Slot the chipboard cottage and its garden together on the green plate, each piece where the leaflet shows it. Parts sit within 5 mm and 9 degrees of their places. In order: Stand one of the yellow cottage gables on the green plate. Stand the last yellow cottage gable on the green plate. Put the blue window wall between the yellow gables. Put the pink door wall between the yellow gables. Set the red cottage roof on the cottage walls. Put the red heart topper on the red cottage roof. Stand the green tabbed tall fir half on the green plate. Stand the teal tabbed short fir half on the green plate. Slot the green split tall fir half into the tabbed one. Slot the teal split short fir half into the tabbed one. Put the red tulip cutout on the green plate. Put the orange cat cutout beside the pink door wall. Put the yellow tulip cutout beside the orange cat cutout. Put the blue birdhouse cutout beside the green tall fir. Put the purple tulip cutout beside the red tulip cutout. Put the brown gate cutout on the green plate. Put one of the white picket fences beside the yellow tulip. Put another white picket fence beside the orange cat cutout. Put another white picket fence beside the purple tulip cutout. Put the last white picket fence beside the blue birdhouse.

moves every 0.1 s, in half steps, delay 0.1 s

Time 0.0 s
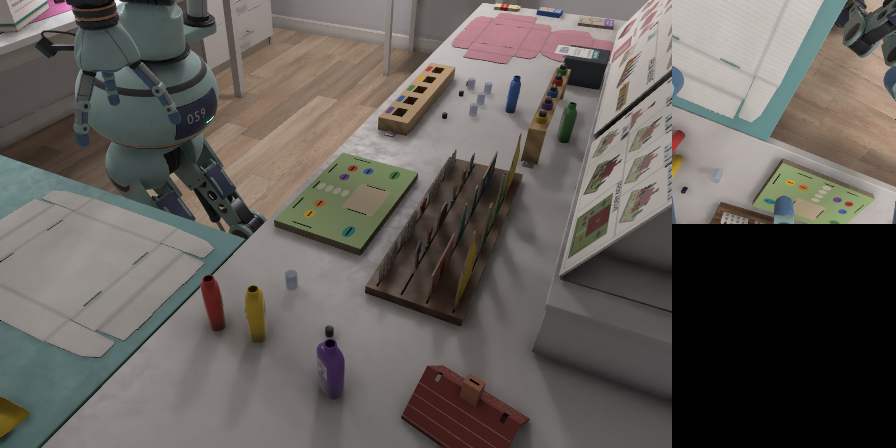C538 R412600449500600499550501587142t500418647i571541647m429541647e411485519

hold
B504500501
B515499503
B529498505
B543498507
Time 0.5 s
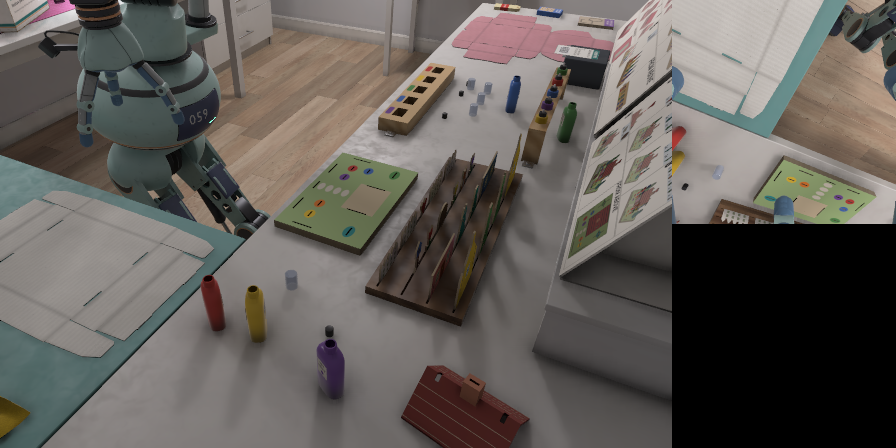C538 R416600447500600499550501587142t500418647i571541647m429541647e413485518

B553497509
B559497510
B559497510
B556497510
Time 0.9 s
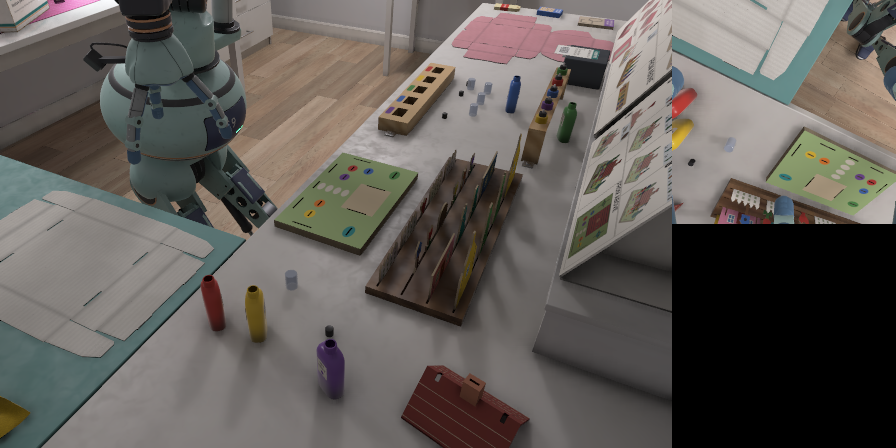C538 R439600435500600499547501588142t500418647i571541647m429541647e432485507

B548497509
B539498507
B525499504
B511499502
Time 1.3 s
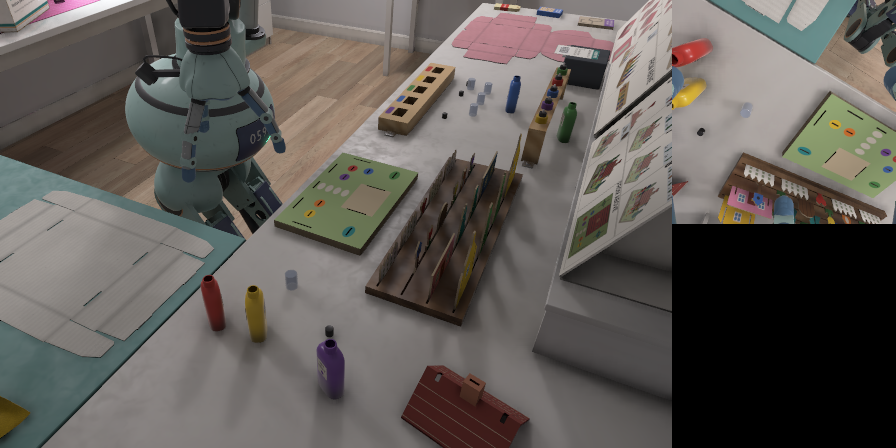C538 R459600424500600499545501589142t500418647i571541647m429541647e452485495

hold
hold
hold
hold
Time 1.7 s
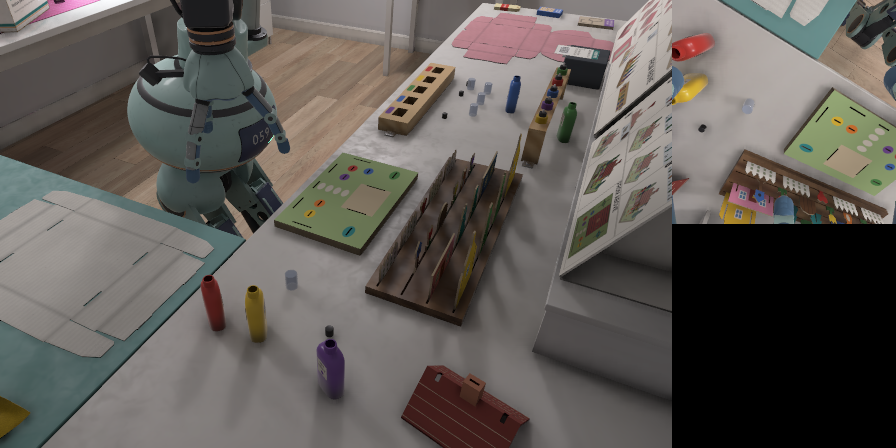C538 R459600424500600499545501589142t500418647i571541647m429541647e454485494

hold
hold
hold
R516490497500506500500t500511500i491495500m509495500
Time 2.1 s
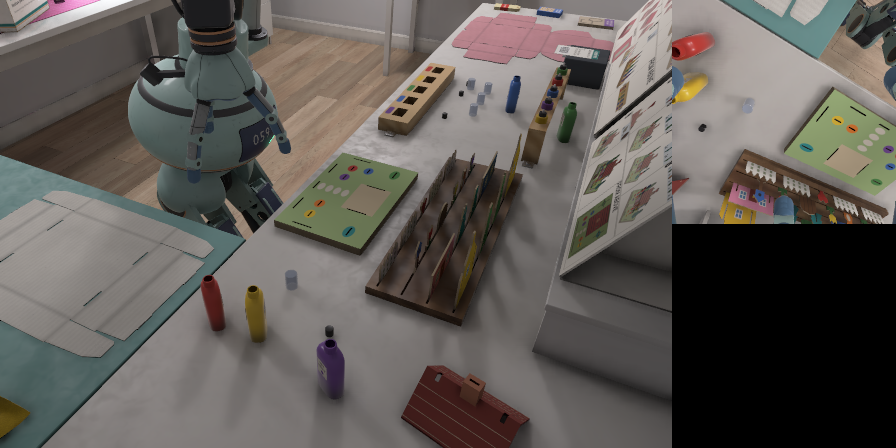C538 R459600424500600499545501589142t500418647i571541647m429541647e454485494

R535482490500512500500t500512500i490494500m510494500
R560486483500522500500t500511500i490495500m510495500
R583496478500534500500t500507499i491495499m509495499
R601506471500546500500t500506500i491495500m509495500
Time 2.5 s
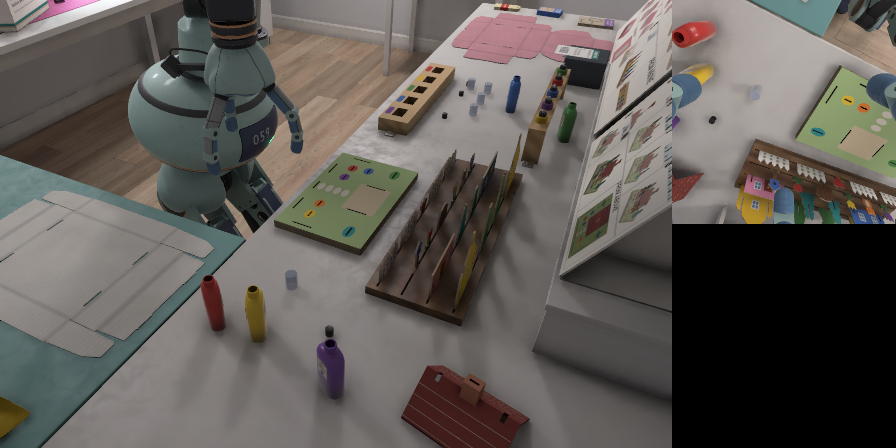C538 R469597422500600499556501583123t500431647i560535647m440535647e456486494

R612512471500556500500t500505500i491494500m509494500
R617516468500564500500t500506500i490494500m510494500
R617518468501568498500t500507500i490494500m510494500
R615520469499568497500t500508500i490495500m510495500
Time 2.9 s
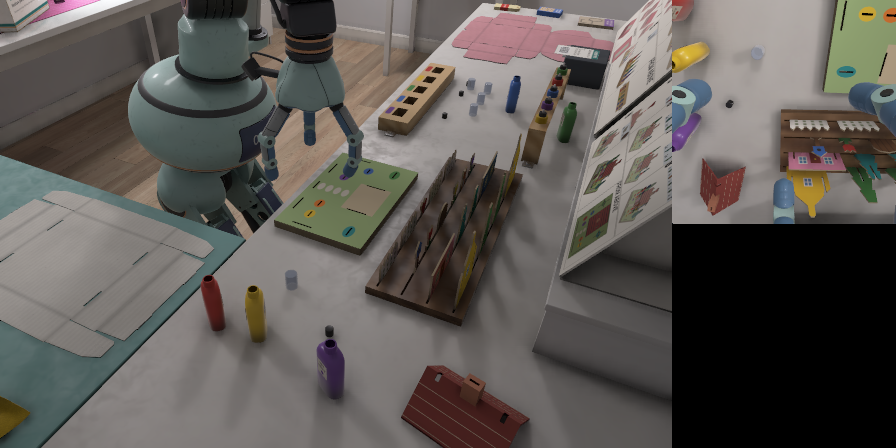C538 R494600415499600500586501551100t500438647i549528647m451528647e465492486

R615520469498570499500t500508500i490494500m510494500
R618520470498570499500t500508500i490494500m510494500
R617522470499566497500t500508500i490494500m510494500
R615522469499564497500t500508500i489494500m511494500
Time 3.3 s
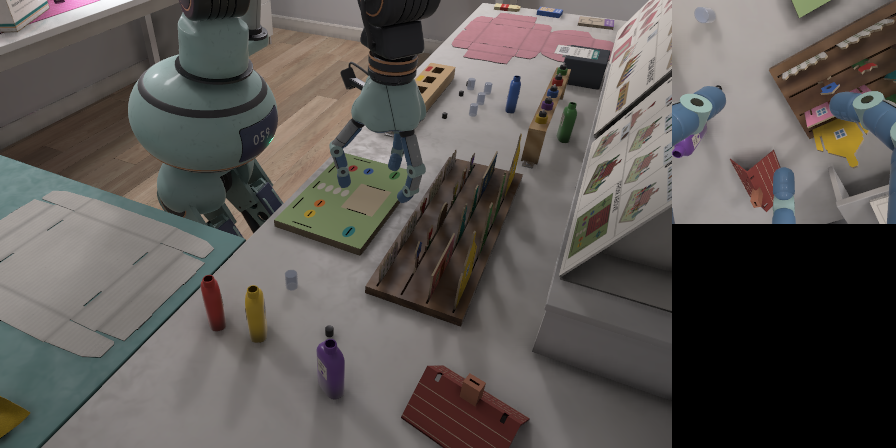C538 R519604409499600500600501502076t500448647i537521647m463521647e477504477

R611526468499558497500t500511500i489494500m511494500
R600528471499548497500t500512500i489494500m511494500
R583528476499536497500t500512500i489494500m511494500
R560528483499524497500t500512500i495497500m505497500
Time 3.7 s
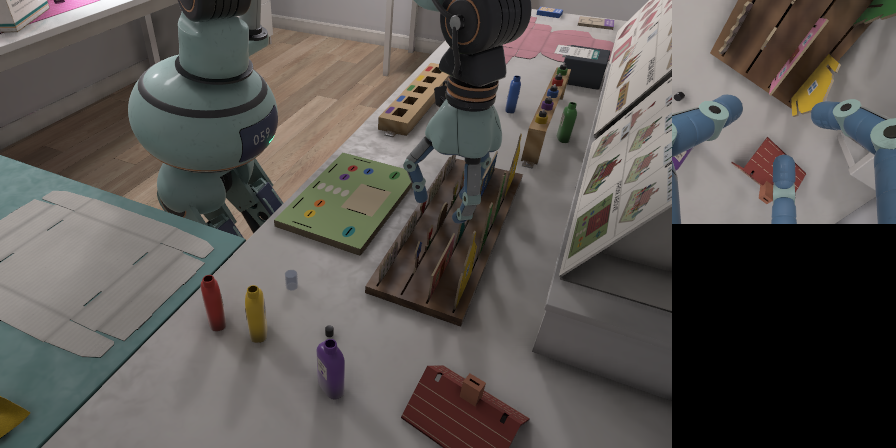C538 R542609403499600500593501463049t500461647i525515647m475514647e490522469

R537528489501514498500t500513500i495497500m505497500
R517522493t500513500i496498500m504498500
R505516497498502499500t500503499i494497498m506497498
Rt500511495i482490491m518490491
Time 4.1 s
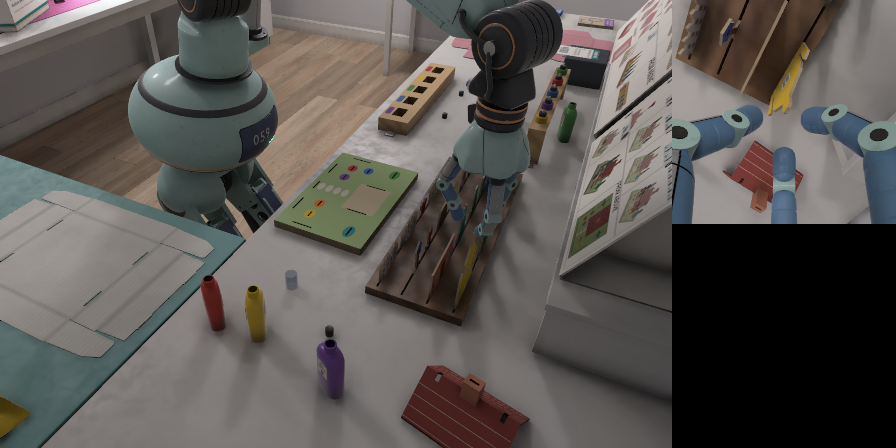C538 R549615401500600500589500454029t500476647i519511647m481511647e495534466

R500502500t500504499i495497498m505497498
Rt500512496i489493494m511493494
Rt500498502i509505504m491505504
R500502500t500498502
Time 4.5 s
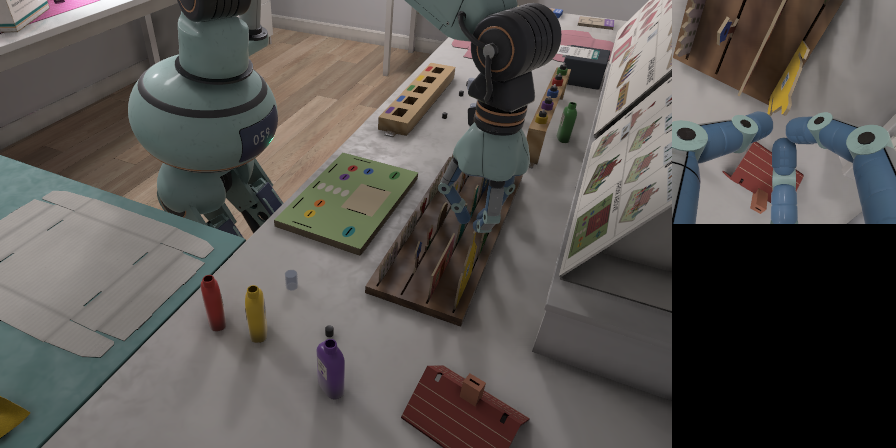C538 R549615401500600500589500454006t500484644i508504642m492504642e495534466

R505512506
R510526509
R506548506i502501501m498501501
R501568503
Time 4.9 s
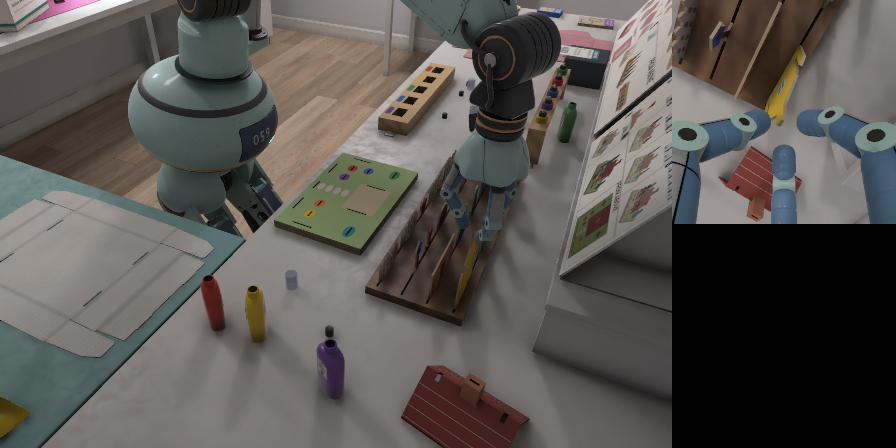C538 R551619402500600500589500454023t500480646i517510646m483510646e496535466

R500578500
R500576500
R500556500
R500530500
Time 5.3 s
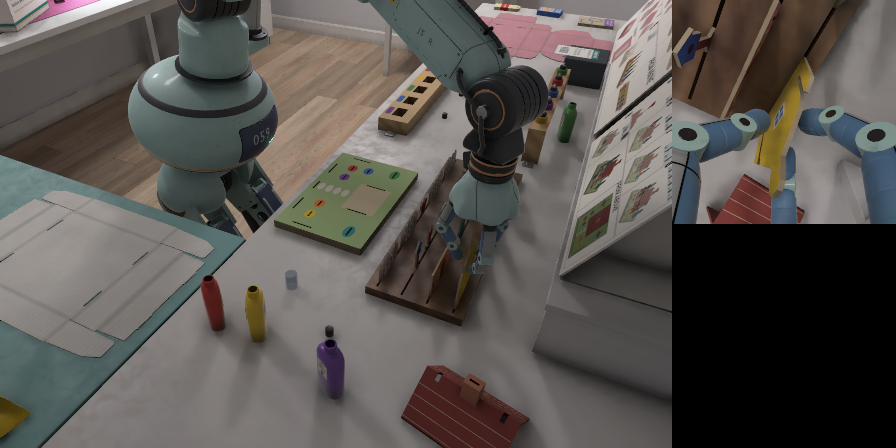C538 R551635402499600500589500454024t500480646i517510647m483510647e498542464

R500510500
hold
hold
R500500500t500505500i496498500m504498500
hold
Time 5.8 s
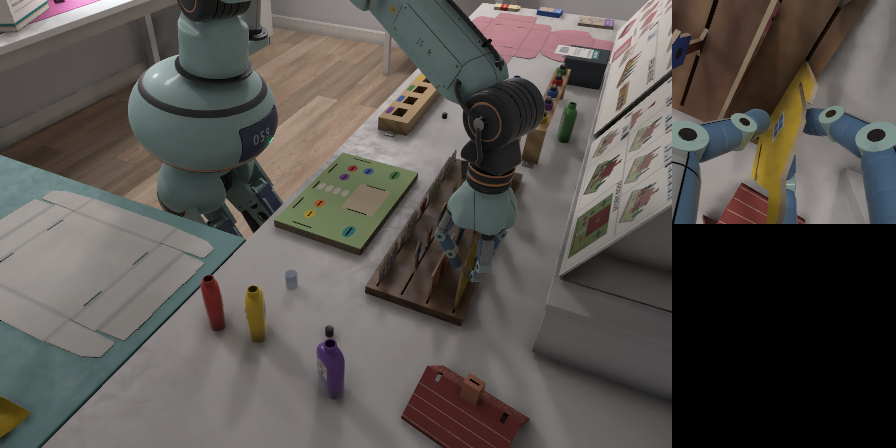C538 R551638402500600500589500454024t500480646i517510647m483510647e498544464

Ri496497500m504497500
Rt500505500i496497500m504497500
Ri496497500m504497500
Rt500505500i495498500m505498500
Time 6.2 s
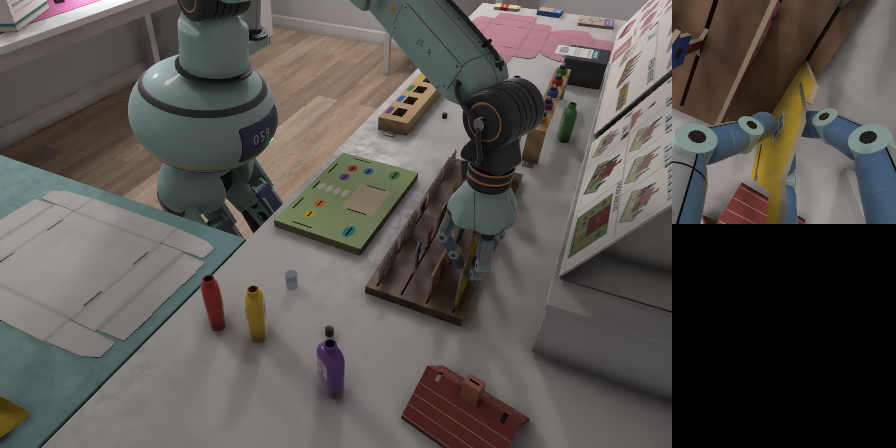C538 R551638402500600500589500454014t500486646i513507647m487507647e498544464

Rt500505500i495498500m505498500
Rt500499500i495497500m505497500
Rt500499500i500499500m505496500
R500496500t500501499i499498499m504497499
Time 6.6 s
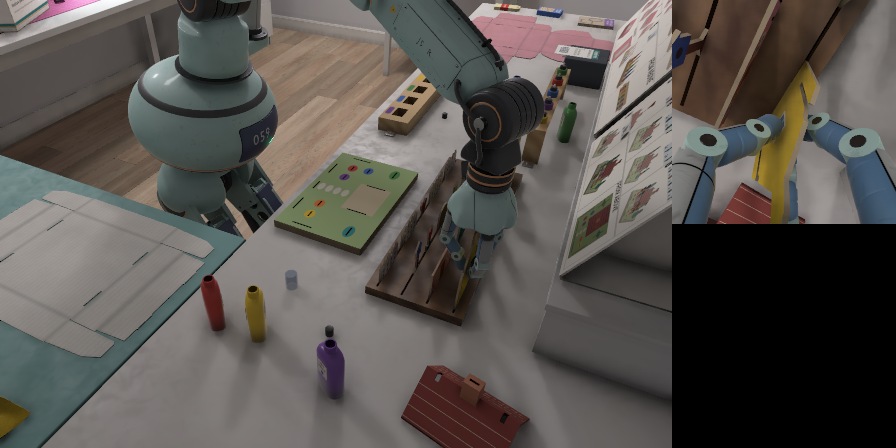C538 R551638402500600500589500454005t500489647i509506647m491506648e498544464

R500488500t500515494i485491490m515491490
R500478500t500525485i472484477m526484476
R500470500t500532478i465480465m534480464
R500464500t500530478i466480466
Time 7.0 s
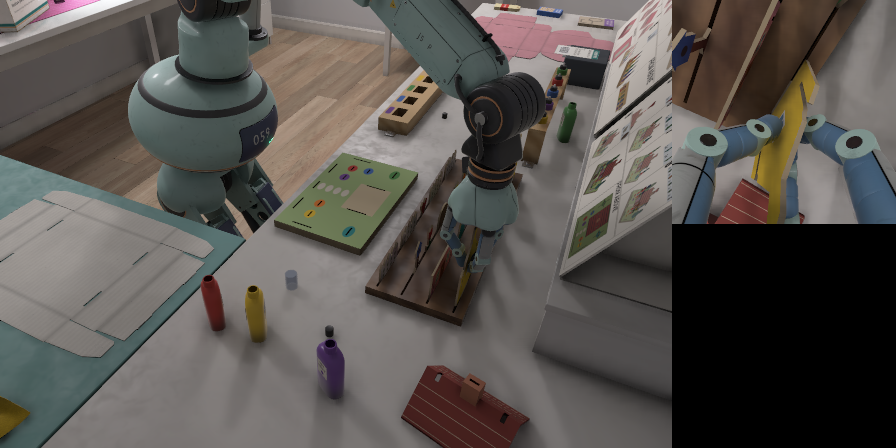C538 R551635402500600500589500454000t500491647i506504646m495504646e498542464

R500464500i467480467m532480466
R500470500
R500480500
R500490500
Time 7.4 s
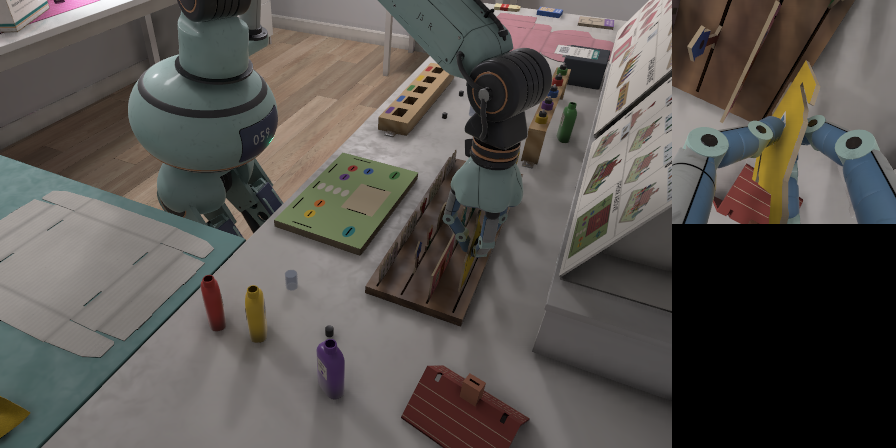C538 R551628402500600500589500454000t500492646i506504645m496504646e497538465

R500496500
hold
hold
R497482503500498500500
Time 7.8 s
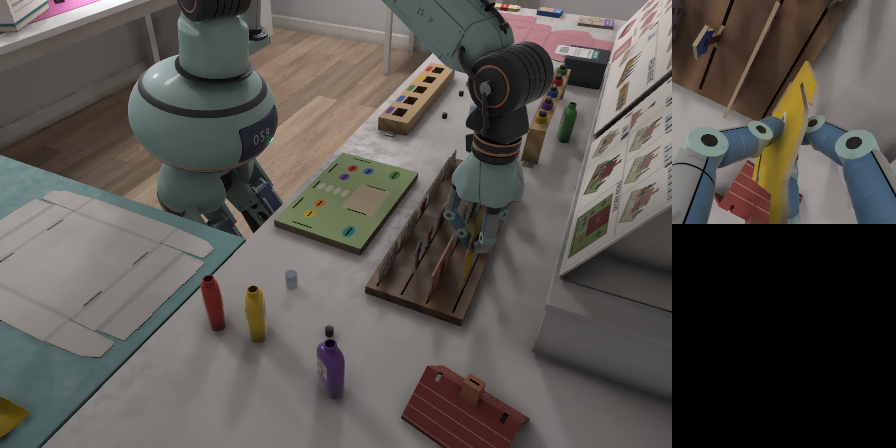C538 R551627402500600500589500454000t500492646i506504645m496504646e497538465

R490464512500492500500
R475456532500480500500
R458458552502466501500
R444470572502446501500
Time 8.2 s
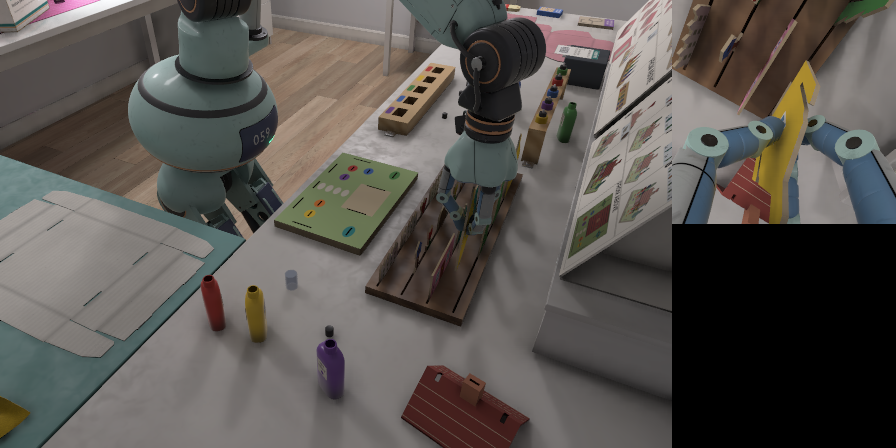C538 R547620407500600499593500464000t500492646i506504645m496504646e495530468

R434484584500432500500
R434494584499424502500
R436500583501422503500
R437504581501422503500
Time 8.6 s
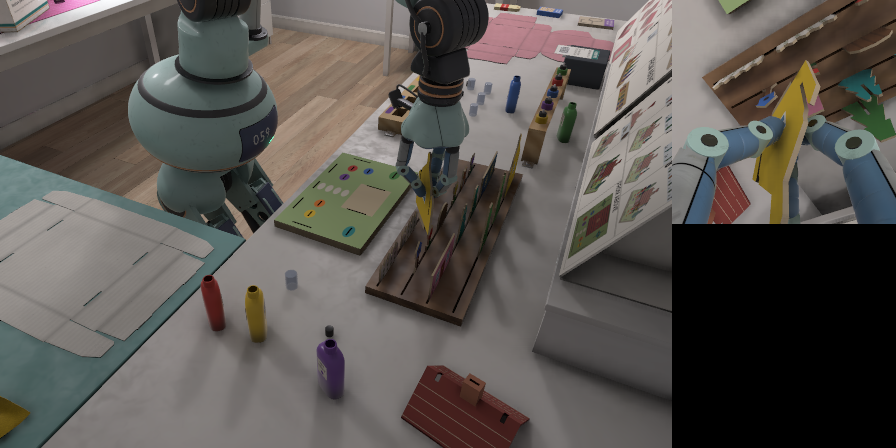C538 R533617424500600498599500515000t500492646i506504645m496504646e487509480

R437506579502422501500
R436508583500422500500
R434514584499426502500
R440522576501438503500
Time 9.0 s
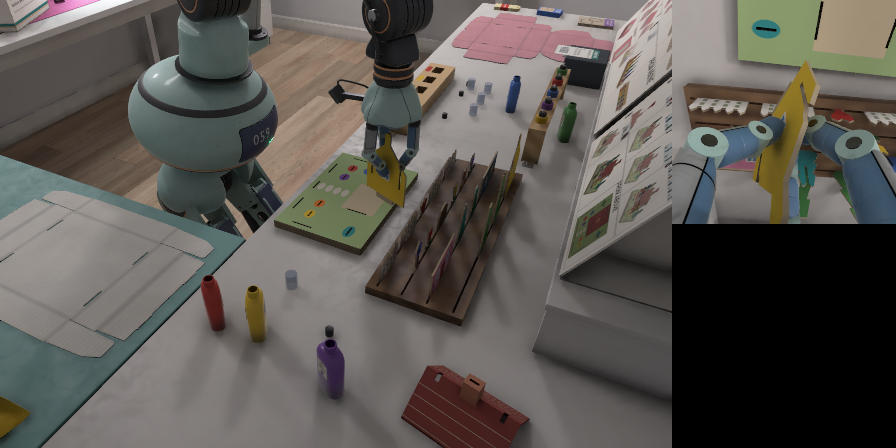C538 R519618442501600498574501567000t500492646i506504645m496504646e479497490

R448532565502450501500
R465542545500470500500
R479546527500484500500
R490540512
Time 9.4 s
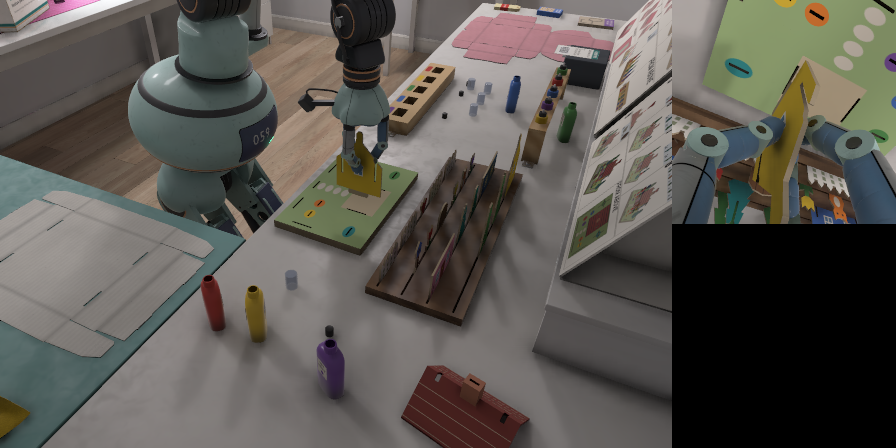C538 R509626454501600498550502587000t500492646i506504645m496504646e476493495

R497530503
R500520500
R500512500
R500506500
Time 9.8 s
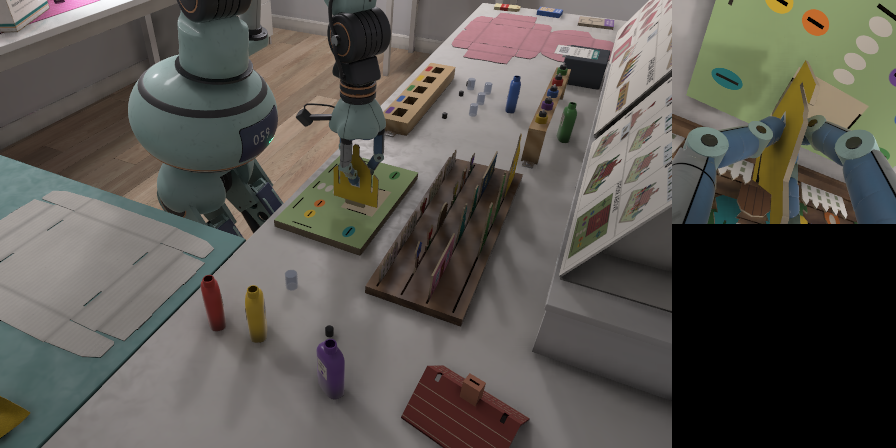C538 R508632455501600498549501587000t500492646i506504645m496504646e479496492

hold
hold
hold
R504500501
R505504504
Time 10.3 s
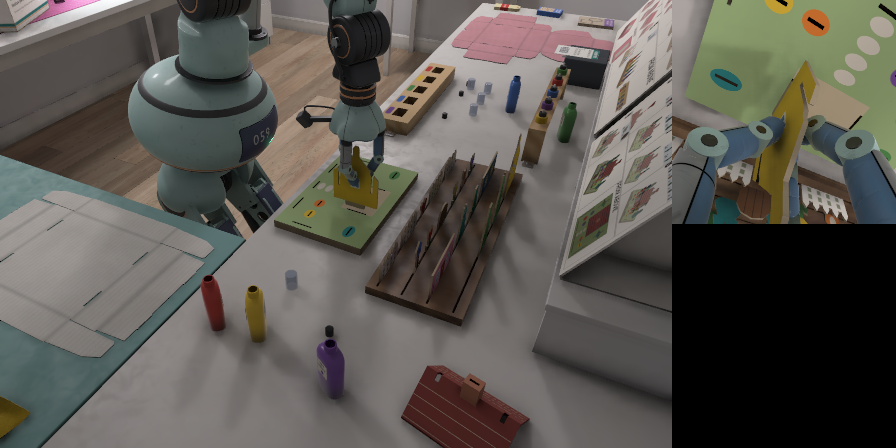C538 R509633455501600498549501587000t500492646i506504645m496504646e480496491

R503512503
R500516500
R500514500
R500510500
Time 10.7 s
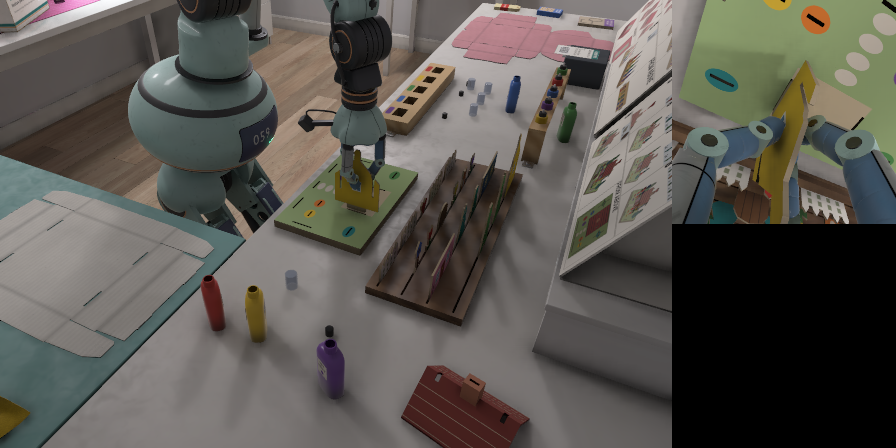C538 R509635455501600498549501587000t500492646i506504645m496504646e481497491

R500508500
R500506500
hold
hold
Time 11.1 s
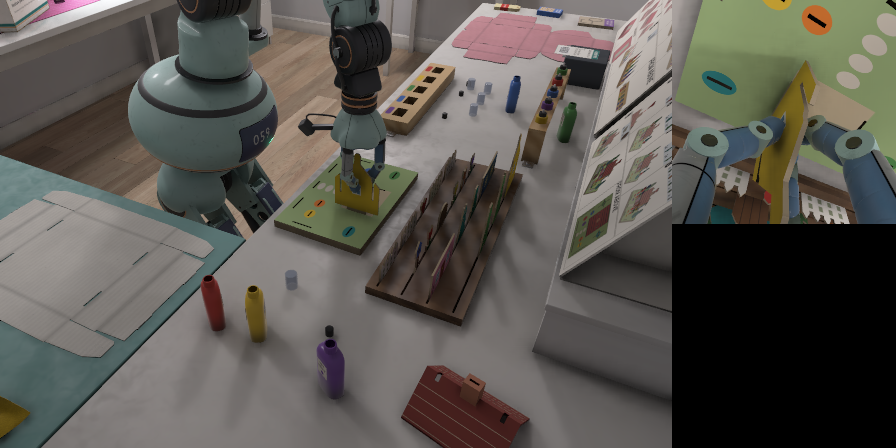C538 R509637455501600498549501587000t500492646i506504645m496504646e482498490

hold
R500506500
R500510500t500523485i473484477m526484476
R500508500t500508496i490494494m510494494
Rt500499500i501500500m499500500
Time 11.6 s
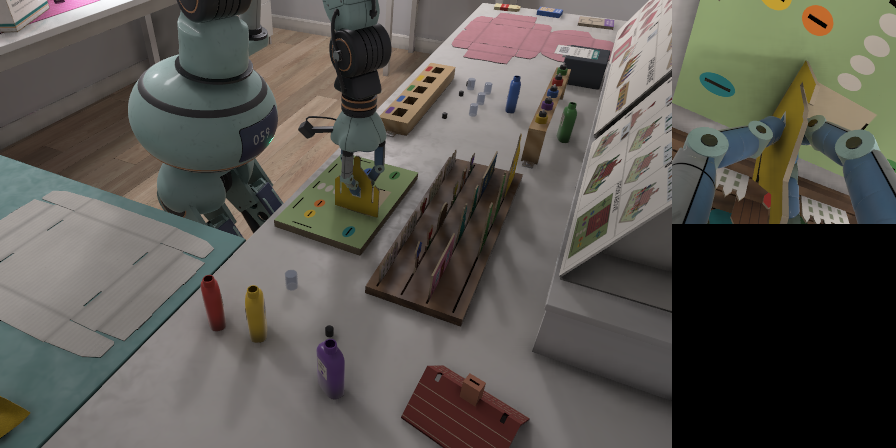C538 R509638455501600498549501587000t500492646i506504645m496505646e482499489

Rt500497500i503501500m498501500
Rt500496499i504502499m496502499
Rt500492500i506503500m492503500
Rt500492500i506503501m492503500
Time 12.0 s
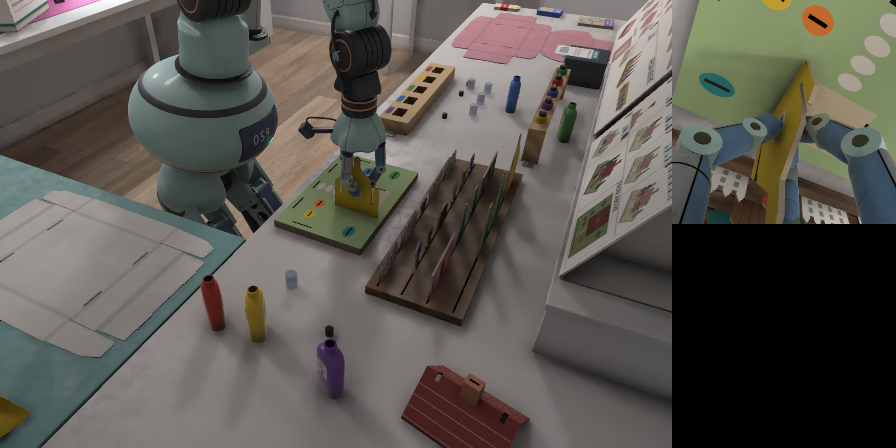C538 R509638455501600498549501587006t500487646i509506645m493506646e483499489

Rt500496501i505502501
R500498500
R500488500
R500474500t500501500
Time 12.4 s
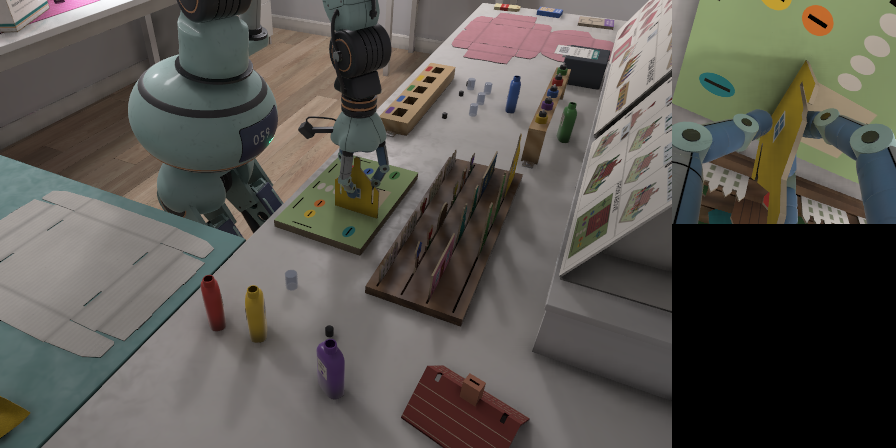C538 R509638455501600498549501587018t500482647i514509646m486509646e482499489

R500454500
R500434500t500498499i503501500m497501500
R506412500
R516398503500504500500t500498500
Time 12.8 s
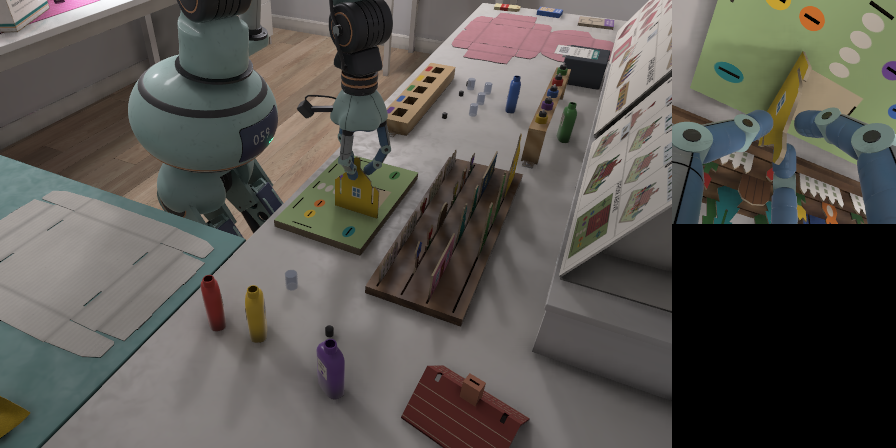C538 R509626455501600498549501587020t500481646i516509646m484509646e478494494

R537398510502516501500
R560412515501526503500
R584436518501540503500
R602458522502552501500
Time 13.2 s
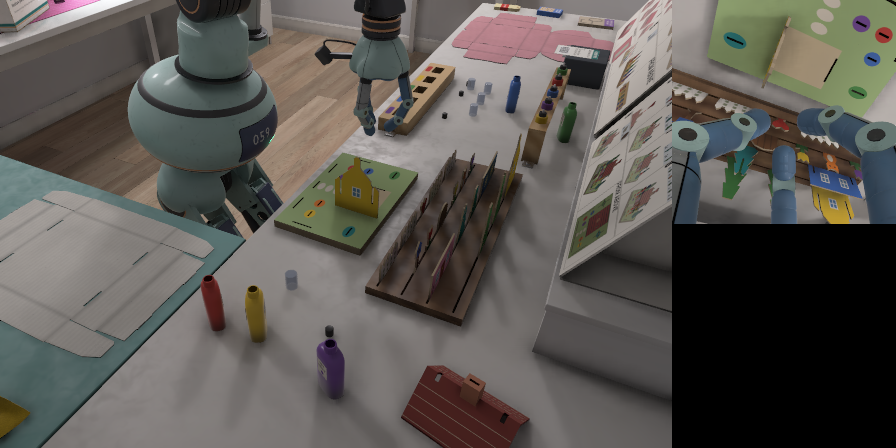C538 R519605458500600498561502579024t500480647i517510646m483510646e471487504

R609478526503562499500
R611492527501568498500
R611502527501572498500
R612510529501574498500
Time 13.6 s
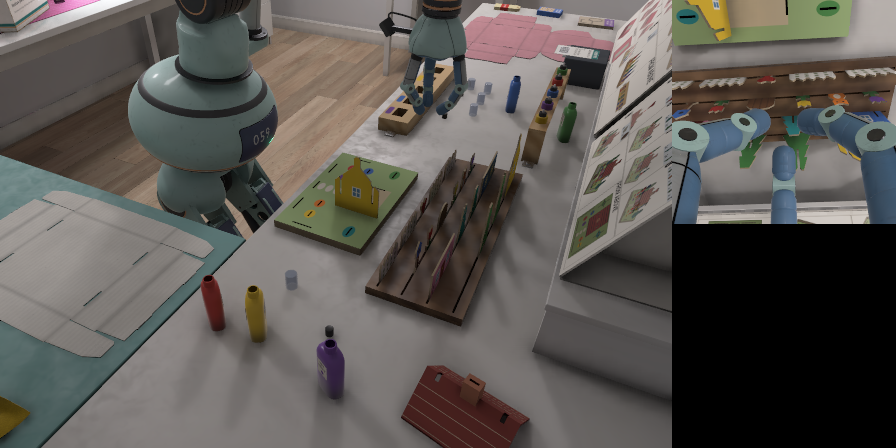C538 R543601464500600498590501543024t500480647i517510646m483510646e479491504

R613518527501574498500
R611524527501572498500
R609530526501566498500
R605534525501560498500
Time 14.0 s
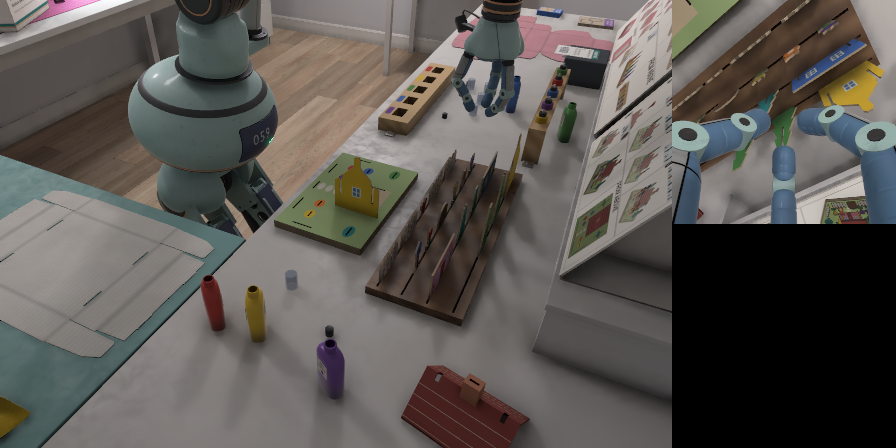C538 R567604470499600499599501490024t500480647i517510646m482510646e495501503

R593538523501548498500
R576540518501536498500
R551536512501524498500
R531534508501514498500
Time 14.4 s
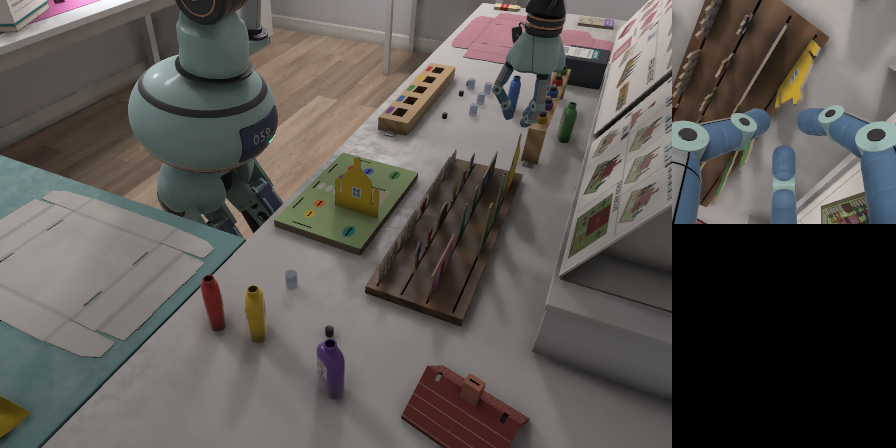C538 R585612475499600500591501458024t500480647i517510646m483510646e509516502

R516526503
R506518500
hold
hold
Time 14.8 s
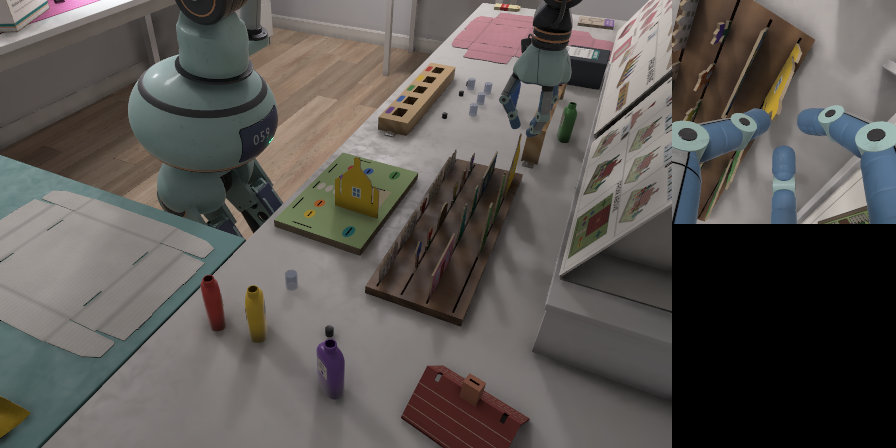C538 R588617475499600500589501454024t500480647i517510646m482510646e513522502

hold
R497506501
R494514505
R496540505
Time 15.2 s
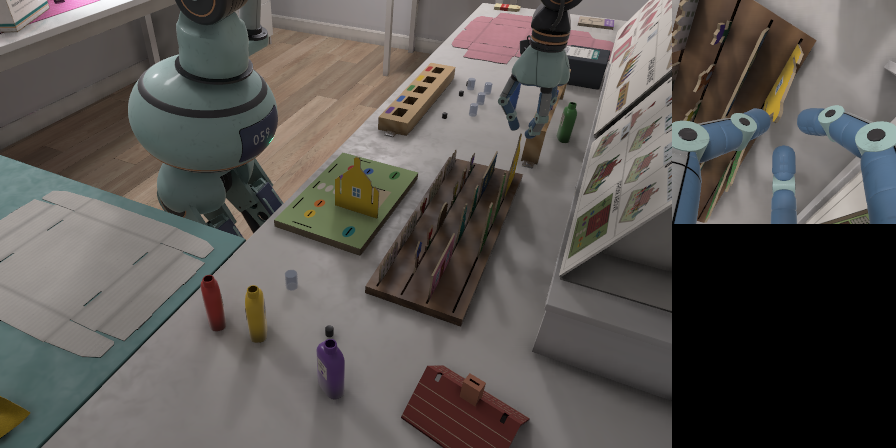C538 R588618475500600500589500454024t500480647i517510646m482510646e513522502

R497566501
R500578500
R500574500
R500554500
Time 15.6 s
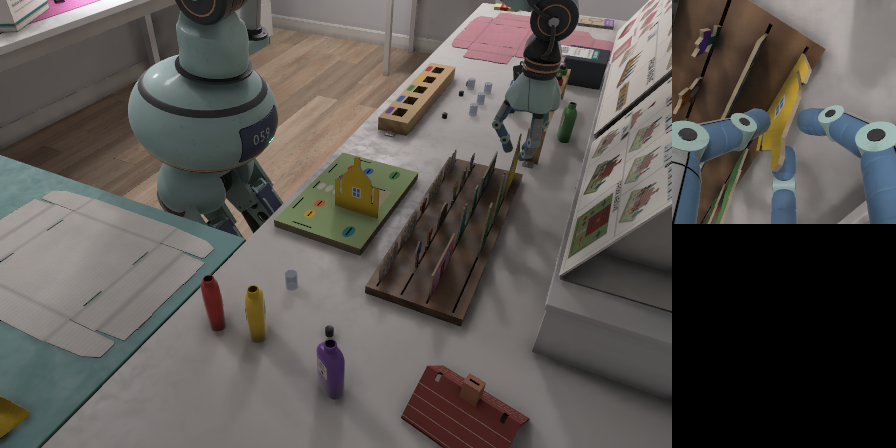C538 R588632476499600500589501454024t500480647i517510646m482510646e515527501

R500530500
R500512500
hold
hold
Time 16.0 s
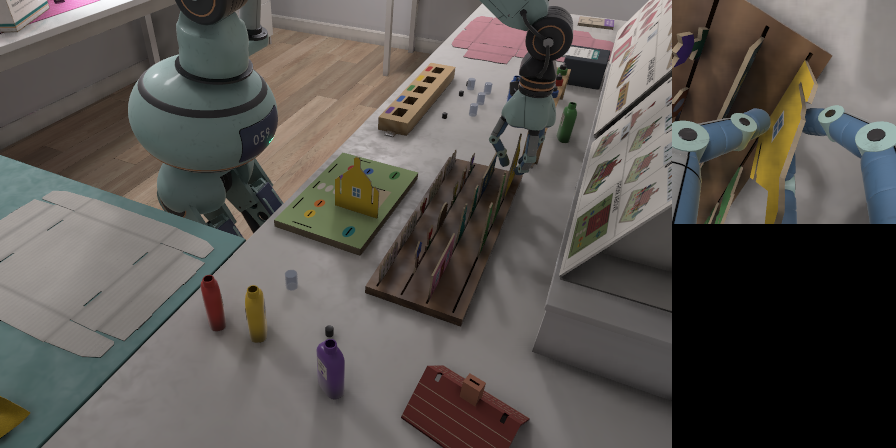C538 R588638476500600500589500454024t500480647i517510646m482510646e517531500

Rt500505500i496498500m504498500
hold
Rt500505500i496498500
Rt500505500i496498500m504498500
Rt500505500i496498500m504498500
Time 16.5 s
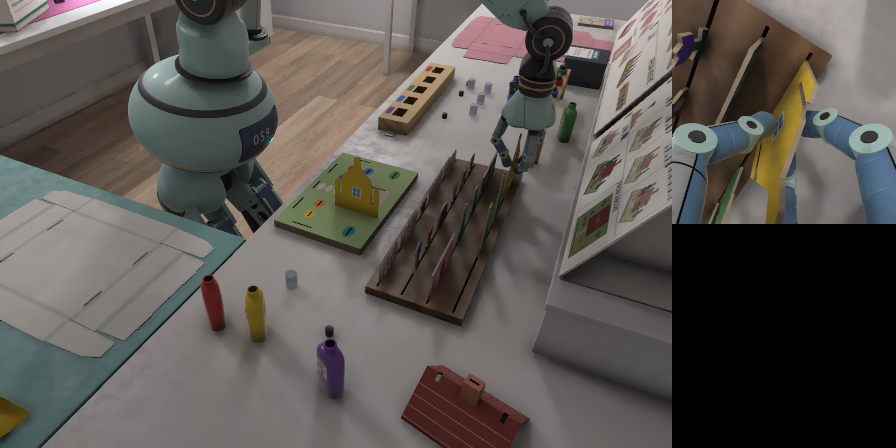C538 R588638476500600500589500454015t500485647i514508646m486508646e517531500

Rt500505500i496498500m504498500
Rt500505500i496498500m504498500
Rt500501500i496497500m504497500
Rt500499500i500499500m504497500
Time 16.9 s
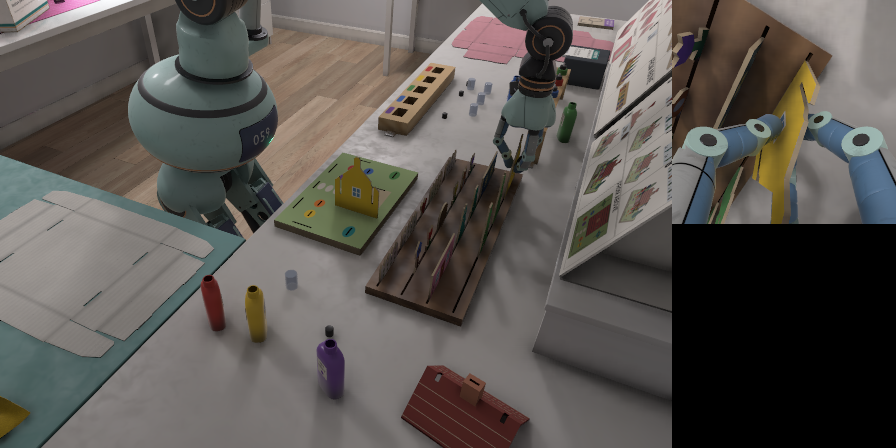C538 R588638476500600500589500454007t500490647i510506647m490507647e517531500

R500494500t500499499i501500499m505496499
R500488500m505496499
R500478500t500509496i491495495m507495495
R500472500t500520489i477486485m520488485
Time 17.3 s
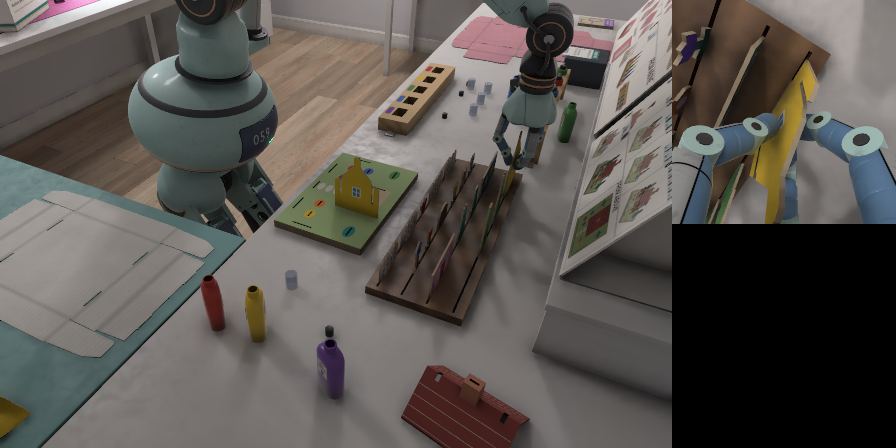C538 R588636476500600500589500454005t500488647i510506646m494504647e517530500

R500466500t500530480i467481472m530482471
R500464500t500530478i467480468m533480466
R500468500t500529479
R500478500m532480467
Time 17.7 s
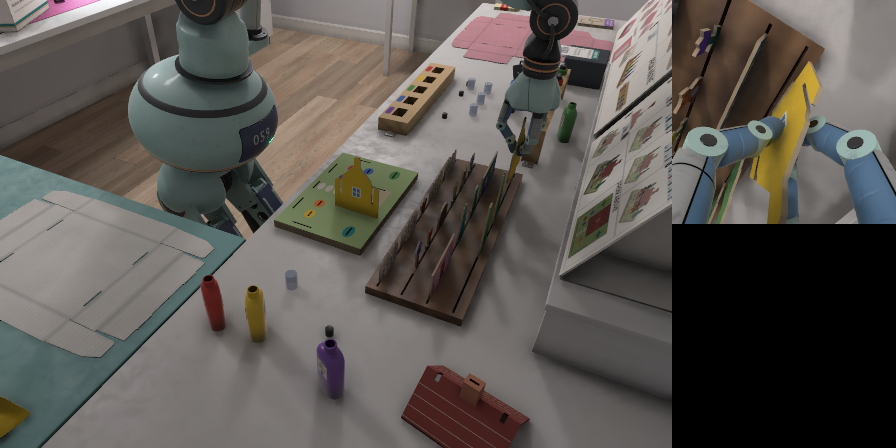C538 R588628476500600500589500454000t500492646i505505644m495504646e515526501

hold
hold
R500500500
hold
R500496500
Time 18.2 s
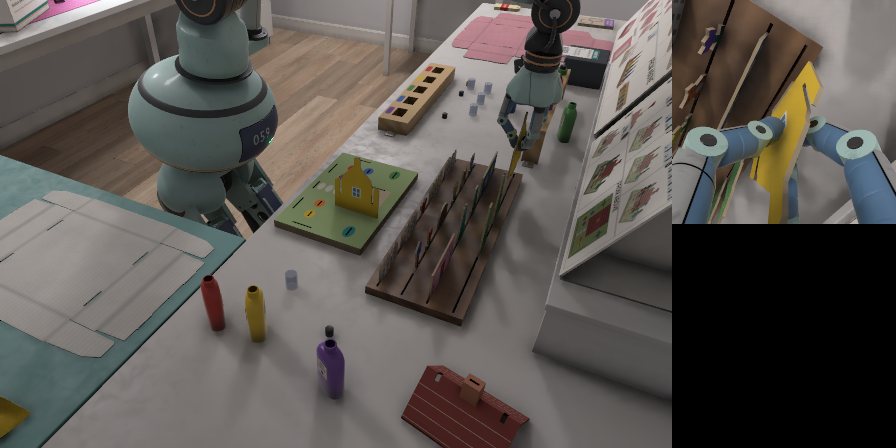C538 R588627476500600500589500454000t500492646i505505644m495504645e515525501

R494482500500498500500
R485466500500494500500
R458458499500480500500
R431462499500462500500
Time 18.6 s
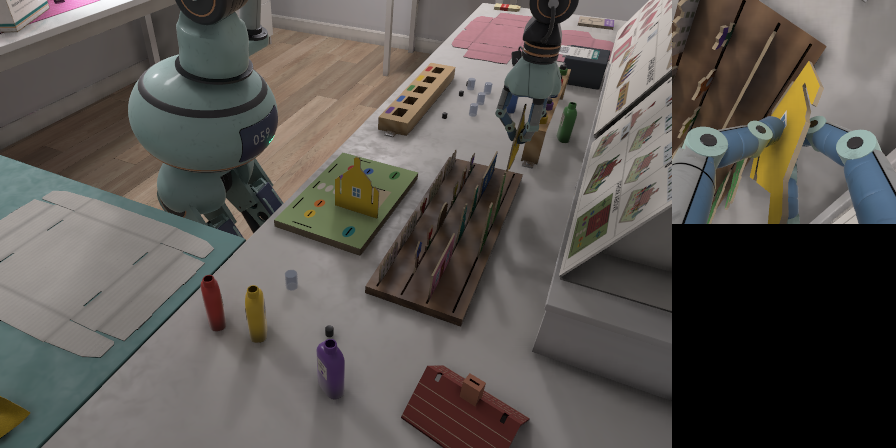C538 R585622476500600500591500458000t500492646i505505644m495504645e513522502

R406474500500444500500
R395488500499430502500
R393498500499422502500i469480469
R398504499499420502500
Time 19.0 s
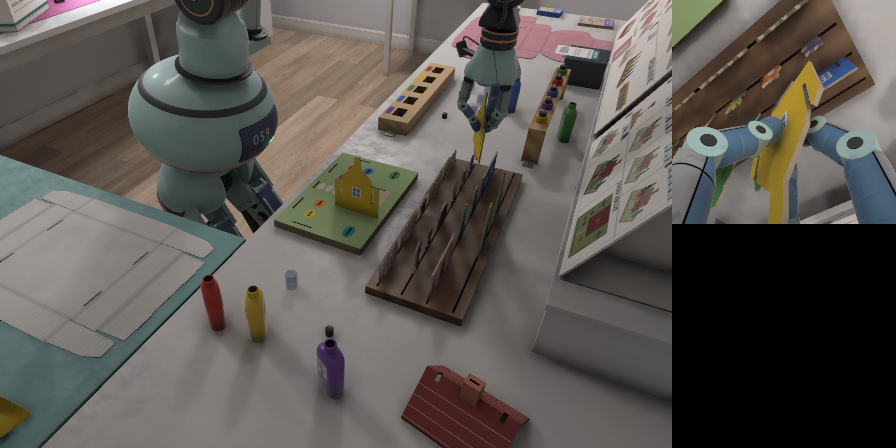C538 R565617476500600499600500502000t500492646i505505644m495504645e501506503

R399506500499420502500
R398506499499420502500
R397510501499422502500
R393516500499422502500
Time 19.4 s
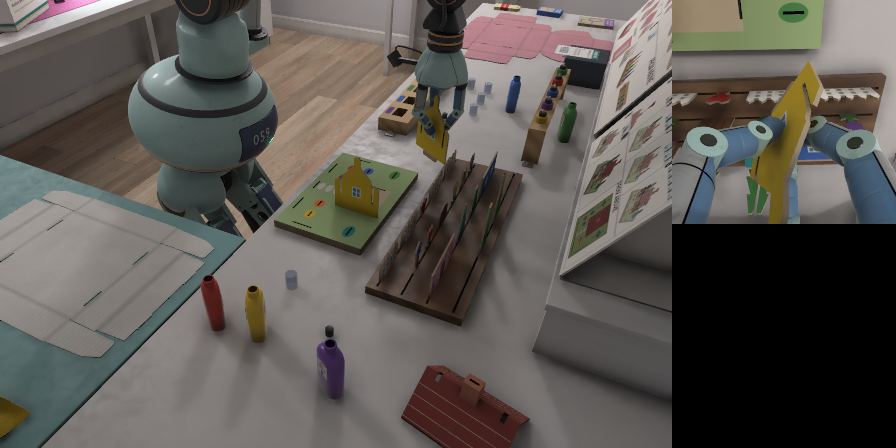C538 R542619475501600498581500558000t500492646i505504644m495504645e489496505

R404526499499434502500
R418534499499450502500
R441544500499468502500
R466546500500482500500
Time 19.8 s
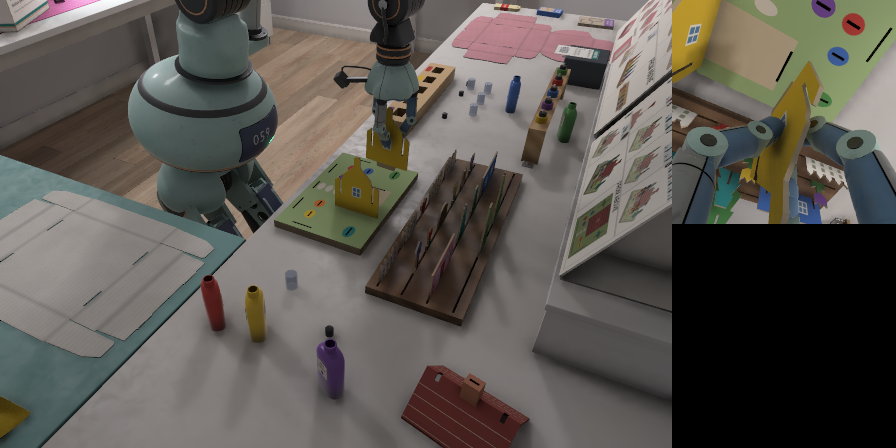C538 R523625475501600498549501587000t500492646i505504644m495504645e481491504

R483542501
R494530500
R500518500
R500512500
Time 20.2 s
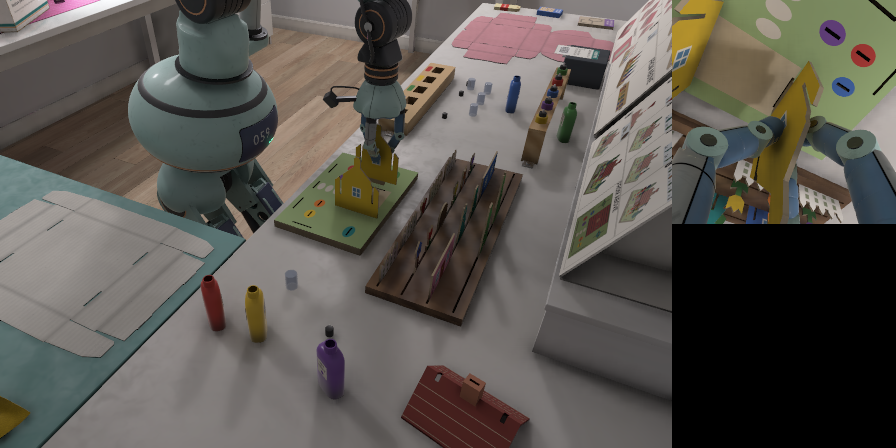C538 R519633475501600498544501590000t500492646i505504644m495504645e484494501

R500506500
hold
hold
R502502501
R504504501
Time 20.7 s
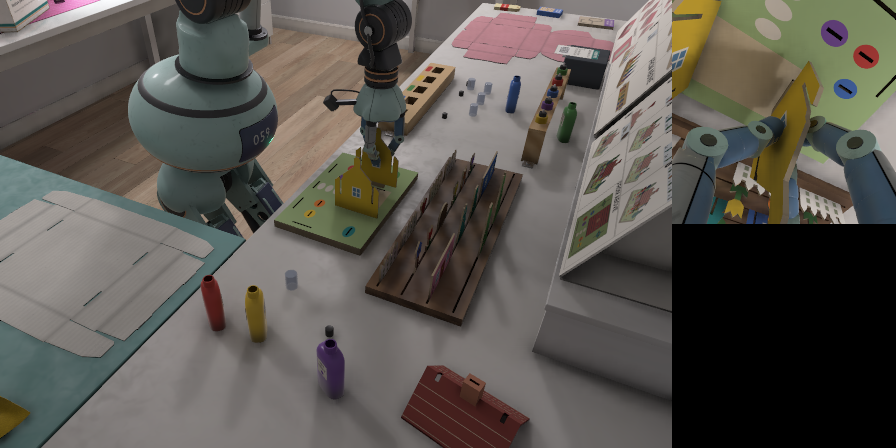C538 R520634475501600498544501590000t500492646i505504644m495504645e485495500

R502504501
R500506500
R500506500
R500506500
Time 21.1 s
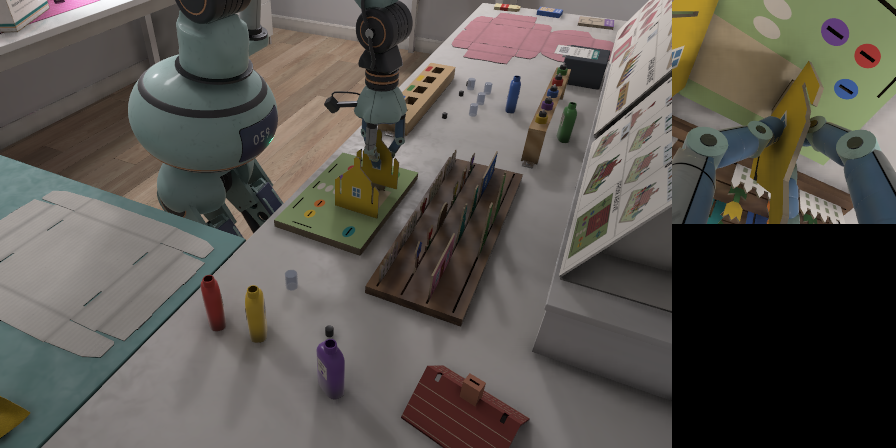C538 R520636475501600498544501590000t500492646i505504644m495504645e486496500

R500506500
R500506500
R500504500
hold
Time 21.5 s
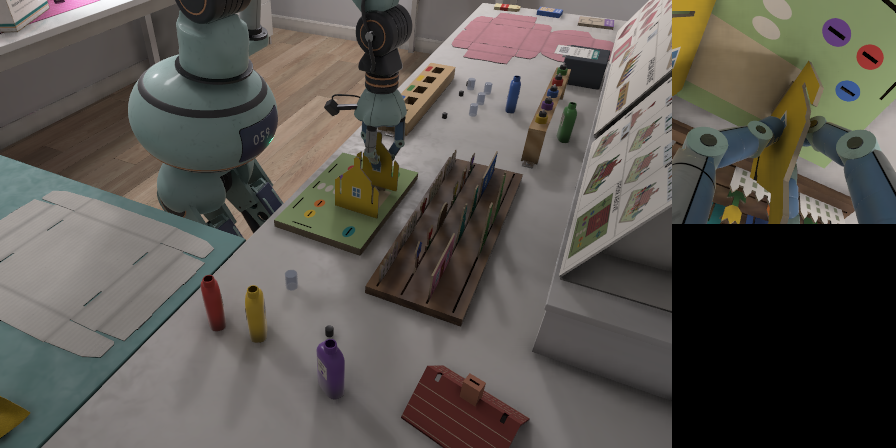C538 R520637475501600498544501590000t500492646i505504644m495504645e487497499

hold
R500506500
R500510500t500522486i475484479m526484477
Rt500508496i490494494m510494494
Rt500499500i501500500m499500500
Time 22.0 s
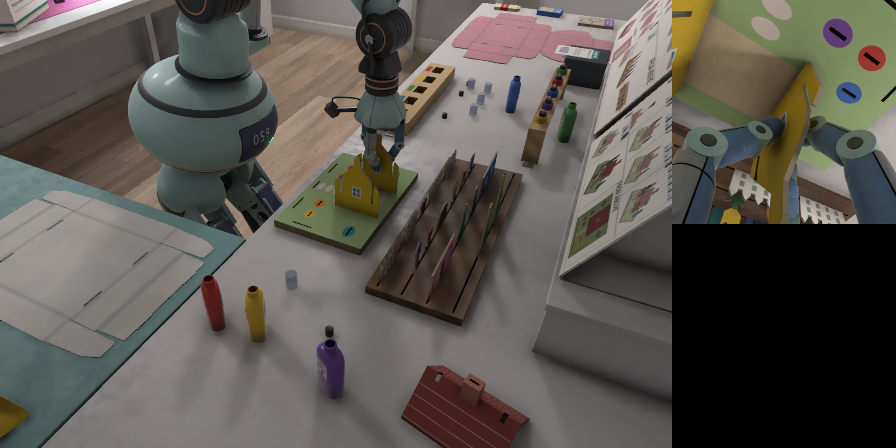C538 R520638475501600498544501590000t500492646i505505645m495504646e488498499

Rt500497500i502501500m497501500
Rt500496499i504502499m496502499
Rt500493500i506503501m493504500
Rt500493500i507503501
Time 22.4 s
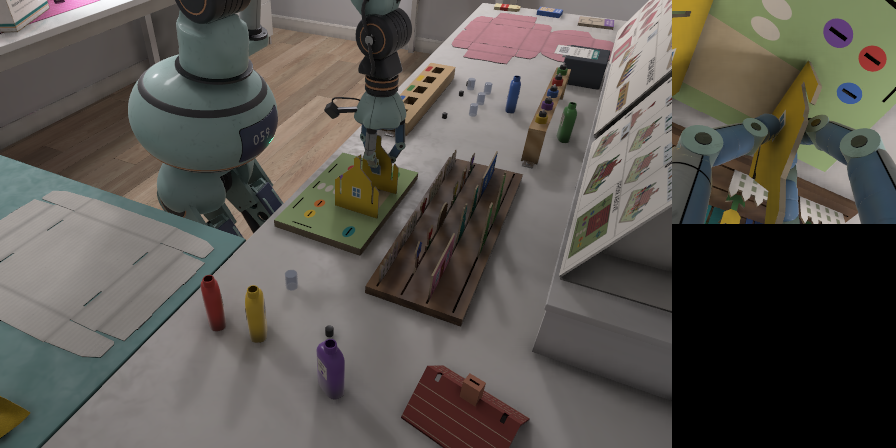C538 R520638475501600498544501590005t500488646i507506645m492505646e488498499

Rt500496501m494502501
R500498500
R500488500t500501500
R500476500i501500501
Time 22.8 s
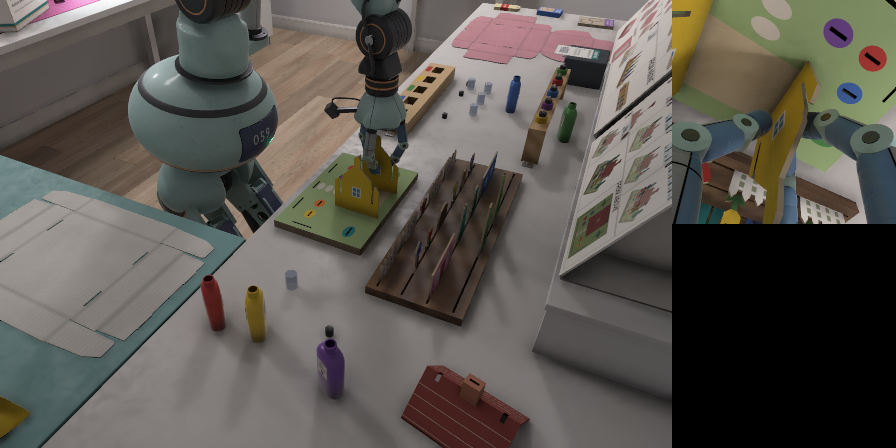C538 R520638475501600498544501590018t500482647i514509646m486508646e488498499

R500456500
R502436501t500498500i503501500m498502500
R504414501500502500500
R513400500500506500500i502501500
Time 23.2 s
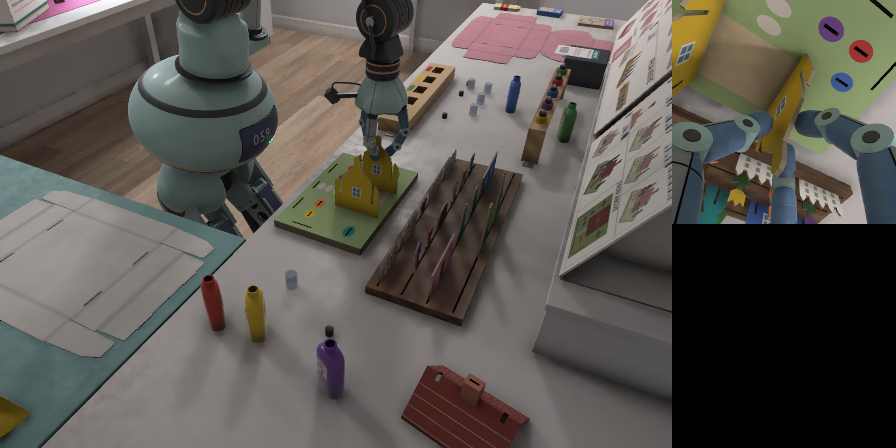C538 R520629475501600498544501590019t500482646i515509647m485509646e482492503

R540412500500524500500
R569436501502546501500
R585474502502562501500
R589508503502572501500
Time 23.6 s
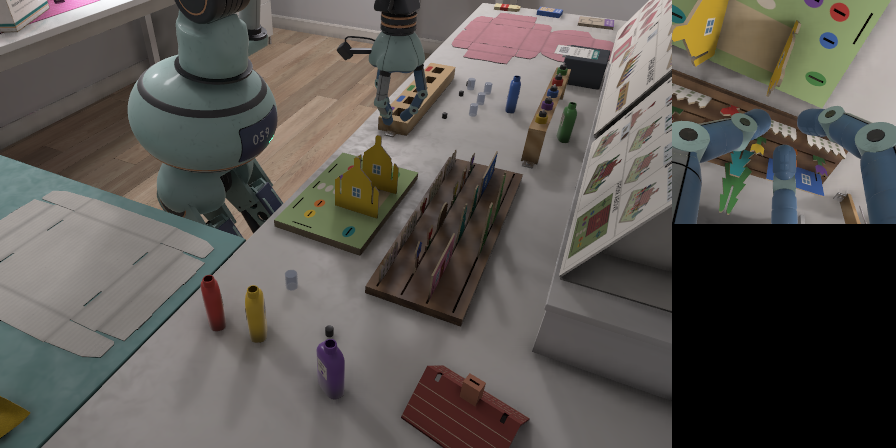C538 R528610476502600498560501580023t500480647i517510647m483510646e475487509

R587528503502576501500
R581534503501576498500
R581538503501578498500
R581538503501578498500
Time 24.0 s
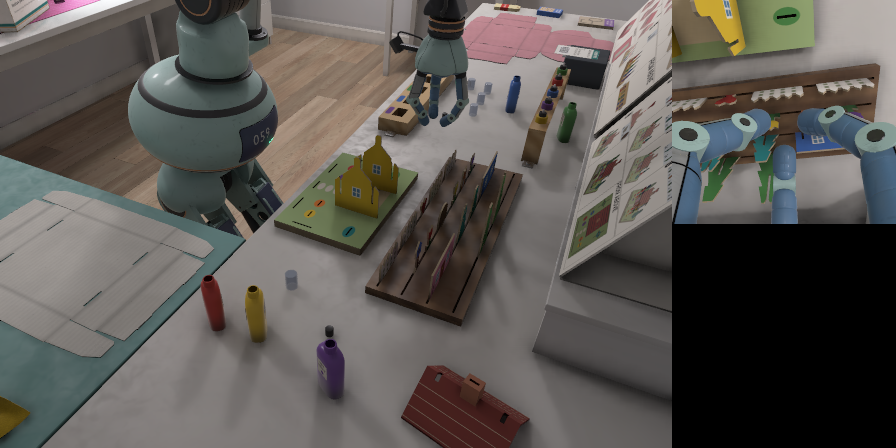C538 R547614476500600498593501536023t500480647i517510647m483510646e488495506

R585544502501578498500
R585546502501576498500
R578548504501562498500
R566546502501548498500
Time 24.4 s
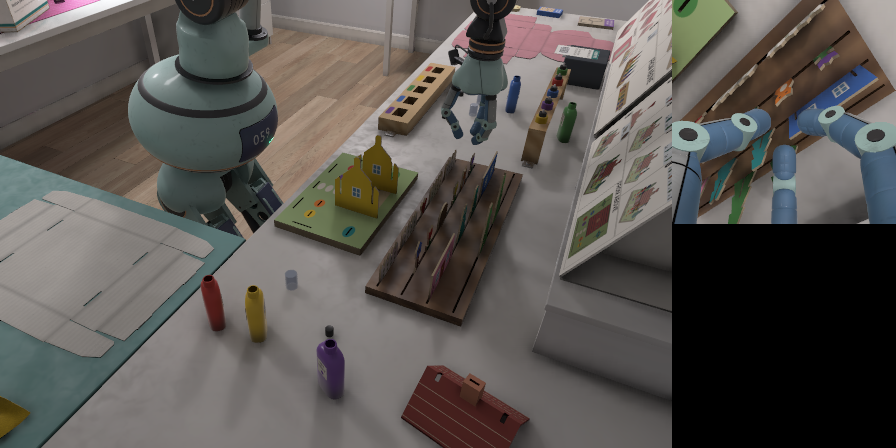C538 R565623477499600500598501479023t500480647i517510647m483510646e502508503

R548542501499532497500
R527536500499516497500
R512526502501506498500
R504516499501502498500
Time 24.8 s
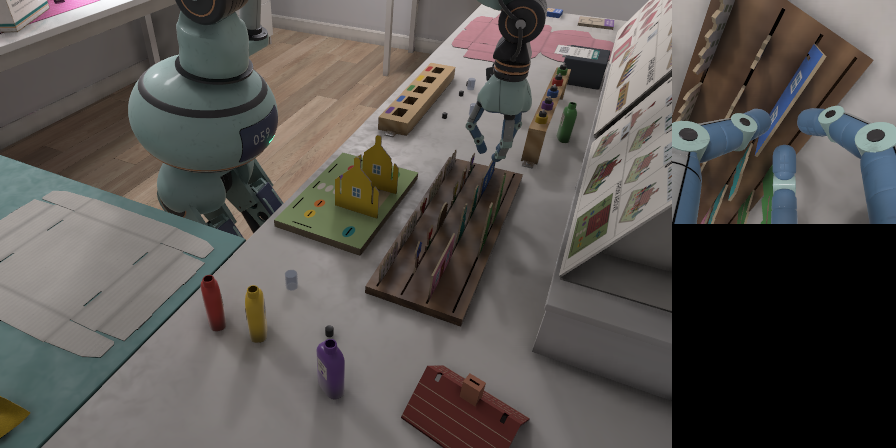C538 R576632477499600500589500455023t500480647i517510647m483510646e510519502

R501508498
hold
hold
R498514499
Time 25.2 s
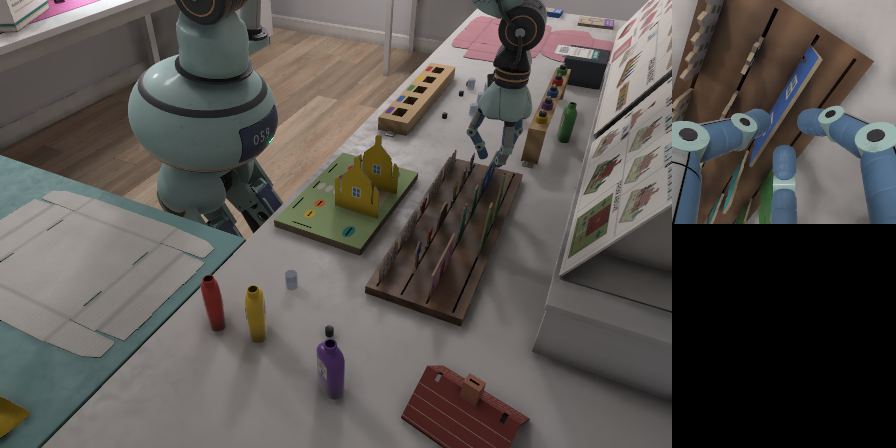C538 R577634477500600500589500454023t500480647i517510647m483510646e511520501

R498528499
R498530499
R500522500
R500512500
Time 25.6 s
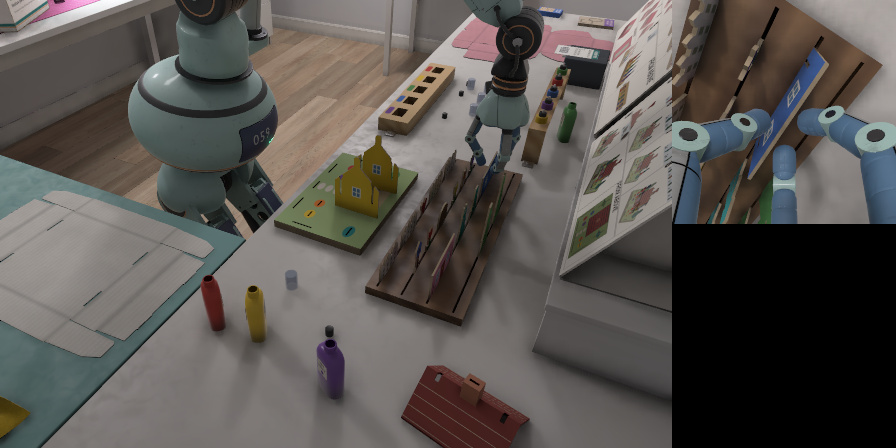C538 R576639477500600500589500454023t500480647i517510647m483510646e512522501

R500504500
hold
Rt500505500i496497500m504497500
hold
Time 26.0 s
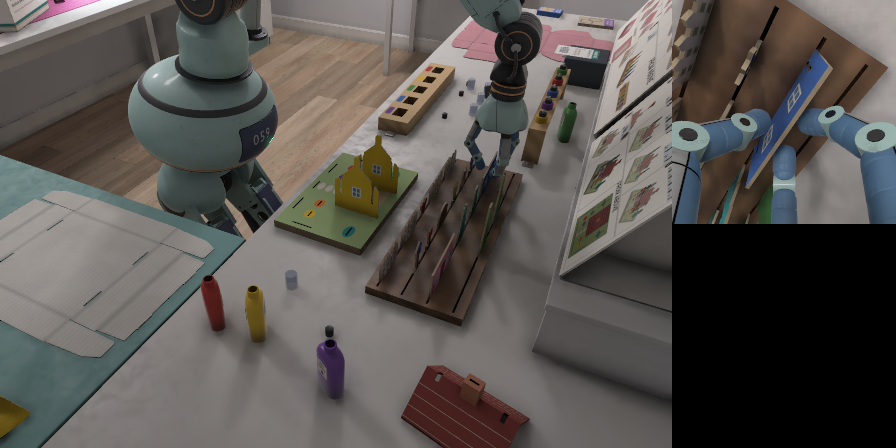C538 R576640477500600500589500454023t500480647i517510647m483510646e513523500

Rt500505500i496497500m504497500
Rt500505500i495497500m504497500
Rt500505500i495498500m504498500
Rt500505500i495498500m504498500
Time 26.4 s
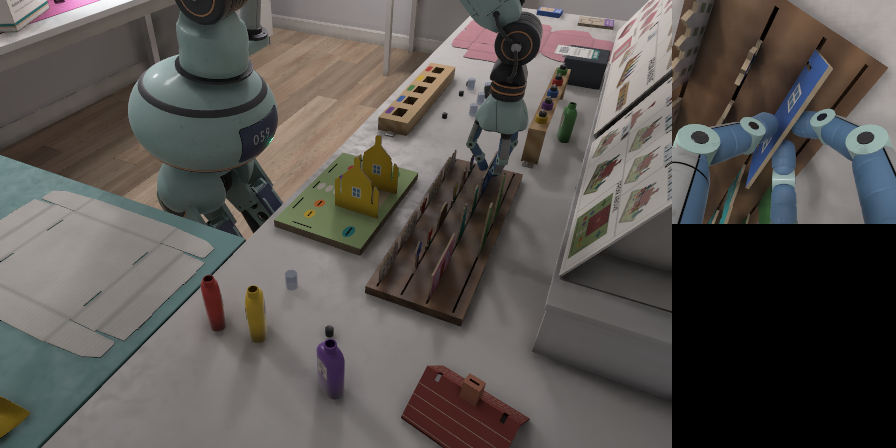C538 R576640477500600500589500454011t500487647i512507647m488507647e513523500

Rt500505500i495497500m505498500
Rt500499500i499499500m505497500
R500498500t500499499m505496499
R500492500t500503499i497498499m502498499
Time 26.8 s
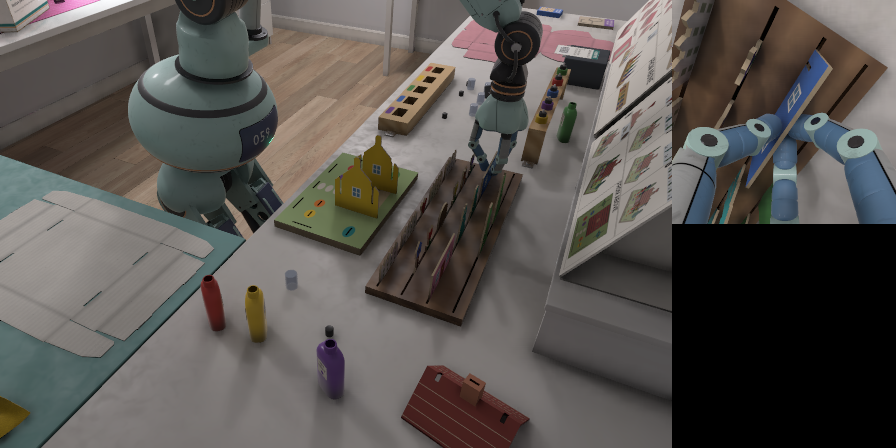C538 R576640477500600500589500454005t500489647i509506648m492506648e513523500

R500482500t500515493i483490489m515491489
R500474500t500526485i471483477m527484477
R500468500t500532477i465479465m534479465
R500464500i467479466
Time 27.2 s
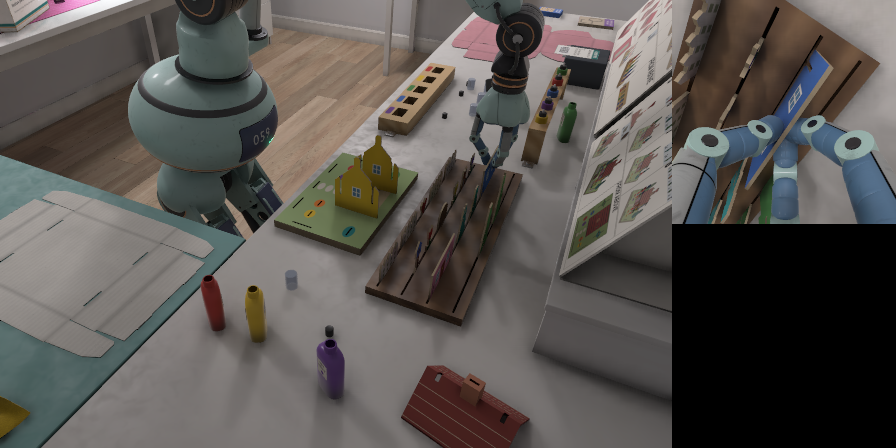C538 R576636477500600500589500454000t500491646i505505646m495505646e512521501

R500466500i467479466
R500474500t500529478m532480467
R500484500
hold
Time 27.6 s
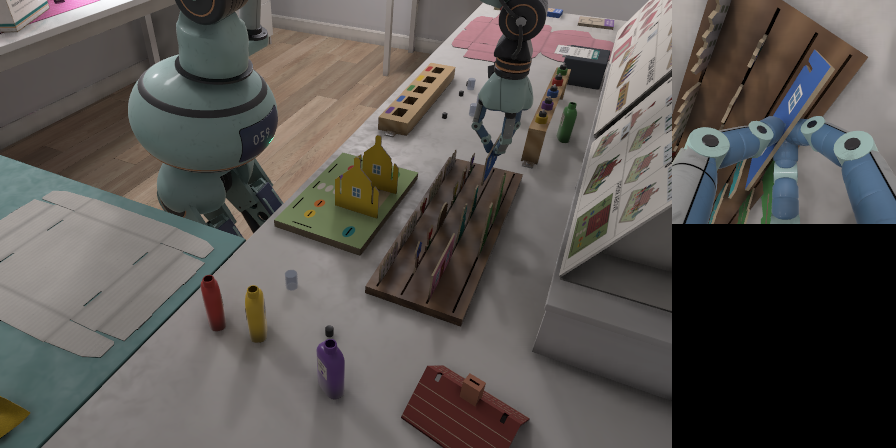C538 R576630477500600500589500454000t500492646i505505646m495505646e510517502

Rt500529479
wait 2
R489484496
R473468492
R448462486
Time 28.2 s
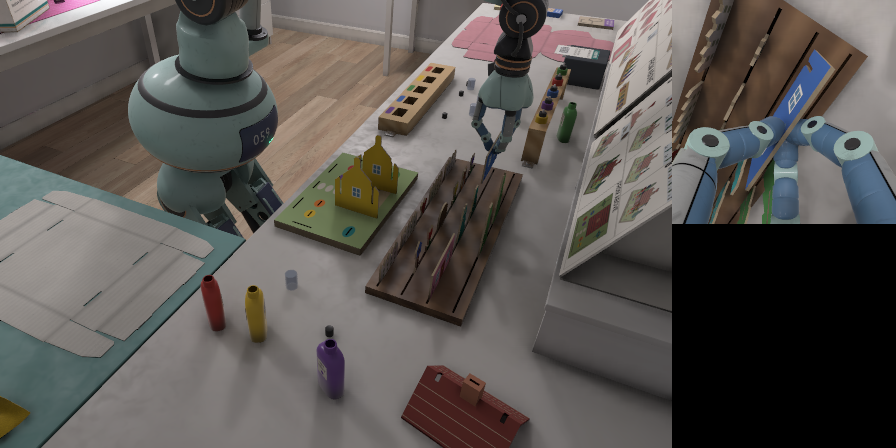C538 R575628477500600500589500454000t500492646i505505646m495505646e508516502

R423462478
R403464469501502503500
R389468465
R385472466
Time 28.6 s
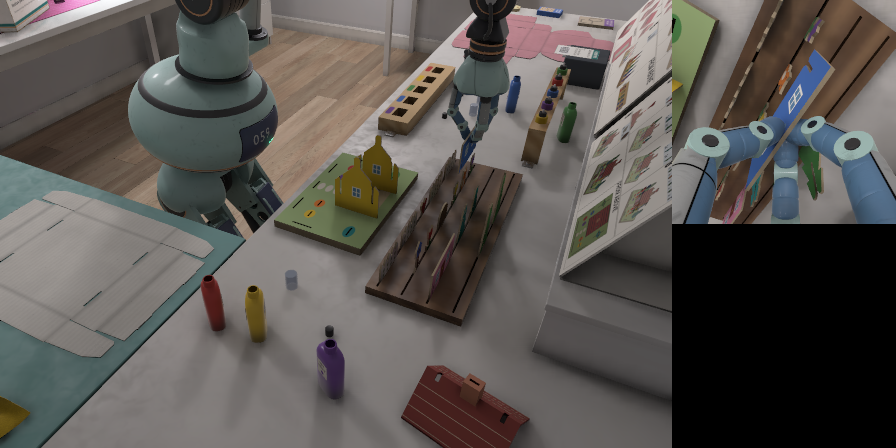C538 R560620472500600500589500454000t500492646i505505646m495505646e497504501

R385474466501500503500
R391478467
R402484471501502503500
R422498475
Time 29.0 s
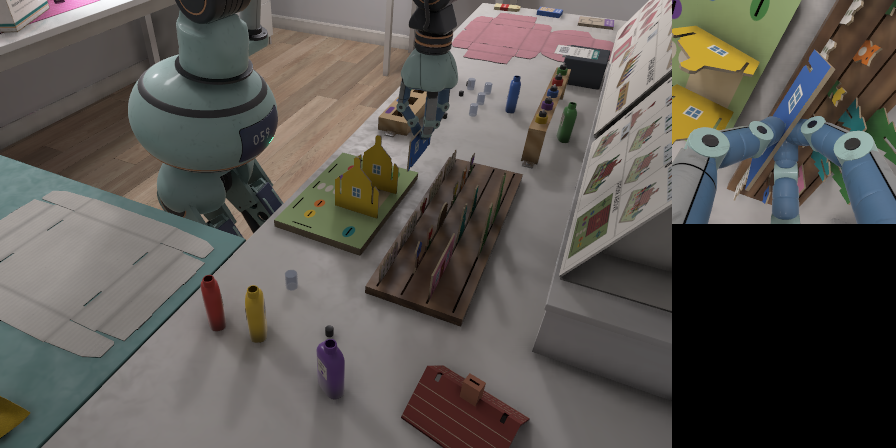C538 R535614465500600501589500454000t500492646i505505646m495505646e483494501

R441512481501500503500
R466520489
R489524496
R498520499
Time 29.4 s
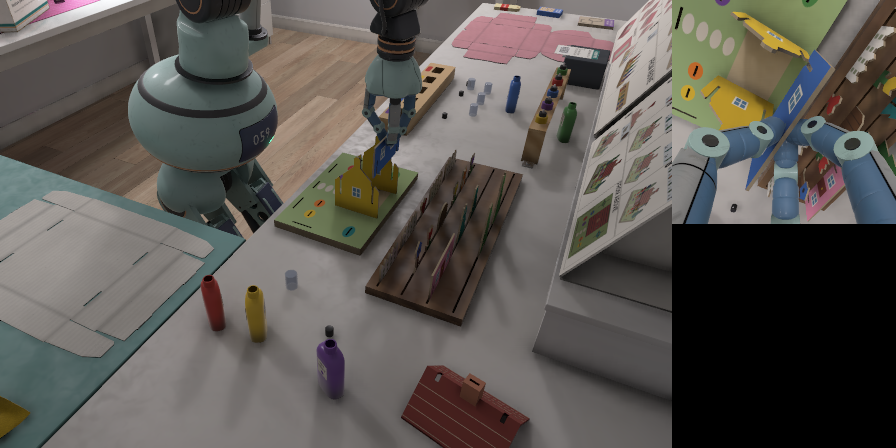C538 R522616461500600502588501453000t500492646i505505646m495505646e478491500

R500514500
hold
R500502500
hold
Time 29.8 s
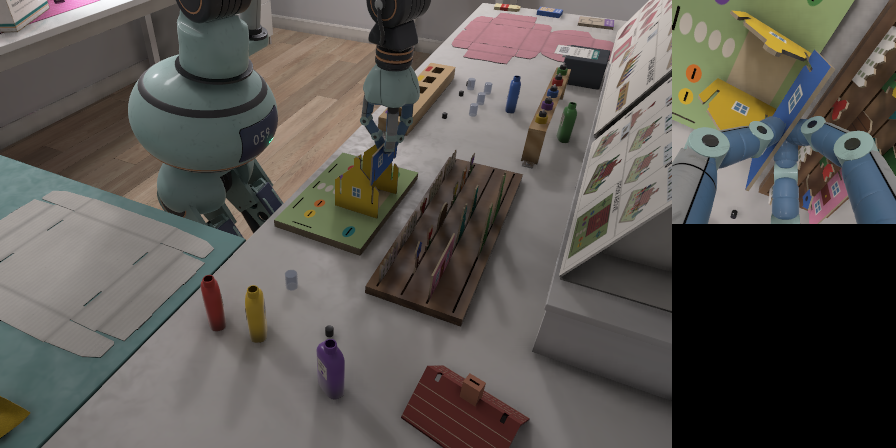C538 R522619461499600502588502453000t500492646i505505646m495505646e479493499

hold
R500500500
R499502502
R499506502
R500508500
R500508500
R500510500
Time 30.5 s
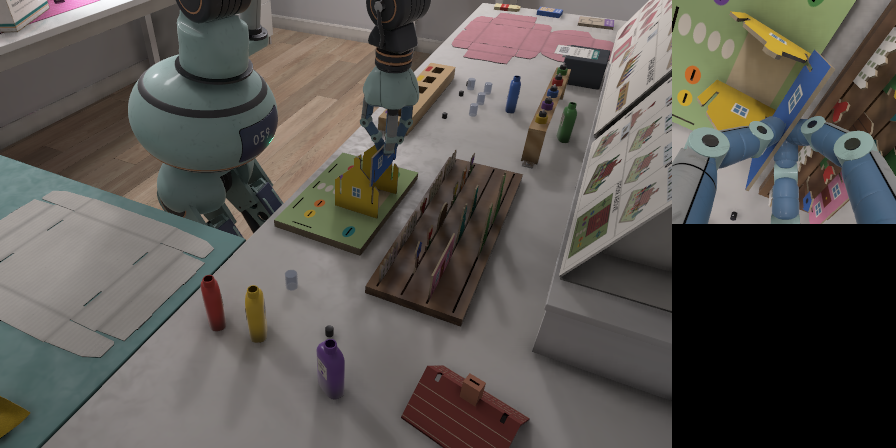C538 R522621461499600501588502453000t500492646i505505646m495505646e480493498

R500518500
R500526500
R500530500
R500530500
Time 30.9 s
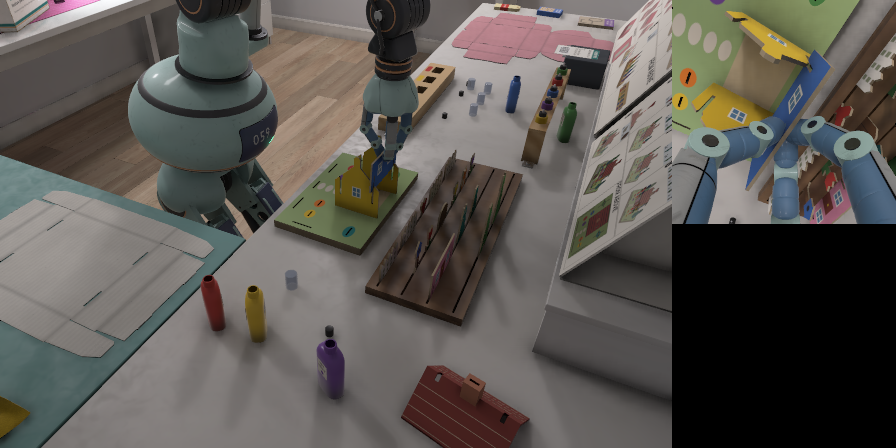C538 R522624461499600502588502453000t500492646i505505646m495505646e482495497

R500530500
R500530500
R500530500
R500528500
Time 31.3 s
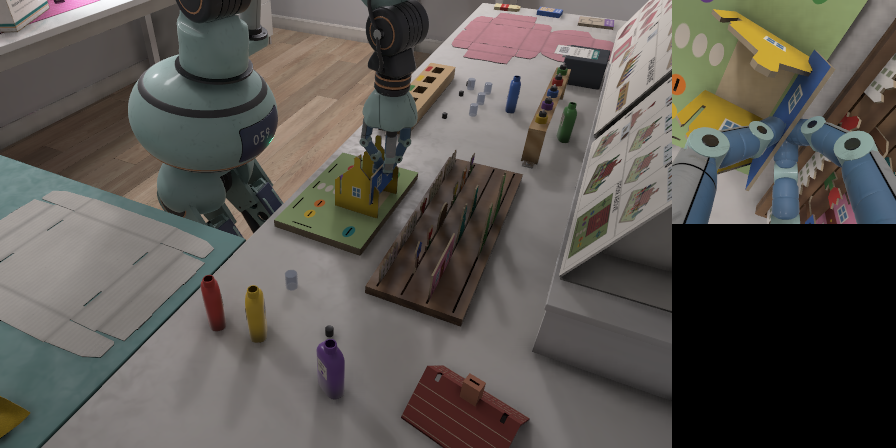C538 R522631461499600502588502453000t500492646i505505646m495505646e485498494

R500518500
R500506500
hold
hold
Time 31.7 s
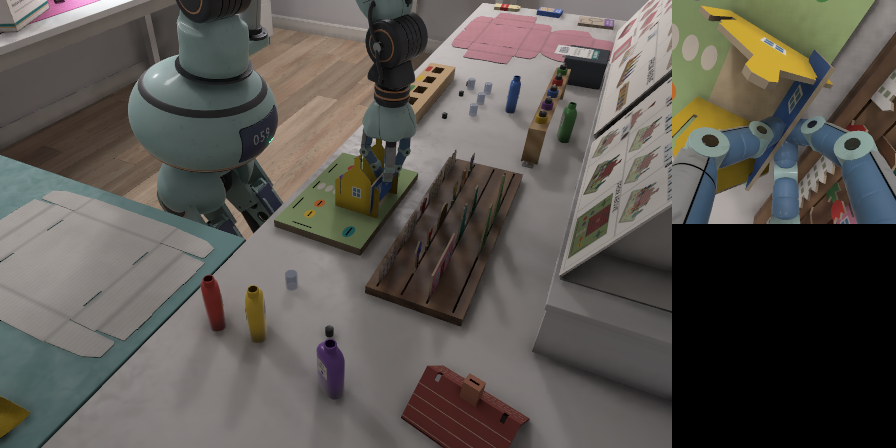C538 R522635461499600501588502453000t500492646i505505646m495505646e487500492

hold
hold
R500512500
R502522501
R502520501
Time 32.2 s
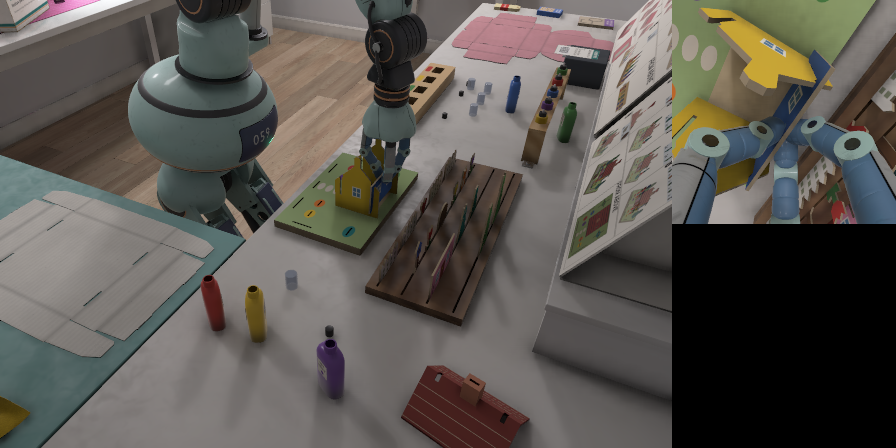C538 R522636461499600501588502453000t500492646i505505646m495505646e487501492

R501510498t500523485i474483477m526483477
Rt500508496i490494494m510494494
R500502500t500499500i501500500m499500500
Rt500497500i502501500m497502500
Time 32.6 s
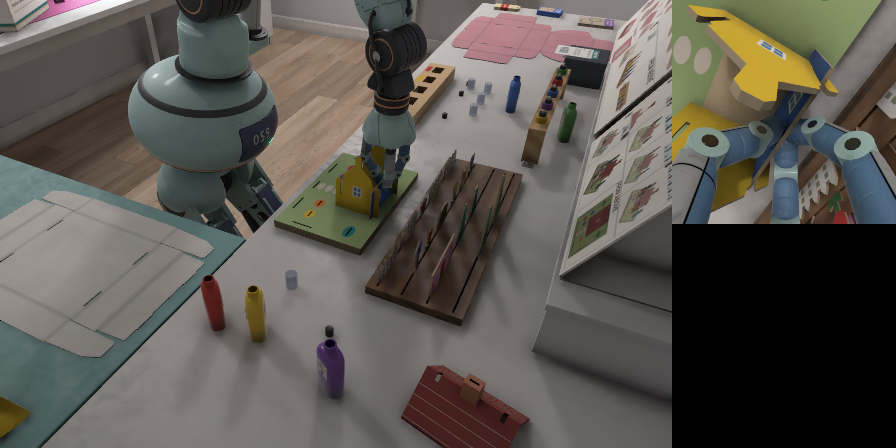C538 R522639461499600501588502453000t500492646i505505646m495505646e489502491

Rt500496500i504502500m496502500
Rt500492500i507503500m493503500
Rt500491499i508503500
Rt500496500m495502501
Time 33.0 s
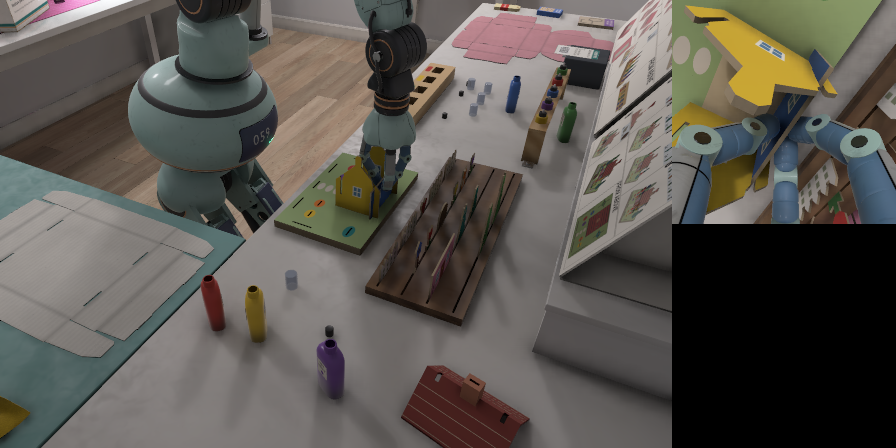C538 R522639461499600501588502453008t500486647i509507646m491507646e489503491

hold
Rm498500500
R500498500
R500488500m499500500
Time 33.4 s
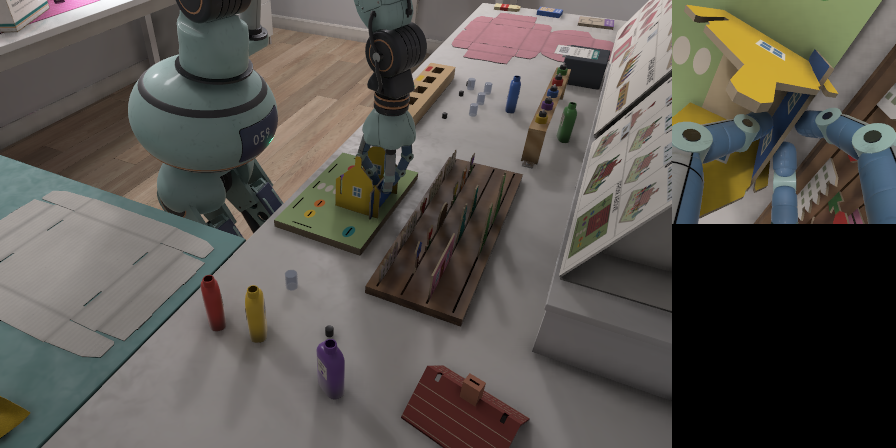C538 R522639461499600501588502453019t500482646i515509646m486509647e489503491

R501474498t500498500i502501500m497501500
R504456487500506500500
R511446472500514500500t500498500m498501500
R524454438500532500500
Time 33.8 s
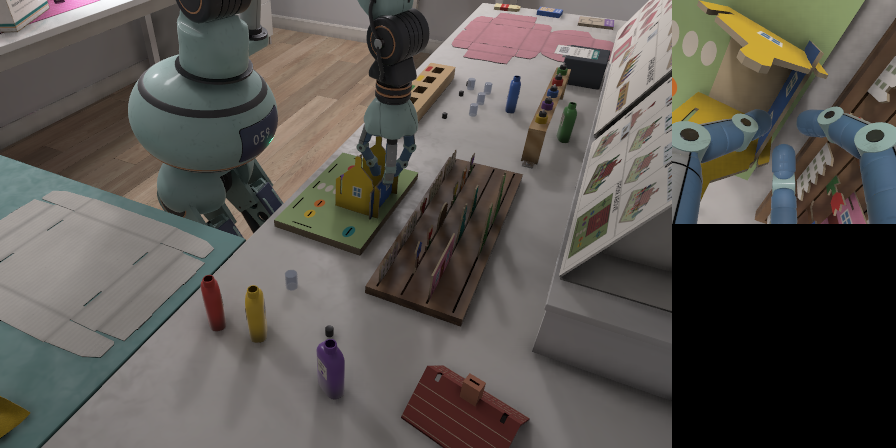C538 R523632459499600501587501450022t500481647i516510646m483509646e486500492

R535472408498550499500
R543488392497564501500
R543500390497574501500
R541508389498576499500
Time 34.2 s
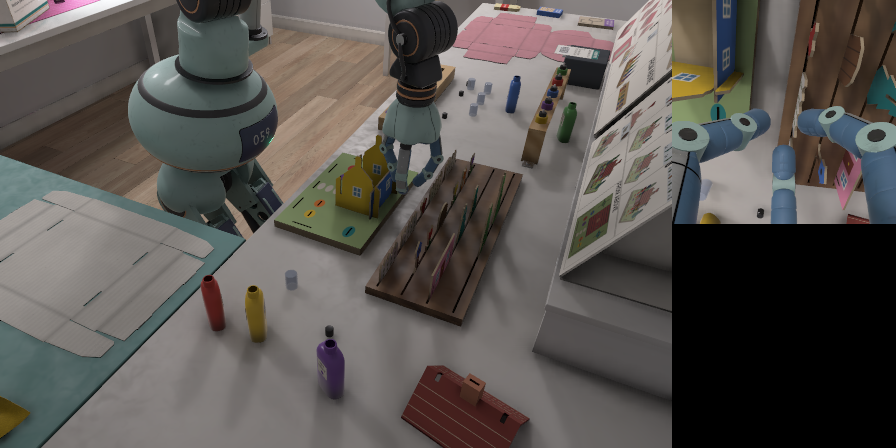C538 R530626439499600501561501420023t500480647i517510646m483510646e487503487

R541510391498572499500
R537514403496560499500
R529520421496546499500
R522524444498530499500
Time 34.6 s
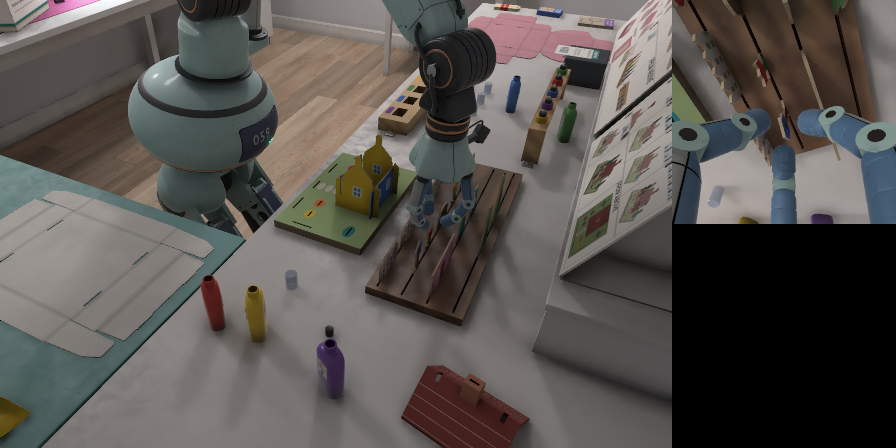C538 R539628417500600501515501401023t500480647i517510646m483510646e491518474

R515526467498514499500
R507524483498506499500
R502518494
hold
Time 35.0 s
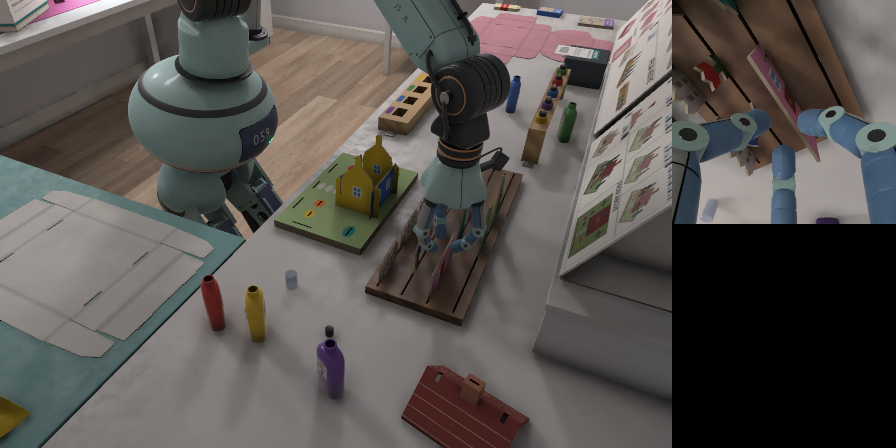C538 R541634411500600501504501400023t500480647i517510646m483510646e494527469

hold
hold
R500516500
R502530501
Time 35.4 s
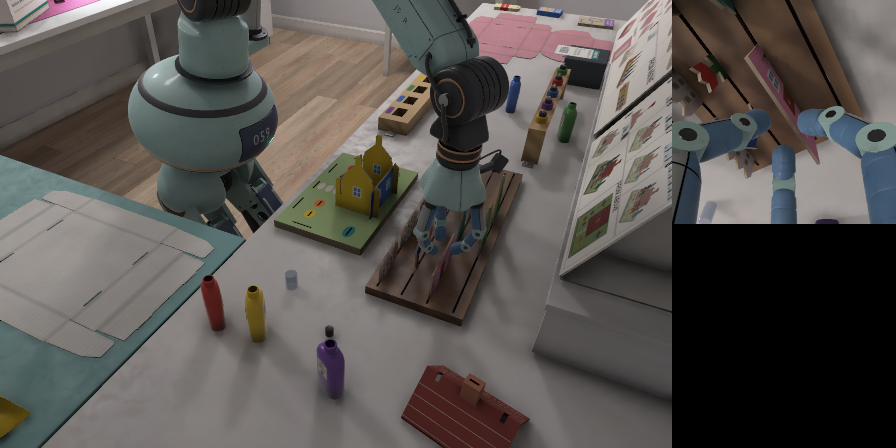C538 R541634411500600500505500400023t500480647i517510646m483510646e494528469

R502532501
R502522501
R500514500
hold
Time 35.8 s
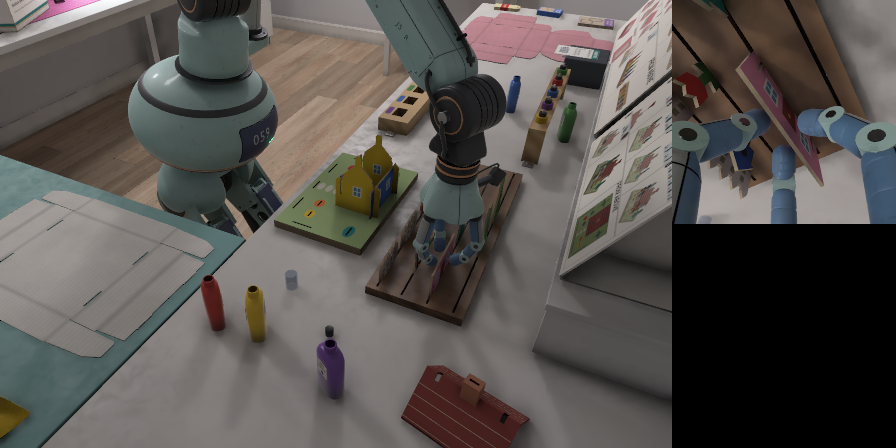C538 R542640411500600500505500400023t500480647i517510646m483510646e495531467

hold
Rt500505500i497498500m504498500
hold
Rt500505500i497498500m504498500
Rt500505500i496498500m504498500
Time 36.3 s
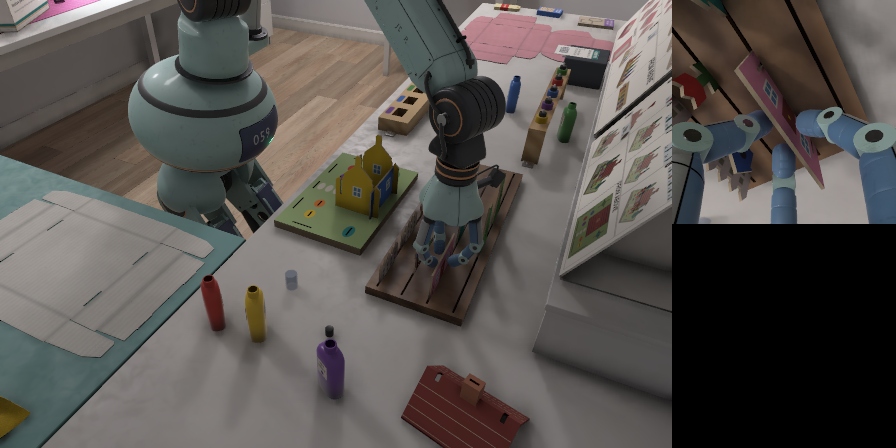C538 R541641411500600500505500400018t500484647i515509646m485509647e495532467

Rt500505500i496498500m504498500
Rt500505500i496498500m504497500
Rt500505500i496497500m504497500
Rt500505500i496497500m504497500
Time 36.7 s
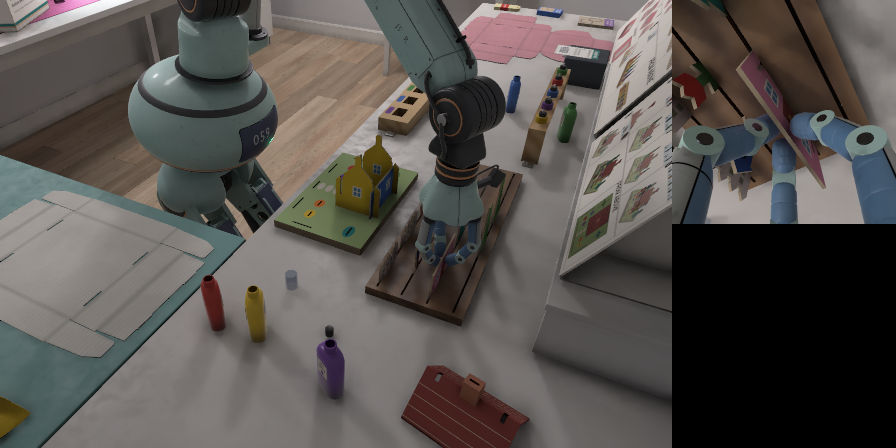C538 R541641411500600500505500400008t500489647i511507646m489506647e495531467

R500498500t500505500i500499500m505498500
R500494500m505498500
R500488500t500507496i491494495m508496495
R500480500t500518488i476486483m521487483
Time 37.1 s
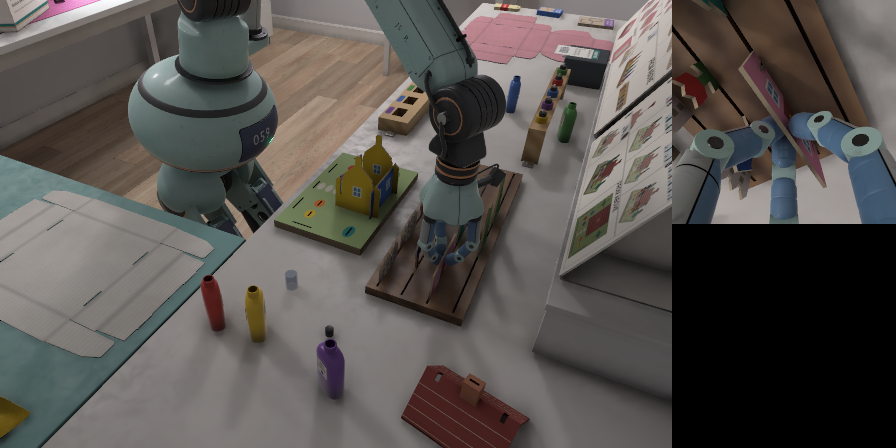C538 R542640411500600500505500400003t500493648i511507648m493504648e495531467

R500472500t500527479i465480469m532481468
R500464500t500529478i464479466m533480466
R500462500
R500470500
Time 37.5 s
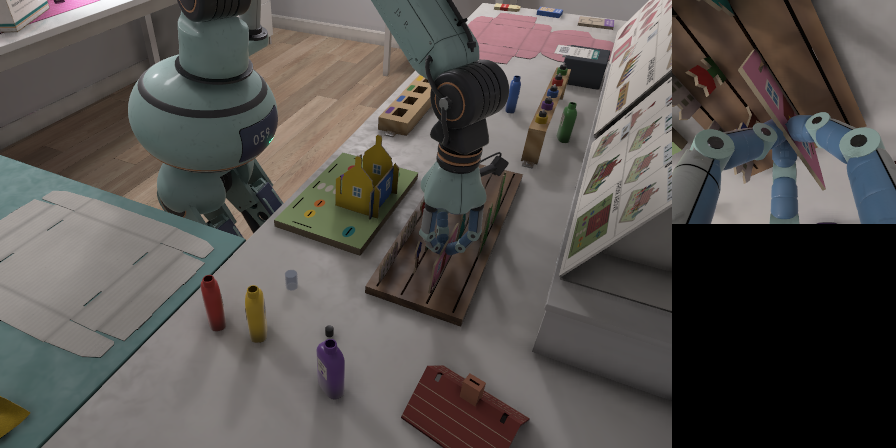C538 R542634411500600500505500400000t500495646i509506646m495504646e494528469

R500480500
R500490500
hold
hold
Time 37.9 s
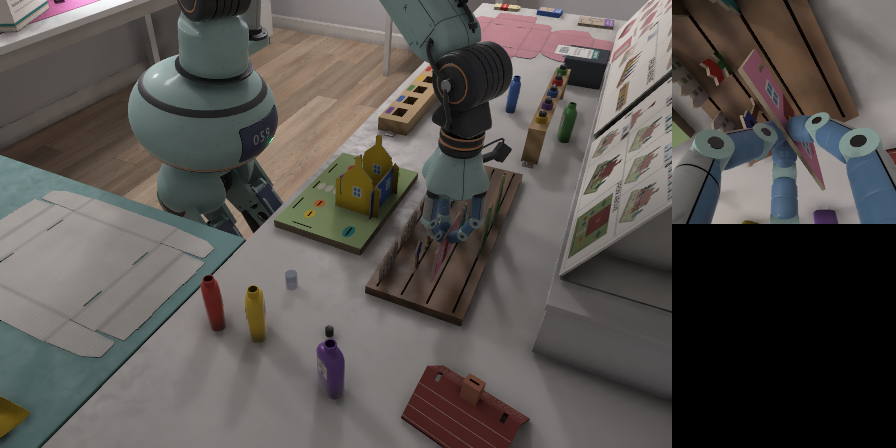C538 R541629411500600500505500400000t500495646i508505646m495503646e493525470

hold
R495484509
R488464519
R478450537
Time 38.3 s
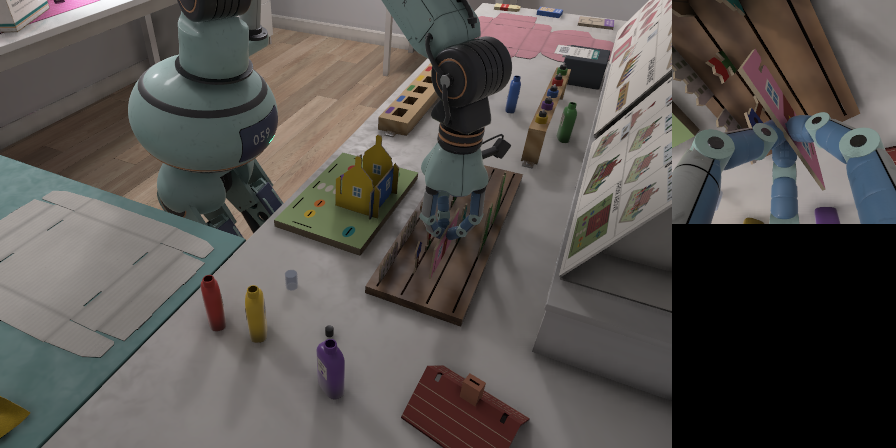C538 R541627412500600500505500400000t500495646i508505646m495503646e493524470

R468444555
R456440572500500500500
R448440584
R446444592
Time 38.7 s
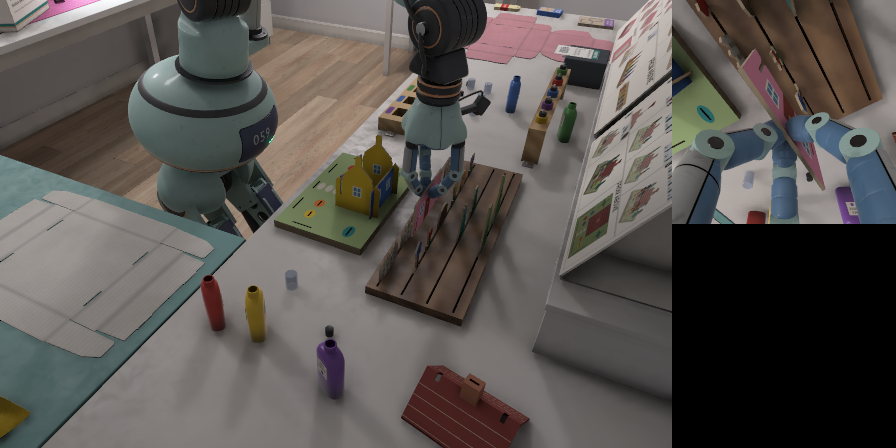C538 R533615425501600499505499400000t500495646i508505646m495503646e487509480

R445450594
R442458597500500500500
R439466600
R438480602
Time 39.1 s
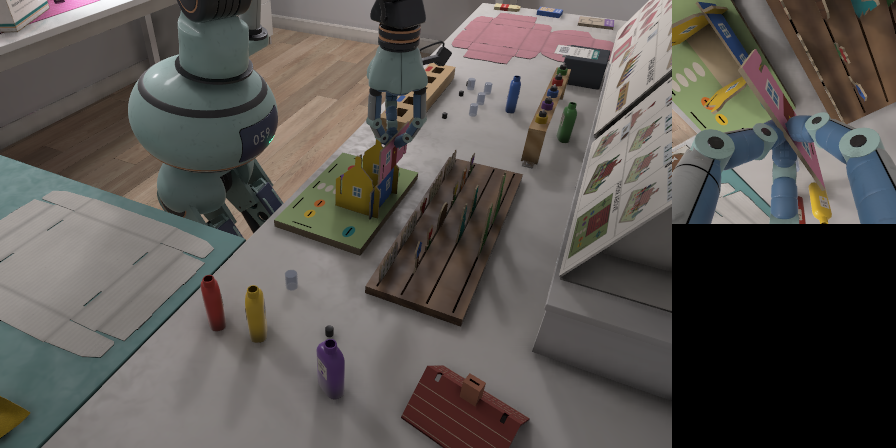C538 R520605445501600498504498400000t500495646i508505646m495503646e475492496

R441496599
R451522583
R460544567
R474556542
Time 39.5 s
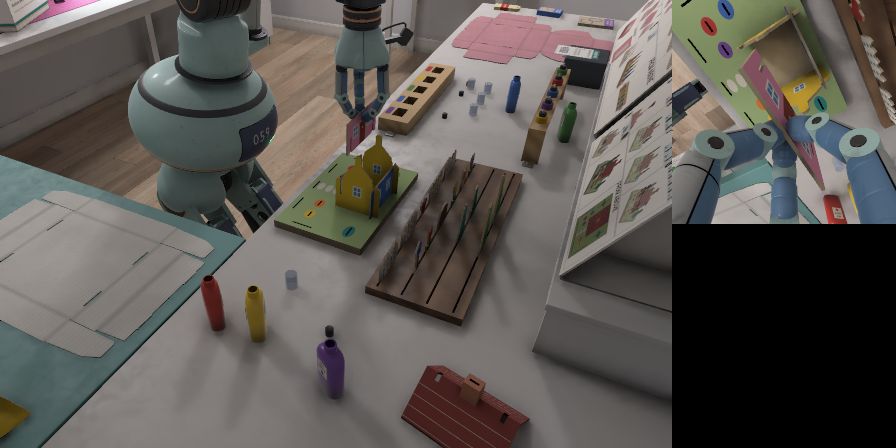C538 R509607465501600498505498400000t500495646i508505646m495503646e465483509

R487556521
R496546507
R499532502
R500520500
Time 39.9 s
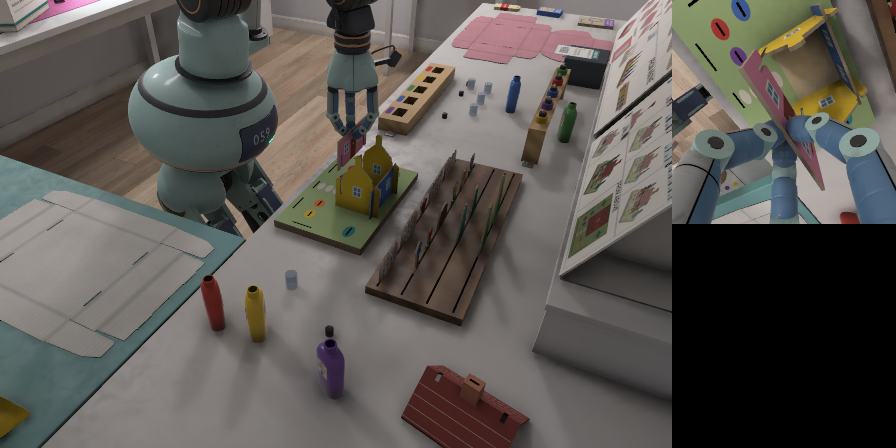C538 R506617469501600499504499400000t500495646i508505646m495503646e468485507

R500512500
hold
hold
R500500500
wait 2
R502502501
hold
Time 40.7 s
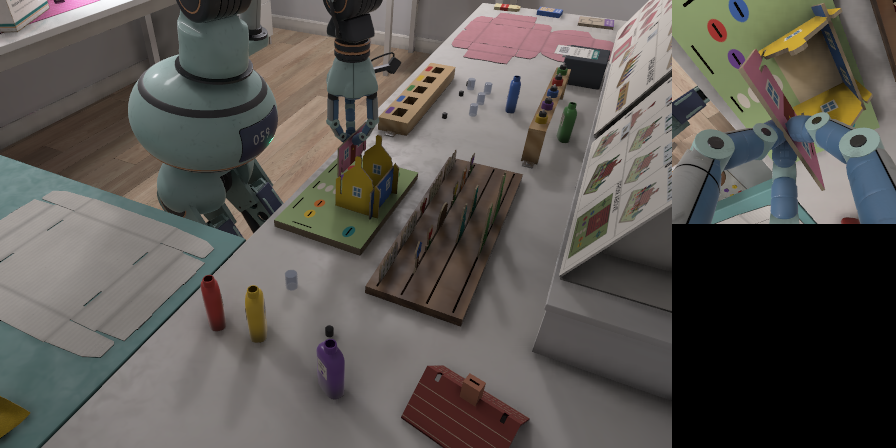C538 R506620469501600499505499400000t500495646i508505646m495503646e470486505

R501506503
R499508502
R500508500
R501508498
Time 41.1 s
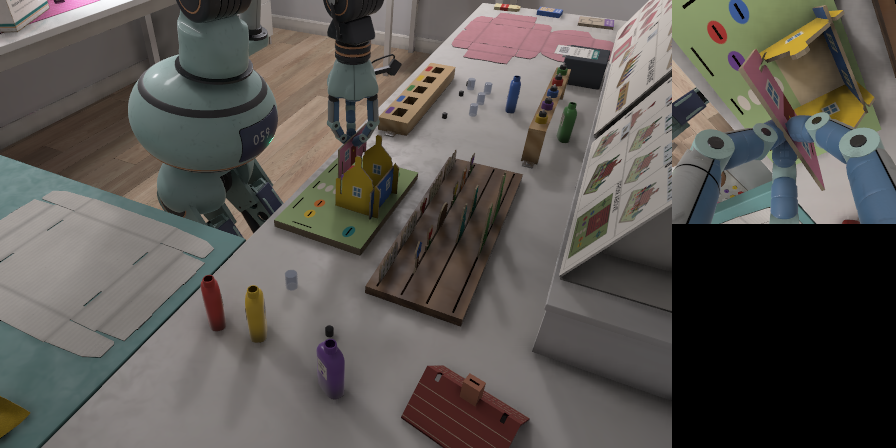C538 R506621469501600499505499400000t500495646i508505646m495503646e471487505

R500516500
R500526500
R500532500
R500530500
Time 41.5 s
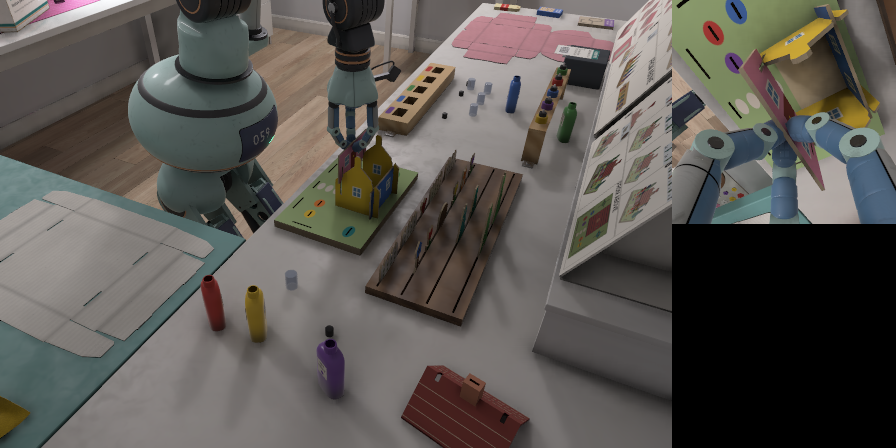C538 R506625469501600499505499400000t500495646i508505646m495503646e474488502

R500530500
R500530500
R500530500
R500528500
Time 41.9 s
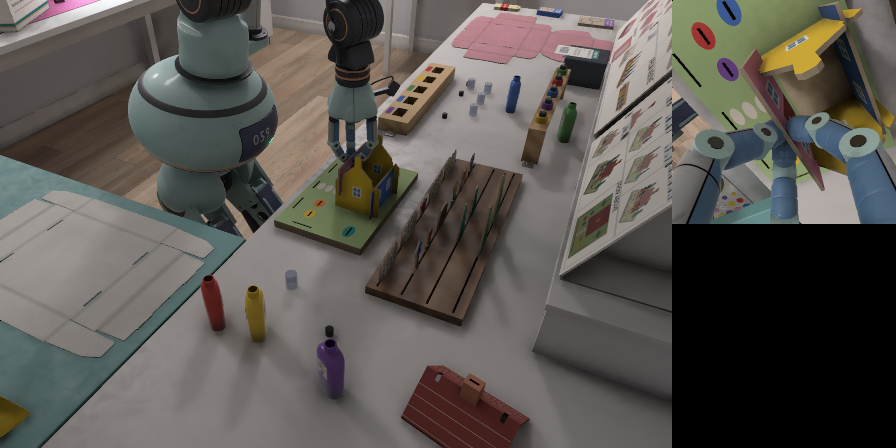C538 R507631469501600499504499400000t500495646i508505646m495503646e478492498

R500518500
hold
hold
hold
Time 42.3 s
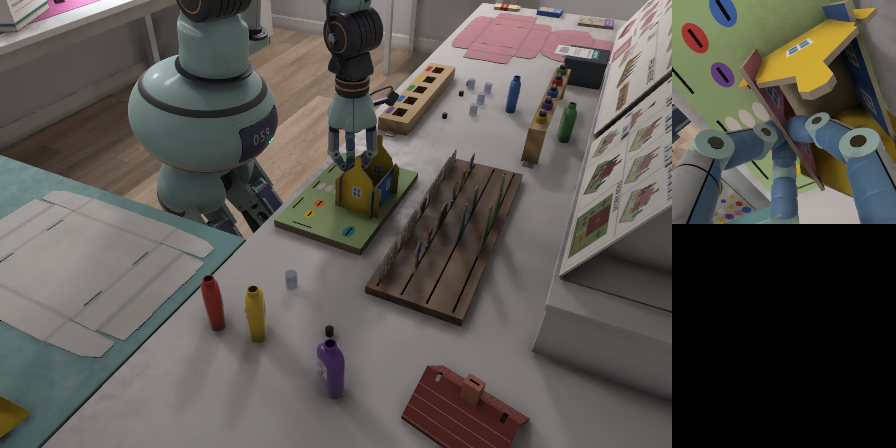C538 R506635469501600499505499400000t500495646i508505646m495503646e480494496

R500510500
R498520499
R498518499
R500510500t500522485i472483477m527484477
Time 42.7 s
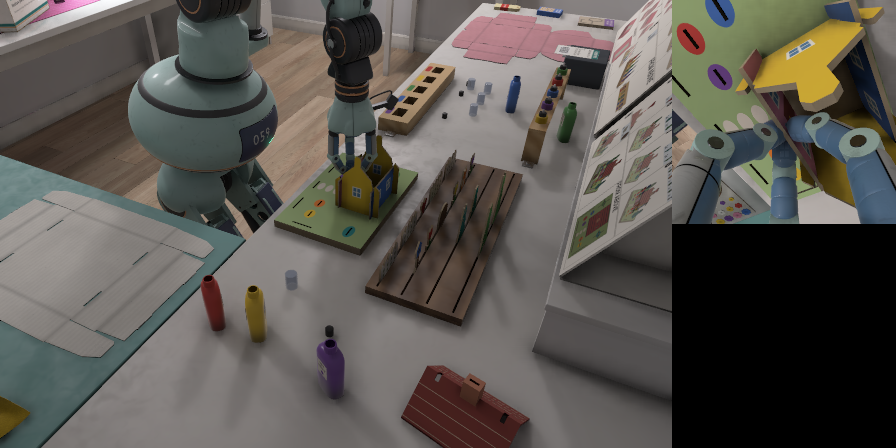C538 R506638469501600499504499400000t500495646i508505646m495503646e482495495

Rt500508496i489494494m510494494
Rt500499500i501500500m499500500
Rt500497500i502501500m497501500
Rt500495499i504502499m496502499
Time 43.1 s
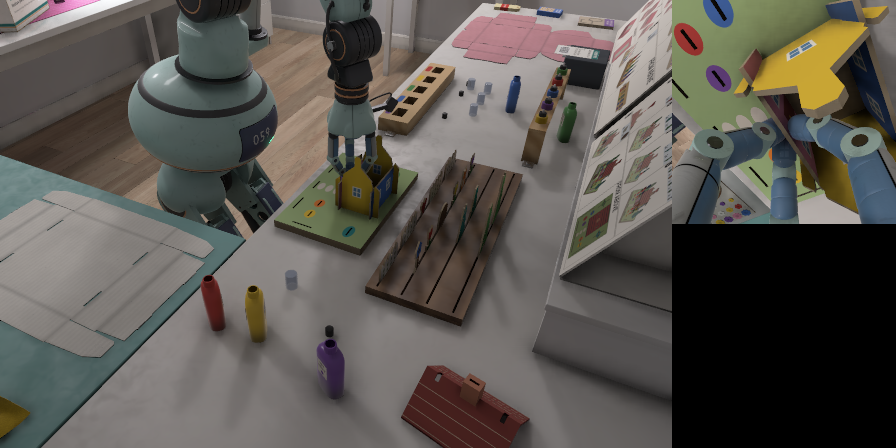C538 R506639469501600499504499400002t500493646i510506647m493504646e482496494

Rt500490500i507504500m493504500
Rt500489500i508504500m493504500
Rt500492501i503502501m495503501
R500498500t500498500i499499500
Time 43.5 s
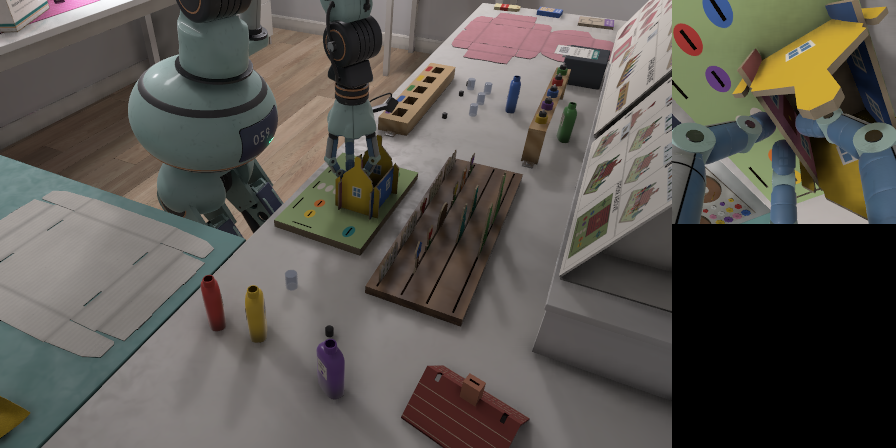C538 R506639469501600499505499400018t500483646i517510646m487507646e482496494

R500488500
R500472500t500494500i505503500m493504500
R500450500t500490500i509505500m490506500
R501430498500502500500
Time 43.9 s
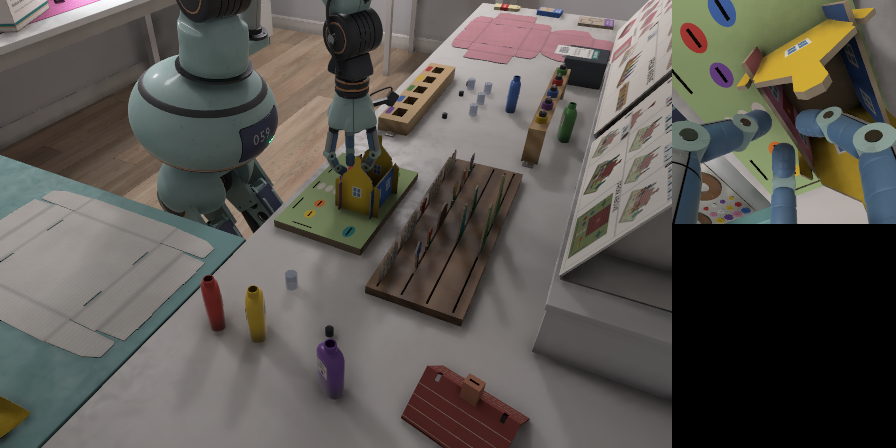C538 R506634469501600499505499400024t500479646i517510646m483510646e481494496

R504408482498506499500
R510400461497514497500i502501500
R519416428497530495500
R528444400497544491500
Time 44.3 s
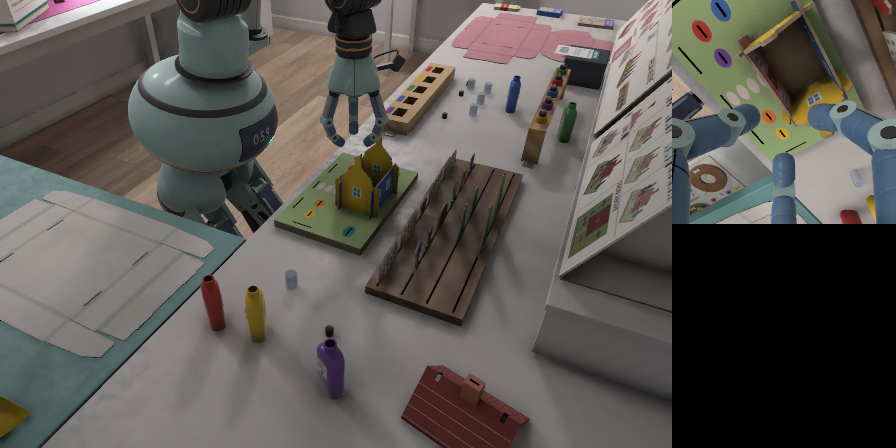C538 R508615463503600497496497400040t500472646i524514646m476514646e470486505

R532474384493554487500
R532494380492562485500
R532504378493568481500
R532510378497572478500
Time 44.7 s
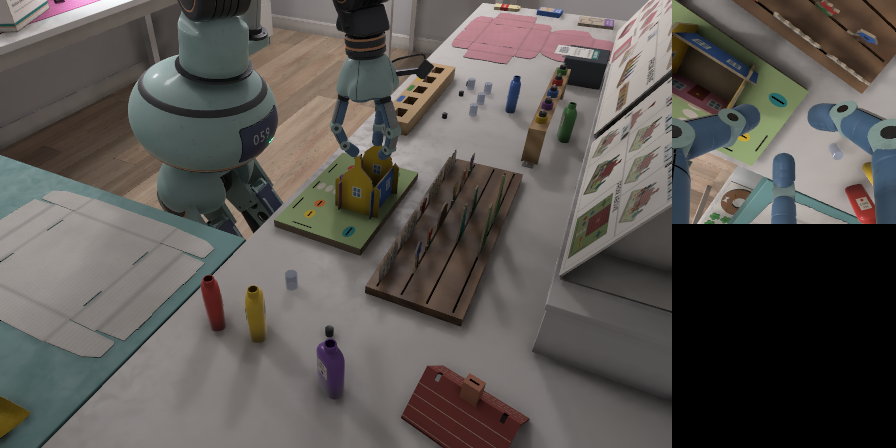C538 R515609439510599491455497411040t500472646i524514646m476514646e470488498

R532516378498574474500
R533520376498576472500
R532522378501578471500
R532522380503578470500
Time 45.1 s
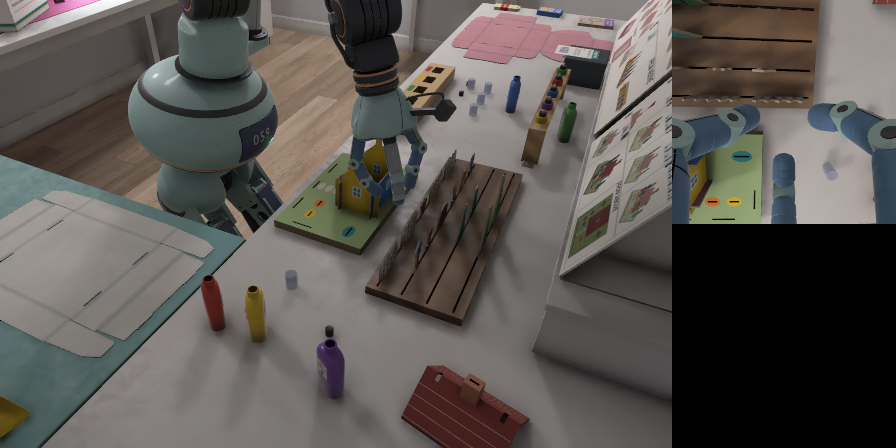C538 R522612412521596482415509448040t500472646i524514646m476514646e474497484

R532522380504574468500
R532524380505572464500
R532524378507568464500
R534524379509564465500
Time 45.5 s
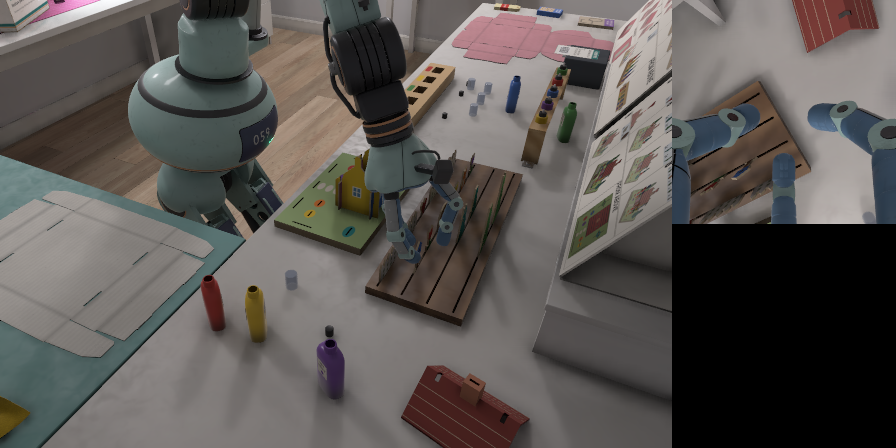C538 R529617386532591473406533500040t500472646i524514646m476514646e477510470

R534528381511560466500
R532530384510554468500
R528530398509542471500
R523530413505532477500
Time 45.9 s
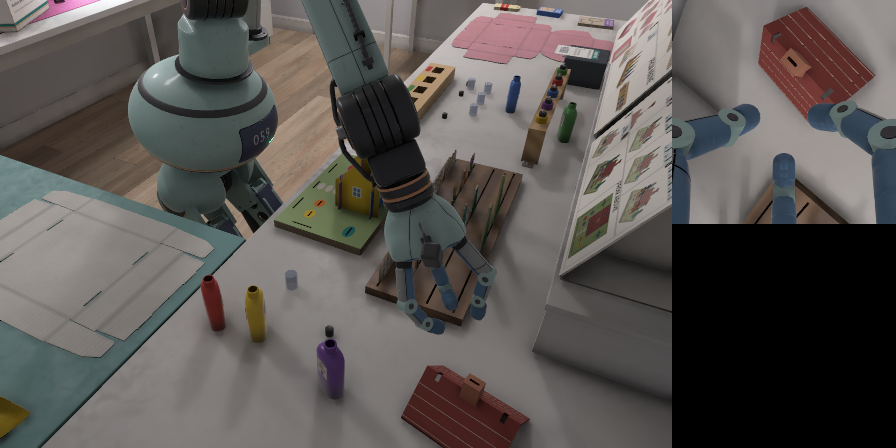C538 R536622360540585466425551541040t500472646i524514646m476514646e478531456

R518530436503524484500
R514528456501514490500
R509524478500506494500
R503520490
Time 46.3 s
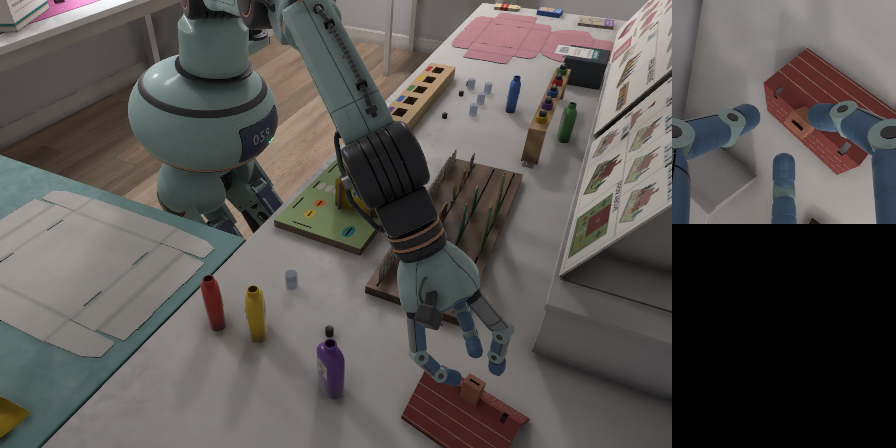C538 R539627348543582463437557553040t500472646i524514646m476514646e478551448

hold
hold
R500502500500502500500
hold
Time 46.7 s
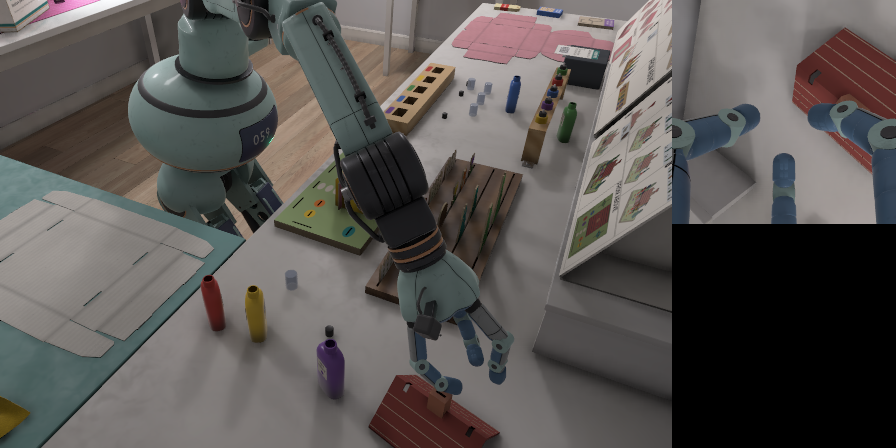C538 R540629347544582463438557553040t500472646i524514646m476514646e478554447

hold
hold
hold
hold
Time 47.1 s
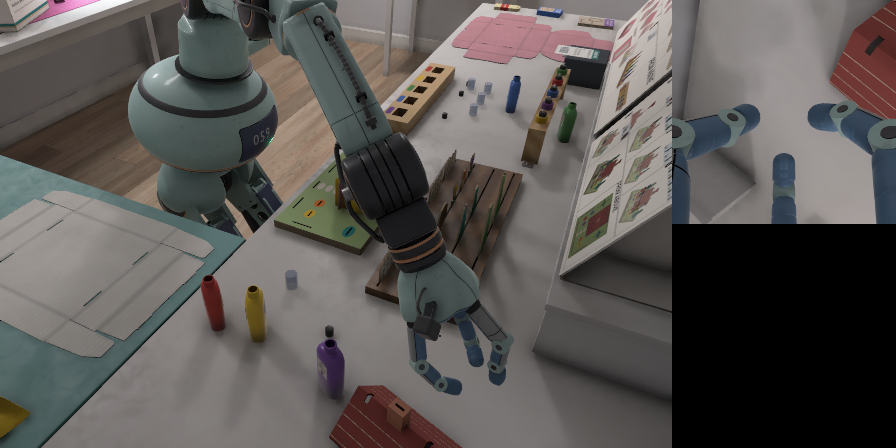C538 R540629347543582462438557554040t500472646i524514646m476514646e478554447

R492482498
R481468494
R454468485500504500500
R430478476500508500500
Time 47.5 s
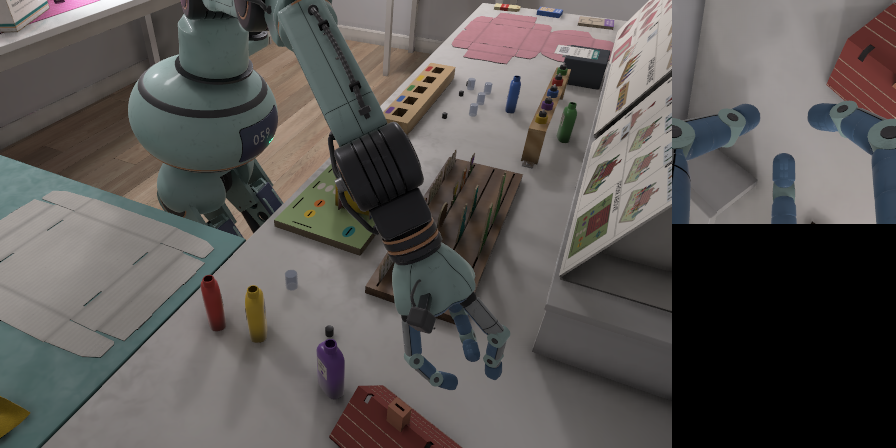C538 R537625346543582462438558554040t500472646i524514646m476514646e477552447

R421492473500510500500
R424502476500510500500
R447516483
R469526490500502500500
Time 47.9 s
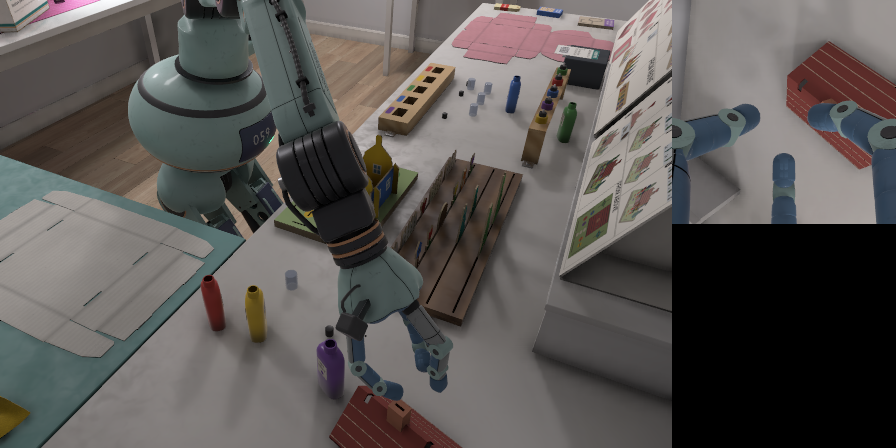C538 R520624341541582459442558558040t500472646i524514646m476514646e470547446

R487526496
R496518499
R500508500
hold
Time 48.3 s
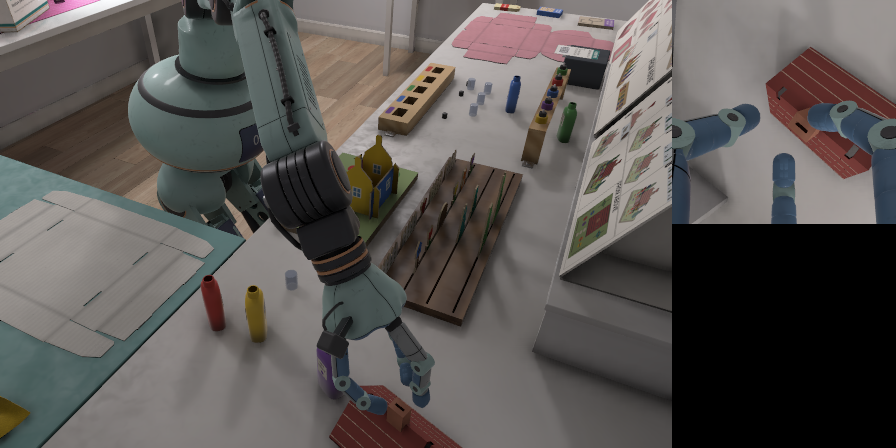C538 R518628340541582459442558558040t500472646i524514646m476514646e469549444

hold
R503520499
R503538497
R503538497
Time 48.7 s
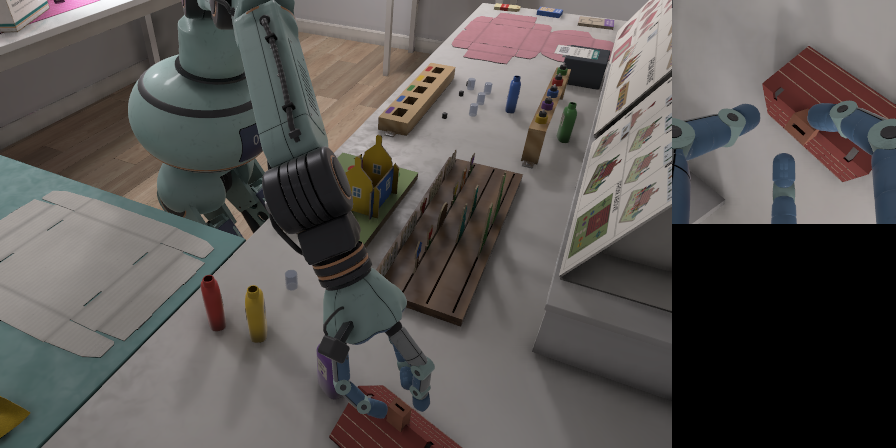C538 R518631340540582459442557558040t500472646i524514646m476514646e469550444

R501526498
R500522500
R500518500
R499512502
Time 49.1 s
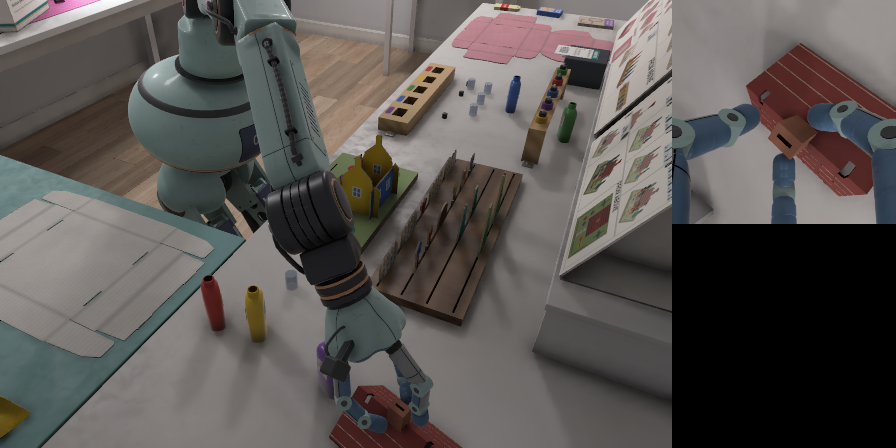C538 R518637339541582459442558558040t500472646i524514646m476514646e469556443

hold
R500500500
hold
Rt500504500i496498500m504498500
hold
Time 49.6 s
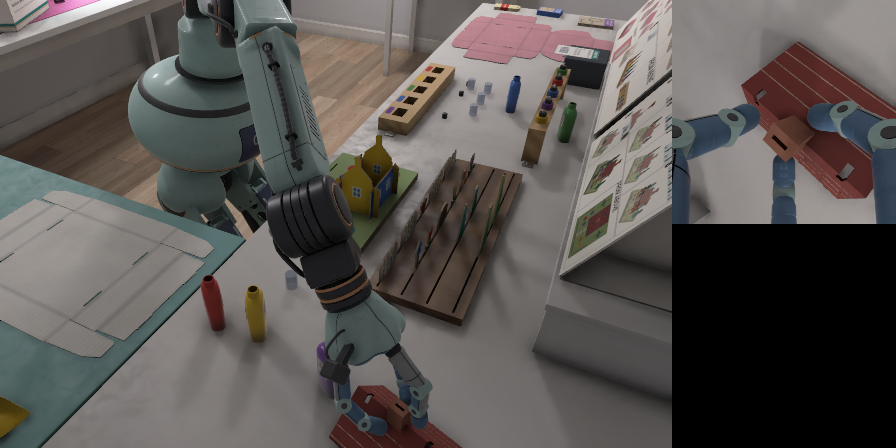C538 R518638339541582459442558558040t500472646i524514646m476514646e469556443

Rt500504500i496498500m504498500
Rt500504500i496497500m504498500
Rt500504500i496497500m504498500
Rt500504500i496498500m504498500
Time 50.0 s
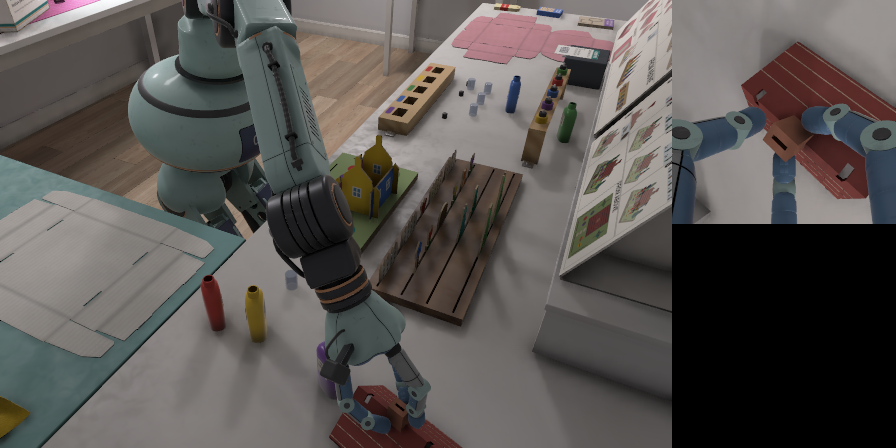C538 R518638339541582459442558558029t500478646i519511647m480512647e469556443

Rt500504500i496498500m504497500
Rt500504500i496498500m504497500
Rt500504500i496498500m504497500
Rt500504500i495497500m504498500
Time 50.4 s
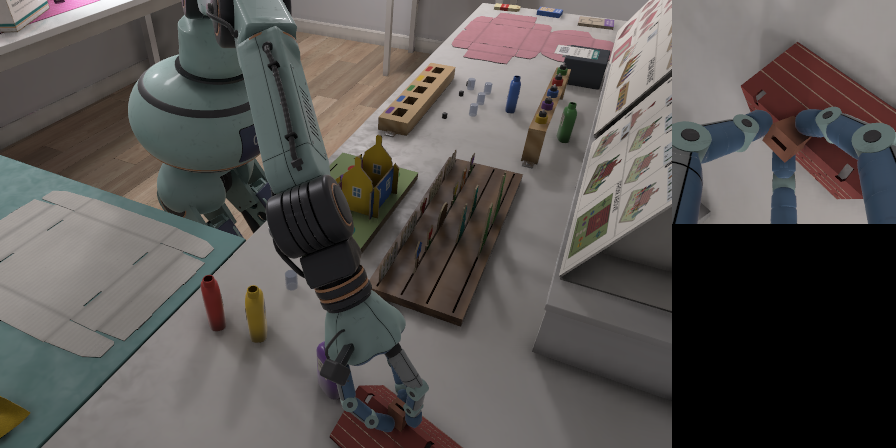C538 R518638339541582459442558558019t500482646i515509647m485509647e469556443

Rt500501500i498499499m502499499
R500494500t500503498i494497497m506497497
R500488500t500505497i492496495m508496495
R500478500i493496496m507496496
R500470500t500503499
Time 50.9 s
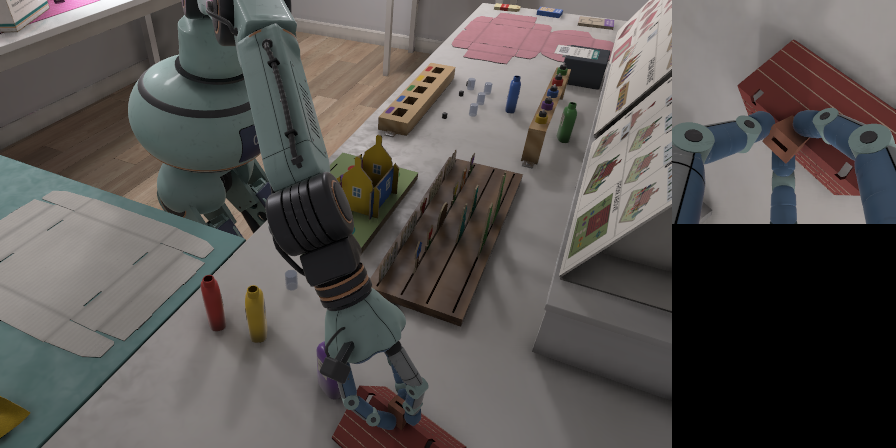C538 R518637339541582459442558558016t500484646i514508647m486508646e469555443

R500464500m507498497
R500464500i493497497
R500470500
R500478500
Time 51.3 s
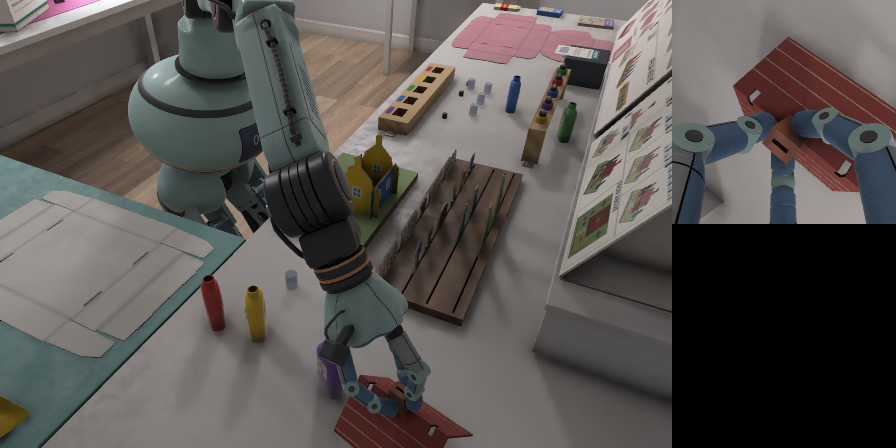C538 R518630339541582459442558558015t500485646i514507646m486507646e469551444

hold
R500496500i493498497
hold
hold
R500480500
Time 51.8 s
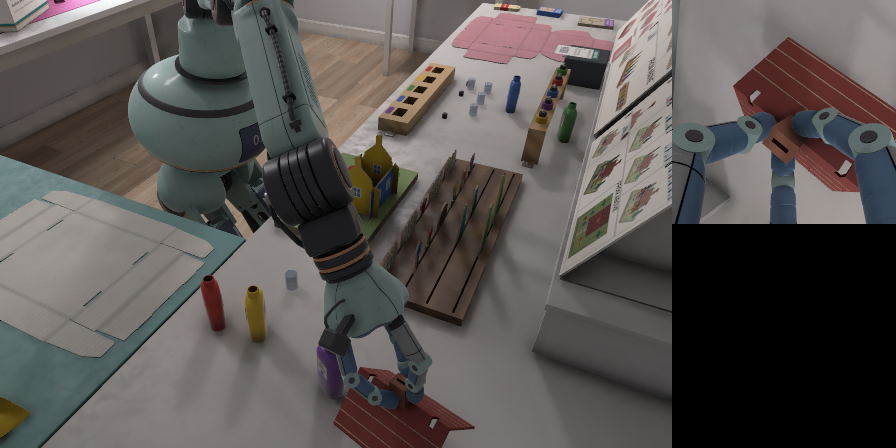C538 R518627339540582459442558558015t500485646i514507646m486507646e469549444

R500456500
R499430502
R499416510500498500500
R500406534502490501500
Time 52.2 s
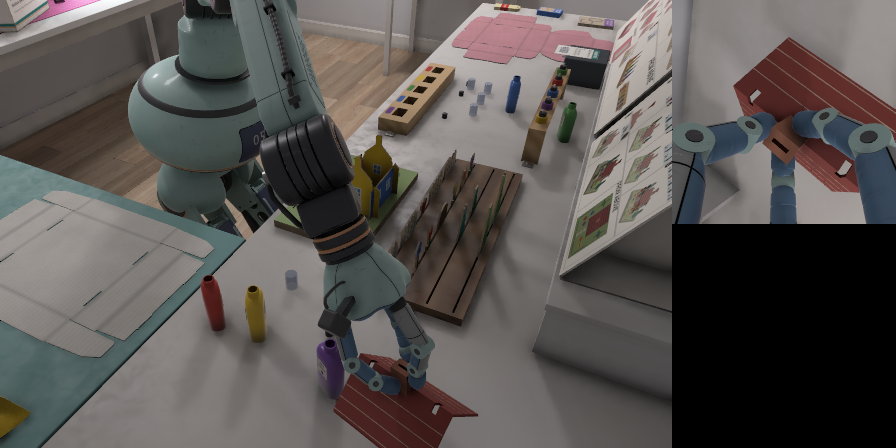C538 R518618340541582459442558558015t500485646i514508646m486507646e468544446

R498408558502482501500
R496422585500472500500i492498497
R495442603502462501500m507499497
R495460614502454501500
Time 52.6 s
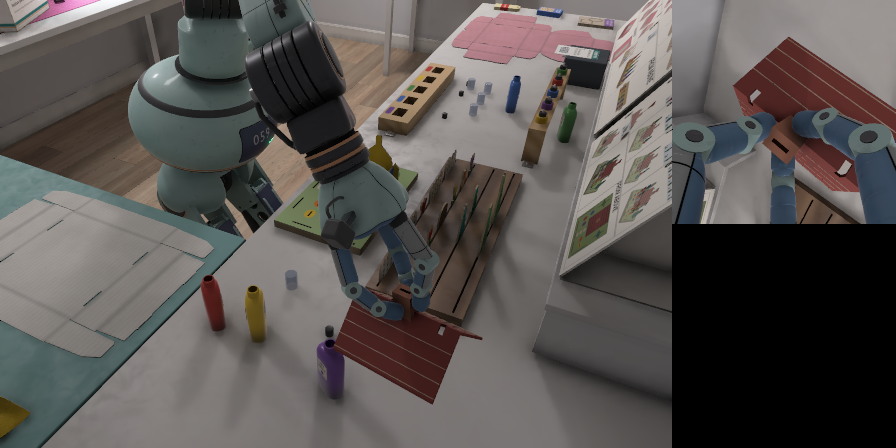C538 R518600351545582464436558550015t500485646i514508646m486507646e467524454

R495476616502450501500
R496486618502444501500
R496492618503440503500m508498497
R495498620503438503500
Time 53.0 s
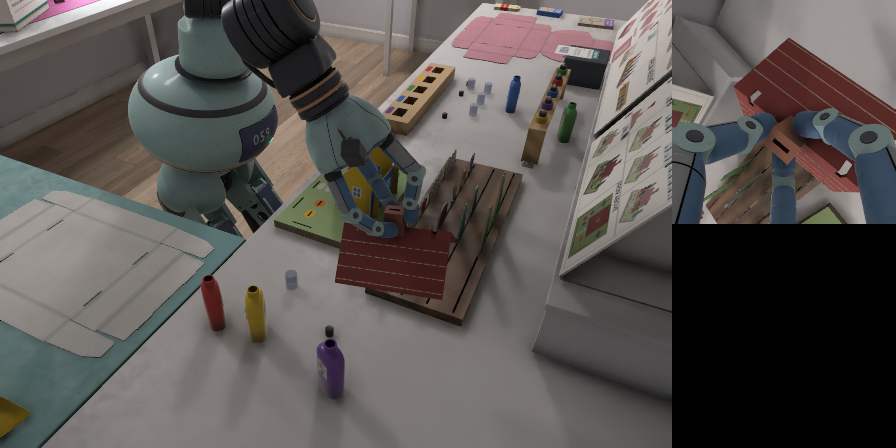C538 R517593377554582482422557524015t500485646i514508647m486508646e464508465

R498502619502438501500i492497496
R498506619502436501500
R498508619502436501500
R498512619502436501500
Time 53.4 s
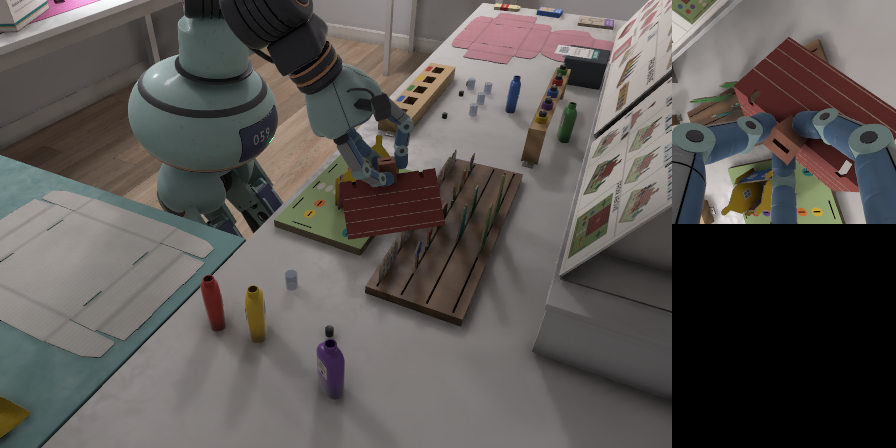C538 R516593403555583507418556486015t500485646i514508646m486508646e463501473

R497514621502436501500
R498518619501440503500t500502499
R500522620501442503500
R499528617502448501500
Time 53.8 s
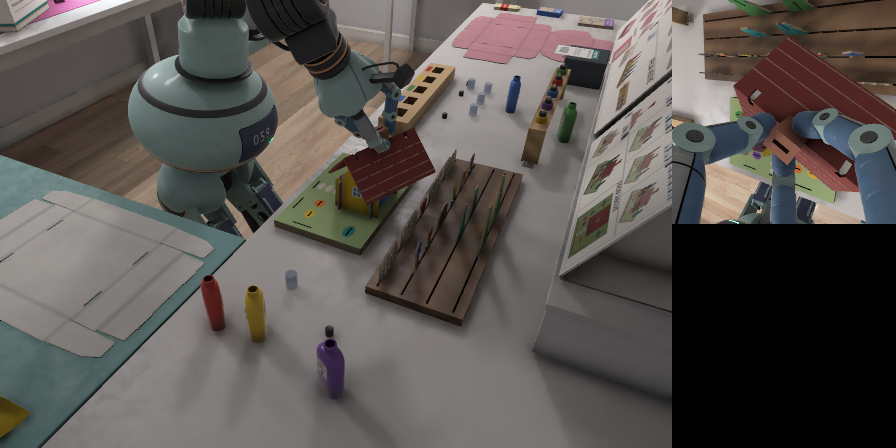C538 R515596430546584530432555451015t500485646i514508646m486508646e465496480

R499534615502452501500
R498538604502460501500i492498497
R499544588502468501500
R498546565502478501500
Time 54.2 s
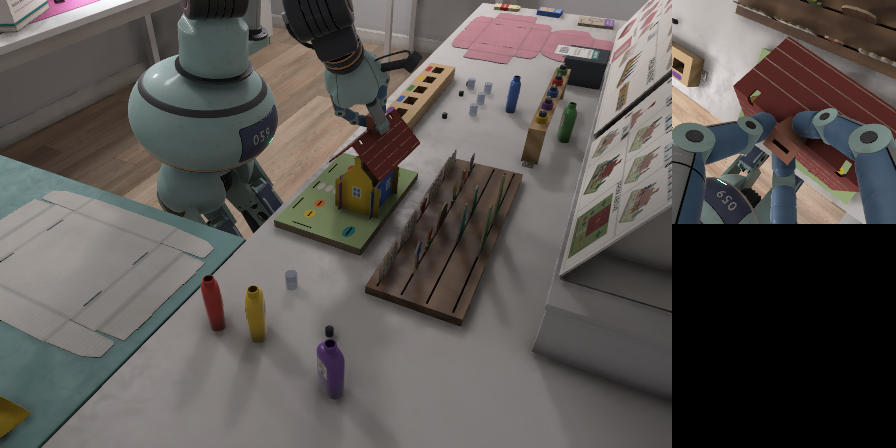C538 R515603454533584544452555431015t500485646i514508646m486508646e468493486

R499546542500486500500i492497496
R498540520
R498532508t500501499
R499520502i492498497
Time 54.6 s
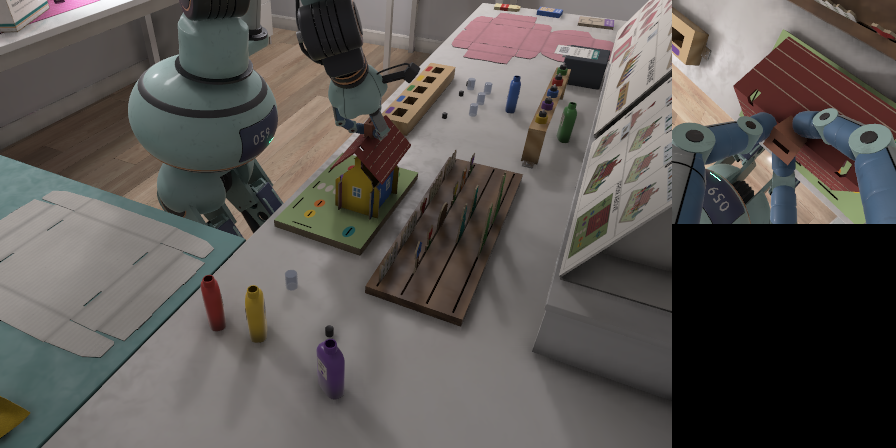C538 R515613464527584547460555426015t500485645i514508646m486508646e472495486

R500512500
R500506500
Ri492498496
hold
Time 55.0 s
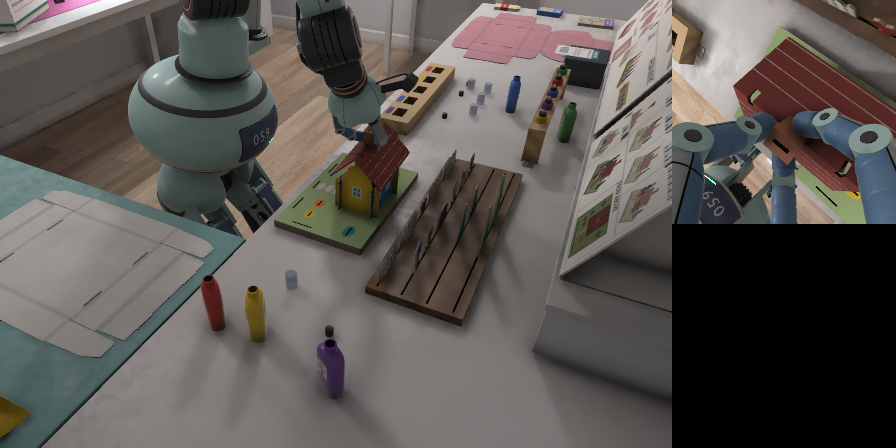C538 R515616464527584547460555426015t500485645i514508646m486508646e473497484

hold
R497500501
R497498503i492498497
R497498501t500501500
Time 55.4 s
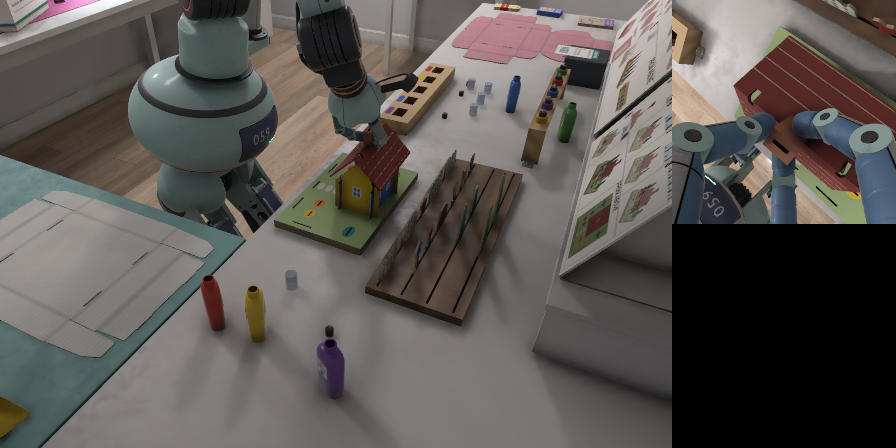C538 R514616465527584547460555426015t500485645i514508646m486508646e473497484

R500502500
R500506500
R500506500
R500506500
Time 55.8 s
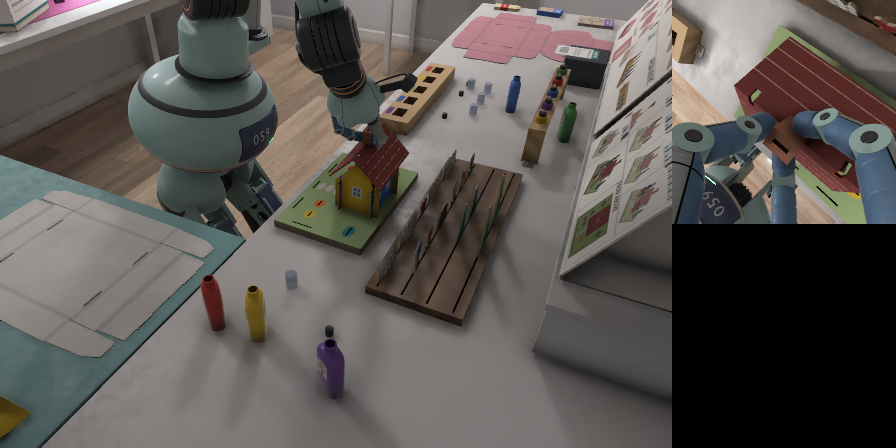C538 R514616465527584547460555426016t500484646i514508646m486508646e473497484

R500506500
R500510500497498503500
R499512502494498505500
R501508503490500505500
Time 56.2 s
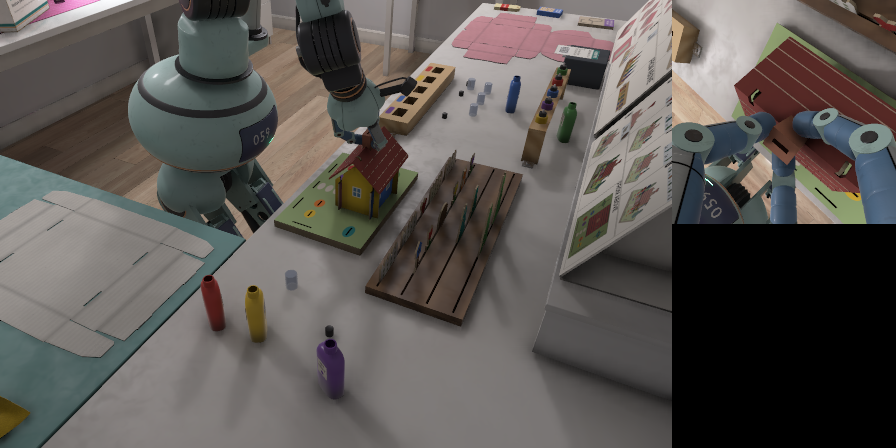C538 R514618465526584547460554426016t500484646i514508646m486508646e473497484

R501502503485500508500
hold
Rm508499497
hold
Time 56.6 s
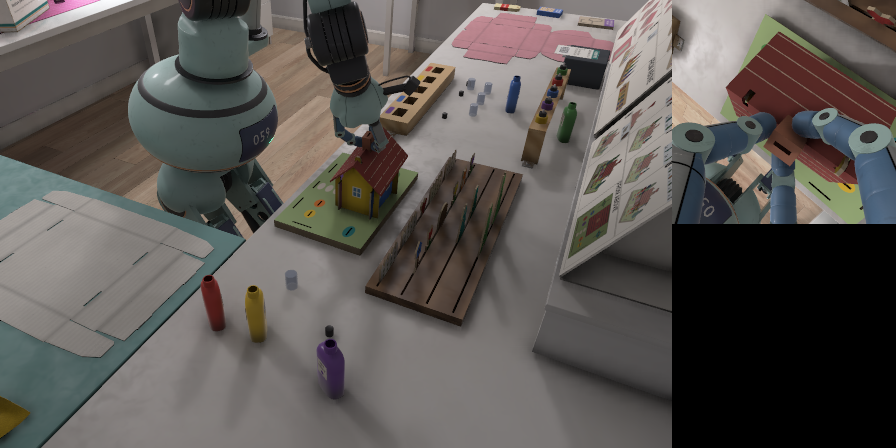C538 R514619465523589540458546422015t500485645i514508646m486507646e474496487

hold
R499500497t500503499i494497497m506497497
R497500495
R495500494i493497497m507497497
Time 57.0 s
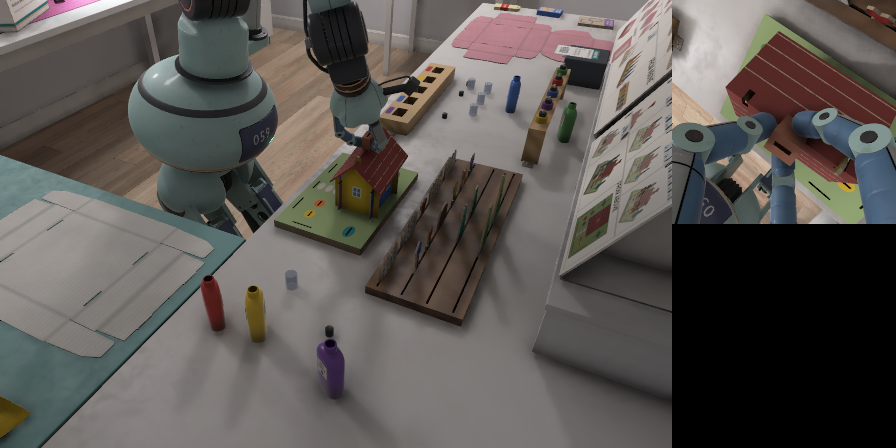C538 R514619465523589540458546422015t500485645i514507646m486507646e474496487

R497500495t500502499
R500500500m507498497
R503500505
R506500508
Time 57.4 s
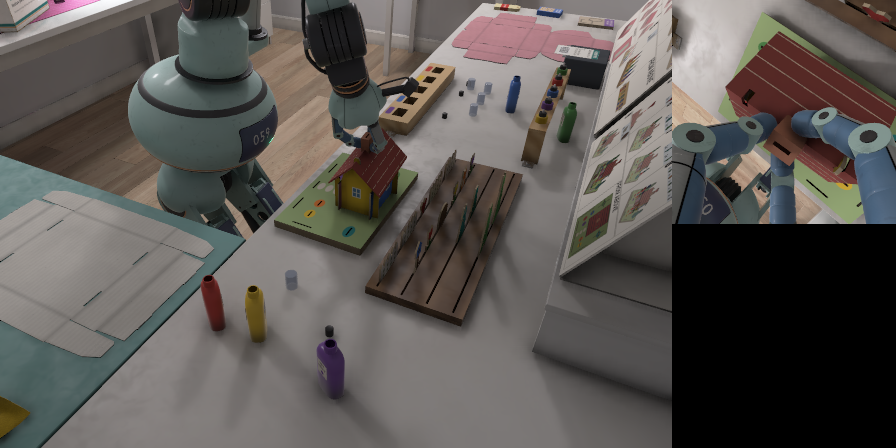C538 R514619464523589540458546422014t500485645i514507646m486507646e474496486

R505500510i493498497
R505500510
R504500508
R501500503
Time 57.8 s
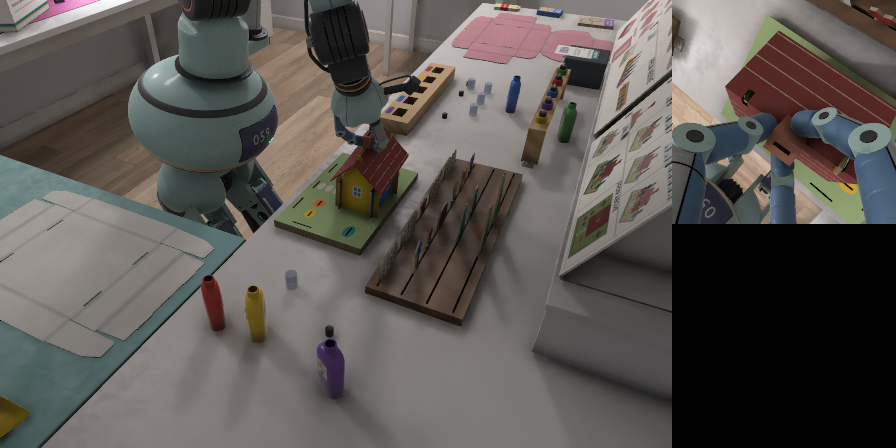C538 R515619466523589540458546422014t500485645i514507646m486507646e474495487

R499500496
R498498493m507499497
R495498494
R497500497
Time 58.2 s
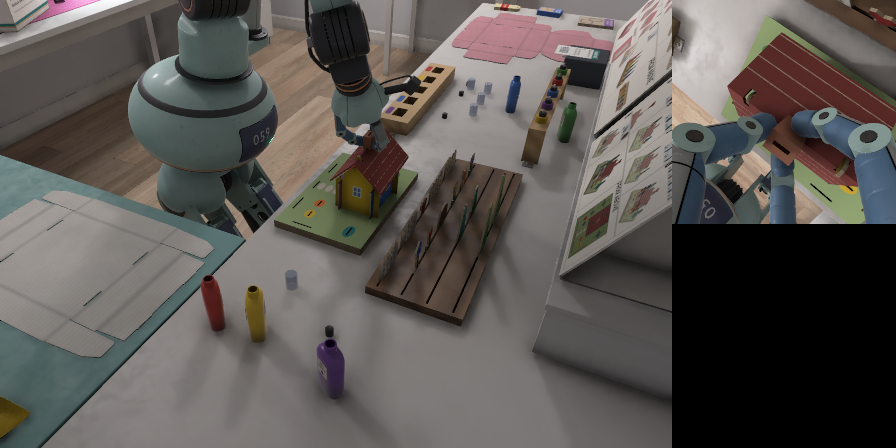C538 R515619466523589540458546422015t500485645i514507646m486507646e474495487

hold
hold
hold
R499508497
R499516497i493499497
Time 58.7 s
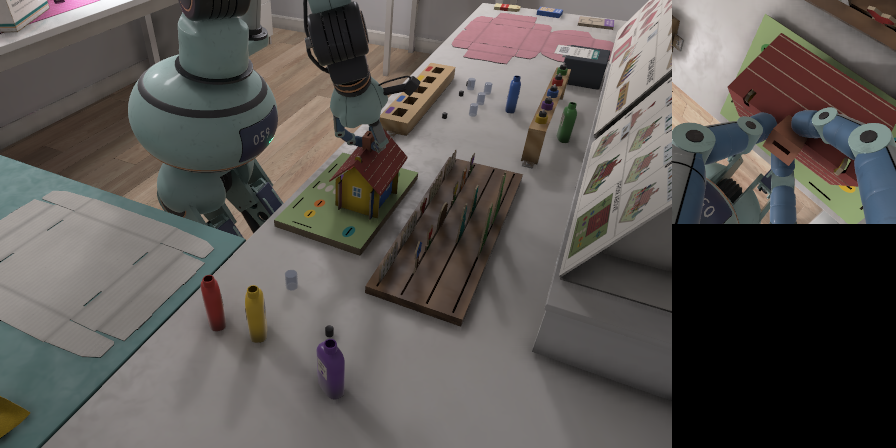C538 R514619465523589540458546422015t500485645i514507646m486507646e474496487

R499516497
R500510500t500502499i494499498m505499498
R500504500t500501500i498499500m502500500
Rt500499500i501500500m499501500
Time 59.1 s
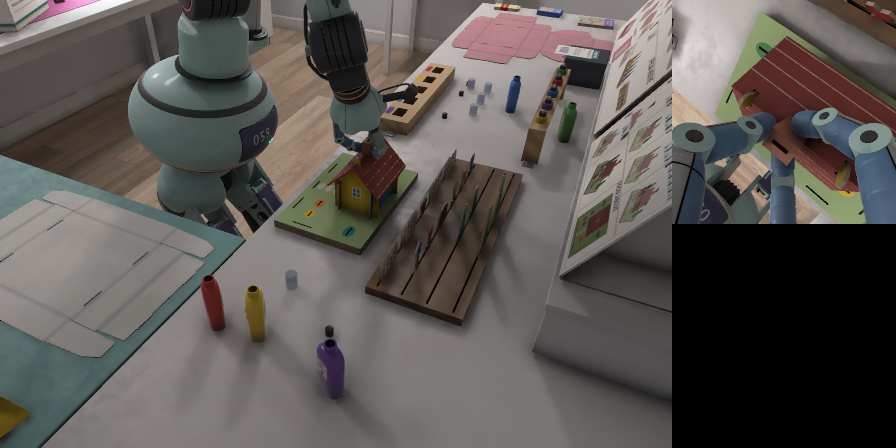C538 R514622465523589540458546422015t500485646i514507646m486507646e475497485

Rt500497500i503502500m497502500
Rt500495500i504503500m496503500
Rt500492500i507505500m493505500
hold
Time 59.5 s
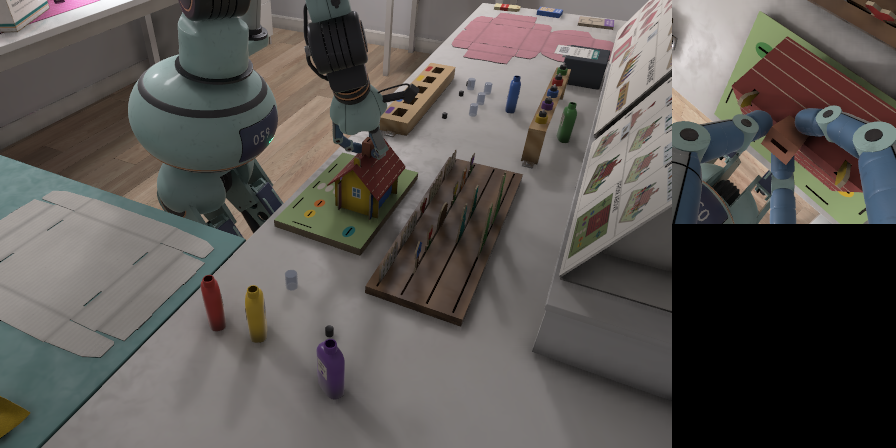C538 R514622465523589540458546422023t500481646i517509646m483509646e475497485

Ri504503500m497503500
R500498500
R500488500
R500474500t500503500i496498500m503498500
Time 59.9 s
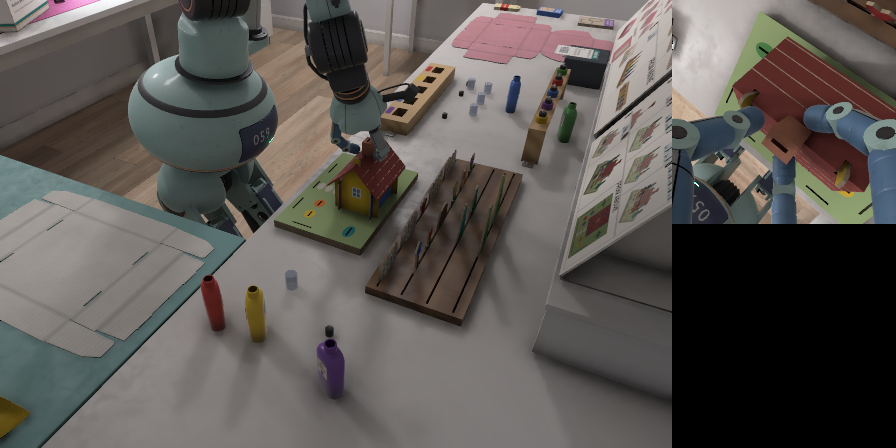C538 R514622465523589540458546422033t500475646i522512646m479512646e475497485

R500452500498500499500
R505434497496496499500t500503500
R517428493489480494500t500501500i498499499
R531438487482460492500t500504499i494497498m506497498
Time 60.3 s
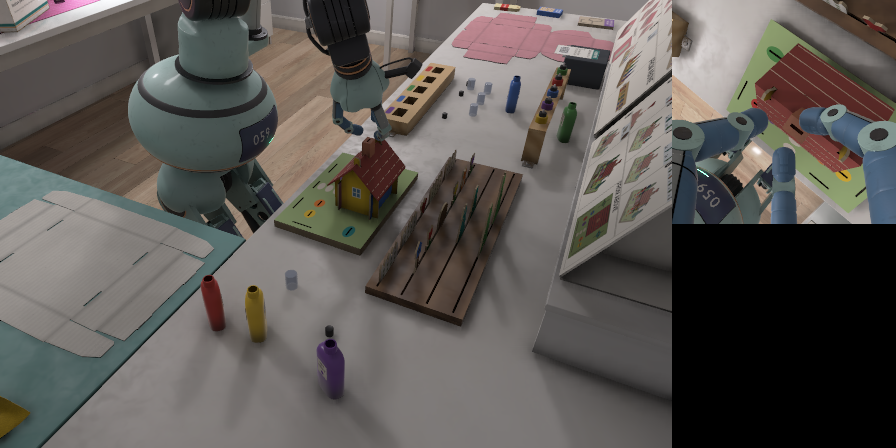C538 R515610464522590538461544419027t500479646i518510646m481511646e471492491

R541476484474444490500t500500501i498499500m501500500
R543518482470434488500t500503499i495497498m505497498
R543542484470430488500t500499501i501500501m499500501
R540548485469428490500t500504499i496498499m504497499
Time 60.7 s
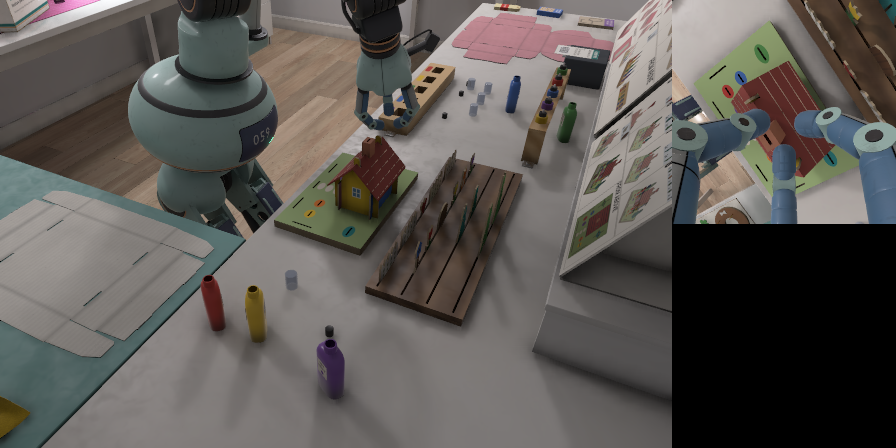C538 R523608461515595528503528404020t500481646i514508645m485509645e473491495

R538548487473428493500t500500501i501500501m499501501
R538552487474426496500i503502501m498501501
R539556483473426498500t500498501
R541560484475428500500
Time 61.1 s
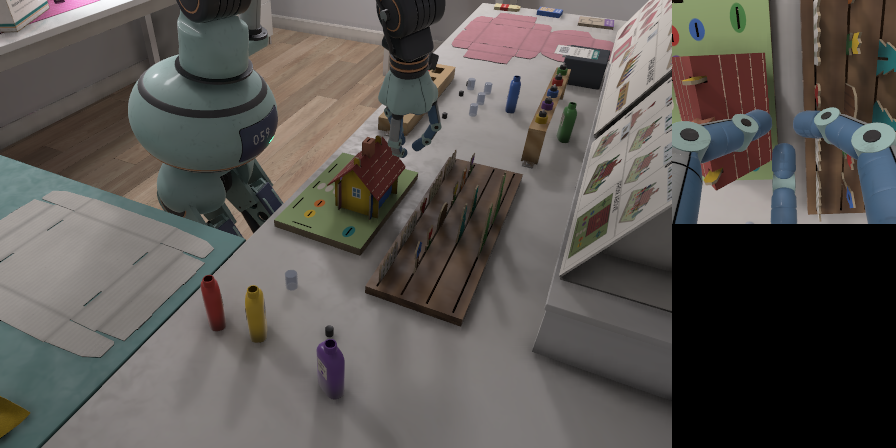C538 R532619457507599514556508417020t500481646i515509646m484509646e482497493

R540562485480436504500
R535562488484448505500
R524554491489464503500
R514544494494480500500
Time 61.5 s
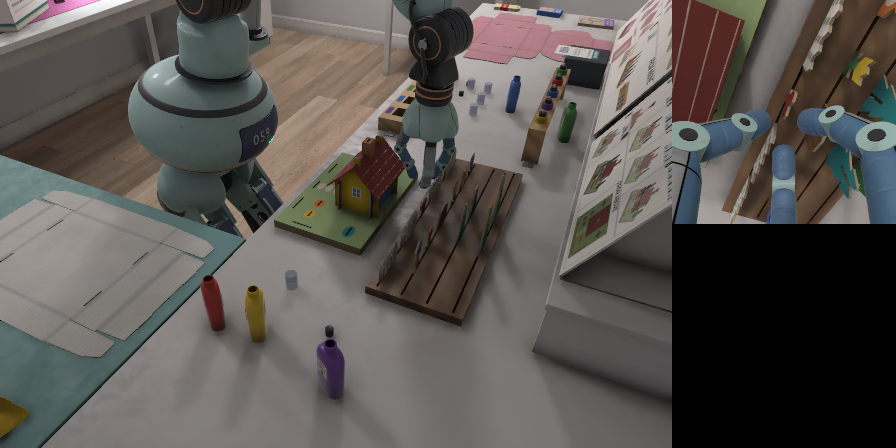C538 R539633454500600502586501449023t500480647i517510646m483509646e492506490

R507530498497492501500
R503518499
hold
R498502499
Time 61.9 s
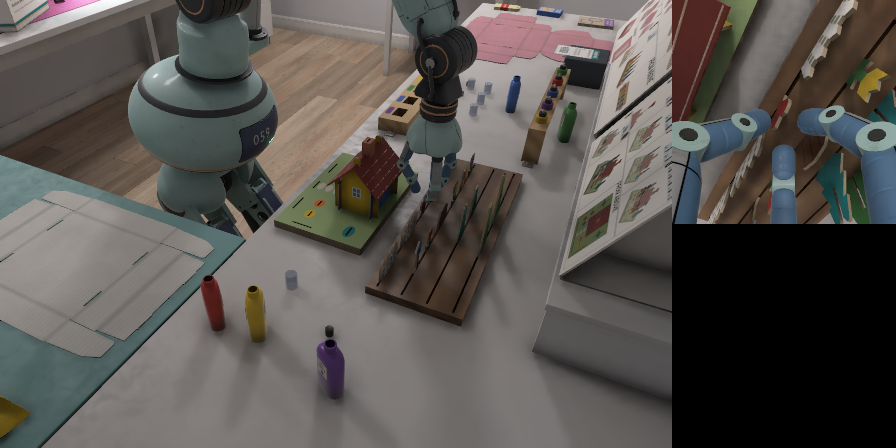C538 R541638453499600500589501454023t500480647i517510646m483509646e496511488

hold
hold
R500518500
R500534500
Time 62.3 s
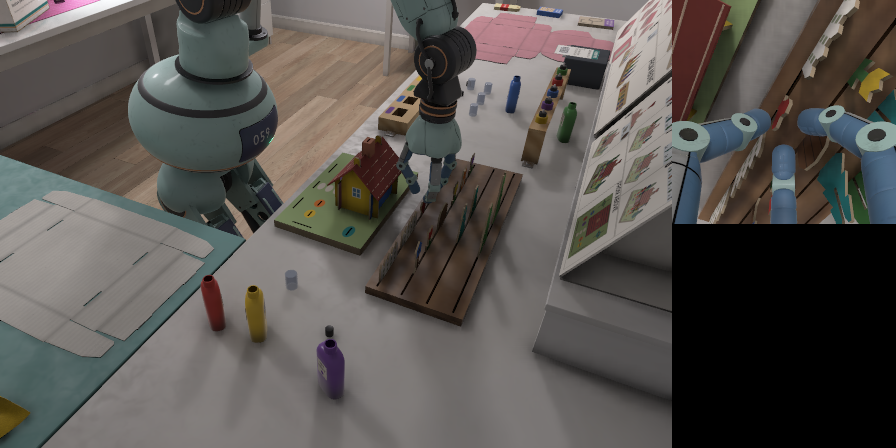C538 R541639453500600500589500454023t500480647i517510646m483509646e496511488

R501534498
R500524500
R500514500
hold
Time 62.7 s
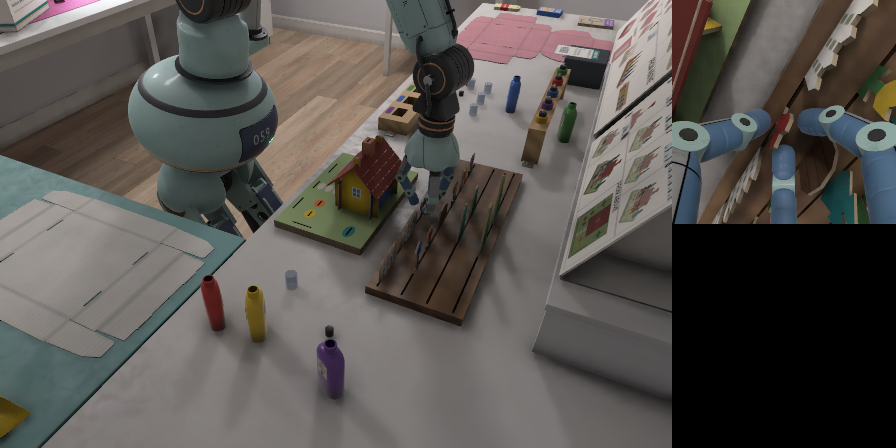C538 R541645453499600500589501454023t500480647i517510646m483509646e499515486

hold
Rt500505500i496498500m504498500
hold
Rt500505500i496498500
Rt500505500i496498500m504498500
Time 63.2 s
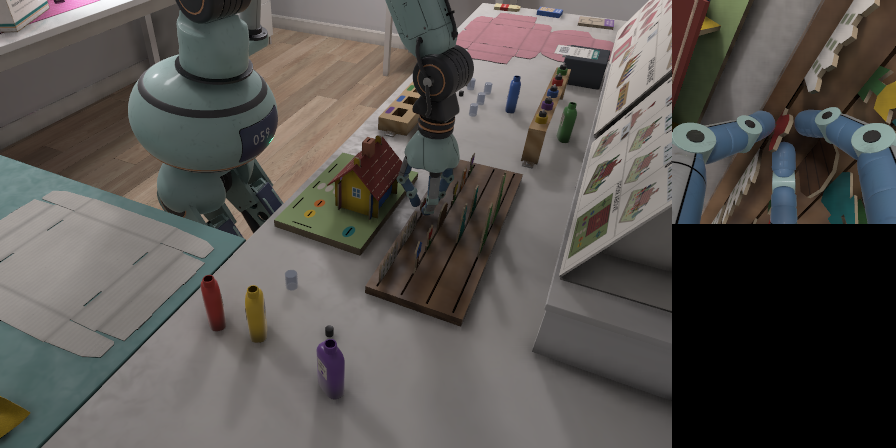C538 R541646453499600500589501454016t500484647i515509646m486508646e499515486

Rt500505500i496498500m504498500
Rt500505500i496498500m504498500
Rt500505500i496497500m504498500
Rt500501500i496497500m504497500
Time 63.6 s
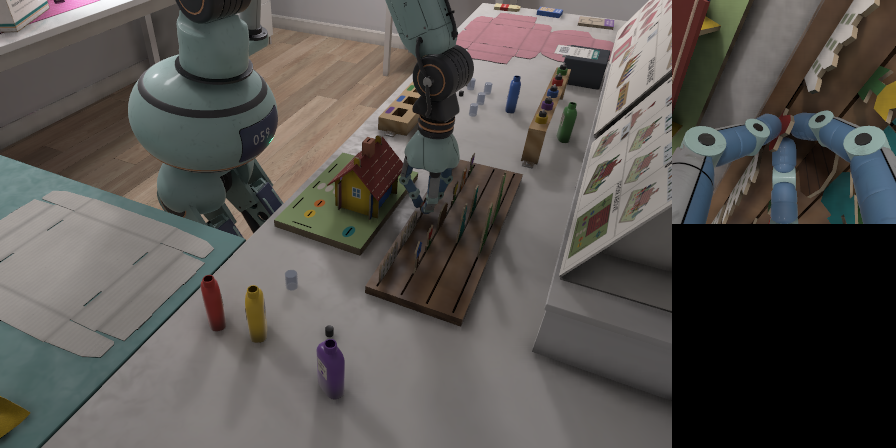C538 R541646453499600500589501454008t500489647i511507647m490506647e499515486

Ri495497500m500499500
R500494500t500500499i495496499m499500499
R500488500t500503499i498498499m502498499
R500480500t500507497i496497497m507495497
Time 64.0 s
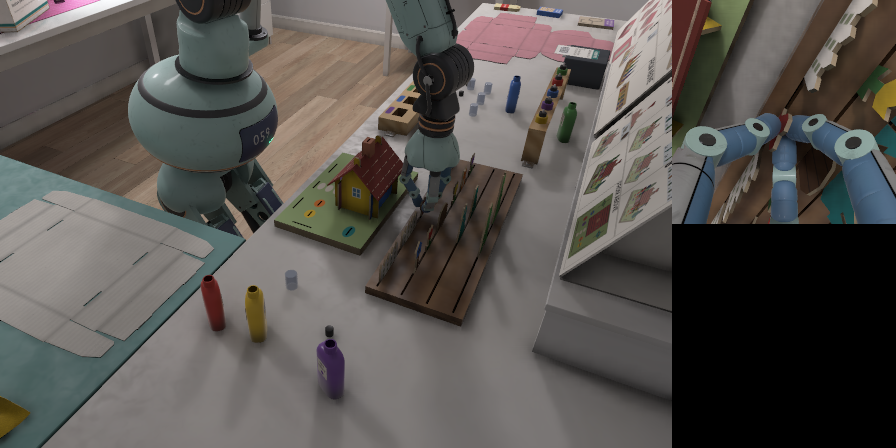C538 R541645453500600500589501454005t500488647i507505647m490506647e499515486

R500472500t500511495i492495494m512492494
R500466500t500512494i489492492m513492492
R500464500i489492492
R500470500
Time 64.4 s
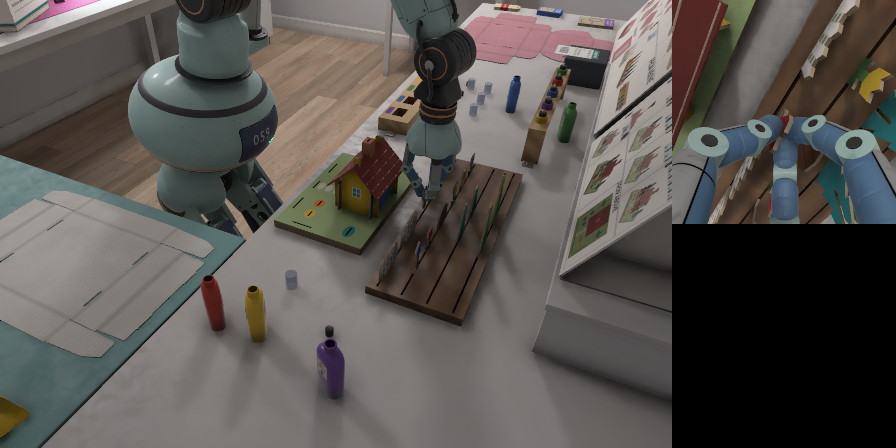C538 R541638453500600500589500454000t500490647i506505646m494505646e497511488

R500478500
R500490500
hold
R500500500
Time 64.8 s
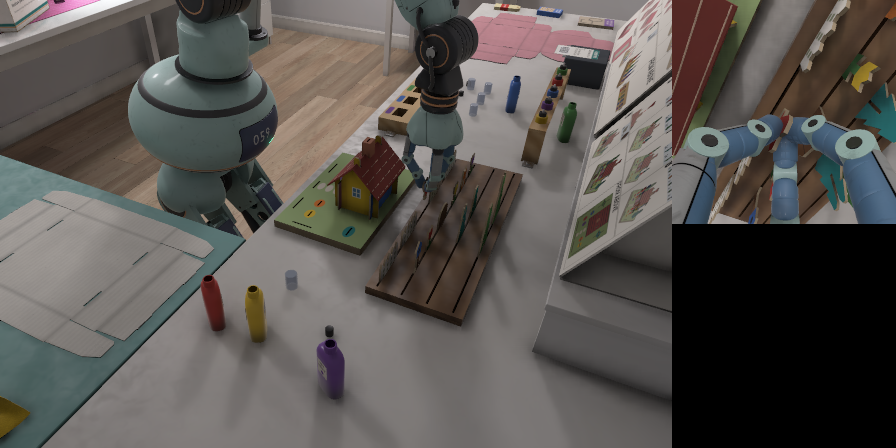C538 R541634453500600500589501454000t500490647i506505646m494505646e495508489

hold
R500496500
R495482503
R488464505
R471446512
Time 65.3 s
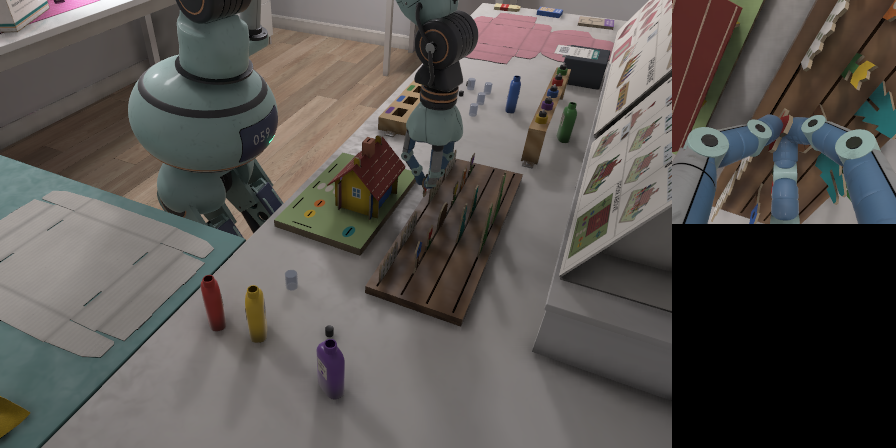C538 R540632453500600500589500454000t500490647i506505646m494505646e494507490

R457434518501500503500
R442426526505502504500
R432422529505502506500
R432426529505502506500
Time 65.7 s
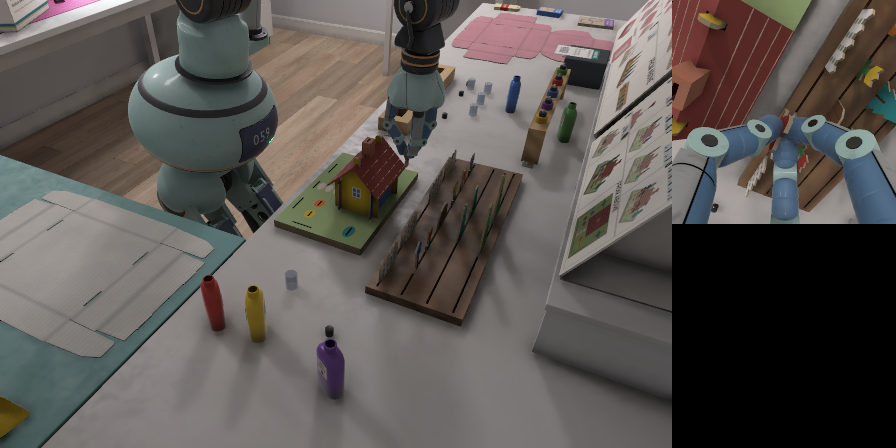C538 R530617458498600502588502453000t500490647i506504646m494505646e484497496

R437438528505502506500
R447462523
R457484518503500505500
R475506511
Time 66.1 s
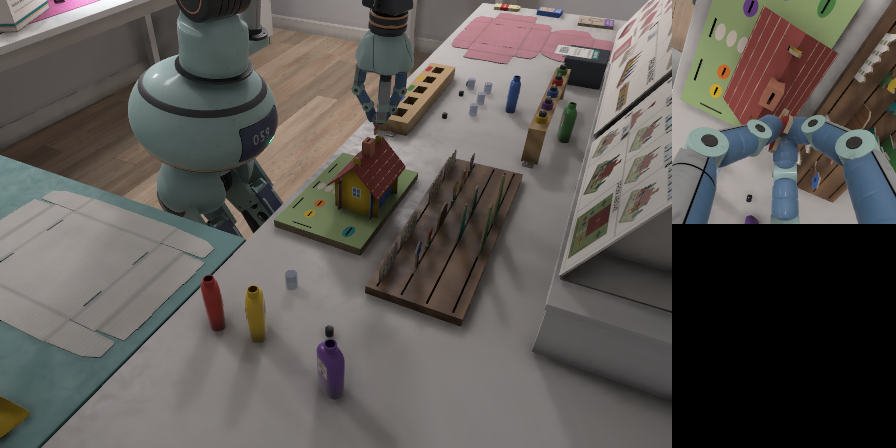C538 R517606463496600503588505453000t500490647i506504646m494505646e472487505

R491518503
R498520499
R500512500
R500506500
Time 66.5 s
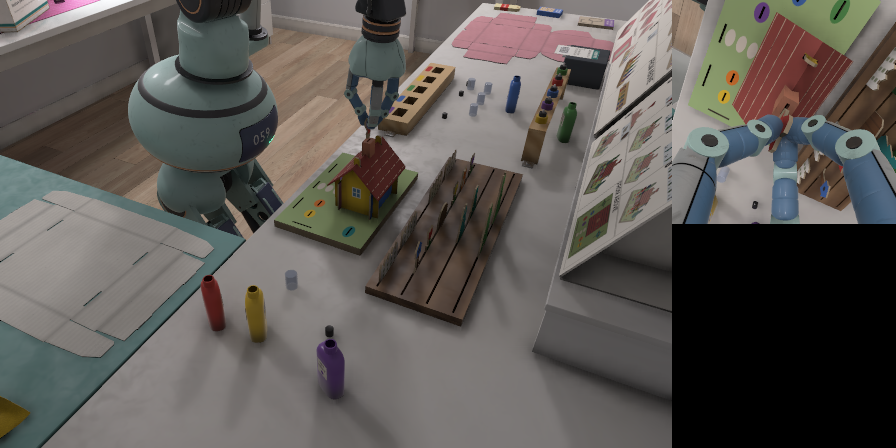C538 R514609464494600504588507453000t500490647i506504646m494505646e472487505

hold
hold
Rt500512494i489493493m510492493
hold
R502502501
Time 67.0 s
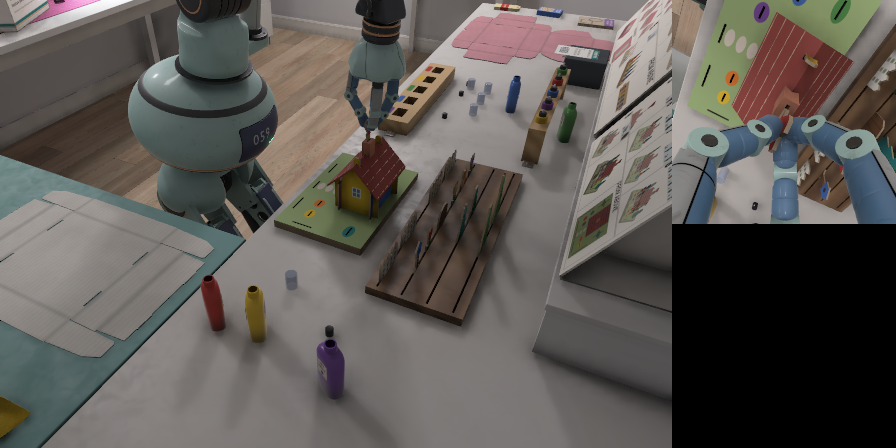C538 R514609464494600504588507453000t500490647i506505646m494505646e472487504

hold
R502504501
R502506501
R500506500
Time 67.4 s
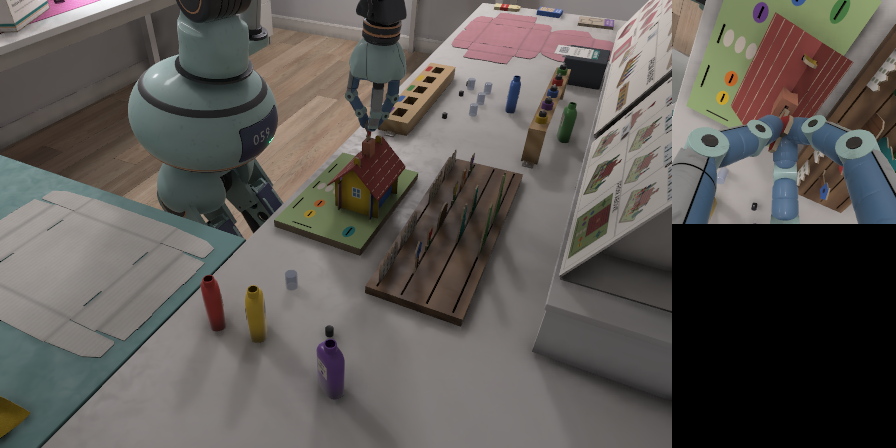C538 R515610464494600504588507453000t500491647i506505646m494505646e473487504

R500506500
R500506500
R500506500
hold
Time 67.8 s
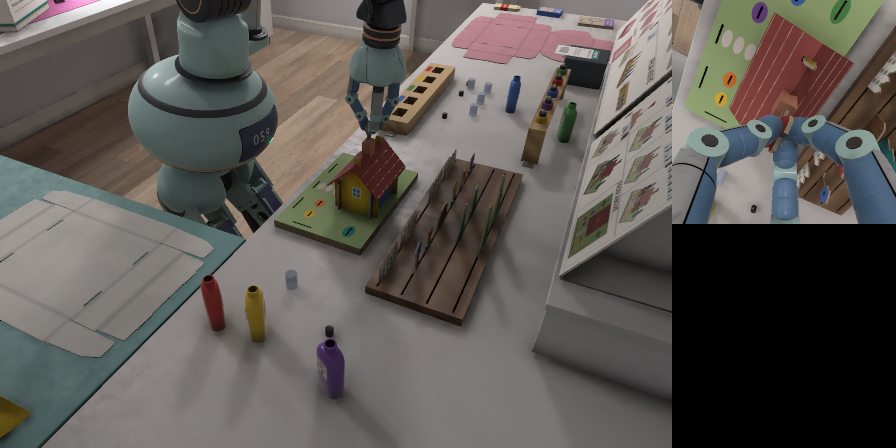C538 R515611464494600504588507453000t500491647i506505646m494505646e473488503

hold
hold
R500506500
R500510500t500508496i492494495m508494495
Rt500503499i497498499m503498499
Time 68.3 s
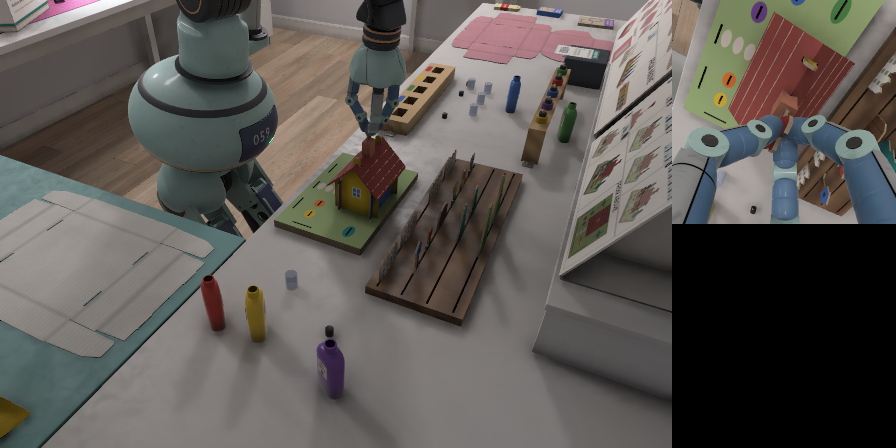C538 R515612464494600504588507453000t500491647i506505646m494505646e474488503

Rt500499500i501501500m499501500
Rt500497500i503502500m497502500
R500504500t500495499i504502499m495502499
Rt500492499i507503500m493503500
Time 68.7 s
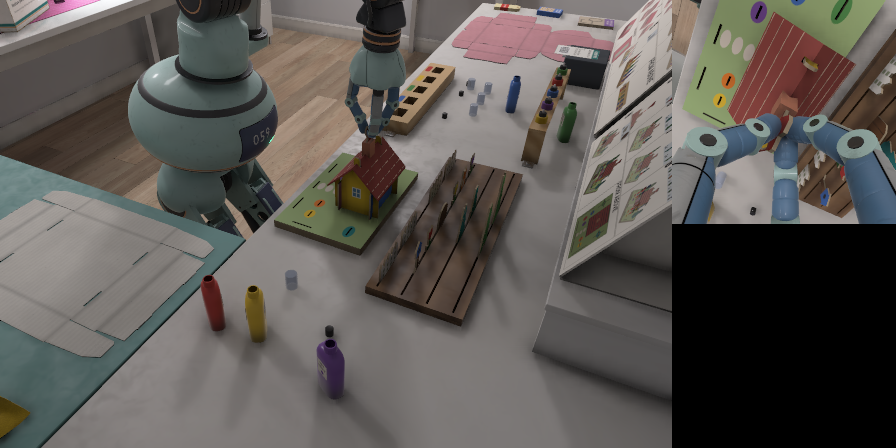C538 R515613464494600504588507453004t500488647i507506646m493506646e474488503

Rt500494500
Rt500497500i505502501m495502501
R500498500
R500488500t500501500
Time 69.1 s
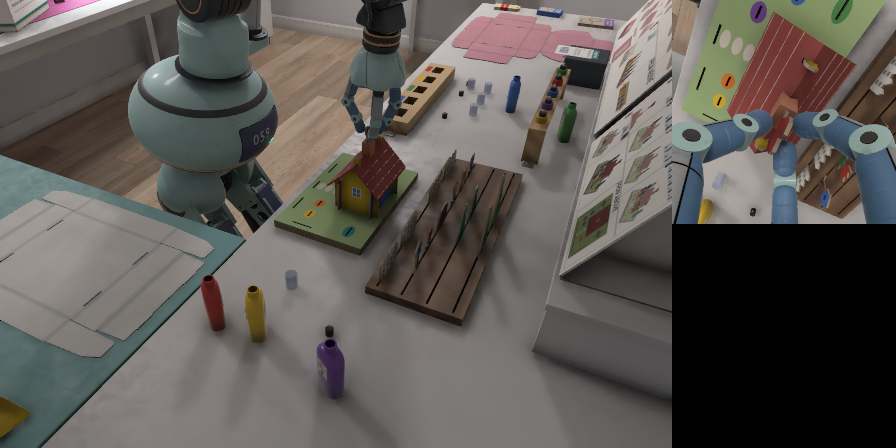C538 R515613464494600504588507453018t500482647i514509646m486509646e474489503

R502476501t500498500i503501500m497501500
R511460497
R530452493498500499500
R562466484494500500500
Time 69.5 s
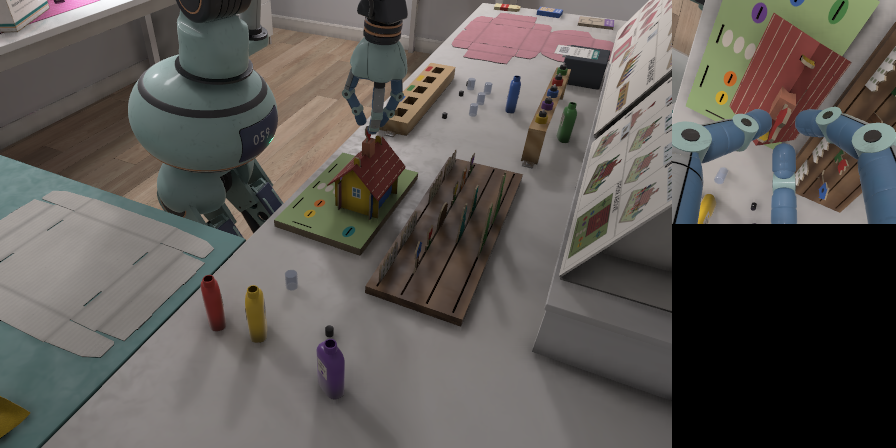C538 R516608464495600504588507453022t500481647i516509647m484509646e472487505

R593488477491500503500
R607510473489498503500
R609522474487498502500
R605528474487498502500
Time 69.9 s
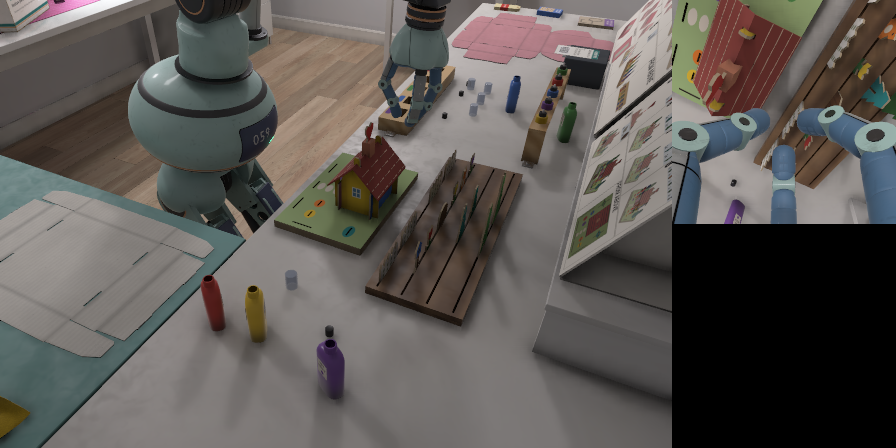C538 R533604459493600498588505453024t500480647i517510647m483510646e480492502

R605530474487498502500
R605532474485498500500
R602536476485498500500
R589536478489500501500
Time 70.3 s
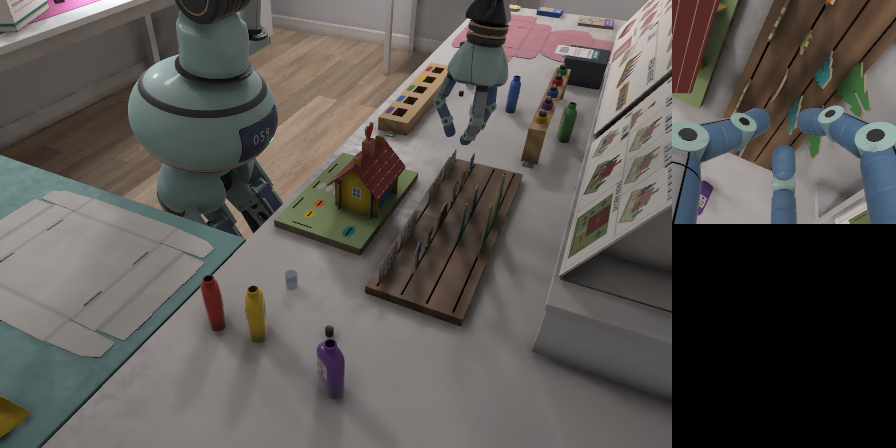C538 R556610454491599488588503453024t500480647i517510647m483510646e497505498

R573536481492500499500
R551536485
R530532493496498499500
R514524496
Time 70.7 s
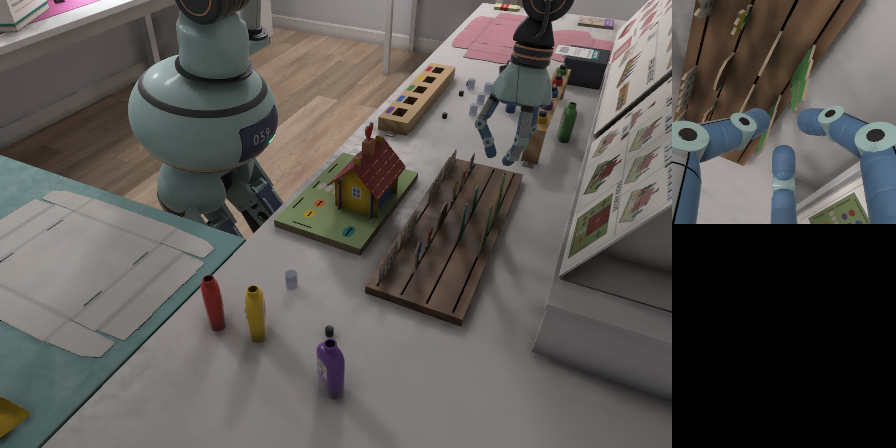C538 R572618449490598483588501453024t500480647i517510647m483510646e508520495

R505516497
R500510500
hold
R500500500
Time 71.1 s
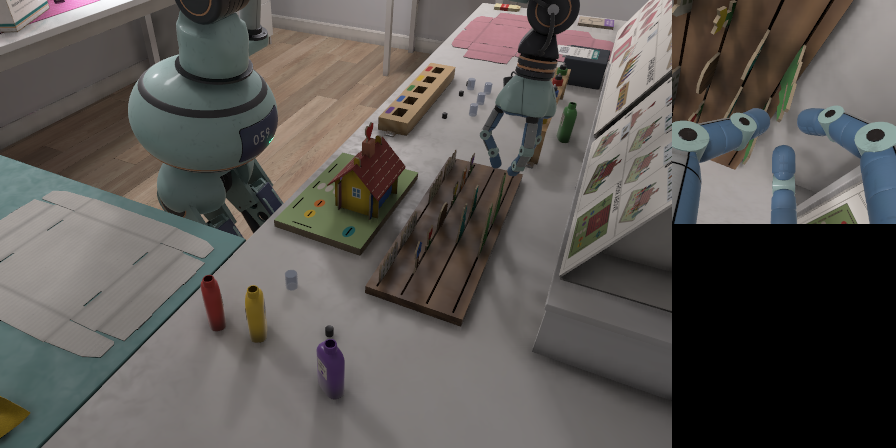C538 R574622449490598482589500454024t500480647i517510647m483510646e510523495

hold
R500502500
R500520500
R499538502
R499552502
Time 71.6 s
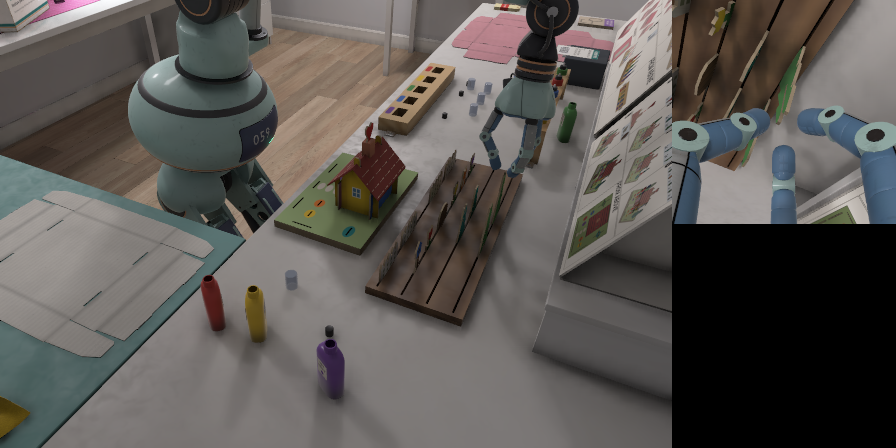C538 R574624449490598482589500454024t500480647i517510647m483510646e511524494

R500556500
R500544500
R500528500
R500512500
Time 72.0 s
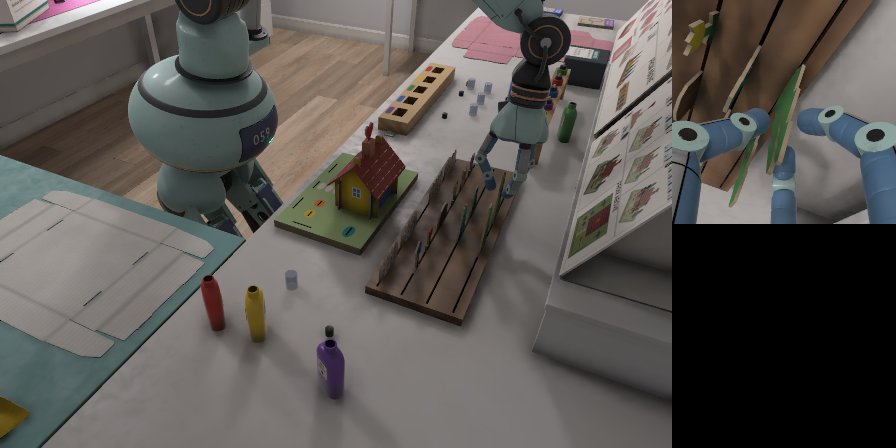C538 R574634449490598482589501454024t500480647i517510647m483510646e513529493

hold
hold
R500500500t500506500i496498500m504498500
hold
Ri496498500
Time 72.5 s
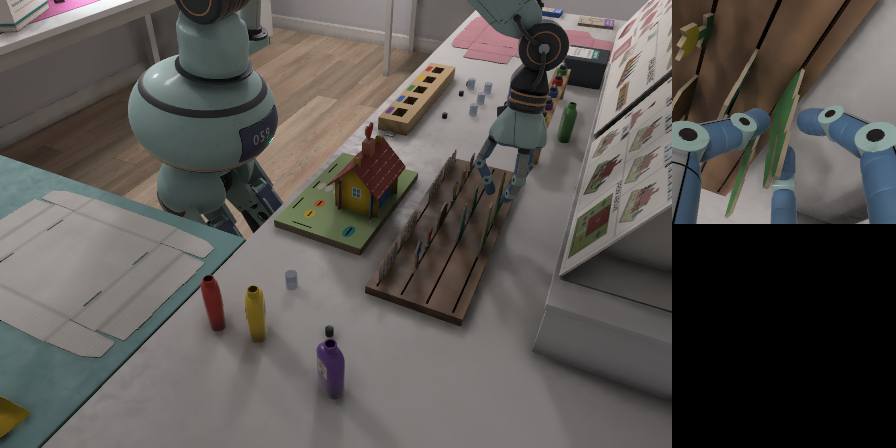C538 R574636449490598482589500454023t500481647i517510647m483510646e514530493

Rt500506500i495497500m504498500
Rt500505500m504498500
Rt500505500i495497500m504498500
Rt500506500i495497500m504498500
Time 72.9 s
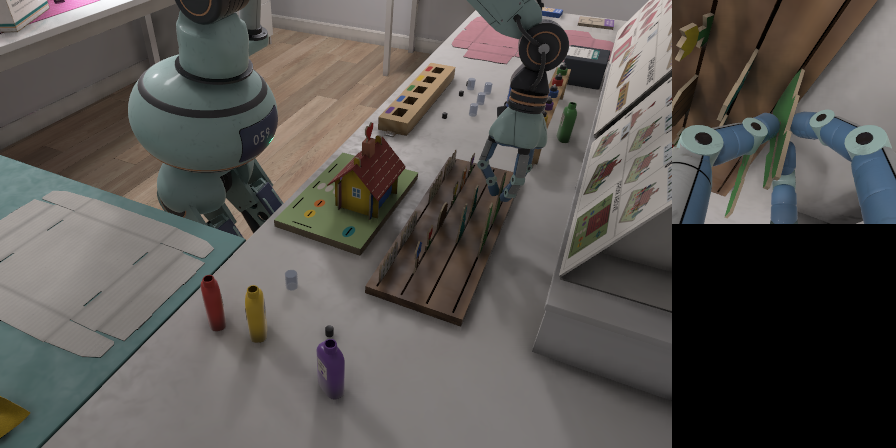C538 R574636449490598482589500454010t500489647i512507647m488507647e514530493

Rt500501500i499499500m504497500
R500498500t500500499m505497500
R500492500m505496500
R500484500t500503499i498498499m504497499
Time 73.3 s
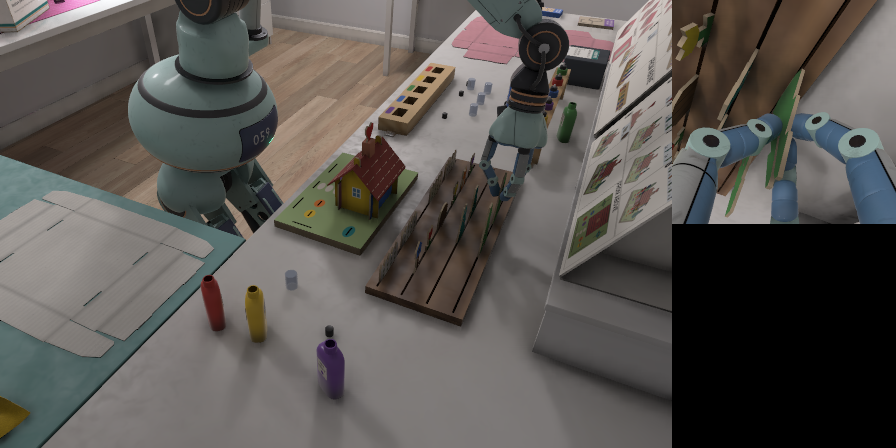C538 R574636449490598482589500454006t500489648i510506648m491506648e514530493

R500474500t500515493i484490490m514491490
R500468500t500526484i471483477m526484477
R500464500t500532476i465479466m533479465
R500466500t500531477i468480468m532479467
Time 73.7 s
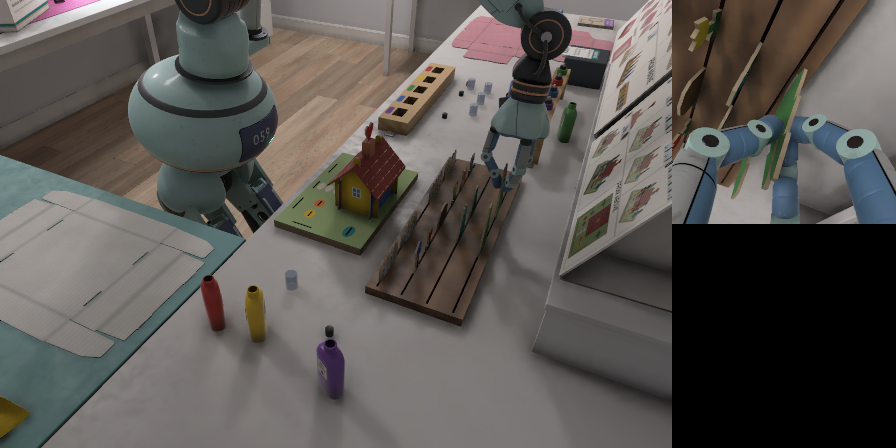C538 R574631449490598482589500454000t500491647i506504646m495505646e512527494

R500474500t500530478i467480467m532479466
R500484500
R500494500
hold
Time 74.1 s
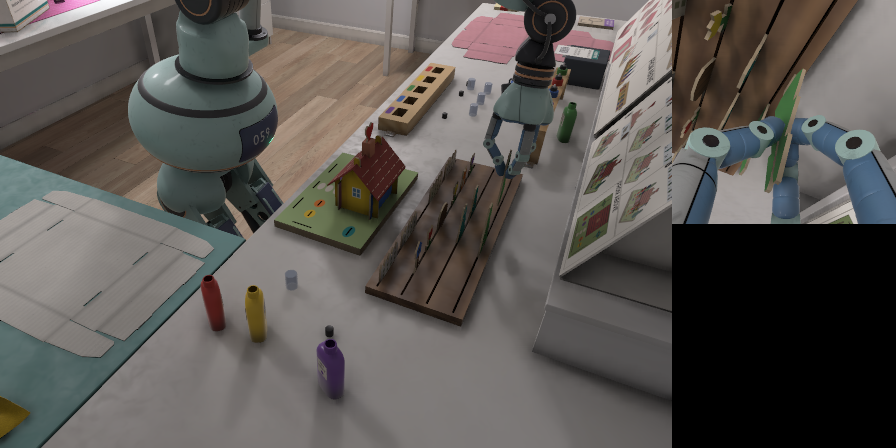C538 R574625449490598482589500454000t500492646i506504645m496505646e511524494

hold
hold
R499482504
R494462513
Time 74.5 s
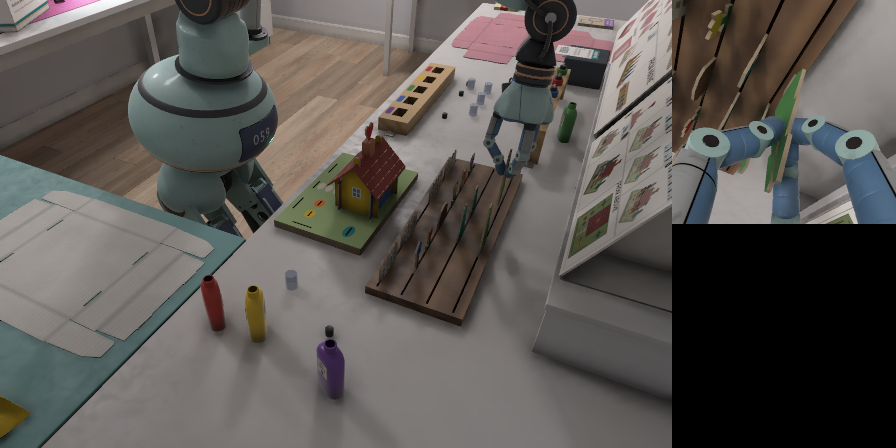C538 R574624449490598482589500454000t500492646i506504645m496505646e511524494

R483452533
R468452555500502500500
R451462577
R437480587499502502500
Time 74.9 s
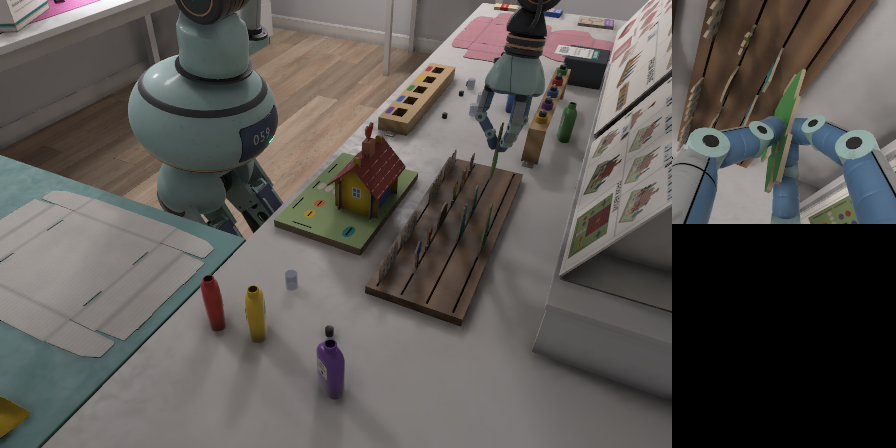C538 R569614458491598481588499453000t500492646i506504645m496505646e506514499

R425500585499504504500
R418514579
R411526568499504502500
R408534557499504502500
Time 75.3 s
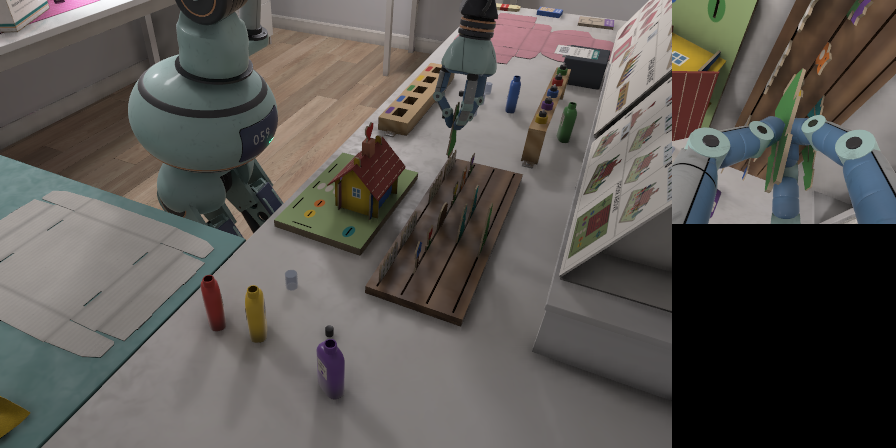C538 R552615476489597480588500452000t500492646i506504645m496505646e496501508

R413540544
R425542533501502503500
R443542522
R460542515
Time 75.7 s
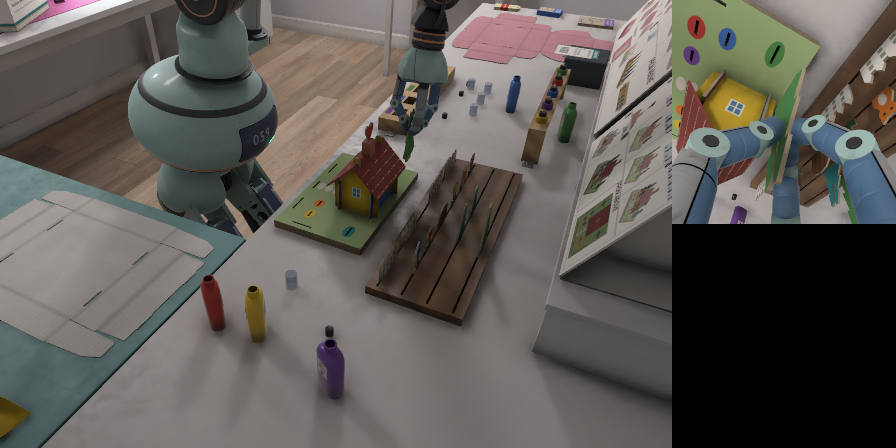C538 R535624485488597480587500450000t500492646i506504645m496505646e491495512

R477536507
R493528502
R498520499
R500514500
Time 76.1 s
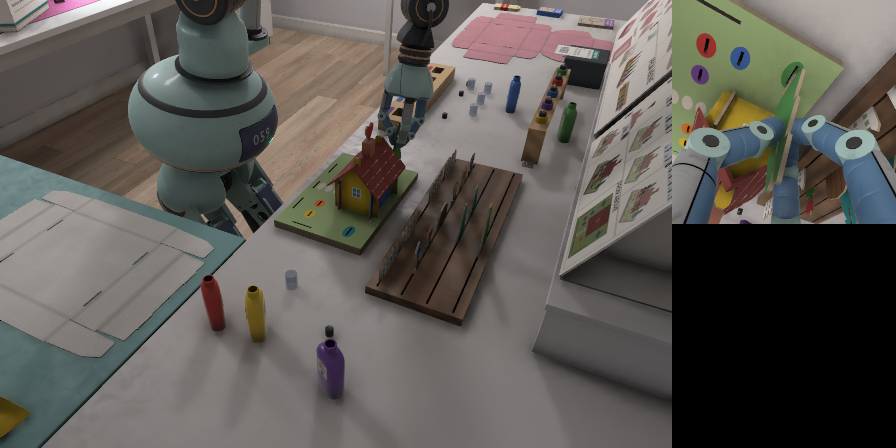C538 R531632486488597481586501450000t500492646i506504645m496505646e493497511

hold
hold
hold
R501502503
hold
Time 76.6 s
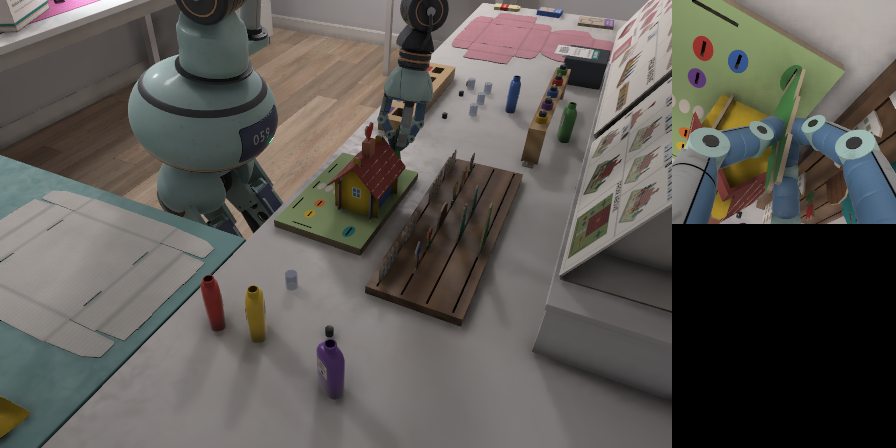C538 R531633486488597481586501450000t500492646i506504645m496505646e494498510

R502504501
R500506500
R500508500
R500508500
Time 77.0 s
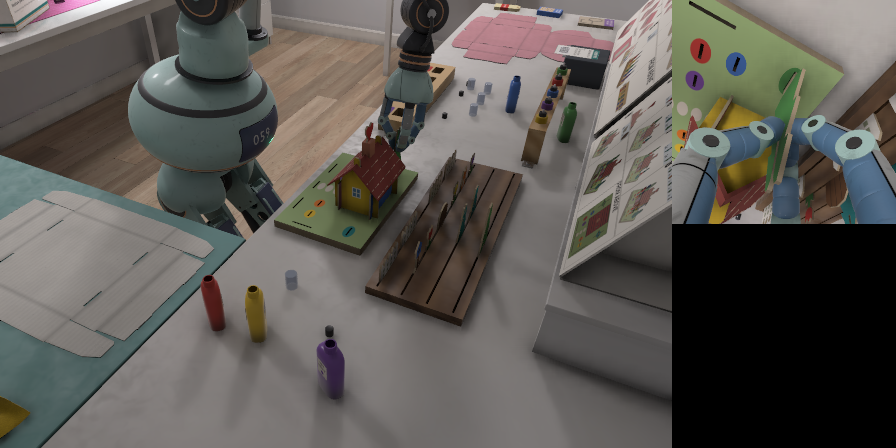C538 R531634487488597481586501450000t500492646i506504645m496505646e495499510

R500506500
R500506500
hold
hold
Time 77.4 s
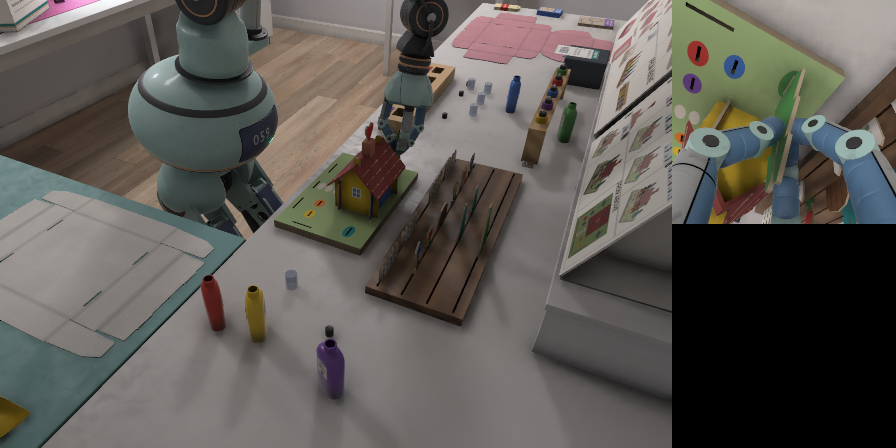C538 R531635487488597481586501450000t500492646i506504645m496505646e496500510

hold
R500504500
R500508500t500523485i474484477m526483477
R500508500t500508496i490494494m510494494
Rt500499500i501500500m499500500
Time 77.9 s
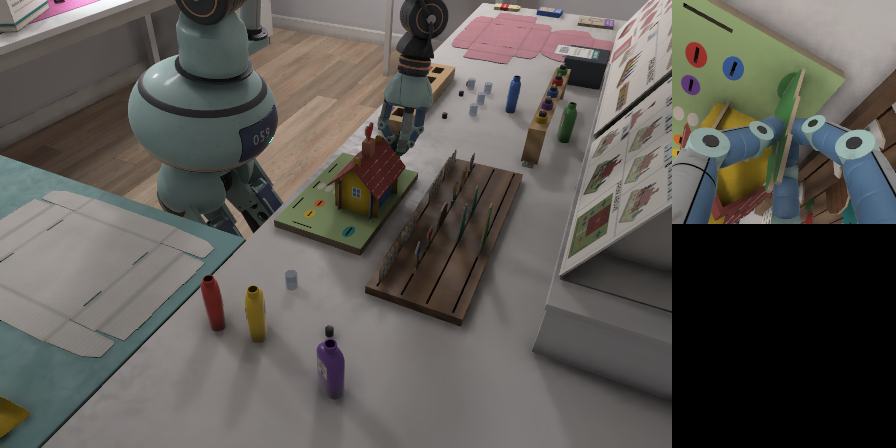C538 R531636487488597481586501450000t500492646i506504645m496505646e496500510

Rt500497500i502501500m497501500
Rt500495500i504502500m496502500
Rt500492499i506503500m492503500
R500500500t500492499i506503500m492503500
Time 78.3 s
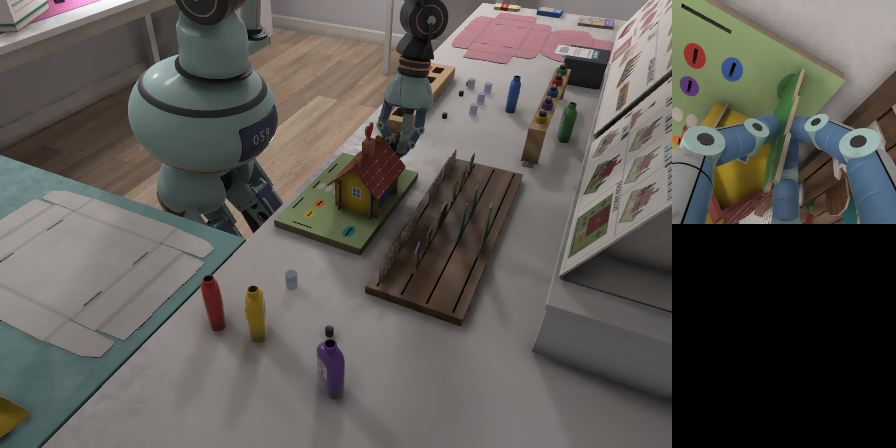C538 R531637487488597481586501450005t500488647i508506646m493506646e497500510

Rt500496500i505502501m494502500
R500498500
R500488500t500501501
R500472500i501500500
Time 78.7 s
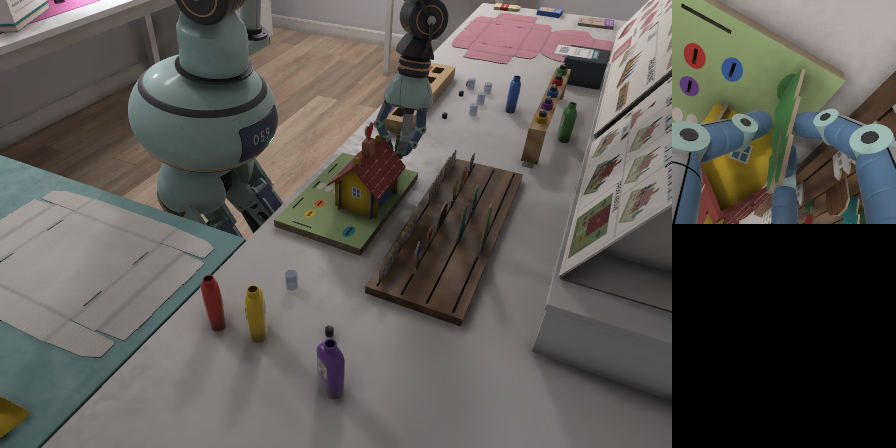C538 R531637487488597481586501450018t500482646i514509646m486509646e497500510

R500452500
R501434492t500498500i503501500m497501500
R502422467504500499500
R505424437509500497500
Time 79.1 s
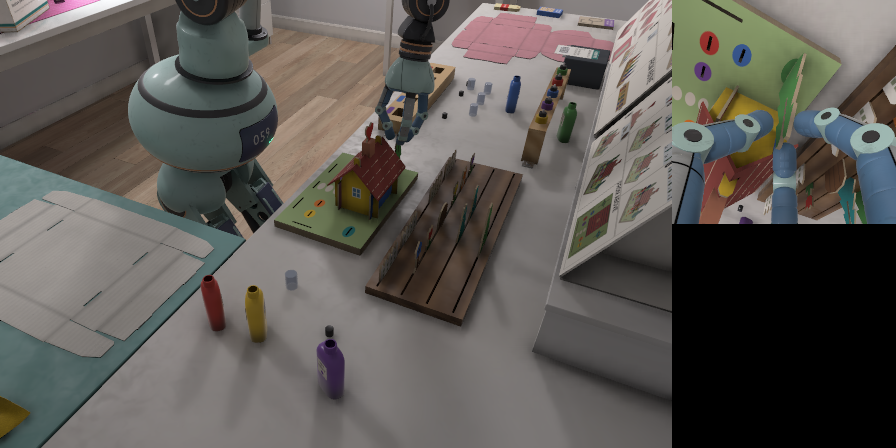C538 R531626486488597480587501450019t500482647i515509646m485509646e490495512

R511450405516500490500i501501500
R520484389523498488500
R533508382525496487500
R543520384526496485500
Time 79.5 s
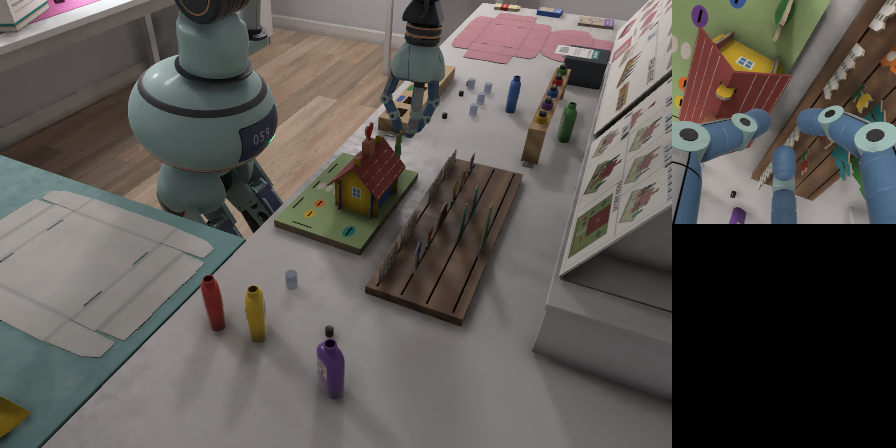C538 R533615468494599492587501450024t500480647i517510647m483510646e484493504

R553524391524496484500
R563526400522498484500
R564528417517498486500
R556530436514498490500
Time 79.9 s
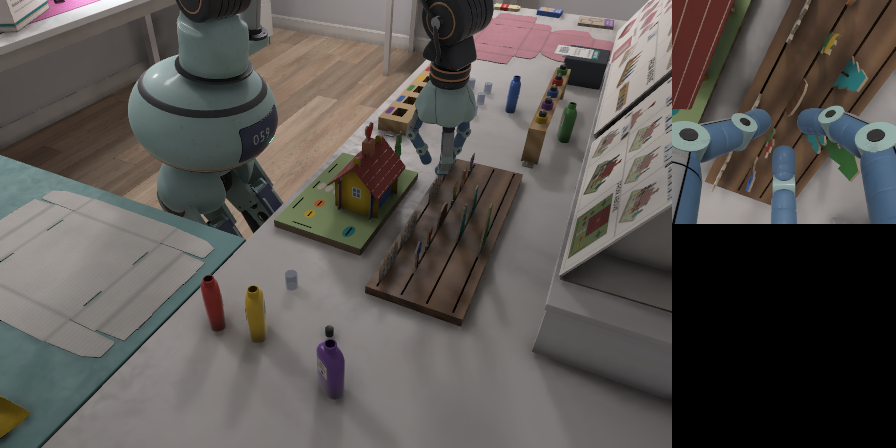C538 R545620445504599511588501453024t500480647i517510647m482510646e491507486

R541532456509498492500
R527532473
R514524490501500498500
R505518497
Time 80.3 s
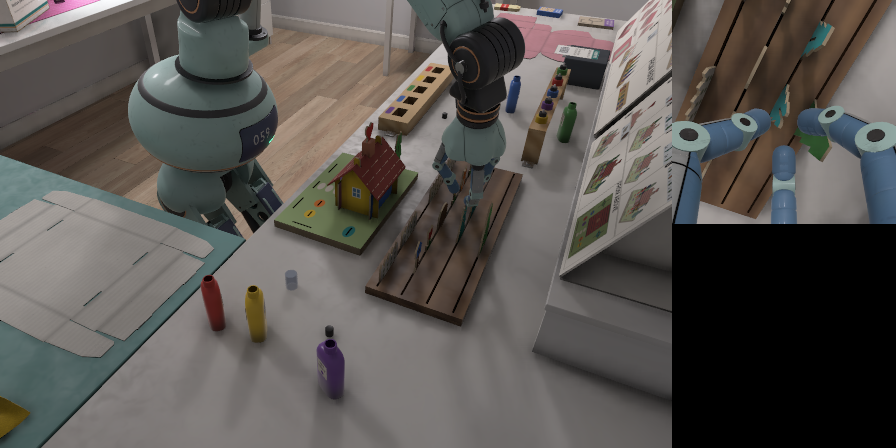C538 R554626434509598518589501454024t500480647i517510647m482510646e496521476

hold
hold
R499500502
hold
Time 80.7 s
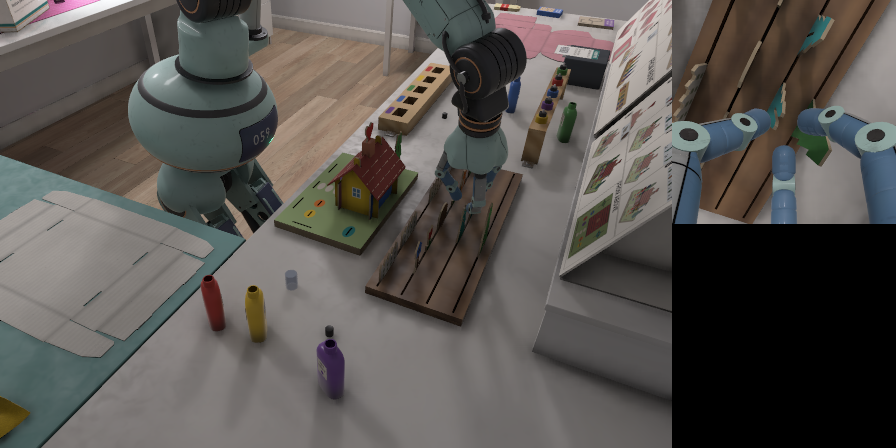C538 R555629434509598518589500454024t500480647i517510647m482510646e497523475

hold
hold
R500520500
R500538500
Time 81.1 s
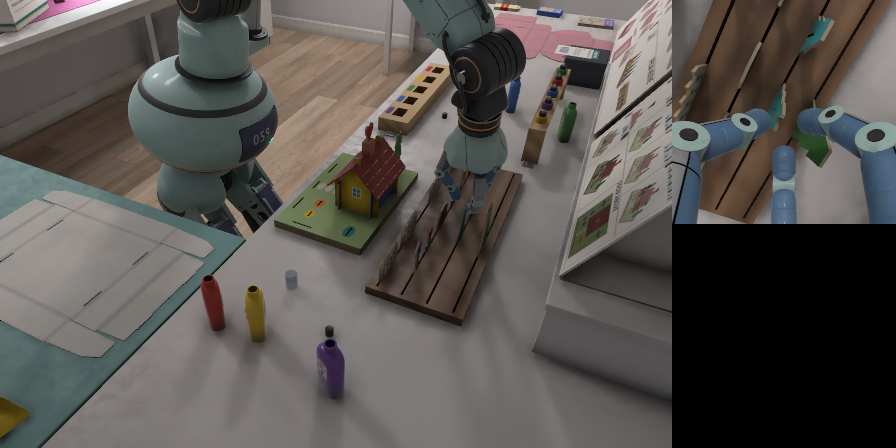C538 R555629434510598518589500454024t500480647i517510647m482510646e497523475

R500540500
R500530500
R499518502
hold
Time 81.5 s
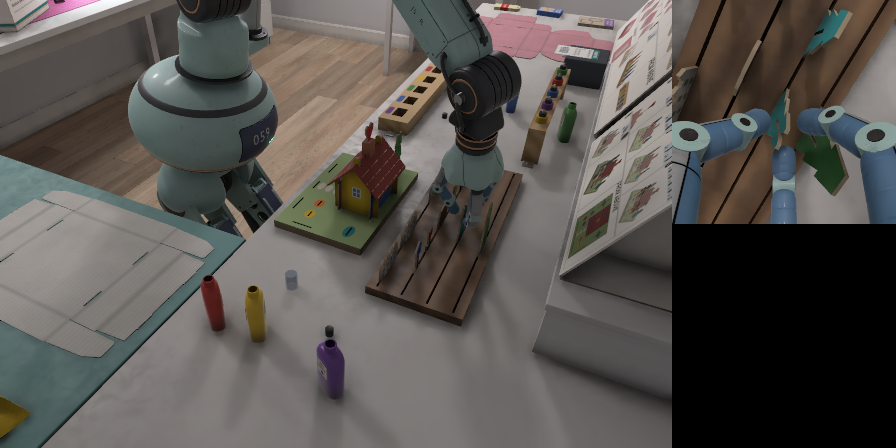C538 R555637434509598519589500454024t500480647i517510647m482510646e499527474

hold
Rt500505500i496497500m504498500
hold
Rt500505500i496497500
Rt500505500i495498500m504498500
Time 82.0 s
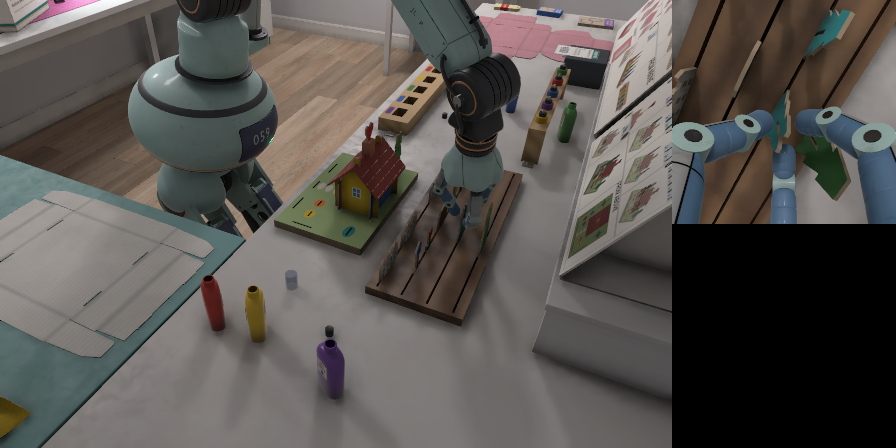C538 R555637434509598518589500454018t500484647i515508647m485509646e499527474

Rt500505500i495498500m504498500
Rt500505500i495498500m504498500
Rt500505500i495497500m504497500
Rt500501500i495497500m504497500
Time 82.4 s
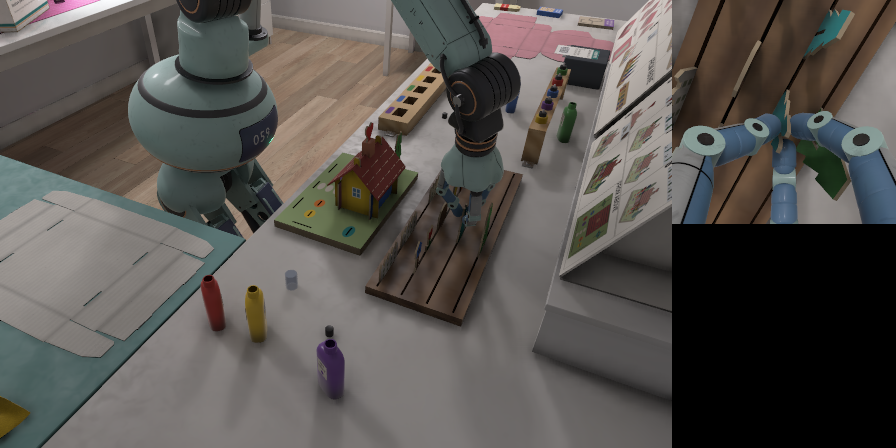C538 R555637434509598518589500454008t500489647i510506647m489507647e499527474

Ri500499499m504497500
R500494500t500500499m505496499
R500488500m506496499
R500478500t500514493i484490491m514492491
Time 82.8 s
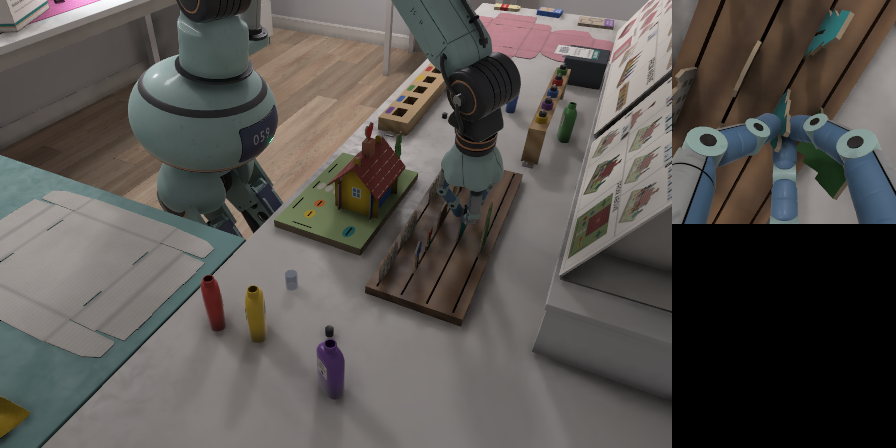C538 R555636434509598518589500454005t500489648i508506647m492505647e499527474

R500472500t500525485i471483478m525485478
R500466500t500533476i464479465m533480465
R500464500t500530478i466479466
R500470500
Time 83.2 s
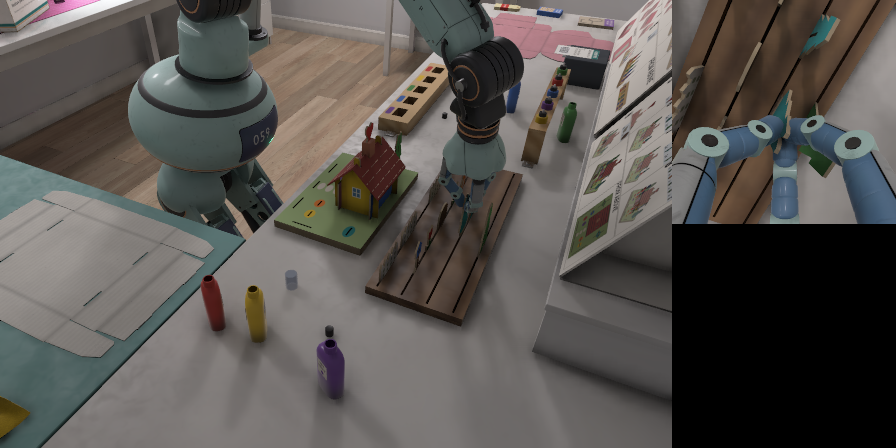C538 R555631434509598518589500454000t500491646i505504645m495504646e497523475

R500478500
hold
R501498498
hold
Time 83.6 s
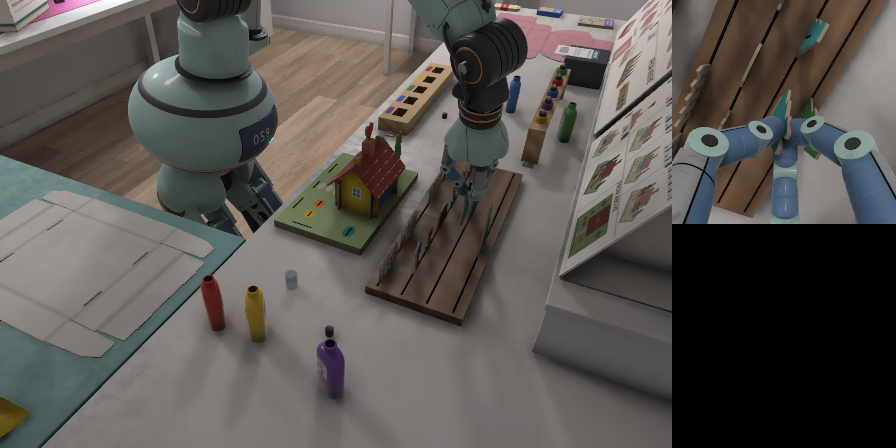C538 R555626434509598518589500454000t500492646i505504645m495504646e496521476

R500500500
R499496502
R496480499
R485466495
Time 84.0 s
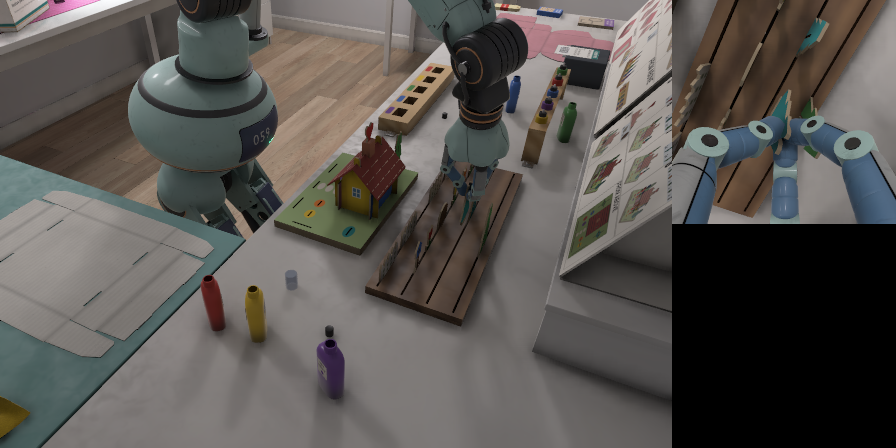C538 R555625434509598518589500454000t500492646i505504645m495504646e496521476

R458462487
R431470480
R405488482499500502500
R388508490
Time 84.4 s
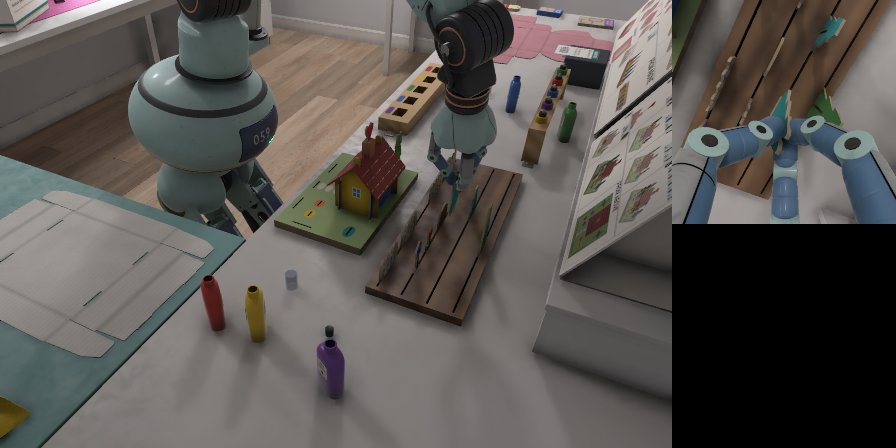C538 R546618432510598518589500454000t500492646i505504645m495504646e491514477

R384520503
R387524519499500502500
R398526531499500504500
R415528536
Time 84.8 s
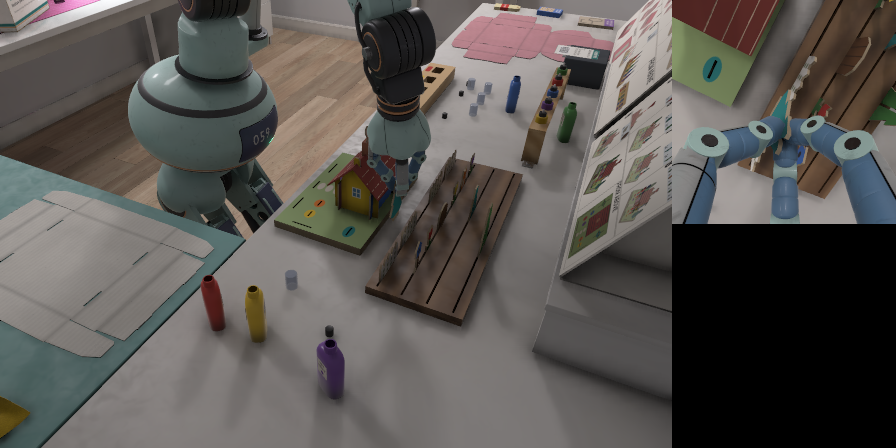C538 R522622432509598518589500454000t500492646i505504645m495504646e480505478

R437532533
R456536526499500502500
R477534514
R490528505
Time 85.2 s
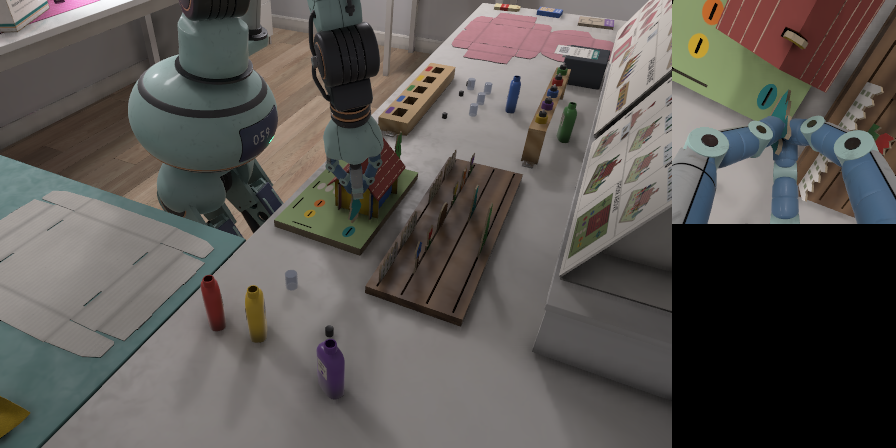C538 R507629439508598517589501454000t500492646i505504645m495504646e476502479

R497520501
R500512500
R502506501
hold
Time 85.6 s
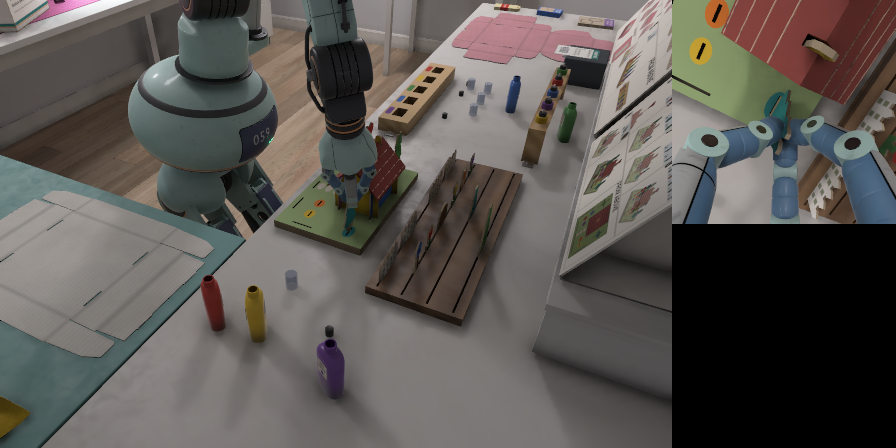C538 R506634439508598517589501454000t500492646i505504645m495504646e477504477

hold
hold
R497502497
R495504494
R497504495
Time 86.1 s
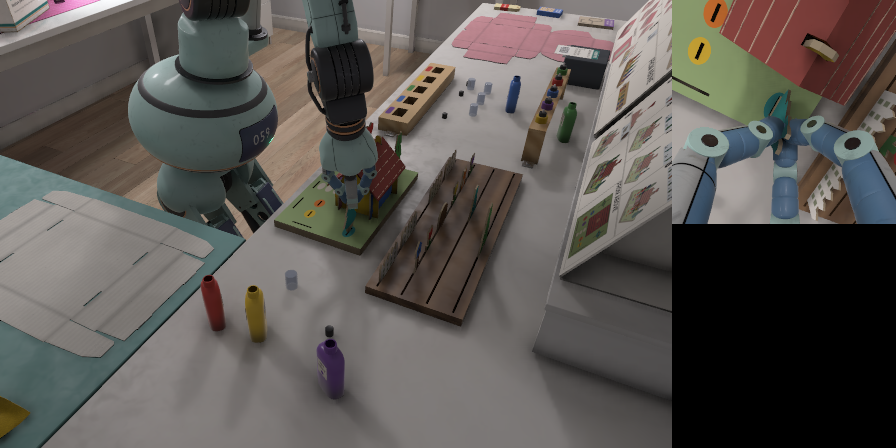C538 R506634439508598517589501454000t500492646i505504645m495504646e477504477

R501506498
R500506500
R500506500
R500506500
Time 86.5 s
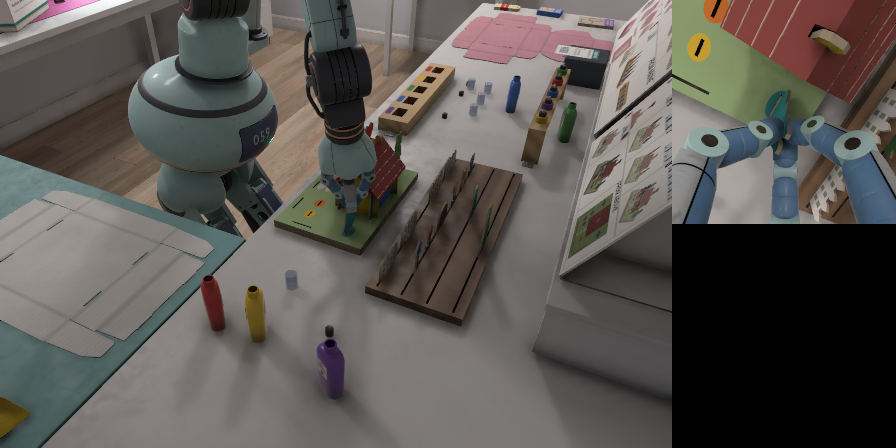C538 R505635439508598517589501454000t500492646i505504645m495504646e477505476

R500506500
R500504500
hold
hold
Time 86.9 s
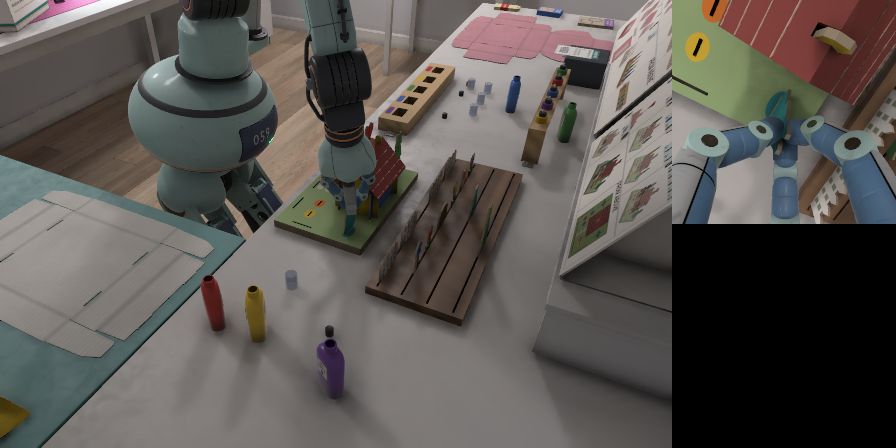C538 R505636438508598517589501454000t500492646i505504645m495504646e478506475

R500506500
R500510500t500523485i473483477m526484477
R500508500t500508496i490494494m510494494
Rt500499500i501500500m499500500
Rt500497500i502501500m497501500
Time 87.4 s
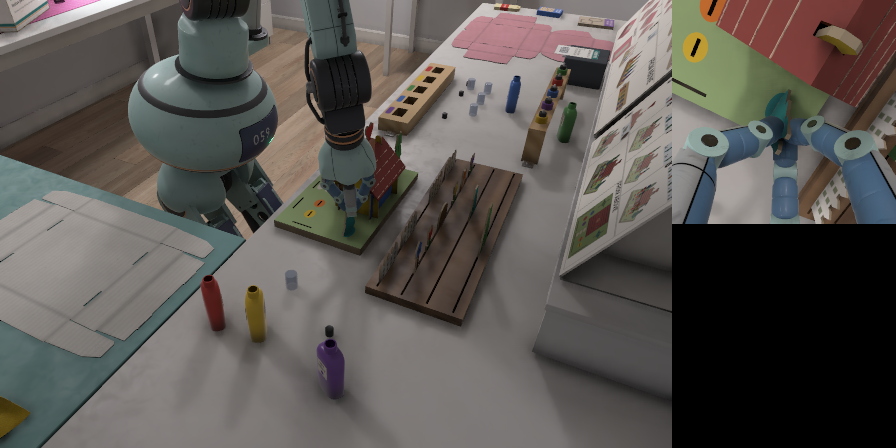C538 R505637439508598517589501454000t500491646i505504646m495504646e478506475

Rt500496500i504502500m496502500
Rt500492500i507503500m493504500
Rt500492499i507503500m493503500
Rt500496500i506502501
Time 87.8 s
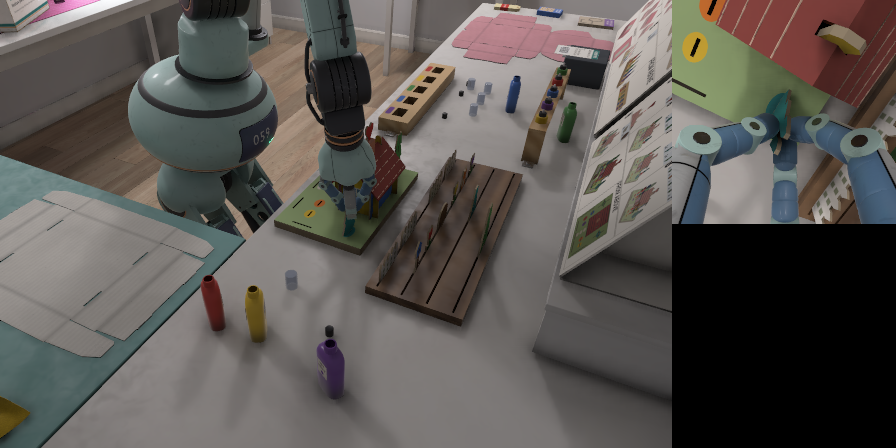C538 R505638438508598517589501454008t500486647i509506646m491507646e478507474

hold
hold
R500498500t500501500
R500488500
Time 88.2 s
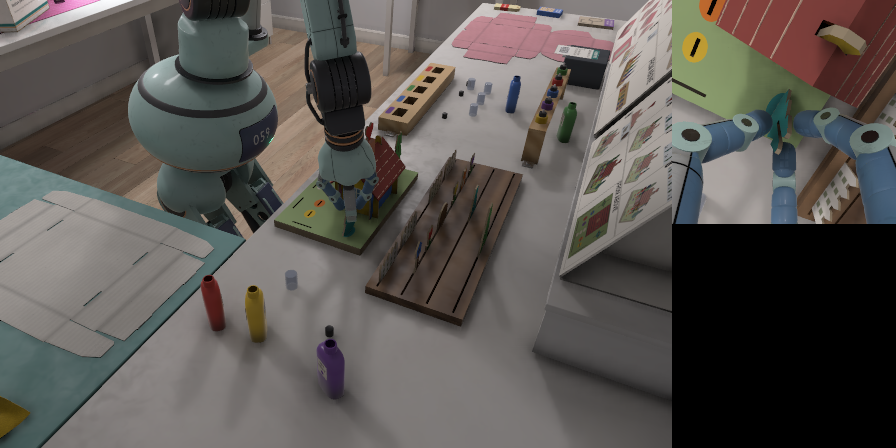C538 R505638439508598517589501454019t500482647i515508647m485509646e478507474

R502474501t500498500i503502500m497501500
R508456501
R518442497498500499500
R545434491496500501500
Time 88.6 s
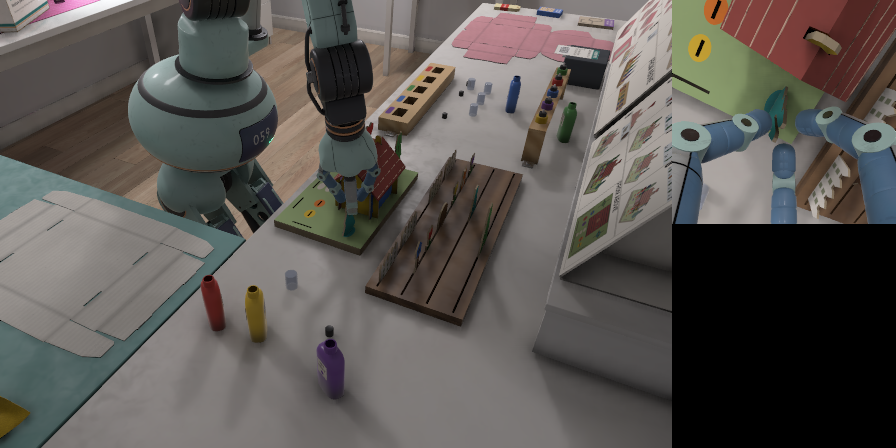C538 R506632439508598517589501454022t500481647i517509647m484509646e477504477

R576434486495500503500
R595448484494498505500
R604464483492500506500
R609478482490500505500
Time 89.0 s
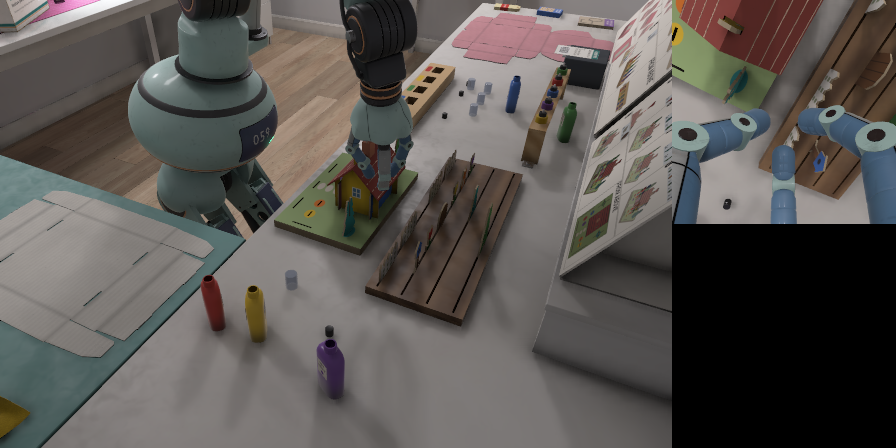C538 R521619436506599513589501454024t500480647i518510647m483510646e479501483

R610488483489500503500
R610500483489500503500
R609510482491500503500
R600520483491500503500
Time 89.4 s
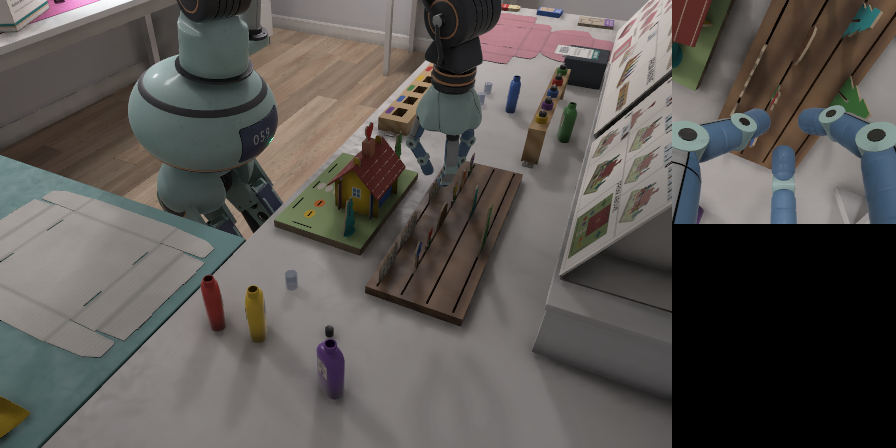C538 R544615432502600505589501454024t500480647i518510647m482510646e491510482

R580526487493500502500
R556530490
R532530493496500499500
R514524496
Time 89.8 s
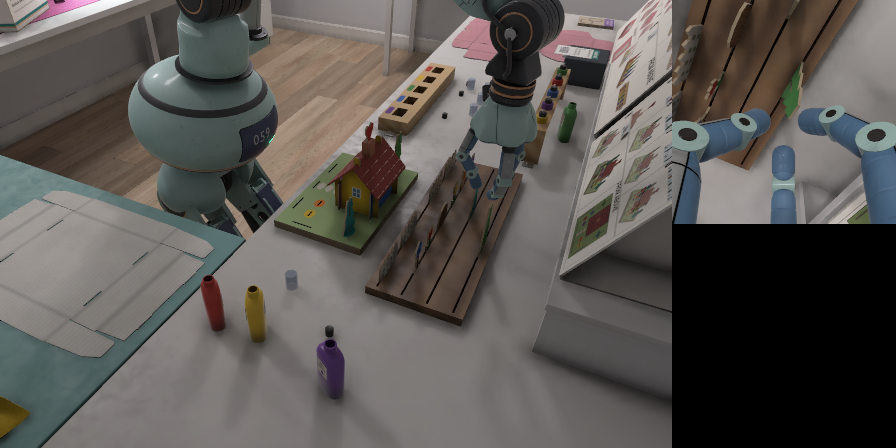C538 R562620429499600501589501454024t500480647i518510647m482510646e501524480

R504516499
R500510500
hold
hold
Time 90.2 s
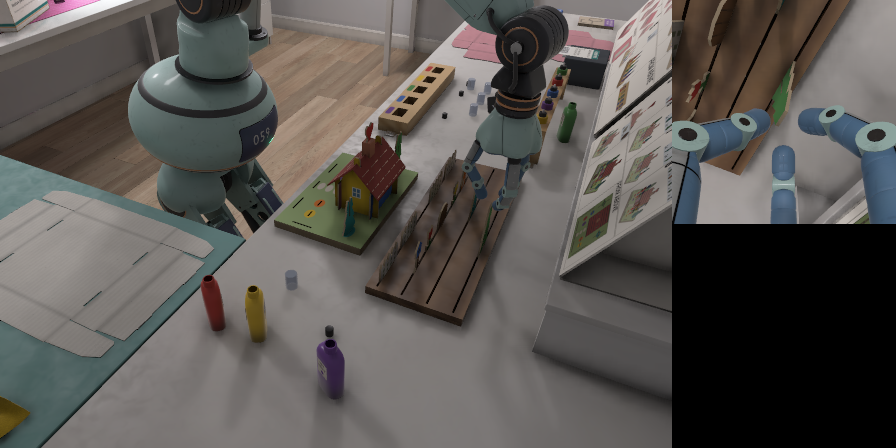C538 R564624428500600500589500454024t500480647i518510647m482510646e503526479

hold
R499508502
R501518503
R501522503
R500522500
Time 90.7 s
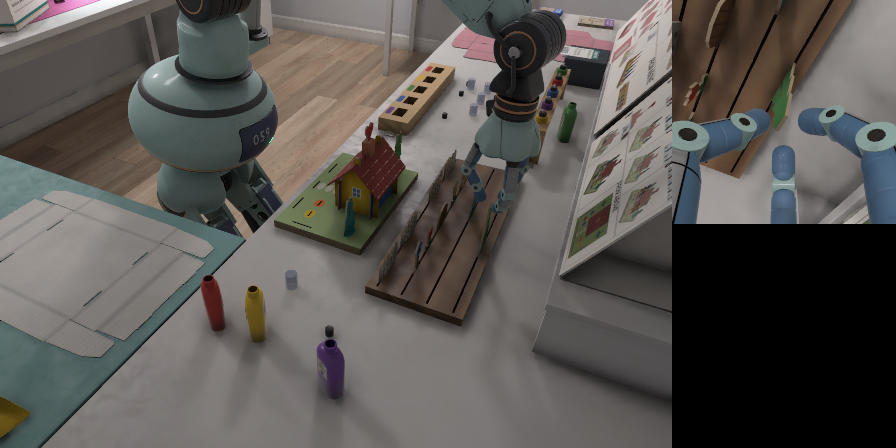C538 R564626429500600500589500454024t500480647i518510647m482510646e503527479

hold
R500504500
R500500500
Rt500505500i495497500m504498500
hold
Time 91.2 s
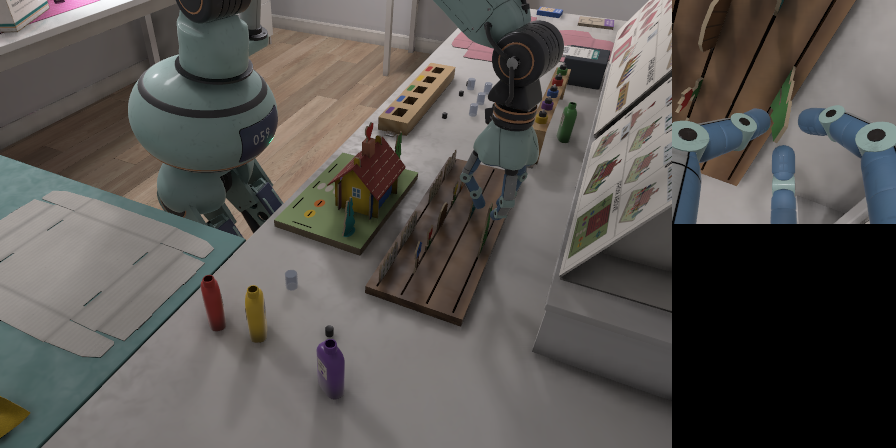C538 R564629429500600500589500454024t500480647i518510647m482510646e504528479

Rt500505500m504498500
Rt500505500i495497500m504498500
Rt500505500i495497500m504498500
Rt500505500i495497500m504498500
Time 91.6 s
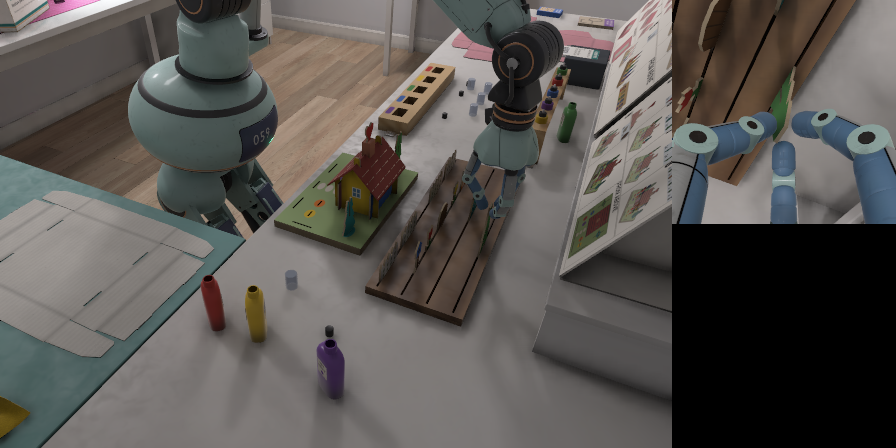C538 R564629429500600500589500454013t500486647i513507647m487508646e504528479

Rt500505500i495497500m504498500
Rt500500499i499499499m504498500
R500498500t500506497i492495495m507496496
R500492500t500518489i478487483m520488485
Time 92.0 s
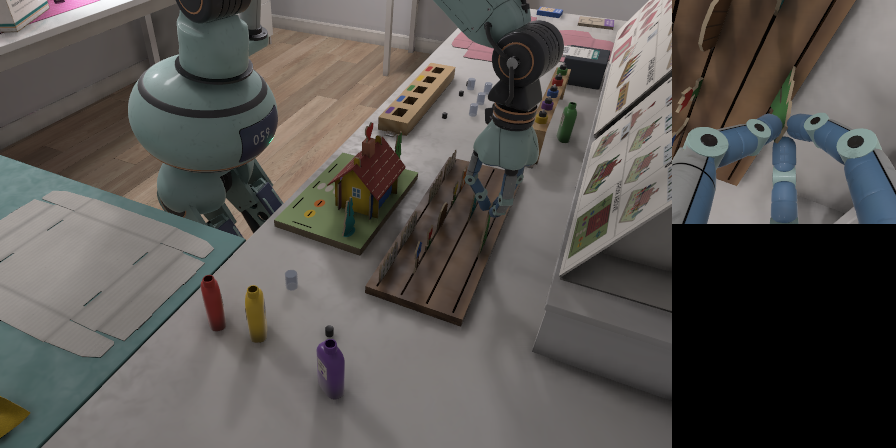C538 R564629429500600500589500454006t500489647i509506648m490506647e504528479

R500482500t500528482i469481472m529482473
R500474500t500530478i470480470m529481472
R500468500i471480471m527481473
R500464500t500528479i470480469m529481471
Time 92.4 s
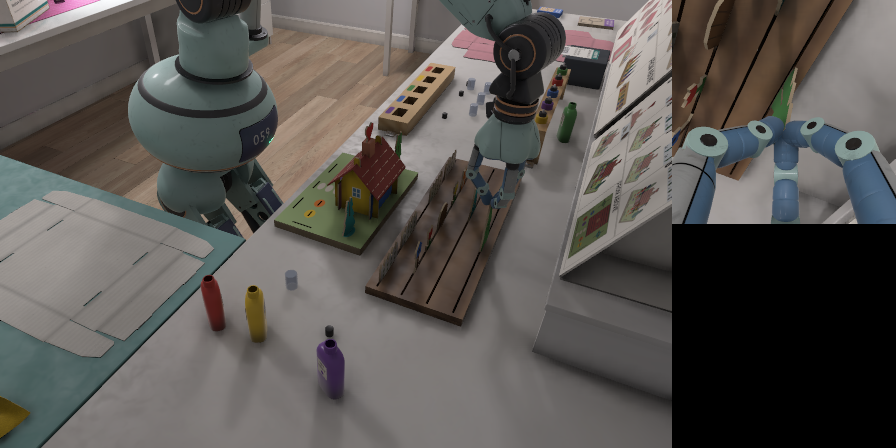C538 R564625429500600499589500454000t500492646i504504644m495505644e503527479

R500466500
R500474500
R500484500
Rt500528480
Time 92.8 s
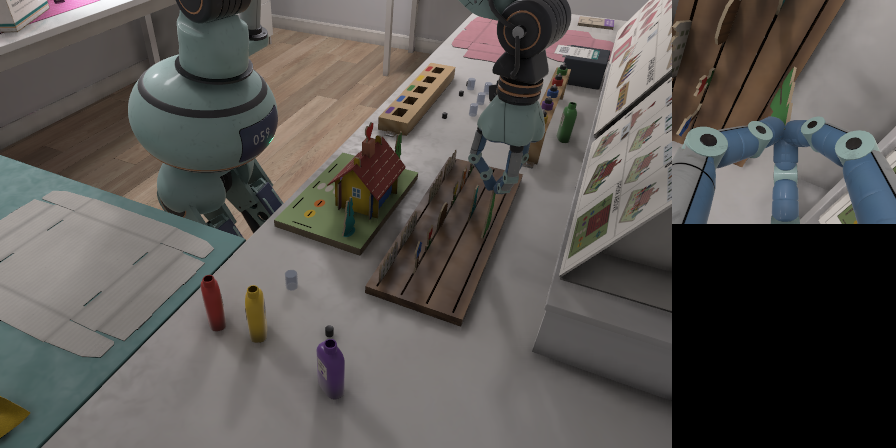C538 R564619429500600499589500454000t500492645i504504644m495505644e502523480

hold
hold
R494484511500494500500
R486468525500486500500
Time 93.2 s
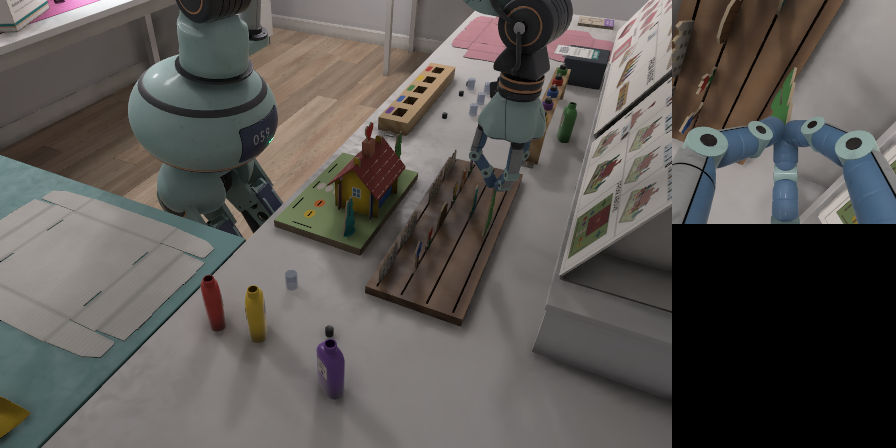C538 R564618429500600500589500454000t500492645i504504644m495505644e502523480

R472458548500472500500
R460458567502456501500
R450458585502436501500
R444460596502422501500
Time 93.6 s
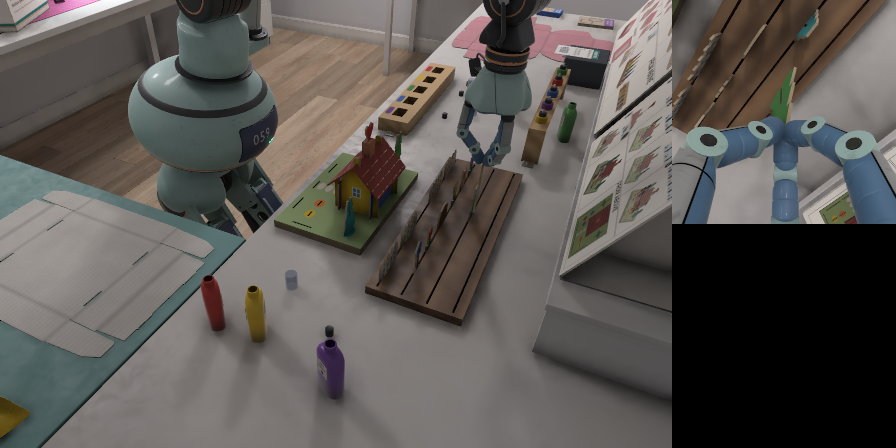C538 R558610438500600499596500473000t500492645i504504644m495505644e496511487

R441462599501416503500
R442466597501412503500
R444468598501412503500
R444468598501414503500
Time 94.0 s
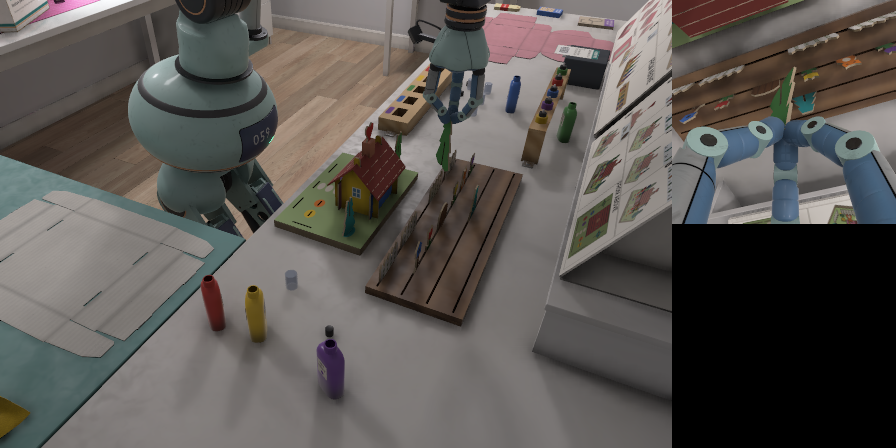C538 R546602459500600499594500533000t500492645i504504644m495505644e484495501

R446472592501424503500
R450478585501434503500
R459492571501450503500
R468504555502464501500
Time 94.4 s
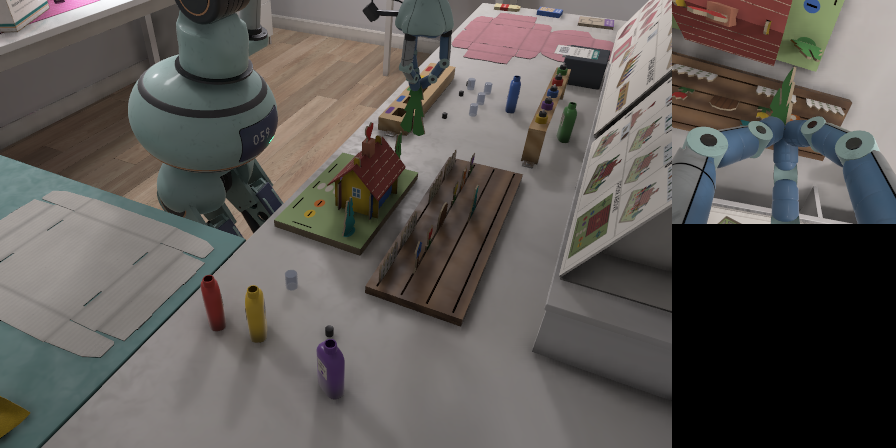C538 R535596479500600498561501579000t500492645i504504644m495505644e471485513

R481516532502480501500
R492522512
R499522504
R502514501
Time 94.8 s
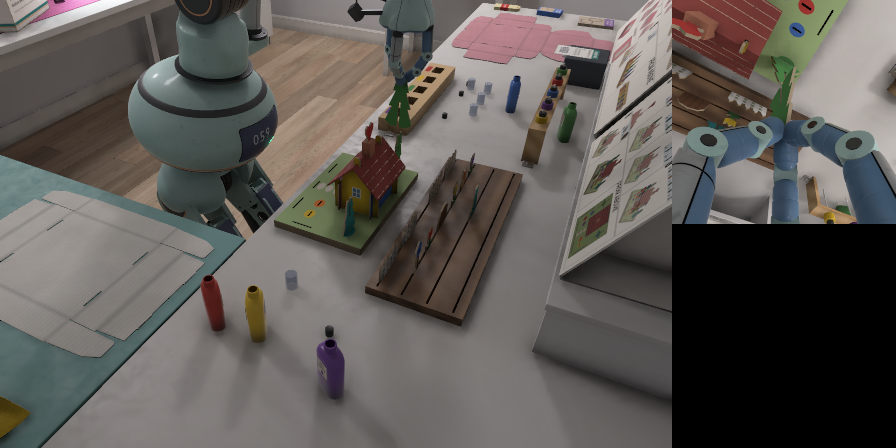C538 R530599487500600499547501588000t500492645i504504644m495505644e468483516

R500506500
hold
hold
hold
R504502499
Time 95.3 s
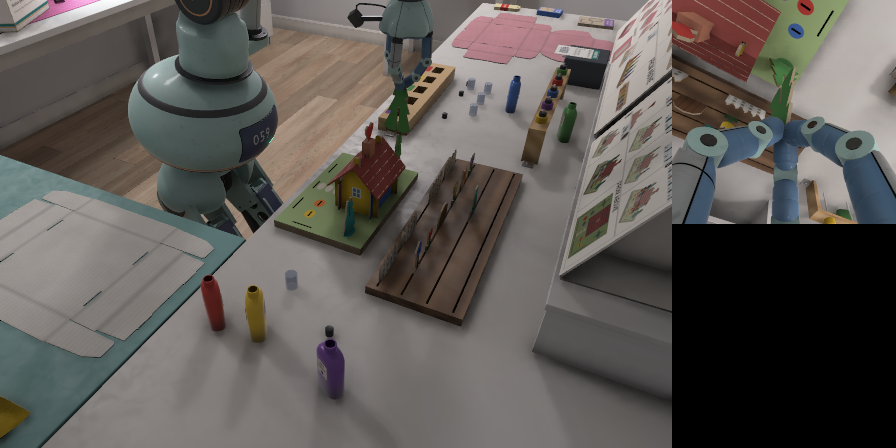C538 R530601487500600499547501588000t500492645i504504644m495505644e469483515

R508504501
R506504502
R502504501
R500506500
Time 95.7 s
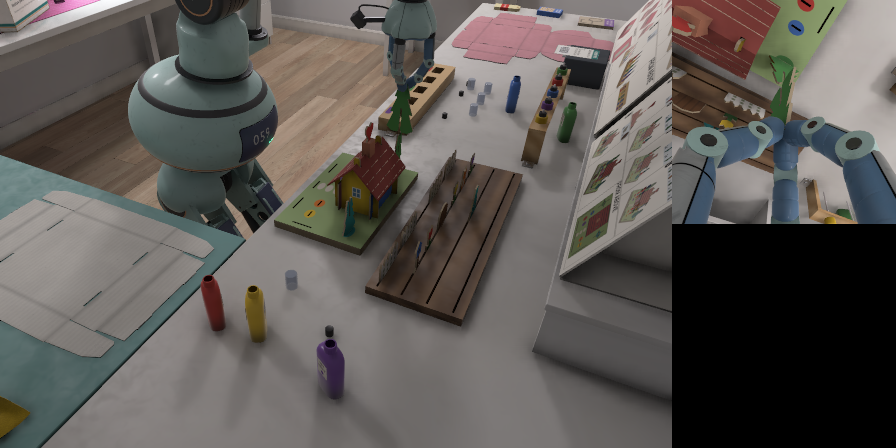C538 R531602487500600499547501588000t500492645i504504644m495505644e470484515

R500508500
R500518500
R500530500
R500534500
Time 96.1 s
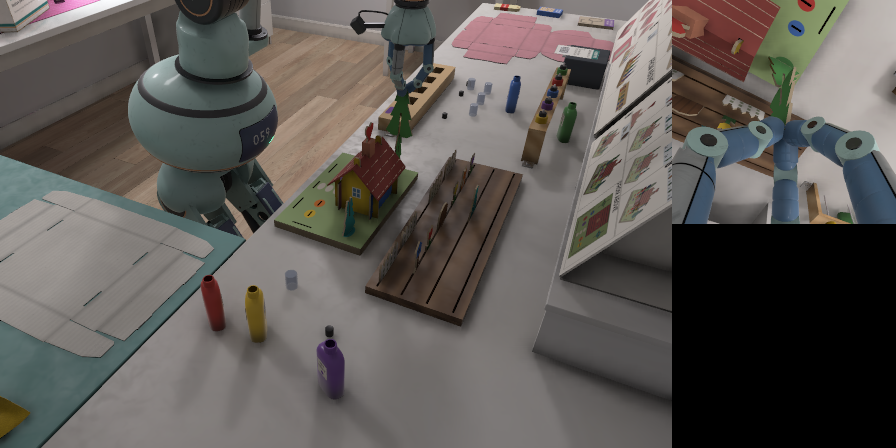C538 R531605487500600499547501588000t500492645i504504644m495505644e471484514

R500534500
R497534501
R497534501
R500534500
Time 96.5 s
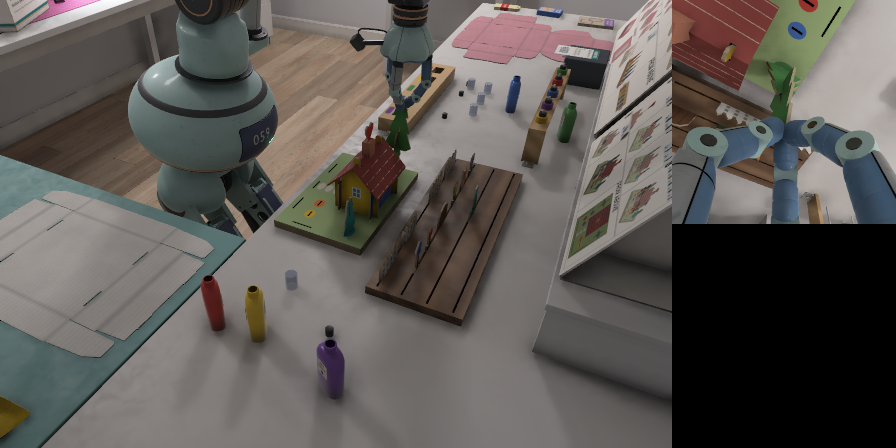C538 R531612487500600499547501588000t500492645i504504644m495505644e476487512

R500534500
R500534500
R500532500
R500520500
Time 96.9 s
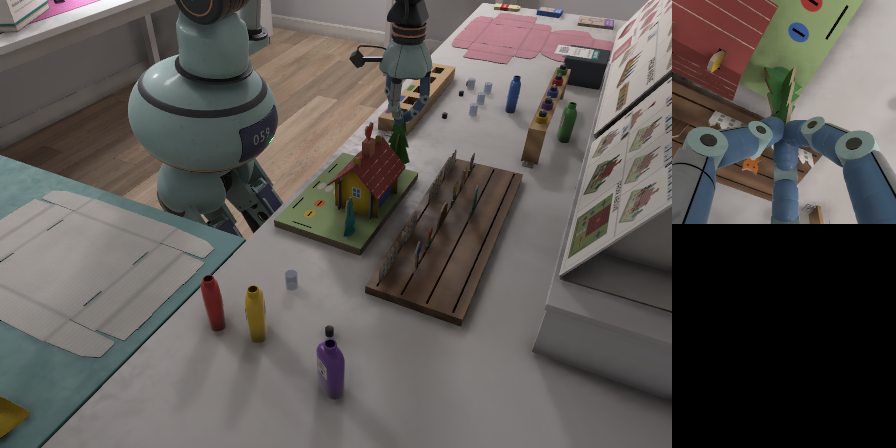C538 R531620487500600499547501588000t500492645i504504644m495505644e481489510

hold
hold
hold
R500508500
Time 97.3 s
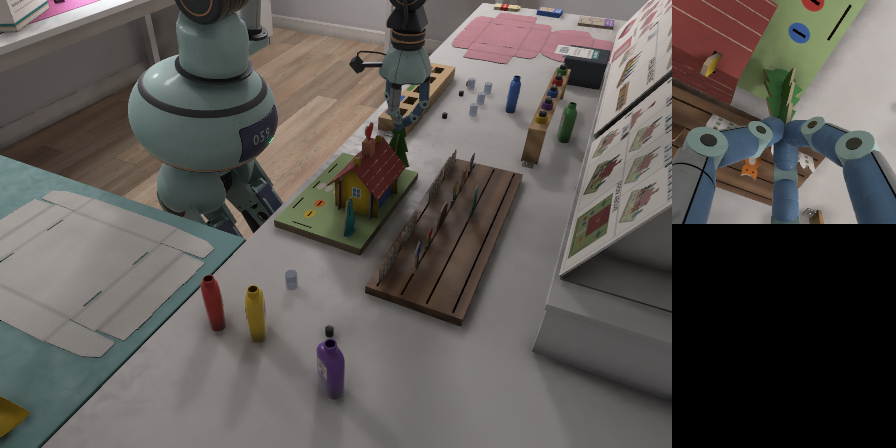C538 R531621487500600499547501588000t500492645i504504644m495505644e482491509

R500514500t500522486i475484478m523485480
R500510500t500508496i491494494m509494494
Rt500499500i501500500m499500500
Rt500497500i503501500m498501500
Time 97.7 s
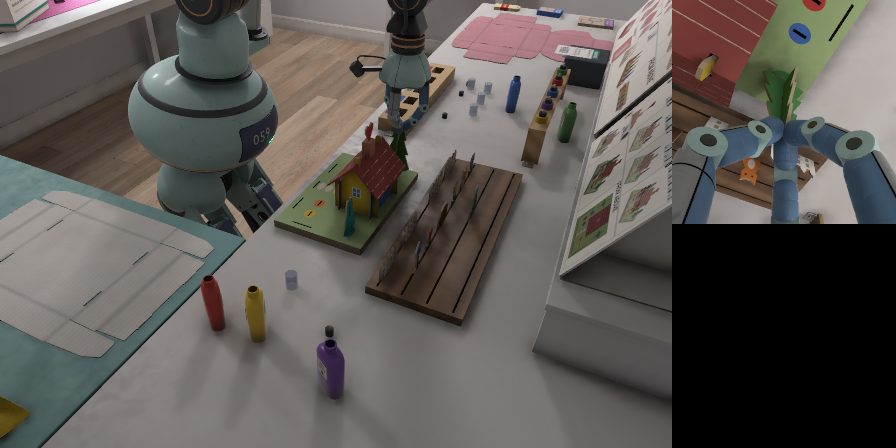C538 R531623487500600499547501588000t500491646i504505645m495505644e483491509

Rt500495499i505502500m495502500
Rt500494500i507503501m494502501
Rt500494500i507503501m494502502
Rt500496501m495502502
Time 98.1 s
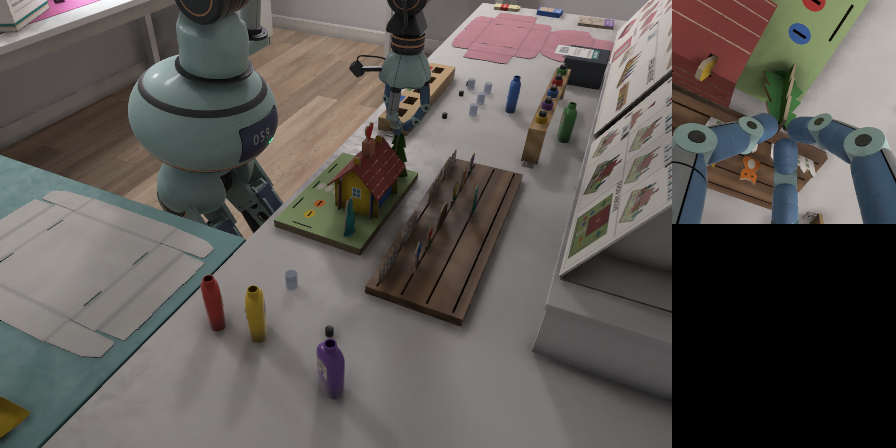C538 R531623487500600499547501588011t500485646i510507645m490507645e483491509

R500498500i504501501
R500488500m498501501
R504478495500502500500
R519476481500518500500
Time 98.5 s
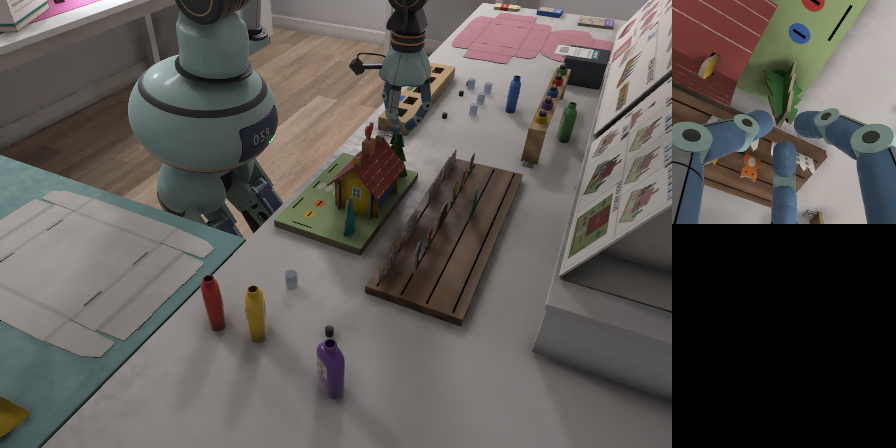C538 R531622487500600499547501588018t500482647i514509646m486509646e483491509

R534480467500536500500m499500500
R547492452500554500500
R551504445500568500500t500498500i503501500m497501500
R551510445500574500500
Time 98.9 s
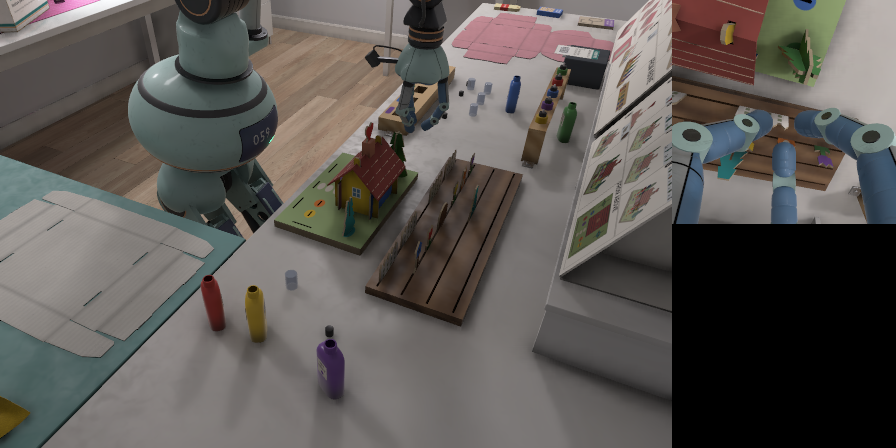C538 R539618479500600499572501569019t500482647i515509646m485509647e484492507

R550512449498574499500i502501500
R547512450498576499500
R547512452499576497500
R549514451499576497500
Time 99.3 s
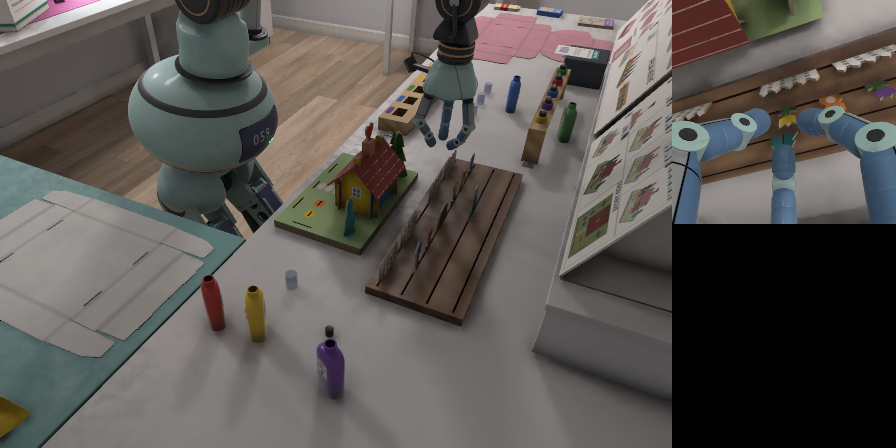C538 R550621467499600500598501519024t500480647i517510646m483510647e492500500

R550518447500574500500
R548522448500566500500
R544528453499556497500
R532530466499538497500
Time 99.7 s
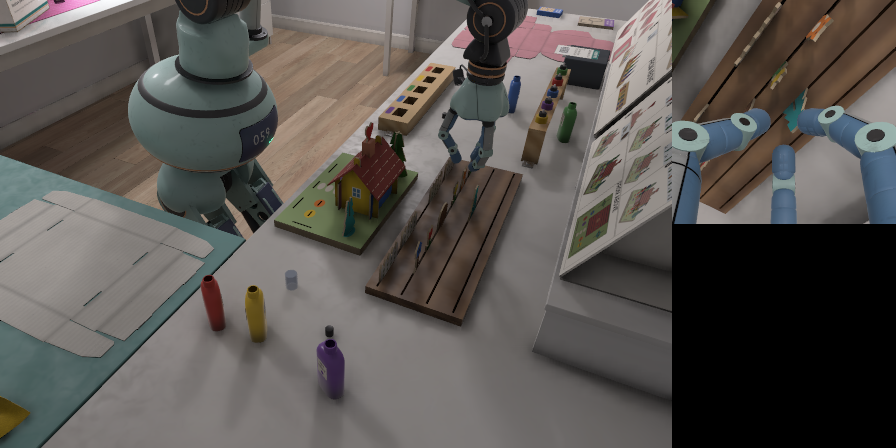C538 R560625456499600500594501467024t500480647i517510646m483510647e500510494

R519528479498520499500
R509524490
R503516497
R500508500501500498500
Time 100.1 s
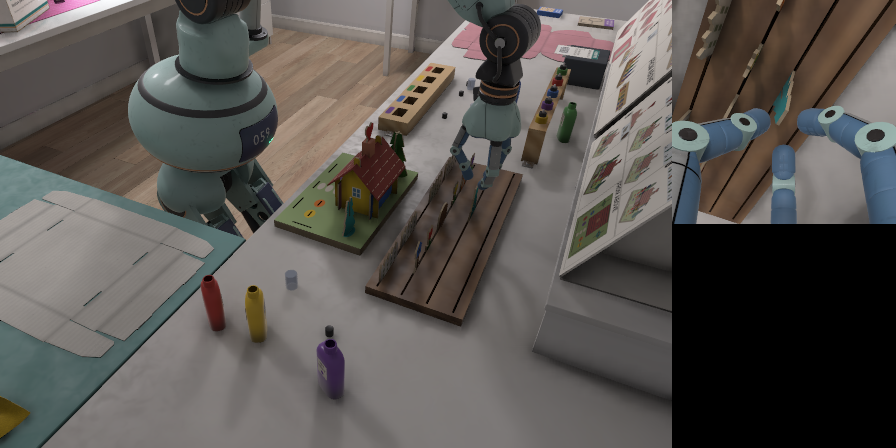C538 R564631452500600500589500454024t500480647i517510646m483510647e504518490

hold
R500500500500500500500
hold
hold
R499508502
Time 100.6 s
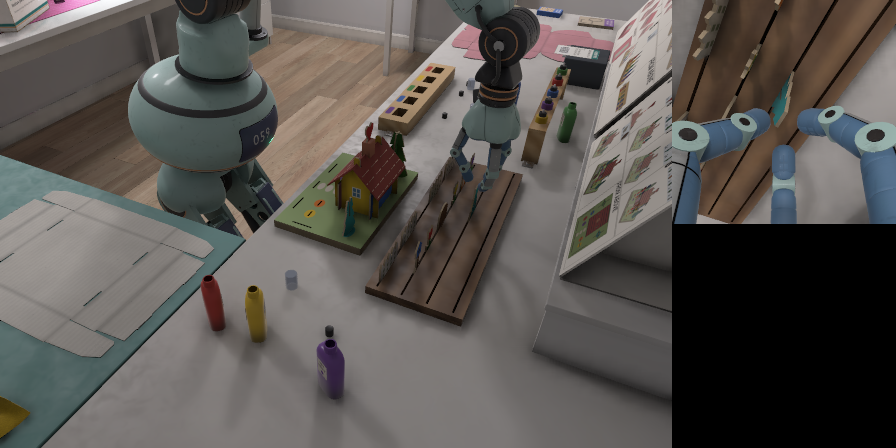C538 R564631452500600500589500454024t500480647i517510646m483510647e504518490

R499518502
R500524500
R502522501
R500512500
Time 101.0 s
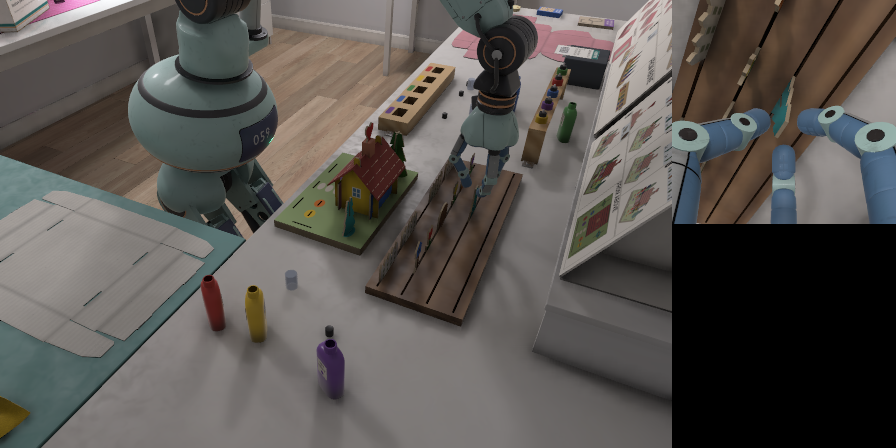C538 R564635452500600500589500454024t500480647i517510646m483510647e505520489

hold
R500500500
Rt500505500i496498500m505498500
hold
Rt500505500i496498500m505497500
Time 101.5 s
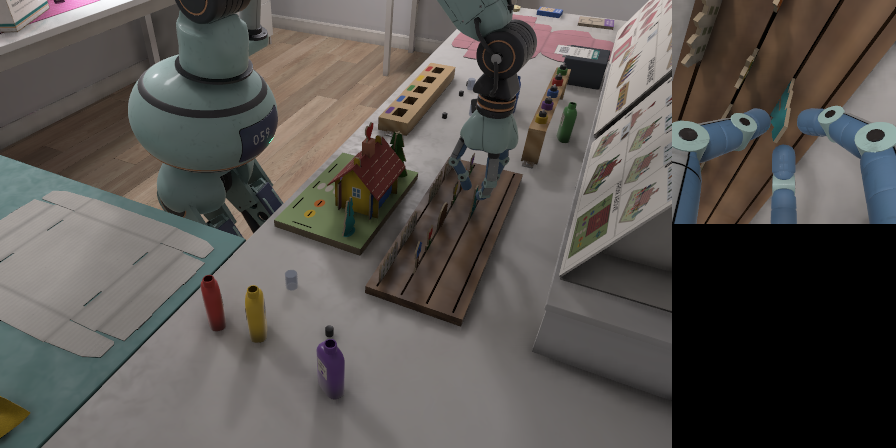C538 R564636453500600500589500454022t500481647i517510647m483509647e506521489

Rt500505500i496497500m505497500
Rt500505500i496497500m505497500
Rt500505500i496497500m505497500
Rt500505500i495497500m505497500
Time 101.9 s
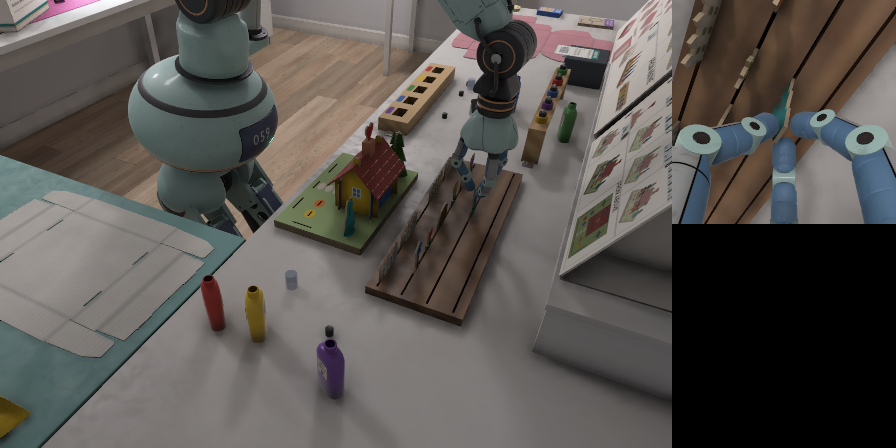C538 R564636453500600500589500454009t500488647i512507647m489506647e506521489

Rt500500499i495497500m501499500
Rt500507496i492495495m509494494
Rt500519488i479487483m522486482
Rt500529481i470482471m532481470
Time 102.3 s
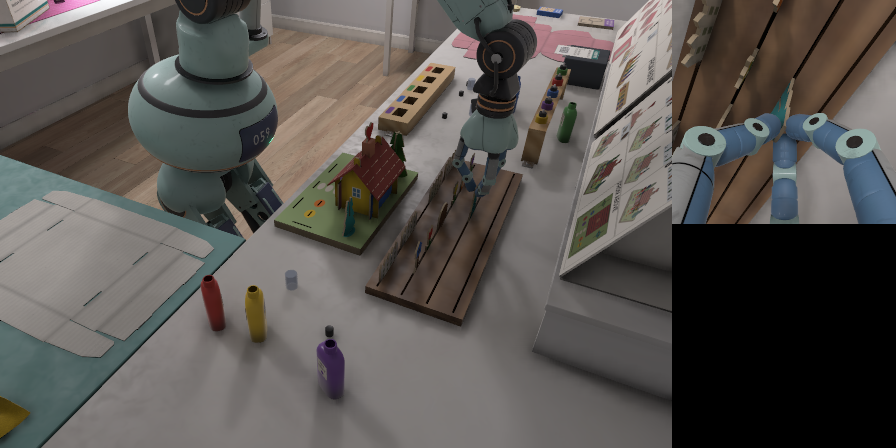C538 R564636453500600500589500454003t500489647i508505647m493505647e506521489

Rt500530478i471481470m530480469
Ri472481472m529480471
R500494500t500528480i470482470m531480469
R500486500m530480469
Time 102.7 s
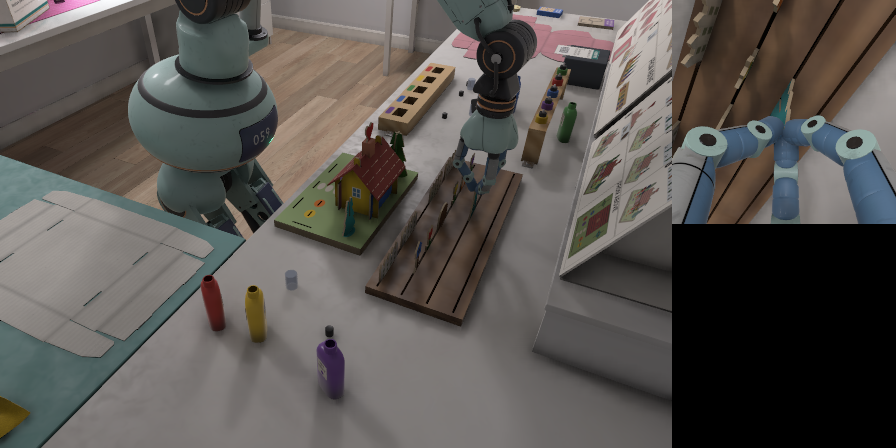C538 R564636453500600500589500454000t500492645i504504644m497504644e506521489

R500478500
R500470500
R500466500
R500464500
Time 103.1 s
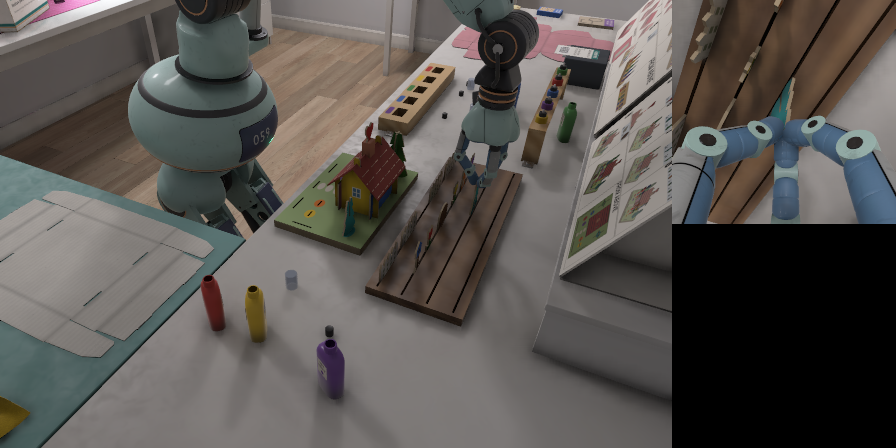C538 R564632453500600500589500454000t500492645i505504644m496504645e504518490

R501470498i473481472
R501480498
R500490500
hold
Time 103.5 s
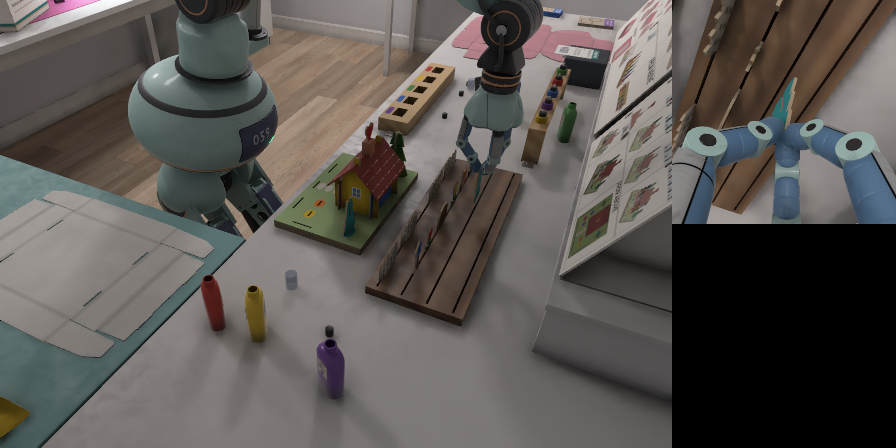C538 R564625452500600500589500454000t500492645i502504643m497505644e502515491

hold
R490484499500494500500
R475468494500486500500
R449462488500470500500
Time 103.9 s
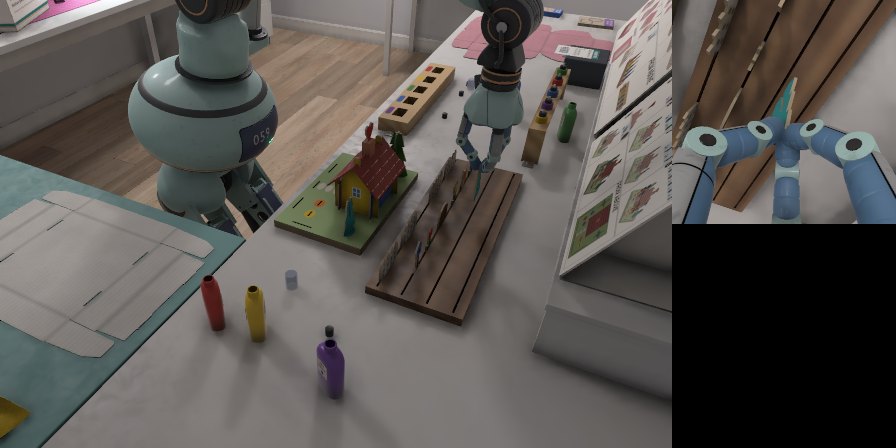C538 R563624452500600500590500456000t500492645i502504643m497505644e502514491

R425466485499452502500
R409468482499434502500
R404472480501422503500
R405476481501418503500
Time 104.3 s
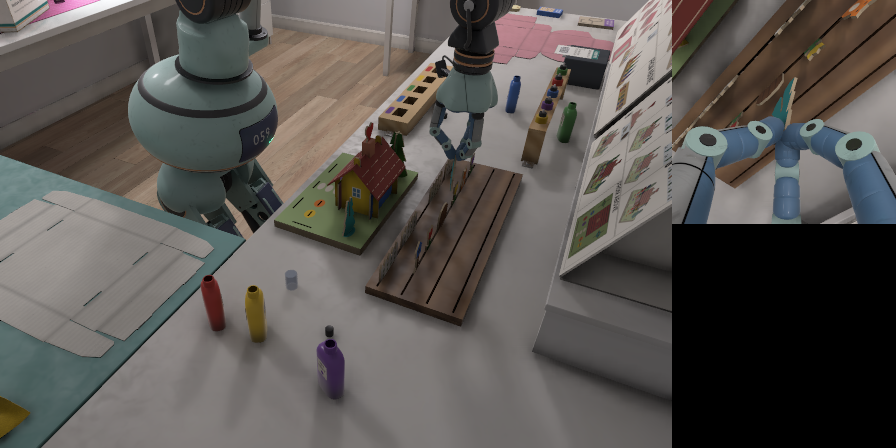C538 R549616449500600499599500488000t500492645i502504643m497505644e492504492

R407478481499418502500
R407478481499418502500
R407480483499420502500
R409484482499424502500
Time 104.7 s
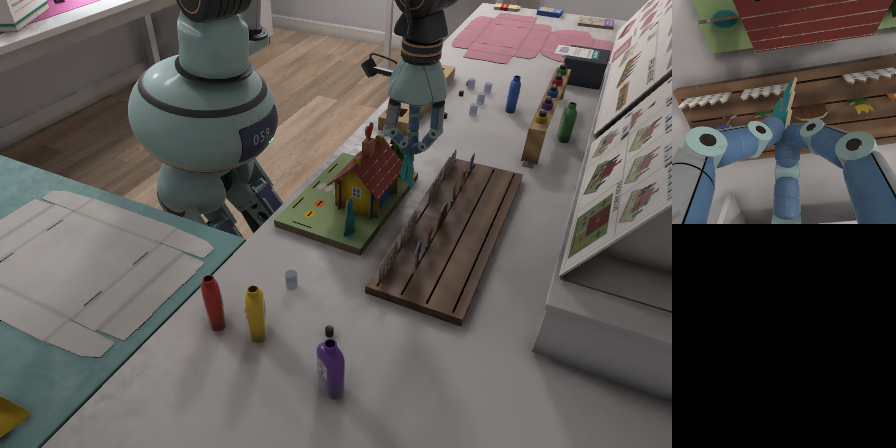C538 R528611445500600499588501548000t500492645i502504643m497505644e480495494

R415490484499434502500
R429502486497450501500
R443512488497464501500
R467520492499480502500
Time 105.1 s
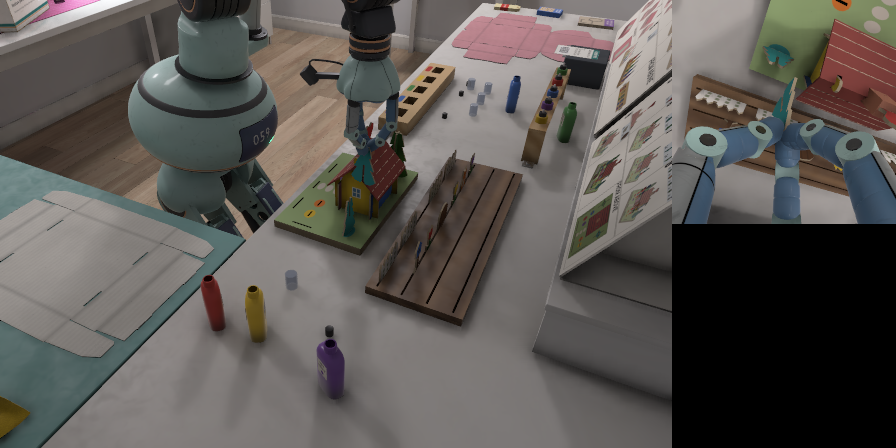C538 R510609441501600497555502583000t500492645i502504643m497505644e471490496

R489524496
R498520499
R500514500
hold
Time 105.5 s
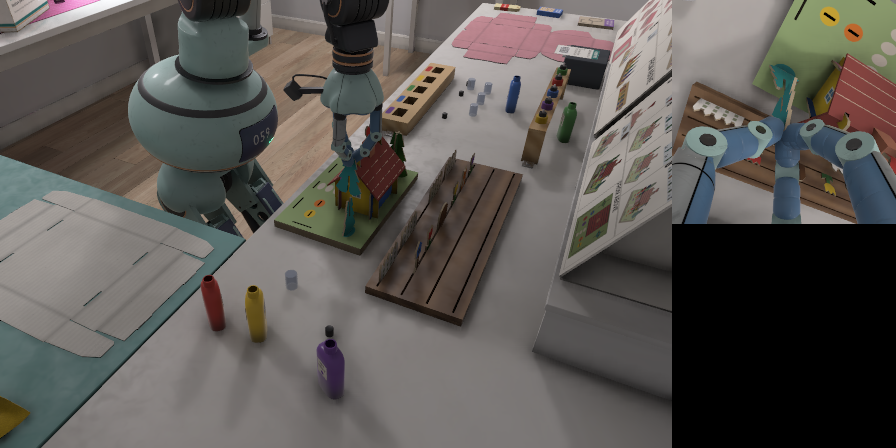C538 R505614440500600497548503588000t500492645i502504643m497505644e471491494

hold
hold
R500502500
R500504500
R500506500
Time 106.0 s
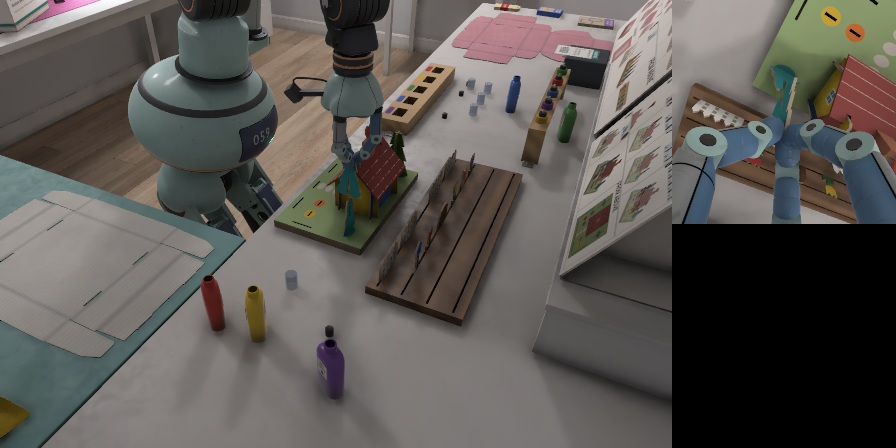C538 R505615440500600497548503588000t500492645i502504643m497505644e472491494

R500508500
R500510500
R500510500
R500520500
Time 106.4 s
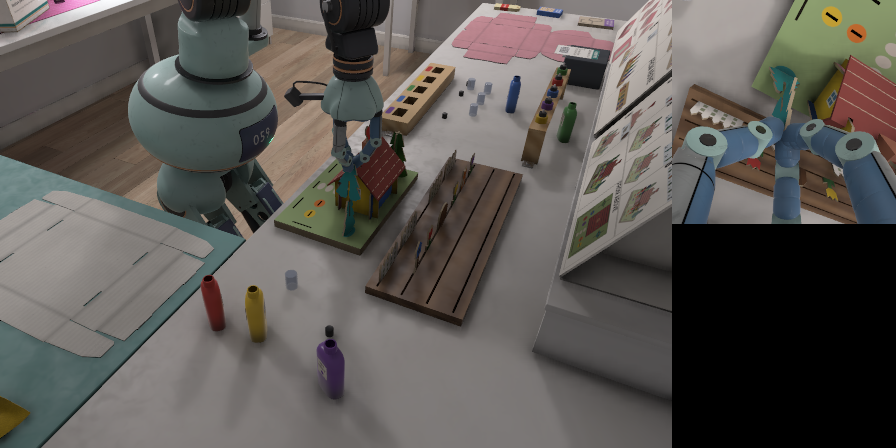C538 R505616440500600497548503588000t500492645i502504643m497505644e472492493

R500532500
R500538500
R500538500
R500536500
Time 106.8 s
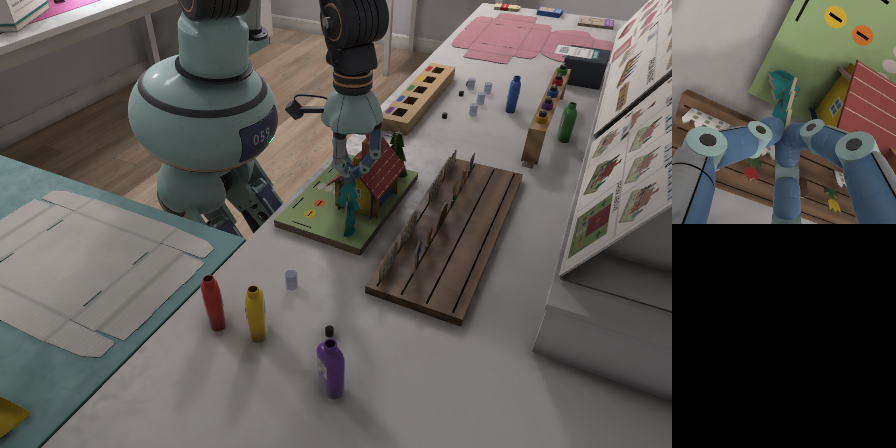C538 R505622440500600497548503588000t500492645i502504643m497505644e475494490

R500534500
R500522500
hold
hold
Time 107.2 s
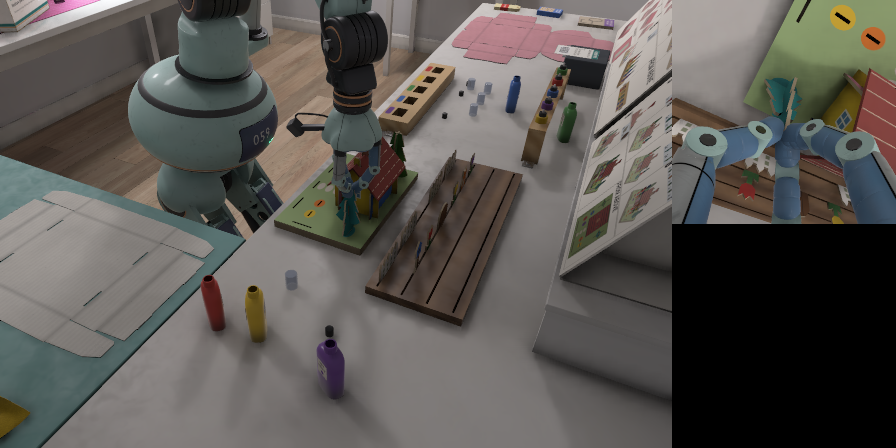C538 R505629440500600497548503588000t500492645i502504643m497505644e477498486

hold
R500504500
R500510500t500521486i479485480m523484478
Rt500508496i492494494m509494494
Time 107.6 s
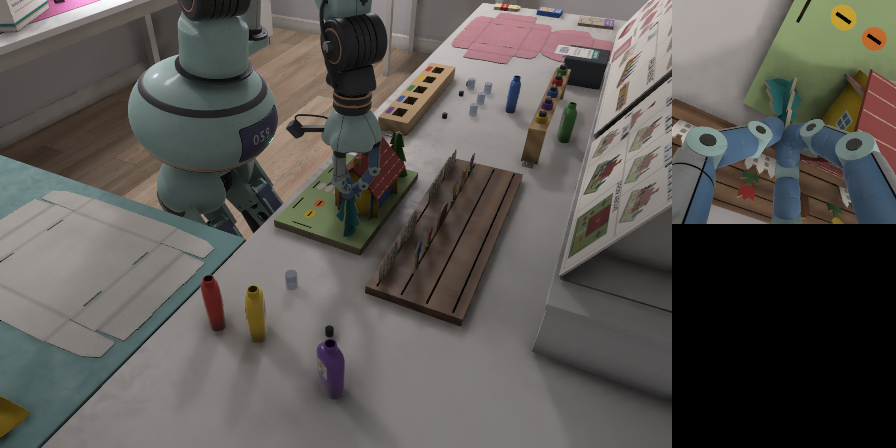C538 R505630440500600497548503588000t500492645i502504643m497505644e477498486

Rt500499500i501500500m499500500
R500500500t500497500i503501500m497501500
Rt500495499i505502500m495502500
Rt500493500i506503501m494503500
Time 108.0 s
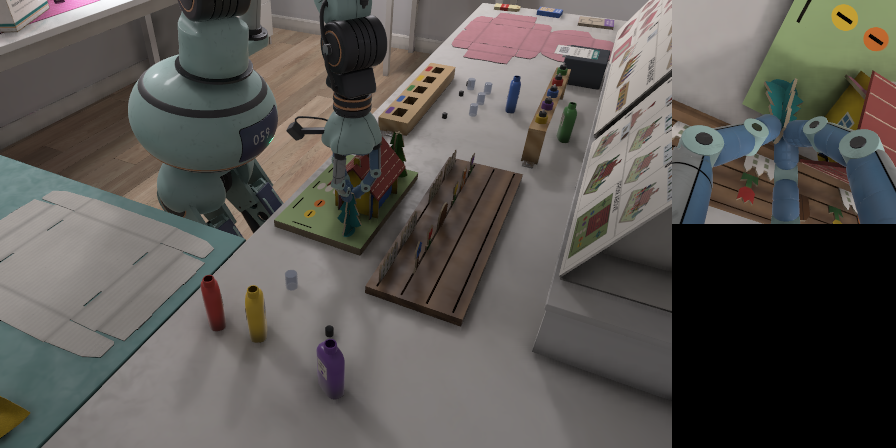C538 R505631440500600497548503588003t500488646i506506644m493506646e478498486

Rt500493500i507503502m494502500
Rt500497501i507502502m494502501
Ri505501502m496501501
R500490500
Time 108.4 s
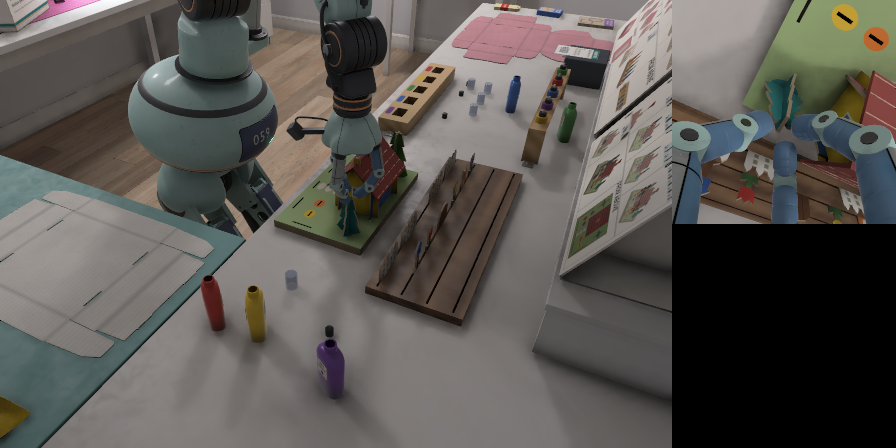C538 R505631440500600497548503588016t500482646i513508645m487508646e478498486

R500476500
R500458500
R500442500i501500500
R501424498
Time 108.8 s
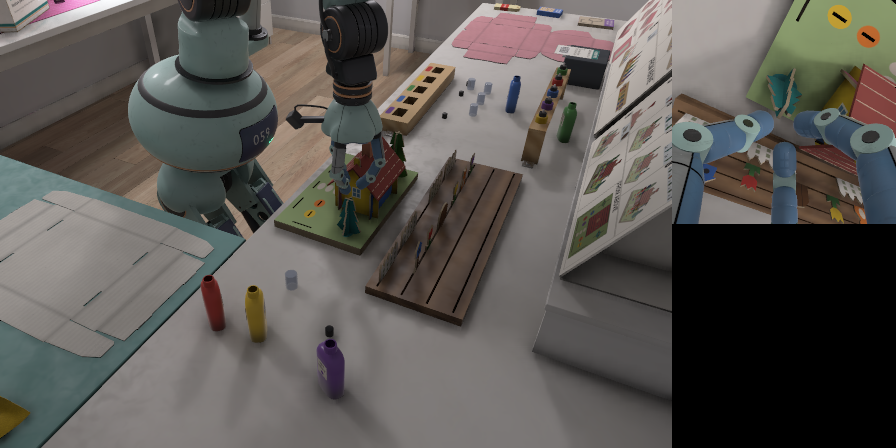C538 R505624440500600497548503588018t500483646i514509646m486509646e476496488

R501412498
R500418500
R500430500
R502446501
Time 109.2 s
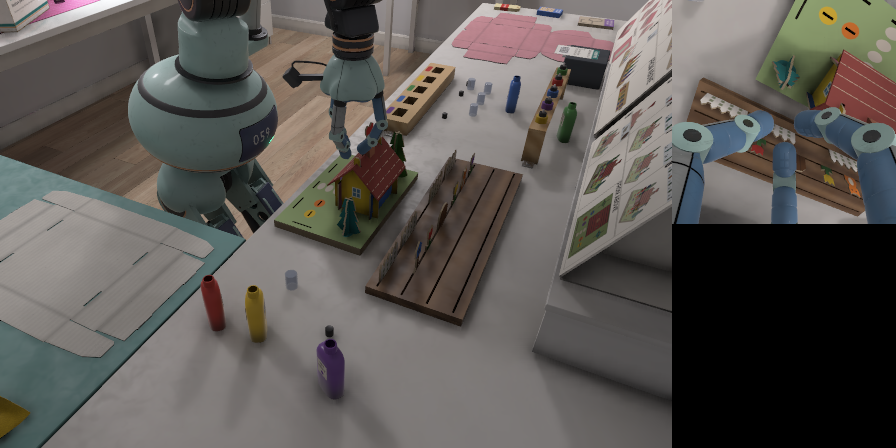C538 R505606440500600497548503588018t500483646i515509646m486509646e469489497

R502464501
R500482500
hold
R500500500
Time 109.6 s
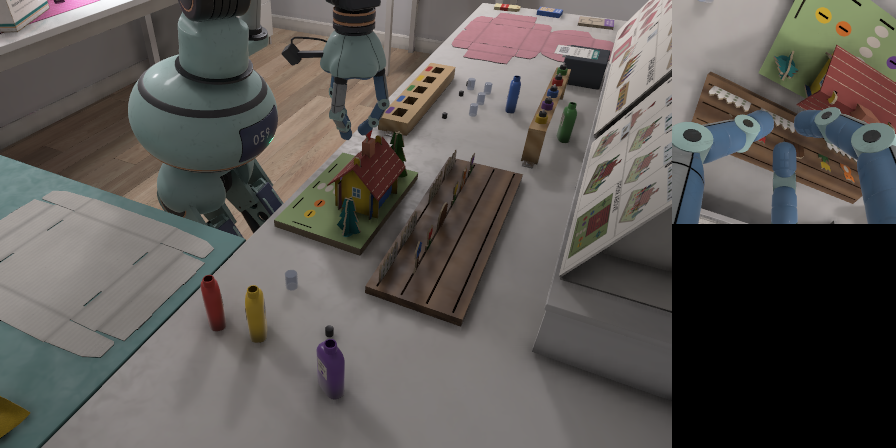C538 R505599440500600497548503588018t500483646i515509646m486509646e467486501

hold
B498500500
B490500500
B478501500
B469501500
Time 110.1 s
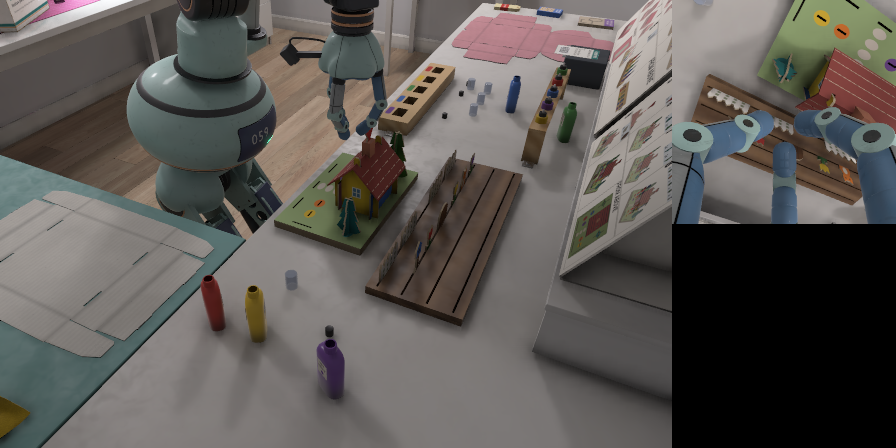C538 R504600441500600497548503588018t500483646i515509646m486509646e465486501

B471501500
B483500500
hold
hold
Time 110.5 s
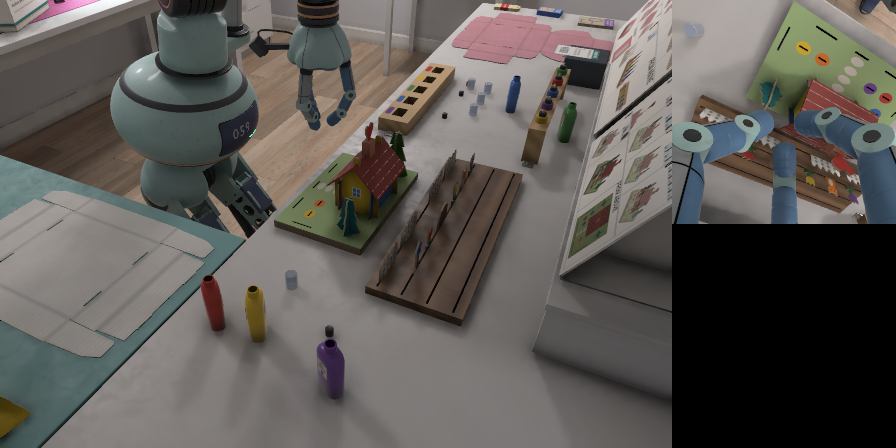C538 R493599447501600497548503588018t500483646i515509646m486509646e455486507

hold
hold
hold
hold
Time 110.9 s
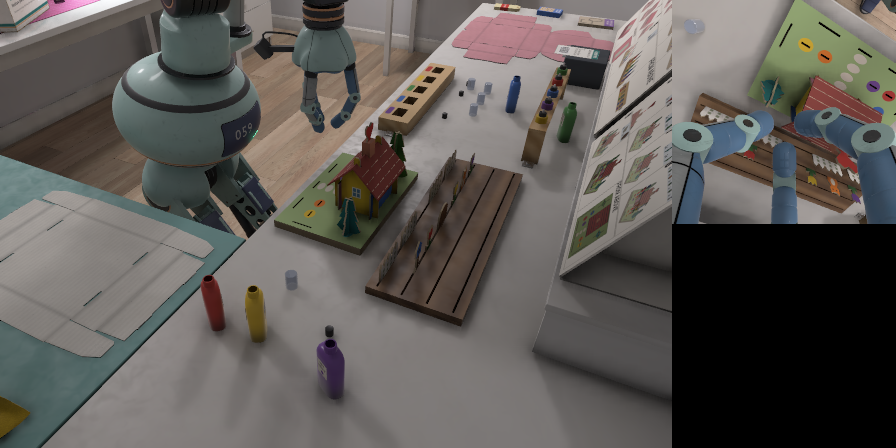C538 R495599446500600497548503588018t500483646i515509646m486509646e456486506

hold
hold
hold
hold
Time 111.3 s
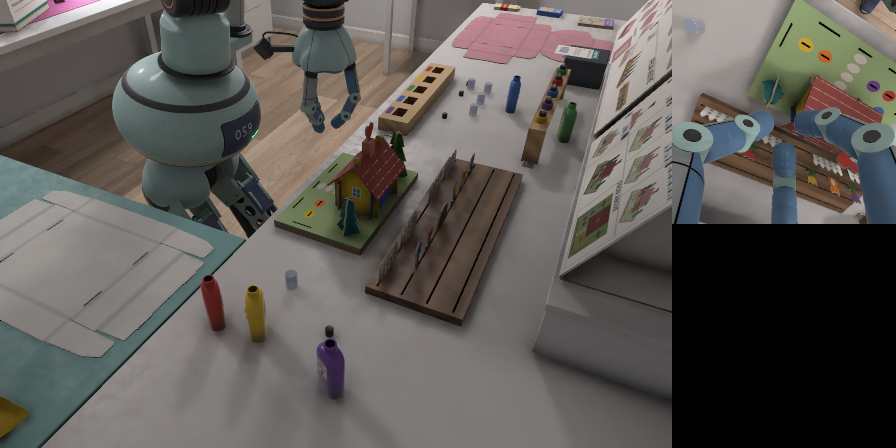C538 R495600446500600497548503588018t500483646i515509646m486509646e456486506

R500498500
Re496510507
Re492520512
R500498500e491526514
Re491526514
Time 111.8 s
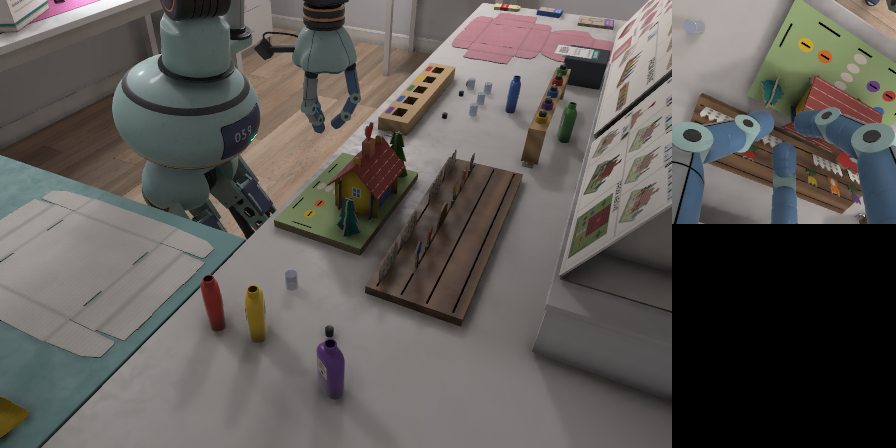C538 R495600446500600497548503588018t500483646i515509646m486509646e455488508

Re489528515
Re489532515
Re489534515
Re491534514
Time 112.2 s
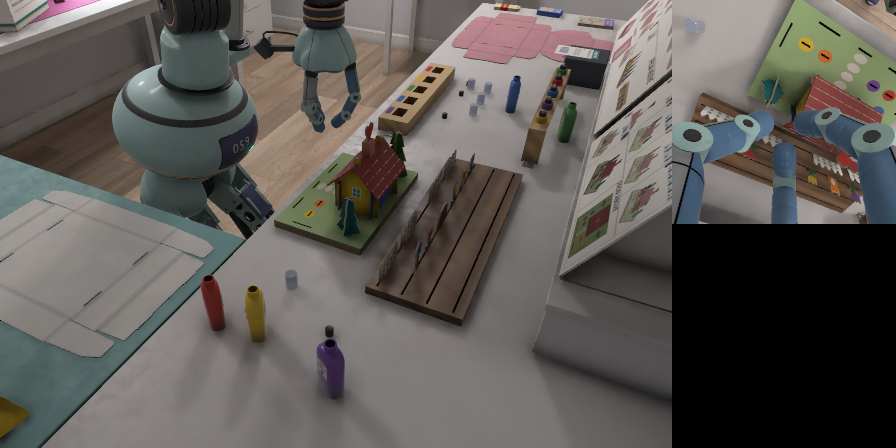C538 R495599446500600497548503588018t500483646i515509646m486509646e453495511

Re492534512
Re492532512
R500502500e494530511
Re495530509
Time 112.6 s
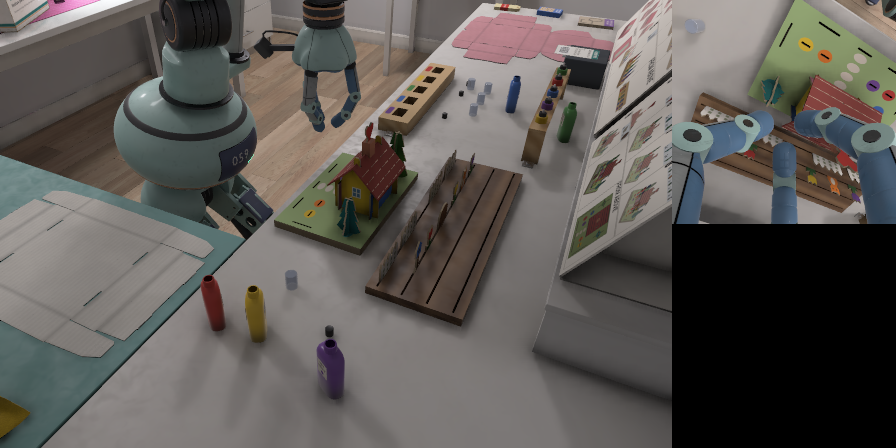C538 R495599446500600497548503588018t500483646i515509646m486509646e451502514

Re496524507
Re498520506
hold
R500502500e499510502
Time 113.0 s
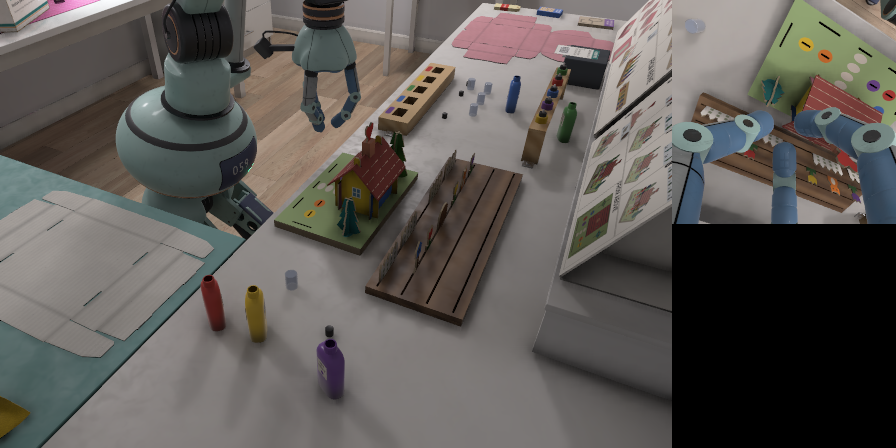C538 R495599446500600497548503588018t500483646i515509646m486509646e450507516

hold
R500502500
hold
hold
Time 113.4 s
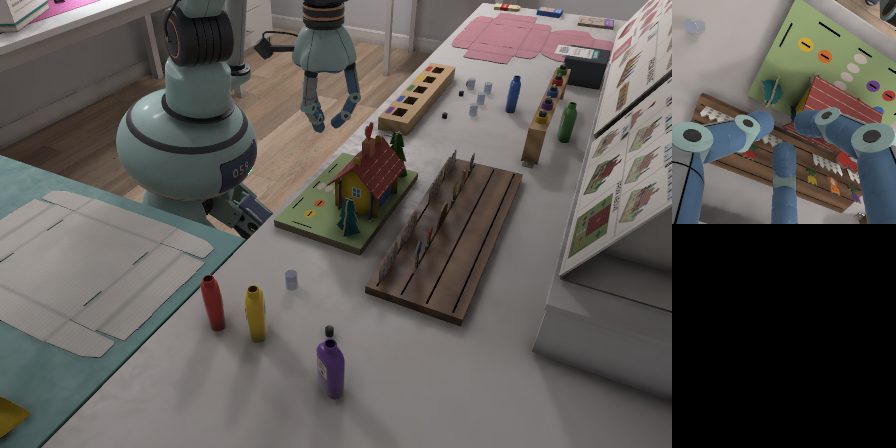C538 R495599446500600497548503588018t500483646i515509646m486509646e450508516

R510496495500512500500t500497500i502501500m497501500
R522492490500526500500
R534504486501544498500
R541520484501560498500
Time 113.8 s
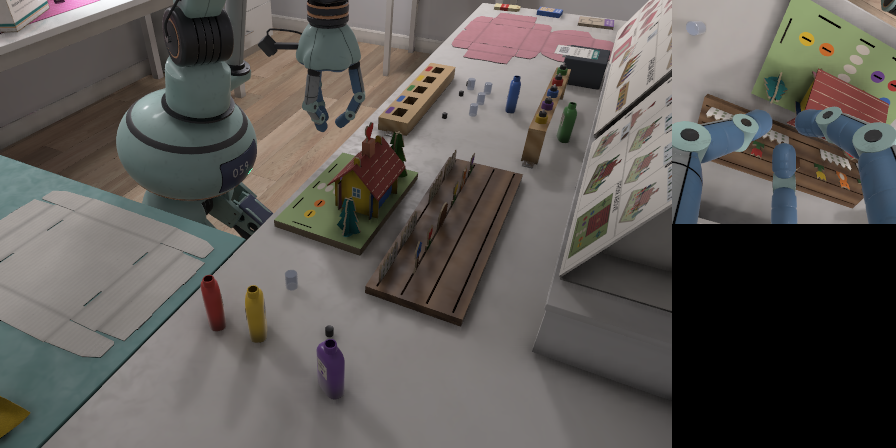C538 R497598445500600497556503583022t500481646i516509646m484509646e451509515

R546530481501574498500
R548534480501582498500
R546534481501584498500
R545534483501586498500
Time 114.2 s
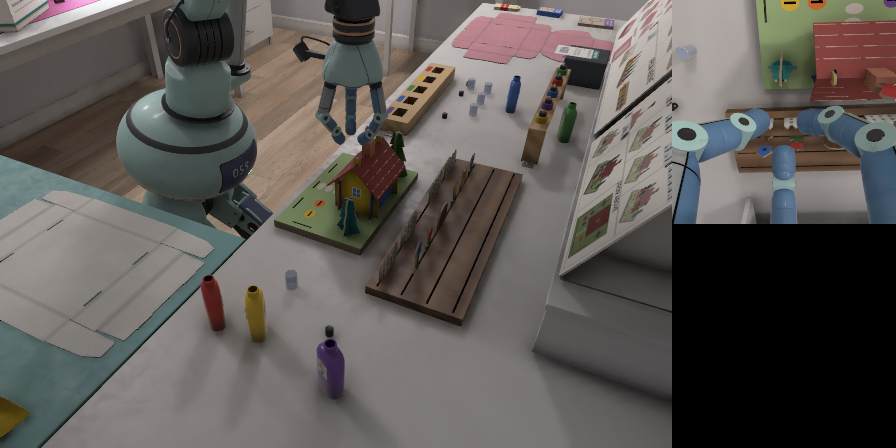C538 R507604441500600498590501544024t500480646i517510646m483510646e457513508

R541534482499586497500
R541534482499586497500
R541532484501584498500
R541534484500586500500
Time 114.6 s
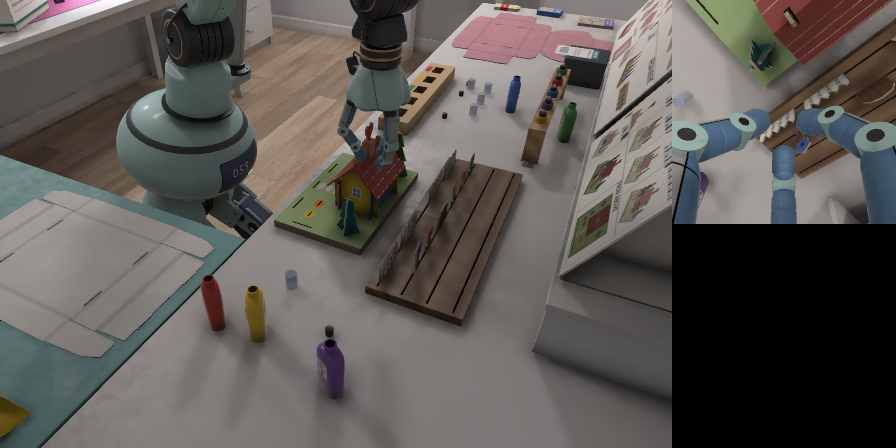C538 R516611437500600498598500481024t500480646i517510646m483510646e464519501

R541536482500584500500
R545538483501586498500
R546538481499584497500
R546542479498584499500
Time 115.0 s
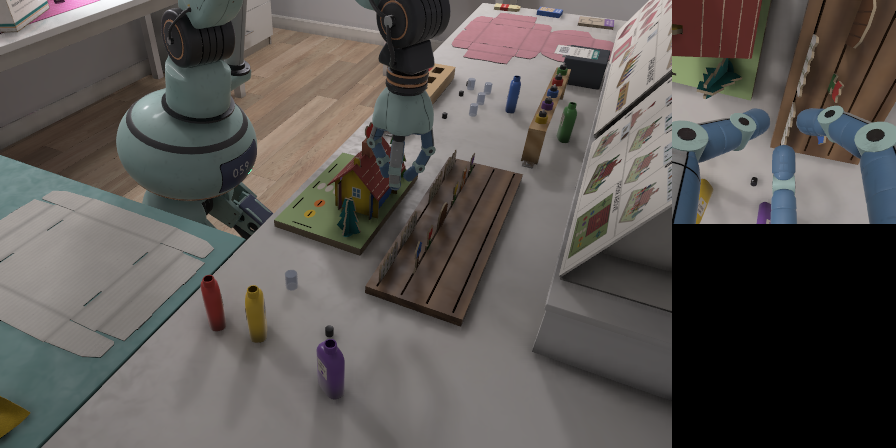C538 R525619433499600500568500426024t500480646i517510646m483510646e471527494

R546546481500574500500
R543548484500562500500
R531546487498544499500
R522540490499528497500
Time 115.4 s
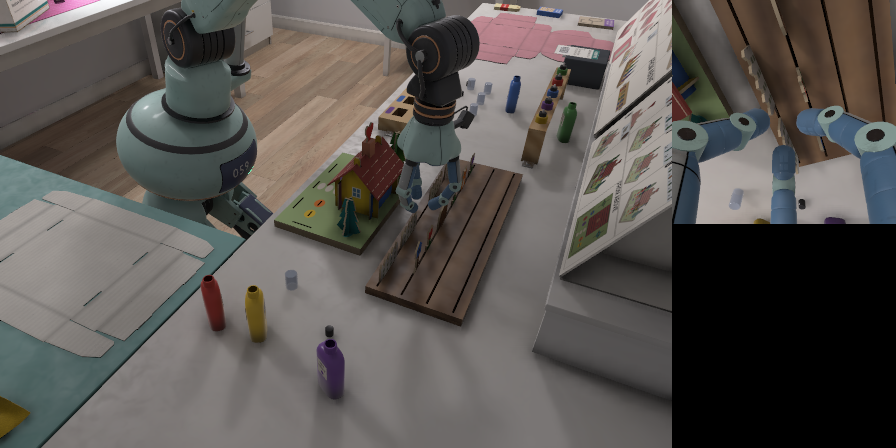C538 R535628429499600500518501402024t500480646i517510646m483510646e479537488

R512528495499514497500
R504520499
hold
hold
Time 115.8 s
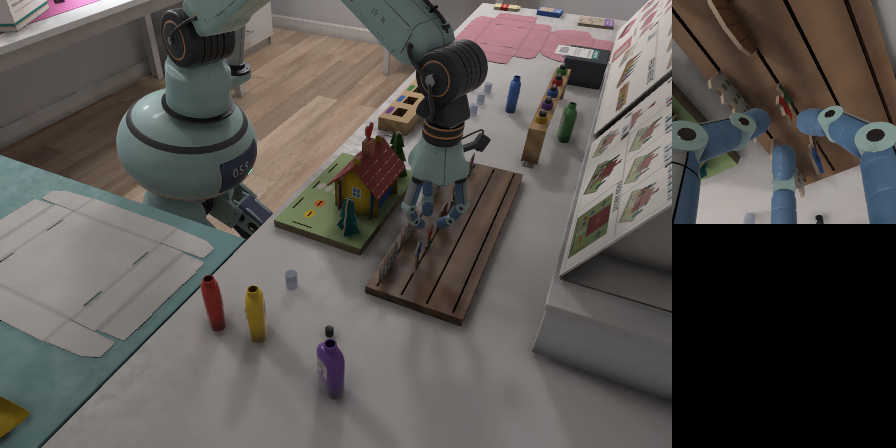C538 R538635428500600500504500400024t500480646i517510646m483510646e482542486

hold
R499504504
R500510506
R500516506
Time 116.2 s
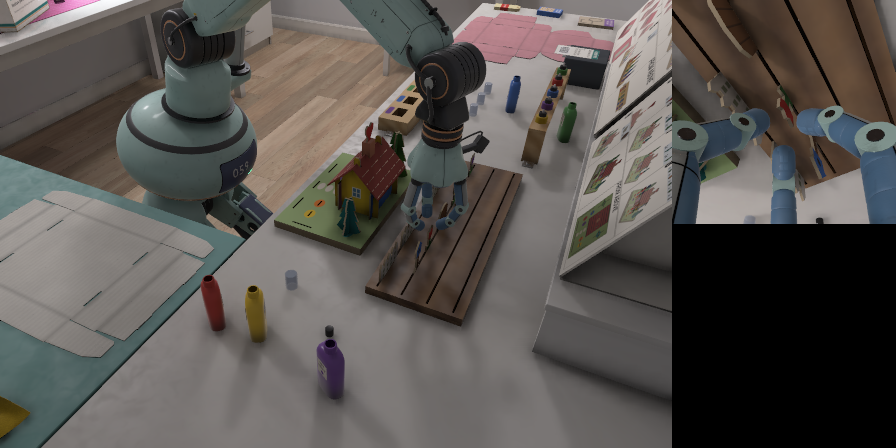C538 R538636428500600500505500400024t500480646i517510646m483510646e482542486

R501524503
R500524500
R500520500
R500512500
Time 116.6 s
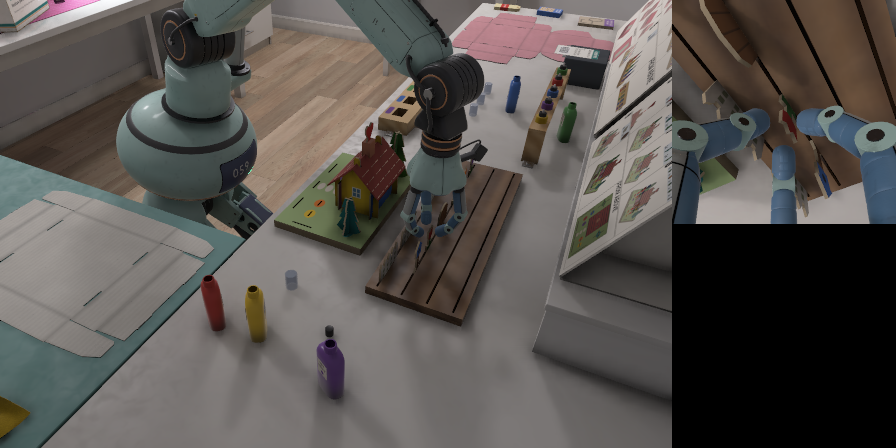C538 R539641429500600500505500400024t500480646i517510646m483510646e483543486

hold
hold
Rt500505500i496498500m504498500
hold
Rm504498500
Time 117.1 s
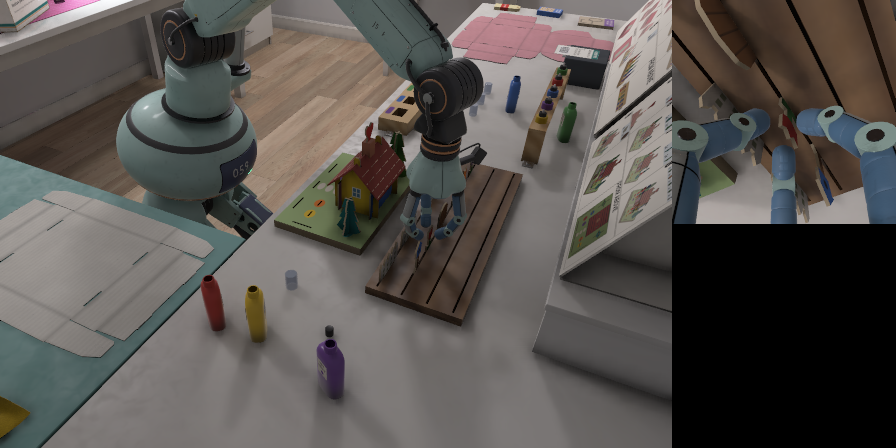C538 R539642429500600500505500400022t500481646i517509646m483510646e483544485

Rt500505500i496498500m504498500
Rt500505500i496498500m504498500
Ri496498500m504498500
Rt500505500i496498500m504497500
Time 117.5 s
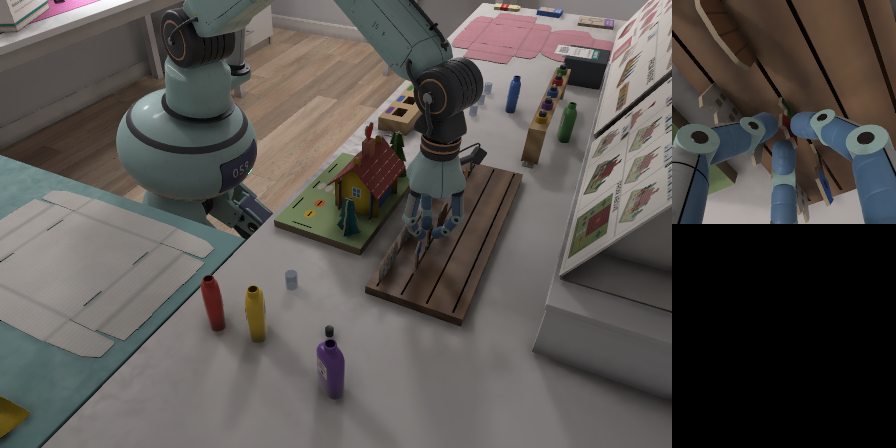C538 R539642429500600500505500400011t500487647i512507647m488507647e483544485

Rt500505500i496497500m504497500
R500498500t500503500i500500499m505497500
R500492500t500499500m505498500
R500484500t500506497i491495495m507496496
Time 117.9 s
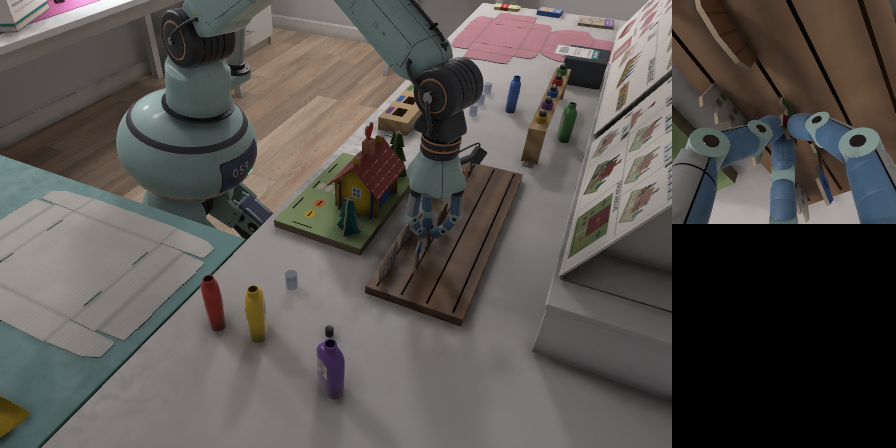C538 R539641429500600500505500400004t500491647i510506648m491504647e483544485

R500476500t500518489i476486484m520489484
R500468500t500528481i466480471m531483470
R500464500t500529478i464479466m534482466
R500466500i465479467
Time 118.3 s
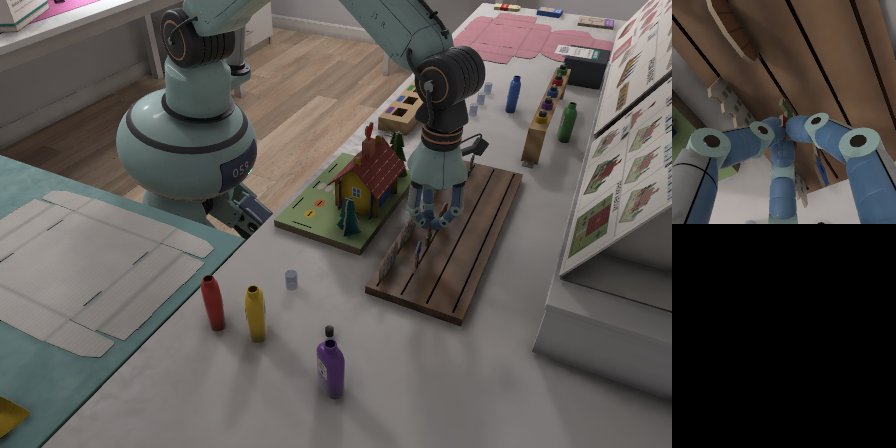C538 R539636429500600500505500400000t500493646i508505646m494502645e482542486

R500474500
R500484500
R500494500t500527480
hold
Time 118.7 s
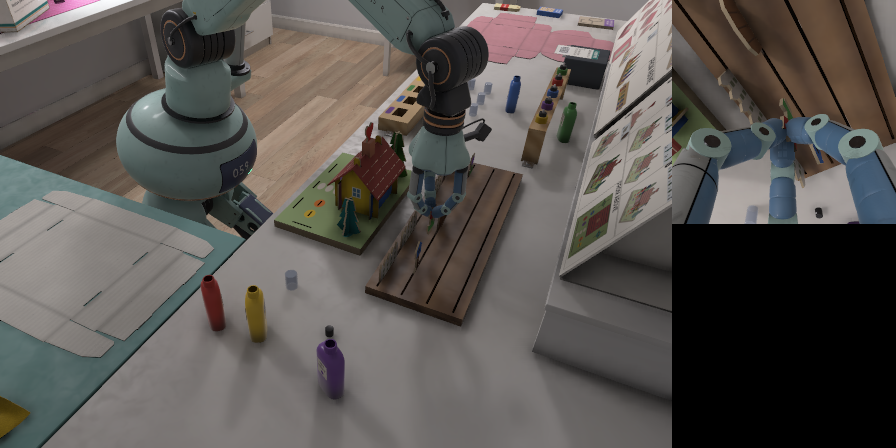C538 R539631429500600500505500400000t500494645i507506646m494502645e481540487

hold
R501482504
R498462512
R497446530
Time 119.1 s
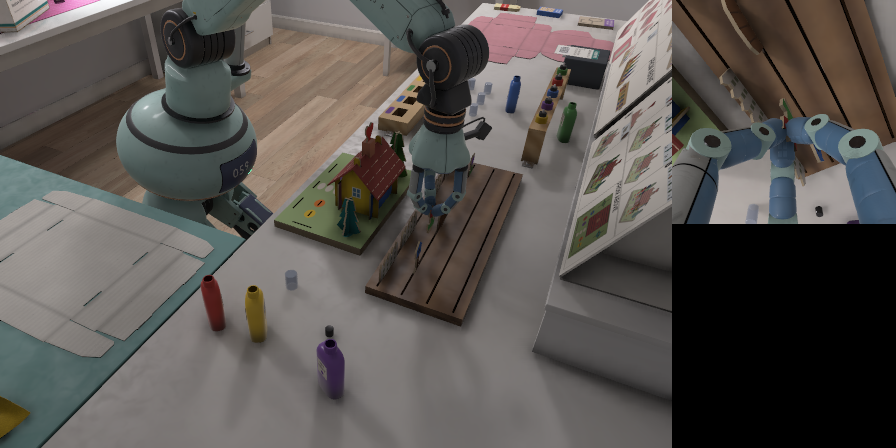C538 R539629429500600500505500400000t500494645i507506646m494502645e481539488

R492438552
R487436574500498500500
R482442589502496501500
R476450597501496503500
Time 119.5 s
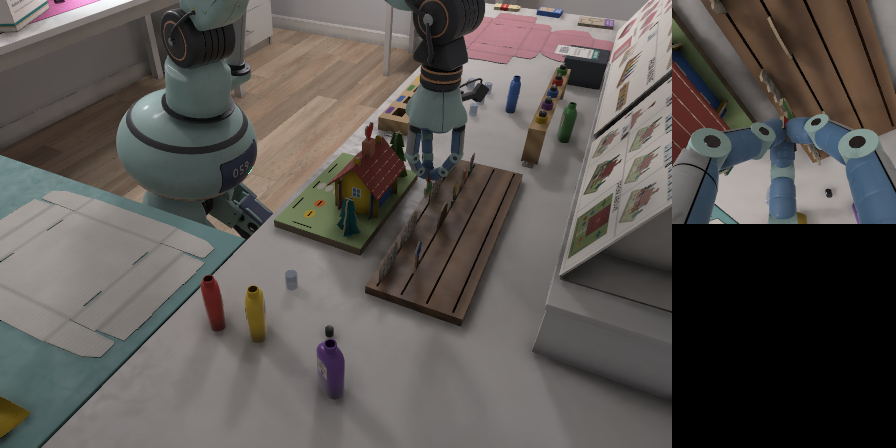C538 R537616440500600499505499400000t500494645i507506646m494502645e475529496

R470458600501496503500
R464466602499496502500
R455474601500496500500
R446482598502496501500
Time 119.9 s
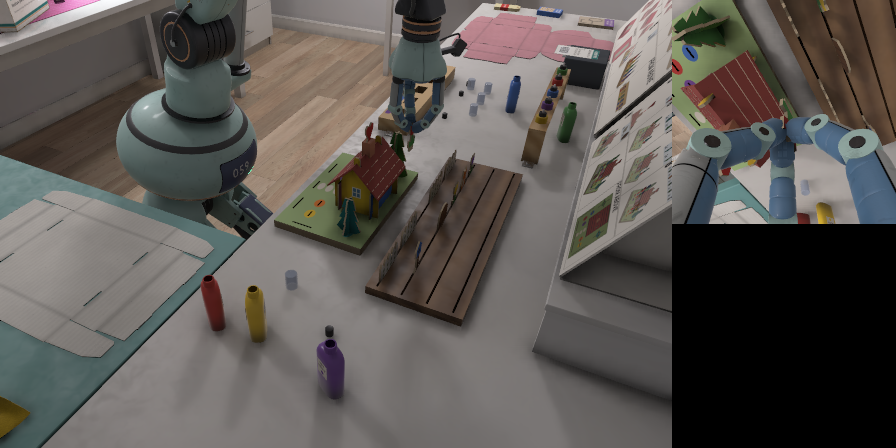C538 R531607462500600499508499400000t500494645i507506646m494502645e465516511

R441492594501496503500
R436512589501496503500
R436532583
R443558566502498501500
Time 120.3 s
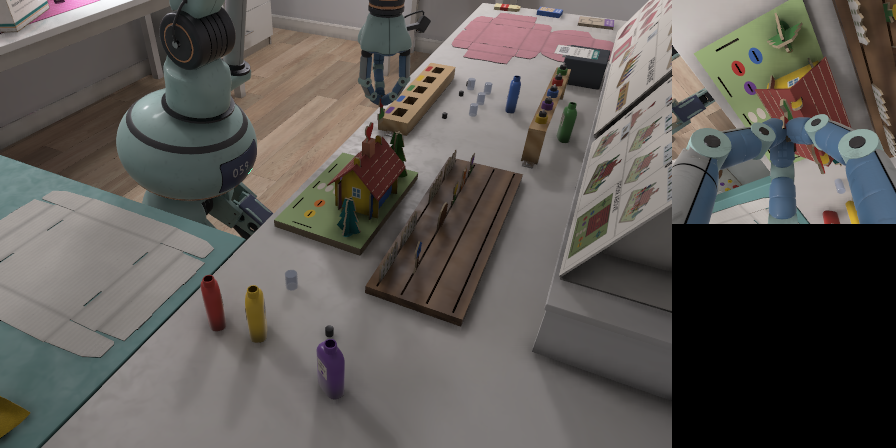C538 R518606482500600498512498401000t500494645i507506645m494502645e450507523

R455582549502498501500
R474590528
R488588511
R497574503
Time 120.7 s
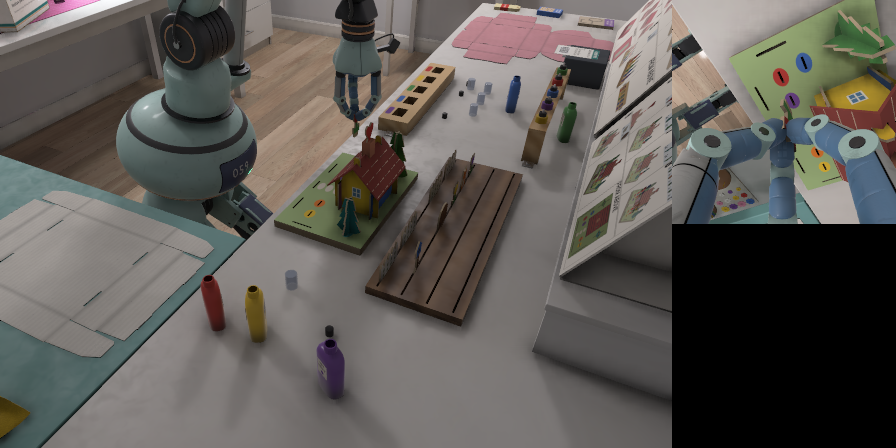C538 R508622493499600499513499401000t500494645i507506645m494502645e448506525

R498560499
R498544499
R500528500
R500520500
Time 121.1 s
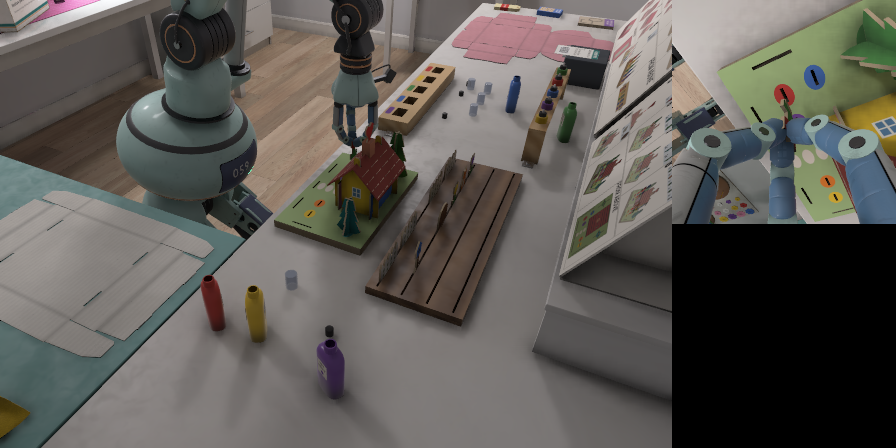C538 R508636493499600499513499401000t500494645i507506645m494502645e456509521

R500512500
R500506500
hold
hold
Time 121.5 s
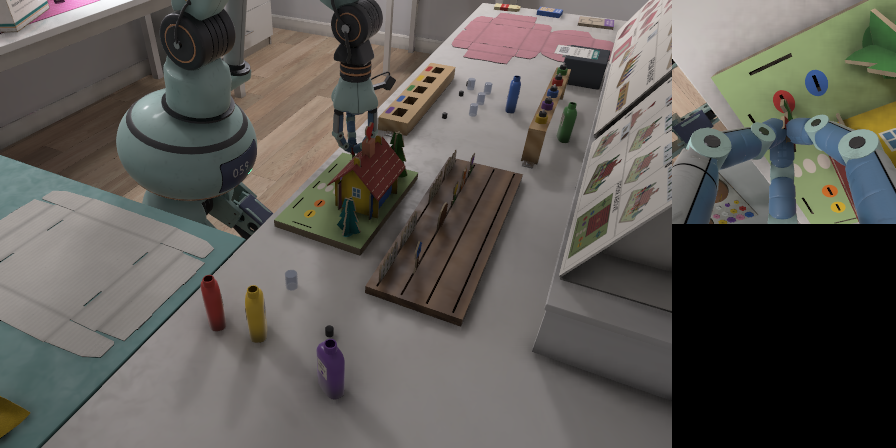C538 R508639494499600499513499401000t500494645i507506645m494502645e458510520

hold
R499502504
R498502506
R499504504
R499506502
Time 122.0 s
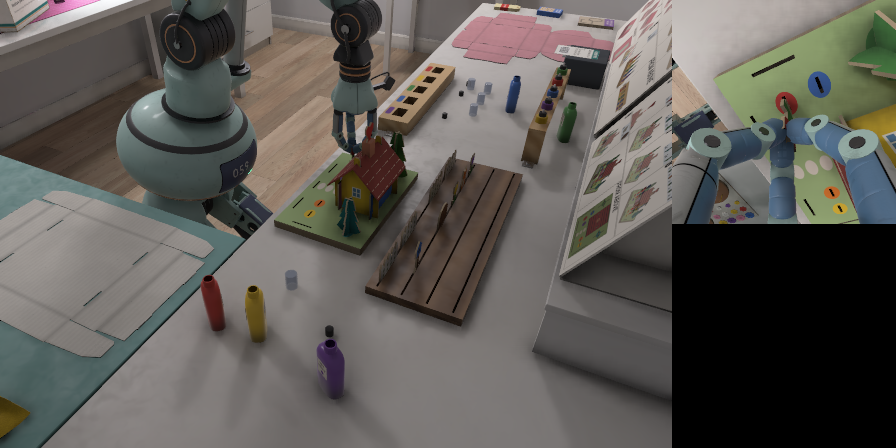C538 R508639494499600499513499401000t500494645i507506645m494502645e458510520

R500506500
R500506500
R500506500
R500506500
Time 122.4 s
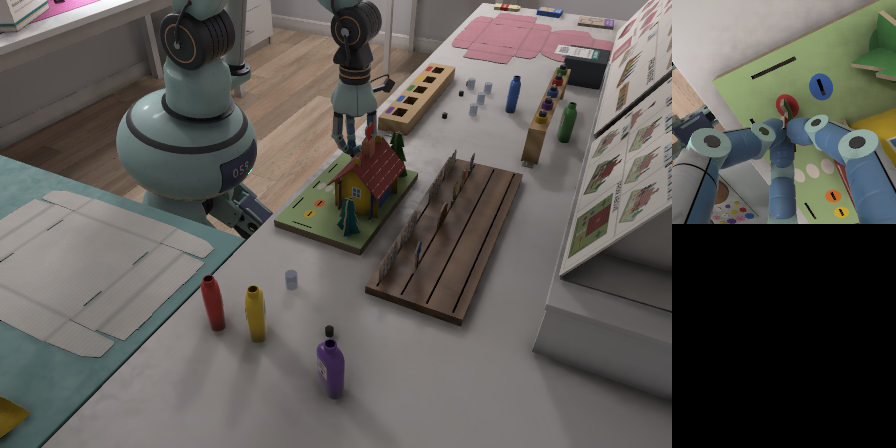C538 R508640494499600499513499401000t500494645i507506645m494502645e459511520

R500504500
hold
hold
R500506500
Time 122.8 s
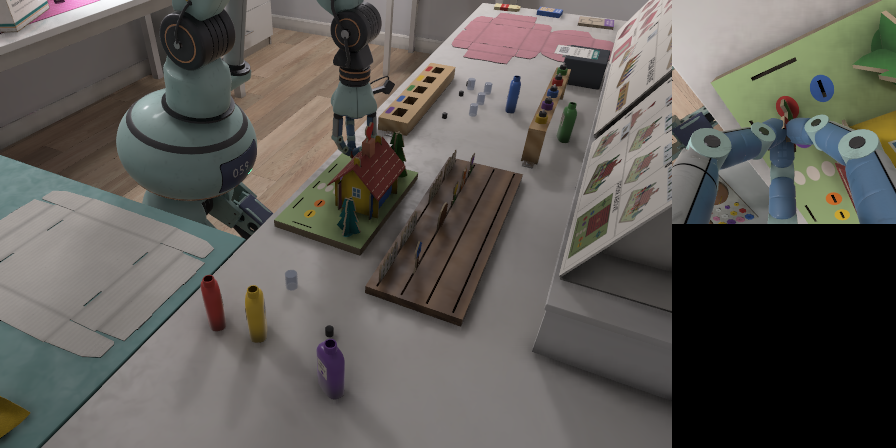C538 R508641494499600499513499401000t500494645i507506645m494502645e459511519

R500510500t500521485i473482477m527486477
R500508500t500508496i490493494m510495494
Rt500499500i501500500m499500500
Rt500497500i502501500m498502500
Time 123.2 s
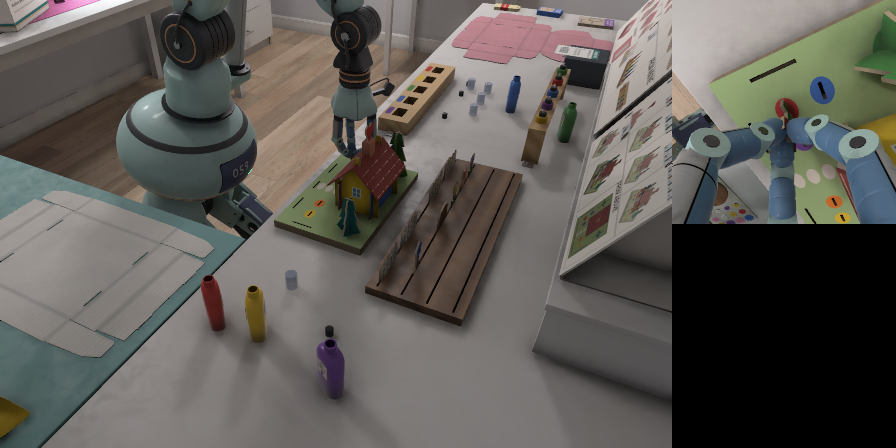C538 R508642494500600499513499401000t500493646i507506646m494502646e460511519

Rt500495500i504502500m496502500
Rt500493500i507503500m494505500
Rt500493501i508503500m493506501
Ri504501501
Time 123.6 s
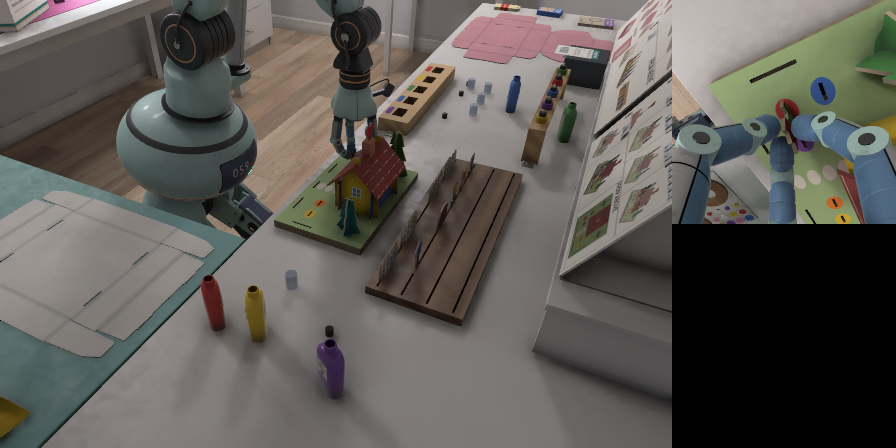C538 R508643494499600499513499401011t500487646i513509646m489505646e460511519

hold
Rt500499500i499499500m499501500
R500498500t500499500
R500488500
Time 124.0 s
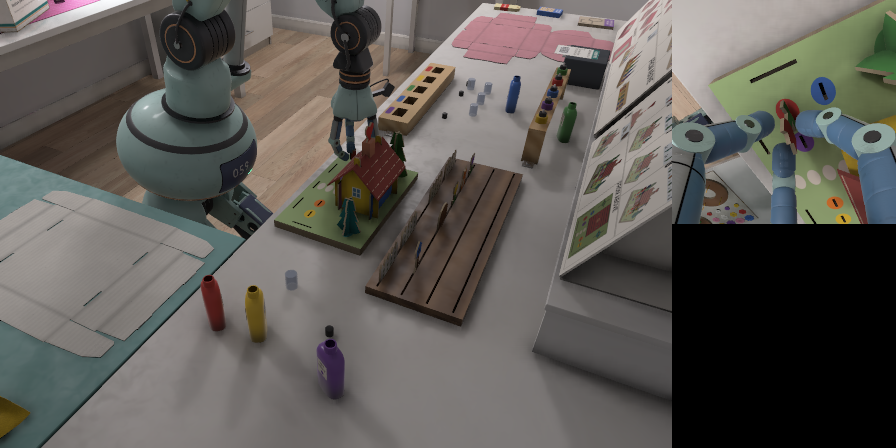C538 R508643494499600499513499401019t500483646i515510647m485509647e461511519

R500474500t500497500i502501500m498501500
R504456499
R512440495502504501500
R531428487504514499500i501500500
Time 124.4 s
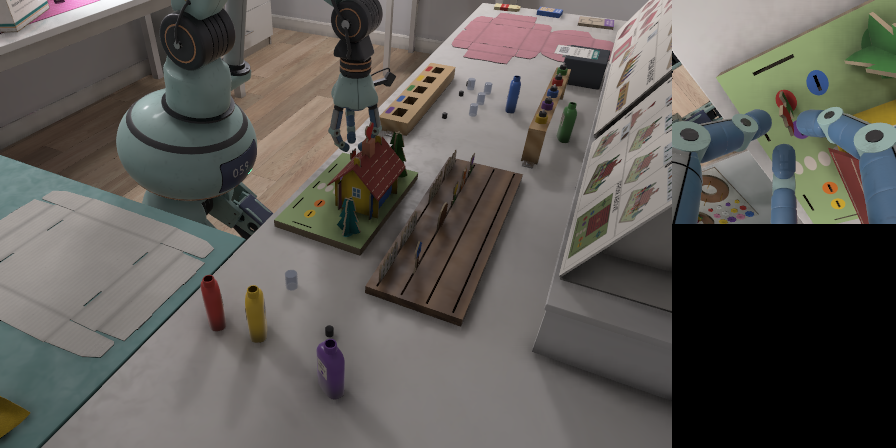C538 R508635494500600499512499401022t500481646i516510646m483509646e457510521

R555422480508526496500
R576434472514540494500
R589454465521552494500
R594476463524560497500
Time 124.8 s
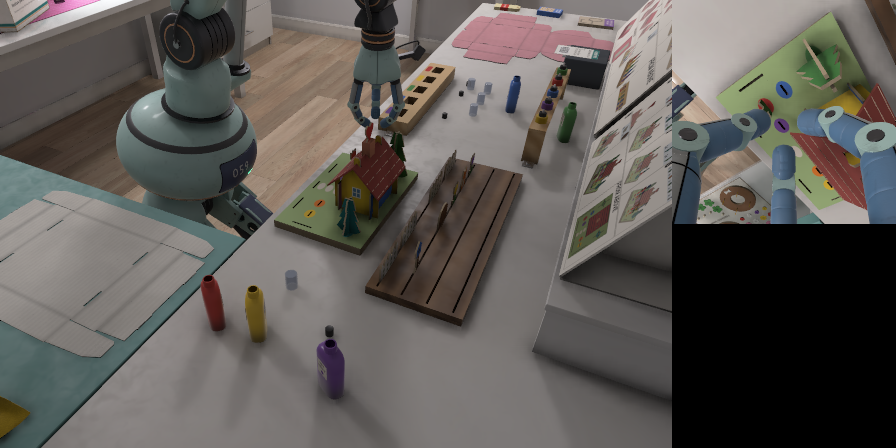C538 R521620490504600507489508401023t500480646i517510646m483510646e455509521

R594490463526564498500
R596502463525564500500
R591512464527562502500
R593528464529558503500
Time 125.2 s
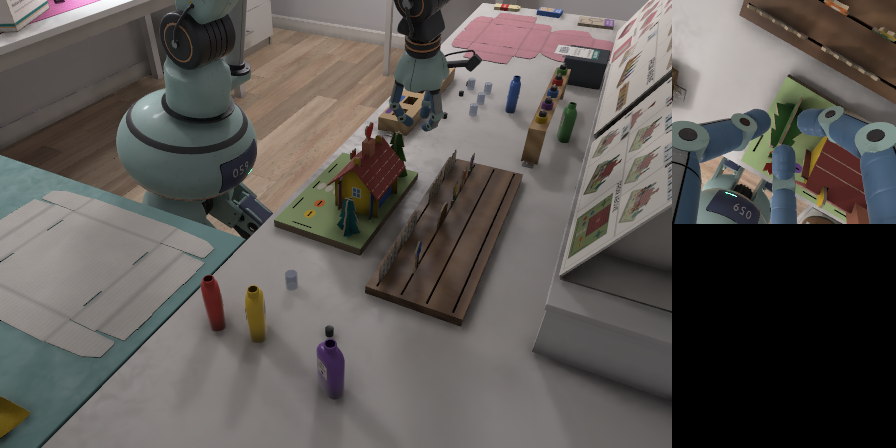C538 R542618482511597523446525420023t500480646i517510646m483510646e468517511

R591540464526554504500
R577550470520540504500
R557556478514526502500
R533554487506516500500
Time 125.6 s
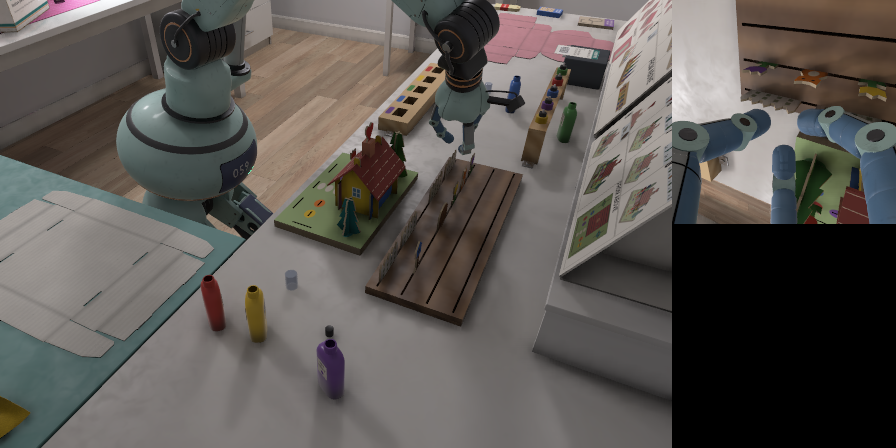C538 R560626476517592535422534448023t500480646i517510646m483510646e482532500

R514544494503508499500
R504530499
R501520498
hold
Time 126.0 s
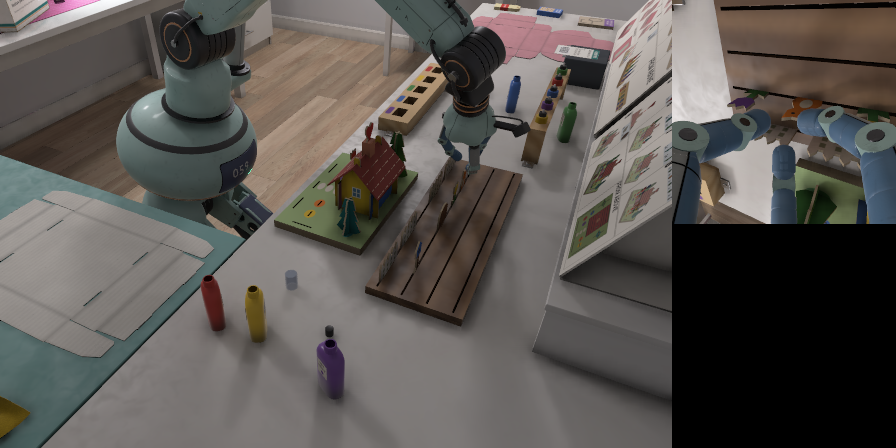C538 R563635474519591536419535453023t500480646i517510646m483510647e487539496

hold
hold
R501516503
R501530503
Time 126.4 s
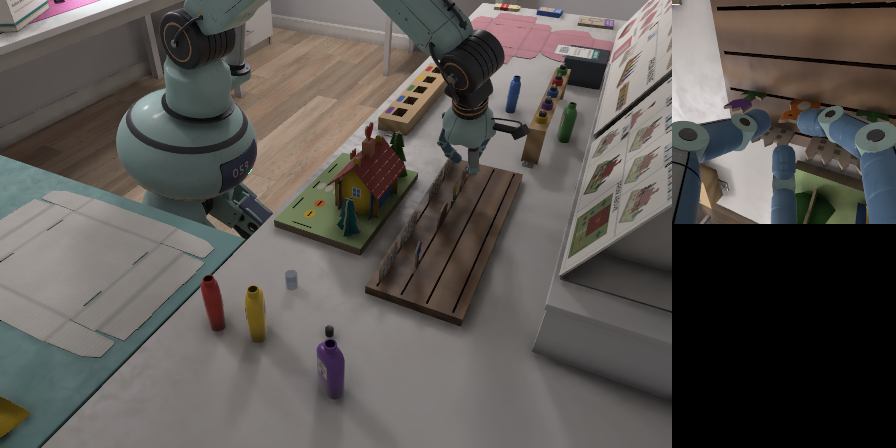C538 R563635474519591536419535453023t500480646i517510646m483510647e487540496

R501530503
R500524500
R500514500
hold
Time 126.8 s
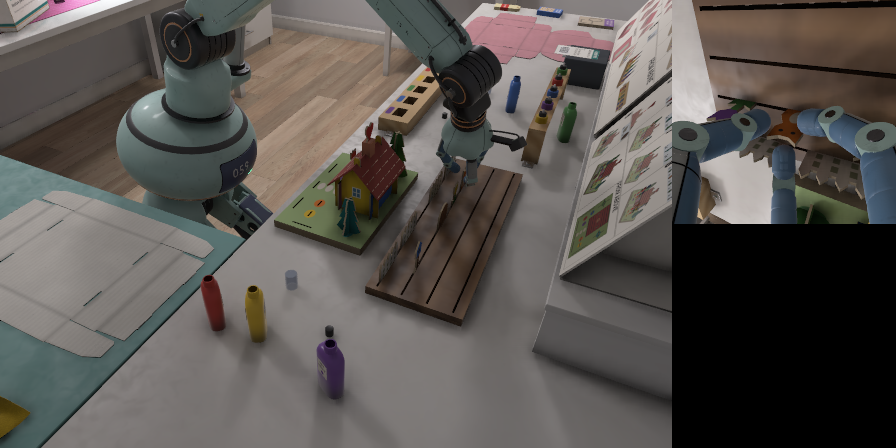C538 R563642475519591536419535453023t500480646i517510646m483510647e489542495

hold
Rt500505500i496498500m504498500
hold
Rt500505500i496498500m504498500
Rt500505500i496497500m504497500
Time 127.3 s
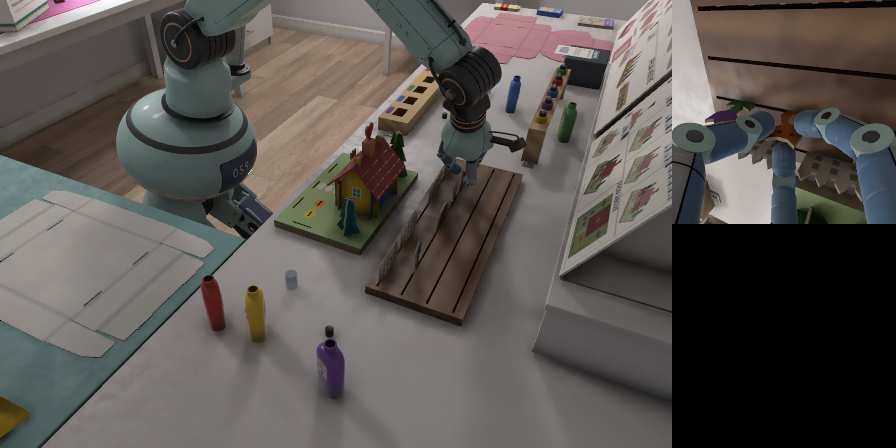C538 R563642475519591536419535453016t500484646i514508647m486508647e489542495

Rt500505500i496497500m504497500
Rt500505500i496497500m504497500
Rt500505500i495497500m505498500
Rt500505500i495498500m503499500
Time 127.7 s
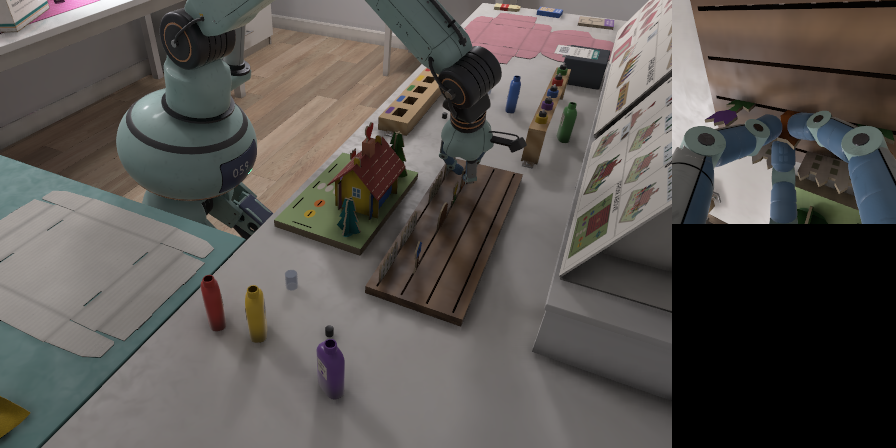C538 R563642475519591536419535453006t500490647i510506647m489506647e489542495

Rt500499500i495497500m501500500
R500494500t500502499i498499499m504498498
R500488500t500513492i484492489m518490488
R500478500t500524484i472485476m531483475
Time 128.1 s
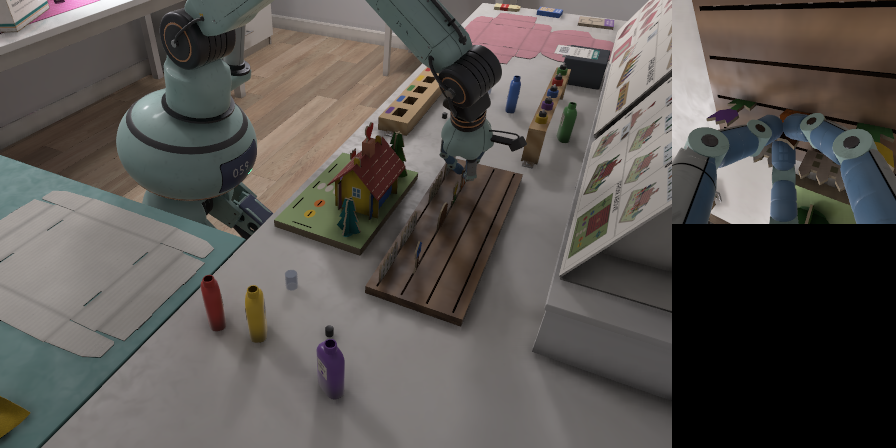C538 R563641475519591536419535453003t500491647i508503647m490506648e489542495

R500472500t500530478i466481466m537479464
R500466500t500528480m535479466
R502464501t500527480
R502470501
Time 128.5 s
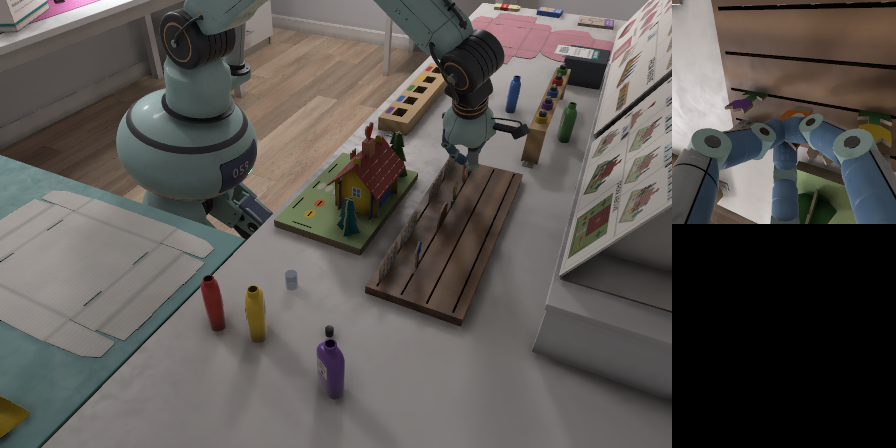C538 R563634475519591536419535453000t500495645i506502645m492506646e487539496

R500478500
hold
hold
hold
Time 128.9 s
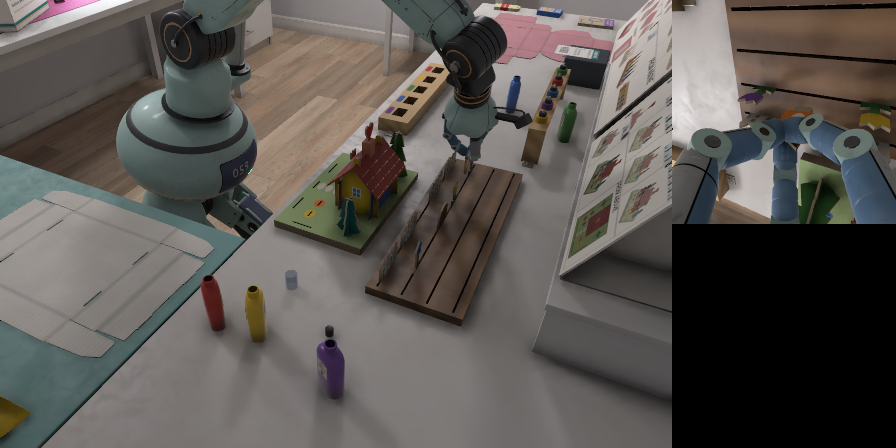C538 R563630475519591536419535453000t500495645i506502645m492505646e486538497

R497480501
R492460504
R478440510
R460430515
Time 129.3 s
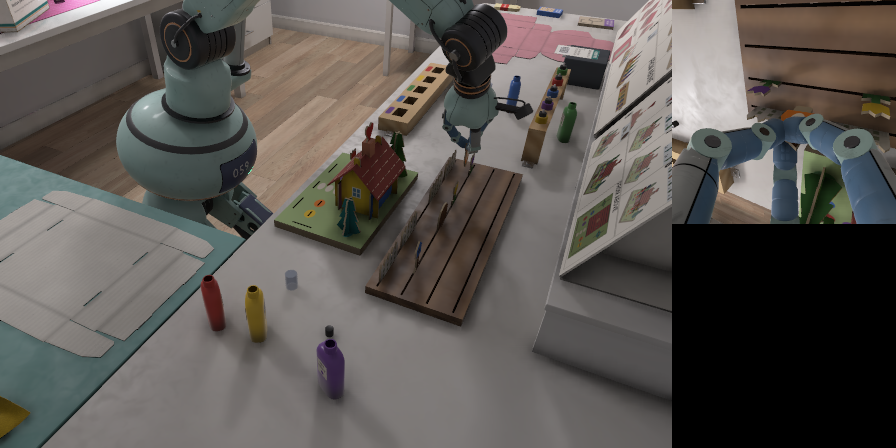C538 R562625475519591536419535453000t500495645i506502645m492505646e485536498

R435430521502502501500
R412440527502504501500
R400454525501504503500
R391466518501504503500
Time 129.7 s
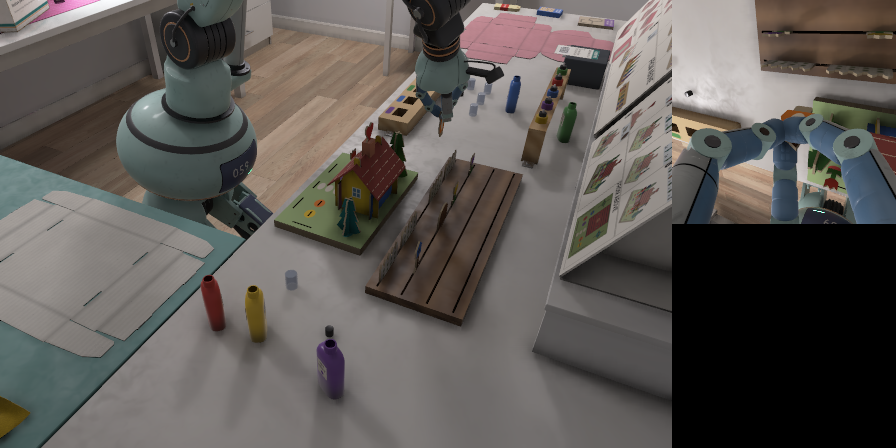C538 R546611480520591536418536455000t500495645i506502645m492505646e473522505

R387478506502504501500
R385488493504504501500
R388498477503504503500
R392506464501504503500
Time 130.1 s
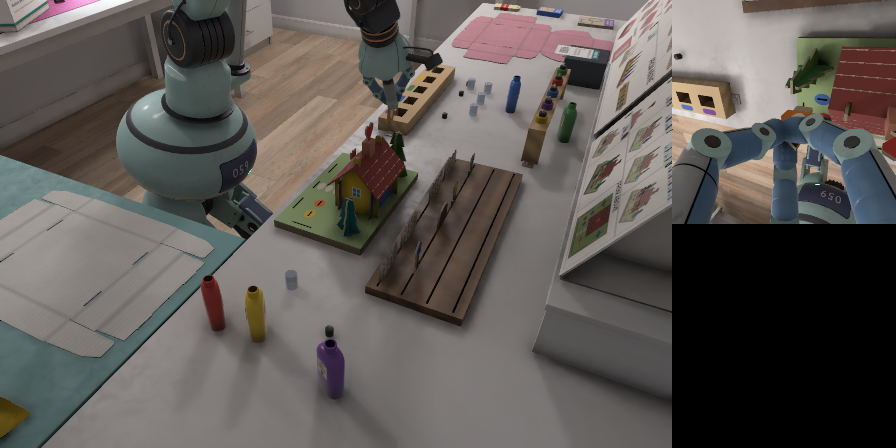C538 R522607480522591537417537458000t500495645i506502645m492505646e457511513

R399518453502504501500
R404532444502504501500
R416550440501502503500
R430566444501502503500
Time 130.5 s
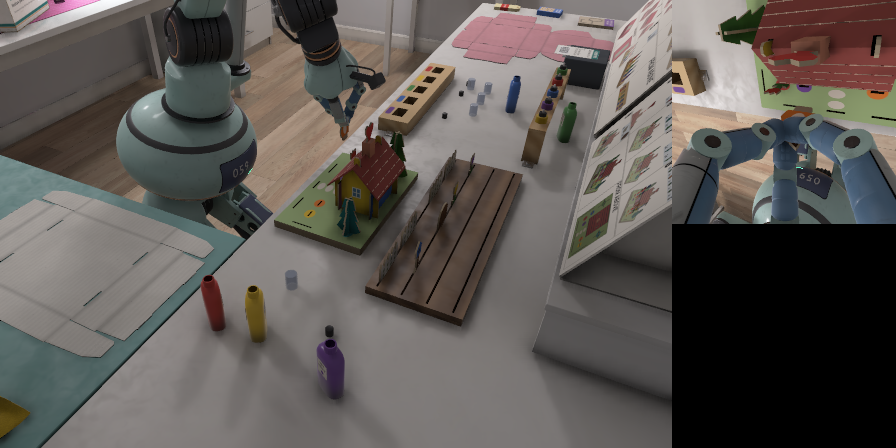C538 R500612470523590537416537462000t500495645i506502645m492505646e451510513

R451578457
R468582469
R483576482
R494562494
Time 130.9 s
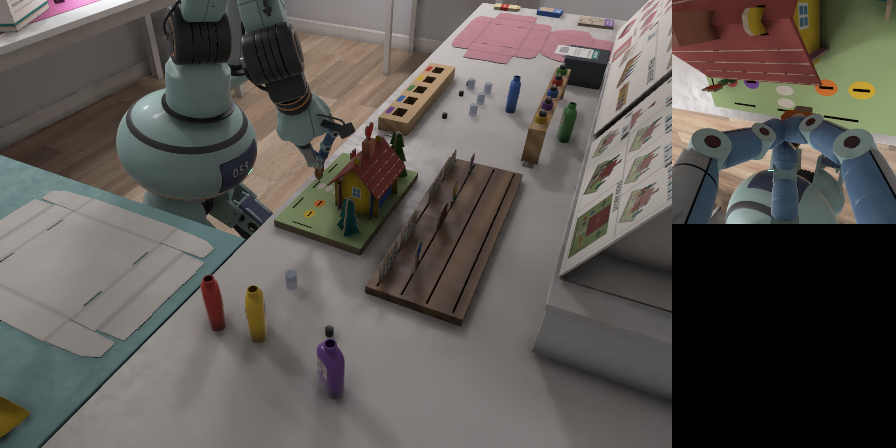C538 R491628461523590538415537463000t500495645i506502645m492505646e454515501

R498544499
R498532499
R500520500
R500512500
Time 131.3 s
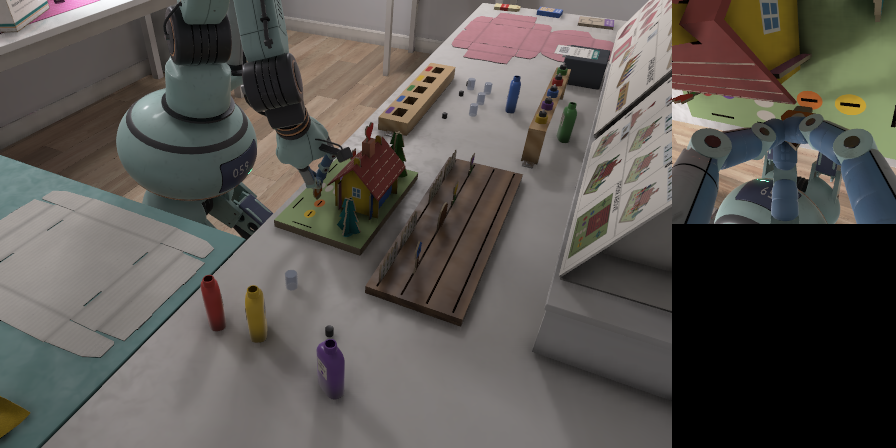C538 R490637461522590537415537462000t500495645i506502645m492505646e456519495

R500506500
hold
hold
R502502501
R504504499
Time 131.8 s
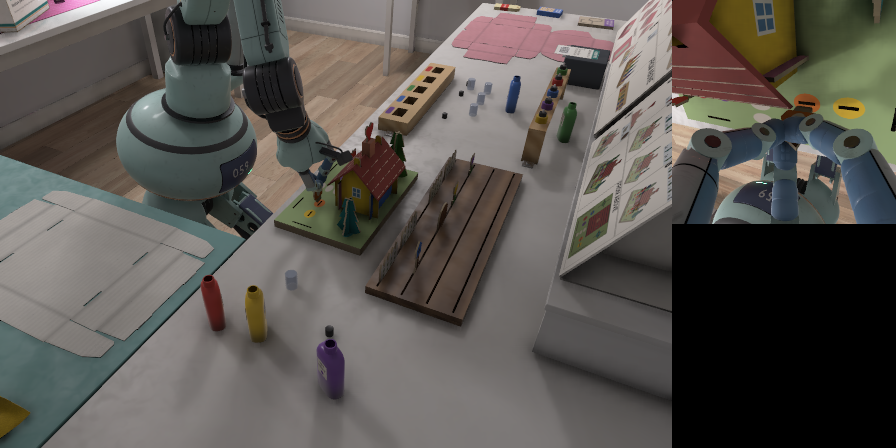C538 R490638461522590537415537462000t500494645i506502645m492505646e456519494

R503504499
R500506500
R500508500
R500506500
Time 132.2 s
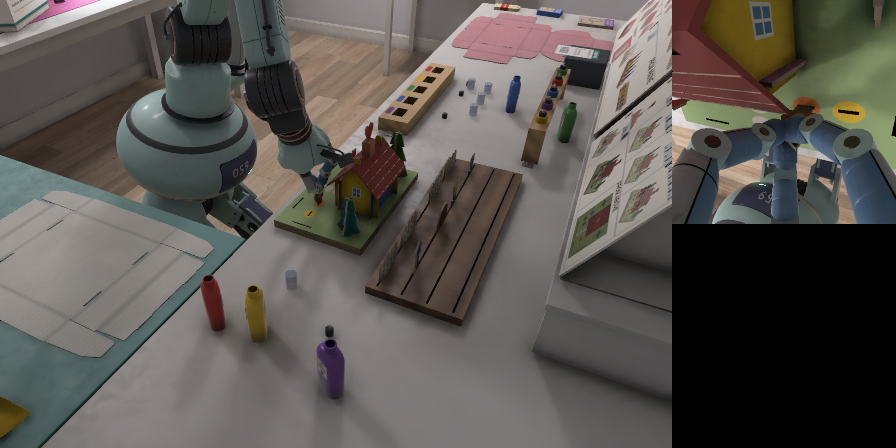C538 R491640461522590537415537462000t500494645i506502645m492505646e457520493

R500506500
R500506500
hold
hold
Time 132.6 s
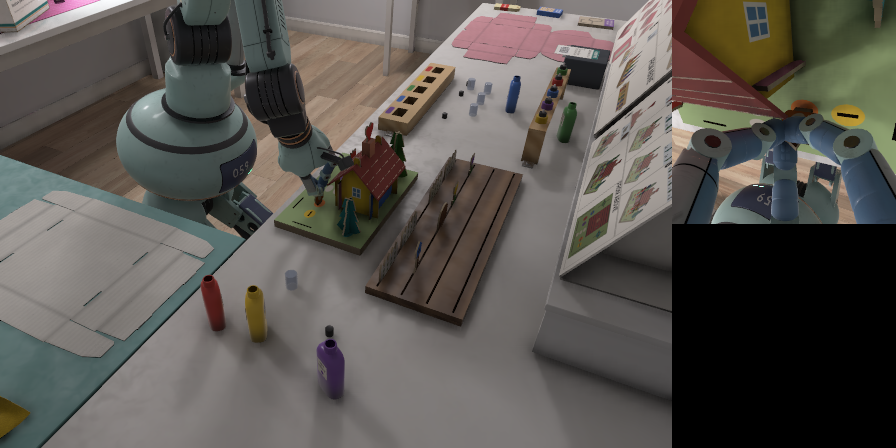C538 R491641461522590537415537462000t500494645i506502645m493505646e457520493

hold
R498506499494502492500
R498512499492502485500t500521486i473485477m528482477
R497508501493500487500t500508496i490494494m510493494
Rt500499500i501500500m499500500
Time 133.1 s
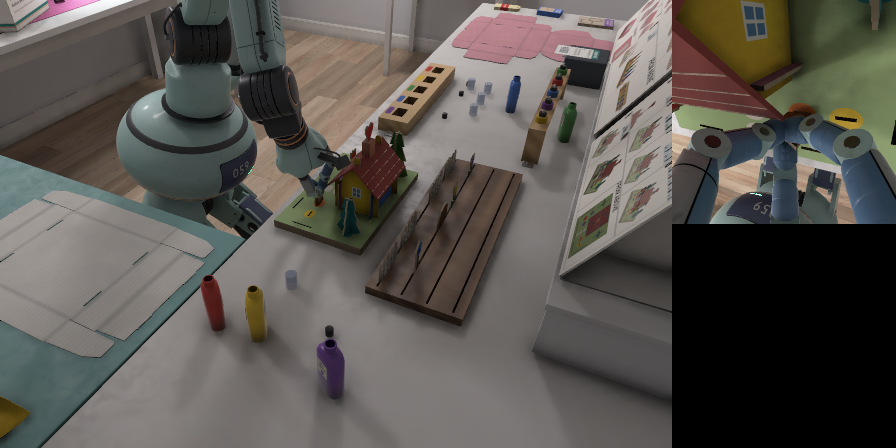C538 R491642461528590534417540462000t500494645i506502645m492505646e456520493

Rt500497500i503502500m498502500
Rt500496499i504503500m497503500
Rt500494500i505504500m495503500
Rt500493501i505505501
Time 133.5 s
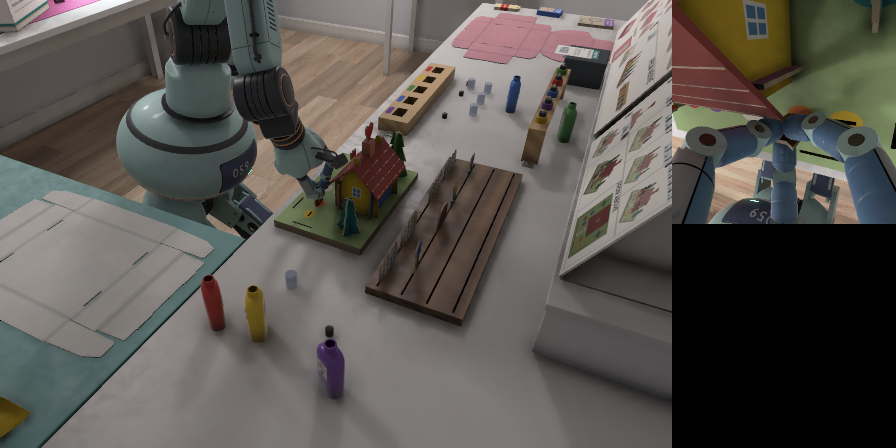C538 R491642461530590533418542461005t500491646i509503646m489507647e456520493

Rt500495501m498501500
R500498500
R500488500m500499500
R500472500t500496500i504502500m497501500
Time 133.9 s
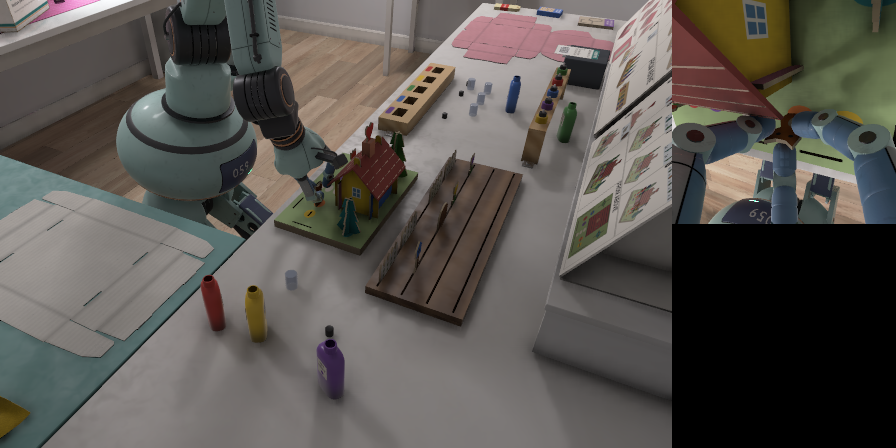C538 R491642461530590533418542461016t500484646i513508647m486509647e456519493

R500452500
R503432499
R508410494500498500500
R519398487496492499500
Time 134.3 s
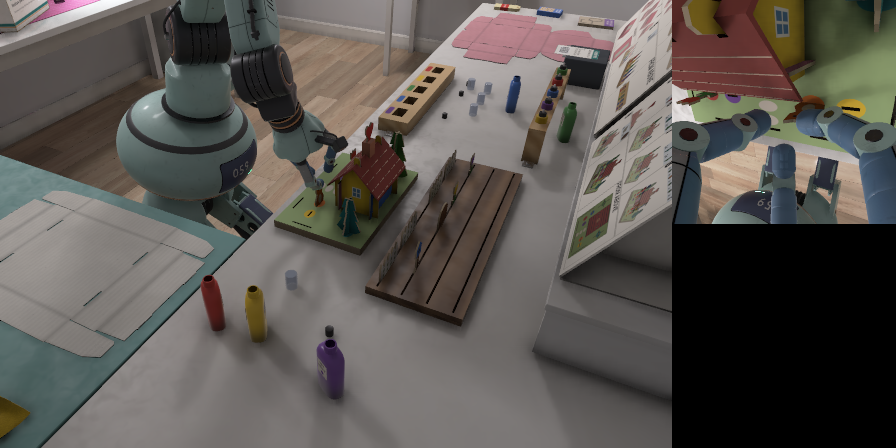C538 R491632461530590533418541461022t500480646i517510647m484509647e453515499

R543406472490482499500
R570424459484472499500
R592456454479460502500
R606486458473450500500
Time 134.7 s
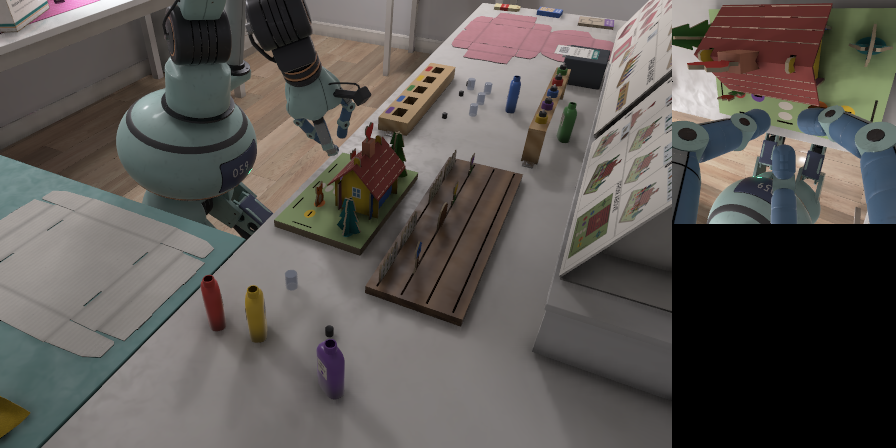C538 R499612455526592529424538448023t500480646i517510647m483510647e452512506

R614510471470446501500
R616526486470442503500
R613538507473440504500
R608546522475442505500
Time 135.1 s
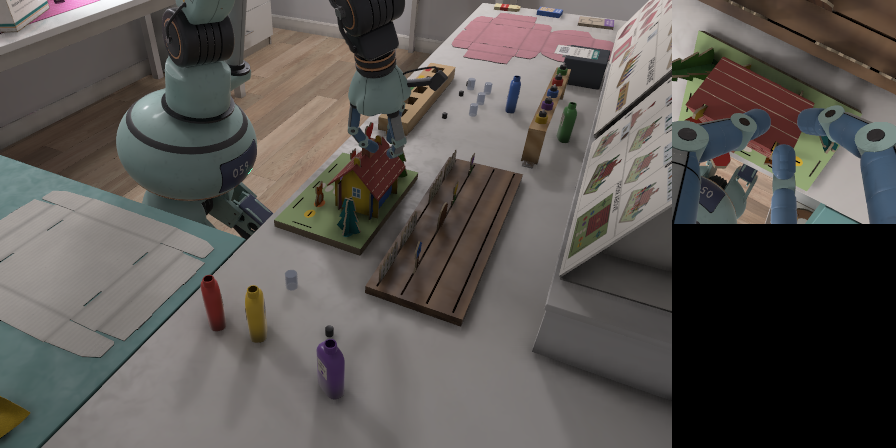C538 R523613448514597517451522416023t500480646i517510647m483510647e464519500

R606554538477444507500
R596556547481450509500
R580554546486460506500
R561550540490472505500
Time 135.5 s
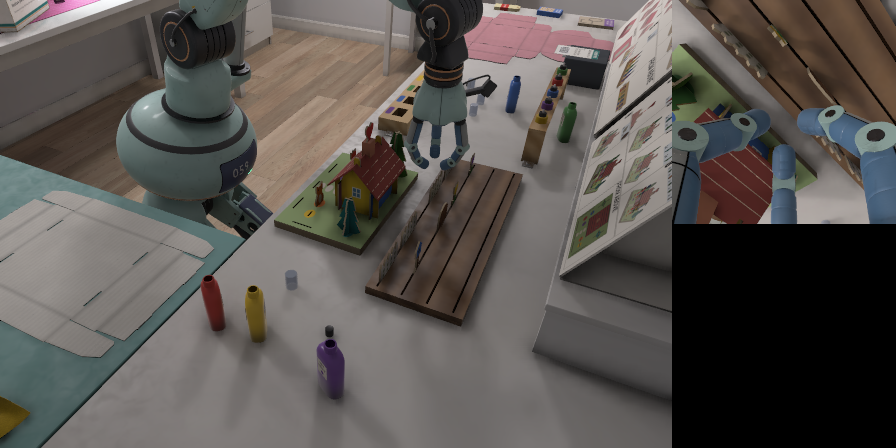C538 R545623455503600505489505401023t500480646i517510647m483510647e479529500

R540544532495482503500
R525536521497490501500
R510526509
R503518503
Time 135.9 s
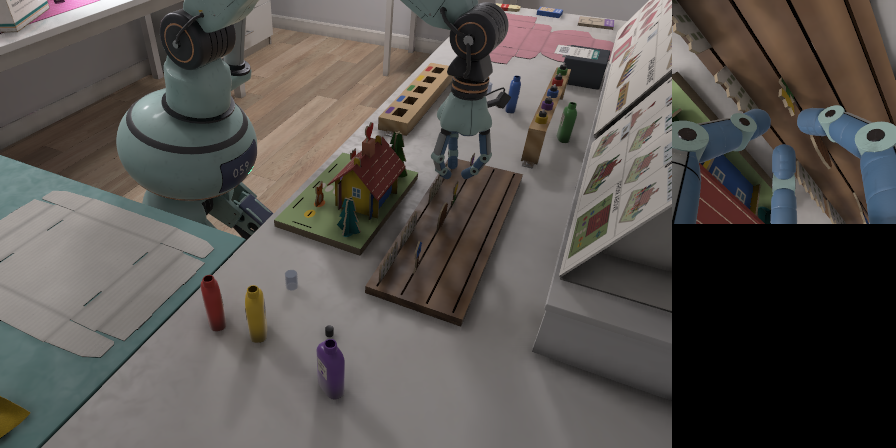C538 R555633462499600500504500400023t500480646i517510647m483510647e487535502

hold
hold
hold
R500516500
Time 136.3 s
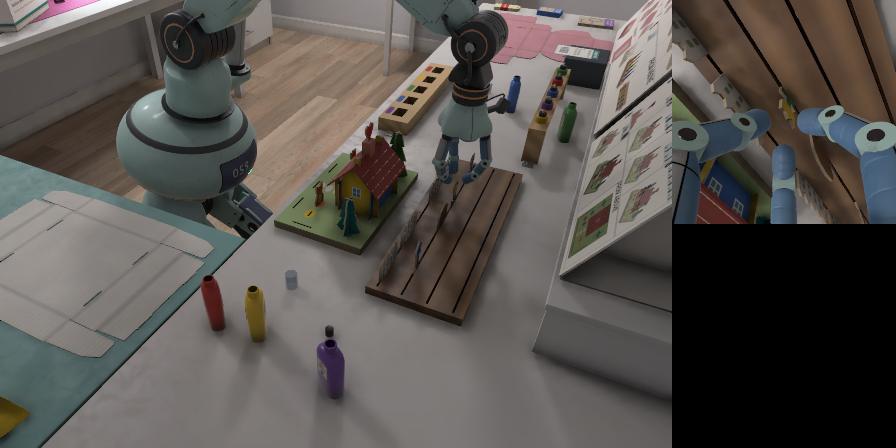C538 R555635462500600500504500400023t500480646i517510647m483510647e488536502

R500530500
R502530501
R500522500
R500514500
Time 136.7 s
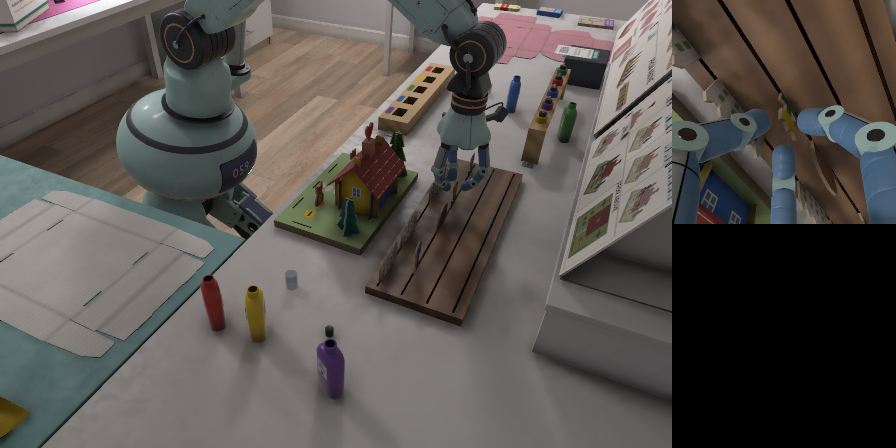C538 R556640462500600500504500400023t500480646i517510647m483510647e489538501

hold
R500500500
Rt500504500i496498500m504497500
hold
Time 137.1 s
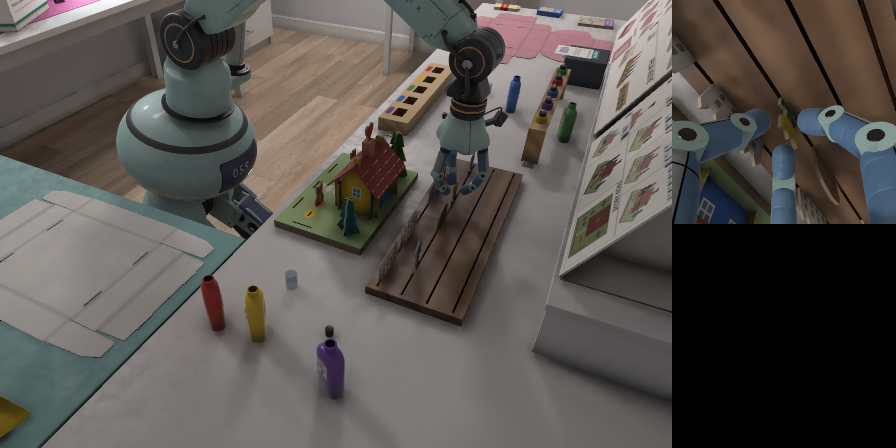C538 R555642462500600500504500400023t500480646i517510647m483510647e489539501

Rt500504500i496498500m505497500
Rt500504500i495497500m505498500
Rt500504500m505498500
Rt500504500i495497500m505497500
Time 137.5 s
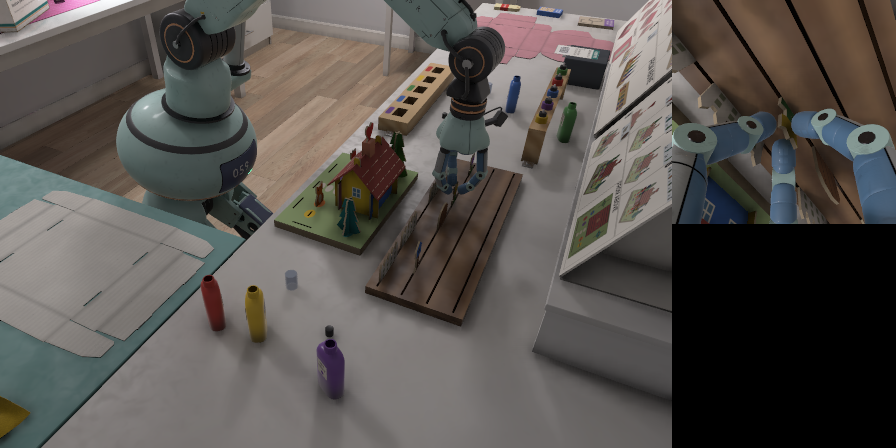C538 R555642462500600500504500400012t500486646i512507647m489507647e489538501

Rt500504500i495497500m505497500
Rt500504500i495497499m505497499
Rt500505500i500500499m501500499
R500494500t500505500
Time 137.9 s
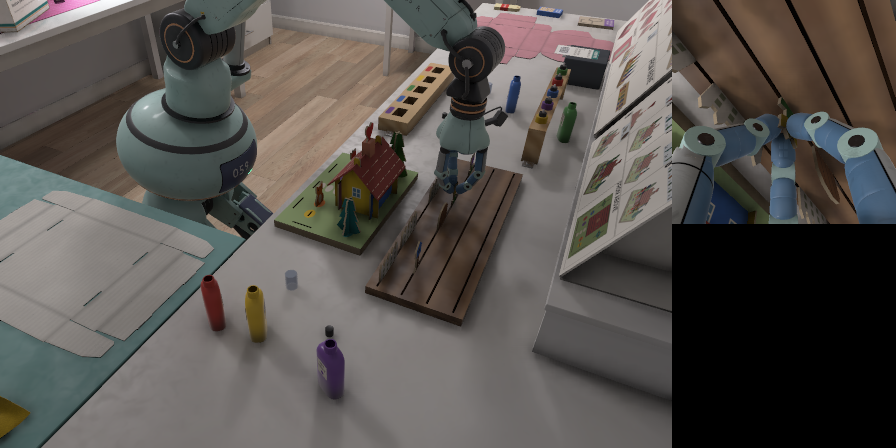C538 R555642462500600500504500400004t500489647i510505648m492504647e489538501

R500488500t500506499
R500478500t500506497i489493495m510495495
R500470500t500516489i474485482m523486483
R500464500t500525481i464479468m534480469
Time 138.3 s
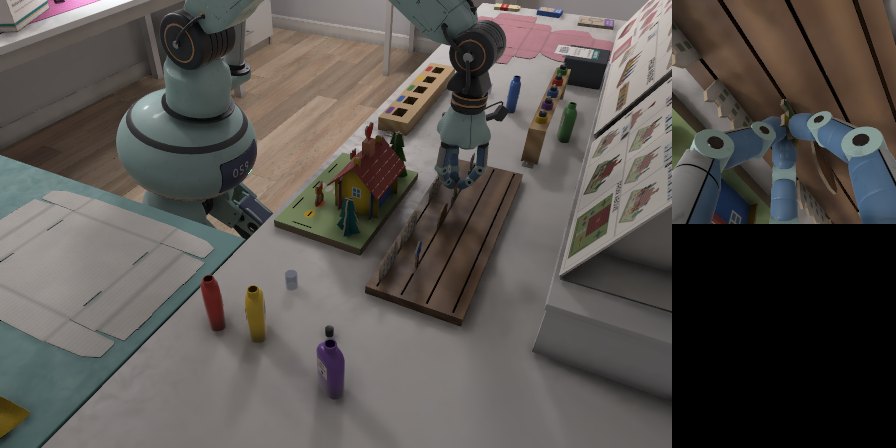C538 R555638462500600500504500400001t500493647i510506647m493504646e488537501

R500464500t500528478i464479465m535480465
R500472500t500527479i464480466m534481466
R500480500
R502490501
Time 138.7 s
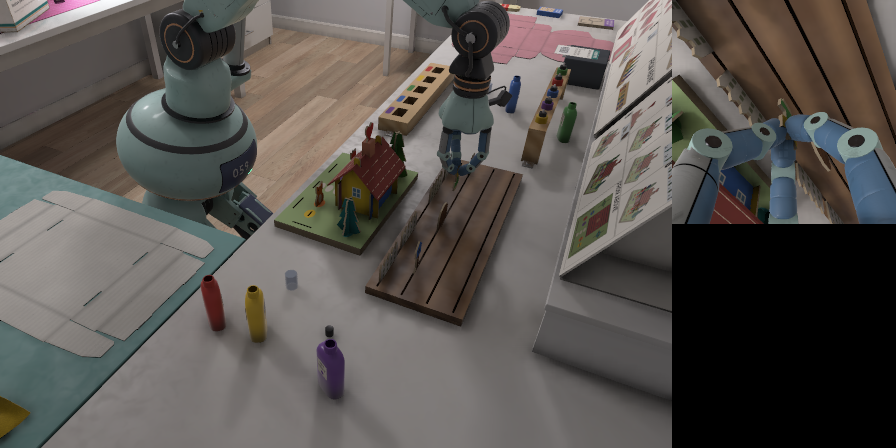C538 R555631462500600500504500400000t500495645i508505646m495503645e487535502

Rt500526480
R500500500
hold
R498496499
R495482494
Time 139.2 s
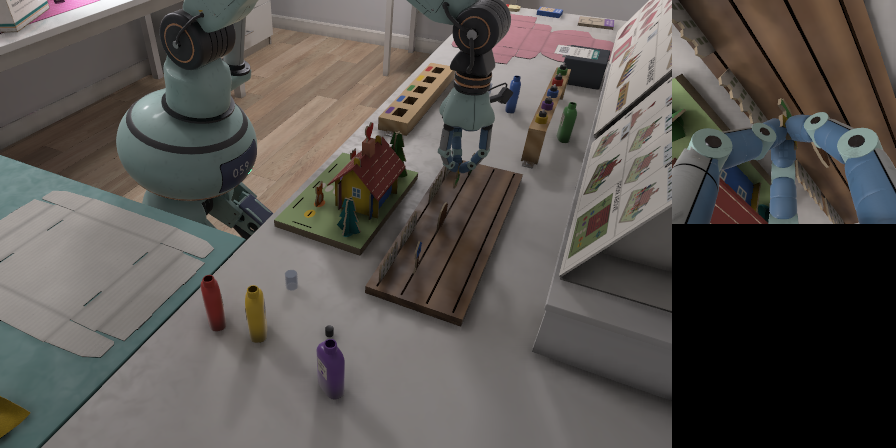C538 R555630462500600500504500400000t500495645i508505646m495503645e486534502

R490464484
R475454465
R458450447500498500500
R438454430
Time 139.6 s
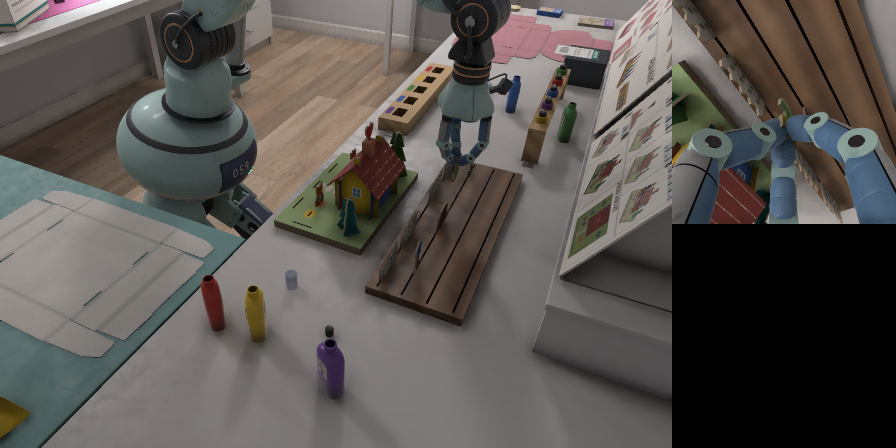C538 R553624459500600500504500400000t500495645i508505646m495503645e483532502

R424462423501500498500
R410472427
R398478436498498499500
R391488459498498499500
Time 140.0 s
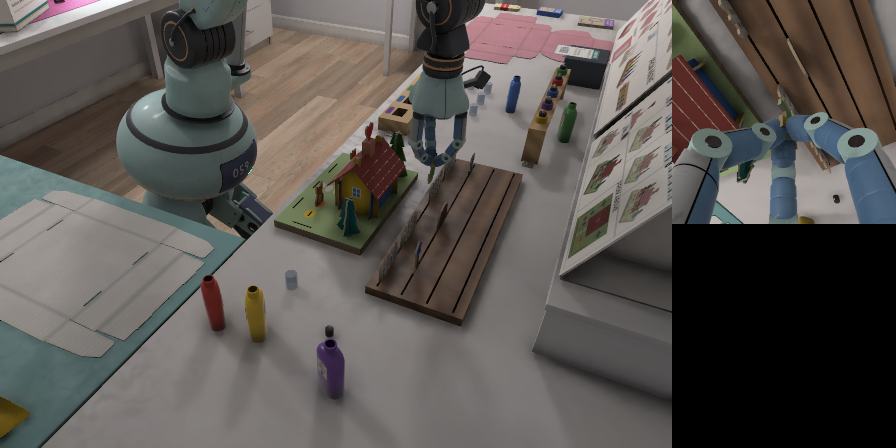C538 R537615443501600500505500400000t500495645i508505646m495503645e474527498

R384498482500498500500
R382508509500498500500
R388516529
R395528546500500500500
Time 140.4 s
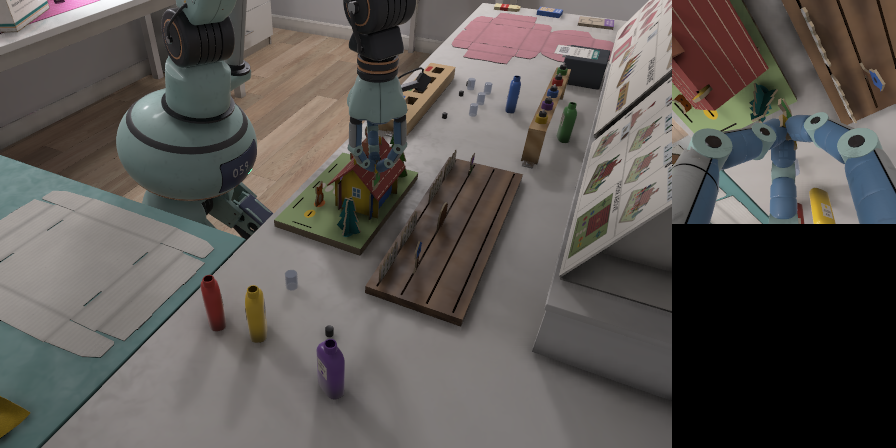C538 R512615438503600500507500400000t500495645i508505646m495503645e462518502

R403540555
R421552551500500500500
R441560542
R463562530
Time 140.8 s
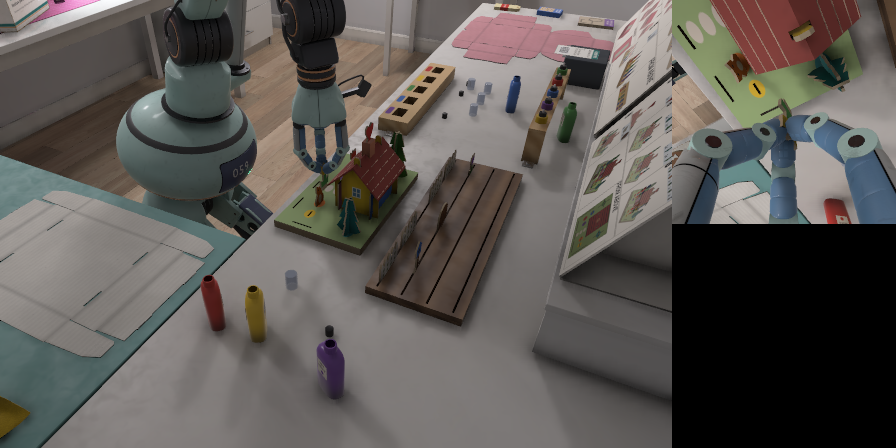C538 R491623449504600499507499400000t500495645i508505646m495503645e453511510

R479558519
R491544508
R497530501
R500520500
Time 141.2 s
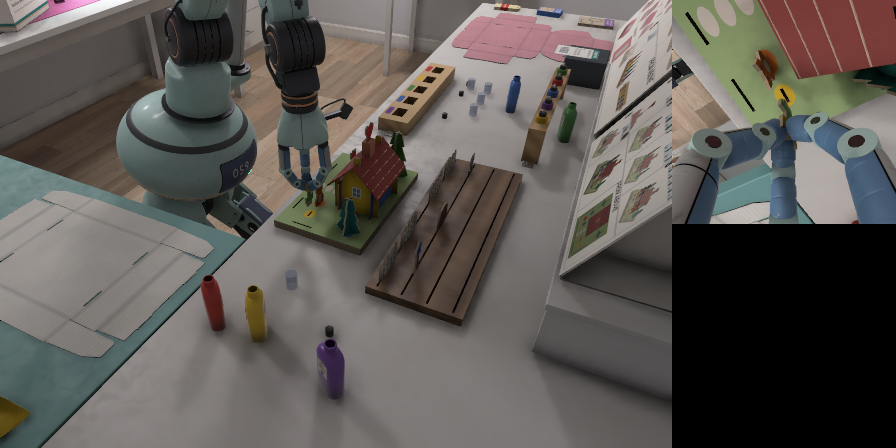C538 R486635453503600500507499400000t500495645i508505646m495503645e454512508

R500514500500498500500
hold
hold
hold
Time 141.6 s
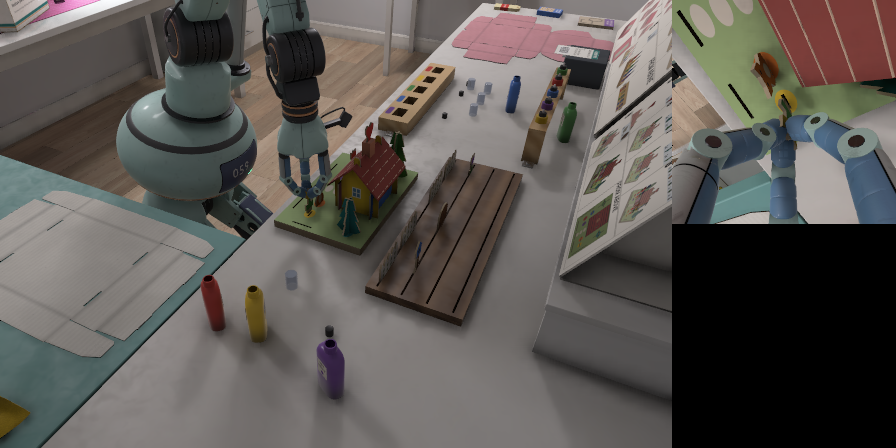C538 R486639453503600500508500400000t500495645i508505646m495503645e455513506

R502502501
hold
R502504501
R500504500
R500506500
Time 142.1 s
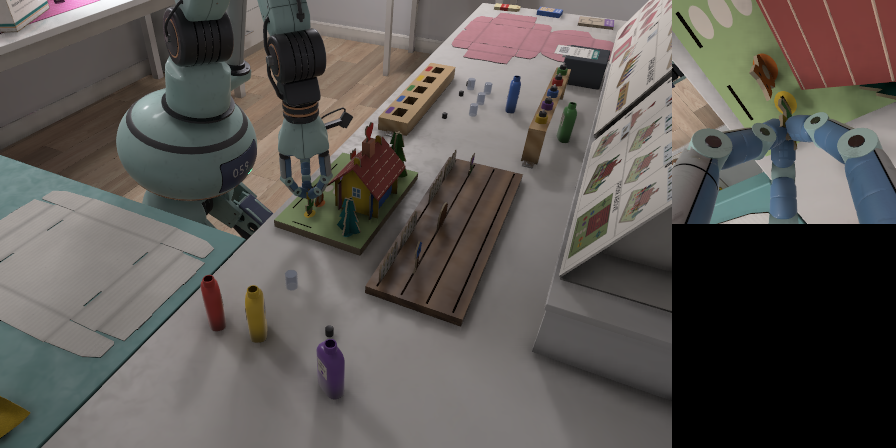C538 R486639453503600500508500400000t500495645i508505646m495503645e456513506

R500508500
R500508500
R500506500
hold
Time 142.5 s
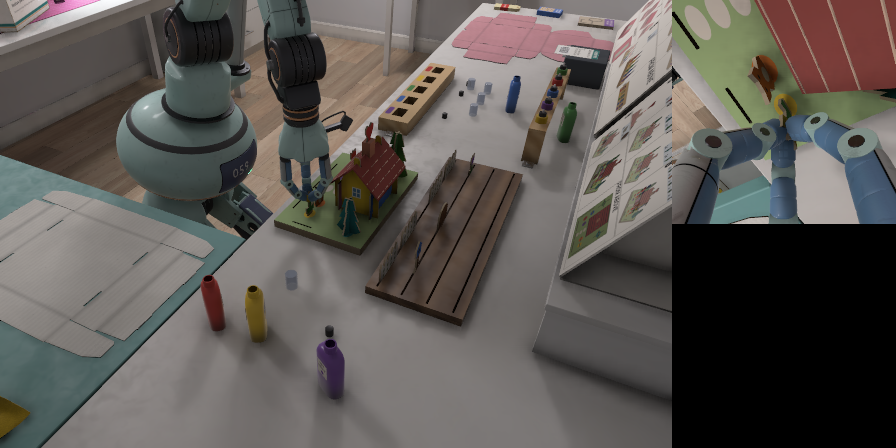C538 R486641453503600500508500400000t500495645i508505646m495503645e456514505

hold
hold
R500504500
R500508500t500520486i471484477m527485477
Rt500507496i489494494m510494494
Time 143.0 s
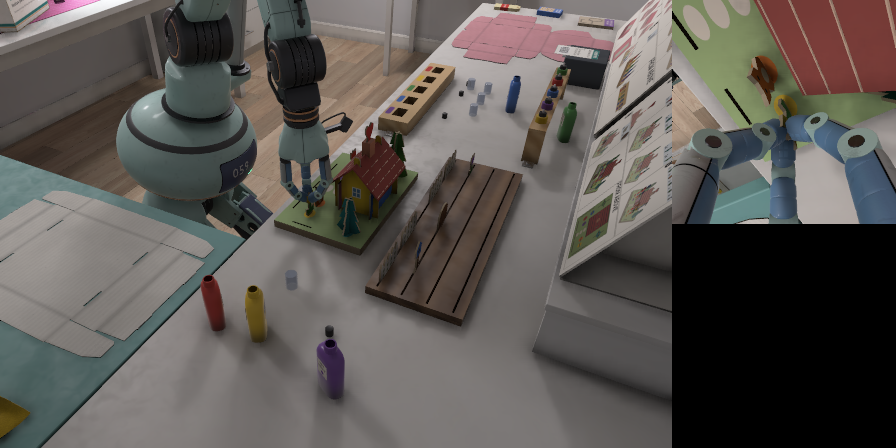C538 R486641453503600500508500400000t500495645i508505646m495503645e457514504

R500502500t500499500i501500500m499500500
Rt500497500i502502500m497502500
Rt500496499i504502499m496503499
Rt500493500i506504499m493505500
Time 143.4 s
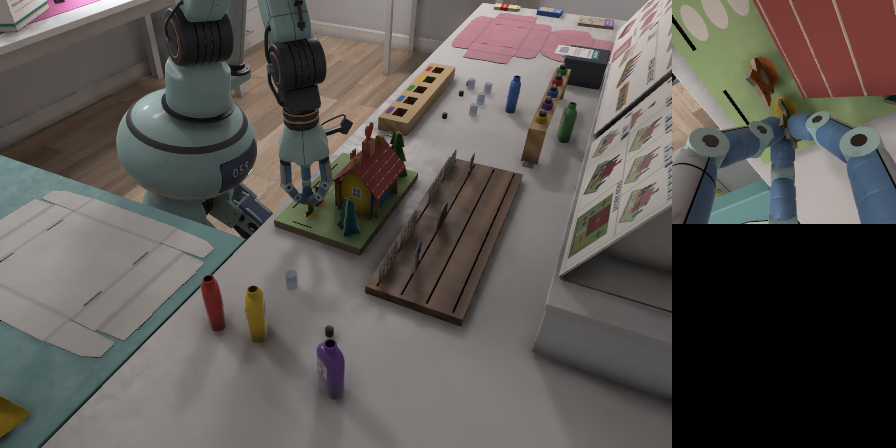C538 R486642453503600500508500400003t500492646i511506647m493503646e457515504

Rt500492501i507504500
Ri503502500
R500498500
R500488500
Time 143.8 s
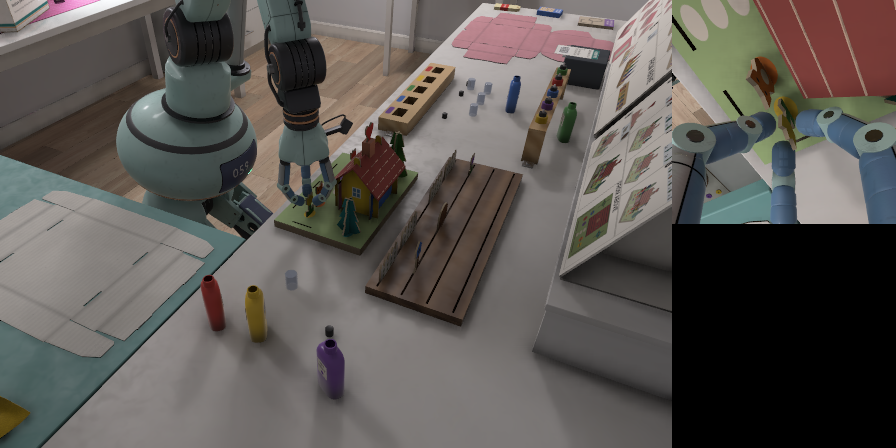C538 R486642453503600500508500400018t500484646i517510646m486508646e457515504

R500474500t500497500i501500500m497502500
R505454497
R514440490497496501500
R536434472492482504500
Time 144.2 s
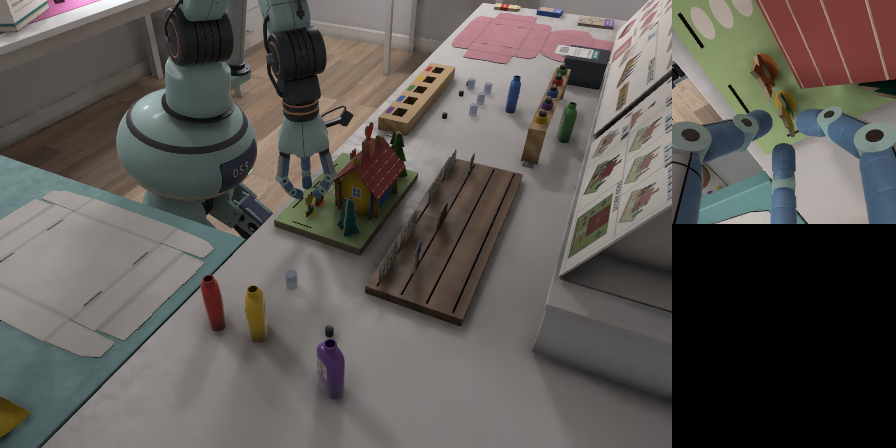C538 R486636453503600500508499400022t500481646i517509646m484509646e455513507

R559438454489468509500
R578460441485456514500
R589482432482446517500
R594498429481438521500
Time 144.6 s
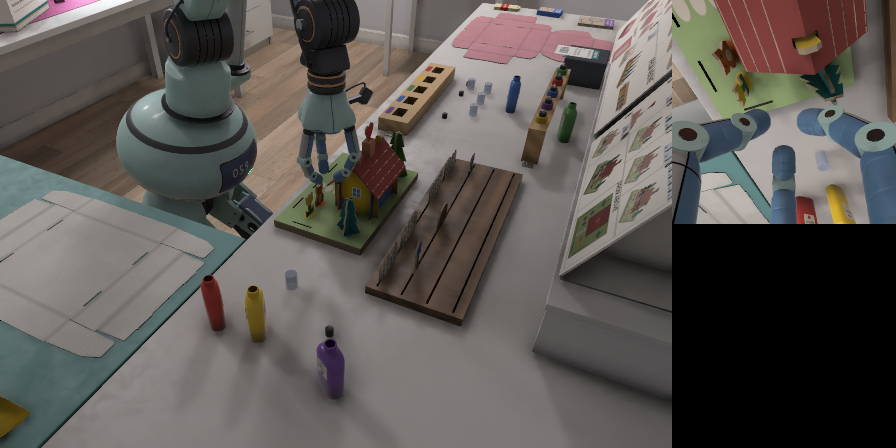C538 R497624444498600492529493405023t500480646i517510646m483510646e457513508

R591506430482436524500
R591510430483438526500
R591514432485442527500
R582518440486452523500
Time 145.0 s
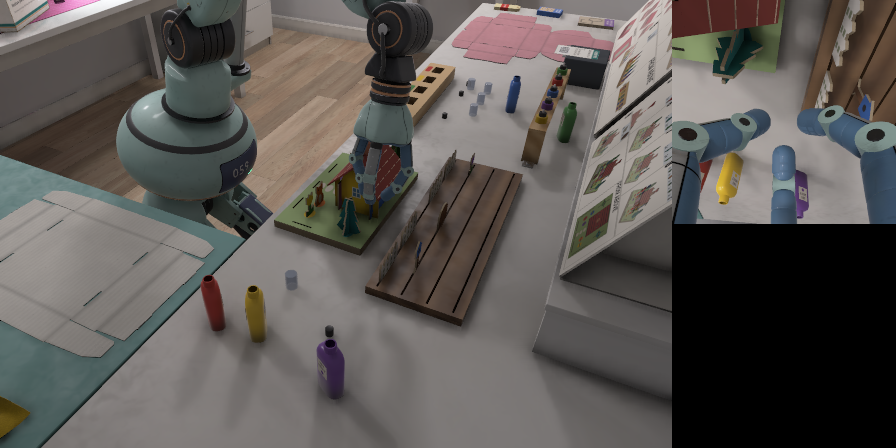C538 R517624428487596476570491429023t500480646i517510646m483510646e471524498

R566522450490464520500
R545526464494478513500
R531528476496488505500
R514522488497494501500
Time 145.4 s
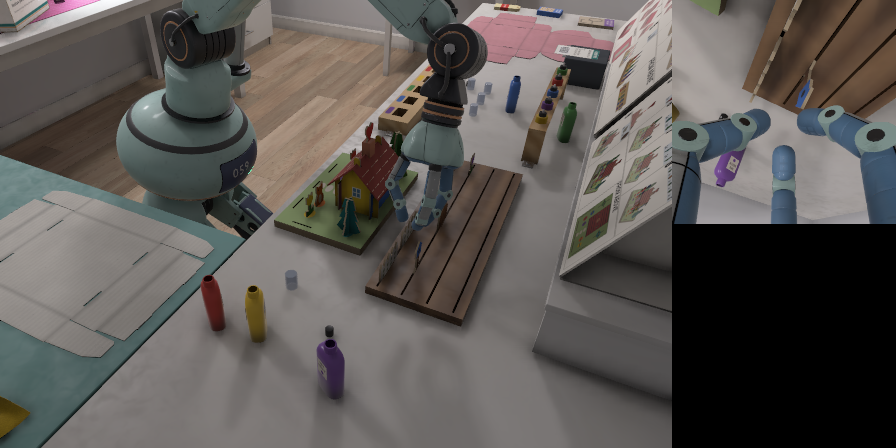C538 R532628417481592465587500451023t500480646i517510646m483510646e483538492

R503516497
hold
R500504500
hold
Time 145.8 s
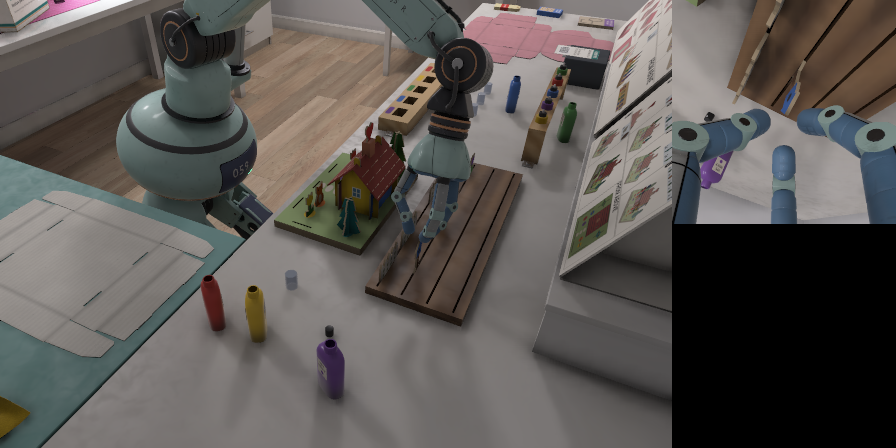C538 R533632416481591464589500454023t500480646i517510646m483510646e485541490

hold
R500520500
R500536500
R500532500
R500520500
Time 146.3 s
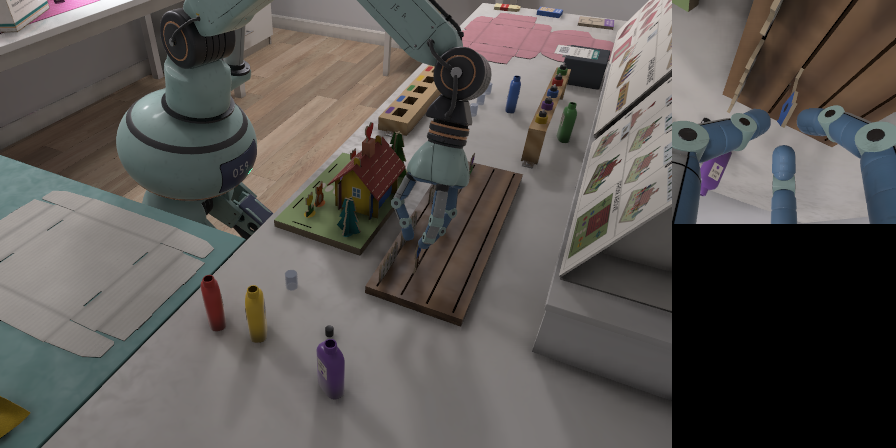C538 R534636415481591464589500454023t500480646i517510646m483510646e486543490

R500518500
R500520500
hold
hold
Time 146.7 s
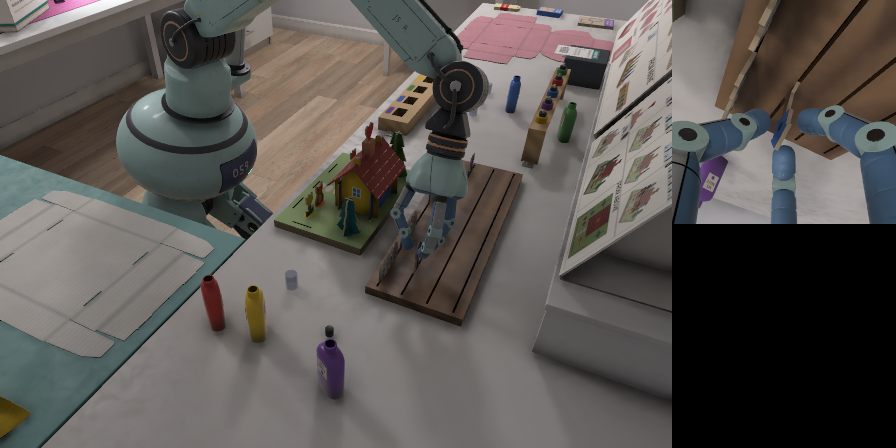C538 R534640415481591464589500454023t500480646i517510646m483510646e486545489

R500500500
Rt500505500i496498500m503498500
hold
Rt500505500i496498500
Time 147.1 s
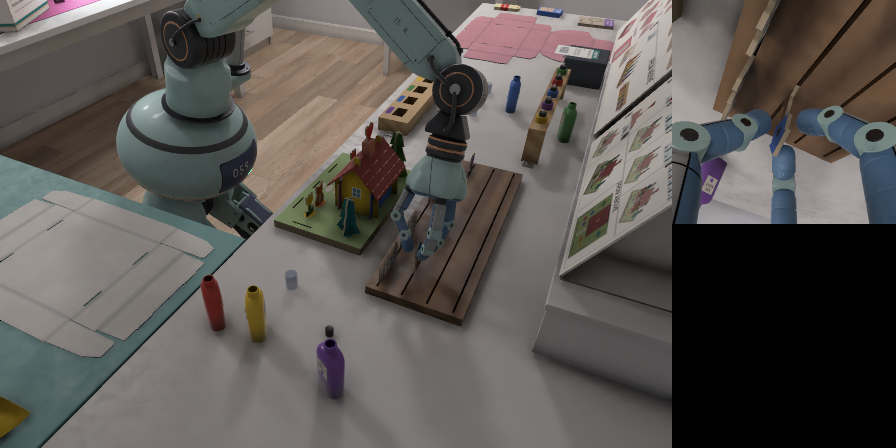C538 R534641415481591464589500454020t500482647i516509647m484509646e487545489

Rt500505500i496498500m503498500
Rt500505500i496498500m503498500
Rt500505500i496498500m503498500
Rt500505500i496498500m504498500
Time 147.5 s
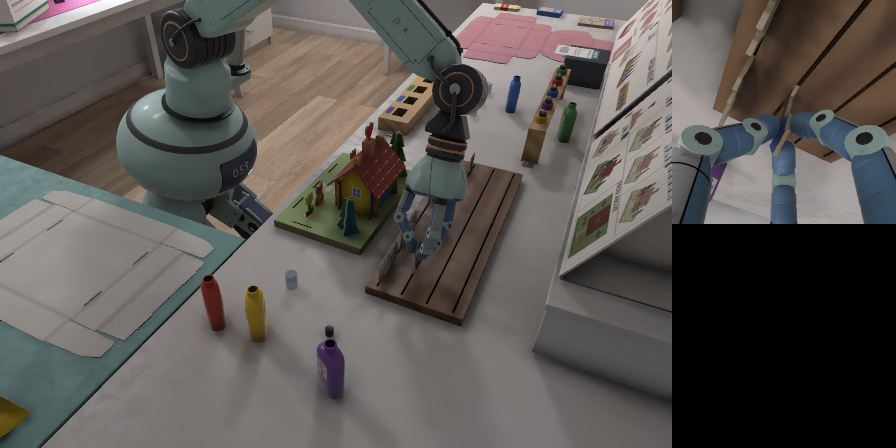C538 R534641415481591464589500454010t500489647i511507647m487507646e487545489

Rt500500499i495497500m504498500
R500496500t500499500i500499500m504498500
R500492500m505497500
R500484500
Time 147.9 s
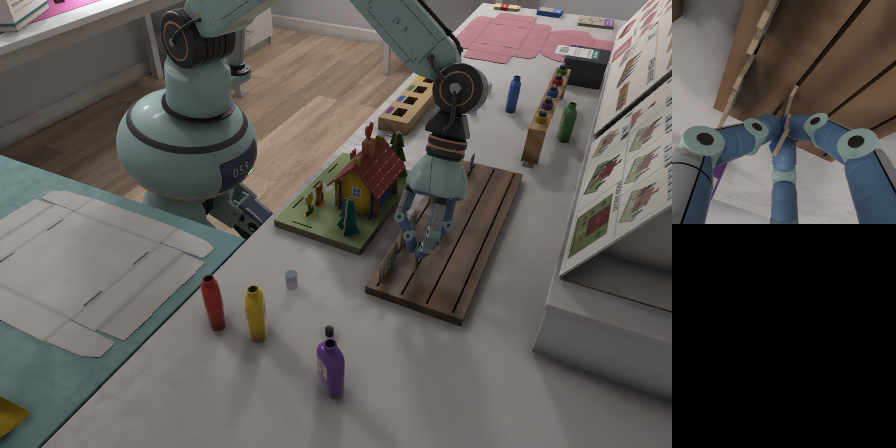C538 R534640415481591464589500454006t500488647i509506647m491506647e487545489

R500474500m505497500
R500468500t500508496i491495495m507495495
R500464500t500519489i477487484m520487484
R500466500t500529480i467481471m530482470
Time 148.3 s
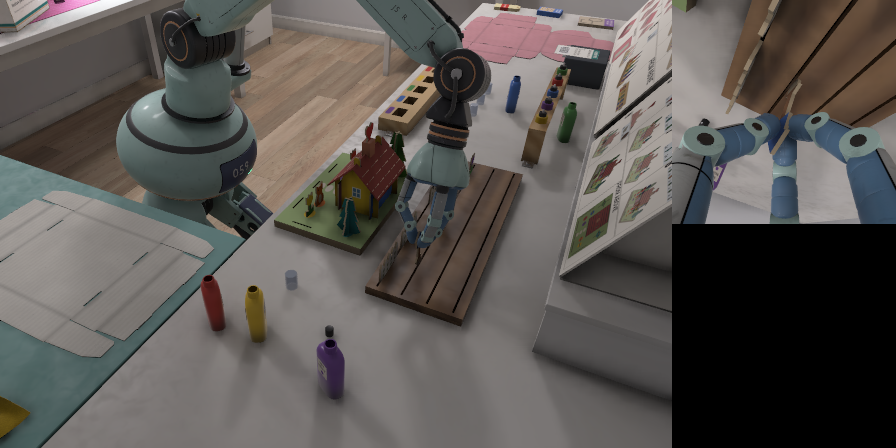C538 R534634415481591464589500454002t500489647i508505646m495504646e485542490

R500474500t500530478i467480467m532481467
R500486500t500529479i468481468
R500494500t500528480
hold
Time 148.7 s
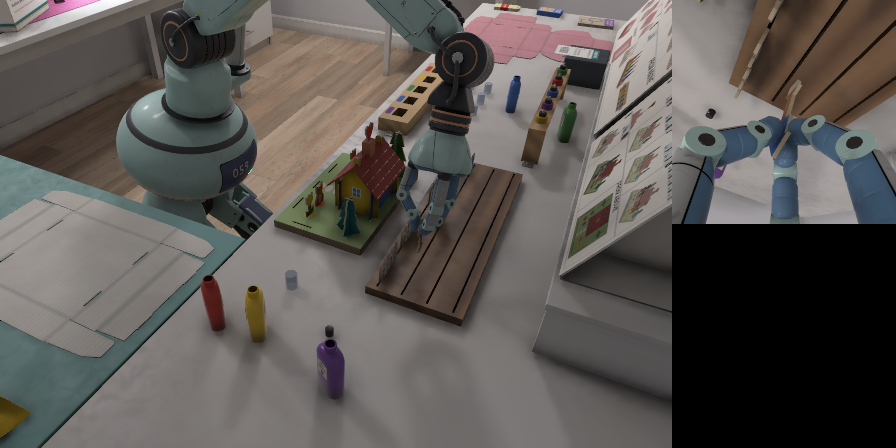C538 R534629415481591464589500454000t500491645i505504645m496504645e484540491

hold
hold
R501482504
R502460513
R504444535
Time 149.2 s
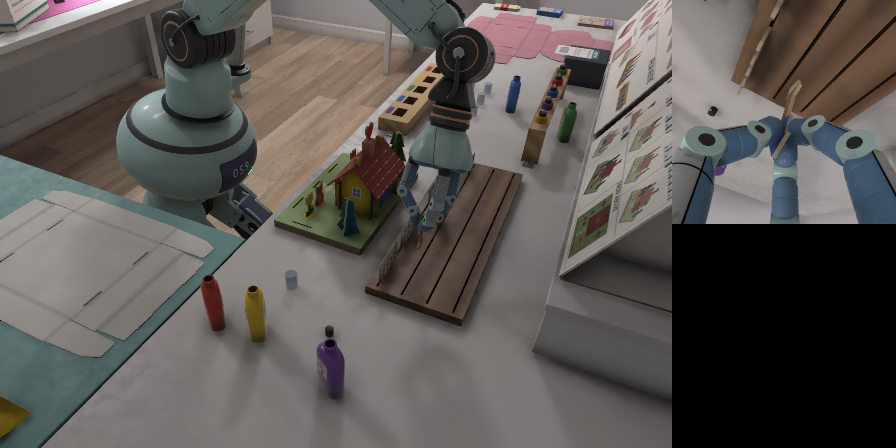C538 R534627416481591464589500454000t500491645i505504645m496504645e484540491

R505440556499500502500
R504438579
R501442597499500504500
R497450608497500503500
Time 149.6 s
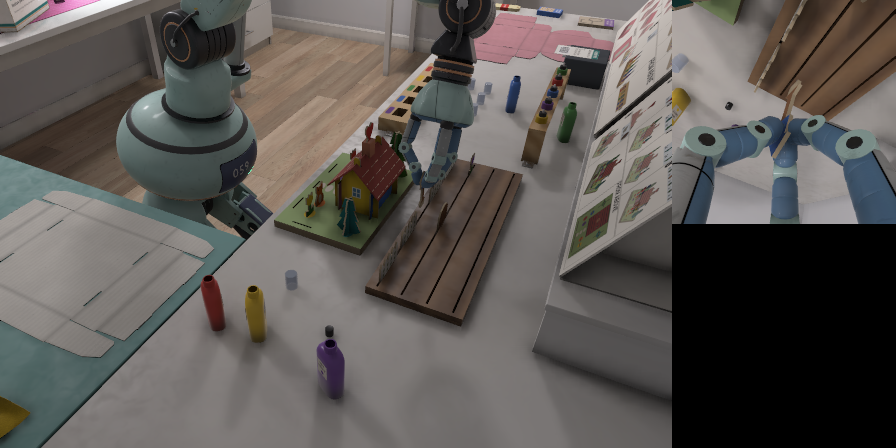C538 R534614430481591463589500454000t500491645i505504645m496504645e480531499

R492460611
R487466613499500504500
R479472613499500504500
R470482614499500504500
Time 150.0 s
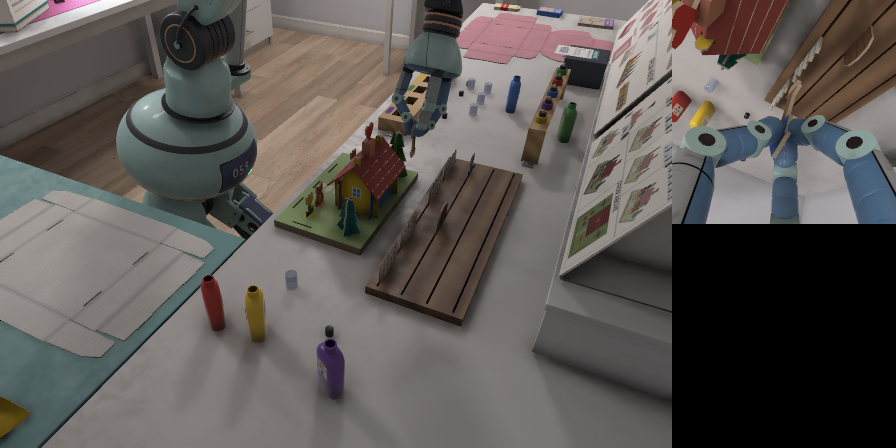C538 R532605454479590460589500455000t500491645i505504645m496504645e473520512

R464492614499500504500
R459510611499502504500
R455528603
R458556587501500503500
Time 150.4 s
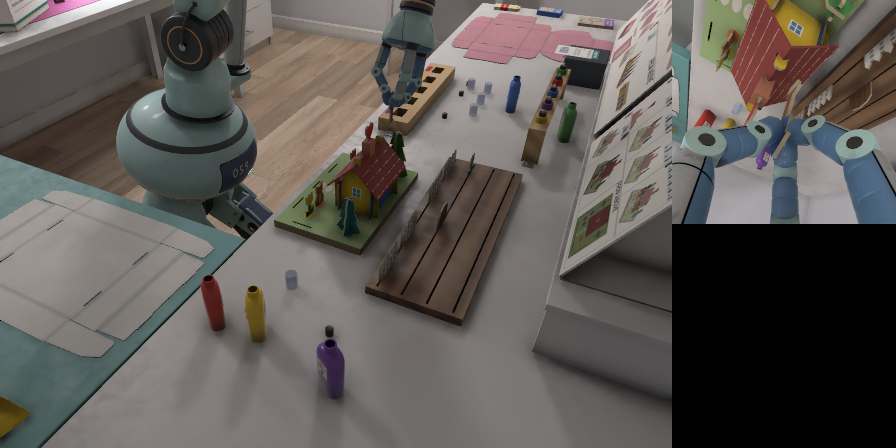C538 R524605478478588459589501454000t500491645i505504645m496504645e464512522

R464582566501500503500
R479592540
R490592518
R496578505
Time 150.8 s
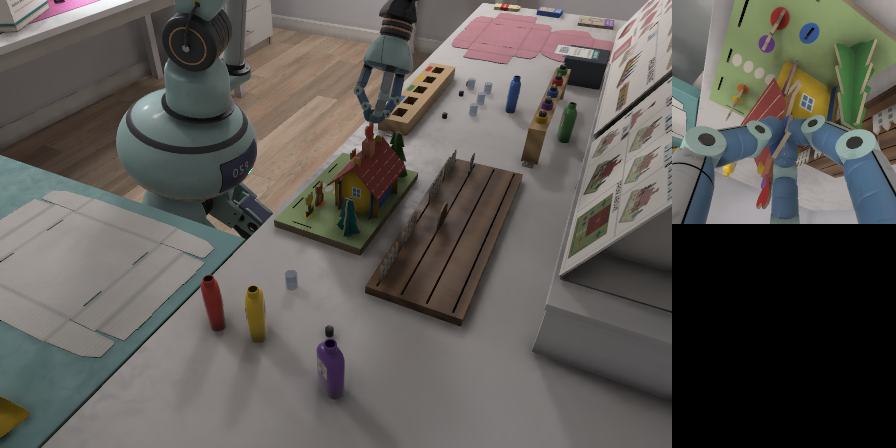C538 R518622490477588458589502454000t500491645i505504645m496504645e464512525

R497564501
R497546501500500500500
R500532500
R500520500
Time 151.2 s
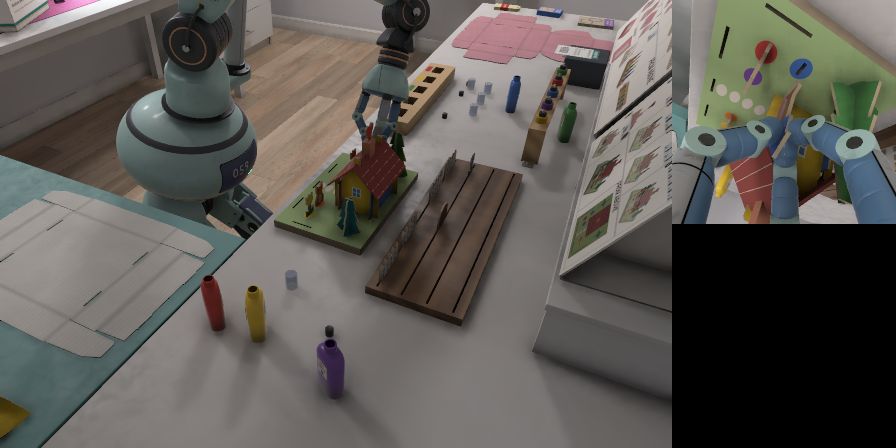C538 R517635491476588458589502454000t500491645i505504645m496504645e472517524

R500512500
R500506500
hold
hold
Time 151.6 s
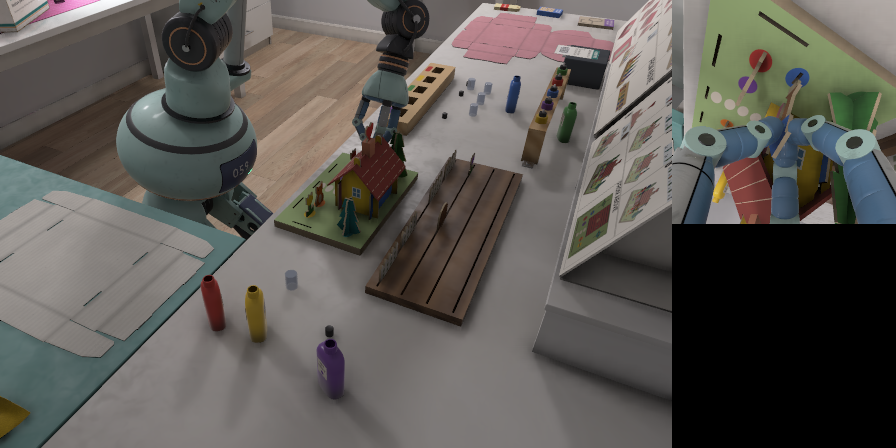C538 R518637491477588459589502454000t500491645i505504645m496504645e475518523

R499500502
R499502502
R501506503
R501508503
R500508500
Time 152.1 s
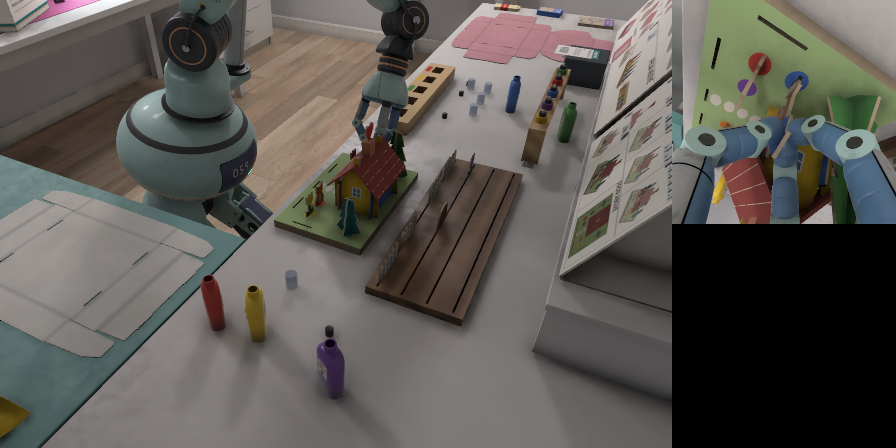C538 R518638491477588459589502454000t500491645i505504645m496504645e475518523

R500506500
R500506500
R500506500
hold
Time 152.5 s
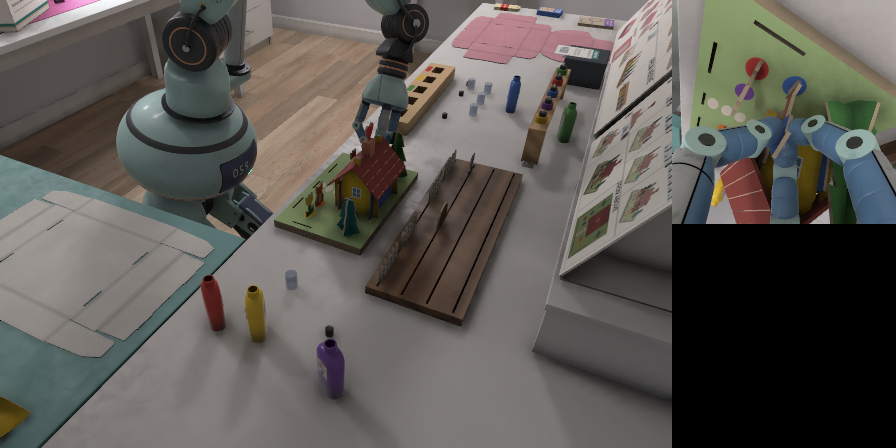C538 R518640491477588459589502454000t500491645i505504645m496504645e476519523

hold
hold
R500506500
R500510500t500522486i475485478m525484477
Rt500508496i490494494m510494494
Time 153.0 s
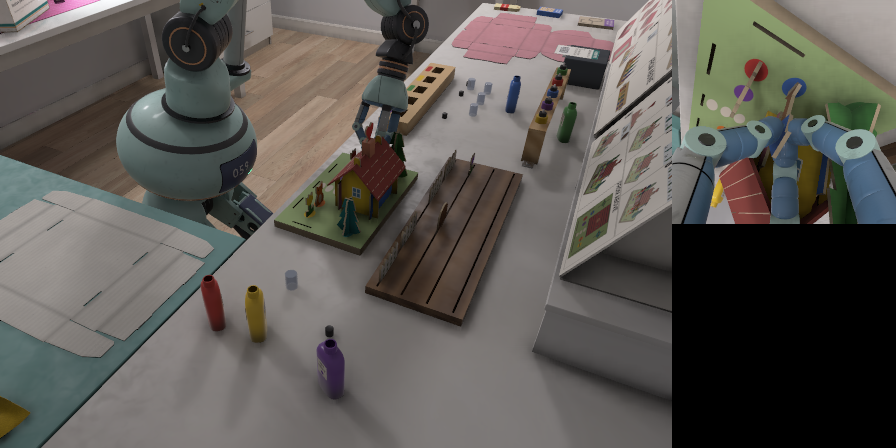C538 R518640491477588459589502454000t500491645i505504645m496504645e477519523

R500502500t500499500i501500500m499500500
Rt500497500i503501500m498502500
Rt500496500i504502500m496502500
Rt500493500i506503500m493504500
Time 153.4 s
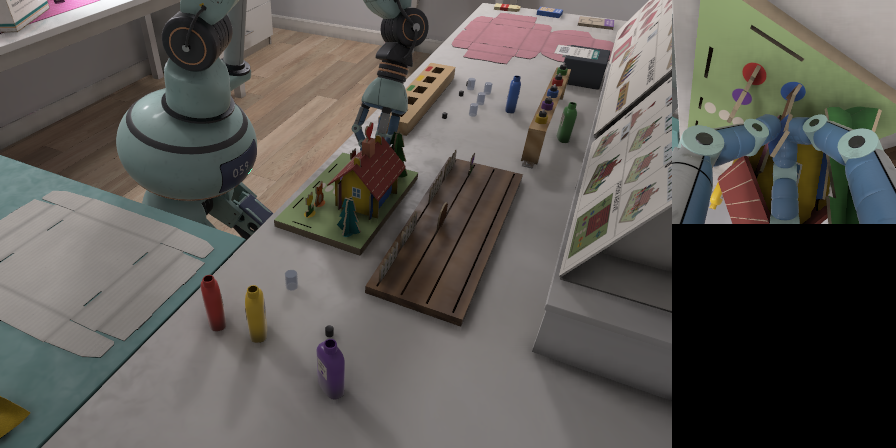C538 R518641491477588459589502454003t500488646i507505645m494505646e477520523

Rt500493500i506503501m493503501
Rt500497500i505502501
R500498500m496501500
R500486500m498501500
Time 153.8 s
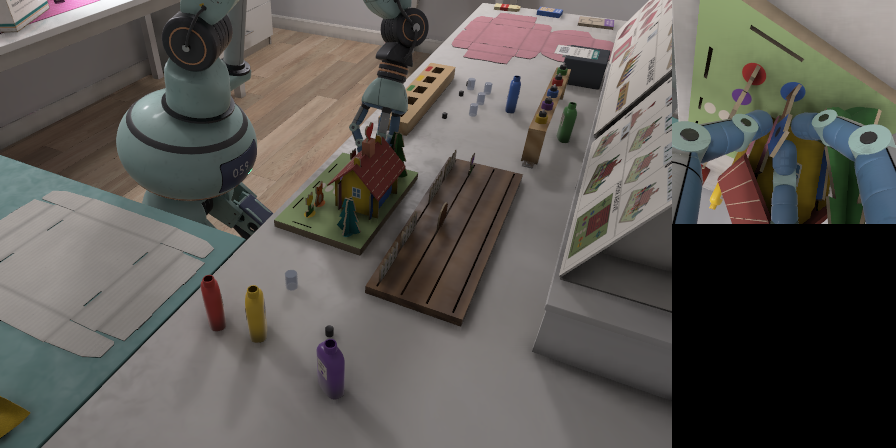C538 R518641491477588459589502454017t500481646i513508646m487508646e477520523

R500472500t500498500i503502500m496502500
R504452499502498501500
R513436500503492503500
R534422498510474509500
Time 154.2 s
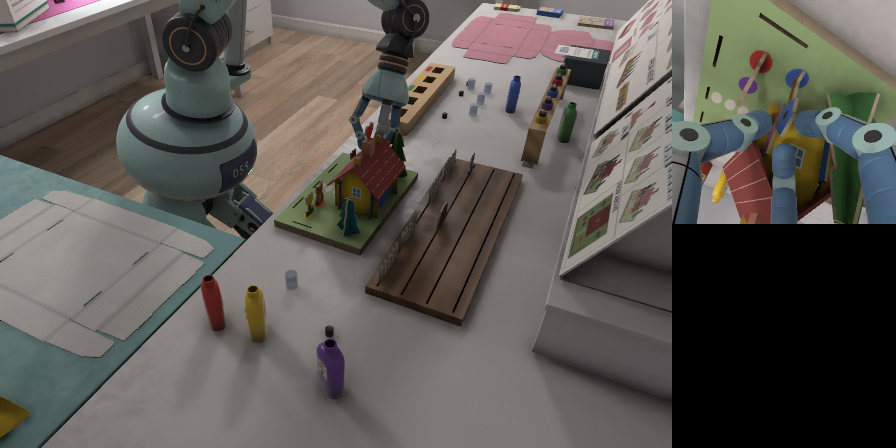C538 R518635491477588459589502455022t500481646i516509646m484510646e473517524

R558422497517454518500
R568444496524438522500
R569472495526430525500
R566490496526426525500
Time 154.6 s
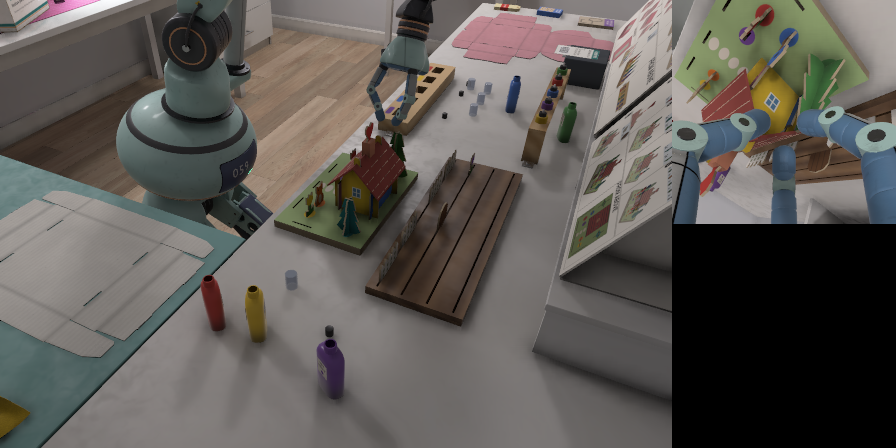C538 R528620491479590463598516486024t500480646i517510646m482510646e470515524

R564500497525426521500
R560506496525424521500
R560510496524422518500
R562514497524422516500
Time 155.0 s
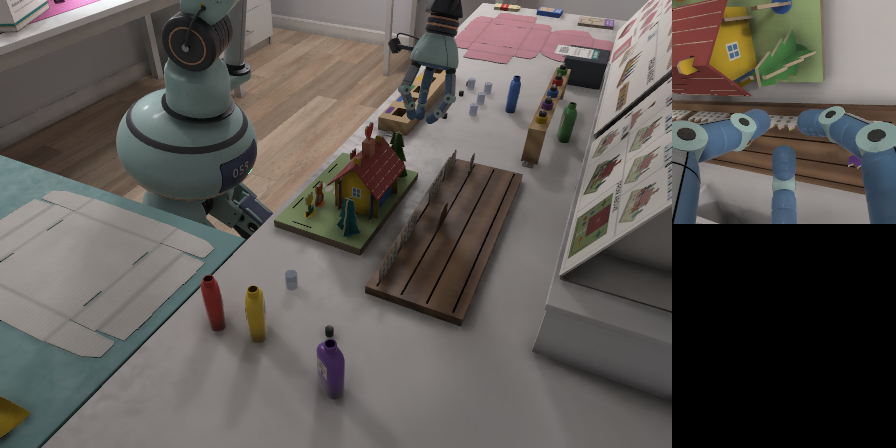C538 R542619490482593469585530543024t500480646i517510646m482510646e478520522

R560518496522422515500
R562524497520422515500
R566528498519422512500
R564536497518430510500
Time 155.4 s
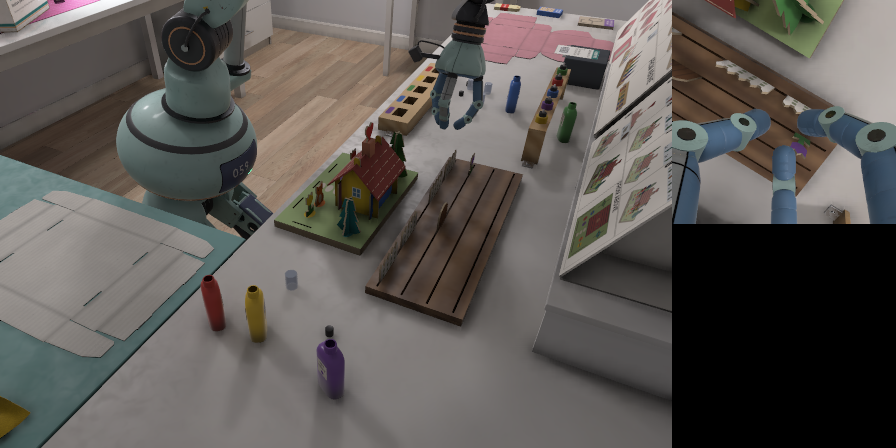C538 R556623490486596476542528587024t500480646i517510646m482510646e487528520

R558540497515442507500
R545540497510458503500
R528536498504476499500
R513528500503488499500
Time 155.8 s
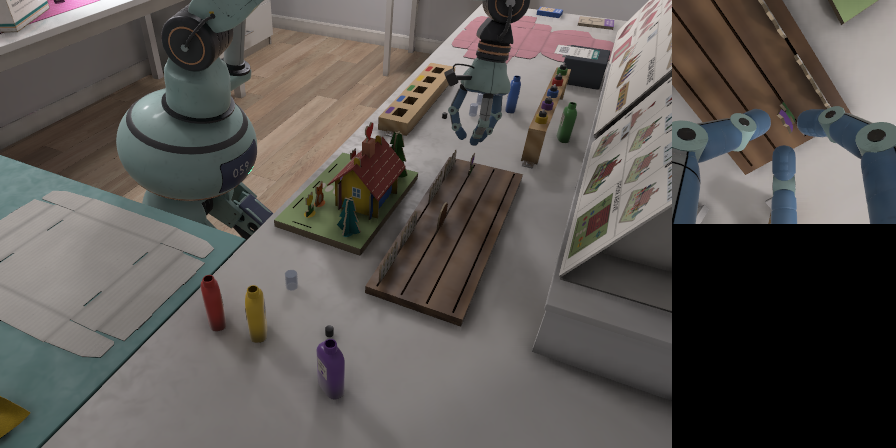C538 R568631489489598481499519598024t500480646i517510646m482510646e496538518

R504518501
R500508500
hold
hold
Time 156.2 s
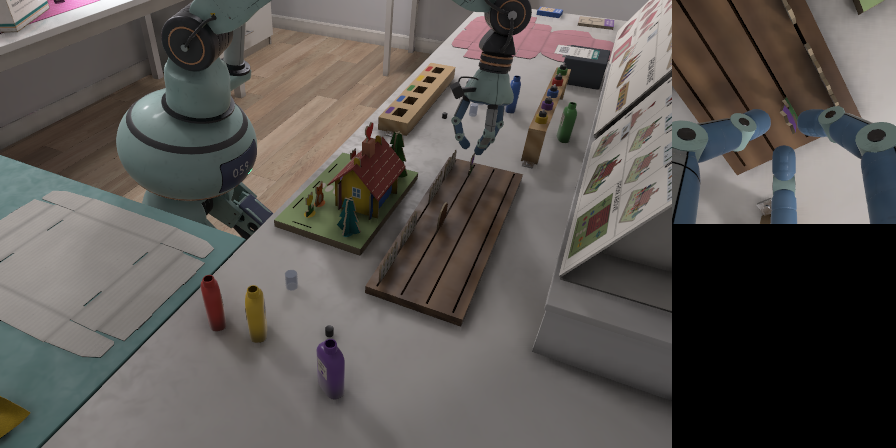C538 R570635489491598482494518598024t500480646i517510646m482510646e498541517

R500500500
R500504500
R501516498
R503528499
R503530499
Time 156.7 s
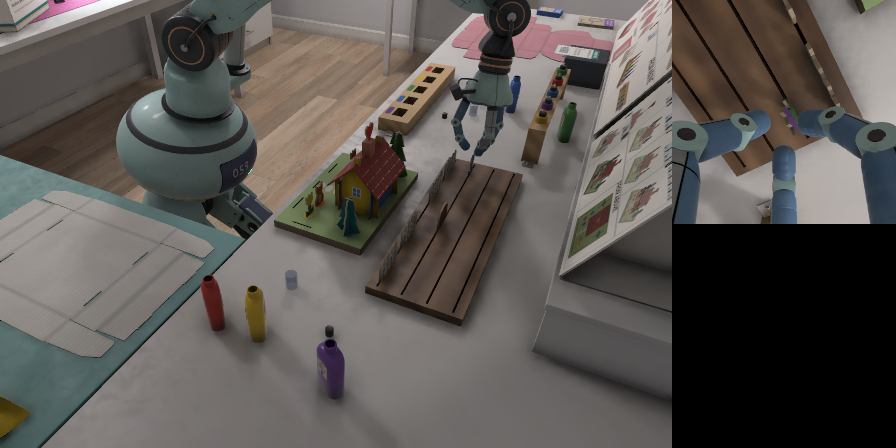C538 R570637489491598482494518598024t500480646i517510646m482510646e498541517

R500522500
R498512499
hold
hold
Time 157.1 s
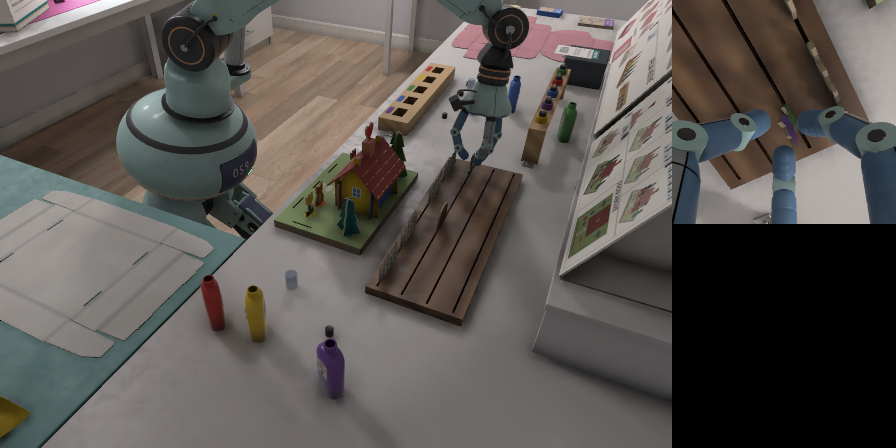C538 R570642489491598482494518598024t500480646i517510646m482510646e500543517

Rt500504500i497498500m504498500
hold
Rm504498500
Rt500504501i497498501m504497500
Rt500504501i497498501m504497500
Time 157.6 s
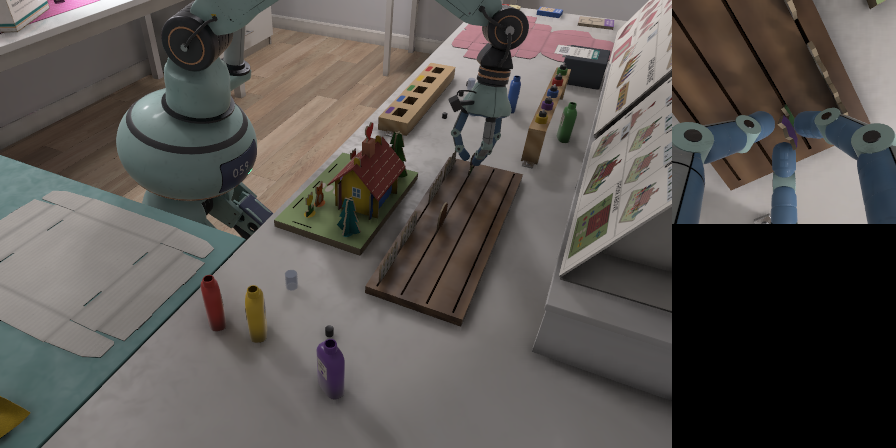C538 R570642489491598482494518598017t500484646i514509646m486508647e500543517

Rt500504500i496498500m504497500
Rt500506500i495497500m505498500
Rt500506500i495497500m505498500
Ri495497500m505498500
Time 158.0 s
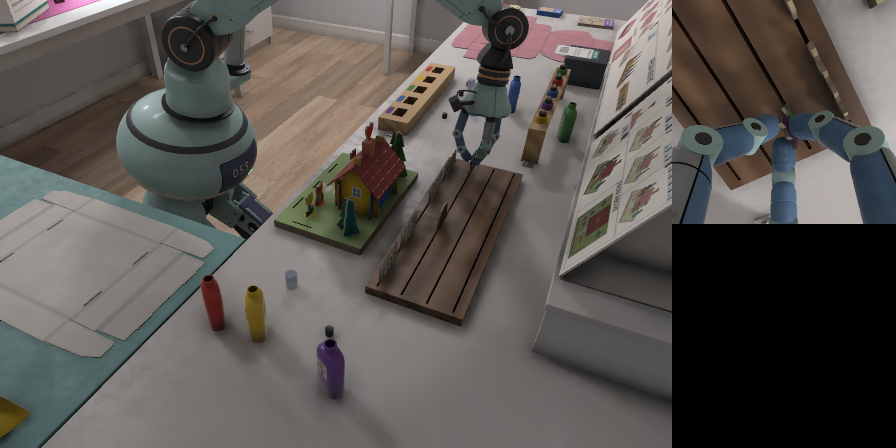C538 R570642489491598482494518598007t500489647i511506647m490506647e500543517

Rt500500499i500500499m505497499
Rt500507496i490494494m509495495
Rt500519488i476486482m522488483
Rt500528481i465480469m532482469
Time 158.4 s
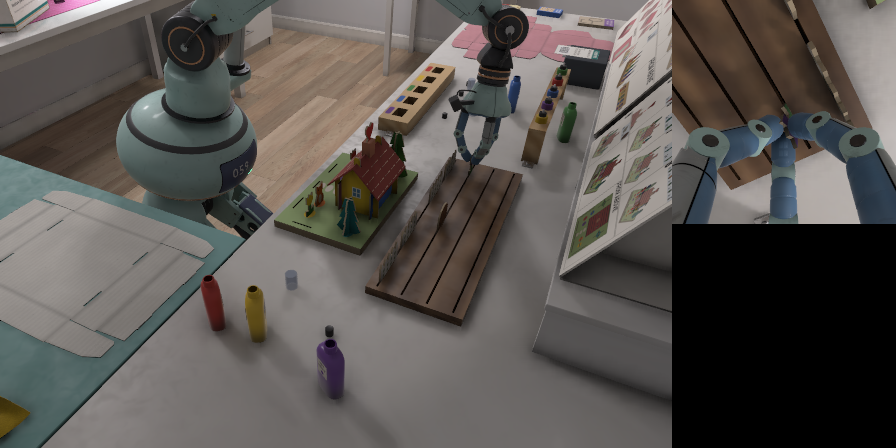C538 R570642489491598482494518598003t500491647i510506647m493503647e500543517

Rt500529479i464479465m534481466
Rt500528479m533482467
R502494501
R502488501
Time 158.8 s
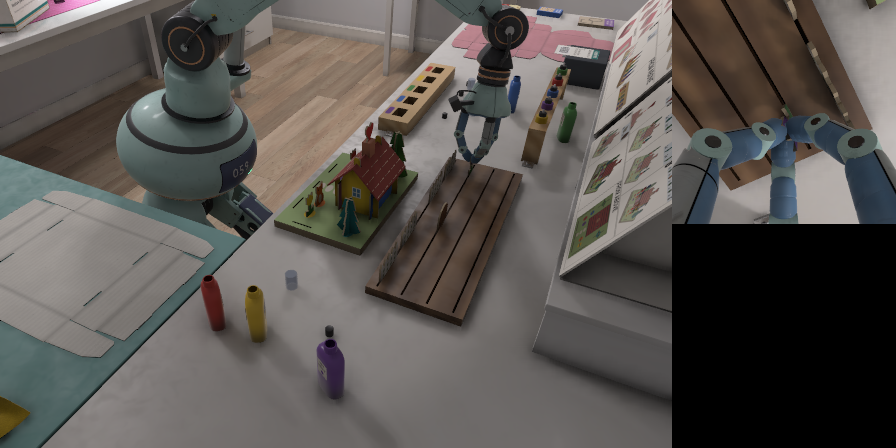C538 R570642489491598482494518598000t500494645i508505646m495502645e500543517

R500478500
R500470500
R500464500
R500464500
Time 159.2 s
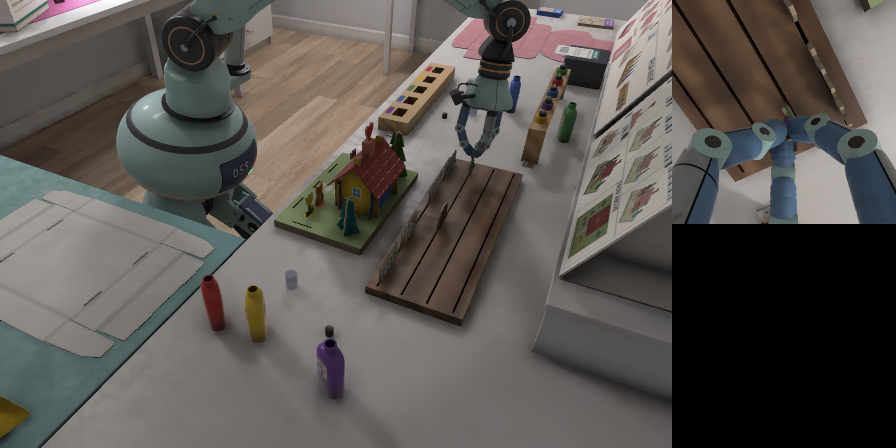C538 R571637489491598482494518598000t500494645i508506646m495502645e498542517

R500470500
R502478501
R500490500
hold
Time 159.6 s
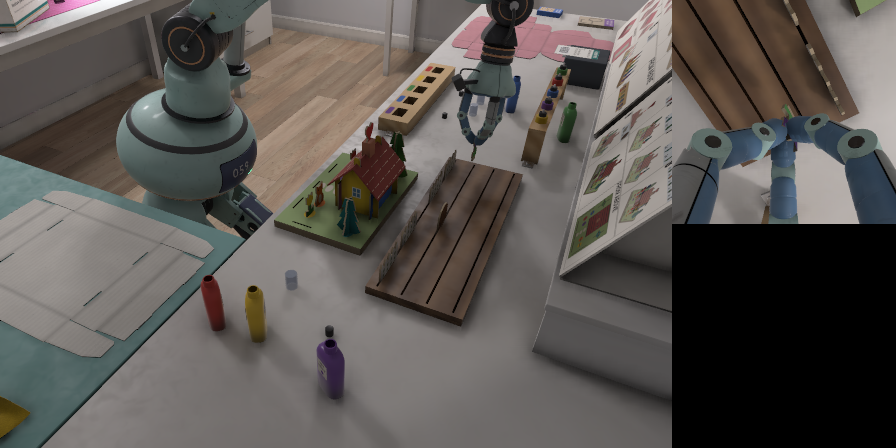C538 R571631489491598482494518598000t500494645i508506646m495502645e497539517

hold
hold
R496482499
R490462499
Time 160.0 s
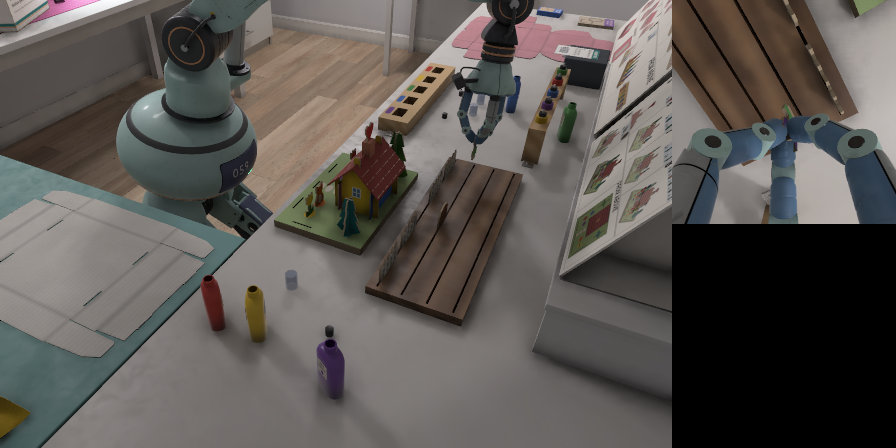C538 R570630489491598482494518598000t500494645i508506646m495502645e497539517

R469446499
R448438498
R424440495
R406448493502498501500
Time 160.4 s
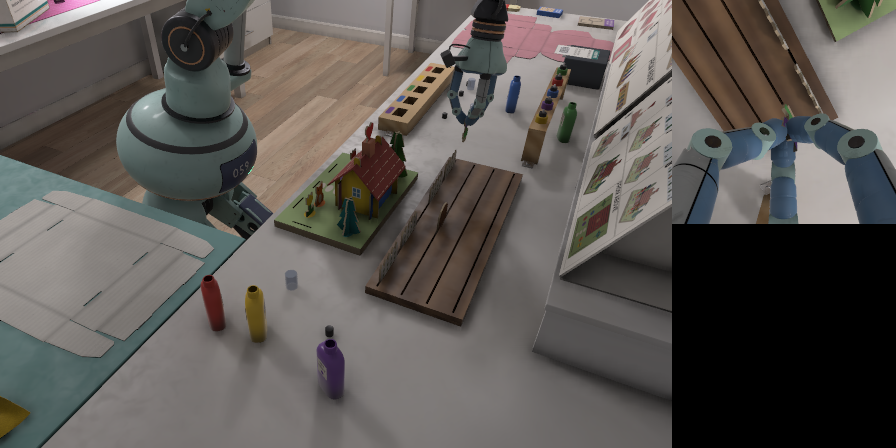C538 R562618489491598481494518598000t500494645i508506646m495502645e490531518

R395460494
R390470495502498501500
R390480495503498499500
R388488496
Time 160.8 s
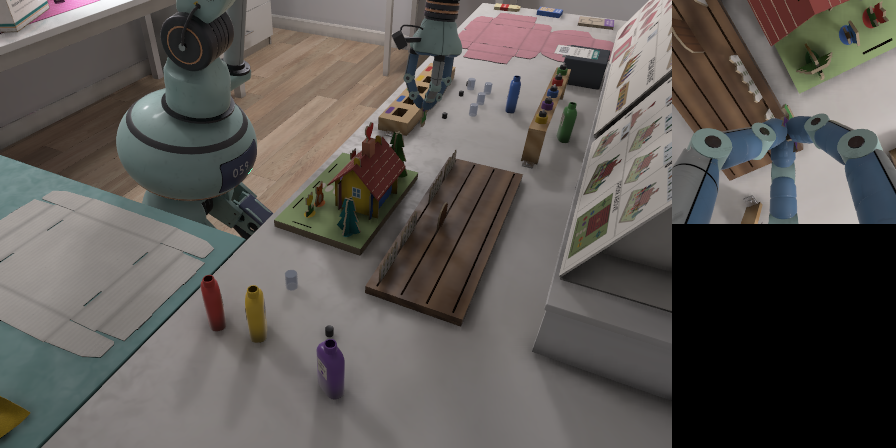C538 R539611487493598482493517598000t500494645i508506646m495502645e470516520

R388502496504500501500
R389516494504498501500
R401540494
R415562496
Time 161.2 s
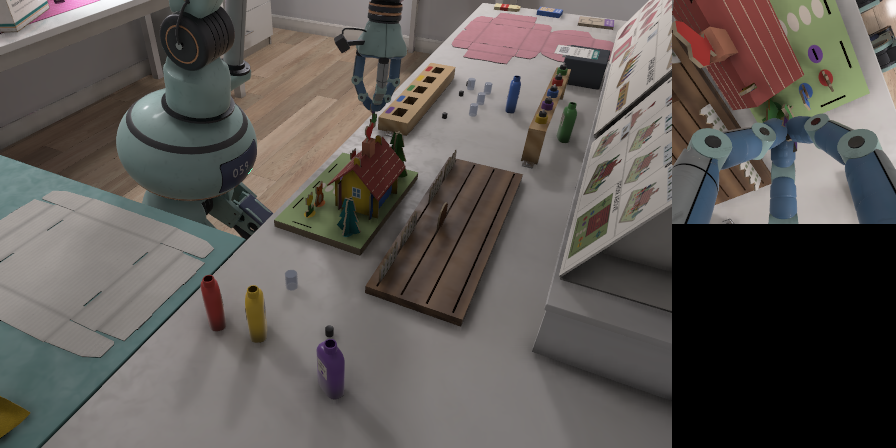C538 R515612486494599484492515598000t500494645i508506646m495502645e452507524

R440576498
R465578497
R484572499500500500500
R494560500
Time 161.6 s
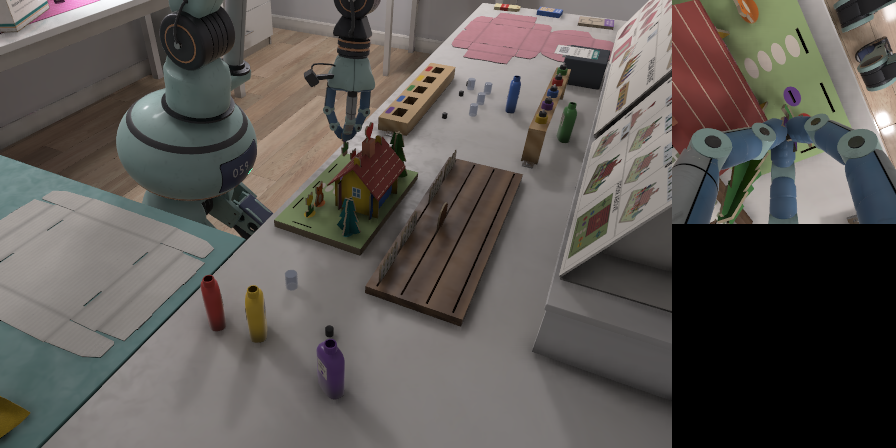C538 R504629485493599484492515599000t500494645i508506646m495502645e451507524

R497542501
R497530501
R500520500
R501512498
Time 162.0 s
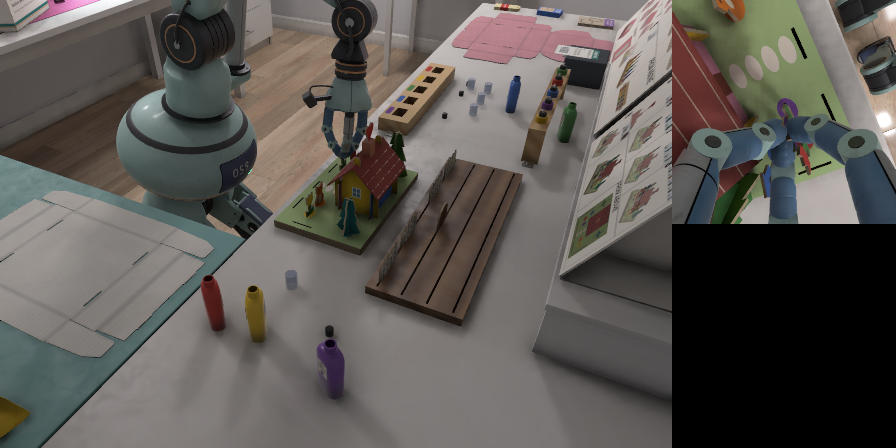C538 R503638485493599484492515599000t500494645i508506646m495502645e457510521

hold
hold
hold
R504502501
R506504500
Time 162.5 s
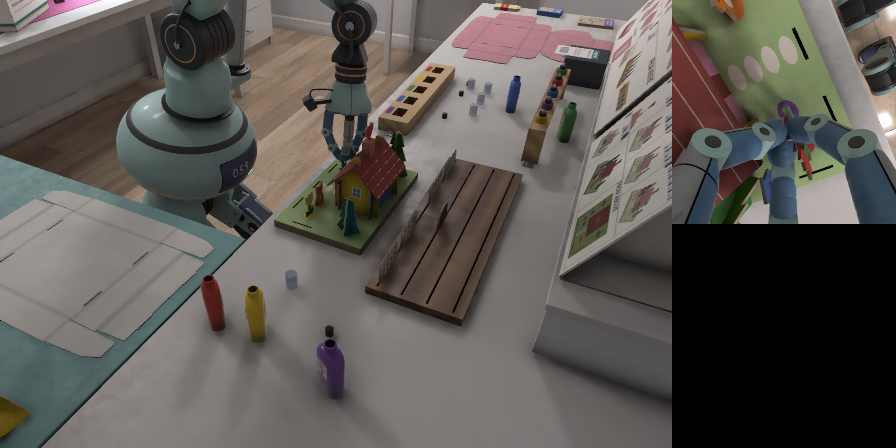C538 R503639485494599484492515598000t500494645i508506646m495502645e458510520

R504504499
R503506499
R500506500
R500506500
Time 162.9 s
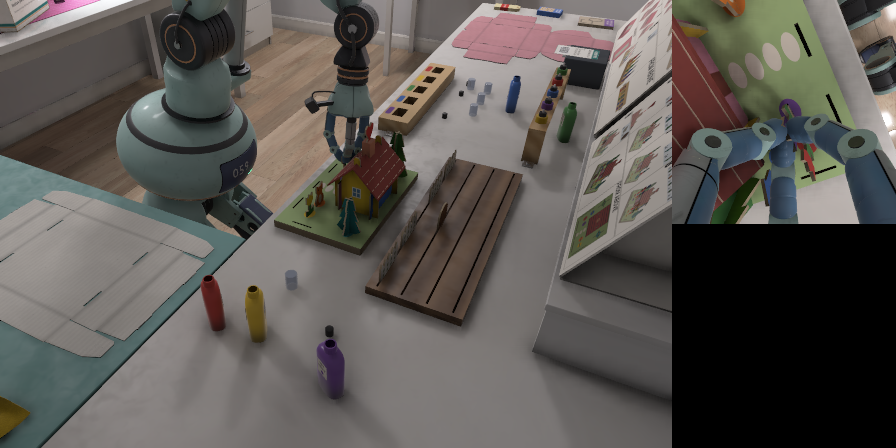C538 R504640485494599484492515598000t500494645i508506646m495502645e459511520

R500506500
R500506500
R500504500
hold
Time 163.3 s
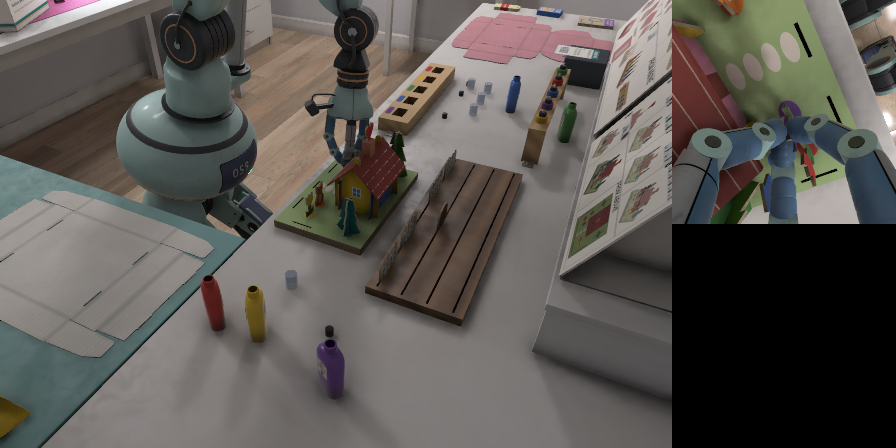C538 R504641485494599484492515598000t500494645i508506646m495502645e460511519

hold
R498506499494500492500
R497510501492500485500t500521486i472482477m526485477
R499506502493500487500t500508496i489493494m510494494
Rt500499500i501501500m499500500
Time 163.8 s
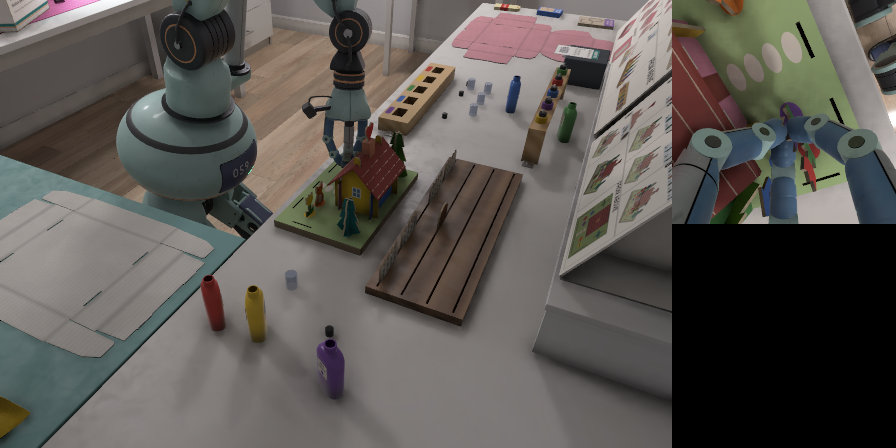C538 R504642485499598481492518598000t500494645i508506646m495502645e459511520

Rt500497500i502502500m497502500
Rt500496499i503502499m496502499
Rt500494500i505503499m494504500
Rt500493501i505502500m495504501
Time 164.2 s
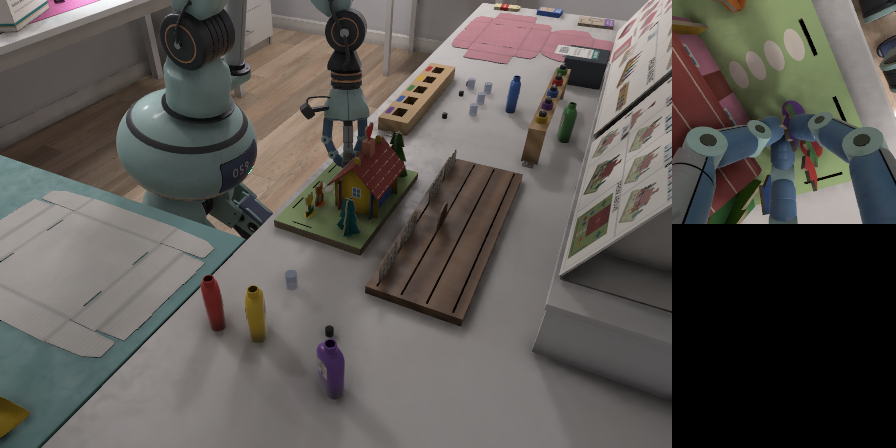C538 R504642485501598480493520598005t500491646i511507647m492504646e458510520

Rt500495501i503501500
R500498500i500499501
R500488500m499501500
R500474500t500495500i503501500m496503500
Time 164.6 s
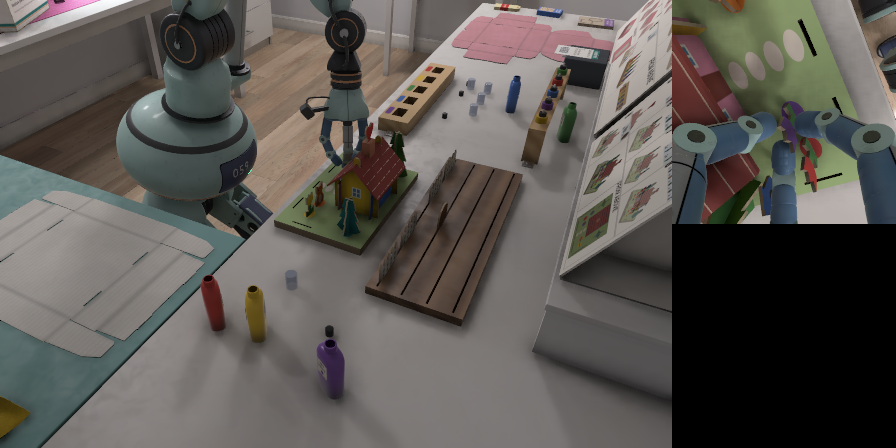C538 R504642485501598480493520598015t500485646i515509646m487507646e458510520

R502452501
R508434501501504498500
R526416498503516497500
R545410496504530495500m499500500
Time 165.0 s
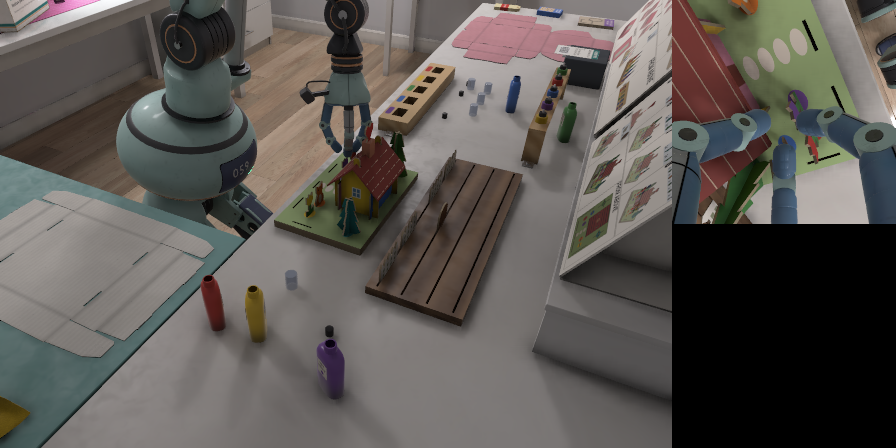C538 R505632485502598480494520598023t500480646i517510646m484510646e451507524

R569422488504550493500
R583442482507568490500
R585466477508578488500
R578484472507578490500
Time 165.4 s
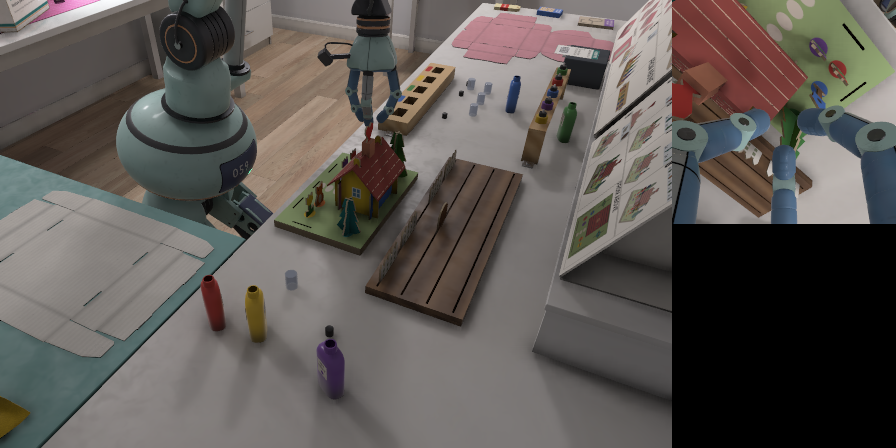C538 R518616483501599484530515594024t500480646i517510646m483510646e451507524

R569496467507578490500
R563504461507578490500
R555510452507580492500
R549516444506578494500
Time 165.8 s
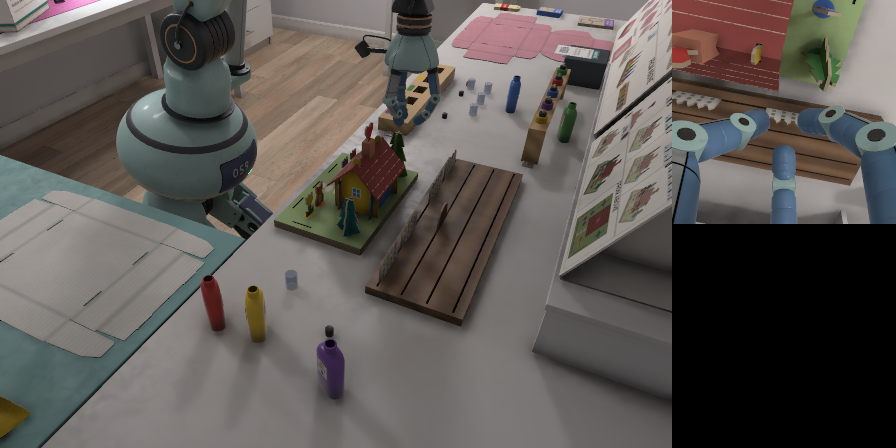C538 R534614476500599490579506561024t500480646i517510646m483510646e464513517

R543520438506578494500
R538526432506580494500
R532534424506580495500
R528544417505578497500
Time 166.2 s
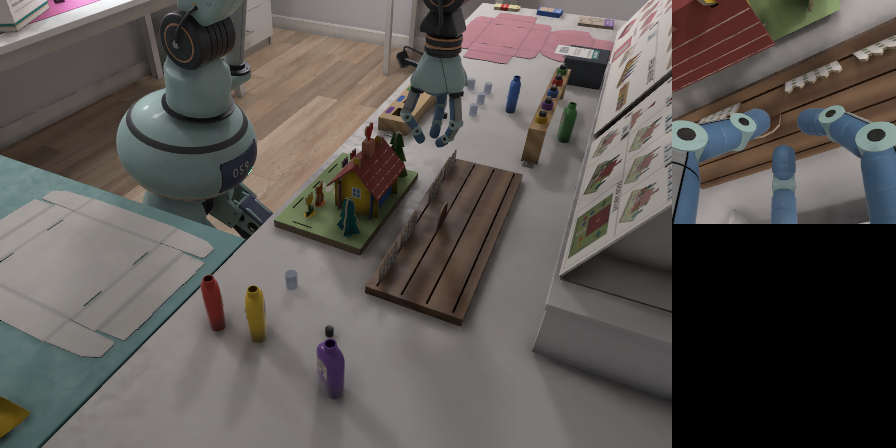C538 R543618463500600495600501506024t500480646i517510646m483510646e475523508

R520552424505562497500
R511556438503546499500
R504550461501526498500
R502542480501512498500
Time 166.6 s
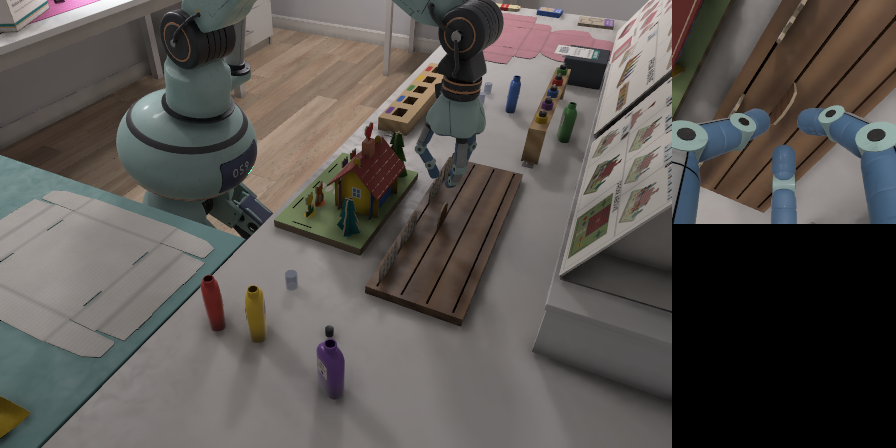C538 R548628448499600500591501459024t500480646i517510646m483510646e483535496

R501530492
R501518498498502499500
hold
R499502502
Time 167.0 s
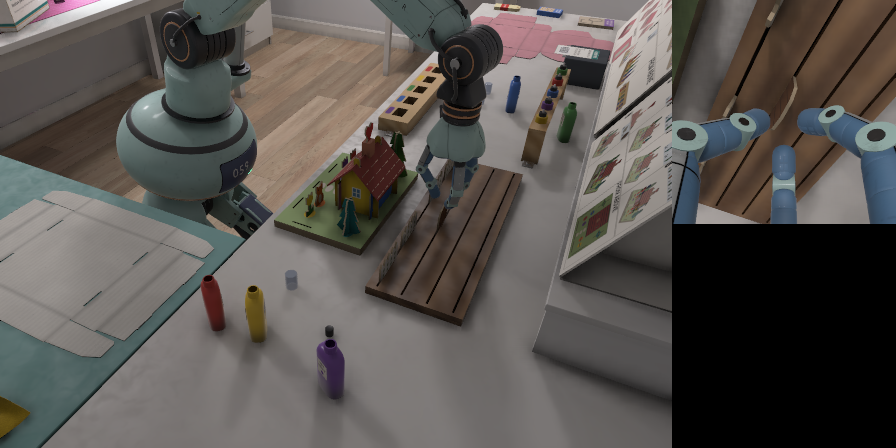C538 R548635445500600500589500454024t500480646i517510646m483510646e485539494

hold
hold
R502518501
R502536501
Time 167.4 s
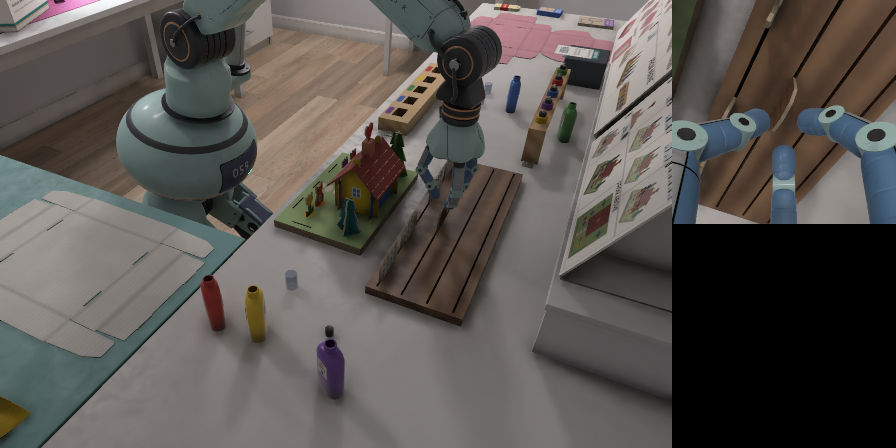C538 R548636445500600500589500454024t500480646i517510646m483510646e485539494

R500538500
R498526499
R500512500
R500504500
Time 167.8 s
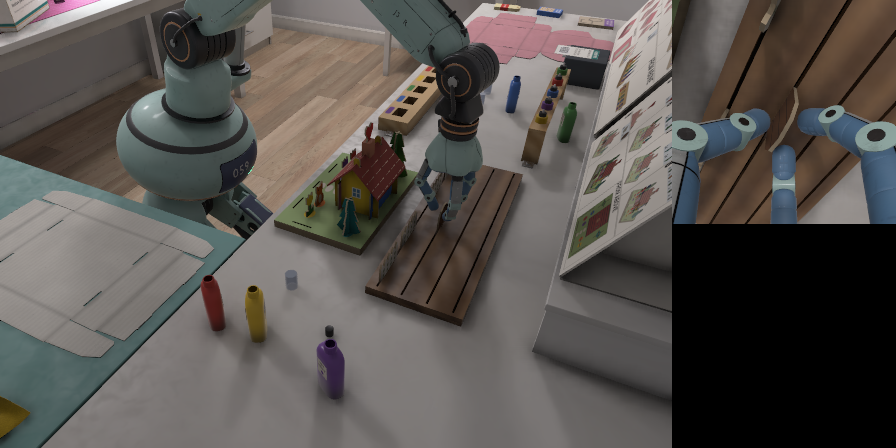C538 R548643445500600500589500454024t500480646i517510646m483510646e487542493

hold
Rt500504500i496498500m504498500
hold
Rt500504500i496498500m504498500
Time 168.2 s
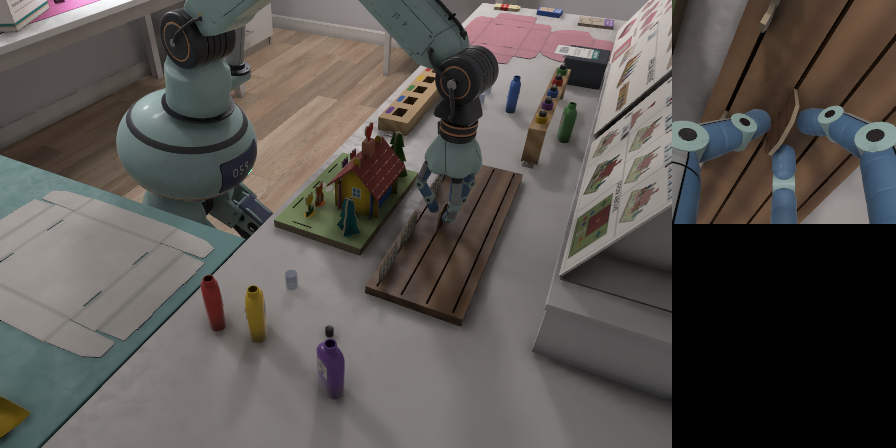C538 R548643445500600500589500454021t500482646i516509647m484509647e487542493

Rt500504500i496498500m504497500
Rt500504500i496498500m504497500
Rt500504500i496498500m504497500
Rt500504500i496497500m505498500
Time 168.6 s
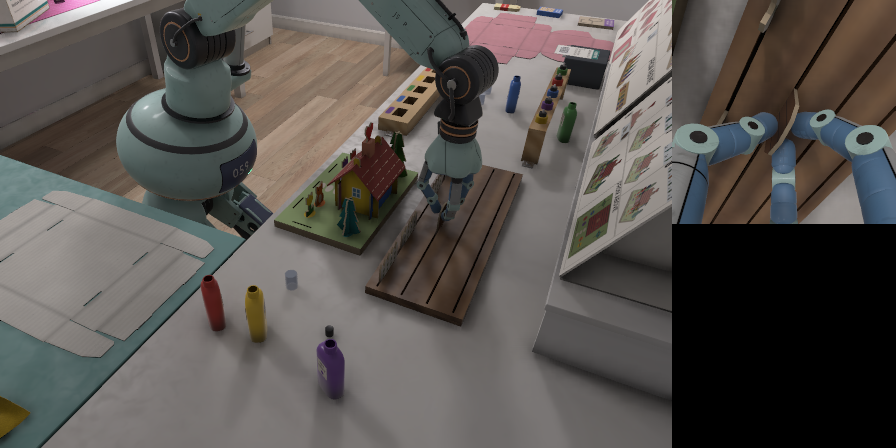C538 R548643445500600500589500454010t500487646i512507647m489506647e487542493

Rt500504500i496497500m505498500
Rt500499500i496497500m501500500
R500494500t500499500i495497500
R500488500t500503499i497498498m503497498
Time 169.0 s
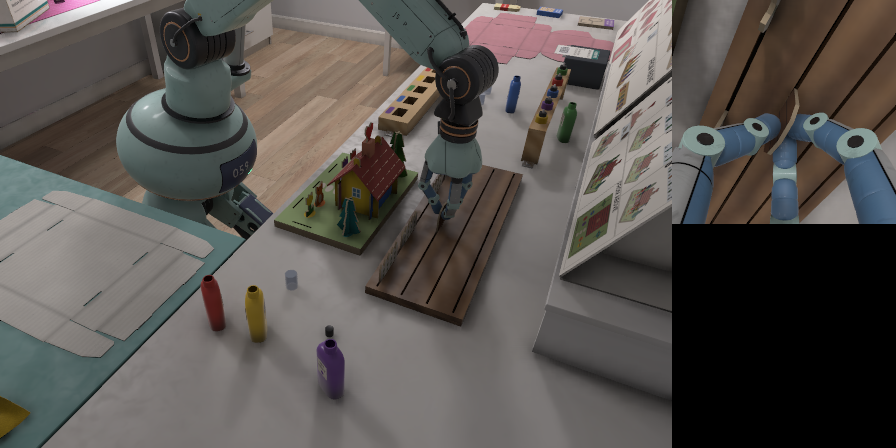C538 R548643445500600500589500454005t500488647i508505647m492505647e487542493

R500478500t500509496i493496495m509494495
R500472500t500513494i489493491m515491491
R500466500t500513493i487491490m515491490
R500464500i487491491
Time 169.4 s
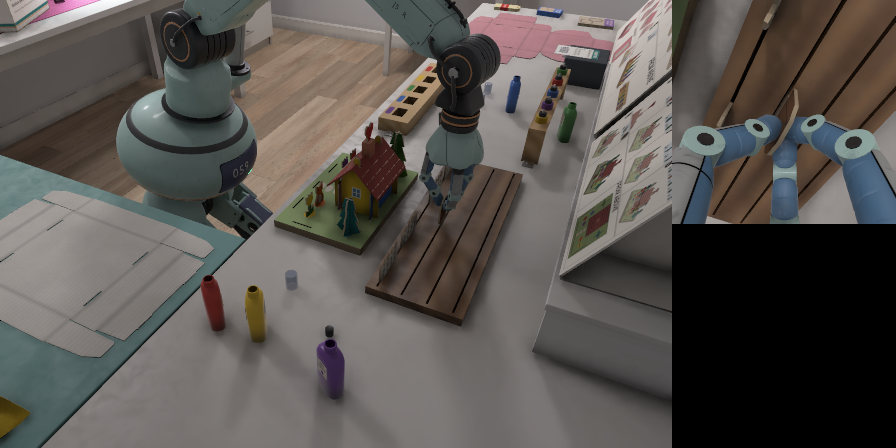C538 R548638445500600500589500454001t500490646i506504646m494504646e486540493

R500470500
R500480500i488492492m514491491
R503488499
hold
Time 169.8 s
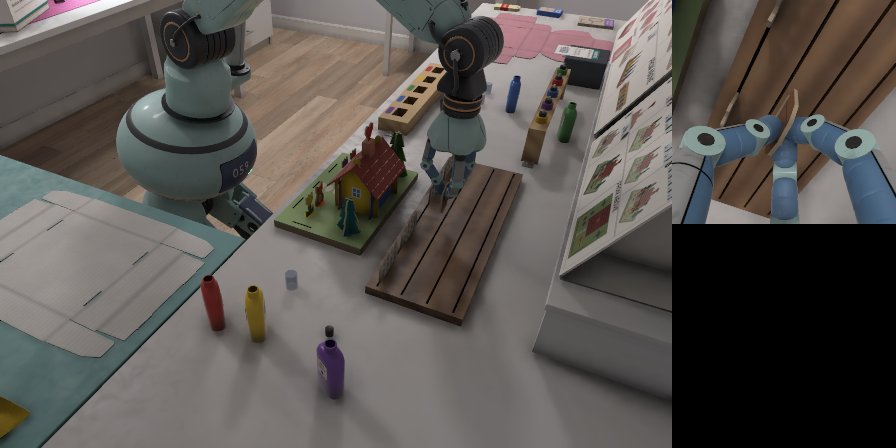C538 R548632445500600500589500454000t500490646i506504646m495504646e485538494

R500500500
Ri486492491
R499496502
R499482504
R497462510
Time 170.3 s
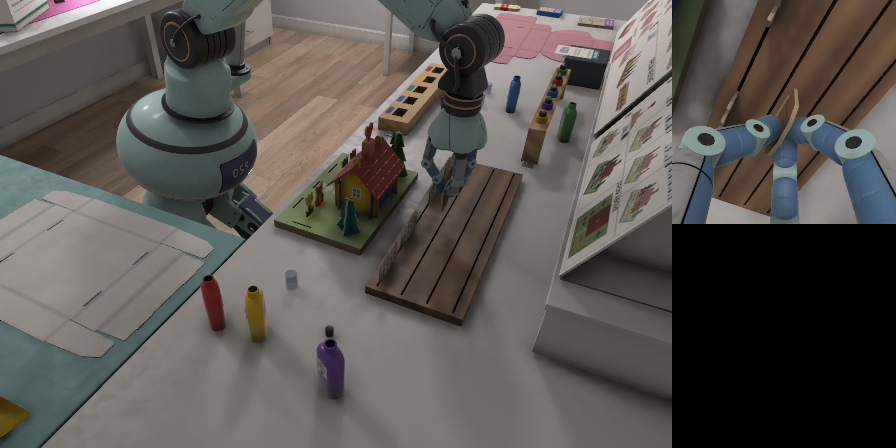C538 R548631445500600500589500454000t500490646i506504646m495504646e484538495

R494442525
R490434545
R481434567501500503500
R471442585
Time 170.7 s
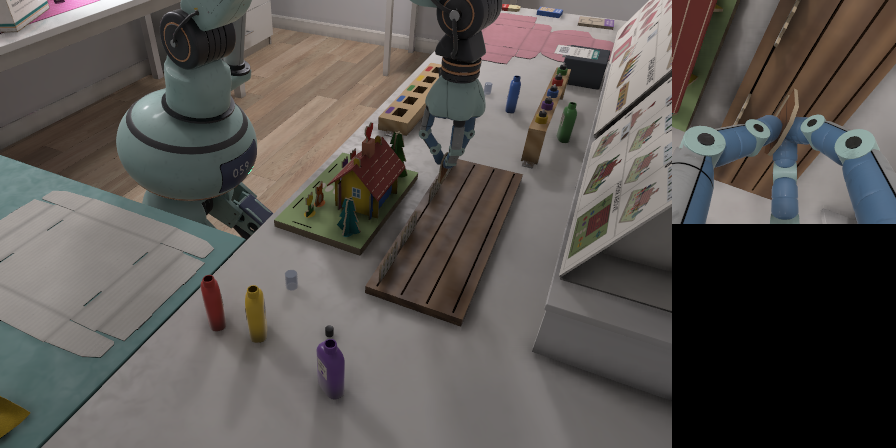C538 R547619452500600500589500454000t500490646i506504646m495504646e480531499

R460452594501502503500
R448464597
R432476590501502503500
R418486575503502503500
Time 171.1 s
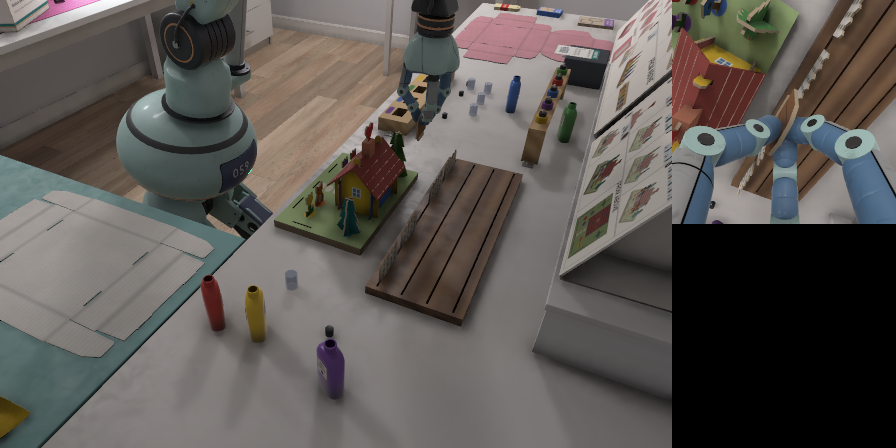C538 R537609473499600500588501453000t500490646i506504646m495504646e469517512

R404496551503502503500
R392506531
R388518509503502503500
R389532494
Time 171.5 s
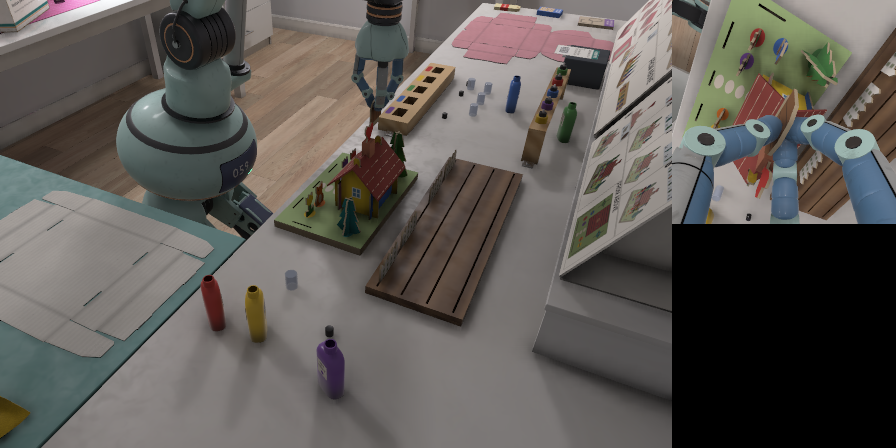C538 R515609483498600501588502452000t500490646i506504646m495504646e453508522

R400550485501502503500
R410564480
R433574481
R456578486
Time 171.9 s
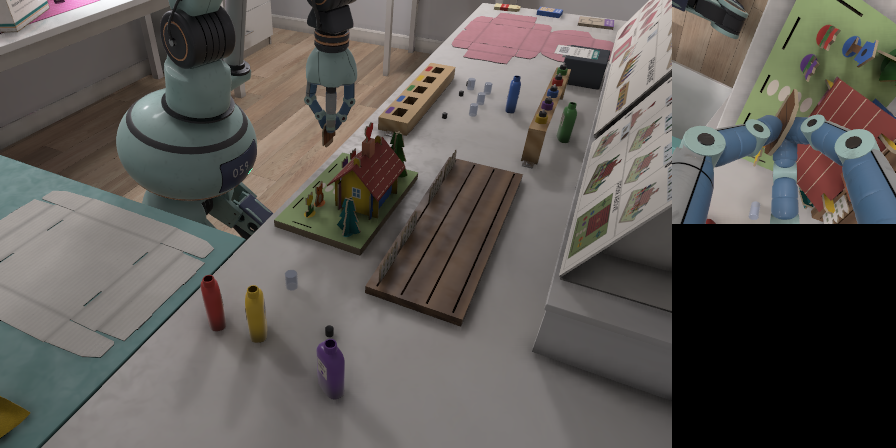C538 R494621479498600502587503451000t500490646i506504646m495504646e445506525

R478572491499502504500
R490560497
R496544499500500500500
R498532499
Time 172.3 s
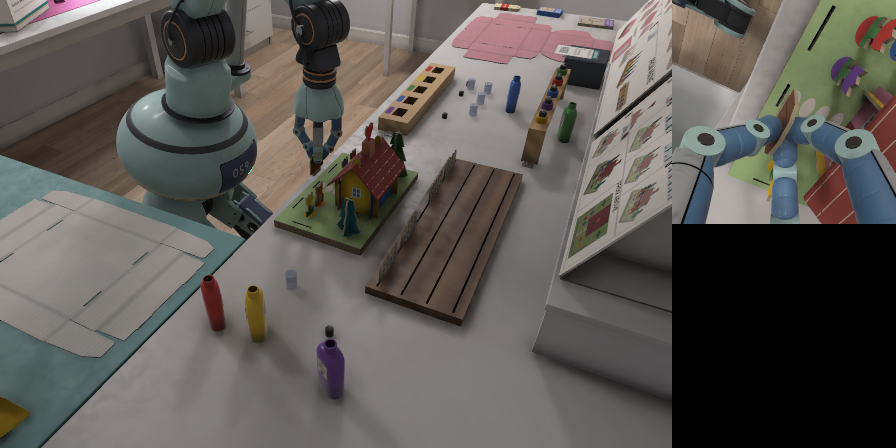C538 R490636477496600502587504450000t500490646i506504646m495504646e452508519

R500520500
R502512501
R500504500
hold
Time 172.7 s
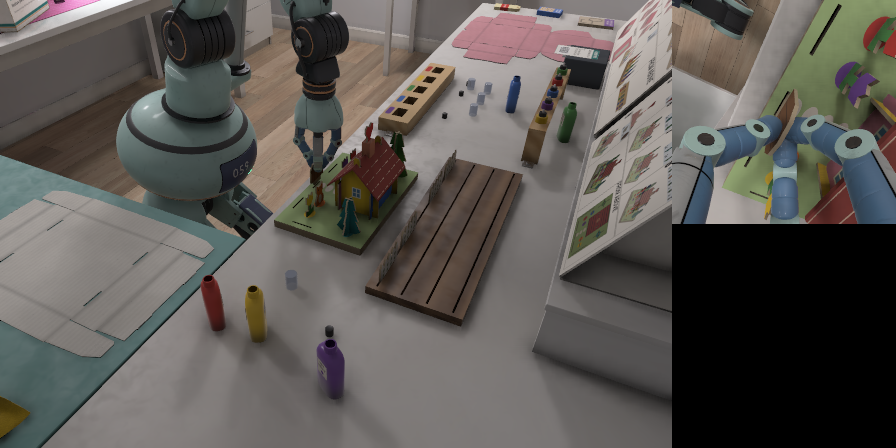C538 R490640477497600502587504450000t500490646i506504646m495504646e454510516

R500500500
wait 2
R500502500
R500504500
R500506500
R500508500
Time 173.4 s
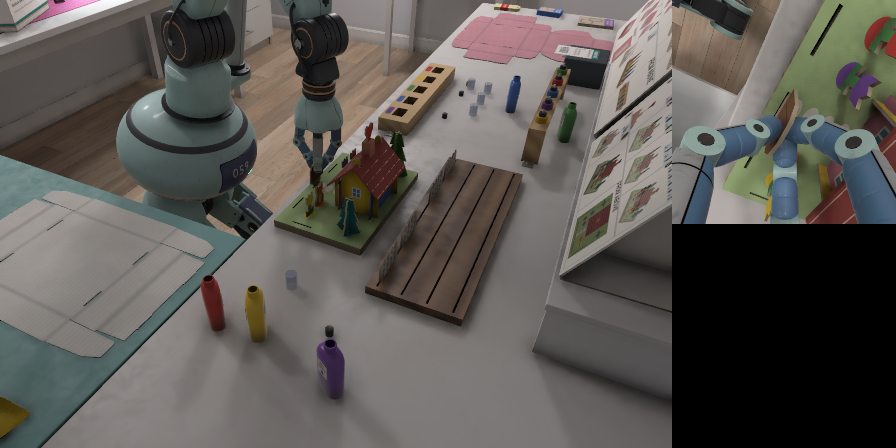C538 R490640477497600502587504450000t500490646i506504646m495504646e455510516

R500508500
R500508500
R500506500
R500506500
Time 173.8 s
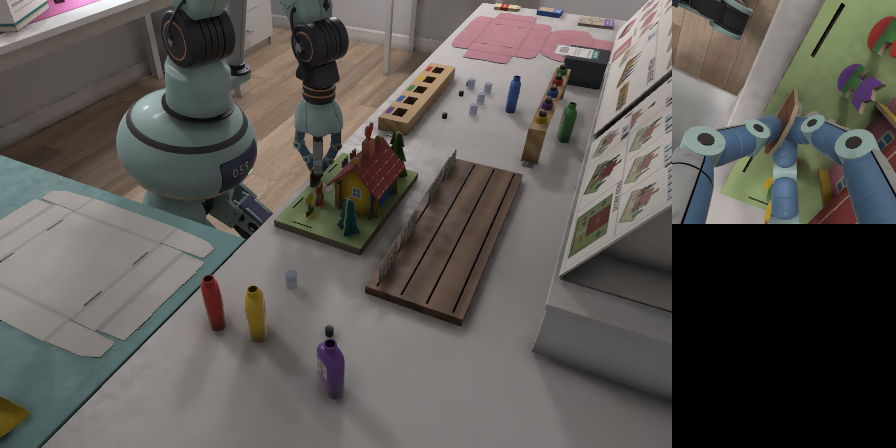C538 R490642477497600502587504450000t500490646i506504646m495504646e456511515

hold
hold
hold
R500504500
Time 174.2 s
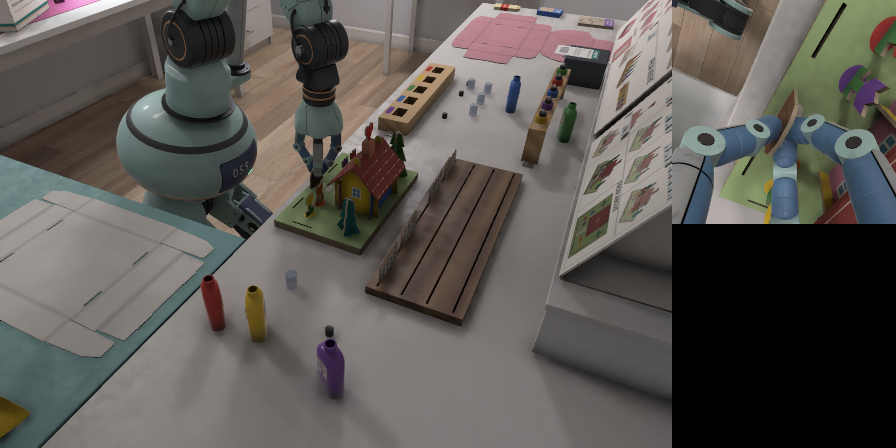C538 R490643477497600502587504450000t500490646i506504646m495504646e456511514

R500508500t500509495i490494493m510493493
Rt500503499i496498498m504498498
Rt500499500i501501500m499501500
Rt500497500i503501500m497501500
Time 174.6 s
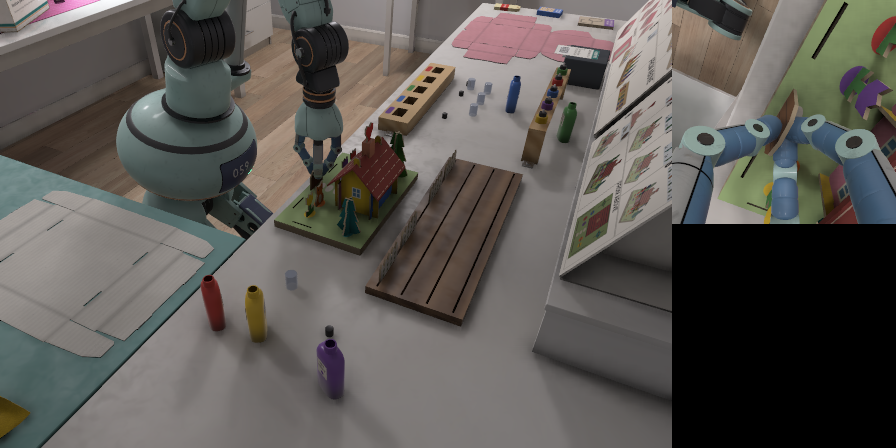C538 R490643477497600502587504450001t500489646i507504646m494505646e457511514

Rt500495500i504502500m496502500
Rt500493500i507503500m493503500
Rm493503500
Rt500498500
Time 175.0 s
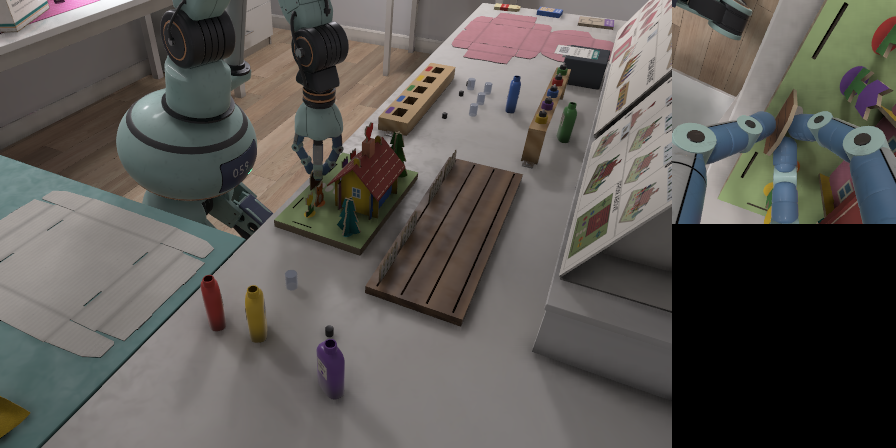C538 R490644477497600502587504450013t500483646i511507646m489507646e457511514

R500498500
R500488500i501501500
R501472498t500498500i503502500m497501500
R499452491
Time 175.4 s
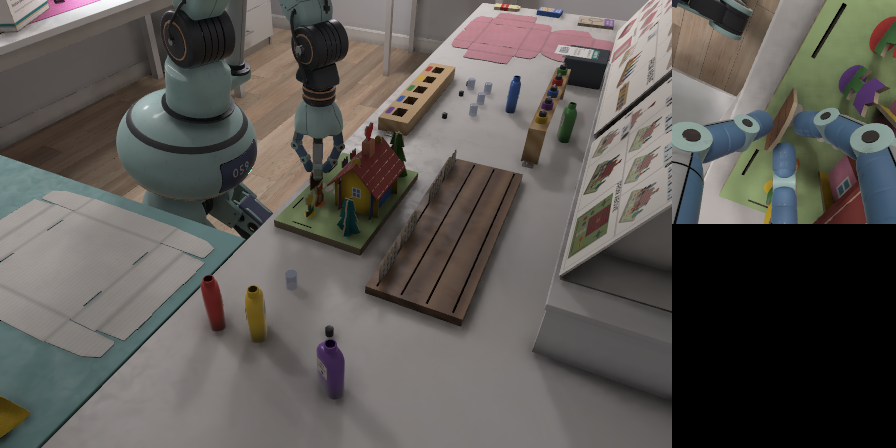C538 R490642477497600502587504450018t500482646i514508646m485509646e456511515

R498438479
R496434446
R496438415500498500500
R499458391
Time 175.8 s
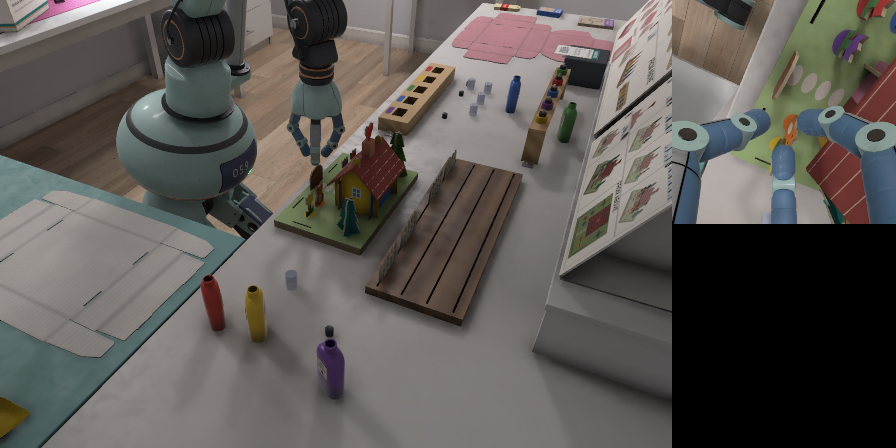C538 R489628469497600502587503451023t500480646i517510646m483509646e451508519

R508480383498498499500
R524496379
R536504386499498497500
R553508393
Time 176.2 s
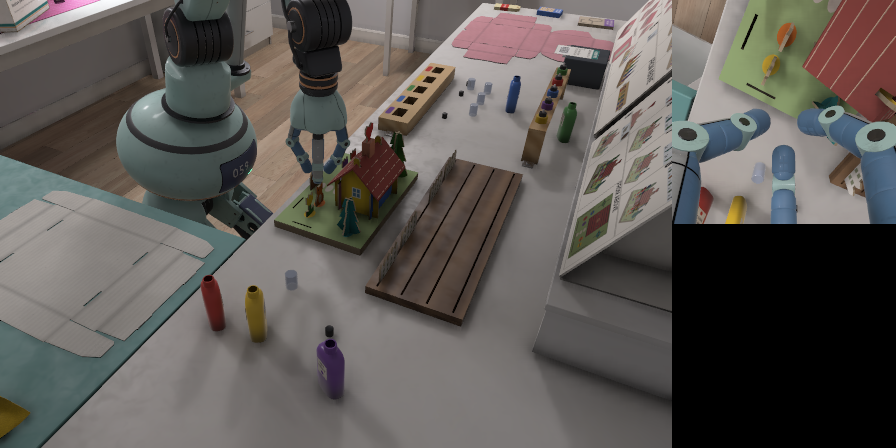C538 R492624444498600502588503452023t500480646i517510646m483510646e455513507

R569510400496498499500
R585516411496498499500
R591522424497498497500
R584532441
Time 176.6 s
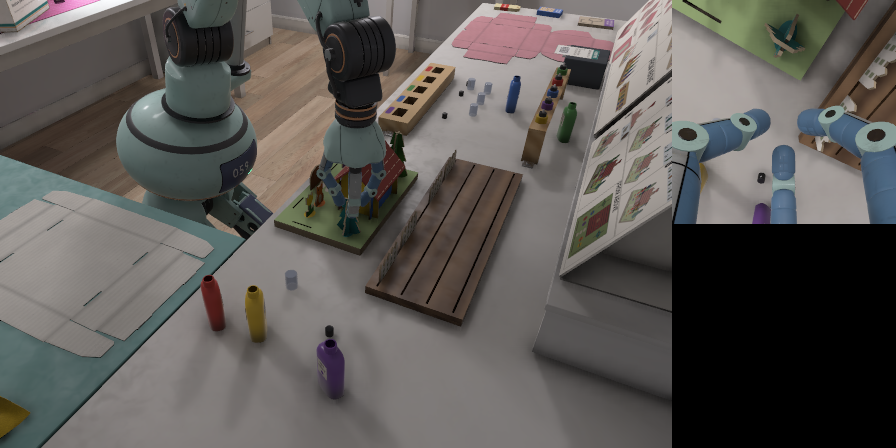C538 R508626423498600501588502453023t500480646i517510646m483510646e465525491

R570542457
R546544475
R526542489499498497500
R511530497
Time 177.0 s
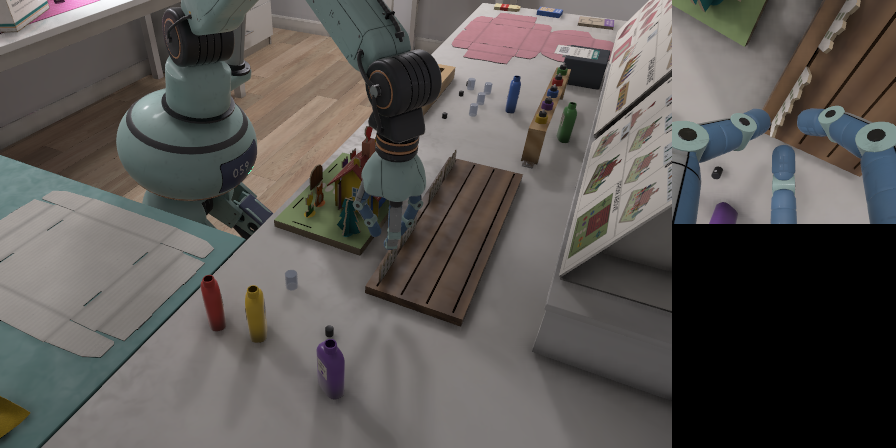C538 R521634415499600501589501454023t500480646i517510646m483510646e474539481

R503520499
R501510498
hold
hold
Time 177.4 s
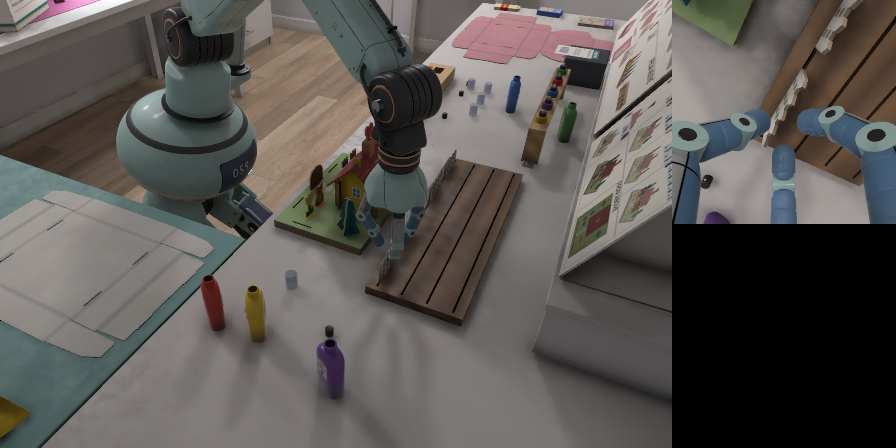C538 R521638415500600500589500454023t500480646i517510646m483510646e475542479

hold
R501520503
R501538503
R502540501
R500530500
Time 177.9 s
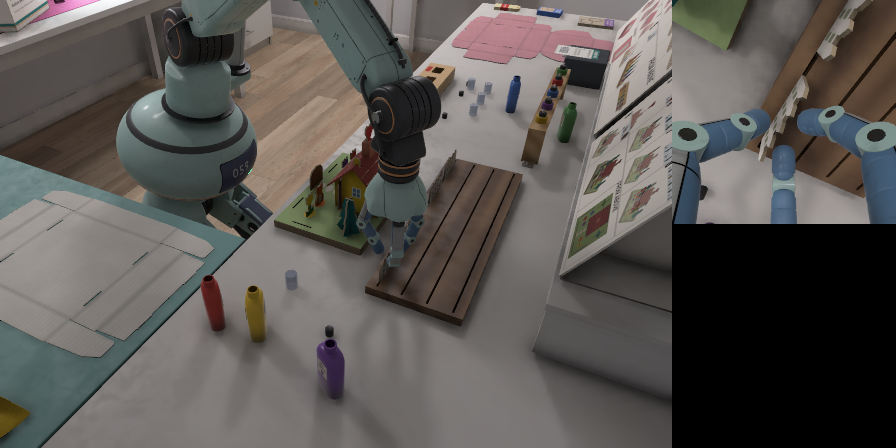C538 R522643415500600500589500454023t500480646i517510646m483510646e476543479

R500516500
R500506500
hold
Rt500505500i496498500m503498500
hold
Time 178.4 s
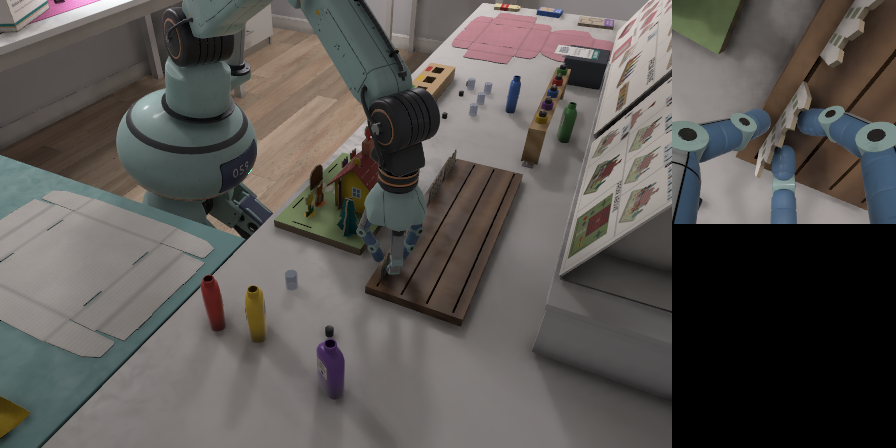C538 R522646415500600500589500454023t500480646i517510646m483510646e476545478

Rt500505500m504498500
Rt500505500i496498500m504498500
Rt500505500i496498500m504498500
Rt500505500i496498500m504498500
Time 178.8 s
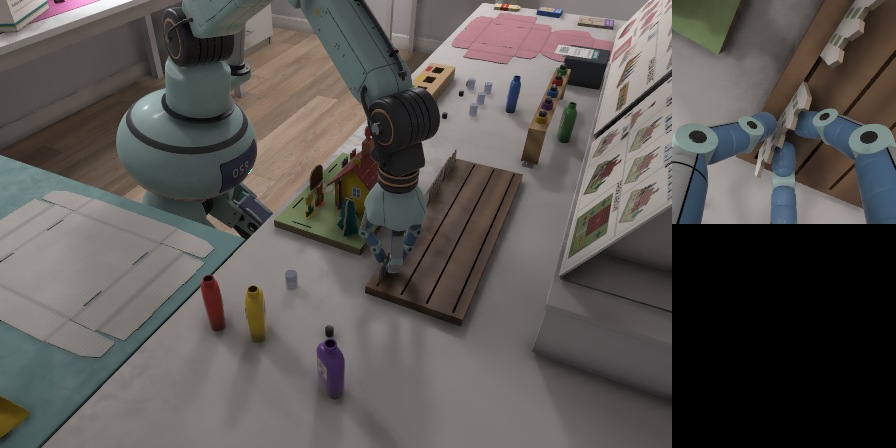C538 R522646415500600500589500454014t500486647i513508646m487508646e476545478

Rt500505500i496497500m504498500
Rt500500499i496497500m504498500
Rt500501500i500499500m500499500
R500494500t500506497i495496496m505496496
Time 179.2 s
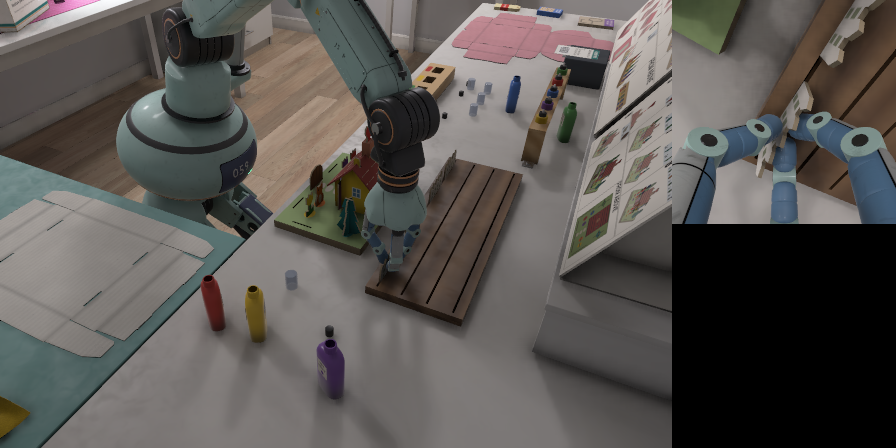C538 R522646415500600500589500454006t500490647i510506647m490506647e476545478

R500488500t500511495i490494493m510494493
R500478500t500513493i486491491m514492491
R500470500i489492492m511492493
R500466500i490492493
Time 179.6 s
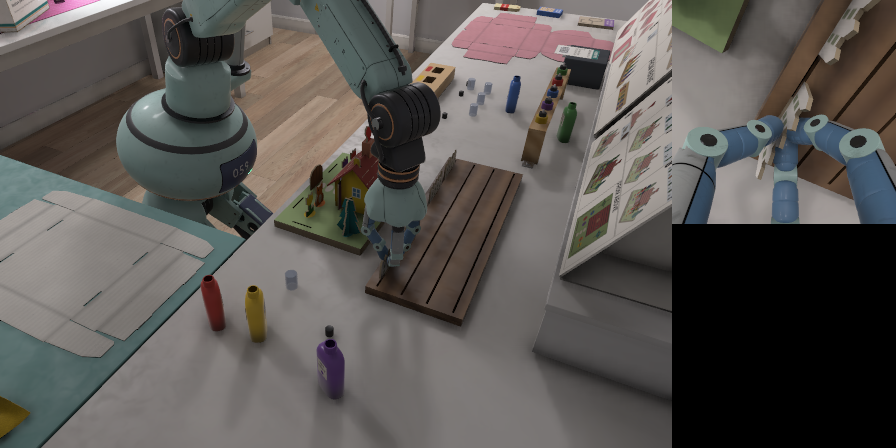C538 R522644415500600500589500454001t500491646i506505645m494505645e476544478

R500464500m509492494
R501470498
R500478500
R500488500
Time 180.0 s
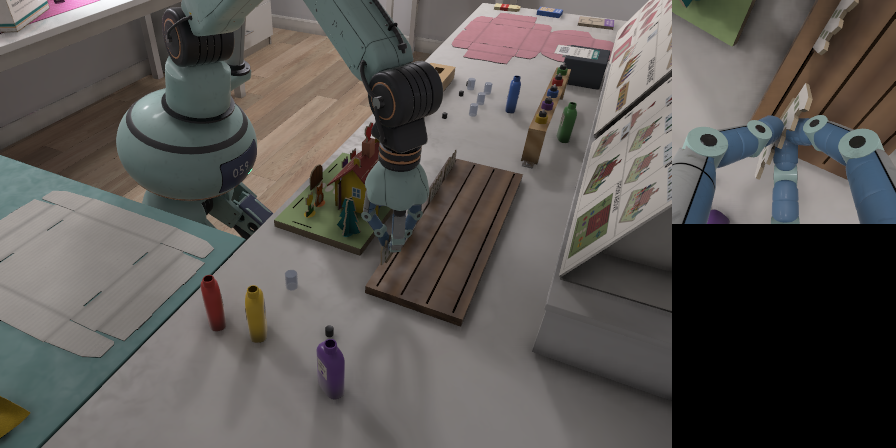C538 R522636415500600500589500454001t500491646i506505645m494505645e475541480

hold
Rt500512493i491491494m508492494
hold
R498498499
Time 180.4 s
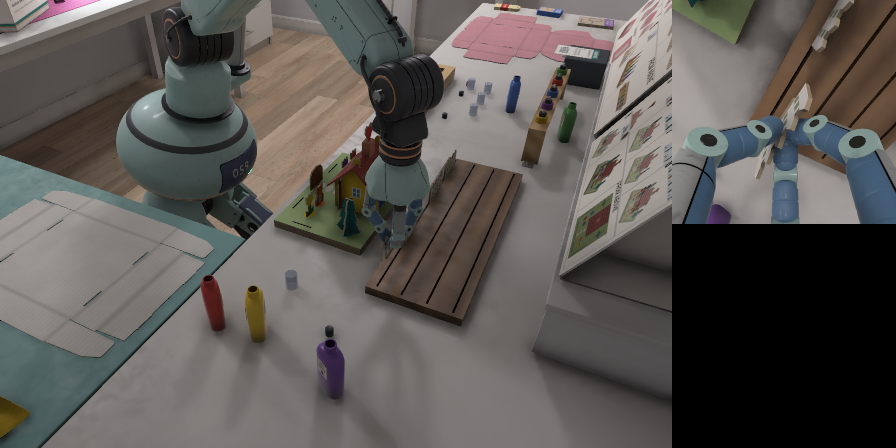C538 R522635415500600500589500454001t500491646i506505645m494505645e475540480

R489488503500494500500
R473478506500482500500
R452480514499464502500
R435488521501446503500i492491493m508491494
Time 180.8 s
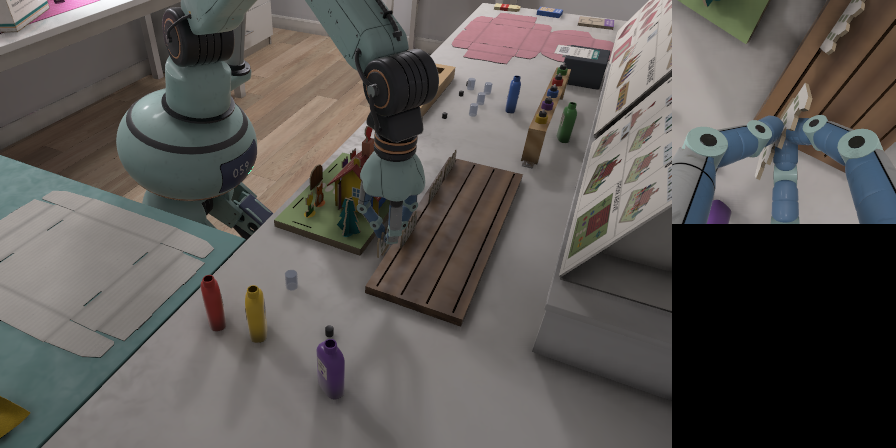C538 R519633416500600500592500460001t500491646i506505645m494505645e473538481

R428496530501432503500
R428502534501424503500
R433506540501420504500
R437508545501420504500
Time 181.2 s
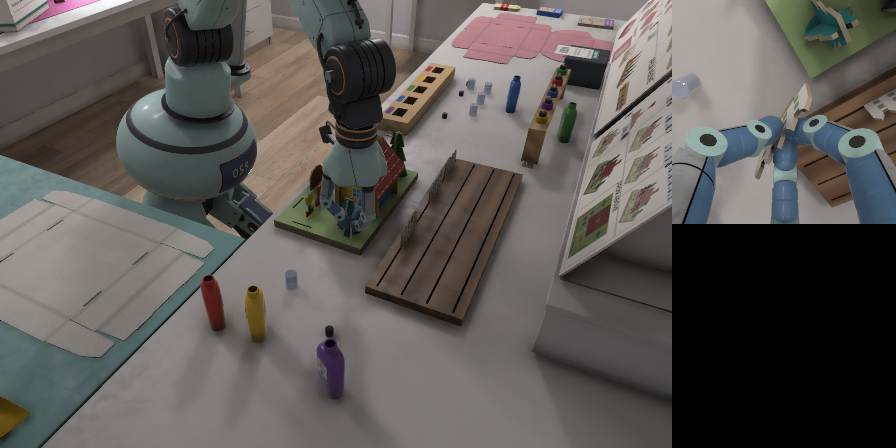C538 R504631421498600500600502507001t500491646i506505645m494505645e466528487

R443508553501420504500
R448508559499420504500t500513493i493491494m507491495
R453512563499426504500
R459516563499438504500
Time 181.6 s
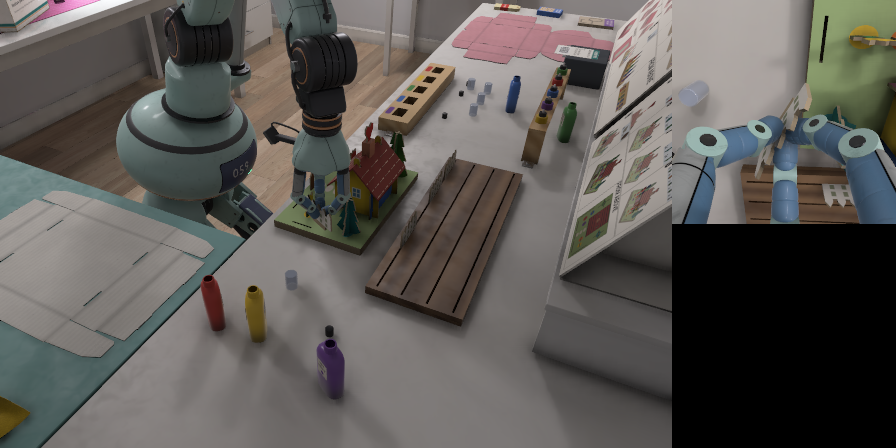C538 R491633433496600497578505562001t500491646i506505645m494505645e460520496

R470522555499452502500
R480528544499466502500
R488530524499482502500
R496526507
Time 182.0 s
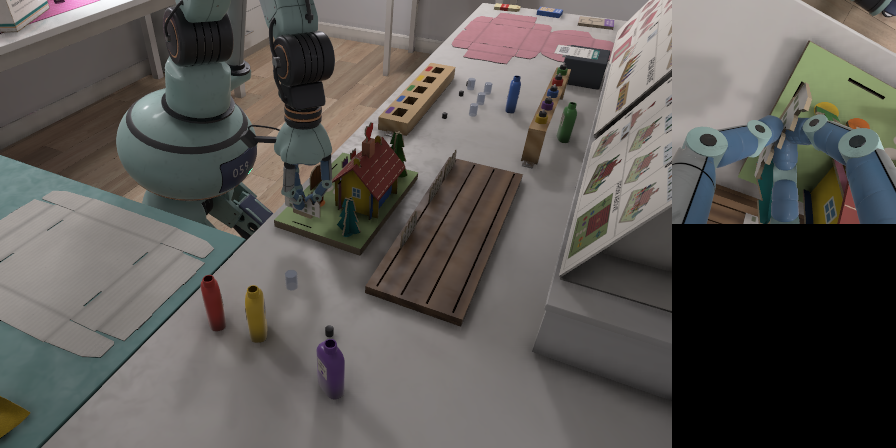C538 R484638444496600494549507587001t500491646i506505645m494505645e457515503

R499520502
R500514500
hold
R500502500t500514492i494490495m506491495
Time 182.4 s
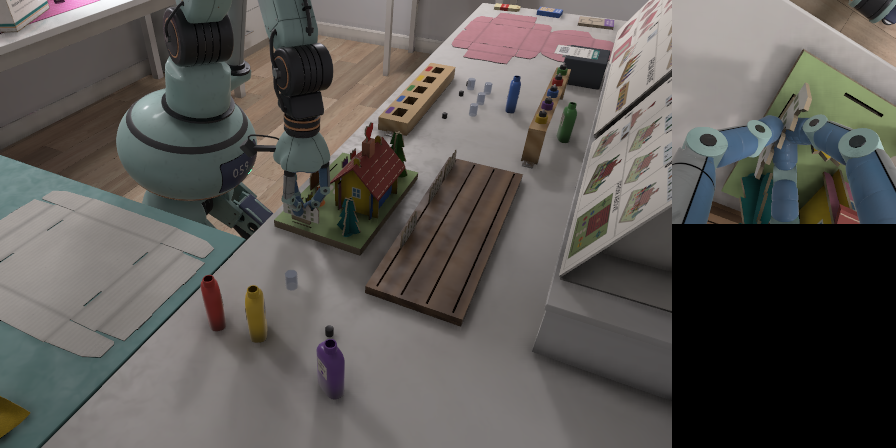C538 R484643445496600494547507588001t500491646i506505645m494505645e459517501

hold
hold
R500502500
R502502501
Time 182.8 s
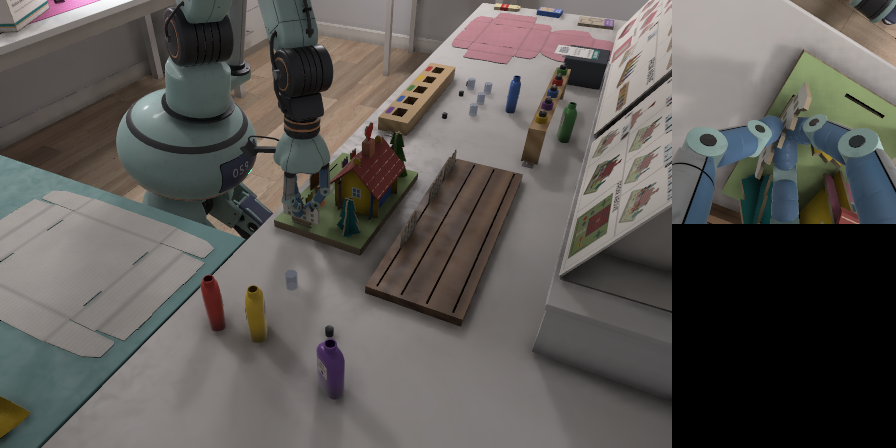C538 R484643445496600494548507588001t500491646i507504645m494505645e459517501

R502504501
R501506498
R500506500m505490495
R500506500
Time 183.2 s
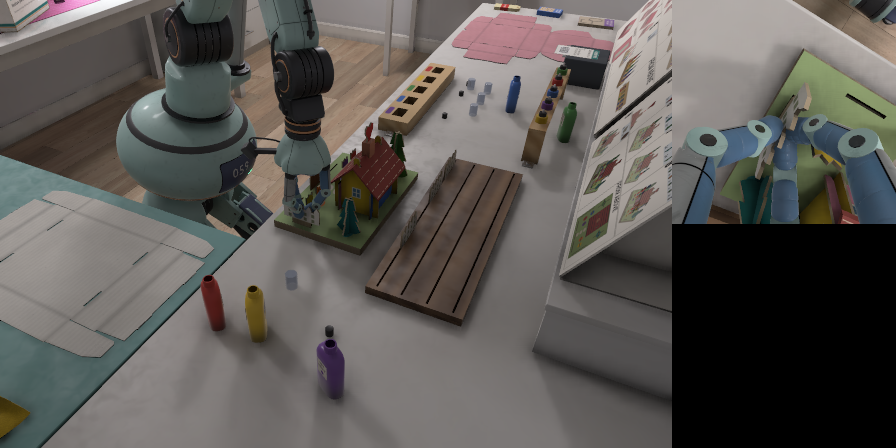C538 R484644445496600494548507588001t500491646i507504645m494505645e459517500

R500506500
R500506500
R500504500
hold
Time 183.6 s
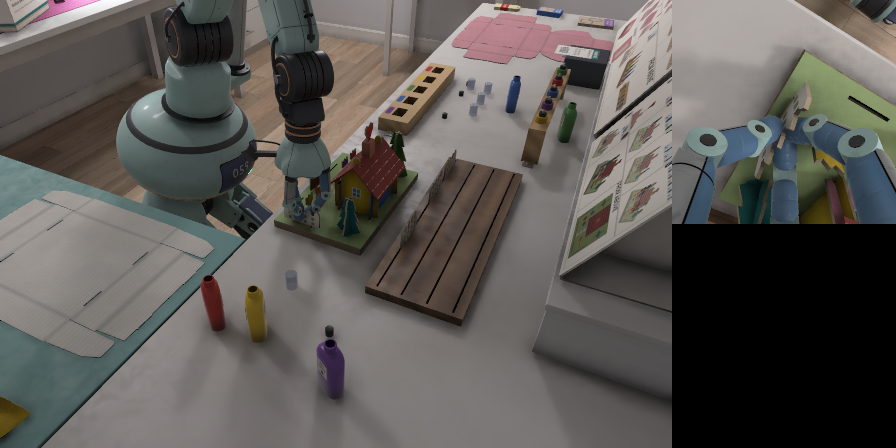C538 R484645445496600494548507588001t500491646i507504645m494505645e460518500

hold
R500506500
R500510500t500511494i496494497m504494497
R500508500t500504498i499497499m501498499
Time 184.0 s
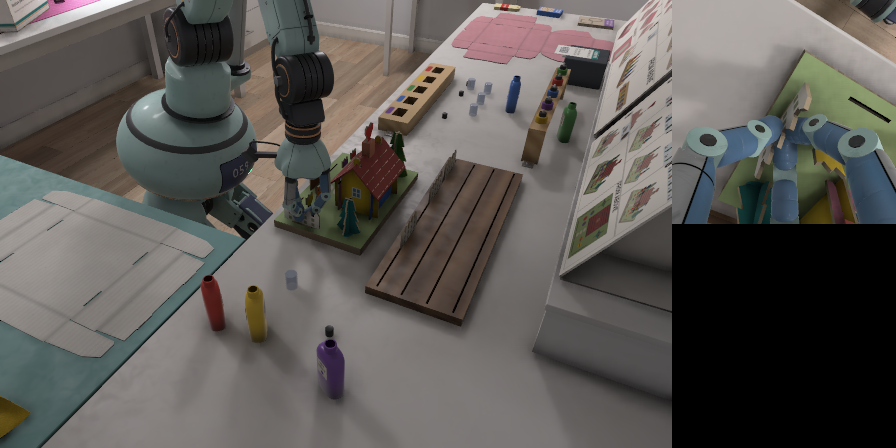C538 R484646445496600494548507588001t500491646i507504645m494505645e460518499

Rt500499500i501500500m499500500
Rt500497500i503501500m497501500
Rt500495500i505502500m495502500
Rt500494500i507504501m492504501
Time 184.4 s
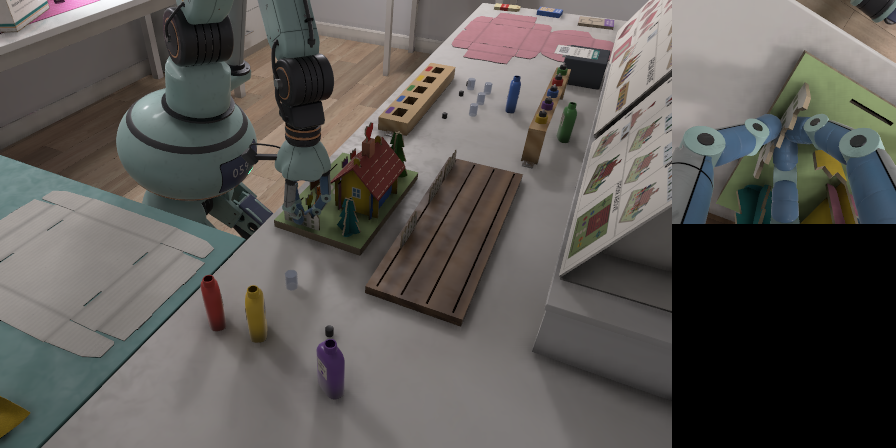C538 R484647445496600494548507588004t500488647i508505645m493505645e460518499

Rt500494500i507503501
Rt500497500i504502501m496502501
R500498500
R500488500
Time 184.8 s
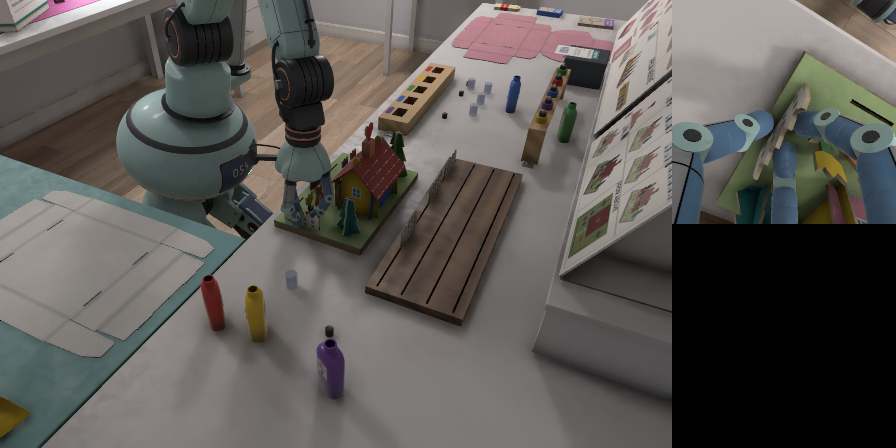C538 R484647445496600494548507588018t500482647i515508646m486509646e460518499

R500472500t500498500i503501501m497501501
R503452497500502500500
R511436493500506500500i502501500
R532426479498524499500i501501500
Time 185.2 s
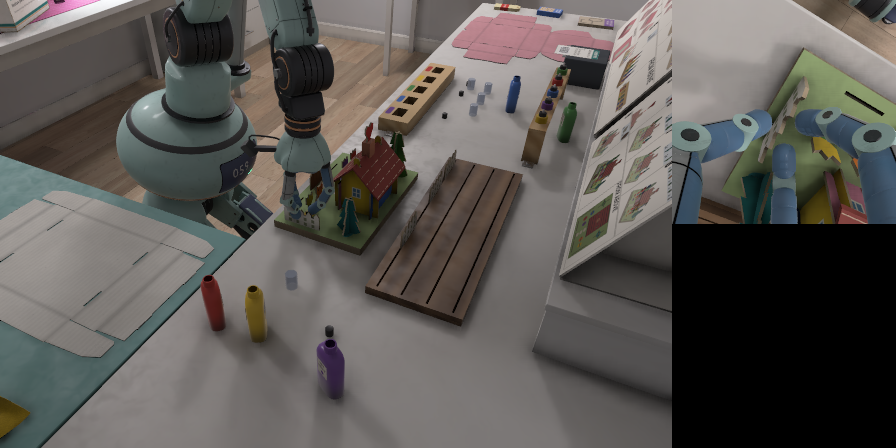C538 R484641445496600494548507587022t500481647i516509647m484509646e458516502

R553424464494544498500
R569440461492562498500
R577464463490574497500
R579482470489580496500
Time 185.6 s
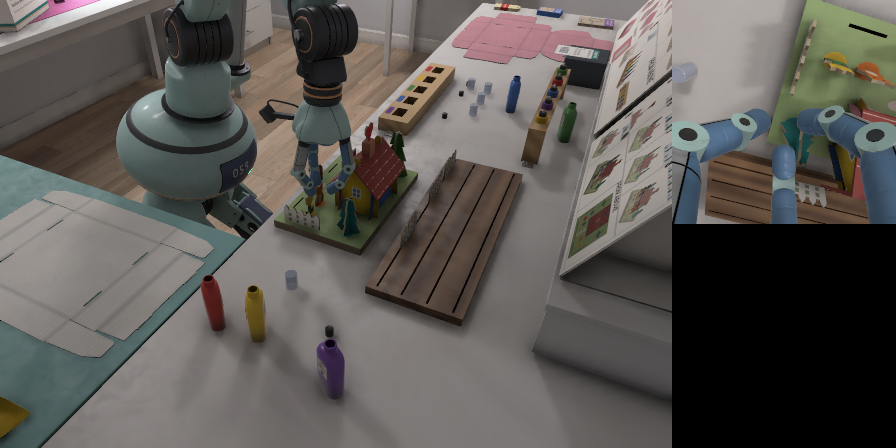C538 R494625439495600492572509569024t500480647i517510647m483510647e458515504

R579488477487582494500
R580492487485582493500
R579496496486578491500
R587508504487578489500
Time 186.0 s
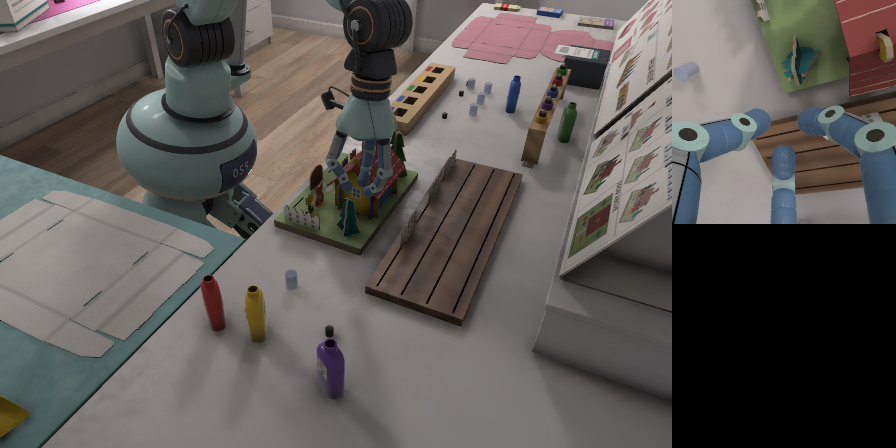C538 R511622434492599487598510514024t500480647i517510647m483510647e466520500

R589522509487576489500
R572544512490558493500
R549558511494536494500
R527558508495518496500
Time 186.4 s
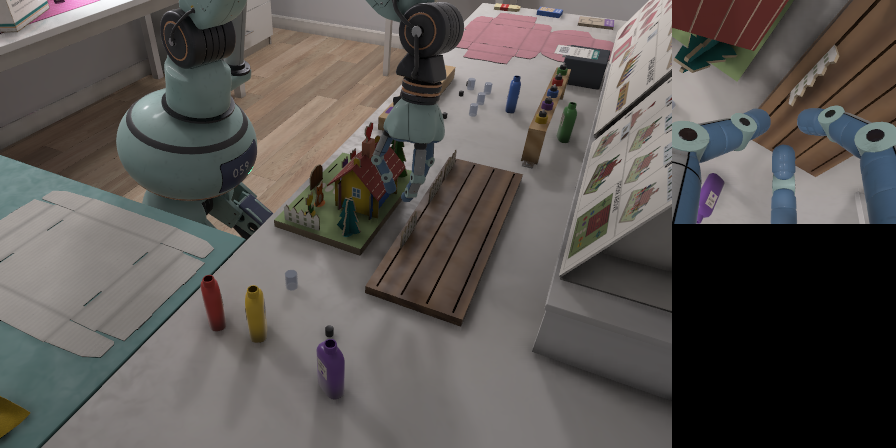C538 R529627435490598483593503462024t500480647i517510647m483510647e476528498

R511546504497508497500
R502530501
R498520499
hold
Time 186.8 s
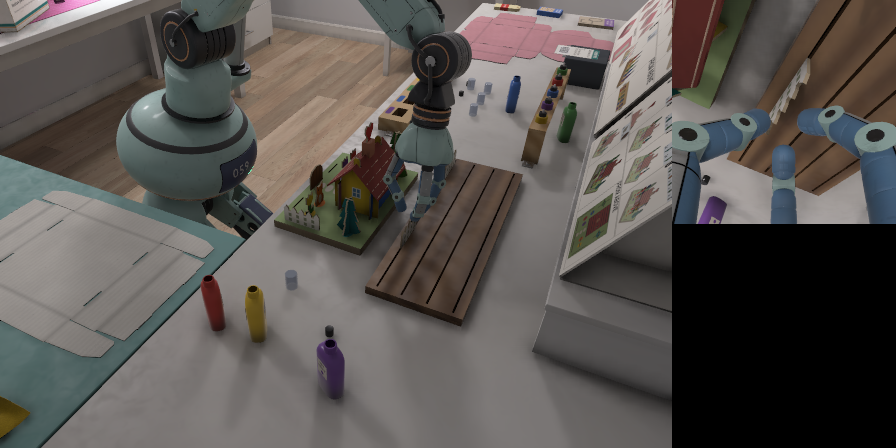C538 R533637436490598481589500454024t500480647i517510647m483510647e481533496

hold
hold
R499520502
R499538502
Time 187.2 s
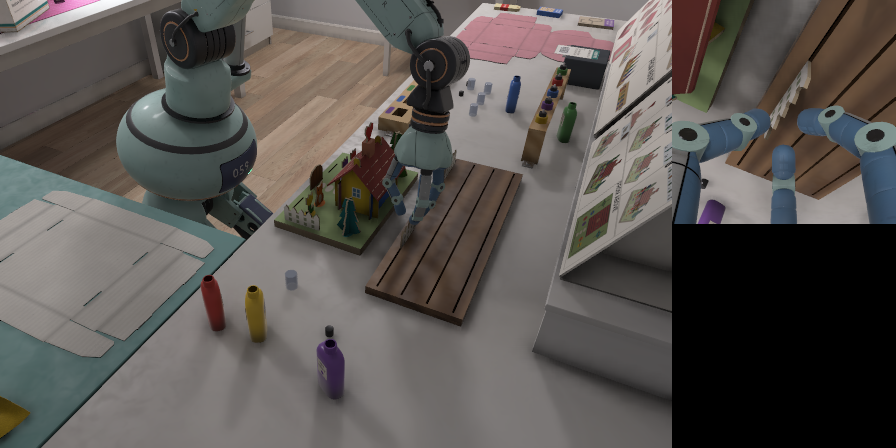C538 R533638436491598481589500454024t500480647i517510647m483510647e481533496

R500540500
R500530500
R500516500
hold
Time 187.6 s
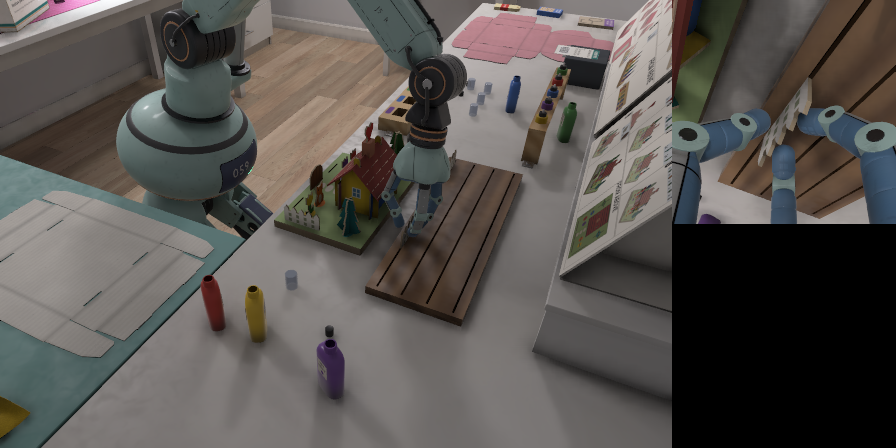C538 R533646437491598481589500454024t500480647i517510647m483510647e483536494

hold
Rt500505500i495497500m505498500
hold
Rt500505500m505497500
Rt500505500i495497500m505497500
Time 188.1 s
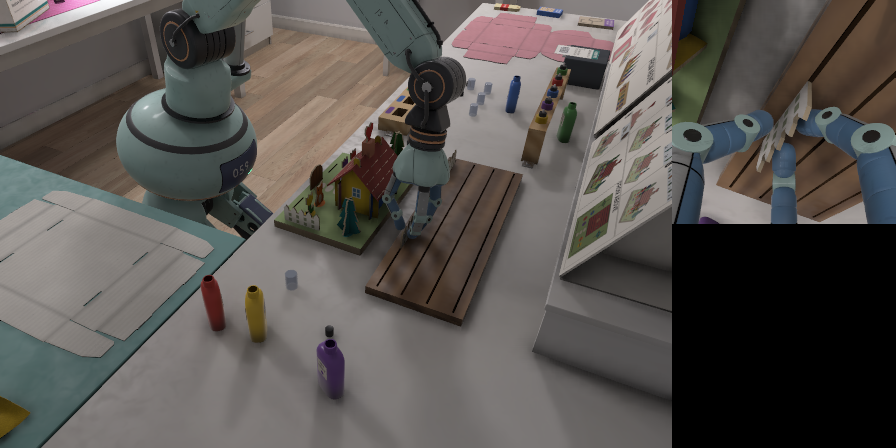C538 R532646437491598481589500454017t500484647i514508647m486509647e483536494

Rt500505500i495497500m505497500
Rt500505500i495497500m505497500
Rt500505500i495497500m505497500
Rt500500499i499499499m506496499
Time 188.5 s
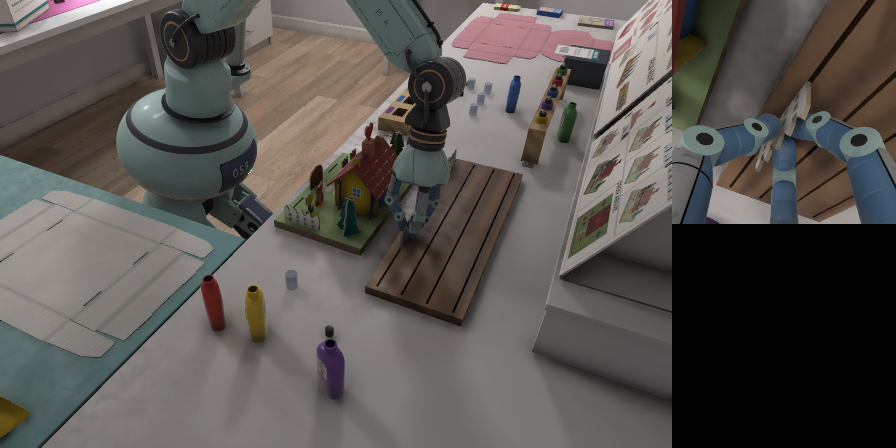C538 R532646437491598481589500454006t500489647i510506647m491506647e483536494

Rt500503498i496497497m504497497
Rt500508496i491494494m509494494
Rt500513494i486491491m513492490
Rt500513493i485491490m514491490
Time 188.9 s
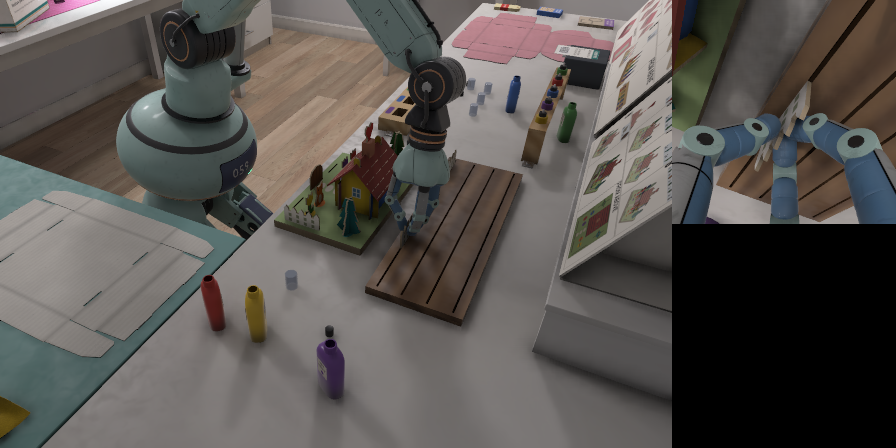C538 R532646437491598481589500454002t500489647i507505646m494504647e483536494

hold
R500494500i486491491
R500488500t500512494
R500478500
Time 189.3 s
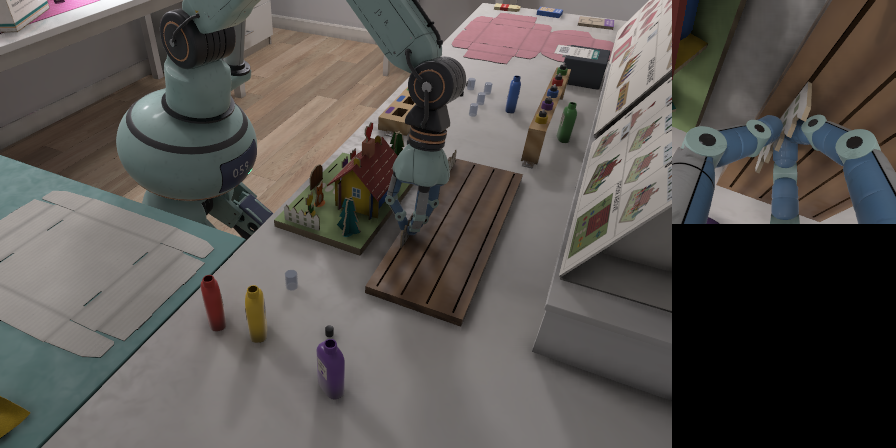C538 R532646437491598481589500454000t500490646i506504646m494504646e483536494

R500470500
R502464501
R502464501
R501470498
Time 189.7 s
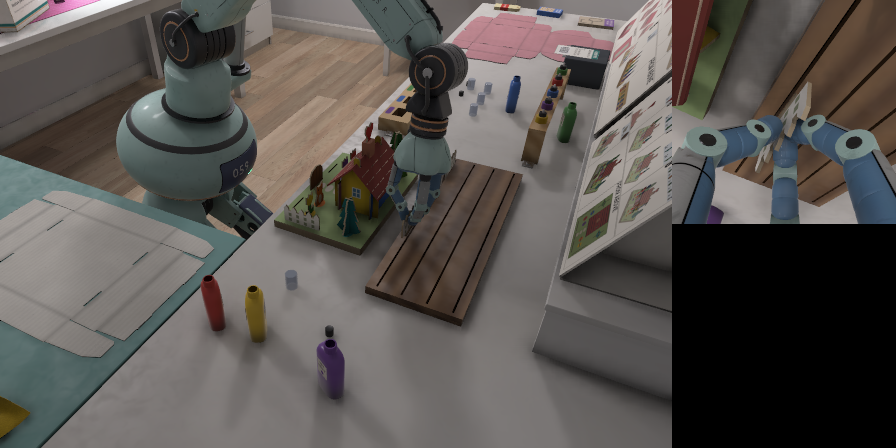C538 R532640437491598481589500454000t500490646i506504646m494504646e481534496

R501478498
R500490500
hold
hold
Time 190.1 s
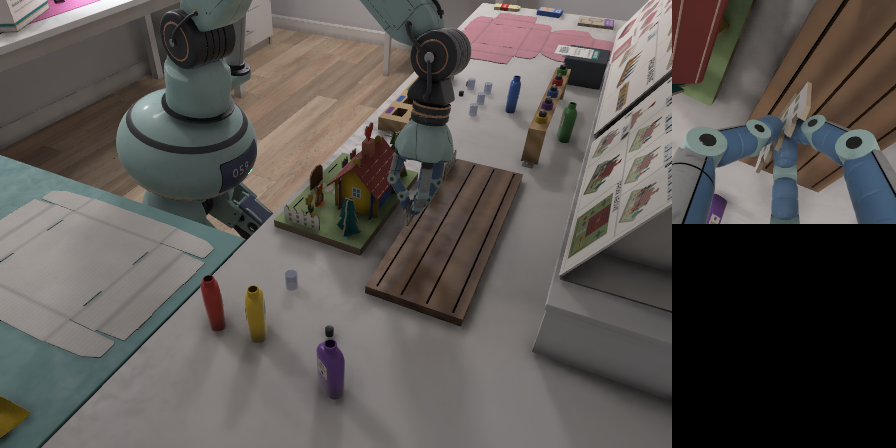C538 R533635437491598481589500454000t500490646i506504646m494504646e480532497

R494482498
R487464496
R466452494
R445450489501500503500
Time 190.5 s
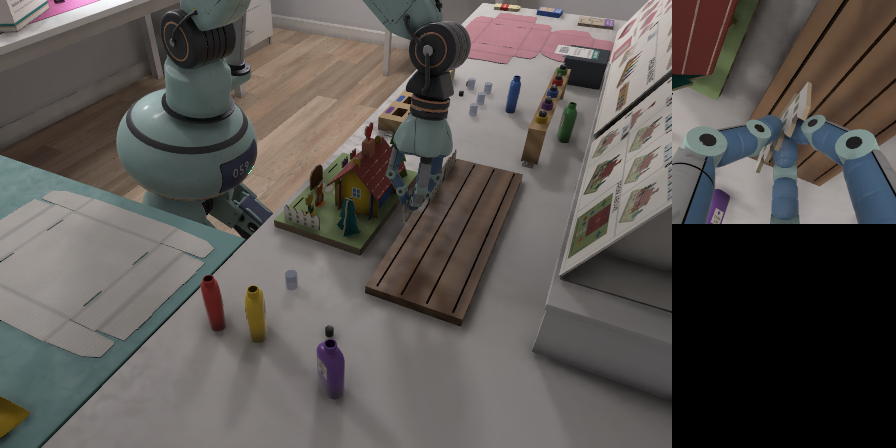C538 R531631436491598481589500454000t500490646i506504646m494504646e478530497

R420456489
R401468494501502503500
R395482507501502503500
R395492521503502503500
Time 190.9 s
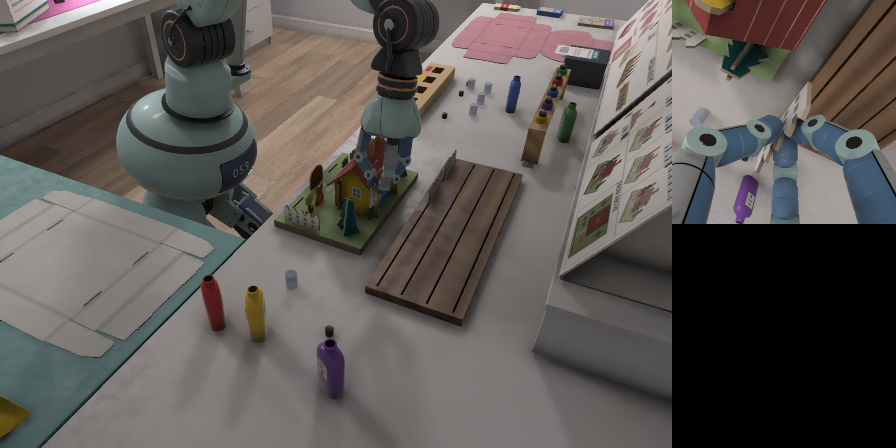C538 R515622434490598482589501454000t500490646i506504646m494504646e468521501

R405504541503502505500
R414516561
R428528574501502504500
R439536579
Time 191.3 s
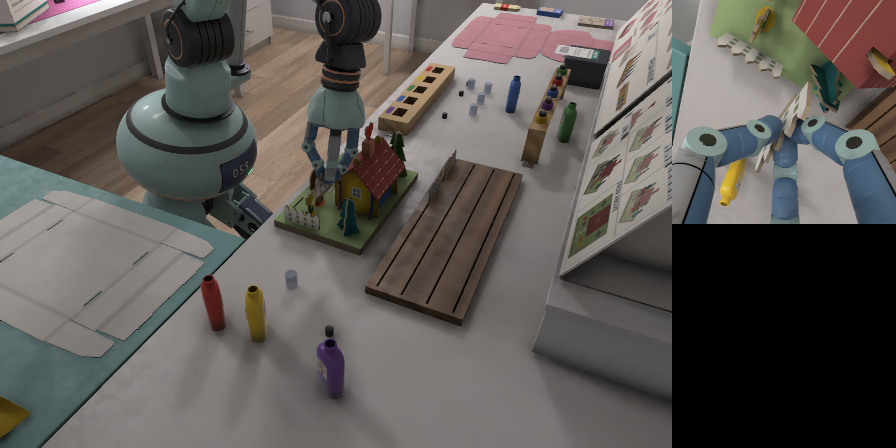C538 R494623443488598483588503453000t500490646i506504646m494504646e457513509

R454544572503502503500
R466550562
R480552544
R490548526
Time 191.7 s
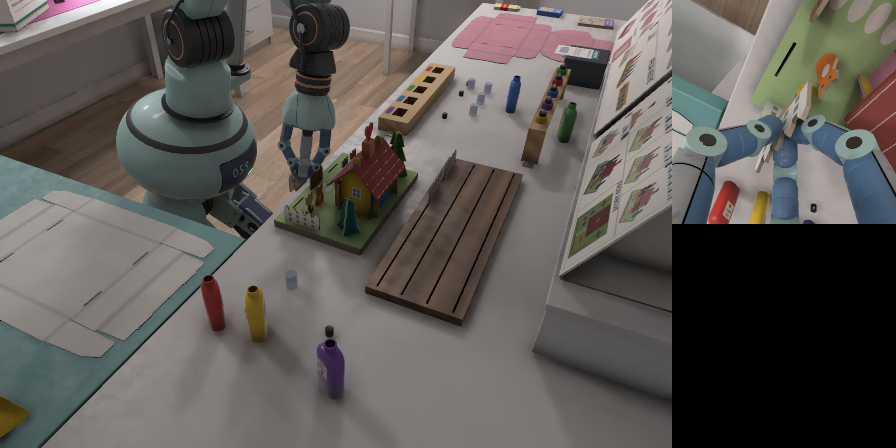C538 R483633458486598484588505452000t500490646i506504646m494504646e453510515

R496540511
R499528504
R500520500
R498512499
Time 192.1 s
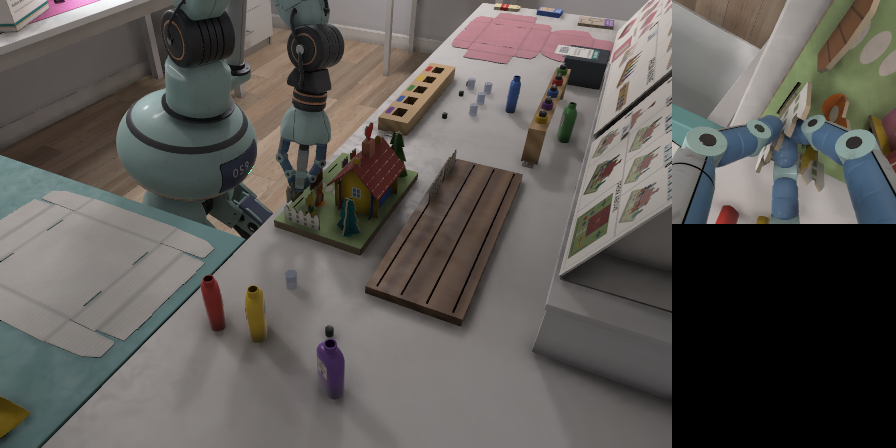C538 R482641462486598484587505452000t500490646i506504646m494504646e457512513

R500506500
R500502500
hold
hold
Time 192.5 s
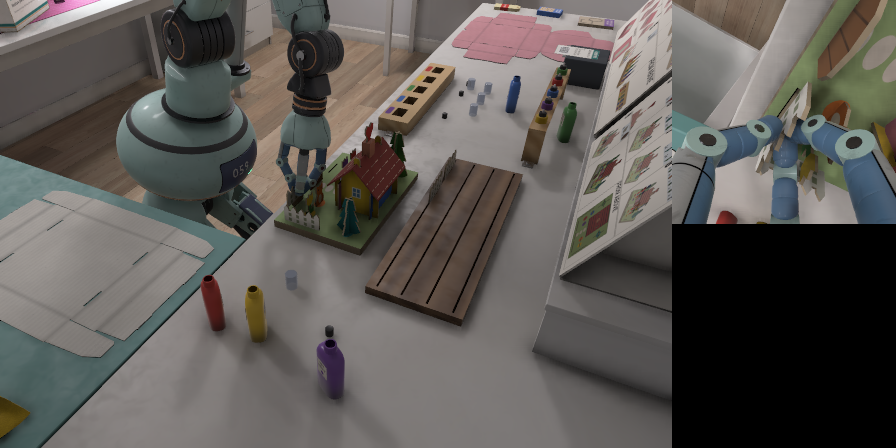C538 R482643462486598484587505452000t500490646i506504646m494504646e458512511

hold
R499502502m512491491
R499506502
R500508500
R500506500
R500506500
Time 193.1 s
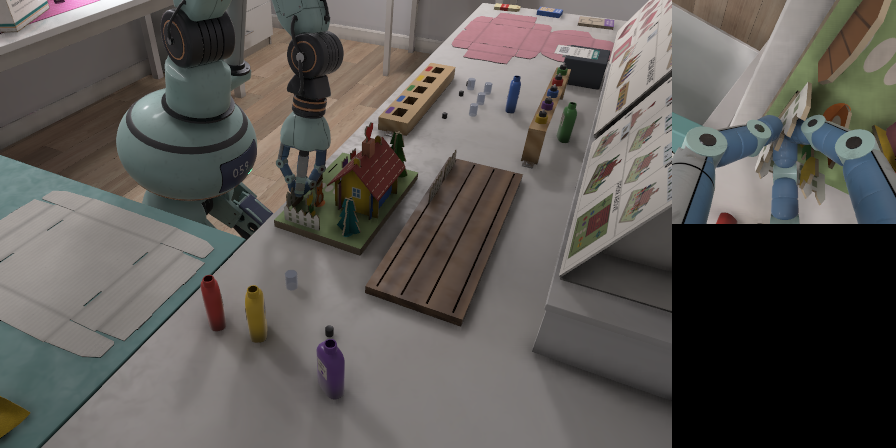C538 R482644462486598484588505452000t500490646i506504646m494504646e458513511

R500506500
R500506500
R500504500
hold
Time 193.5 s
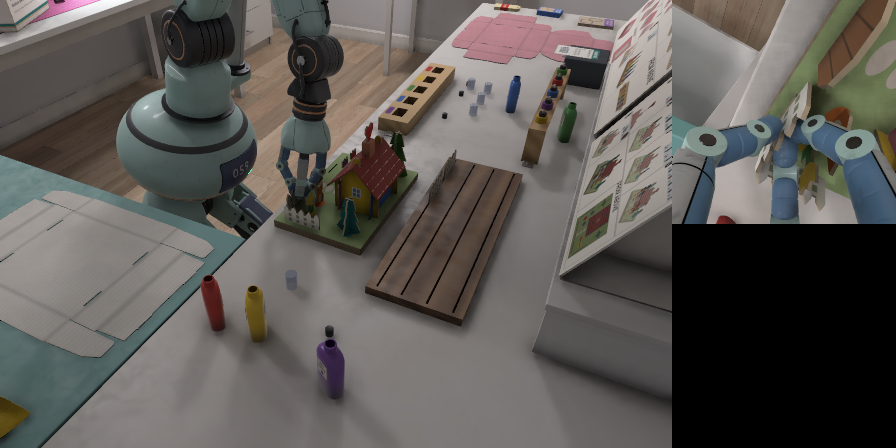C538 R482645462486598484587505452000t500490646i506504646m494504646e459513510

hold
R500504500
R500508500t500510495i490493493m509493494
Rt500503498i496498498m503498498
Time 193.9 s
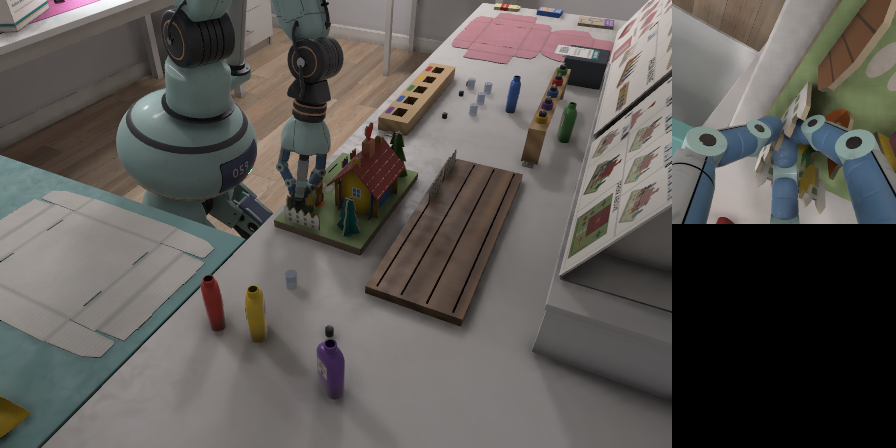C538 R482646462486598484588505452000t500490646i506504646m494504646e459513510

R500502500t500499500i501501500m499501500
Rt500497500i503501500m497501500
Rt500495500i504502500m496502500
Rt500493500i507503500m493503500
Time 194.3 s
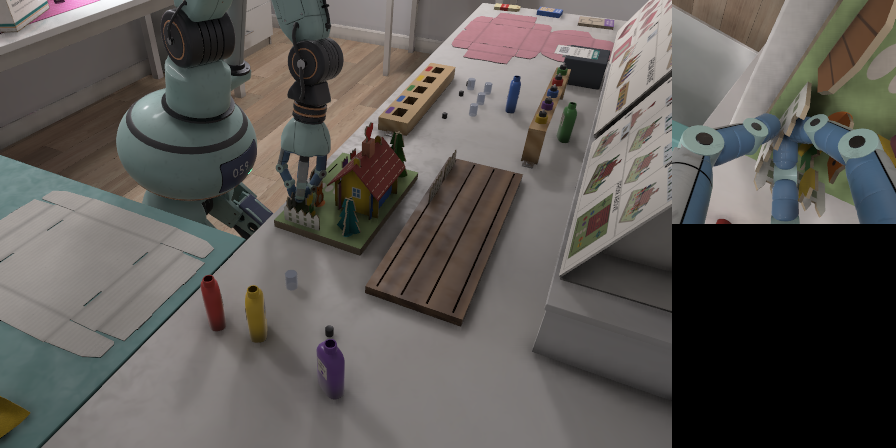C538 R482647462486598484588505452005t500488647i508506646m492506646e460514509

hold
Rt500498500
R500498500i503501501m497501501
R500488500
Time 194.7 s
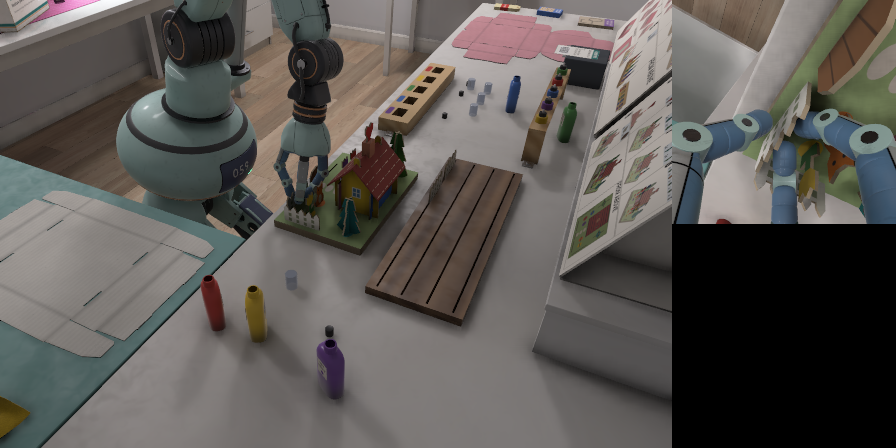C538 R482647462486598484588505452017t500482647i514508646m486508646e460514509

R502472501t500498500i503502500m497502500
R505452506
R512434516i502501500m498501500
R531426541
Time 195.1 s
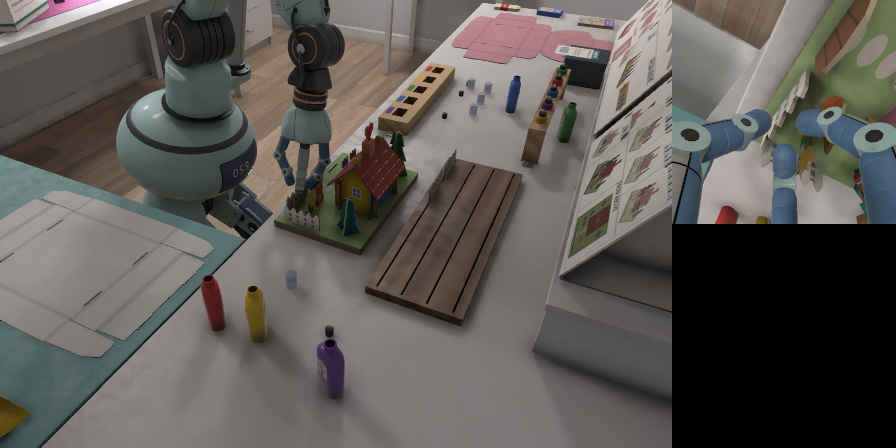C538 R482639463486598484587505452022t500481647i516510646m484510646e456511513

R553424565m499500500
R571438575498498499500
R583454577
R597466571501500498500
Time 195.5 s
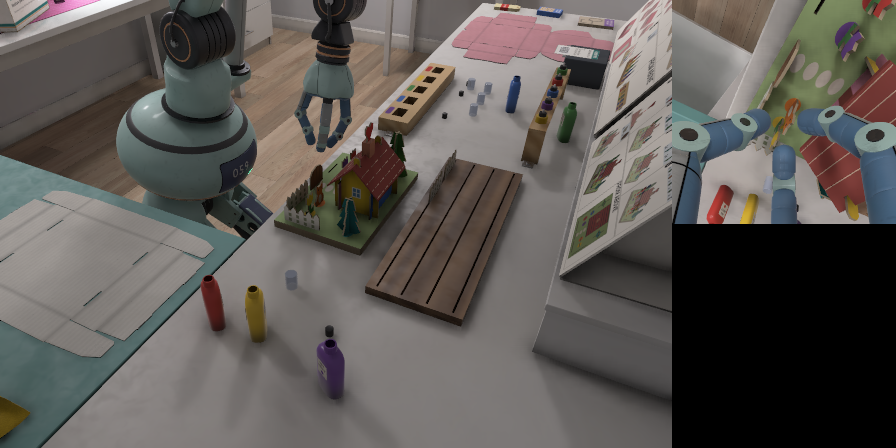C538 R494624477486598483588504453023t500480647i517510647m483510647e449507524

R608472557501500498500
R617478529501498496500
R621482501501498496500
R621490475
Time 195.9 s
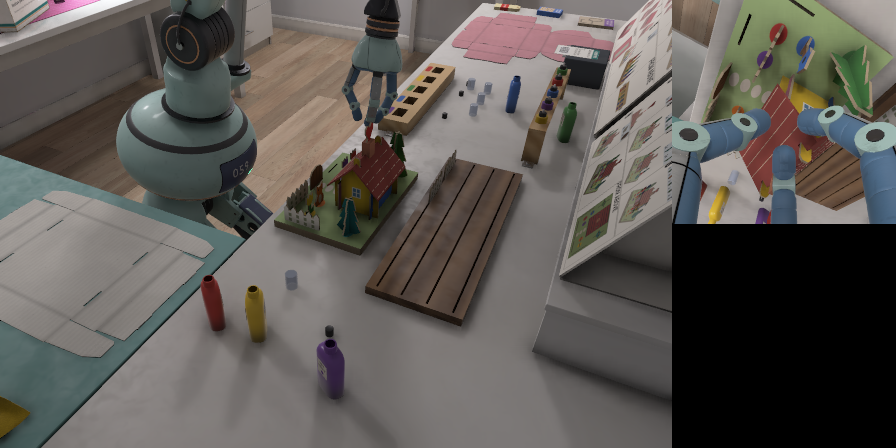C538 R518618486488598482588502453024t500480647i517510647m483510647e455509523

R617502455499498497500
R607526441
R591548439499498496500
R564568449
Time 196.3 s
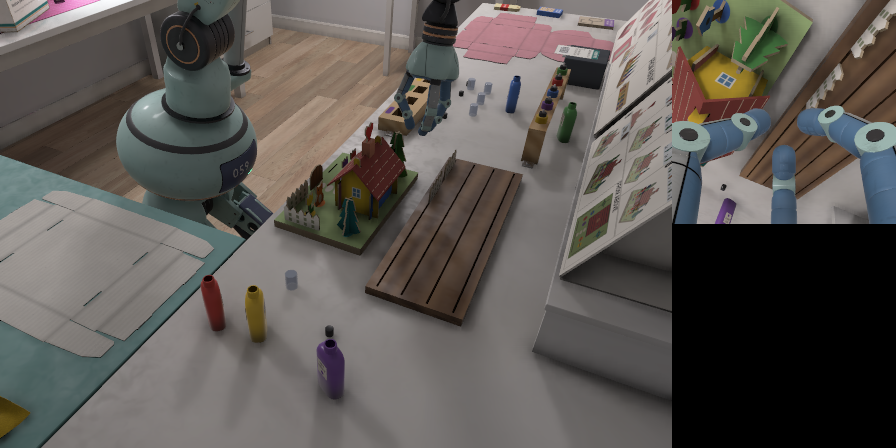C538 R542620477489598482589502454024t500480647i517510647m483510647e474519517

R538576466
R518568483
R506552494
R500536500
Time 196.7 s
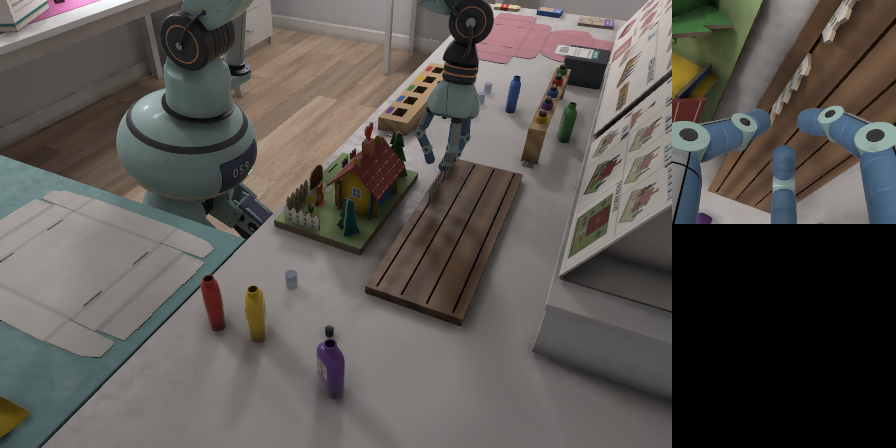C538 R550634470490598482589501454024t500480647i517510647m483510647e485530510

R498522499
hold
R500502500
hold
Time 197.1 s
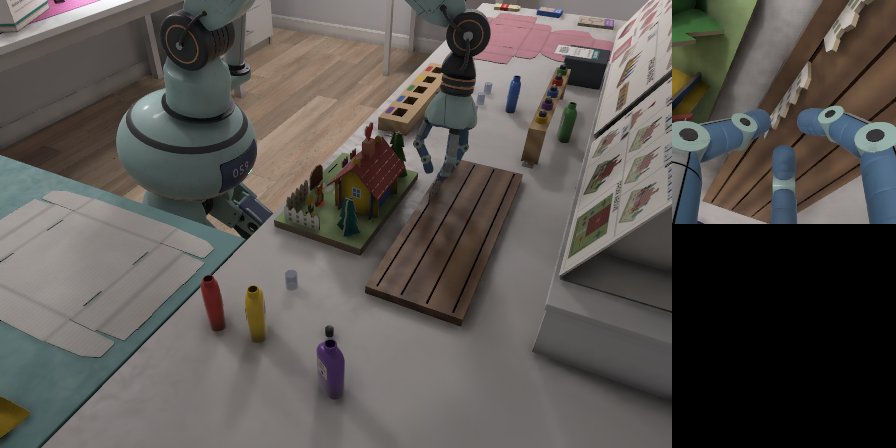C538 R549638470490598482589500454024t500480647i517510647m483510647e487532510

hold
R500520500
R501538498
R501542498
R500532500
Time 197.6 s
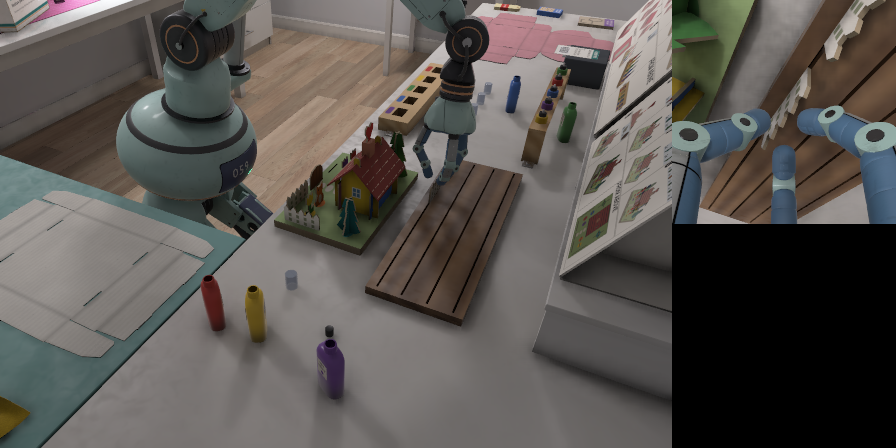C538 R549642470490598482589500454024t500480647i517510647m483510647e488533509

R497518501
hold
hold
Rt500505500i496497500m504498500
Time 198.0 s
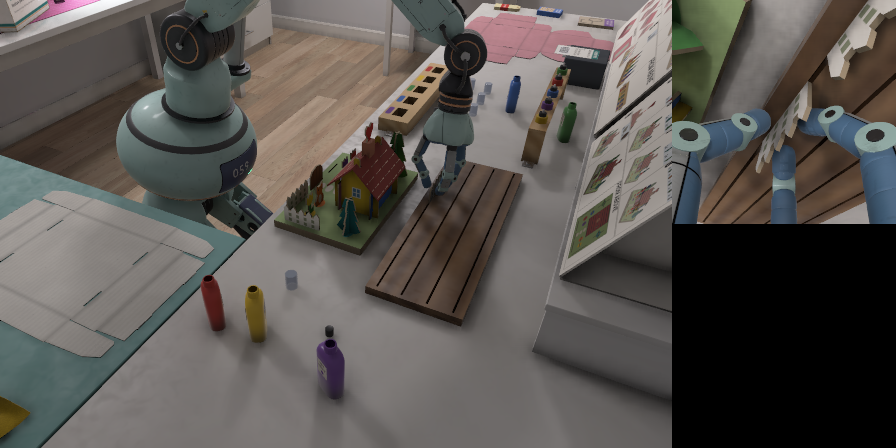C538 R549646470490598482589500454024t500480647i517510647m483510647e490535508

hold
Rt500505500i495497500m504498500
Rt500505500i495498500m504497500
Rt500505500i495498500m504497500
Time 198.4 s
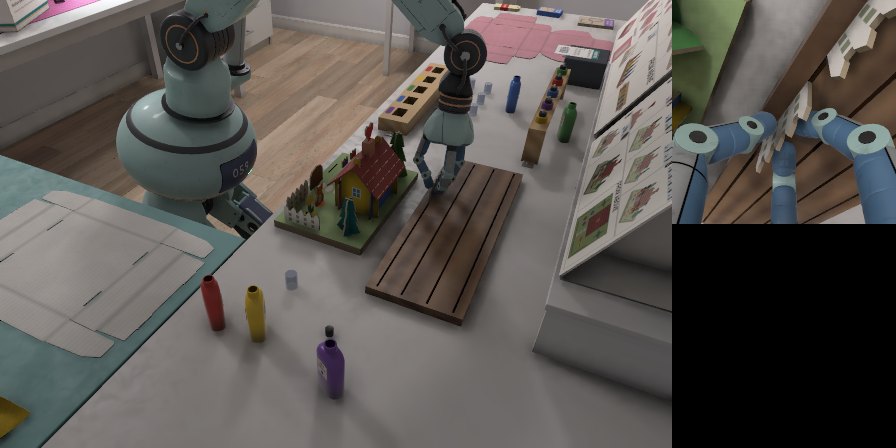C538 R549646470490598482589500454014t500485647i513507647m486508647e490535508

Rt500505500i495497500m504497500
Rt500505500i495497500m505497500
Rt500500499i499499500m505497500
Rt500500499m506497499
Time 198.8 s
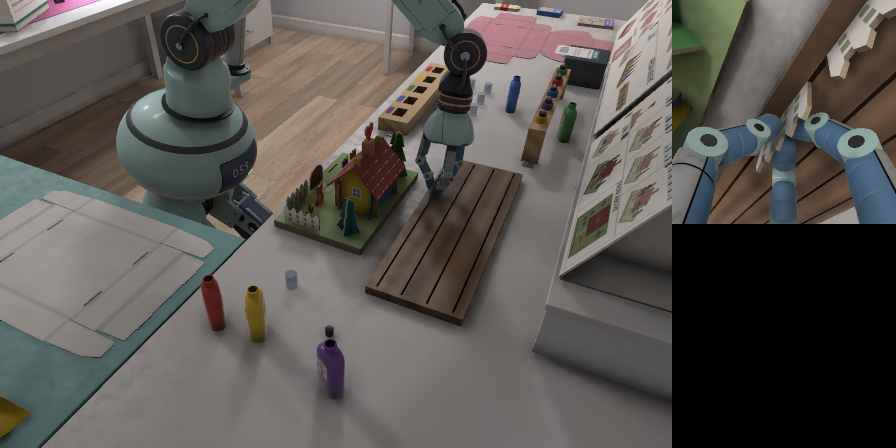C538 R549646470490598482589500454005t500490648i509506648m490506647e490535508

R500494500t500502499i498498499m504497499
R500488500t500509497i492495496m505496496
R502478501t500513494i486492492m509494493
R502472501t500515492i484490489m513491490
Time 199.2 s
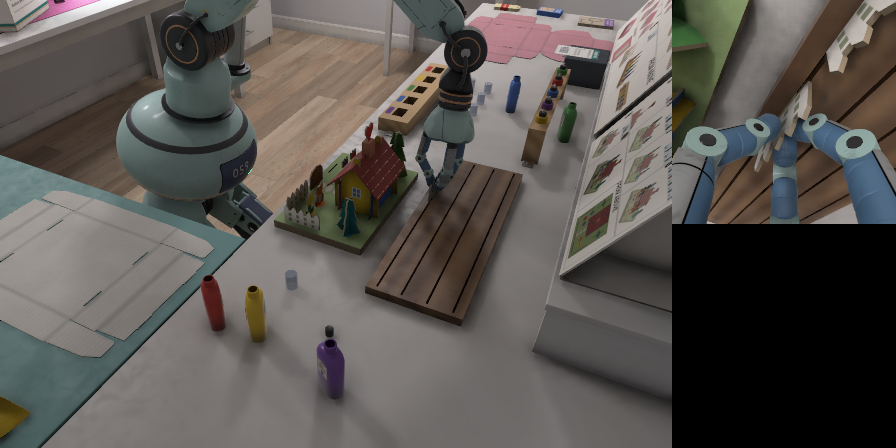C538 R549644470490598482589500454002t500490647i507505647m493505647e489534509

R500466500i486489490
R500462500
R500470500t500513493
R500480500
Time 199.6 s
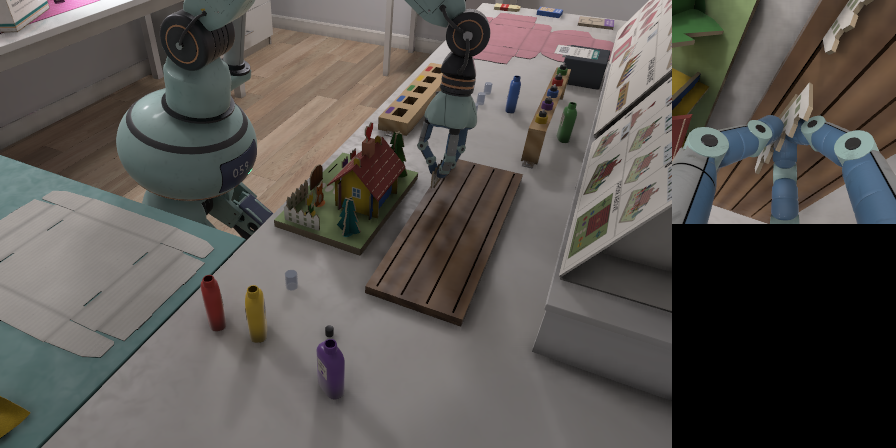C538 R549637470491598482589500454000t500491647i506505646m494505646e487531510

R501490498
hold
R500500500
hold
R500496500i488489491m512490491
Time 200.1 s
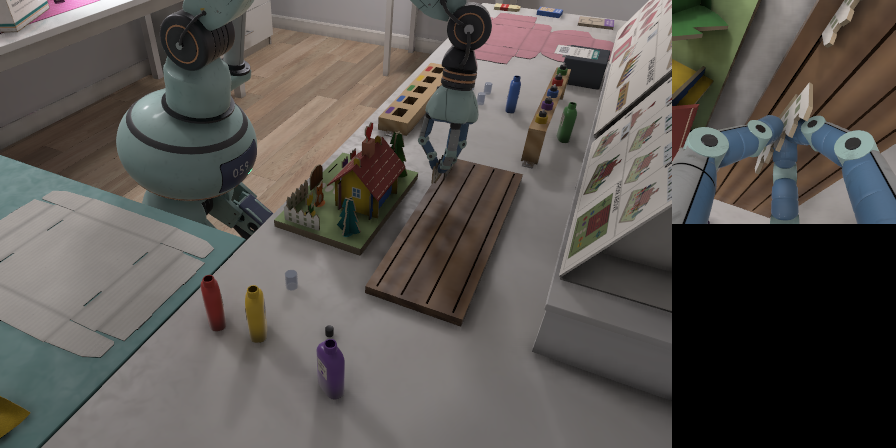C538 R549635470490598482589500454000t500491647i506505646m494505646e486530510

R500480500
R497458501
R493434508
R486420517
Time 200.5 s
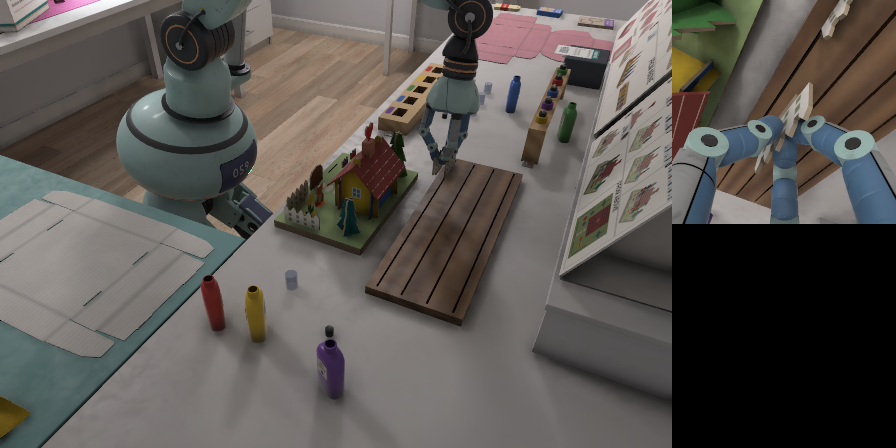C538 R549629470490598482589500454000t500491647i506505646m494504646e484529511

R465420537
R440430557501502503500i488488491m511489492
R421462565
R407496567503500503500
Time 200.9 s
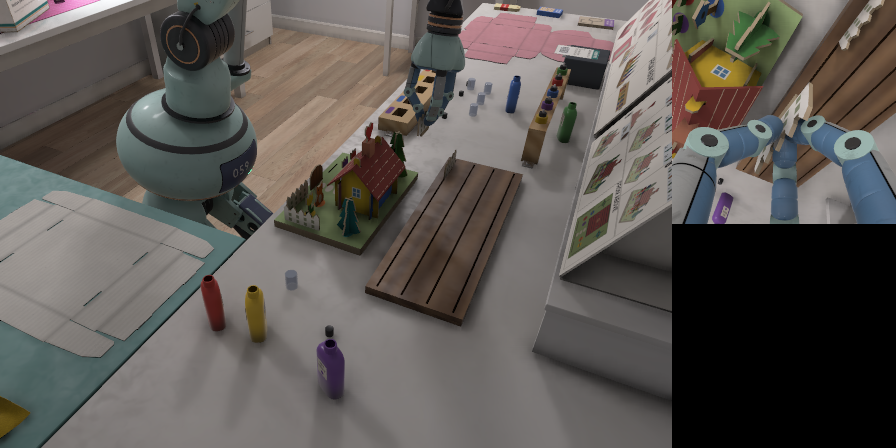C538 R540613480490598482589500454000t500491647i506504646m494504646e473518517

R400522557
R395538546503500503500
R395552534505500504500
R400560523
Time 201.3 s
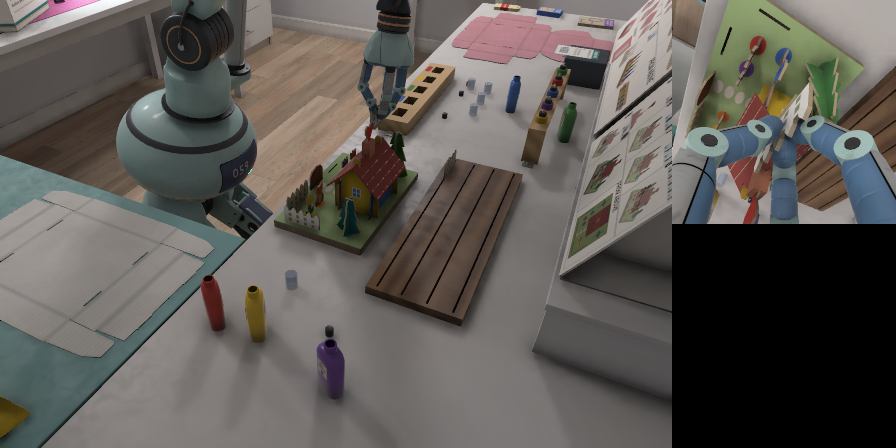C538 R518619491489598483589502454000t500491647i506504646m494504646e458509523

R416564513503502503500
R432566508i489488492
R453564504
R472556502
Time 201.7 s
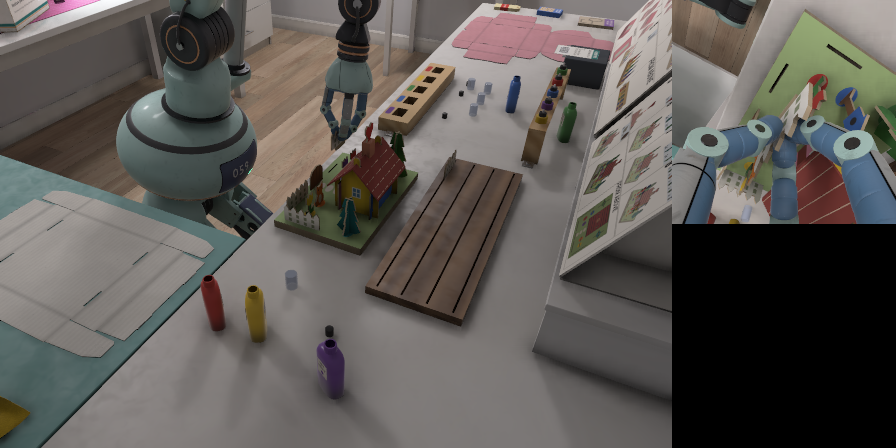C538 R501633494488598485589504454000t500490647i506504646m494504646e453508524

R487544500
R496532499
R500520500
R500512500
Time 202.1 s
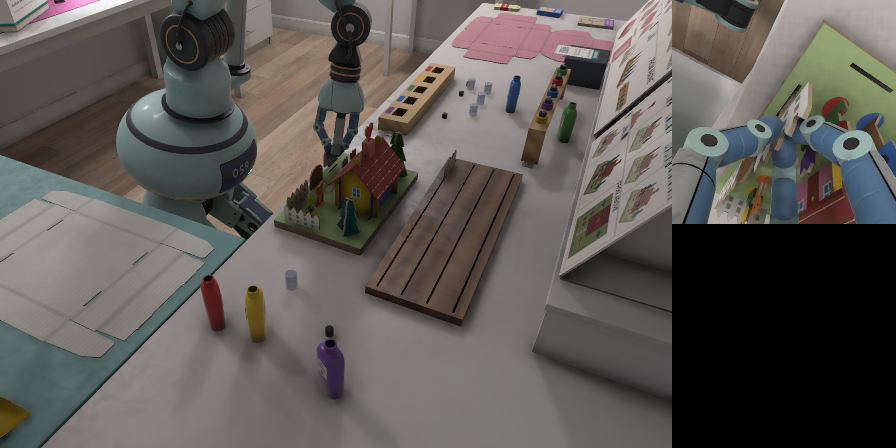C538 R498642494487598485589504454000t500490647i506504647m494504646e458510522

R500506500
R500502500t500514492i490487491m510490492
hold
hold
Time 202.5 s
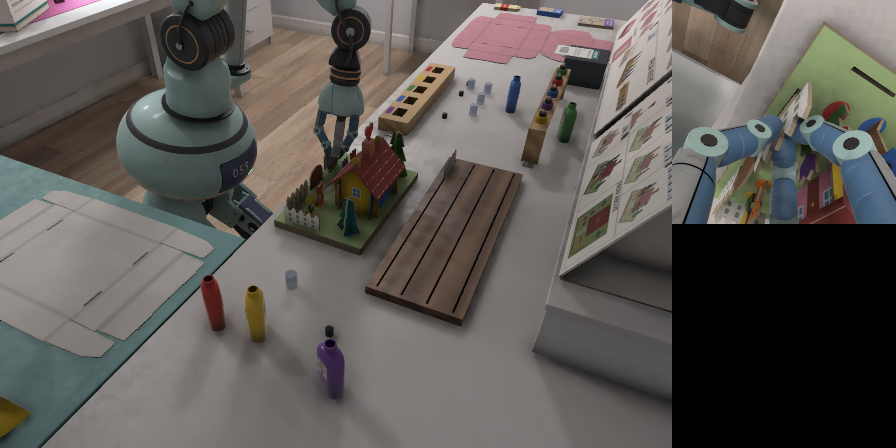C538 R498643494488598485589504454000t500490647i506504647m493504646e460511521

R502502501
hold
R502504501
R500506500
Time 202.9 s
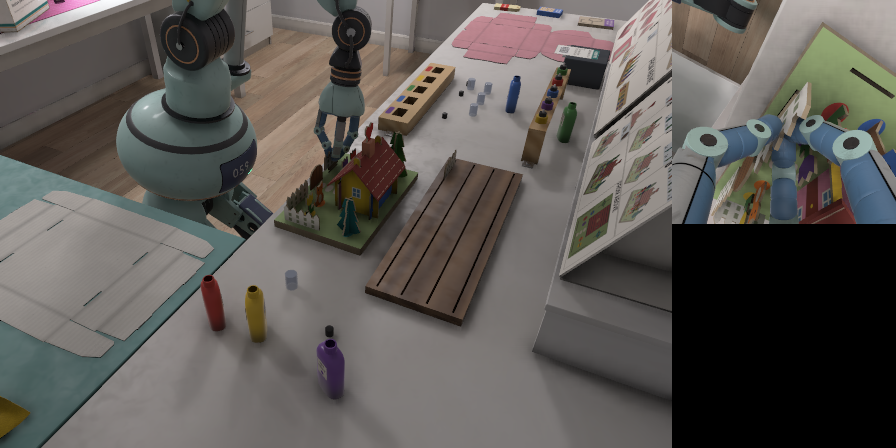C538 R499643494488598485589504454000t500490647i506504646m494504646e460511521

R500508500
R500508500
R500506500
R500506500t500515492i491488492m509490493
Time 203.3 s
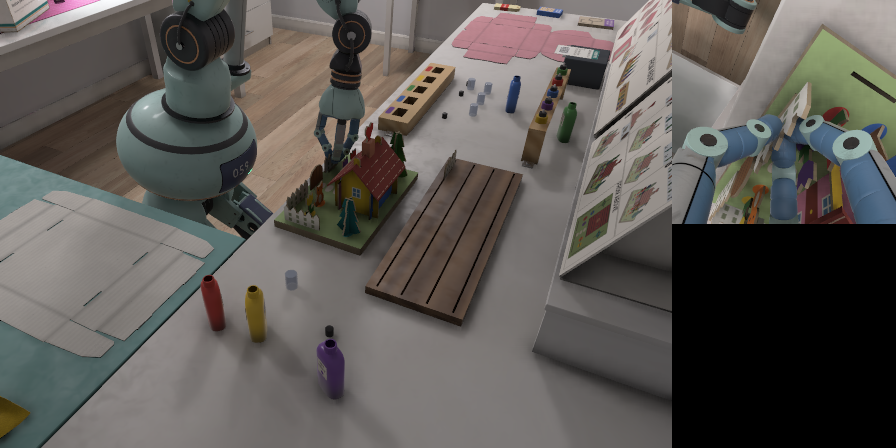C538 R499645494487598485589504454000t500490647i506504646m493504646e461511521

hold
hold
hold
R500506500
R500510500t500512494i492492494m507493495
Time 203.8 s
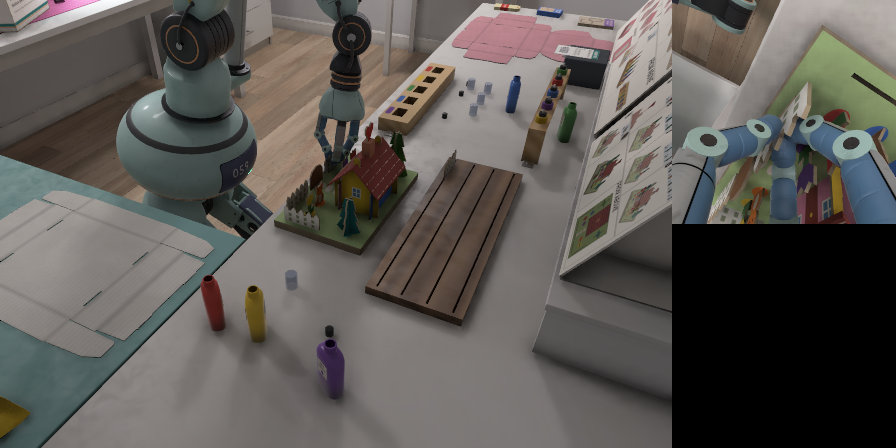C538 R499646494488598485589504454000t500490647i506504646m493504646e462512520

Rt500504498i498497498m502497498
Rt500499500i501500500m499500500
Rt500497500i503501500m497501500
Rt500495500i505502500m496502500
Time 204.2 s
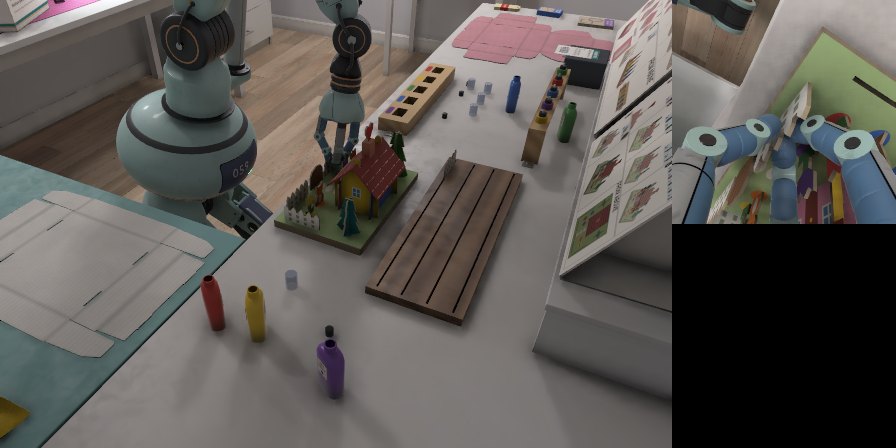C538 R499647494488598485589504454002t500489647i506504647m493504646e463512520

Rt500492499i510505500m492504500
Rm493504500
Rt500498499i505503500m495503500
R500498500t500501500m498501500
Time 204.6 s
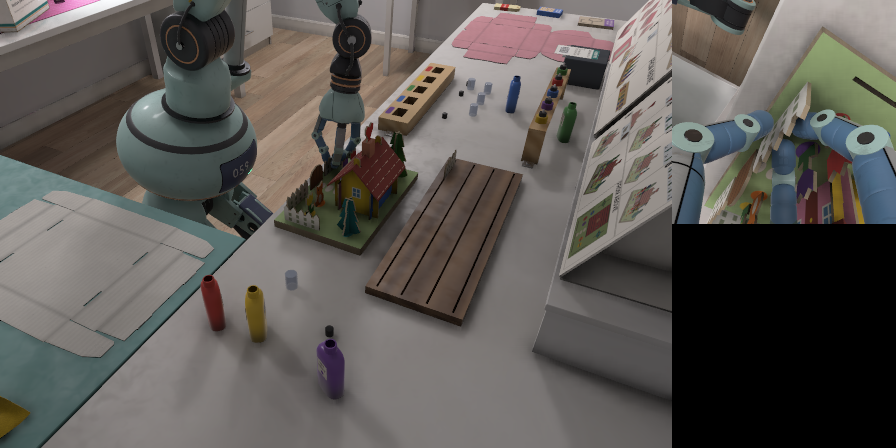C538 R499647494488598485589504454017t500481647i514508646m487507646e463512520

R500488500
R502474501t500498500i502501500m498501500
R509454505t500498500
R522440509
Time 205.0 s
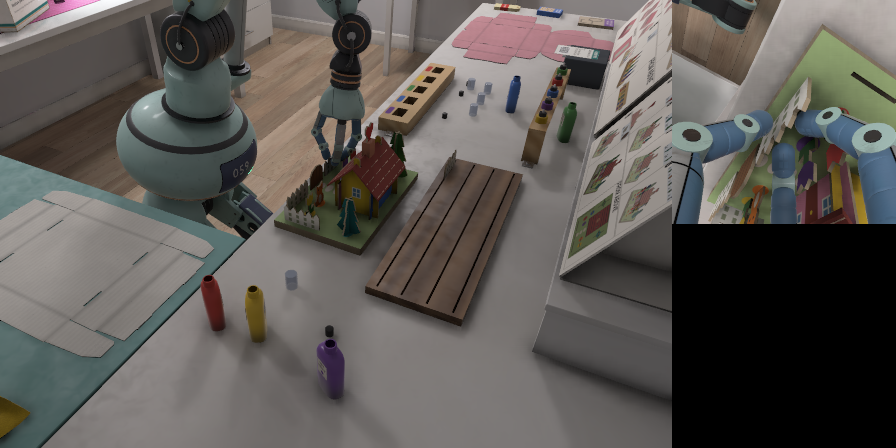C538 R499644494488598485589504454020t500482647i516509646m484509646e461511521

R555436518
R586440527498500499500
R604458529
R614474524498500499500
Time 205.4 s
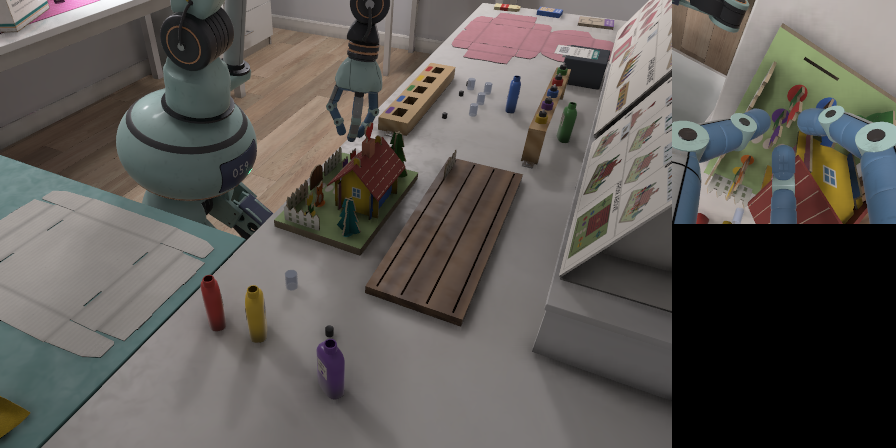C538 R510631498488598485589504454024t500480646i517510646m483509646e457509524

R620488513
R621500503497498497500
R622512492
R615520482
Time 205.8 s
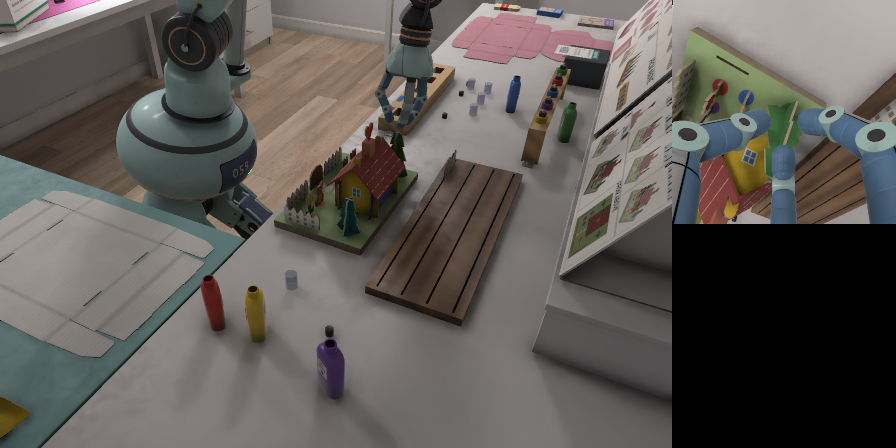C538 R535627501488598483589503454024t500480646i517510647m483509646e472516523

R602528478499500497500
R581534475497500495500
R556534482
R534532486
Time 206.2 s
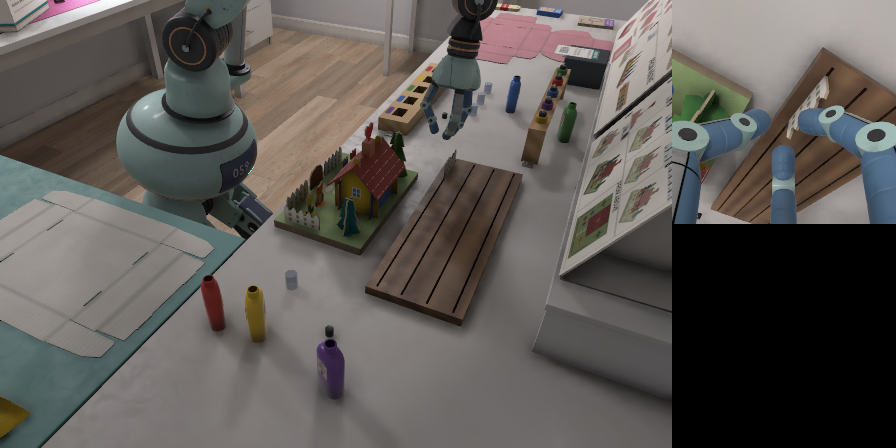C538 R557632497489598482589501454024t500480646i517510647m483510646e489529521

R515526492
R505518497
hold
hold
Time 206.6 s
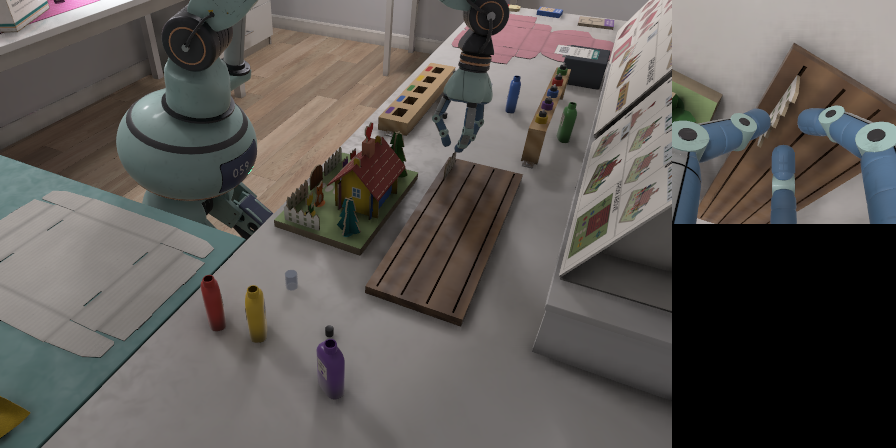C538 R562638495490598482589500454024t500480646i517510647m483510646e493534520

hold
R499520497
R499540497
R501542498
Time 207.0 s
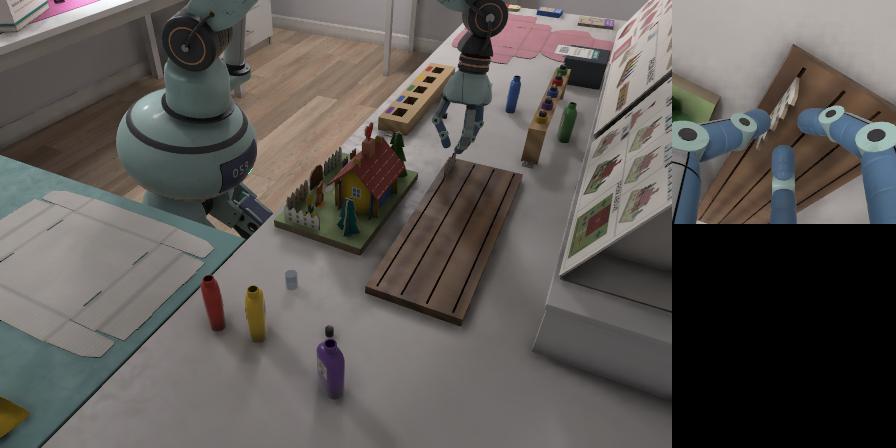C538 R562639495491598482589500454024t500480646i517510647m483510646e494535519

R500530500
R500516500
hold
hold
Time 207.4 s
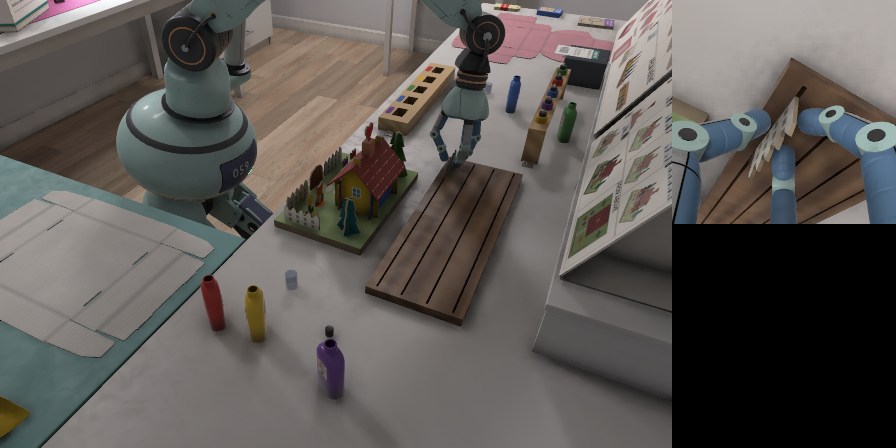C538 R562646495490598481589500454024t500480646i517510647m483510646e496538519

Rt500505500i496498500m504498500
hold
Rt500505500i496497500
Rt500505500i496497500m504498500
Rt500505500i496497500m504498500
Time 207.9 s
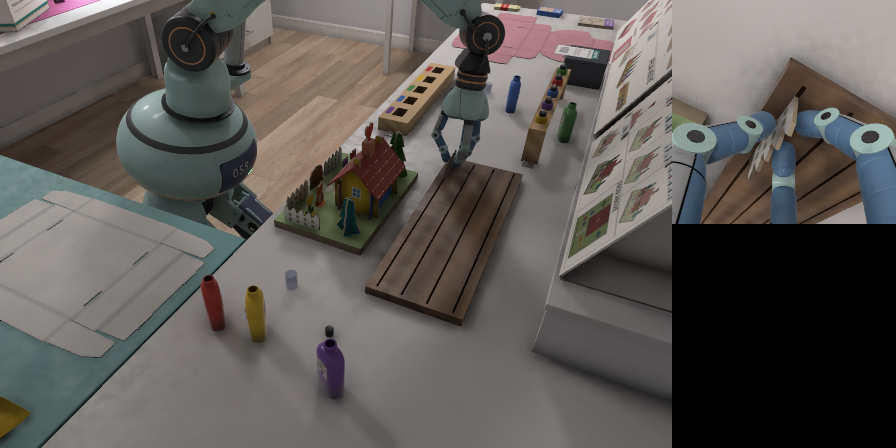C538 R562646495491598482589500454016t500485646i514508647m486508646e496538519

Rt500505500i495498500m504498500
Rt500505500i495498500m504498500
Rt500499500i495497500m504498500
Rt500499500i500499500m505497500
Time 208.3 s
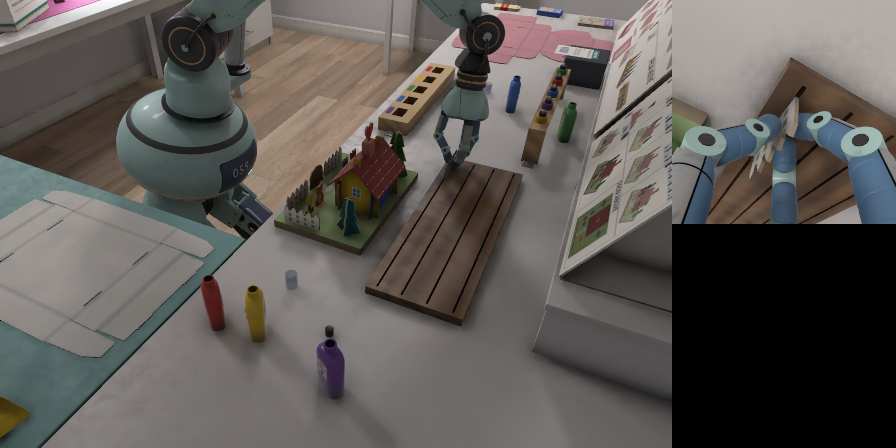C538 R562646495491598482589500454007t500490647i510506647m490506647e496538519

R500496500
R500488500m505496499
R500478500t500506497i492495496m505496496
R500470500t500511495i486492493m510494493
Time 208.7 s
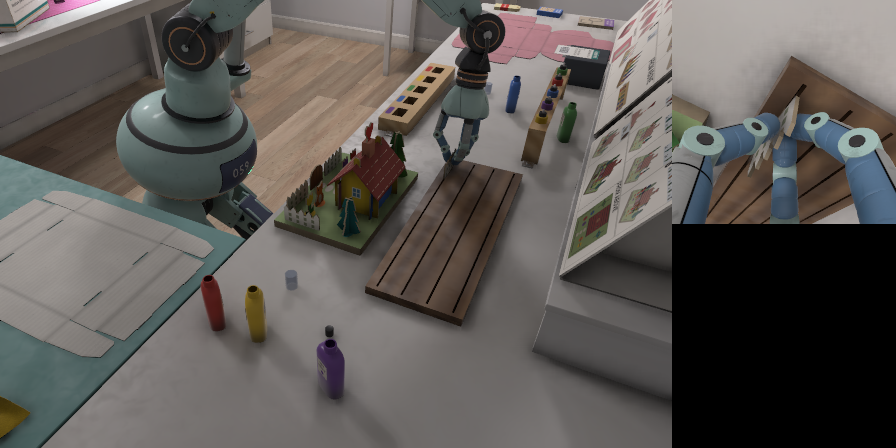C538 R562645495491598482589500454005t500488647i509505647m493505647e496537519

R500466500t500514493i483490490m513492490
R500464500
R500470500i485491490
R500480500m513492491
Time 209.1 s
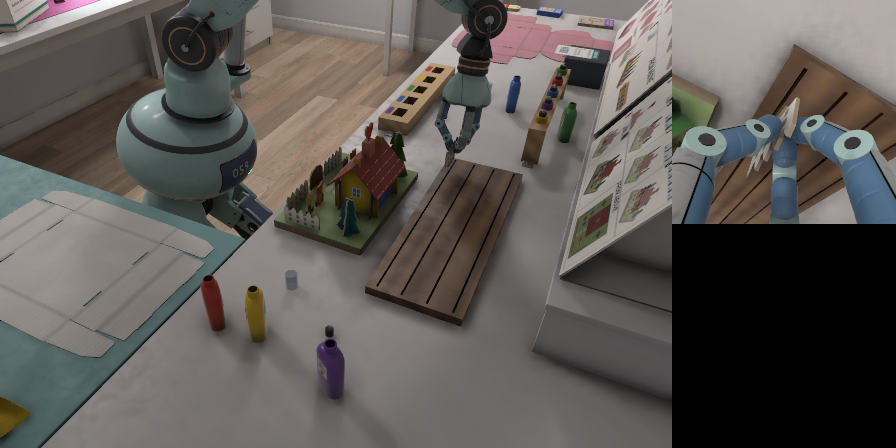C538 R562638495491598482589500454000t500490647i506504646m494504646e493534520

R500490500
hold
hold
hold
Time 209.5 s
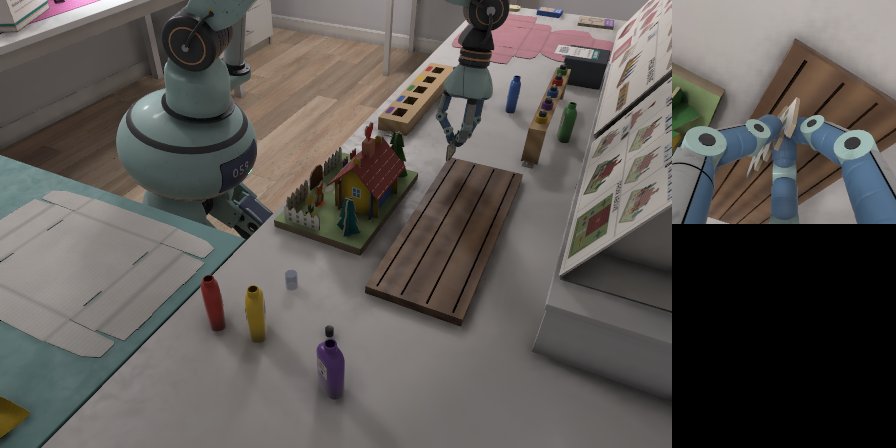C538 R562635495491598482589500454000t500490647i506504646m494504646e492533520

R489488507499494502500
R476476517499482502500
R453478529500464500500
R434488538501446503500
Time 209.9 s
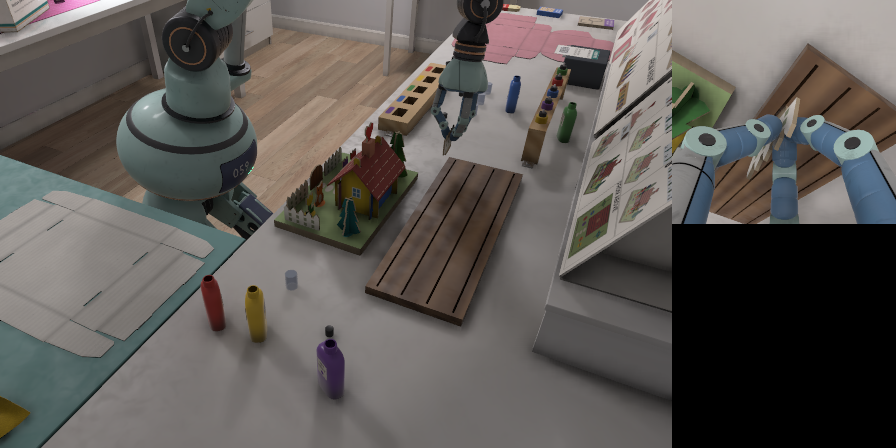C538 R558632497492598480593500463000t500490647i506504646m494504646e490530521

R423496538501430504500
R418502535499422504500
R418504527499422502500
R416506520499420504500
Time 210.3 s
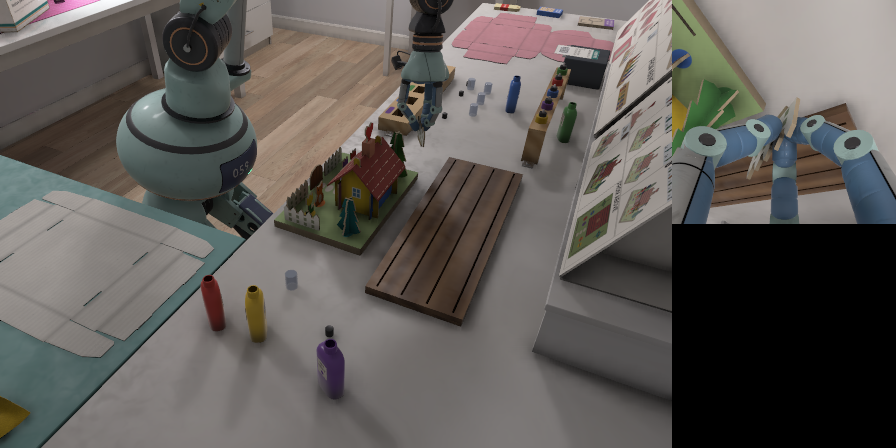C538 R542632505501597477599502515000t500490647i506504646m494504646e475518525

R415508511499418504500
R415510503499422502500
R414512494499428502500
R421514490499436502500
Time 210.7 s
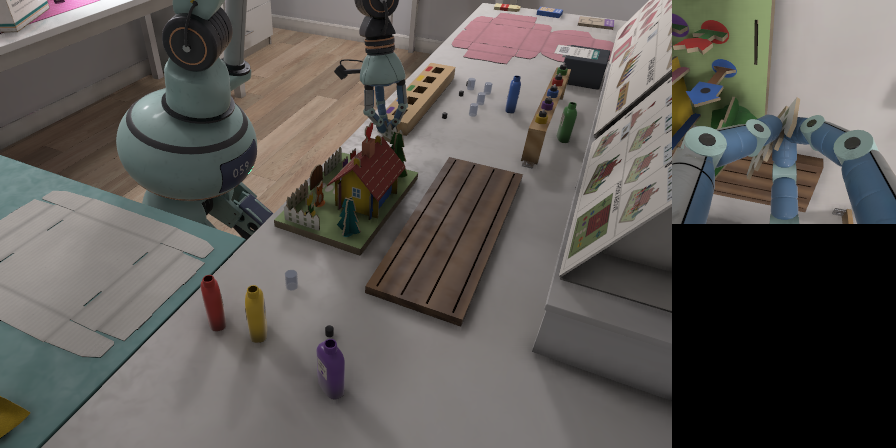C538 R523634507514597480573504568000t500490647i506504646m494504646e459510526

R436522490497452501500
R451528491497466501500
R471530493499482502500
R489526496
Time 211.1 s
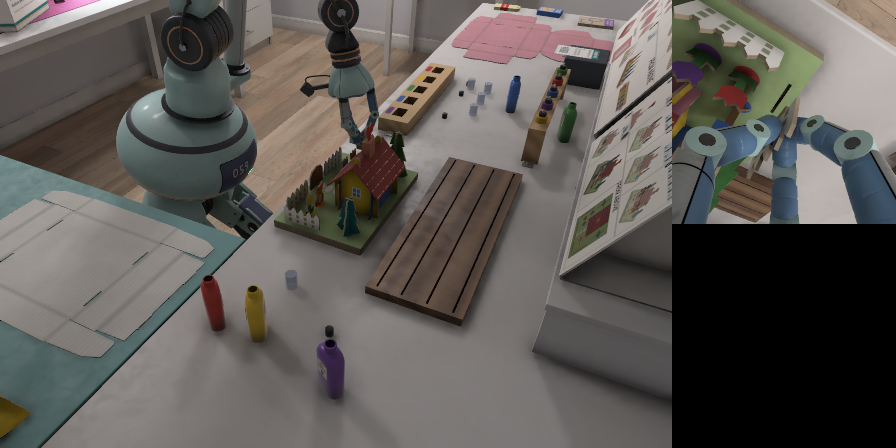C538 R511639505519597484547505588000t500490647i506504646m494504646e451507526

R498520499
R500514500
hold
hold
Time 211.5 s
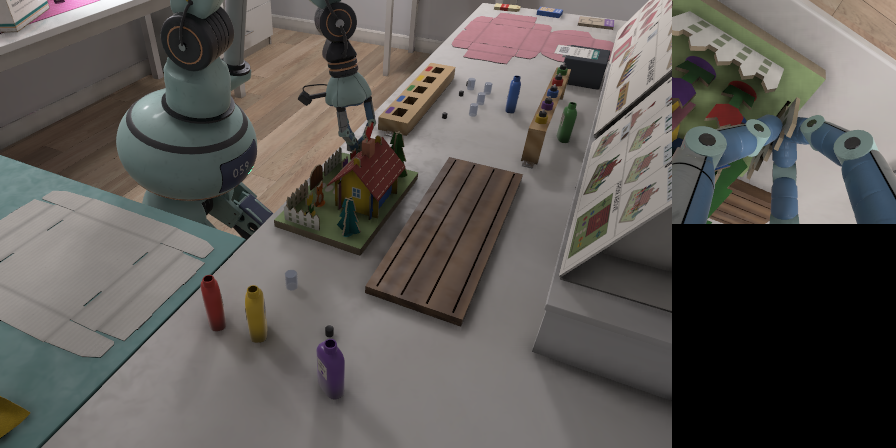C538 R510643505519597484547505588000t500490647i506504646m494504646e454508525

R500500500
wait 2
R500502500
R503504499
R503504499
R500506500
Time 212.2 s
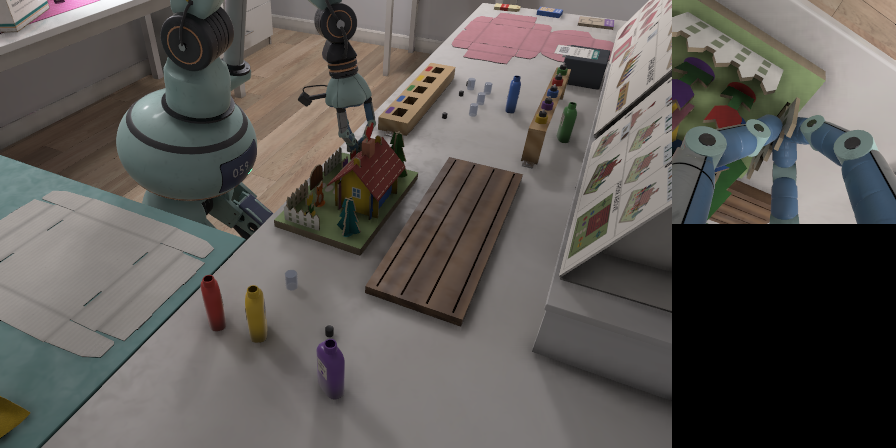C538 R510643505519597484547505588000t500490647i506504646m494504646e455508525

R500506500
R500506500500498500500
R500506500
R500506500
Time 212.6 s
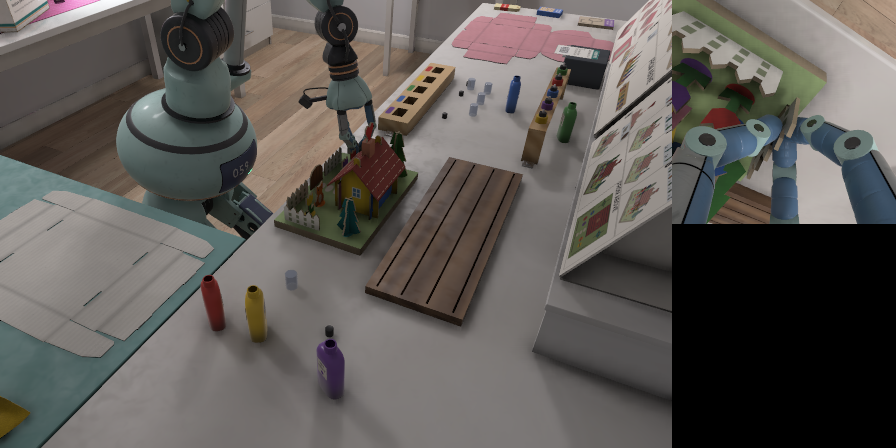C538 R510645505519597484546505589000t500490647i506504646m494504646e456509524

R500504500
hold
hold
R500504500
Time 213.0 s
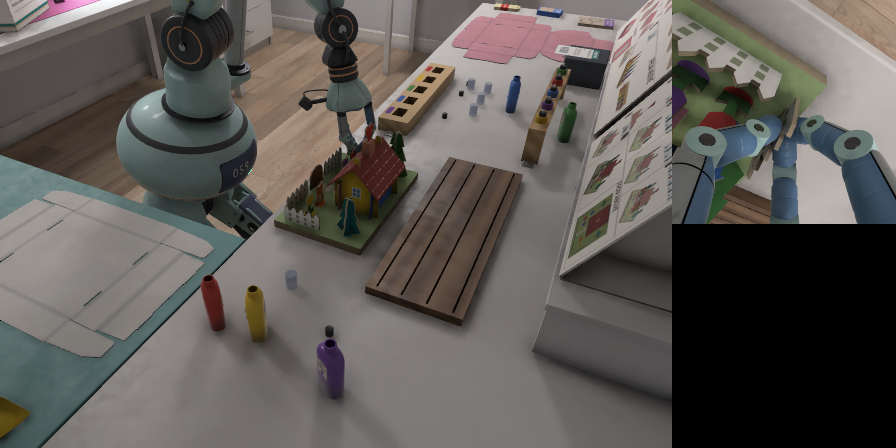C538 R510645505519597485546505589000t500490647i506504646m494504646e457509524

R500510500t500509495i489493493m510494493
Rt500503499i496498498m504498498
Rt500499500i501501500m499501500
Rt500497500i503502500m497501500
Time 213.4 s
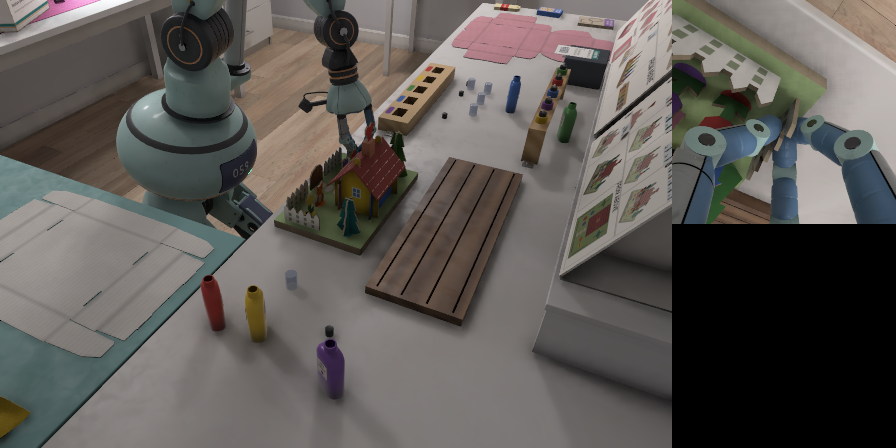C538 R510647505519597485546505589001t500490647i506504646m494504646e458510524

Rt500495500i504502500m496502500
Rt500492499i507503500m493504500
Rt500494499i507503500m493504500
Rt500498500
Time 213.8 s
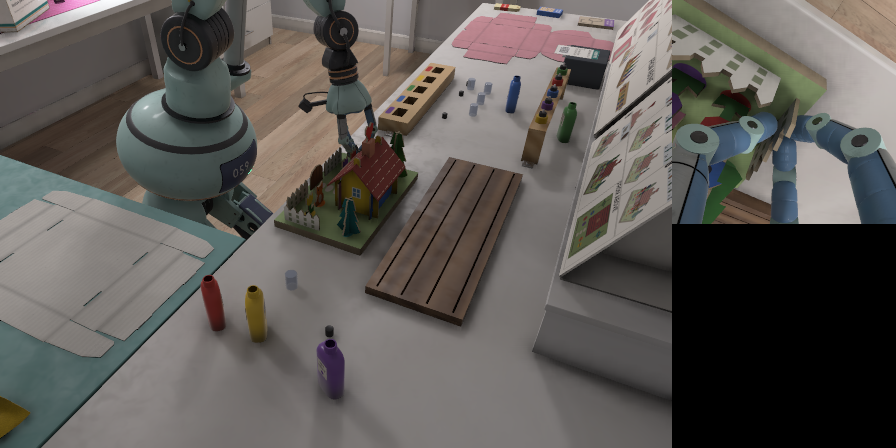C538 R510647505519597485546505589010t500484647i510507646m490506646e458510524

R500498500
R500486500
R500472500t500501500
R500452500
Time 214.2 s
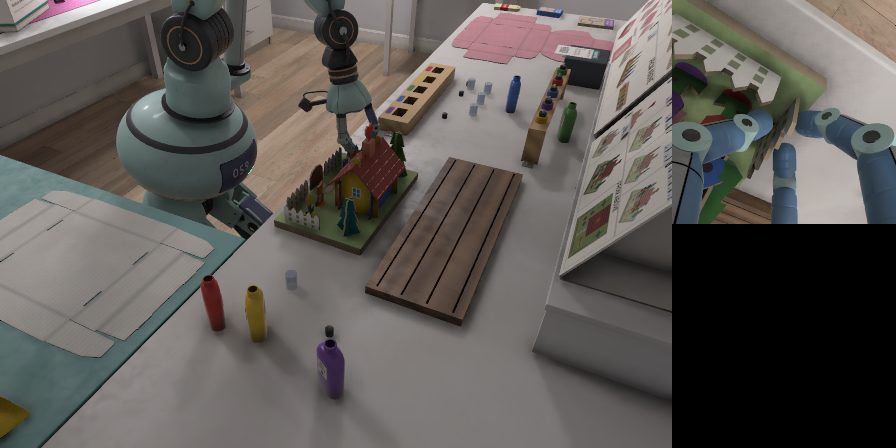C538 R510646505519597485546505589019t500482647i515509646m485509646e457509524

R502434501t500494500i506503500m494503500
R502414501t500490500i509505500m491505500
R500398500
R500392500
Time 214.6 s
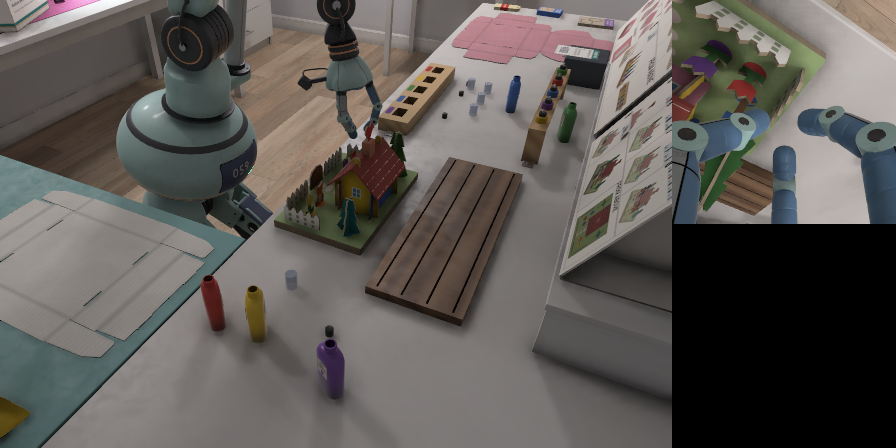C538 R510631504519597484546505589028t500477647i519511646m481511646e444505528

R502390501
R502404501
R502420501
R503438499
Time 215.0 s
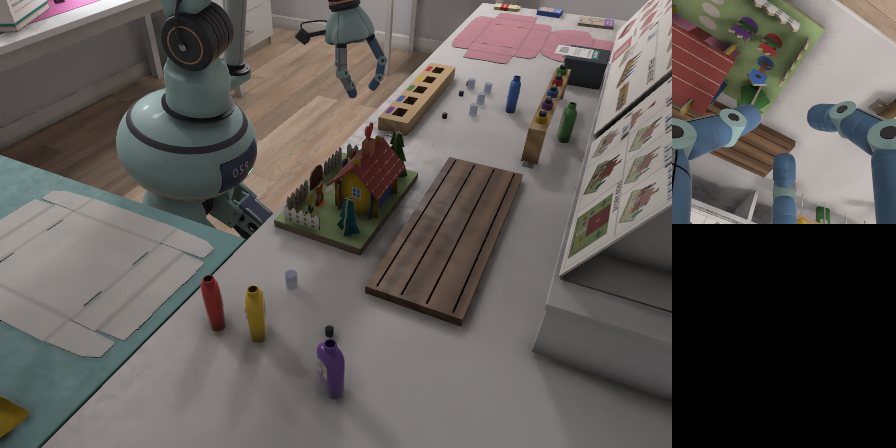C538 R510608505519597484546505589039t500472647i524514646m476514646e427503533

R501456498
R501478498
hold
hold
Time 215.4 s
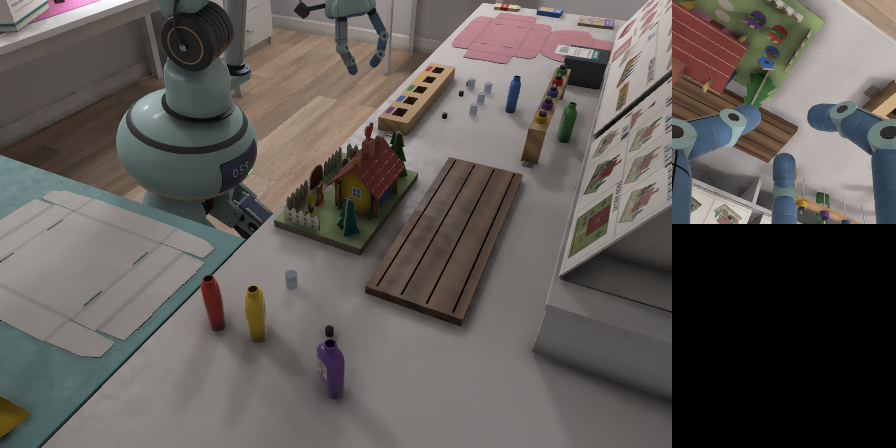C538 R510598505519597484546505589039t500472647i524514646m476514646e422503534

hold
R474490502500514500500
R448478505500526500500
R427470506500536500500
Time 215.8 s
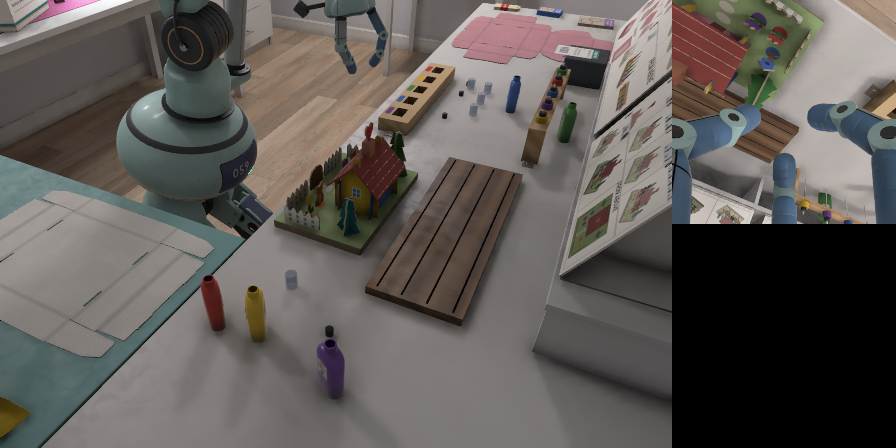C538 R509598505518597484549505587039t500472647i524514646m476514646e420503535

R421468504500540500500
R429472505499536502500
R440478504499530502500
R468488502499516502500
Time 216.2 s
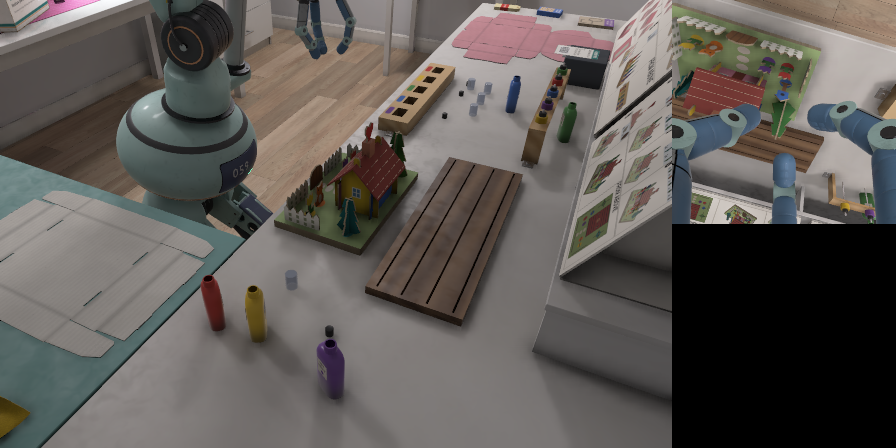C538 R492591506514597479571505570039t500472647i524514646m476514646e403505539

R489496501499506502500
hold
hold
hold
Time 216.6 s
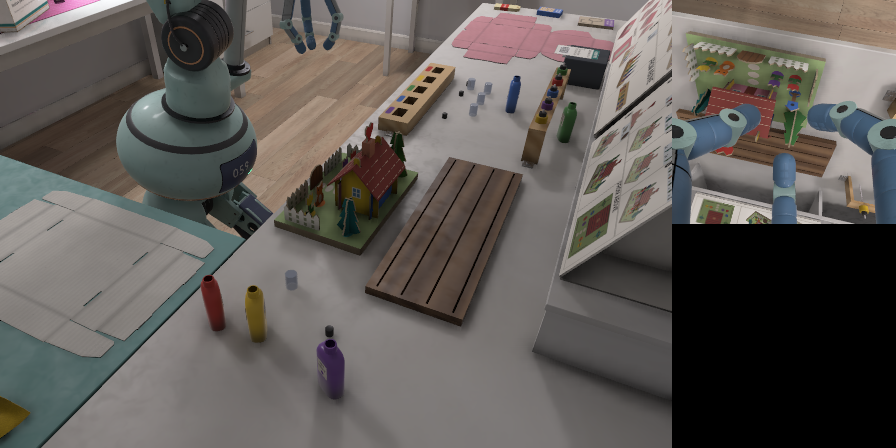C538 R488590506512597478576505565039t500472647i524514646m476514646e400506540

hold
hold
hold
hold
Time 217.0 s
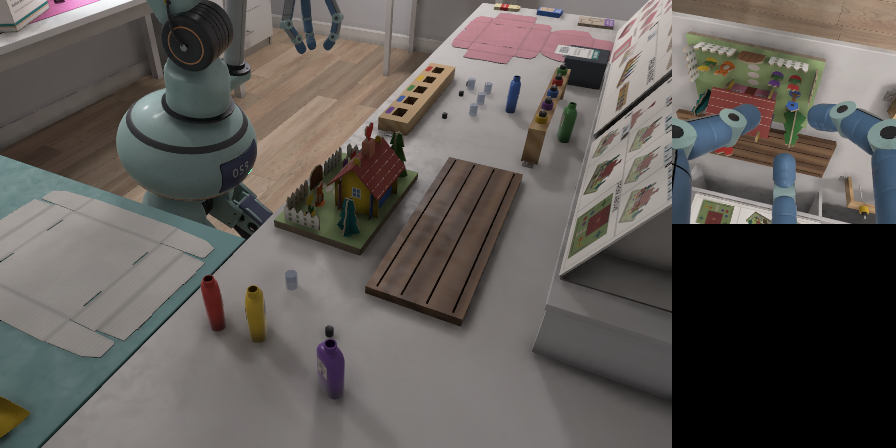C538 R488590506511597478576506565039t500472647i524514646m476514646e400506540

hold
hold
hold
hold
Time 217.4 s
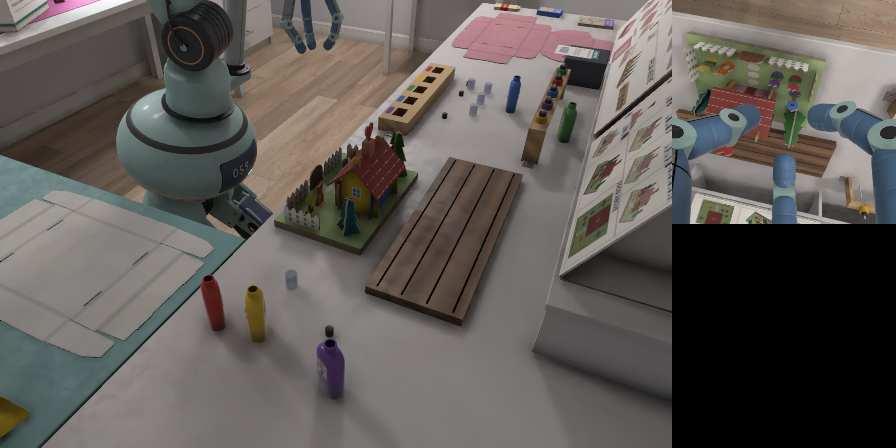C538 R488590506511597478576506565039t500472647i524514646m476514646e400506540

done
